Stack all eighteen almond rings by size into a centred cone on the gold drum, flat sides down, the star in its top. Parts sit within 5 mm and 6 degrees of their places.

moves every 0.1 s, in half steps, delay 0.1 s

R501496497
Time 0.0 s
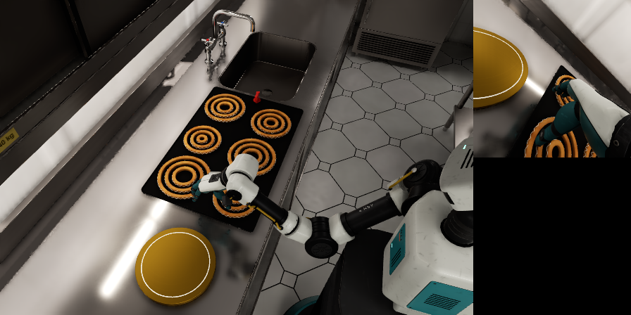C549 R477746418500600500405500530096t515488623i521606624m504606625r487607622l472604602e561738381

R502496499
R502496503503500501500
R502496511507502500500
R504496521513502502500
R505496532515504502500
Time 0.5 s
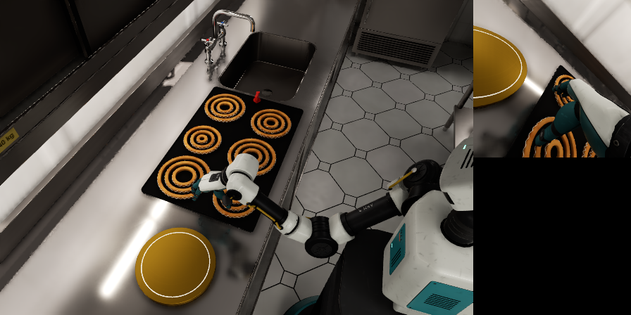C549 R477746419500600502405499531096t515488623i521606624m504606625r487607622l472604602e561738381

R508494540520504502500
R510492550526504500500
R512490558532504502500
R515486566536506501500
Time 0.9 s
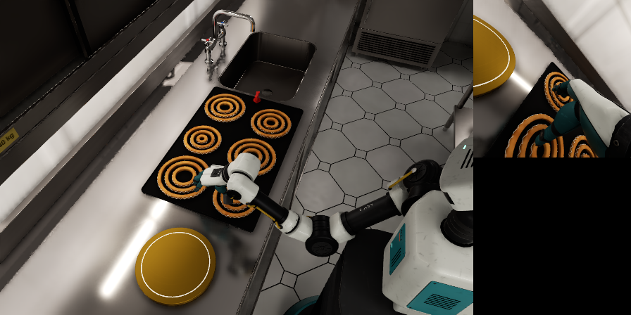C549 R478745428499599515406494533096t515488623i521606624m504606625r487607622l472604602e562739383

R518480571542506500500
R521472576547504497500
R525466579551504495500
R529458581557504493500
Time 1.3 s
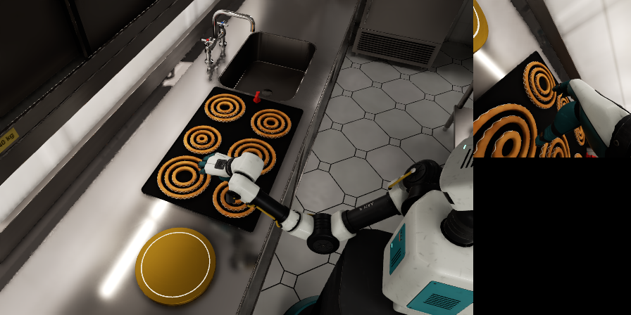C549 R482741446501589546407484532096t515488623i521606624m504606625r487607622l472604602e565742387

R529450578560502491500
R532440574567500487500
R533432569571500482500
R531424558574500478500
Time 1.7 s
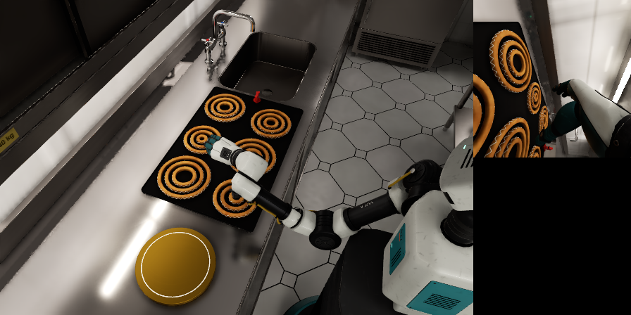C549 R488731462506565576406478526096t515488623i521606624m504606625r487607622l472604602e568744391

R527416547578498474500
R523412533582498469500
R515412517583496463500
R507412500587496458500
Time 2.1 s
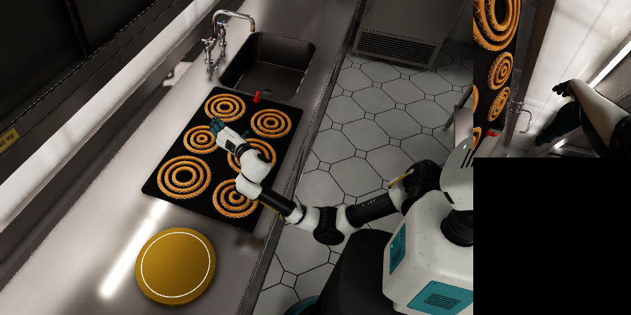C549 R493713473513515598402485515096t515488623i521606624m504606625r487607622l472604602e572747396

R498420485588496453500
R487430468590496447500
R475448452590496445500
R465466439592498439500
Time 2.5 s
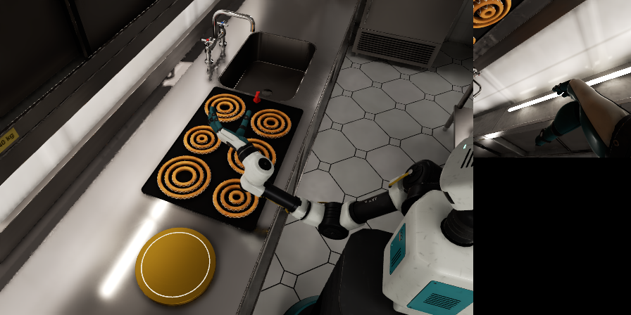C549 R492695471505453588401510511096t515488623i521606624m504606625r487607622l472604602e578749402

R456490433591498435500
R450512430594498431500
R446526435596496427500
R449524447594494428500
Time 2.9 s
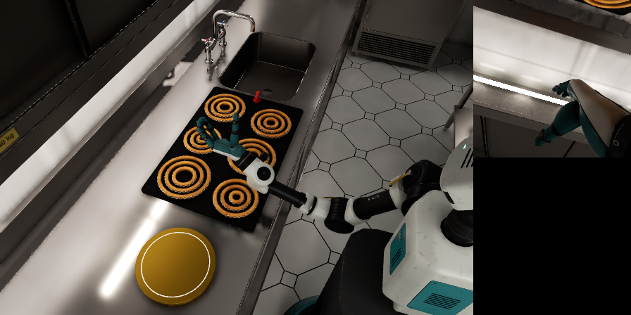C549 R482691456472414543413542527096t515488623i521606624m504606625r487607622l472604602e585751409

R455514462591492435500
R464512475589492438500
R474516485587492439500
R484524493586492441500
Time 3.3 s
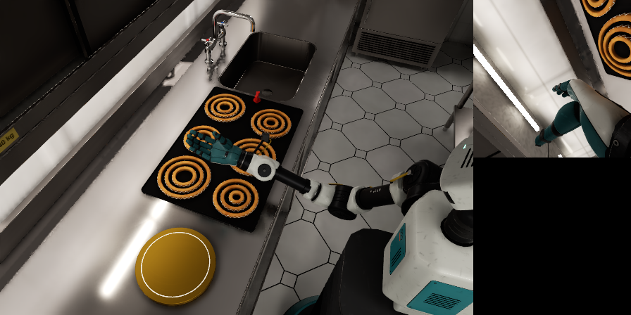C549 R471697446432428488435552556096t515488623i521606624m504606625r487607622l472604602e589748421

R495534503582492443500
R504542514580492444500
R515546524576492444500
R525546536573492443500
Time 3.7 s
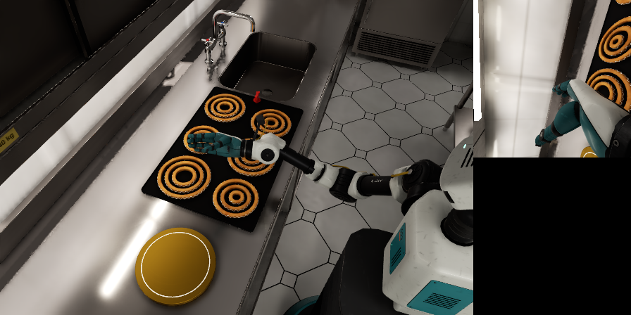C549 R468706446413478455450536579096t515488623i521606624m504606625r487607622l472604602e592742433

R534546545569492444500
R544544553563492445500
R552538557558492446500
R558532561554492446500
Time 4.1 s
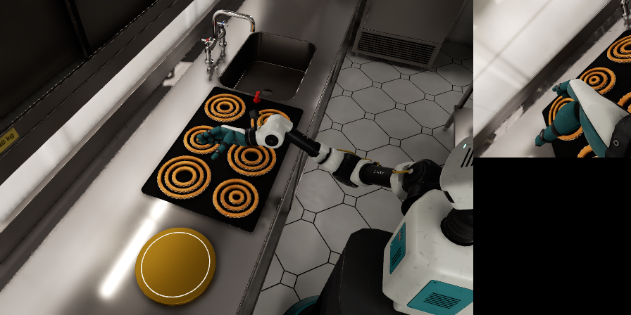C549 R475719455419535454455513588096t515488623i521606624m504606625r487607622l472604602e596734444

R565526561548492447500
R567520560542492451500
R572512559539494453500
R571508555536494455500
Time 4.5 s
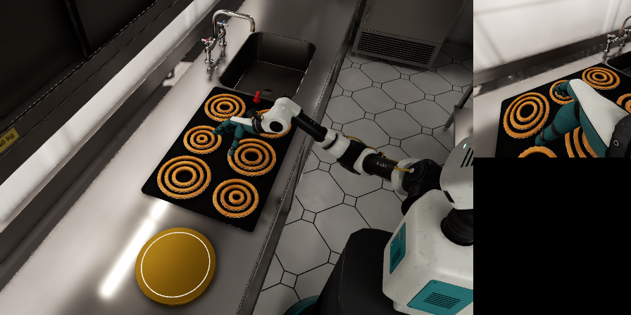C549 R488727469442575469452499588096t515488623i521606624m504606625r487607622l472604602e600727451

R571502550530496458500
R568498545524496459500
R566492542520498464500
R561490538517498466500
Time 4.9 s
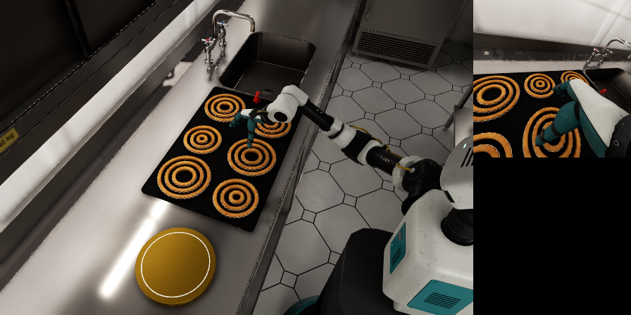C549 R504729481469594486448495585096t515488623i521606624m504606625r487607622l472604602e603721456

R555490532514498470500
R548490525512498474500
R542488519509500480500
R534488514507500484500
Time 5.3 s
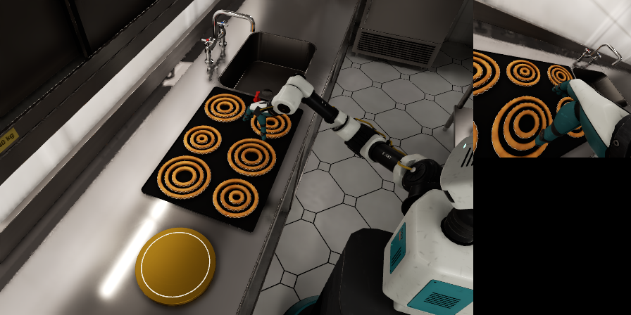C549 R516729488489599496446498584096t515488623i521606624m504606625r487607622l472604602e606716459

R528490511506500487500
R519494505504500491500
R510494501501500494500
R504496500
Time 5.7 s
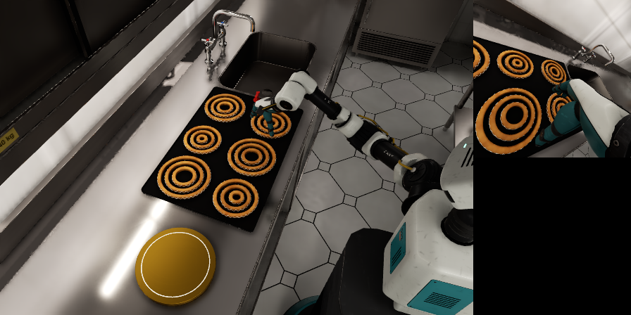C549 R522727491499600500446499584096t515488623i521606624m504606625r487607622l472604602e607714461

hold
hold
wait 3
R501494494
R501492494
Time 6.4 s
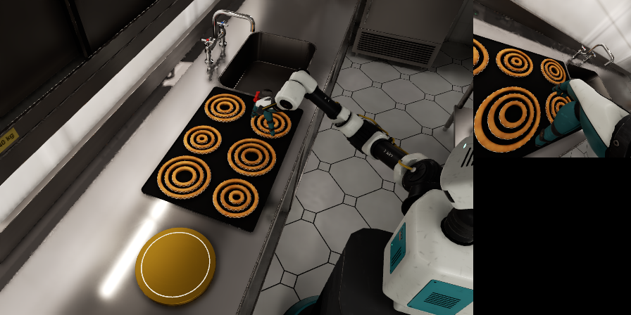C549 R523727492500600500446500584096t515488623i521606624m504606625r487607622l472604602e607714461

R501492494
hold
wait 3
Ri501500500r500494501l500499501
Ri502500500m501500500r500467498l502482507
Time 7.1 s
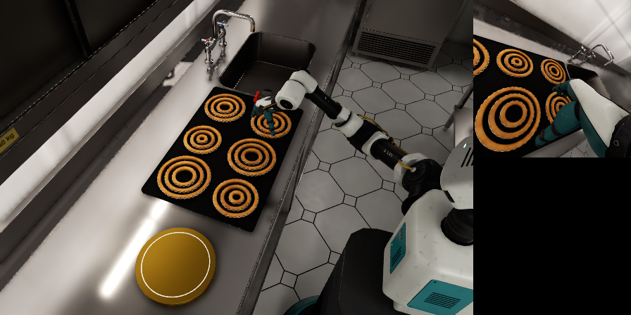C549 R523727491500600500446500584096t515488623i521606624m504606625r487607622l472604602e607714461

Rm502500500r502438474l505451500
Ri502500500r502444453l507437474
Rr503467451l505455455
Rr502492471l503482458
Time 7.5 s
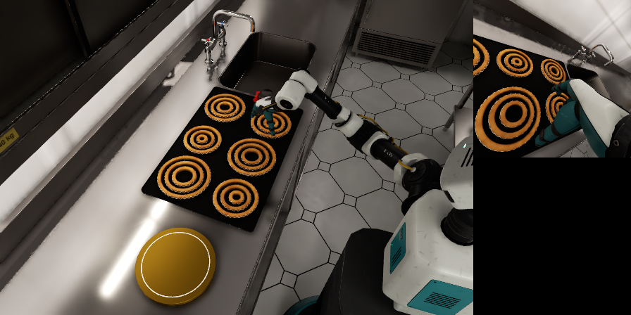C549 R523727491500600500446500584096t515488623i523605624m506606625r490543588l477545593e607714461

Rl500499479
Rl501500496
Rr500501496l501501497 B501501503
B504503511
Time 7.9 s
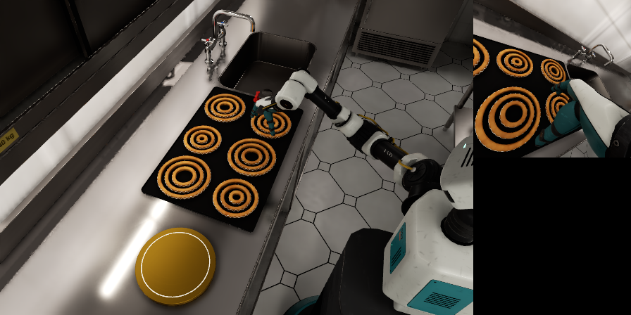C549 R523727491500600500446500584096t515488623i524605624m506606625r490539570l478538562e607714461

B509506525
B514510540
B518513553
B522516562
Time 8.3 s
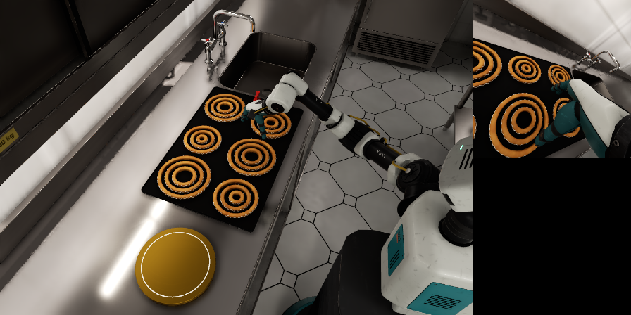C549 R510726484499600500441500581096t515488623i524605624m506606625r490540567l479539560e595714459

B525519570
B526520576
B526520578
B526521579
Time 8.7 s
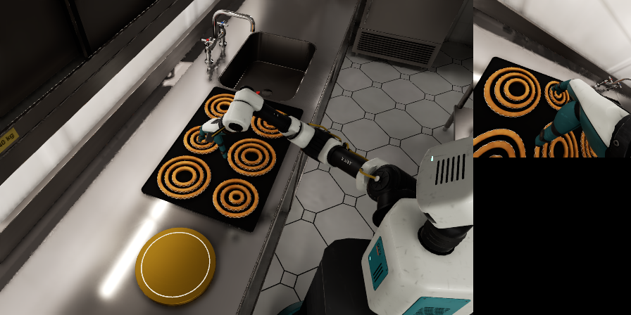C549 R473727458500600500426500568096t515488623i524605624m506606625r490540567l479539560e562714450

B525520574
B523518568
B520514557
B516512546
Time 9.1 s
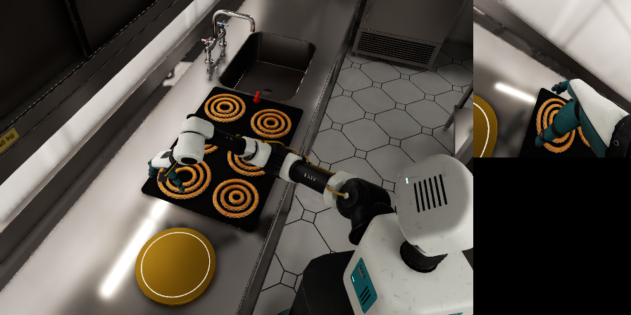C549 R439727421500600500414500550096t515488623i524605624m506606625r490540567l479539560e528714432

B511508532
B506504519
hold
hold
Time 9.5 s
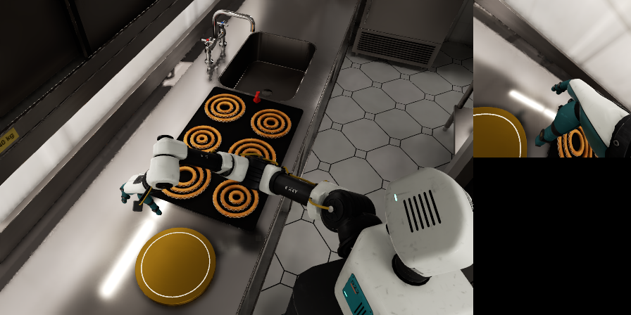C549 R426727401500600500409500541096t515488623i524605624m506606625r490540567l479539560e513713422

hold
hold
hold
hold
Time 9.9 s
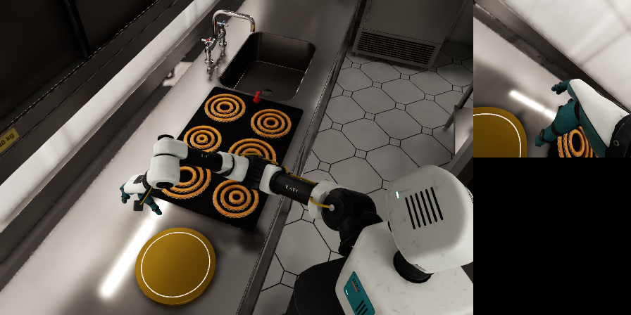C549 R426727402500600500409500541096t515488623i524605624m506606625r490540567l479539560e513714422

hold
hold
hold
R503498498e504496502
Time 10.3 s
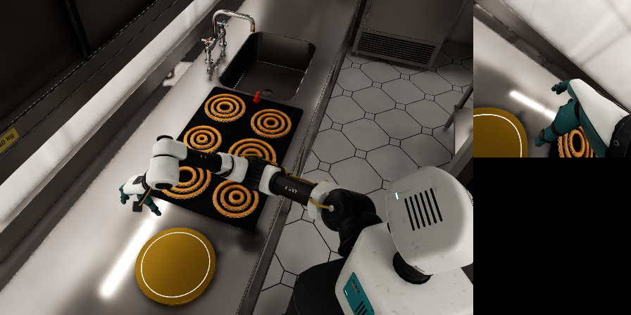C549 R426727401500600500409500541096t515488623i524605624m506606625r490540567l479539560e513714421

Re508490502
Re511482503
Re511480503
R502496499
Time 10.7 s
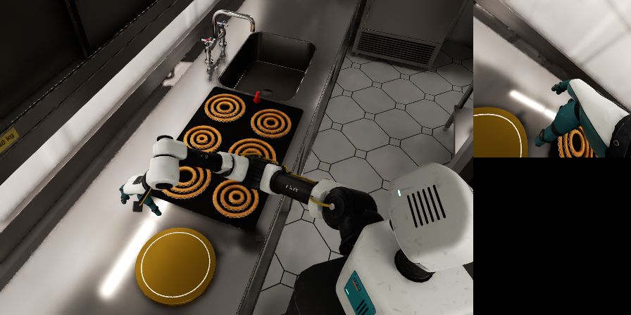C549 R426727401500600500409500541096t515488623i524605624m506606625r490540567l479539560e514712421

Re506492501
hold
hold
hold
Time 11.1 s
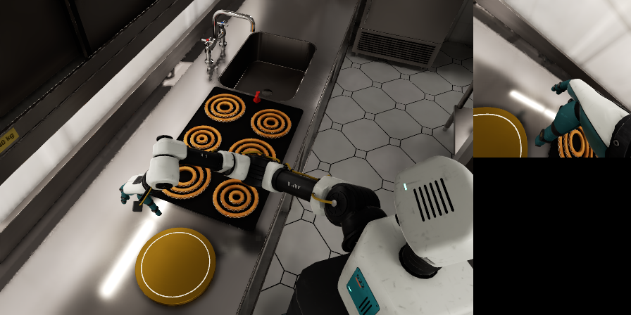C549 R426727401500600500409500541096t515488623i524605624m506606625r490540567l479539560e515710421

hold
hold
R499496506500502500500t500511501i500485501m500488500
R493500519500504500500
R484506538500510500500t500513501i500487500m500488500
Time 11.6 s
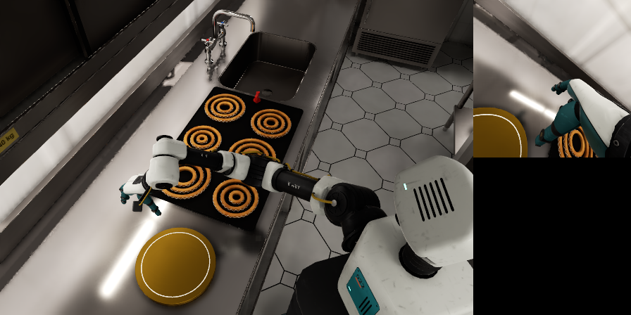C549 R426727402500600500409500542096t515490624i524602625m506604625r490540567l479539560e515710421

R478512556500514500500t500512500i500490500m500488500
R472516573501518502500t500513500i500488500m500488500
R470520589501520502500t500512500i500488500m500488500
R474522596501522502500t500511500i500489500m500488500
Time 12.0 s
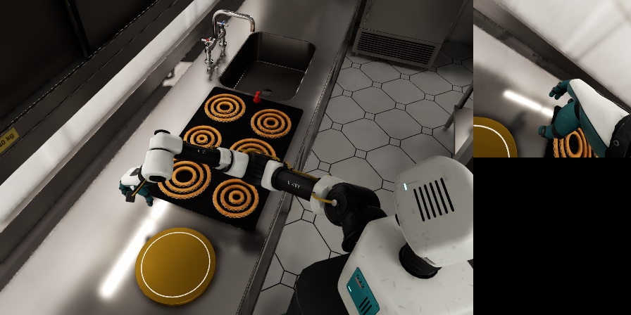C549 R420730415500600500414500551060t515509624i524582626m506585625r490540567l479539559e514708422

R482522600500522500500t500511500i500488500m500488500
R490522602503522501500t500510500i500493500m500488500
R499522602501520502500t500509500i500494500m500495500
R511524601501518502500t500503500i500497500m500495500
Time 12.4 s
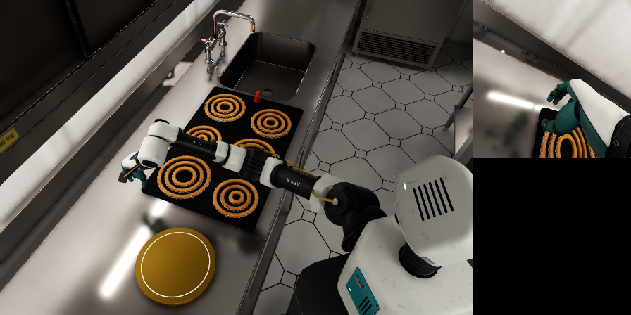C549 R416735433500600499422501562036t515520624i524570626m506572625r490540567l479539559e514705423

R521524602501518502500t500503500
R530524599503518501500t500503499i500497499m500497499r500500499
R537524595503516501500t501516496i499492498m500493497r500500497l500500498
R546522591500514500500t500505499i500497499m500497499r500500499l500499500
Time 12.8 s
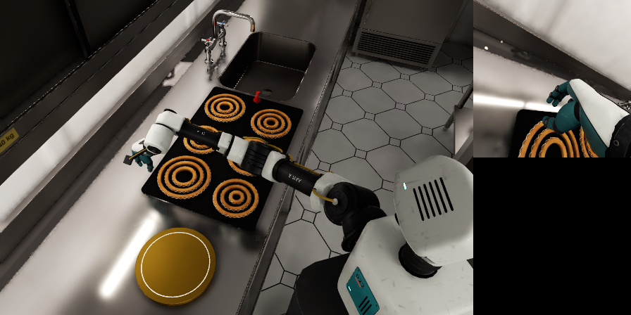C549 R419741454500600500430500572028t515525624i524567625m506568625r490540566l479539559e516702427

R553524587500512500500t501512497i499494499m500494498r500500498l500500498
R555522579501510502500t499493502i500505501m500503502r500500501l500500501
R553524568501508502500
R545522550500506500500
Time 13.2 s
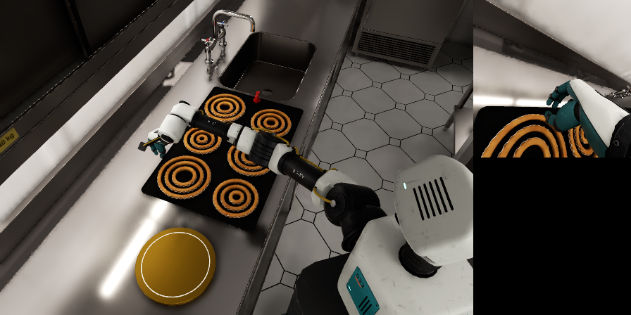C549 R429747472500600500437500577012t516535622i523561624m506562623r490540564l479539558e523698433

R532520532500504500500
R518514515
R509508504
R504502500
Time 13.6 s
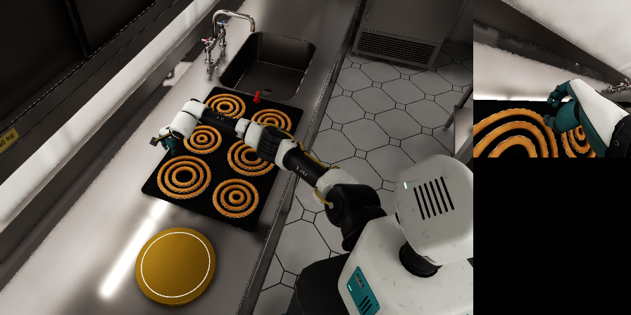C549 R435752481500600500439500579025t515527624i523567625m506566625r490540566l479539559e527697436

hold
hold
hold
R499498491
R496500486
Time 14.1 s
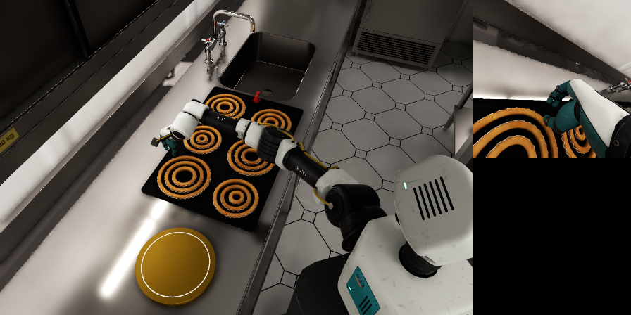C549 R436752481500600500439500579025t515527624i523567625m506566625r490540566l479539559e527697436

R494504483
R495508484
R498522489
R501534494
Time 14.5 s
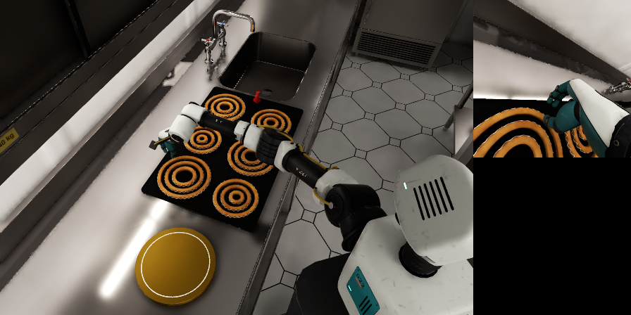C549 R434754479500600500439500579025t515527624i523567625m506566625r490540566l479539559e526698435

R502532496
R504520495
R508510490
R512508485
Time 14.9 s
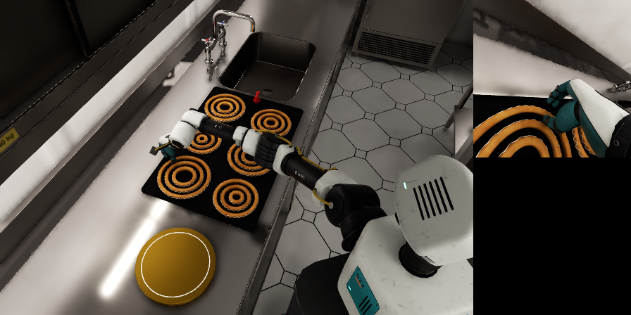C549 R434761478500600500439500579025t515527624i523567625m506566625r490540566l479539559e526701434

R510506489
R506506494
hold
R502504496
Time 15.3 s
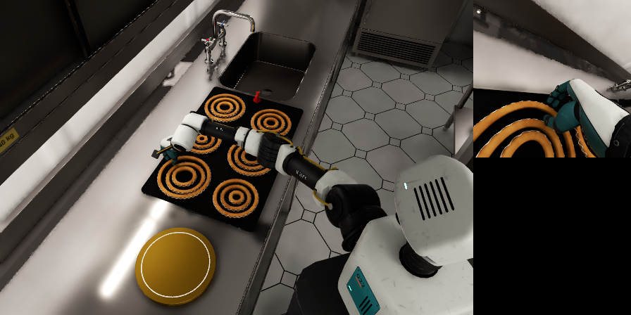C549 R435762477500600500439500579024t515527624i523567625m506566625r490540566l479539559e527702434

Rm501500500
Rt500504500i500496500m501495500
hold
Rm500495500
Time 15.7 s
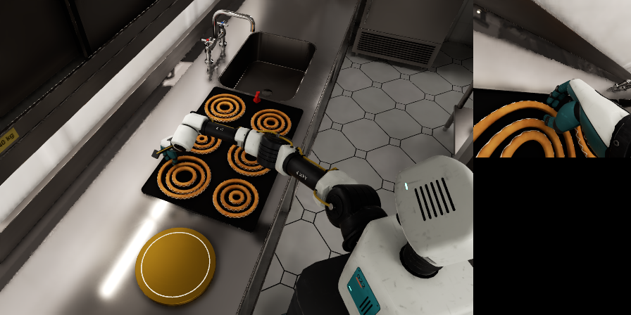C549 R435762476500600500439500579020t515528624i523564625m507563625r490540566l479539559e527702434

Rt500505500i500496500m500495500
Ri500496500m500495500
R502504499502500499500t500505500i500496500m500495500
Rt500506500i500496500m500494500
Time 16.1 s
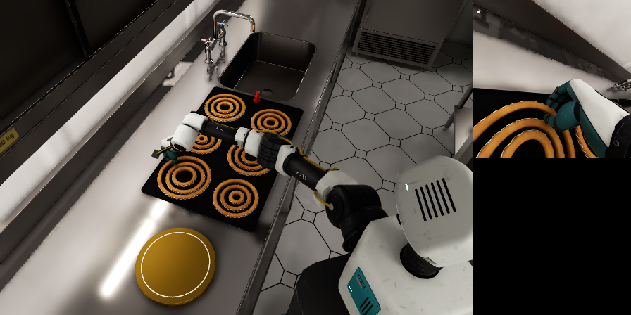C549 R435762476500600500439500579014t515530625i523560625m507558626r490540566l479539559e527702434

R502506499t500507499i500496500m500499499
Rt500503499i500496500
Ri500495500m499500499
R502506499t500505499i501500500
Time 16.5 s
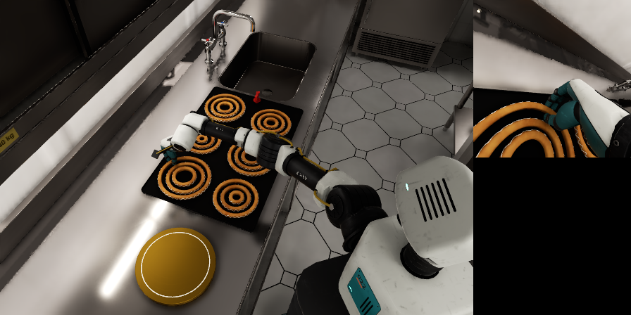C549 R435762476500600500439500579012t515530625i524556626m507558625r490540566l479539559e527702434

Rt501513497i499497498m499495498r500500499l500500499
Rt502522494i498494497m499492497r500500497l500500497
Rt503527491i498490496m499489495
Ri498490496r500500497l501501497
Rt503524491m500489495r500500497l501501498
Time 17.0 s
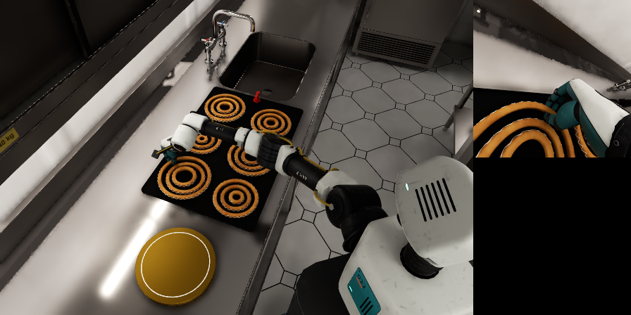C549 R435762476500600500439500579008t515533625i524556625m505556625r490540563l479540556e527702434

Rl501501498
Rr500500497l500500498
Rl500500498
Rr500501497l500500498
R502502499499500498500
R502498499496500498500l500501498
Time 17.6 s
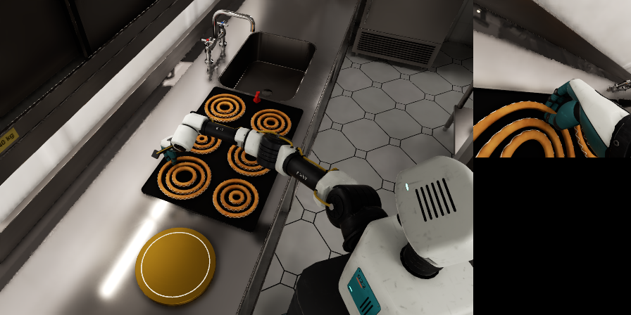C549 R435762476500600500439500579008t515533625i523556625m506556625r491541558l479540553e526702434

R500490500492500495500t502524491r499501498
R500480500489500490500
R496470498485500488500
R490466492483500484500r500502499
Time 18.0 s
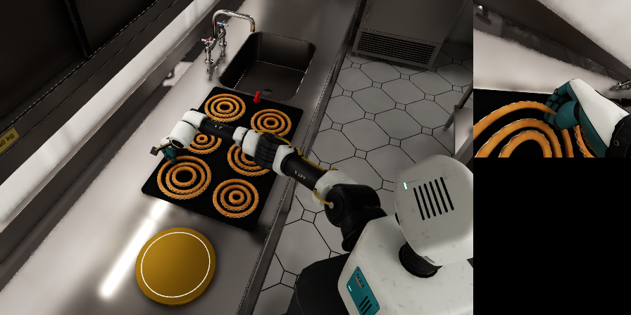C549 R435761477504600495439506579008t515533625i523556625m506556625r490542556l478541551e524701433

R483474480487500487500
R476484468494498490500
R477498470505498497500
R483506475515500505500
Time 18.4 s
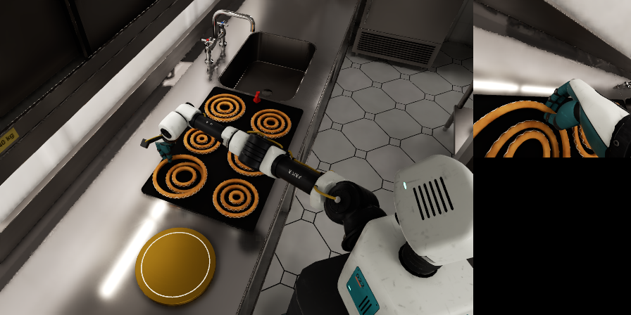C549 R432757474513598486440519578008t515532625i523555625m506555625r490543556l478541551e513696427

R495510484522500512500
R503508489521500515500
R506504494516500514500t501513497i499495499m500495498
Rt500499500i500499500m500499500
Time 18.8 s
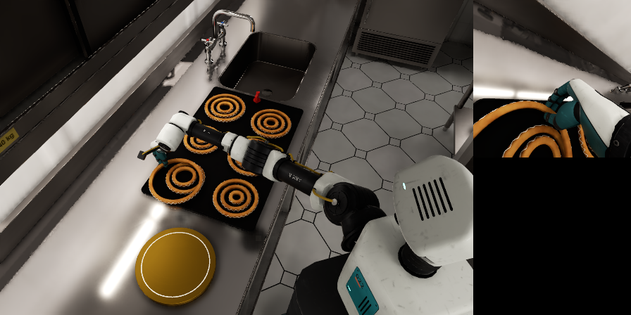C549 R429759471507600499439505579008t515533625i523555625m506556625r490543556l478541551e518703428

R502498496t500497500i500502500m500502500
Rt500496499i500504499m500503499
Rt500494499i500508499m500508499r500499502l500499502
R502498496t500496500i500508500m500508500r500496503l501497503
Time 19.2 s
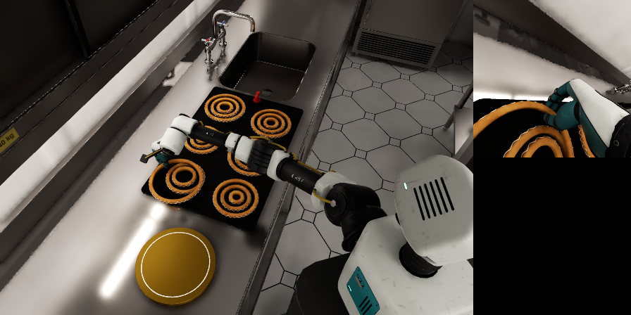C549 R429759471503600502439501579013t515530625i523557625m506558625r490543556l478541551e520704429

Rt500499500r500499505l500498505
Rt500502500r500499503l500499503
Rr500501505l500500502
Rr500499505l501500502
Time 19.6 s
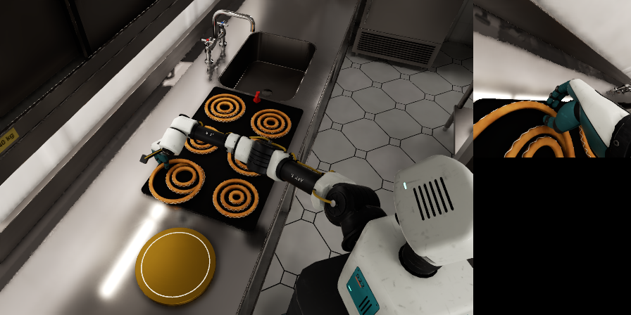C549 R428760471503600502439501579023t515527624i523565625m506566625r490541560l478539555e520704429

Rr500499505
Rr500500502
Rr500500501l500500502
hold
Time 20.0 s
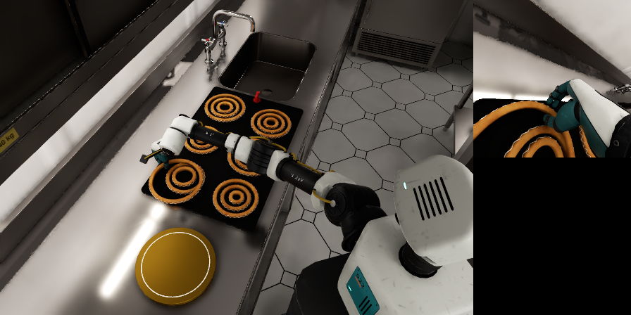C549 R428760471504600502439501579022t515528624i523565625m506566625r490540565l479539558e520704429

hold
R505498497508500505500l500500501
R506500494512500509500
R506500491515500509500
R505498492513500511500
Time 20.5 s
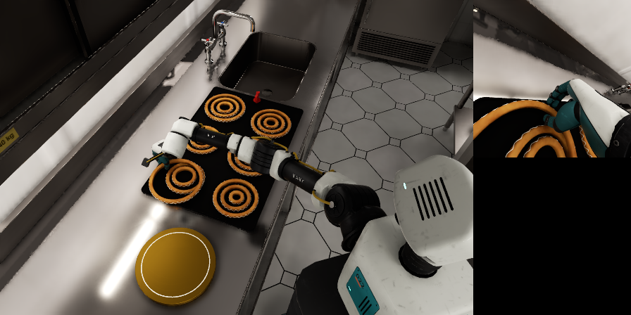C549 R429760470500600507439494579022t515528624i523565625m506566625r490540566l478539559e522705430

R503498493
R502498496
hold
Rt500505500i501497500m500495500
hold
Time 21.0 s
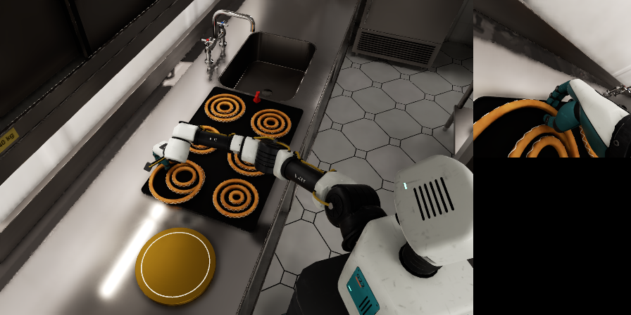C549 R429761470496599512439488579022t515528624i523565625m506566625r490540566l478539559e525705431

Rt500505500i500496500m500495500
Rt500504500i500496500m500495500
Rt500504500i500496500m500495500
Rt500499500i500496500m500499500
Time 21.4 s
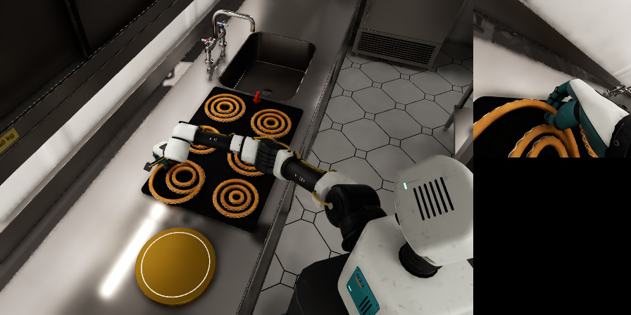C549 R429761470496599512439488579013t515533625i524561625m506560625r490540566l478539559e525705431

Ri500496500m500500499
Rt500506498i499499499m500496498
Rt501514497i499498499m499493498r500500498l500501498
Rt502520494i499495498m499491497r500500497l501500497
Ri499493498m499491496l501501497
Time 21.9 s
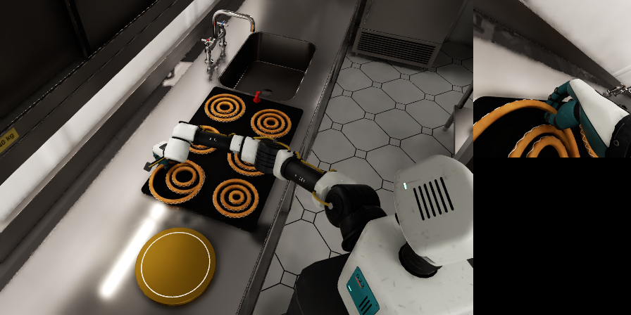C549 R429761470496599512439488579010t515534625i523559625m506559626r490540565l478539558e525705431

Ri499492497m500489495r500500497l501501498
Rr500500497l501501498
R502492499497500499500l500500498
R502486499494500499500r500500497l500500498
R502478499490500495500
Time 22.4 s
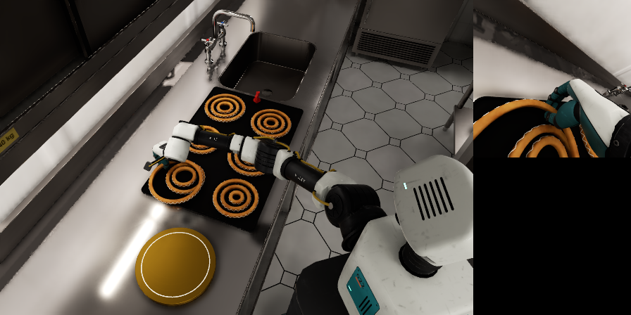C549 R429760470497599510439490579009t515535625i524558625m507558625r490540560l479540554e525705432

R500472500486500492500r500501497l500501498
R501470502483500492500
R502470499484500493500
R502474499487500494500t501519493i499494498m499492496r499501498l500501498
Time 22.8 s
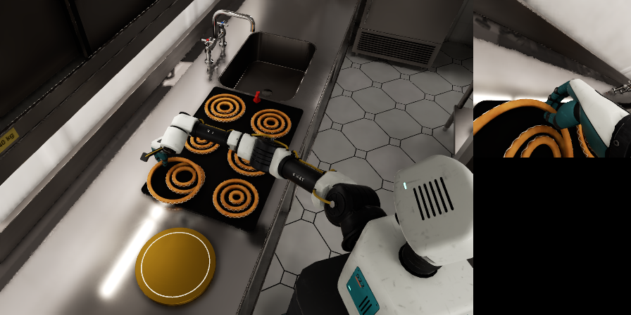C549 R429756470502600500439501579009t516534625i524558624m507557625r491541558l479541552e522703431

R503480498491500496500
hold
Rt500519493m499493497r500502499
R503496498499500498500
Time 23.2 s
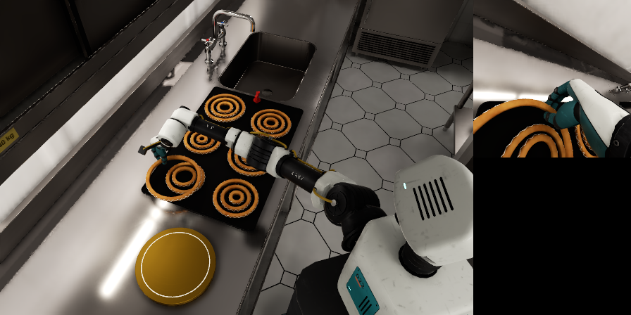C549 R429753470504600495439506579009t516534625i524558624m507557624r490542556l478542551e520701430

hold
hold
hold
R504494491500498500500
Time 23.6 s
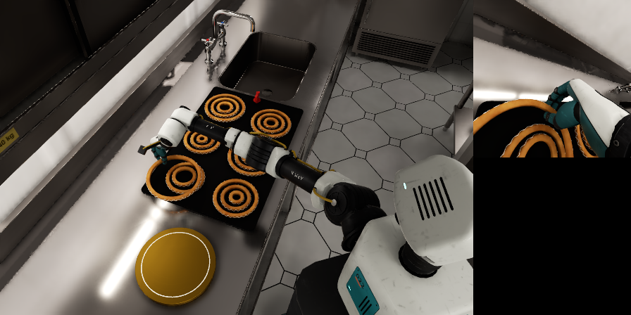C549 R429753470505600495439507579009t516534625i524558624m507557624r490543556l478542551e519700430

R504494479500496500500
R503496463500494500500
R503498444500490500500
R501496422498484501500
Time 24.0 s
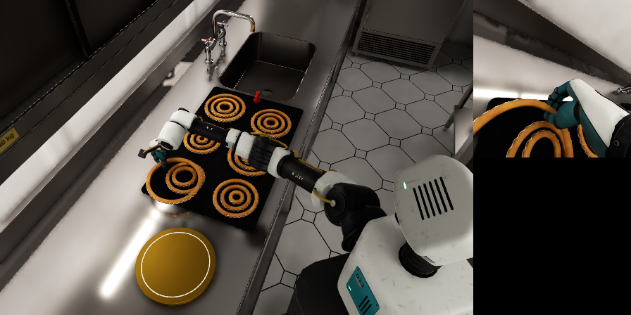C549 R429754465505600495436507577009t516534625i524558624m507557624r490543556l478542551e521701431

R504496406497480499500
R503496397497478499500
R501496391497478499500
R500496390497478499500
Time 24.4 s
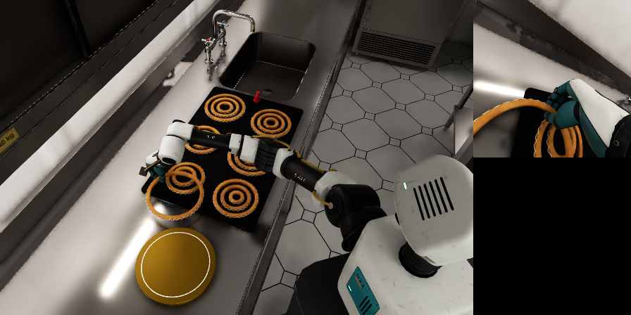C549 R429754443505600495425507566009t516534625i524558624m507557624r490543556l478542551e525705432

R502498389499478498500
R503498390499478498500
R503496390497476499500
R500496390497476499500t499520493i499495499m499493498
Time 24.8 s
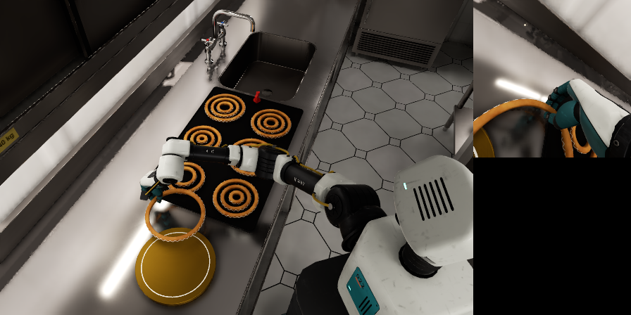C549 R429754421506600495416508553009t516534625i524558624m507557624r490543556l478542551e525711428

R502496389498476497500
R501496391499478498500
R501496391499478498500
R501498394497478499500
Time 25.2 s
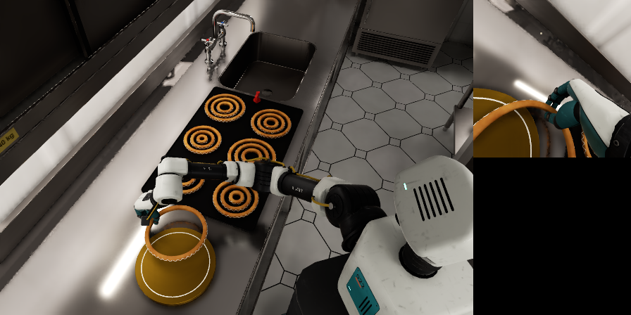C549 R429754399508600496408509539009t514534625i524558625m507558625r490543556l478542551e521720419

R501498403497480499500
R503500421499484498500
R502500438499488498500
R503502458499492498500
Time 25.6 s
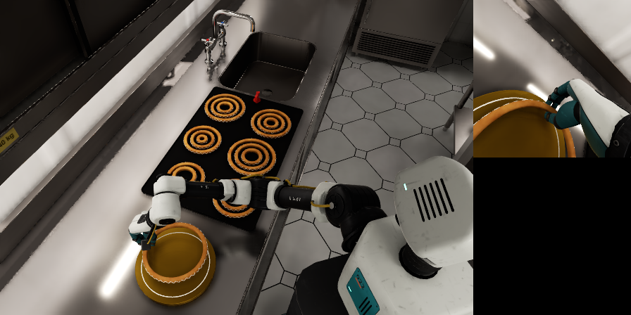C549 R429755382509599496404510528009t514534625i524558625m507558625r490543556l478542551e518726409

R503500477500494500500
R504498491
hold
hold
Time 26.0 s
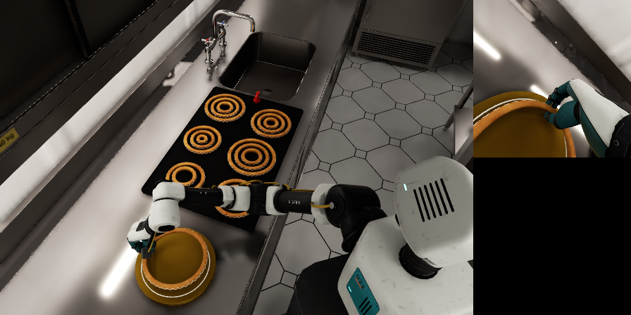C549 R429755380509600496404510525009t514534625i524558625m507558625r490543556l478542551e518728407

hold
R502496496501500502500
R501496494503500505500
R503498493502500508500
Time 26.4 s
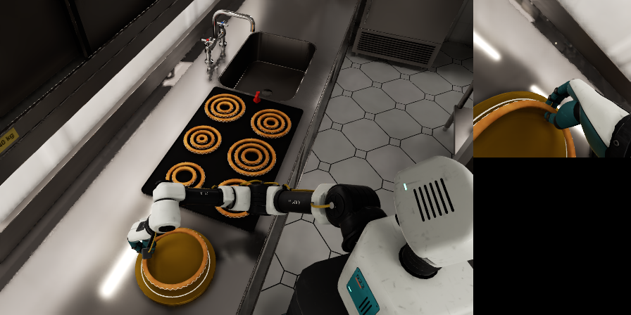C549 R429755379508600497404509525009t514534625i524558625m507558625r490543556l478542551e518728407

R503502493504500510500
R503506493505500509500t502519493m499491496
R501508494504500507500
R501508494
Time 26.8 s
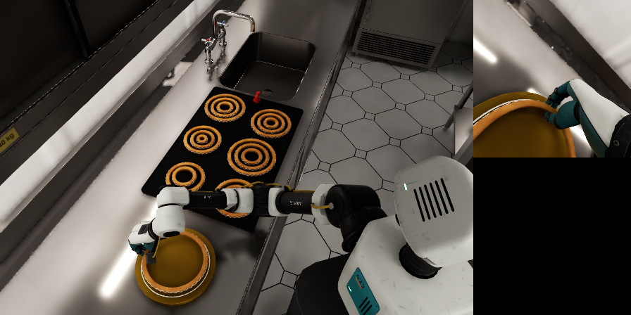C549 R428757378502600500403502525009t515534625i524558625m506558625r490543556l478542551e520730407

R502506499
R502502499
hold
hold
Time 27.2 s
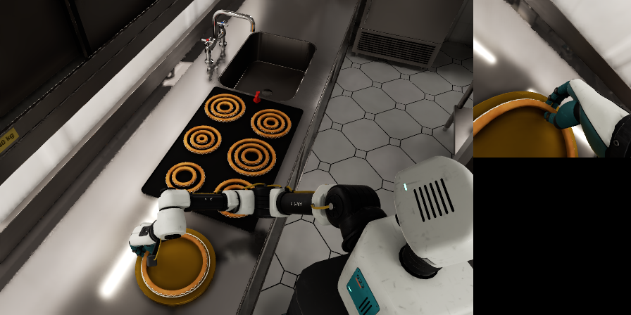C549 R428758378501600500403501525009t515534625i524558625m506558625r490543556l478542551e521731407

hold
R503496501500502500500
R505496504500506500500
R505496509500506500500
R505496509500506500500t500515495i499496499m500494498
Rt500505498i500499499m500498499
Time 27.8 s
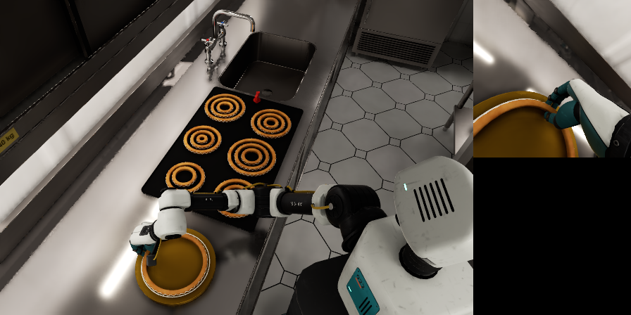C549 R429758379501600500404501528009t515534625i524558625m506558625r490543556l478542551e521731407

Rt500499500i500501500m500501500
Rt500497500i500503500m500503500
Rt500496500i500505500m500505500
Rt500493499i500509500m500509500r500498504l500498504
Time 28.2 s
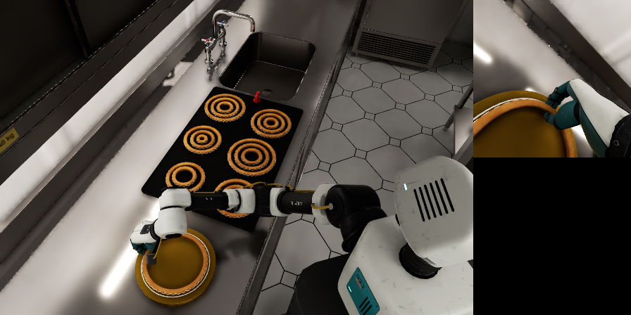C549 R429759380501600500404501530013t515532625i524559625m506559625r490543556l478542551e521730408

Rt500495499i500506500m500507500l500499503
Rm500504500r500498507l501498506
Rt500500501l500499503
Rt500501500r500500503l500500503
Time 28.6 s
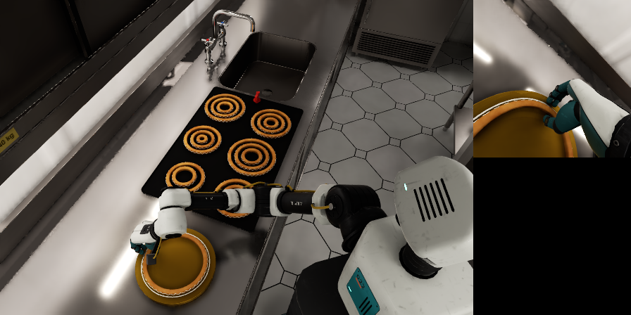C549 R429758380501600500404501529026t515526624i524567625m506567625r490541560l478540554e521730408

Rt500501500r500500502l500500502
Rr500500502
Rr500500502
Rr500500502l500500501
R503494498
R503488498r500499501l501500501
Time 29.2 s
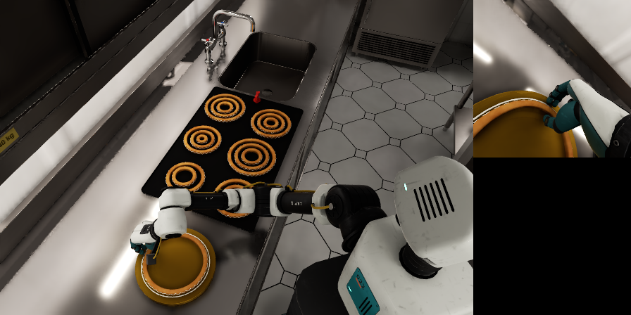C549 R429758380501600500404501529025t515527624i524567625m506567625r490541565l478540558e521730408

R504478500
R507470503
R512466509500496500500
R521466520501492502500
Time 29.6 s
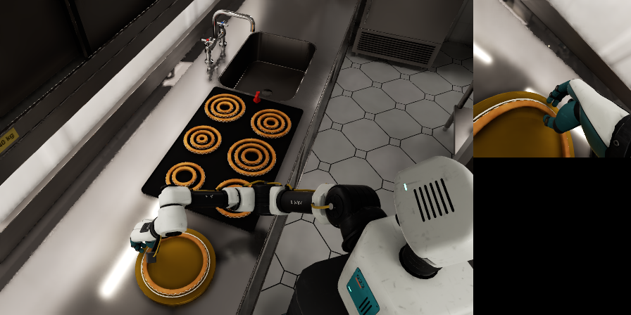C549 R429755380501600500404501530025t515527624i524567625m506567625r490540566l479539559e521729409

R520474532501490502500
R510486539500486500500
R491496536500484500500
R475500527498484501500
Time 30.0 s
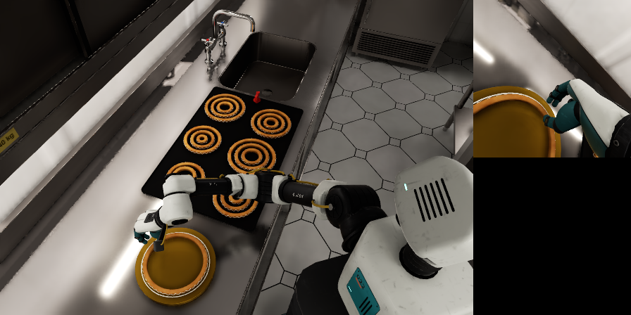C549 R432751387501600500402501521025t515527624i524567625m506567625r490540566l479540559e524722419

R467502515499488503500
R470500504501494502500
R482498497
R493496497500498500500
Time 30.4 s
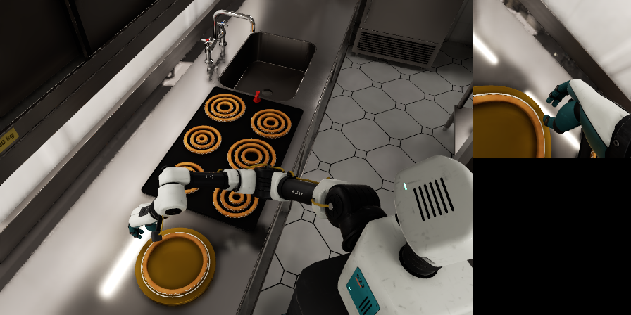C549 R426752390500600500401500514025t515527624i524567625m506567625r490540566l479540559e522722418

hold
hold
hold
hold
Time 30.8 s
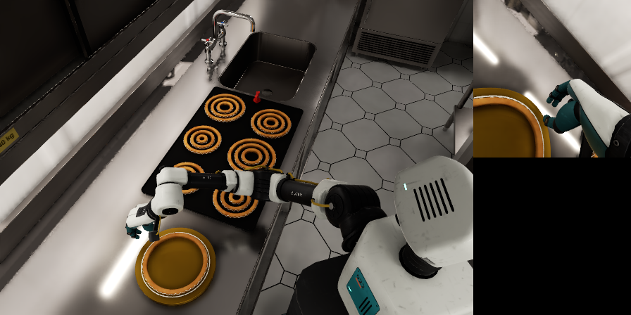C549 R425752390500600500401500513025t515527624i524567625m506567625r490540566l479540559e521722417

B498496493
B495490481
B492483467
B488476455
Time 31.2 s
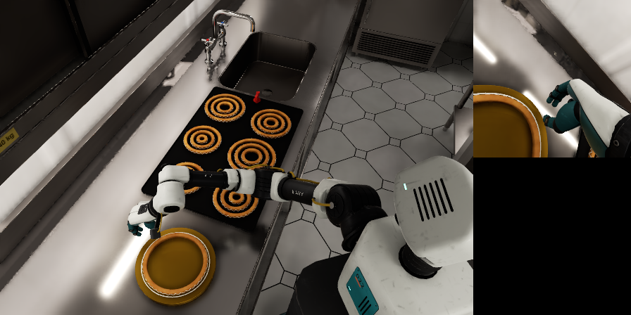C549 R427752395500600500401500516025t515527624i524567625m506567625r490540566l479540559e524722421

B485471445
B482466435
B481464429
B480463428
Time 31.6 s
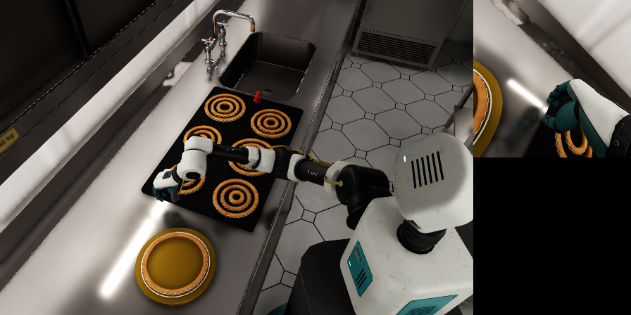C549 R443752431500600500405500531025t515527624i524567625m506567625r490540566l479540559e542721441

B480464429
B481465433
B483468438
B486473447
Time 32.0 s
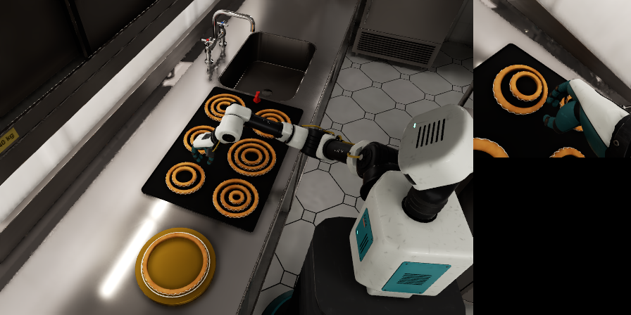C549 R472752473500600500413500549025t515527624i524567625m506567625r490540566l479540559e571722462

B489479459
B493485472
B497492485
hold
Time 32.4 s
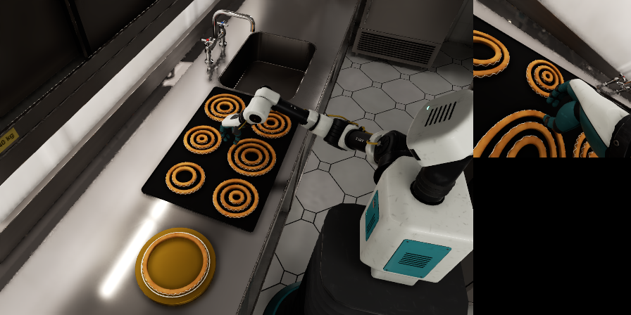C549 R495751496500600500420500560025t515527624i524567625m506567625r490540566l479540559e592722473

hold
hold
hold
hold
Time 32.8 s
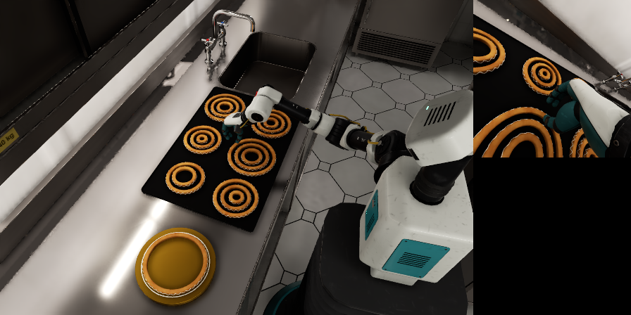C549 R495752496500600500420500560025t515527624i524567625m506567625r490540566l479540559e592722473

hold
hold
hold
R498502501
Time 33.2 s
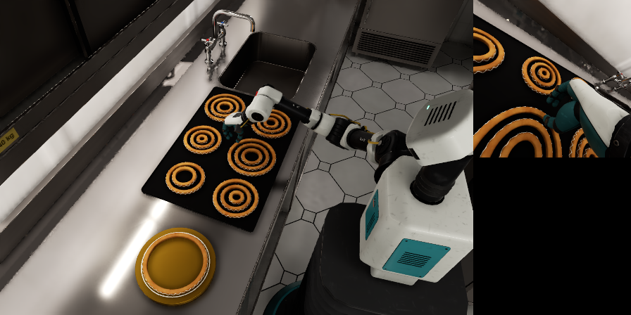C549 R495752497500600500420500560025t515527624i524567625m506567625r490540566l479540559e592722473

R497512507500498500500
R497528507
R499538503
R501534497
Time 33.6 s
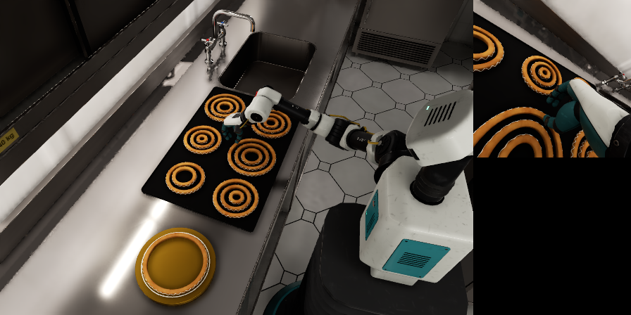C549 R494755498500600500420500560025t515527624i524567625m506567625r490540566l479540559e592723472

R502520496
R509510492
R514508489
R511506491
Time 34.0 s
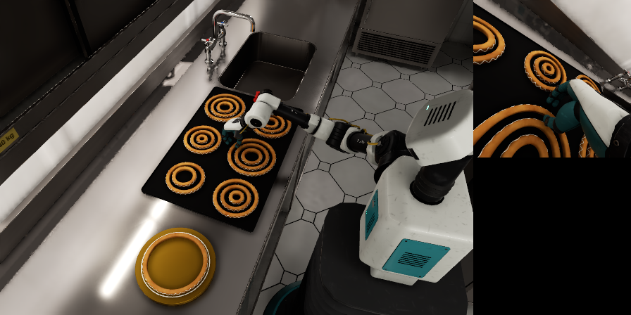C549 R495761497500600500420500560024t515527624i524567625m506567625r490540566l479540559e594725471

R504506495
hold
R499500498
Rt500504500i500496500m500495500
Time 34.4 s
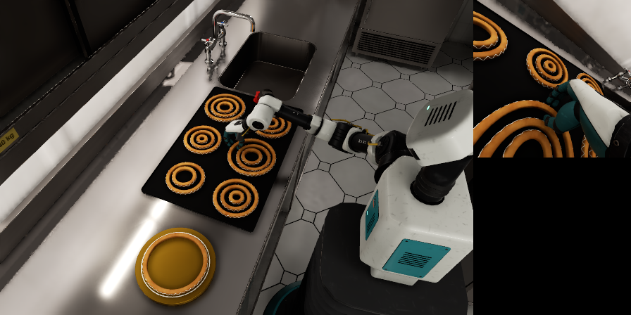C549 R496762497500600500420500560024t515527624i524567625m506567625r490540566l479540559e594725471

hold
Rm500495500
Rt501505500i500496500m500495500
Ri500496500m500495500
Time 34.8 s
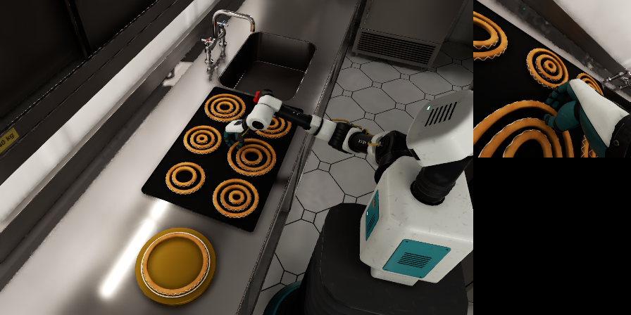C549 R496762497500600500420500560018t515529624i524563625m506562625r490540566l479540559e594725471

Rt500504500i500496500m500495500
Rt500505500i500496500m500495500
Rt500506500i500496500m500500499
Rt500504500i500496501m500501500
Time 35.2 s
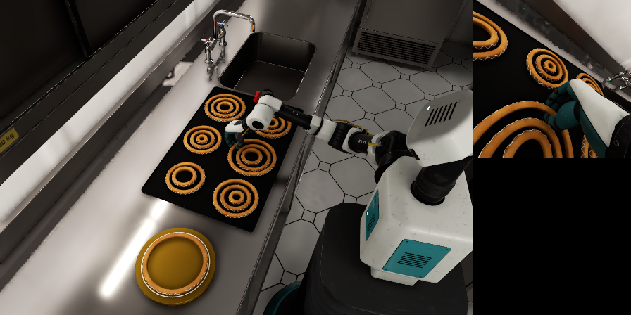C549 R496762497500600500420500560012t515531625i524559625m506557626r490540566l479540559e594725471

Rt500501499i500497500
Rt501510497i499497499m500495499r500500499
Rt502518494i498494497m499491497r500500497l500500498
Rt503524492i498492496m499489495
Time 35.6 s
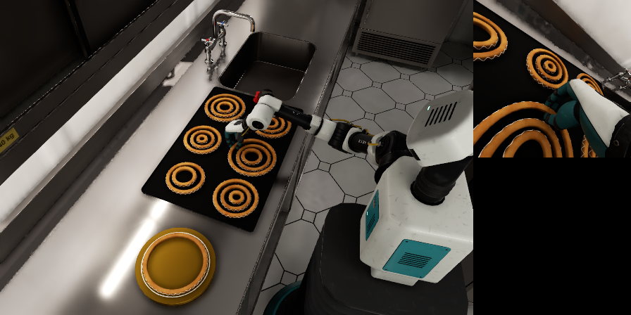C549 R496762497500600500420500560009t515532625i524556626m506557625r490540566l479540559e594725471

Ri498491496r500500497l500500497
Rr500500497
Rt502522492r500500497l501501498
Rr500500497l501501498
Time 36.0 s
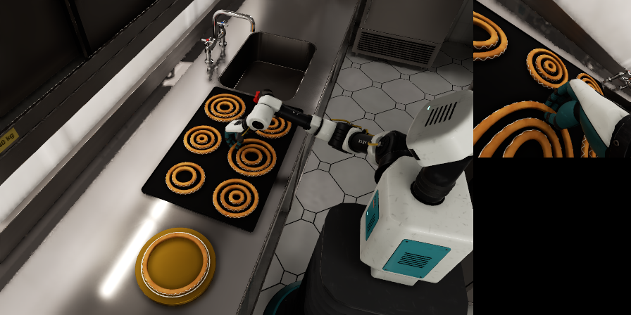C549 R496762497500600500420500560007t515534625i524556625m506556625r490540562l479540556e594725471

hold
R502498499r500500497l500500498
R500494500498500497500
R500486500495500491500t502521492r500501498l500500498
R497478499493500488500
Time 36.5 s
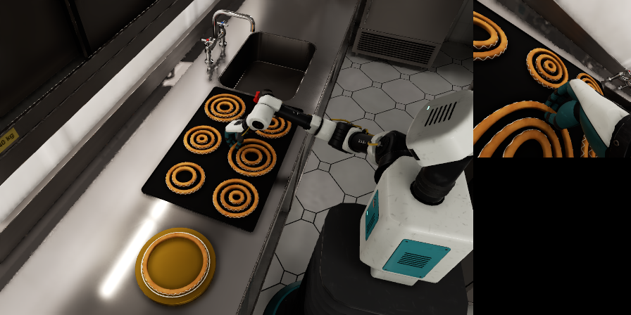C549 R496762497501600499420501560007t515534625i524557625m506556625r490540558l479540553e594725471

R494470494489500486500
R492470486488500484500r499501499l500501499
R487476475489500486500
R484486466
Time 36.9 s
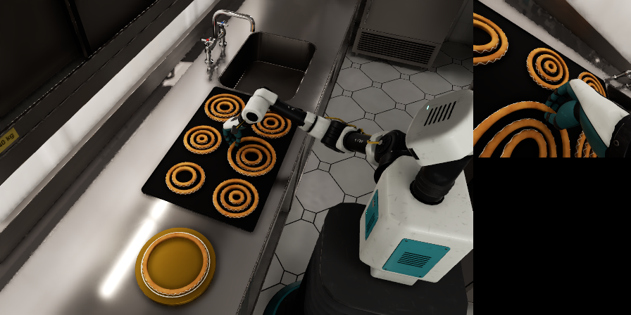C549 R495757495512599491421515559007t515534625i524556625m506555625r490541557l479541552e584723470

R484496463503500501500t502522492r500501499
R489502467509500511500
R497506476513500518500
R502508487514500519500
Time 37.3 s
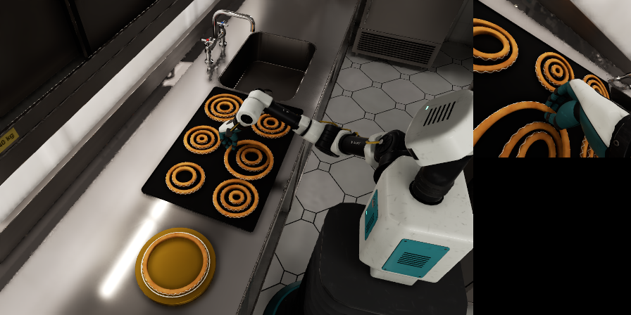C549 R492757489509599493420511559007t515534625i524556625m506556625r490542556l478541551e585727467

R504506495512500516500t501511496i499496498m500495498
R502502496t501500500i500499500m500499500
Rt500497500i500502500m500502500
Rt500496500i500504500m500504499
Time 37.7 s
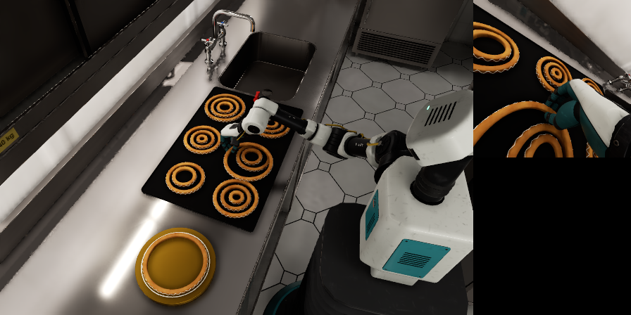C549 R492759489500600500420500560009t515532625i524557625m506557626r490542556l478541551e589728467

Rt500494500i500508500m500508499r500499502l500499502
Rr500497503l500499504
Rt500498500m500505501r500499506l500499503
Rl501499505
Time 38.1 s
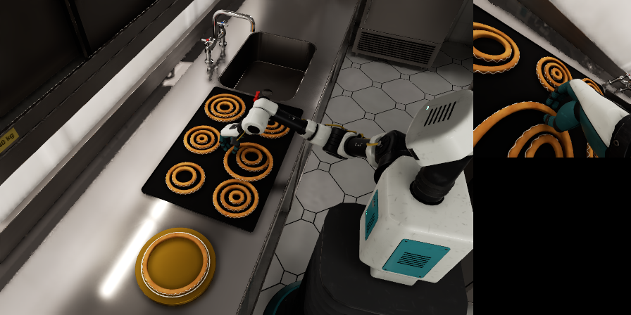C549 R492759488500600500420500560022t515527625i524564625m506564625r490540559l478540554e589728467

Rr500500503
Rt500501500r500500502l501499504
R501498497r500500502l500500502
Rr500500502
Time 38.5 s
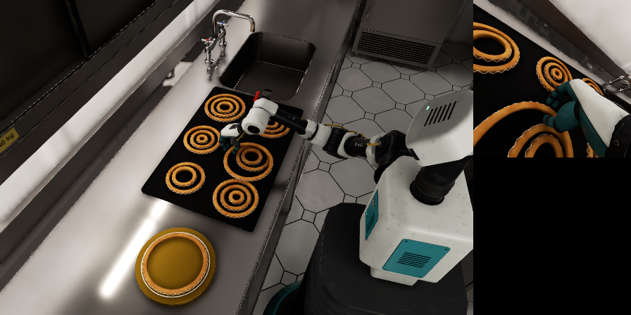C549 R492759488500600500420500560023t514527625i524565625m506565625r490540563l479539558e589728467

Rr500500502l500500501
Rr500500502
hold
R502496499501500502500
R503498498504500507500
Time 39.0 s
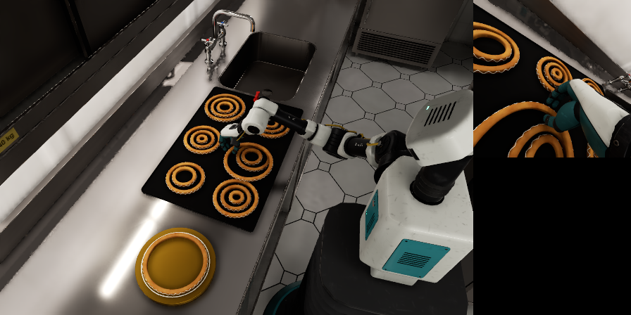C549 R492759488500600500420500560022t515528625i524565625m506565625r490540566l479539560e589728467

R507500496508500509500
R507502493510500513500
R506502494508500514500
R504500495505500509500
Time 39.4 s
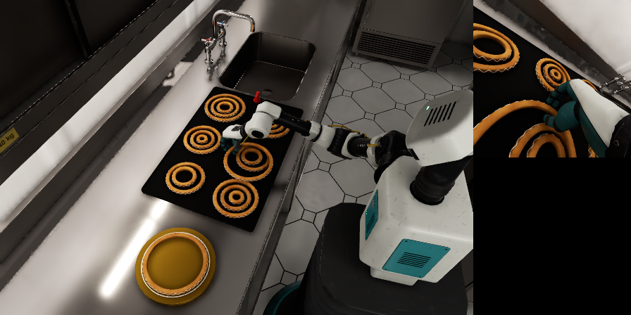C549 R492760488493600505420491559022t515528625i524565625m506565625r490540566l479539560e593729467

hold
hold
Rt500506500i500495500m500495500
hold
Rt500506500i500495500m500495500
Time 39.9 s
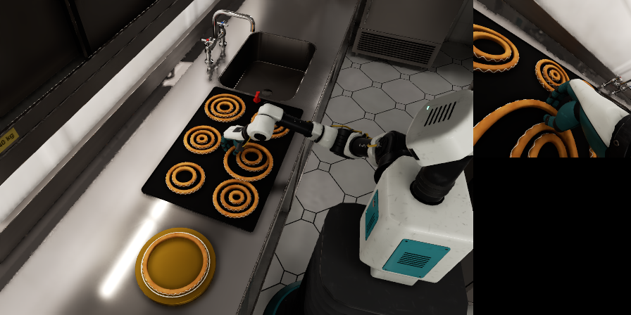C549 R493760488491599507420489559021t515529625i524565625m506565626r490540566l479539560e596729468

Rt500506500i500495500m500494500
Rt500505500i500495500m500495500
Rt500502499i500499500m500499499
Rt501508497i499497499m500497498r500500499l500500499
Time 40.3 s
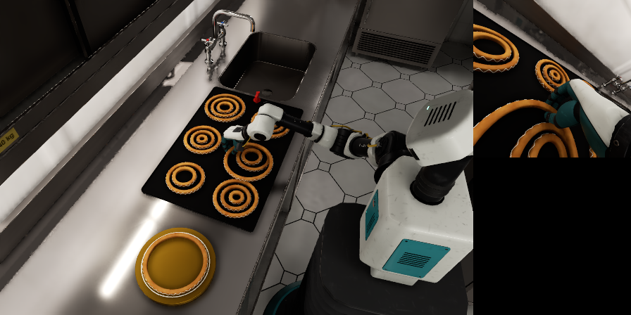C549 R493760488491599507420489559010t515534625i524559626m506559626r490540566l479539560e596729468

Rt502514494i498495497m500495496r500500497l500500497
Rt502517494i498493497m500493496l501500497
Rr500500497
Ri499492498m500492497r500500497l501501498
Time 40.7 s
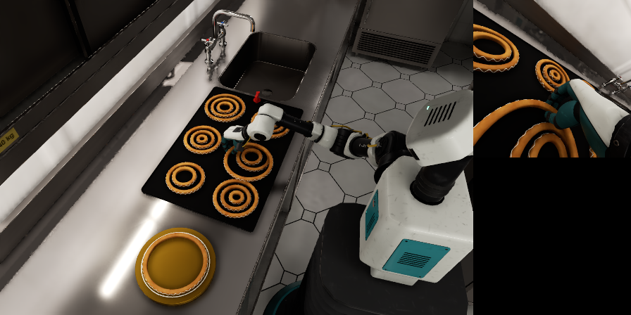C549 R493760488491599507420489559008t515536624i523559625m506559625r490540563l479539557e596729468

R499492498499500498500l501500498
R499486498497500495500r500500497l500500498
R499478498495500491500r500500497l500500498
R498474501493500488500
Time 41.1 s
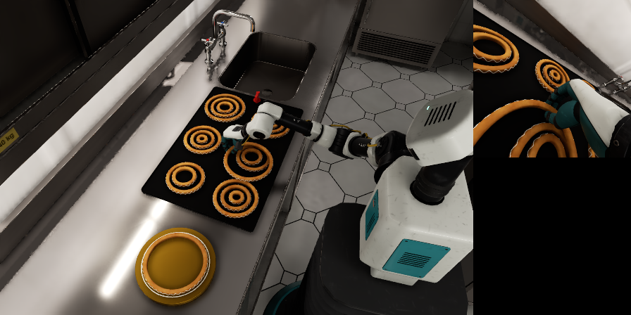C549 R493758488494600504420493560008t515535624i524558625m507558625r490540560l479540554e593728468

R498472501490500487500m499493497r500501497l500501498
R499470498489500486500
R499474498493500488500
R499480498495500491500i499494498m499494498r499501499l500501498
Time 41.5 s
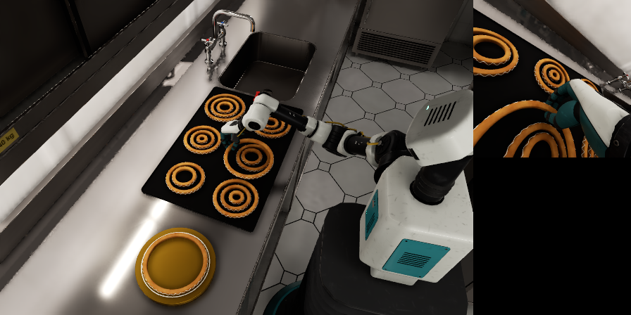C549 R492753488503600498420504560008t515535624i524558625m506558625r490541557l479541552e587726469

R501488497
hold
Rr500502499
hold
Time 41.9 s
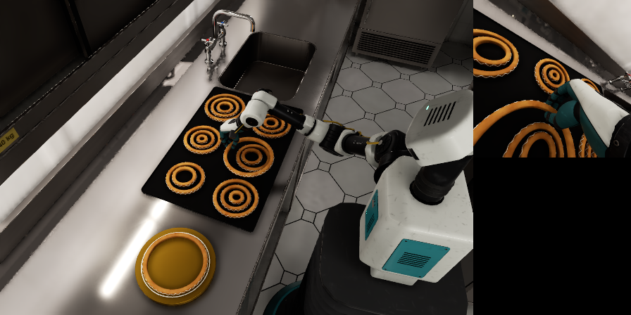C549 R492752488505600497420506560008t515535624i524558625m506558625r490542556l478541551e586725469

hold
R498496501498502501500
R493494504
R489492505498504504500
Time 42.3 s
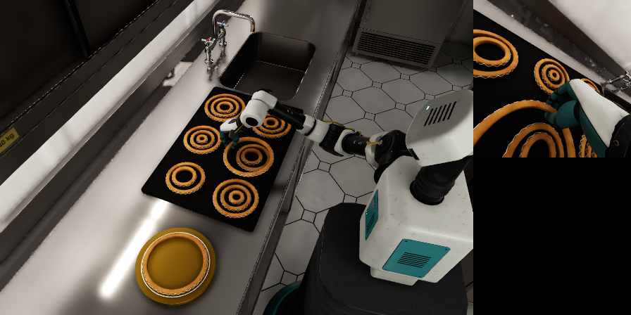C549 R492752488504600496420506560008t515535624i524558625m506558625r490543556l478542551e586725469

R489492505498504504500
R490492504498504504500
R492492502
R496494500498502501500
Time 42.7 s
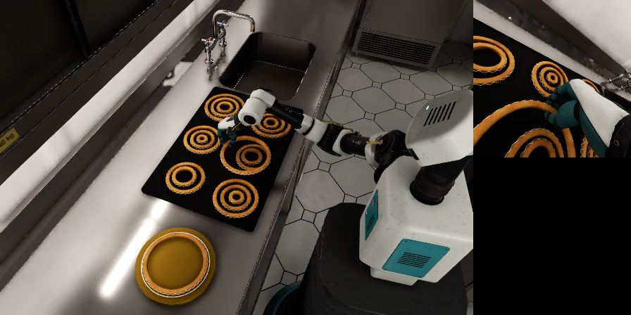C549 R489752490502600494422505562008t515535624i524558625m506558625r490543556l478542551e584725468

hold
R501496497
hold
hold
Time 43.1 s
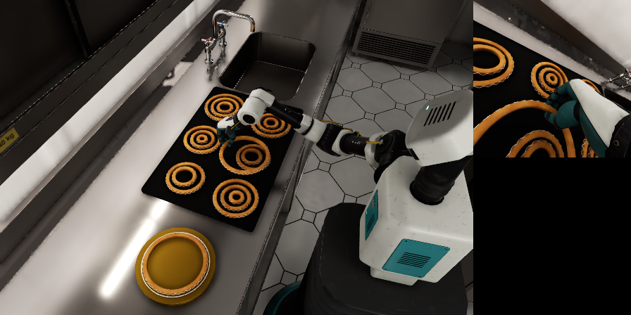C549 R489752490501600494422505563008t515535624i524558625m506558625r490543556l478542551e583725468

B500500502
B500500510
B500500522
B500500534
B501501544
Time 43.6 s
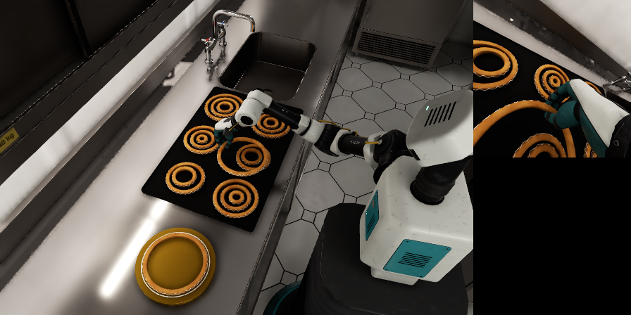C549 R485752487501600494420505560008t515535624i524558625m506558625r490543556l478542551e580725468

B501501555
B501501563
B500500571
B501501576
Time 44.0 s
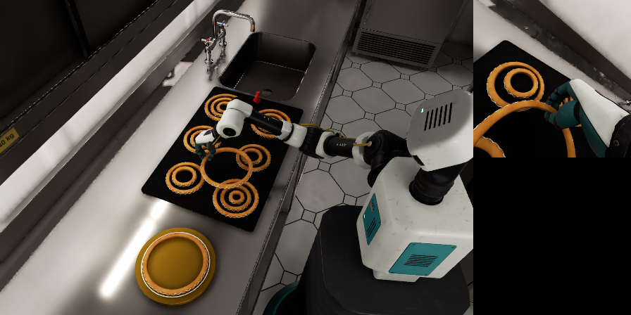C549 R467752468502600494412505548008t515535624i524558625m506558625r490543556l478542551e564725464

B501501581
B501501582
B500501583
Rt501517494m500495498 B501501582
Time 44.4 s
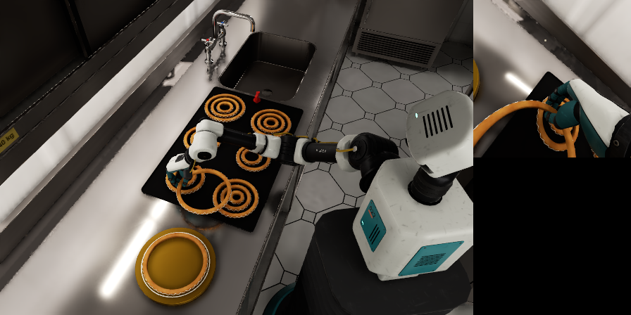C549 R446752436504600495404505527008t515535624i524558625m506558625r490543556l478542551e542725454

B501501578
B501500573
B500500568
B500500559
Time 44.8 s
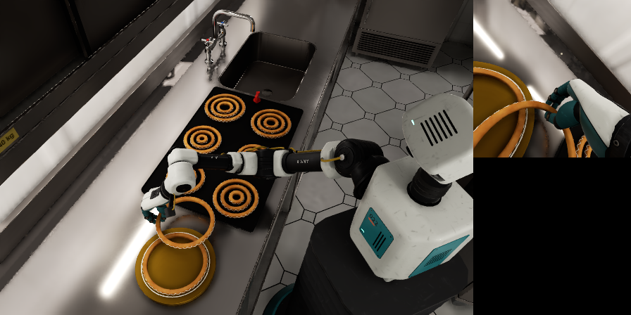C549 R433752401505600496400505505008t514535624i524558625m506558625r490543556l478542551e522725439

B501501549
B501501539
B500501528
B500500515
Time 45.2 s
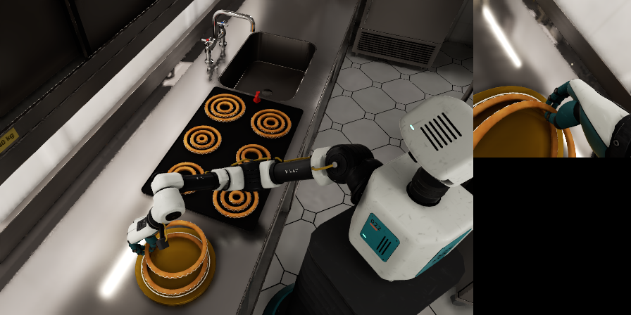C549 R429752374505600497401505489008t514535624i524558625m506558625r490543556l478542551e510725425

hold
hold
hold
hold
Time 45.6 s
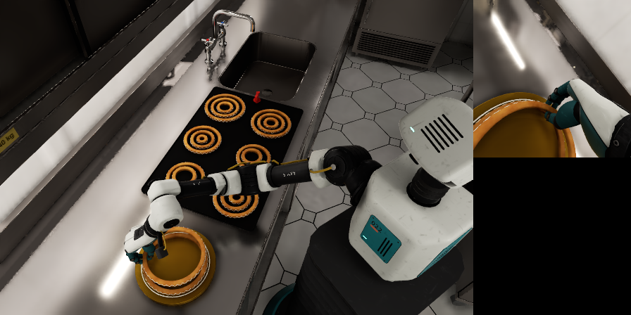C549 R429752371505600497401505487008t514535624i524558625m506558625r490543556l478542551e510725425

hold
R502496496
R504498495501500502500
R503500493500500504500
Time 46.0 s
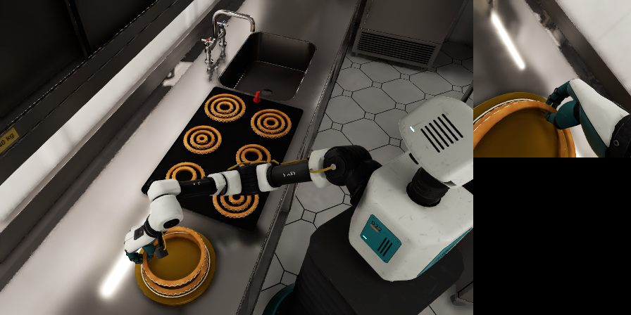C549 R429752371505600497401505487008t514535624i524558625m506558625r490543556l478542551e510725424

R505502492
R503508493501500502500
R503512493501500502500i498493497m500495498
R504512495
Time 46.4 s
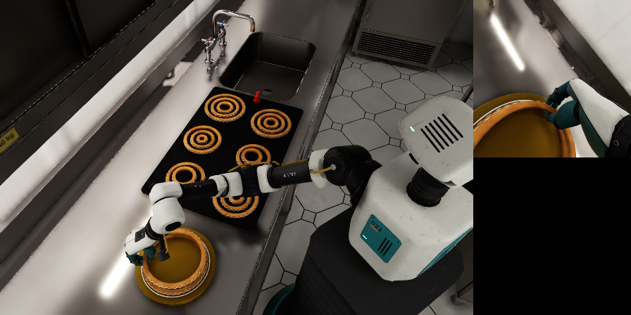C549 R429753370503600497401503487008t514535624i524558625m506558625r490543556l478542551e511726424

R503508498
R502502499
hold
R503496498
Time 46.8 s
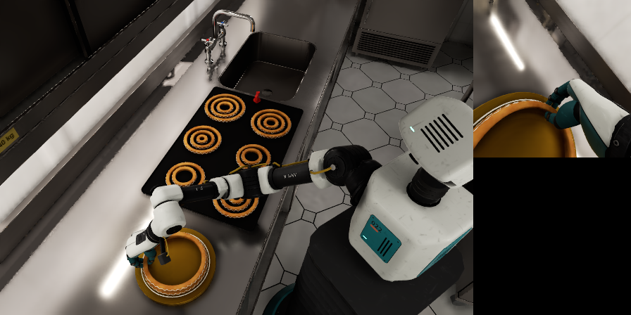C549 R429756369502600497401502487008t514535624i523558625m506558625r490543556l478542551e512727423

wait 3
Rt501509497i500497499m500498499
Rt501500500i500499500m500499500
Rt500498500i500502500m500502500
Rt500496500i500504500m500504500
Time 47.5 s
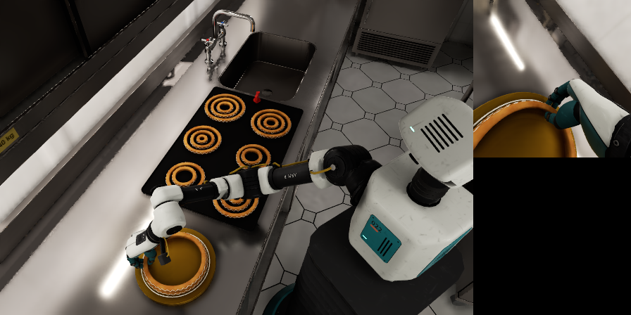C549 R429756369502600497401502487009t514534624i524558625m506558625r490543556l478542551e512727423

R503496501501500502500t500493500i500509500m500508500r500499502l500499501
Ri500507500m500507500r500497503l500498505
Rr500499505l500499504
Rt501499499r500499503l501498504
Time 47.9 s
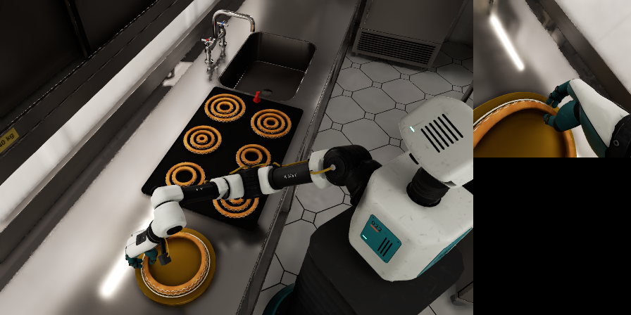C549 R429756369502600498401502487023t514528625i523566625m506565625r490542557l478540552e512728423

Rr500501505l501499504
Rr500499505l501499504
Rr500499505l500501503
Rl500500502
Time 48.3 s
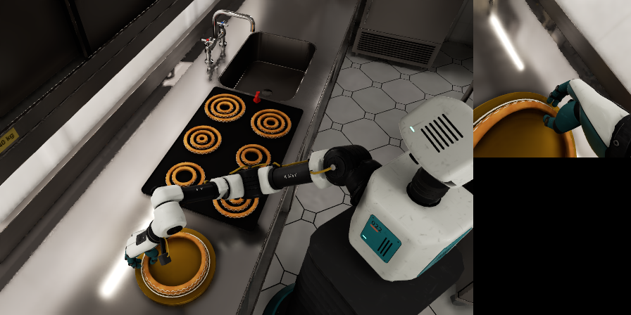C549 R429756369502600498401502487025t515527624i523567625m506567625r490541563l479539558e512728423

Rl500500501
hold
R503490498
R502484499
R500474504500502500500
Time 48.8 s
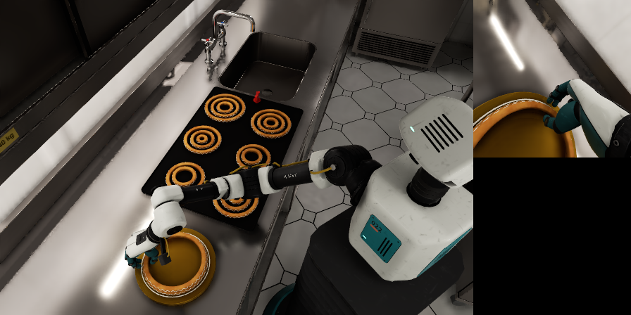C549 R429755369502600498401502487025t515527624i523567625m506567625r490540566l478539559e512727423

R500468512500504500500
R499466529500510500500
R497472549500516500500
R493484570500522500500
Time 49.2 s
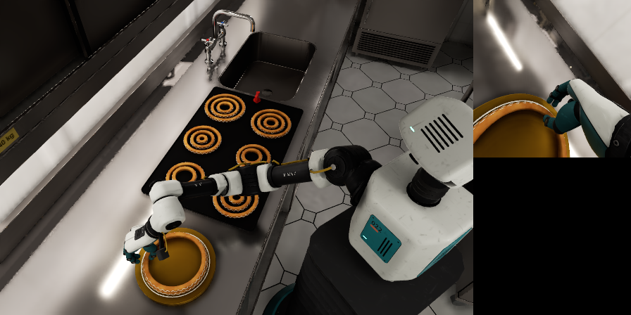C549 R428750372502600498400502490025t515527624i523567625m506567625r490540566l478539560e510725425

R491496588501528502500
R487504597501532502500
R487508602503532501500
R487510602502532499500
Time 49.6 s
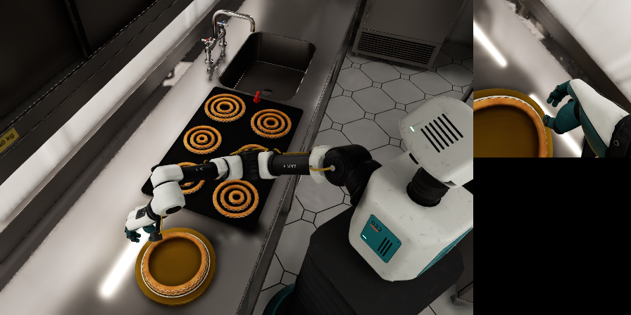C549 R425750391501600498401501512025t515527624i523567625m506567625r490540566l478539560e512717439

R487510602502532499500
R488510599501532502500
R489510596501532502500
R489510586503530501500
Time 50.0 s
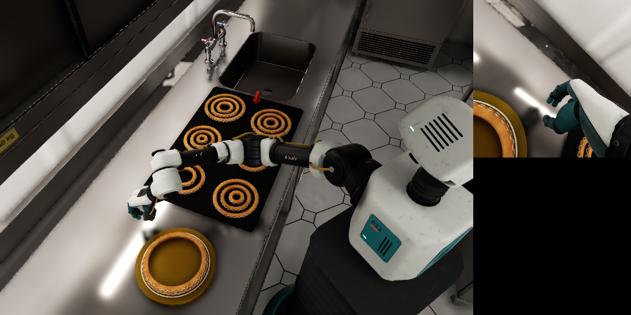C549 R423752410501600498405501531025t515527624i523567625m506567625r490540566l478539560e514711446

R490508572503524501500
R494504548503516501500
R498500532500510500500
R501498513
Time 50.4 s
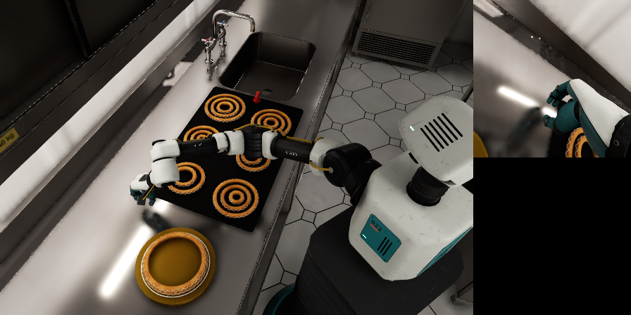C549 R420754425500600499412500547025t515527624i523567625m506567625r490540566l478539560e515707450

hold
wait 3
R501498497
hold
hold
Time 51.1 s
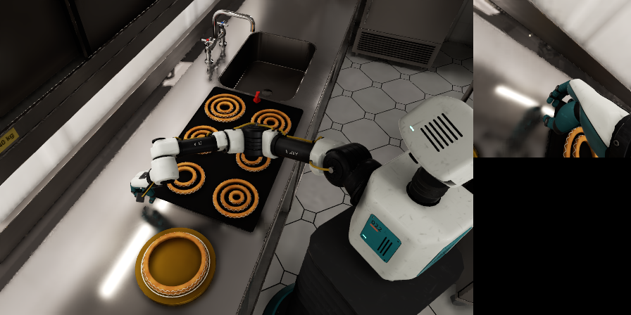C549 R420755427500600499413501549025t515527624i523567625m506567625r490540566l478539560e515706451

hold
B499499500
B497497499
B493494497
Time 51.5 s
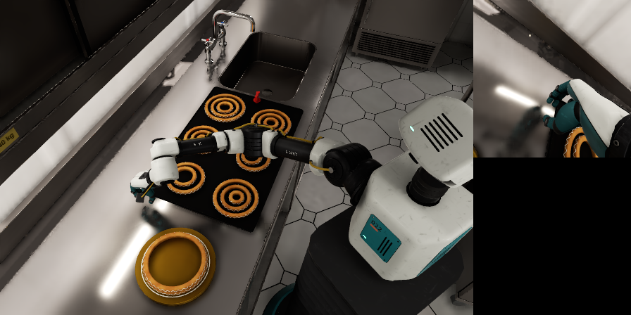C549 R420755427500600499413501549025t515527624i523567625m506567625r490540566l478539560e515707451

B489491494
B485487492
B481484491
B477481490
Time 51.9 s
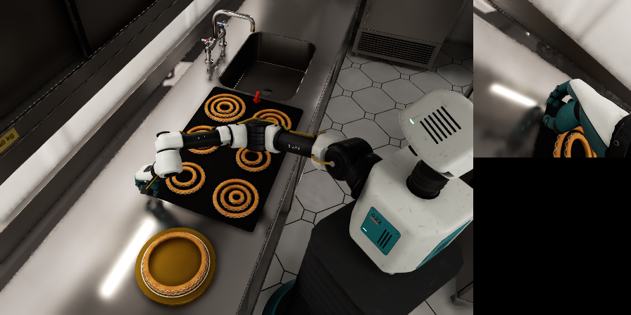C549 R423755436500600499414501550025t515527624i523567625m506567625r490540566l478539560e518706457

B475479488
B472477486
B470475485
B468473485
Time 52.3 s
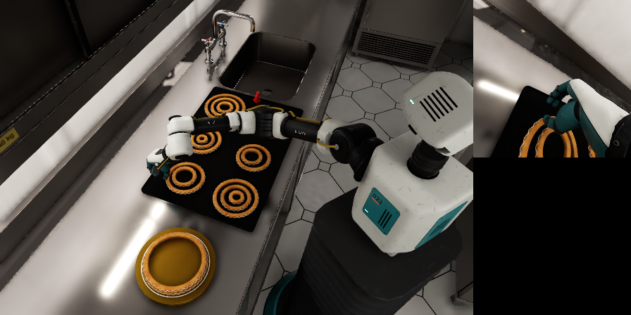C549 R430755456500600499415501553025t515527624i523567625m506567625r490540566l478539560e525707472

B466472484
B464471483
B464470483
B464470483
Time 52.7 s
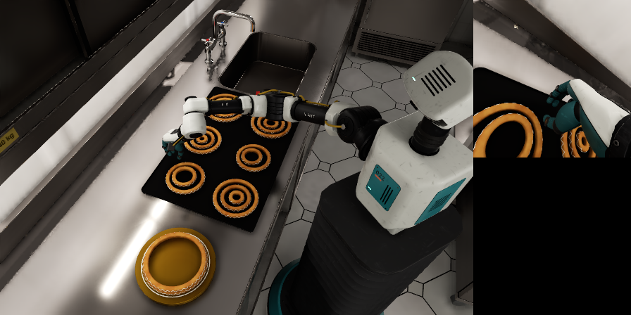C549 R441755481500600499418501557025t515527624i523567625m506567625r490540566l478539560e536707492

B463470482
B464471482
B465471483
B467472484
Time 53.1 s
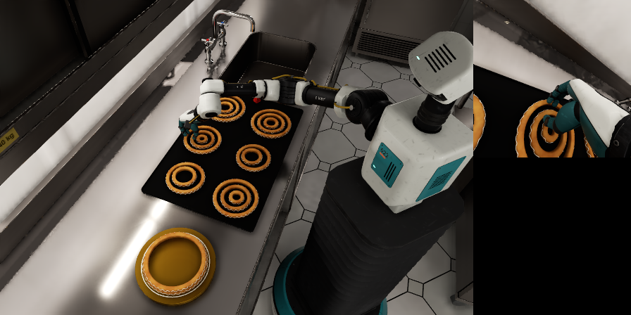C549 R453755507500600499421501561025t515527624i523567625m506567625r490540566l478539560e549707513

B469474485
B471476486
B473478487
B476480489
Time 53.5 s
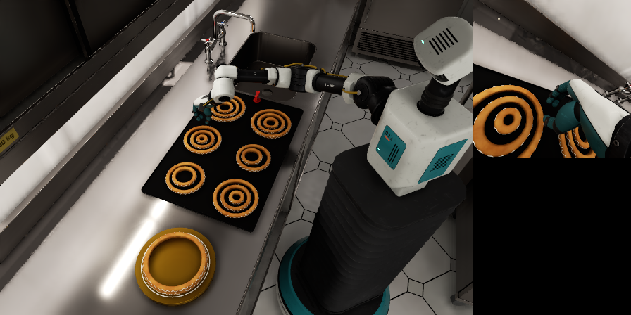C549 R466755531500600499424501565025t515527624i523567625m506567625r490540566l478539560e564707535

B480483491
B484486492
B487489493
B491492495
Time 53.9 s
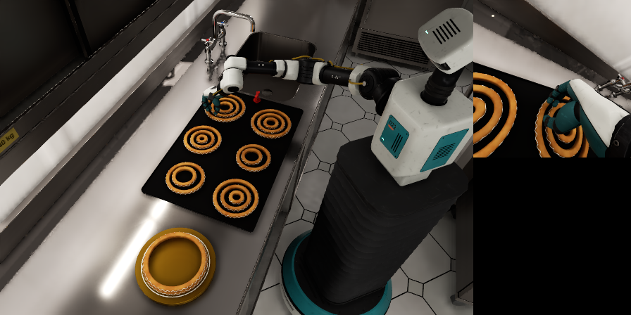C549 R473755542500600499425501567025t515527624i523567625m506567625r490540566l478539560e569707543

B495496498
hold
hold
hold
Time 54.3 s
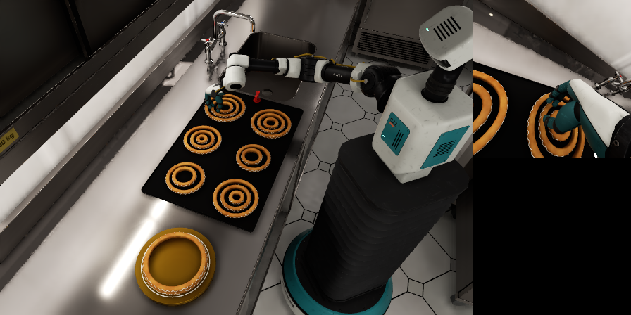C549 R475755545500600499426501567025t515527624i523567625m506567625r490540566l478539560e572707547

hold
hold
hold
hold
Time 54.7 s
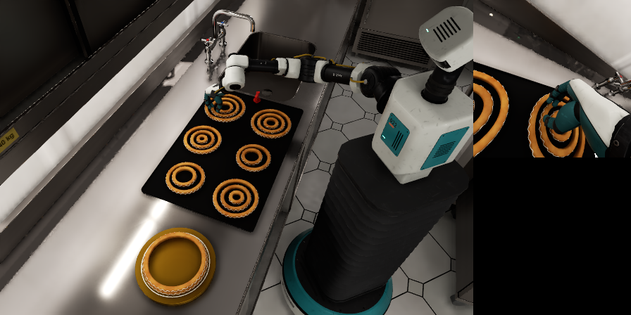C549 R474755545500600499426501567025t515527624i523567625m506567625r490540566l478539560e572707547

hold
R497496507500502500500
R490494518500504500500
R483492537500508500500
R480490555500512500500
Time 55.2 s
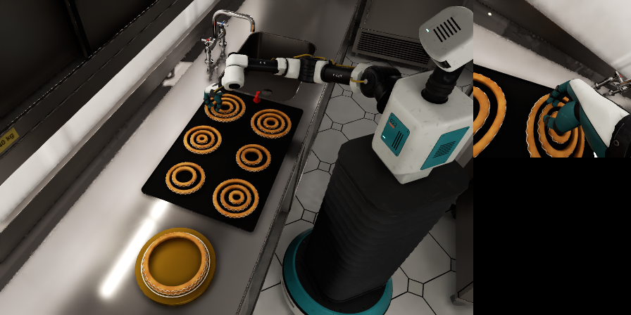C549 R473755547500600499427501568025t515527624i523567625m506567625r490540566l478539560e571707546

R485488575503518501500
R495486588503524501500
R514488588501528502500
R528492579500528500500
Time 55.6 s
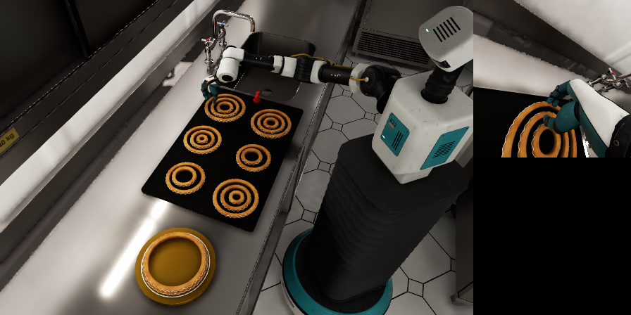C549 R470753561500600499435501576025t515527624i523567625m506567625r490540566l478539560e567705544

R534498559502522499500
R528502539503516501500
R519506519503510501500
R509506506
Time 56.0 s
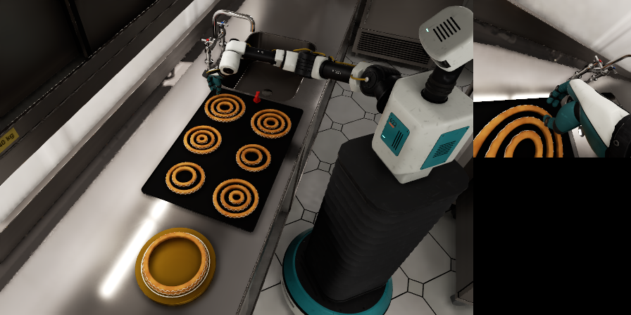C549 R475753574500600499448501586025t515527624i523567625m506567625r490540566l478539560e569701547

R503504498
R502500496500500500500
hold
hold
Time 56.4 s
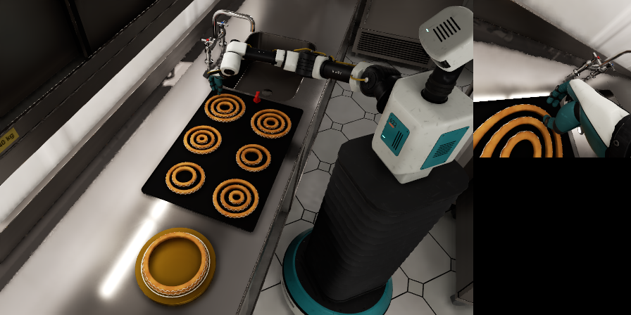C549 R476755575500600500450500587025t515527624i523567625m506567625r490540566l478539560e570702548

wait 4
R504496500
hold
hold
R501496497
hold
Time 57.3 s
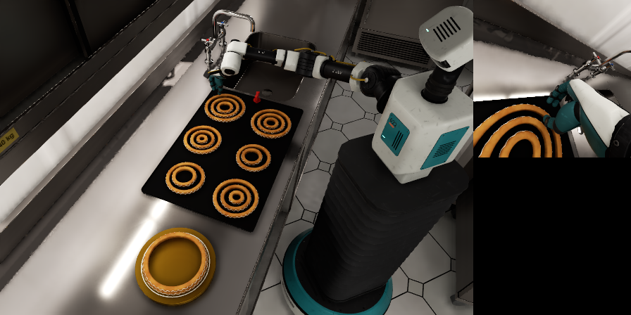C549 R476755575500600500450500587025t515527624i523567625m506567625r490540566l478539560e570701548

R499496498
R496498500
R494504501
R494508501500498500500
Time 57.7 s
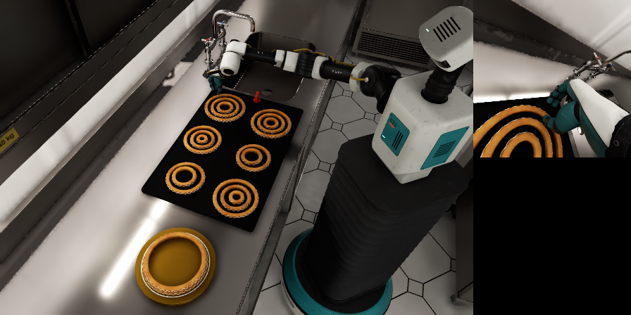C549 R475755575500600500450500587025t515527624i523567625m506567625r490540566l478539560e569702547

R497512499
R501514497
R502514499
R503512498
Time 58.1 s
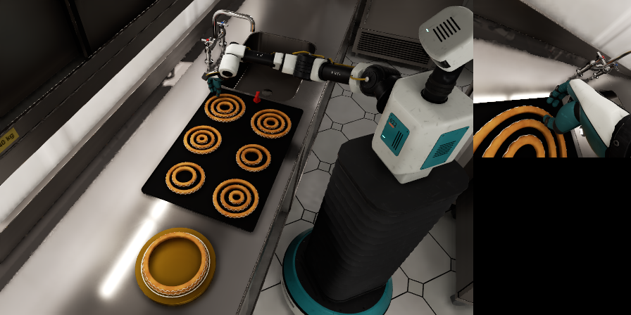C549 R474758576500600500449501586025t515527624i523567625m506567625r490540566l478539560e568703545

R506510491
R511508484
R509506488
R504506495t500500501
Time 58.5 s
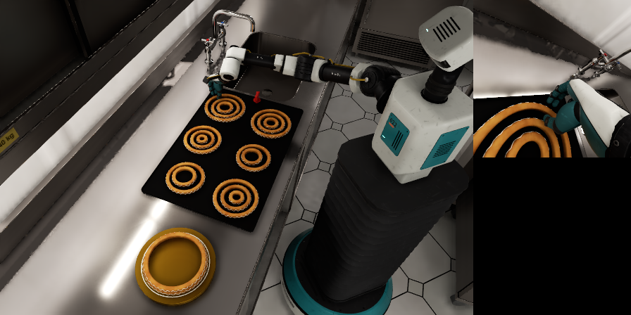C549 R476761574500600500449500586025t515527624i523567625m506567625r490540566l478539560e569705546

R502504499
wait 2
Rt500505500i500497500m500496500
hold
Rt500505500i500497500m500496500
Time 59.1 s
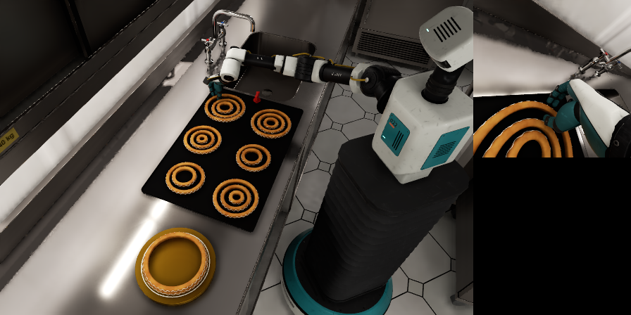C549 R475762574500600500449500586024t515528624i523566625m506566625r490540566l478539560e569705545

Rt500506499i500497500m500496500
Rt500505500i500497501m500496501
Rt500505499i500497500m500496500
Rt500504500i500496500m500495500
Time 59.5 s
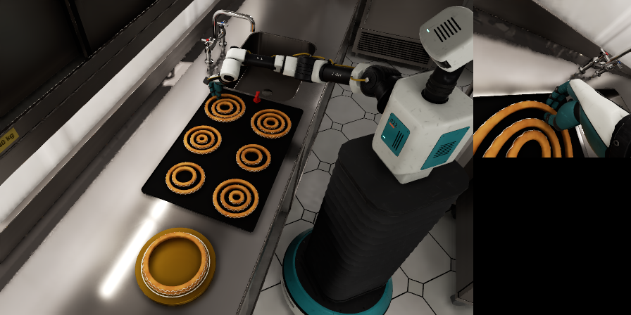C549 R475762574500600499449501586013t515533625i523562626m506560626r490540566l478539560e569705545

Rt500501500i500494500m500494500
Rt500502500i500499500m500499500
Rt501509497i500498499m500497498r500500499l500500499
Rt501517494i499495497m500495496r500500497l501500497
Rt502521493i499493497m499492496
Rt502518493i498492497m499492496r500500497l501501497
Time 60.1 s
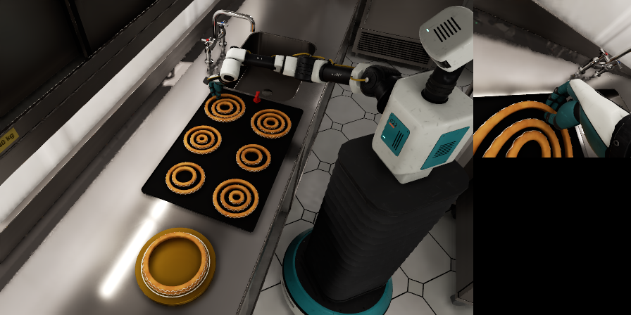C549 R475762574500600500449500586009t515535624i524560625m507558625r490540564l479539558e569705545

Rt502518494i498491497m499491496r500500497l501501497
hold
Rr500500497l500500498
Rr500500497l500500498
hold
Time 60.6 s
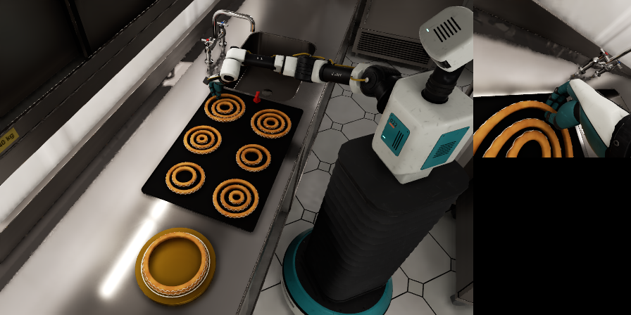C549 R475762574500600500449500586008t515535624i523560625m506558625r490540561l479540554e569705545

R502494499497500499500
R502488499496500498500r500501498l500501498
R501480502491500494500
R501474502488500491500
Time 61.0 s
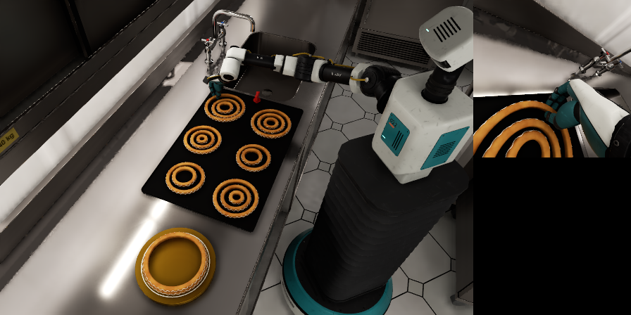C549 R475762574501600498449502586008t515535624i523560625m506558625r490540558l479540552e568705545

R502470508483500492500r499501499l500501499
R506472517484502493500
R509480530489502497500
R512492535496500500500t501520493m500494498r500502499
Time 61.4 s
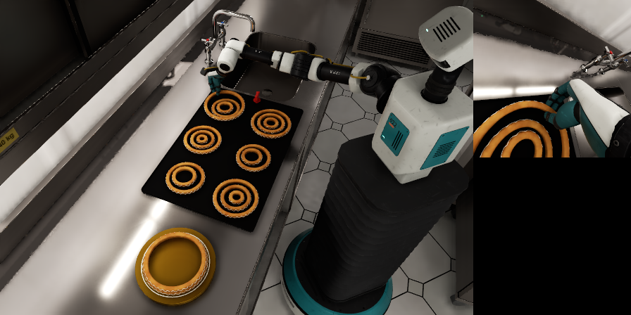C549 R476756577507599487450515585008t515534625i523559625m506557624r490541556l478542551e564700544

R513504532503500505500
R512514523511500510500
R508514509515500509500
R507508500514500508500t501514495i499494498m500494497
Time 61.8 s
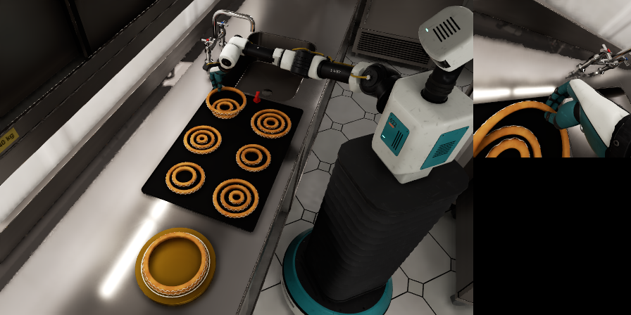C549 R477758583504599489450512586008t515535625i523559625m506557625r490543556l478542551e566700546

R502502496509500506500t500505499i500498499m500498499
Rt500498500i500501500m500501500
Rt500496500i500502500m500503500
R503496498t500495500i500504500m500504500
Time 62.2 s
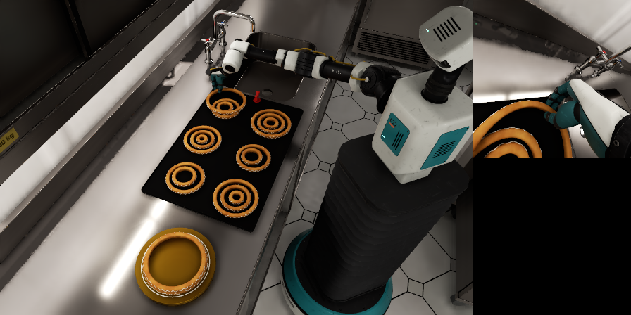C549 R477760583500600495449504586010t515534625i523560625m507559626r490543556l478542551e569701547

Rt500494500i500506500m500506500r500498504l500499503
Rt500496500i500503500
Rt500498500r500498507l501498506
Rl500499503
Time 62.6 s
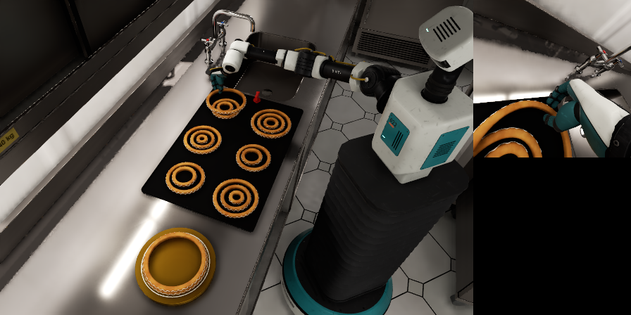C549 R477760583500600495449504586022t515528625i523566625m507564626r490541559l478541553e569701547

Rr500500504
Rt500501500r500500502l500500502
Rr500500502
Rr500500502
Rl500500502
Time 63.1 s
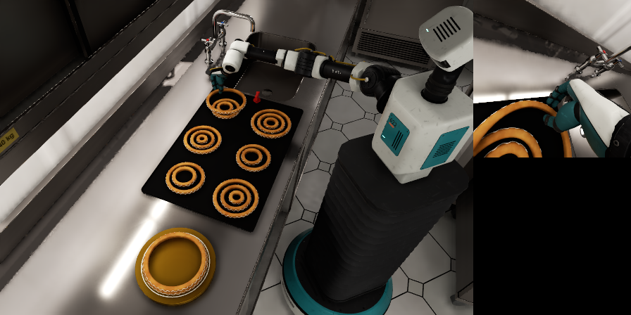C549 R477760583500600495449504586022t515528625i523565625m507565626r490540565l478539557e569701547

Rr500500501
hold
R503498498503502501500l501500501
R502502496509504504500
R504504495513504506500
R504504495514504508500
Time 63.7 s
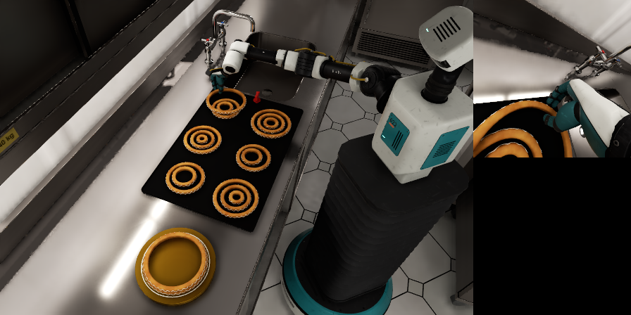C549 R477760583499600497451502587022t515528625i523565625m507565626r490540566l479539559e570702548

R504500495510504505500
hold
hold
hold
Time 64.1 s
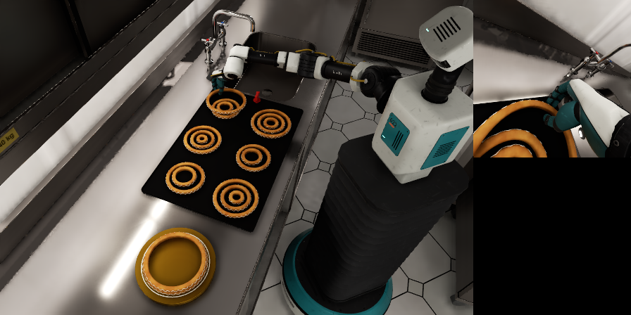C549 R477761583495600505453493588022t515528625i523565625m507565626r490540566l479539560e572703548

Rt500506500i500496500m500494500
hold
Rt500506500i500496500m500494500
Rt500505500i500495500m500494500
Rt500501499m500496499
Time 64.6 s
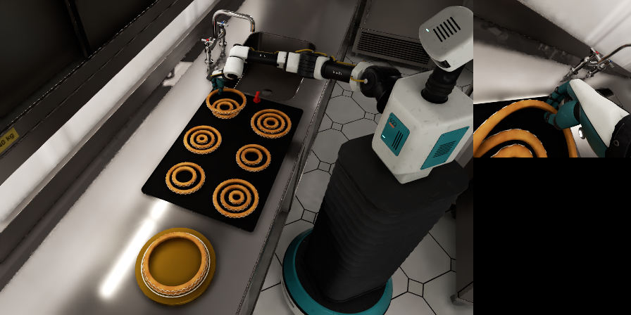C549 R477761583495600505453494588012t515534625i523561626m507559626r490540566l479539560e571703548

Rt500504499i500499500m500497499
Rt501510496i500498498m499496497r500500498l500500498
Rt501516495i499496498m499495497r500500497
Rt501516495i499494498m499494497l501500497
Rm500493497r500500497
R502494499r500500497l501500498
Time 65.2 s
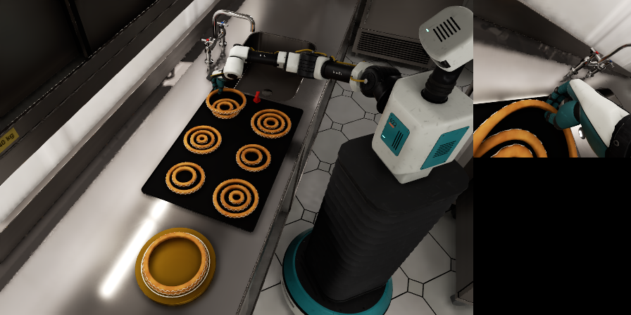C549 R477762583495600505453494588009t515535624i524560625m506559625r490540563l479539557e571703548

R502490499497500499500l500500498
R502482499496500498500r500500497l500500498
R502474499494500494500
R502470499493500493500i499494498r500501497l500501498
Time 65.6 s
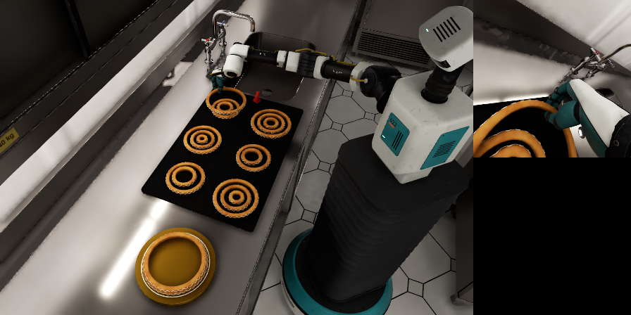C549 R477760583497600503453496588009t515535624i524560625m507558625r490540560l479540555e571702548

R502470499490500492500
R502472499491500494500
R502478499492500495500r499501498l500501498
R502486499
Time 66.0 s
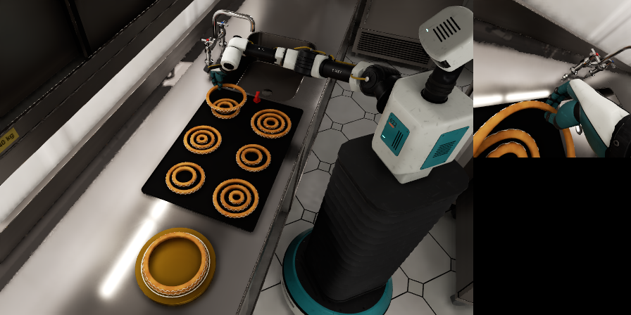C549 R477755583502600497453504588009t515534625i523559625m507558625r490541558l479541553e568700547

R503492498
hold
Rt502515495r500502499
hold
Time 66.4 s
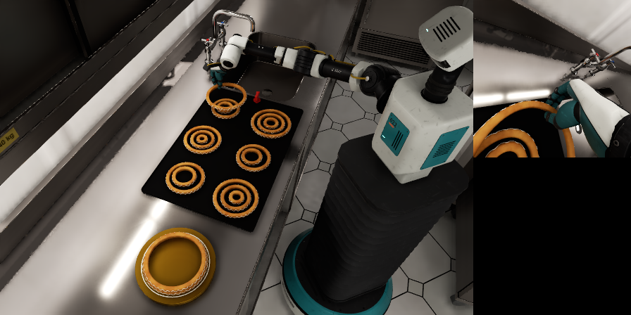C549 R477754583502600496453505588009t515534625i523559625m507558625r490542556l478541551e568699547

R502494496
R501494490500498500500
R497494480500496500500
R490494461500490500500
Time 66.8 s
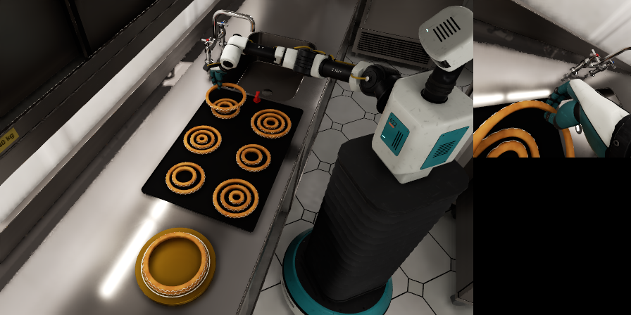C549 R477754582502600496452505587009t516534625i523559625m507558625r490543556l478541551e568699547

R483494442500484500500
R480494421500480500500
R477494406500476500500
R477496394498472501500
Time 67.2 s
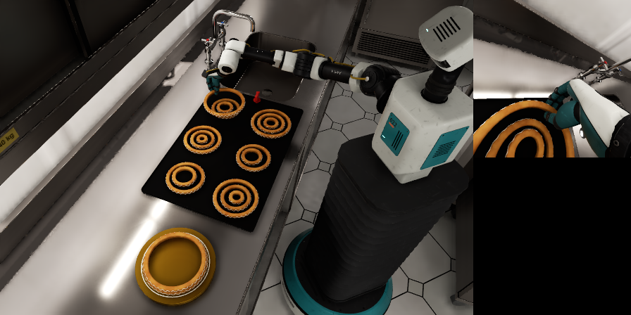C549 R473754570502600496442504581009t516534625i523559625m507558625r490543556l478541551e568702546

R479496389498470501500
R481496385498470501500
R486496385498470501500
R491496386497470499500
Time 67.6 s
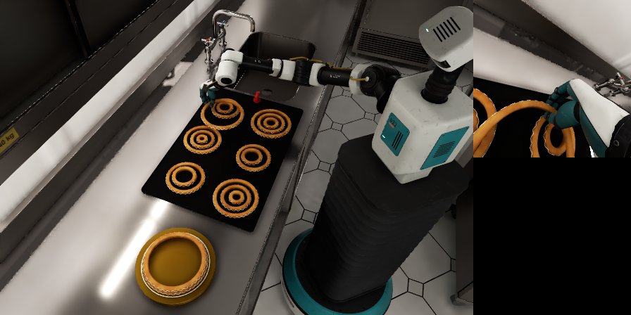C549 R468754547502600496426504568009t516534625i523559625m507558625r490543556l478541551e566708542

R495496385500470500500
R498496386500470500500
R502496384498468501500
R507496385497470499500
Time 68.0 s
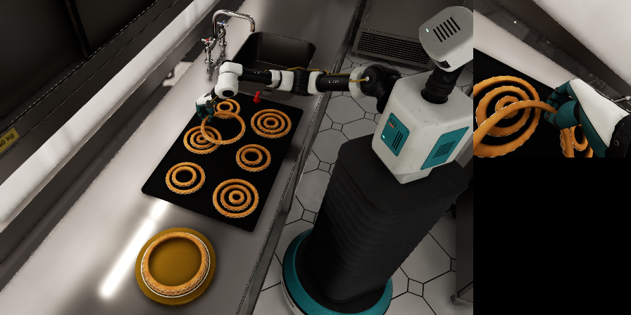C549 R467754524503600497414504550009t516534625i523559625m507558625r490543556l478541551e564715536

R513494387497470499500t500515495m499495498
R515488390498472501500
R517482398498474501500
R517478417500478500500
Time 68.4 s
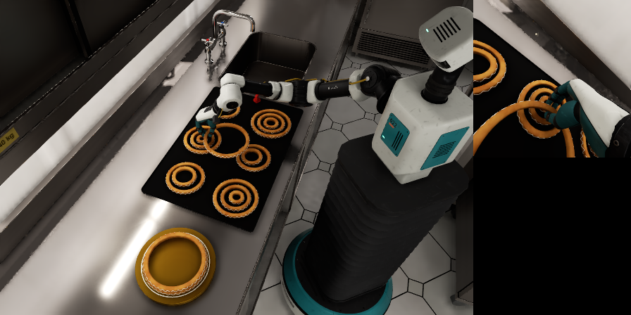C549 R469752499503600497405504530009t515534625i523559625m506558625r490543556l478541551e562723526

R517478431499482498500
R512480455499488498500
R508482471498492501500
R504488488
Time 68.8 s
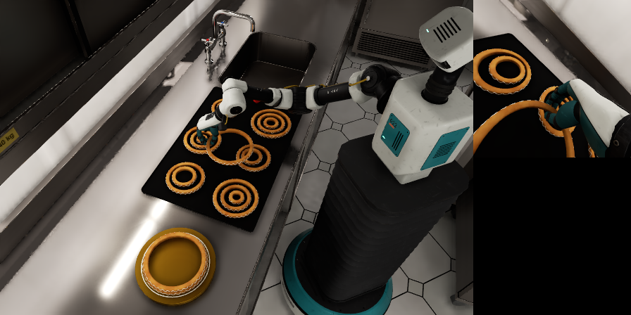C549 R472749489504600497402504520009t515534625i523559625m506558625r490543556l478541551e561725522

hold
R502496499499500498500
hold
hold
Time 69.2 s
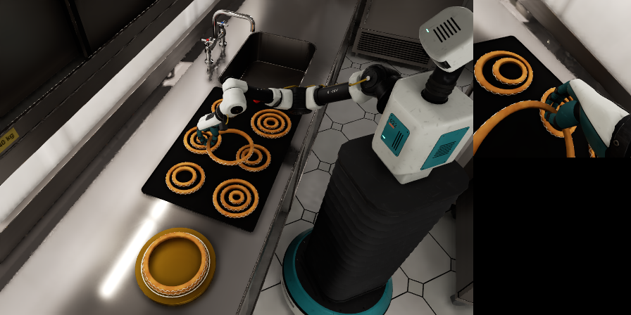C549 R472749488504600496402504520009t515534625i523559625m506558625r490543556l478541551e561725521

B502501501
B506506503
B513512506
R500496493 B521518509
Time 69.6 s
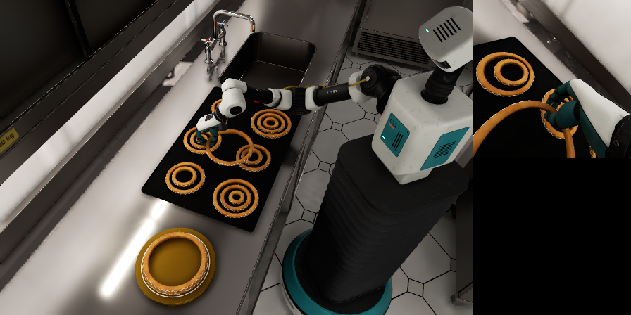C549 R471748486504600496402504519009t515534625i523559625m506558625r490543556l478541551e560725520

B528524512
R496500493502500499500 B534530515
B539535517
B543539519
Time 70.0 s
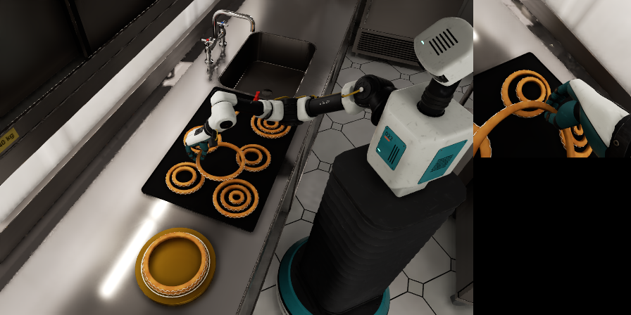C549 R460748462504600497401504515009t515534625i523559625m506558625r490543556l478541551e547725499

R502496499 B546542520
B548544522
B550545522
B550545522
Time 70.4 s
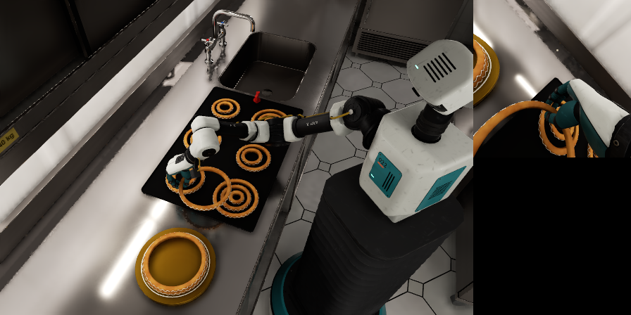C549 R448748433504600497401504509009t515534625i523559625m506558625r490543556l478541551e535725478

B548543521
B546542521
B542539519
B538534517
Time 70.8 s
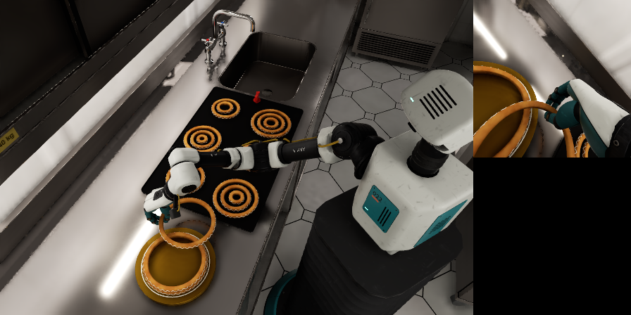C549 R436749398505600497400505504009t515534625i523559625m506558625r490543556l478541551e521725449

B533529515
Rt501516495m500496499 B527524512
B520518509
B513511505
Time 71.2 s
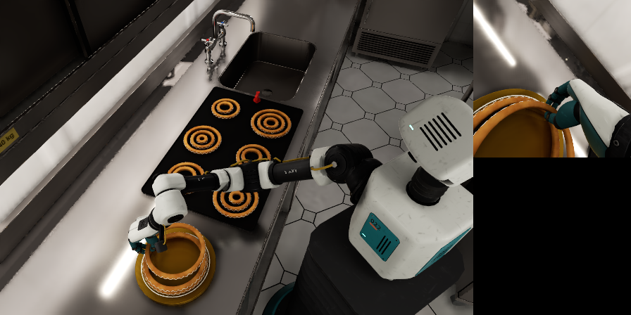C549 R430749375505600498400505500009t515535625i523559625m506558625r490543556l478541551e512725428

hold
hold
hold
hold
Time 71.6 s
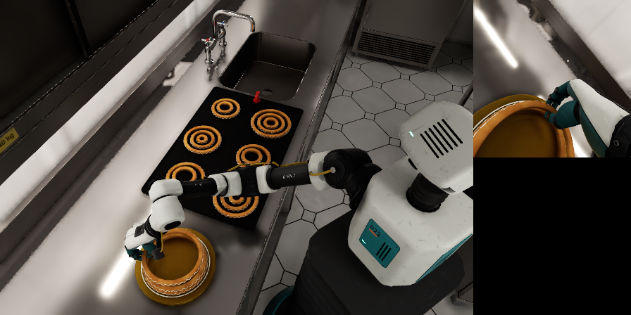C549 R429748372504600497400504499009t515535625i523560625m506558626r490543556l478541551e510725423

hold
hold
hold
hold
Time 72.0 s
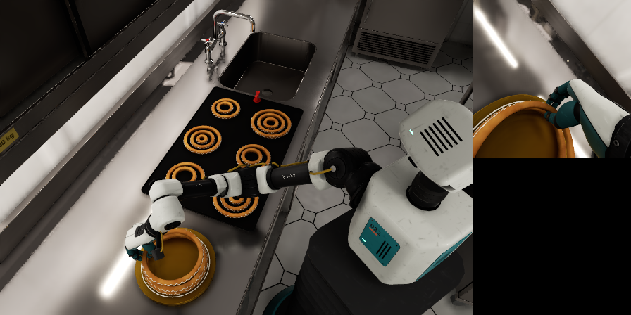C549 R429749372505600497400505499009t515535625i523560625m506558626r490543556l478541551e510725422

hold
R504500500501500502500
R506506499502500503500
R506510499503500505500
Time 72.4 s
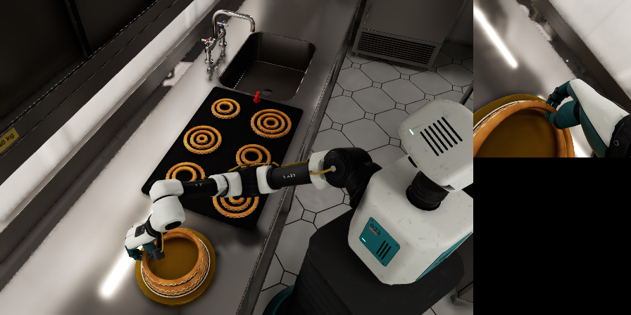C549 R429749372504600498400504499009t515535625i523560625m506559626r490543556l478541551e510725423

R506510499
R504510500501500502500
R504508500
hold
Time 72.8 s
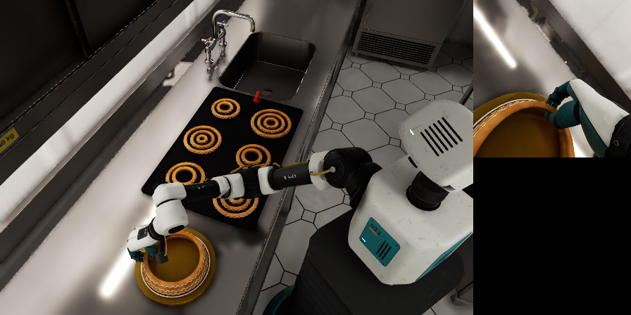C549 R430752372502600499400502499009t515535625i523560625m506559626r490543556l478541551e512727423

R503498498
hold
R502496499
hold
hold
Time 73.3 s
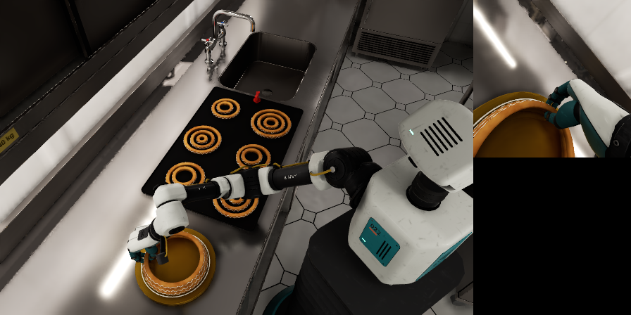C549 R430753372502600499400502499009t515535625i523560625m506558626r490543556l478541551e512727423

hold
Rt501508498i499497499m500497499
Rt501500500i500499500m500499500
Rt500498500i500502500m500502500
Rt500496500i500505500m500505500
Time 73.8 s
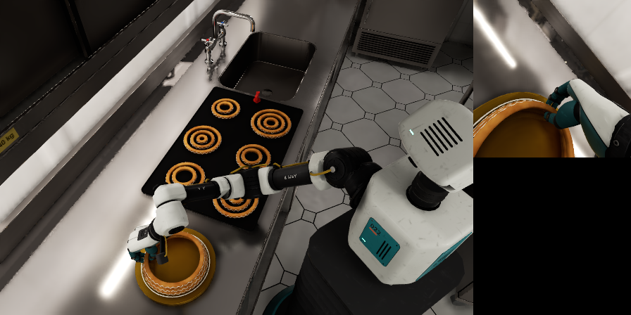C549 R430753372502600499400502499011t515533625i523560625m506559626r490543556l478541551e512727423

Rt500493499i500509500m500509500r500499502l500499502
Ri500507500r500496503l501497503
Rt500496500i500502501m500504500r500499505l500498505
Rt500499500i500499500r500499503l500499503
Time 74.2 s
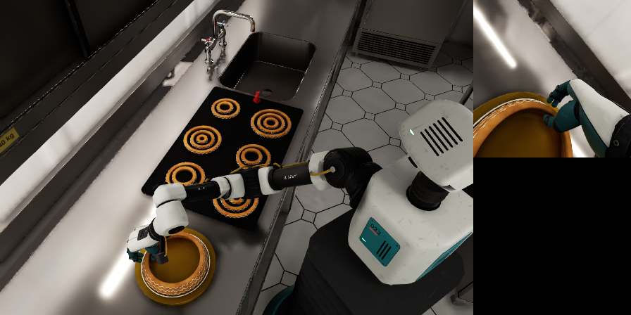C549 R430752372502600499400502499026t515527624i523568625m506567626r490541558l478539553e512727423

Rr500501505l500500502
Rr500499505l501500502
Rr500499505
Rr500500502l501500502
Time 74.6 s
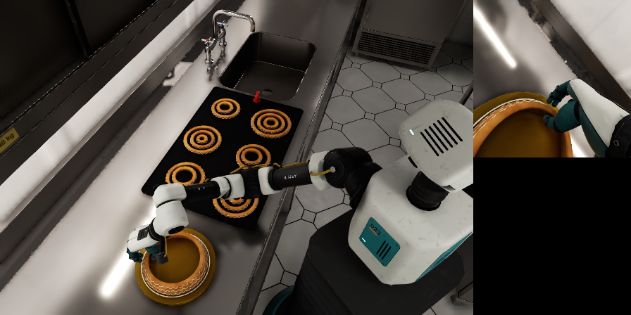C549 R430752372502600499400502499025t515526624i523566625m506567626r490540565l479539557e512727423

Rr500500501l500500502
hold
R503492498
R503484498
R503474501
R500466504
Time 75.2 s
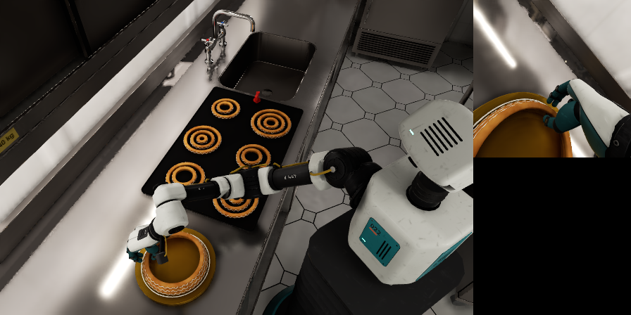C549 R430752372502600499400502499025t515526624i523566625m506567626r490540566l478539559e511727423

R496464517501498502500
R489468532
R482482551501498502500
R478496563500496500500
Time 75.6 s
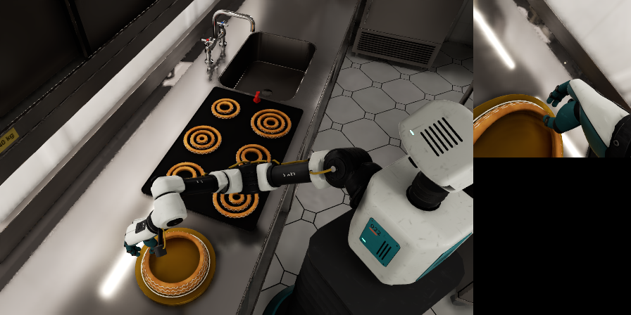C549 R429746375501600500400501498025t515526624i523566625m506567626r490540566l478539559e510723426

R476512571500496500500
R475522574499496503500
R477528566499496503500
R481526554501496502500
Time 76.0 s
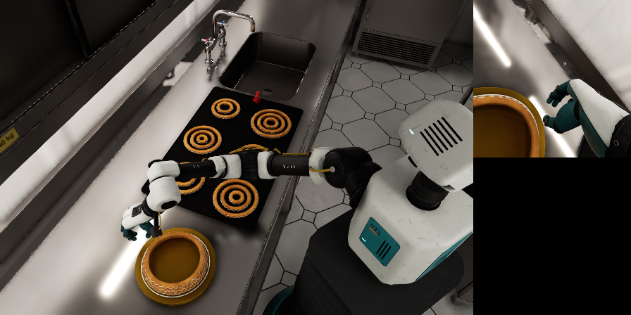C549 R423748389501600500400501496025t515526624i523566625m506567626r490540566l478539559e511717436

R487520536
R493512523
R498504508
hold
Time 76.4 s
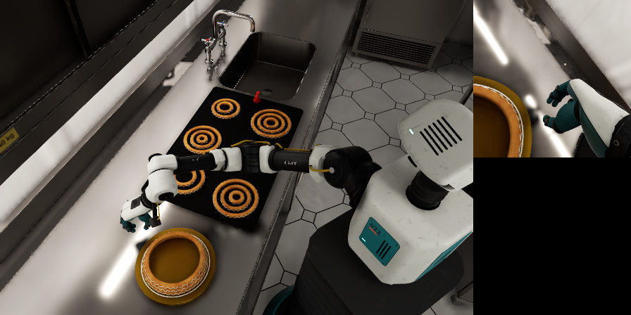C549 R420753398500600500400500494025t515526624i523566625m506567626r490540566l478539559e512715440

hold
hold
B500500498
B499498490
B497495480
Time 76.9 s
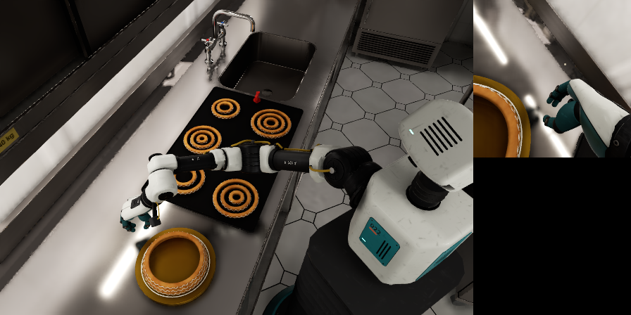C549 R420753399500600500400500494025t515526624i523566625m506567626r490540566l478539559e512715440

B495493468
B494491458
B493488447
B491486439
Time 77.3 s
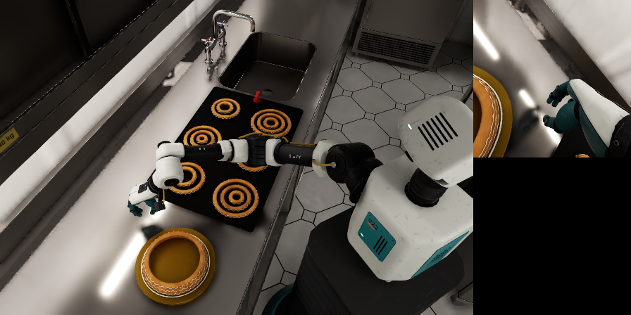C549 R424753416500600500400500502025t515526624i523566625m506567626r490540566l478539559e520715450

B490485431
B489485426
B488483421
B488483418
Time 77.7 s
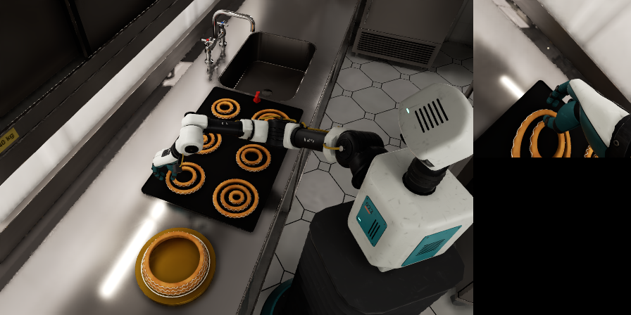C549 R438753455500600500402500521025t515526624i523566625m506567626r490540566l478539559e539715469

R503496498 B488482416
B488483417
B487482419
B488483422
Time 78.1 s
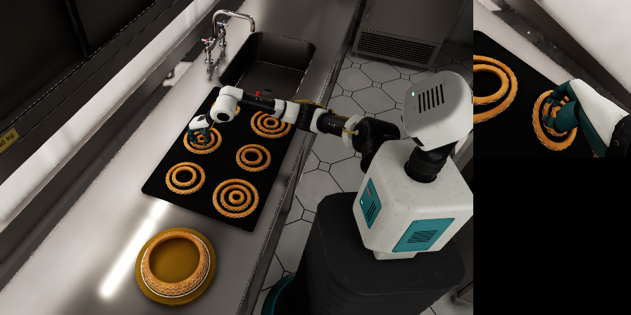C549 R466753498500600500410500544025t515526624i523566625m506567626r490540566l478539559e568715488

B489484427
B490486433
B491488441
B493490451
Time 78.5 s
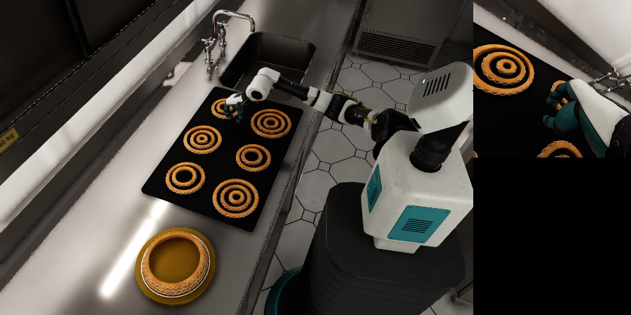C549 R504753533500600500423500563025t515526624i523566625m506567626r490540566l478539559e602715500

B495491460
B496493470
B498496481
hold
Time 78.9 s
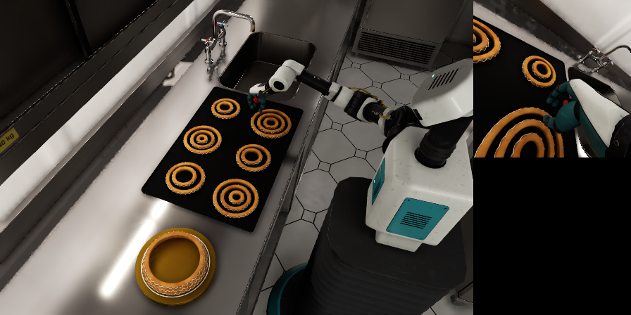C549 R522753544500600500429500571025t515526624i523566625m506567626r490540566l478539559e614715502

hold
hold
hold
hold
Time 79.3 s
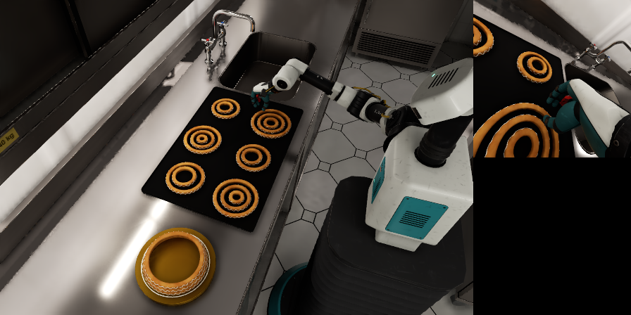C549 R524753546500600500430500572025t515526624i523566625m506567626r490540566l478539559e616715502

hold
R501490497
R500482496
R500474493
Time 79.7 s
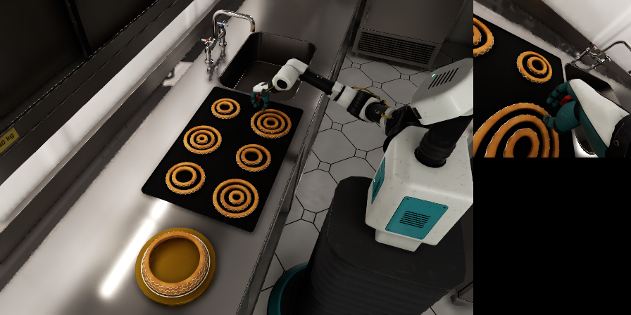C549 R524752546500600500430500572025t515526624i523566625m506567626r490540566l478539559e615715503

R501470486
R499474475
R496486470500498500500
R487504475500496500500
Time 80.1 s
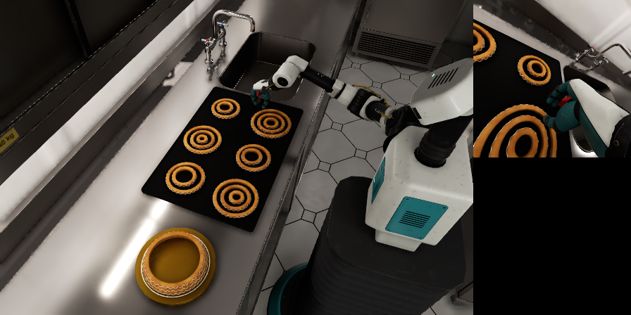C549 R523748543500600500430500572025t515526624i523566625m506567626r490540566l478539559e616714503

R482520485
R479526504500498500500
R480524517500498500500
R485516521
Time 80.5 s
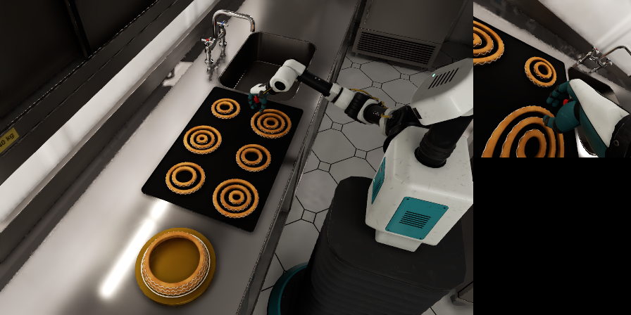C549 R520751541500600500429500570025t515526624i523566625m506567626r490540566l478539559e613717501

R492508514
R499502506
hold
hold
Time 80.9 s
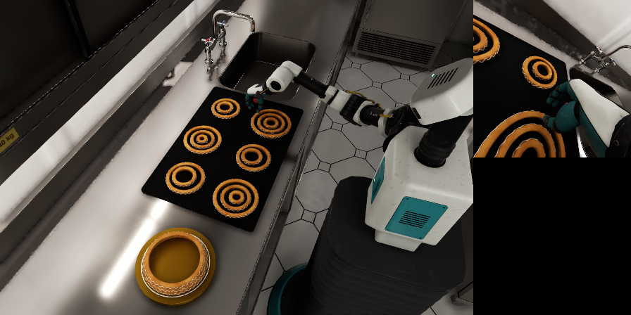C549 R518755545500600500428500570025t515526624i523566625m506567626r490540566l478539559e609718500

R501496497
hold
R502496499
R508496502
R513500506
R514506508
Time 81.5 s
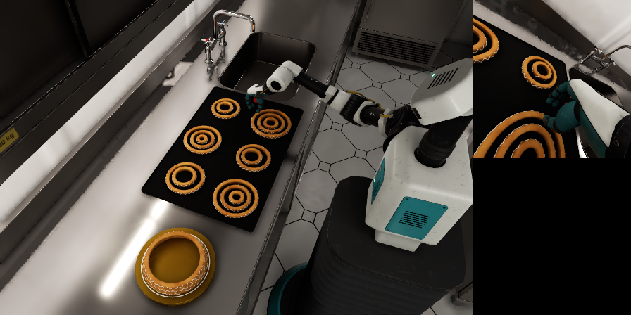C549 R518755545500600500429500570025t515526624i523566625m506567626r490540566l478539559e610718500

R510512505
R506516501
R502516496
R500514496
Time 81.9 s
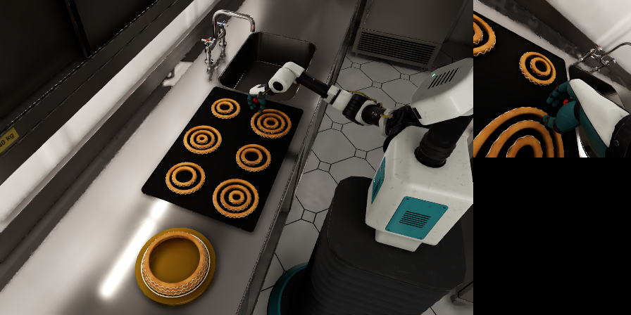C549 R520757547500600500429500570025t515526624i523566625m506567626r490540566l478539559e612718500

R503512493
R512510488
R513508487
R507506493
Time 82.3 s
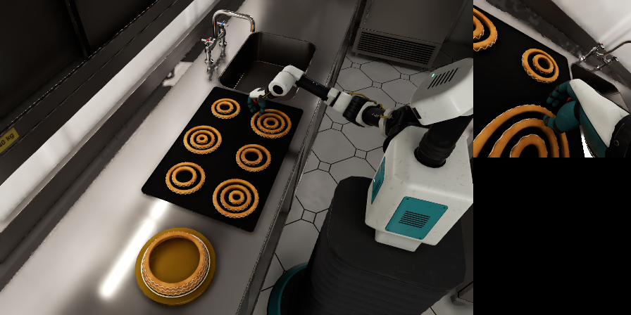C549 R521761545500600500429500570025t515527624i523566625m506567626r490540566l478539559e614719500

R501504497
hold
hold
Rt500505500i500496500m500494500
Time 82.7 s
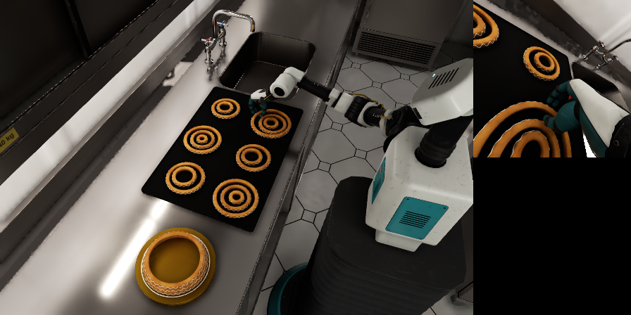C549 R522762545500600500429500570025t515526624i523566625m506567626r490540566l478539559e614720500

hold
Ri500496500
Rt500505500i500496500m500494500
Rt500505500i500496500m500494500
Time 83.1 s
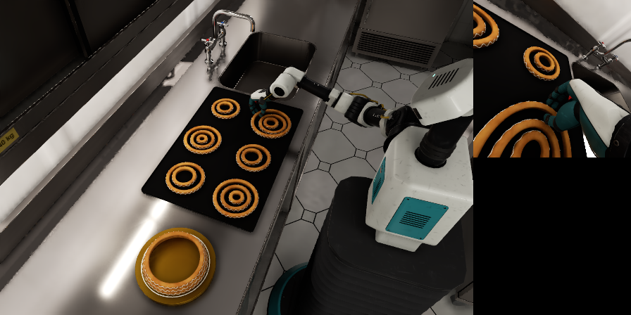C549 R522762545500600500428500570016t515530625i523562625m506560626r490540566l478539559e614720500

Rt500506500i500496500m500494500
Rt500506499i500496500m500500499
Rt500501499i500496500
Rt500504499i500499500m500498499
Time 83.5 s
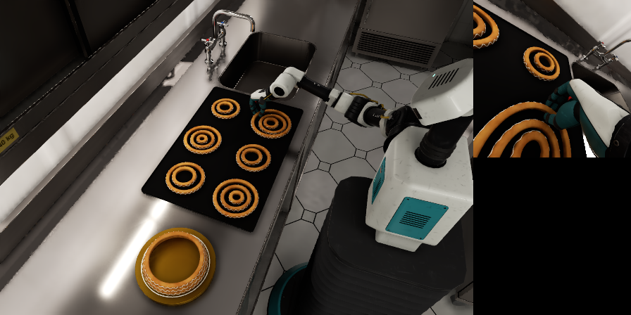C549 R522762545500600500428500570011t515532625i524558626m506558626r490540566l478539559e614720500

Rt501510498i500497499m500494499
Rt502517495i499495497m500491497r500500497l501501498
Rt502522493i498492497m499490496
Rm499490495r500500497l501501497
Rt502520493r500500497
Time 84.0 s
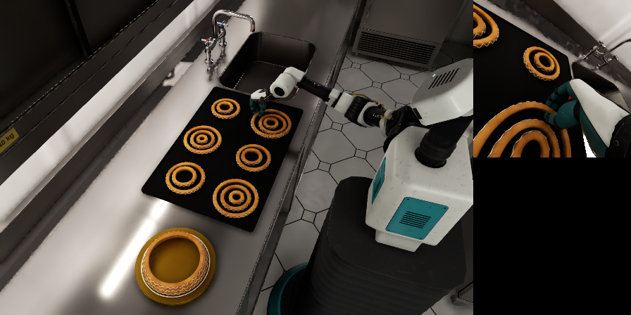C549 R522762545500600500428500570008t515534625i523557625m506557626r490540563l479540557e614720500

Ri499492497r500500497l500500498
Rr500500497l500500498
hold
Rr500501497l500501498
R499498498499500498500
R499494498498500497500
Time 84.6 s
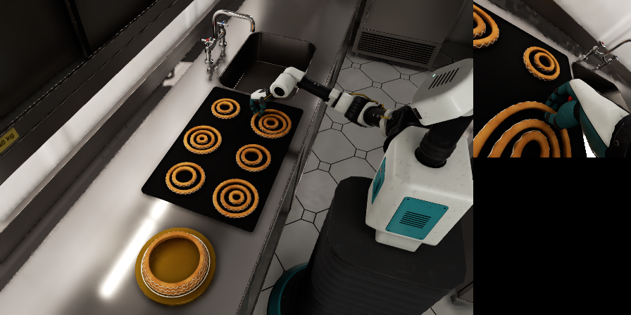C549 R522762545500600500428500570008t515534625i524557625m507557626r490540559l479540554e614720500

R499486498495500496500r500501498l500501498
R499478498493500493500
R496470493490500487500
R490470483491500485500m499490495r499501499
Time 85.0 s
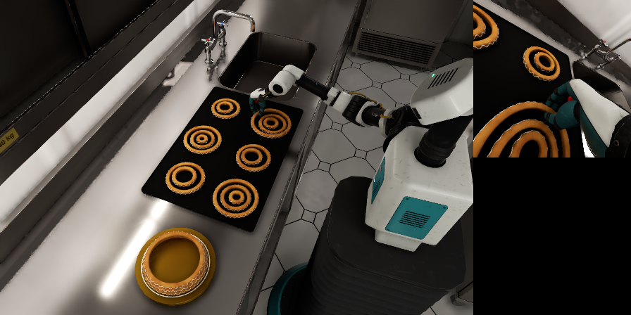C549 R522760545503600497429505570008t515534625i524557625m507556626r490542557l478542552e611719500

R484474470495500484500
R478484457502498487500
R479496454510498494500
R484510458515498502500
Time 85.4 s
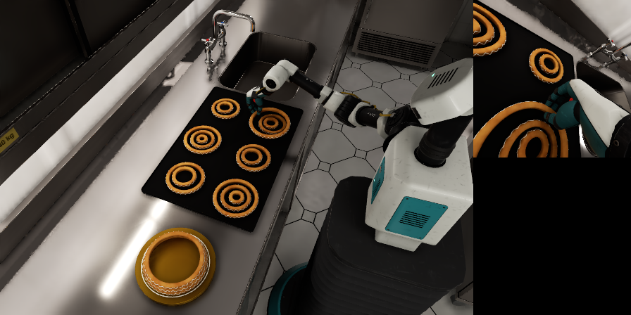C549 R518756539514599494429514569008t515533625i523557625m506556625r490542556l478542551e602720497

R493516469517500508500
R500512484517500513500
R501506494512500512500t501510497i499496499m500495498
Rt501500500i500499500m500499500
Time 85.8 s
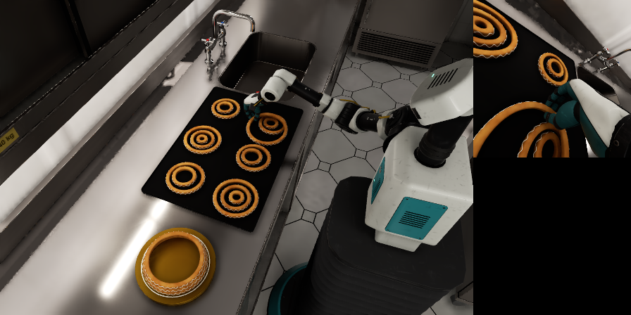C549 R516759535509599505429503570008t515533625i523557625m506556625r490542556l478542551e606724495

R502498499501500502500t500498500i500502500m500502500
Rt500496500i500504500m500504500
Rt500494499i500508499m500509499r500499502l500499501
Ri500507500r501497503l500500503
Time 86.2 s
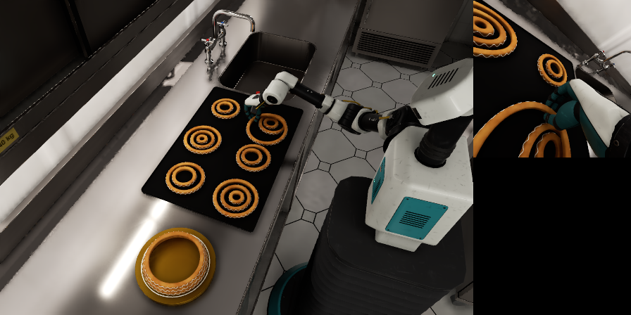C549 R516759535506600507428500570013t515531625i524559625m507558626r490542556l478542551e608725495

Rt500498500i500504501m500505500r500498506l500499503
R501496497t500501500i500501501r500499504l501498506
Rr500500503
Rr500500502l500500503
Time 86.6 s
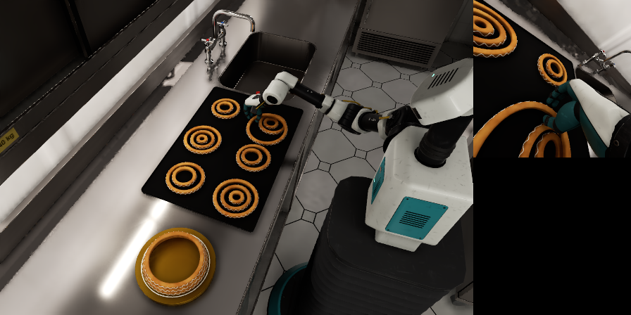C549 R516760535506600507428500570024t515527625i524565626m507566625r490540562l478540556e608725495

Rr500500502l500500502
Rr500500502
Rr500500502
Rr500500502
Rl501500501
R501498497502500503500
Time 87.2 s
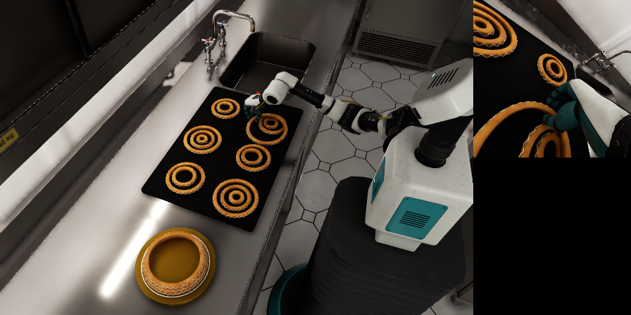C549 R516760535506600507428500570023t515528624i524565626m507566625r490540565l478539559e608725495

R503502493508500509500
R505506492514500515500
R504504491512500512500
hold
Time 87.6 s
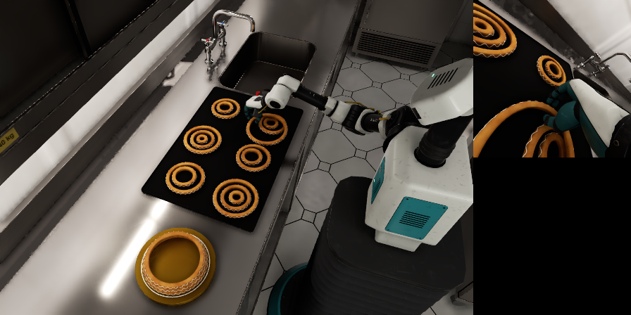C549 R517761534499599513429491570023t515528624i524565626m507566625r490540566l479539560e611726495

hold
Rt500505500i500494500m500495500
hold
Rt500505500i500494500m500495500
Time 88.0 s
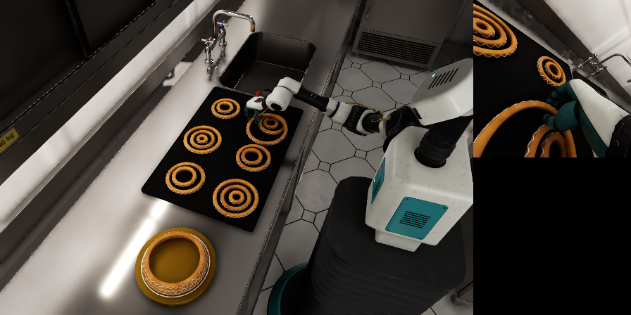C549 R516761534499599514429489569018t515530624i524563626m507563625r490540566l479539560e613726495

Rt500505500i500494500m500495500
Ri500497500m500495500
Rt500499500i500499499m500494500
Rt500504499i499495499m500498499
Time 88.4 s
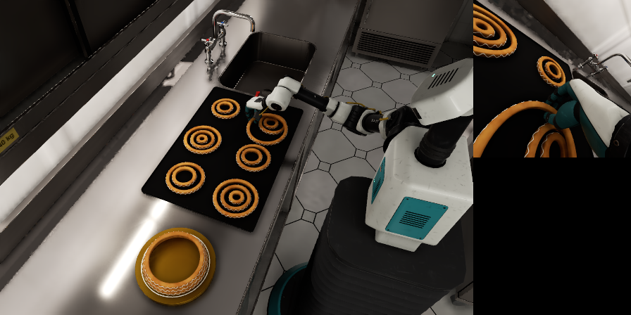C549 R516761534499599514429489569011t515533625i524559626m507559626r490540566l479539560e613726495

Rt500510497i499493498m499497498r500501499l500500498
Rt501516495i499492498m499496497r500500497
Rt501516495i499492497m499495497l501500497
Rt501516495m500494497r500500497
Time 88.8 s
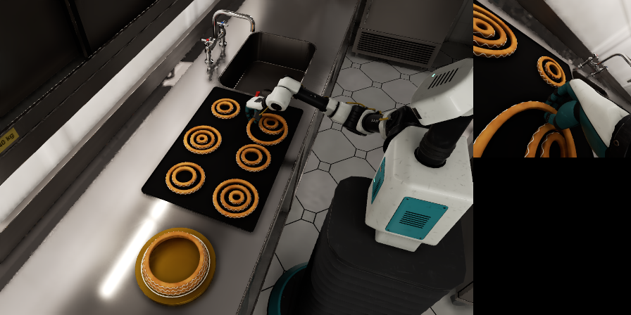C549 R516761534499599514429489570009t515533625i524557626m506558625r490540563l479539558e613726495

Ri498491497r500500497l501500498
R502494499l500500498
R502490499497500499500r500500497l500500498
R500486500494500499500
R500480500492500498500r500501497l500501498
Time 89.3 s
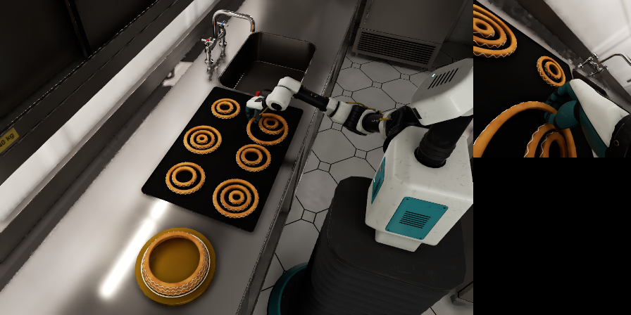C549 R517760534499599513429490570009t515533625i524557626m507557625r490540560l479540555e612725495

R500474500486498497500
R500470500483498496500
R500470500483500496500t502516495i499493497m499495498r500501498l500501498
R501476497488500496500
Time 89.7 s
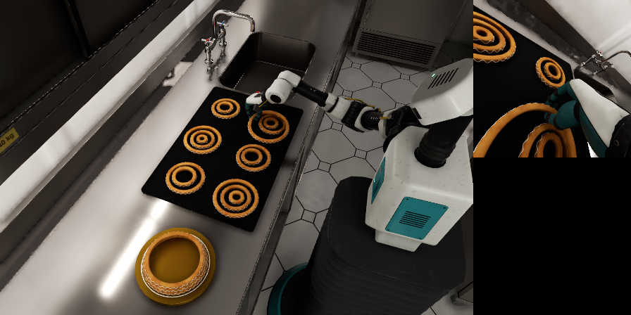C549 R516757534501600504428497570009t515533625i524556626m507557625r490541558l479541553e610723497

R501480497492500498500
Rt503516495i498493498r499501499l500501499
R501492497497500499500
hold
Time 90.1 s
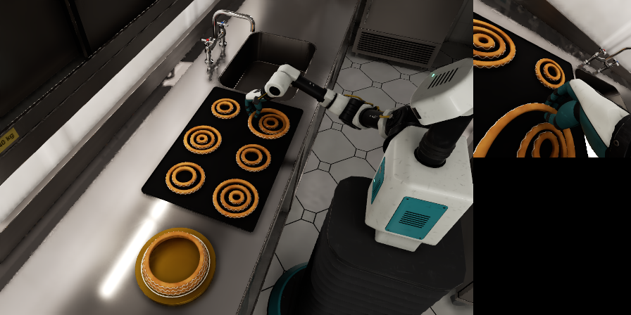C549 R516753534502600498428503570009t515533625i524556625m506557625r490542556l478542551e609721498

R501496497
hold
hold
hold
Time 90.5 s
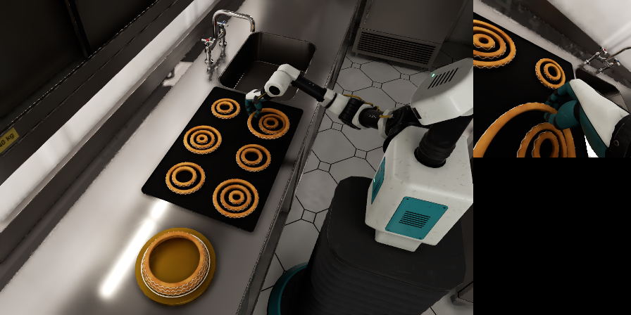C549 R516753534503600497428504570009t515533625i524557626m506557625r490542556l478542551e608721498

R503496498
hold
R502496499
hold
hold
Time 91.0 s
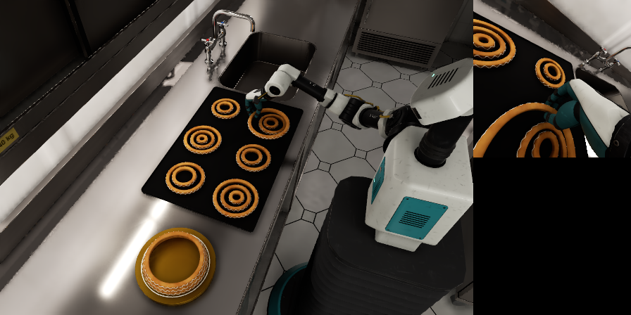C549 R517754534503600497428504570009t515533625i524557626m506557625r490542556l478542551e608721498

hold
R498494489
R494494483
R486492469500496500500
R478490457498494501500
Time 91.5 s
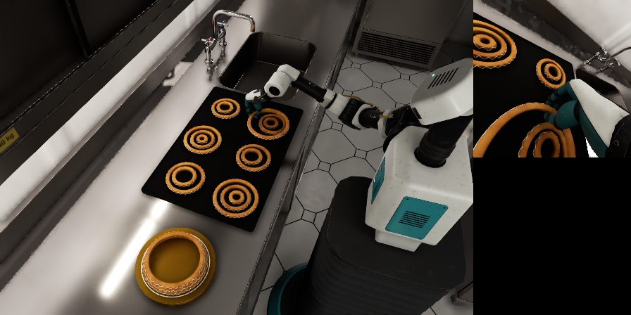C549 R516753533503600497428504570009t515533625i524557626m506557625r490542556l478542551e608721498

R471482445497494502500
R470474439497494502500
R472468442498494501500
R479468454498494501500
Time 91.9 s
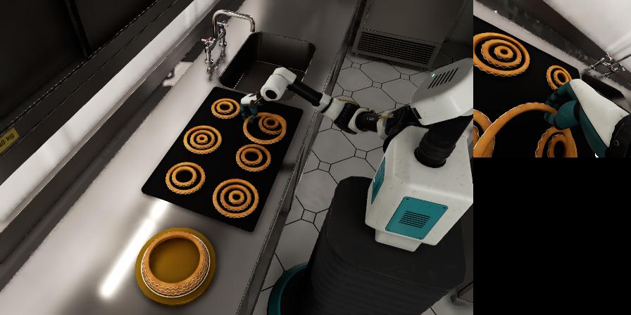C549 R510751523501600496426504567009t515533625i524557626m506557625r490542556l478542551e603724495

R486472469
R493478481
R496486490
hold
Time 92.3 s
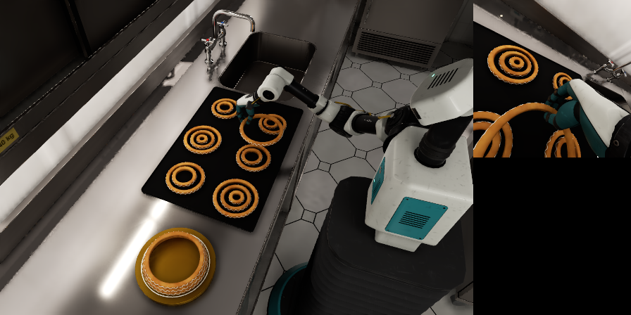C549 R507746516501600495424504565009t515533625i524557626m506557625r490542556l478542551e599725492

hold
Ri498492497m500496499r500501500
hold
B500501502
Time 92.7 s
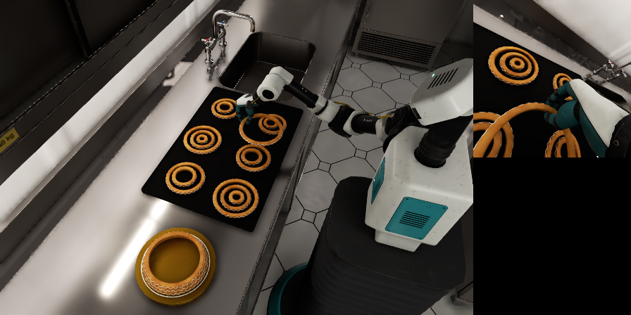C549 R507746516501600495424504565009t515533625i524557626m506557625r490542556l478542551e598725492

B501502510
B503505521
B504508532
B506511543
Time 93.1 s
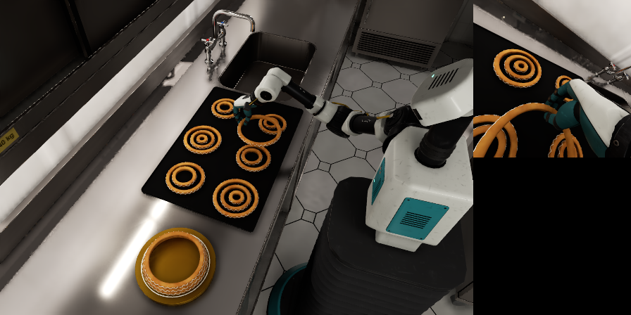C549 R503745513501600495422504562009t515533625i523557626m506557625r490543556l478542551e595725491

B507513553
B508515561
B508517569
B508518576
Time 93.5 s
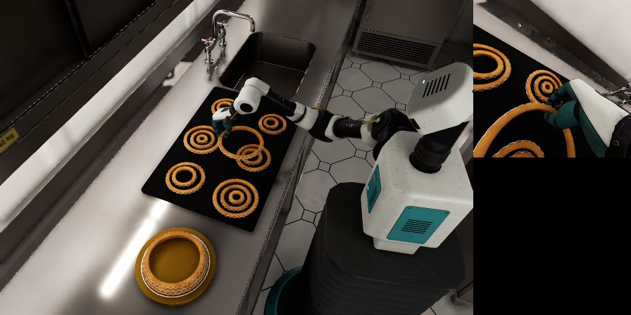C549 R478746488502600495413504548009t515533625i523557626m506557625r490543556l478542551e569725481

B509519580
B510520582
B510520583
B509520583
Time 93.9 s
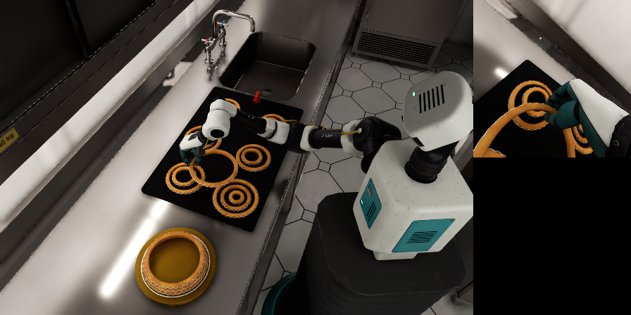C549 R455745455503600496405504530009t515533625i523557626m506557625r490543556l478542551e549725468

B509520581
B509519578
B508517571
B508516566
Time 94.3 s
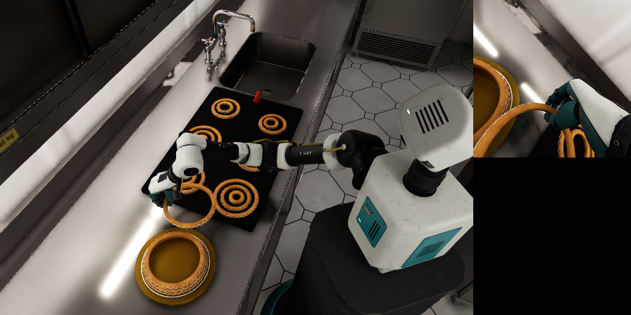C549 R437745406504600497400504505009t515533625i523557626m506557625r490543556l478542551e522725440

B507514557
B506512548
B504509537
B503506527
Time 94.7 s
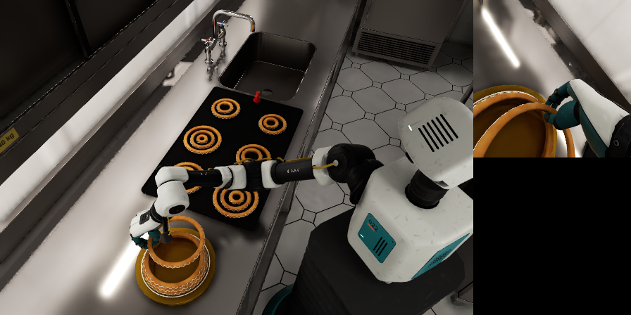C549 R432746377504600498401504490009t515533625i523557626m506557625r490543556l478542551e513725427

B502503515
hold
hold
hold
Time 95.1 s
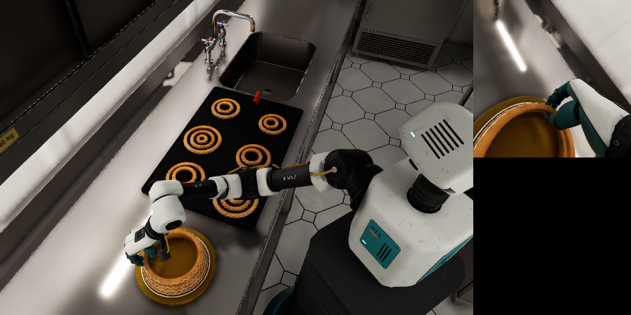C549 R431746367504600498401504485009t515533625i523557626m506557625r490543556l478542551e509725420

hold
hold
R503494501
R504494507
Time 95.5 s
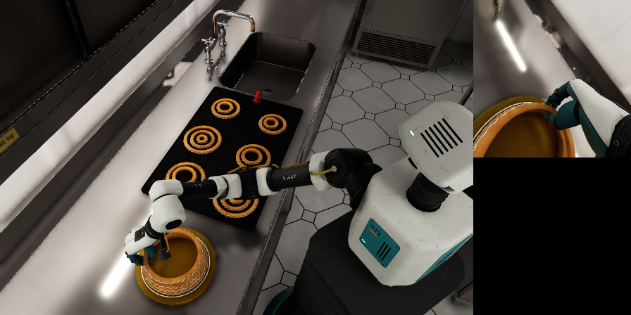C549 R431746367504600498401504485009t515533625i523557626m506557625r490543556l478542551e509725420

R507496512500502500500
R508498514500504500500
R508498514
R507498512500502500500
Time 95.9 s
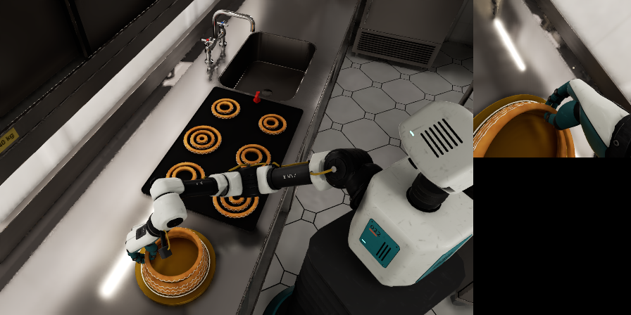C549 R432746369504600497401504487009t515533625i523557626m506557625r490543556l478542551e510725423

R507500507
R505500504
hold
hold
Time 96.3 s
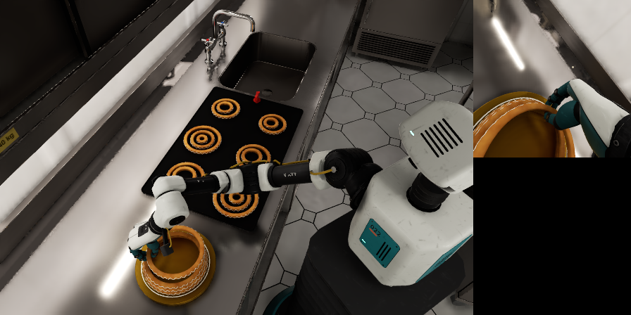C549 R432746371504600497401504487009t515533625i523557626m506557625r490543556l478542551e511724425

hold
R502496496t503517494
R500496493501500502500
R498498489502500503500
R496500490503500505500
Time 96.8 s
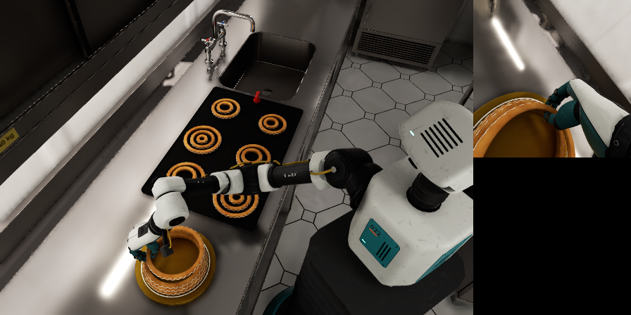C549 R432746370503600498401503488009t515533625i523557626m506557625r490543556l478542551e511725424

R498506489
R499510491504500502500
R500510496
R501506497501500502500
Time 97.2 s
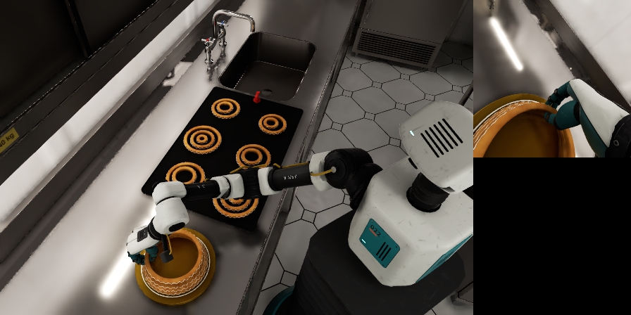C549 R431749369501600500401501488009t515533625i523557626m506557625r490543556l478542551e511727421

hold
R504498500
hold
hold
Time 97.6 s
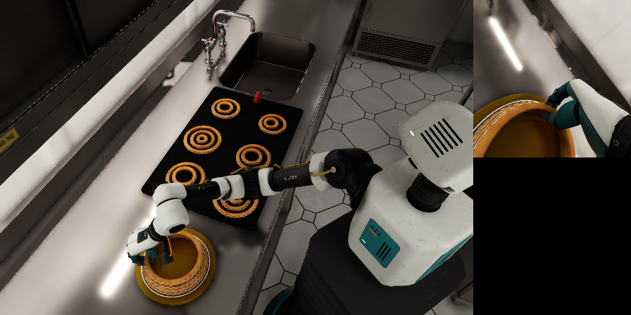C549 R431750369501600500401501488009t515533625i523557626m506557625r490543556l478542551e512727422

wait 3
R503496498
hold
hold
Rt501509498i500496499m500498499
Rt501500500i500499500m500499500
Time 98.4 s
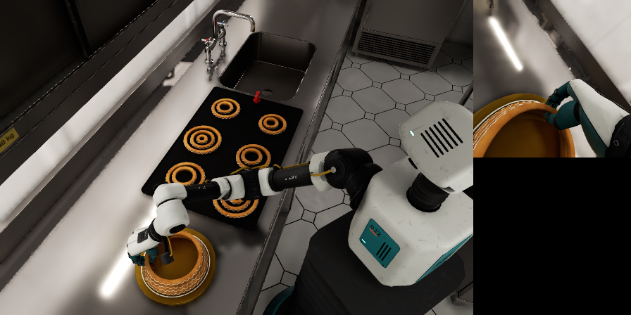C549 R431750368501600500401501488009t515533625i523557626m506557625r490543556l478542551e512727422

Rt500498500i500502500m500502500
Rt500496500i500504500m500505500
Rt500493499i500512499m500510499r500499502l500499501
Ri500509499m500508500r500497503l501498505
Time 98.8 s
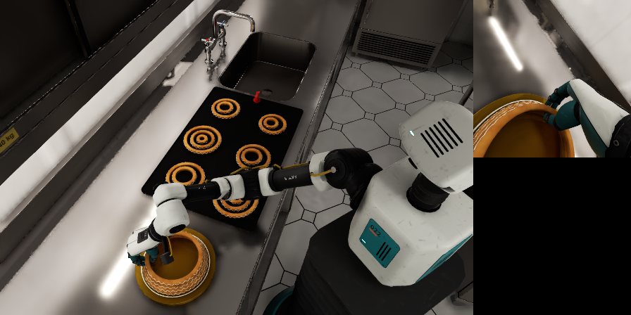C549 R431750368501600500401501488014t515530625i524559626m506559625r490543556l478542551e512727422

Rt500498499r500498506l500498503
Rt500501500i500501500r500499504l501498505
Rr500500503l501499504
Rr500500502l501499504
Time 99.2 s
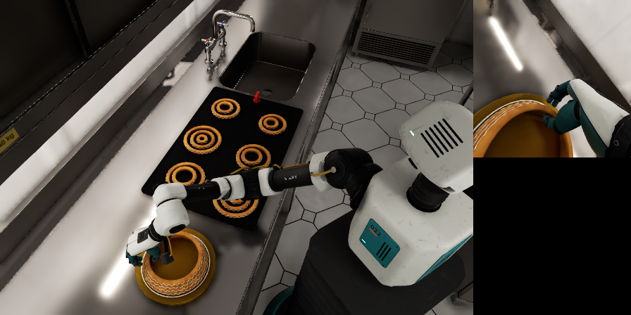C549 R431750368501600500401501488026t515526624i524567625m506567625r490540561l478540555e512727422

Rr500500502l500500502
Rr500500502l500500502
Rr500500502
Rr500500502
R502492499r500500502
R503484498
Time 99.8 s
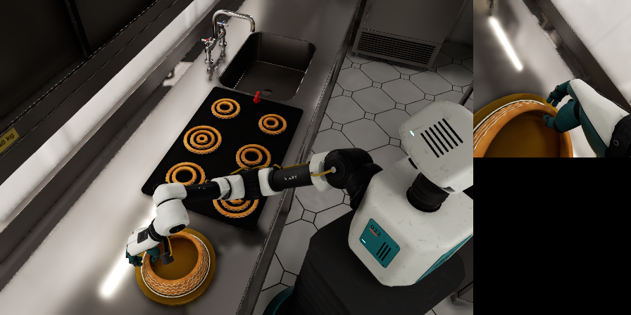C549 R431750368501600500401501488025t515527624i524567625m506567625r490540565l478539560e512727422

R506474499
R512466497500496500500
R526466496500490500500
R544470494501484502500
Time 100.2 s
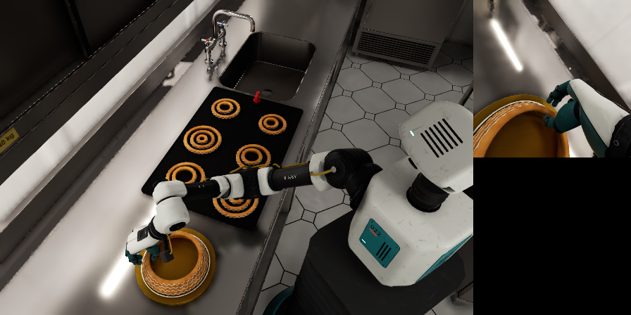C549 R432746368501600500401501487025t515527624i524567625m506567625r490540566l479539560e511726422

R561482493501478502500
R575492492500474500500
R575498492500474500500
R565500491500476500500
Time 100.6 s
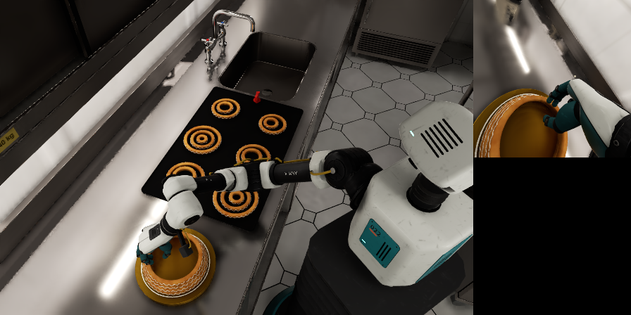C549 R443742367500600500404500473025t515527624i524567625m506567625r490540566l479539560e514725430

R547500492499482498500
R532500495499488498500
hold
hold
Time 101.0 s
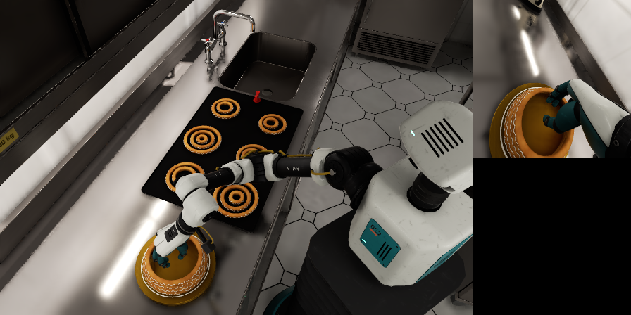C549 R453743366500600500408500460025t515527624i524567625m506567625r490540566l479539560e517723436

hold
hold
hold
B500500497
B500500487
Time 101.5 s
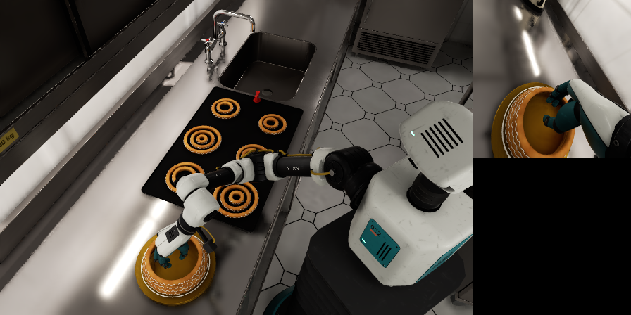C549 R453743366500600500408500460025t515527624i524567625m506567625r490540566l479539560e517723437

B500501473
B501501459
B501501447
R503496498 B501502436
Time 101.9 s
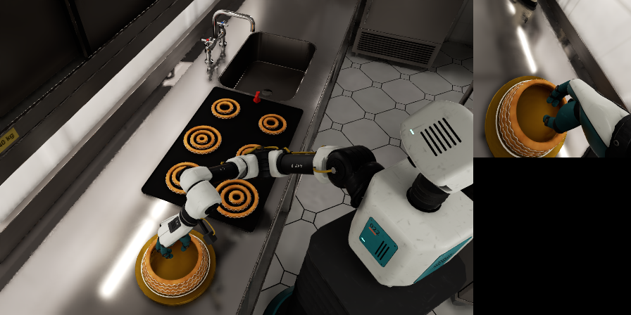C549 R454743378500600500405500468025t515527624i524567625m506567625r490540566l479539560e526723444

B501502428
B501502424
B501502423
B501502425
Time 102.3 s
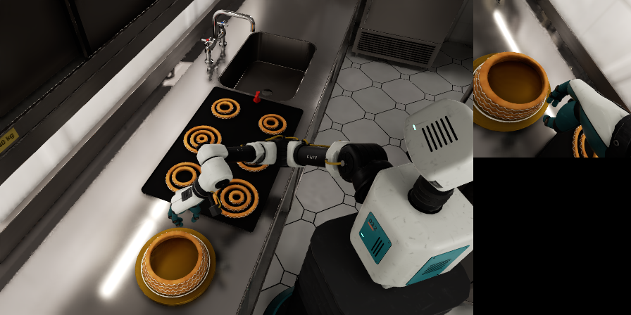C549 R460743402500600500401500485025t515527624i524567625m506567625r490540566l479539560e541723453

B502502429
B501501436
B501501446
B501501459
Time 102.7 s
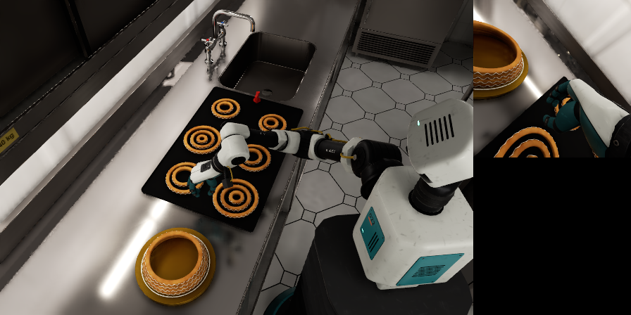C549 R472743428500600500400500506025t515527624i524567625m506567625r490540566l479539560e561723461

B501501472
B500500487
hold
hold
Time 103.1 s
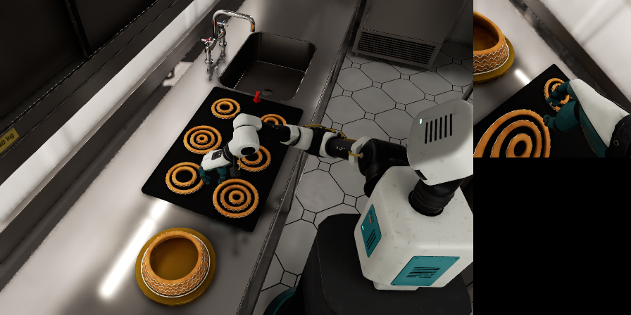C549 R479743438500600500401500515025t515527624i524567625m506567625r490540566l479539560e571723464

R502514503 B500500500
R502530508
R505544511500498500500
R504548510
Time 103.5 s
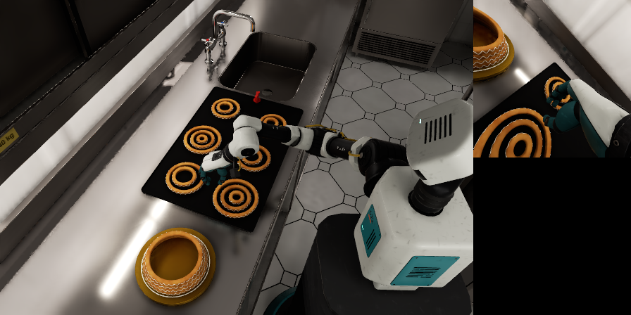C549 R479747439500600500401500515025t515527624i524567625m506567625r490540566l479539560e573724464

R503554505
R502554499
R501540497
R502522496
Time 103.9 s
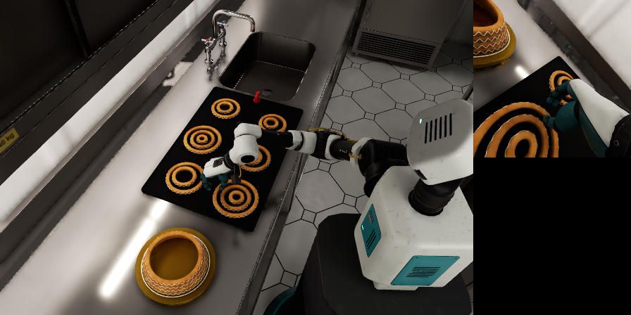C549 R479757440500600500401500514025t515527624i524567625m506567625r490540566l479539560e576726462

R510510496
R516508495
R512508497
R504508500
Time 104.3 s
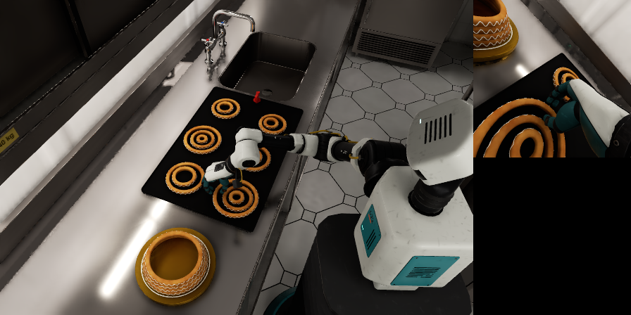C549 R481761440500600500401500514025t515527624i524567625m506567625r490540566l479539560e579727462

hold
hold
hold
Rt500504500i500495500m500495500
hold
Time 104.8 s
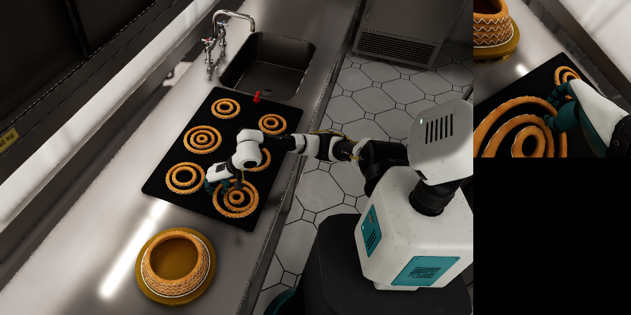C549 R481762440500600500401500514025t515527624i524567625m506567625r490540566l479539560e579727462

Ri500495500m500495500
Rt500505500i500495500m500495500
R499502498t500505500i500495500m500495500
Rt500506500i500495500m500495500
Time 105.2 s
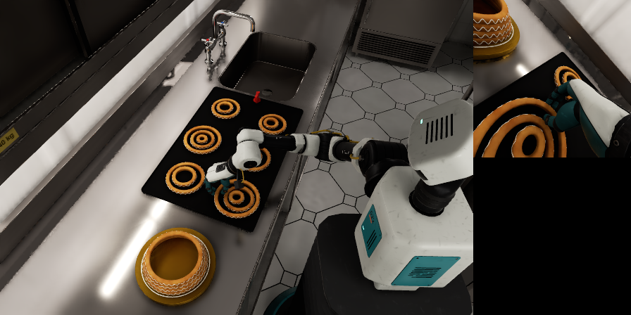C549 R481762440500600500401500514018t515529625i524562626m506561625r490540566l479539560e579727462

Rt500507500i500494500m500495500
Rt500508500i500499500m500495500
Rt500503499m500495500
Rt501508498i499496499m500498499
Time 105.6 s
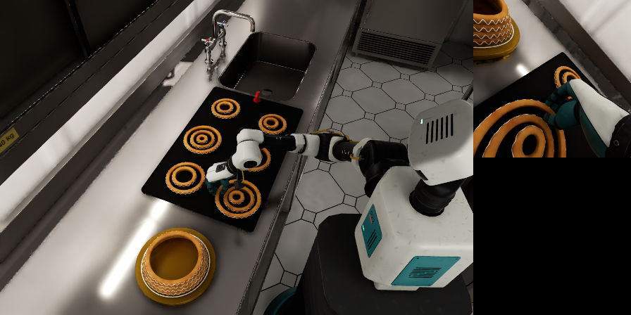C549 R481762440500600500401500514011t514531626i524558626m506556626r490540566l479539560e579727462

Rt501514495i499492497m499496497r500500498l500500498
Rt502521494i498490497m499494496r500500497l501500497
Rt502522493i498490497m499493496
Rr500500497l501501497
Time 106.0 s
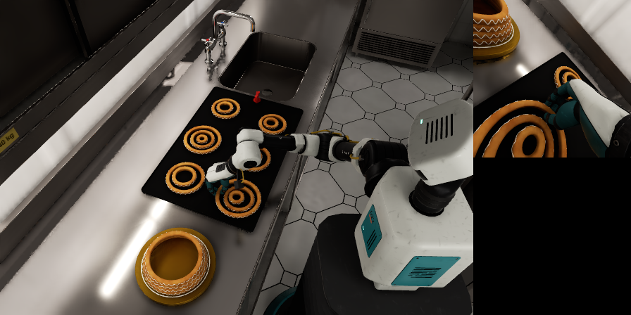C549 R481762440500600500401500514009t515532625i524557626m506555625r490540564l479539558e579727462

Rt502520493r500500497
Ri498490496l501500498
Rr500500497l500500498
hold
R499498498501500497500r500501497l500500498
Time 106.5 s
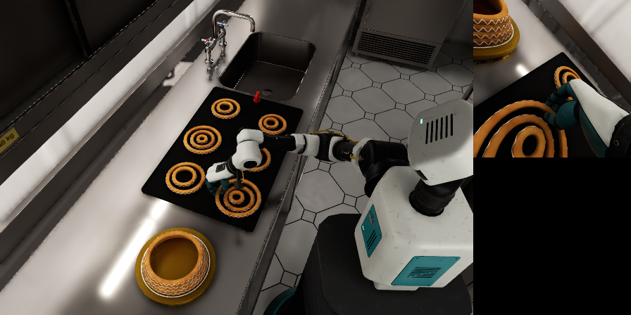C549 R481762440500600500401500514008t515532625i524556626m506555625r490540560l479540554e579727462

R499492498500500496500
R497484499499500491500r500501498l500501498
R497476499500500488500
R498470489501500486500
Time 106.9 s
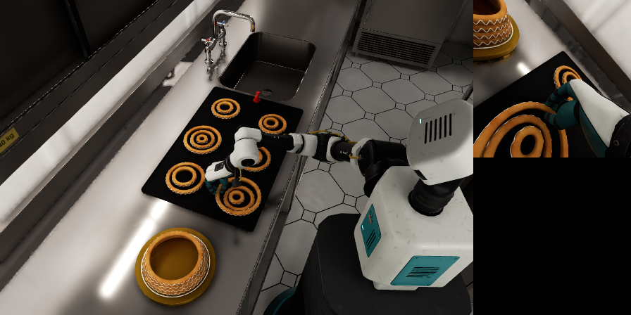C549 R481760440505600499401505514008t514533625i524556626m506555625r490541558l479540552e577727462

R499470479501500486500r499501499l500501499
R498480471503498489500
R500492465504498495500
R502504468507500503500i498492497r500502499
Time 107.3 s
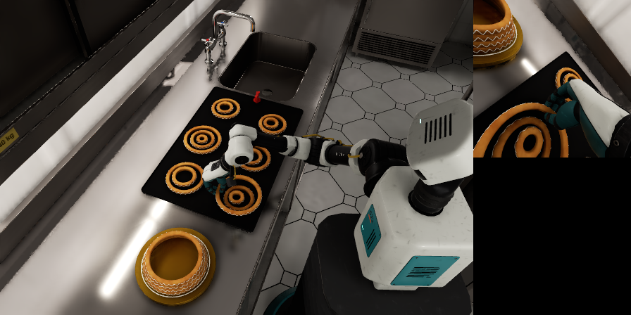C549 R481756436513599500402513513007t514533625i524556625m506555625r490542556l478542551e570729458

R504512476506500510500
R503516486504500514500
R503510493502500515500t502515496i498494498m500494498
R503504498t501505499i499498499m500498499r500499500
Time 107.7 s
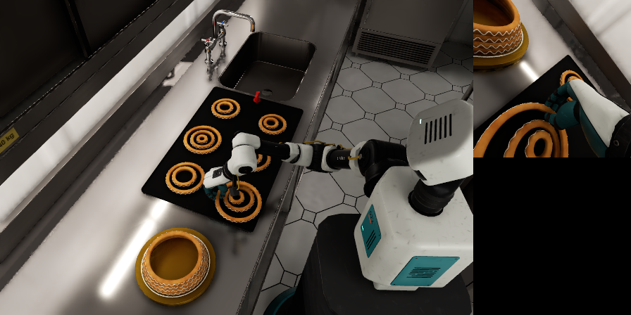C549 R481759432504600504401504514008t514533625i524556626m506555625r490543556l478542551e574733455

R503500498500500504500t500499500i500501500m500501500
Rt500497500i500503500m500503500
Rt500495500i500505500m500505500
Rt501494499i500509500m500509500r500499504l500499504
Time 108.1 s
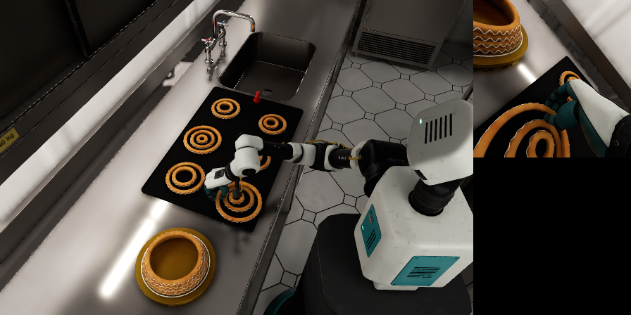C549 R481760432503600504401502514013t513530625i524558626m506557625r490542556l478542551e575733455

Rt501497499i500507500m500507500l500499503
Rt501500499r500499507l501498506
Rr500499505l500499503
Rr500499505l500500503
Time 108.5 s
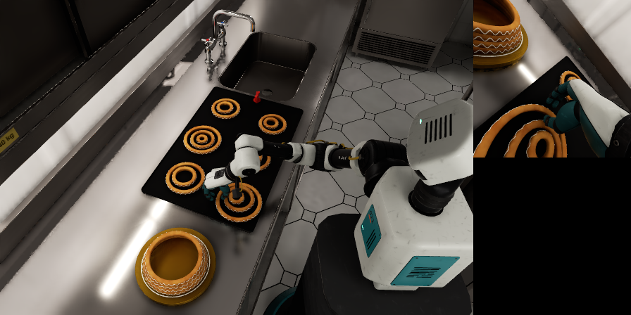C549 R481760432503600504401502514023t514527624i524565626m506565625r490541562l478540556e575733455

Rt501501500l500500502
Rr500500502
hold
Rl501500501
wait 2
R501492497t500499500i500501500m500502500
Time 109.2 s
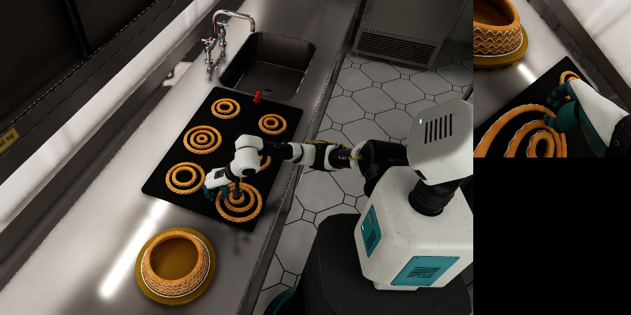C549 R481760432503600504401502514022t515528624i524566626m506565625r490540566l479540559e575733455

R501486497
R499478498
R498472501498500501500
R498474501497500502500
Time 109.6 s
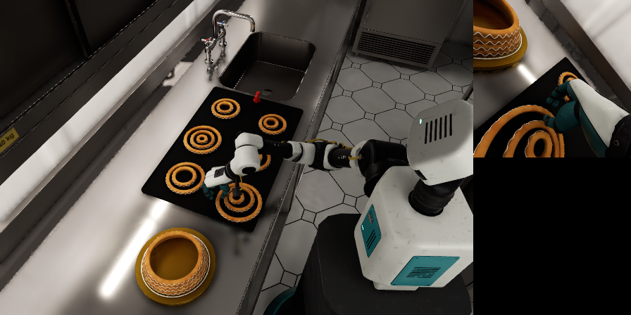C549 R481757432502600504401502514024t515527624i524566626m506567625r490540566l479540559e574733456

R498480501495502503500
R497490499
R497498499497502502500
hold
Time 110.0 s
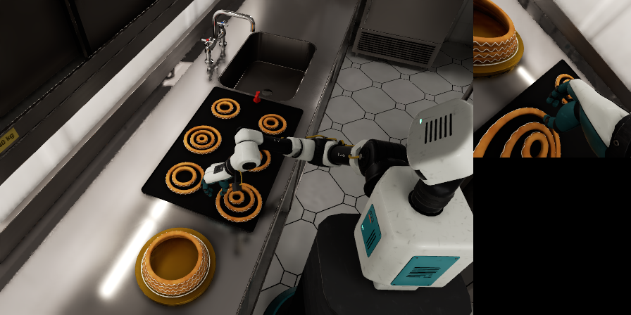C549 R480754433501600501401501515025t515527624i524566626m506567625r490540566l479540559e574730458

R500500500
hold
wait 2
R501504497
R499510498
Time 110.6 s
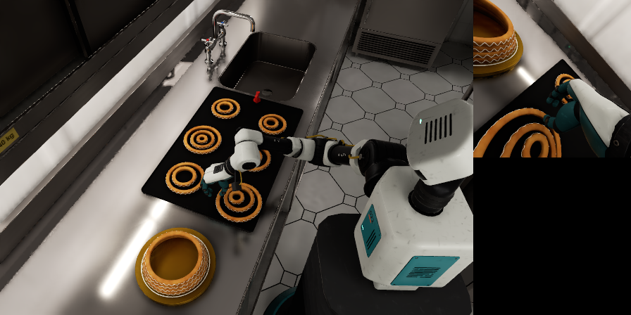C549 R480755433500600500401500515025t515527624i524566626m506567625r490540566l479540559e574730458

R499516498
R502518499
R502518499
R503514498
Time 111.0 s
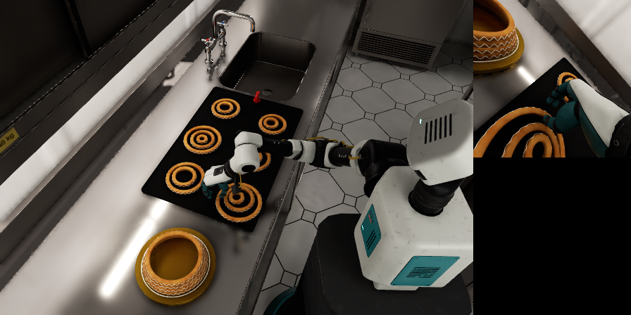C549 R480759433500600500401500515025t515527624i524566626m506567625r490540566l479540559e575732457

R510510496
R516508495
R511506495
R503508498
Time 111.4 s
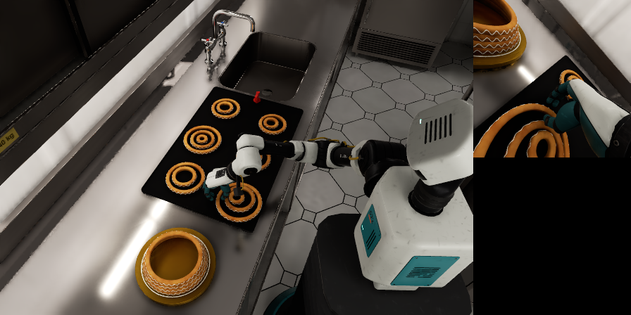C549 R482761433500600500401500515024t515528624i524566626m506567625r490540566l479540559e577732457

hold
Rt500499501
Rt500504500i500495500m500495500
hold
Rt500505500i500494500m500495500
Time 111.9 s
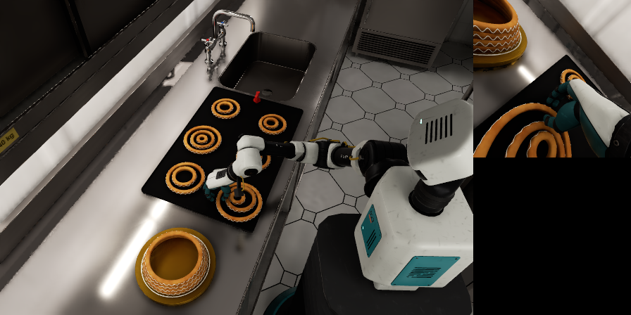C549 R482762433500600500401500515023t515528624i524566626m506566625r490540566l479540559e578732457

Rt500504500i500494500m500495500
Rt500504500i500494500m500495500
Rt500499500i500494500m500495500
Ri500493500m500495500
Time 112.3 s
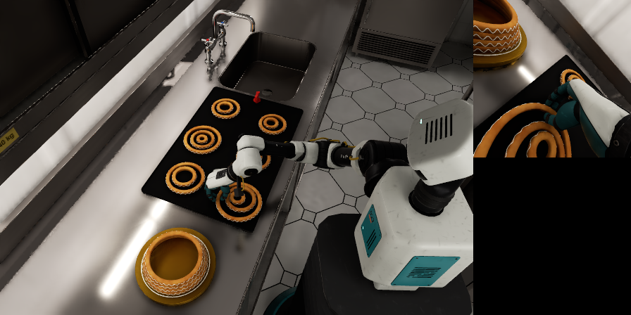C549 R482762433500600500401500515011t515532624i524558626m506559626r490540566l479540559e578732457

Rt500503499i499497499m500499499
Rt501512497i499497498m500498498r500500498l500500499
Rt502519494i498495497m500496497r500500497l500500497
Rt502518494i498493497m500494497
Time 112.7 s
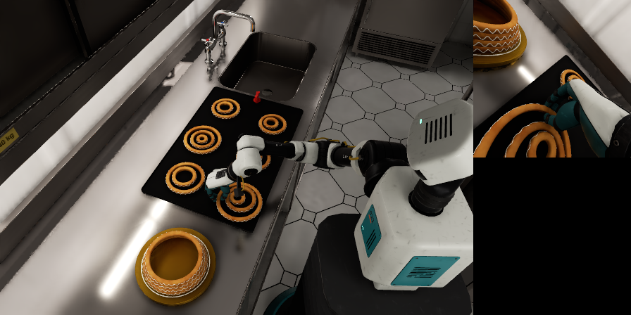C549 R481762433500600500401500515010t515532624i524556626m506557625r490540566l479540559e578732457

Rt502516495i498492497r500500497
R502502499500500500500m499493497r500500497l501501498
Rl501501498
Rr500500497l501501498
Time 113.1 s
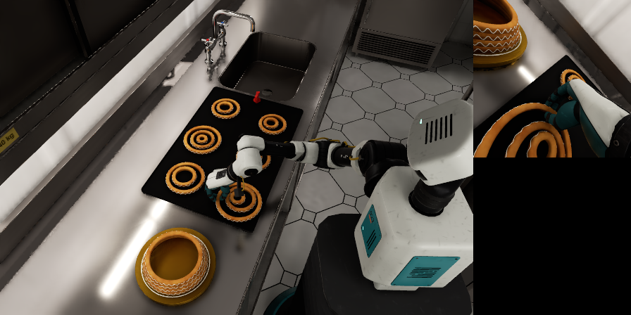C549 R482762433500600500401500515008t515534624i524557626m506557625r490540561l479541555e578732458

Rl500500498
R499498498501500497500r500501497l500500498
R499494498500500496500
R499486498500500493500r500501498l500501498
R499478498498500489500
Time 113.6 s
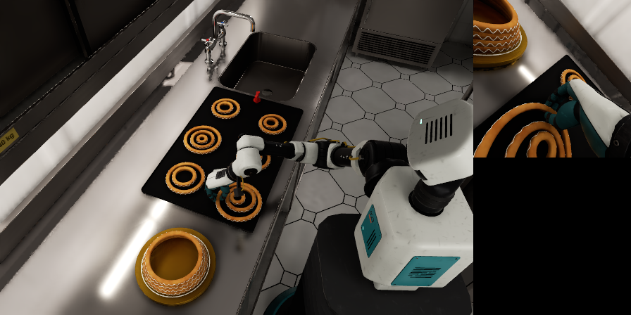C549 R481762433501600500401501515008t515534624i524557626m506557625r490541558l479541553e577732457

R498472497499500487500r499501499
R496472493500500484500
R496476486503500486500
R496486482505500492500m500495498r500501499
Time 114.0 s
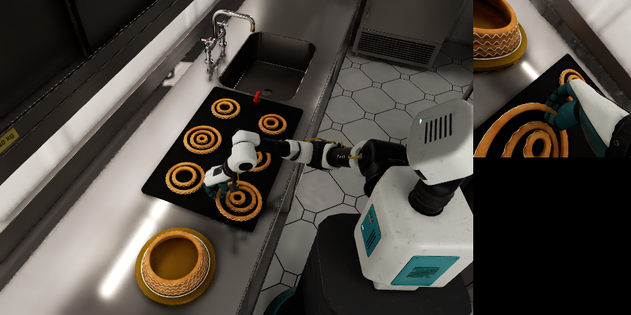C549 R481757433510600499402510515008t515533624i524556625m506556624r490542557l478542551e571732456

R497496480506498501500
R501508486505498509500
R502514492506500513500
R503512493505500516500
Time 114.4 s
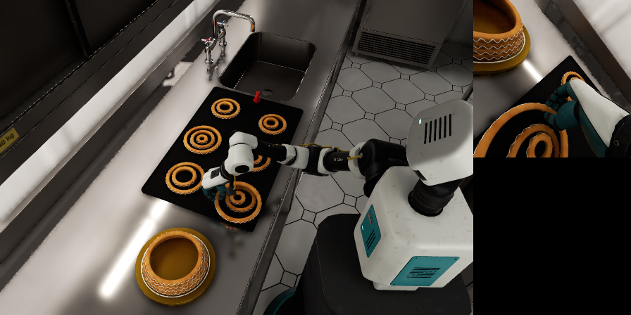C549 R480757430510599502402510514008t515533624i524556625m506556624r490543556l478542551e569735452

R502506496502500515500t501508498i499496499m500497499
Rt500499500i500499500m500499500
Rt500497500i500502500m500502500
R501498497t500496500i500504500m500504500
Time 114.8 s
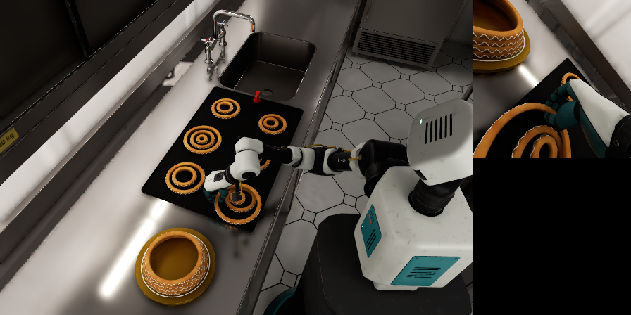C549 R480759429502600504401501515009t515533624i524557626m506557625r490543556l478542551e574735452

Rt500495500i500509500m500507500r500499502l500499501
Ri500507500r500497503l501497503
Rt500499500m500504500r500498506l501498505
Rr500499504
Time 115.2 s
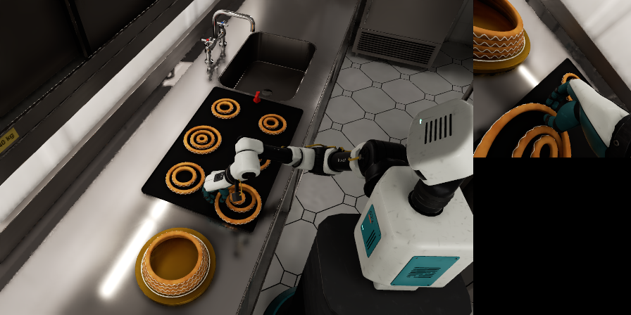C549 R480759429502600504401501515021t515528624i524564626m506563625r490541558l478540552e574735452

Rr500500503l500500503
Rr500500502
Rr500500502l500500502
Rr500500502
Rr500500502l500500502
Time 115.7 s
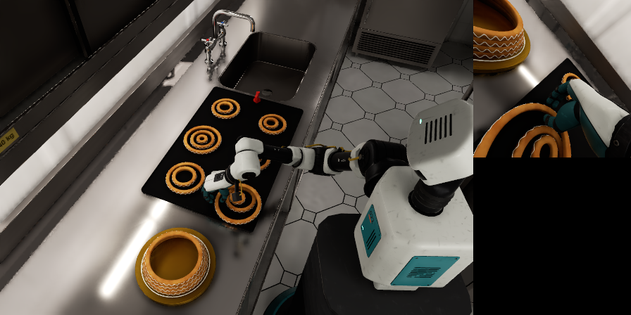C549 R480759429502600504401501515022t515528624i524565626m506565625r490540564l479539558e574735452

Rr500500502
Rr500500502l500500502
R502498499501500502500
R504504500504500510500
R507508500503500517500
R508506498501500513500
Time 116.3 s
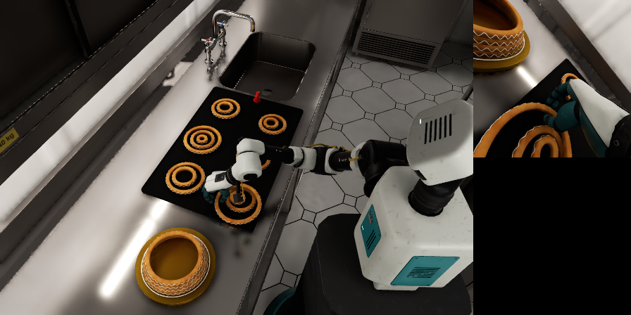C549 R481760430498600506401497515022t515528624i524565626m506565625r490540566l478539560e575735453

hold
hold
Rt500505500i500494500m500495500
hold
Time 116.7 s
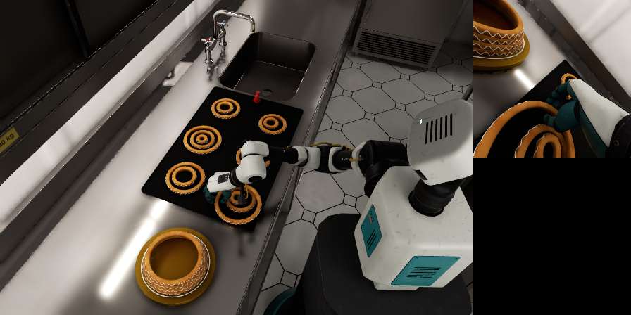C549 R481761430493600506401493515022t515528624i524565626m506565625r490540566l478539560e579735454

Rt500505500i500494500
Rt500504500i500494500m500495500
Rt500504500i500494500m500495500
Rt500499500i500499499m500495500
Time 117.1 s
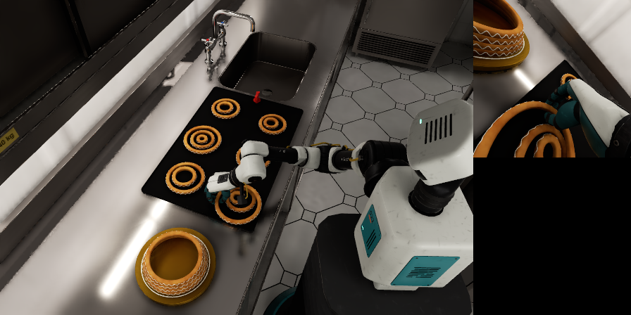C549 R481761430493600505401493515011t515533625i524559626m506559626r490540566l478539560e579735454

Rt501505498i499497498m500499499l501500499
Rt501511497i499496498m500498498r500500497l501500497
Rt502515495i499494498m500497497
Rm500496498r500500497
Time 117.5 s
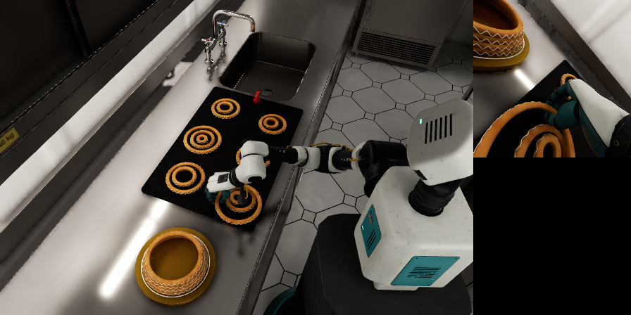C549 R481761430493600505401493515009t515534624i524558625m506558625r490540565l479539558e579735454

R499496498t501513496i498492498m500494498r500500497l501500497
R499492498r500500497
R499486498498500497500
R499480498496500493500r500500497l500500498
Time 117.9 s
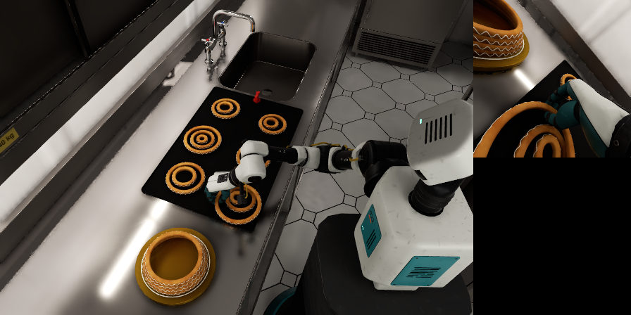C549 R481760430494600505401493515008t515534624i523557626m507558625r490540561l479539555e578735455

R500474500495500491500
R499472498495500491500i499494498m499496498r500501497l500500498
R499472498495500491500
R501476497495500491500
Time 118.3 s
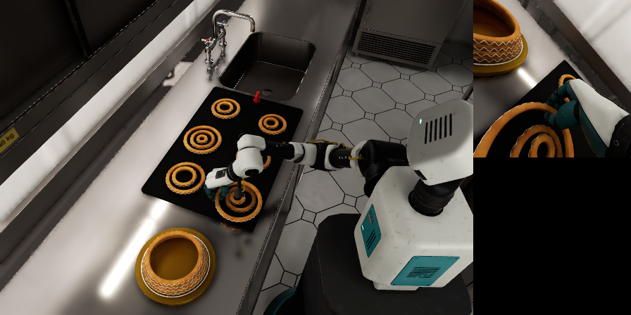C549 R481756430499600502401499515008t515534624i523557626m506557625r490540558l479539553e575733456

R502482499r499501499l500501499
hold
R501494497501500497500
Rr500501499l500501499
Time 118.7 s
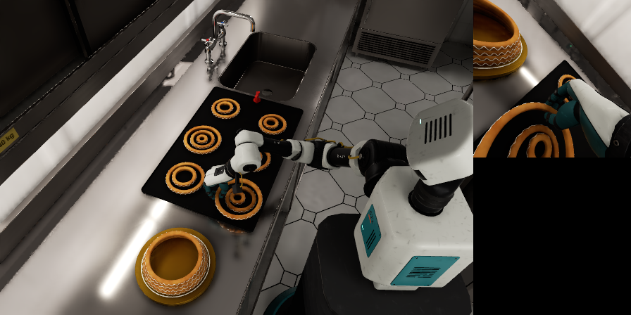C549 R481754430502600500401502515008t514534624i523557626m506557625r490541557l479540552e573732456

hold
hold
hold
R497496502500502500500
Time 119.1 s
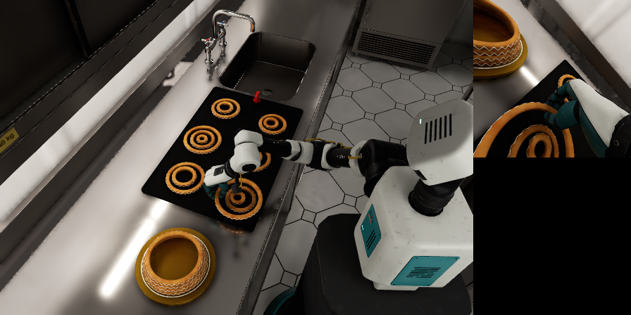C549 R481753430503600500401503515008t514534624i523557626m506557625r490542556l478541551e572732456

R490496511498504501500
R479494522498508501500
R470494535498512501500
R458490547498518501500
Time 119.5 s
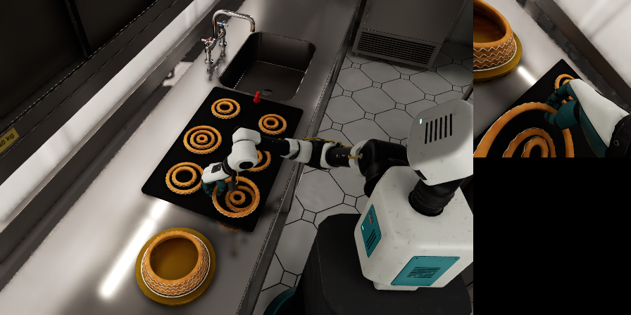C549 R478753433503600499402503519008t514534624i523557626m506557625r490542556l478541551e571731456

R451484554497520502500
R449474555497520502500
R454466552497520502500
R462460542499516503500
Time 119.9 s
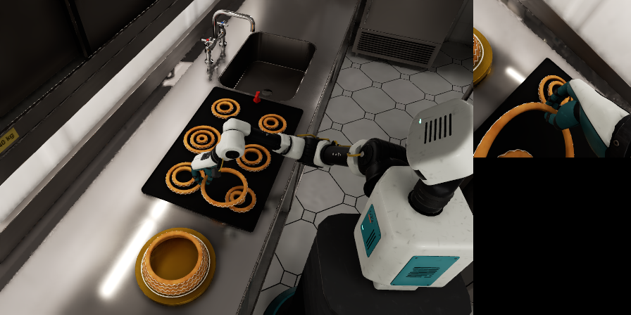C549 R467749445501600495406503534008t514534624i523557626m506557625r490542556l478541551e562727456

R472460531499512503500
R484466519501508502500
R490474511
R497484502500502500500
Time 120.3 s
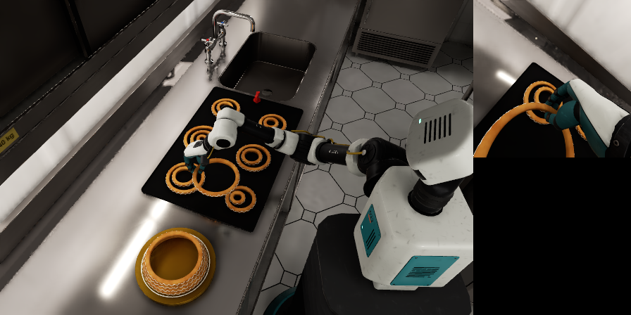C549 R462743451500600495408502539008t514534624i523557626m506557625r490542556l478541551e558724457

hold
hold
hold
B500500507
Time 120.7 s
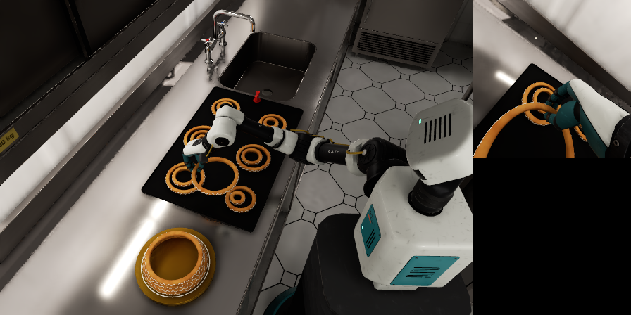C549 R462742451500600495408502540008t514534624i523557626m506557625r490542556l478541551e557724457

B501500520
B501500536
B501500550
B502501561
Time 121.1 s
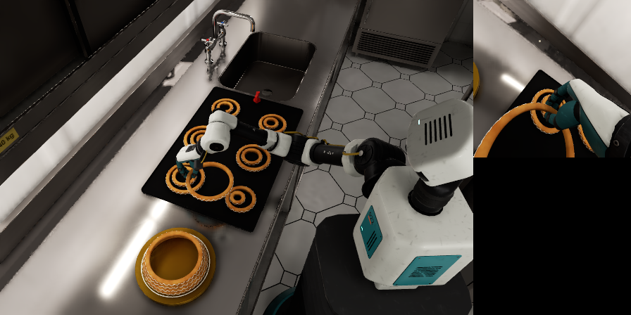C549 R455742441500600495406502533008t514534624i523557626m506557625r490542556l478541551e552724455

B502501569
B502501575
B502500578
B502500577
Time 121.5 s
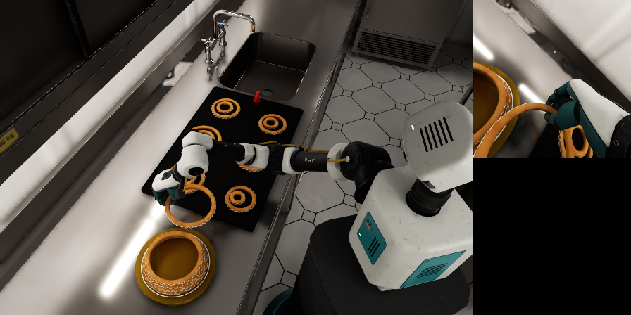C549 R440742411501600495401502514008t514534624i523557626m506557625r490542556l478541551e533724444

B502500571
R503496501 B502501563
B502501554
B501500540
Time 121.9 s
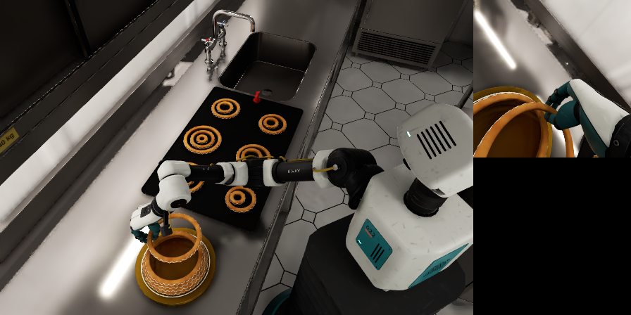C549 R431742380502600496400502494008t514534624i523557626m506557625r490542556l478541551e515724430

B501500525
hold
hold
hold
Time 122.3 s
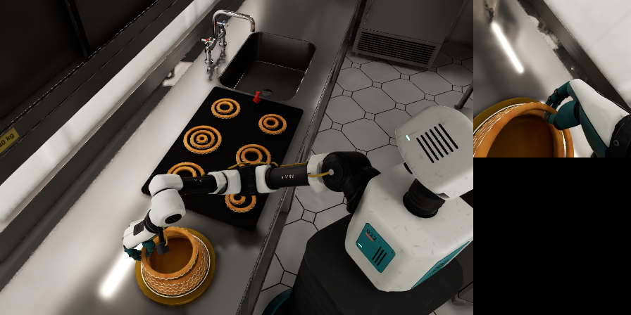C549 R430742370502600496401502488008t514534624i523557626m506557625r490542556l478541551e509724423

hold
hold
hold
R506496499
R508498498
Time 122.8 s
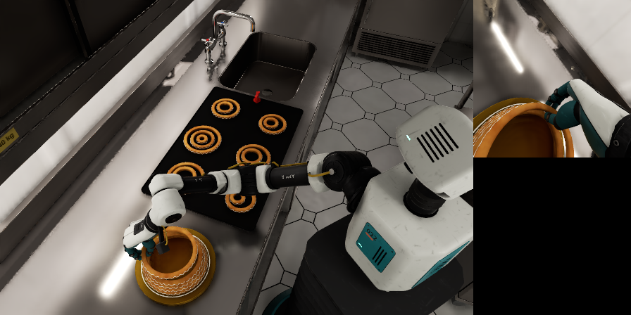C549 R430742370502600496401502488008t514534624i523557626m506557625r490542556l478541551e509724423

R511500498499500503500
R511502498
R511508498
R510512496501500502500t503514496m500497499r500501499l500501500
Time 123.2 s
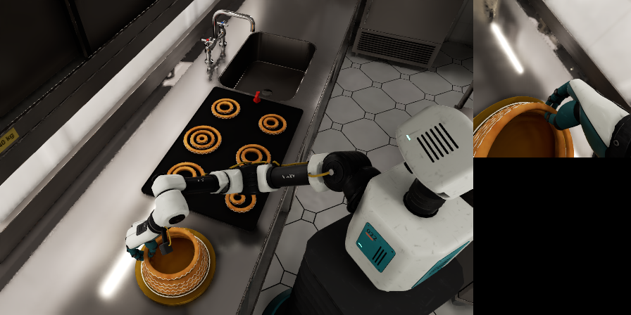C549 R431743370501600495401500488008t514534624i523557626m506557625r490542556l478541551e510724424

R508512498
R503508498
hold
R502500499t501511497i499495498m500497499
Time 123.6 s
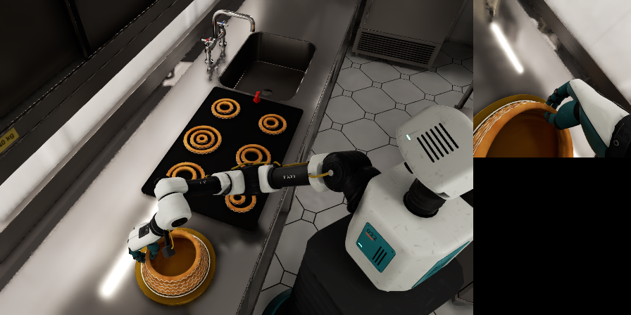C549 R432746369500600496401500488008t515534625i524557626m506558625r490543556l478542551e512726425

Rt500504499i500498500m500499500
Rt500499500i500501500m500501500
Rt500497500i500503500m500503500
Rt500495500i500505500m500505500
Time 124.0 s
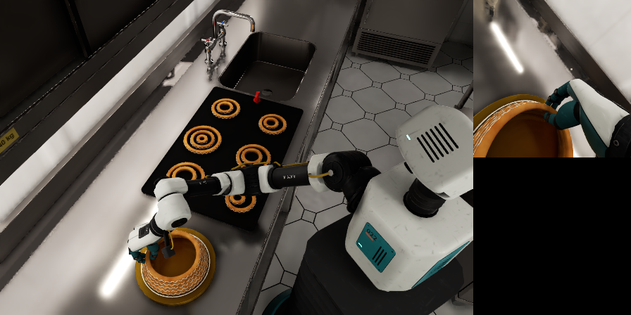C549 R432747369500600496401500488011t515532625i524558626m506558625r490543556l478542551e512726425

Rt500492499i500511499m500509500r500498504l501498503
Rt500495499i500508499m500506500r500499504l500499503
Rt500498500i500505500m500504500r500498507l501498505
Rr500499505l500499503
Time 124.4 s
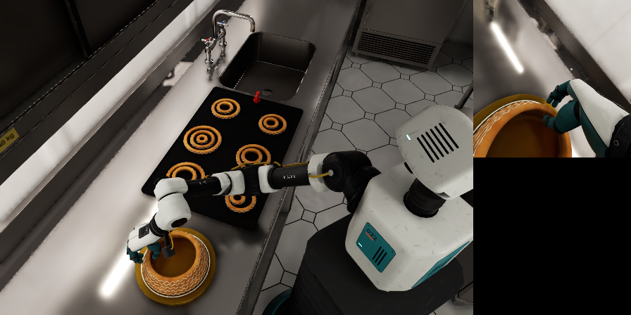C549 R432747369500600496401500488026t514526624i524567625m506566625r490541559l478541554e512726425

Ri500499500r500500504l500500502
Rr500500502l500500502
Rr500500502
Rr500500502
Rr500500502l500500502
R504494500
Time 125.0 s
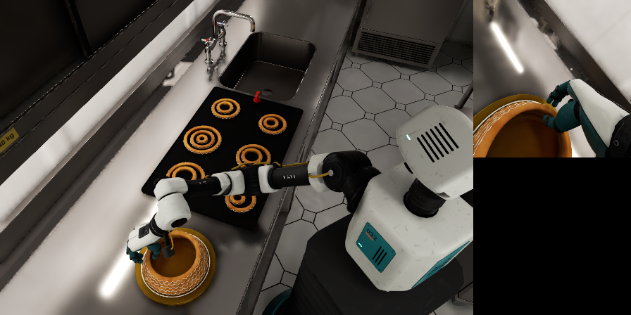C549 R432747369500600496401500488025t515526625i524566625m506567625r490541565l478540558e512726425

R504486500
R501476502l501499501
R500466507500502500500
R496464521500506500500
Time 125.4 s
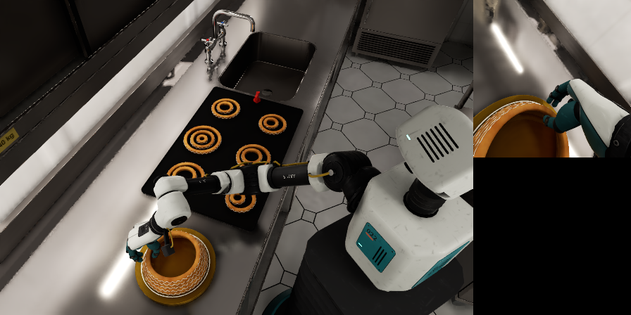C549 R432744370500600496401500488025t515526625i524566625m506567625r490540566l478539560e511725425

R494468539501512502500
R487482562501520502500
R481498584500526500500
R478510598502528499500
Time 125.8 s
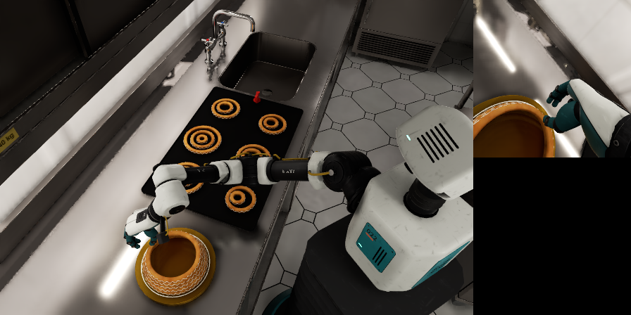C549 R429739379499600496400499498025t515526625i524566625m506567625r490540566l479539560e510720430

R477518603503530501500
R476524606503532501500
R474526607502532499500
R475526605502530499500
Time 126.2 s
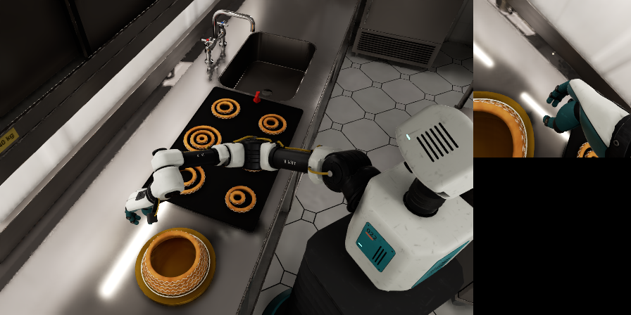C549 R423745404499600497403500523025t515526625i524566625m506567625r490540566l479539560e513711443

R475526605503530501500
R477524596503528501500
R482522581503526501500
R487516562503520501500
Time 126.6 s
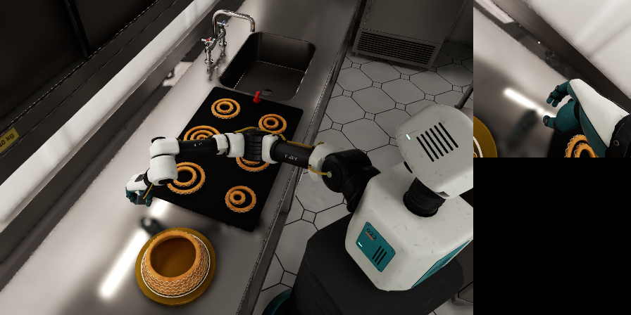C549 R419750422500600498408500539025t515526625i524566625m506567625r490540566l479539560e515708447

R491508543503514501500
R496502521
R500498507500502500500
hold
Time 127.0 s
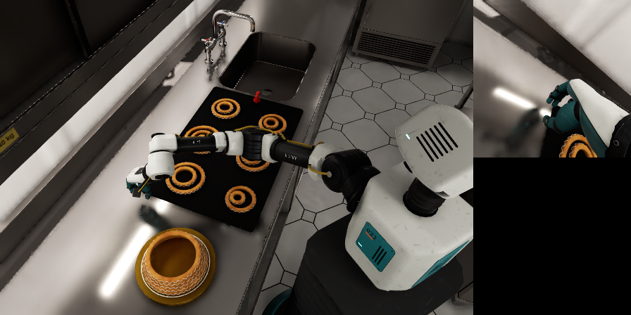C549 R417753430499600499412500547025t515526625i524566625m506567625r490540566l479539560e514707447

hold
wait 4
R501498497
hold
hold
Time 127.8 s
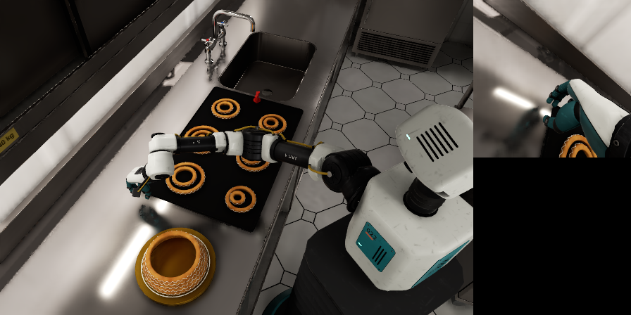C549 R416753430499600499412500547025t515526625i524566625m506567625r490540566l479539560e514707447

hold
B499499499
B494495493
B487489485
B481484478
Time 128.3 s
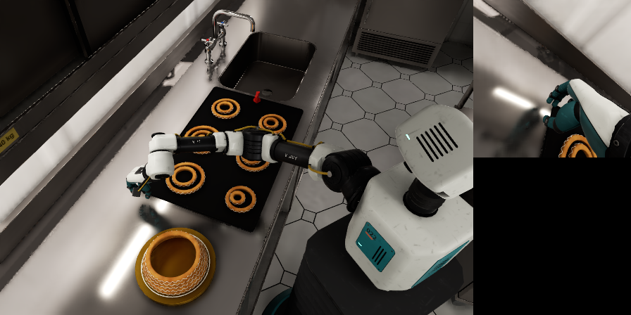C549 R417753433500600499412500548025t515526625i524566625m506567625r490540566l479539560e517707451

B476480472
B472476467
B469474464
B468474463
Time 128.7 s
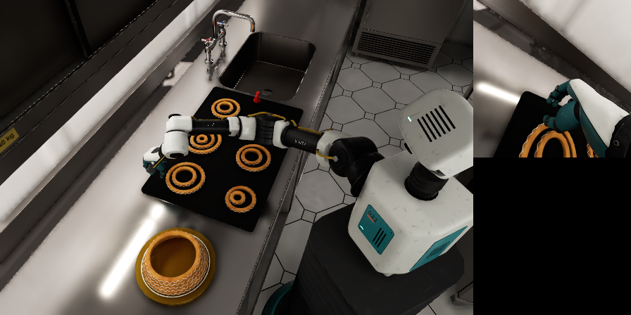C549 R430753461499600499417500555025t515526625i524566625m506567625r490540566l479539560e532707471

B470476464
B473478467
B477481473
B482485479
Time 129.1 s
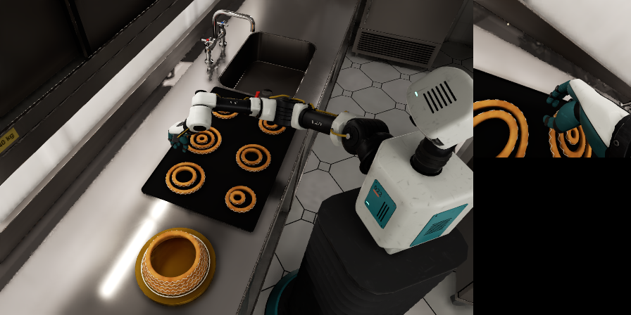C549 R446753488499600499422500563025t515526625i524566625m506567625r490540566l479539560e545707486

B489490487
hold
hold
hold
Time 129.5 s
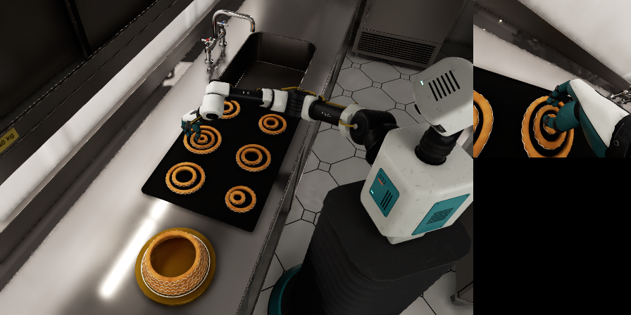C549 R455752501499600499425500566025t515526625i524566625m506567625r490540566l479539560e553707494

hold
hold
hold
hold
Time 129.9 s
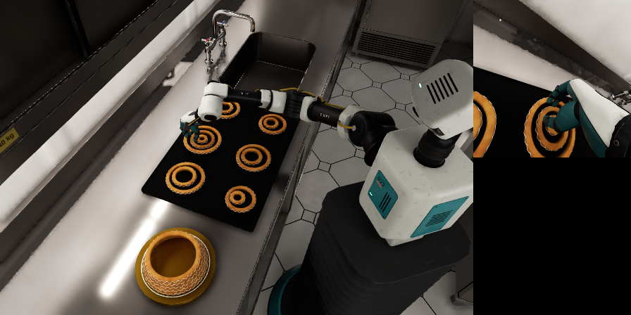C549 R454753500499600499425500566025t515526625i524566625m506567625r490540566l479539560e553707494

hold
hold
R501498509500504500500
R502498522500506500500
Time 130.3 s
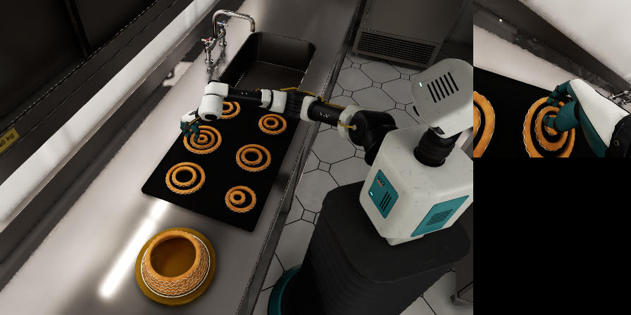C549 R454753500499600499425500566025t515526625i524566625m506567625r490540566l479539560e553707494

R501500544500512500500
R500502561502518499500
R499504571502522499500
R499504567502520499500
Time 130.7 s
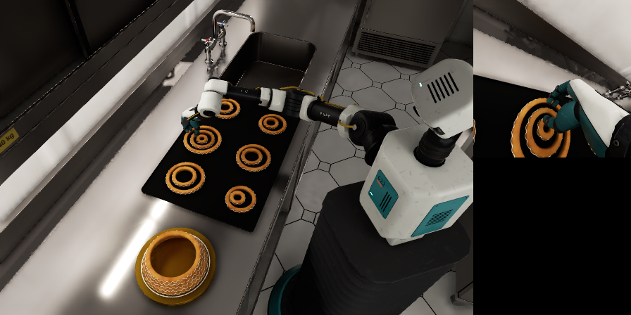C549 R453753509500600499430500572025t515526625i524566625m506567625r490540566l479539560e552706494

R500500554502516499500
R502500534500510500500
R503498512501506502500
R504496502
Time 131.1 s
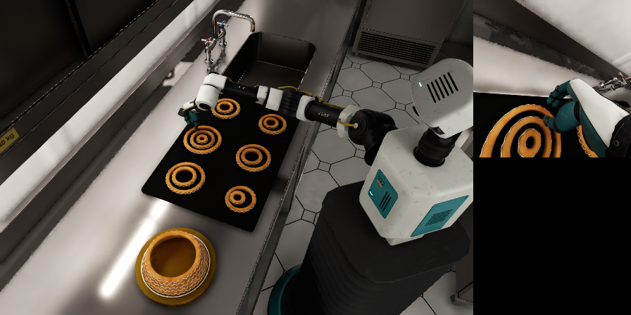C549 R453755520501600499439501579025t515526625i524566625m506567625r490540566l479539560e549705493

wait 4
R502496499
hold
R503496501
hold
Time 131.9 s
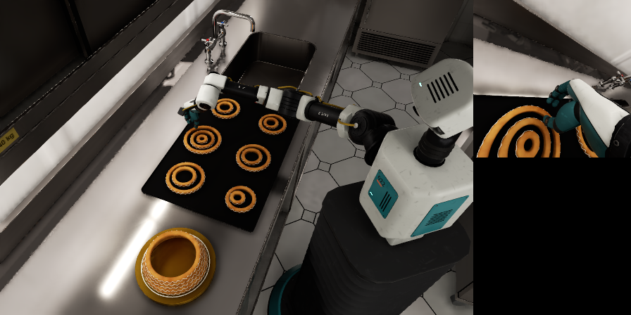C549 R453755521500600500440500580025t515526625i524566625m506567625r490540566l479539560e549705493

hold
hold
R500496500500498500500
R497498502
R495502503
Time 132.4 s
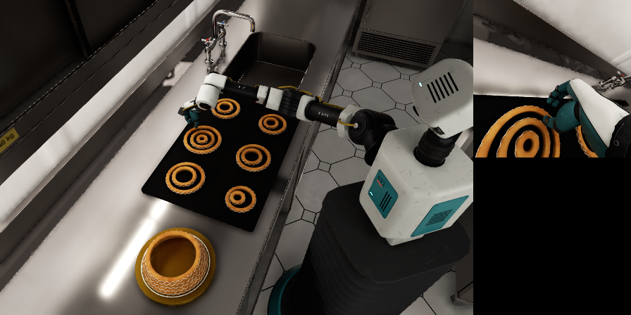C549 R453755521500600500439500580025t515526625i524566625m506567625r490540566l479539560e549705493

R497508502
R497514499
R500516500
R502514499
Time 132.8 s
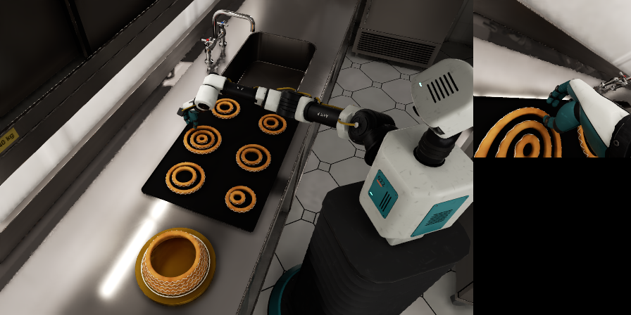C549 R452757522500600500439500579025t515526625i524566625m506567625r490540566l479539560e547706491

R505512497
R508510490
R512508485
R510506489
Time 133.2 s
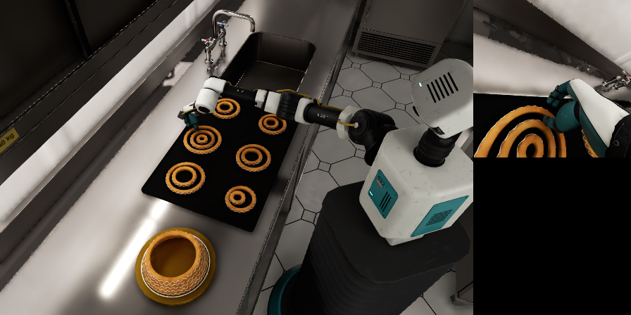C549 R452761521500600500439500579025t515527625i524566625m506567625r490540566l479539560e548707491

R506506494
R501502497
hold
R502500499t501500500
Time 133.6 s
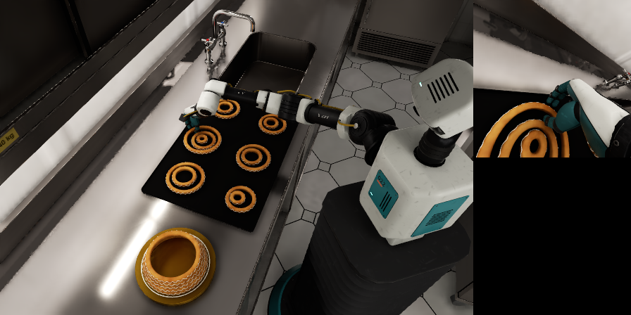C549 R453762520500600500439500579025t514527625i524566625m506567625r490540566l479539560e549708491

Rt501506500i500496500m500495500
hold
Ri500495500m500495500
Rt500507499i500495500m500495500
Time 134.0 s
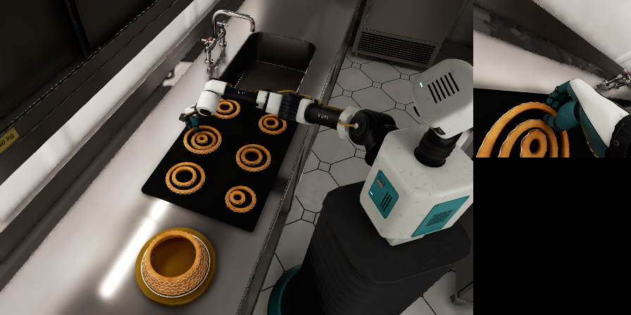C549 R453762520500600500439500579018t515530625i524563625m506563625r490540566l479539560e548708491

Rt500506499i500495500m500495500
Rt500506500i500495500m500495500
Rt500501500i500495500m500495500
Rt501504499i500499499m500498499
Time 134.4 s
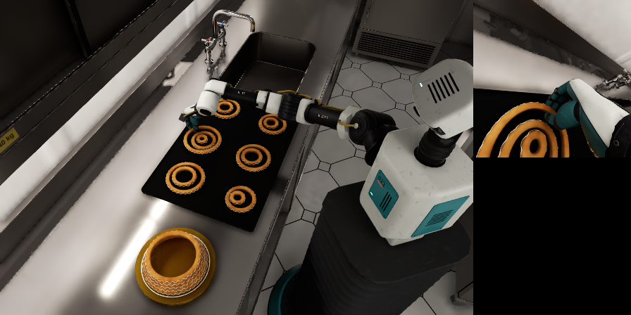C549 R453762520500600500439500579010t515533625i524558626m506558626r490540566l479539560e548708491

Rt501510496i499497498m500496497r500500498l500501498
Rt502516494i498495497m500495496r500500497l501500497
hold
Ri499493498m499493497r500500497l501500497
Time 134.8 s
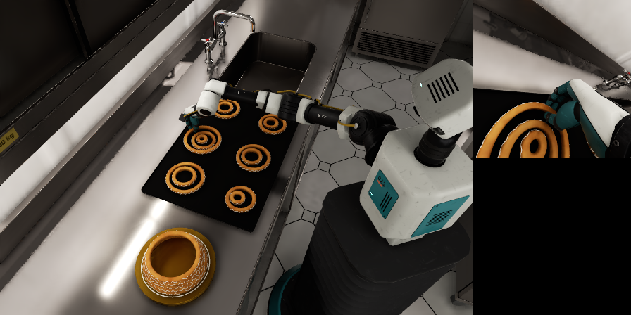C549 R453762521500600500439500579008t515535624i523558625m507558625r490540564l479539558e548708491

Rr500500497
Rl500500498
Rt501514496r500500497l500500498
hold
R502496496r500500497l500501498
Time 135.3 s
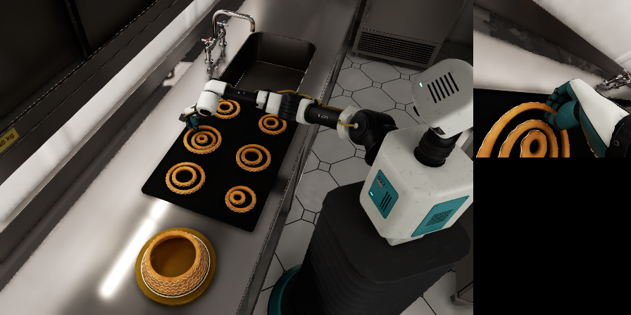C549 R453762521500600500439500579008t515535624i524558625m506557625r490540560l479539554e548708491

R502492499499498498500
R502484499495498496500
R500476500491500494500r499501498l500501498
R506470501489500493500
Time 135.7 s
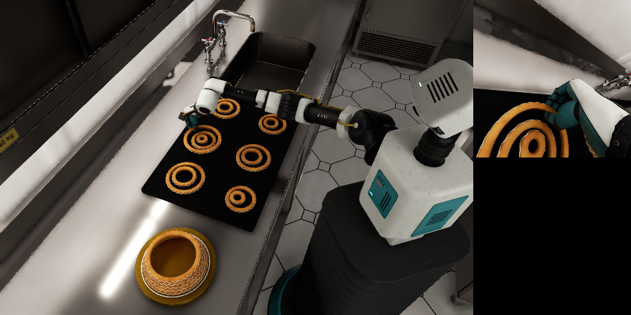C549 R453760521503600497439504579008t515534624i524558625m506557625r490540558l479540552e547707491

R512470504487500494500
R523476511488500500500m500495498r500502499l500501499
R537486517487502506500
R538498516493502511500
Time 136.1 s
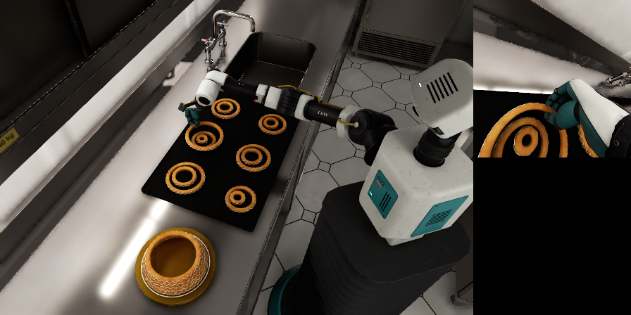C549 R456756522504599489439511578008t515534624i524557625m506557625r490542556l478541551e547704492

R533508512501502513500
R522514505507500515500
R512510500510500513500
R504506495510500508500t500508498i499497499m500497499
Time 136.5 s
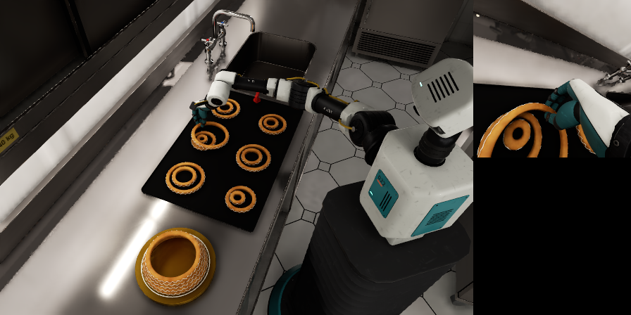C549 R461759525494599491439503579008t515534624i524557625m506557625r490543556l478542551e559700501

Rt500499500i500499500m500499500
Rt500497500i500502500m500502500
Rt500496500i500504500m500504500
Rt500495500i500507500m500507500r500499502l500499501
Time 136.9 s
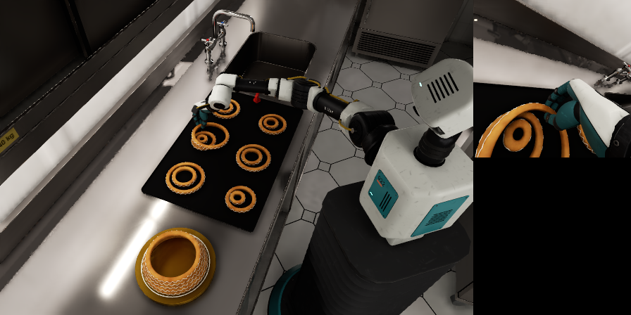C549 R461760524492600494439500579012t515532625i524559625m506558625r490543556l478542551e559700501

Rm500506500r500497503l501498505
Rt500498500r500498506l500499504
Rr500499504l501498504
Rr500500503l500499504
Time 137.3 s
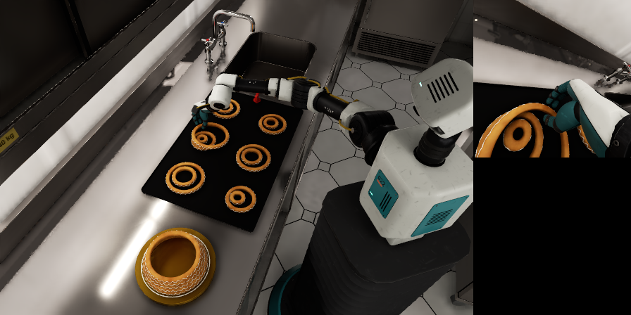C549 R461760524492599494439500579022t515528625i524565625m506565625r490540560l478540555e559700501

Rr500500502l501499504
R503498498r500500502
Rr500500502
Rr500500502l500500501
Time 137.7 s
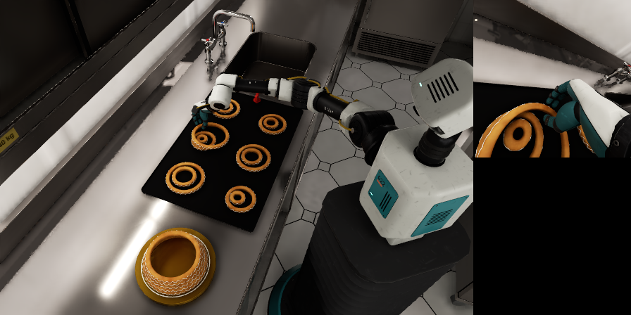C549 R461760524492599493439501579022t515528625i524565625m506565625r490540563l479539559e559700501

R501496497r500500502
Rr500500502
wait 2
R504500495506500506500
R506504494513500511500t500506500i500495500m500495500
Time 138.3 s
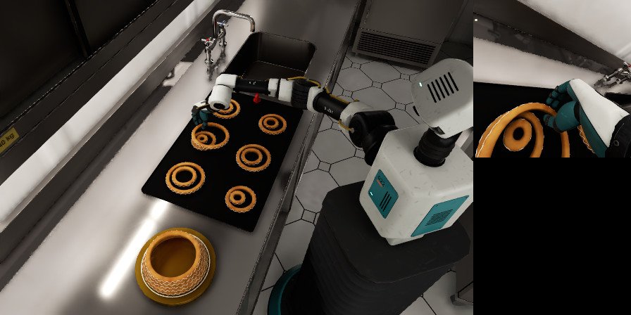C549 R461760524492600493439500579022t515528625i524565625m506565625r490540566l479539559e559700501

R506504494
R502498496505500504500i500495500m500495500
Rt500505500i500495500m500495500
Rt500505500i500495500m500495500
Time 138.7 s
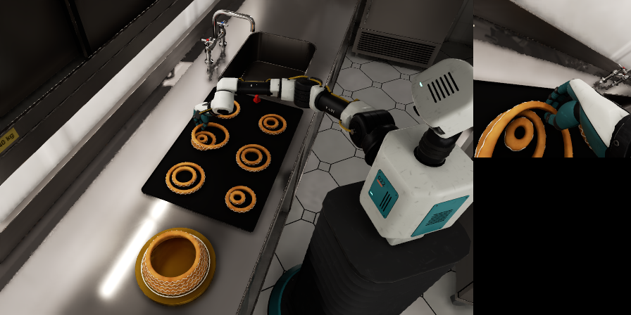C549 R461761524487599499439493579012t515533625i524561625m506560625r490540566l479539559e562699502

Rt500501500i500499500m500499500
Rt501506498i499498499m500498499r500500499
Rt501510496i499496498m500497497r500500497l500501498
Rt501513496i498494498m500495497l501500497
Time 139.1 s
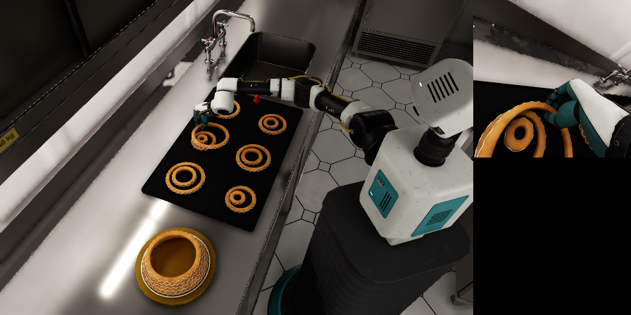C549 R461761524487599500439492579010t515534625i524559626m506559626r490540566l479539559e562699502

Ri499494498r500500497l501501497
Ri499493498m499494498r500500497l501501498
R502492499501500497500r500500497l501500498
R502486499500500496500r500500497l500500498
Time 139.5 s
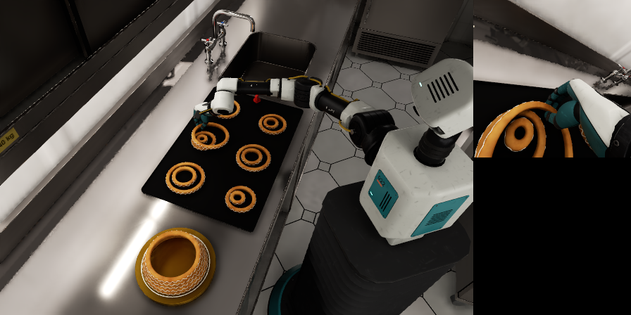C549 R461761524488599500439493579008t515535624i524558626m506558625r490540561l479540556e561699502

R501480497499500491500
R499474498500500488500r500501497l500500498
R498470497499500487500
R499470498499500487500t501513496i499495498l500501498
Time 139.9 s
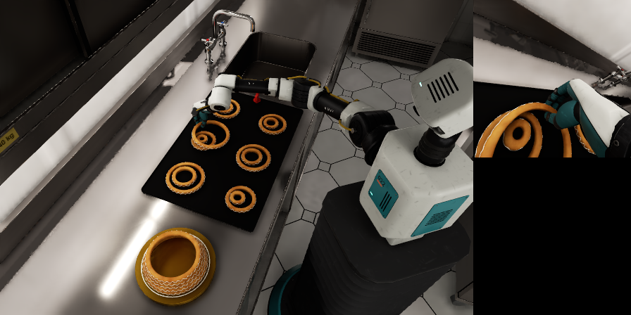C549 R461758524494600499439497579008t515534625i524558625m506558625r490540559l479540554e560699501

R501476497500500488500
R502482496500500493500r499501499
hold
Rl500501499
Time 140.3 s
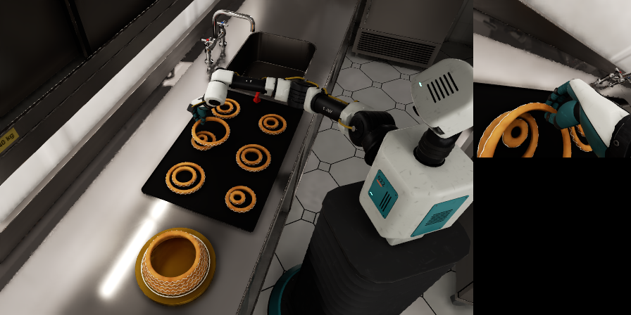C549 R461754524501600499438501579008t514534625i524558625m506558625r490541557l478541552e556699500

Rr500501499
hold
R502494499499500498500
hold
hold
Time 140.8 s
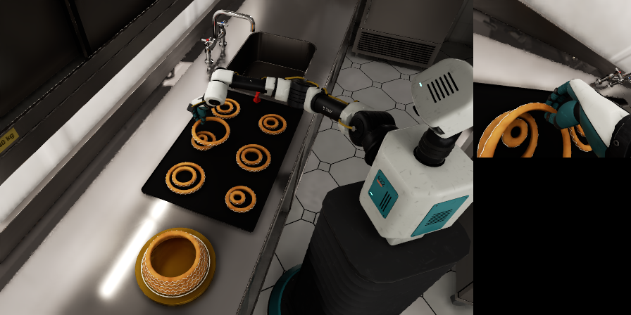C549 R461754524501600499438502579008t514534625i524558625m506558625r490542556l478542551e556700499

hold
R499496491
R493496481500496500500
R483494464500492500500
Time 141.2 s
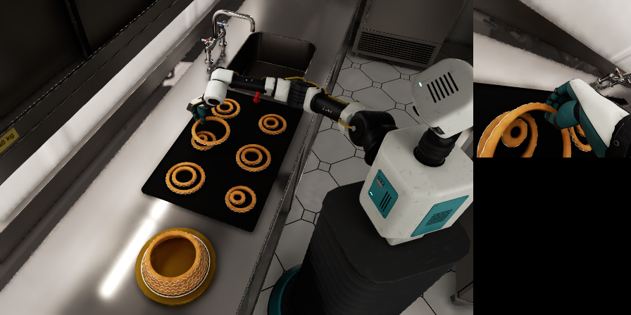C549 R461754524502600498438502579008t514534625i524558625m506558625r490542556l478542551e556700499

R473494448500486500500
R465494428500482500500
R461496414500478500500
R459496403500476500500
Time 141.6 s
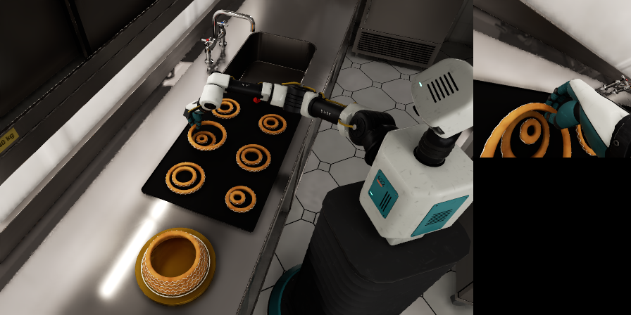C549 R455753514502600498432502573008t514534625i524557625m506558625r490542556l478542551e552704495

R463496398499474498500
R470494394499472498500
R476494393497472499500
R484496390497472499500
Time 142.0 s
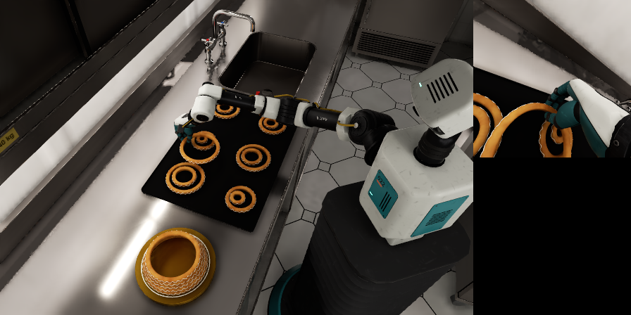C549 R448753494503600498420503559008t514534625i524558625m506558625r490542556l478542551e546711487

R493498389499472498500
R500496390500472500500
R508494390499472498500
R517496391499472498500
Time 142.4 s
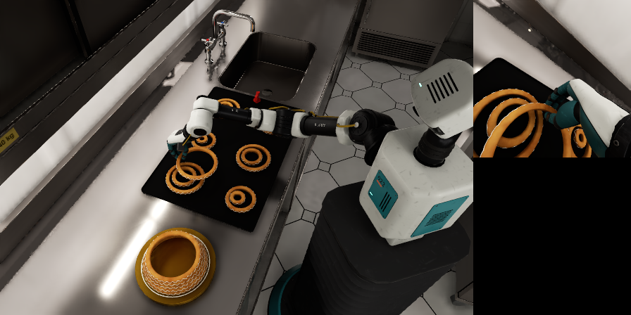C549 R445753469504600499409504540008t514534625i524558625m506558625r490542556l478542551e543719477

R525494391499472498500
R530488395499472498500
R534478399499474498500
R536466410499478498500
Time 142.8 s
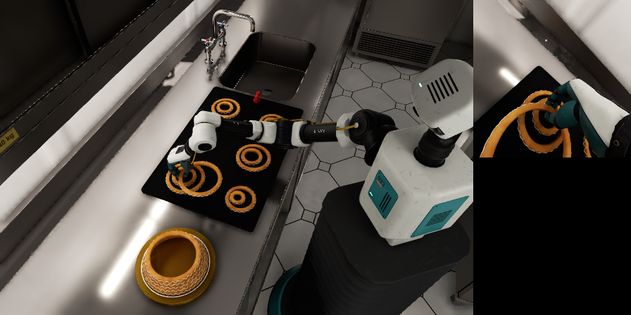C549 R449752450505600499403505524008t514534625i524558625m506558625r490542556l478542551e543724472

R537456419499480498500
R531450436499484498500
R525454452499488498500
R516462469499492498500t502514495m500496498r500501499
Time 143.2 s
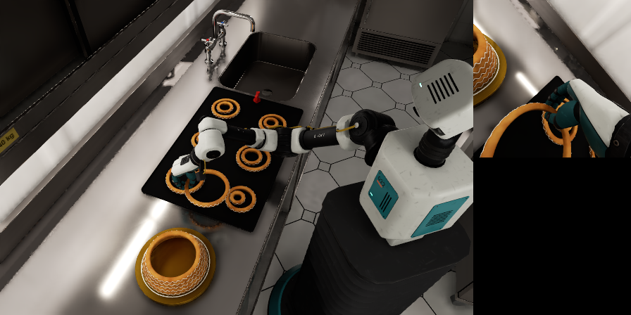C549 R456745433506600500401506510008t514534625i524558625m506558625r490542556l478542551e541727467

R512472481
R508484490500498500500
R504492495500498500500
R502496499
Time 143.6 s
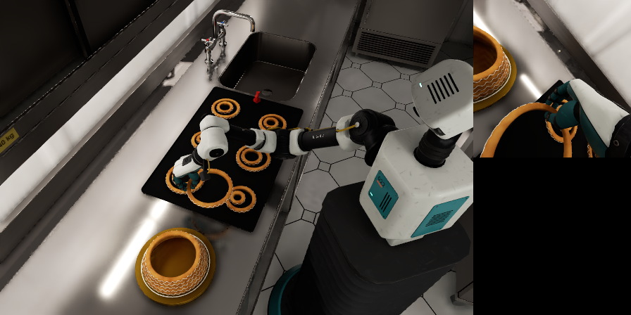C549 R458740429506600500400506506008t515535624i524558625m506558625r490543556l478542551e540727465

hold
hold
B502502499
B507509498
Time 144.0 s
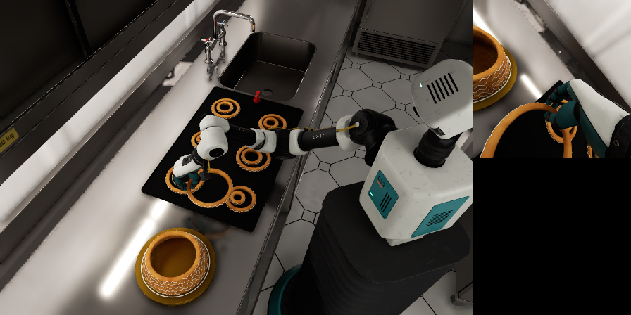C549 R458740429506600500400506505008t515535624i524558625m506558625r490543556l478542551e540727465

B514519496
B521529495
B528538493
B534545491
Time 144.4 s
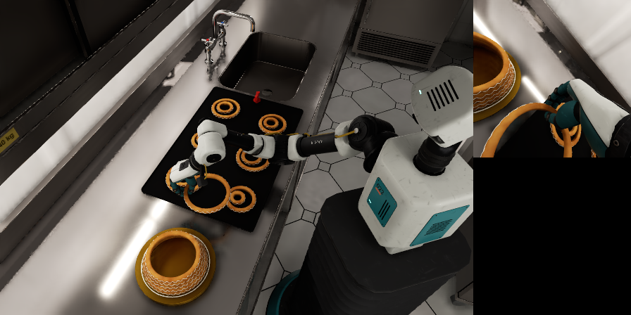C549 R455740421506600499400506506008t515535624i524558625m506558625r490543556l478542551e537727457

B539550490
B541553490
B542555489
B540553489
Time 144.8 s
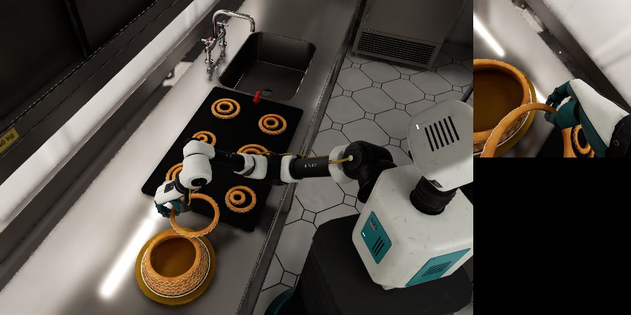C549 R446740401506600499401506509008t515535624i524558625m506558625r490543556l478542551e530727436

B538550490
B535546491
B530539492
B523531494
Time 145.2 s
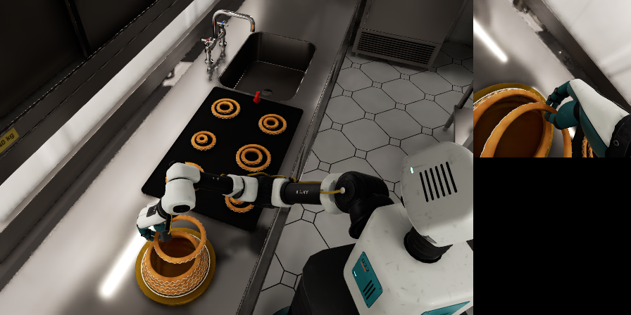C549 R437740381506600499401506512008t515535624i524558625m506558625r490543556l478542551e522727414

B516522496
B509512498
hold
hold
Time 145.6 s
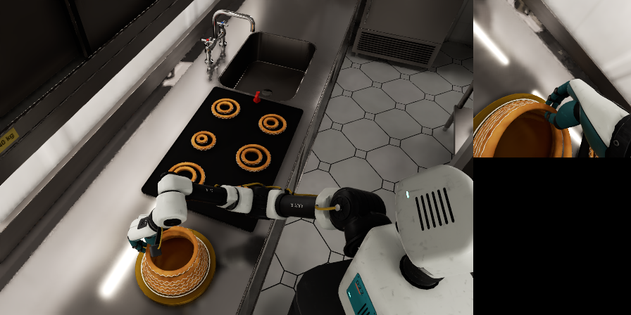C549 R433740374506600499401506513008t515535624i524558625m506558625r490543556l478542551e518727404

hold
hold
hold
hold
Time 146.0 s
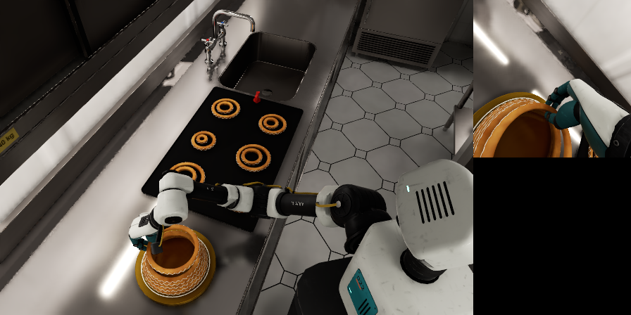C549 R434740375506600499401506513008t515535624i524558625m506558625r490543556l478542551e518727404

hold
hold
hold
hold
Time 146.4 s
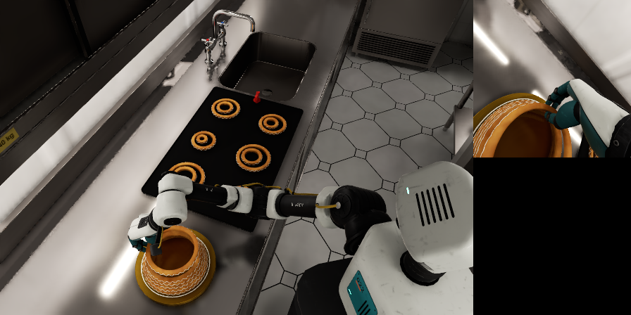C549 R433740374506600499401506513008t515535624i524558625m506558625r490543556l478542551e518727403

R502500496499500503500
R501504494499500506500
R502510496499500506500
R503510498499500506500
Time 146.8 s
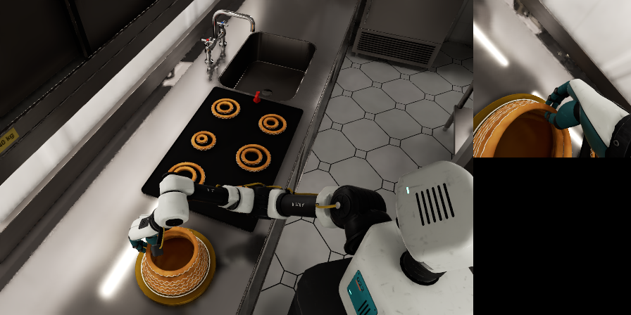C549 R433741374503600498401503513008t515535624i524558625m506558625r490543556l478542551e519728404

R503510498
R503506498
hold
R502500499t502510497i499496499m500497499
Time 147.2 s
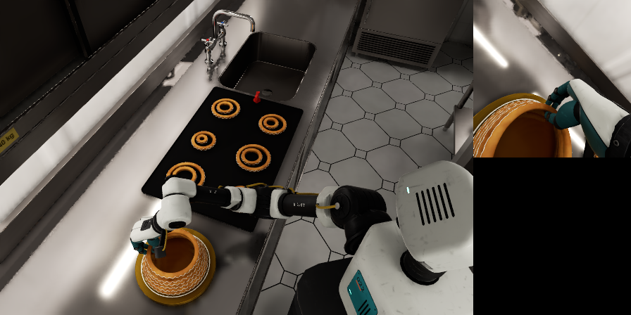C549 R433744374502600498401502513008t515535624i524558625m506558625r490543556l478542551e521729405

Rt501503499i500499500m500499500
Rt500499500i500501500m500501500
Rt500497500i500503500m500503500
Rt500495500i500505500m500505500
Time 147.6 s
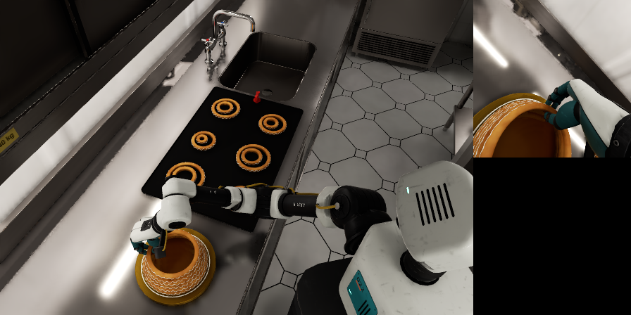C549 R433744374502600498401502513012t515533625i524559625m506560625r490543556l478542551e521729405

Rt500493500i500508500m500508500r500498504l501498502
Rt500495500i500506500m500506500r500499504l500499503
Rm500503500r500498507l501498506
Rr500499505
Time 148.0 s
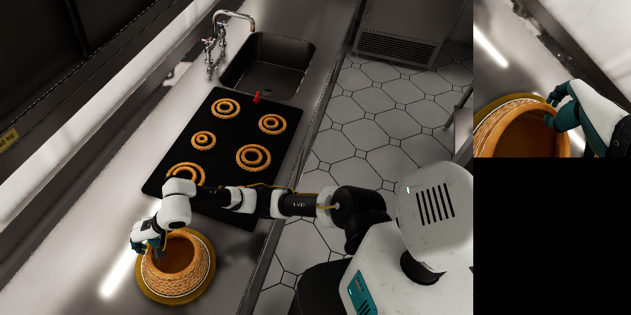C549 R433744374502600498401502513025t515527625i524567625m506567625r490541560l478540554e521729405

Rr500500504l500499502
Rr500500502l500500502
Rr500500502
hold
Rr500500502l500500501
Rl500500501
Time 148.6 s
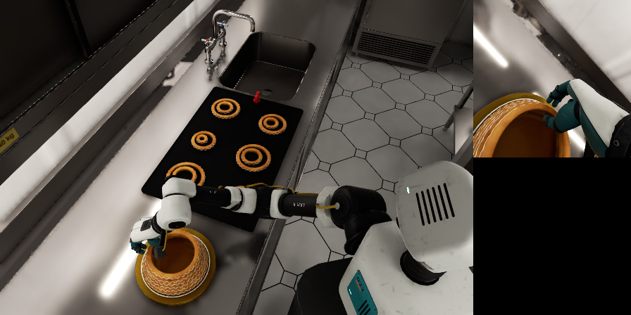C549 R433744374502600498401502513025t515527625i524567625m506567625r490541566l478540559e521729405

hold
R502492496
R502486496
R502478499
R501468506
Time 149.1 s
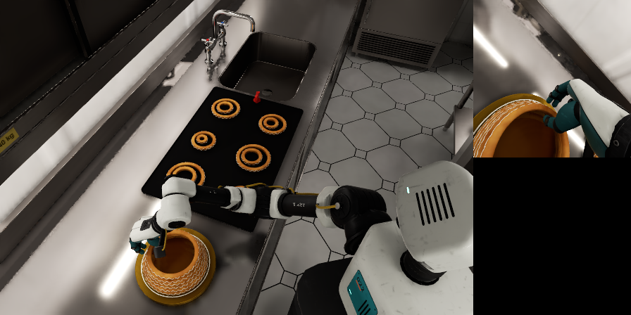C549 R433742374502600498401502513025t515527625i524567625m506567625r490541566l478540559e520728405

R497464518500504500500
R491466536501506502500
R488480557501510502500
R485494579500512500500
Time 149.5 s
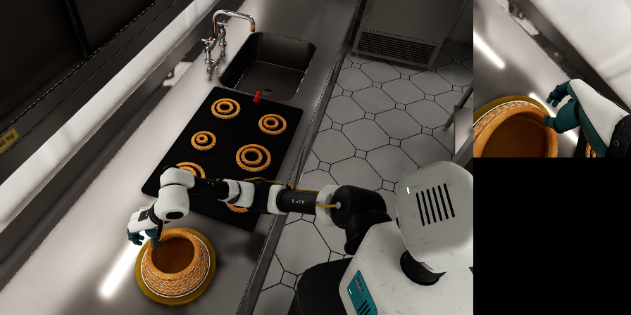C549 R431736381501600498402502517025t515527625i524567625m506567625r490541566l478540559e519723409

R484504592500514500500
R484510601503516501500
R487514604503516501500
R491516604501516502500
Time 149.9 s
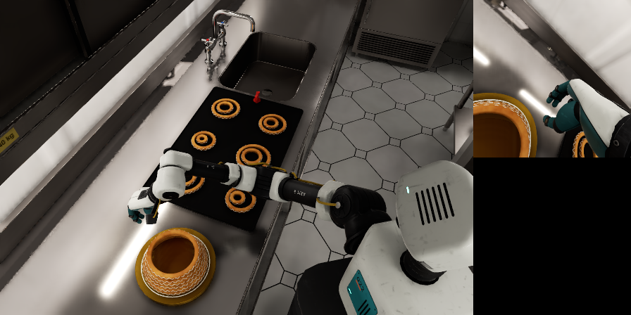C549 R428738399501600499403502526025t515527625i524567625m506567625r490541566l478540559e521718416

R495516606501518502500
R499514606501518502500
R504514606501518502500
R506514606501516502500
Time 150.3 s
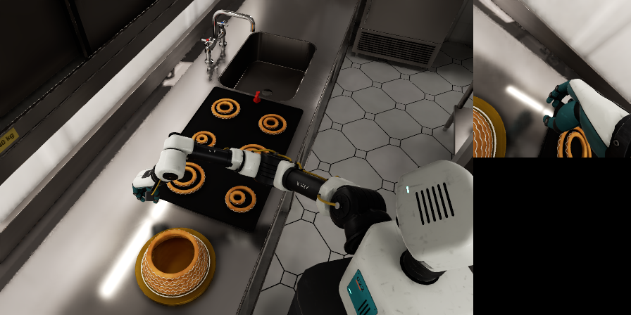C549 R427742421501600499407501537025t515527625i524567625m506567625r490541566l478540559e525712424

R511514606501516502500
R514516604503516501500
R518516606503518501500
R522514604501518502500
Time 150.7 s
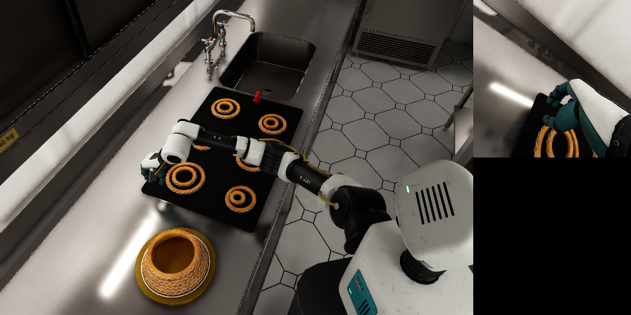C549 R429746443500600499412501548025t515527625i524567625m506567625r490541566l478540559e529707430

R523516599501516502500
R525518590503514501500
R522518574503512501500
R518518552500510500500
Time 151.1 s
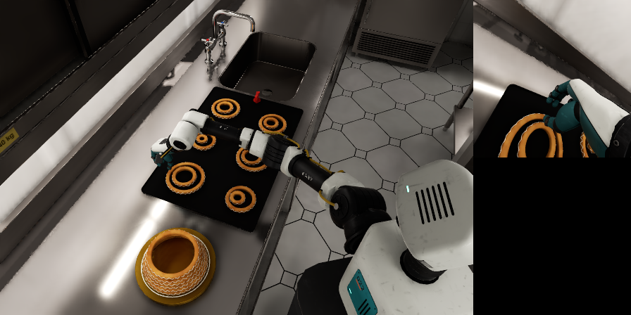C549 R433750463500600500418500557025t515527625i524567625m506567625r490541566l478540559e532703433

R513516532500506500500
R506512513
R503506501
hold
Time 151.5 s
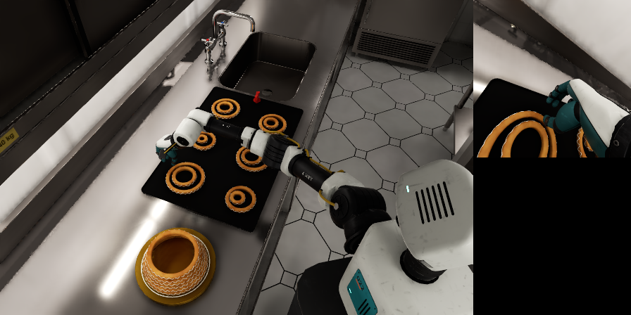C549 R435754469500600500420500560025t515527625i524567625m506567625r490541566l478540559e532702433

hold
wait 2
R505504497
R504510495
R504518495
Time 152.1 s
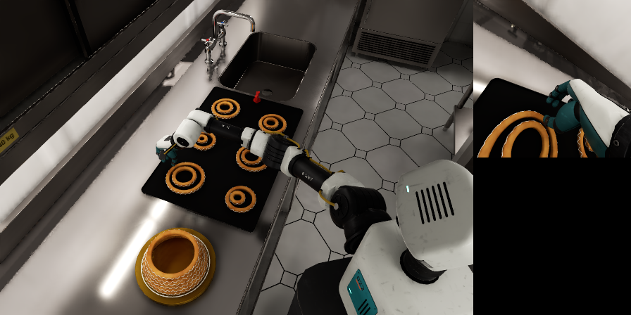C549 R435755469500600500420500560025t515527625i524567625m506567625r490541566l478540559e532703433

R502520496
R503518498
R503512498
hold
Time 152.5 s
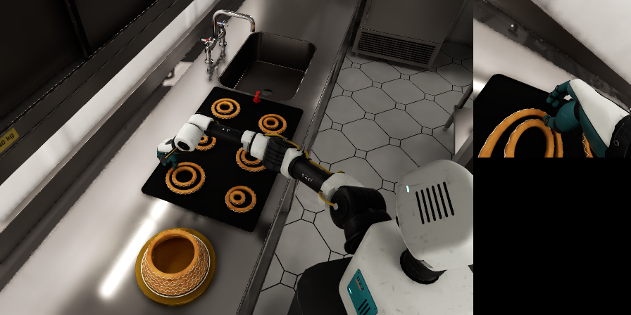C549 R435759469500600500420500560025t515527625i524567625m506567625r490541566l478540559e532704432

hold
hold
hold
R506500494
R511502491
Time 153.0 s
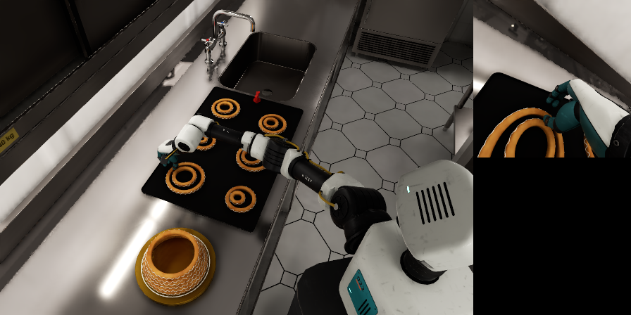C549 R435760469500600500420500560025t515527624i524567625m506567625r490541566l478540559e532705432

R514504489t501499500
R514504489
R509504492
R504504495
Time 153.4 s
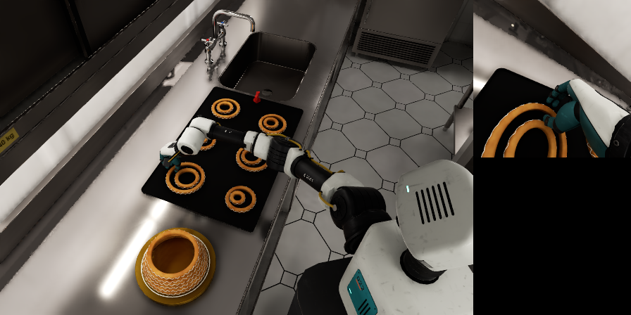C549 R438762467500600500420500560025t515527624i524567625m506567625r490541566l478540559e534705434

hold
hold
R501500497t499500500
Rt500504500i499495500m500496500
hold
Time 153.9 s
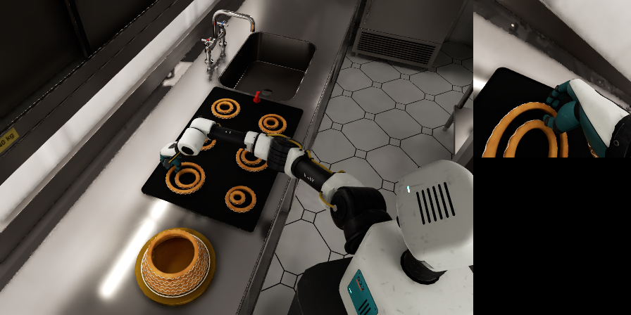C549 R438762467500600500420500560025t515527624i524567625m506567625r490541566l478540559e535705434

Ri500495500m500496500
Rt500505500i500495500m500496500
Rt500505500i500495500m500496500
Ri500495500m500496500
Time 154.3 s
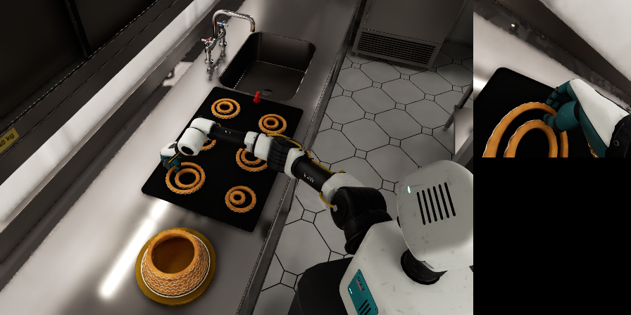C549 R438762467500600500420500560017t515529624i524561625m506562625r490541566l478540559e535705433

Rt500506500i500494500m500496500
Rt500506500i500499500m500496501
Rt500502499m500495500
Rm500497500
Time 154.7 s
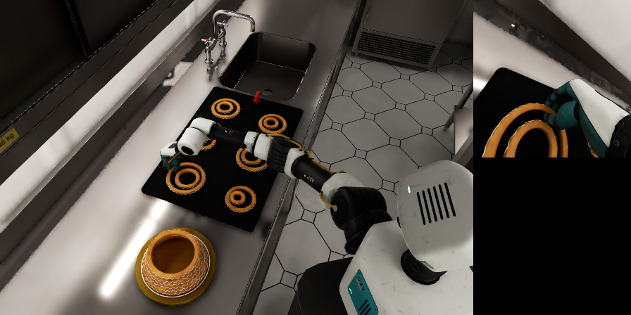C549 R438762467500600500420500560011t515531625i524557626m506557625r490541566l478540559e534705433

Rt500509497i499493498m500498498r500500499
Rt501516496i499491498m500496497r500500497l501500498
Rt501520495i498491498m500495497
Ri498492497r500500497l501500497
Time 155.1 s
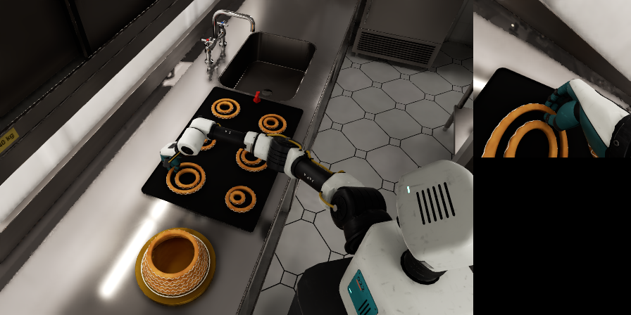C549 R437762467500600500420500560009t515532625i524556626m506556625r490541565l478540559e534705433

Rt501518495r500500497
Ri498491496m499494497l500500498
R502502499r500500497l500500498
hold
R502500499t502517494r500500497l500501498
R502494499501502497500
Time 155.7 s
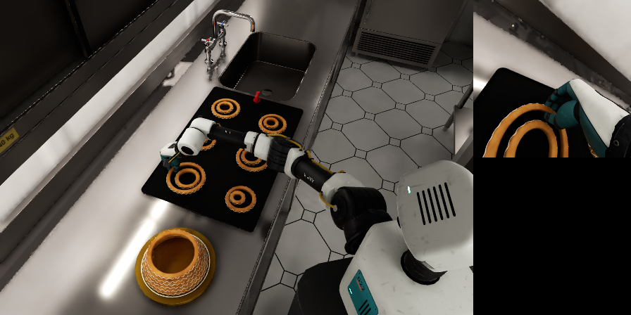C549 R437762467500600500420500560008t515533625i524556626m506556625r490540560l479540555e535705433

R500488500497502495500r500501497l500501498
R499478498496500493500
R499470491495500491500
R496468482495500489500t502517495r499501499l500501499
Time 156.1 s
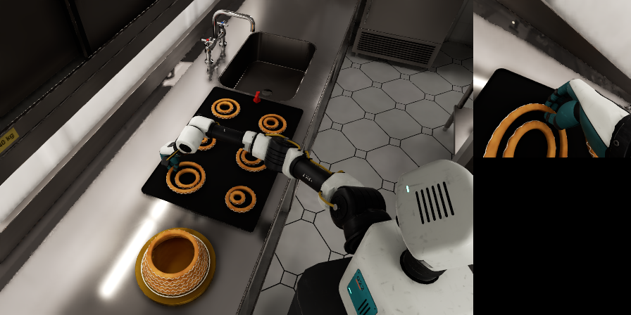C549 R437760467503600498421504561008t515533625i524556626m506556625r490541557l479541552e533704433

R490474469498500489500
R484486456502498492500
R485498453505498497500
R489506460509500504500
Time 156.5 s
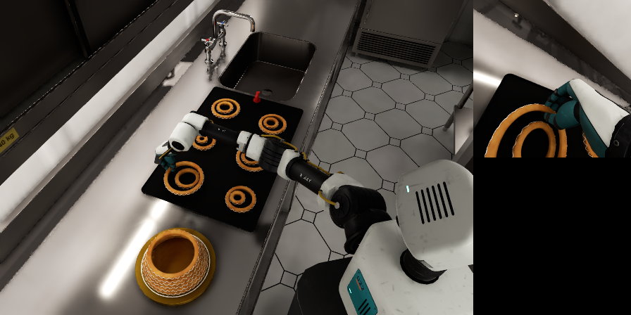C549 R435756462510599497421510560008t515533625i524556626m506556625r490542556l478542551e528705430

R498512473510500508500
R502508487511500510500
R504504495508500509500t501509498i499496499m500497499
R503500498t501500500i500499500m500499500
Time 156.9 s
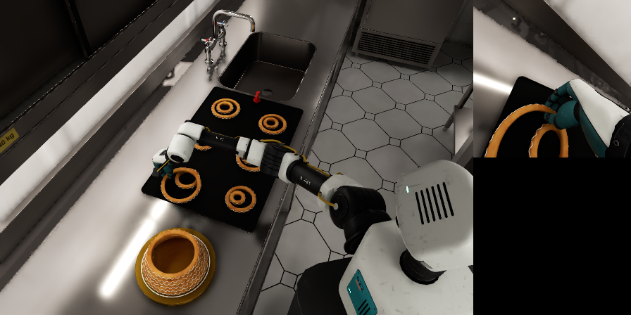C549 R434759456506600503420503561008t515533625i524556626m506556625r490542556l478542551e530708430

Rt500498500i500502500m500502500
Rt500496500i500504500m500504500
Rt500494499i500509499m500509499r500499502l500499501
Rt500495499m500507500
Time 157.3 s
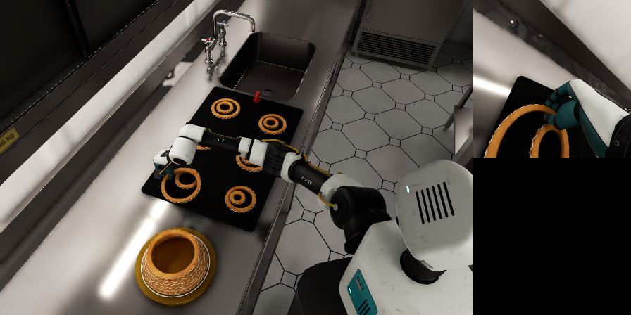C549 R434759456503600505420500561014t515530625i524559626m506559625r490542556l478542551e532708431

Rt500499499r500499506l501497504
Ri500501500r500499504l501498506
hold
Rr500500502
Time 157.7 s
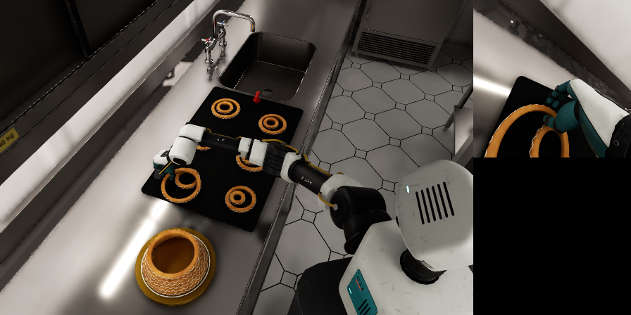C549 R434759456503600505420500561023t515527624i524566625m506565625r490540561l479539555e532708431

R501498497r500500502l500500502
Rr500500502
Rr500500502
R503496498t500501500r500500502
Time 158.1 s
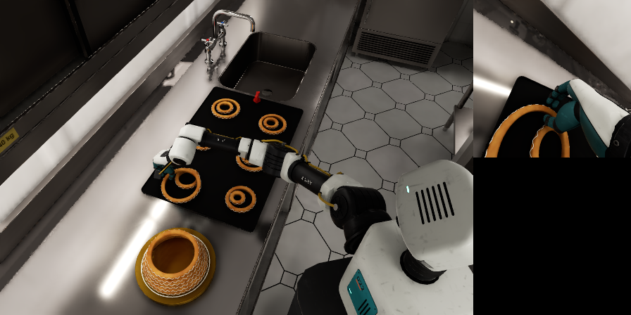C549 R434760456503600505420500561022t515528624i524565625m506565625r490540564l478539559e532708430

Rr500500502
R503496498501500502500
R508500498510500505500
R511504498519500507500
R510504496516500507500
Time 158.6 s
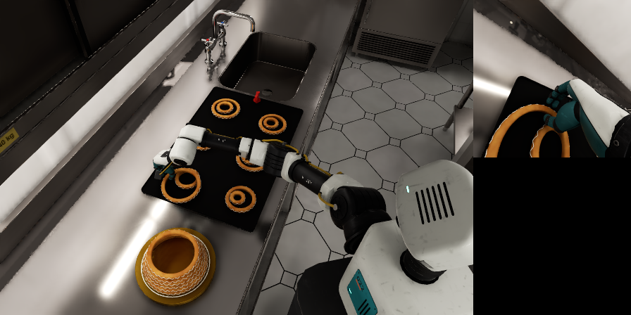C549 R434760456501600509420495560021t515529624i524565625m506565625r490540566l478539559e534708432

hold
hold
Rt500504500i500496500m500496500
hold
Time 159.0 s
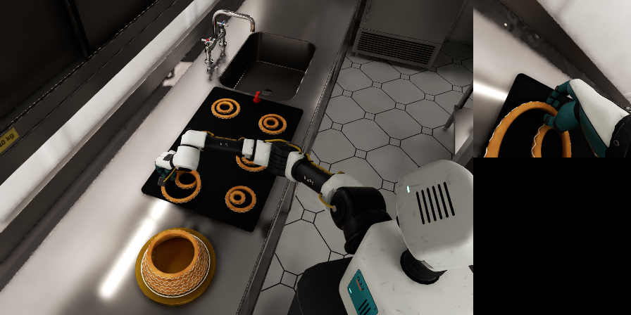C549 R435761457499599514421491560021t515529624i524565625m506565625r490540566l478539559e535708432

Rt500504500i500495500m500496500
Rt500504500i500495500m500496500
Rt500504500i500495500m500496500
Rt500502500i499500500m500496500
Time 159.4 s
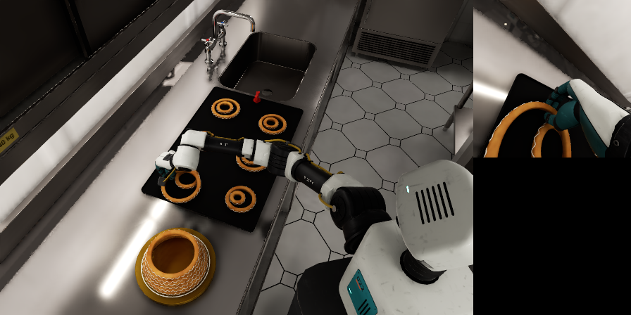C549 R435761457499599514421491560013t515533624i524560625m506560625r490540566l478539559e535708432

Ri500498500m500499500
Rt501506498i499496499m500498499r500500499l501500499
Rt501510497i499494498m500497498r500500497l501500497
Rt501511497i499494498m500496498
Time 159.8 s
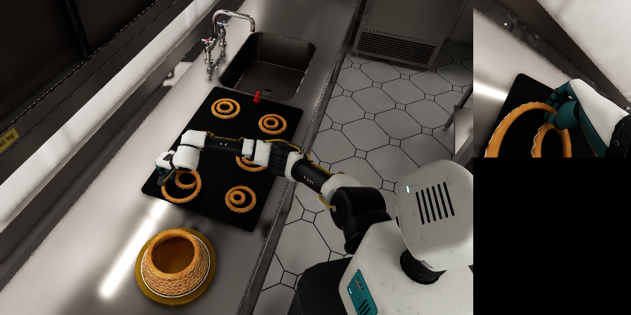C549 R435761457499599514421491560010t515533624i524559626m506559625r490540565l479539559e535708432

Rt501511497i499493498m500495498r500500497
Rr500500497l501501497
hold
R502492499497500499500r500500497
R502486499494500499500r500501497l500500498
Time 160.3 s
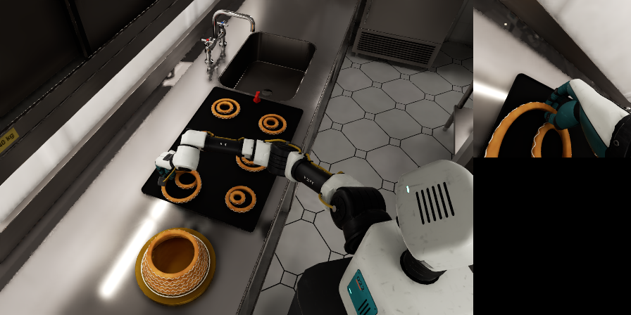C549 R435761456499599513421492560009t515534624i524558626m507558625r490540560l479540554e535708432

R502478499493500500500
R502472499488500500500
R503470501486500499500t501512496r500501498l500501499
R503470501486500499500
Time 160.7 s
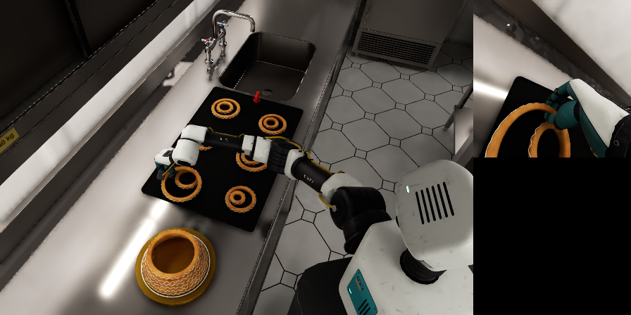C549 R435757457500600507421495561009t515533625i524558626m507558625r490541558l479540553e535706433

R502476499490500499500
R501482497493500500500i499495498r499501499l500501499
R501488497
hold
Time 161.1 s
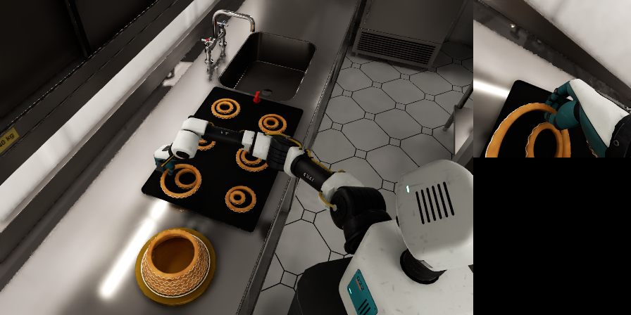C549 R435753456500600500421500561009t515534624i524558626m507558625r490542557l478541552e534704434

R503496498499500498500
hold
hold
R501494490500498500500
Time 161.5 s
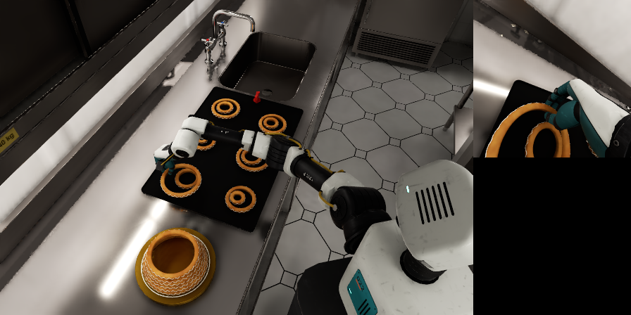C549 R435753457501600499421501561009t515534624i524558625m507558625r490542556l478542551e534704434

R501494478
R501494460500496500500
R502494442500494500500
R502490423500492500500
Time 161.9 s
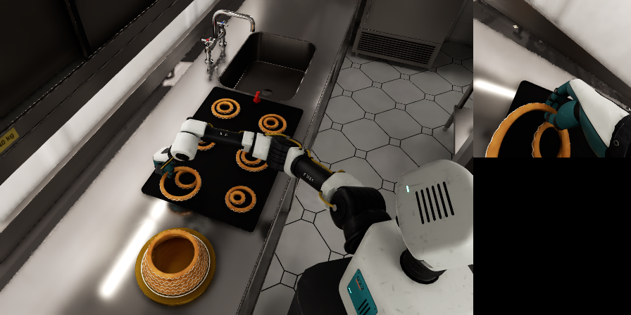C549 R435753451501600500419501559009t515534624i524558625m507558625r490542556l478542551e535704434

R502484412500490500500
R501474406499488498500
R502460407499488498500
R501444410499486498500
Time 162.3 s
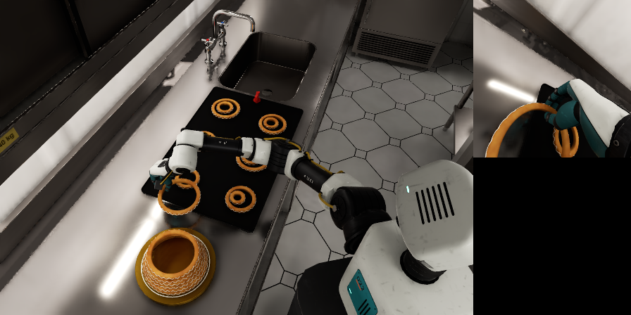C549 R435750434501600500415501553009t515534624i524558625m507558625r490542556l478542551e535707433

R503438416499486498500
R500440416498486501500
R500450411498486501500
R501466403499482498500
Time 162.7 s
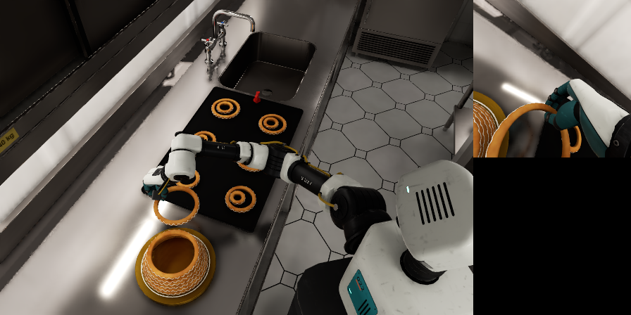C549 R435739416500600499411501545009t515534624i524558625m507558625r490542556l478542551e531708430

R501480398499480498500
R501492394499478498500
R501498391499476498500
R502502396499476498500
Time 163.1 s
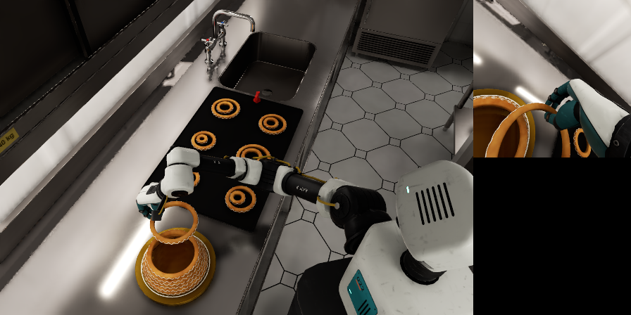C549 R435735396502600499405502531009t515534624i524558625m507558625r490542556l478542551e525716421

R501500403500476500500
R502500419500480500500
R502500438500484500500
R503502458499488498500
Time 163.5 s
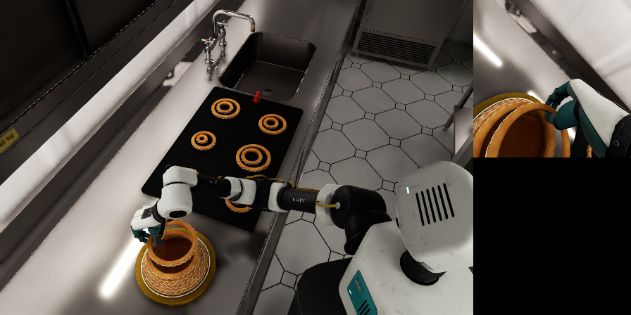C549 R434736376502600499401502515009t515534624i524558625m507558625r490542556l478542551e519725407

R503500477
R504498491
R502498496t502512496r500501499
hold
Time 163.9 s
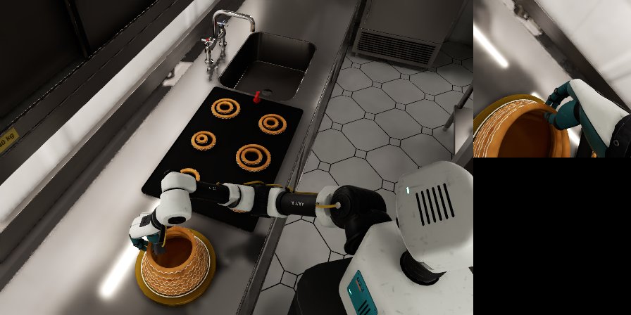C549 R434737374503600499401503513009t515534624i524558625m507558625r490542556l478542551e518726405

hold
hold
R502500499500500504500
R502504499
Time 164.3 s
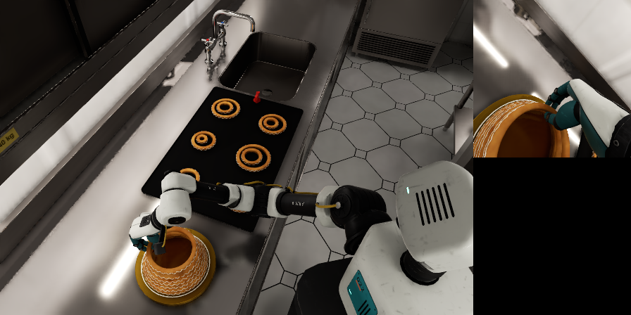C549 R434737374503600499401503513009t515534624i524558626m507558625r490543556l478542551e518727405

R503508501500500504500
R502508499500500504500
R502508499
R503506498
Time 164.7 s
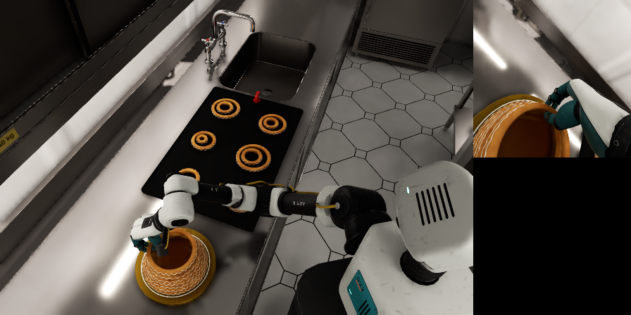C549 R434740374499600499401499513009t515534624i524558626m507558625r490543556l478542551e520728406

R503502498
Rt501509498i499496499m499497499
R502496499t500503500i500499500m500499500
Rt500499500i500501500m500501500
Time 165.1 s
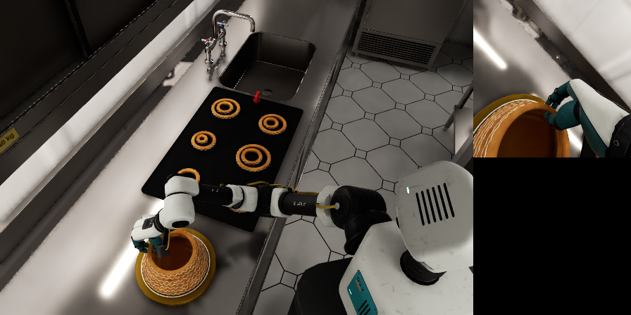C549 R434741374499600499401499513010t515533625i524559626m506558625r490543556l478542551e521728406

Rt500497500i500503500m501503500
Rt500495500i500505500m500505500
Rt500493500i500508500m500508500r500498504l500500503
Rt500496500i500506500r500499504l500499503
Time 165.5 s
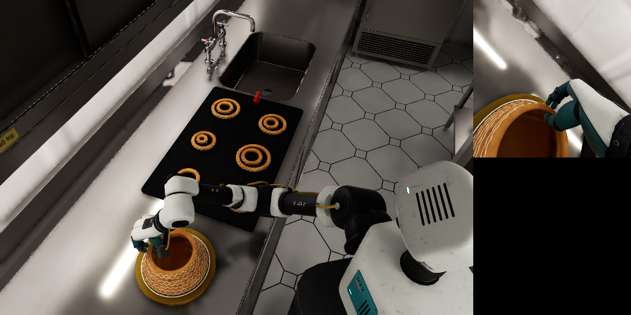C549 R434741374499600499401499513018t515529625i524562626m507562625r490543556l478542551e521728406

Rr500498507l501498506
hold
Rr500500504l500500503
Rr500500502l500500502
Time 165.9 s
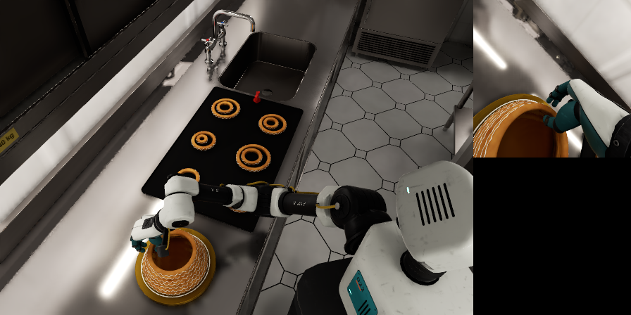C549 R434741374499600499401499513026t515526625i524567626m507567625r490541564l478540557e521728406

Rr500500502l500500502
Rl501499502
Rr500500502
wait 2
R503490498
R503484498
R506474499501498502500
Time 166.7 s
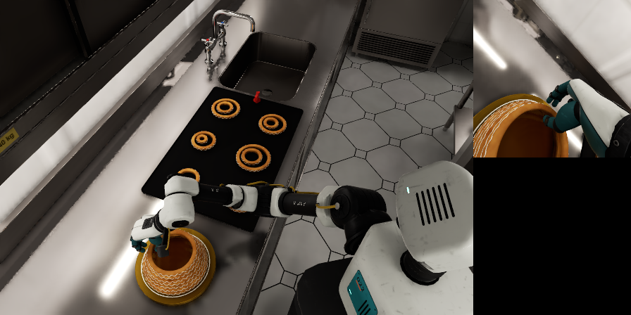C549 R434740374499600499401499513026t515526625i524567626m507567625r490541566l479539560e521728406

R511470498500496500500
R516470500500494500500
R521474499502494499500
R522482501502494499500
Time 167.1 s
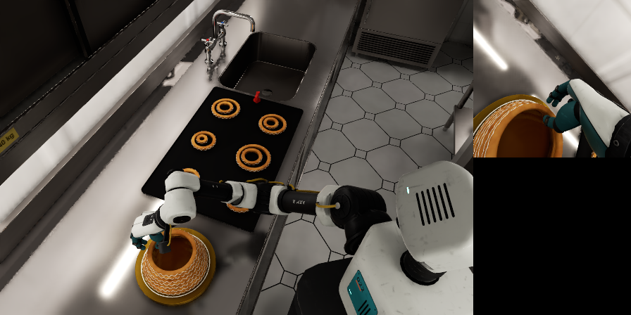C549 R436736374499600499401499510026t515526625i524567626m507567625r490541566l479539560e520726408

R519492500500494500500
hold
R506498499
hold
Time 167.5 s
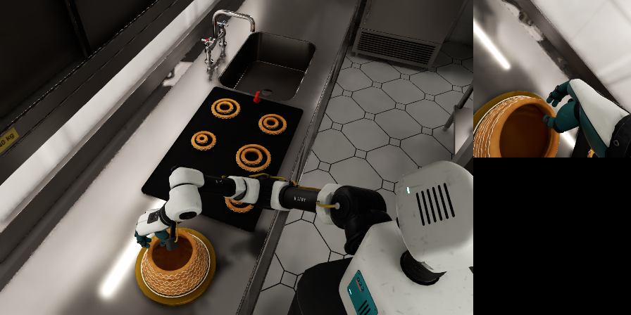C549 R439734375499600500400499507026t515526625i524567626m507567625r490541566l479539560e522724411

hold
hold
B498498501
B496495502
B493492503
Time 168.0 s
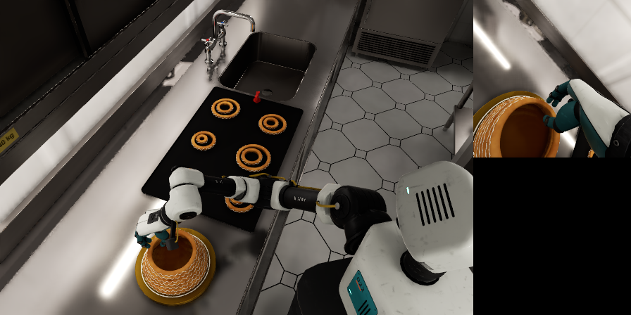C549 R439734374499600500400499506026t515526625i524567626m507567625r490541566l479539560e522724411

B490489504
B488487505
B486484506
B484482507
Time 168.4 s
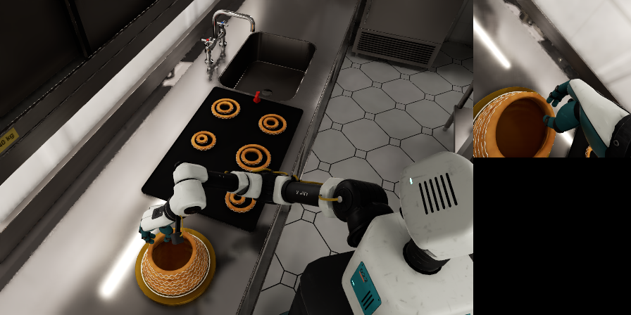C549 R442734379499600499400499505026t515526625i524567626m507567625r490541566l479539560e524724416

B482479509
B480477509
B478475510
B477473511
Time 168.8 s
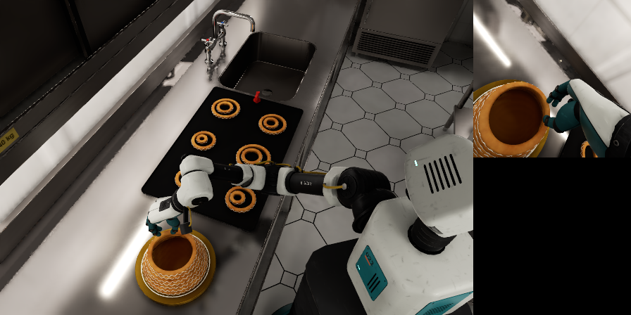C549 R446734385499600499400499503026t515526625i524567626m507567625r490541566l479539560e527724424

B475471512
B473469512
B472467512
B471465513
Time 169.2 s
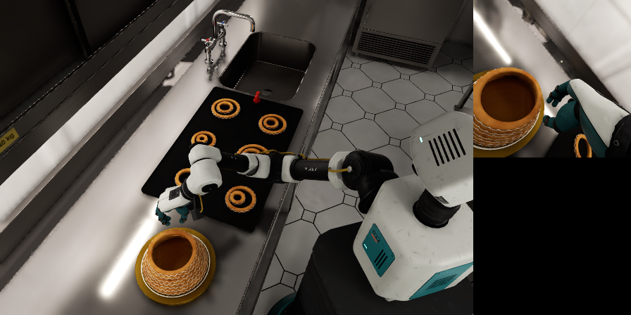C549 R452734395499600499400499499026t515526625i524567626m507567625r490541566l479539560e531724436

B469464514
R502496499 B469464515
B468463515
B468463515
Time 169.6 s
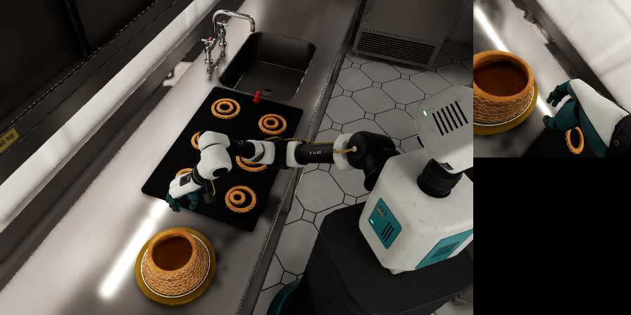C549 R458734407499600499400499495026t515526625i524567626m507567625r490541566l479539560e536724451

B467462515
B466461515
B467462515
B467462515
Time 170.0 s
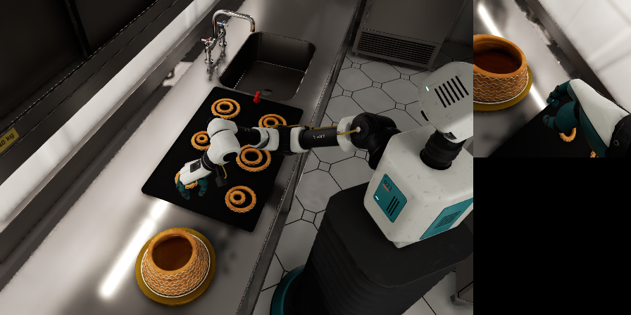C549 R465734419499600499400499491026t515526625i524567626m507567625r490541566l479539560e540724466

B467462515
B467462515
B468463515
B470464514
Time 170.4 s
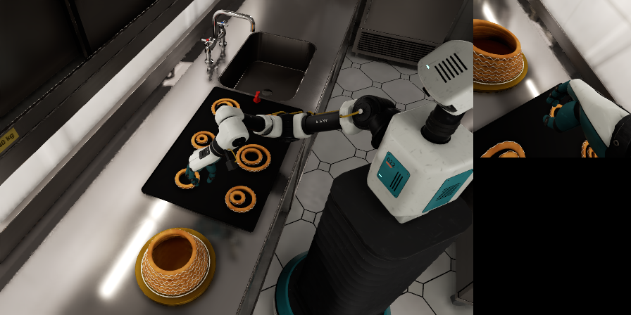C549 R471734434499600499401499486026t515526625i524567626m507567625r490541566l479539560e545724487

B470465513
B471467513
B472468513
B474469512
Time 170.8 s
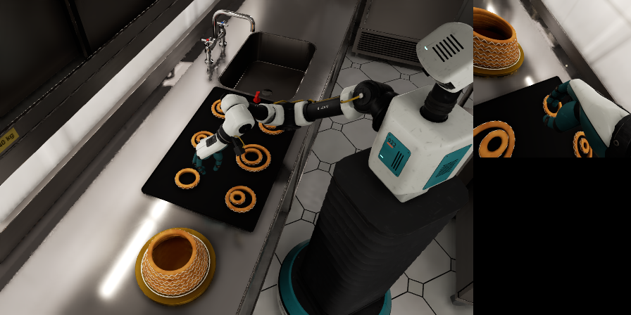C549 R475734444499600499401499483026t515526625i524567626m507567625r490541566l479539560e547724498

B476471511
B477474510
B478476510
B481478509
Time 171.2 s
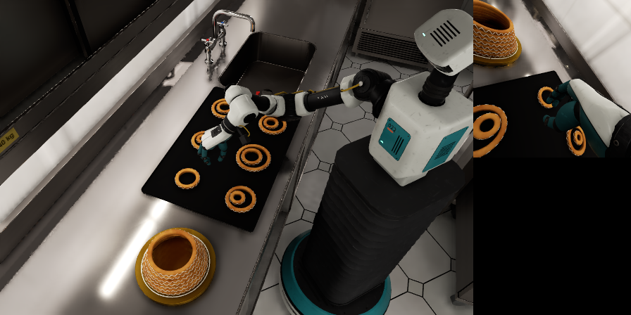C549 R479734455499600499402499480026t515526625i524567626m507567625r490541566l479539560e549724510

B483480508
B485483506
B487485506
B490488505
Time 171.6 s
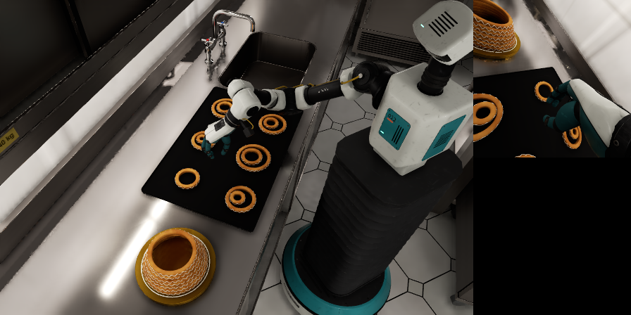C549 R481734462499600499403499478026t515526625i524567626m507567625r490541566l479539560e550724519

B492490504
B494493502
B496496502
hold
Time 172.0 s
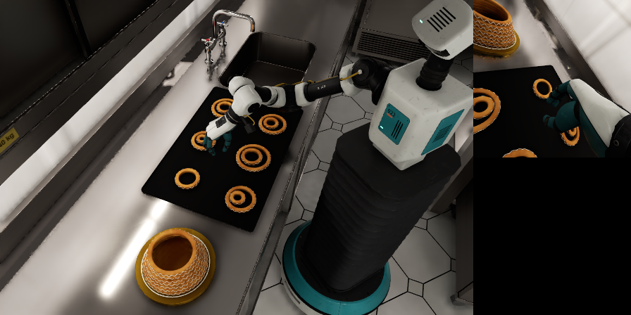C549 R482734465499600499403499477026t515526625i524567626m507567625r490541566l479539560e550724524

hold
hold
hold
hold
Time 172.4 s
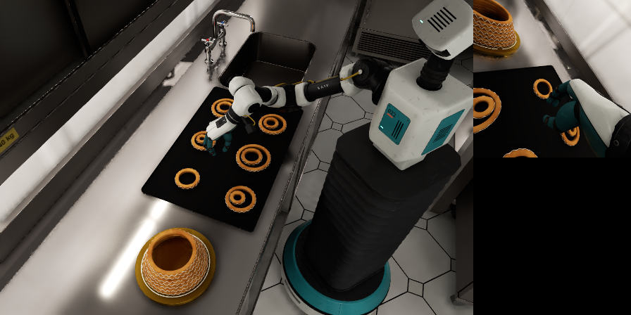C549 R482734464499600499403499477026t515526625i524567626m507567625r490541566l479539560e550724524

hold
hold
hold
R509500495
R518506491500498500500
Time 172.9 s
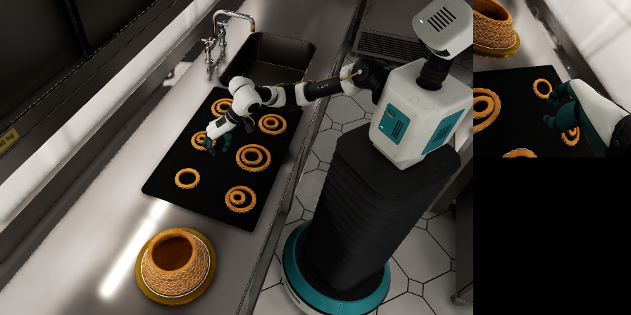C549 R482734465499600499403499477026t515526625i524567626m507567625r490541566l479539560e550724524

R533516489500496500500
R547526488500494500500
R555540494500490500500
R558550507502488499500
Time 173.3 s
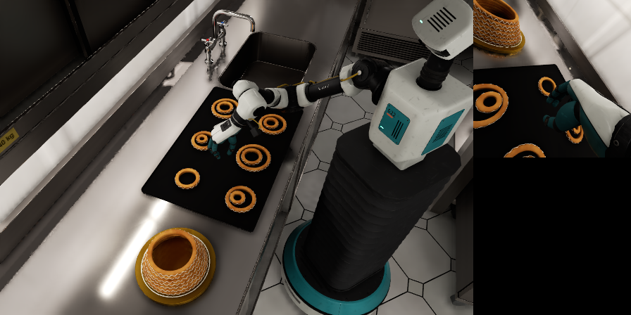C549 R488737463499600499403499474026t515526625i524567626m507567625r490541566l479539560e553727526

R549554526502488499500
R537552541500490500500
R523544549500490500500
R512534547500492500500
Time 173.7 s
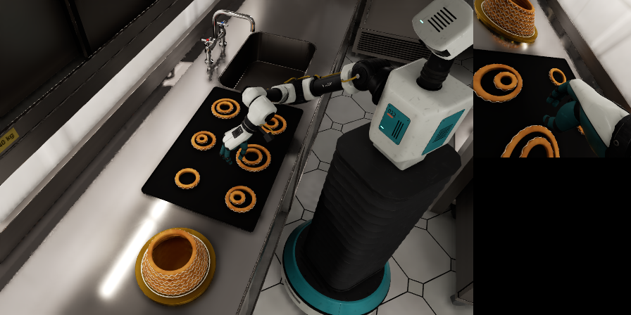C549 R497749467499600500406499467026t515526625i524567626m507567625r490541566l479539560e562725539

R503522536500494500500
R502512522
hold
R501498502
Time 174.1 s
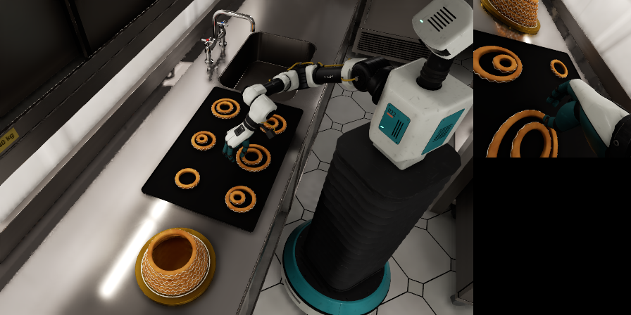C549 R499754475499600500407499462026t515526625i524567626m507567625r490541566l479539560e565716550

hold
hold
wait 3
R501500497
hold
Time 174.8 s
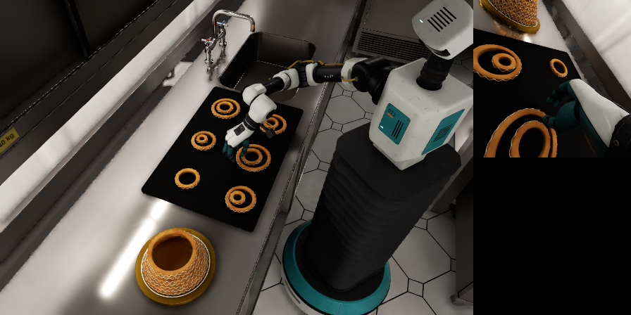C549 R499754476499600500407499462026t515526625i524567626m507567625r490541566l479539560e566715551

hold
hold
R500504496500498500500
R500512493
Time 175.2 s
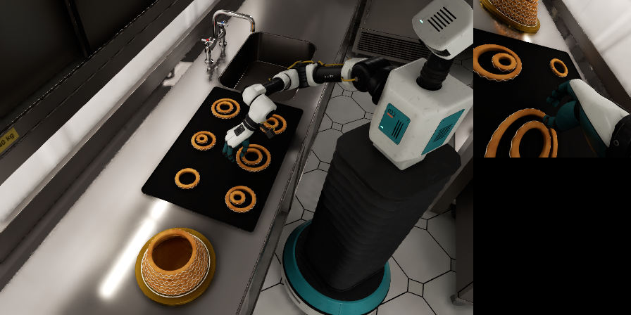C549 R499755476499600500407499462026t515526625i524567626m507567625r490541566l479539560e566716550

R500518493
R501518494
R501516497
R502512499
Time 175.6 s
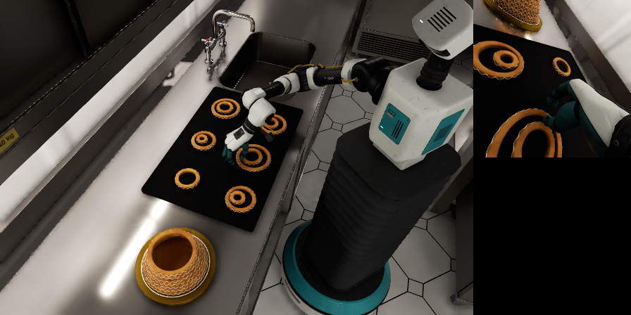C549 R498759475500600500408500462026t515526625i524567626m507567625r490541566l479539560e567719549

R507508500
R511504503
R514504503
R514504503
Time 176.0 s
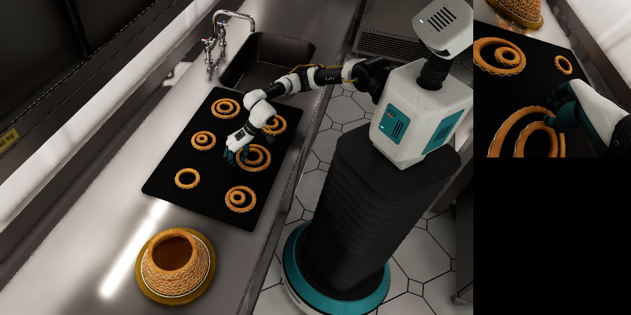C549 R500761476500600500408499462025t515527625i524567626m507567625r490541566l479539560e568719550

R507506500
R502506499
R499504498
R499504498502500499500
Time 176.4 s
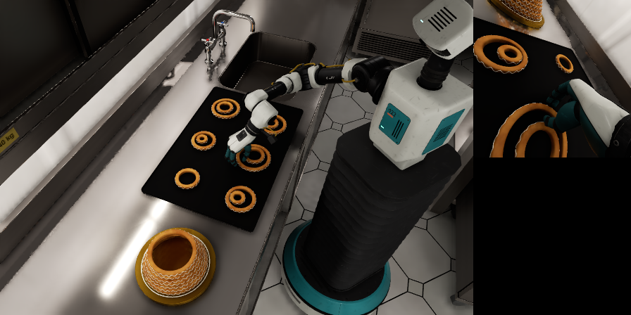C549 R501762476500600500408499461025t514527625i524567626m507567625r490541566l479539560e569719551

hold
Rt501506500i500494500m500495500
hold
Ri500494500m500495500
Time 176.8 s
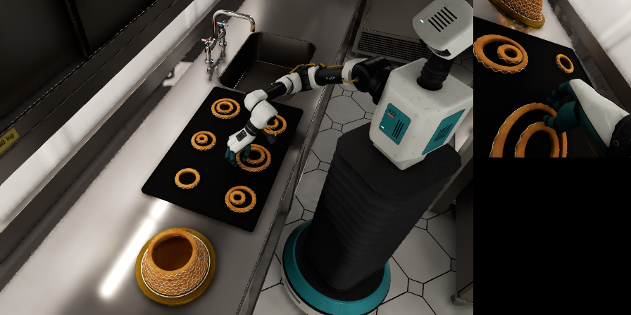C549 R501762476500600500408500461021t515527625i524563626m507564625r490541566l479539560e569719550

Rt500508499i500493499m500495500
Rt500508499i500494499m500495500
Ri500494500m500495500
Rt500507499i500495500m500495500
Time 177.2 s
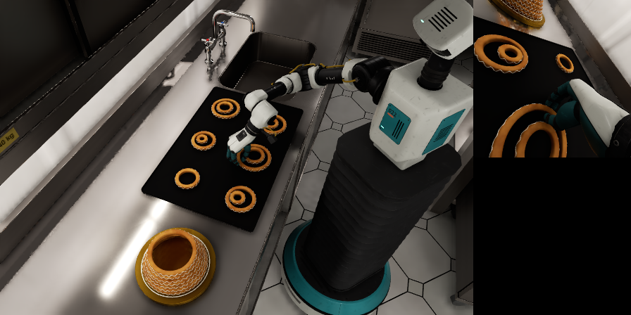C549 R501762476500600500408500461011t514531625i524557625m507558625r490541566l479539560e569719550

Rt501502499i499501500m500495500
Rt501505499i499498499m500499499
Rt501510497i499496498m499498498r500500498l500500499
Rt502515496i499493498m499496497r500500497l500500497
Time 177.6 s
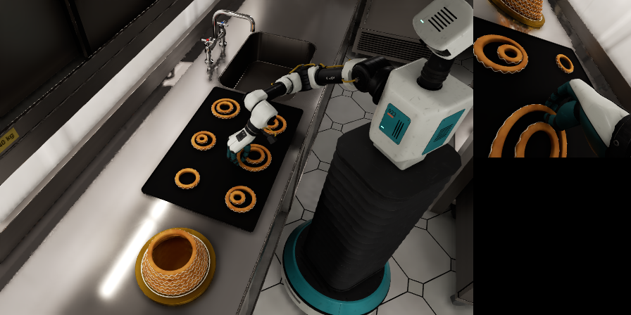C549 R501762476500600500408500461010t515531625i524556625m507556626r490541566l479539560e569719550

Rt502516495m499495497l501500497
Ri498493498r500500497
Rm500495498r500500497l501501497
hold
Rr500500497
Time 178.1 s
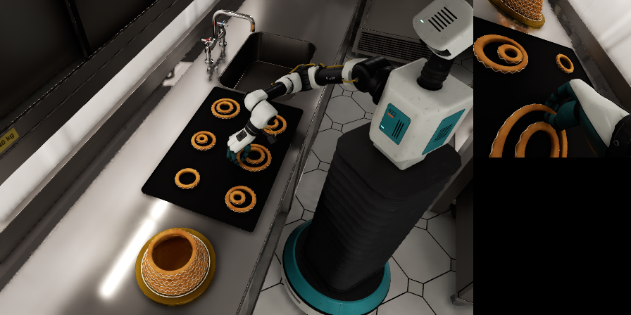C549 R501762476500600500408500461008t514533624i524555626m506556625r490540562l479539556e569719550

Rr500501497l500500498
hold
R499502498r500501497l500500498
R499496498501500497500
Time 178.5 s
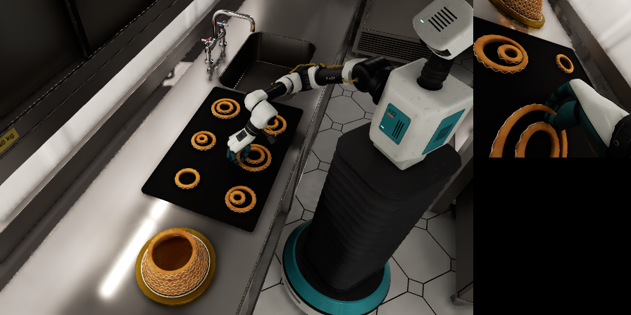C549 R501762476500600500408500461008t514533624i524555626m506556625r490541559l479540553e569719550

R499488498502500496500
R498480497503500493500t501514496r500501499l500501499
R503472493506500491500
R509470485509500492500
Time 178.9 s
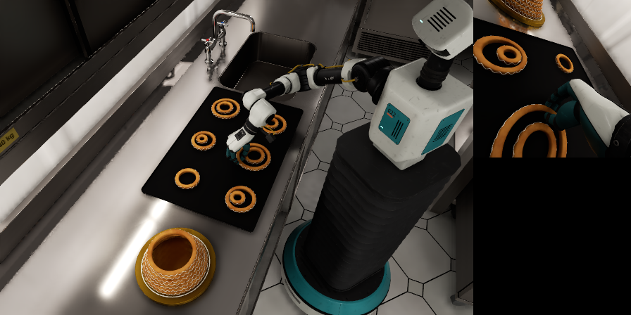C549 R500760476504600502408504462008t514533624i523556626m506556625r490542557l479541552e568719549

R520476476511498495500
R528488466514498501500
R531500467513498506500
R525510473509500511500
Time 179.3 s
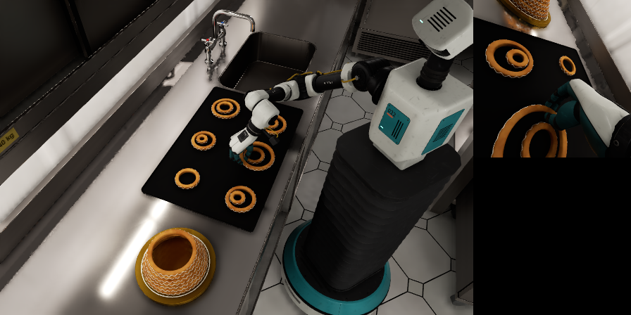C549 R505756471505599510408509461008t514533625i523555626m506556625r490542557l478541551e565725542

R518514484504500514500
R510512494499500514500
R506508499496500512500t501507498i499496499m500498499
Rt501500500i500499500m500499500
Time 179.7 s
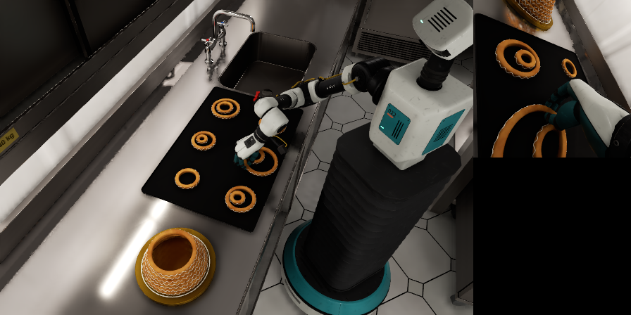C549 R507759469496599512408501461008t514533625i523555626m506556625r490542557l478541551e570731539

R501500497t500498500i500502500m500502500
Rt500496500i500504500m500504500
R501498497t500494500i501511500m500509500r500499502l500499502
Rt501494500i500509500r500499504
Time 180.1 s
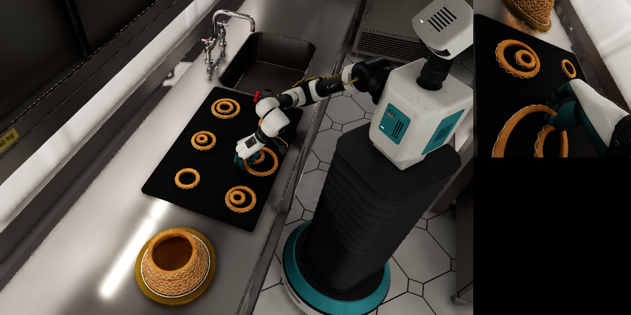C549 R507760469494599511408499461014t514530625i523558626m506559625r490542557l478541551e571731540

Rt501499500m500505500l500499505
Ri500501500r500498504
Rr500499505l500500502
Rr500499505l500500502
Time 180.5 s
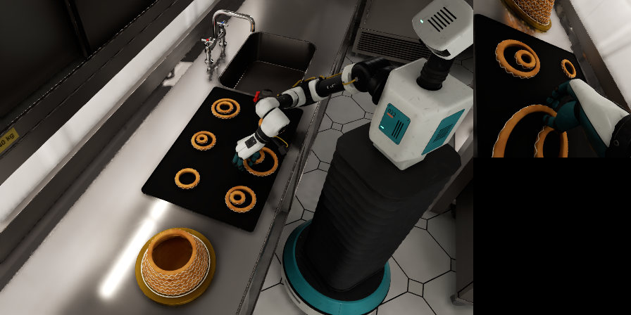C549 R507760469495599511408499461023t515527625i524566626m506566625r490540562l478540556e571731540

Rt500501500r500501503
Rr500500502
Rl501500502
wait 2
R503502505497500507500
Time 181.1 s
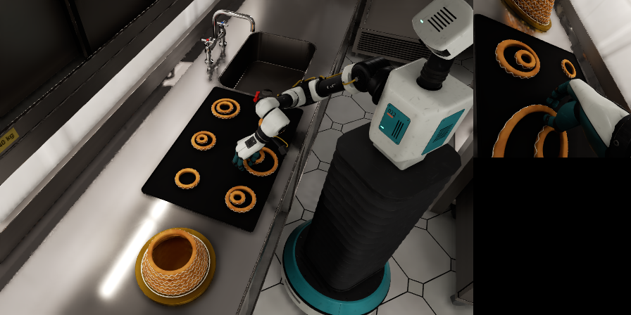C549 R507760469495599511408499461022t515528625i524566626m506566625r490540566l479540559e571731540

R504506510494500513500t500506500i500493500m500495500
R505506509494500513500
Rt500506500i500492499m500495500
Rt500505500i500492499m500495500
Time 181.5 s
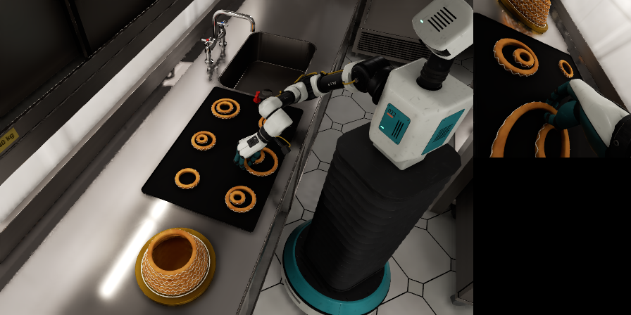C549 R507761470488599507408491462013t515533625i524560626m506561625r490540566l479540559e573727546

Rt500501499i499498499m500495500
Rm500495500
Rt500505499i499496499m500499500
Rt501510498i499494499m500499499r500501499l500500499
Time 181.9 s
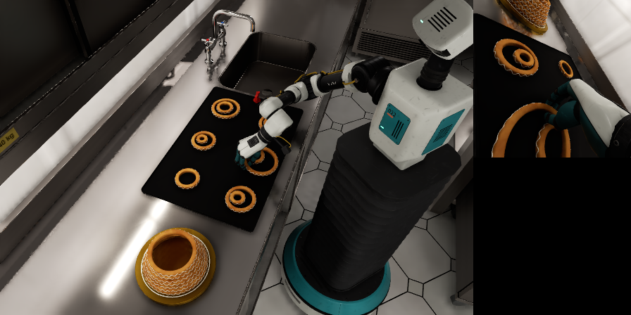C549 R507761470488599507408491462011t515532625i524558626m507557626r490540566l479540559e573727546

Rt501515496i499493498m499497497r500500497l500500497
Rm499496497
Rt501513496i499492497r500500497
Rm500495498r500500497l501501498
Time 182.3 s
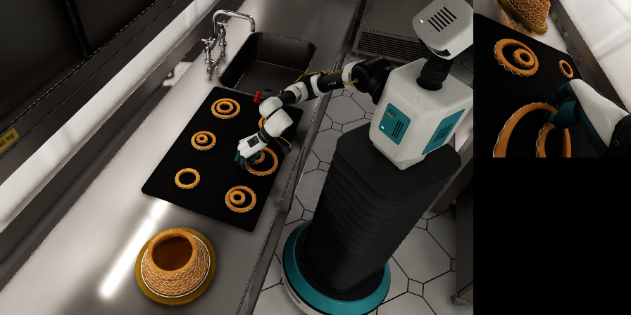C549 R507761470488599507408491462009t514534625i524558626m506558625r491540564l479540556e573727546

Rl501501498
R502492499499500498500r500500497l500501498
R502486499497500495500
R499480498496498490500i498493498r500500497l500500498
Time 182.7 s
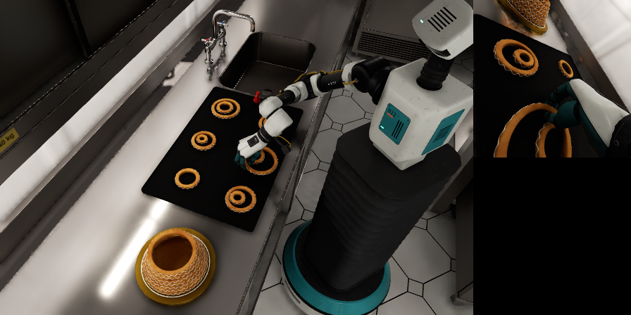C549 R508760470488599507408492462008t514534625i525557626m506558625r491540560l479541554e573727546

R499476498495498489500
R499472498494500487500
R499472498493500488500r499501498l500501498
R499476498494500490500
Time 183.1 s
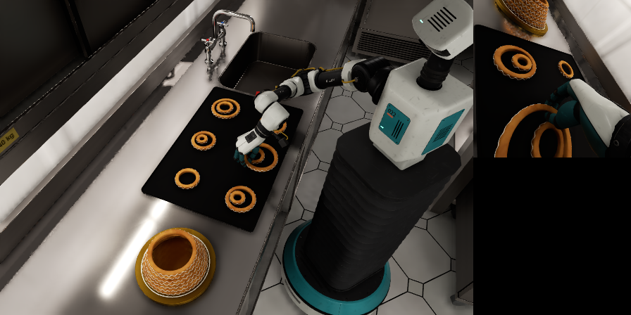C549 R507756470497600502408498461008t514534625i525557626m506558625r491540558l479541552e568721548

R499482498496500493500
R502490499
R502494499t503513496r500502499
hold
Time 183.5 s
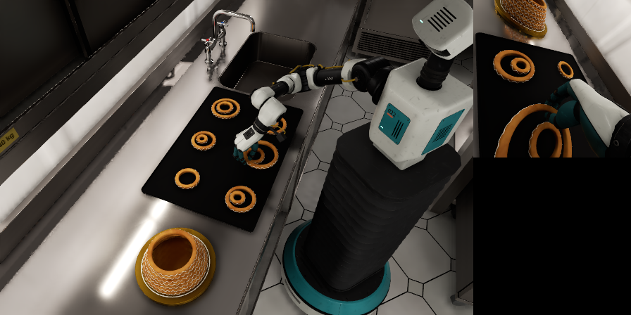C549 R507754471500600500408501462008t514534625i525557626m506558625r490541557l478542551e567719549

hold
R493496497500502500500
R482496497500504500500
R464496494500510500500
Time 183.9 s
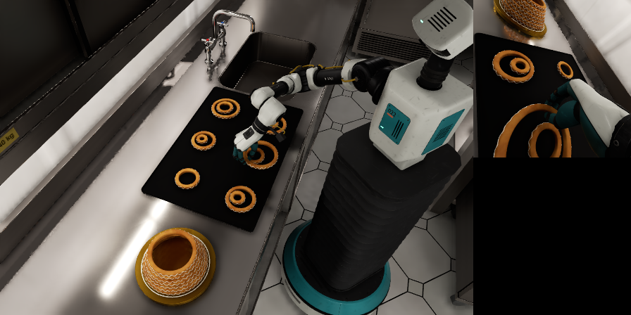C549 R506753470500600500407500462008t515534625i525557626m506558625r490542556l478542551e567719549

R446496496500514500500
R426492494500518500500
R410486494500520500500
R407474494500520500500
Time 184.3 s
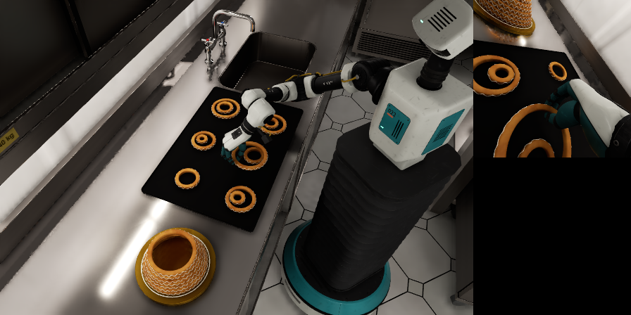C549 R494753470501600500404501472008t515534625i525557626m506558625r490542556l478542551e563725540

R410462494500518500500
R419446494501514502500
R429434495499512503500
R444434497499508503500
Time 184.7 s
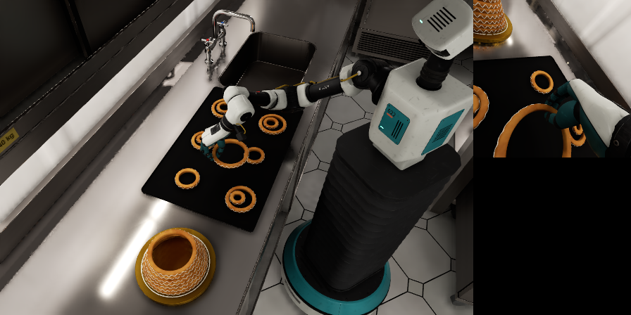C549 R476745469501600499401501483008t515534625i525557626m506558625r490542556l478542551e554727526

R458440497500506500500
R473456498
R485470498
R494484499
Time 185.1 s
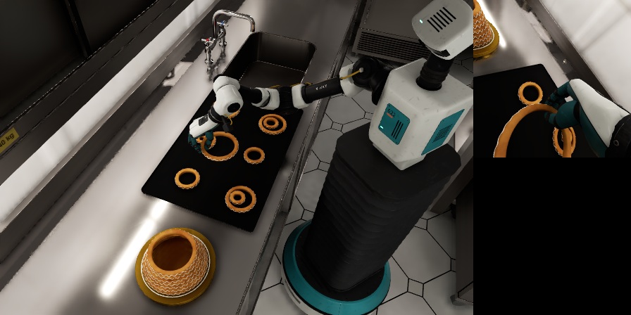C549 R467734468501600499401501487008t515534625i525557626m506558625r490542556l478542551e545722518

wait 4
R503496501
hold
hold
hold
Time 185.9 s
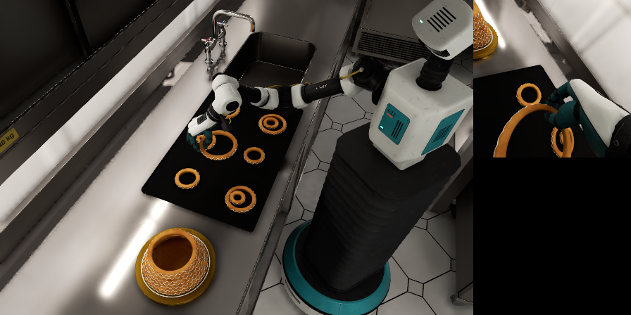C549 R466734468501600499401501487008t515534625i525557626m506558625r490542556l478542551e545721518

B502501500
B506504502
B513510504
B520515506
B527520508
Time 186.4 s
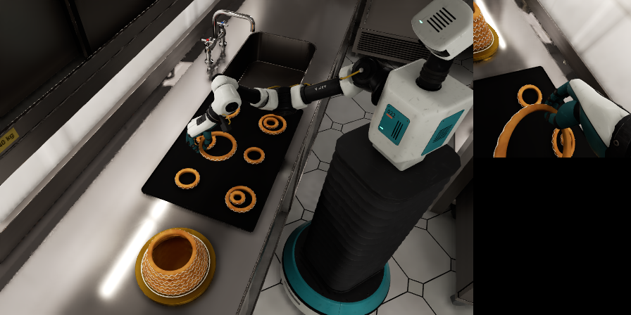C549 R466733466501600499401501486008t515534625i525557626m506558625r490542556l478542551e543722514

B533524510
B539529511
B543532512
B546534513
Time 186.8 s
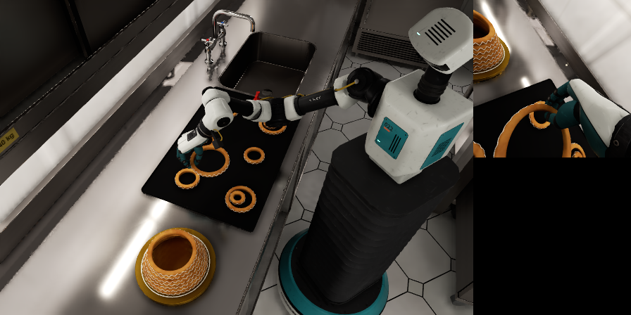C549 R458733446501600499401501484008t515534625i525557626m506558625r490542556l478542551e535722497

B548535514
R503496501 B549537514
B549537514
B548536514
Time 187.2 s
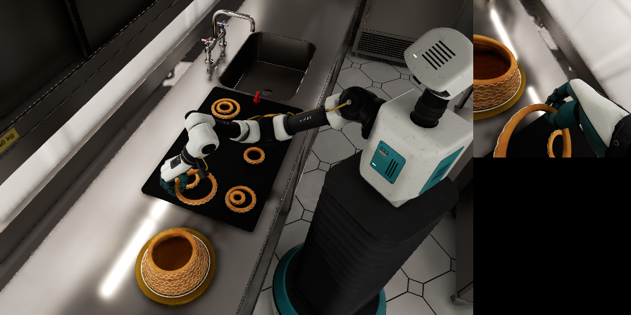C549 R449734417501600499402501480008t515534625i525557626m506558625r490542556l478542551e523722471

B546534514
B543532513
B539528511
B535525510
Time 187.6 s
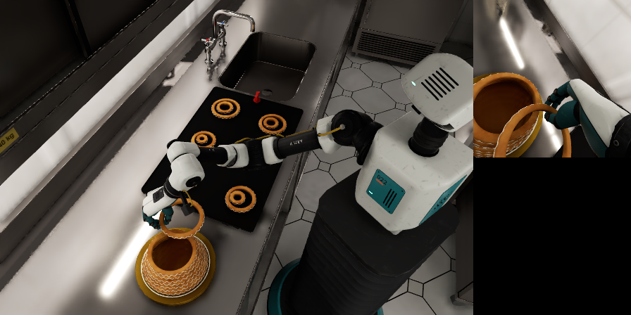C549 R440734385501600499403501476008t515534625i525557626m506558625r490542556l478542551e511721441

B528521508
B521516506
B514511504
B508505502
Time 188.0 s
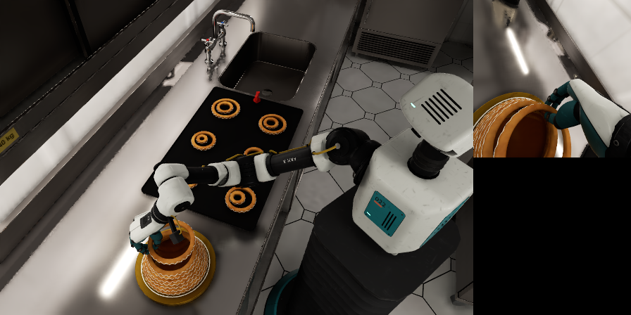C549 R436734368501600499404501474008t515534625i525557626m506558625r490542556l478542551e507721428

hold
hold
hold
hold
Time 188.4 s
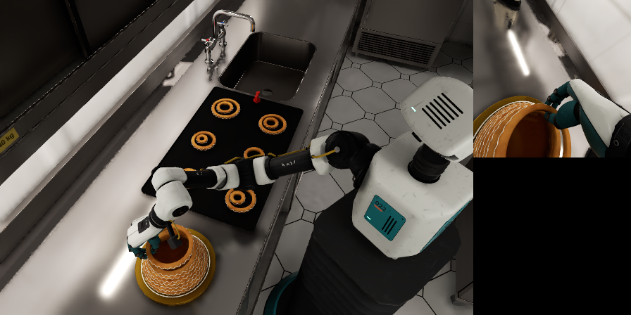C549 R435734368501600499404501474008t515534625i525557626m506558625r490542556l478542551e506721427

hold
hold
hold
hold
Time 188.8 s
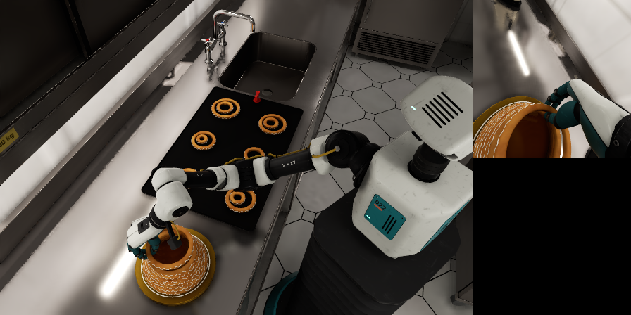C549 R435734367501600499404501473008t515534625i525557626m506558625r490542556l478542551e506722426

hold
hold
R506500499499500503500
R509506499496500505500
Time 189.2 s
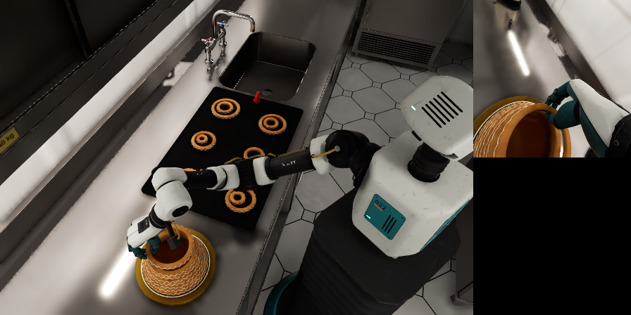C549 R435734367501600499404501473008t515534625i525557626m506558625r490542556l478542551e506721426

R509510499497500507500
R507510500497500507500
R504508500
R504506500
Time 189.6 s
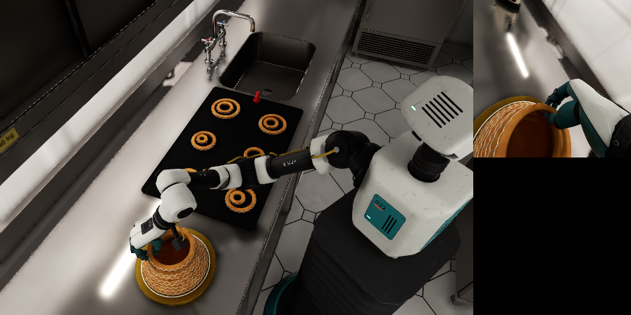C549 R436736367497600497404496474008t515534625i525557626m506558625r490542556l478542551e508723430

R503502498
R503500498t501509498i498494498m500497499
Rt500503499i499498499m500499499
Rt500499500i500501500m500501500
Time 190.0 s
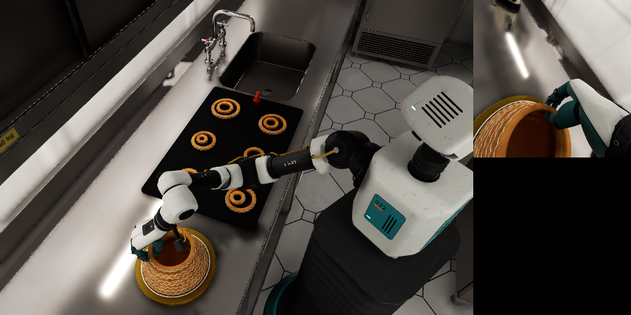C549 R436738367497600497404496474009t515534625i525557626m506558625r490542556l478542551e509724430

Rt500497500i500504500m500503500
Rt501496500i500505500m500505500
Rt501492499i500511499m500509500r500500503l500498504
Rt501495499i500508499m500506500r500499504l500499503
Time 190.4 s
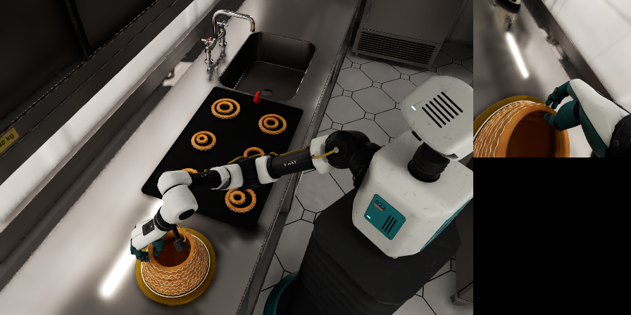C549 R436738367497600497404496474017t515530625i524561626m506562625r490542556l478542551e509724430

Rt500498500i500505500r500498507l501498506
Rr500499504
Rt500501500i499499500r500500504l500500503
Rr500500502l500500502
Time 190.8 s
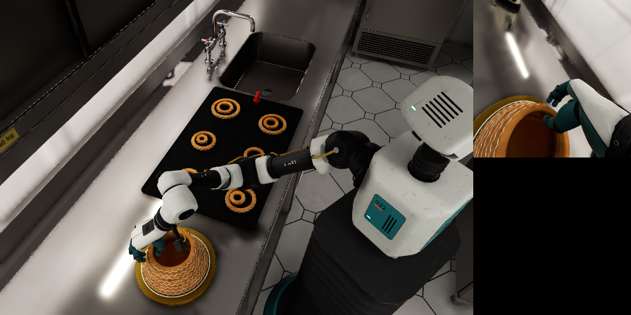C549 R436738367497600497404496474026t515526625i524568626m506567625r490541563l479539557e509724430

Rr500500502l500500502
Rr500500502
Rr500500502
R503494501
R503488501r500499501
R501476502
R500466504
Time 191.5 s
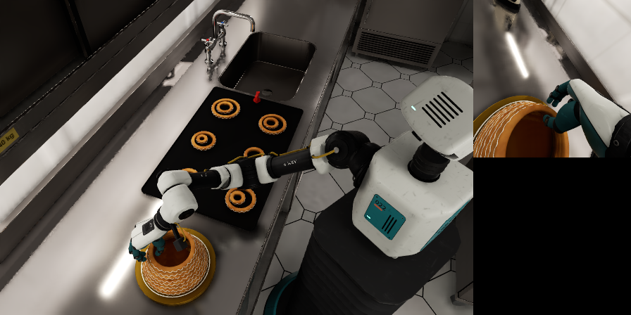C549 R436737367497600497404496474025t515527624i523567625m506567625r490541566l479539559e509723430

R495462519500502500500
R488464538
R477478559502504499500
R470496577502508499500
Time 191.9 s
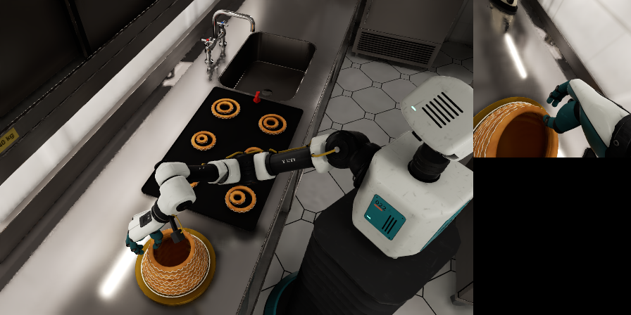C549 R435731371497600497403496474025t515527624i523567625m506567625r490540566l479539559e506719432

R467516588502510499500
R465532592502510499500
R466544589501510497500
R467552588502510499500
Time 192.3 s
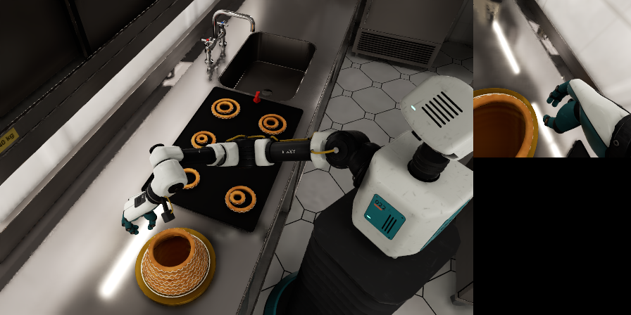C549 R428734388498600498402498480025t515527624i523567625m506567625r490540566l479539559e507713445

R466556586502512499500
R468560585502514499500
R471554579502514499500
R474548568502512499500
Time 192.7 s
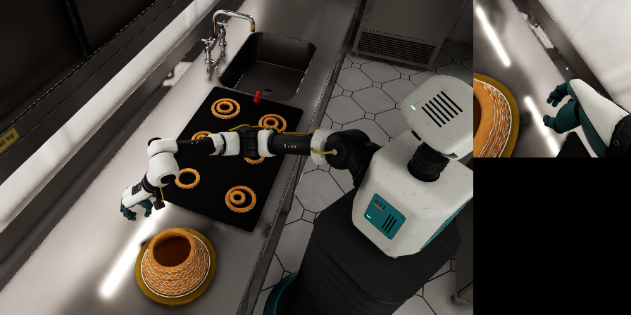C549 R419747408500600499401500489025t515527624i523567625m506567625r490540566l479539559e511710454

R481534549502508499500
R489522532503506501500
R494510518
R500502507
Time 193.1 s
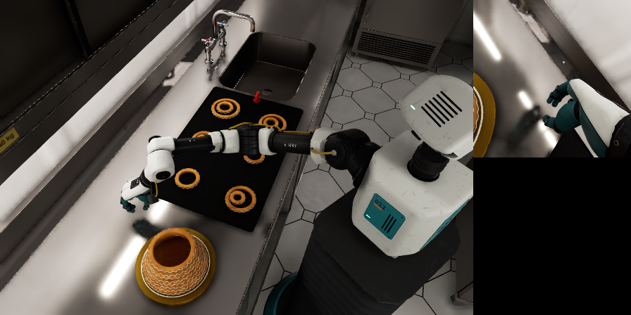C549 R415754418500600500400500495025t515527624i523567625m506567625r490540566l479539559e511710454

hold
hold
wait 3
R502494496
hold
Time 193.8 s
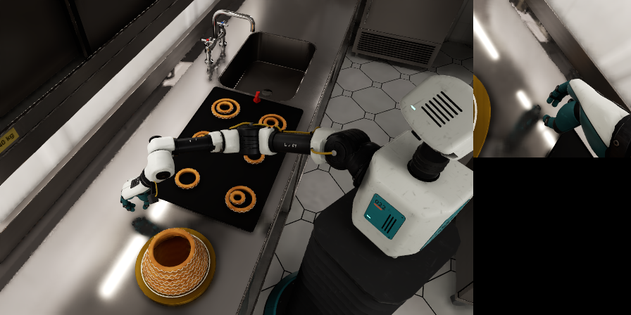C549 R415755418500600501400500495025t515527624i523567625m506567625r490540566l479539559e511710454

hold
hold
B499500500
B497498499
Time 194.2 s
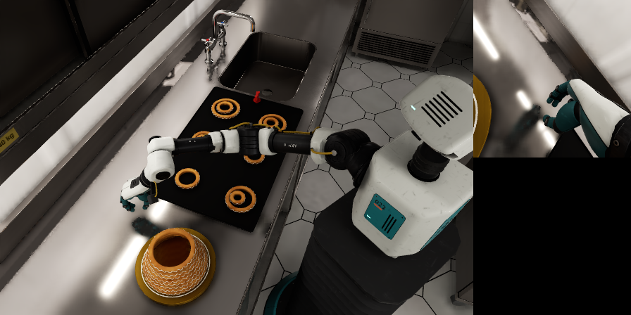C549 R415754418500600501400500495025t515527624i523567625m506567625r490540566l479539559e511710454

R503496501 B494495498
B490492498
B487490497
B483488496
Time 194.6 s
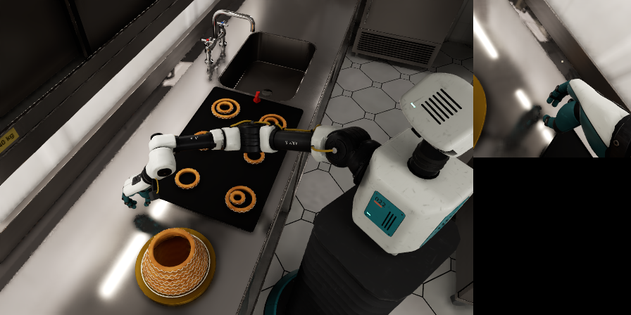C549 R417755424500600501400500496025t515527624i523567625m506567625r490540566l479539559e513710459

B480486495
B477483494
B474481494
B471479493
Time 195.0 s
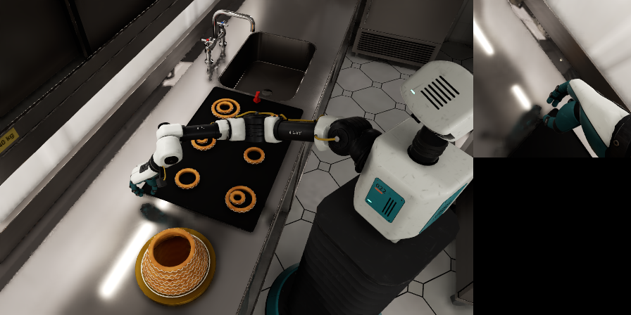C549 R420754435500600501400500497025t515527624i523567625m506567625r490540566l479539559e516710468

B470478492
B467476491
B465475492
B463473491
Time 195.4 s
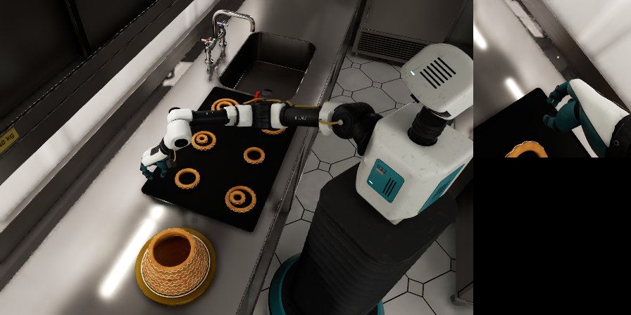C549 R427755457500600501400500500025t515527624i523567625m506567625r490540566l479539559e525710489

B462472491
B461471490
B460471490
B460471490
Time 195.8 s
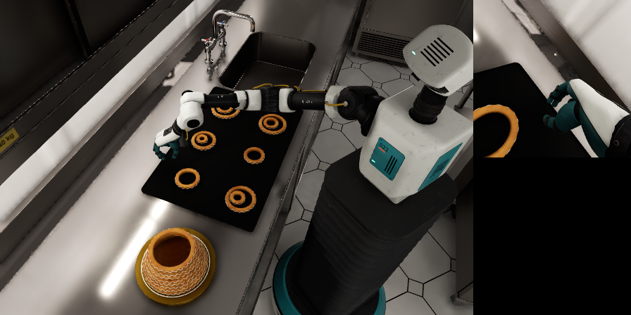C549 R435755478500600501400500502025t515527624i523567625m506567625r490540566l479539559e532710505

B459470490
B460470490
B460471490
B461472491
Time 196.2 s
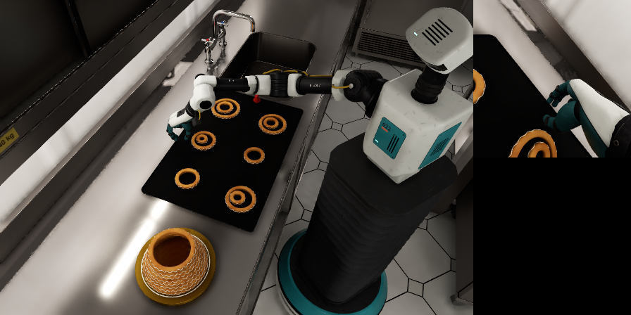C549 R444754503500600500400500505025t515527624i523567625m506567625r490540566l479539559e542710527

B461472491
B463473491
B464474491
B467476492
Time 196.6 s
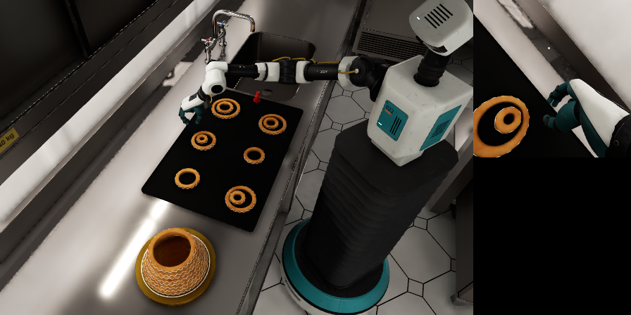C549 R453754526500600501400500508025t515527624i523567625m506567625r490540566l479539559e552710547

B469477492
B471479493
B474481493
B476483494
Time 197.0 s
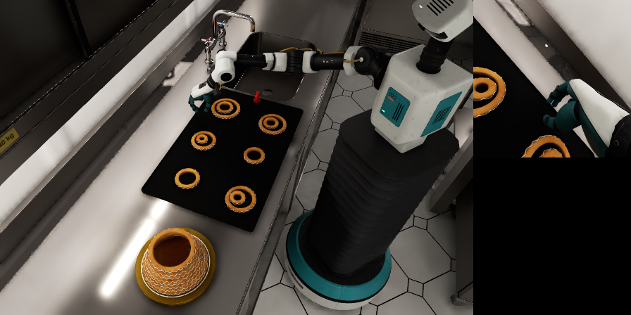C549 R461754544500600500400500510025t515527624i523567625m506567625r490540566l479539559e561710564

B479485495
B482487496
B486489496
B490492497
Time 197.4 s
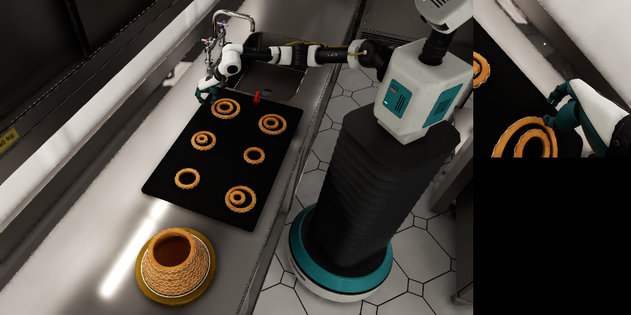C549 R467754556500600500401500511025t515527624i523567625m506567625r490540566l479539559e567710575

B493495498
hold
hold
hold
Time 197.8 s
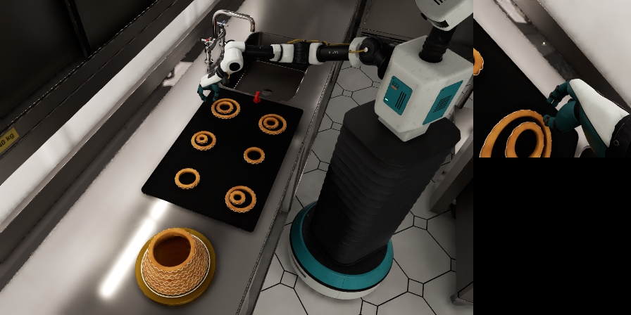C549 R469754559500600500401500512025t515527624i523567625m506567625r490540566l479539559e569710579

hold
hold
hold
hold
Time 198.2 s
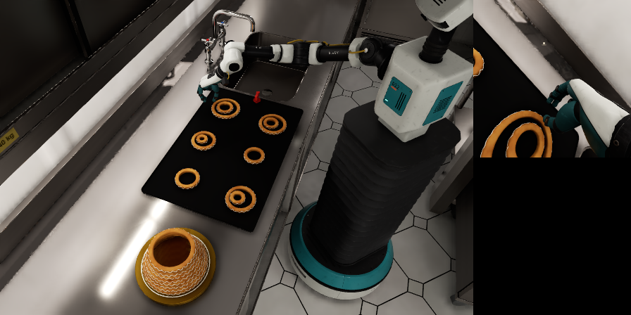C549 R468755559500600501401500512025t515527624i523567625m506567625r490540566l479539559e569710579

hold
hold
R506498494
R508500490
R509504488
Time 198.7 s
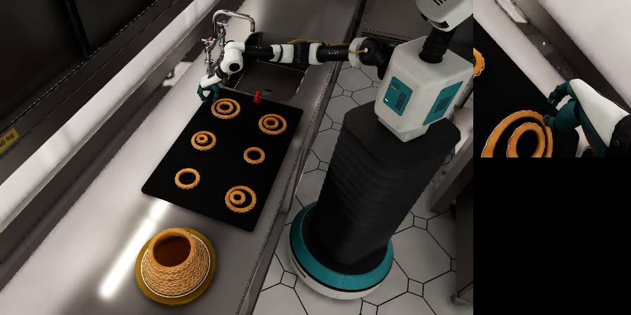C549 R469755558500600501401500512025t515527624i523567625m506567625r490540566l479539559e569710579

R509508488
R506514491
R505516497
R503516498
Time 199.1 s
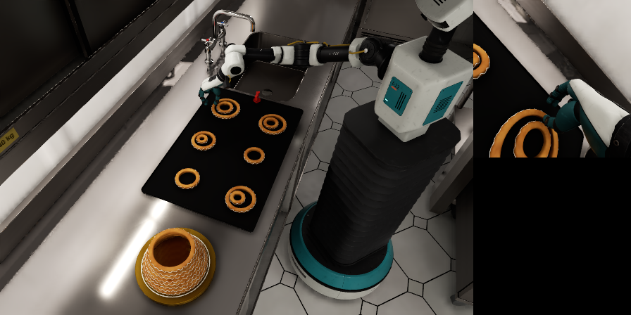C549 R470758557500600501401500512025t515527624i523567625m506567625r490540566l479539559e570712578

R502512499
R502506499
hold
hold
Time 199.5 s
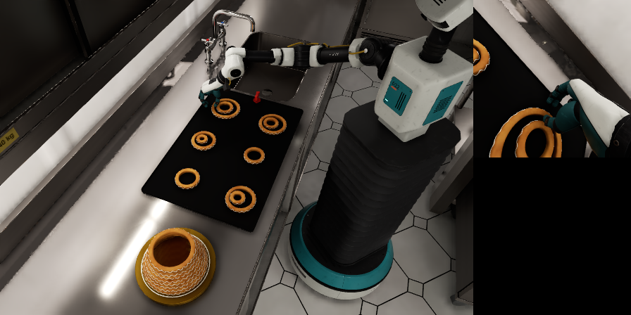C549 R470760557500600501401500512025t515527624i523567625m506567625r490540566l479539559e570713578

R508498498
R515500498
R517502497
R515504498
R509506499
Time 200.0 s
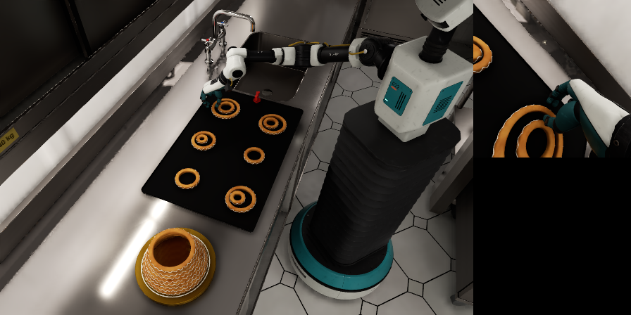C549 R472761556500600501401500512025t515527624i523567625m506567625r490540566l479539559e572712580

R503506498
R501502497
hold
hold
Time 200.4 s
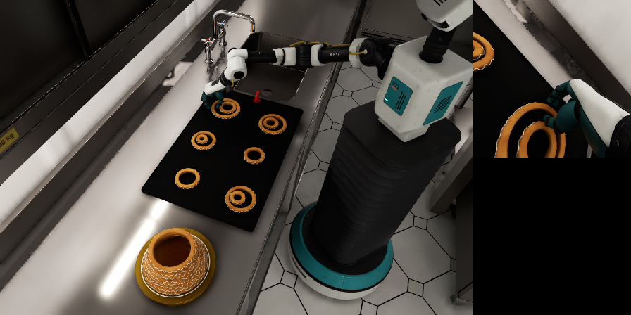C549 R473762556500600501401500512025t514527624i523567625m506567625r490540566l479539559e572713580

Rt501504500i500496500m500496500
R502500499
Rt501505500m500496500
Rt500505500i500496500m500496500
Ri500496500m500496500
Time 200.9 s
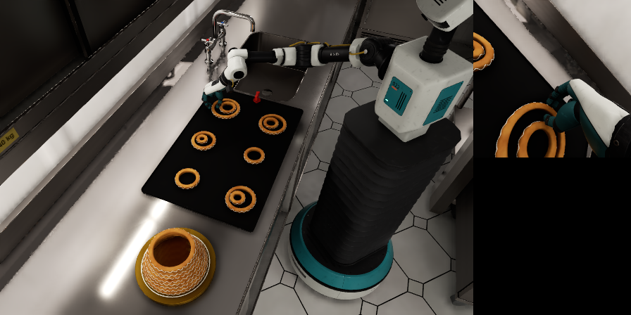C549 R473762556500600500401500512018t515529624i523563625m506563625r490540566l479539559e572713580

Rt500505500i500496500m500496500
Rt500506500i500496500m500495500
Rt500506500i500496500m500495500
Rt500502499i500495500m500495500
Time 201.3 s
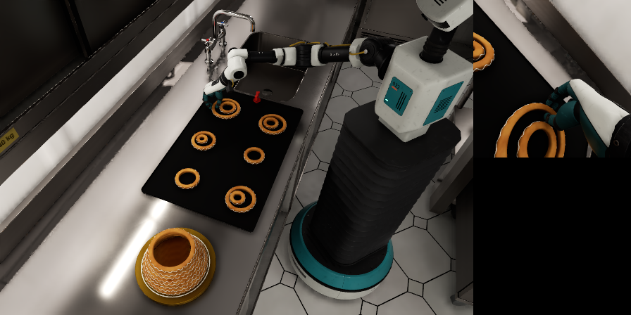C549 R473762556500600500401500512012t515532625i523559625m506559625r490540566l479539559e572713580

Rt501507498i500499499m500499499
Rt501512496i499497498m499497497r500500497l500500498
Rt502516495i499497498m499496497
Rr500500497l501500497
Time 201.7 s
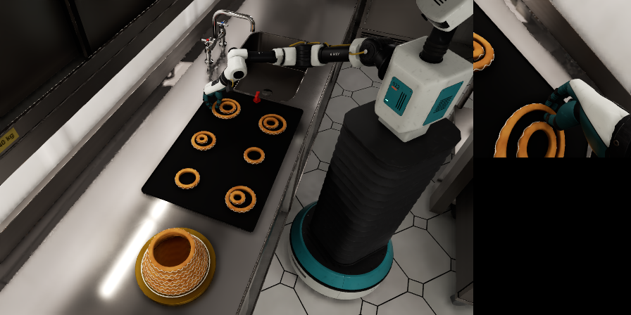C549 R473762556500600500401500512010t515533625i523558625m506557625r490540565l479539558e572713580

Rt501513496i499495498r500500497
Rr500500497l501501498
Rr500500497l500501498
hold
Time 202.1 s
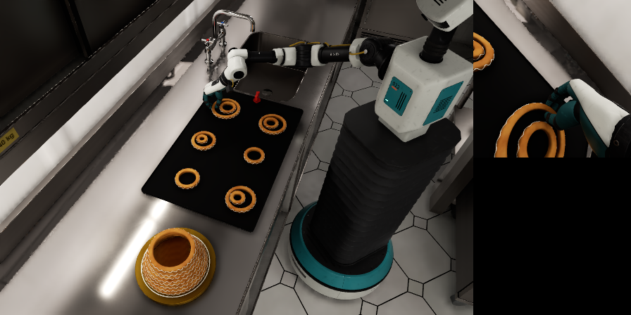C549 R473762556500600500401500512009t515534624i523558625m506558625r490540561l479540555e572713580

Rr500500497l500500498
R502498499
R500494500499500498500r500501497l500501498
R500486500500500496500
R501476497499500494500
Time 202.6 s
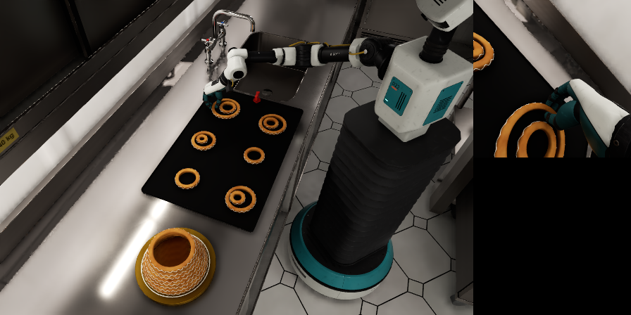C549 R472762557501600500401501512009t515534624i523558625m506558625r490540558l479541553e572713580

R504470491502500492500r499501499l500501499
R508470483504500491500
R513476468506500491500
R518486456511498495500r500502499l500500499
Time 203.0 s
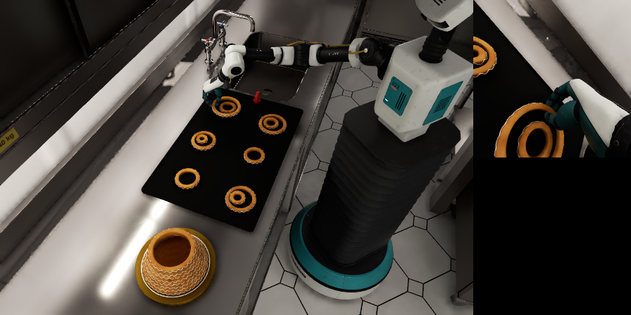C549 R473757555507600501401507512009t515534624i523558625m506557625r490541557l478542551e570712578

R521498454514498501500
R519506462511500507500
R516512476507500512500
R510510489505500516500
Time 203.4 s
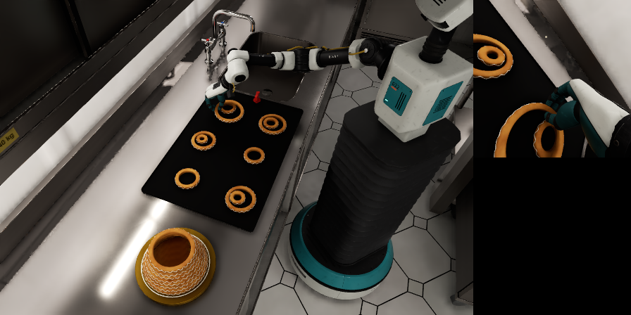C549 R477758546504599510401503512009t515534624i523558625m506557625r490543556l478542551e571716575

R505506497503500512500t500506498i500497499m500497499
Rt501500500i500499500m500499500
R502498499501500502500t500498500i500502500m500502500
Rt500496500i500505500m500504500
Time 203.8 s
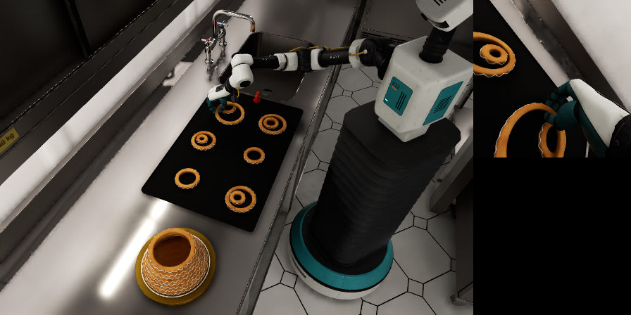C549 R477759546498599511401497512011t515532625i524558625m506558625r490543556l478542551e573717577

Rt500496500i500505500m500505500
Rm500505500
Ri500502500m500504500r500499502l500499501
Ri500502500r500498506l501498505
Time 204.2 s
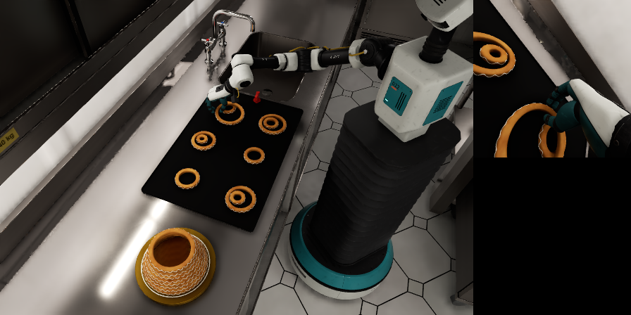C549 R477759546498599512401497512020t515528625i523563625m506563625r490543556l478542551e573717577

Rr500498504l500498504
R502498499r500498507l501498506
hold
Rr500500505l501500504
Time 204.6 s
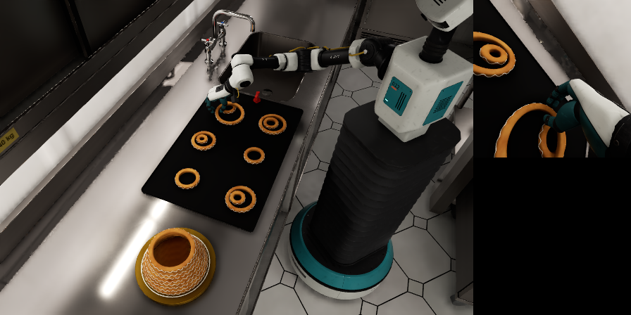C549 R477759546498599512401497512022t515528625i523565625m506565625r490540562l478539556e573717577

Rr500500502l501500502
hold
Rl500500501
hold
R504500500500500507500
R508504498501500513500t500506499i500496500m500496500
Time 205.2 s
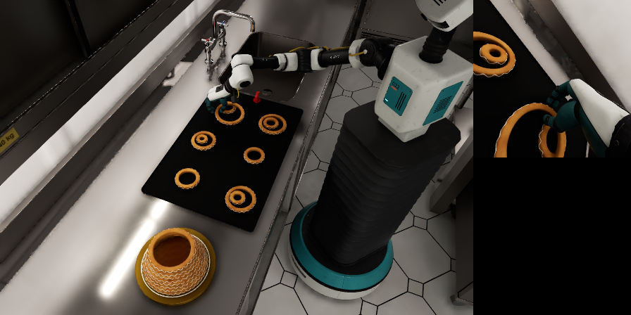C549 R477759546498599512401496512022t515528625i523565625m506565625r490540566l479539560e573717576

R508504498502500511500t500506499
Rt500505500m500496500
Rt500503500i500496500m500495500
Rt500503500i500496500
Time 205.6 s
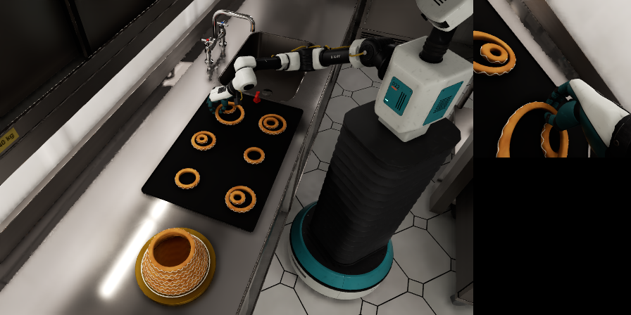C549 R477761546492599512401490512013t515533624i523561625m506561625r490540566l479539560e575717579

Rt500502500m500498500
Ri500501500
Rt501507498i500499499m500498498r500500499l500500498
Rt501510497i499497499m500496498r500500497l501500497
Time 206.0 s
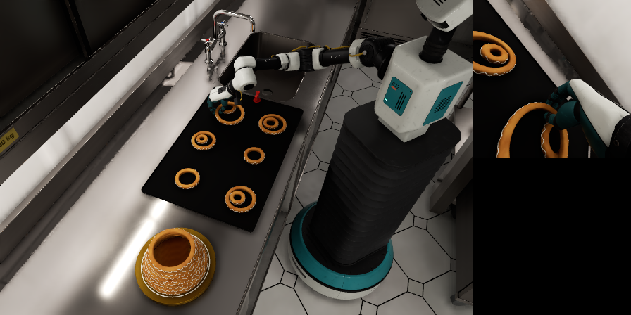C549 R477760546492599512401491512012t515533625i524560625m506559626r490540566l479539560e575717579

Ri499496499
Ri499495499m500495498r500500497l501501497
R502492499499500498500r500500497
R502486499496500498500l500500498
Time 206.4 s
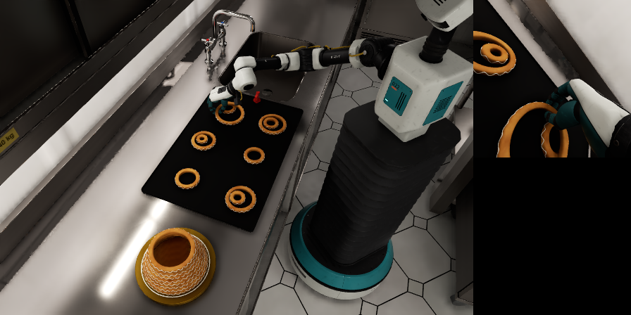C549 R477761546492599512401491512010t515535624i523560625m506559625r490540562l479540556e575717579

R501478502492500495500r500500497l500500498
R501474502489500493500
R501470502488500491500t501509497r500501497l500501498
R500472500489498490500
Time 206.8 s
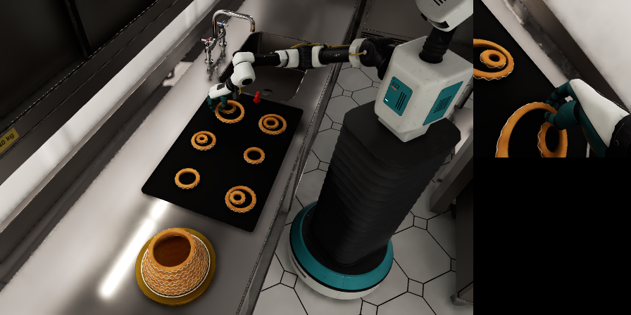C549 R477757546496600506401495512010t515534624i523559625m506559625r490540559l479540554e574714580

R500476500491498494500
R500482500493500497500r500501498l500501498
R502488499
R503492498499500498500
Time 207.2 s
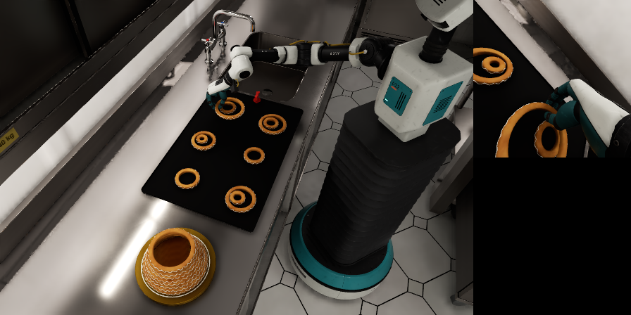C549 R477753546500600500401500512010t515534624i523559625m506559625r490541557l478541552e572712580

Rm500496499r499502499
hold
hold
R502496492
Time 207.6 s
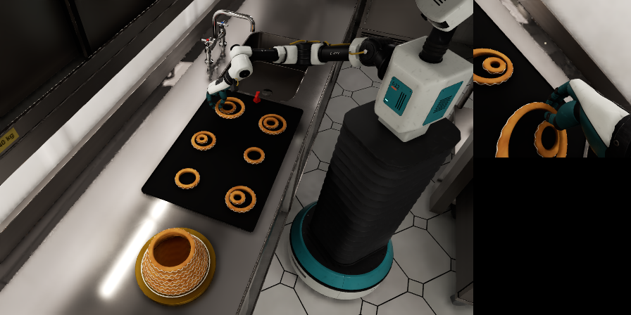C549 R477753546501600500401501511010t515534624i523559625m507559625r490543556l478542551e572711580

R503496482
R503494463498498501500
R504492446
R505486429497496499500
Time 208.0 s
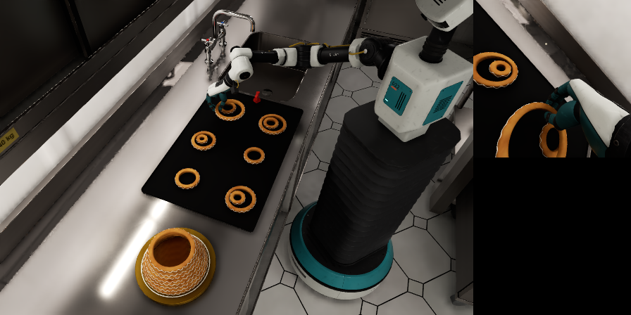C549 R477753541500600500401500511010t515534624i523559625m507559625r490543556l478542551e572713578

R506476419
R506462414497496499500
R506450419498496501500
R507438428498496501500
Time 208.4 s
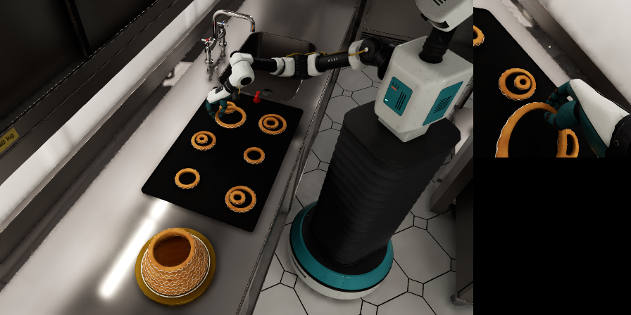C549 R478748525501600498400501508010t515534624i523559625m507559625r490543556l478542551e568719569

R507428435
R504432446499498498500
R503442456499496498500
R504460472
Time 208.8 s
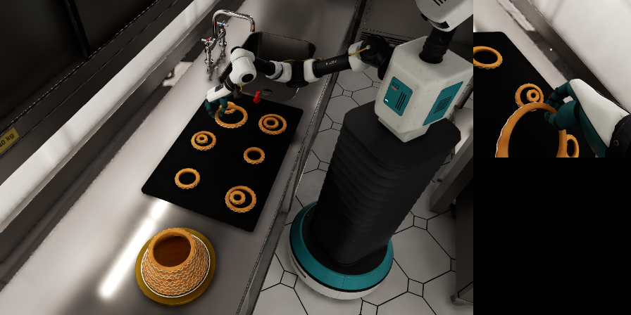C549 R479735513501600497400501506010t515534624i523559625m507559625r490543556l478542551e561720558

R505472481
hold
R502492496
hold
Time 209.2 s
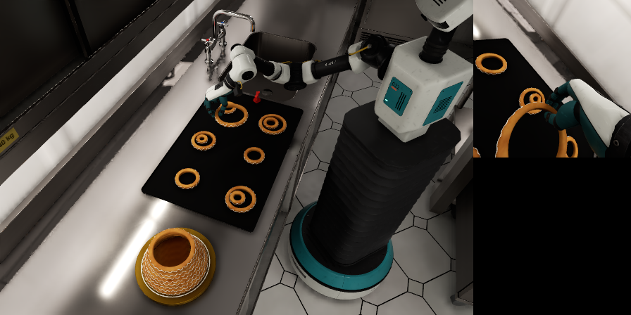C549 R479731510501600497400501505010t515534624i523559625m507559625r490543556l478542551e559720553

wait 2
B501501500
B505504502
R503496498 B511508503
B517512505
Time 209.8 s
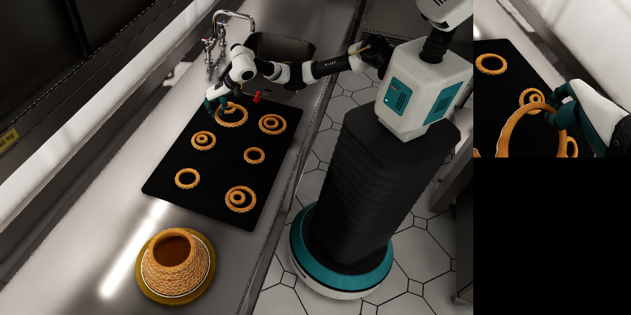C549 R479731509501600497400501505010t515534624i523559625m507559625r490543556l478542551e558720552

B523517507
B528521509
B533524510
B537527512
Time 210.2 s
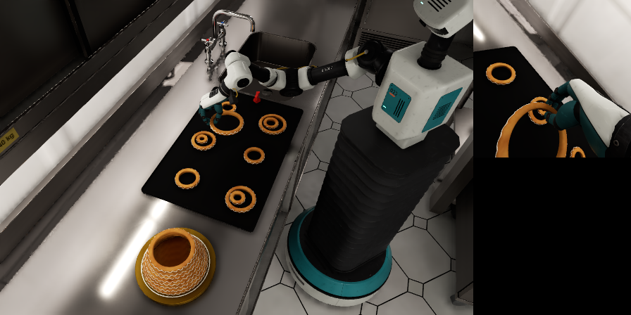C549 R474731496501600497400501503010t515534624i523559625m507559625r490543556l478542551e552720541

B541531513
B544534514
B546535515
B549537516
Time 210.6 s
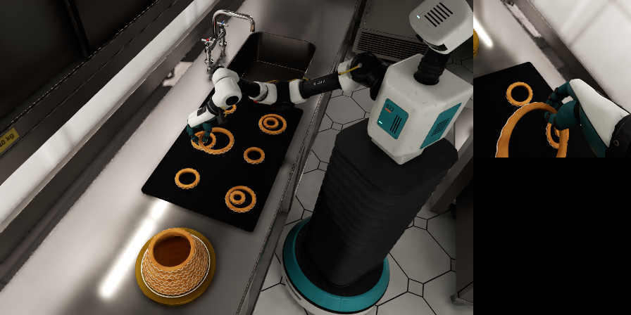C549 R463731467501600497400501499010t515534624i523559625m507559625r490543556l478542551e538720512

B551538516
B551538516
B552539517
B550538516
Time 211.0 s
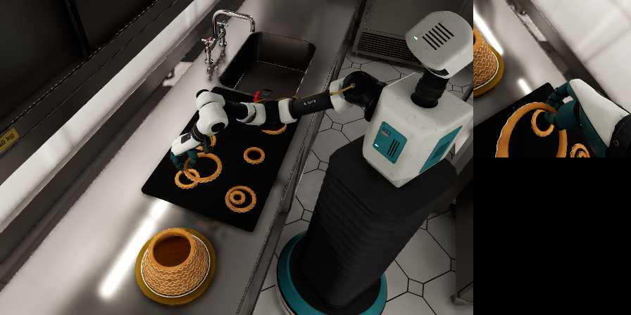C549 R454731439501600497400501495010t515534624i523559625m507559625r490543556l478542551e529720491

B548537515
B547535515
B544533514
B541531513
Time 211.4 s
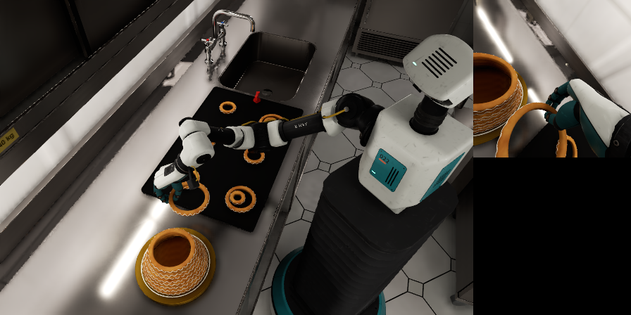C549 R446731408502600497400501491010t515534624i523559625m507559625r490543556l478542551e518720463

B537528512
B533524511
B527520509
B522516507
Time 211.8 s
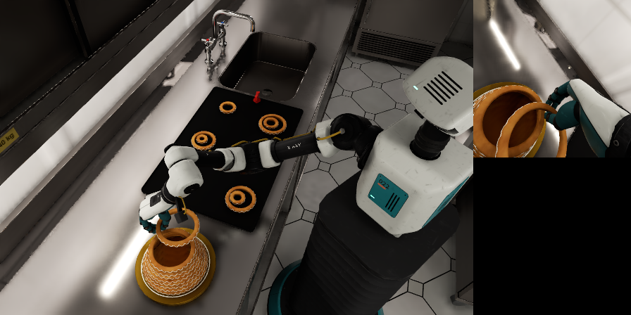C549 R440731383502600497401501487010t515534624i523559625m507559625r490543556l478542551e510720441

B517512505
B511508503
hold
hold
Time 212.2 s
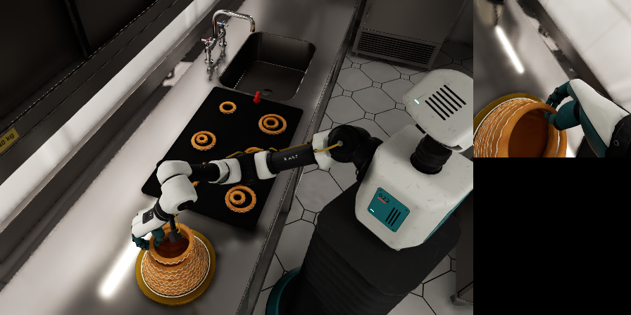C549 R437731371502600497401501485010t515534624i523559625m507559625r490543556l478542551e507720431

hold
hold
hold
hold
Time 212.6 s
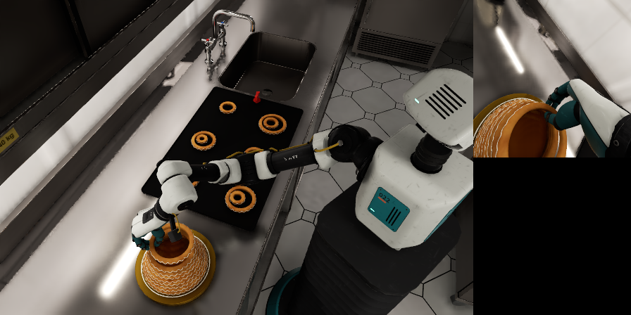C549 R438731372502600497401501486010t515534624i523559625m507559625r490543556l478542551e507720430

hold
hold
hold
R502500499500500504500
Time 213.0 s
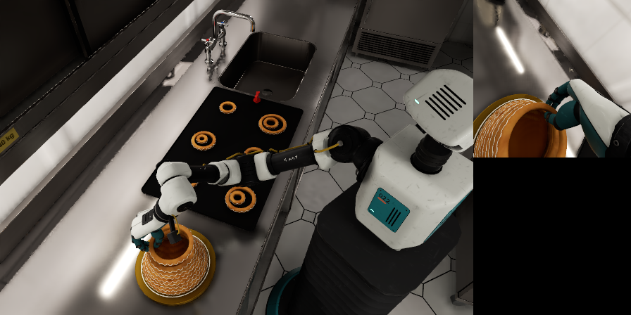C549 R437731371502600497401501485010t515534624i523559625m507559625r490543556l478542551e507720430

R501504494501500506500
R501510494501500506500
R502512496500500504500
R502510499
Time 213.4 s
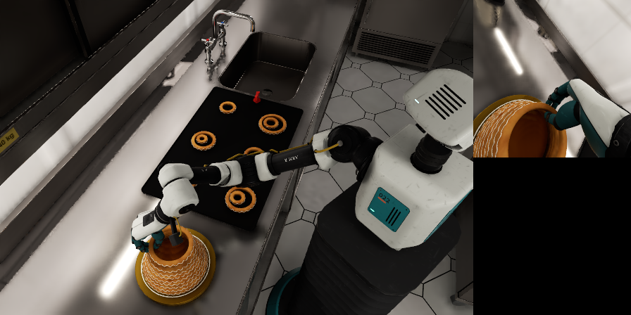C549 R437732371498600498401498485010t515534624i523559625m507559625r490543556l478542551e508721430

R502506499
R502502499501500502500
Rt500507498i500498499m499497499
Rt500502500i500499500m500499500
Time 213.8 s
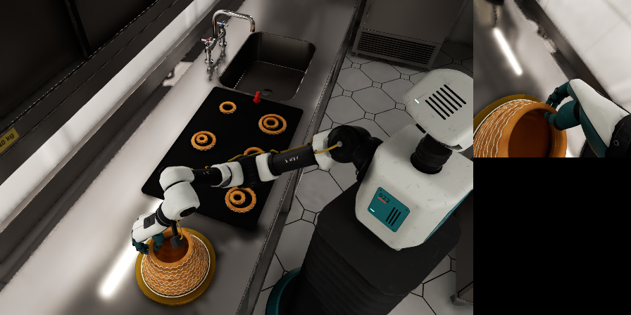C549 R437735371497600498401497485010t515534624i523559625m507559625r490543556l478542551e509722430

Rt500499500i500501500m500501500
Rt500497500i500503500m501503500
Rt500495500i500505500m500505500
Rt500493500i500507500m500508500r500498504l500499504
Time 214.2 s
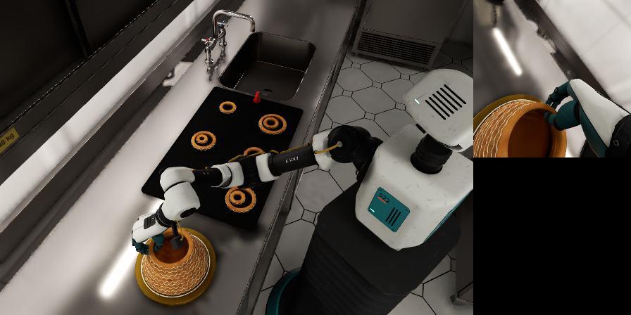C549 R437735370497600498401497485013t515532624i524560625m507560625r490543556l478542551e509722430

Rt500496500i500505500m500506500r500499504l500499503
Rm500503500r500498507l501498506
Rr500500504l500499503
R504498500r500500504l500500503
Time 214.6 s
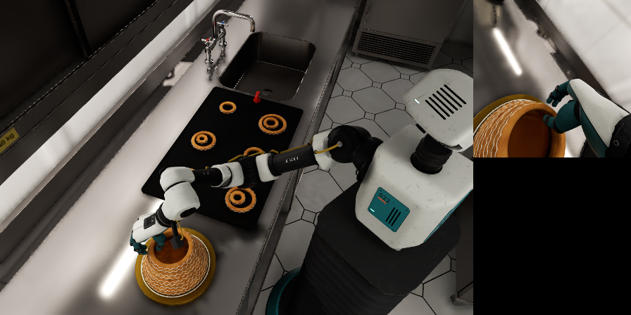C549 R437735371497600498401497485025t515527624i524567625m507567625r490541560l478540555e509722430

Rr500500502l500500502
Rr500500502
Rr500500502
Rl501500501
R502492499r500499501
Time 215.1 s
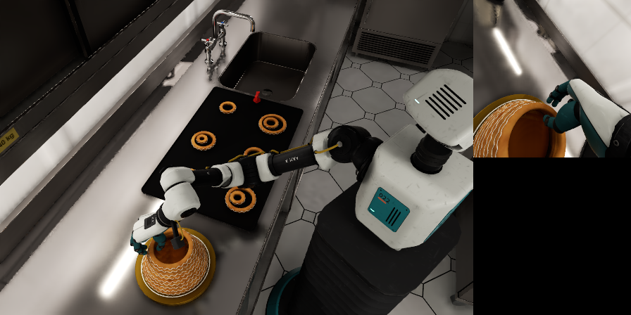C549 R437735371497600498401497485025t515527624i524567625m507567625r490541565l478539558e509722430

R502488499r500499501
R503480501
R505470504
R510464513500498500500
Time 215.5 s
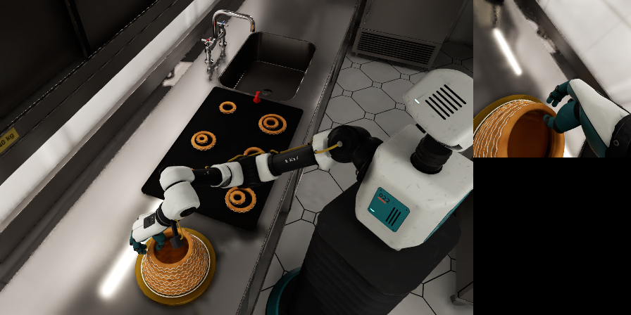C549 R437733371497600498401497485025t515527624i524567625m507567625r490540566l479539559e508722430

R516466523500496500500
R524474528500492500500
R530484519500490500500
R534492502500488500500
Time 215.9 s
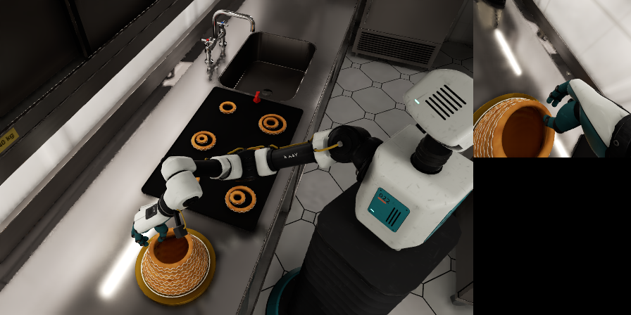C549 R439727375497600498402497483025t515527624i524567625m507567625r490540566l479540559e507718436

R534498484501488497500
R527500474502490499500
R517500471
R511498479500498500500
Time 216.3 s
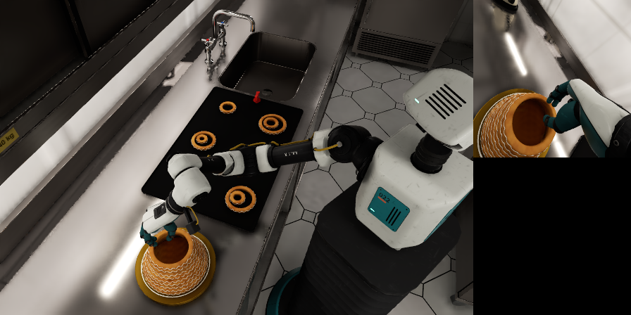C549 R445727372497600498403497475025t515527624i524567625m507567625r490540566l479540559e508720436

hold
hold
hold
hold
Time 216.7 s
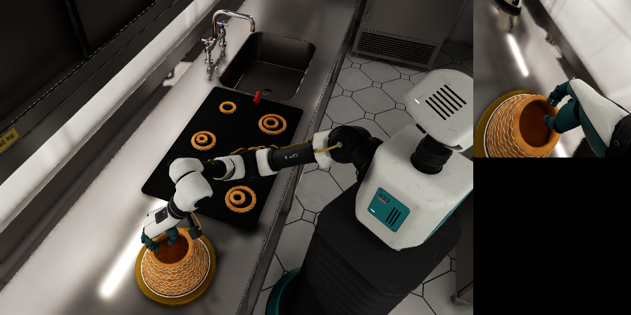C549 R446727370498600498403497474025t515527624i524567625m507567625r490540566l479539559e508720435

hold
B498499499
B495496497
B492493495
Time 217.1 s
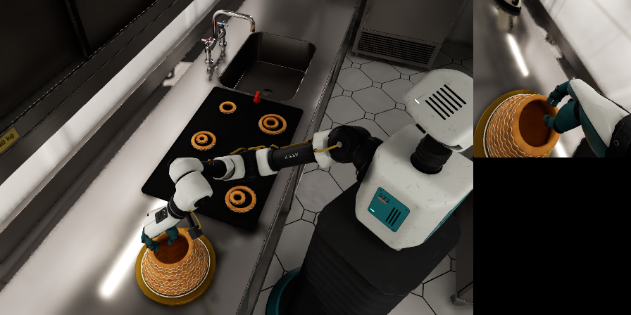C549 R446727371498600498403498475025t515527624i524567625m507567625r490540566l479540559e509720437

B488490493
B484487491
R503496501 B481484489
B478482487
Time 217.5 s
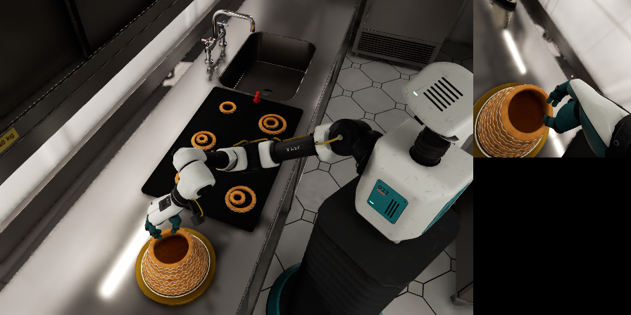C549 R447727382498600498403497477025t515527624i524567625m507567625r490540566l479540559e511720444

B475480486
B472477484
B469475482
B467474481
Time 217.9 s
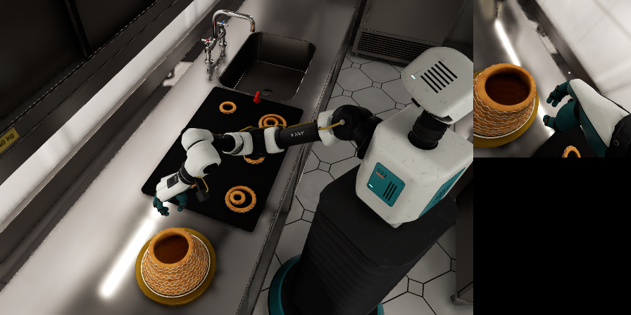C549 R450727402498600498402497481025t515527624i524567625m507567625r490540566l479539559e516720460

B464472480
B463470479
B462469478
B461469478
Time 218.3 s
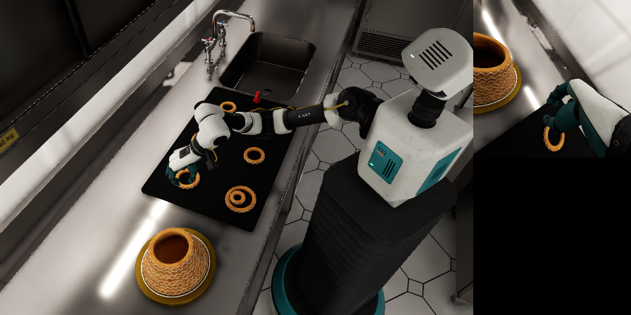C549 R456727429498600498401497487025t515527624i524567625m507567625r490540566l479539559e525720483

B460468477
B460468477
B460468477
B459468477
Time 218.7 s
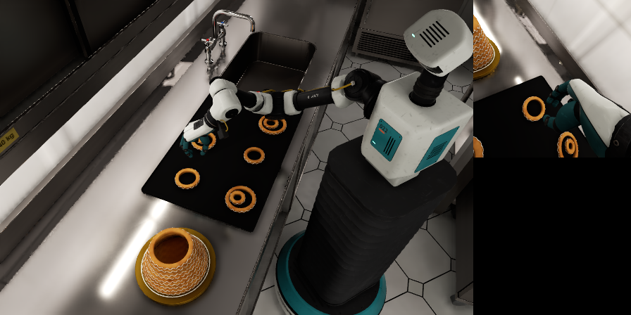C549 R465727460497600499400497493025t515527624i524567625m507567625r490540566l479539559e537720508

B460469477
B461469478
B463470479
B464471479
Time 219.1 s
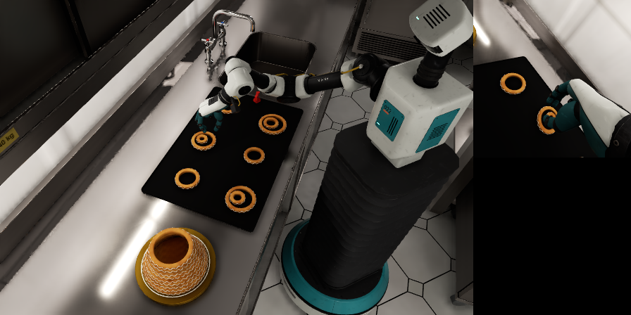C549 R475727489497600499400497500025t515527624i524567625m507567625r490540566l479540559e550720532

B466473480
B468475482
B470476483
B473478485
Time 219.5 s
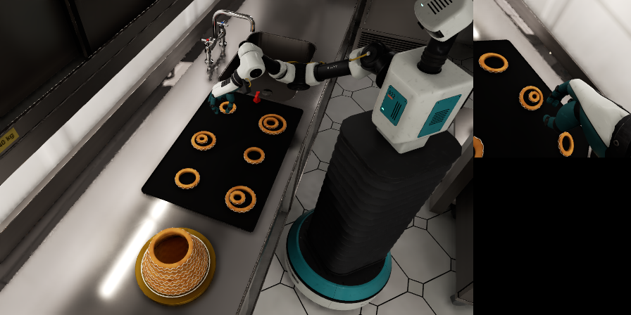C549 R487727515497600499400497506025t515527624i524567625m507567625r490540566l479539559e566720557

B477481486
B480484488
B483486490
B486489493
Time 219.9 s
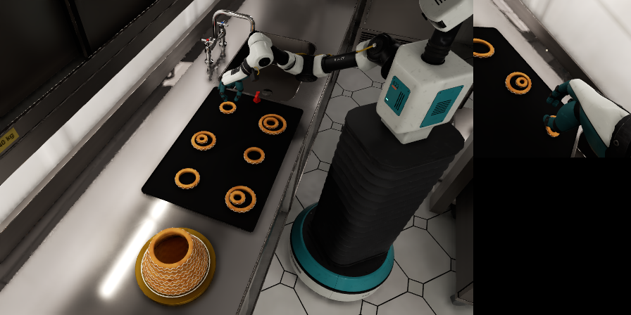C549 R493727529497600499400497509025t515527624i524567625m507567625r490540566l479539559e573720567

B490492494
B494495496
B497497498
hold
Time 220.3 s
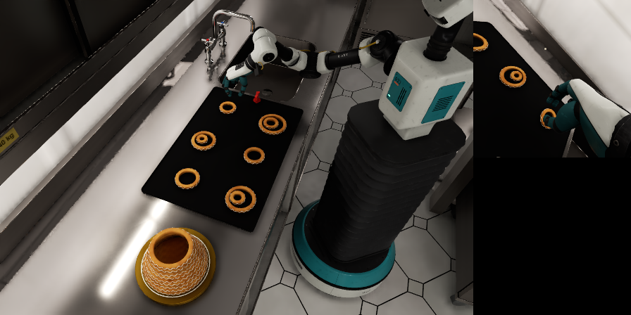C549 R497727536497600499401497510025t515527624i524567625m507567625r490540566l479540559e578720573

hold
hold
hold
hold
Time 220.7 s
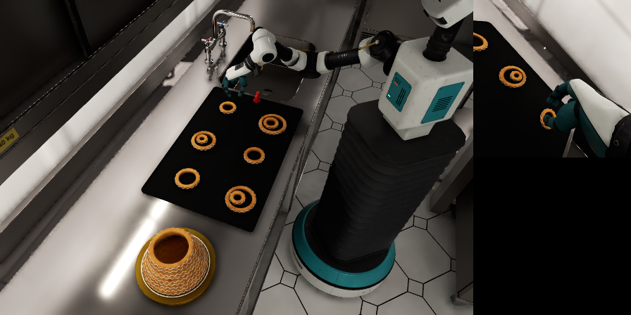C549 R496727536497600499401497510025t515527624i524567625m507567625r490540566l479539559e578720574

R511502495500496500500
R520512490500492500500
R534526484500486500500
R549540477502482499500
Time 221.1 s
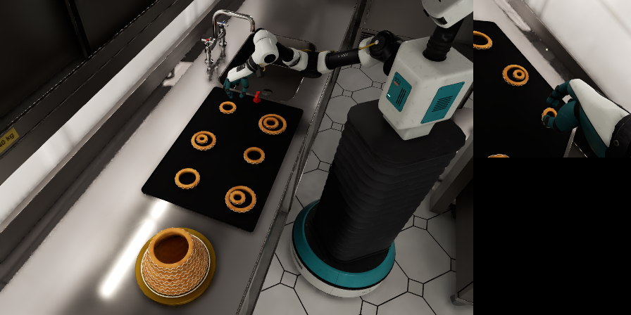C549 R499729535497600499400497507025t515527624i524567625m507567625r490540566l479540559e579721575

R565554472502474499500
R573564467501470497500
R575566466501470497500
R567564468501472497500
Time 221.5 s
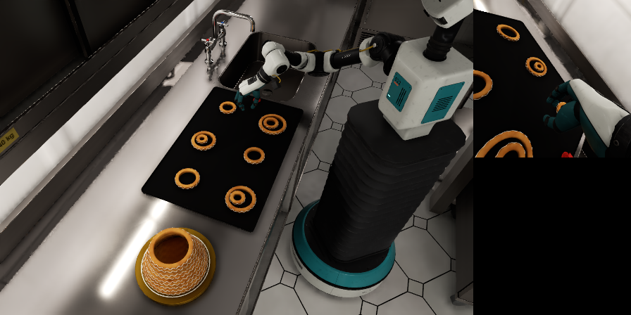C549 R512741529499600500401499488025t515527624i524567625m507567625r490540566l479539559e589724581

R555556475501476497500
R539544483501484497500
R522528489500492500500
R510518494500496500500
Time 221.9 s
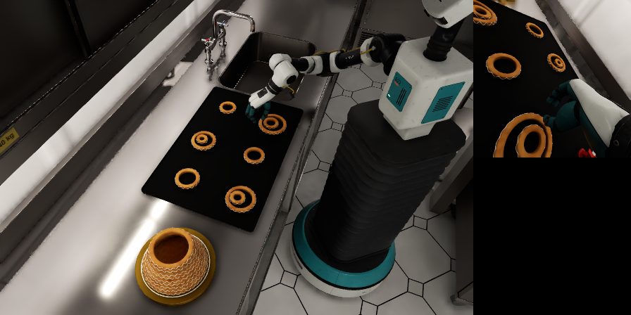C549 R522752525500600500403500474025t515527624i524567625m507567625r490540566l479539559e598727585

hold
hold
hold
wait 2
R498504501
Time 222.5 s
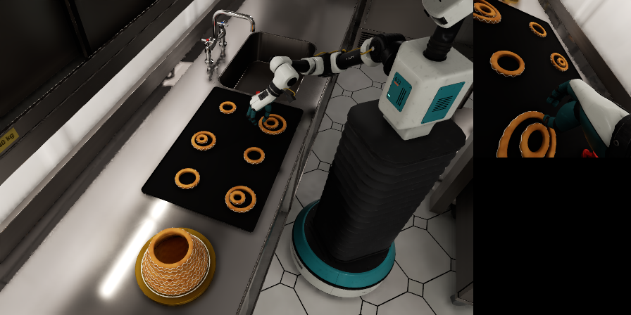C549 R522754524500600500404500473025t515527624i524567625m507567625r490540566l479539559e600728585

R499512506
R500518504
R503520501
R501518497
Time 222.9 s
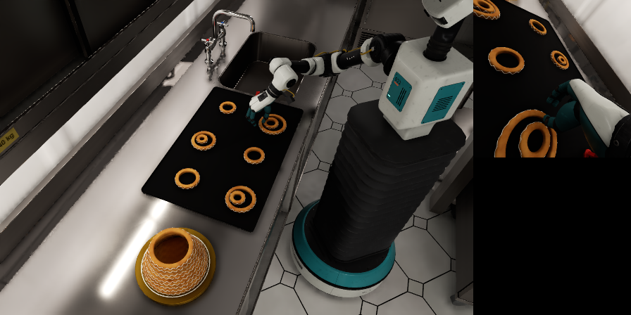C549 R522757526500600500404500473025t515527624i524567625m507567625r490540566l479539559e601728585

R501514497
R506506499
R513504502
R515504502
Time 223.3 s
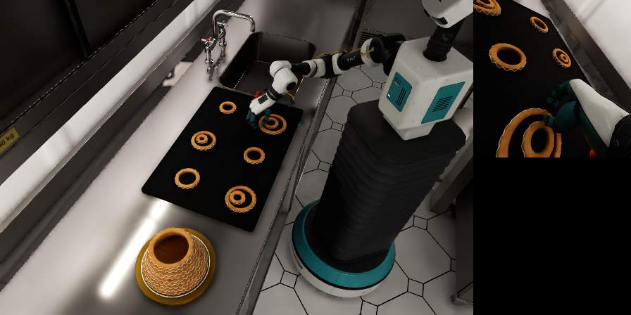C549 R522760525500600500404500473024t515527624i524567625m507567625r490540566l479539559e602730585

R515506502
R509506499
R501506497
R498504497
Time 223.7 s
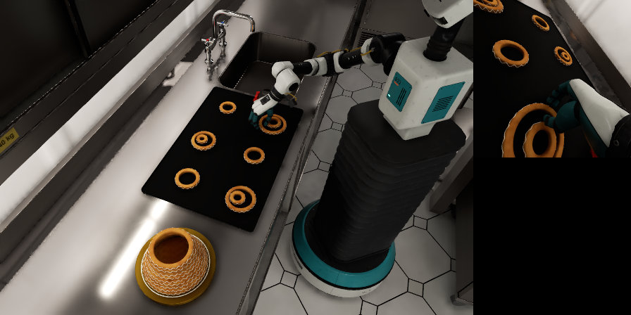C549 R524762526500600500404500473025t515527624i524567625m507567625r490540566l479539559e604729587

hold
hold
Rt500505500i500496500m500495500
hold
Ri500495500m500495500
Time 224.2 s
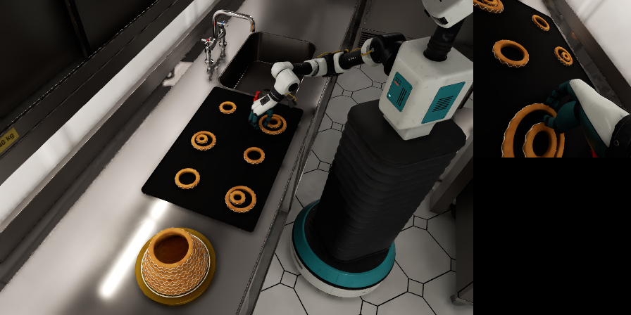C549 R524762526500600500404500473021t514527625i524564625m507563625r490540566l479539559e604729587

Rt501506500i500495500m500495500
Rt501506500i500495500m500495500
Rt501507500i500495500m500495500
Rt500508499i500495500m500494500
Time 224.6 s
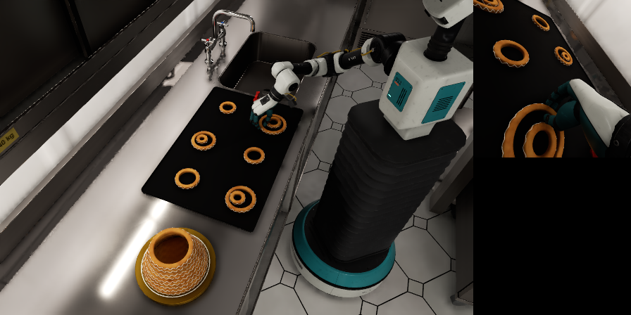C549 R525762526500600500404500473013t515530625i524559625m507558626r490540566l479539559e604729587

Rt500508499i500495500m500494500
Rt500506498i500499499m500499499
Rt501510497i499498499m499497498r500500499l500500499
Rt501515496i499496498m499496497r500500497l500500497
Rt502515495m499495497
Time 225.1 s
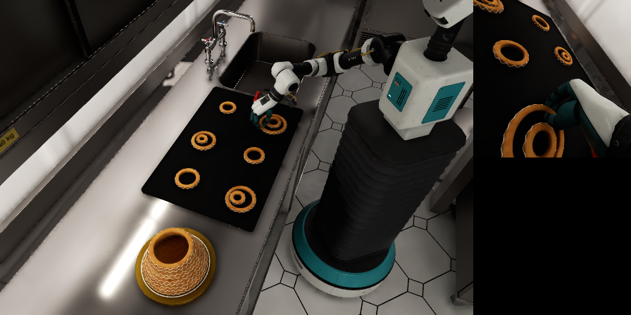C549 R524762526500600500404500473009t515532625i524557625m506556626r490540566l479540559e604729587

Ri499494498m500494497r500500497l501501497
Rt501514496r500500497l501501498
Rl501501498
Rr500500497l500500498
hold
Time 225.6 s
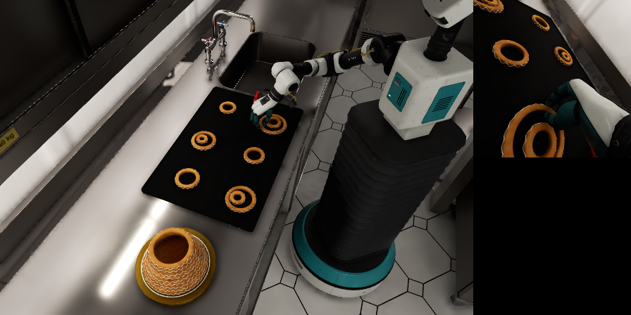C549 R524762526500600500404500473008t515533625i524557625m507556625r490540561l479541555e604729587

Rr500501497l500500498
R499498498
R499492498501500497500
R499484498501500494500r500501498l500501498
R502474496501500494500
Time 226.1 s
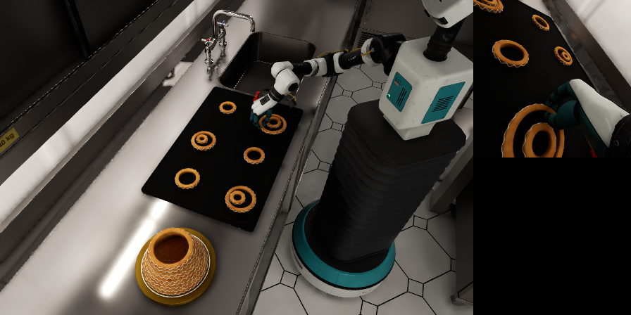C549 R524762526501600500404501473008t515533625i524557625m507556625r490541558l479541552e604729586

R508472490503500493500
R517472482506500494500r500501499
R529482471510500496500
R537492468510500501500
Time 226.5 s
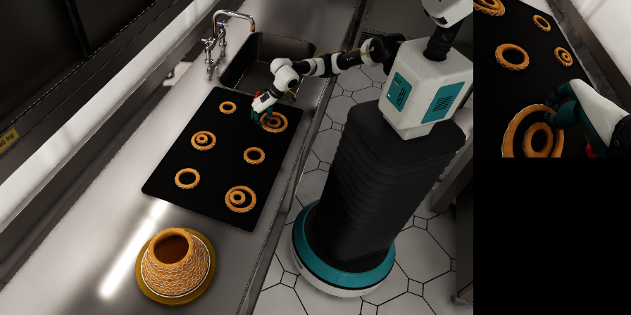C549 R526757525505600502404505473008t515533625i524557625m507556625r490542556l478542551e600729584

R535502469506500506500
R527510479504500510500
R519512489502500511500
R509510495499500510500t501510497i499496498m499495498
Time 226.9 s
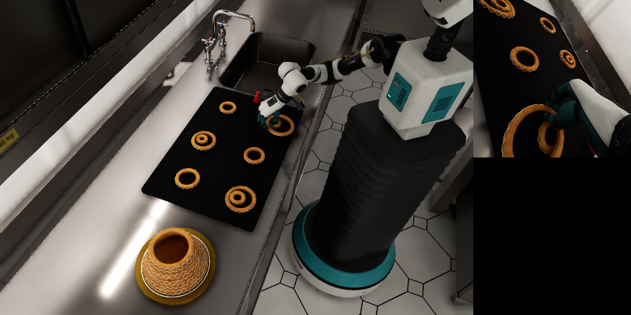C549 R532757519502600507404503474008t515533625i524557625m507556625r490542556l478542551e603735580

Rt500503499i500499499m500498499
Rt500499500i500501500m500501500
R501498497t500497500i500503500m500503500
Rt500495500i500505500m500505500
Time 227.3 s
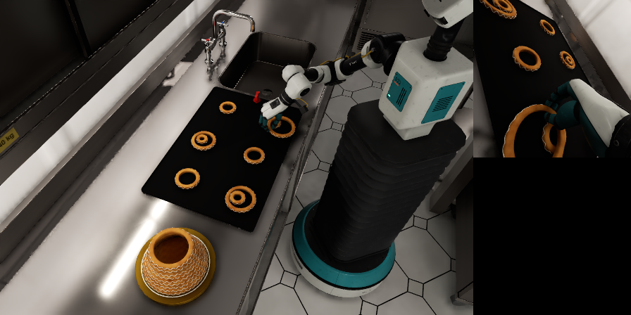C549 R533759519497600506404499474010t514532625i524557625m507557626r490542556l478542551e606735580

Rt501494499i500508500m500509499r500500503l500499504
Rt501497500m500506500r500499504l500499503
Ri500503501r500498507l501498506
Rt500501500i500501500r500500504l500500503
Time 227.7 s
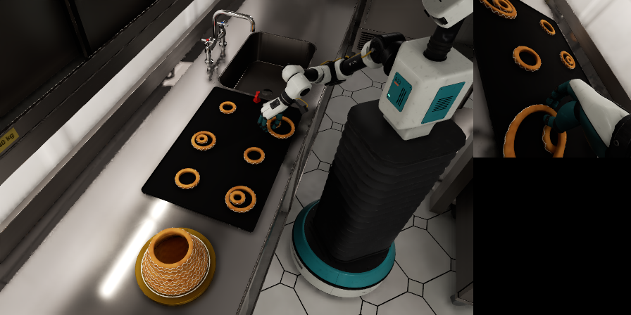C549 R533759519497600506404499474024t515527625i524565625m507565625r490542559l478541554e606735580

Rr500500504l500500503
Rr500500502l500500502
hold
Rr500500502
Rr500500502l500500501
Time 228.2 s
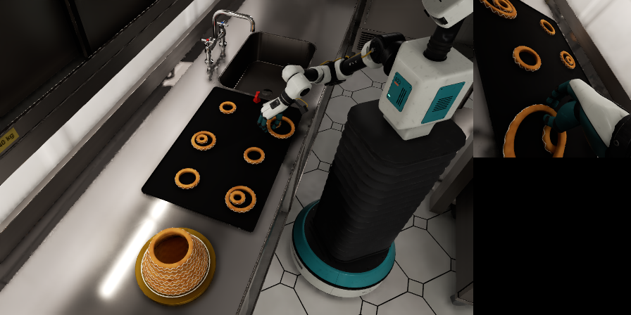C549 R533759519497600507404499474023t515528625i524566625m507566625r490541566l478540558e606735580

hold
Rr500499501
hold
Rl501499501
R500500500
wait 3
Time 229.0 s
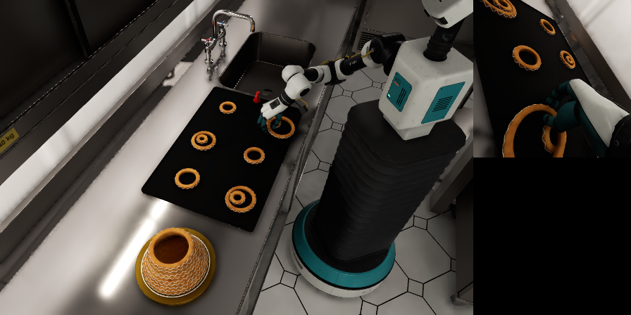C549 R533759519497600507404499474023t515528625i524566625m507566625r490540566l479539560e606735581

R503502501503500512500
R504506502504500521500t500505500i500496500m499494500
R506504501503500517500
Rt500505500i500495500m500494500
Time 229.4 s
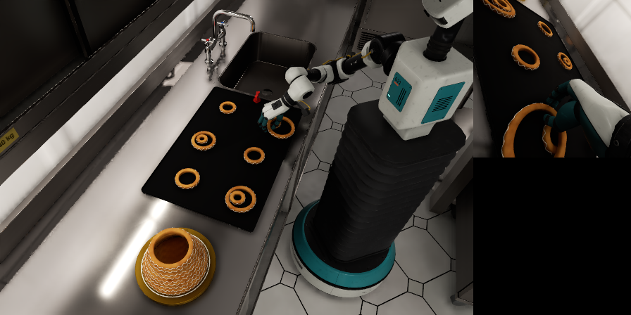C549 R533760520488599508404490474016t515531625i524563625m506561626r490540566l479539560e611735583

R501498497501500502500t500505500i500495500m500494500
Rt500505500i500495500m500494500
Rt500500499i499495500m500499500
Rt500505498i499499499m500498498
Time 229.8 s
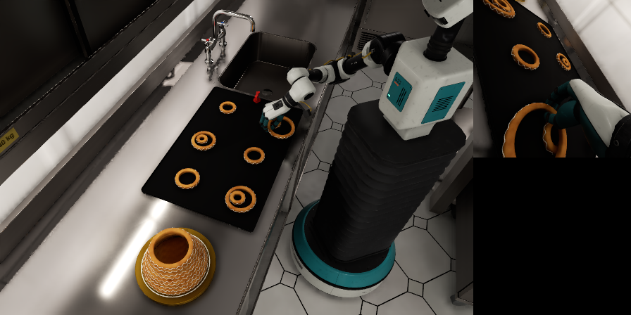C549 R533760520487599509404490473011t515533625i524559626m506558627r490540566l479539560e611735583

Rt501509497i499497498m500496497r500500498l500501498
Rt501512497r500500497l501500497
hold
Rt501510497m499495498r500500497l501500497
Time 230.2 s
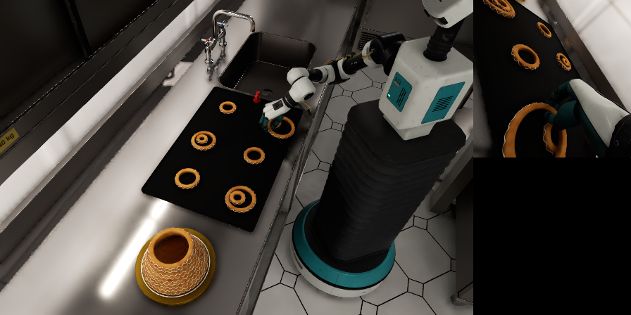C549 R533760520487599509404490474009t515534624i524559625m507558625r491540564l479539557e611735583

R501494497499500498500i499496499r500500497
R501488497497500495500l500500498
R499480498495500491500r500500497l500500498
R497474499493498488500
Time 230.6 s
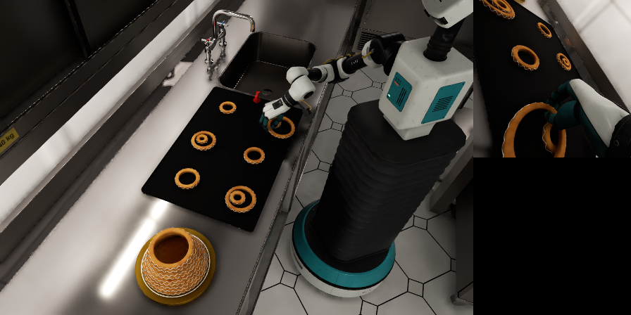C549 R533759520489599507404492474009t515534624i524559625m506558625r491540561l479539555e610735583

R497470499493498488500m500495498r499500497l500501498
R500472500493500488500
R502478499494500490500
R499482498496500493500t500509497r500501498l500501499
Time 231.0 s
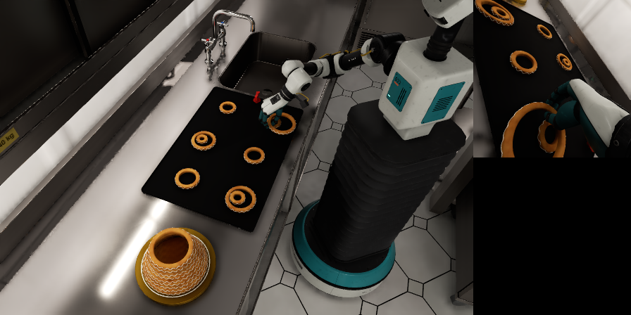C549 R533754520498600502404498473009t515534624i524559625m506557625r490540558l479540553e605730586

R499488498498500497500
R501494497
Rm500496498r500502499l500501499
hold
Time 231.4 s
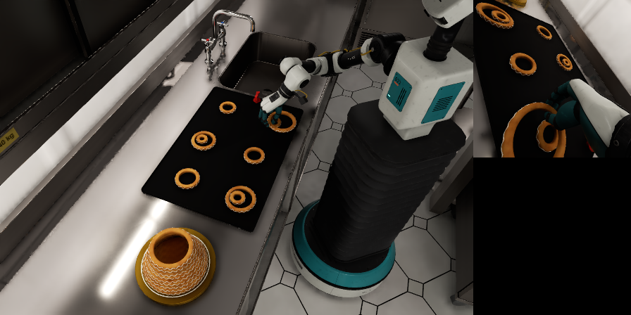C549 R533753520500600500404500473009t515534624i524559625m506557625r490541557l478541552e603728586

hold
R494496501500502500500
R484496505499504498500
R467496511499508498500
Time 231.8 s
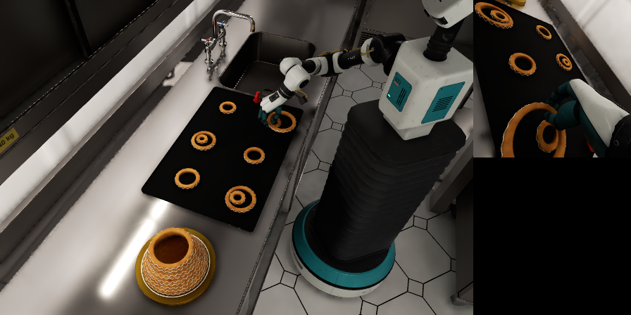C549 R531753521500600500403500475009t515534624i524559625m506557625r490542556l478542551e602728586

R451496516500512500500
R432494523498516501500
R420490526498518501500
R413480530498520501500
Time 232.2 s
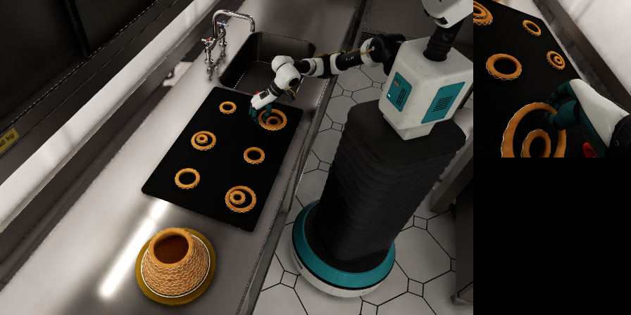C549 R521752525500600499401500483009t515534624i524559625m506557625r490542556l478542551e599729584

R416470528498520501500
R421454528499518503500
R430440524499518503500
R436426523501516502500
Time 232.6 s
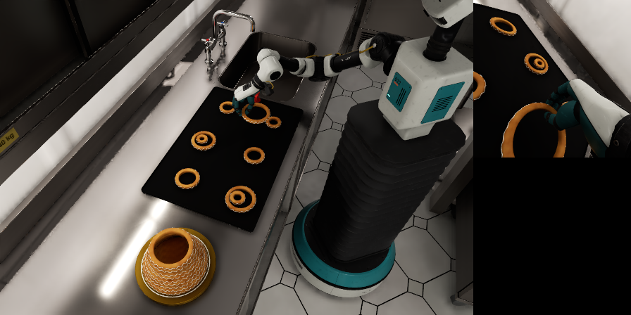C549 R504746531500600498400500496009t515534624i524559625m506557625r490542556l478542551e589728577

R444422520500514500500
R454430517500512500500
R465442512498510501500
R476458507
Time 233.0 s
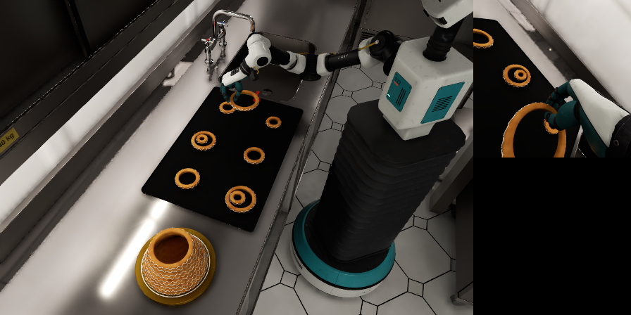C549 R492732535500600497400500506009t515534624i524559625m506557625r490542556l478542551e578722572

R487472506501504502500
R494484501
R500492500
hold
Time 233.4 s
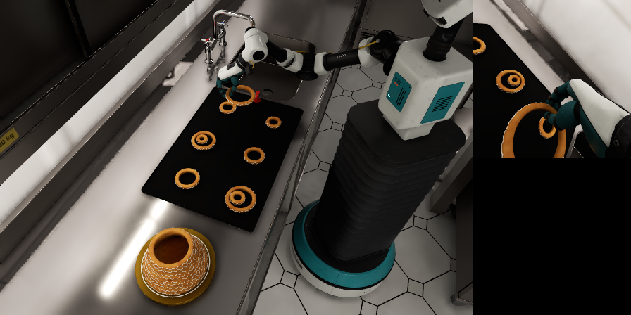C549 R489728536499600497400499508009t515534624i524559625m506557625r490542556l478542551e574719570

hold
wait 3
Rt499510497m500497499r499501499
R504496500
hold
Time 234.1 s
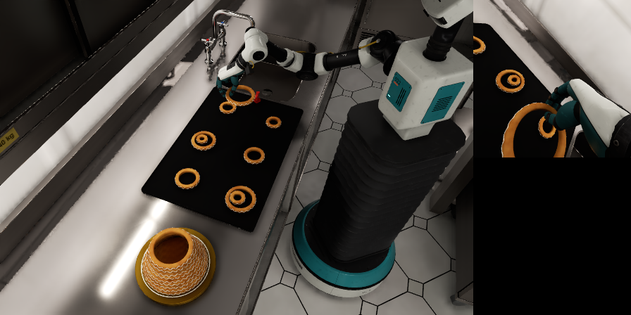C549 R489728536499600497400499508009t514534624i524559625m506558625r490543556l478542551e574719570

hold
hold
B501501501
B505504503
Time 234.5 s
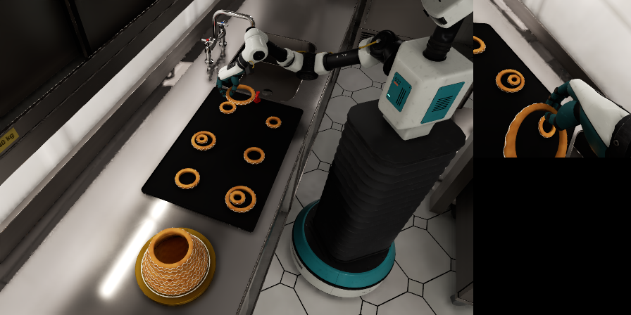C549 R489728536499600497400499508009t514534624i524559625m506558625r489543556l478542551e574719570

B511509506
R500496493 B517514509
B522519512
B528523515
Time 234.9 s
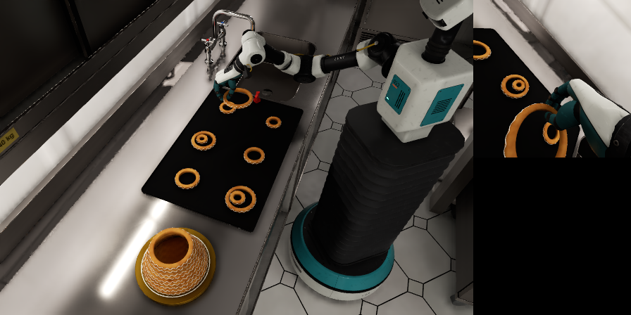C549 R486727528499600497400499506009t514534624i524559625m506558625r489543556l478542551e570719564

B533527518
Rt501509498m500495498 B537531521
B540535523
B544538525
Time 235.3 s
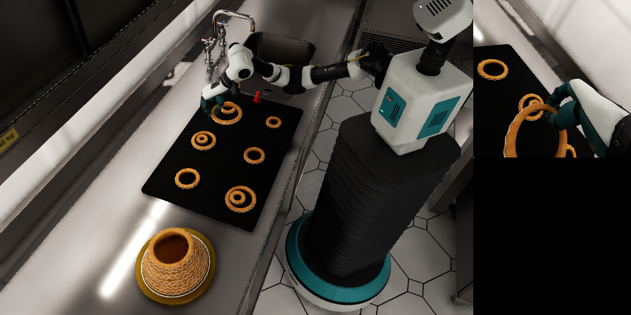C549 R474728503499600497400499501010t514534624i524559625m506558625r489543556l478542551e558719546

B547540526
B549542527
B550543528
B551544529
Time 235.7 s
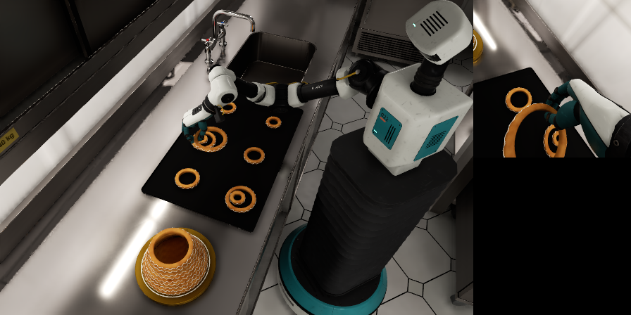C549 R458728463499600497400499492010t514534625i524559625m507558625r489543556l478542551e537719510

B551544529
B551544529
B549542528
B546540526
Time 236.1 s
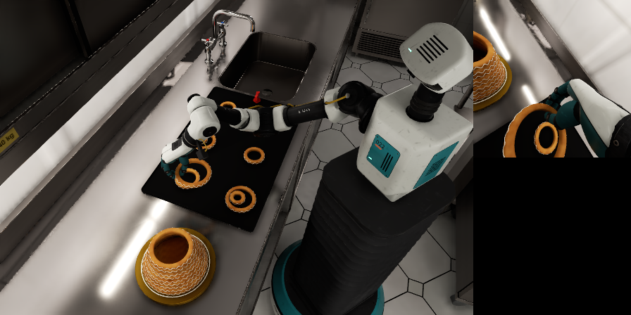C549 R448728428500600497401499485010t514534625i524559625m507558625r489543556l478542551e525719485

B544537524
B541534523
Rt502510497 B537532521
B532528518
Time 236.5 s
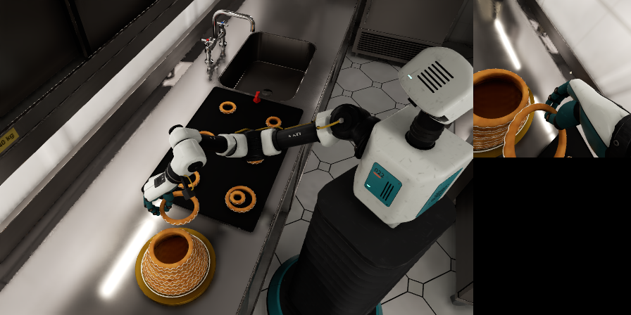C549 R440728391500600497403499477009t515534625i524559625m507558625r489543556l478542551e511719450

B528523515
B523519513
B517514510
B511509506
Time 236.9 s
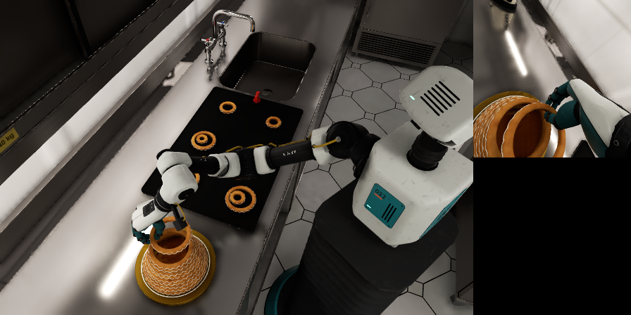C549 R437728372500600497404499474009t515534625i524559625m507558625r489543556l478542551e506719434

B506504503
hold
hold
hold
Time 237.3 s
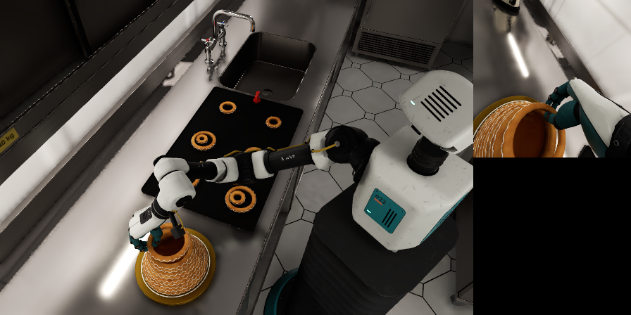C549 R437728370500600497404499473009t515534625i524559625m507558625r489543556l478542551e505719432

hold
hold
hold
hold
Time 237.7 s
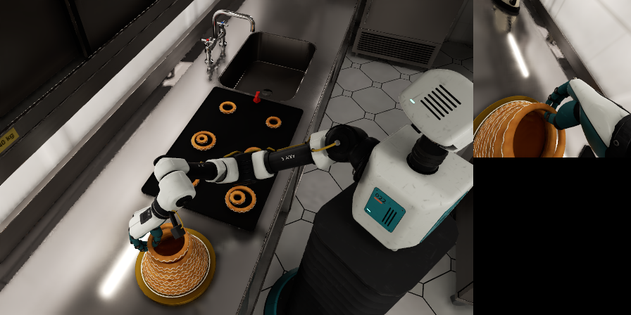C549 R437728370500600497404499473009t515534625i524559625m507558625r489543556l478542551e505719431

hold
R506500499
R509506495499500503500
R509510495
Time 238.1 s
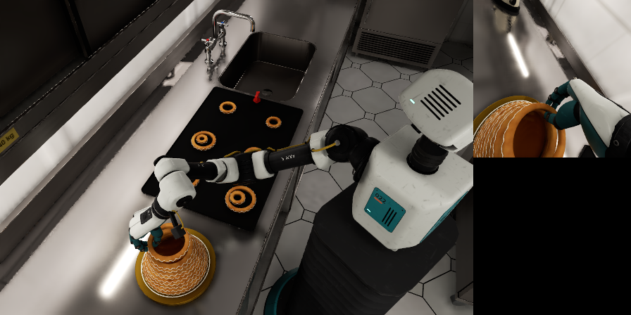C549 R437729370500600497404499473009t515534625i524559625m507558625r489543556l478542551e505720431

R507510496499500503500
R506508499498500501500
R504506500
R503502501
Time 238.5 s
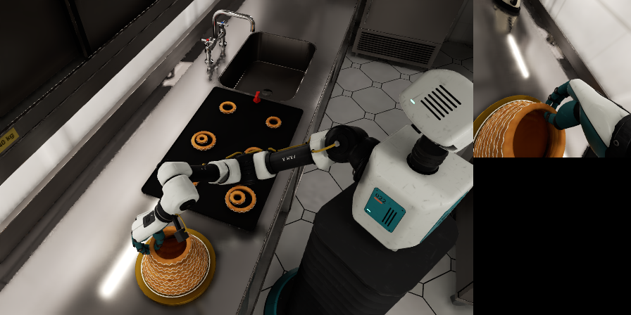C549 R438731369499600496404498473009t515534625i524559625m507558625r489543556l478542551e506721432

R502500499t500507498i500497499m499497499
R503498498t500502500i500499500m500499500
Rt500499500i500501500m500501500
Rt500497500i500503500m501503500
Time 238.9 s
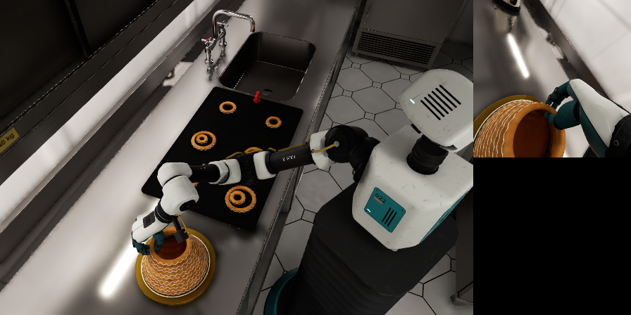C549 R438732369499600496404498473011t515533625i524559625m506558626r489543556l478542551e507721432

Rt500495500i500505500m500505500
Rt500493499i500508500m500509500r500498504l501498503
Rt500496500i500505500m500507500r500499503l500499503
Rm500504500r500498507l501498506
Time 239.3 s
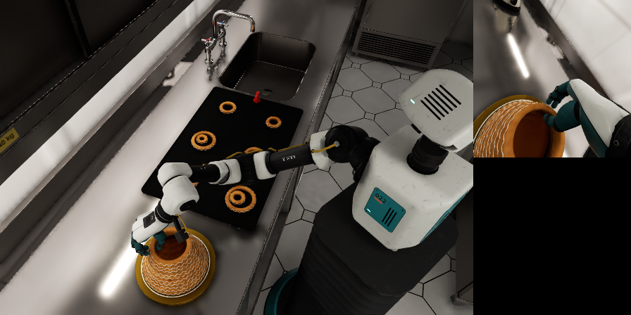C549 R438732369499600496404498473025t515527624i524567625m507566625r490541558l478540553e507721432

Rr500499504l500499503
hold
Rr500500502l500500502
hold
Rr500500502
Rr500500502l501500502
R503494501r500500502
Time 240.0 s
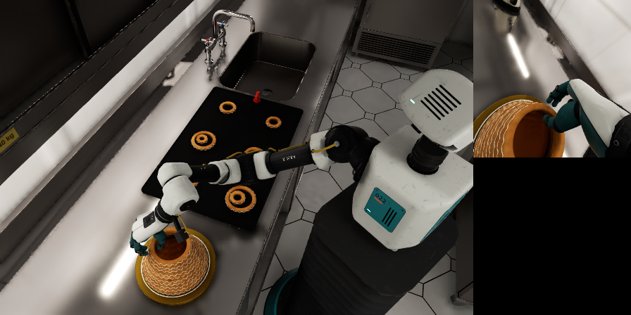C549 R438732369499600496404498473025t515527625i524567625m507567626r490540564l478540558e507721432

R503490501
R504482500
R503472498
R507466500500498500500
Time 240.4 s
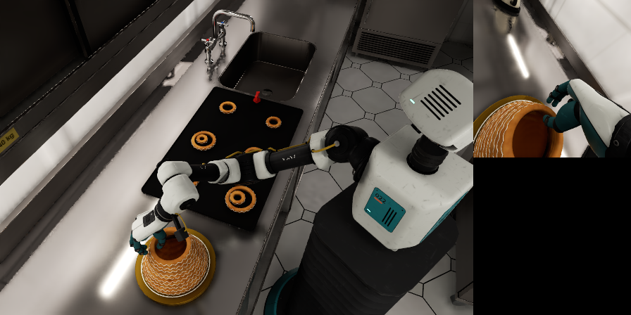C549 R438730369499600496404498473025t515527625i524567625m507567626r490540566l479539559e506721432

R514466501500496500500
R524474501501494502500
R529482501503492501500
R529492501502492499500
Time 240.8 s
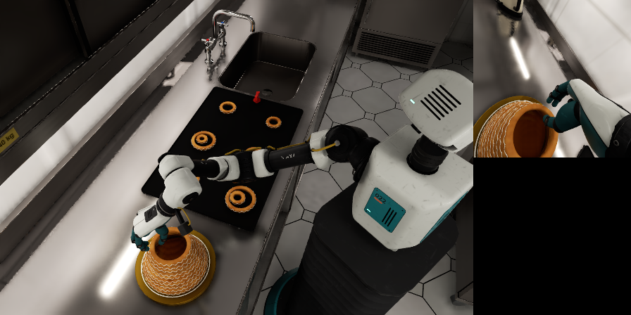C549 R441724369498600496405497470025t515527625i524567625m507567626r490540566l479539559e505719433

R524498501502492499500
R517502501
R509500499500498500500
R504496500
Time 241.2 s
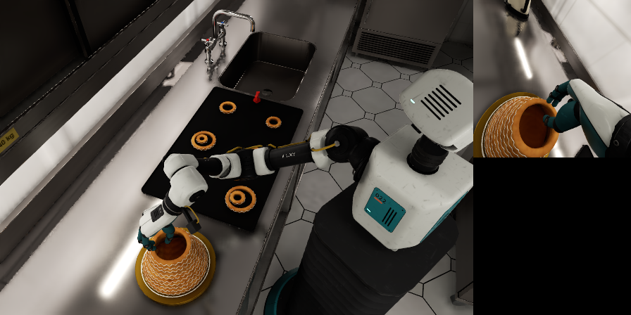C549 R445725370499600497406498466025t515527625i524567625m507567626r490540566l479539559e506719435

hold
hold
hold
B496498500
B488494500
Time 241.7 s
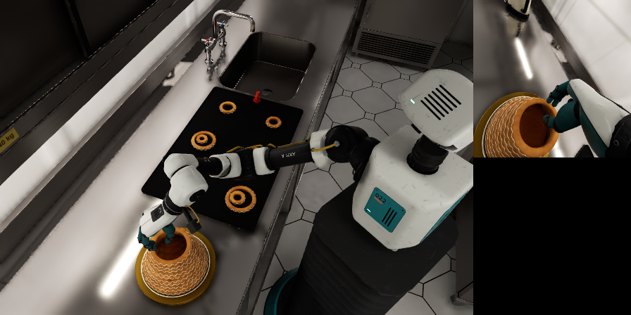C549 R445725370499600497406498466025t515527625i524567625m507567626r490540566l479539559e506719435

B478490499
B470486499
B463483498
B458480498
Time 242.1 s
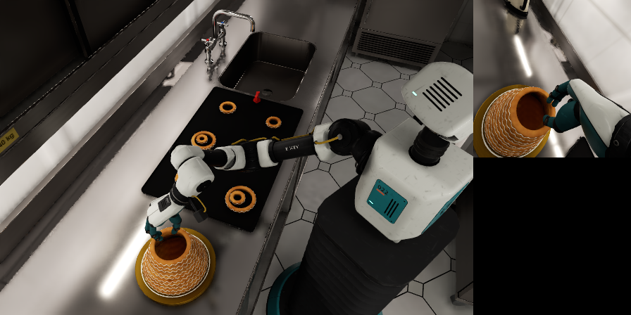C549 R449724380499600497406498466025t515527625i524567625m507567626r490540566l479539559e510718444

B454478498
B453478498
B454478498
B456479498
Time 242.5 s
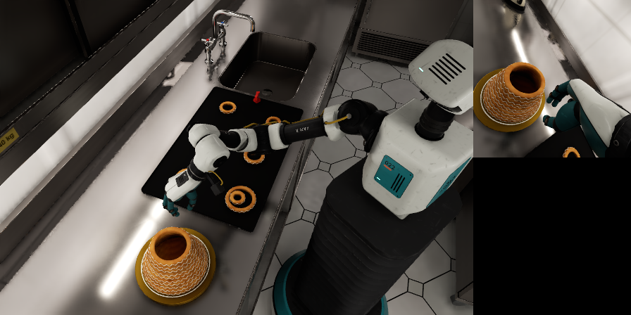C549 R459725400499600497406498467025t515527625i524567625m507567626r490540566l479539559e519719462

B460481499
B465484499
B472487499
B480491499
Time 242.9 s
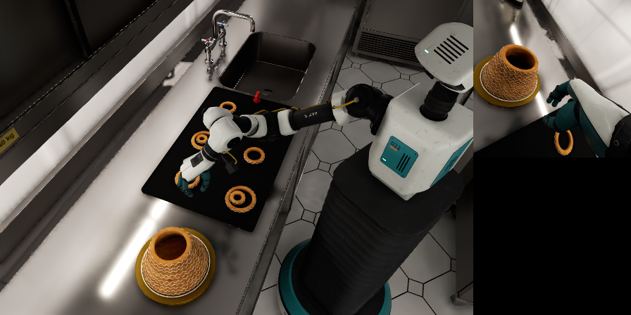C549 R467724416499600497406498467025t515527625i524567625m507567626r490540566l479539559e528719478

B489495500
hold
R498500492
hold
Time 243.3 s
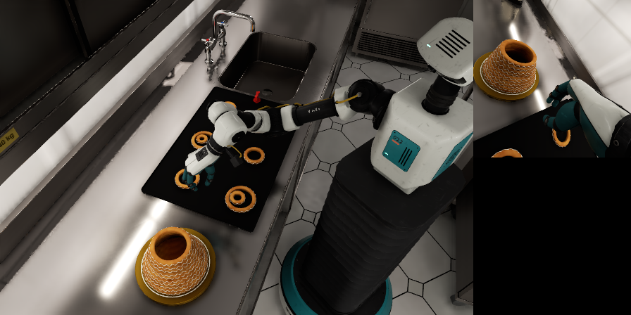C549 R469724419499600497406498467025t515527625i524567625m507567626r490540566l479539559e531719483

hold
hold
hold
hold
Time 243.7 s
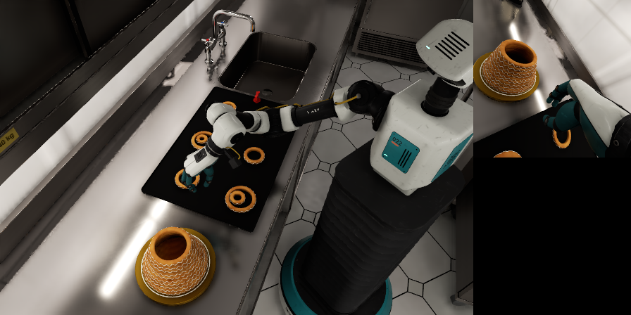C549 R469724419499600497406498467025t515527625i524567625m507567626r490540566l479539559e531719484

hold
R503498498
R507504500
R514512503500496500500
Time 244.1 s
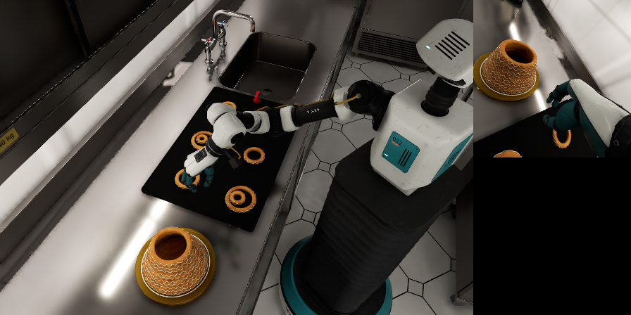C549 R469725419499600497406498467025t515527625i524567625m507567626r490540566l479539559e531719484

R525528506500492500500
R536542509503490501500
R547558511503486501500
R554566511502482499500
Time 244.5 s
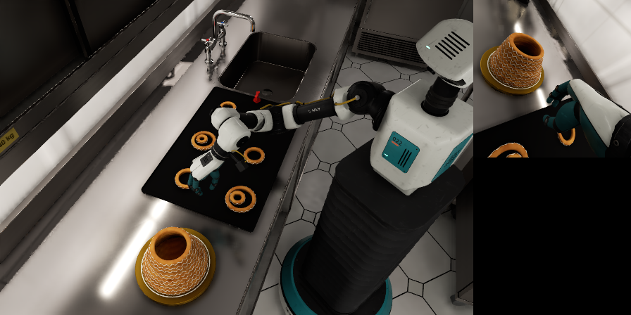C549 R474732420499600498407498462025t515527625i524567625m507567626r490540566l479539559e534721489

R557574512502476499500
R556572510502474499500
R548564510502476499500
R540550508502480499500
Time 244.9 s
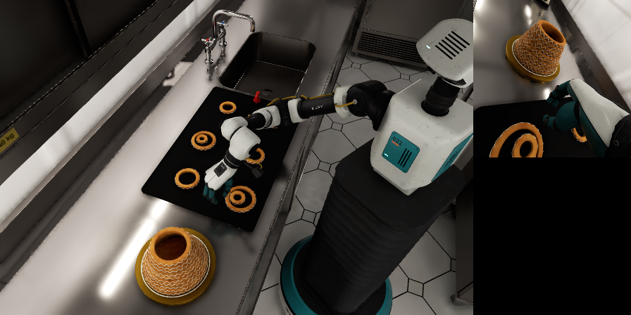C549 R485747423499600499415499448025t515527625i524567625m507567626r490540566l479539559e542722501

R529536506502484499500
R518522503500490500500
R510508501500494500500
hold
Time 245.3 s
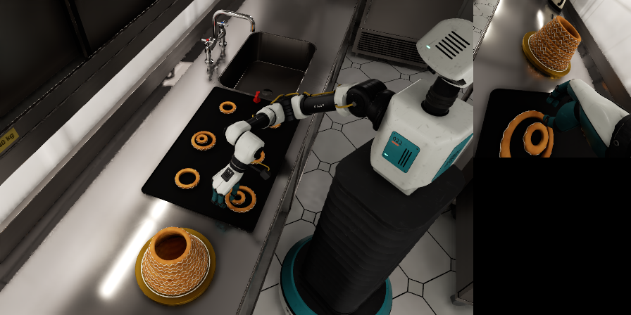C549 R490754424500600500420500439025t515527625i524567625m507567626r490540566l479539559e547722507

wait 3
R501498497
hold
R501498497
hold
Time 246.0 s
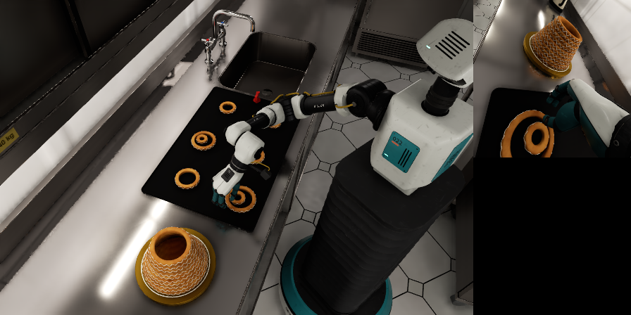C549 R490754424500600500421500439025t515527625i524567625m507567626r490540566l479539559e547722507

hold
R501504497
R501510497
R501518497
R502518499
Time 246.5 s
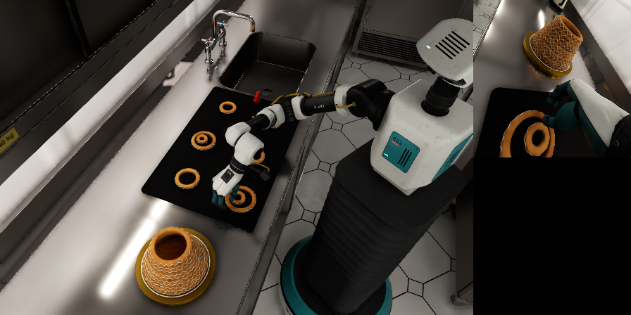C549 R490756424500600500421500439025t515527625i524567625m507567626r490540566l479539559e547723506

R503516498
R503512498
hold
R502500499
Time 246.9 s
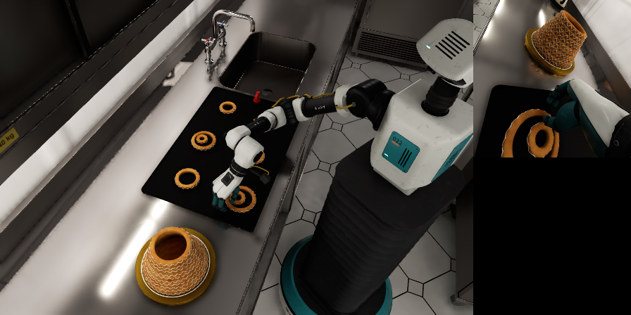C549 R490760424500600500421500439025t515527625i524567625m507567626r490540566l479539559e549725506

hold
hold
R506500501t500500499
R510502505
R512504509
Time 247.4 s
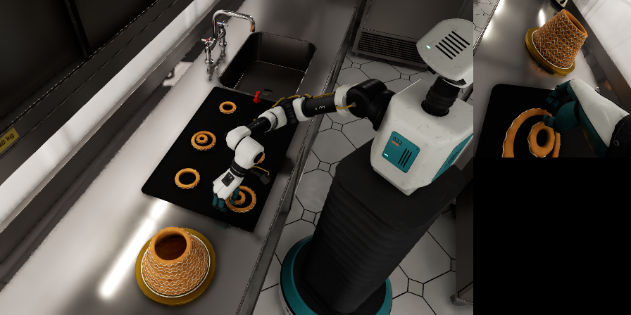C549 R491760424500600500421500439025t515527624i524567625m507567626r490540566l479539559e549725506

R511504507
R507506503
R503508498t500500501
hold
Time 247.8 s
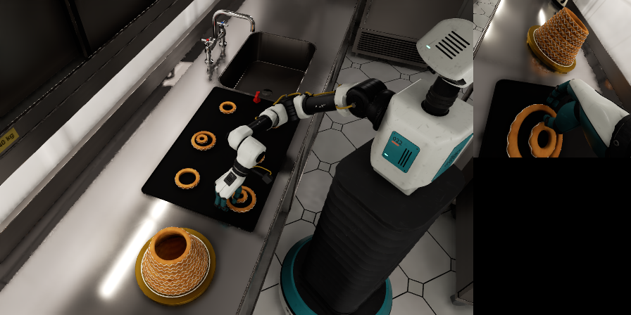C549 R492762426500600500421500439025t515527624i524567625m507567625r490540566l479539559e550724509

hold
hold
Rt501505500i500496500m500495500
hold
Rt501506500i500496500m500494500
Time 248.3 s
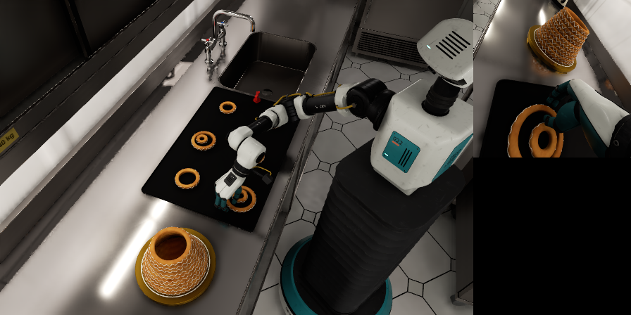C549 R492762426500600500421500439022t514528625i524565625m507565626r490540566l479539559e550724509

Rt500507499i500496500m500494499
Ri500496500m500494499
Rt500506499i500496500m500495500
Rt500501500i500495500m500498500
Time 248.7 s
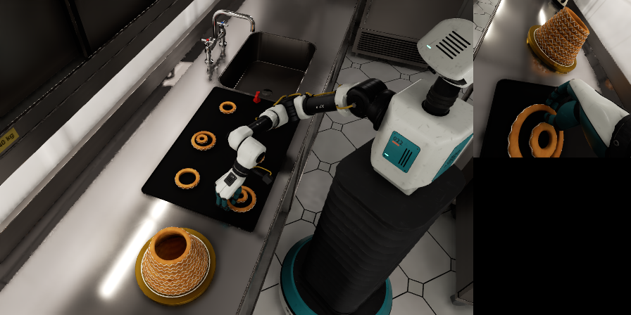C549 R492762426500600500421500439013t515532625i524561625m507558625r490540566l479539559e550724509

Ri500495500m500501500
Ri500495500
Rt501504499i499499499m500498499
Rt501509498i499498499m499495499r500500499l500500499
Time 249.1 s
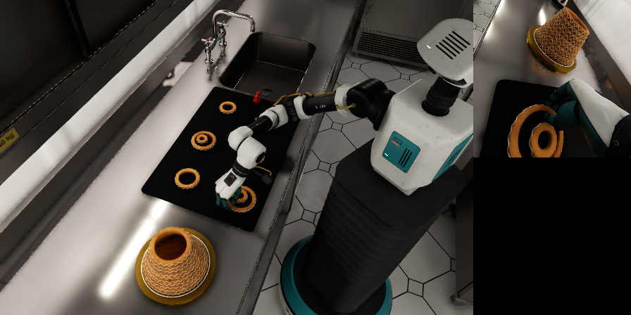C549 R492762425500600500421500439011t515531625i524556626m507558625r490540566l479539559e550724508

Rt501513496i498497498m499494498r500500497l500500497
Rl501500497
Ri499495498m500495498r500500497
Rr500500497l501501498
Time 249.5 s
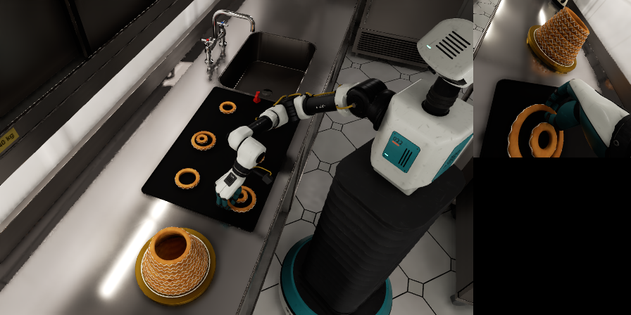C549 R492762426500600500421500439008t515533624i523557625m506557625r490540563l479539557e550724509

Rl500500498
Rr500500497l500500498
Rr500501497l500500498
R499498498
R499494498502500499500r500501497l500501498
R499486498
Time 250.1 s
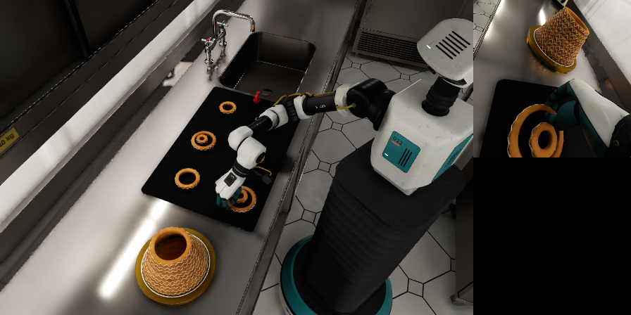C549 R492762426500600500421500439008t515533624i524557625m506557625r490541559l479540554e550724509

R501478497502500496500
R507472496505500497500r500501499l500501499
R514470492507500496500
R522476486507500500500
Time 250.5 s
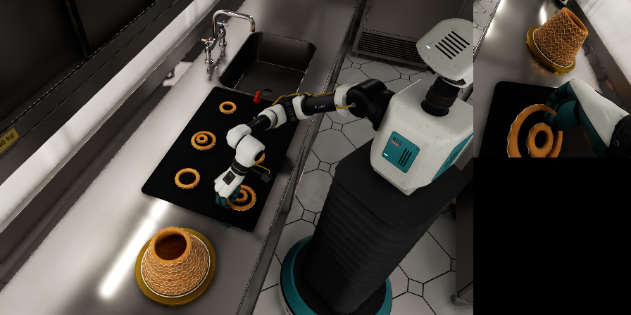C549 R492759426502600502421503439008t515533624i524557625m506557625r490541557l478541552e548724507

R532486483509500504500
R534500484507498507500
R529508487502498508500
R521512492500500507500
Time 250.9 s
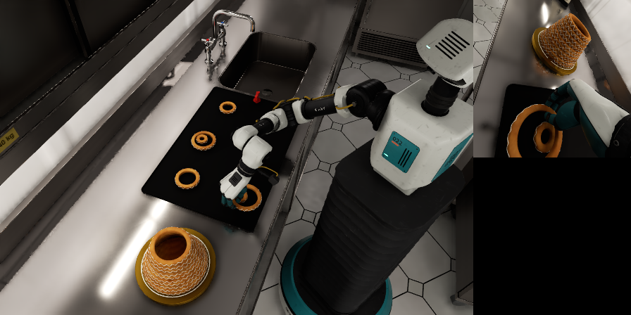C549 R497756423500600507421504439008t515533624i524557625m506556625r490542556l478542551e549727504

R511510495497500507500
R503508498t500505499i500498500m500497499
R502502499499500503500t499500500i500499500m500499500
Rt500498500i500502500m500502500
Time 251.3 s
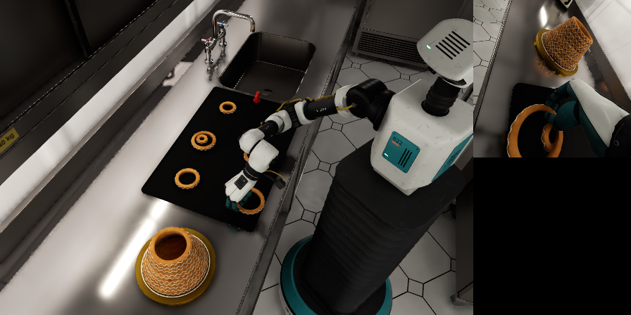C549 R499759422495600506421500439009t515533624i524557625m507557625r490542556l478542551e552729505

Rt500496500i500504500m500504500
Rt500495500i500508500m500509500r500499502l500500501
R502498499r500499504l501498503
Rt501499500m500505500l500499503
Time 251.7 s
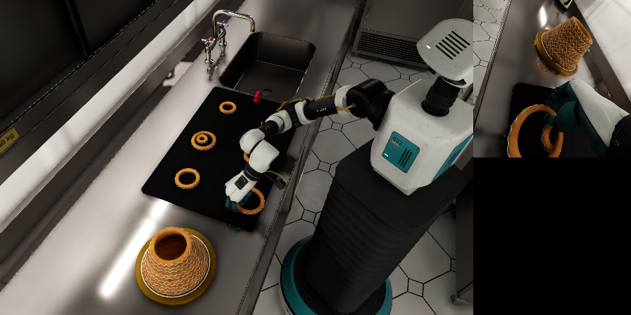C549 R500759422495600506421500439016t514529624i524561625m507561625r490542557l478542552e552729505

Rr500499507l501498505
Rr500499505
Rr500500504l501499504
R501498497r500500502
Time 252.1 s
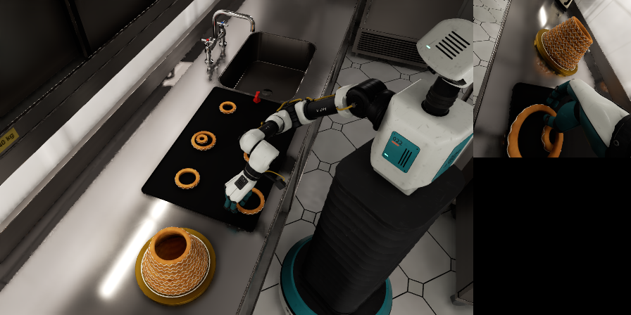C549 R500759422495600506421500439022t515528624i524565625m507566625r490540564l479539557e552729505

Rl500500502
hold
R502498499
hold
R502498499498500501500
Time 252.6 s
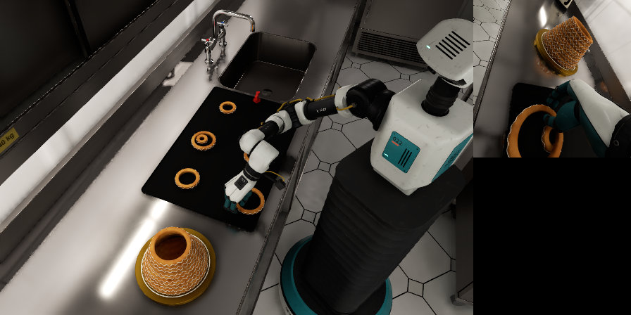C549 R499759422495600506421500439022t515528624i524565625m507566625r490540566l479539560e552729505

R504502502496500505500
R505506504491500508500
R505504504
hold
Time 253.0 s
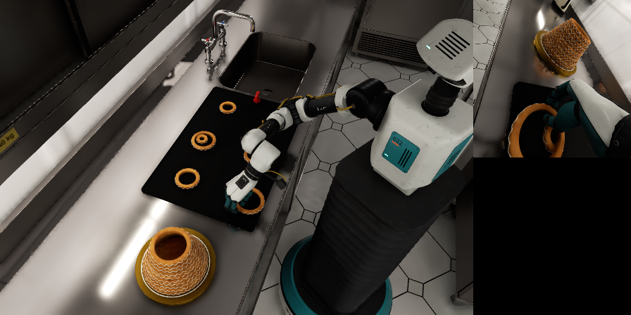C549 R500760423491600502421495439022t515528624i524565625m507566625r490540566l479539560e553727508

hold
Rt500505500i500495500m500495500
hold
Rt500505500i500495500m500495500
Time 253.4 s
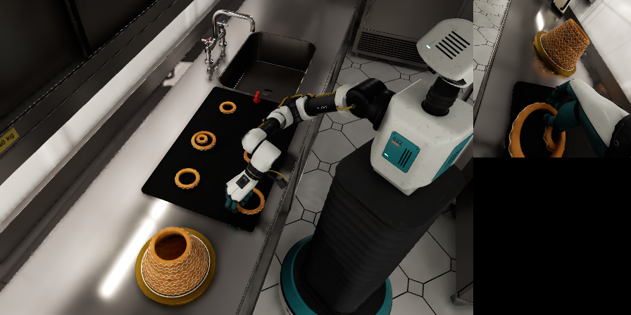C549 R500760423491600502421494439018t515530625i524563626m507564626r490540566l479539560e554726509

Rt500505500i500495500m500494500
Rt500505500i500495500m500495500
Rt499500500i500498500m500494500
Rt500504499i499498499m500498499
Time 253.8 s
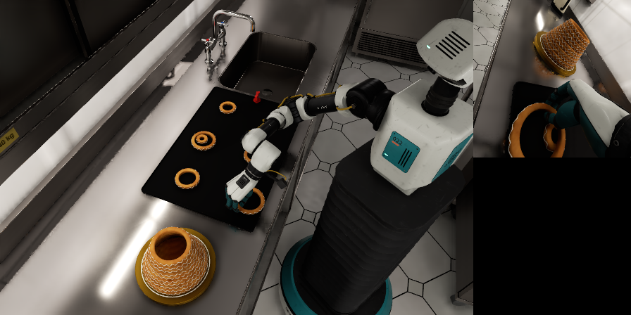C549 R500760423491600502421494439010t515534625i524558626m507558626r490540566l479539560e553726509

Rt501509497i499496498m499497498r500500498l500500498
Rt501511496r500500497l501500497
Rt501512497i499495499m499496498
Rt501510497m500495498r500500497l501501497
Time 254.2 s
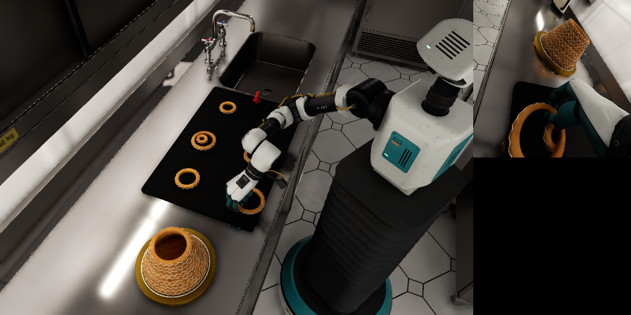C549 R500760423491600502421494439008t515535624i524558625m506558626r490540564l479539557e553726509

R501492497r500500497
R501486497499500498500l500500498
R501480497499500494500r500500497l500500498
R502474499499500491500
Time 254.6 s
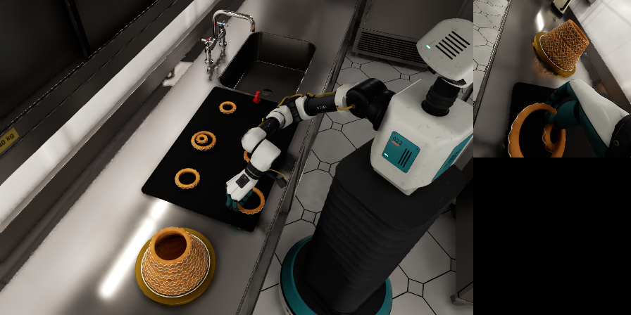C549 R500759423492600501421495439008t515534625i524558626m506558626r490540561l479540555e553726509

R500472500499500491500i499495498r500501497l500501498
R500472500498500492500
R501478497499500494500
R501482497500500496500r499501499l500501498
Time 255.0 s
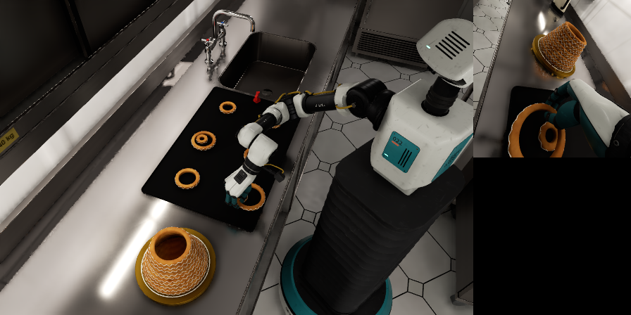C549 R500754423498600500421499439008t515534625i524558626m506558626r490541558l479541553e550723510

hold
hold
Rt500510497r500501499
hold
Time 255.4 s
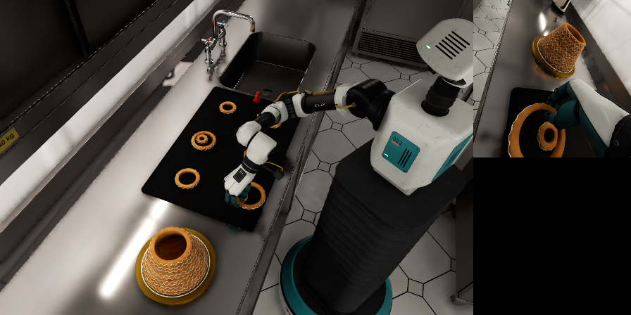C549 R500753423500600500421500439008t515534625i524558626m506558626r490542557l478541551e548722509

hold
R497496495
R490494487500504500500
R478488479500508500500
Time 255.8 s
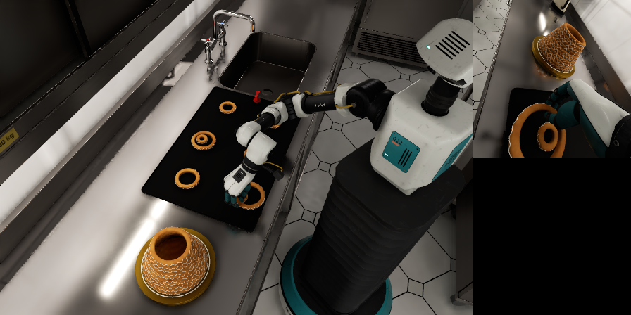C549 R499753422500600500421500439008t515534625i524557626m506558626r490542556l478541551e548722509

R466482472499512498500
R457468465500516500500
R450456460500516500500
R448440457500516500500
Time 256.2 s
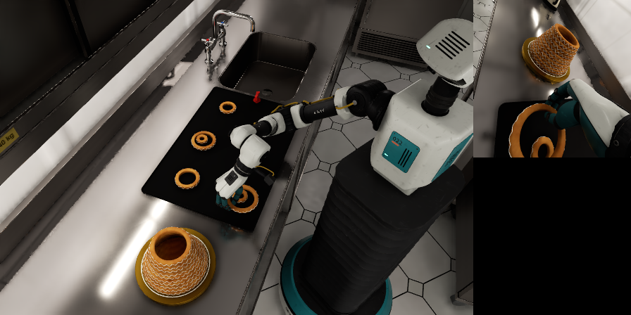C549 R490747416500600499415500448008t515534625i524557625m506558626r490542556l478541551e544729494

R451430458498514501500
R455422462498512501500
R457422465498510501500
R463432471
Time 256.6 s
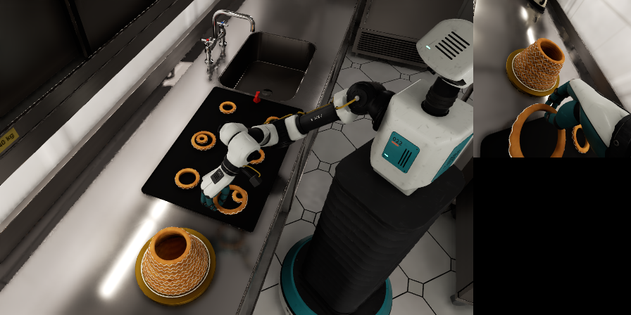C549 R480733408501600498410500456008t515534625i524557625m506558626r490542556l478541551e536728476

R471446476500504500500
R482462483501504502500
R491474489
R497484495
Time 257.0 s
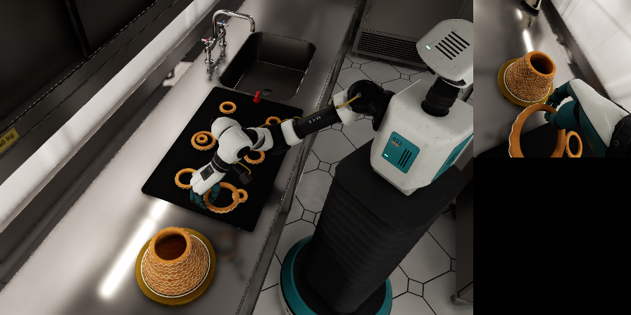C549 R475726404500600498409499458008t515534625i524557625m506558626r490542556l478541551e532725469

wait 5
R504496500
hold
Rt502510497r500501499
hold
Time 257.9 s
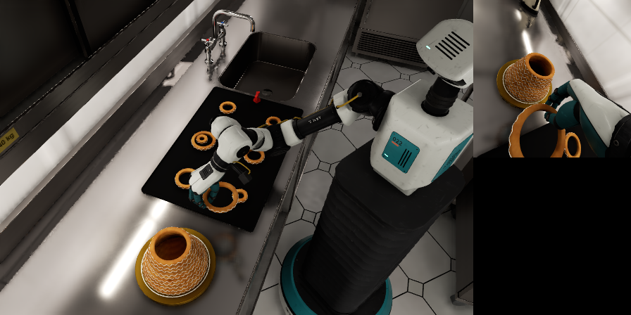C549 R475725404500600498409499458008t515534625i524557625m506558626r490542556l478541551e532724468

hold
R504496500 B501501499
B506505496
B512511491
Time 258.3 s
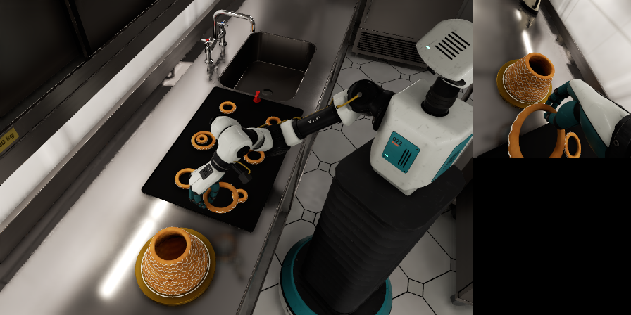C549 R475724404500600498409499458008t515534625i524558626m506557626r490543556l478541551e532724467

B519518485
B526524480
B532529476
B537534472
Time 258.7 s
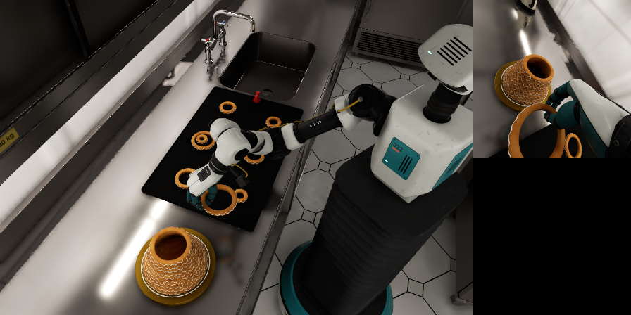C549 R472724400499600498407499462008t515534625i524558626m506557626r490543556l478541551e531724458

B542537468
B546540465
B549543463
B550545462
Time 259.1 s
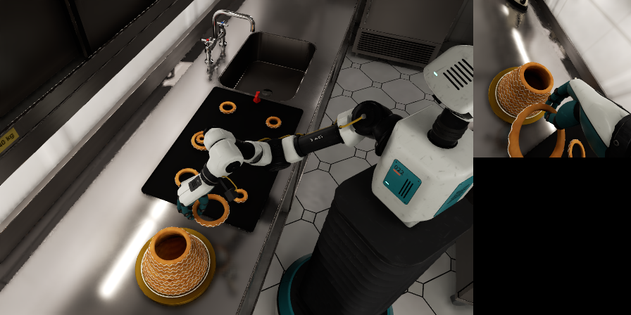C549 R466724392499600498405499470008t515534625i524558626m506557626r490543556l478541551e530724448

B552546460
B553546460
B552546461
B550545462
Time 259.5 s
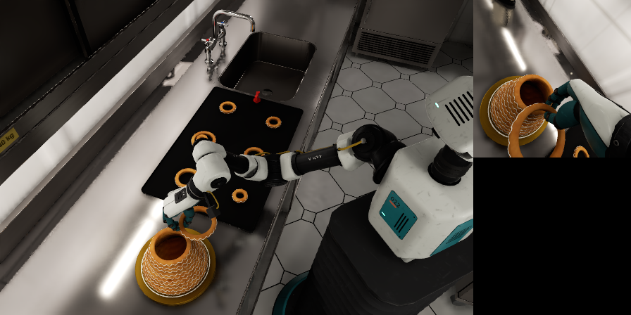C549 R456724383499600498402499481008t515534625i524558626m506557626r490543556l478541551e527724431

B547541464
B544538467
B539535470
B534530475
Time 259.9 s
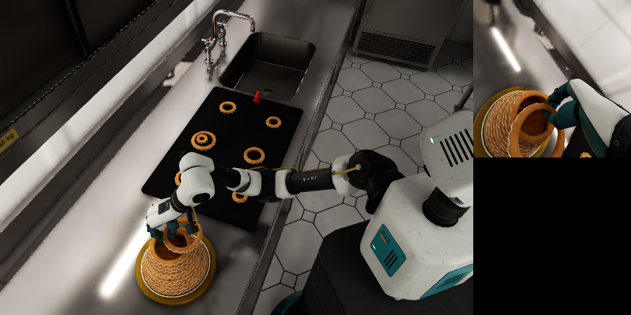C549 R445725374499600499400499492008t515534625i524558626m506557626r490543556l478541551e521724414

B528525479
B522520483
B515515488
B509508493
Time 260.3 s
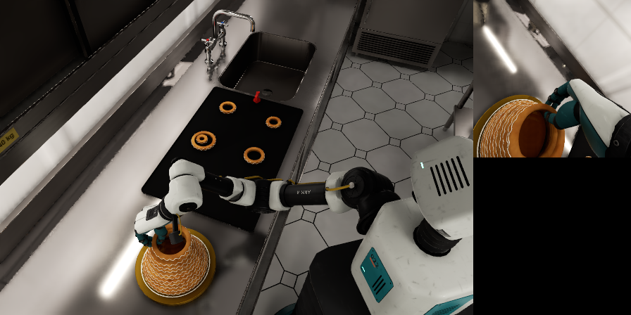C549 R439725371499600499400499498008t515534625i524558626m506557626r490543556l478541551e518724407

hold
hold
hold
hold
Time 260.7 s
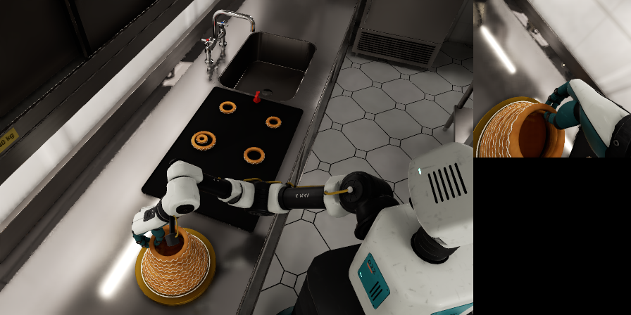C549 R439725371499600498400499499008t515534625i524558626m506557626r490543556l478541551e517724406

Rt500510497i499496499
hold
hold
R503496501
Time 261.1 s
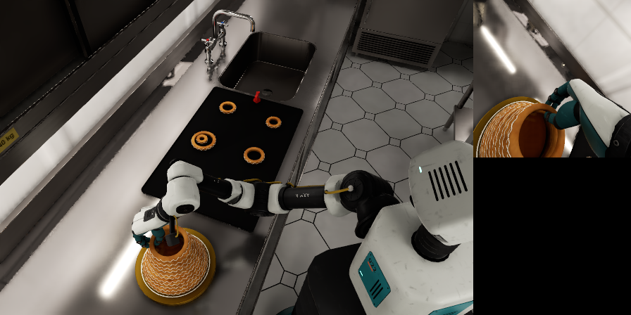C549 R439725370499600499400499499008t515534625i524558626m506557626r490543556l478541551e517724405

hold
hold
R503496501
R503498501499500503500
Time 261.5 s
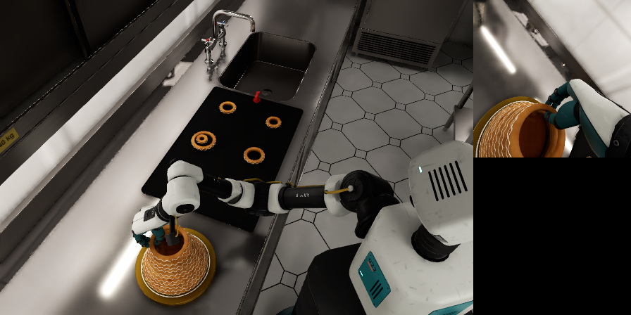C549 R439725371499600498400499499008t515534625i524558626m506557626r490543556l478541551e517724405

R502500503499500506500
R503502505499500506500
R504508507500500504500
R503514505500500504500
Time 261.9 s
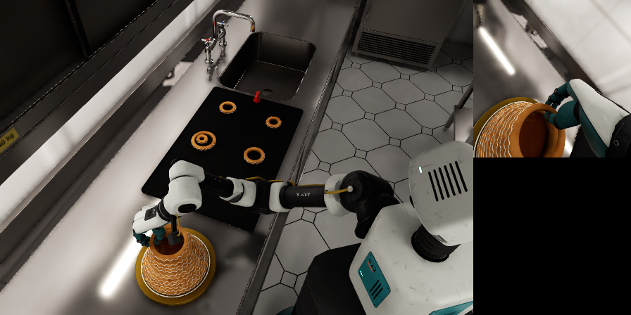C549 R439725371497600498400497499008t515534625i524558626m506557626r490543556l478541551e519725408

R503512501
R502508499
R502502496
R503502498t500508498i500497499m500497499
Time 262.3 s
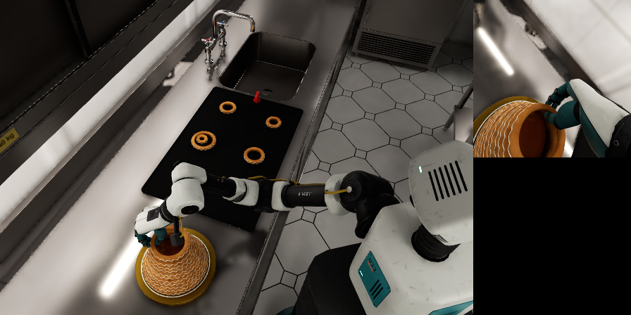C549 R439728372495600498400495499008t515534625i524558626m506557626r490543556l478541551e521726409

Rt500503500i500499500m500499500
Rt500499500i500501500m500501500
Rt500497500i500504500m500503500
Rt500495500i500505500m500505500
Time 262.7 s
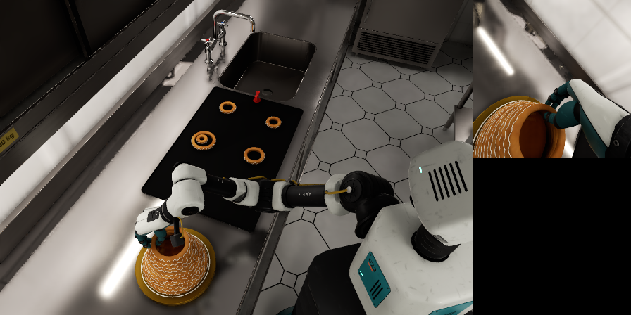C549 R439729372495600498400495499011t515533625i524559626m507559626r490543556l478541551e521726409

Rt500492499i500509499m500509499r500498504l500499504
Rt500495500i500506500m500507500r500499503l500499503
Rr500498507l501498506
Ri500501500m500501500r500499504l500499503
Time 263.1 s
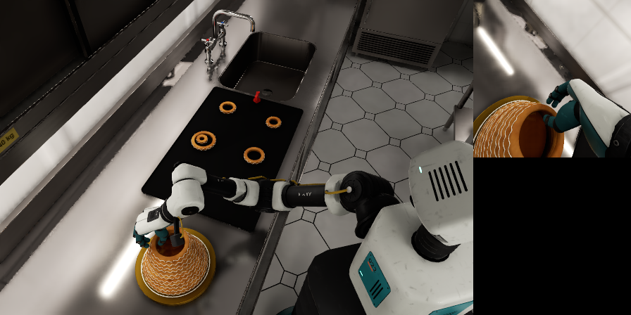C549 R439729372495600498400495499025t515526624i524566625m507566625r490541558l478541553e521726409

Rt500501500
Rr500500502l500500502
Rr500500502
Rr500500502
Rr500500502l501500502
Rr500500502
hold
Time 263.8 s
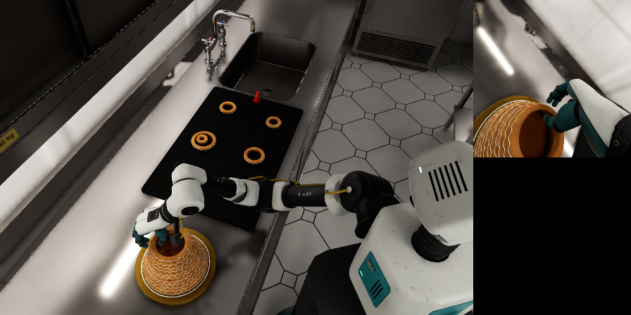C549 R439729372495600498400495499025t515527625i524567625m507567625r490540565l479539559e521726409

R502492499t500489500i500511500m500511500
R502486499t500477500i500523500m500523500
R502476499t500467499i500533500m500531500
R499464503500502500500t501471499i500528499m500529500
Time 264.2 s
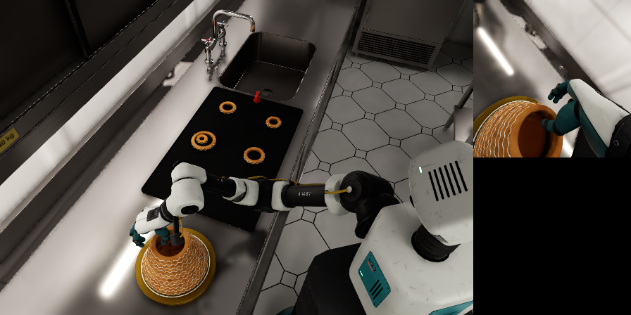C549 R439728372495600498400495499055t515513625i524582626m507582626r490541566l479539559e521726409

R495458515500504500500t500481497i500517498
R488462533500510500500t500492498
R480474555500516500500
R472488576500522500500
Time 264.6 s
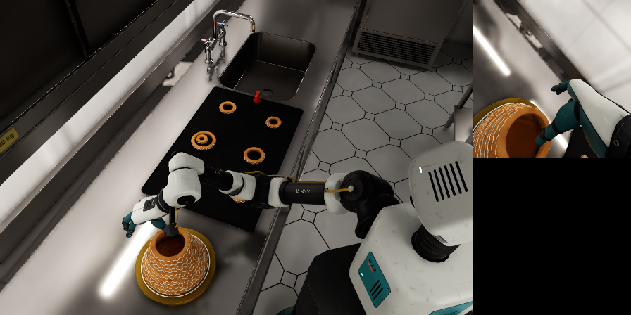C549 R437721377495600498400495503096t515488623i524604625m507606626r490541566l479539559e518722410

R469502592500526500500
R468514601502528499500
R470518605502530499500
R474522607502532499500
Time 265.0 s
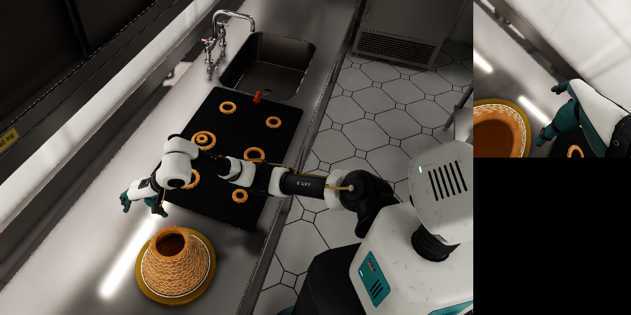C549 R430722397496600499402496522096t515488623i524603625m507606626r490541566l479539559e519716418

R481520608500532500500
R488522611500534500500
R494522612503534501500
R500524608502534499500
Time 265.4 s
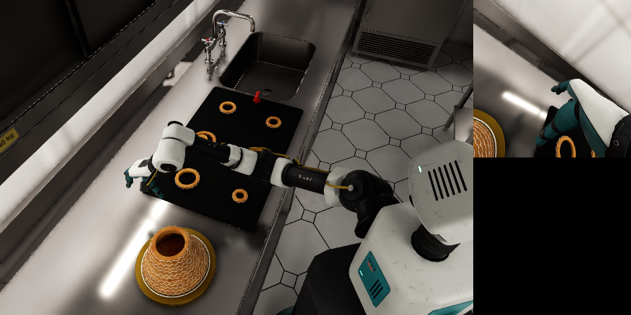C549 R426727419496600500410497544096t515488623i524603625m507606626r490541566l479539559e521711425

R506524609500534500500
R513524609500534500500
R519524608502534499500
R525522606502534499500
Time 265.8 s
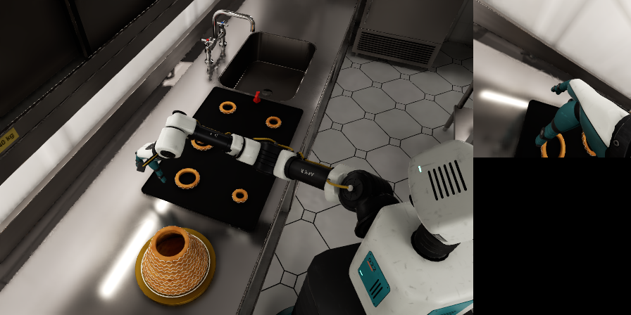C549 R427733442497600500423498564096t515488623i524604625m507606626r490541566l479539559e524708431

R532522605500534500500
R540522604500534500500
R547524600500534500500
R551522598502532499500
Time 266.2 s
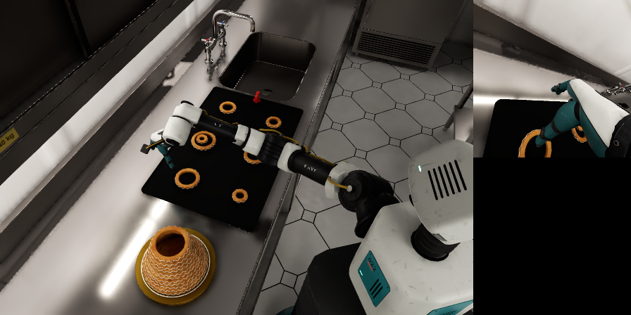C549 R435740467498600501443498582096t515488623i524604625m507606626r490541566l479539559e530703438

R556522595502532499500
R562522593500532500500
R567522590500532500500
R572520590499532498500
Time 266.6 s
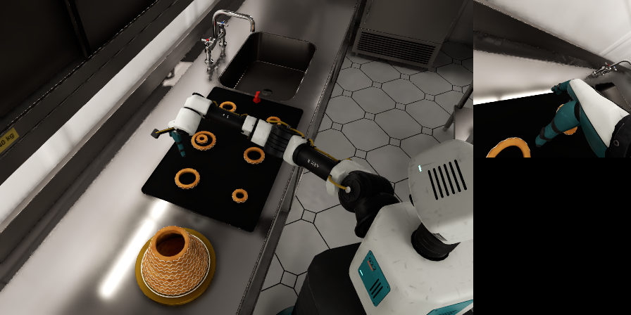C549 R445744484499600501460499592096t515488623i524604625m507606626r490541566l479539559e534700442

R571520581499530498500
R568522573500526500500
R559522558500520500500
R547520542500516500500
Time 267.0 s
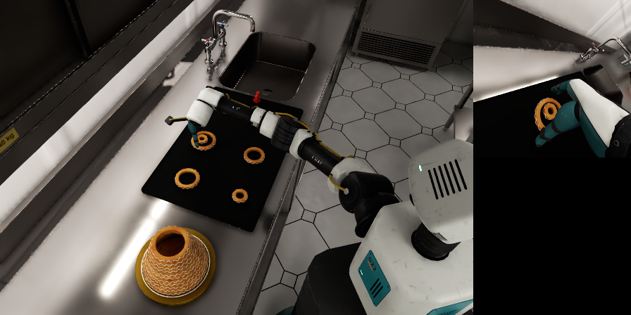C549 R460750502499600500481500598096t515488623i524604625m507606626r490541566l479539559e540695447

R531518523500510500500
R516512511502506499500
R506506501
hold
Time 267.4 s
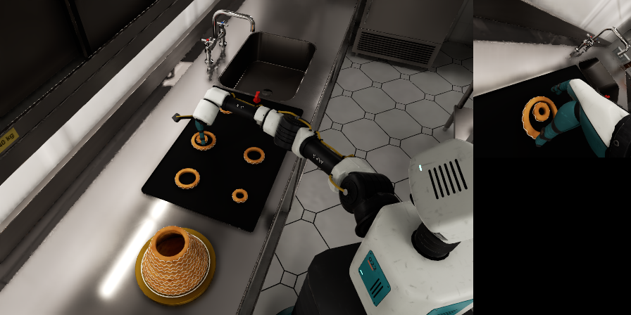C549 R464754506500600500486500599096t515488623i524604625m507606626r490541566l479539559e541695447

hold
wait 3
R504494495
hold
hold
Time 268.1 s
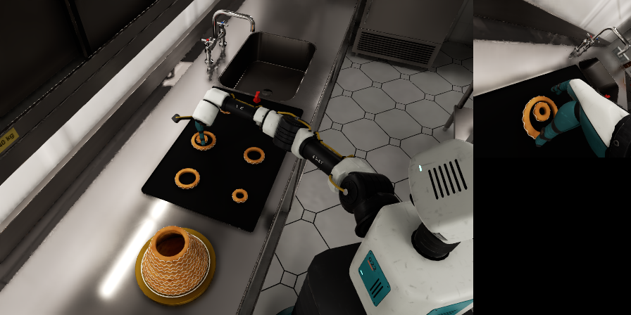C549 R463754506500600500486500599096t515488623i524604625m507606626r490541566l479539559e541695447

hold
R506498494500508500500
R509500492500516500500
R508504490500520500500
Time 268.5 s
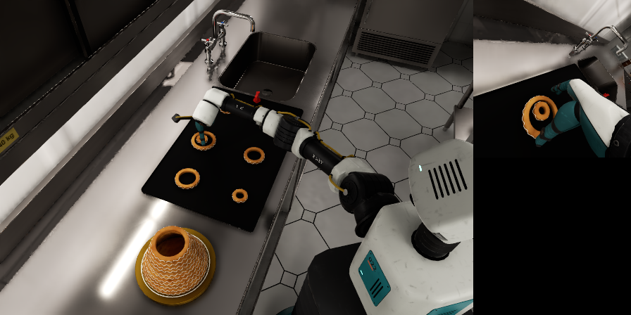C549 R464754505500600500489500599096t515488623i524604625m507606626r490541566l479539559e541695447

R508508490500518500500
R506518491500512500500
R506524494
R503524498
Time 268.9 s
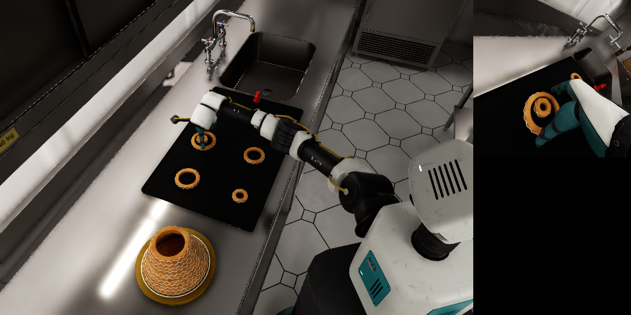C549 R465757504500600500500500600096t515488623i524604625m507606626r490541566l479539559e539697445

R502520496
R502514496
R502508496
R503502498
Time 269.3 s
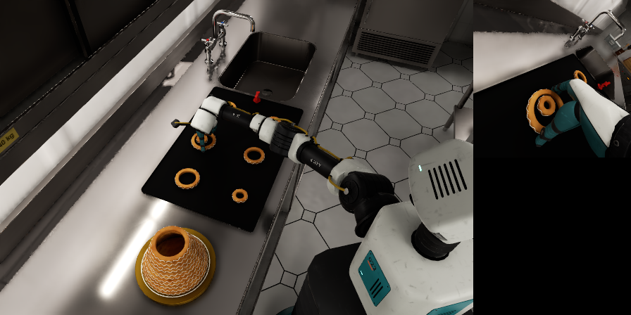C549 R465762504500600500500500600096t515488623i524604625m507606626r490541566l479539559e538700444

hold
Ri500502499
R502498496t500508502i500495501m500496500
Ri500495501
Rt500505502i500501500m500496500
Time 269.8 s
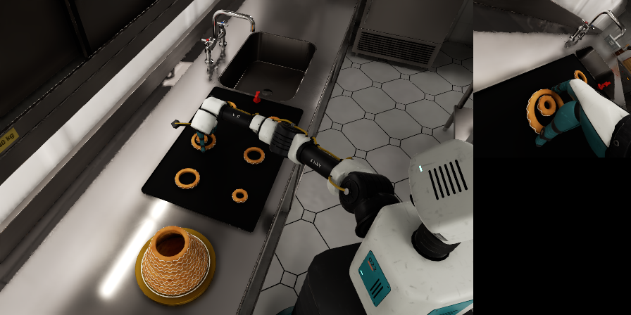C549 R465762504500600501500499600096t515489623i524603625m507606626r490541566l479539559e538700444

Rt500502501m500495500
hold
Rm499500500
Rt500506502i500498501m500498501r500500499
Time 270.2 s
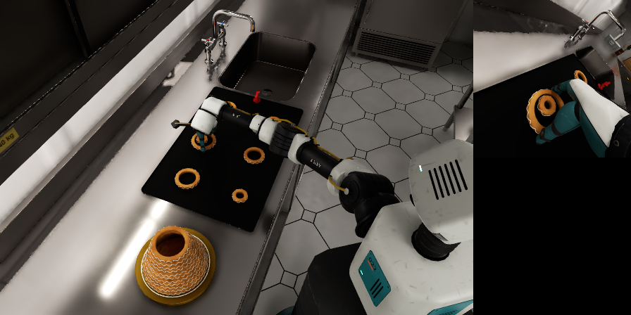C549 R465762504500600501500499600096t515490624i524603625m507602625r490541566l479539559e538700444

Rt500509503r500500497l500500497
Ri500497501m500497501
Ri500496501m500495500r500500497
Rr500500497l500500498
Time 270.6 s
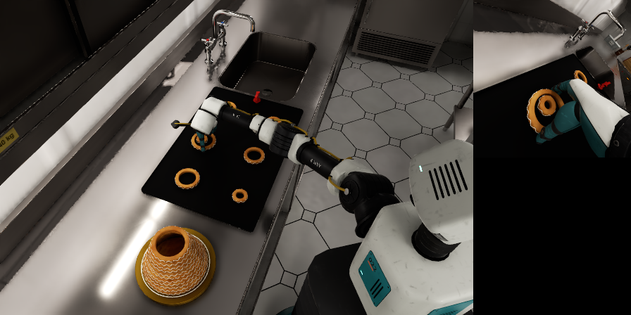C549 R465762504500600501500499600096t515492624i524603625m506603626r490541564l479539557e538700444

R503494498l501501498
R503488498r500500497l501501498
R503480498
R502472496i499497501r500501498l500501498
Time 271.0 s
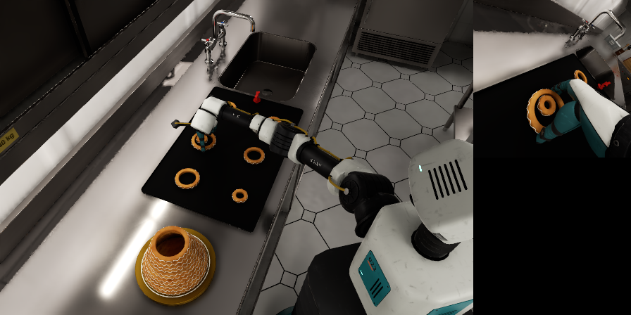C549 R465761504500600500500500600096t515492624i524603625m506602625r490541560l479540555e538699444

R502468496
R503468498
R503474498
R502482496
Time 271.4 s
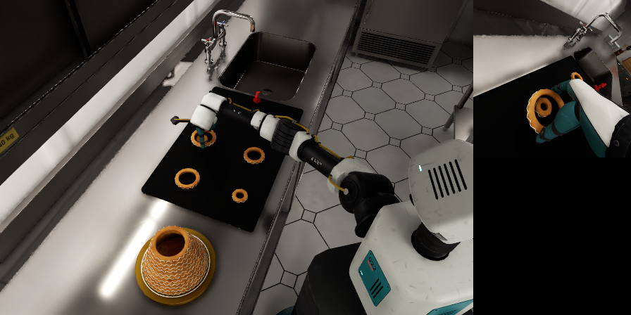C549 R465756504500600500500500600096t515492624i524603625m506602625r490541559l479541553e539697446

R502488496
hold
hold
hold
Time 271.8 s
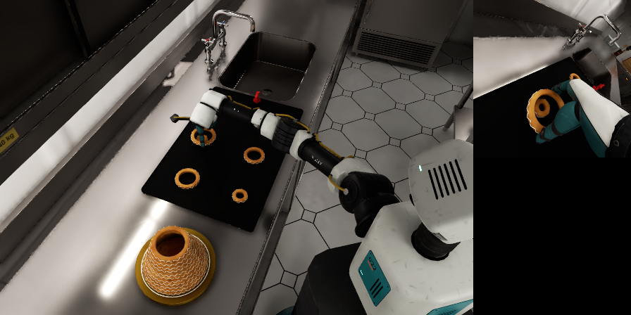C549 R465755504500600500500500600096t515492624i524603625m506602625r490541559l479541553e539697446

R498494492500498500500
R492494486500494500500
R482494474500486500500
R473494460500480500500
R462494446500472500500t499507502
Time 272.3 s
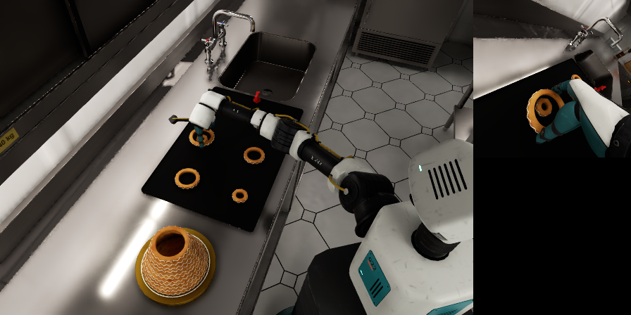C549 R463755502500600500495500600096t515492624i524603625m506602625r490541559l479541553e539697446

R452494433500468500500
R450496425500464500500
R446496420501462502500
R450496418499460503500
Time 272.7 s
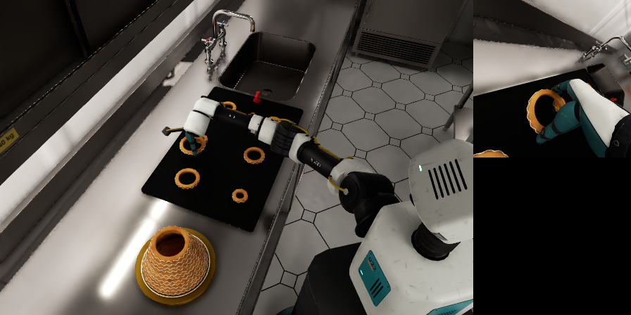C549 R454754490500600500474500597096t514492624i524603625m506602625r490541559l479541553e538700444

R453498416498462501500
R457496414500462500500
R460496412500462500500
R464496407498460501500
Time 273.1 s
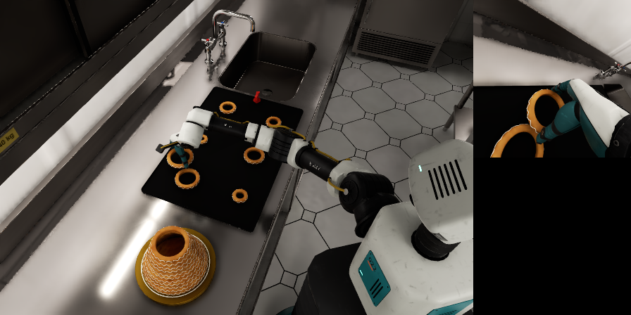C549 R443755473500600500449500586096t514492624i524603625m506602625r490541559l479541553e537705441

R468496405498460501500
R473496402500462500500
R478496399500462500500
R484496393498462501500
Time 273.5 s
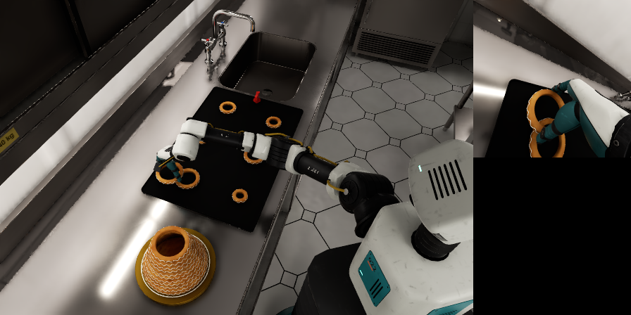C549 R436754454500600500427500568096t514492624i524603625m506602625r490541559l479541553e535709438

R490496391498464501500
R494488391498466501500
R500478397500468500500
R505460405500470500500
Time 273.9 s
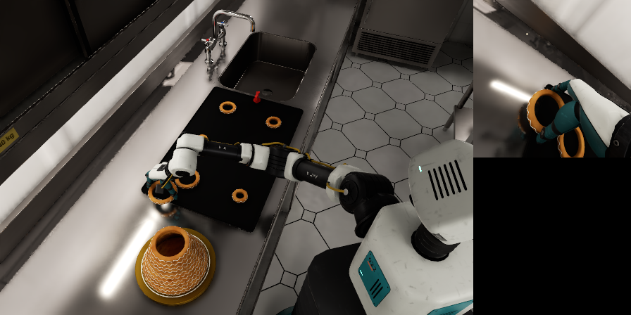C549 R433753430500600500411500545096t514492624i524603625m506602625r490541559l479541553e534716433

R510446409500474500500
R514428419498478501500
R515418425498482501500
R517410431500482500500
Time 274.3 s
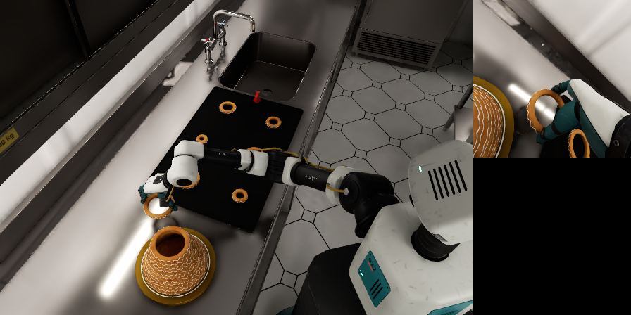C549 R434744414499600500405499530096t514492624i524603625m506602625r490541559l479541553e532717431

R518410430499482498500
R523412430499484498500
R526420428500484500500
R532436422500484500500
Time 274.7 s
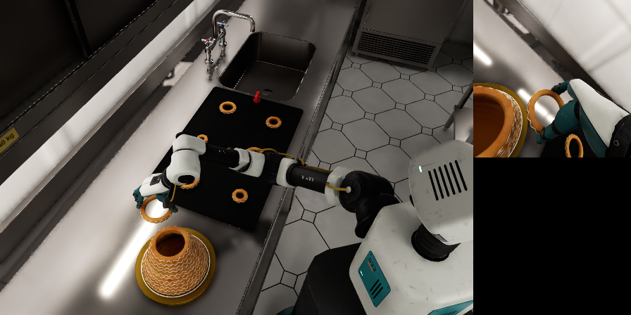C549 R438727400499600499402500518096t514492624i524603625m506602625r490541559l479541553e526715427

R536454417499484498500
R541476414499484498500
R540494417500484500500
R537510430500488500500t501506502
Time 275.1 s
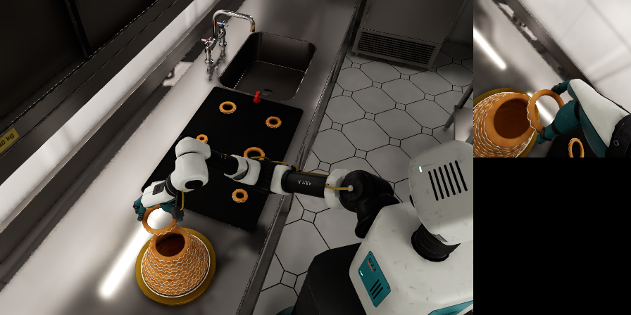C549 R444717384499600499400500507096t514492624i524603625m506602625r490541559l479541553e520717419

R530514446500492500500
R520512464499494498500
R511508479
R506504491
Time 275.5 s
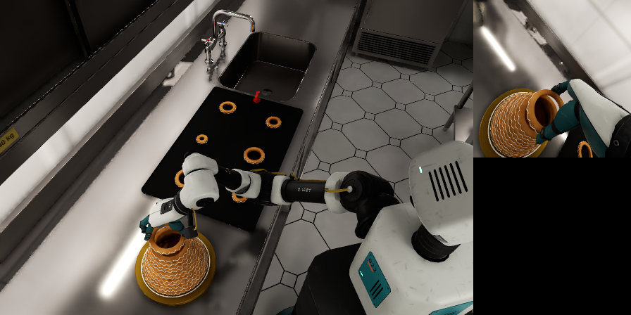C549 R450720373500600499400500500096t515491624i524603625m506602625r490541559l479541553e520723413

hold
hold
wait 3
R502496499t499507502i500497501
hold
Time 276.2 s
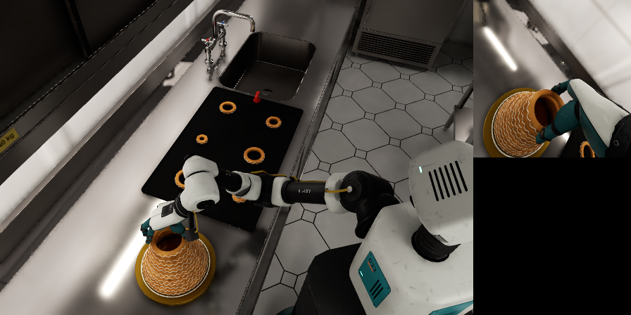C549 R451721372500600499400500500096t515491624i524603625m506602625r490541559l479541553e521723412

hold
hold
R503502501
R503508501498500501500
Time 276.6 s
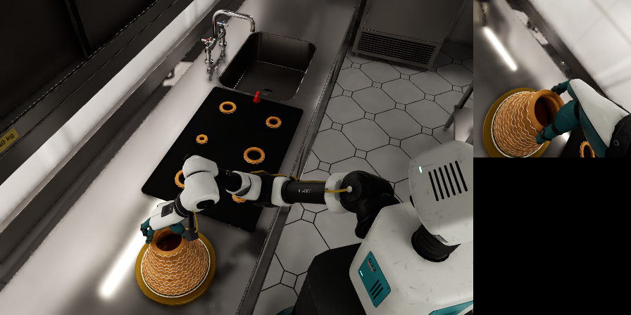C549 R451721372500600499400500500096t514491624i524603625m506602625r490541559l479541553e521723412

R503512501
R503512501
R503512501
R503508498
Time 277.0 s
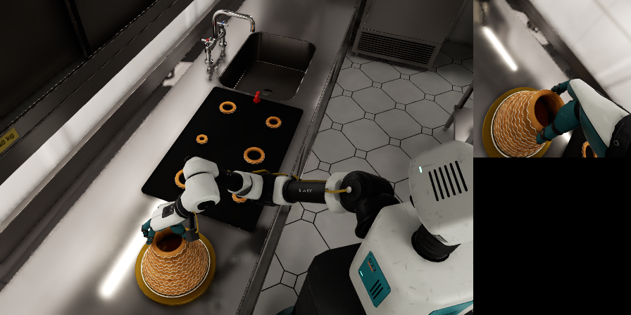C549 R451724372500600498400500500096t514491624i524603625m506602625r490541559l479541553e523725414

R502504496
Rt500505501i500498500m500497500
Rt500502500i500499500m500499500
Rt500499500i500501500m500501500
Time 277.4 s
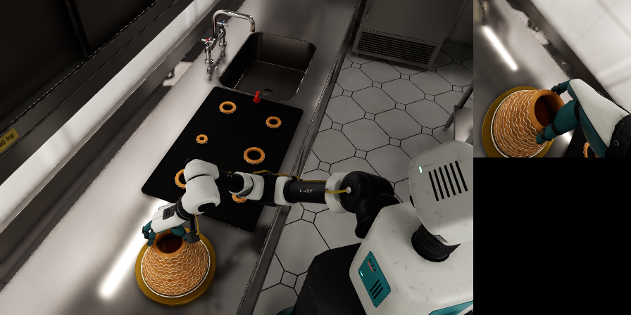C549 R451726372500600498400500500096t514491624i524602625m506602625r490541559l479541553e524725414

Rt500498499i500503499m500504500
hold
hold
hold
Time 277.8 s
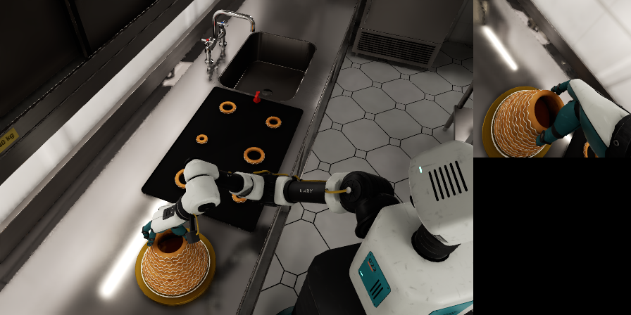C549 R451726372500600498400500500096t514488623i524602626m506604625r490541559l479541553e524725414

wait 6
R502490499
R502482499
R501472502t501499500m500502500r500500502l500499502
R497464507501502502500i500503499m500501500
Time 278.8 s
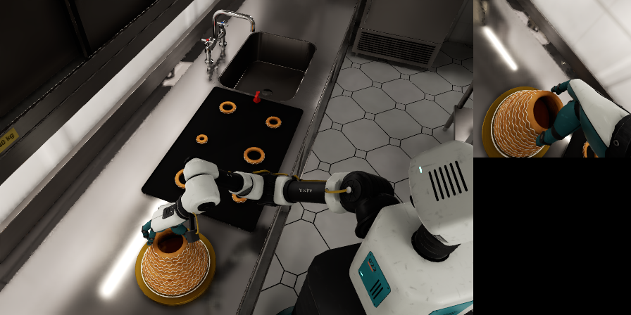C549 R451724372500600498400500500096t514488623i524602625m506605625r490541559l479541553e522724414

R488464522501506502500
R477470540500510500500t501501500r500500502l500500502
R468486562500514500500
R462500580500520500500r499500502l500500502
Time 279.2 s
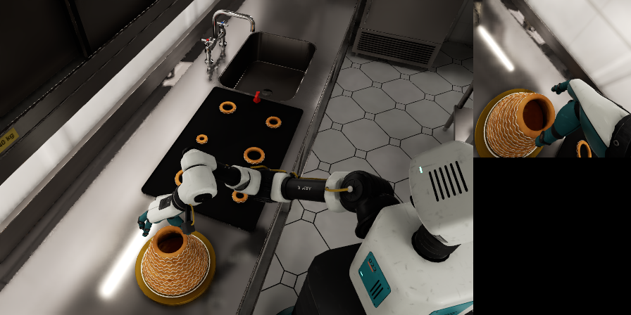C549 R447718378499600498400500505096t515488623i524604625m506606625r491541561l478540556e520718418

R464516590500524500500r499500502l500500502
R467526595501528502500
R474534596501530502500r500500502l500500502
R481538596503532501500r500500502
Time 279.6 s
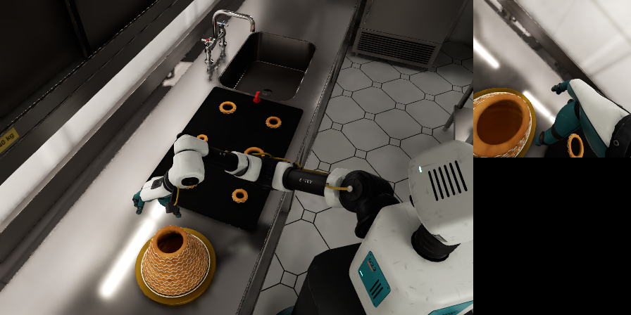C549 R439722397499600498402500522096t515488623i524604625m506606625r490541564l478540558e525714426

R490542595502536499500
R497542591501536502500r500499501l501499501
R505540588501538502500r500499501
R511538587503538501500t500500501
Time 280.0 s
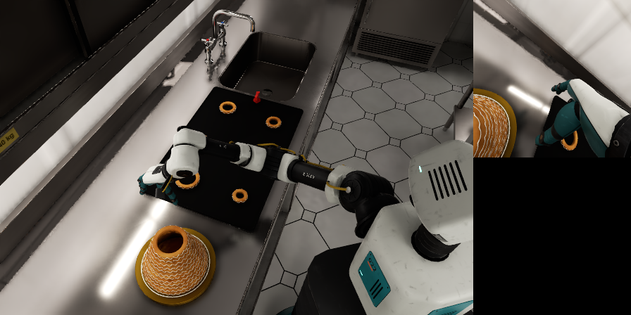C549 R437731414499600499409500542096t515488623i524604625m506606625r490541565l478540559e529712432

R518536583502538499500
R524534577500538500500
R527534575500538500500
R531534573502538499500
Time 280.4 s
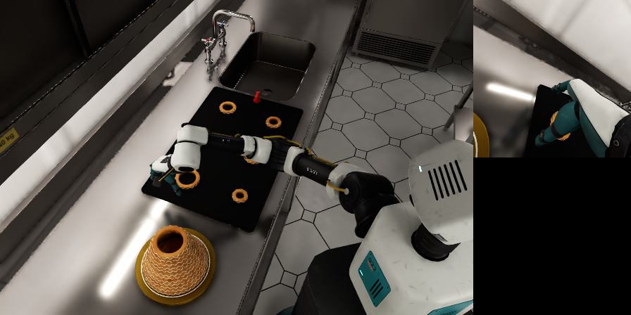C549 R440739432499600499424500565096t515488623i524604625m506606625r490540566l479539560e535709438

R535530568502538499500
R538530566502538499500
R536530558500534500500
R533530550500532500500
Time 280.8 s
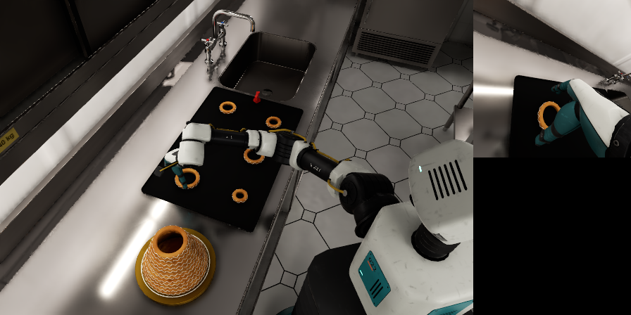C549 R446746447499600500444500583096t515488623i524604625m506606625r490540566l479539560e540706442

R528526539500524500500
R521524527502518499500
R513518513
R505510504500504500500
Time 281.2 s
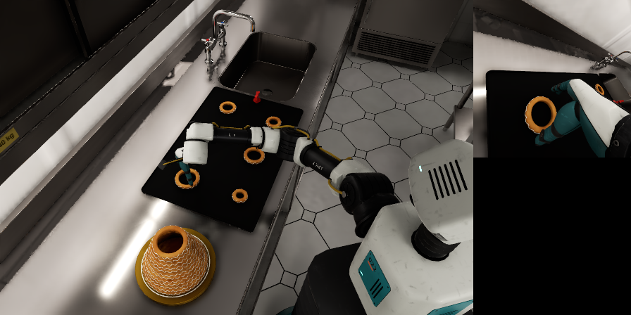C549 R452752456499600500460500592096t515488623i524604625m506606625r490540566l479539560e543705444

R502502499
hold
hold
hold
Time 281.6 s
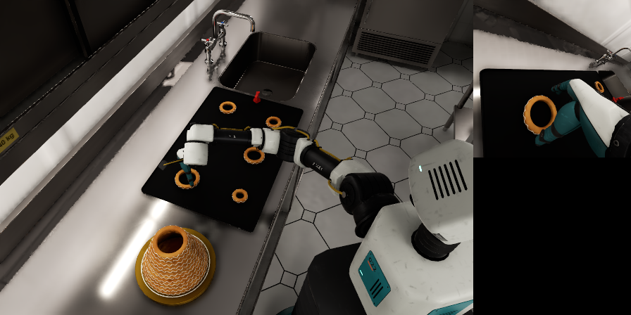C549 R453754456499600500462500592096t515488623i524604625m506606625r490540566l479539560e543705444

R502504496
R503512493
R503520493502500499500
R502522496
R501522497
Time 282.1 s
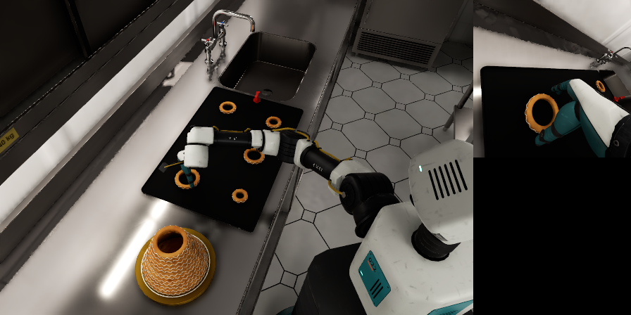C549 R453757456500600500462500592096t515488623i524604625m506606625r490540566l479539560e543707443

R502520499
R501514497
R501508497
R501502497
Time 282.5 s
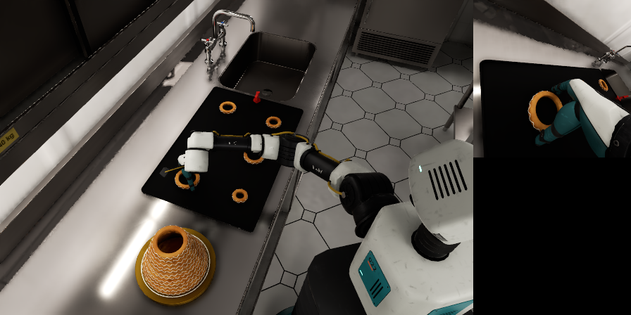C549 R453762456500600500462500592096t515488623i524604625m506606625r490540566l479539560e543709442

R502500499
hold
Rt500509501i500495500m500494500
hold
Rm500494501
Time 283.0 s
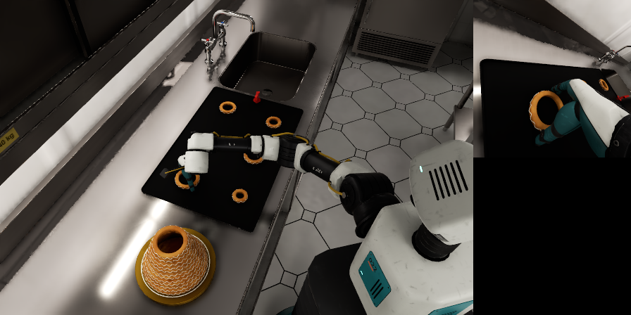C549 R453762456500600501462499592095t515493624i524601626m506605625r490540566l479539560e543710442

Rt500501500i500503499m500493501
Ri500505499
hold
Rm500494501
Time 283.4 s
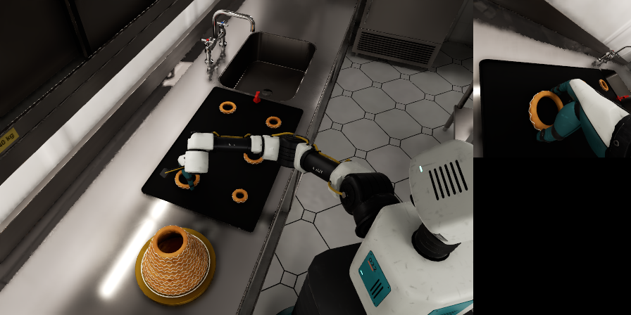C549 R453762456500600501462499592091t515495624i523601626m506600625r490540566l479539560e543710442

Rm500494500
hold
Rm500495500
Rt500505501i500498501m500499501
Rt500509501i500496501m500497500r500500497l500500498
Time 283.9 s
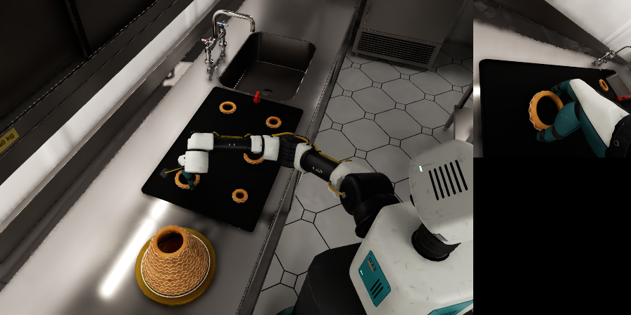C549 R453762456500600501462499592091t515495624i524603625m506598625r490540566l479539560e543710442

Rm500497501
Rr500500497l501500497
R501498497r500500497l501501497
R501494497i500501500
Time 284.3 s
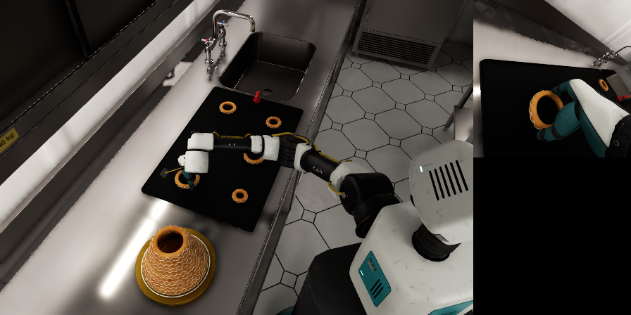C549 R453762456500600501462499592087t515497624i523599626m506598625r490540563l479539557e543710442

R501486497m500496500r500500497l500500498
R501476497m500495500r500501498l500500498
R502470499
R501468497
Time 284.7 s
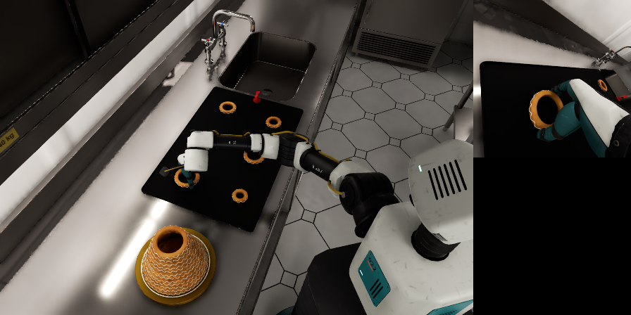C549 R453760456500600501462499592087t516497624i524601626m506598625r490540560l479540554e543709442

R501472497t499505501i500499500r500501499l500501499
R502478499
R502486499
Rt500507501m500496500
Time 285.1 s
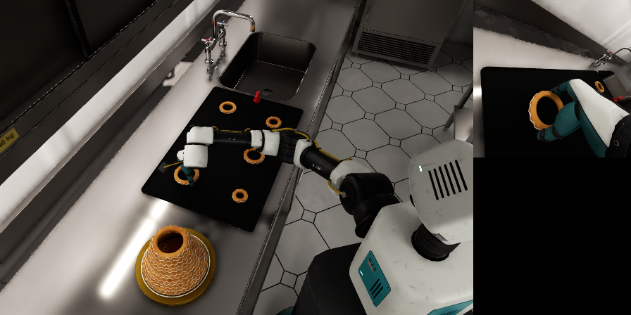C549 R453755456500600501462499592087t515496624i523598627m506597625r490542559l478541553e543706443

hold
hold
R500496493500498500500
R497494483500494500500
R492494467500486500500
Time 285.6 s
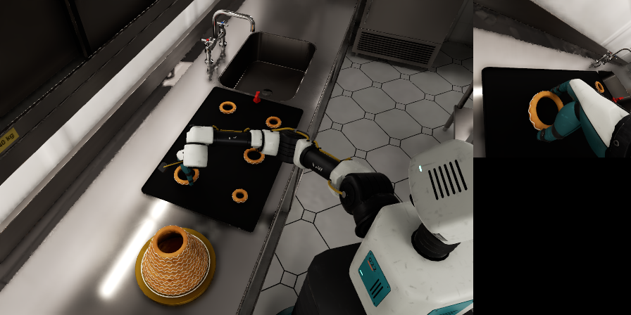C549 R452755455500600500461500592086t515496624i523598627m506597625r490542559l478541553e542706444

R488494453500480500500
R483494438499472503500
R482494424499466503500t501508501i500503499
R482494417498464501500
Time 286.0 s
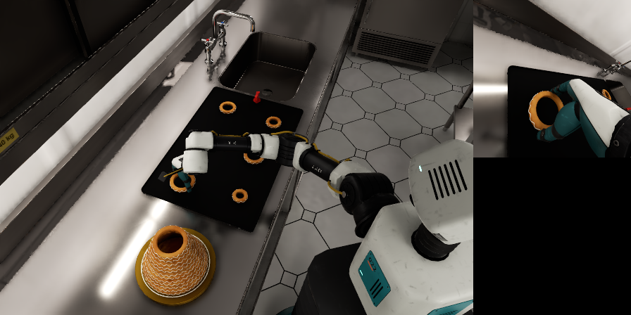C549 R449754445499600500446499584086t515496624i523598627m506597625r490542559l478541553e542708442

R483490414498462501500
R484476413499462503500
R488462416501464502500
R493444420500466500500
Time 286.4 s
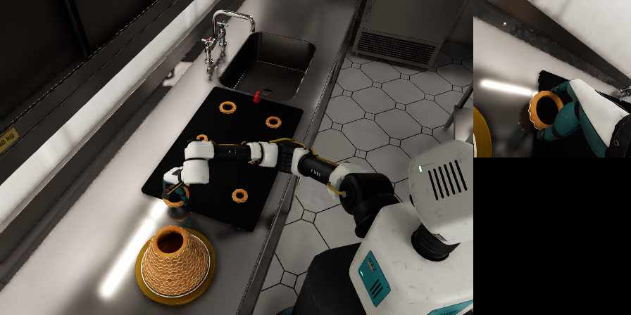C549 R446752428498600500426499568086t515497624i523599626m506597625r490542559l478541553e541713439

R495430423498466501500
R498418428498468501500
R500410427498468501500
R503406428498468501500
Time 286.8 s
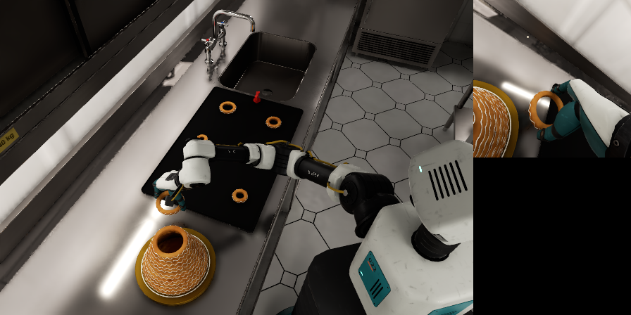C549 R444738413498600499413499549086t515497624i523599626m506598625r490542559l478541553e536713436

R504410427498468501500
R507422428500468500500
R509436422500466500500
R514456419498464501500
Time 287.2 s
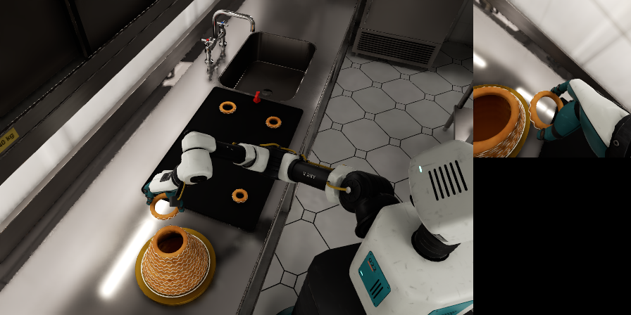C549 R445721398498600498404499528086t516497624i523599626m506598625r490542559l478541553e529712431

R517472417498462501500
R519488420498464501500
R520498422498466501500
R519504435498472501500
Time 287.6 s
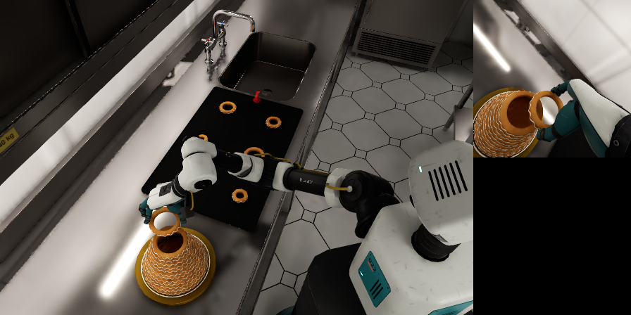C549 R449717380498600496400498499086t516497624i523599626m506598625r490542559l478541553e522717422

R515504448500478500500
R511502465499486498500
R508500479499492498500
R504498491498496501500
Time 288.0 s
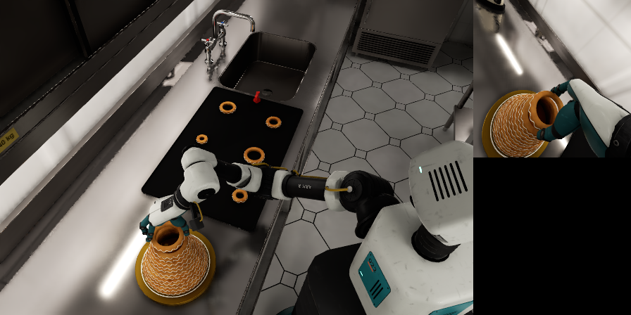C549 R451718372499600496401499488086t516497624i523599626m506598625r490542559l478541553e521720417

hold
R503496498500500500500
R503496498
hold
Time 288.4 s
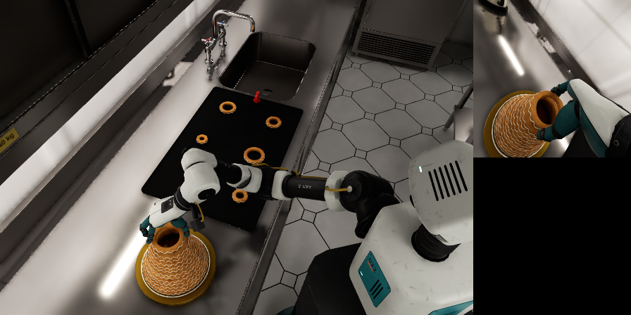C549 R451718372499600496401498487086t516497624i523599626m506598625r490542559l478541553e521720417

R502500499
R503504501
R506510501503500501500
R506512501
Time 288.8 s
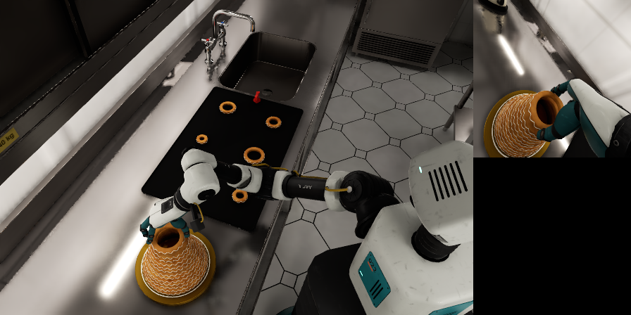C549 R451720372499600496401498487086t516497624i523599626m506598625r490542559l478541553e522721418

R504512500
R502510499
R502506499
R501502497
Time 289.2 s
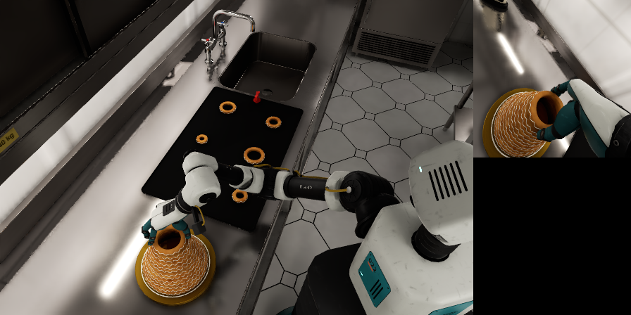C549 R451722372499600497401498487086t516497624i523600626m506598625r490542559l478541553e524722418

Rt500503500i500501500m500498500
Rt500499500i500501500m500499500
Rt500498500i500502499m500502500
Rt500496500m500504500
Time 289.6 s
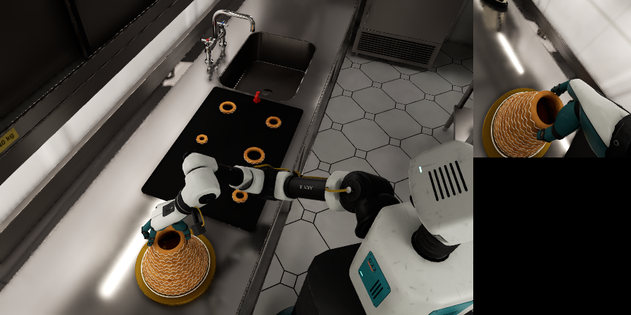C549 R451723372499600497401498487088t515496624i523600626m506598625r490542559l478541553e524722418

Rt500496500m500505500
hold
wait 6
R503492498
R503484501
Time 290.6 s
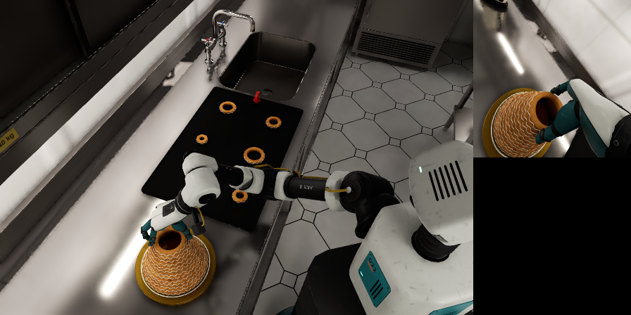C549 R451723372499600497401498487094t515491624i523598627m506603625r490542559l478541553e524722418

R501472502500502500500
R496466509500504500500t500498499i500505498m500502500r500500502l500499502
R489466521502508499500m500501500l501498503
R479468539502512499500t500502500m500499500r500499507l501498506
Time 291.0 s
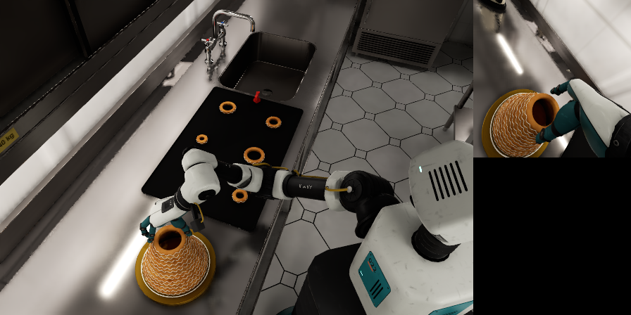C549 R450718374499600497401498489095t515491624i523598627m506604625r490542560l478540554e521719418

R472486554502518499500t500502501i501505499m500497500r500499503l500500502
R467508565503522501500r500500502l500500502
R467532565503522501500i501505498r500500502l500500502
R468550559503520501500i500501499l500500502
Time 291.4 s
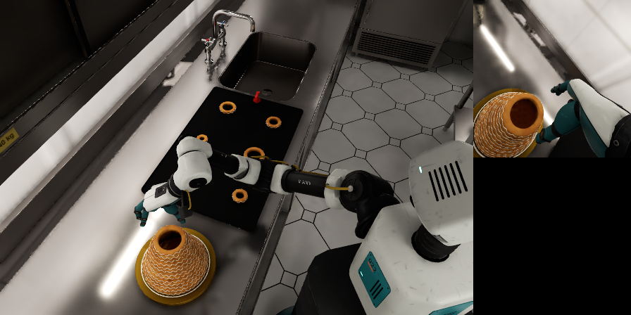C549 R445716384499600498400499500095t515492624i524601626m506602625r490541564l478539558e521716422

R475568551502516499500i500499500
R479578543502514499500
R481574535503512501500
R486562527503510501500l501500500
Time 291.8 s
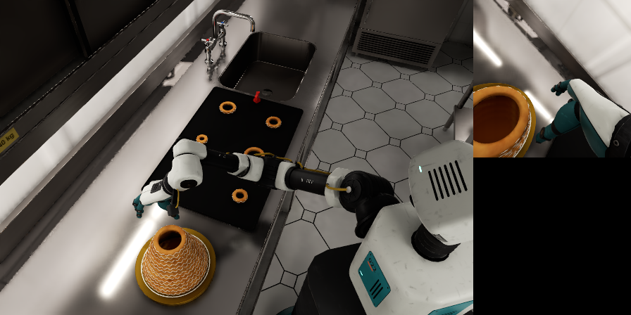C549 R439730395500600499401500512094t515492624i524602625m506601625r490541566l478539560e526717425

R492540517501506502500
R496526512500504500500
hold
hold
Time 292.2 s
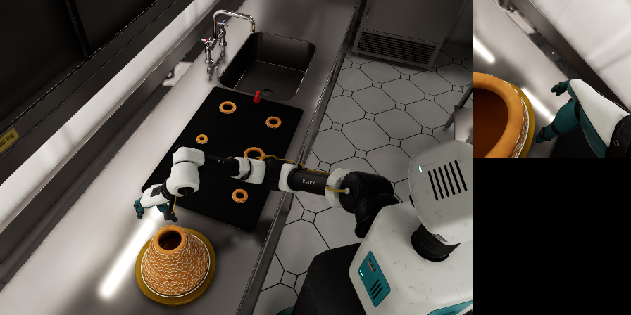C549 R436740400500600500401500517094t515492624i524601625m506601625r490541566l479539560e529720425

R502496496
hold
hold
B500500497
B501500489
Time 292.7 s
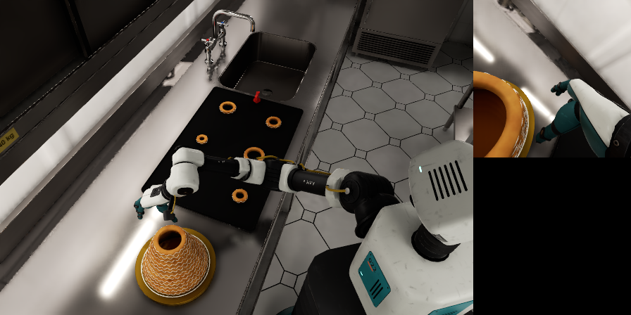C549 R436741400500600500401500517094t515492624i524601625m506601625r490541566l479539560e529720425

B501501477
B502501465
B502501453
B503501443
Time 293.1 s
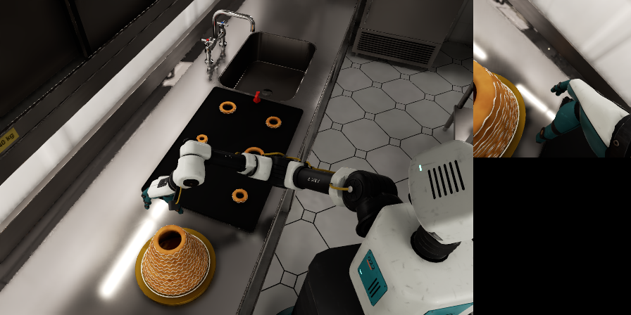C549 R443741414500600500404500526094t515492624i524601625m506601625r490541566l479539560e537720430

B503501433
B504501426
B504501422
B504501420
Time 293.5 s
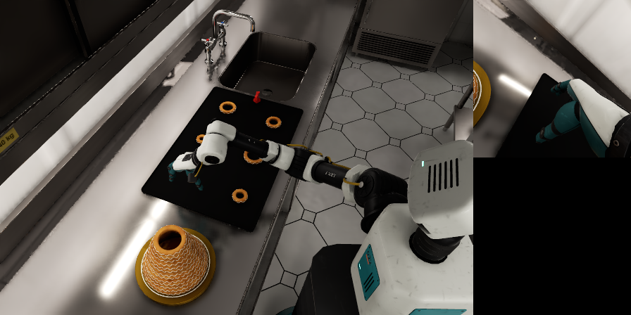C549 R458741437500600500410500543094t515492624i524601625m506601625r490541566l479539560e552720436

B504501418
B504501419
B503501422
B503501429
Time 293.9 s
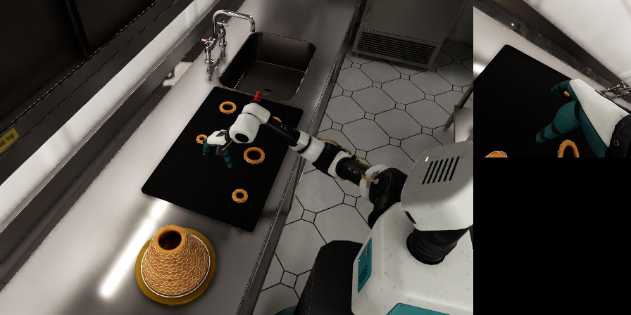C549 R488741467500600500424500565094t515492624i524601625m506601625r490541566l479539560e581720441

B503501437
B503501444
B502501455
B502501467
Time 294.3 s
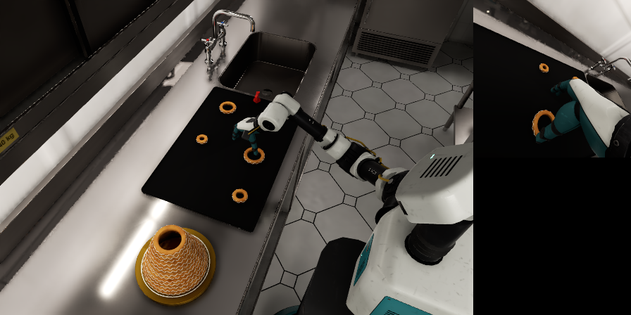C549 R509741479500600500434500575094t515492624i524601625m506601625r490541566l479539560e595720441

B501501480
B500500491
hold
hold
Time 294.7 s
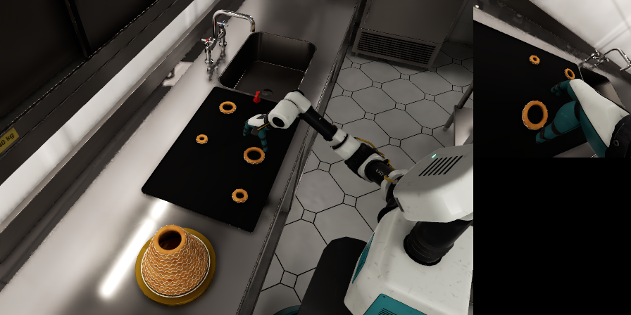C549 R516741483500600500438500579094t515492624i524601625m506601625r490541566l479539560e602720440

R501498497
R502510499
R504524502
R506534506
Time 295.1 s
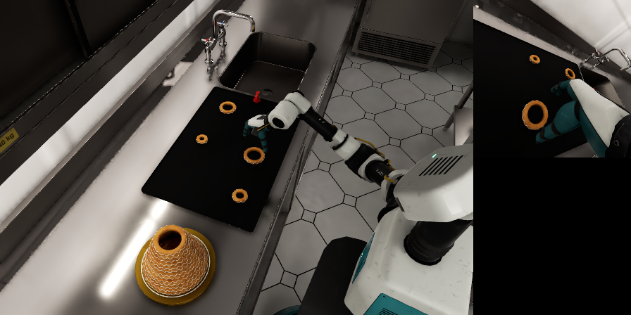C549 R516743483500600500438500579094t515492624i524601625m506601625r490541566l479539560e603721439

R504538507
R505542504
R504544502
R502546499
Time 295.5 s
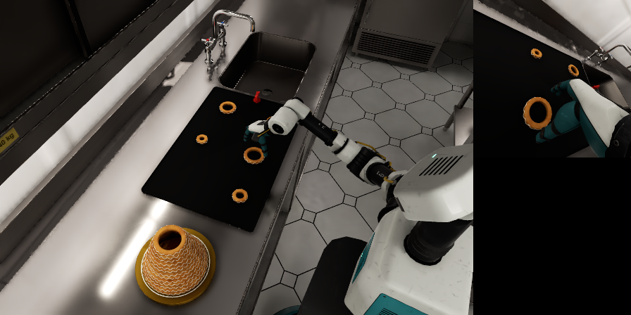C549 R517751485500600500438500579094t515492624i524601625m506601625r490541566l479539560e604723438

R501546497
R501538497
R501524497
R501514497
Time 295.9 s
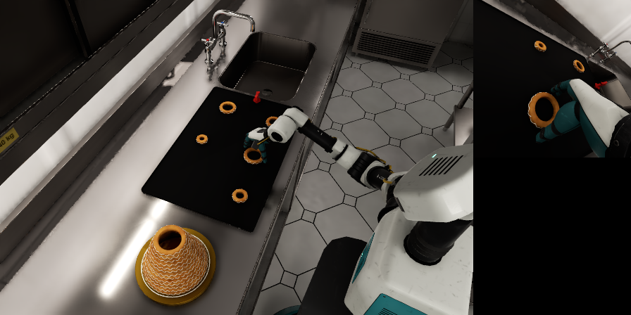C549 R517760485500600500438500579094t515492624i524601625m506601625r490541566l479539560e605726435

R501510497
R501504497
hold
hold
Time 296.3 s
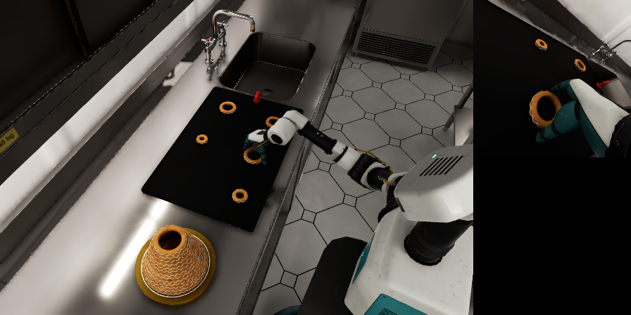C549 R517762485500600500438500579094t515492624i524601625m506601625r490541566l479539560e605727434

Rt500504500i500495500m500494500
hold
Rt500504500i500495500
Rt500504500i500496500m500494501
Rt500505500i500495500m500494501
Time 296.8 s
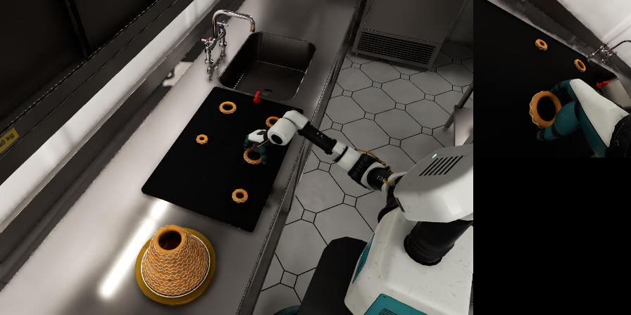C549 R517762485500600500438500579086t515496624i524596625m506598624r490541566l479539560e605727434

Rm500494501
Rt500499500i500501500m500494500
Ri500501500
Rm500495500
Rm500495501
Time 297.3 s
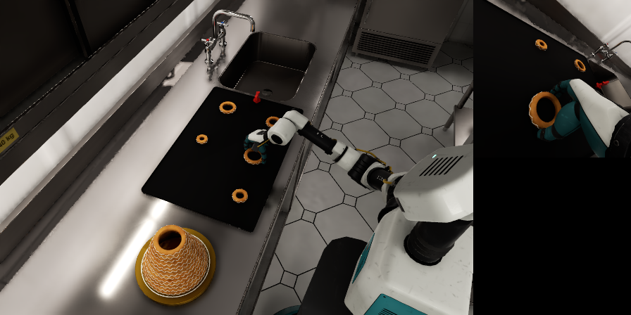C549 R517762485500600500438499579081t515497624i524594625m506592625r490541566l479539560e605727434

Rm500495501
Rm500495500
Rm500495500
Rm500495500
Rt500504500i500498500m500499500
Rt500507501i500496500m500497500r500500497l500500498
hold
Rt500507500i500496500m500496500l500500497
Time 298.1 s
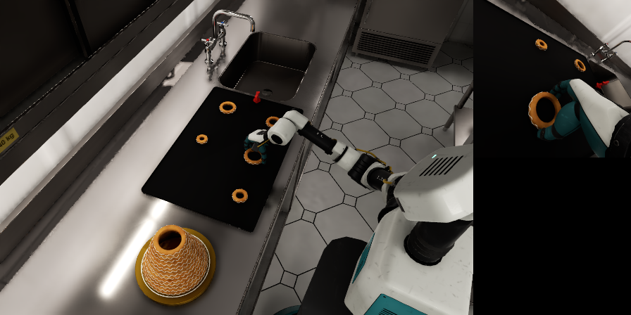C549 R517762485500600500438500579077t515499625i524593625m506590625r490541564l479539558e605727434

Rt500506500r500500497
R501496497l501500498
R501490497t500506501r500500497l501501498
R501480497i500497501m500495500l500501498
R501472497
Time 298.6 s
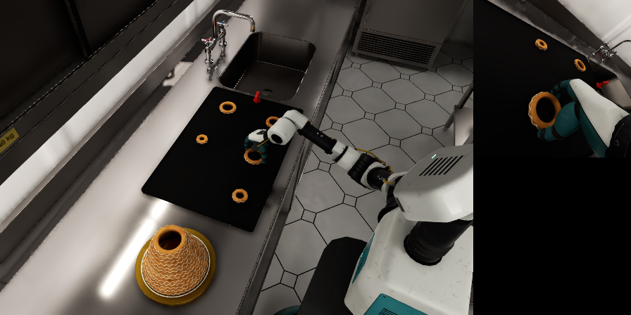C549 R517761485500600500438500579077t515499624i524592625m506589625r490541561l479540555e605727435

R501470497m500496500r499501498l500501498
R501470497
R499474498
R499482498
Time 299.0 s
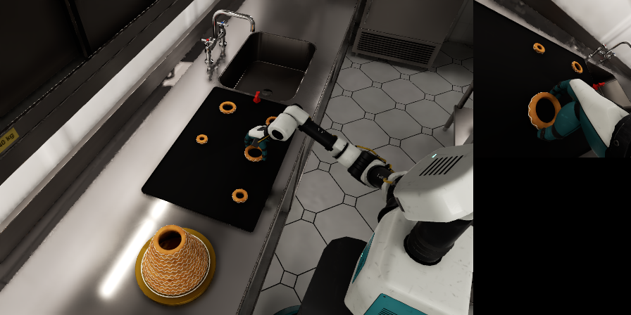C549 R517756485500600500438500579077t515498624i524592626m506589625r490541559l479541553e605725436

R501490497
hold
hold
hold
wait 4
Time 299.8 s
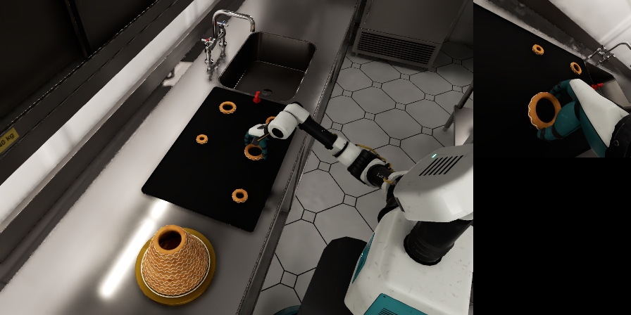C549 R517755485500600500438500579077t515498624i524592626m506589625r490541558l479541553e605724436

R501492490500498500500
R501484483
R500470469501496502500
R497454457501494502500
R496436444500492500500
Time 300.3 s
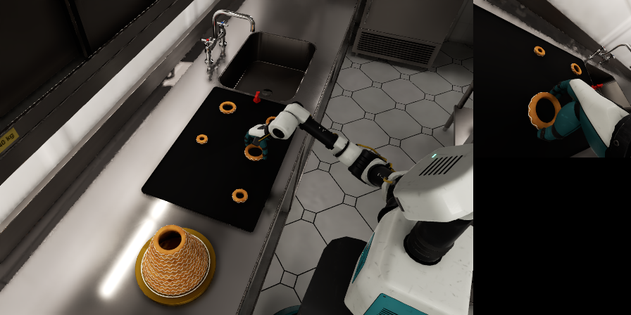C549 R517753482500600500437500578077t515498624i524592626m506589625r490541558l479541553e606724437

R495422435500490500500
R497412429498488501500
R496406428498488501500
R495406430498490501500
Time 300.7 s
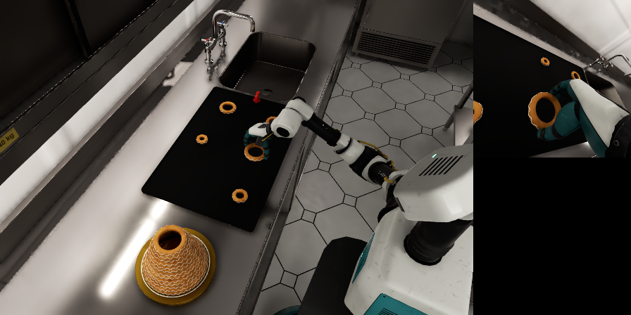C549 R516739470499600500432499573077t515498624i524592626m506589625r490541558l479541553e606721439

R495410430498490501500
R496422439500490500500
R496438451500492500500
R497456464
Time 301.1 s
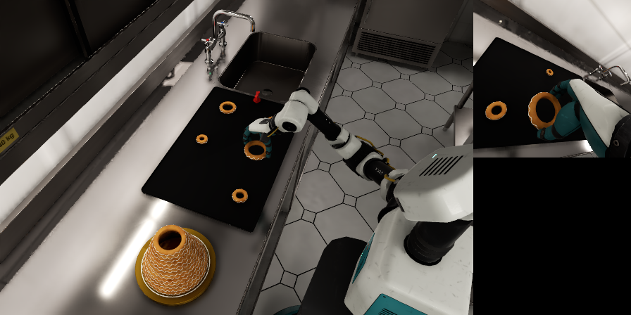C549 R516721457498600500427499568077t515498624i524592626m506589625r490541558l479541553e599718441

R498470478498496501500
R500484488
hold
hold
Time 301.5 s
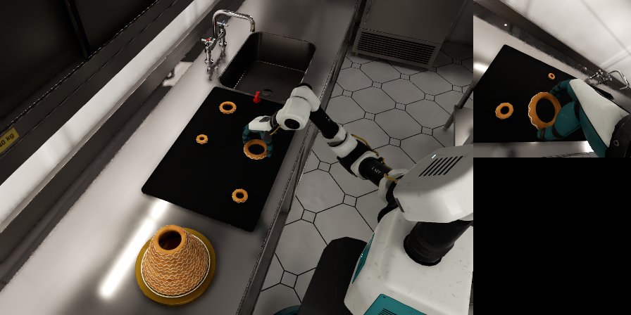C549 R515715452497600499425499566077t515498624i524592626m506589625r490541558l479541553e595717441

hold
B500500502
B500500510
B500500522
B500500535
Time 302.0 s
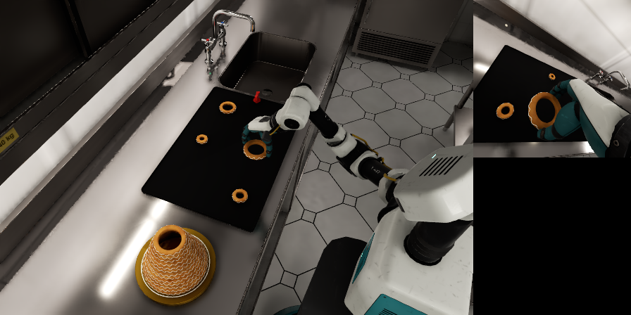C549 R514715451497600499424499565077t515498624i524592626m506589625r490541558l479541553e594717441

B500500546
B500500556
B500500564
B500500572
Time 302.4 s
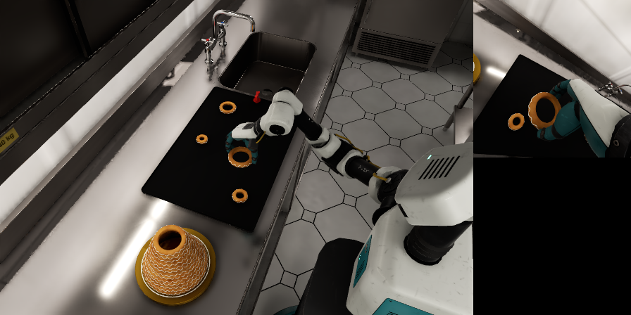C549 R497715440498600498415499553077t515498624i524592626m506589625r490541558l479541553e575717441

B500500577
B500500582
B500500582
B499500582
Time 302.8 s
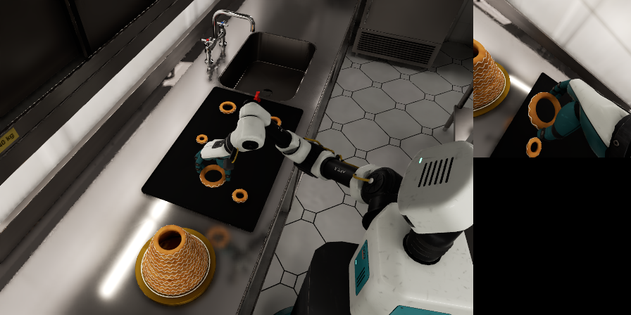C549 R477715421498600498407499536077t515498624i524592626m506589625r490541558l479541553e556717438

B499500580
B500500574
B500500569
B500500561
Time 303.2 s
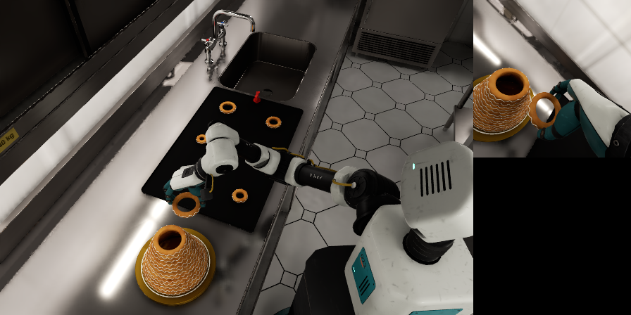C549 R458715392499600498401499512077t515498624i524592626m506589625r490541558l479541553e528717427

B500500553
B500500542
B500500530
B500500517
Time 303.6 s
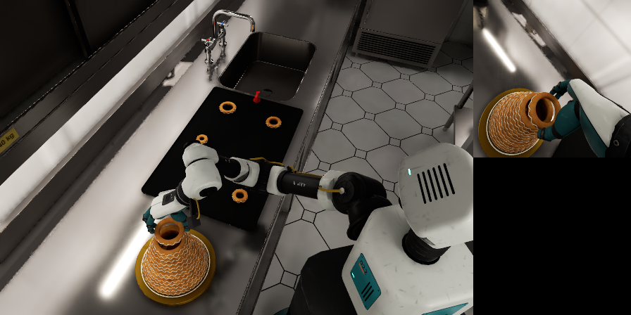C549 R451715374499600498400499498077t515498624i524592626m506589625r490541558l479541553e518717420

hold
hold
hold
hold
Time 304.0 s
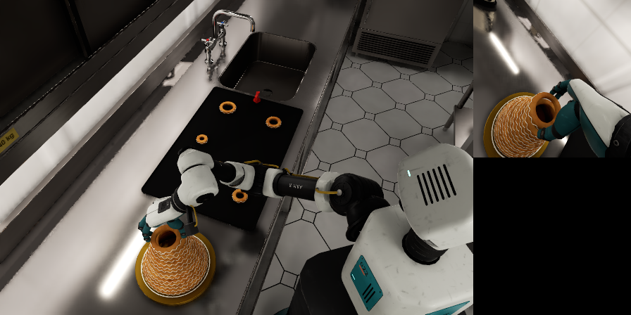C549 R450715370499600498400499495077t515498624i524592626m506589625r490541558l479541553e515717418

hold
R504496502
R506494506500502500500
R510494513500504500500
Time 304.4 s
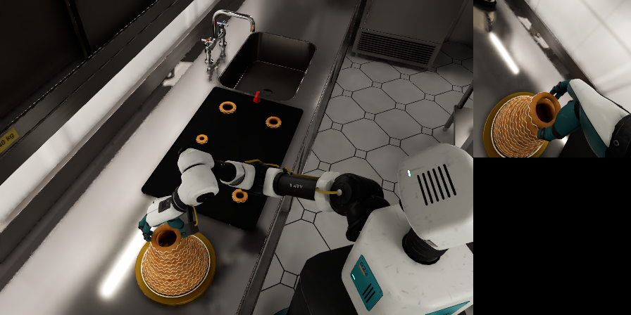C549 R450715371499600497400499496077t515498624i524592626m506589625r490541558l479541553e515717419

R512494516500506500500
R514496519
R512496516500504500500
R507498512
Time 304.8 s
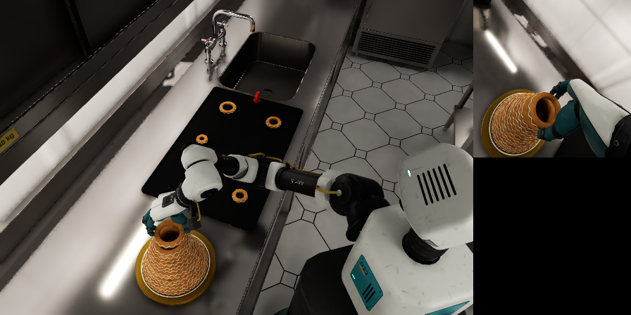C549 R452715375499600497400499499077t515498624i524592626m506589625r490541558l479541553e518714425

R506498506500502500500
hold
Rt501507501i499498500r500501500
hold
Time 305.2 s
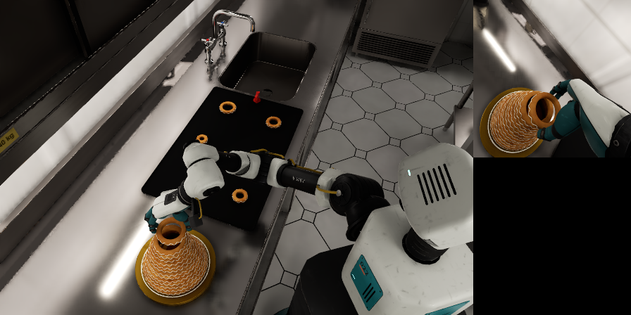C549 R453715376499600497400499500077t515498624i524592626m506589625r490541558l479541553e519713426

hold
hold
hold
R500496496
hold
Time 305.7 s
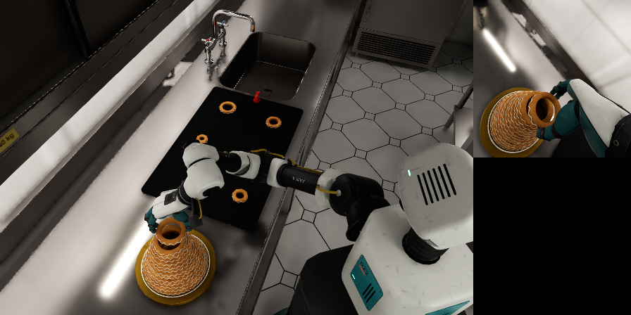C549 R453715376499600497400499500077t516499625i523592626m506589625r490542559l479541553e519713426

hold
hold
R500498496t499507501i500498500
R498498492
R495500489
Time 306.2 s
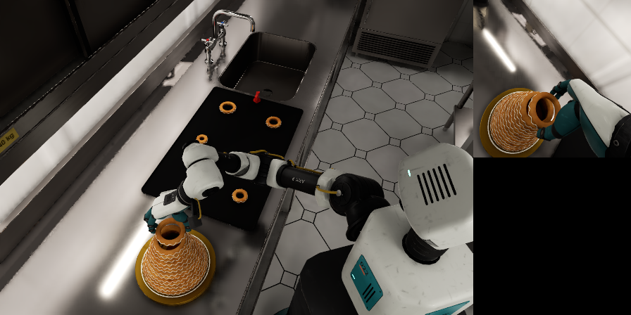C549 R452715376499600497400499500077t516499625i523592625m506589625r490542559l479541553e518714425

R494504487503500501500
R494510487
R495514489
R499514494
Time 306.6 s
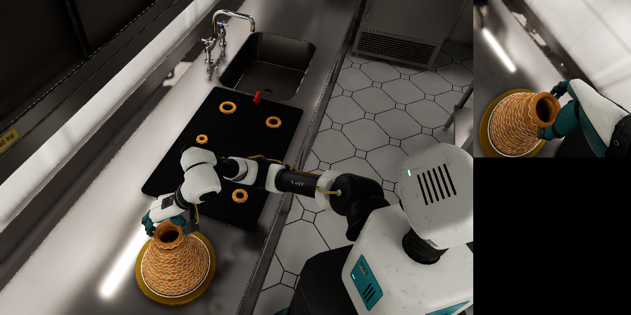C549 R451717374499600498400499500077t516499625i523592625m506589625r490542559l479541553e517716422

R501510497
R503504498
R503500498t499505500m500497500
Rt500502500i500499500m500499500
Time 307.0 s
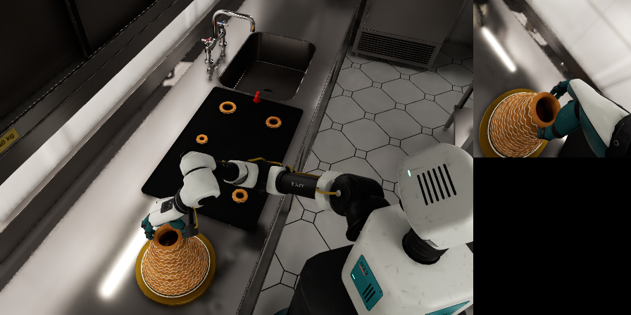C549 R450719373499600499400499500077t516499625i523592625m506589625r490542559l479541553e518718421

Rt500499500i500501500m500501500
Rt500497500i500504500m500503500
Rt500495500i500506500m500505500
Rt500494500i500506500m500510500r500500502l500499502
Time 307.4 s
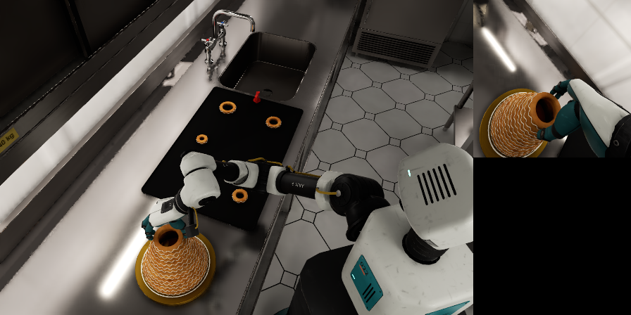C549 R450720373499600499400499500080t515497624i523594625m506590625r490542559l479541553e518718421

Rt500499500r500501503
Rt500501500r500498506l501497503
Rl501498503
Rl501499503
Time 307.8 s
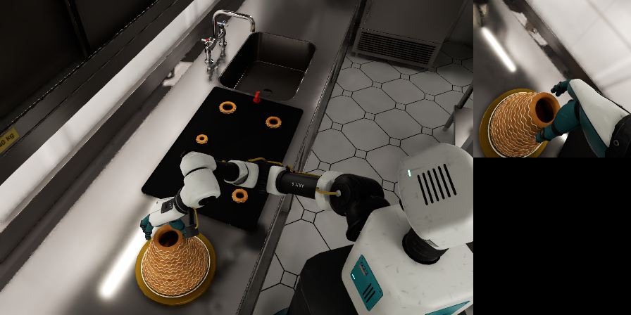C549 R450720373499600499400499500091t515494625i523600625m506600625r490542562l478540555e518718421

Rr500500502
hold
Rl500500501
Rl500500501
R501494497
R501488497l500501501
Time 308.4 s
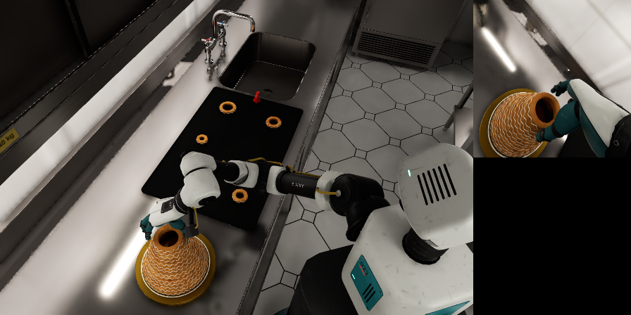C549 R450719373499600499400499500091t515494624i523600625m506600625r490541566l479538559e518718421

R500478500
R499468503
R492464514500502500500
R483464527500504500500
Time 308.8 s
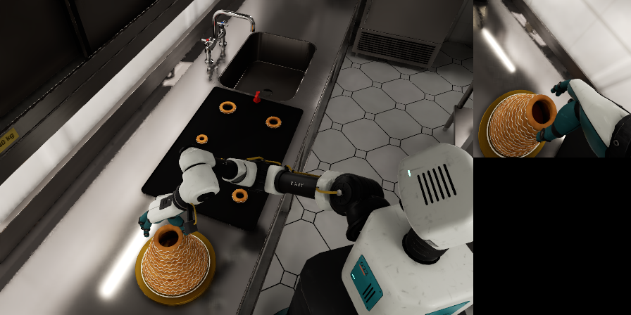C549 R450715374499600498400499500091t515494624i523600625m506600625r490541566l478539559e517716421

R471476544500508500500t500503500i500498500m500499500
R459496560502510499500t500507501i500497501m500497500r500500498l500500498
R453520569502512499500t500502500i500499500m500499500r500499500l501500500
R452538571500512500500t500506501i500497500m500496500r500500499l501500499
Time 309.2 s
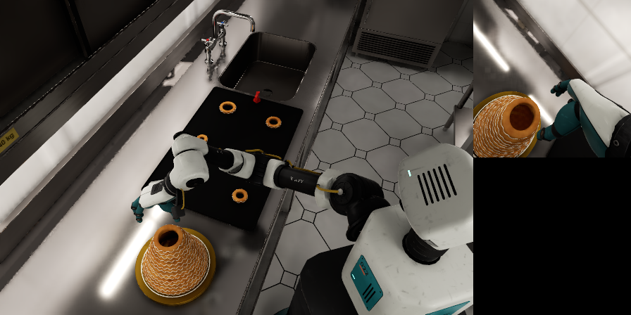C549 R443713384500600499400500506085t515498625i523598626m506598625r490540565l478539559e516711424

R453552569501512502500t499500500i501500500m500499500r500500501l500500501
R455562565501514502500t500505500i500498500m500496500r500501499l500500499
R456566562501514502500t500497499i500501500m500501500r500500501l500500501
R457566564501516502500m500501500
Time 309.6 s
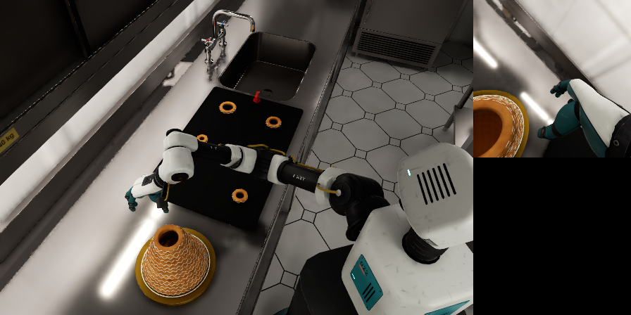C549 R433724398500600499401500515080t515501625i524596626m506596625r490541565l479539559e520711428

R457568564502516499500
R457570564502518499500
R458568561501518502500
R458568561501518502500
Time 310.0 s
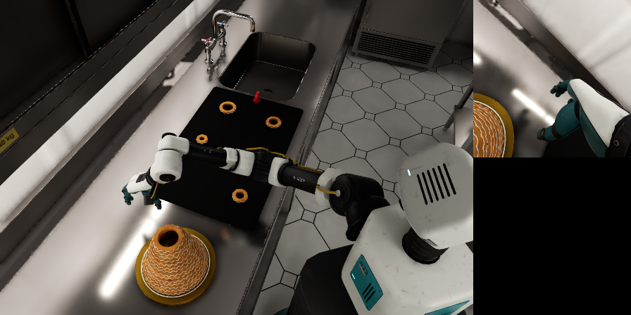C549 R423739412501600499404501526085t515497624i524597626m506597625r490540566l479539560e520713427

R462560556501518502500
R467552549501516502500
R475538536501512502500
R483526522501510502500
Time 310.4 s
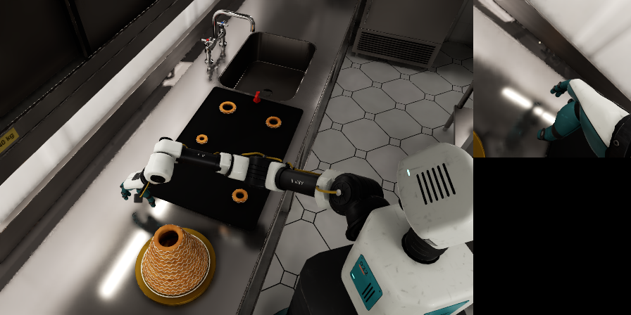C549 R415752424500600499407501537085t515497624i524597626m506597625r490540566l479539560e518715423

R492512510
R499502503
hold
hold
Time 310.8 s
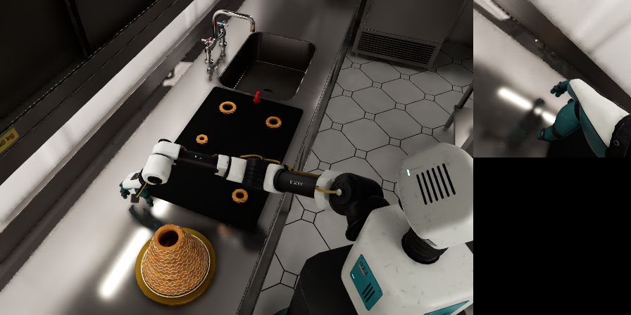C549 R414755426500600500409500540085t515497624i524597626m506597625r490540566l479539560e516715421

B500499500
B498496497
B496491494
B493487490
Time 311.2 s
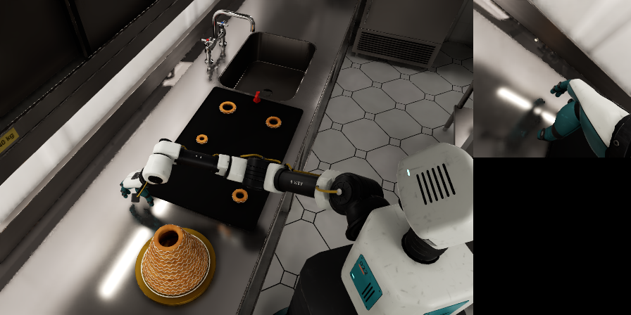C549 R414755428500600500409500541085t515497624i524597626m506597625r490540566l479539560e516715422

B491482487
B489478484
B487473482
B485470479
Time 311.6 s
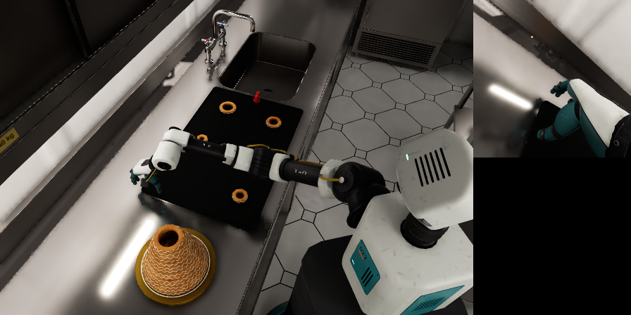C549 R420755443500600500410500544085t515497624i524597626m506597625r490540566l479539560e521715432

B483467476
B482465474
B481462473
B480461472
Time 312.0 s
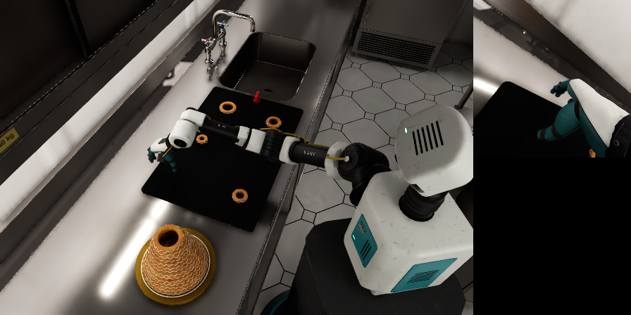C549 R432755469500600500414500550085t515497624i524597626m506597625r490540566l479539560e532715451

B479459470
B478459470
B479459470
B479459470
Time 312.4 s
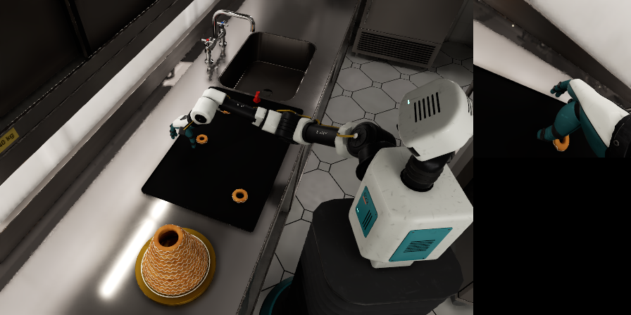C549 R448755500500600500418500558085t515497624i524597626m506597625r490540566l479539560e546715473

B480460471
B480462473
B482465474
B483467476
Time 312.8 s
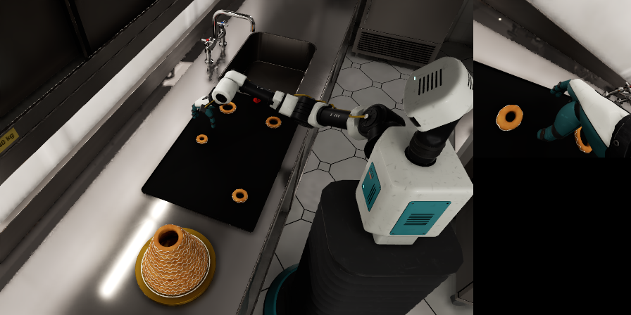C549 R467755528500600500423500564085t515497624i524597626m506597625r490540566l479539560e562715493

B485470478
B487473481
B489477484
B491481487
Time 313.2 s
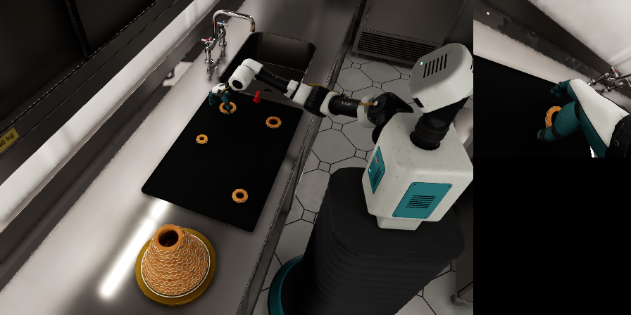C549 R482755548500600500427500569085t515497624i523597626m506597625r490540566l479539560e576715508

B493486490
B495491493
B497496496
hold
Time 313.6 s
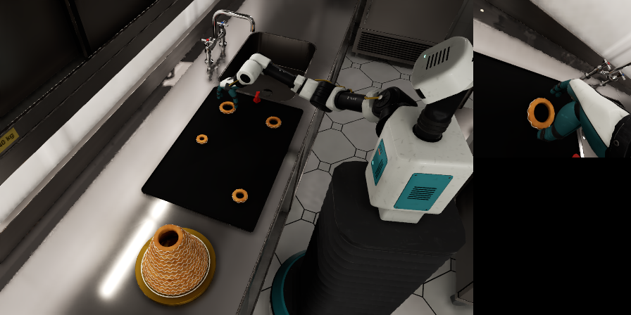C549 R489755557500600500429500571085t515497624i523597626m506597625r490540566l479539560e583715515

hold
hold
hold
hold
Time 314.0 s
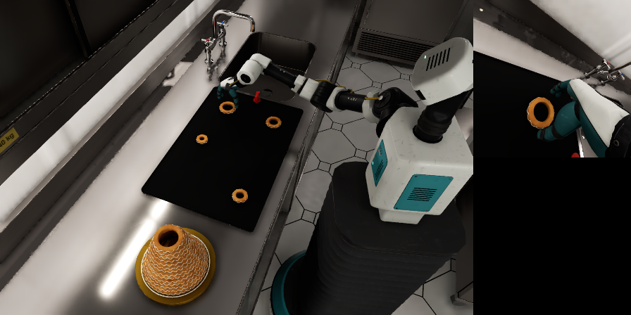C549 R489755556500600500429500571085t515497624i524597626m506597625r490540566l479539560e583715515

hold
hold
hold
R501502494
R499510491500498500500
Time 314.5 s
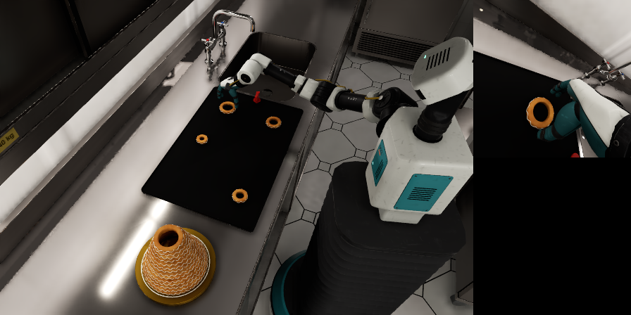C549 R489755557500600500429500571085t515497624i523597626m506597625r490540566l479539560e583715515

R500516493
R501518494
R503518498
R502518499
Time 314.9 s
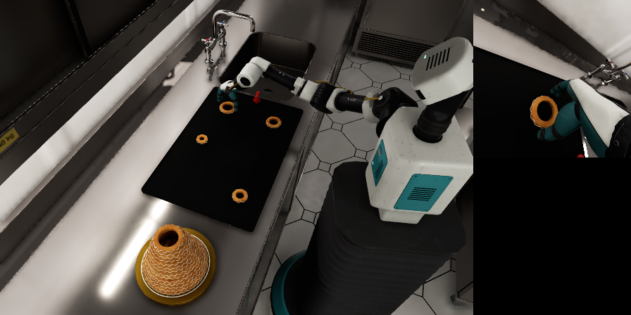C549 R489759556500600500429500570085t515497624i524597626m506597625r490540566l479539560e583716515

R502514499
R502510496
hold
hold
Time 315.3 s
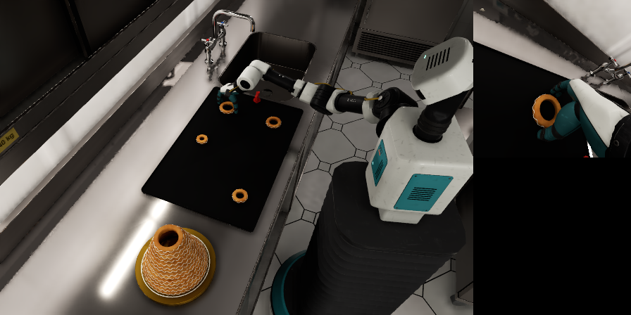C549 R489762556500600500429500570085t515497624i523597626m506597625r490540566l479539560e583717514

Rm501499500
Rt500506500i500496500m500494500
hold
hold
Rt500505500i500497500m500494501
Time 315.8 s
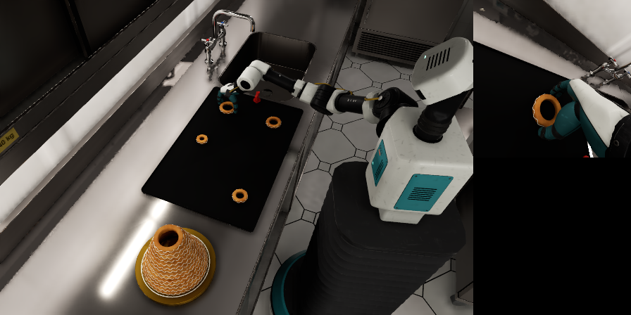C549 R489762556499600500429500570076t515503624i523593626m506594625r490540566l479539560e583718514

Rt500505500i500497500
Rt500505500i500497499m500495500
Rt500505500i500497500m500495500
Rt500499500i500501500m500495500
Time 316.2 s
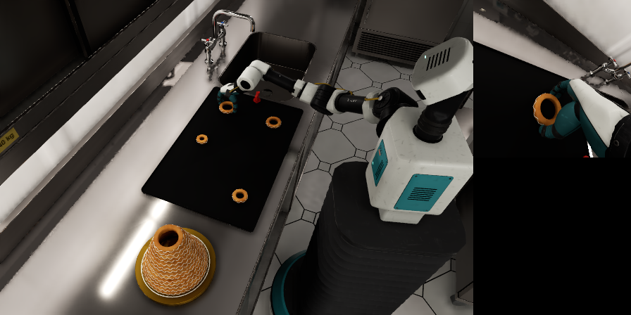C549 R489762556499600500429500570069t515506624i523591625m506590625r490540566l479539560e583718514

Rm500495500
Rt500504500i500497500m500498500
Rt500509500i500495500m500498500r500500497l500500498
Ri500495500
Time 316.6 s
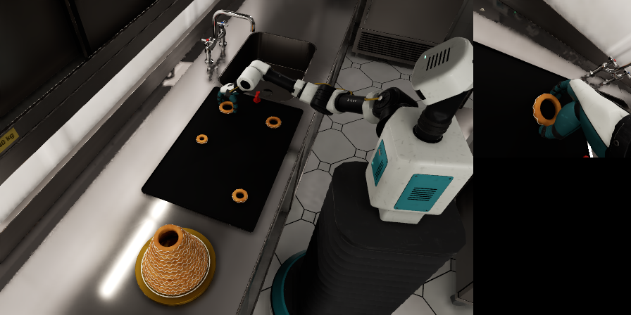C549 R489762556499600500429500570069t515506624i524591625m506589625r490540566l479539560e583718514

Rm500498500r500500497l501500497
Rm500497500r500500497
R502496499r500500497l501501498
R502492499r500500497l500500498
R502486499
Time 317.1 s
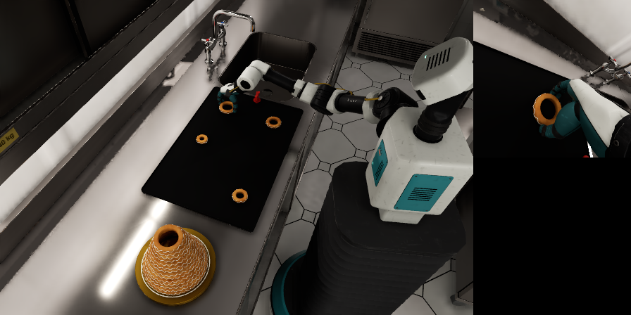C549 R489762556500600500429500570068t515507624i524590625m506589625r490540562l479539556e583718514

R501476497r500501498l500501498
R501468497
R502466496
R503472498
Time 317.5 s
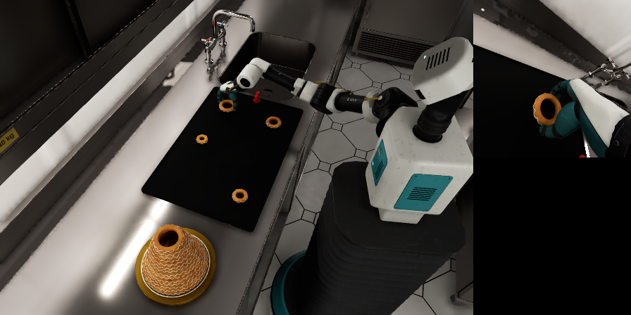C549 R489759556500600500429500570068t515507624i524590625m506589625r490541559l479541554e583717515

R501478497
R501486497
hold
hold
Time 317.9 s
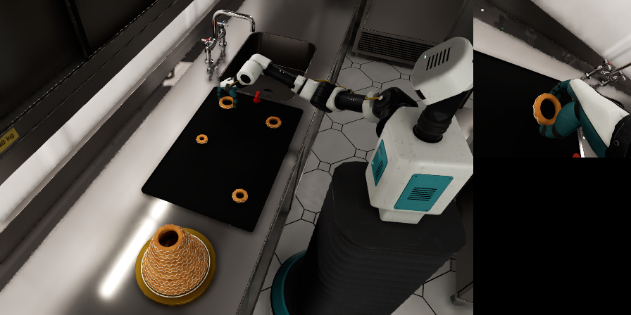C549 R489755556500600500429500570068t515507624i524590625m506589625r490541559l479541553e583715515

hold
hold
R503494498
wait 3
R503496489500498500500
R505494478500496500500
R509492461500490500500
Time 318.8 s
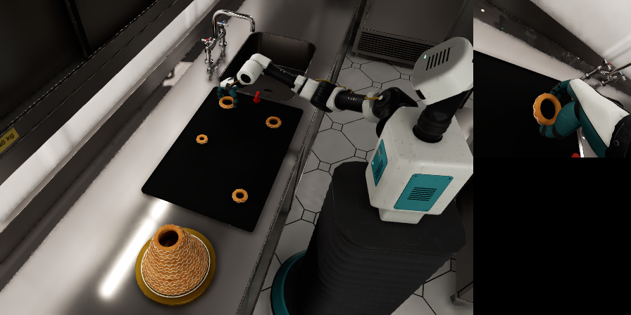C549 R489755556500600500428500570068t515507624i524590625m506589625r490541559l479541553e583715515

R511490446500486500500
R513482429502484499500
R514472416500482500500t501507500i499496500r499501499
R515456413500480500500
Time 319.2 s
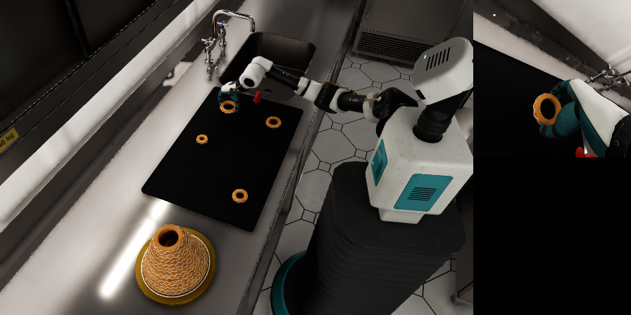C549 R491753543500600500422500562068t515507624i524590625m506589625r490541559l479541553e589718516

R514442416500480500500
R513426422499482498500
R512416427499482498500
R511408430499484498500
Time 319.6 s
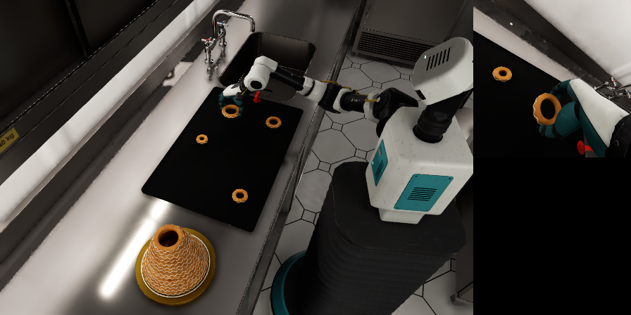C549 R494741527500600500414500551068t515507624i523590625m506589625r490542558l479541553e590717517

R510408433500484500500
R510410433500484500500
R511416437499484498500
R509426443499486498500
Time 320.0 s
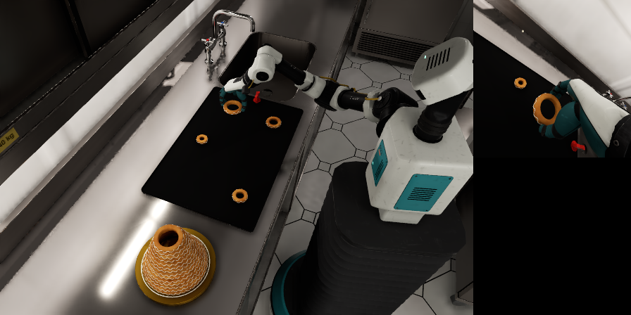C549 R496726515500600501409499542068t515507624i523590625m506589625r490542558l479541553e587715517

R508440453499490498500
R506456468500494500500
R505472481500496500500
R503484489
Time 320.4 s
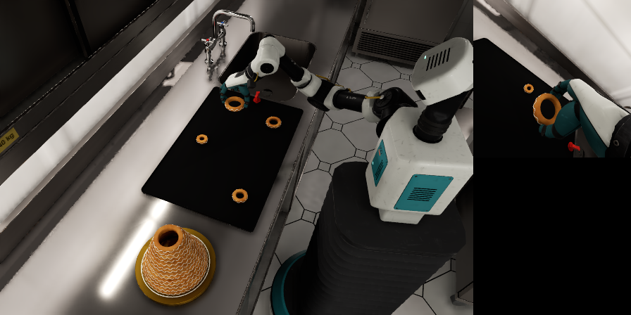C549 R497713506500600501407500536068t515507624i523590625m506589625r490542558l479541553e580713515

hold
hold
hold
B500501503
B501502510
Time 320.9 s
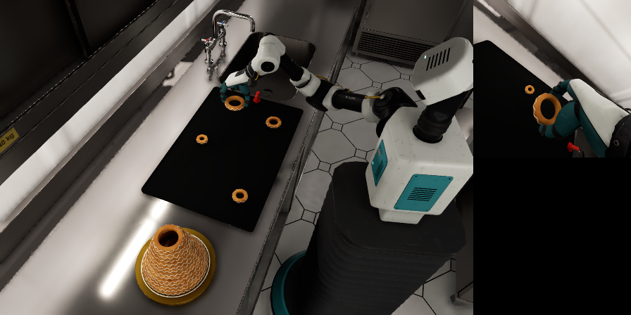C549 R497712505500600500406500535068t515507624i523590625m506589625r490542558l479541553e578713514

B503504522
B505507534
B506510546
B508512555
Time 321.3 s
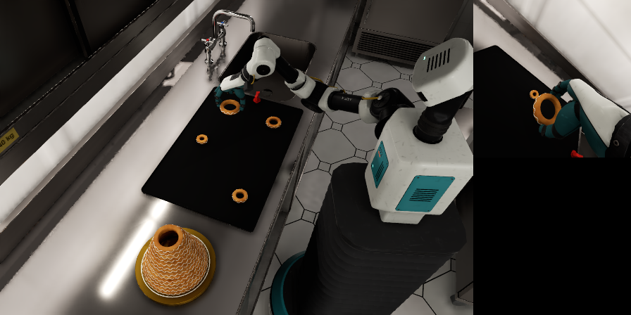C549 R491712497500600500404500529068t515507624i523590625m506589625r490542558l479541553e571713511

B509513564
B509515571
B509517577
B510517580
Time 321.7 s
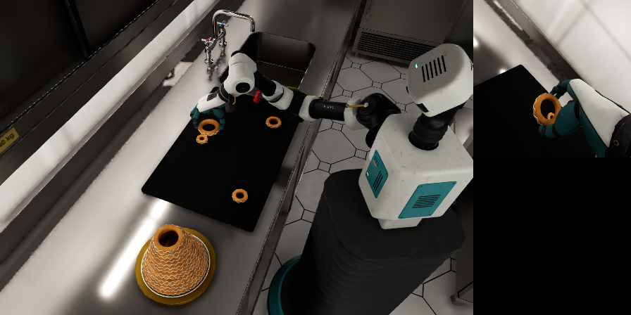C549 R470712464500600500400500509068t515507624i523590625m506589625r490542558l479541553e543713491

B511517582
R503496498t499507500i500496500 B511518582
B510517580
B509516577
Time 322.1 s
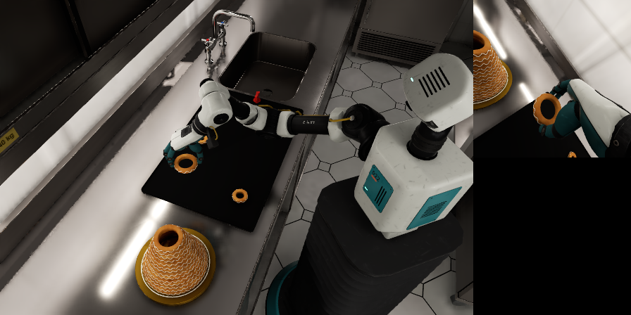C549 R456712422500600501401500486068t515507624i523590625m506589625r490542558l479541553e520713466

B509515570
B508514563
B507511554
B506509545
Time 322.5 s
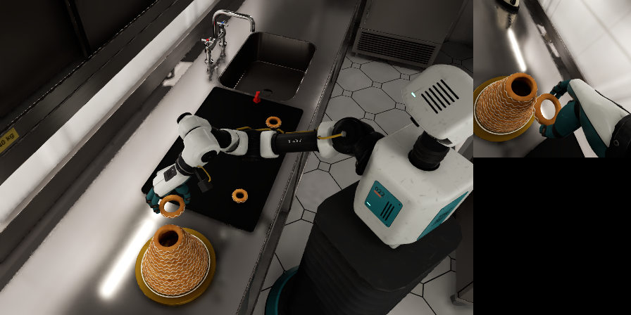C549 R452712389500600501405500469068t514507624i524590625m506589625r490542558l479541553e510713448

B505507533
B503505520
B501502509
hold
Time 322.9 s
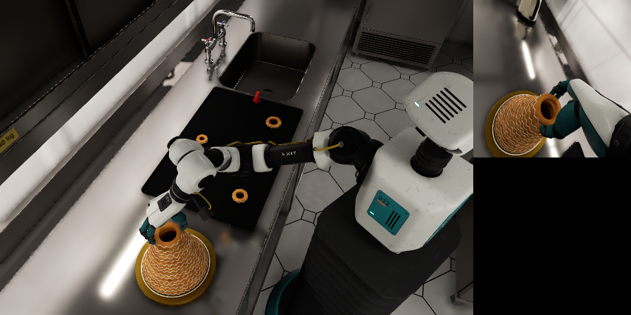C549 R452712370500600501409500459068t514507624i524590625m506589625r490542558l479541553e504713434

hold
hold
Rt501507500
hold
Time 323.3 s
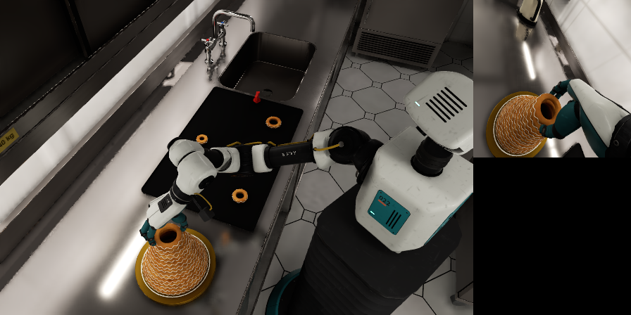C549 R452712370500600500409500459068t514507624i524590625m506589625r490542558l479541553e503713433

hold
hold
hold
R505496504
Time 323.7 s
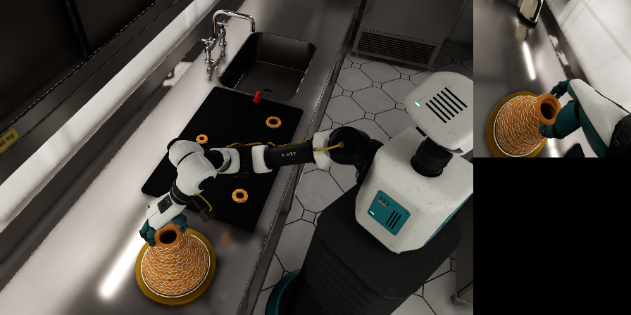C549 R452712369500600500409500459068t515507624i524590625m506589625r490542558l479541553e503713433

R504494507500502500500
R504494514
R504494518500504500500
R505496520500504500500
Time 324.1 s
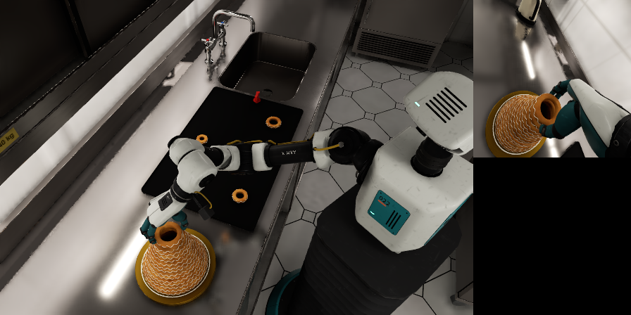C549 R452712371500600501408500460068t515507624i524590625m506589625r490542558l479541553e504712435

R507498519500504500500
R506498513
R504498507
hold
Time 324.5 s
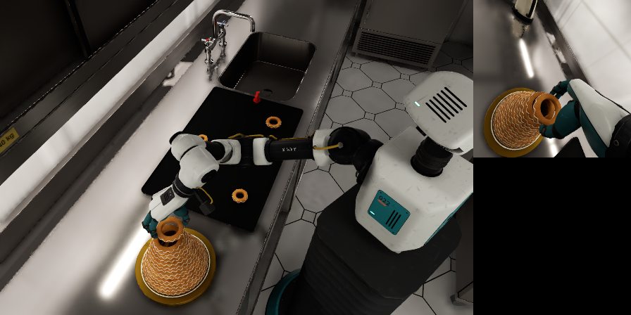C549 R453712375500600500408500462068t515507624i524590625m506589625r490542558l479541553e504710440

hold
hold
R501496497
R499498494503500501500
R496500490
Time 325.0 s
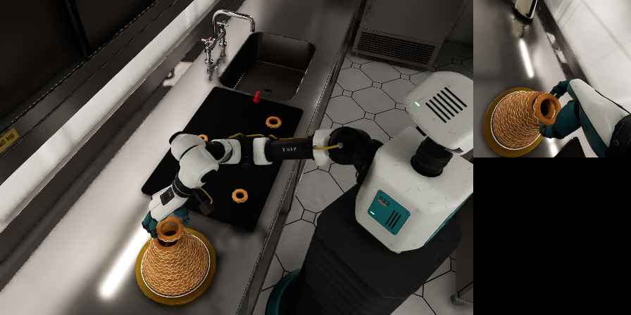C549 R452712375500600501408500462068t515507624i524590625m506589625r490542558l479541553e504710440

R497504488
R495510489502502499500
R498516492
R500514496503500501500
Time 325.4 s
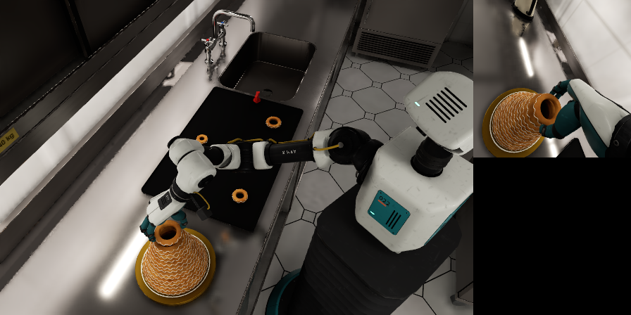C549 R451714373501600502407502462068t515507624i524590625m506589625r490542558l479541553e504712437

R502508499
R503504498
Rt501505500m500498500
Rt500502500i500499500m500499500
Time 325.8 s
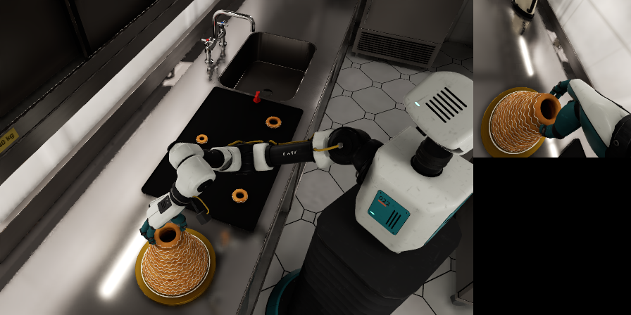C549 R451717373500600503407501462068t515507624i524590625m506589625r490542558l479541553e505714436

R503496501t500499500i500501500m500501500
Rt500497500i500503500m500503500
Rt500495500i500505500m500506500
Rt500492500i500506500m500507500r500500502l500500502
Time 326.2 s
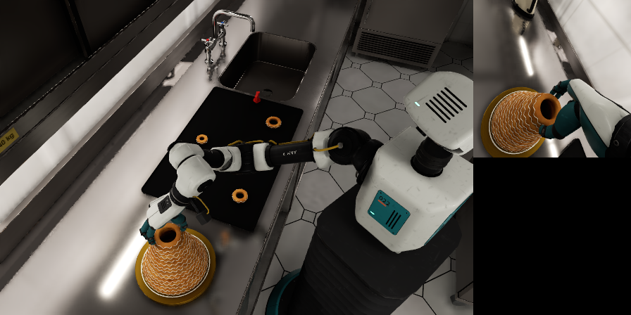C549 R451717373500600503407501462072t515505624i524592625m506591625r490542558l479541553e505714437

Rt500494500i500503500m500504500r500500504
Rm500501500l501498503
Ri500499500r500500503l501498504
Rr500500502
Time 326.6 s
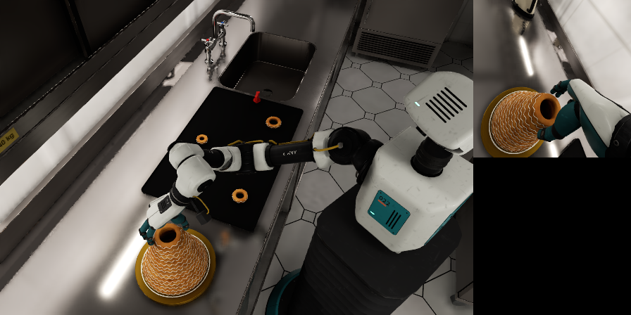C549 R451717373500600503407501462083t515498624i524596625m506596625r490542562l479540556e505714437

Rr500500502
Rr500500502l500500502
Rl500500501
Rr500499501
R503494498r500499501
R503488498
R502480499
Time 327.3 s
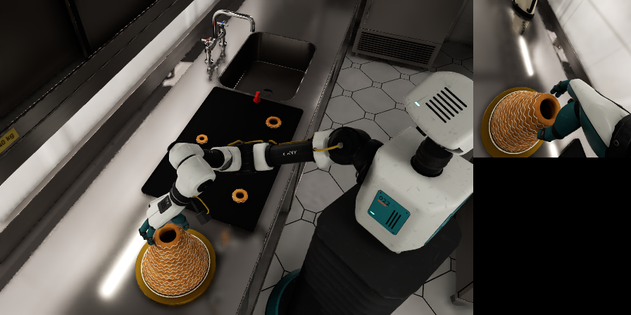C549 R451716373500600503407501462083t515498624i524596625m506596625r490541565l479539560e505714437

R499474498
R496470498
R495470496497502499500
R493478497t500504500i500497500m500498500
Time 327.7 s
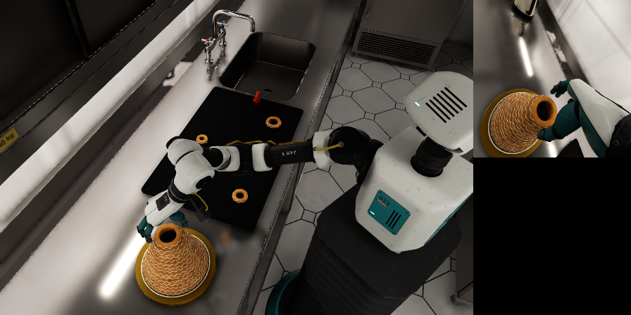C549 R450712373500600503407501462083t515498624i524596625m506596625r490540566l479539560e503712435

R493488497500502500500t500508501i500495501m500496500r500500498l500501498
R494494499501502502500t500503500i500497500m500498500r500500501l501500500
R499496498i500499500m500498500r500500501
Rl500500501
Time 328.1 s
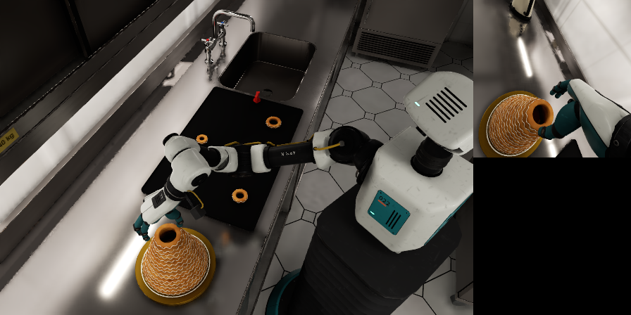C549 R448710372501600502407501464074t515503625i524592626m506593625r490540565l478539558e502711432

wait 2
B500500498
B500500493
B500500484
B500500475
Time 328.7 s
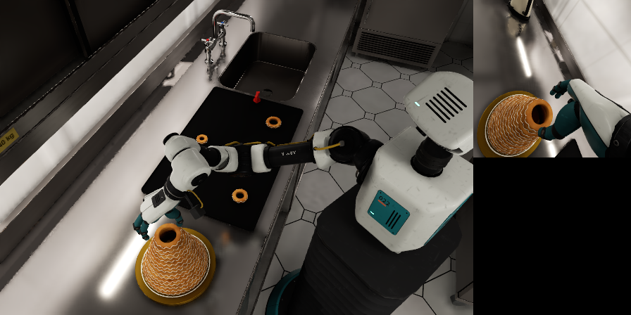C549 R448710373500600502406501465076t515501624i524592625m506592625r490540566l478539559e503711433

B500500466
B500500458
B500500450
B500500444
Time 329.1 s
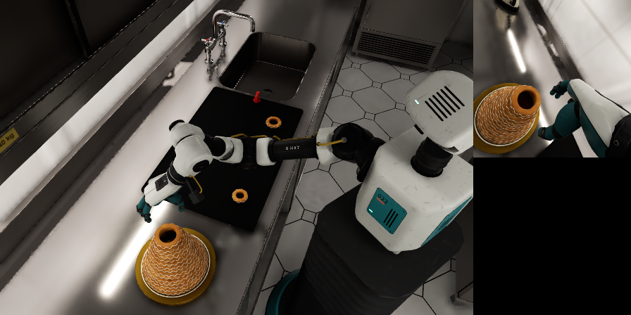C549 R448710388500600502404501473076t515501624i524592625m506592625r490540566l478539559e508711442

B500500437
B501500430
B501500424
B500500421
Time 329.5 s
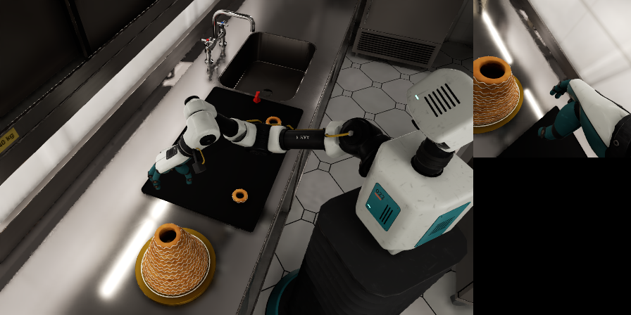C549 R452710415501600502400501491076t515501624i524592625m506592625r490540566l478539559e520711458

B500500418
B500500415
B500501413
B500501413
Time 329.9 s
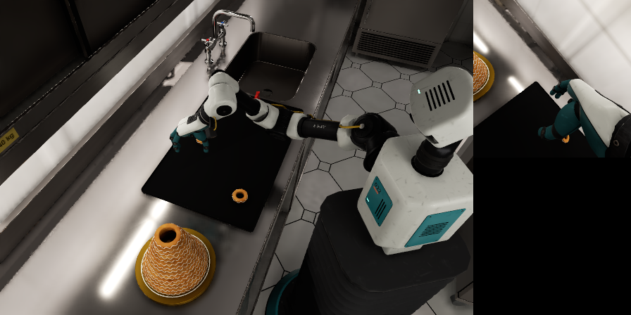C549 R466710454501600502401501517076t515501624i524592625m506592625r490540566l478539559e547711479

B501500414
B501500414
B500500416
B500500419
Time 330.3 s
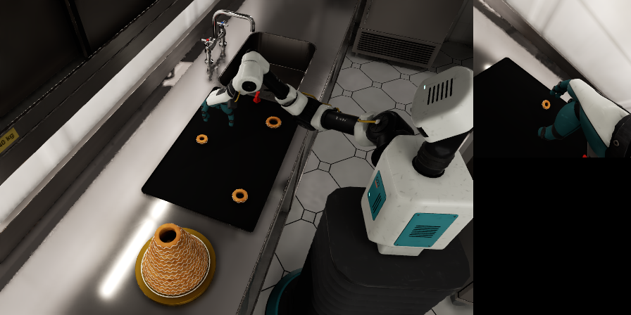C549 R488710485502600501409501541076t515501624i524592625m506592625r490540566l478539559e573711490

B500500423
B500500428
B500500434
B500500440
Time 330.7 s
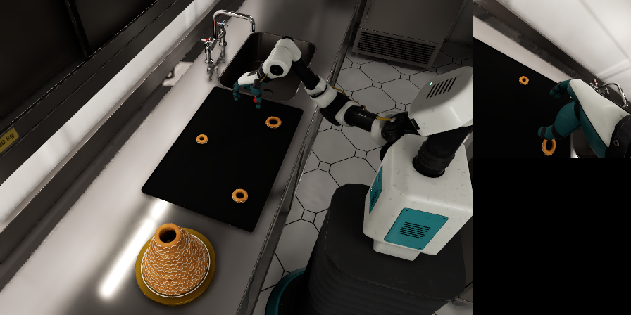C549 R511710506502600501418501558076t515501624i524592625m506592625r490540566l478539559e591711494

B500500447
B500500453
B501500462
B501500470
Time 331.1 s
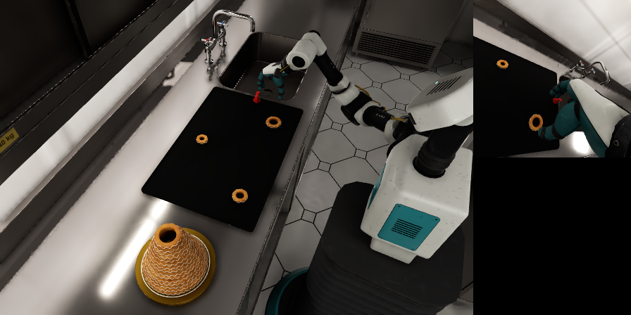C549 R532710519502600501428501570076t515501624i524592625m506592625r490540566l478539559e609711495

B500500479
B500500487
hold
hold
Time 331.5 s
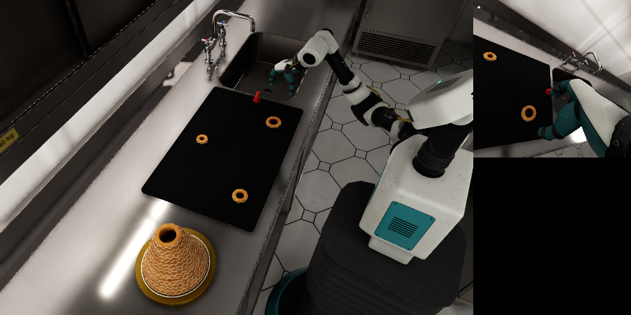C549 R541710523502600501433501575076t515501624i524592625m506592625r490540566l478539559e617711494

hold
R499504498
R497516499
R495534503
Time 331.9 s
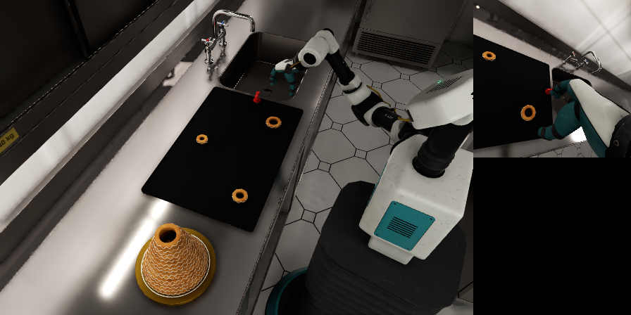C549 R541710524502600501433501575076t515501624i524592625m506592625r490540566l478539559e617711494

R491550505500502500500
R486568508
R485580509499502503500
R486588511499502503500
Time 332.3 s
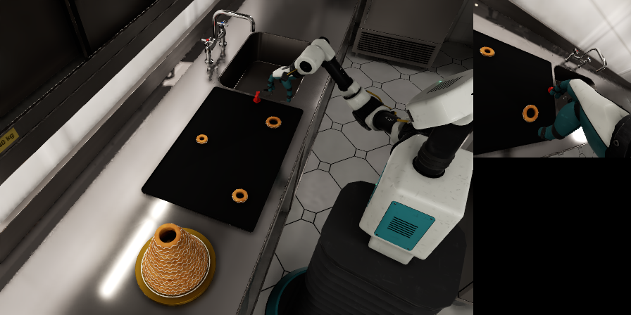C549 R540721525502600500434501575076t515501624i524592625m506592625r490540566l478539559e619716492

R486588511501504502500
R484586512
R486584511501502502500
R487574510501502502500
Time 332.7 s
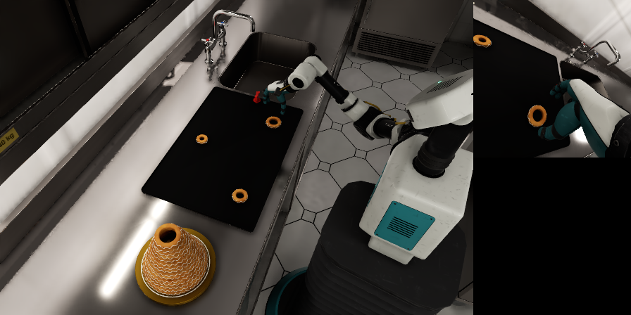C549 R536739528501600500435501576076t515501624i524592625m506592625r490540566l478539559e620723487

R490560506501502502500
R492542502501502502500
R496526500
hold
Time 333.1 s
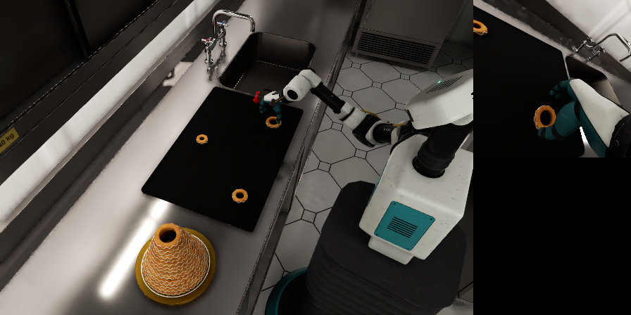C549 R534753530501600500436500577076t515501624i524592625m506592625r490540566l478539559e620728483

R499502498
hold
hold
R501494497
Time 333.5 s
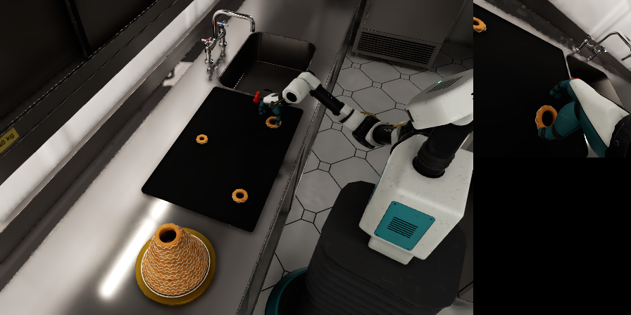C549 R534755531500600500437500577076t515501624i524592625m506592625r490540566l478539559e620729482

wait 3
R502494499
hold
R501496497
hold
hold
R512496500
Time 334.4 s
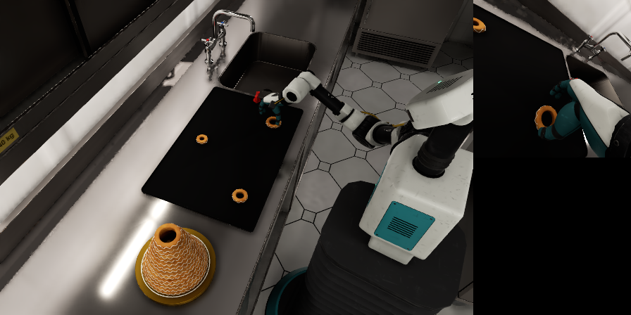C549 R534754531500600500437500577076t515501624i524592625m506592625r490540566l478539559e620729482

R521498504500502500500
R528504507
R525508506
R515516502
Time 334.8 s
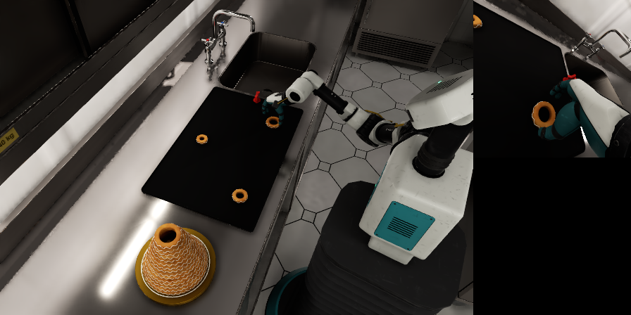C549 R538755532500600500437500578076t515501624i524592625m506592625r490540566l478539559e623728483

R506520499
R500522496
R499520498
R501516497
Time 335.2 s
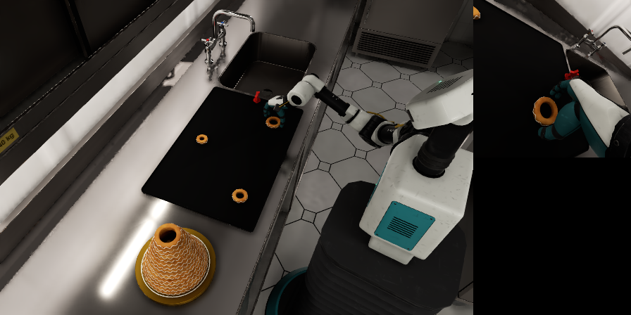C549 R539760532500600500437500578076t515501624i524592625m506592625r490540566l478539559e626728482

R501510497
R501504497
hold
hold
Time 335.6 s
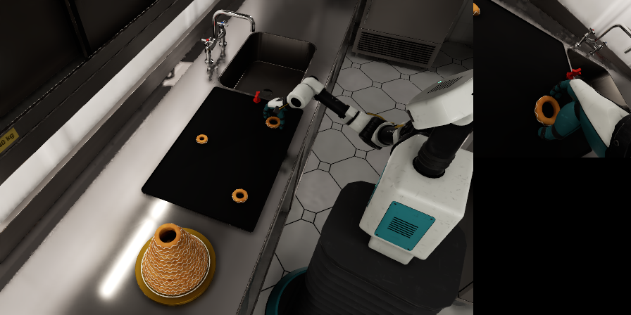C549 R539762532500600501437499578075t515501624i524592625m506592625r490540566l478539559e626729482

Rt500506500i500494500m501495501
hold
Ri500494500
Rt500505500i500494500m500495500
Rt500505500i500495500m500495500
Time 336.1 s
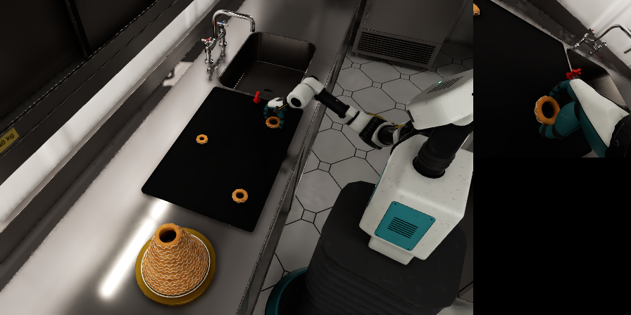C549 R539762532500600501437499578065t515507624i524585625m507589625r490540566l478539559e626729482

Rt500505500i500495500
Rt500501500i500500501m500495500
Rm500495500
hold
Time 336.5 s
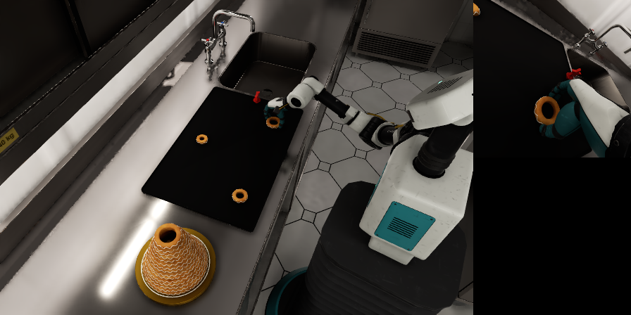C549 R539762532500600501437499578061t515507624i524583626m507584625r490540566l478539559e626729482

Ri500501499m500495500
Rt500502500m499500500
Rt500507500i500499499m500498499r500500499l501500499
Rt500508500i500498500m500498500r500500497l501500497
Rt500509500i500497500m500497500
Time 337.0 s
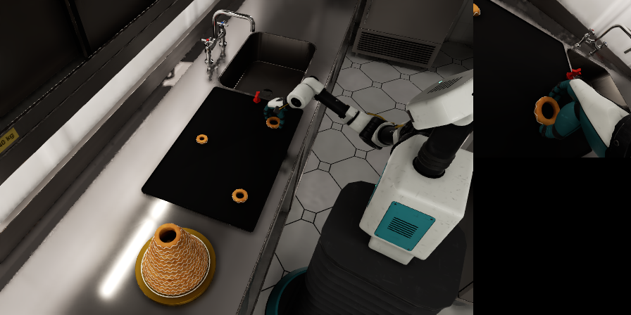C549 R539762532500600501437499578061t515507624i524584625m506582625r490540566l478539559e626729482

Rm500496500r500500497
R501496497r500500497l500500498
R501490497
R501482497r500500497l500501498
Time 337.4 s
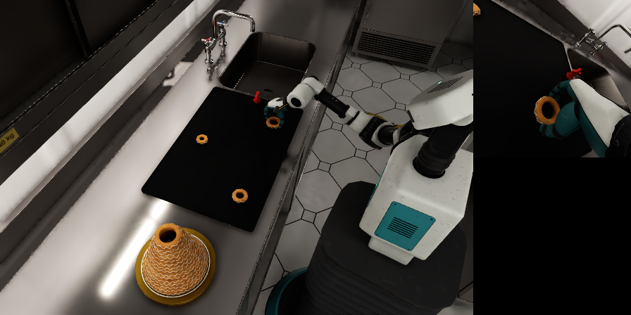C549 R539762532500600500437500578059t515508624i524584625m507582625r490540562l479539556e626729482

R499474498
R501468497
R501468497r500501499l500501499
R501476497
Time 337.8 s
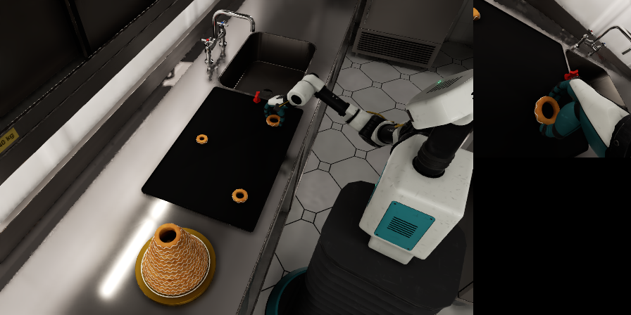C549 R539758532500600500437500578059t515508624i524583625m506582625r490540560l478540554e626728483

R501484497
R501490497
hold
hold
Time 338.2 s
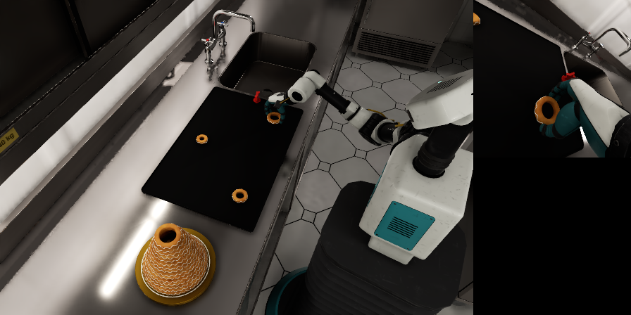C549 R539755532500600500437500578059t515508624i524583625m506582625r490541559l478541554e626727484

hold
hold
hold
R498498497
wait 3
R501490497
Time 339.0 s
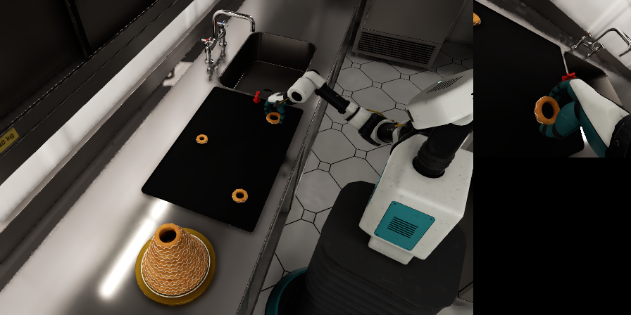C549 R539755532500600500437500578059t515508624i524583625m506582625r490541559l478541554e625727484

R501482497
R501470497
R500460493
R495444484
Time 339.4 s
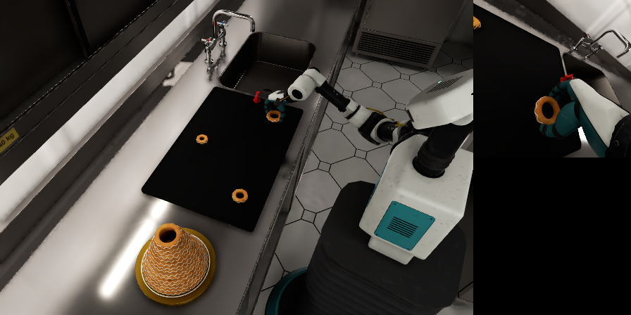C549 R539752532500600500437500578059t515508624i524583625m506582625r490541559l478541554e625726484

R492430475500498500500
R490418464500494500500
R492414453502492499500
R500412446502492499500
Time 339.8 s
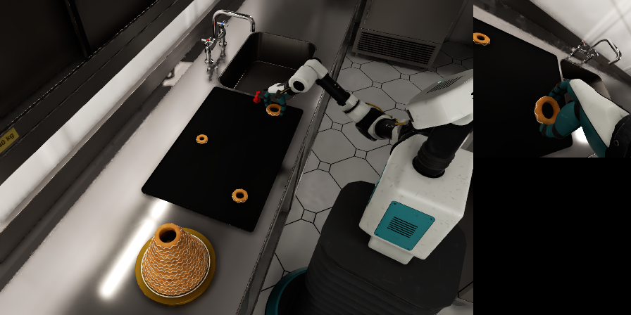C549 R537738527500600500435500576059t515508624i524583625m506582625r490541559l478541554e622723487

R509412443500492500500
R523412446500490500500
R535416453500490500500
R539426464502492499500
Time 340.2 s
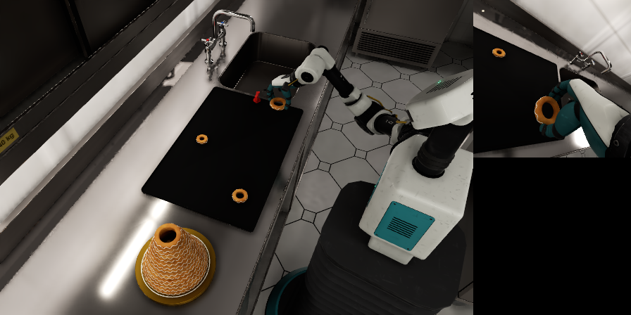C549 R541719515500600502430499571059t515509624i524583625m506582625r490541559l478541554e622716491

R535440474501494497500
R526458484499496498500
R517470490t501507500i499497500r500501499
hold
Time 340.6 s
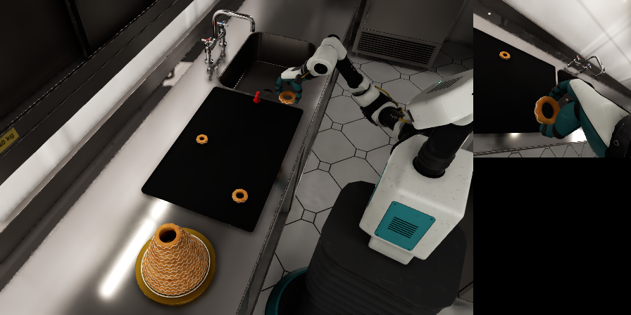C549 R546710512501600502428499569059t515508624i524583625m506582625r490541559l478541554e625711494

R502492496
hold
hold
B500500501
B500501508
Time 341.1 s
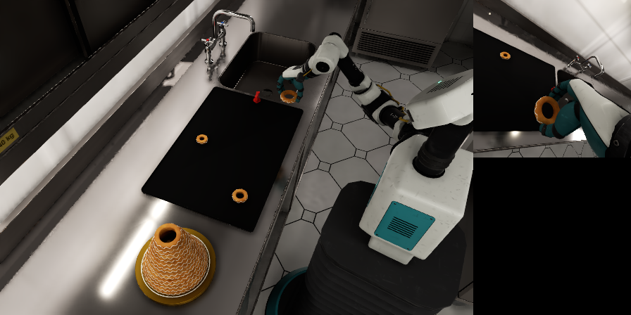C549 R547709512501600502428499569059t515508624i523583625m506582625r490542558l478541553e626710495

B501503517
B502505528
B502507537
B503508546
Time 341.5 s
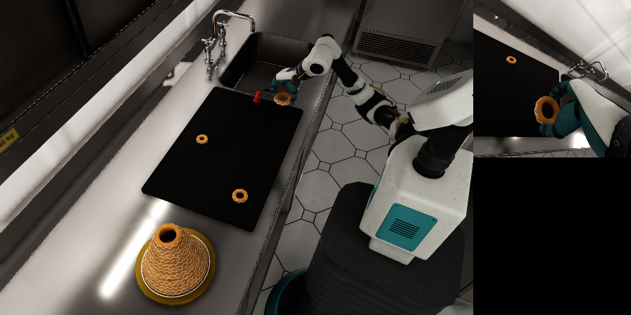C549 R539709507500600502424499565059t515508624i523583625m506582625r490542558l478541553e620710495

B503510554
B503511562
B503512568
B504513574
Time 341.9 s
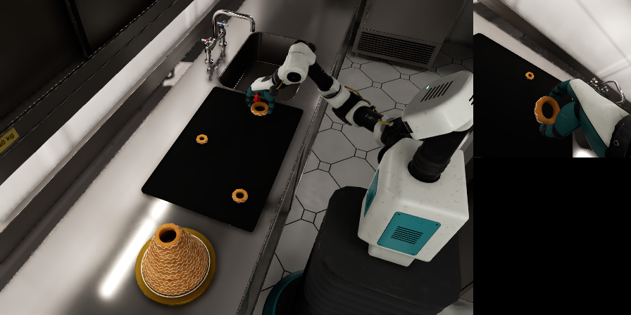C549 R516709492500600502415499552059t515508624i523583625m506582625r490542558l478541553e599710493

B504514578
B504514582
B504515584
B504515585
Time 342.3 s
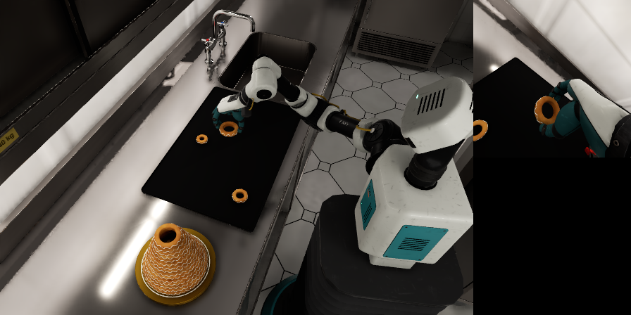C549 R488709465500600502405499531059t515508624i523583625m506582625r490542558l478541553e570710485

Rt499507500i500497500 B504515585
R502496496 B504515585
B504515583
B504514579
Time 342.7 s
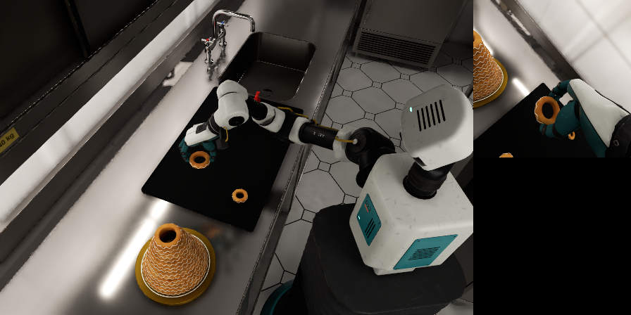C549 R466709429500600502400499507059t515508624i523583625m506582625r490542558l478541553e541710469

B504513574
B503512568
B503511562
B503510556
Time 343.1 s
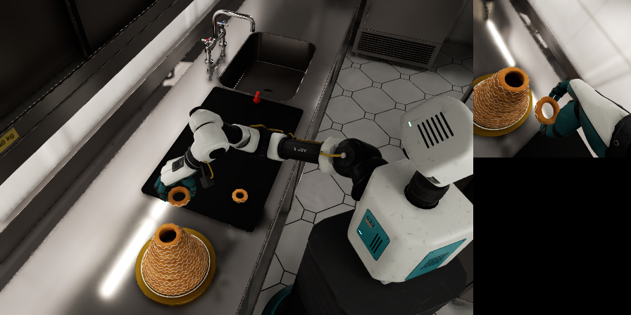C549 R455709392499600502401499484059t514508624i524583625m506582625r490542558l478541553e516710445

B503508547
B502507538
B501505529
B501503520
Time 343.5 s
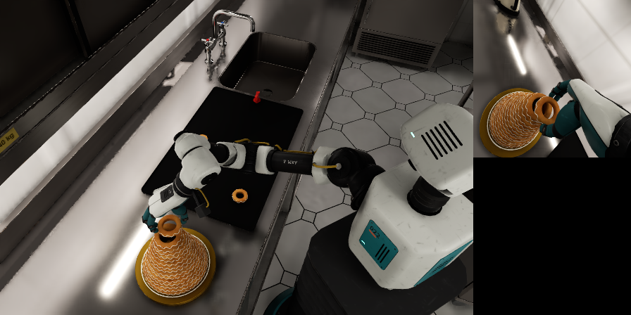C549 R452709374499600502404499474059t514508624i524583625m506582625r490542558l478541553e508710434

B501501510
hold
hold
hold
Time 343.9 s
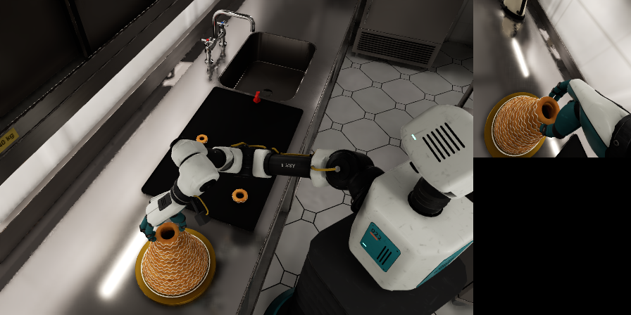C549 R451709370499600501404499471059t514508624i524583625m506582625r490542558l478541553e505710430

hold
R504494500
R505494504500502500500
R508496509
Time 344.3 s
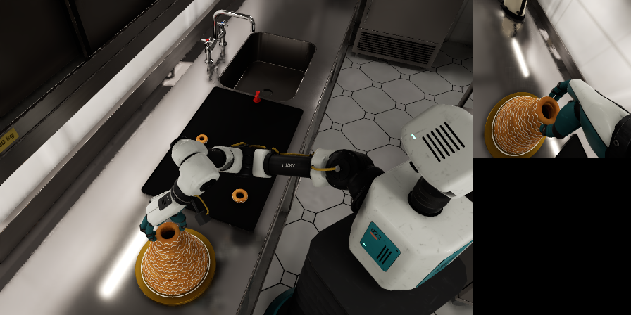C549 R452709370499600501404499471059t514508624i524583625m506582625r490542558l478541553e505710430

R510496513500502500500
R511496514500504500500
R512496512
R509498506500502500500t501507500
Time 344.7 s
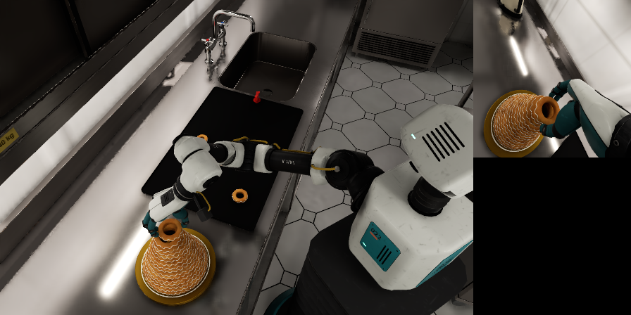C549 R453709373499600501404499474059t514508624i524583625m506582625r490542558l478541553e506708434

hold
hold
hold
hold
hold
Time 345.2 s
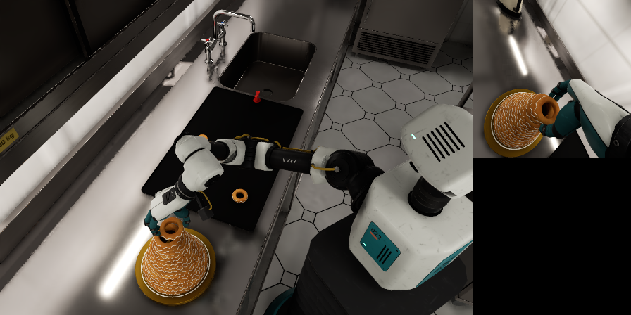C549 R454709374499600501403499474059t515508624i524583625m506582625r490542558l478541553e507707436

R502496496
hold
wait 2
R498498497
R495500496
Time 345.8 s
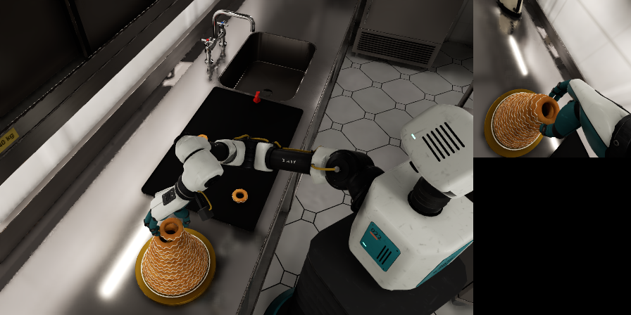C549 R454709373499600501403499474059t515508624i524583625m506582625r490542558l478541553e507707436

R491502494
R491502494
R491510494
R492516495
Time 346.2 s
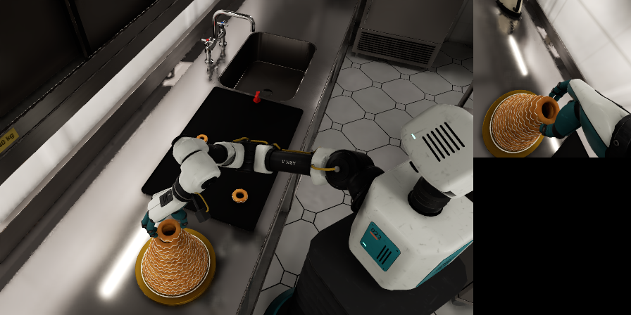C549 R452710373499600501404500474059t515508624i524583625m506582625r490542558l478541553e506708434

R495516496
R501508497501500502500
R503504498
R503500498t500505500i500498500m500497500
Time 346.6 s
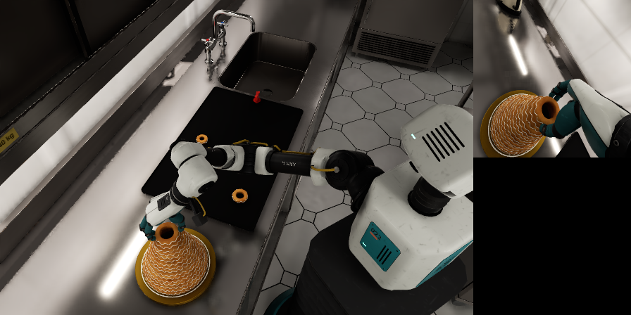C549 R450713372499600502403499474059t515508624i524583625m506582625r490542558l478541553e507710434

Rt500502500i500499500m500499500
Rt500499500i500501500m500501500
Rt500497500i500503500m500503500
Rt500495500i500505500m500505500
Rt500494500i500507500m500508500r500500502l500500502
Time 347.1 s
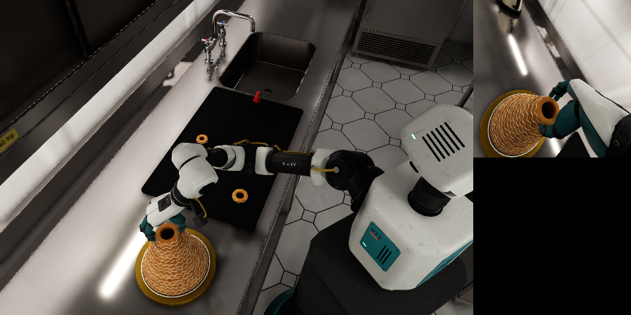C549 R450714372499600502403499474065t515506624i524586625m507585625r490542558l478541553e507710434

Rt500497500i500505500m500506500
Rr500497504l501498503
Rr500498504l501498503
hold
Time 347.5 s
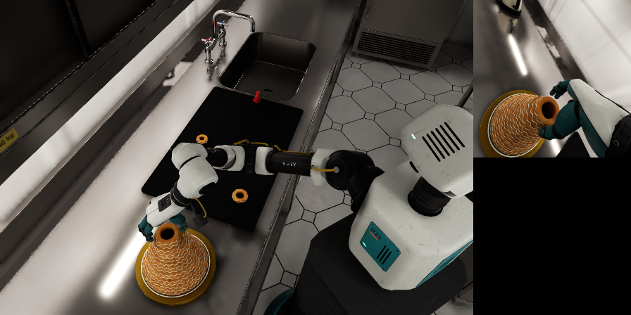C549 R450714372499600502403499474073t515502624i524591625m507591625r490540562l479540556e507710434

Rr500500502l500500502
Rr500500502l500500502
hold
Rr500500502
R502494499
R502490499
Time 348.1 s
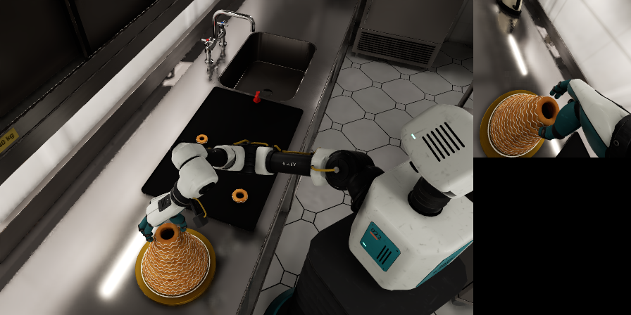C549 R450714372499600502403499474073t515502624i524591625m507591625r490540566l479539559e507710434

R503482498
R503474498
R503468498
R503468498
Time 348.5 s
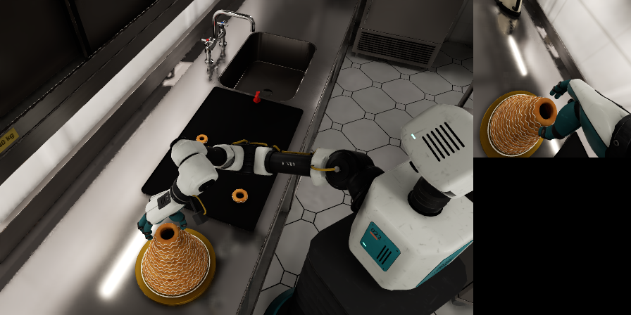C549 R450710372499600502403499474073t515502624i524591625m507591625r490540566l479539559e506709433

R503476498t500503500i500498500m500499500
R501486497t500507501i500496501m500497500r500501498l500500498
R501492497t500502500i500498500m500499500r500501500l501500500
Rt500506500i500496500m500496500r500501498l500500499
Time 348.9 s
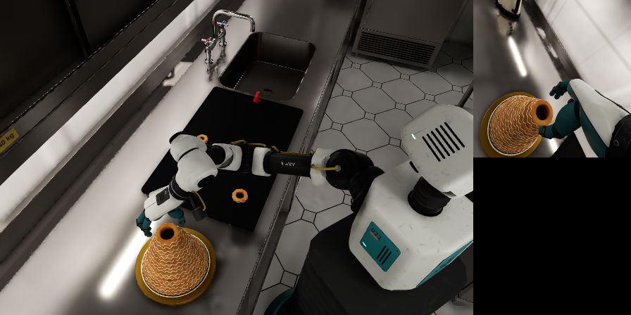C549 R450707372499600502403499474067t515506625i524589626m507589625r490540565l479539559e504708431

Rt500500499i500500499m500499500r500500501l500500501
Rt500505500i500497500m500496500r500500498l500500499
Rt500497500i500501500m500501500r500500501l500500501
Rm500501500
B500500494
B500500482
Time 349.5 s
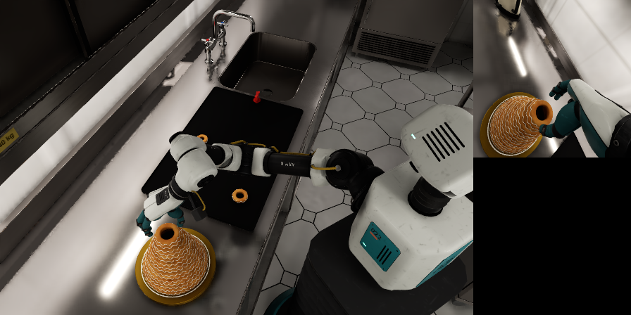C549 R450707372499600502403499474066t515507625i524587625m507588625r490541566l479539559e504708431

R504496500 B501500468
B501501456
B501501445
B501501436
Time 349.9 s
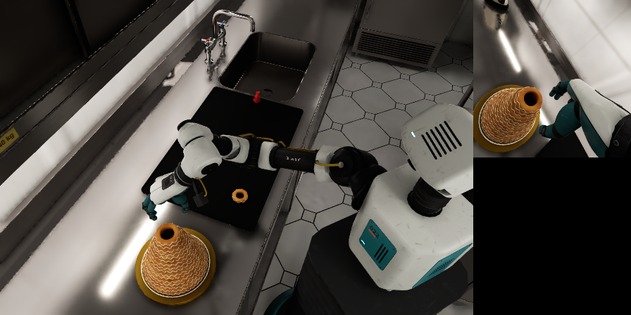C549 R453707389499600502401499486067t515506625i524587625m507588625r490541566l478539560e514708441

B501500429
B501500423
B502501419
B502501419
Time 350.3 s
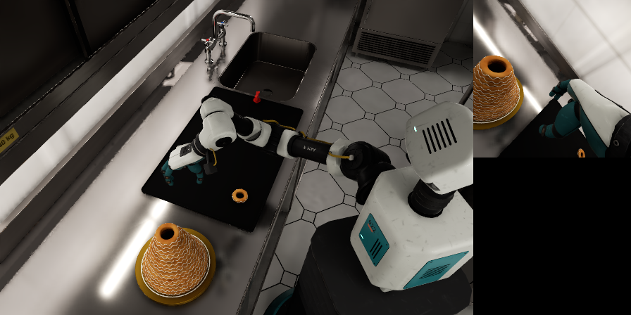C549 R462707414499600502400499504067t515506625i524587625m507588625r490541566l478539560e528708452

B501501421
B501500427
B501501433
B501501441
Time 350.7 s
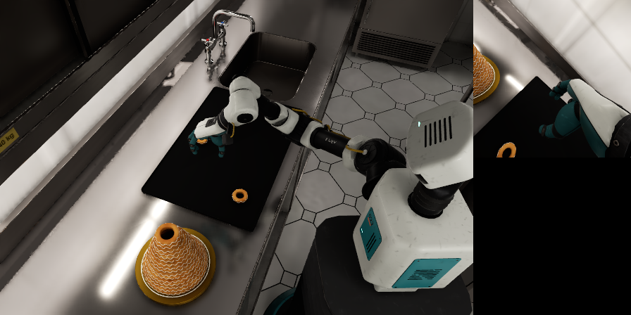C549 R478707441500600502403499526067t515506625i524587625m507588625r490541566l478539560e551708464

B501500451
B501500464
B500500477
hold
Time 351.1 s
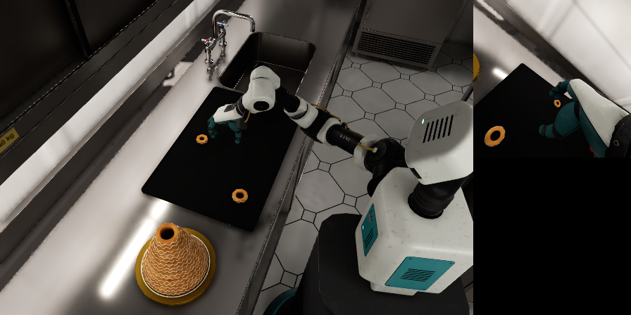C549 R490707456500600502408499538067t515506625i524587625m507588625r490541566l478539560e567708469

hold
hold
hold
hold
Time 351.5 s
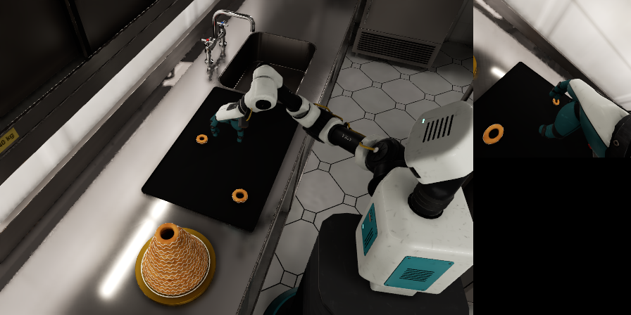C549 R490707456500600502408499539067t515506625i524587625m507588625r490541566l478539560e569708469

hold
R499504491
R497516483
R492536472
R490554464
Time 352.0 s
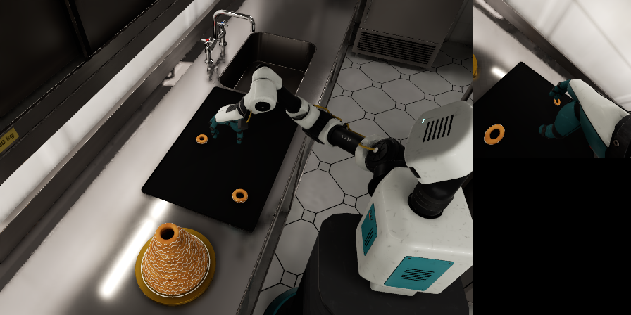C549 R490708455500600502408499539067t515506625i524587625m507588625r490541566l478539560e569710469

R492574453500498500500
R496586448498498501500
R508596448498498501500
R517598452498498501500
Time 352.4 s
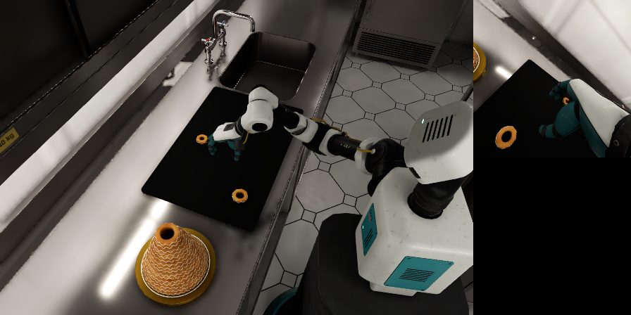C549 R488725446500600502408499538067t515506625i524587625m507588625r490541566l478539560e572723461

R529596456
R538590463
R542580472499498498500
R539566479
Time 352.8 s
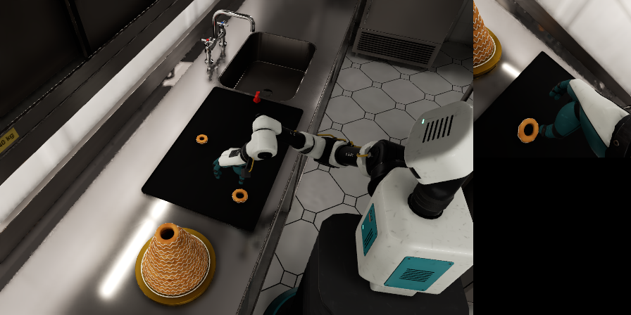C549 R493743438500600501407499538067t515506625i524587625m507588625r490541566l478539560e582730457

R528544485
R520528490498500501500
R509510495
hold
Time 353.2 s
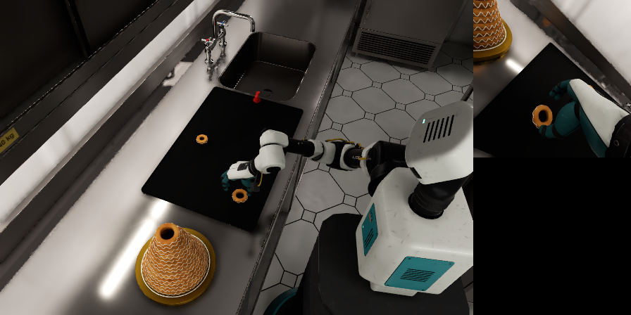C549 R500754435500600500407500537067t515506625i524587625m507588625r490541566l478539560e592732457

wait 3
R501498497
hold
R499498498
R499498498
hold
hold
R503498501
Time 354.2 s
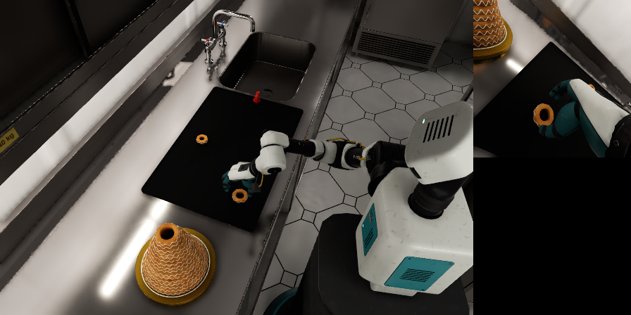C549 R500755435500600500407500537067t515506625i524587625m507588625r490541566l478539560e592732457

R507500503
R508504505
R508510505
R506516501
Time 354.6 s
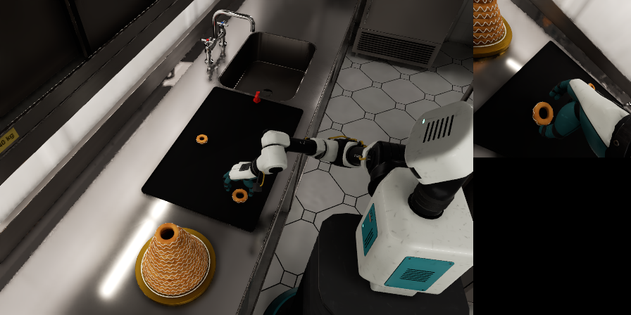C549 R501755436500600500407500537067t515506625i524587625m507588625r490541566l478539560e593731458

R502522499
R501522497
R501520497
R499514498
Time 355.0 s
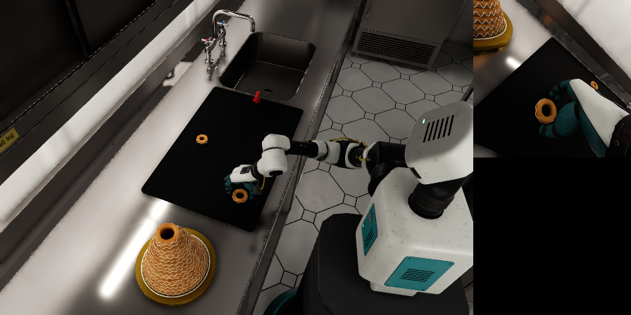C549 R502760437500600500407500537067t515506625i524587625m507588625r490541566l478539560e596732458

R499512498
hold
R501502497502500499500
Rt500505500i500494500m500495500
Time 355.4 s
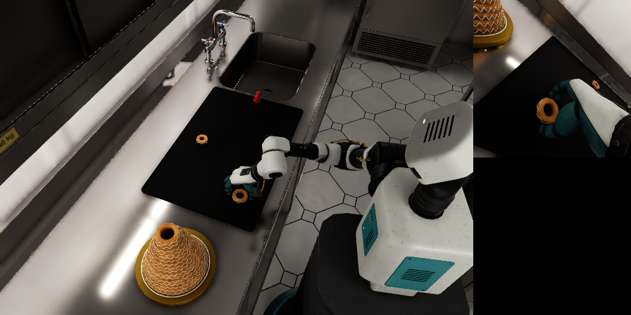C549 R501762437499600500407499537067t515506625i524587625m506588625r490541566l478539560e596733457

hold
hold
Rt500505500i500495500m500495500
Ri500495500m500495500
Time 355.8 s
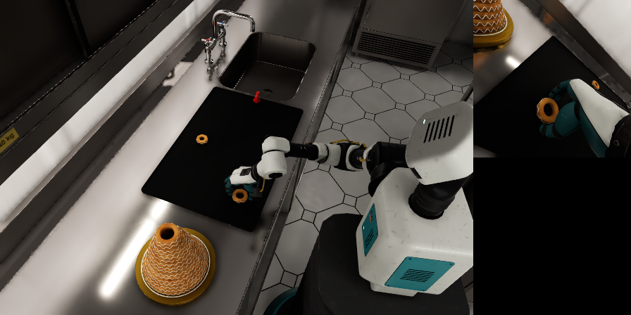C549 R501762437500600500407500537060t515508624i524582625m506584625r490541566l478539560e596733456

Rt500505500i500495500m500495500
Rt501500500i500495500m500495500
Rt500499500i500495500m500495500
Ri500495500m500495500
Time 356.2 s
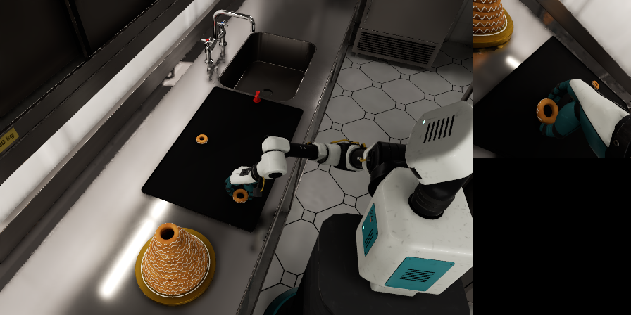C549 R501762437500600500407500537053t515509624i524577625m506577625r490541566l478539560e596733456

Ri500495500m500495500
Ri500495500m500495500
Ri500495500m500498500
Ri500494500m500501500
Ri500494500
Rt501504500i499498499m500498499
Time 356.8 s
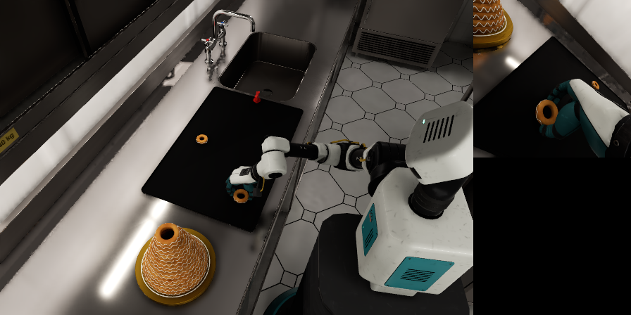C549 R501762437499600501407499537052t515507624i524574626m506573625r490541566l478539560e596733456

Rt501509500i499497499m500496499r500500498l500500498
Rr500500497l501500497
Ri500496500
Rm500497500r500500497l501501497
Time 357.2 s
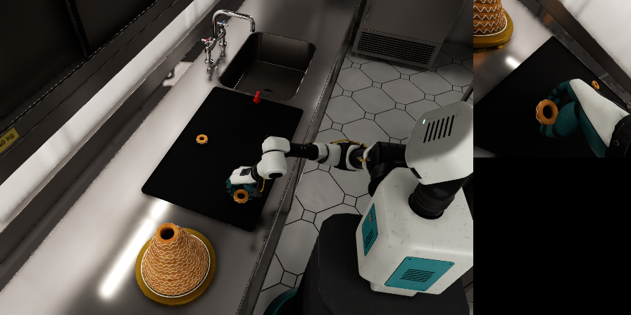C549 R501762437499600500407499537050t515508624i524573625m506573625r490541564l479539558e596733456

R502498499r500500497
R501492497l500500498
R501484497t500507500i499495499r499501497l500500498
R501476497
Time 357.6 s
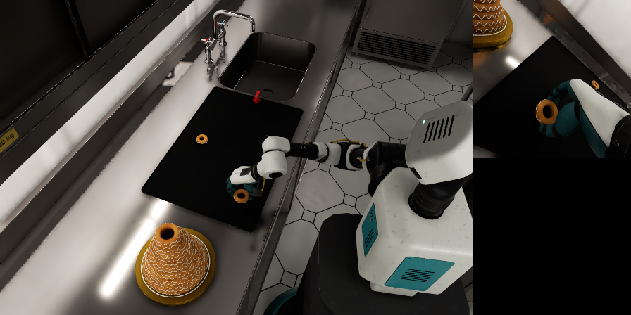C549 R501762437500600500407500537050t515508624i524573626m506573625r491541561l479540555e596733457

R501472497
R499470498
R499476498
R499484498
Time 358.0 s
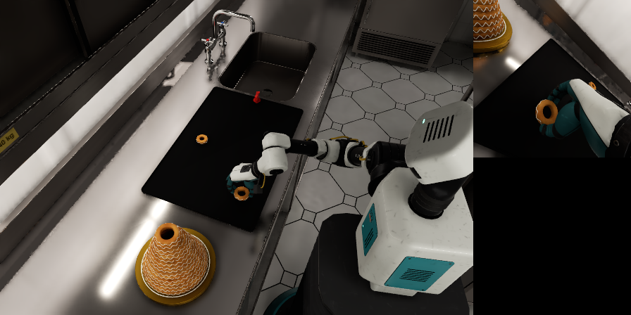C549 R502757437500600501407500537049t515508624i524573626m506572625r490541559l479540554e595731459

hold
R501494497
hold
hold
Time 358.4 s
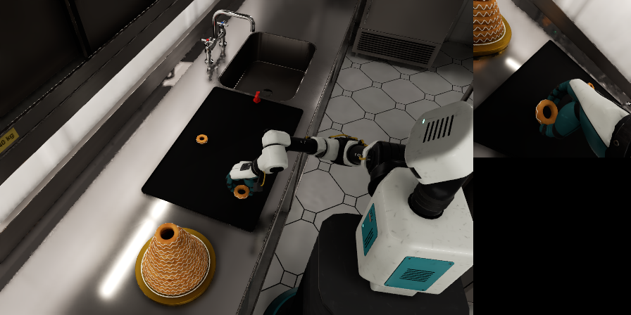C549 R502755437500600500407500537049t515508624i524573626m506572625r490541559l479540553e594730459

hold
R499492498
R499484498
R499470498
R497458499
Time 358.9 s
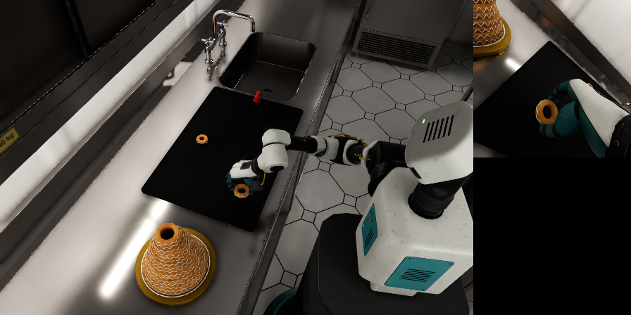C549 R501753437500600500407500537049t515508624i524573626m506572625r490541559l479540553e593730460

R494440506
R489428513500498500500
R481416526
R470412532502496499500
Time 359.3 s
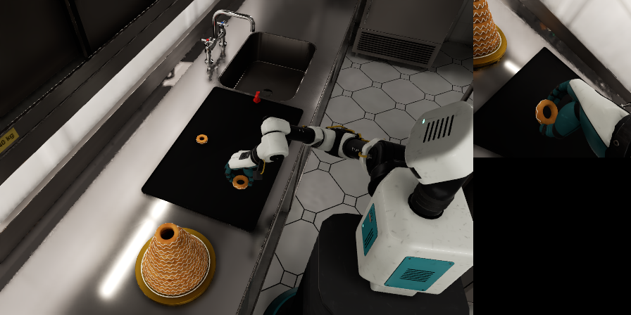C549 R500741439500600501407500536049t515508624i524573626m506572625r490541559l479540553e589724464

R458408531502492499500
R447406525502490499500
R440404513502488499500
R441410499503488501500
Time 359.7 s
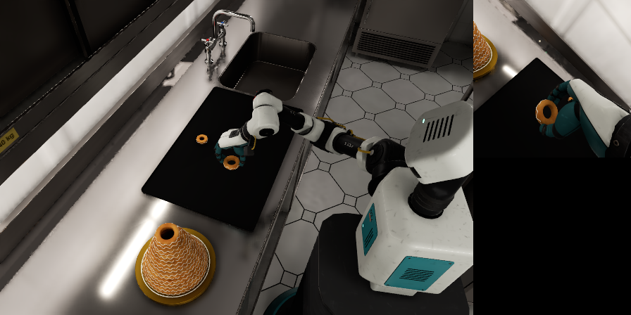C549 R489720446501600501405500530049t515508624i524573626m506572625r490541559l479540553e571718464

R448422487503490501500
R459436483503492501500
R472454484503494501500
R484470489
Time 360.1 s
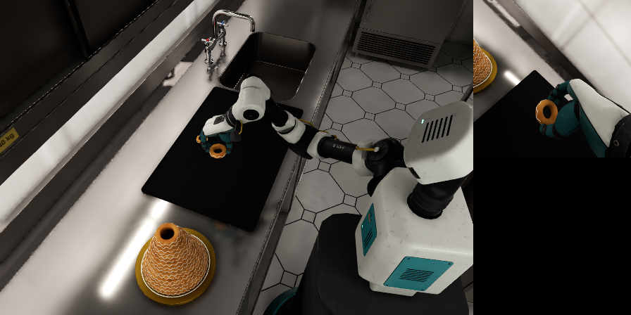C549 R481708444501600502403500524049t515508624i524573626m506572625r490541559l479540553e557716458

R493484493
hold
R502496496
hold
hold
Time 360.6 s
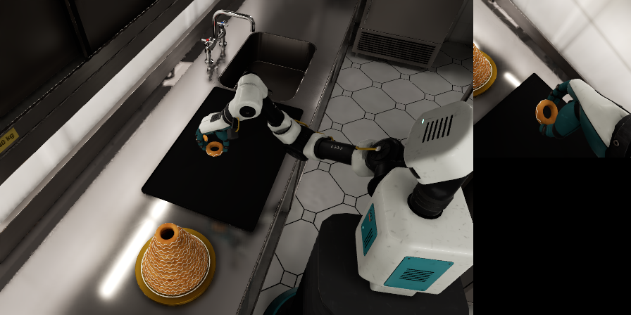C549 R479706443500600503403500523049t515508624i524573626m506572625r490541559l479540553e552715455

hold
hold
R503496498
hold
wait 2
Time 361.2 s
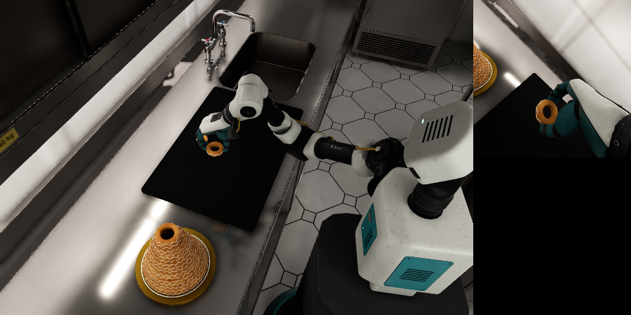C549 R479706443500600503403499523049t515508624i524573626m506572625r490541559l479540553e552715456

B500502504
Rt499508500i500497500m500496499l500501499 B501507516
R501496494 B503514532
B504521549
B505527561
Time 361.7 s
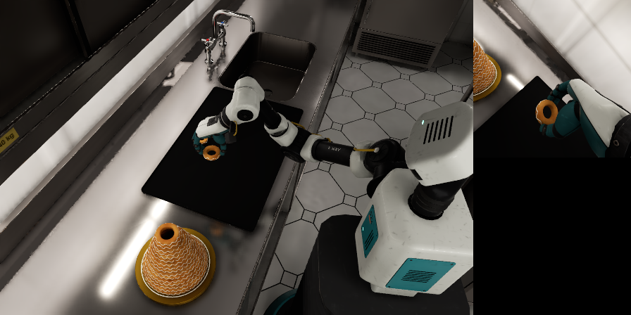C549 R475706436500600503402499519049t514508624i524573626m506572625r490541559l478541553e547715451

B506530569
B506531571
B505529569
B504526561
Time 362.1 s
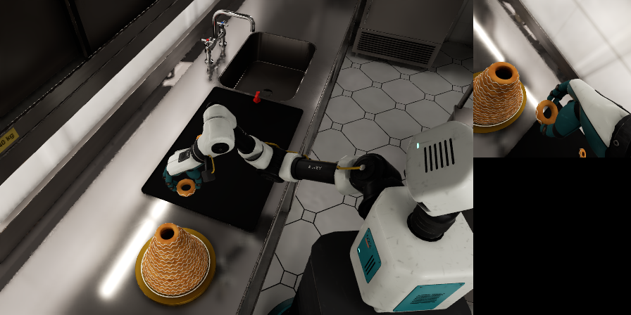C549 R456706395500600503400500498049t514508624i524573626m506572625r490542559l478541553e521715423

B503520548
Rt501507500 B502514532
hold
hold
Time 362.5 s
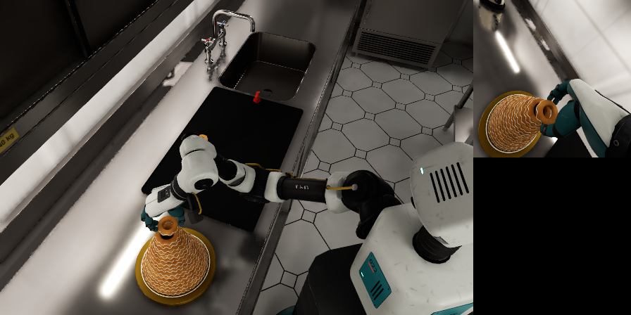C549 R450706372499600503401500486049t514508624i524573626m506572625r490542559l478541553e514715411

hold
hold
hold
R504494491500498500500
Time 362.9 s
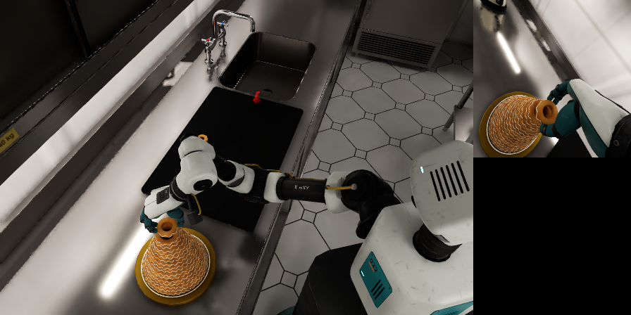C549 R450706373499600503401500486049t514508625i524573626m506572625r490542559l478541553e514715411

hold
R502496499
hold
hold
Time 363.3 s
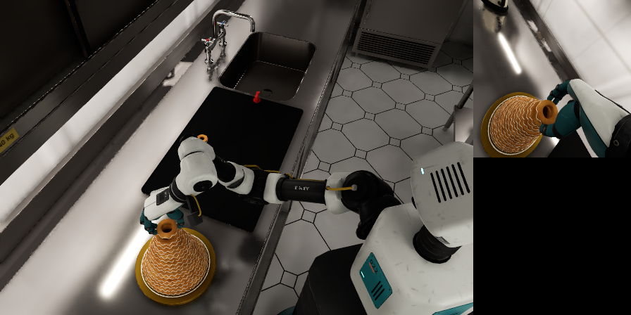C549 R450706372499600503401500485049t514508625i524573626m506572625r490542559l478541553e513715410

hold
R501502497
R499508498498500501500
R498514501
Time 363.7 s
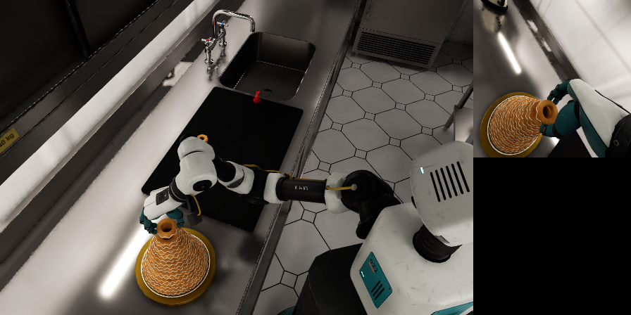C549 R450706372499600503401500485049t514508625i524573626m506572625r490542559l478541553e514715410

R499514503498500501500
R500512500498500501500
R501508497t502508500i499496499
R502504496
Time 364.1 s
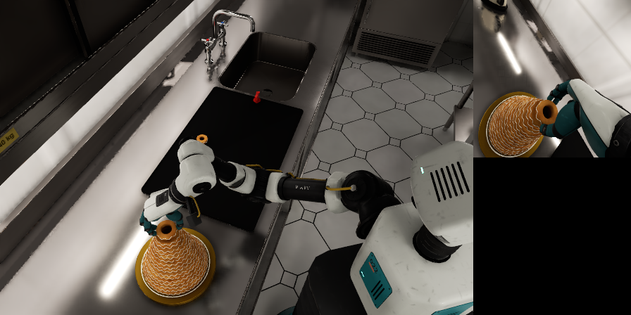C549 R449710372499600501401499485049t514508625i524573626m506572625r490542559l478541553e516717412

R503500498t501506500i500497499m500497499
Rt499502500i500499500m500499500
Rt499499500i500501500m500501500
Rt499497500i500504500m500504500
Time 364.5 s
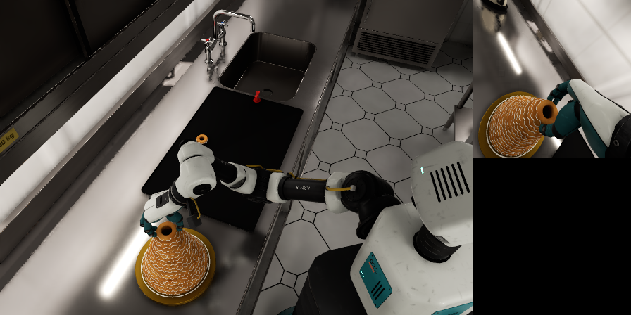C549 R449711372499600501401499485050t515508625i524573626m506572625r490542559l478541553e516717413

Rt499495500i500505500m500506500
Rt500493500i500514500m500514500r500499503l500499502
Rt500498500i500511500m500511500r501498503l500499504
Rt501504500i500507500r501498504
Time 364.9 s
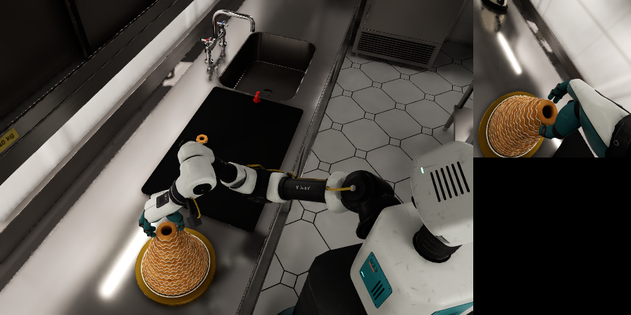C549 R449711372499600501401499485061t514503625i524580626m506579626r490541559l478541553e516717413

Rr500499503l500500503
hold
Rr500500502l500500502
Rr500500502
Rt500501500l501500501
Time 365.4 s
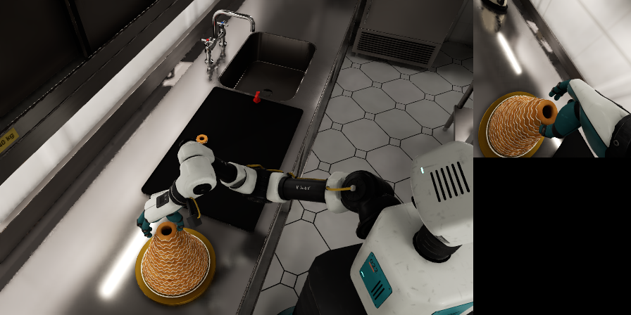C549 R449711372499600501401499485065t515507625i524587626m507586625r490539565l478540559e516717413

Rr500501502l501499501
Rr500501501
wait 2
R501490497
R502482499
R499470503500502500500
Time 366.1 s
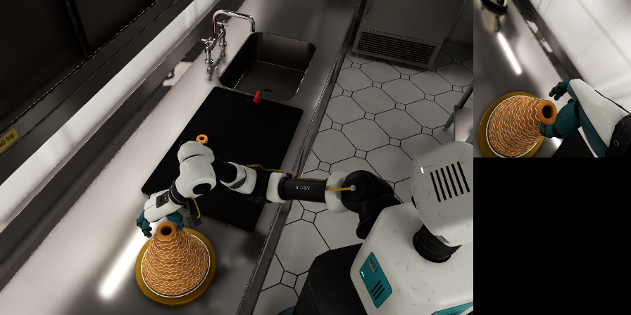C549 R449710372499600501401499485065t515507625i524587626m507586625r490540566l479539559e516717413

R497466511500504500500
R486468527500508500500
R477476547500514500500t500503500i500497500m500497500
R467492569500520500500
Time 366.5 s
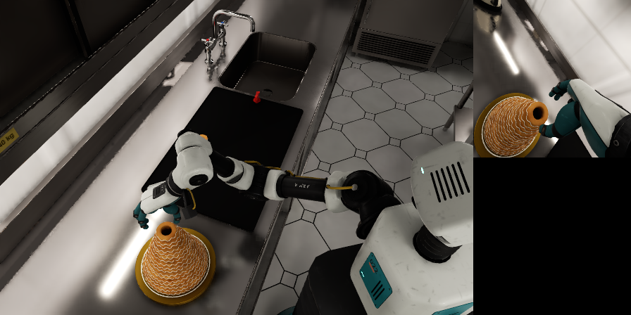C549 R446704378499600501400499491064t515507625i524586626m507586625r490540566l479539559e514712414

R461510585500526500500
R460524595500528500500t500504500i499499500m500498500r500500499
R460530600501530502500t500499500i500501500m500499500r499500500
R467532603501532502500t500504500i500498500m500497500r500500499
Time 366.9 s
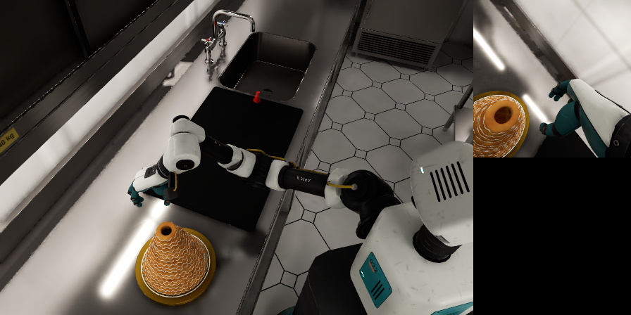C549 R438707394500600501400500507058t515511625i524584626m506583625r490540566l479539559e516709420

R470534605501532502500t500499500i500499500m500501500r500500501
R476536606501532502500m500501500
R480536606500532500500
R489538605500534500500
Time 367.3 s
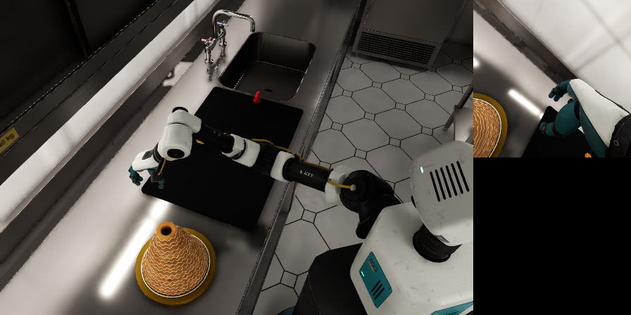C549 R432715416500600501404499529057t515511625i524583626m506583625r490540566l479539559e522706428

R495538606501534502500
R501538609501534502500
R508536608501534502500
R515538608500534500500
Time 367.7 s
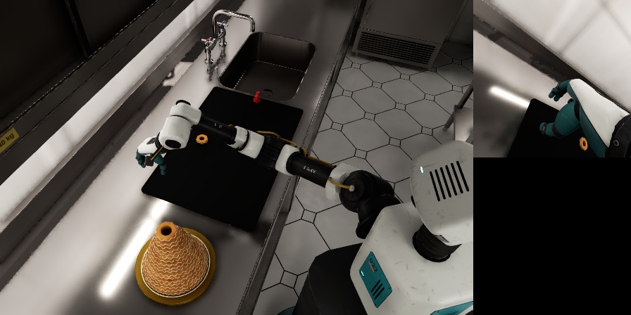C549 R431724439500600500414500551058t515510625i524583626m506583625r490540566l479539559e526704434

R520538605500534500500
R527538605500534500500
R533536604503534501500
R538536601503532501500
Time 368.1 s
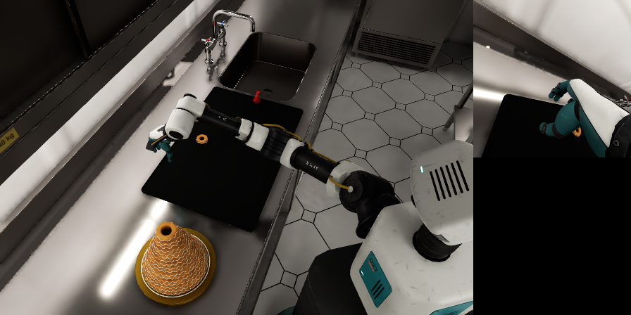C549 R435733461500600500429500570058t515510625i524583626m506583625r490540566l479539559e531701439

R543534598500532500500
R550536596500532500500
R556534595501532502500
R560534594501530502500
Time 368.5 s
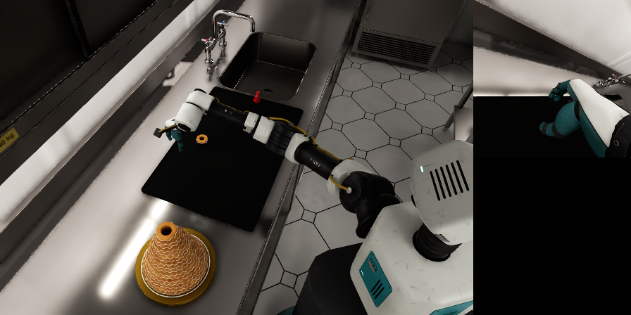C549 R444741481500600500447500585058t515510625i524583626m506583625r490540566l479539559e535698443

R563532591500530500500
R562534582500528500500
R557534570502524499500
R549532552502518499500
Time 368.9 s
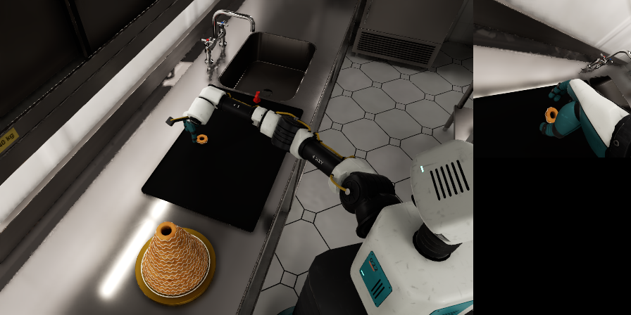C549 R456748500500600500465500594058t515510625i524583626m506583625r490540566l479539559e539695446

R536526536500514500500
R521518520
R510510505
R503502498
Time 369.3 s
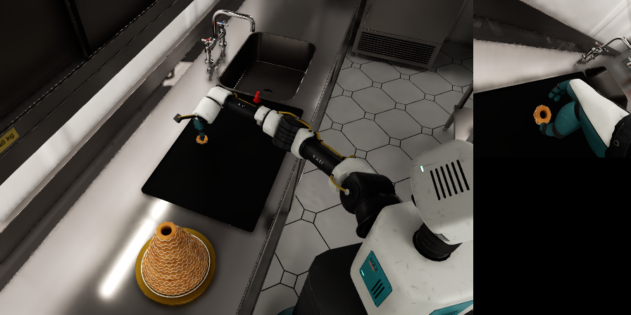C549 R462754507500600499473501596058t515510625i524583626m506583625r490540566l479539559e540695446

hold
hold
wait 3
R503494493
hold
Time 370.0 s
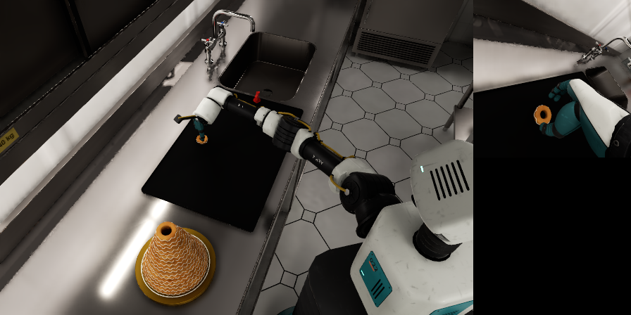C549 R462755507500600500473500596058t515510625i524583626m506583625r490540566l479539559e540695446

hold
hold
R506496494500510500500
R507498493502518499500
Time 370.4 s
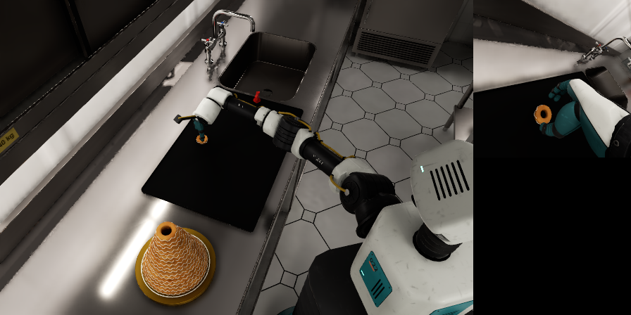C549 R462754507500600500473500596058t515510625i524583626m506583625r490540566l479539559e540695446

R509504492503520501500
R509510492501518502500
R510516494500512500500
R506520494
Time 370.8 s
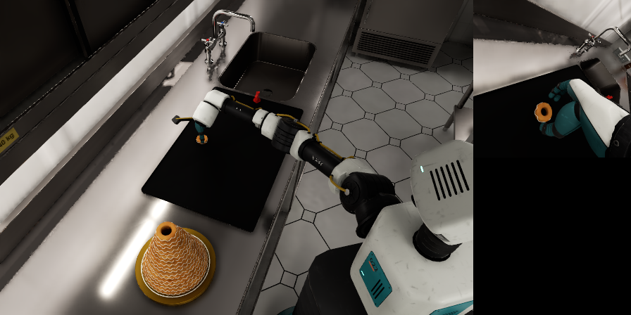C549 R463756506499600500486500599058t515510625i524583626m506583625r490540566l479539559e539696445

R505522497
R502520496
R502512496
R502508496
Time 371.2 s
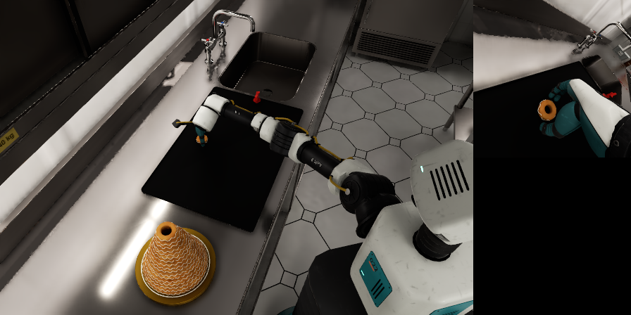C549 R463762506500600500487500599058t515510625i524583626m506583625r490540566l479539559e538699444

hold
hold
hold
Rt500505500i500496500m500495500
hold
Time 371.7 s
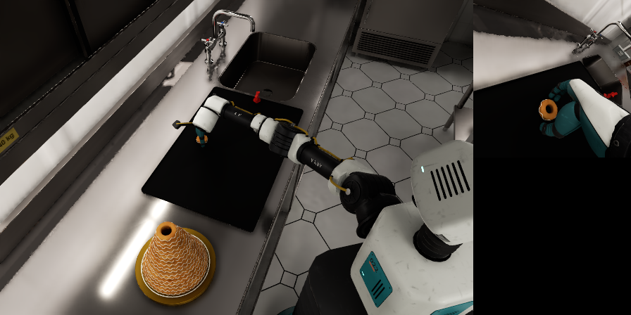C549 R463762506500600500487500599057t515510625i524583626m506583625r490540566l479539559e537699443

Rm500495500
Rt500504500i500495500m500495500
Rt500504500i500494500m500495500
Rt500504500m500495500
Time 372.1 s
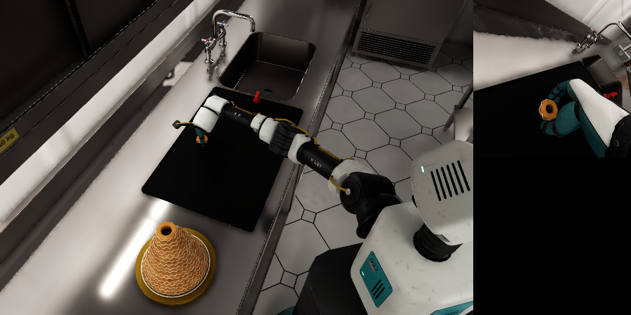C549 R463762506500600500487500599049t515514625i524578626m506577625r490540566l479539559e537699443

Rt500505500i500493500m500495500
Ri500493500m500495500
Rt500505500i500493500m500495500
Rt500503499i500497499m500499499r500500499
Rt500508499i499496499m500498499r500500497l500501498
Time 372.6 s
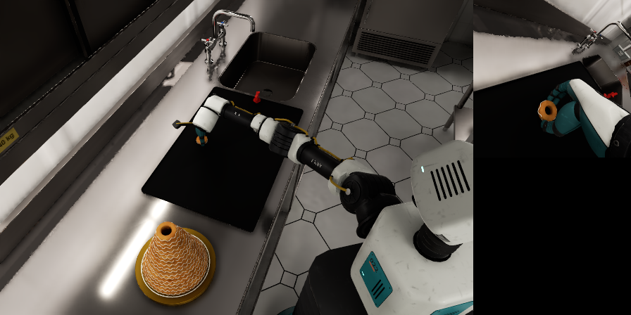C549 R463762506500600501487499599041t515515625i524572626m506571626r490540566l479539559e538699443

Rl501500497
Ri499495499m500497499r500500497
Rr500500497l501500498
Rt501508499i500495499r500500497l500500498
R504496495
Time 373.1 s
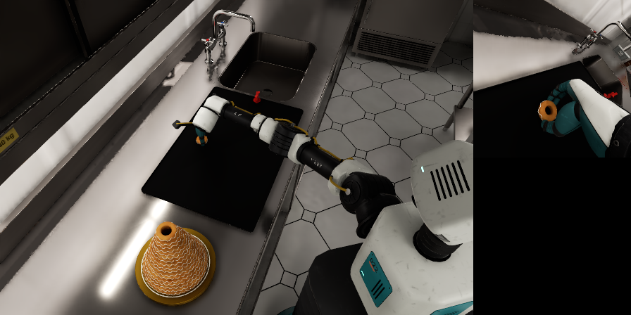C549 R463762506500600500487500599041t515516625i524572626m506571625r490540562l479539556e537699443

R504490495r500501498l500501498
R503482498
R503472498
R502468496r500501498l500501499
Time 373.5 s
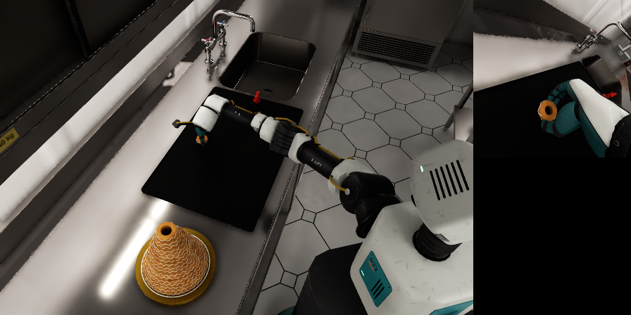C549 R463760506500600500487500599040t515516625i524572626m506571625r490541560l479540554e538699444

R502468496
R502476496
R503482498
hold
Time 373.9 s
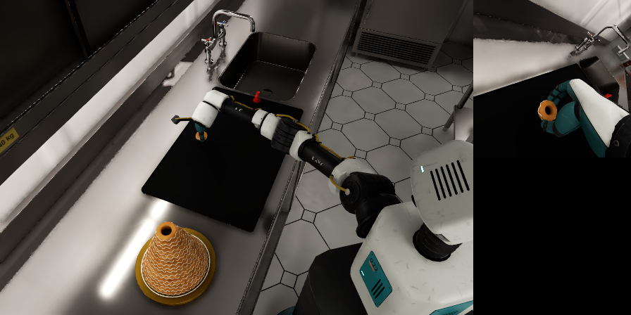C549 R463756506500600500487500599040t515516624i524572626m506571625r490541558l478541553e539697445

R503492498
hold
hold
R498494489500498500500
R491494482500496500500
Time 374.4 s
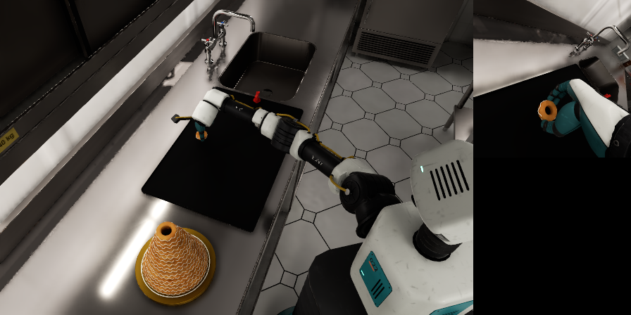C549 R463755506500600500487500599040t515516624i524572626m506571625r490541558l478541553e539696445

R479494466500490500500
R467492450500484500500
R454494432500476500500
R444494420500472500500
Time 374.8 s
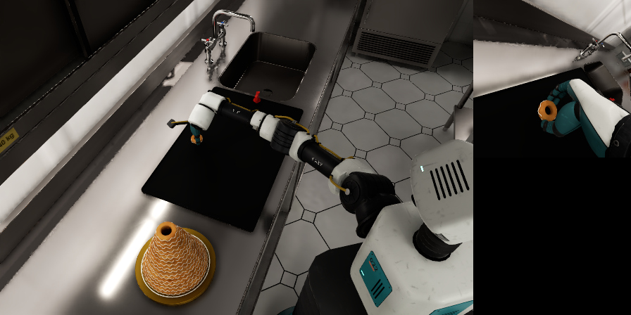C549 R456754497500600500476500597040t515516624i524572626m506571625r490541558l478541553e538698444

R438496407500468500500
R438496399498466501500
R445496395498464501500
R449496393500464500500
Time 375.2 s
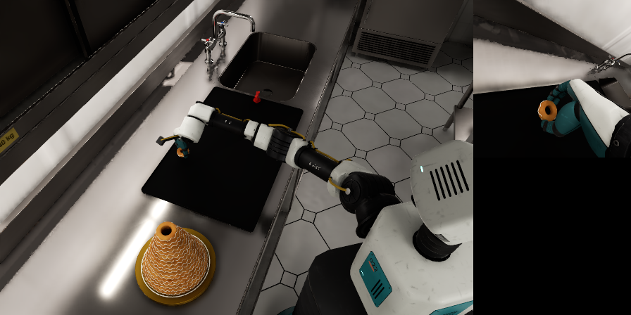C549 R445754480500600500457500590040t515516624i524572626m506571625r490541558l478541553e536702441

R456496391500462500500
R461496390498462501500
R469496388498462501500
R475496386498462501500
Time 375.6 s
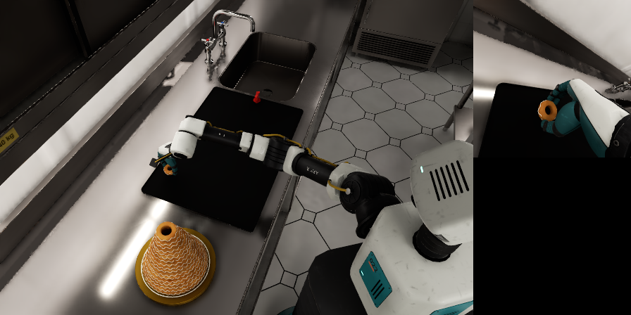C549 R436754458500600500434500576040t515516624i524572626m506571625r490541558l478541553e533708436

R484494386500462500500
R488488385500462500500
R495474388498464501500
R502460396498466501500
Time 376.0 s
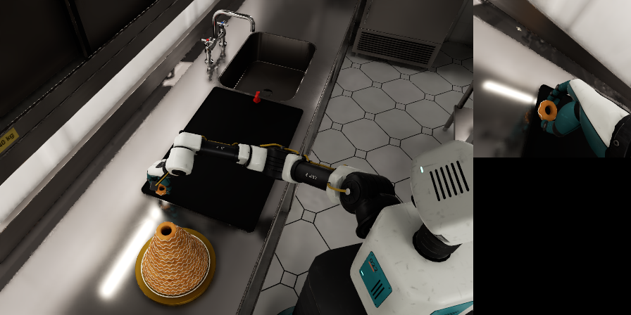C549 R432753435500600500417500555040t515516624i524572626m506571625r490541558l478541553e532714432

R509444403500468500500
R510432409500470500500
R514420416497472499500
R516414420497474499500
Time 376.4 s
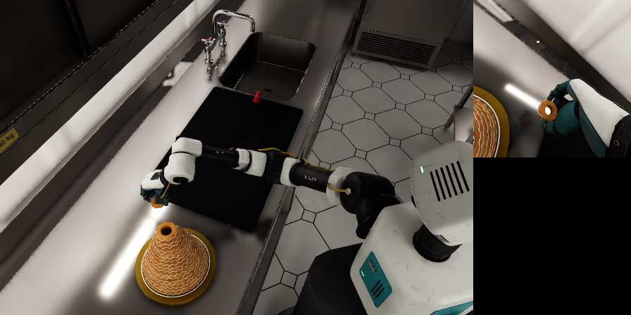C549 R433742416500600500407500536040t515516624i524572626m506571625r490541558l478541553e530716429

R520410422499476498500
R523412423500476500500
R525410426500476500500
R528408427500476500500
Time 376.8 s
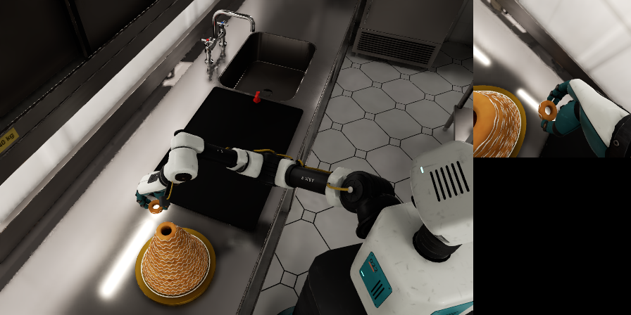C549 R437725400500600499402500519040t515516624i524572626m506571625r490541558l478541553e525714426

R531406427499478498500
R531410427499478498500
R533422428500478500500
R538434428500478500500
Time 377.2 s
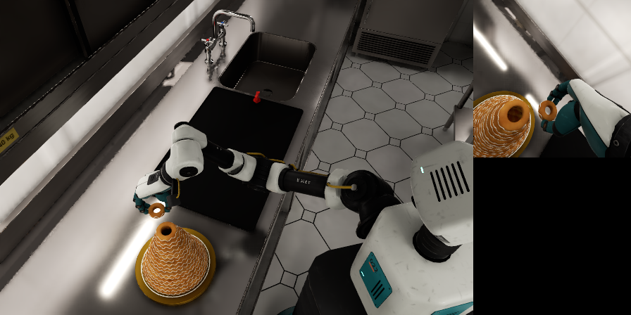C549 R442707386500600499400500503040t515516624i524572626m506571625r490541558l478541553e517711419

R535458434500480500500
R529480444499482498500t502508499i499495499m500497500
R523500460499486498500
R517508473
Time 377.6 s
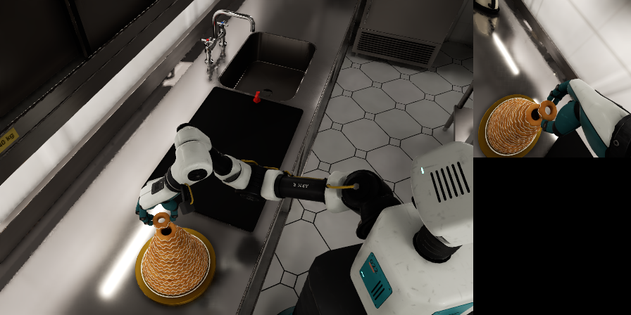C549 R449700373501600499401500489040t516516625i524572626m506571625r490541558l478541553e511711411

R511512487500496500500
R506510494
hold
hold
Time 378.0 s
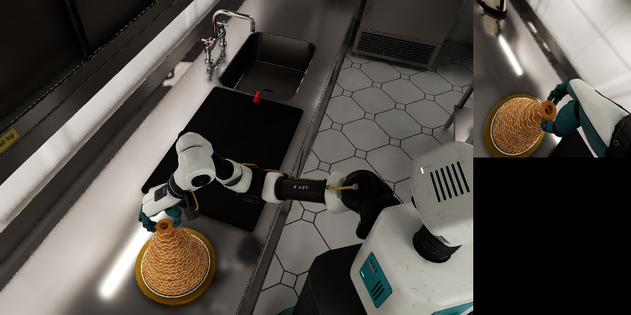C549 R450703371501600499401501487040t516516625i524572626m506571626r490541558l478541553e512713410

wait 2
Rt499508499
hold
R502498499
hold
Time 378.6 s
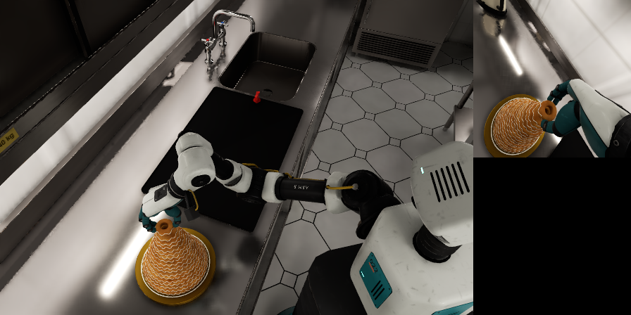C549 R450703371501600499401501487040t515516624i524572626m506571626r490541558l478541553e512713410

hold
R503496498t501507499i499496499m500498499
Rt501506499r499500501l500499501
R504498500503500501500
R504504500506500501500
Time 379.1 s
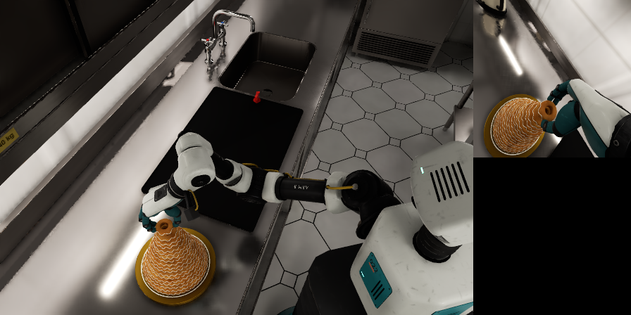C549 R450703371501600499401501487041t515516624i523572625m506571625r490541559l478541553e512713410

R504510500506500501500i500497500r500500501l501500501
R504514500506500501500
R504514502506500501500
R503510501
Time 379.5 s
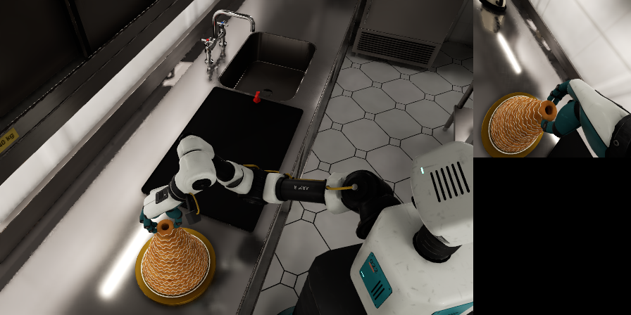C549 R450706372500600503401500487041t516516624i524572626m506571625r490541560l479540554e513715410

R502506499
R503502498
R503500498t500503500i500498500m500499500
Rt500499500i500499500m500499500
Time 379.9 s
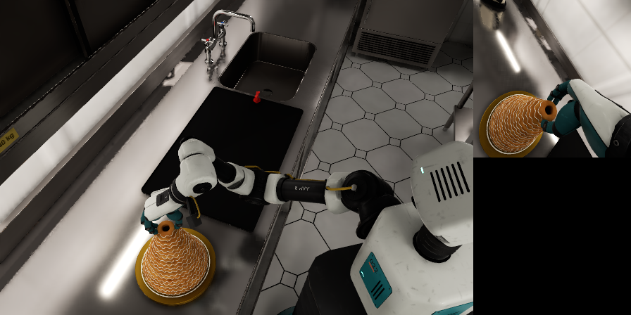C549 R450708372500600504401500487041t516516624i524572626m506571625r490541560l479540555e514716410

Rt500498500i500502500m500502500
Rt500496500i500505500m500504500
Rt500493500i500511500m500511500r500500501l500500501
Rt500496500i500508500m500509500r500500502l500499502
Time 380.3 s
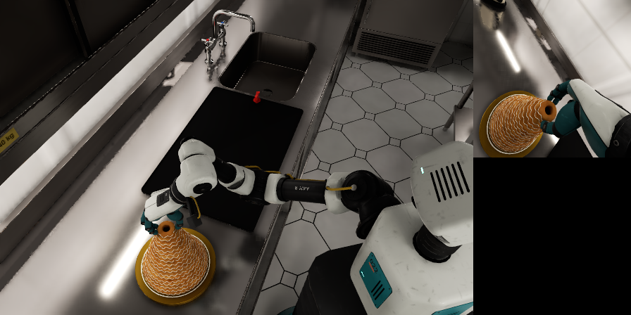C549 R450708372500600504401500487045t515514624i524574626m506573625r490541560l479540555e514716411

Rt500499500i500505499l500499504
Rt500502500r500500502l500499503
Rr500500502
Ri500499500r500500502l500500502
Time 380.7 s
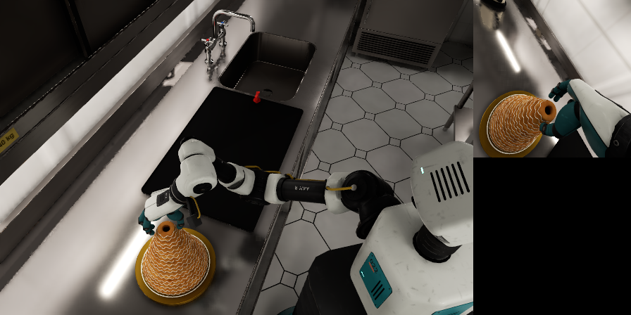C549 R450708372500600504401500487056t515511624i524582625m507582625r490541563l478539558e514716411

Ri500499500r500500502
hold
Rr500499501
Rr500499501
R502490496
R502484499
R500472500
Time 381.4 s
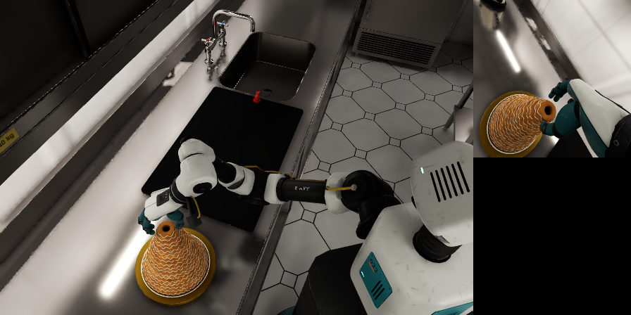C549 R450707372500600504401500487055t515511624i524582625m507582625r490540566l478539560e514716410

R496464505500502500500
R489462516498506501500
R481470530498510501500t500506500i500494500m500494500
R476494545498514501500t500512500i500488500m500488500
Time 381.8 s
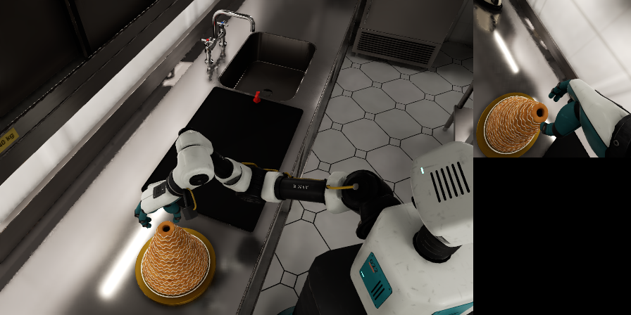C549 R448701375500600503401500489055t515512624i524581625m507582625r490540566l478539560e511712410

R478520551498514501500t499512500i500488500m500488500
R485552552498514501500t499511500i500493500m500493500
R496572547500514500500t500503499i500499500m500498499l501500499
R506586541500512500500t500502500i500497500m500497500l501500500
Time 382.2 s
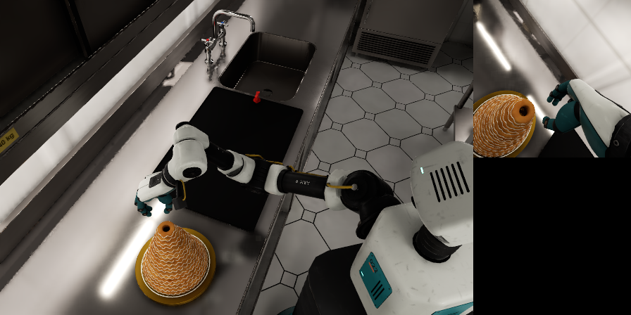C549 R444710386500600502400500501029t515525624i524569625m507570625r490540566l478539560e518712419

R515592536498512501500i500499500m500498500
R522592531498510501500t500504499i499497499m500496499r500500498l500500498
R526588531498510501500t500501500i500499500m500499500r500500501l500499500
R527576528498508501500t501505499i500497500m500497499r500500499l500500499
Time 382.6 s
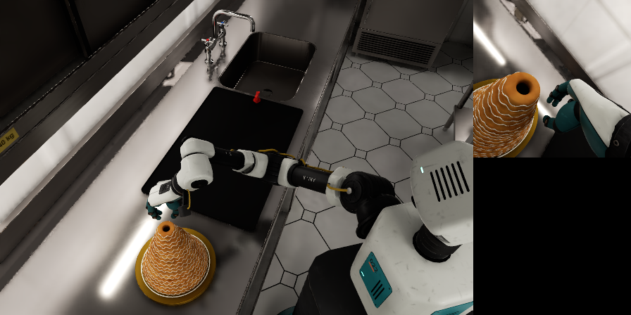C549 R447727393500600501400500507025t515527624i523567625m506567625r490540565l479539559e528715428

R525562522498506501500t500500501i500501500m500500501r500500501l500500501
R518542515500506500500t500505499i500499499m500498499r500501498l500501499
R512528509t500498501i500501501m500501501r500500501l500500501
R507512503
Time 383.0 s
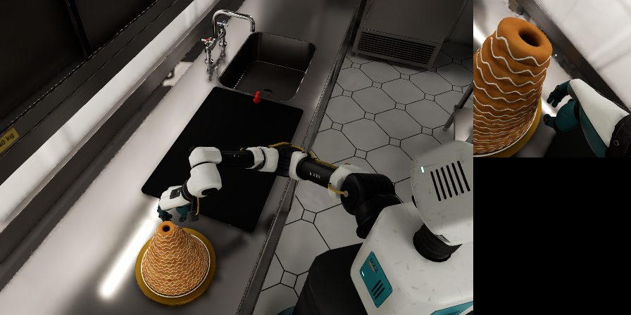C549 R451739397500600500401500512021t515530624i524566624m506566625r490541565l479539559e538715436

Ri500500501
hold
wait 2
B499498499
B497495499
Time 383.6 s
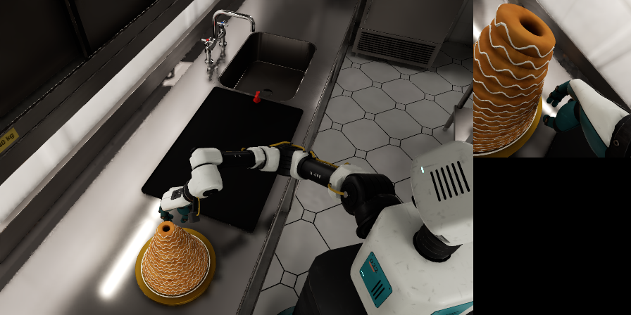C549 R451740398500600501401500512025t515527625i524567626m507567626r490540566l478539560e539714437

B496491498
B494488497
B493486496
B492483496
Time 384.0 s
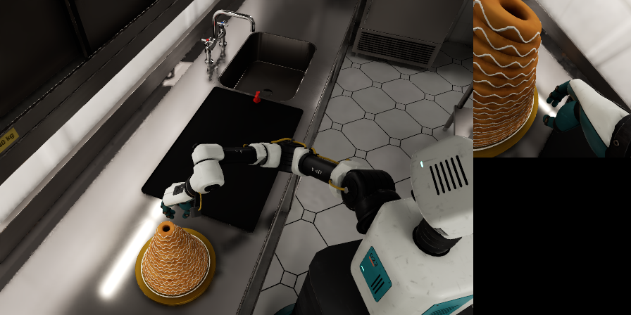C549 R452740403500600501401500513025t515527625i524567626m507567626r490540566l478539560e541714440

B491480495
B489478494
B487475494
B486472493
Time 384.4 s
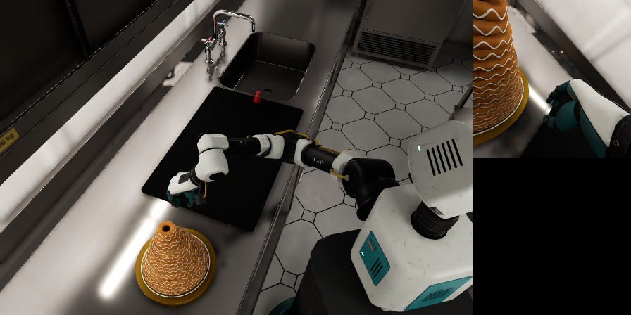C549 R456740414500600501401500514025t515527625i524567626m507567626r490540566l478539560e544714449

B486470492
B485469492
B483466492
B482465491
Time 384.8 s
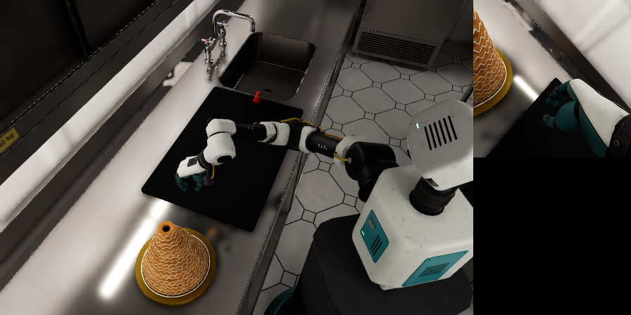C549 R461740431500600500401500517025t515527625i524567626m507567626r490540566l478539560e550714464

B482463490
B481462490
B480460490
B479459489
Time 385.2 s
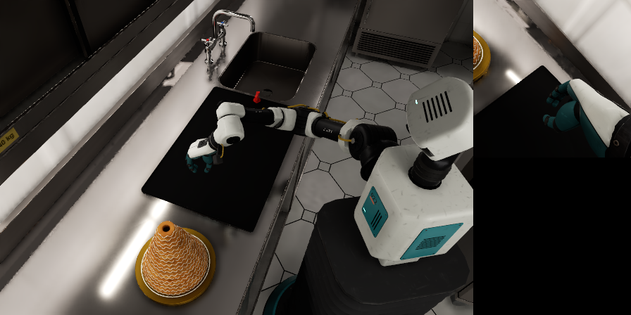C549 R468740451500600501402500519025t515527625i524567626m507567626r490540566l478539560e558714481

B479458489
B479457489
B479457489
B478456489
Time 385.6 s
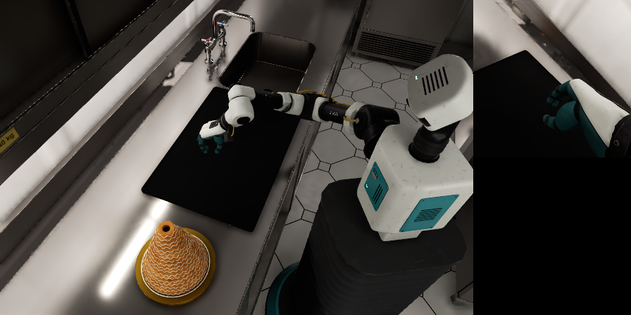C549 R476740473500600501403500522025t515527625i524567626m507567626r490540566l478539560e567714500

B479457489
B479456489
B479457489
B478457489
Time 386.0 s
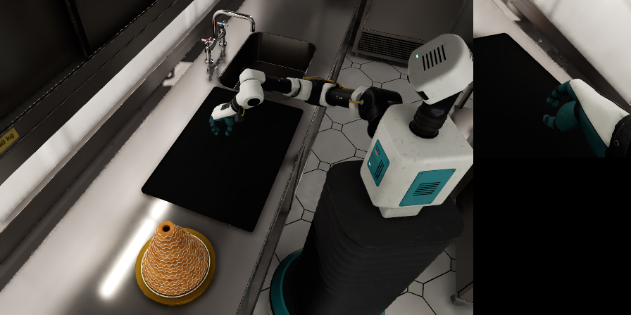C549 R485740496500600501403500525025t515527625i524567626m507567626r490540566l478539560e577714520

B479458489
B479459489
B480459489
B480460490
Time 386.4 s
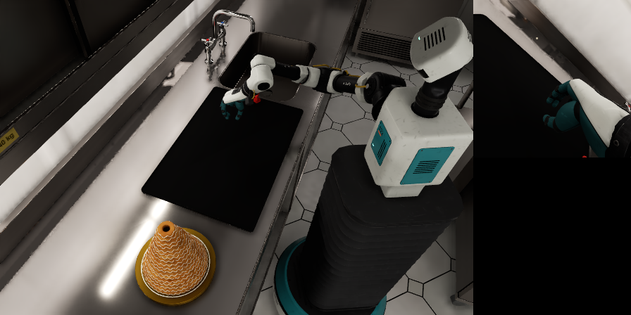C549 R495740518500600501404500528025t515527625i524567626m507567626r490540566l478539560e587715540

B482462490
B482465491
R500496496500500500500 B483466491
B484468492
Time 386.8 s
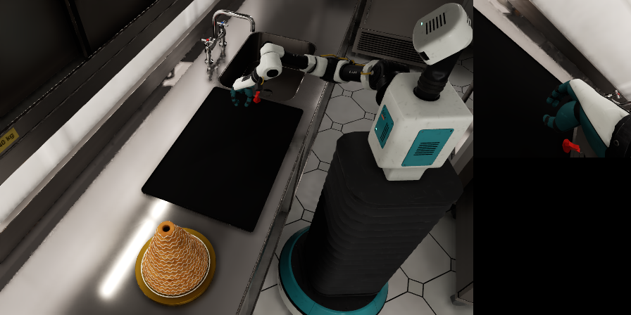C549 R505740538500600500405500531025t515527625i524567626m507567626r490540566l478539560e598715557

B485470492
B487473493
B488474493
B489477494
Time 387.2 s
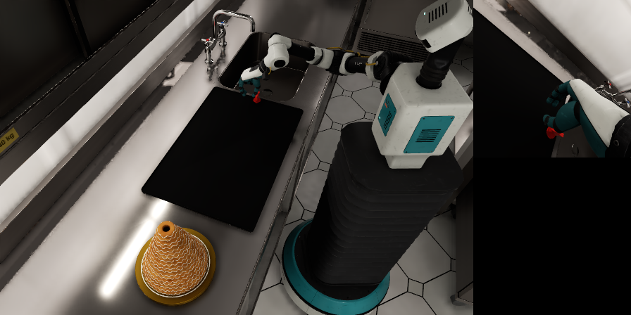C549 R513740553500600500406500533025t515527625i524567626m507567626r490540566l478539560e606714570

R500498496 B490480495
B491483496
B493485496
B494488497
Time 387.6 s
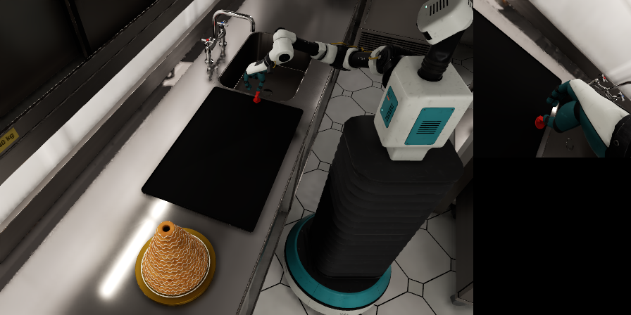C549 R518740562500600500406500535025t515527625i524567626m507567626r490540566l478539560e612715579

B496491498
B497494498
B498497499
hold
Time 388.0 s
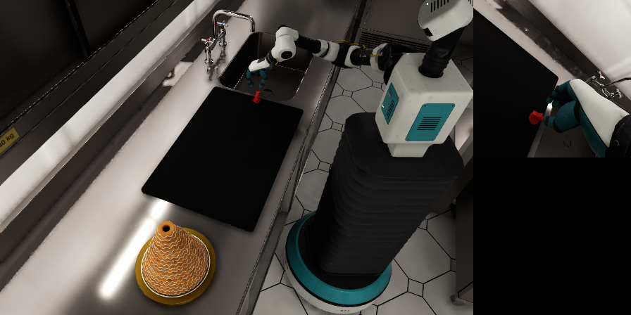C549 R520740567500600500406500535025t515527625i524567626m507567626r490540566l478539560e615715583

hold
hold
hold
hold
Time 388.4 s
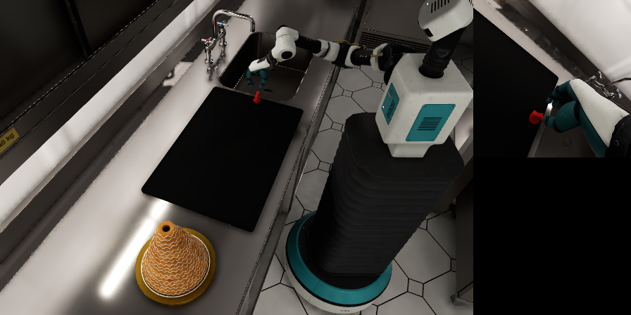C549 R520740566500600500406500535025t515527625i524567626m507567626r490540566l478539560e615715583

hold
hold
R502498496
R506510499
R510524501
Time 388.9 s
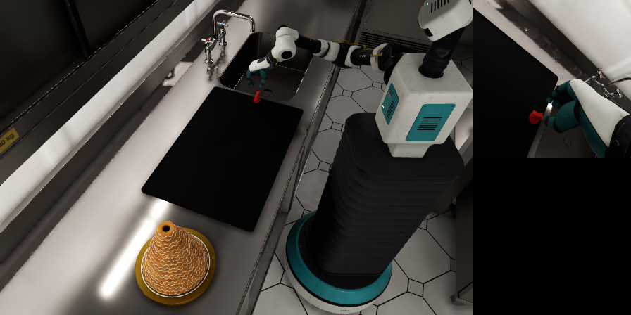C549 R520740566500600500406500535025t515527625i524567626m507567626r490540566l478539560e615715583

R510536501500502500500
R509540499
R503538498
R502532499
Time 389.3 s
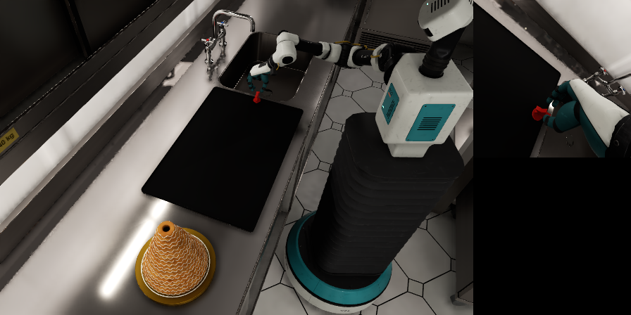C549 R522747567500600500407500536025t515527625i524567626m507567626r490540566l478539560e618716584

R501524497
R501518497
R501510497
R502504499
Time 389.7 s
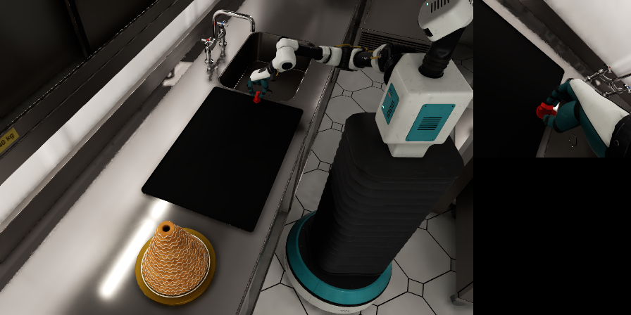C549 R522753567500600500407500536025t515527625i524567626m507567626r490540566l478539560e620718582

R502500499
hold
hold
Rt500506500i500494500m500494500
hold
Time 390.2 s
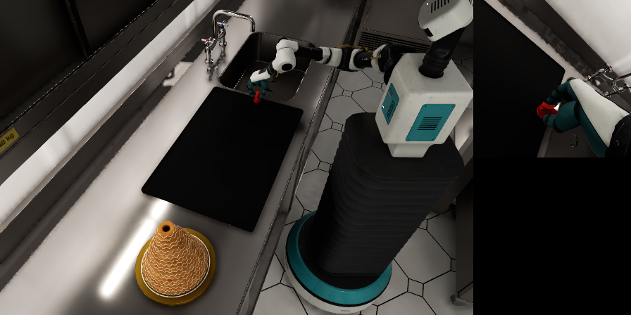C549 R522754567500600500407500536025t515527625i524567626m507567626r490540566l478539560e620719582

Rt500506500i500494500m500494500
Rt500505500i500494500m500494500
Rt500505500i500494500m500494500
Rt500505500i500493500m500494500
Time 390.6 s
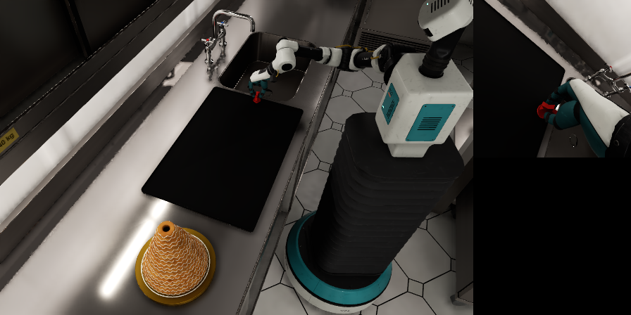C549 R522754567500600500407500536009t515534625i524559626m507559626r490540566l478539560e620719582

Rt500501499i500498499m500498499
Rt500506498i499497498m500497498r500500499l500500499
R501498497t501511496i499496498m499496497r500500497l501500497
Rt501514495i499495498m499495497
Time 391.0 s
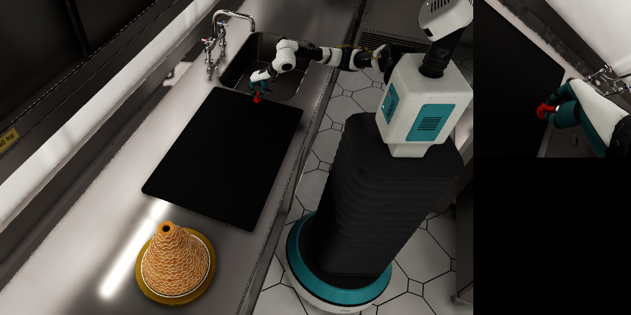C549 R522754567500600500407500536007t515534625i524556625m507556626r490540566l478539559e620719582

Rt501513496i499494498r500500497
Rr500500497l501501497
R501494497m500494498
R501490497r500500497
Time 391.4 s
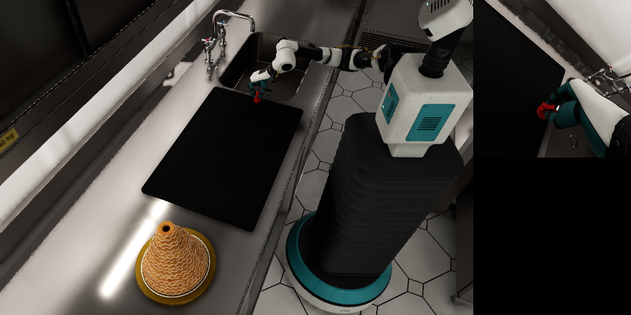C549 R522754567500600500407500536005t515536624i524556626m506557625r490540562l479539556e620719582

R501482497r500500497l500500498
R501476497
R501472497r500501497l500500498
R501472497
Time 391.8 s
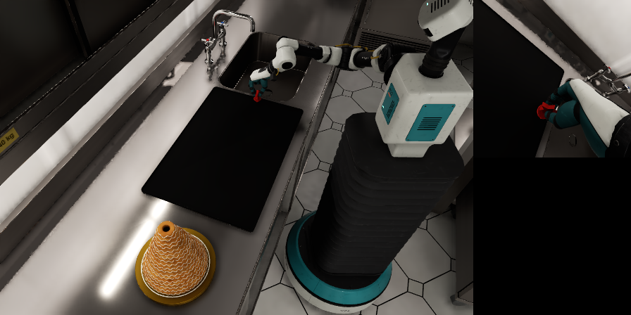C549 R522752567500600500407500536005t515536624i524556626m506557626r490540559l479540553e620718583

R501474497
R501480497r499501499l500501499
R501486497
hold
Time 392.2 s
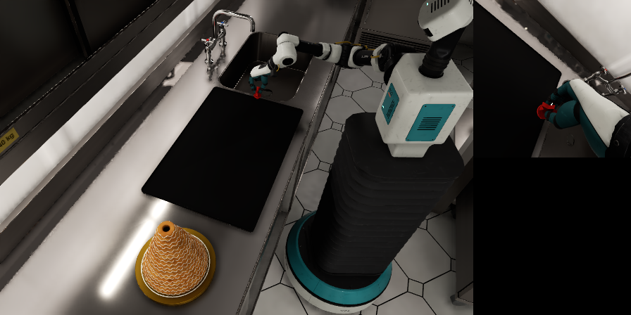C549 R522747567500600500407500536005t515536624i524556626m507557626r490541557l479540552e619716584

Rr500502499l500501499
hold
hold
R500490500
R500484500
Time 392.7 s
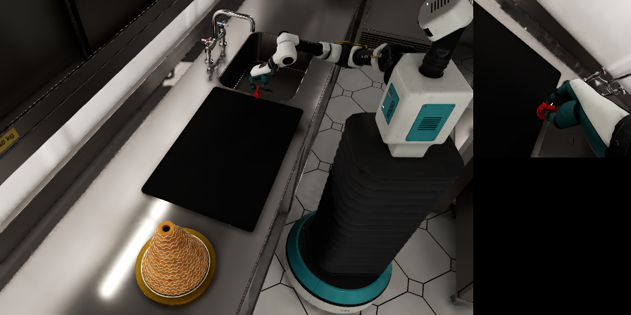C549 R522747567500600500407500536005t515536624i524556626m507557626r490543556l478542551e618715584

R501472497
R501462494
R498446492
R494434490
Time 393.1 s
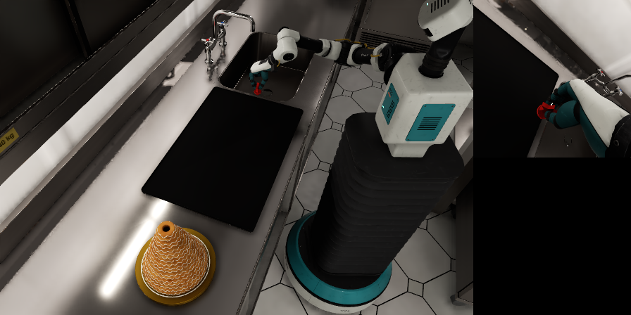C549 R522741567500600500407500536005t515536624i524556626m507557626r490543556l478542551e617713585

R484426482500498500500
R476422472500496500500
R468418468500494500500
R468412468501494502500
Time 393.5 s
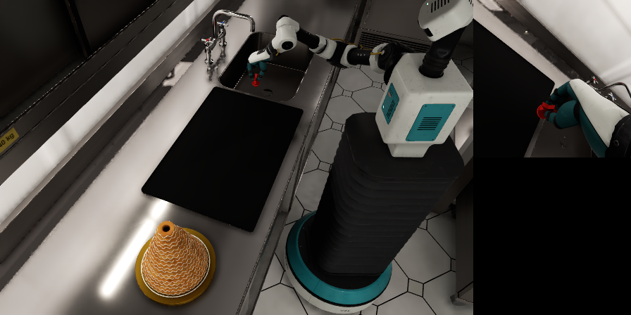C549 R517724562500600500406500534005t515536624i524556626m507557626r490543556l478542551e605713580

R477412481501492502500
R489412497503492501500
R506412517503492501500
R519414531501492502500
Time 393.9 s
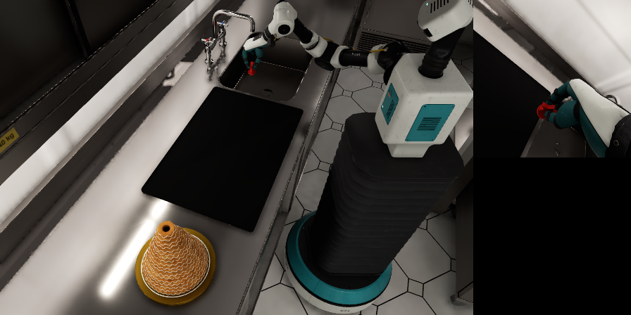C549 R514709561499600501404499529005t515536624i524556626m507557626r490543556l478542551e596711577

R526426535
R525440529501496502500
R519458519
R512472512
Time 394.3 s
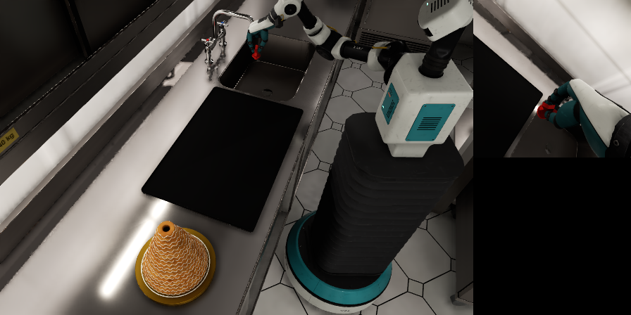C549 R518695568498600501403498525005t515536624i524556626m507557626r490543556l478542551e596701582

Rt502511497i498493498m499494497
hold
R501496497
hold
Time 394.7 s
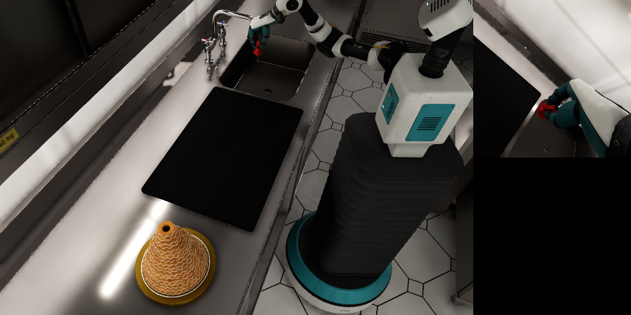C549 R519693569498600501403498525005t515536624i523556626m506556625r490543556l478542551e597699583

hold
B501502502
B505507507
B510514515
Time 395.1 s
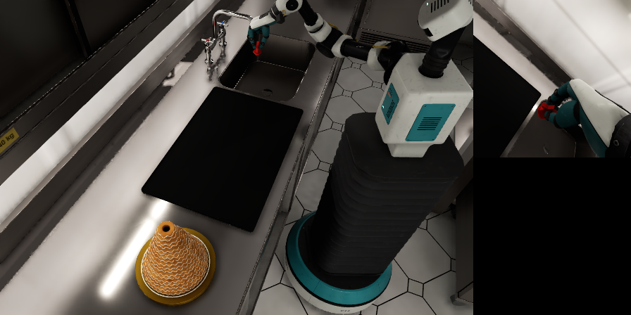C549 R519693569498600501403498525005t515536625i523556626m506556625r490543556l478542551e596699583

B516522523
B521530531
B525538538
B529544545
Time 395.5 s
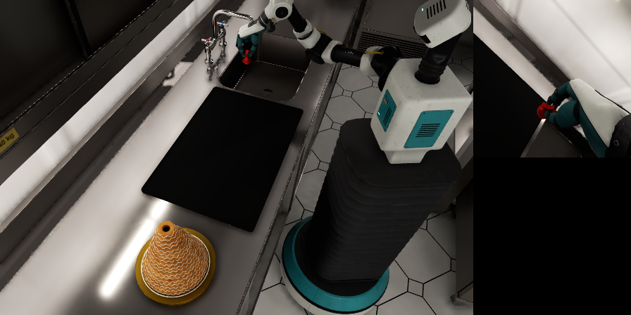C549 R505693550498600501402497518005t515536625i523556626m506556625r490543556l478542551e583699571

B532550551
B535554555
B537557558
B539560561
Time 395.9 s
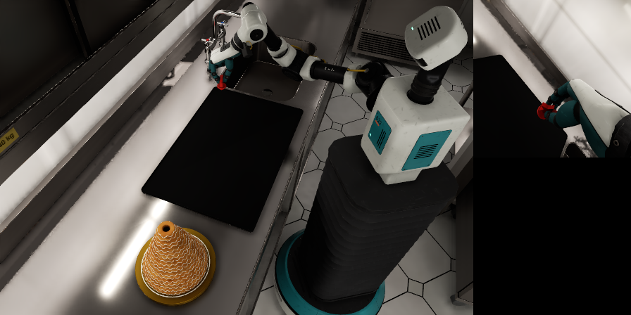C549 R478693501498600501400498501005t515536625i523556626m506556625r490543556l478542551e550699533

B539561562
B539562562
B539561562
B538559561
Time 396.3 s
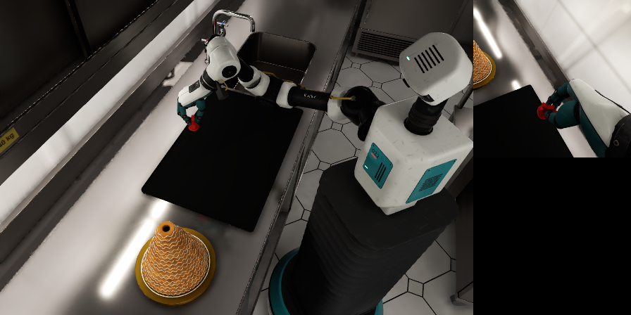C549 R461693453498600501401498486005t515536625i523556626m506556625r490543556l478542551e530699502

B535555557
B533552553
B530547547
B527541541
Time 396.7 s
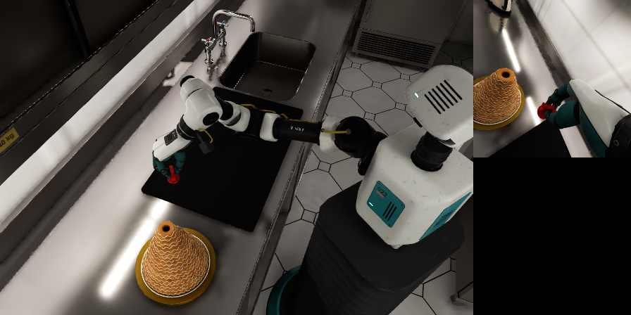C549 R452693402498600500405498470005t515536625i523556626m506556625r490543556l478542551e512699461

Rt501512496m500495498 B522533534
B518526528
B513518520
B507510511
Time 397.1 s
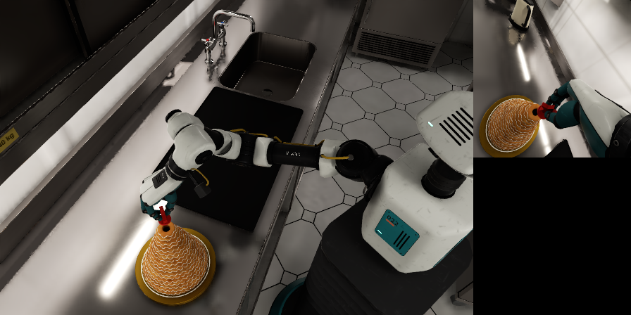C549 R450693372498600500408498461005t515536624i523556626m506556626r490543556l478542551e504699434

hold
hold
hold
hold
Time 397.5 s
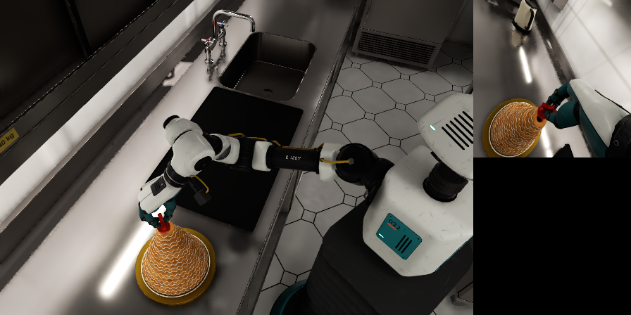C549 R450693369497600500408498460005t515536624i523556626m506556626r490543556l478542551e503699429

hold
R503496493
hold
hold
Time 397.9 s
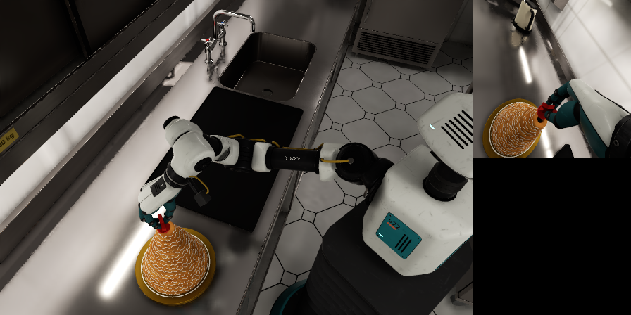C549 R450693368497600500408498460005t515536624i523556626m506556626r490543556l478542551e502699428

R504494507
R505494511500502500500
R504496518
R503498524500504500500
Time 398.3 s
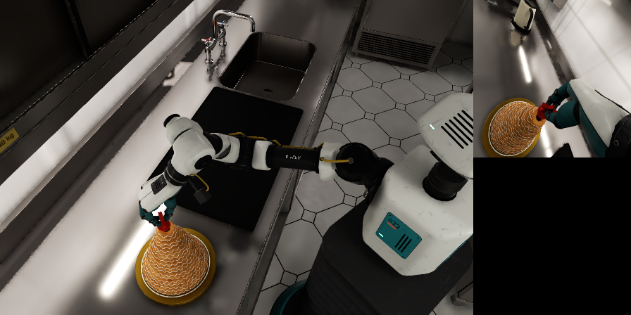C549 R450693371498600500408498461005t515536624i523556626m506556626r490543556l478542551e503698431

R503498528
R505498527500504500500
R505498520
R504500510
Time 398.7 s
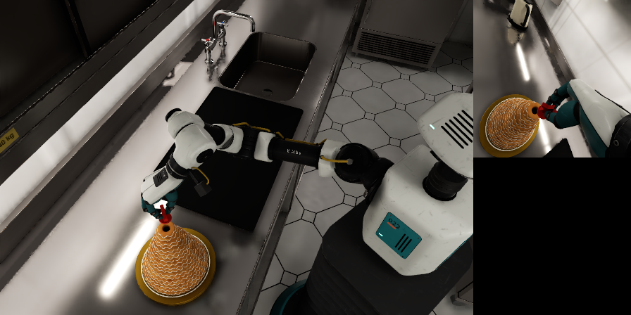C549 R451694376498600500407498463005t515536624i523556626m506556626r490543556l478542551e506695438

hold
R502498499
hold
hold
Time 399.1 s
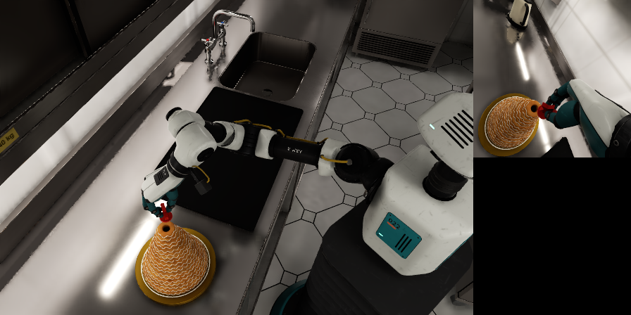C549 R451694377498600500407498463005t515536624i523556626m506556626r490543556l478542551e506694439

R501498494
R502498487
R501502483499500498500
R500504481
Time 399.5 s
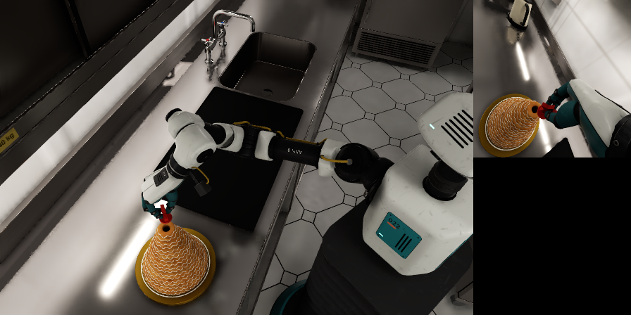C549 R451694375498600500407498463005t515536624i523556626m506556626r490543556l478542551e506696437

R501508483497500499500
R501510486497500499500
R502510492
R502510496
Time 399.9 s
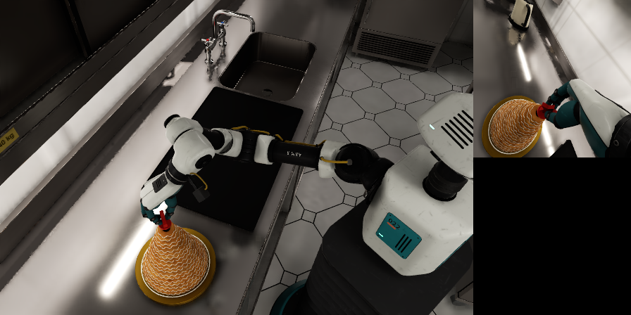C549 R450697373499600498407498463005t515536624i523556626m506556626r490543556l478542551e505697435

R503508498
R503508498
R503508498
R502506499t500509497i499495498m500496498
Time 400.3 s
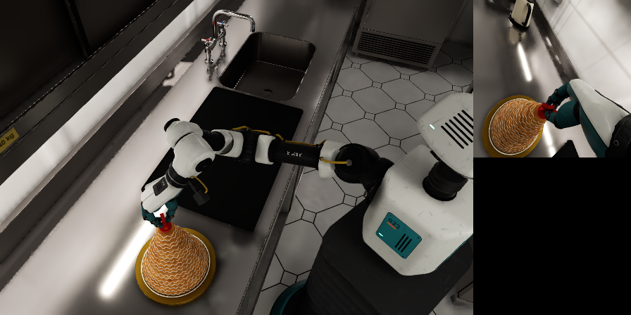C549 R450699372499600498407498463005t515536624i523556626m506556626r490543556l478542551e506698436

R502502499t500503499i500498499m500499499
Rt500499500i500501500m500501500
Rt500497500i500504500m500503500
Rt500495500i500505500m500505500
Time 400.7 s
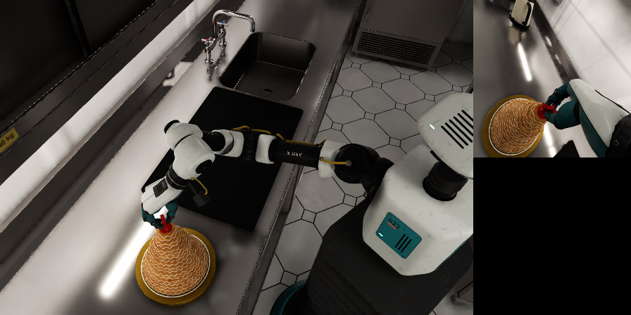C549 R450700372499600498407498463008t515534625i524557626m506558626r490543556l478542551e506698437

Rt500490500i500511500m500510500r500498504l500498504
Rt500493500i500508500m500508500r500499504l500499503
Rt500496500m500505500r500498507l501498506
Ri500501500r500500504
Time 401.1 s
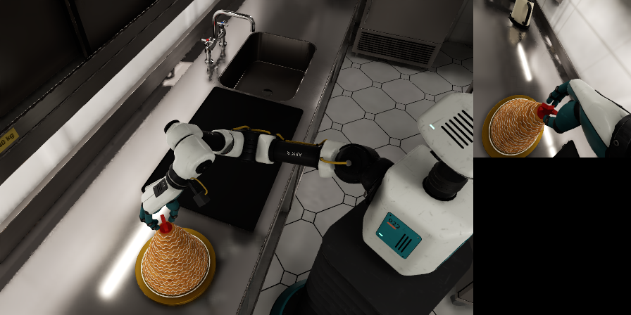C549 R450700372499600498407498463026t514526624i523567626m506567626r490541560l478540554e506698437

Rr500500504l500500503
Rr500500502l500500502
Rt500501500r500500502l500500502
hold
Rr500499501
Rr500499501
hold
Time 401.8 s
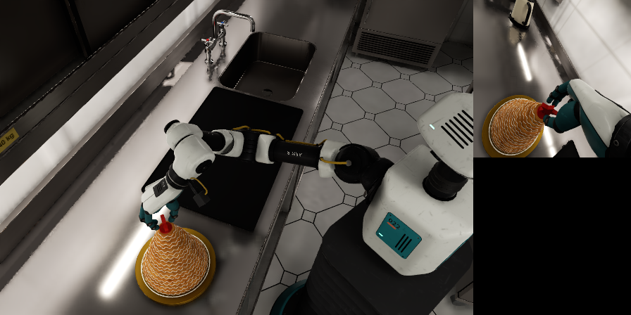C549 R450700372499600498407498463025t515527624i523567626m506567626r490540565l478539559e506698437

R503494498r500500501
R503486498
R503474498
R502462499
R507452496500498500500t500489500i500511500m500511500
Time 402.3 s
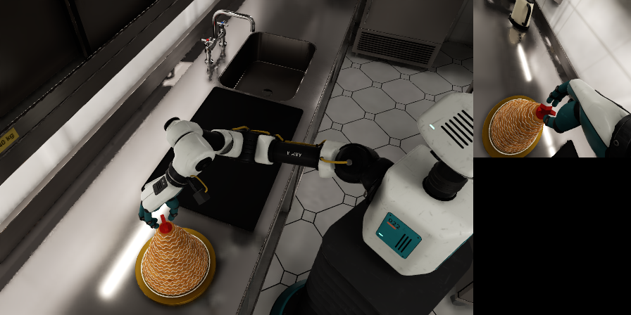C549 R450697372499600498407498463025t515527624i523567626m506567626r490540566l478539559e506698436

R517448490500494500500t500477500i500523500m500523500
R531454478500488500500t500474500i500525500m500525500
R547472466500482500500i500517499
R563494457500478500500
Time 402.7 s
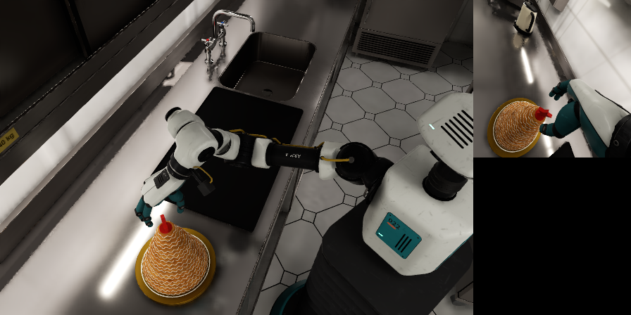C549 R454689370499600498409498458070t514505625i524590626m506590626r490540566l478539559e502696430

R576516449500476500500
R577532450502478499500
R567540456502482499500
R548534468500488500500
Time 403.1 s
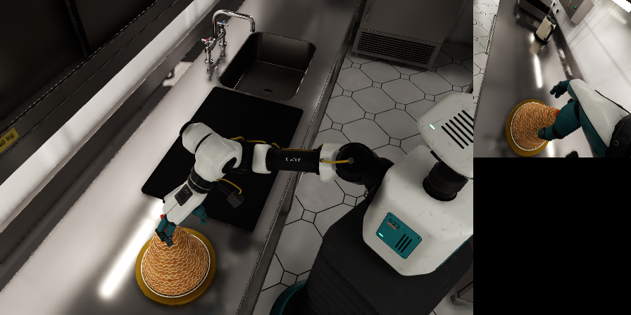C549 R468693360499600498417499444080t514499625i524594625m506594626r490540566l478539559e502700427

R533524477499492498500
R519510486499496498500
hold
R505498497
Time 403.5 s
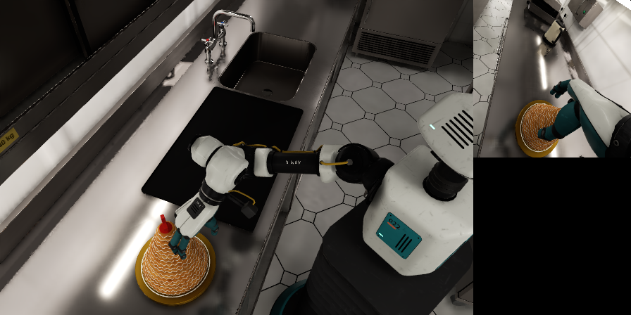C549 R474698356500600498420499440080t514499625i524594625m506594626r490540566l478539559e504705426

hold
hold
R502496499
hold
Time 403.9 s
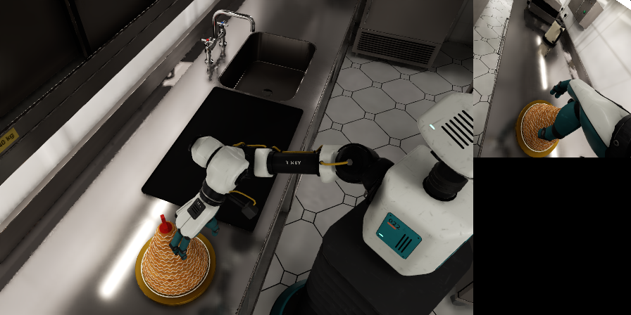C549 R474698356500600498420499440080t514499625i524594625m506594626r490540566l478539559e504705426

hold
hold
hold
hold
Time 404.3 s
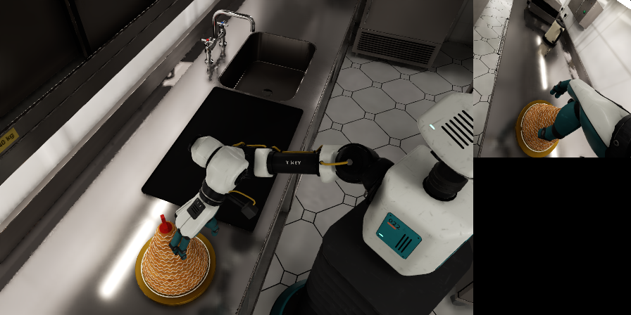C549 R474698356500600498420499440080t514499625i524594625m506594626r490540566l478539559e504705426

done
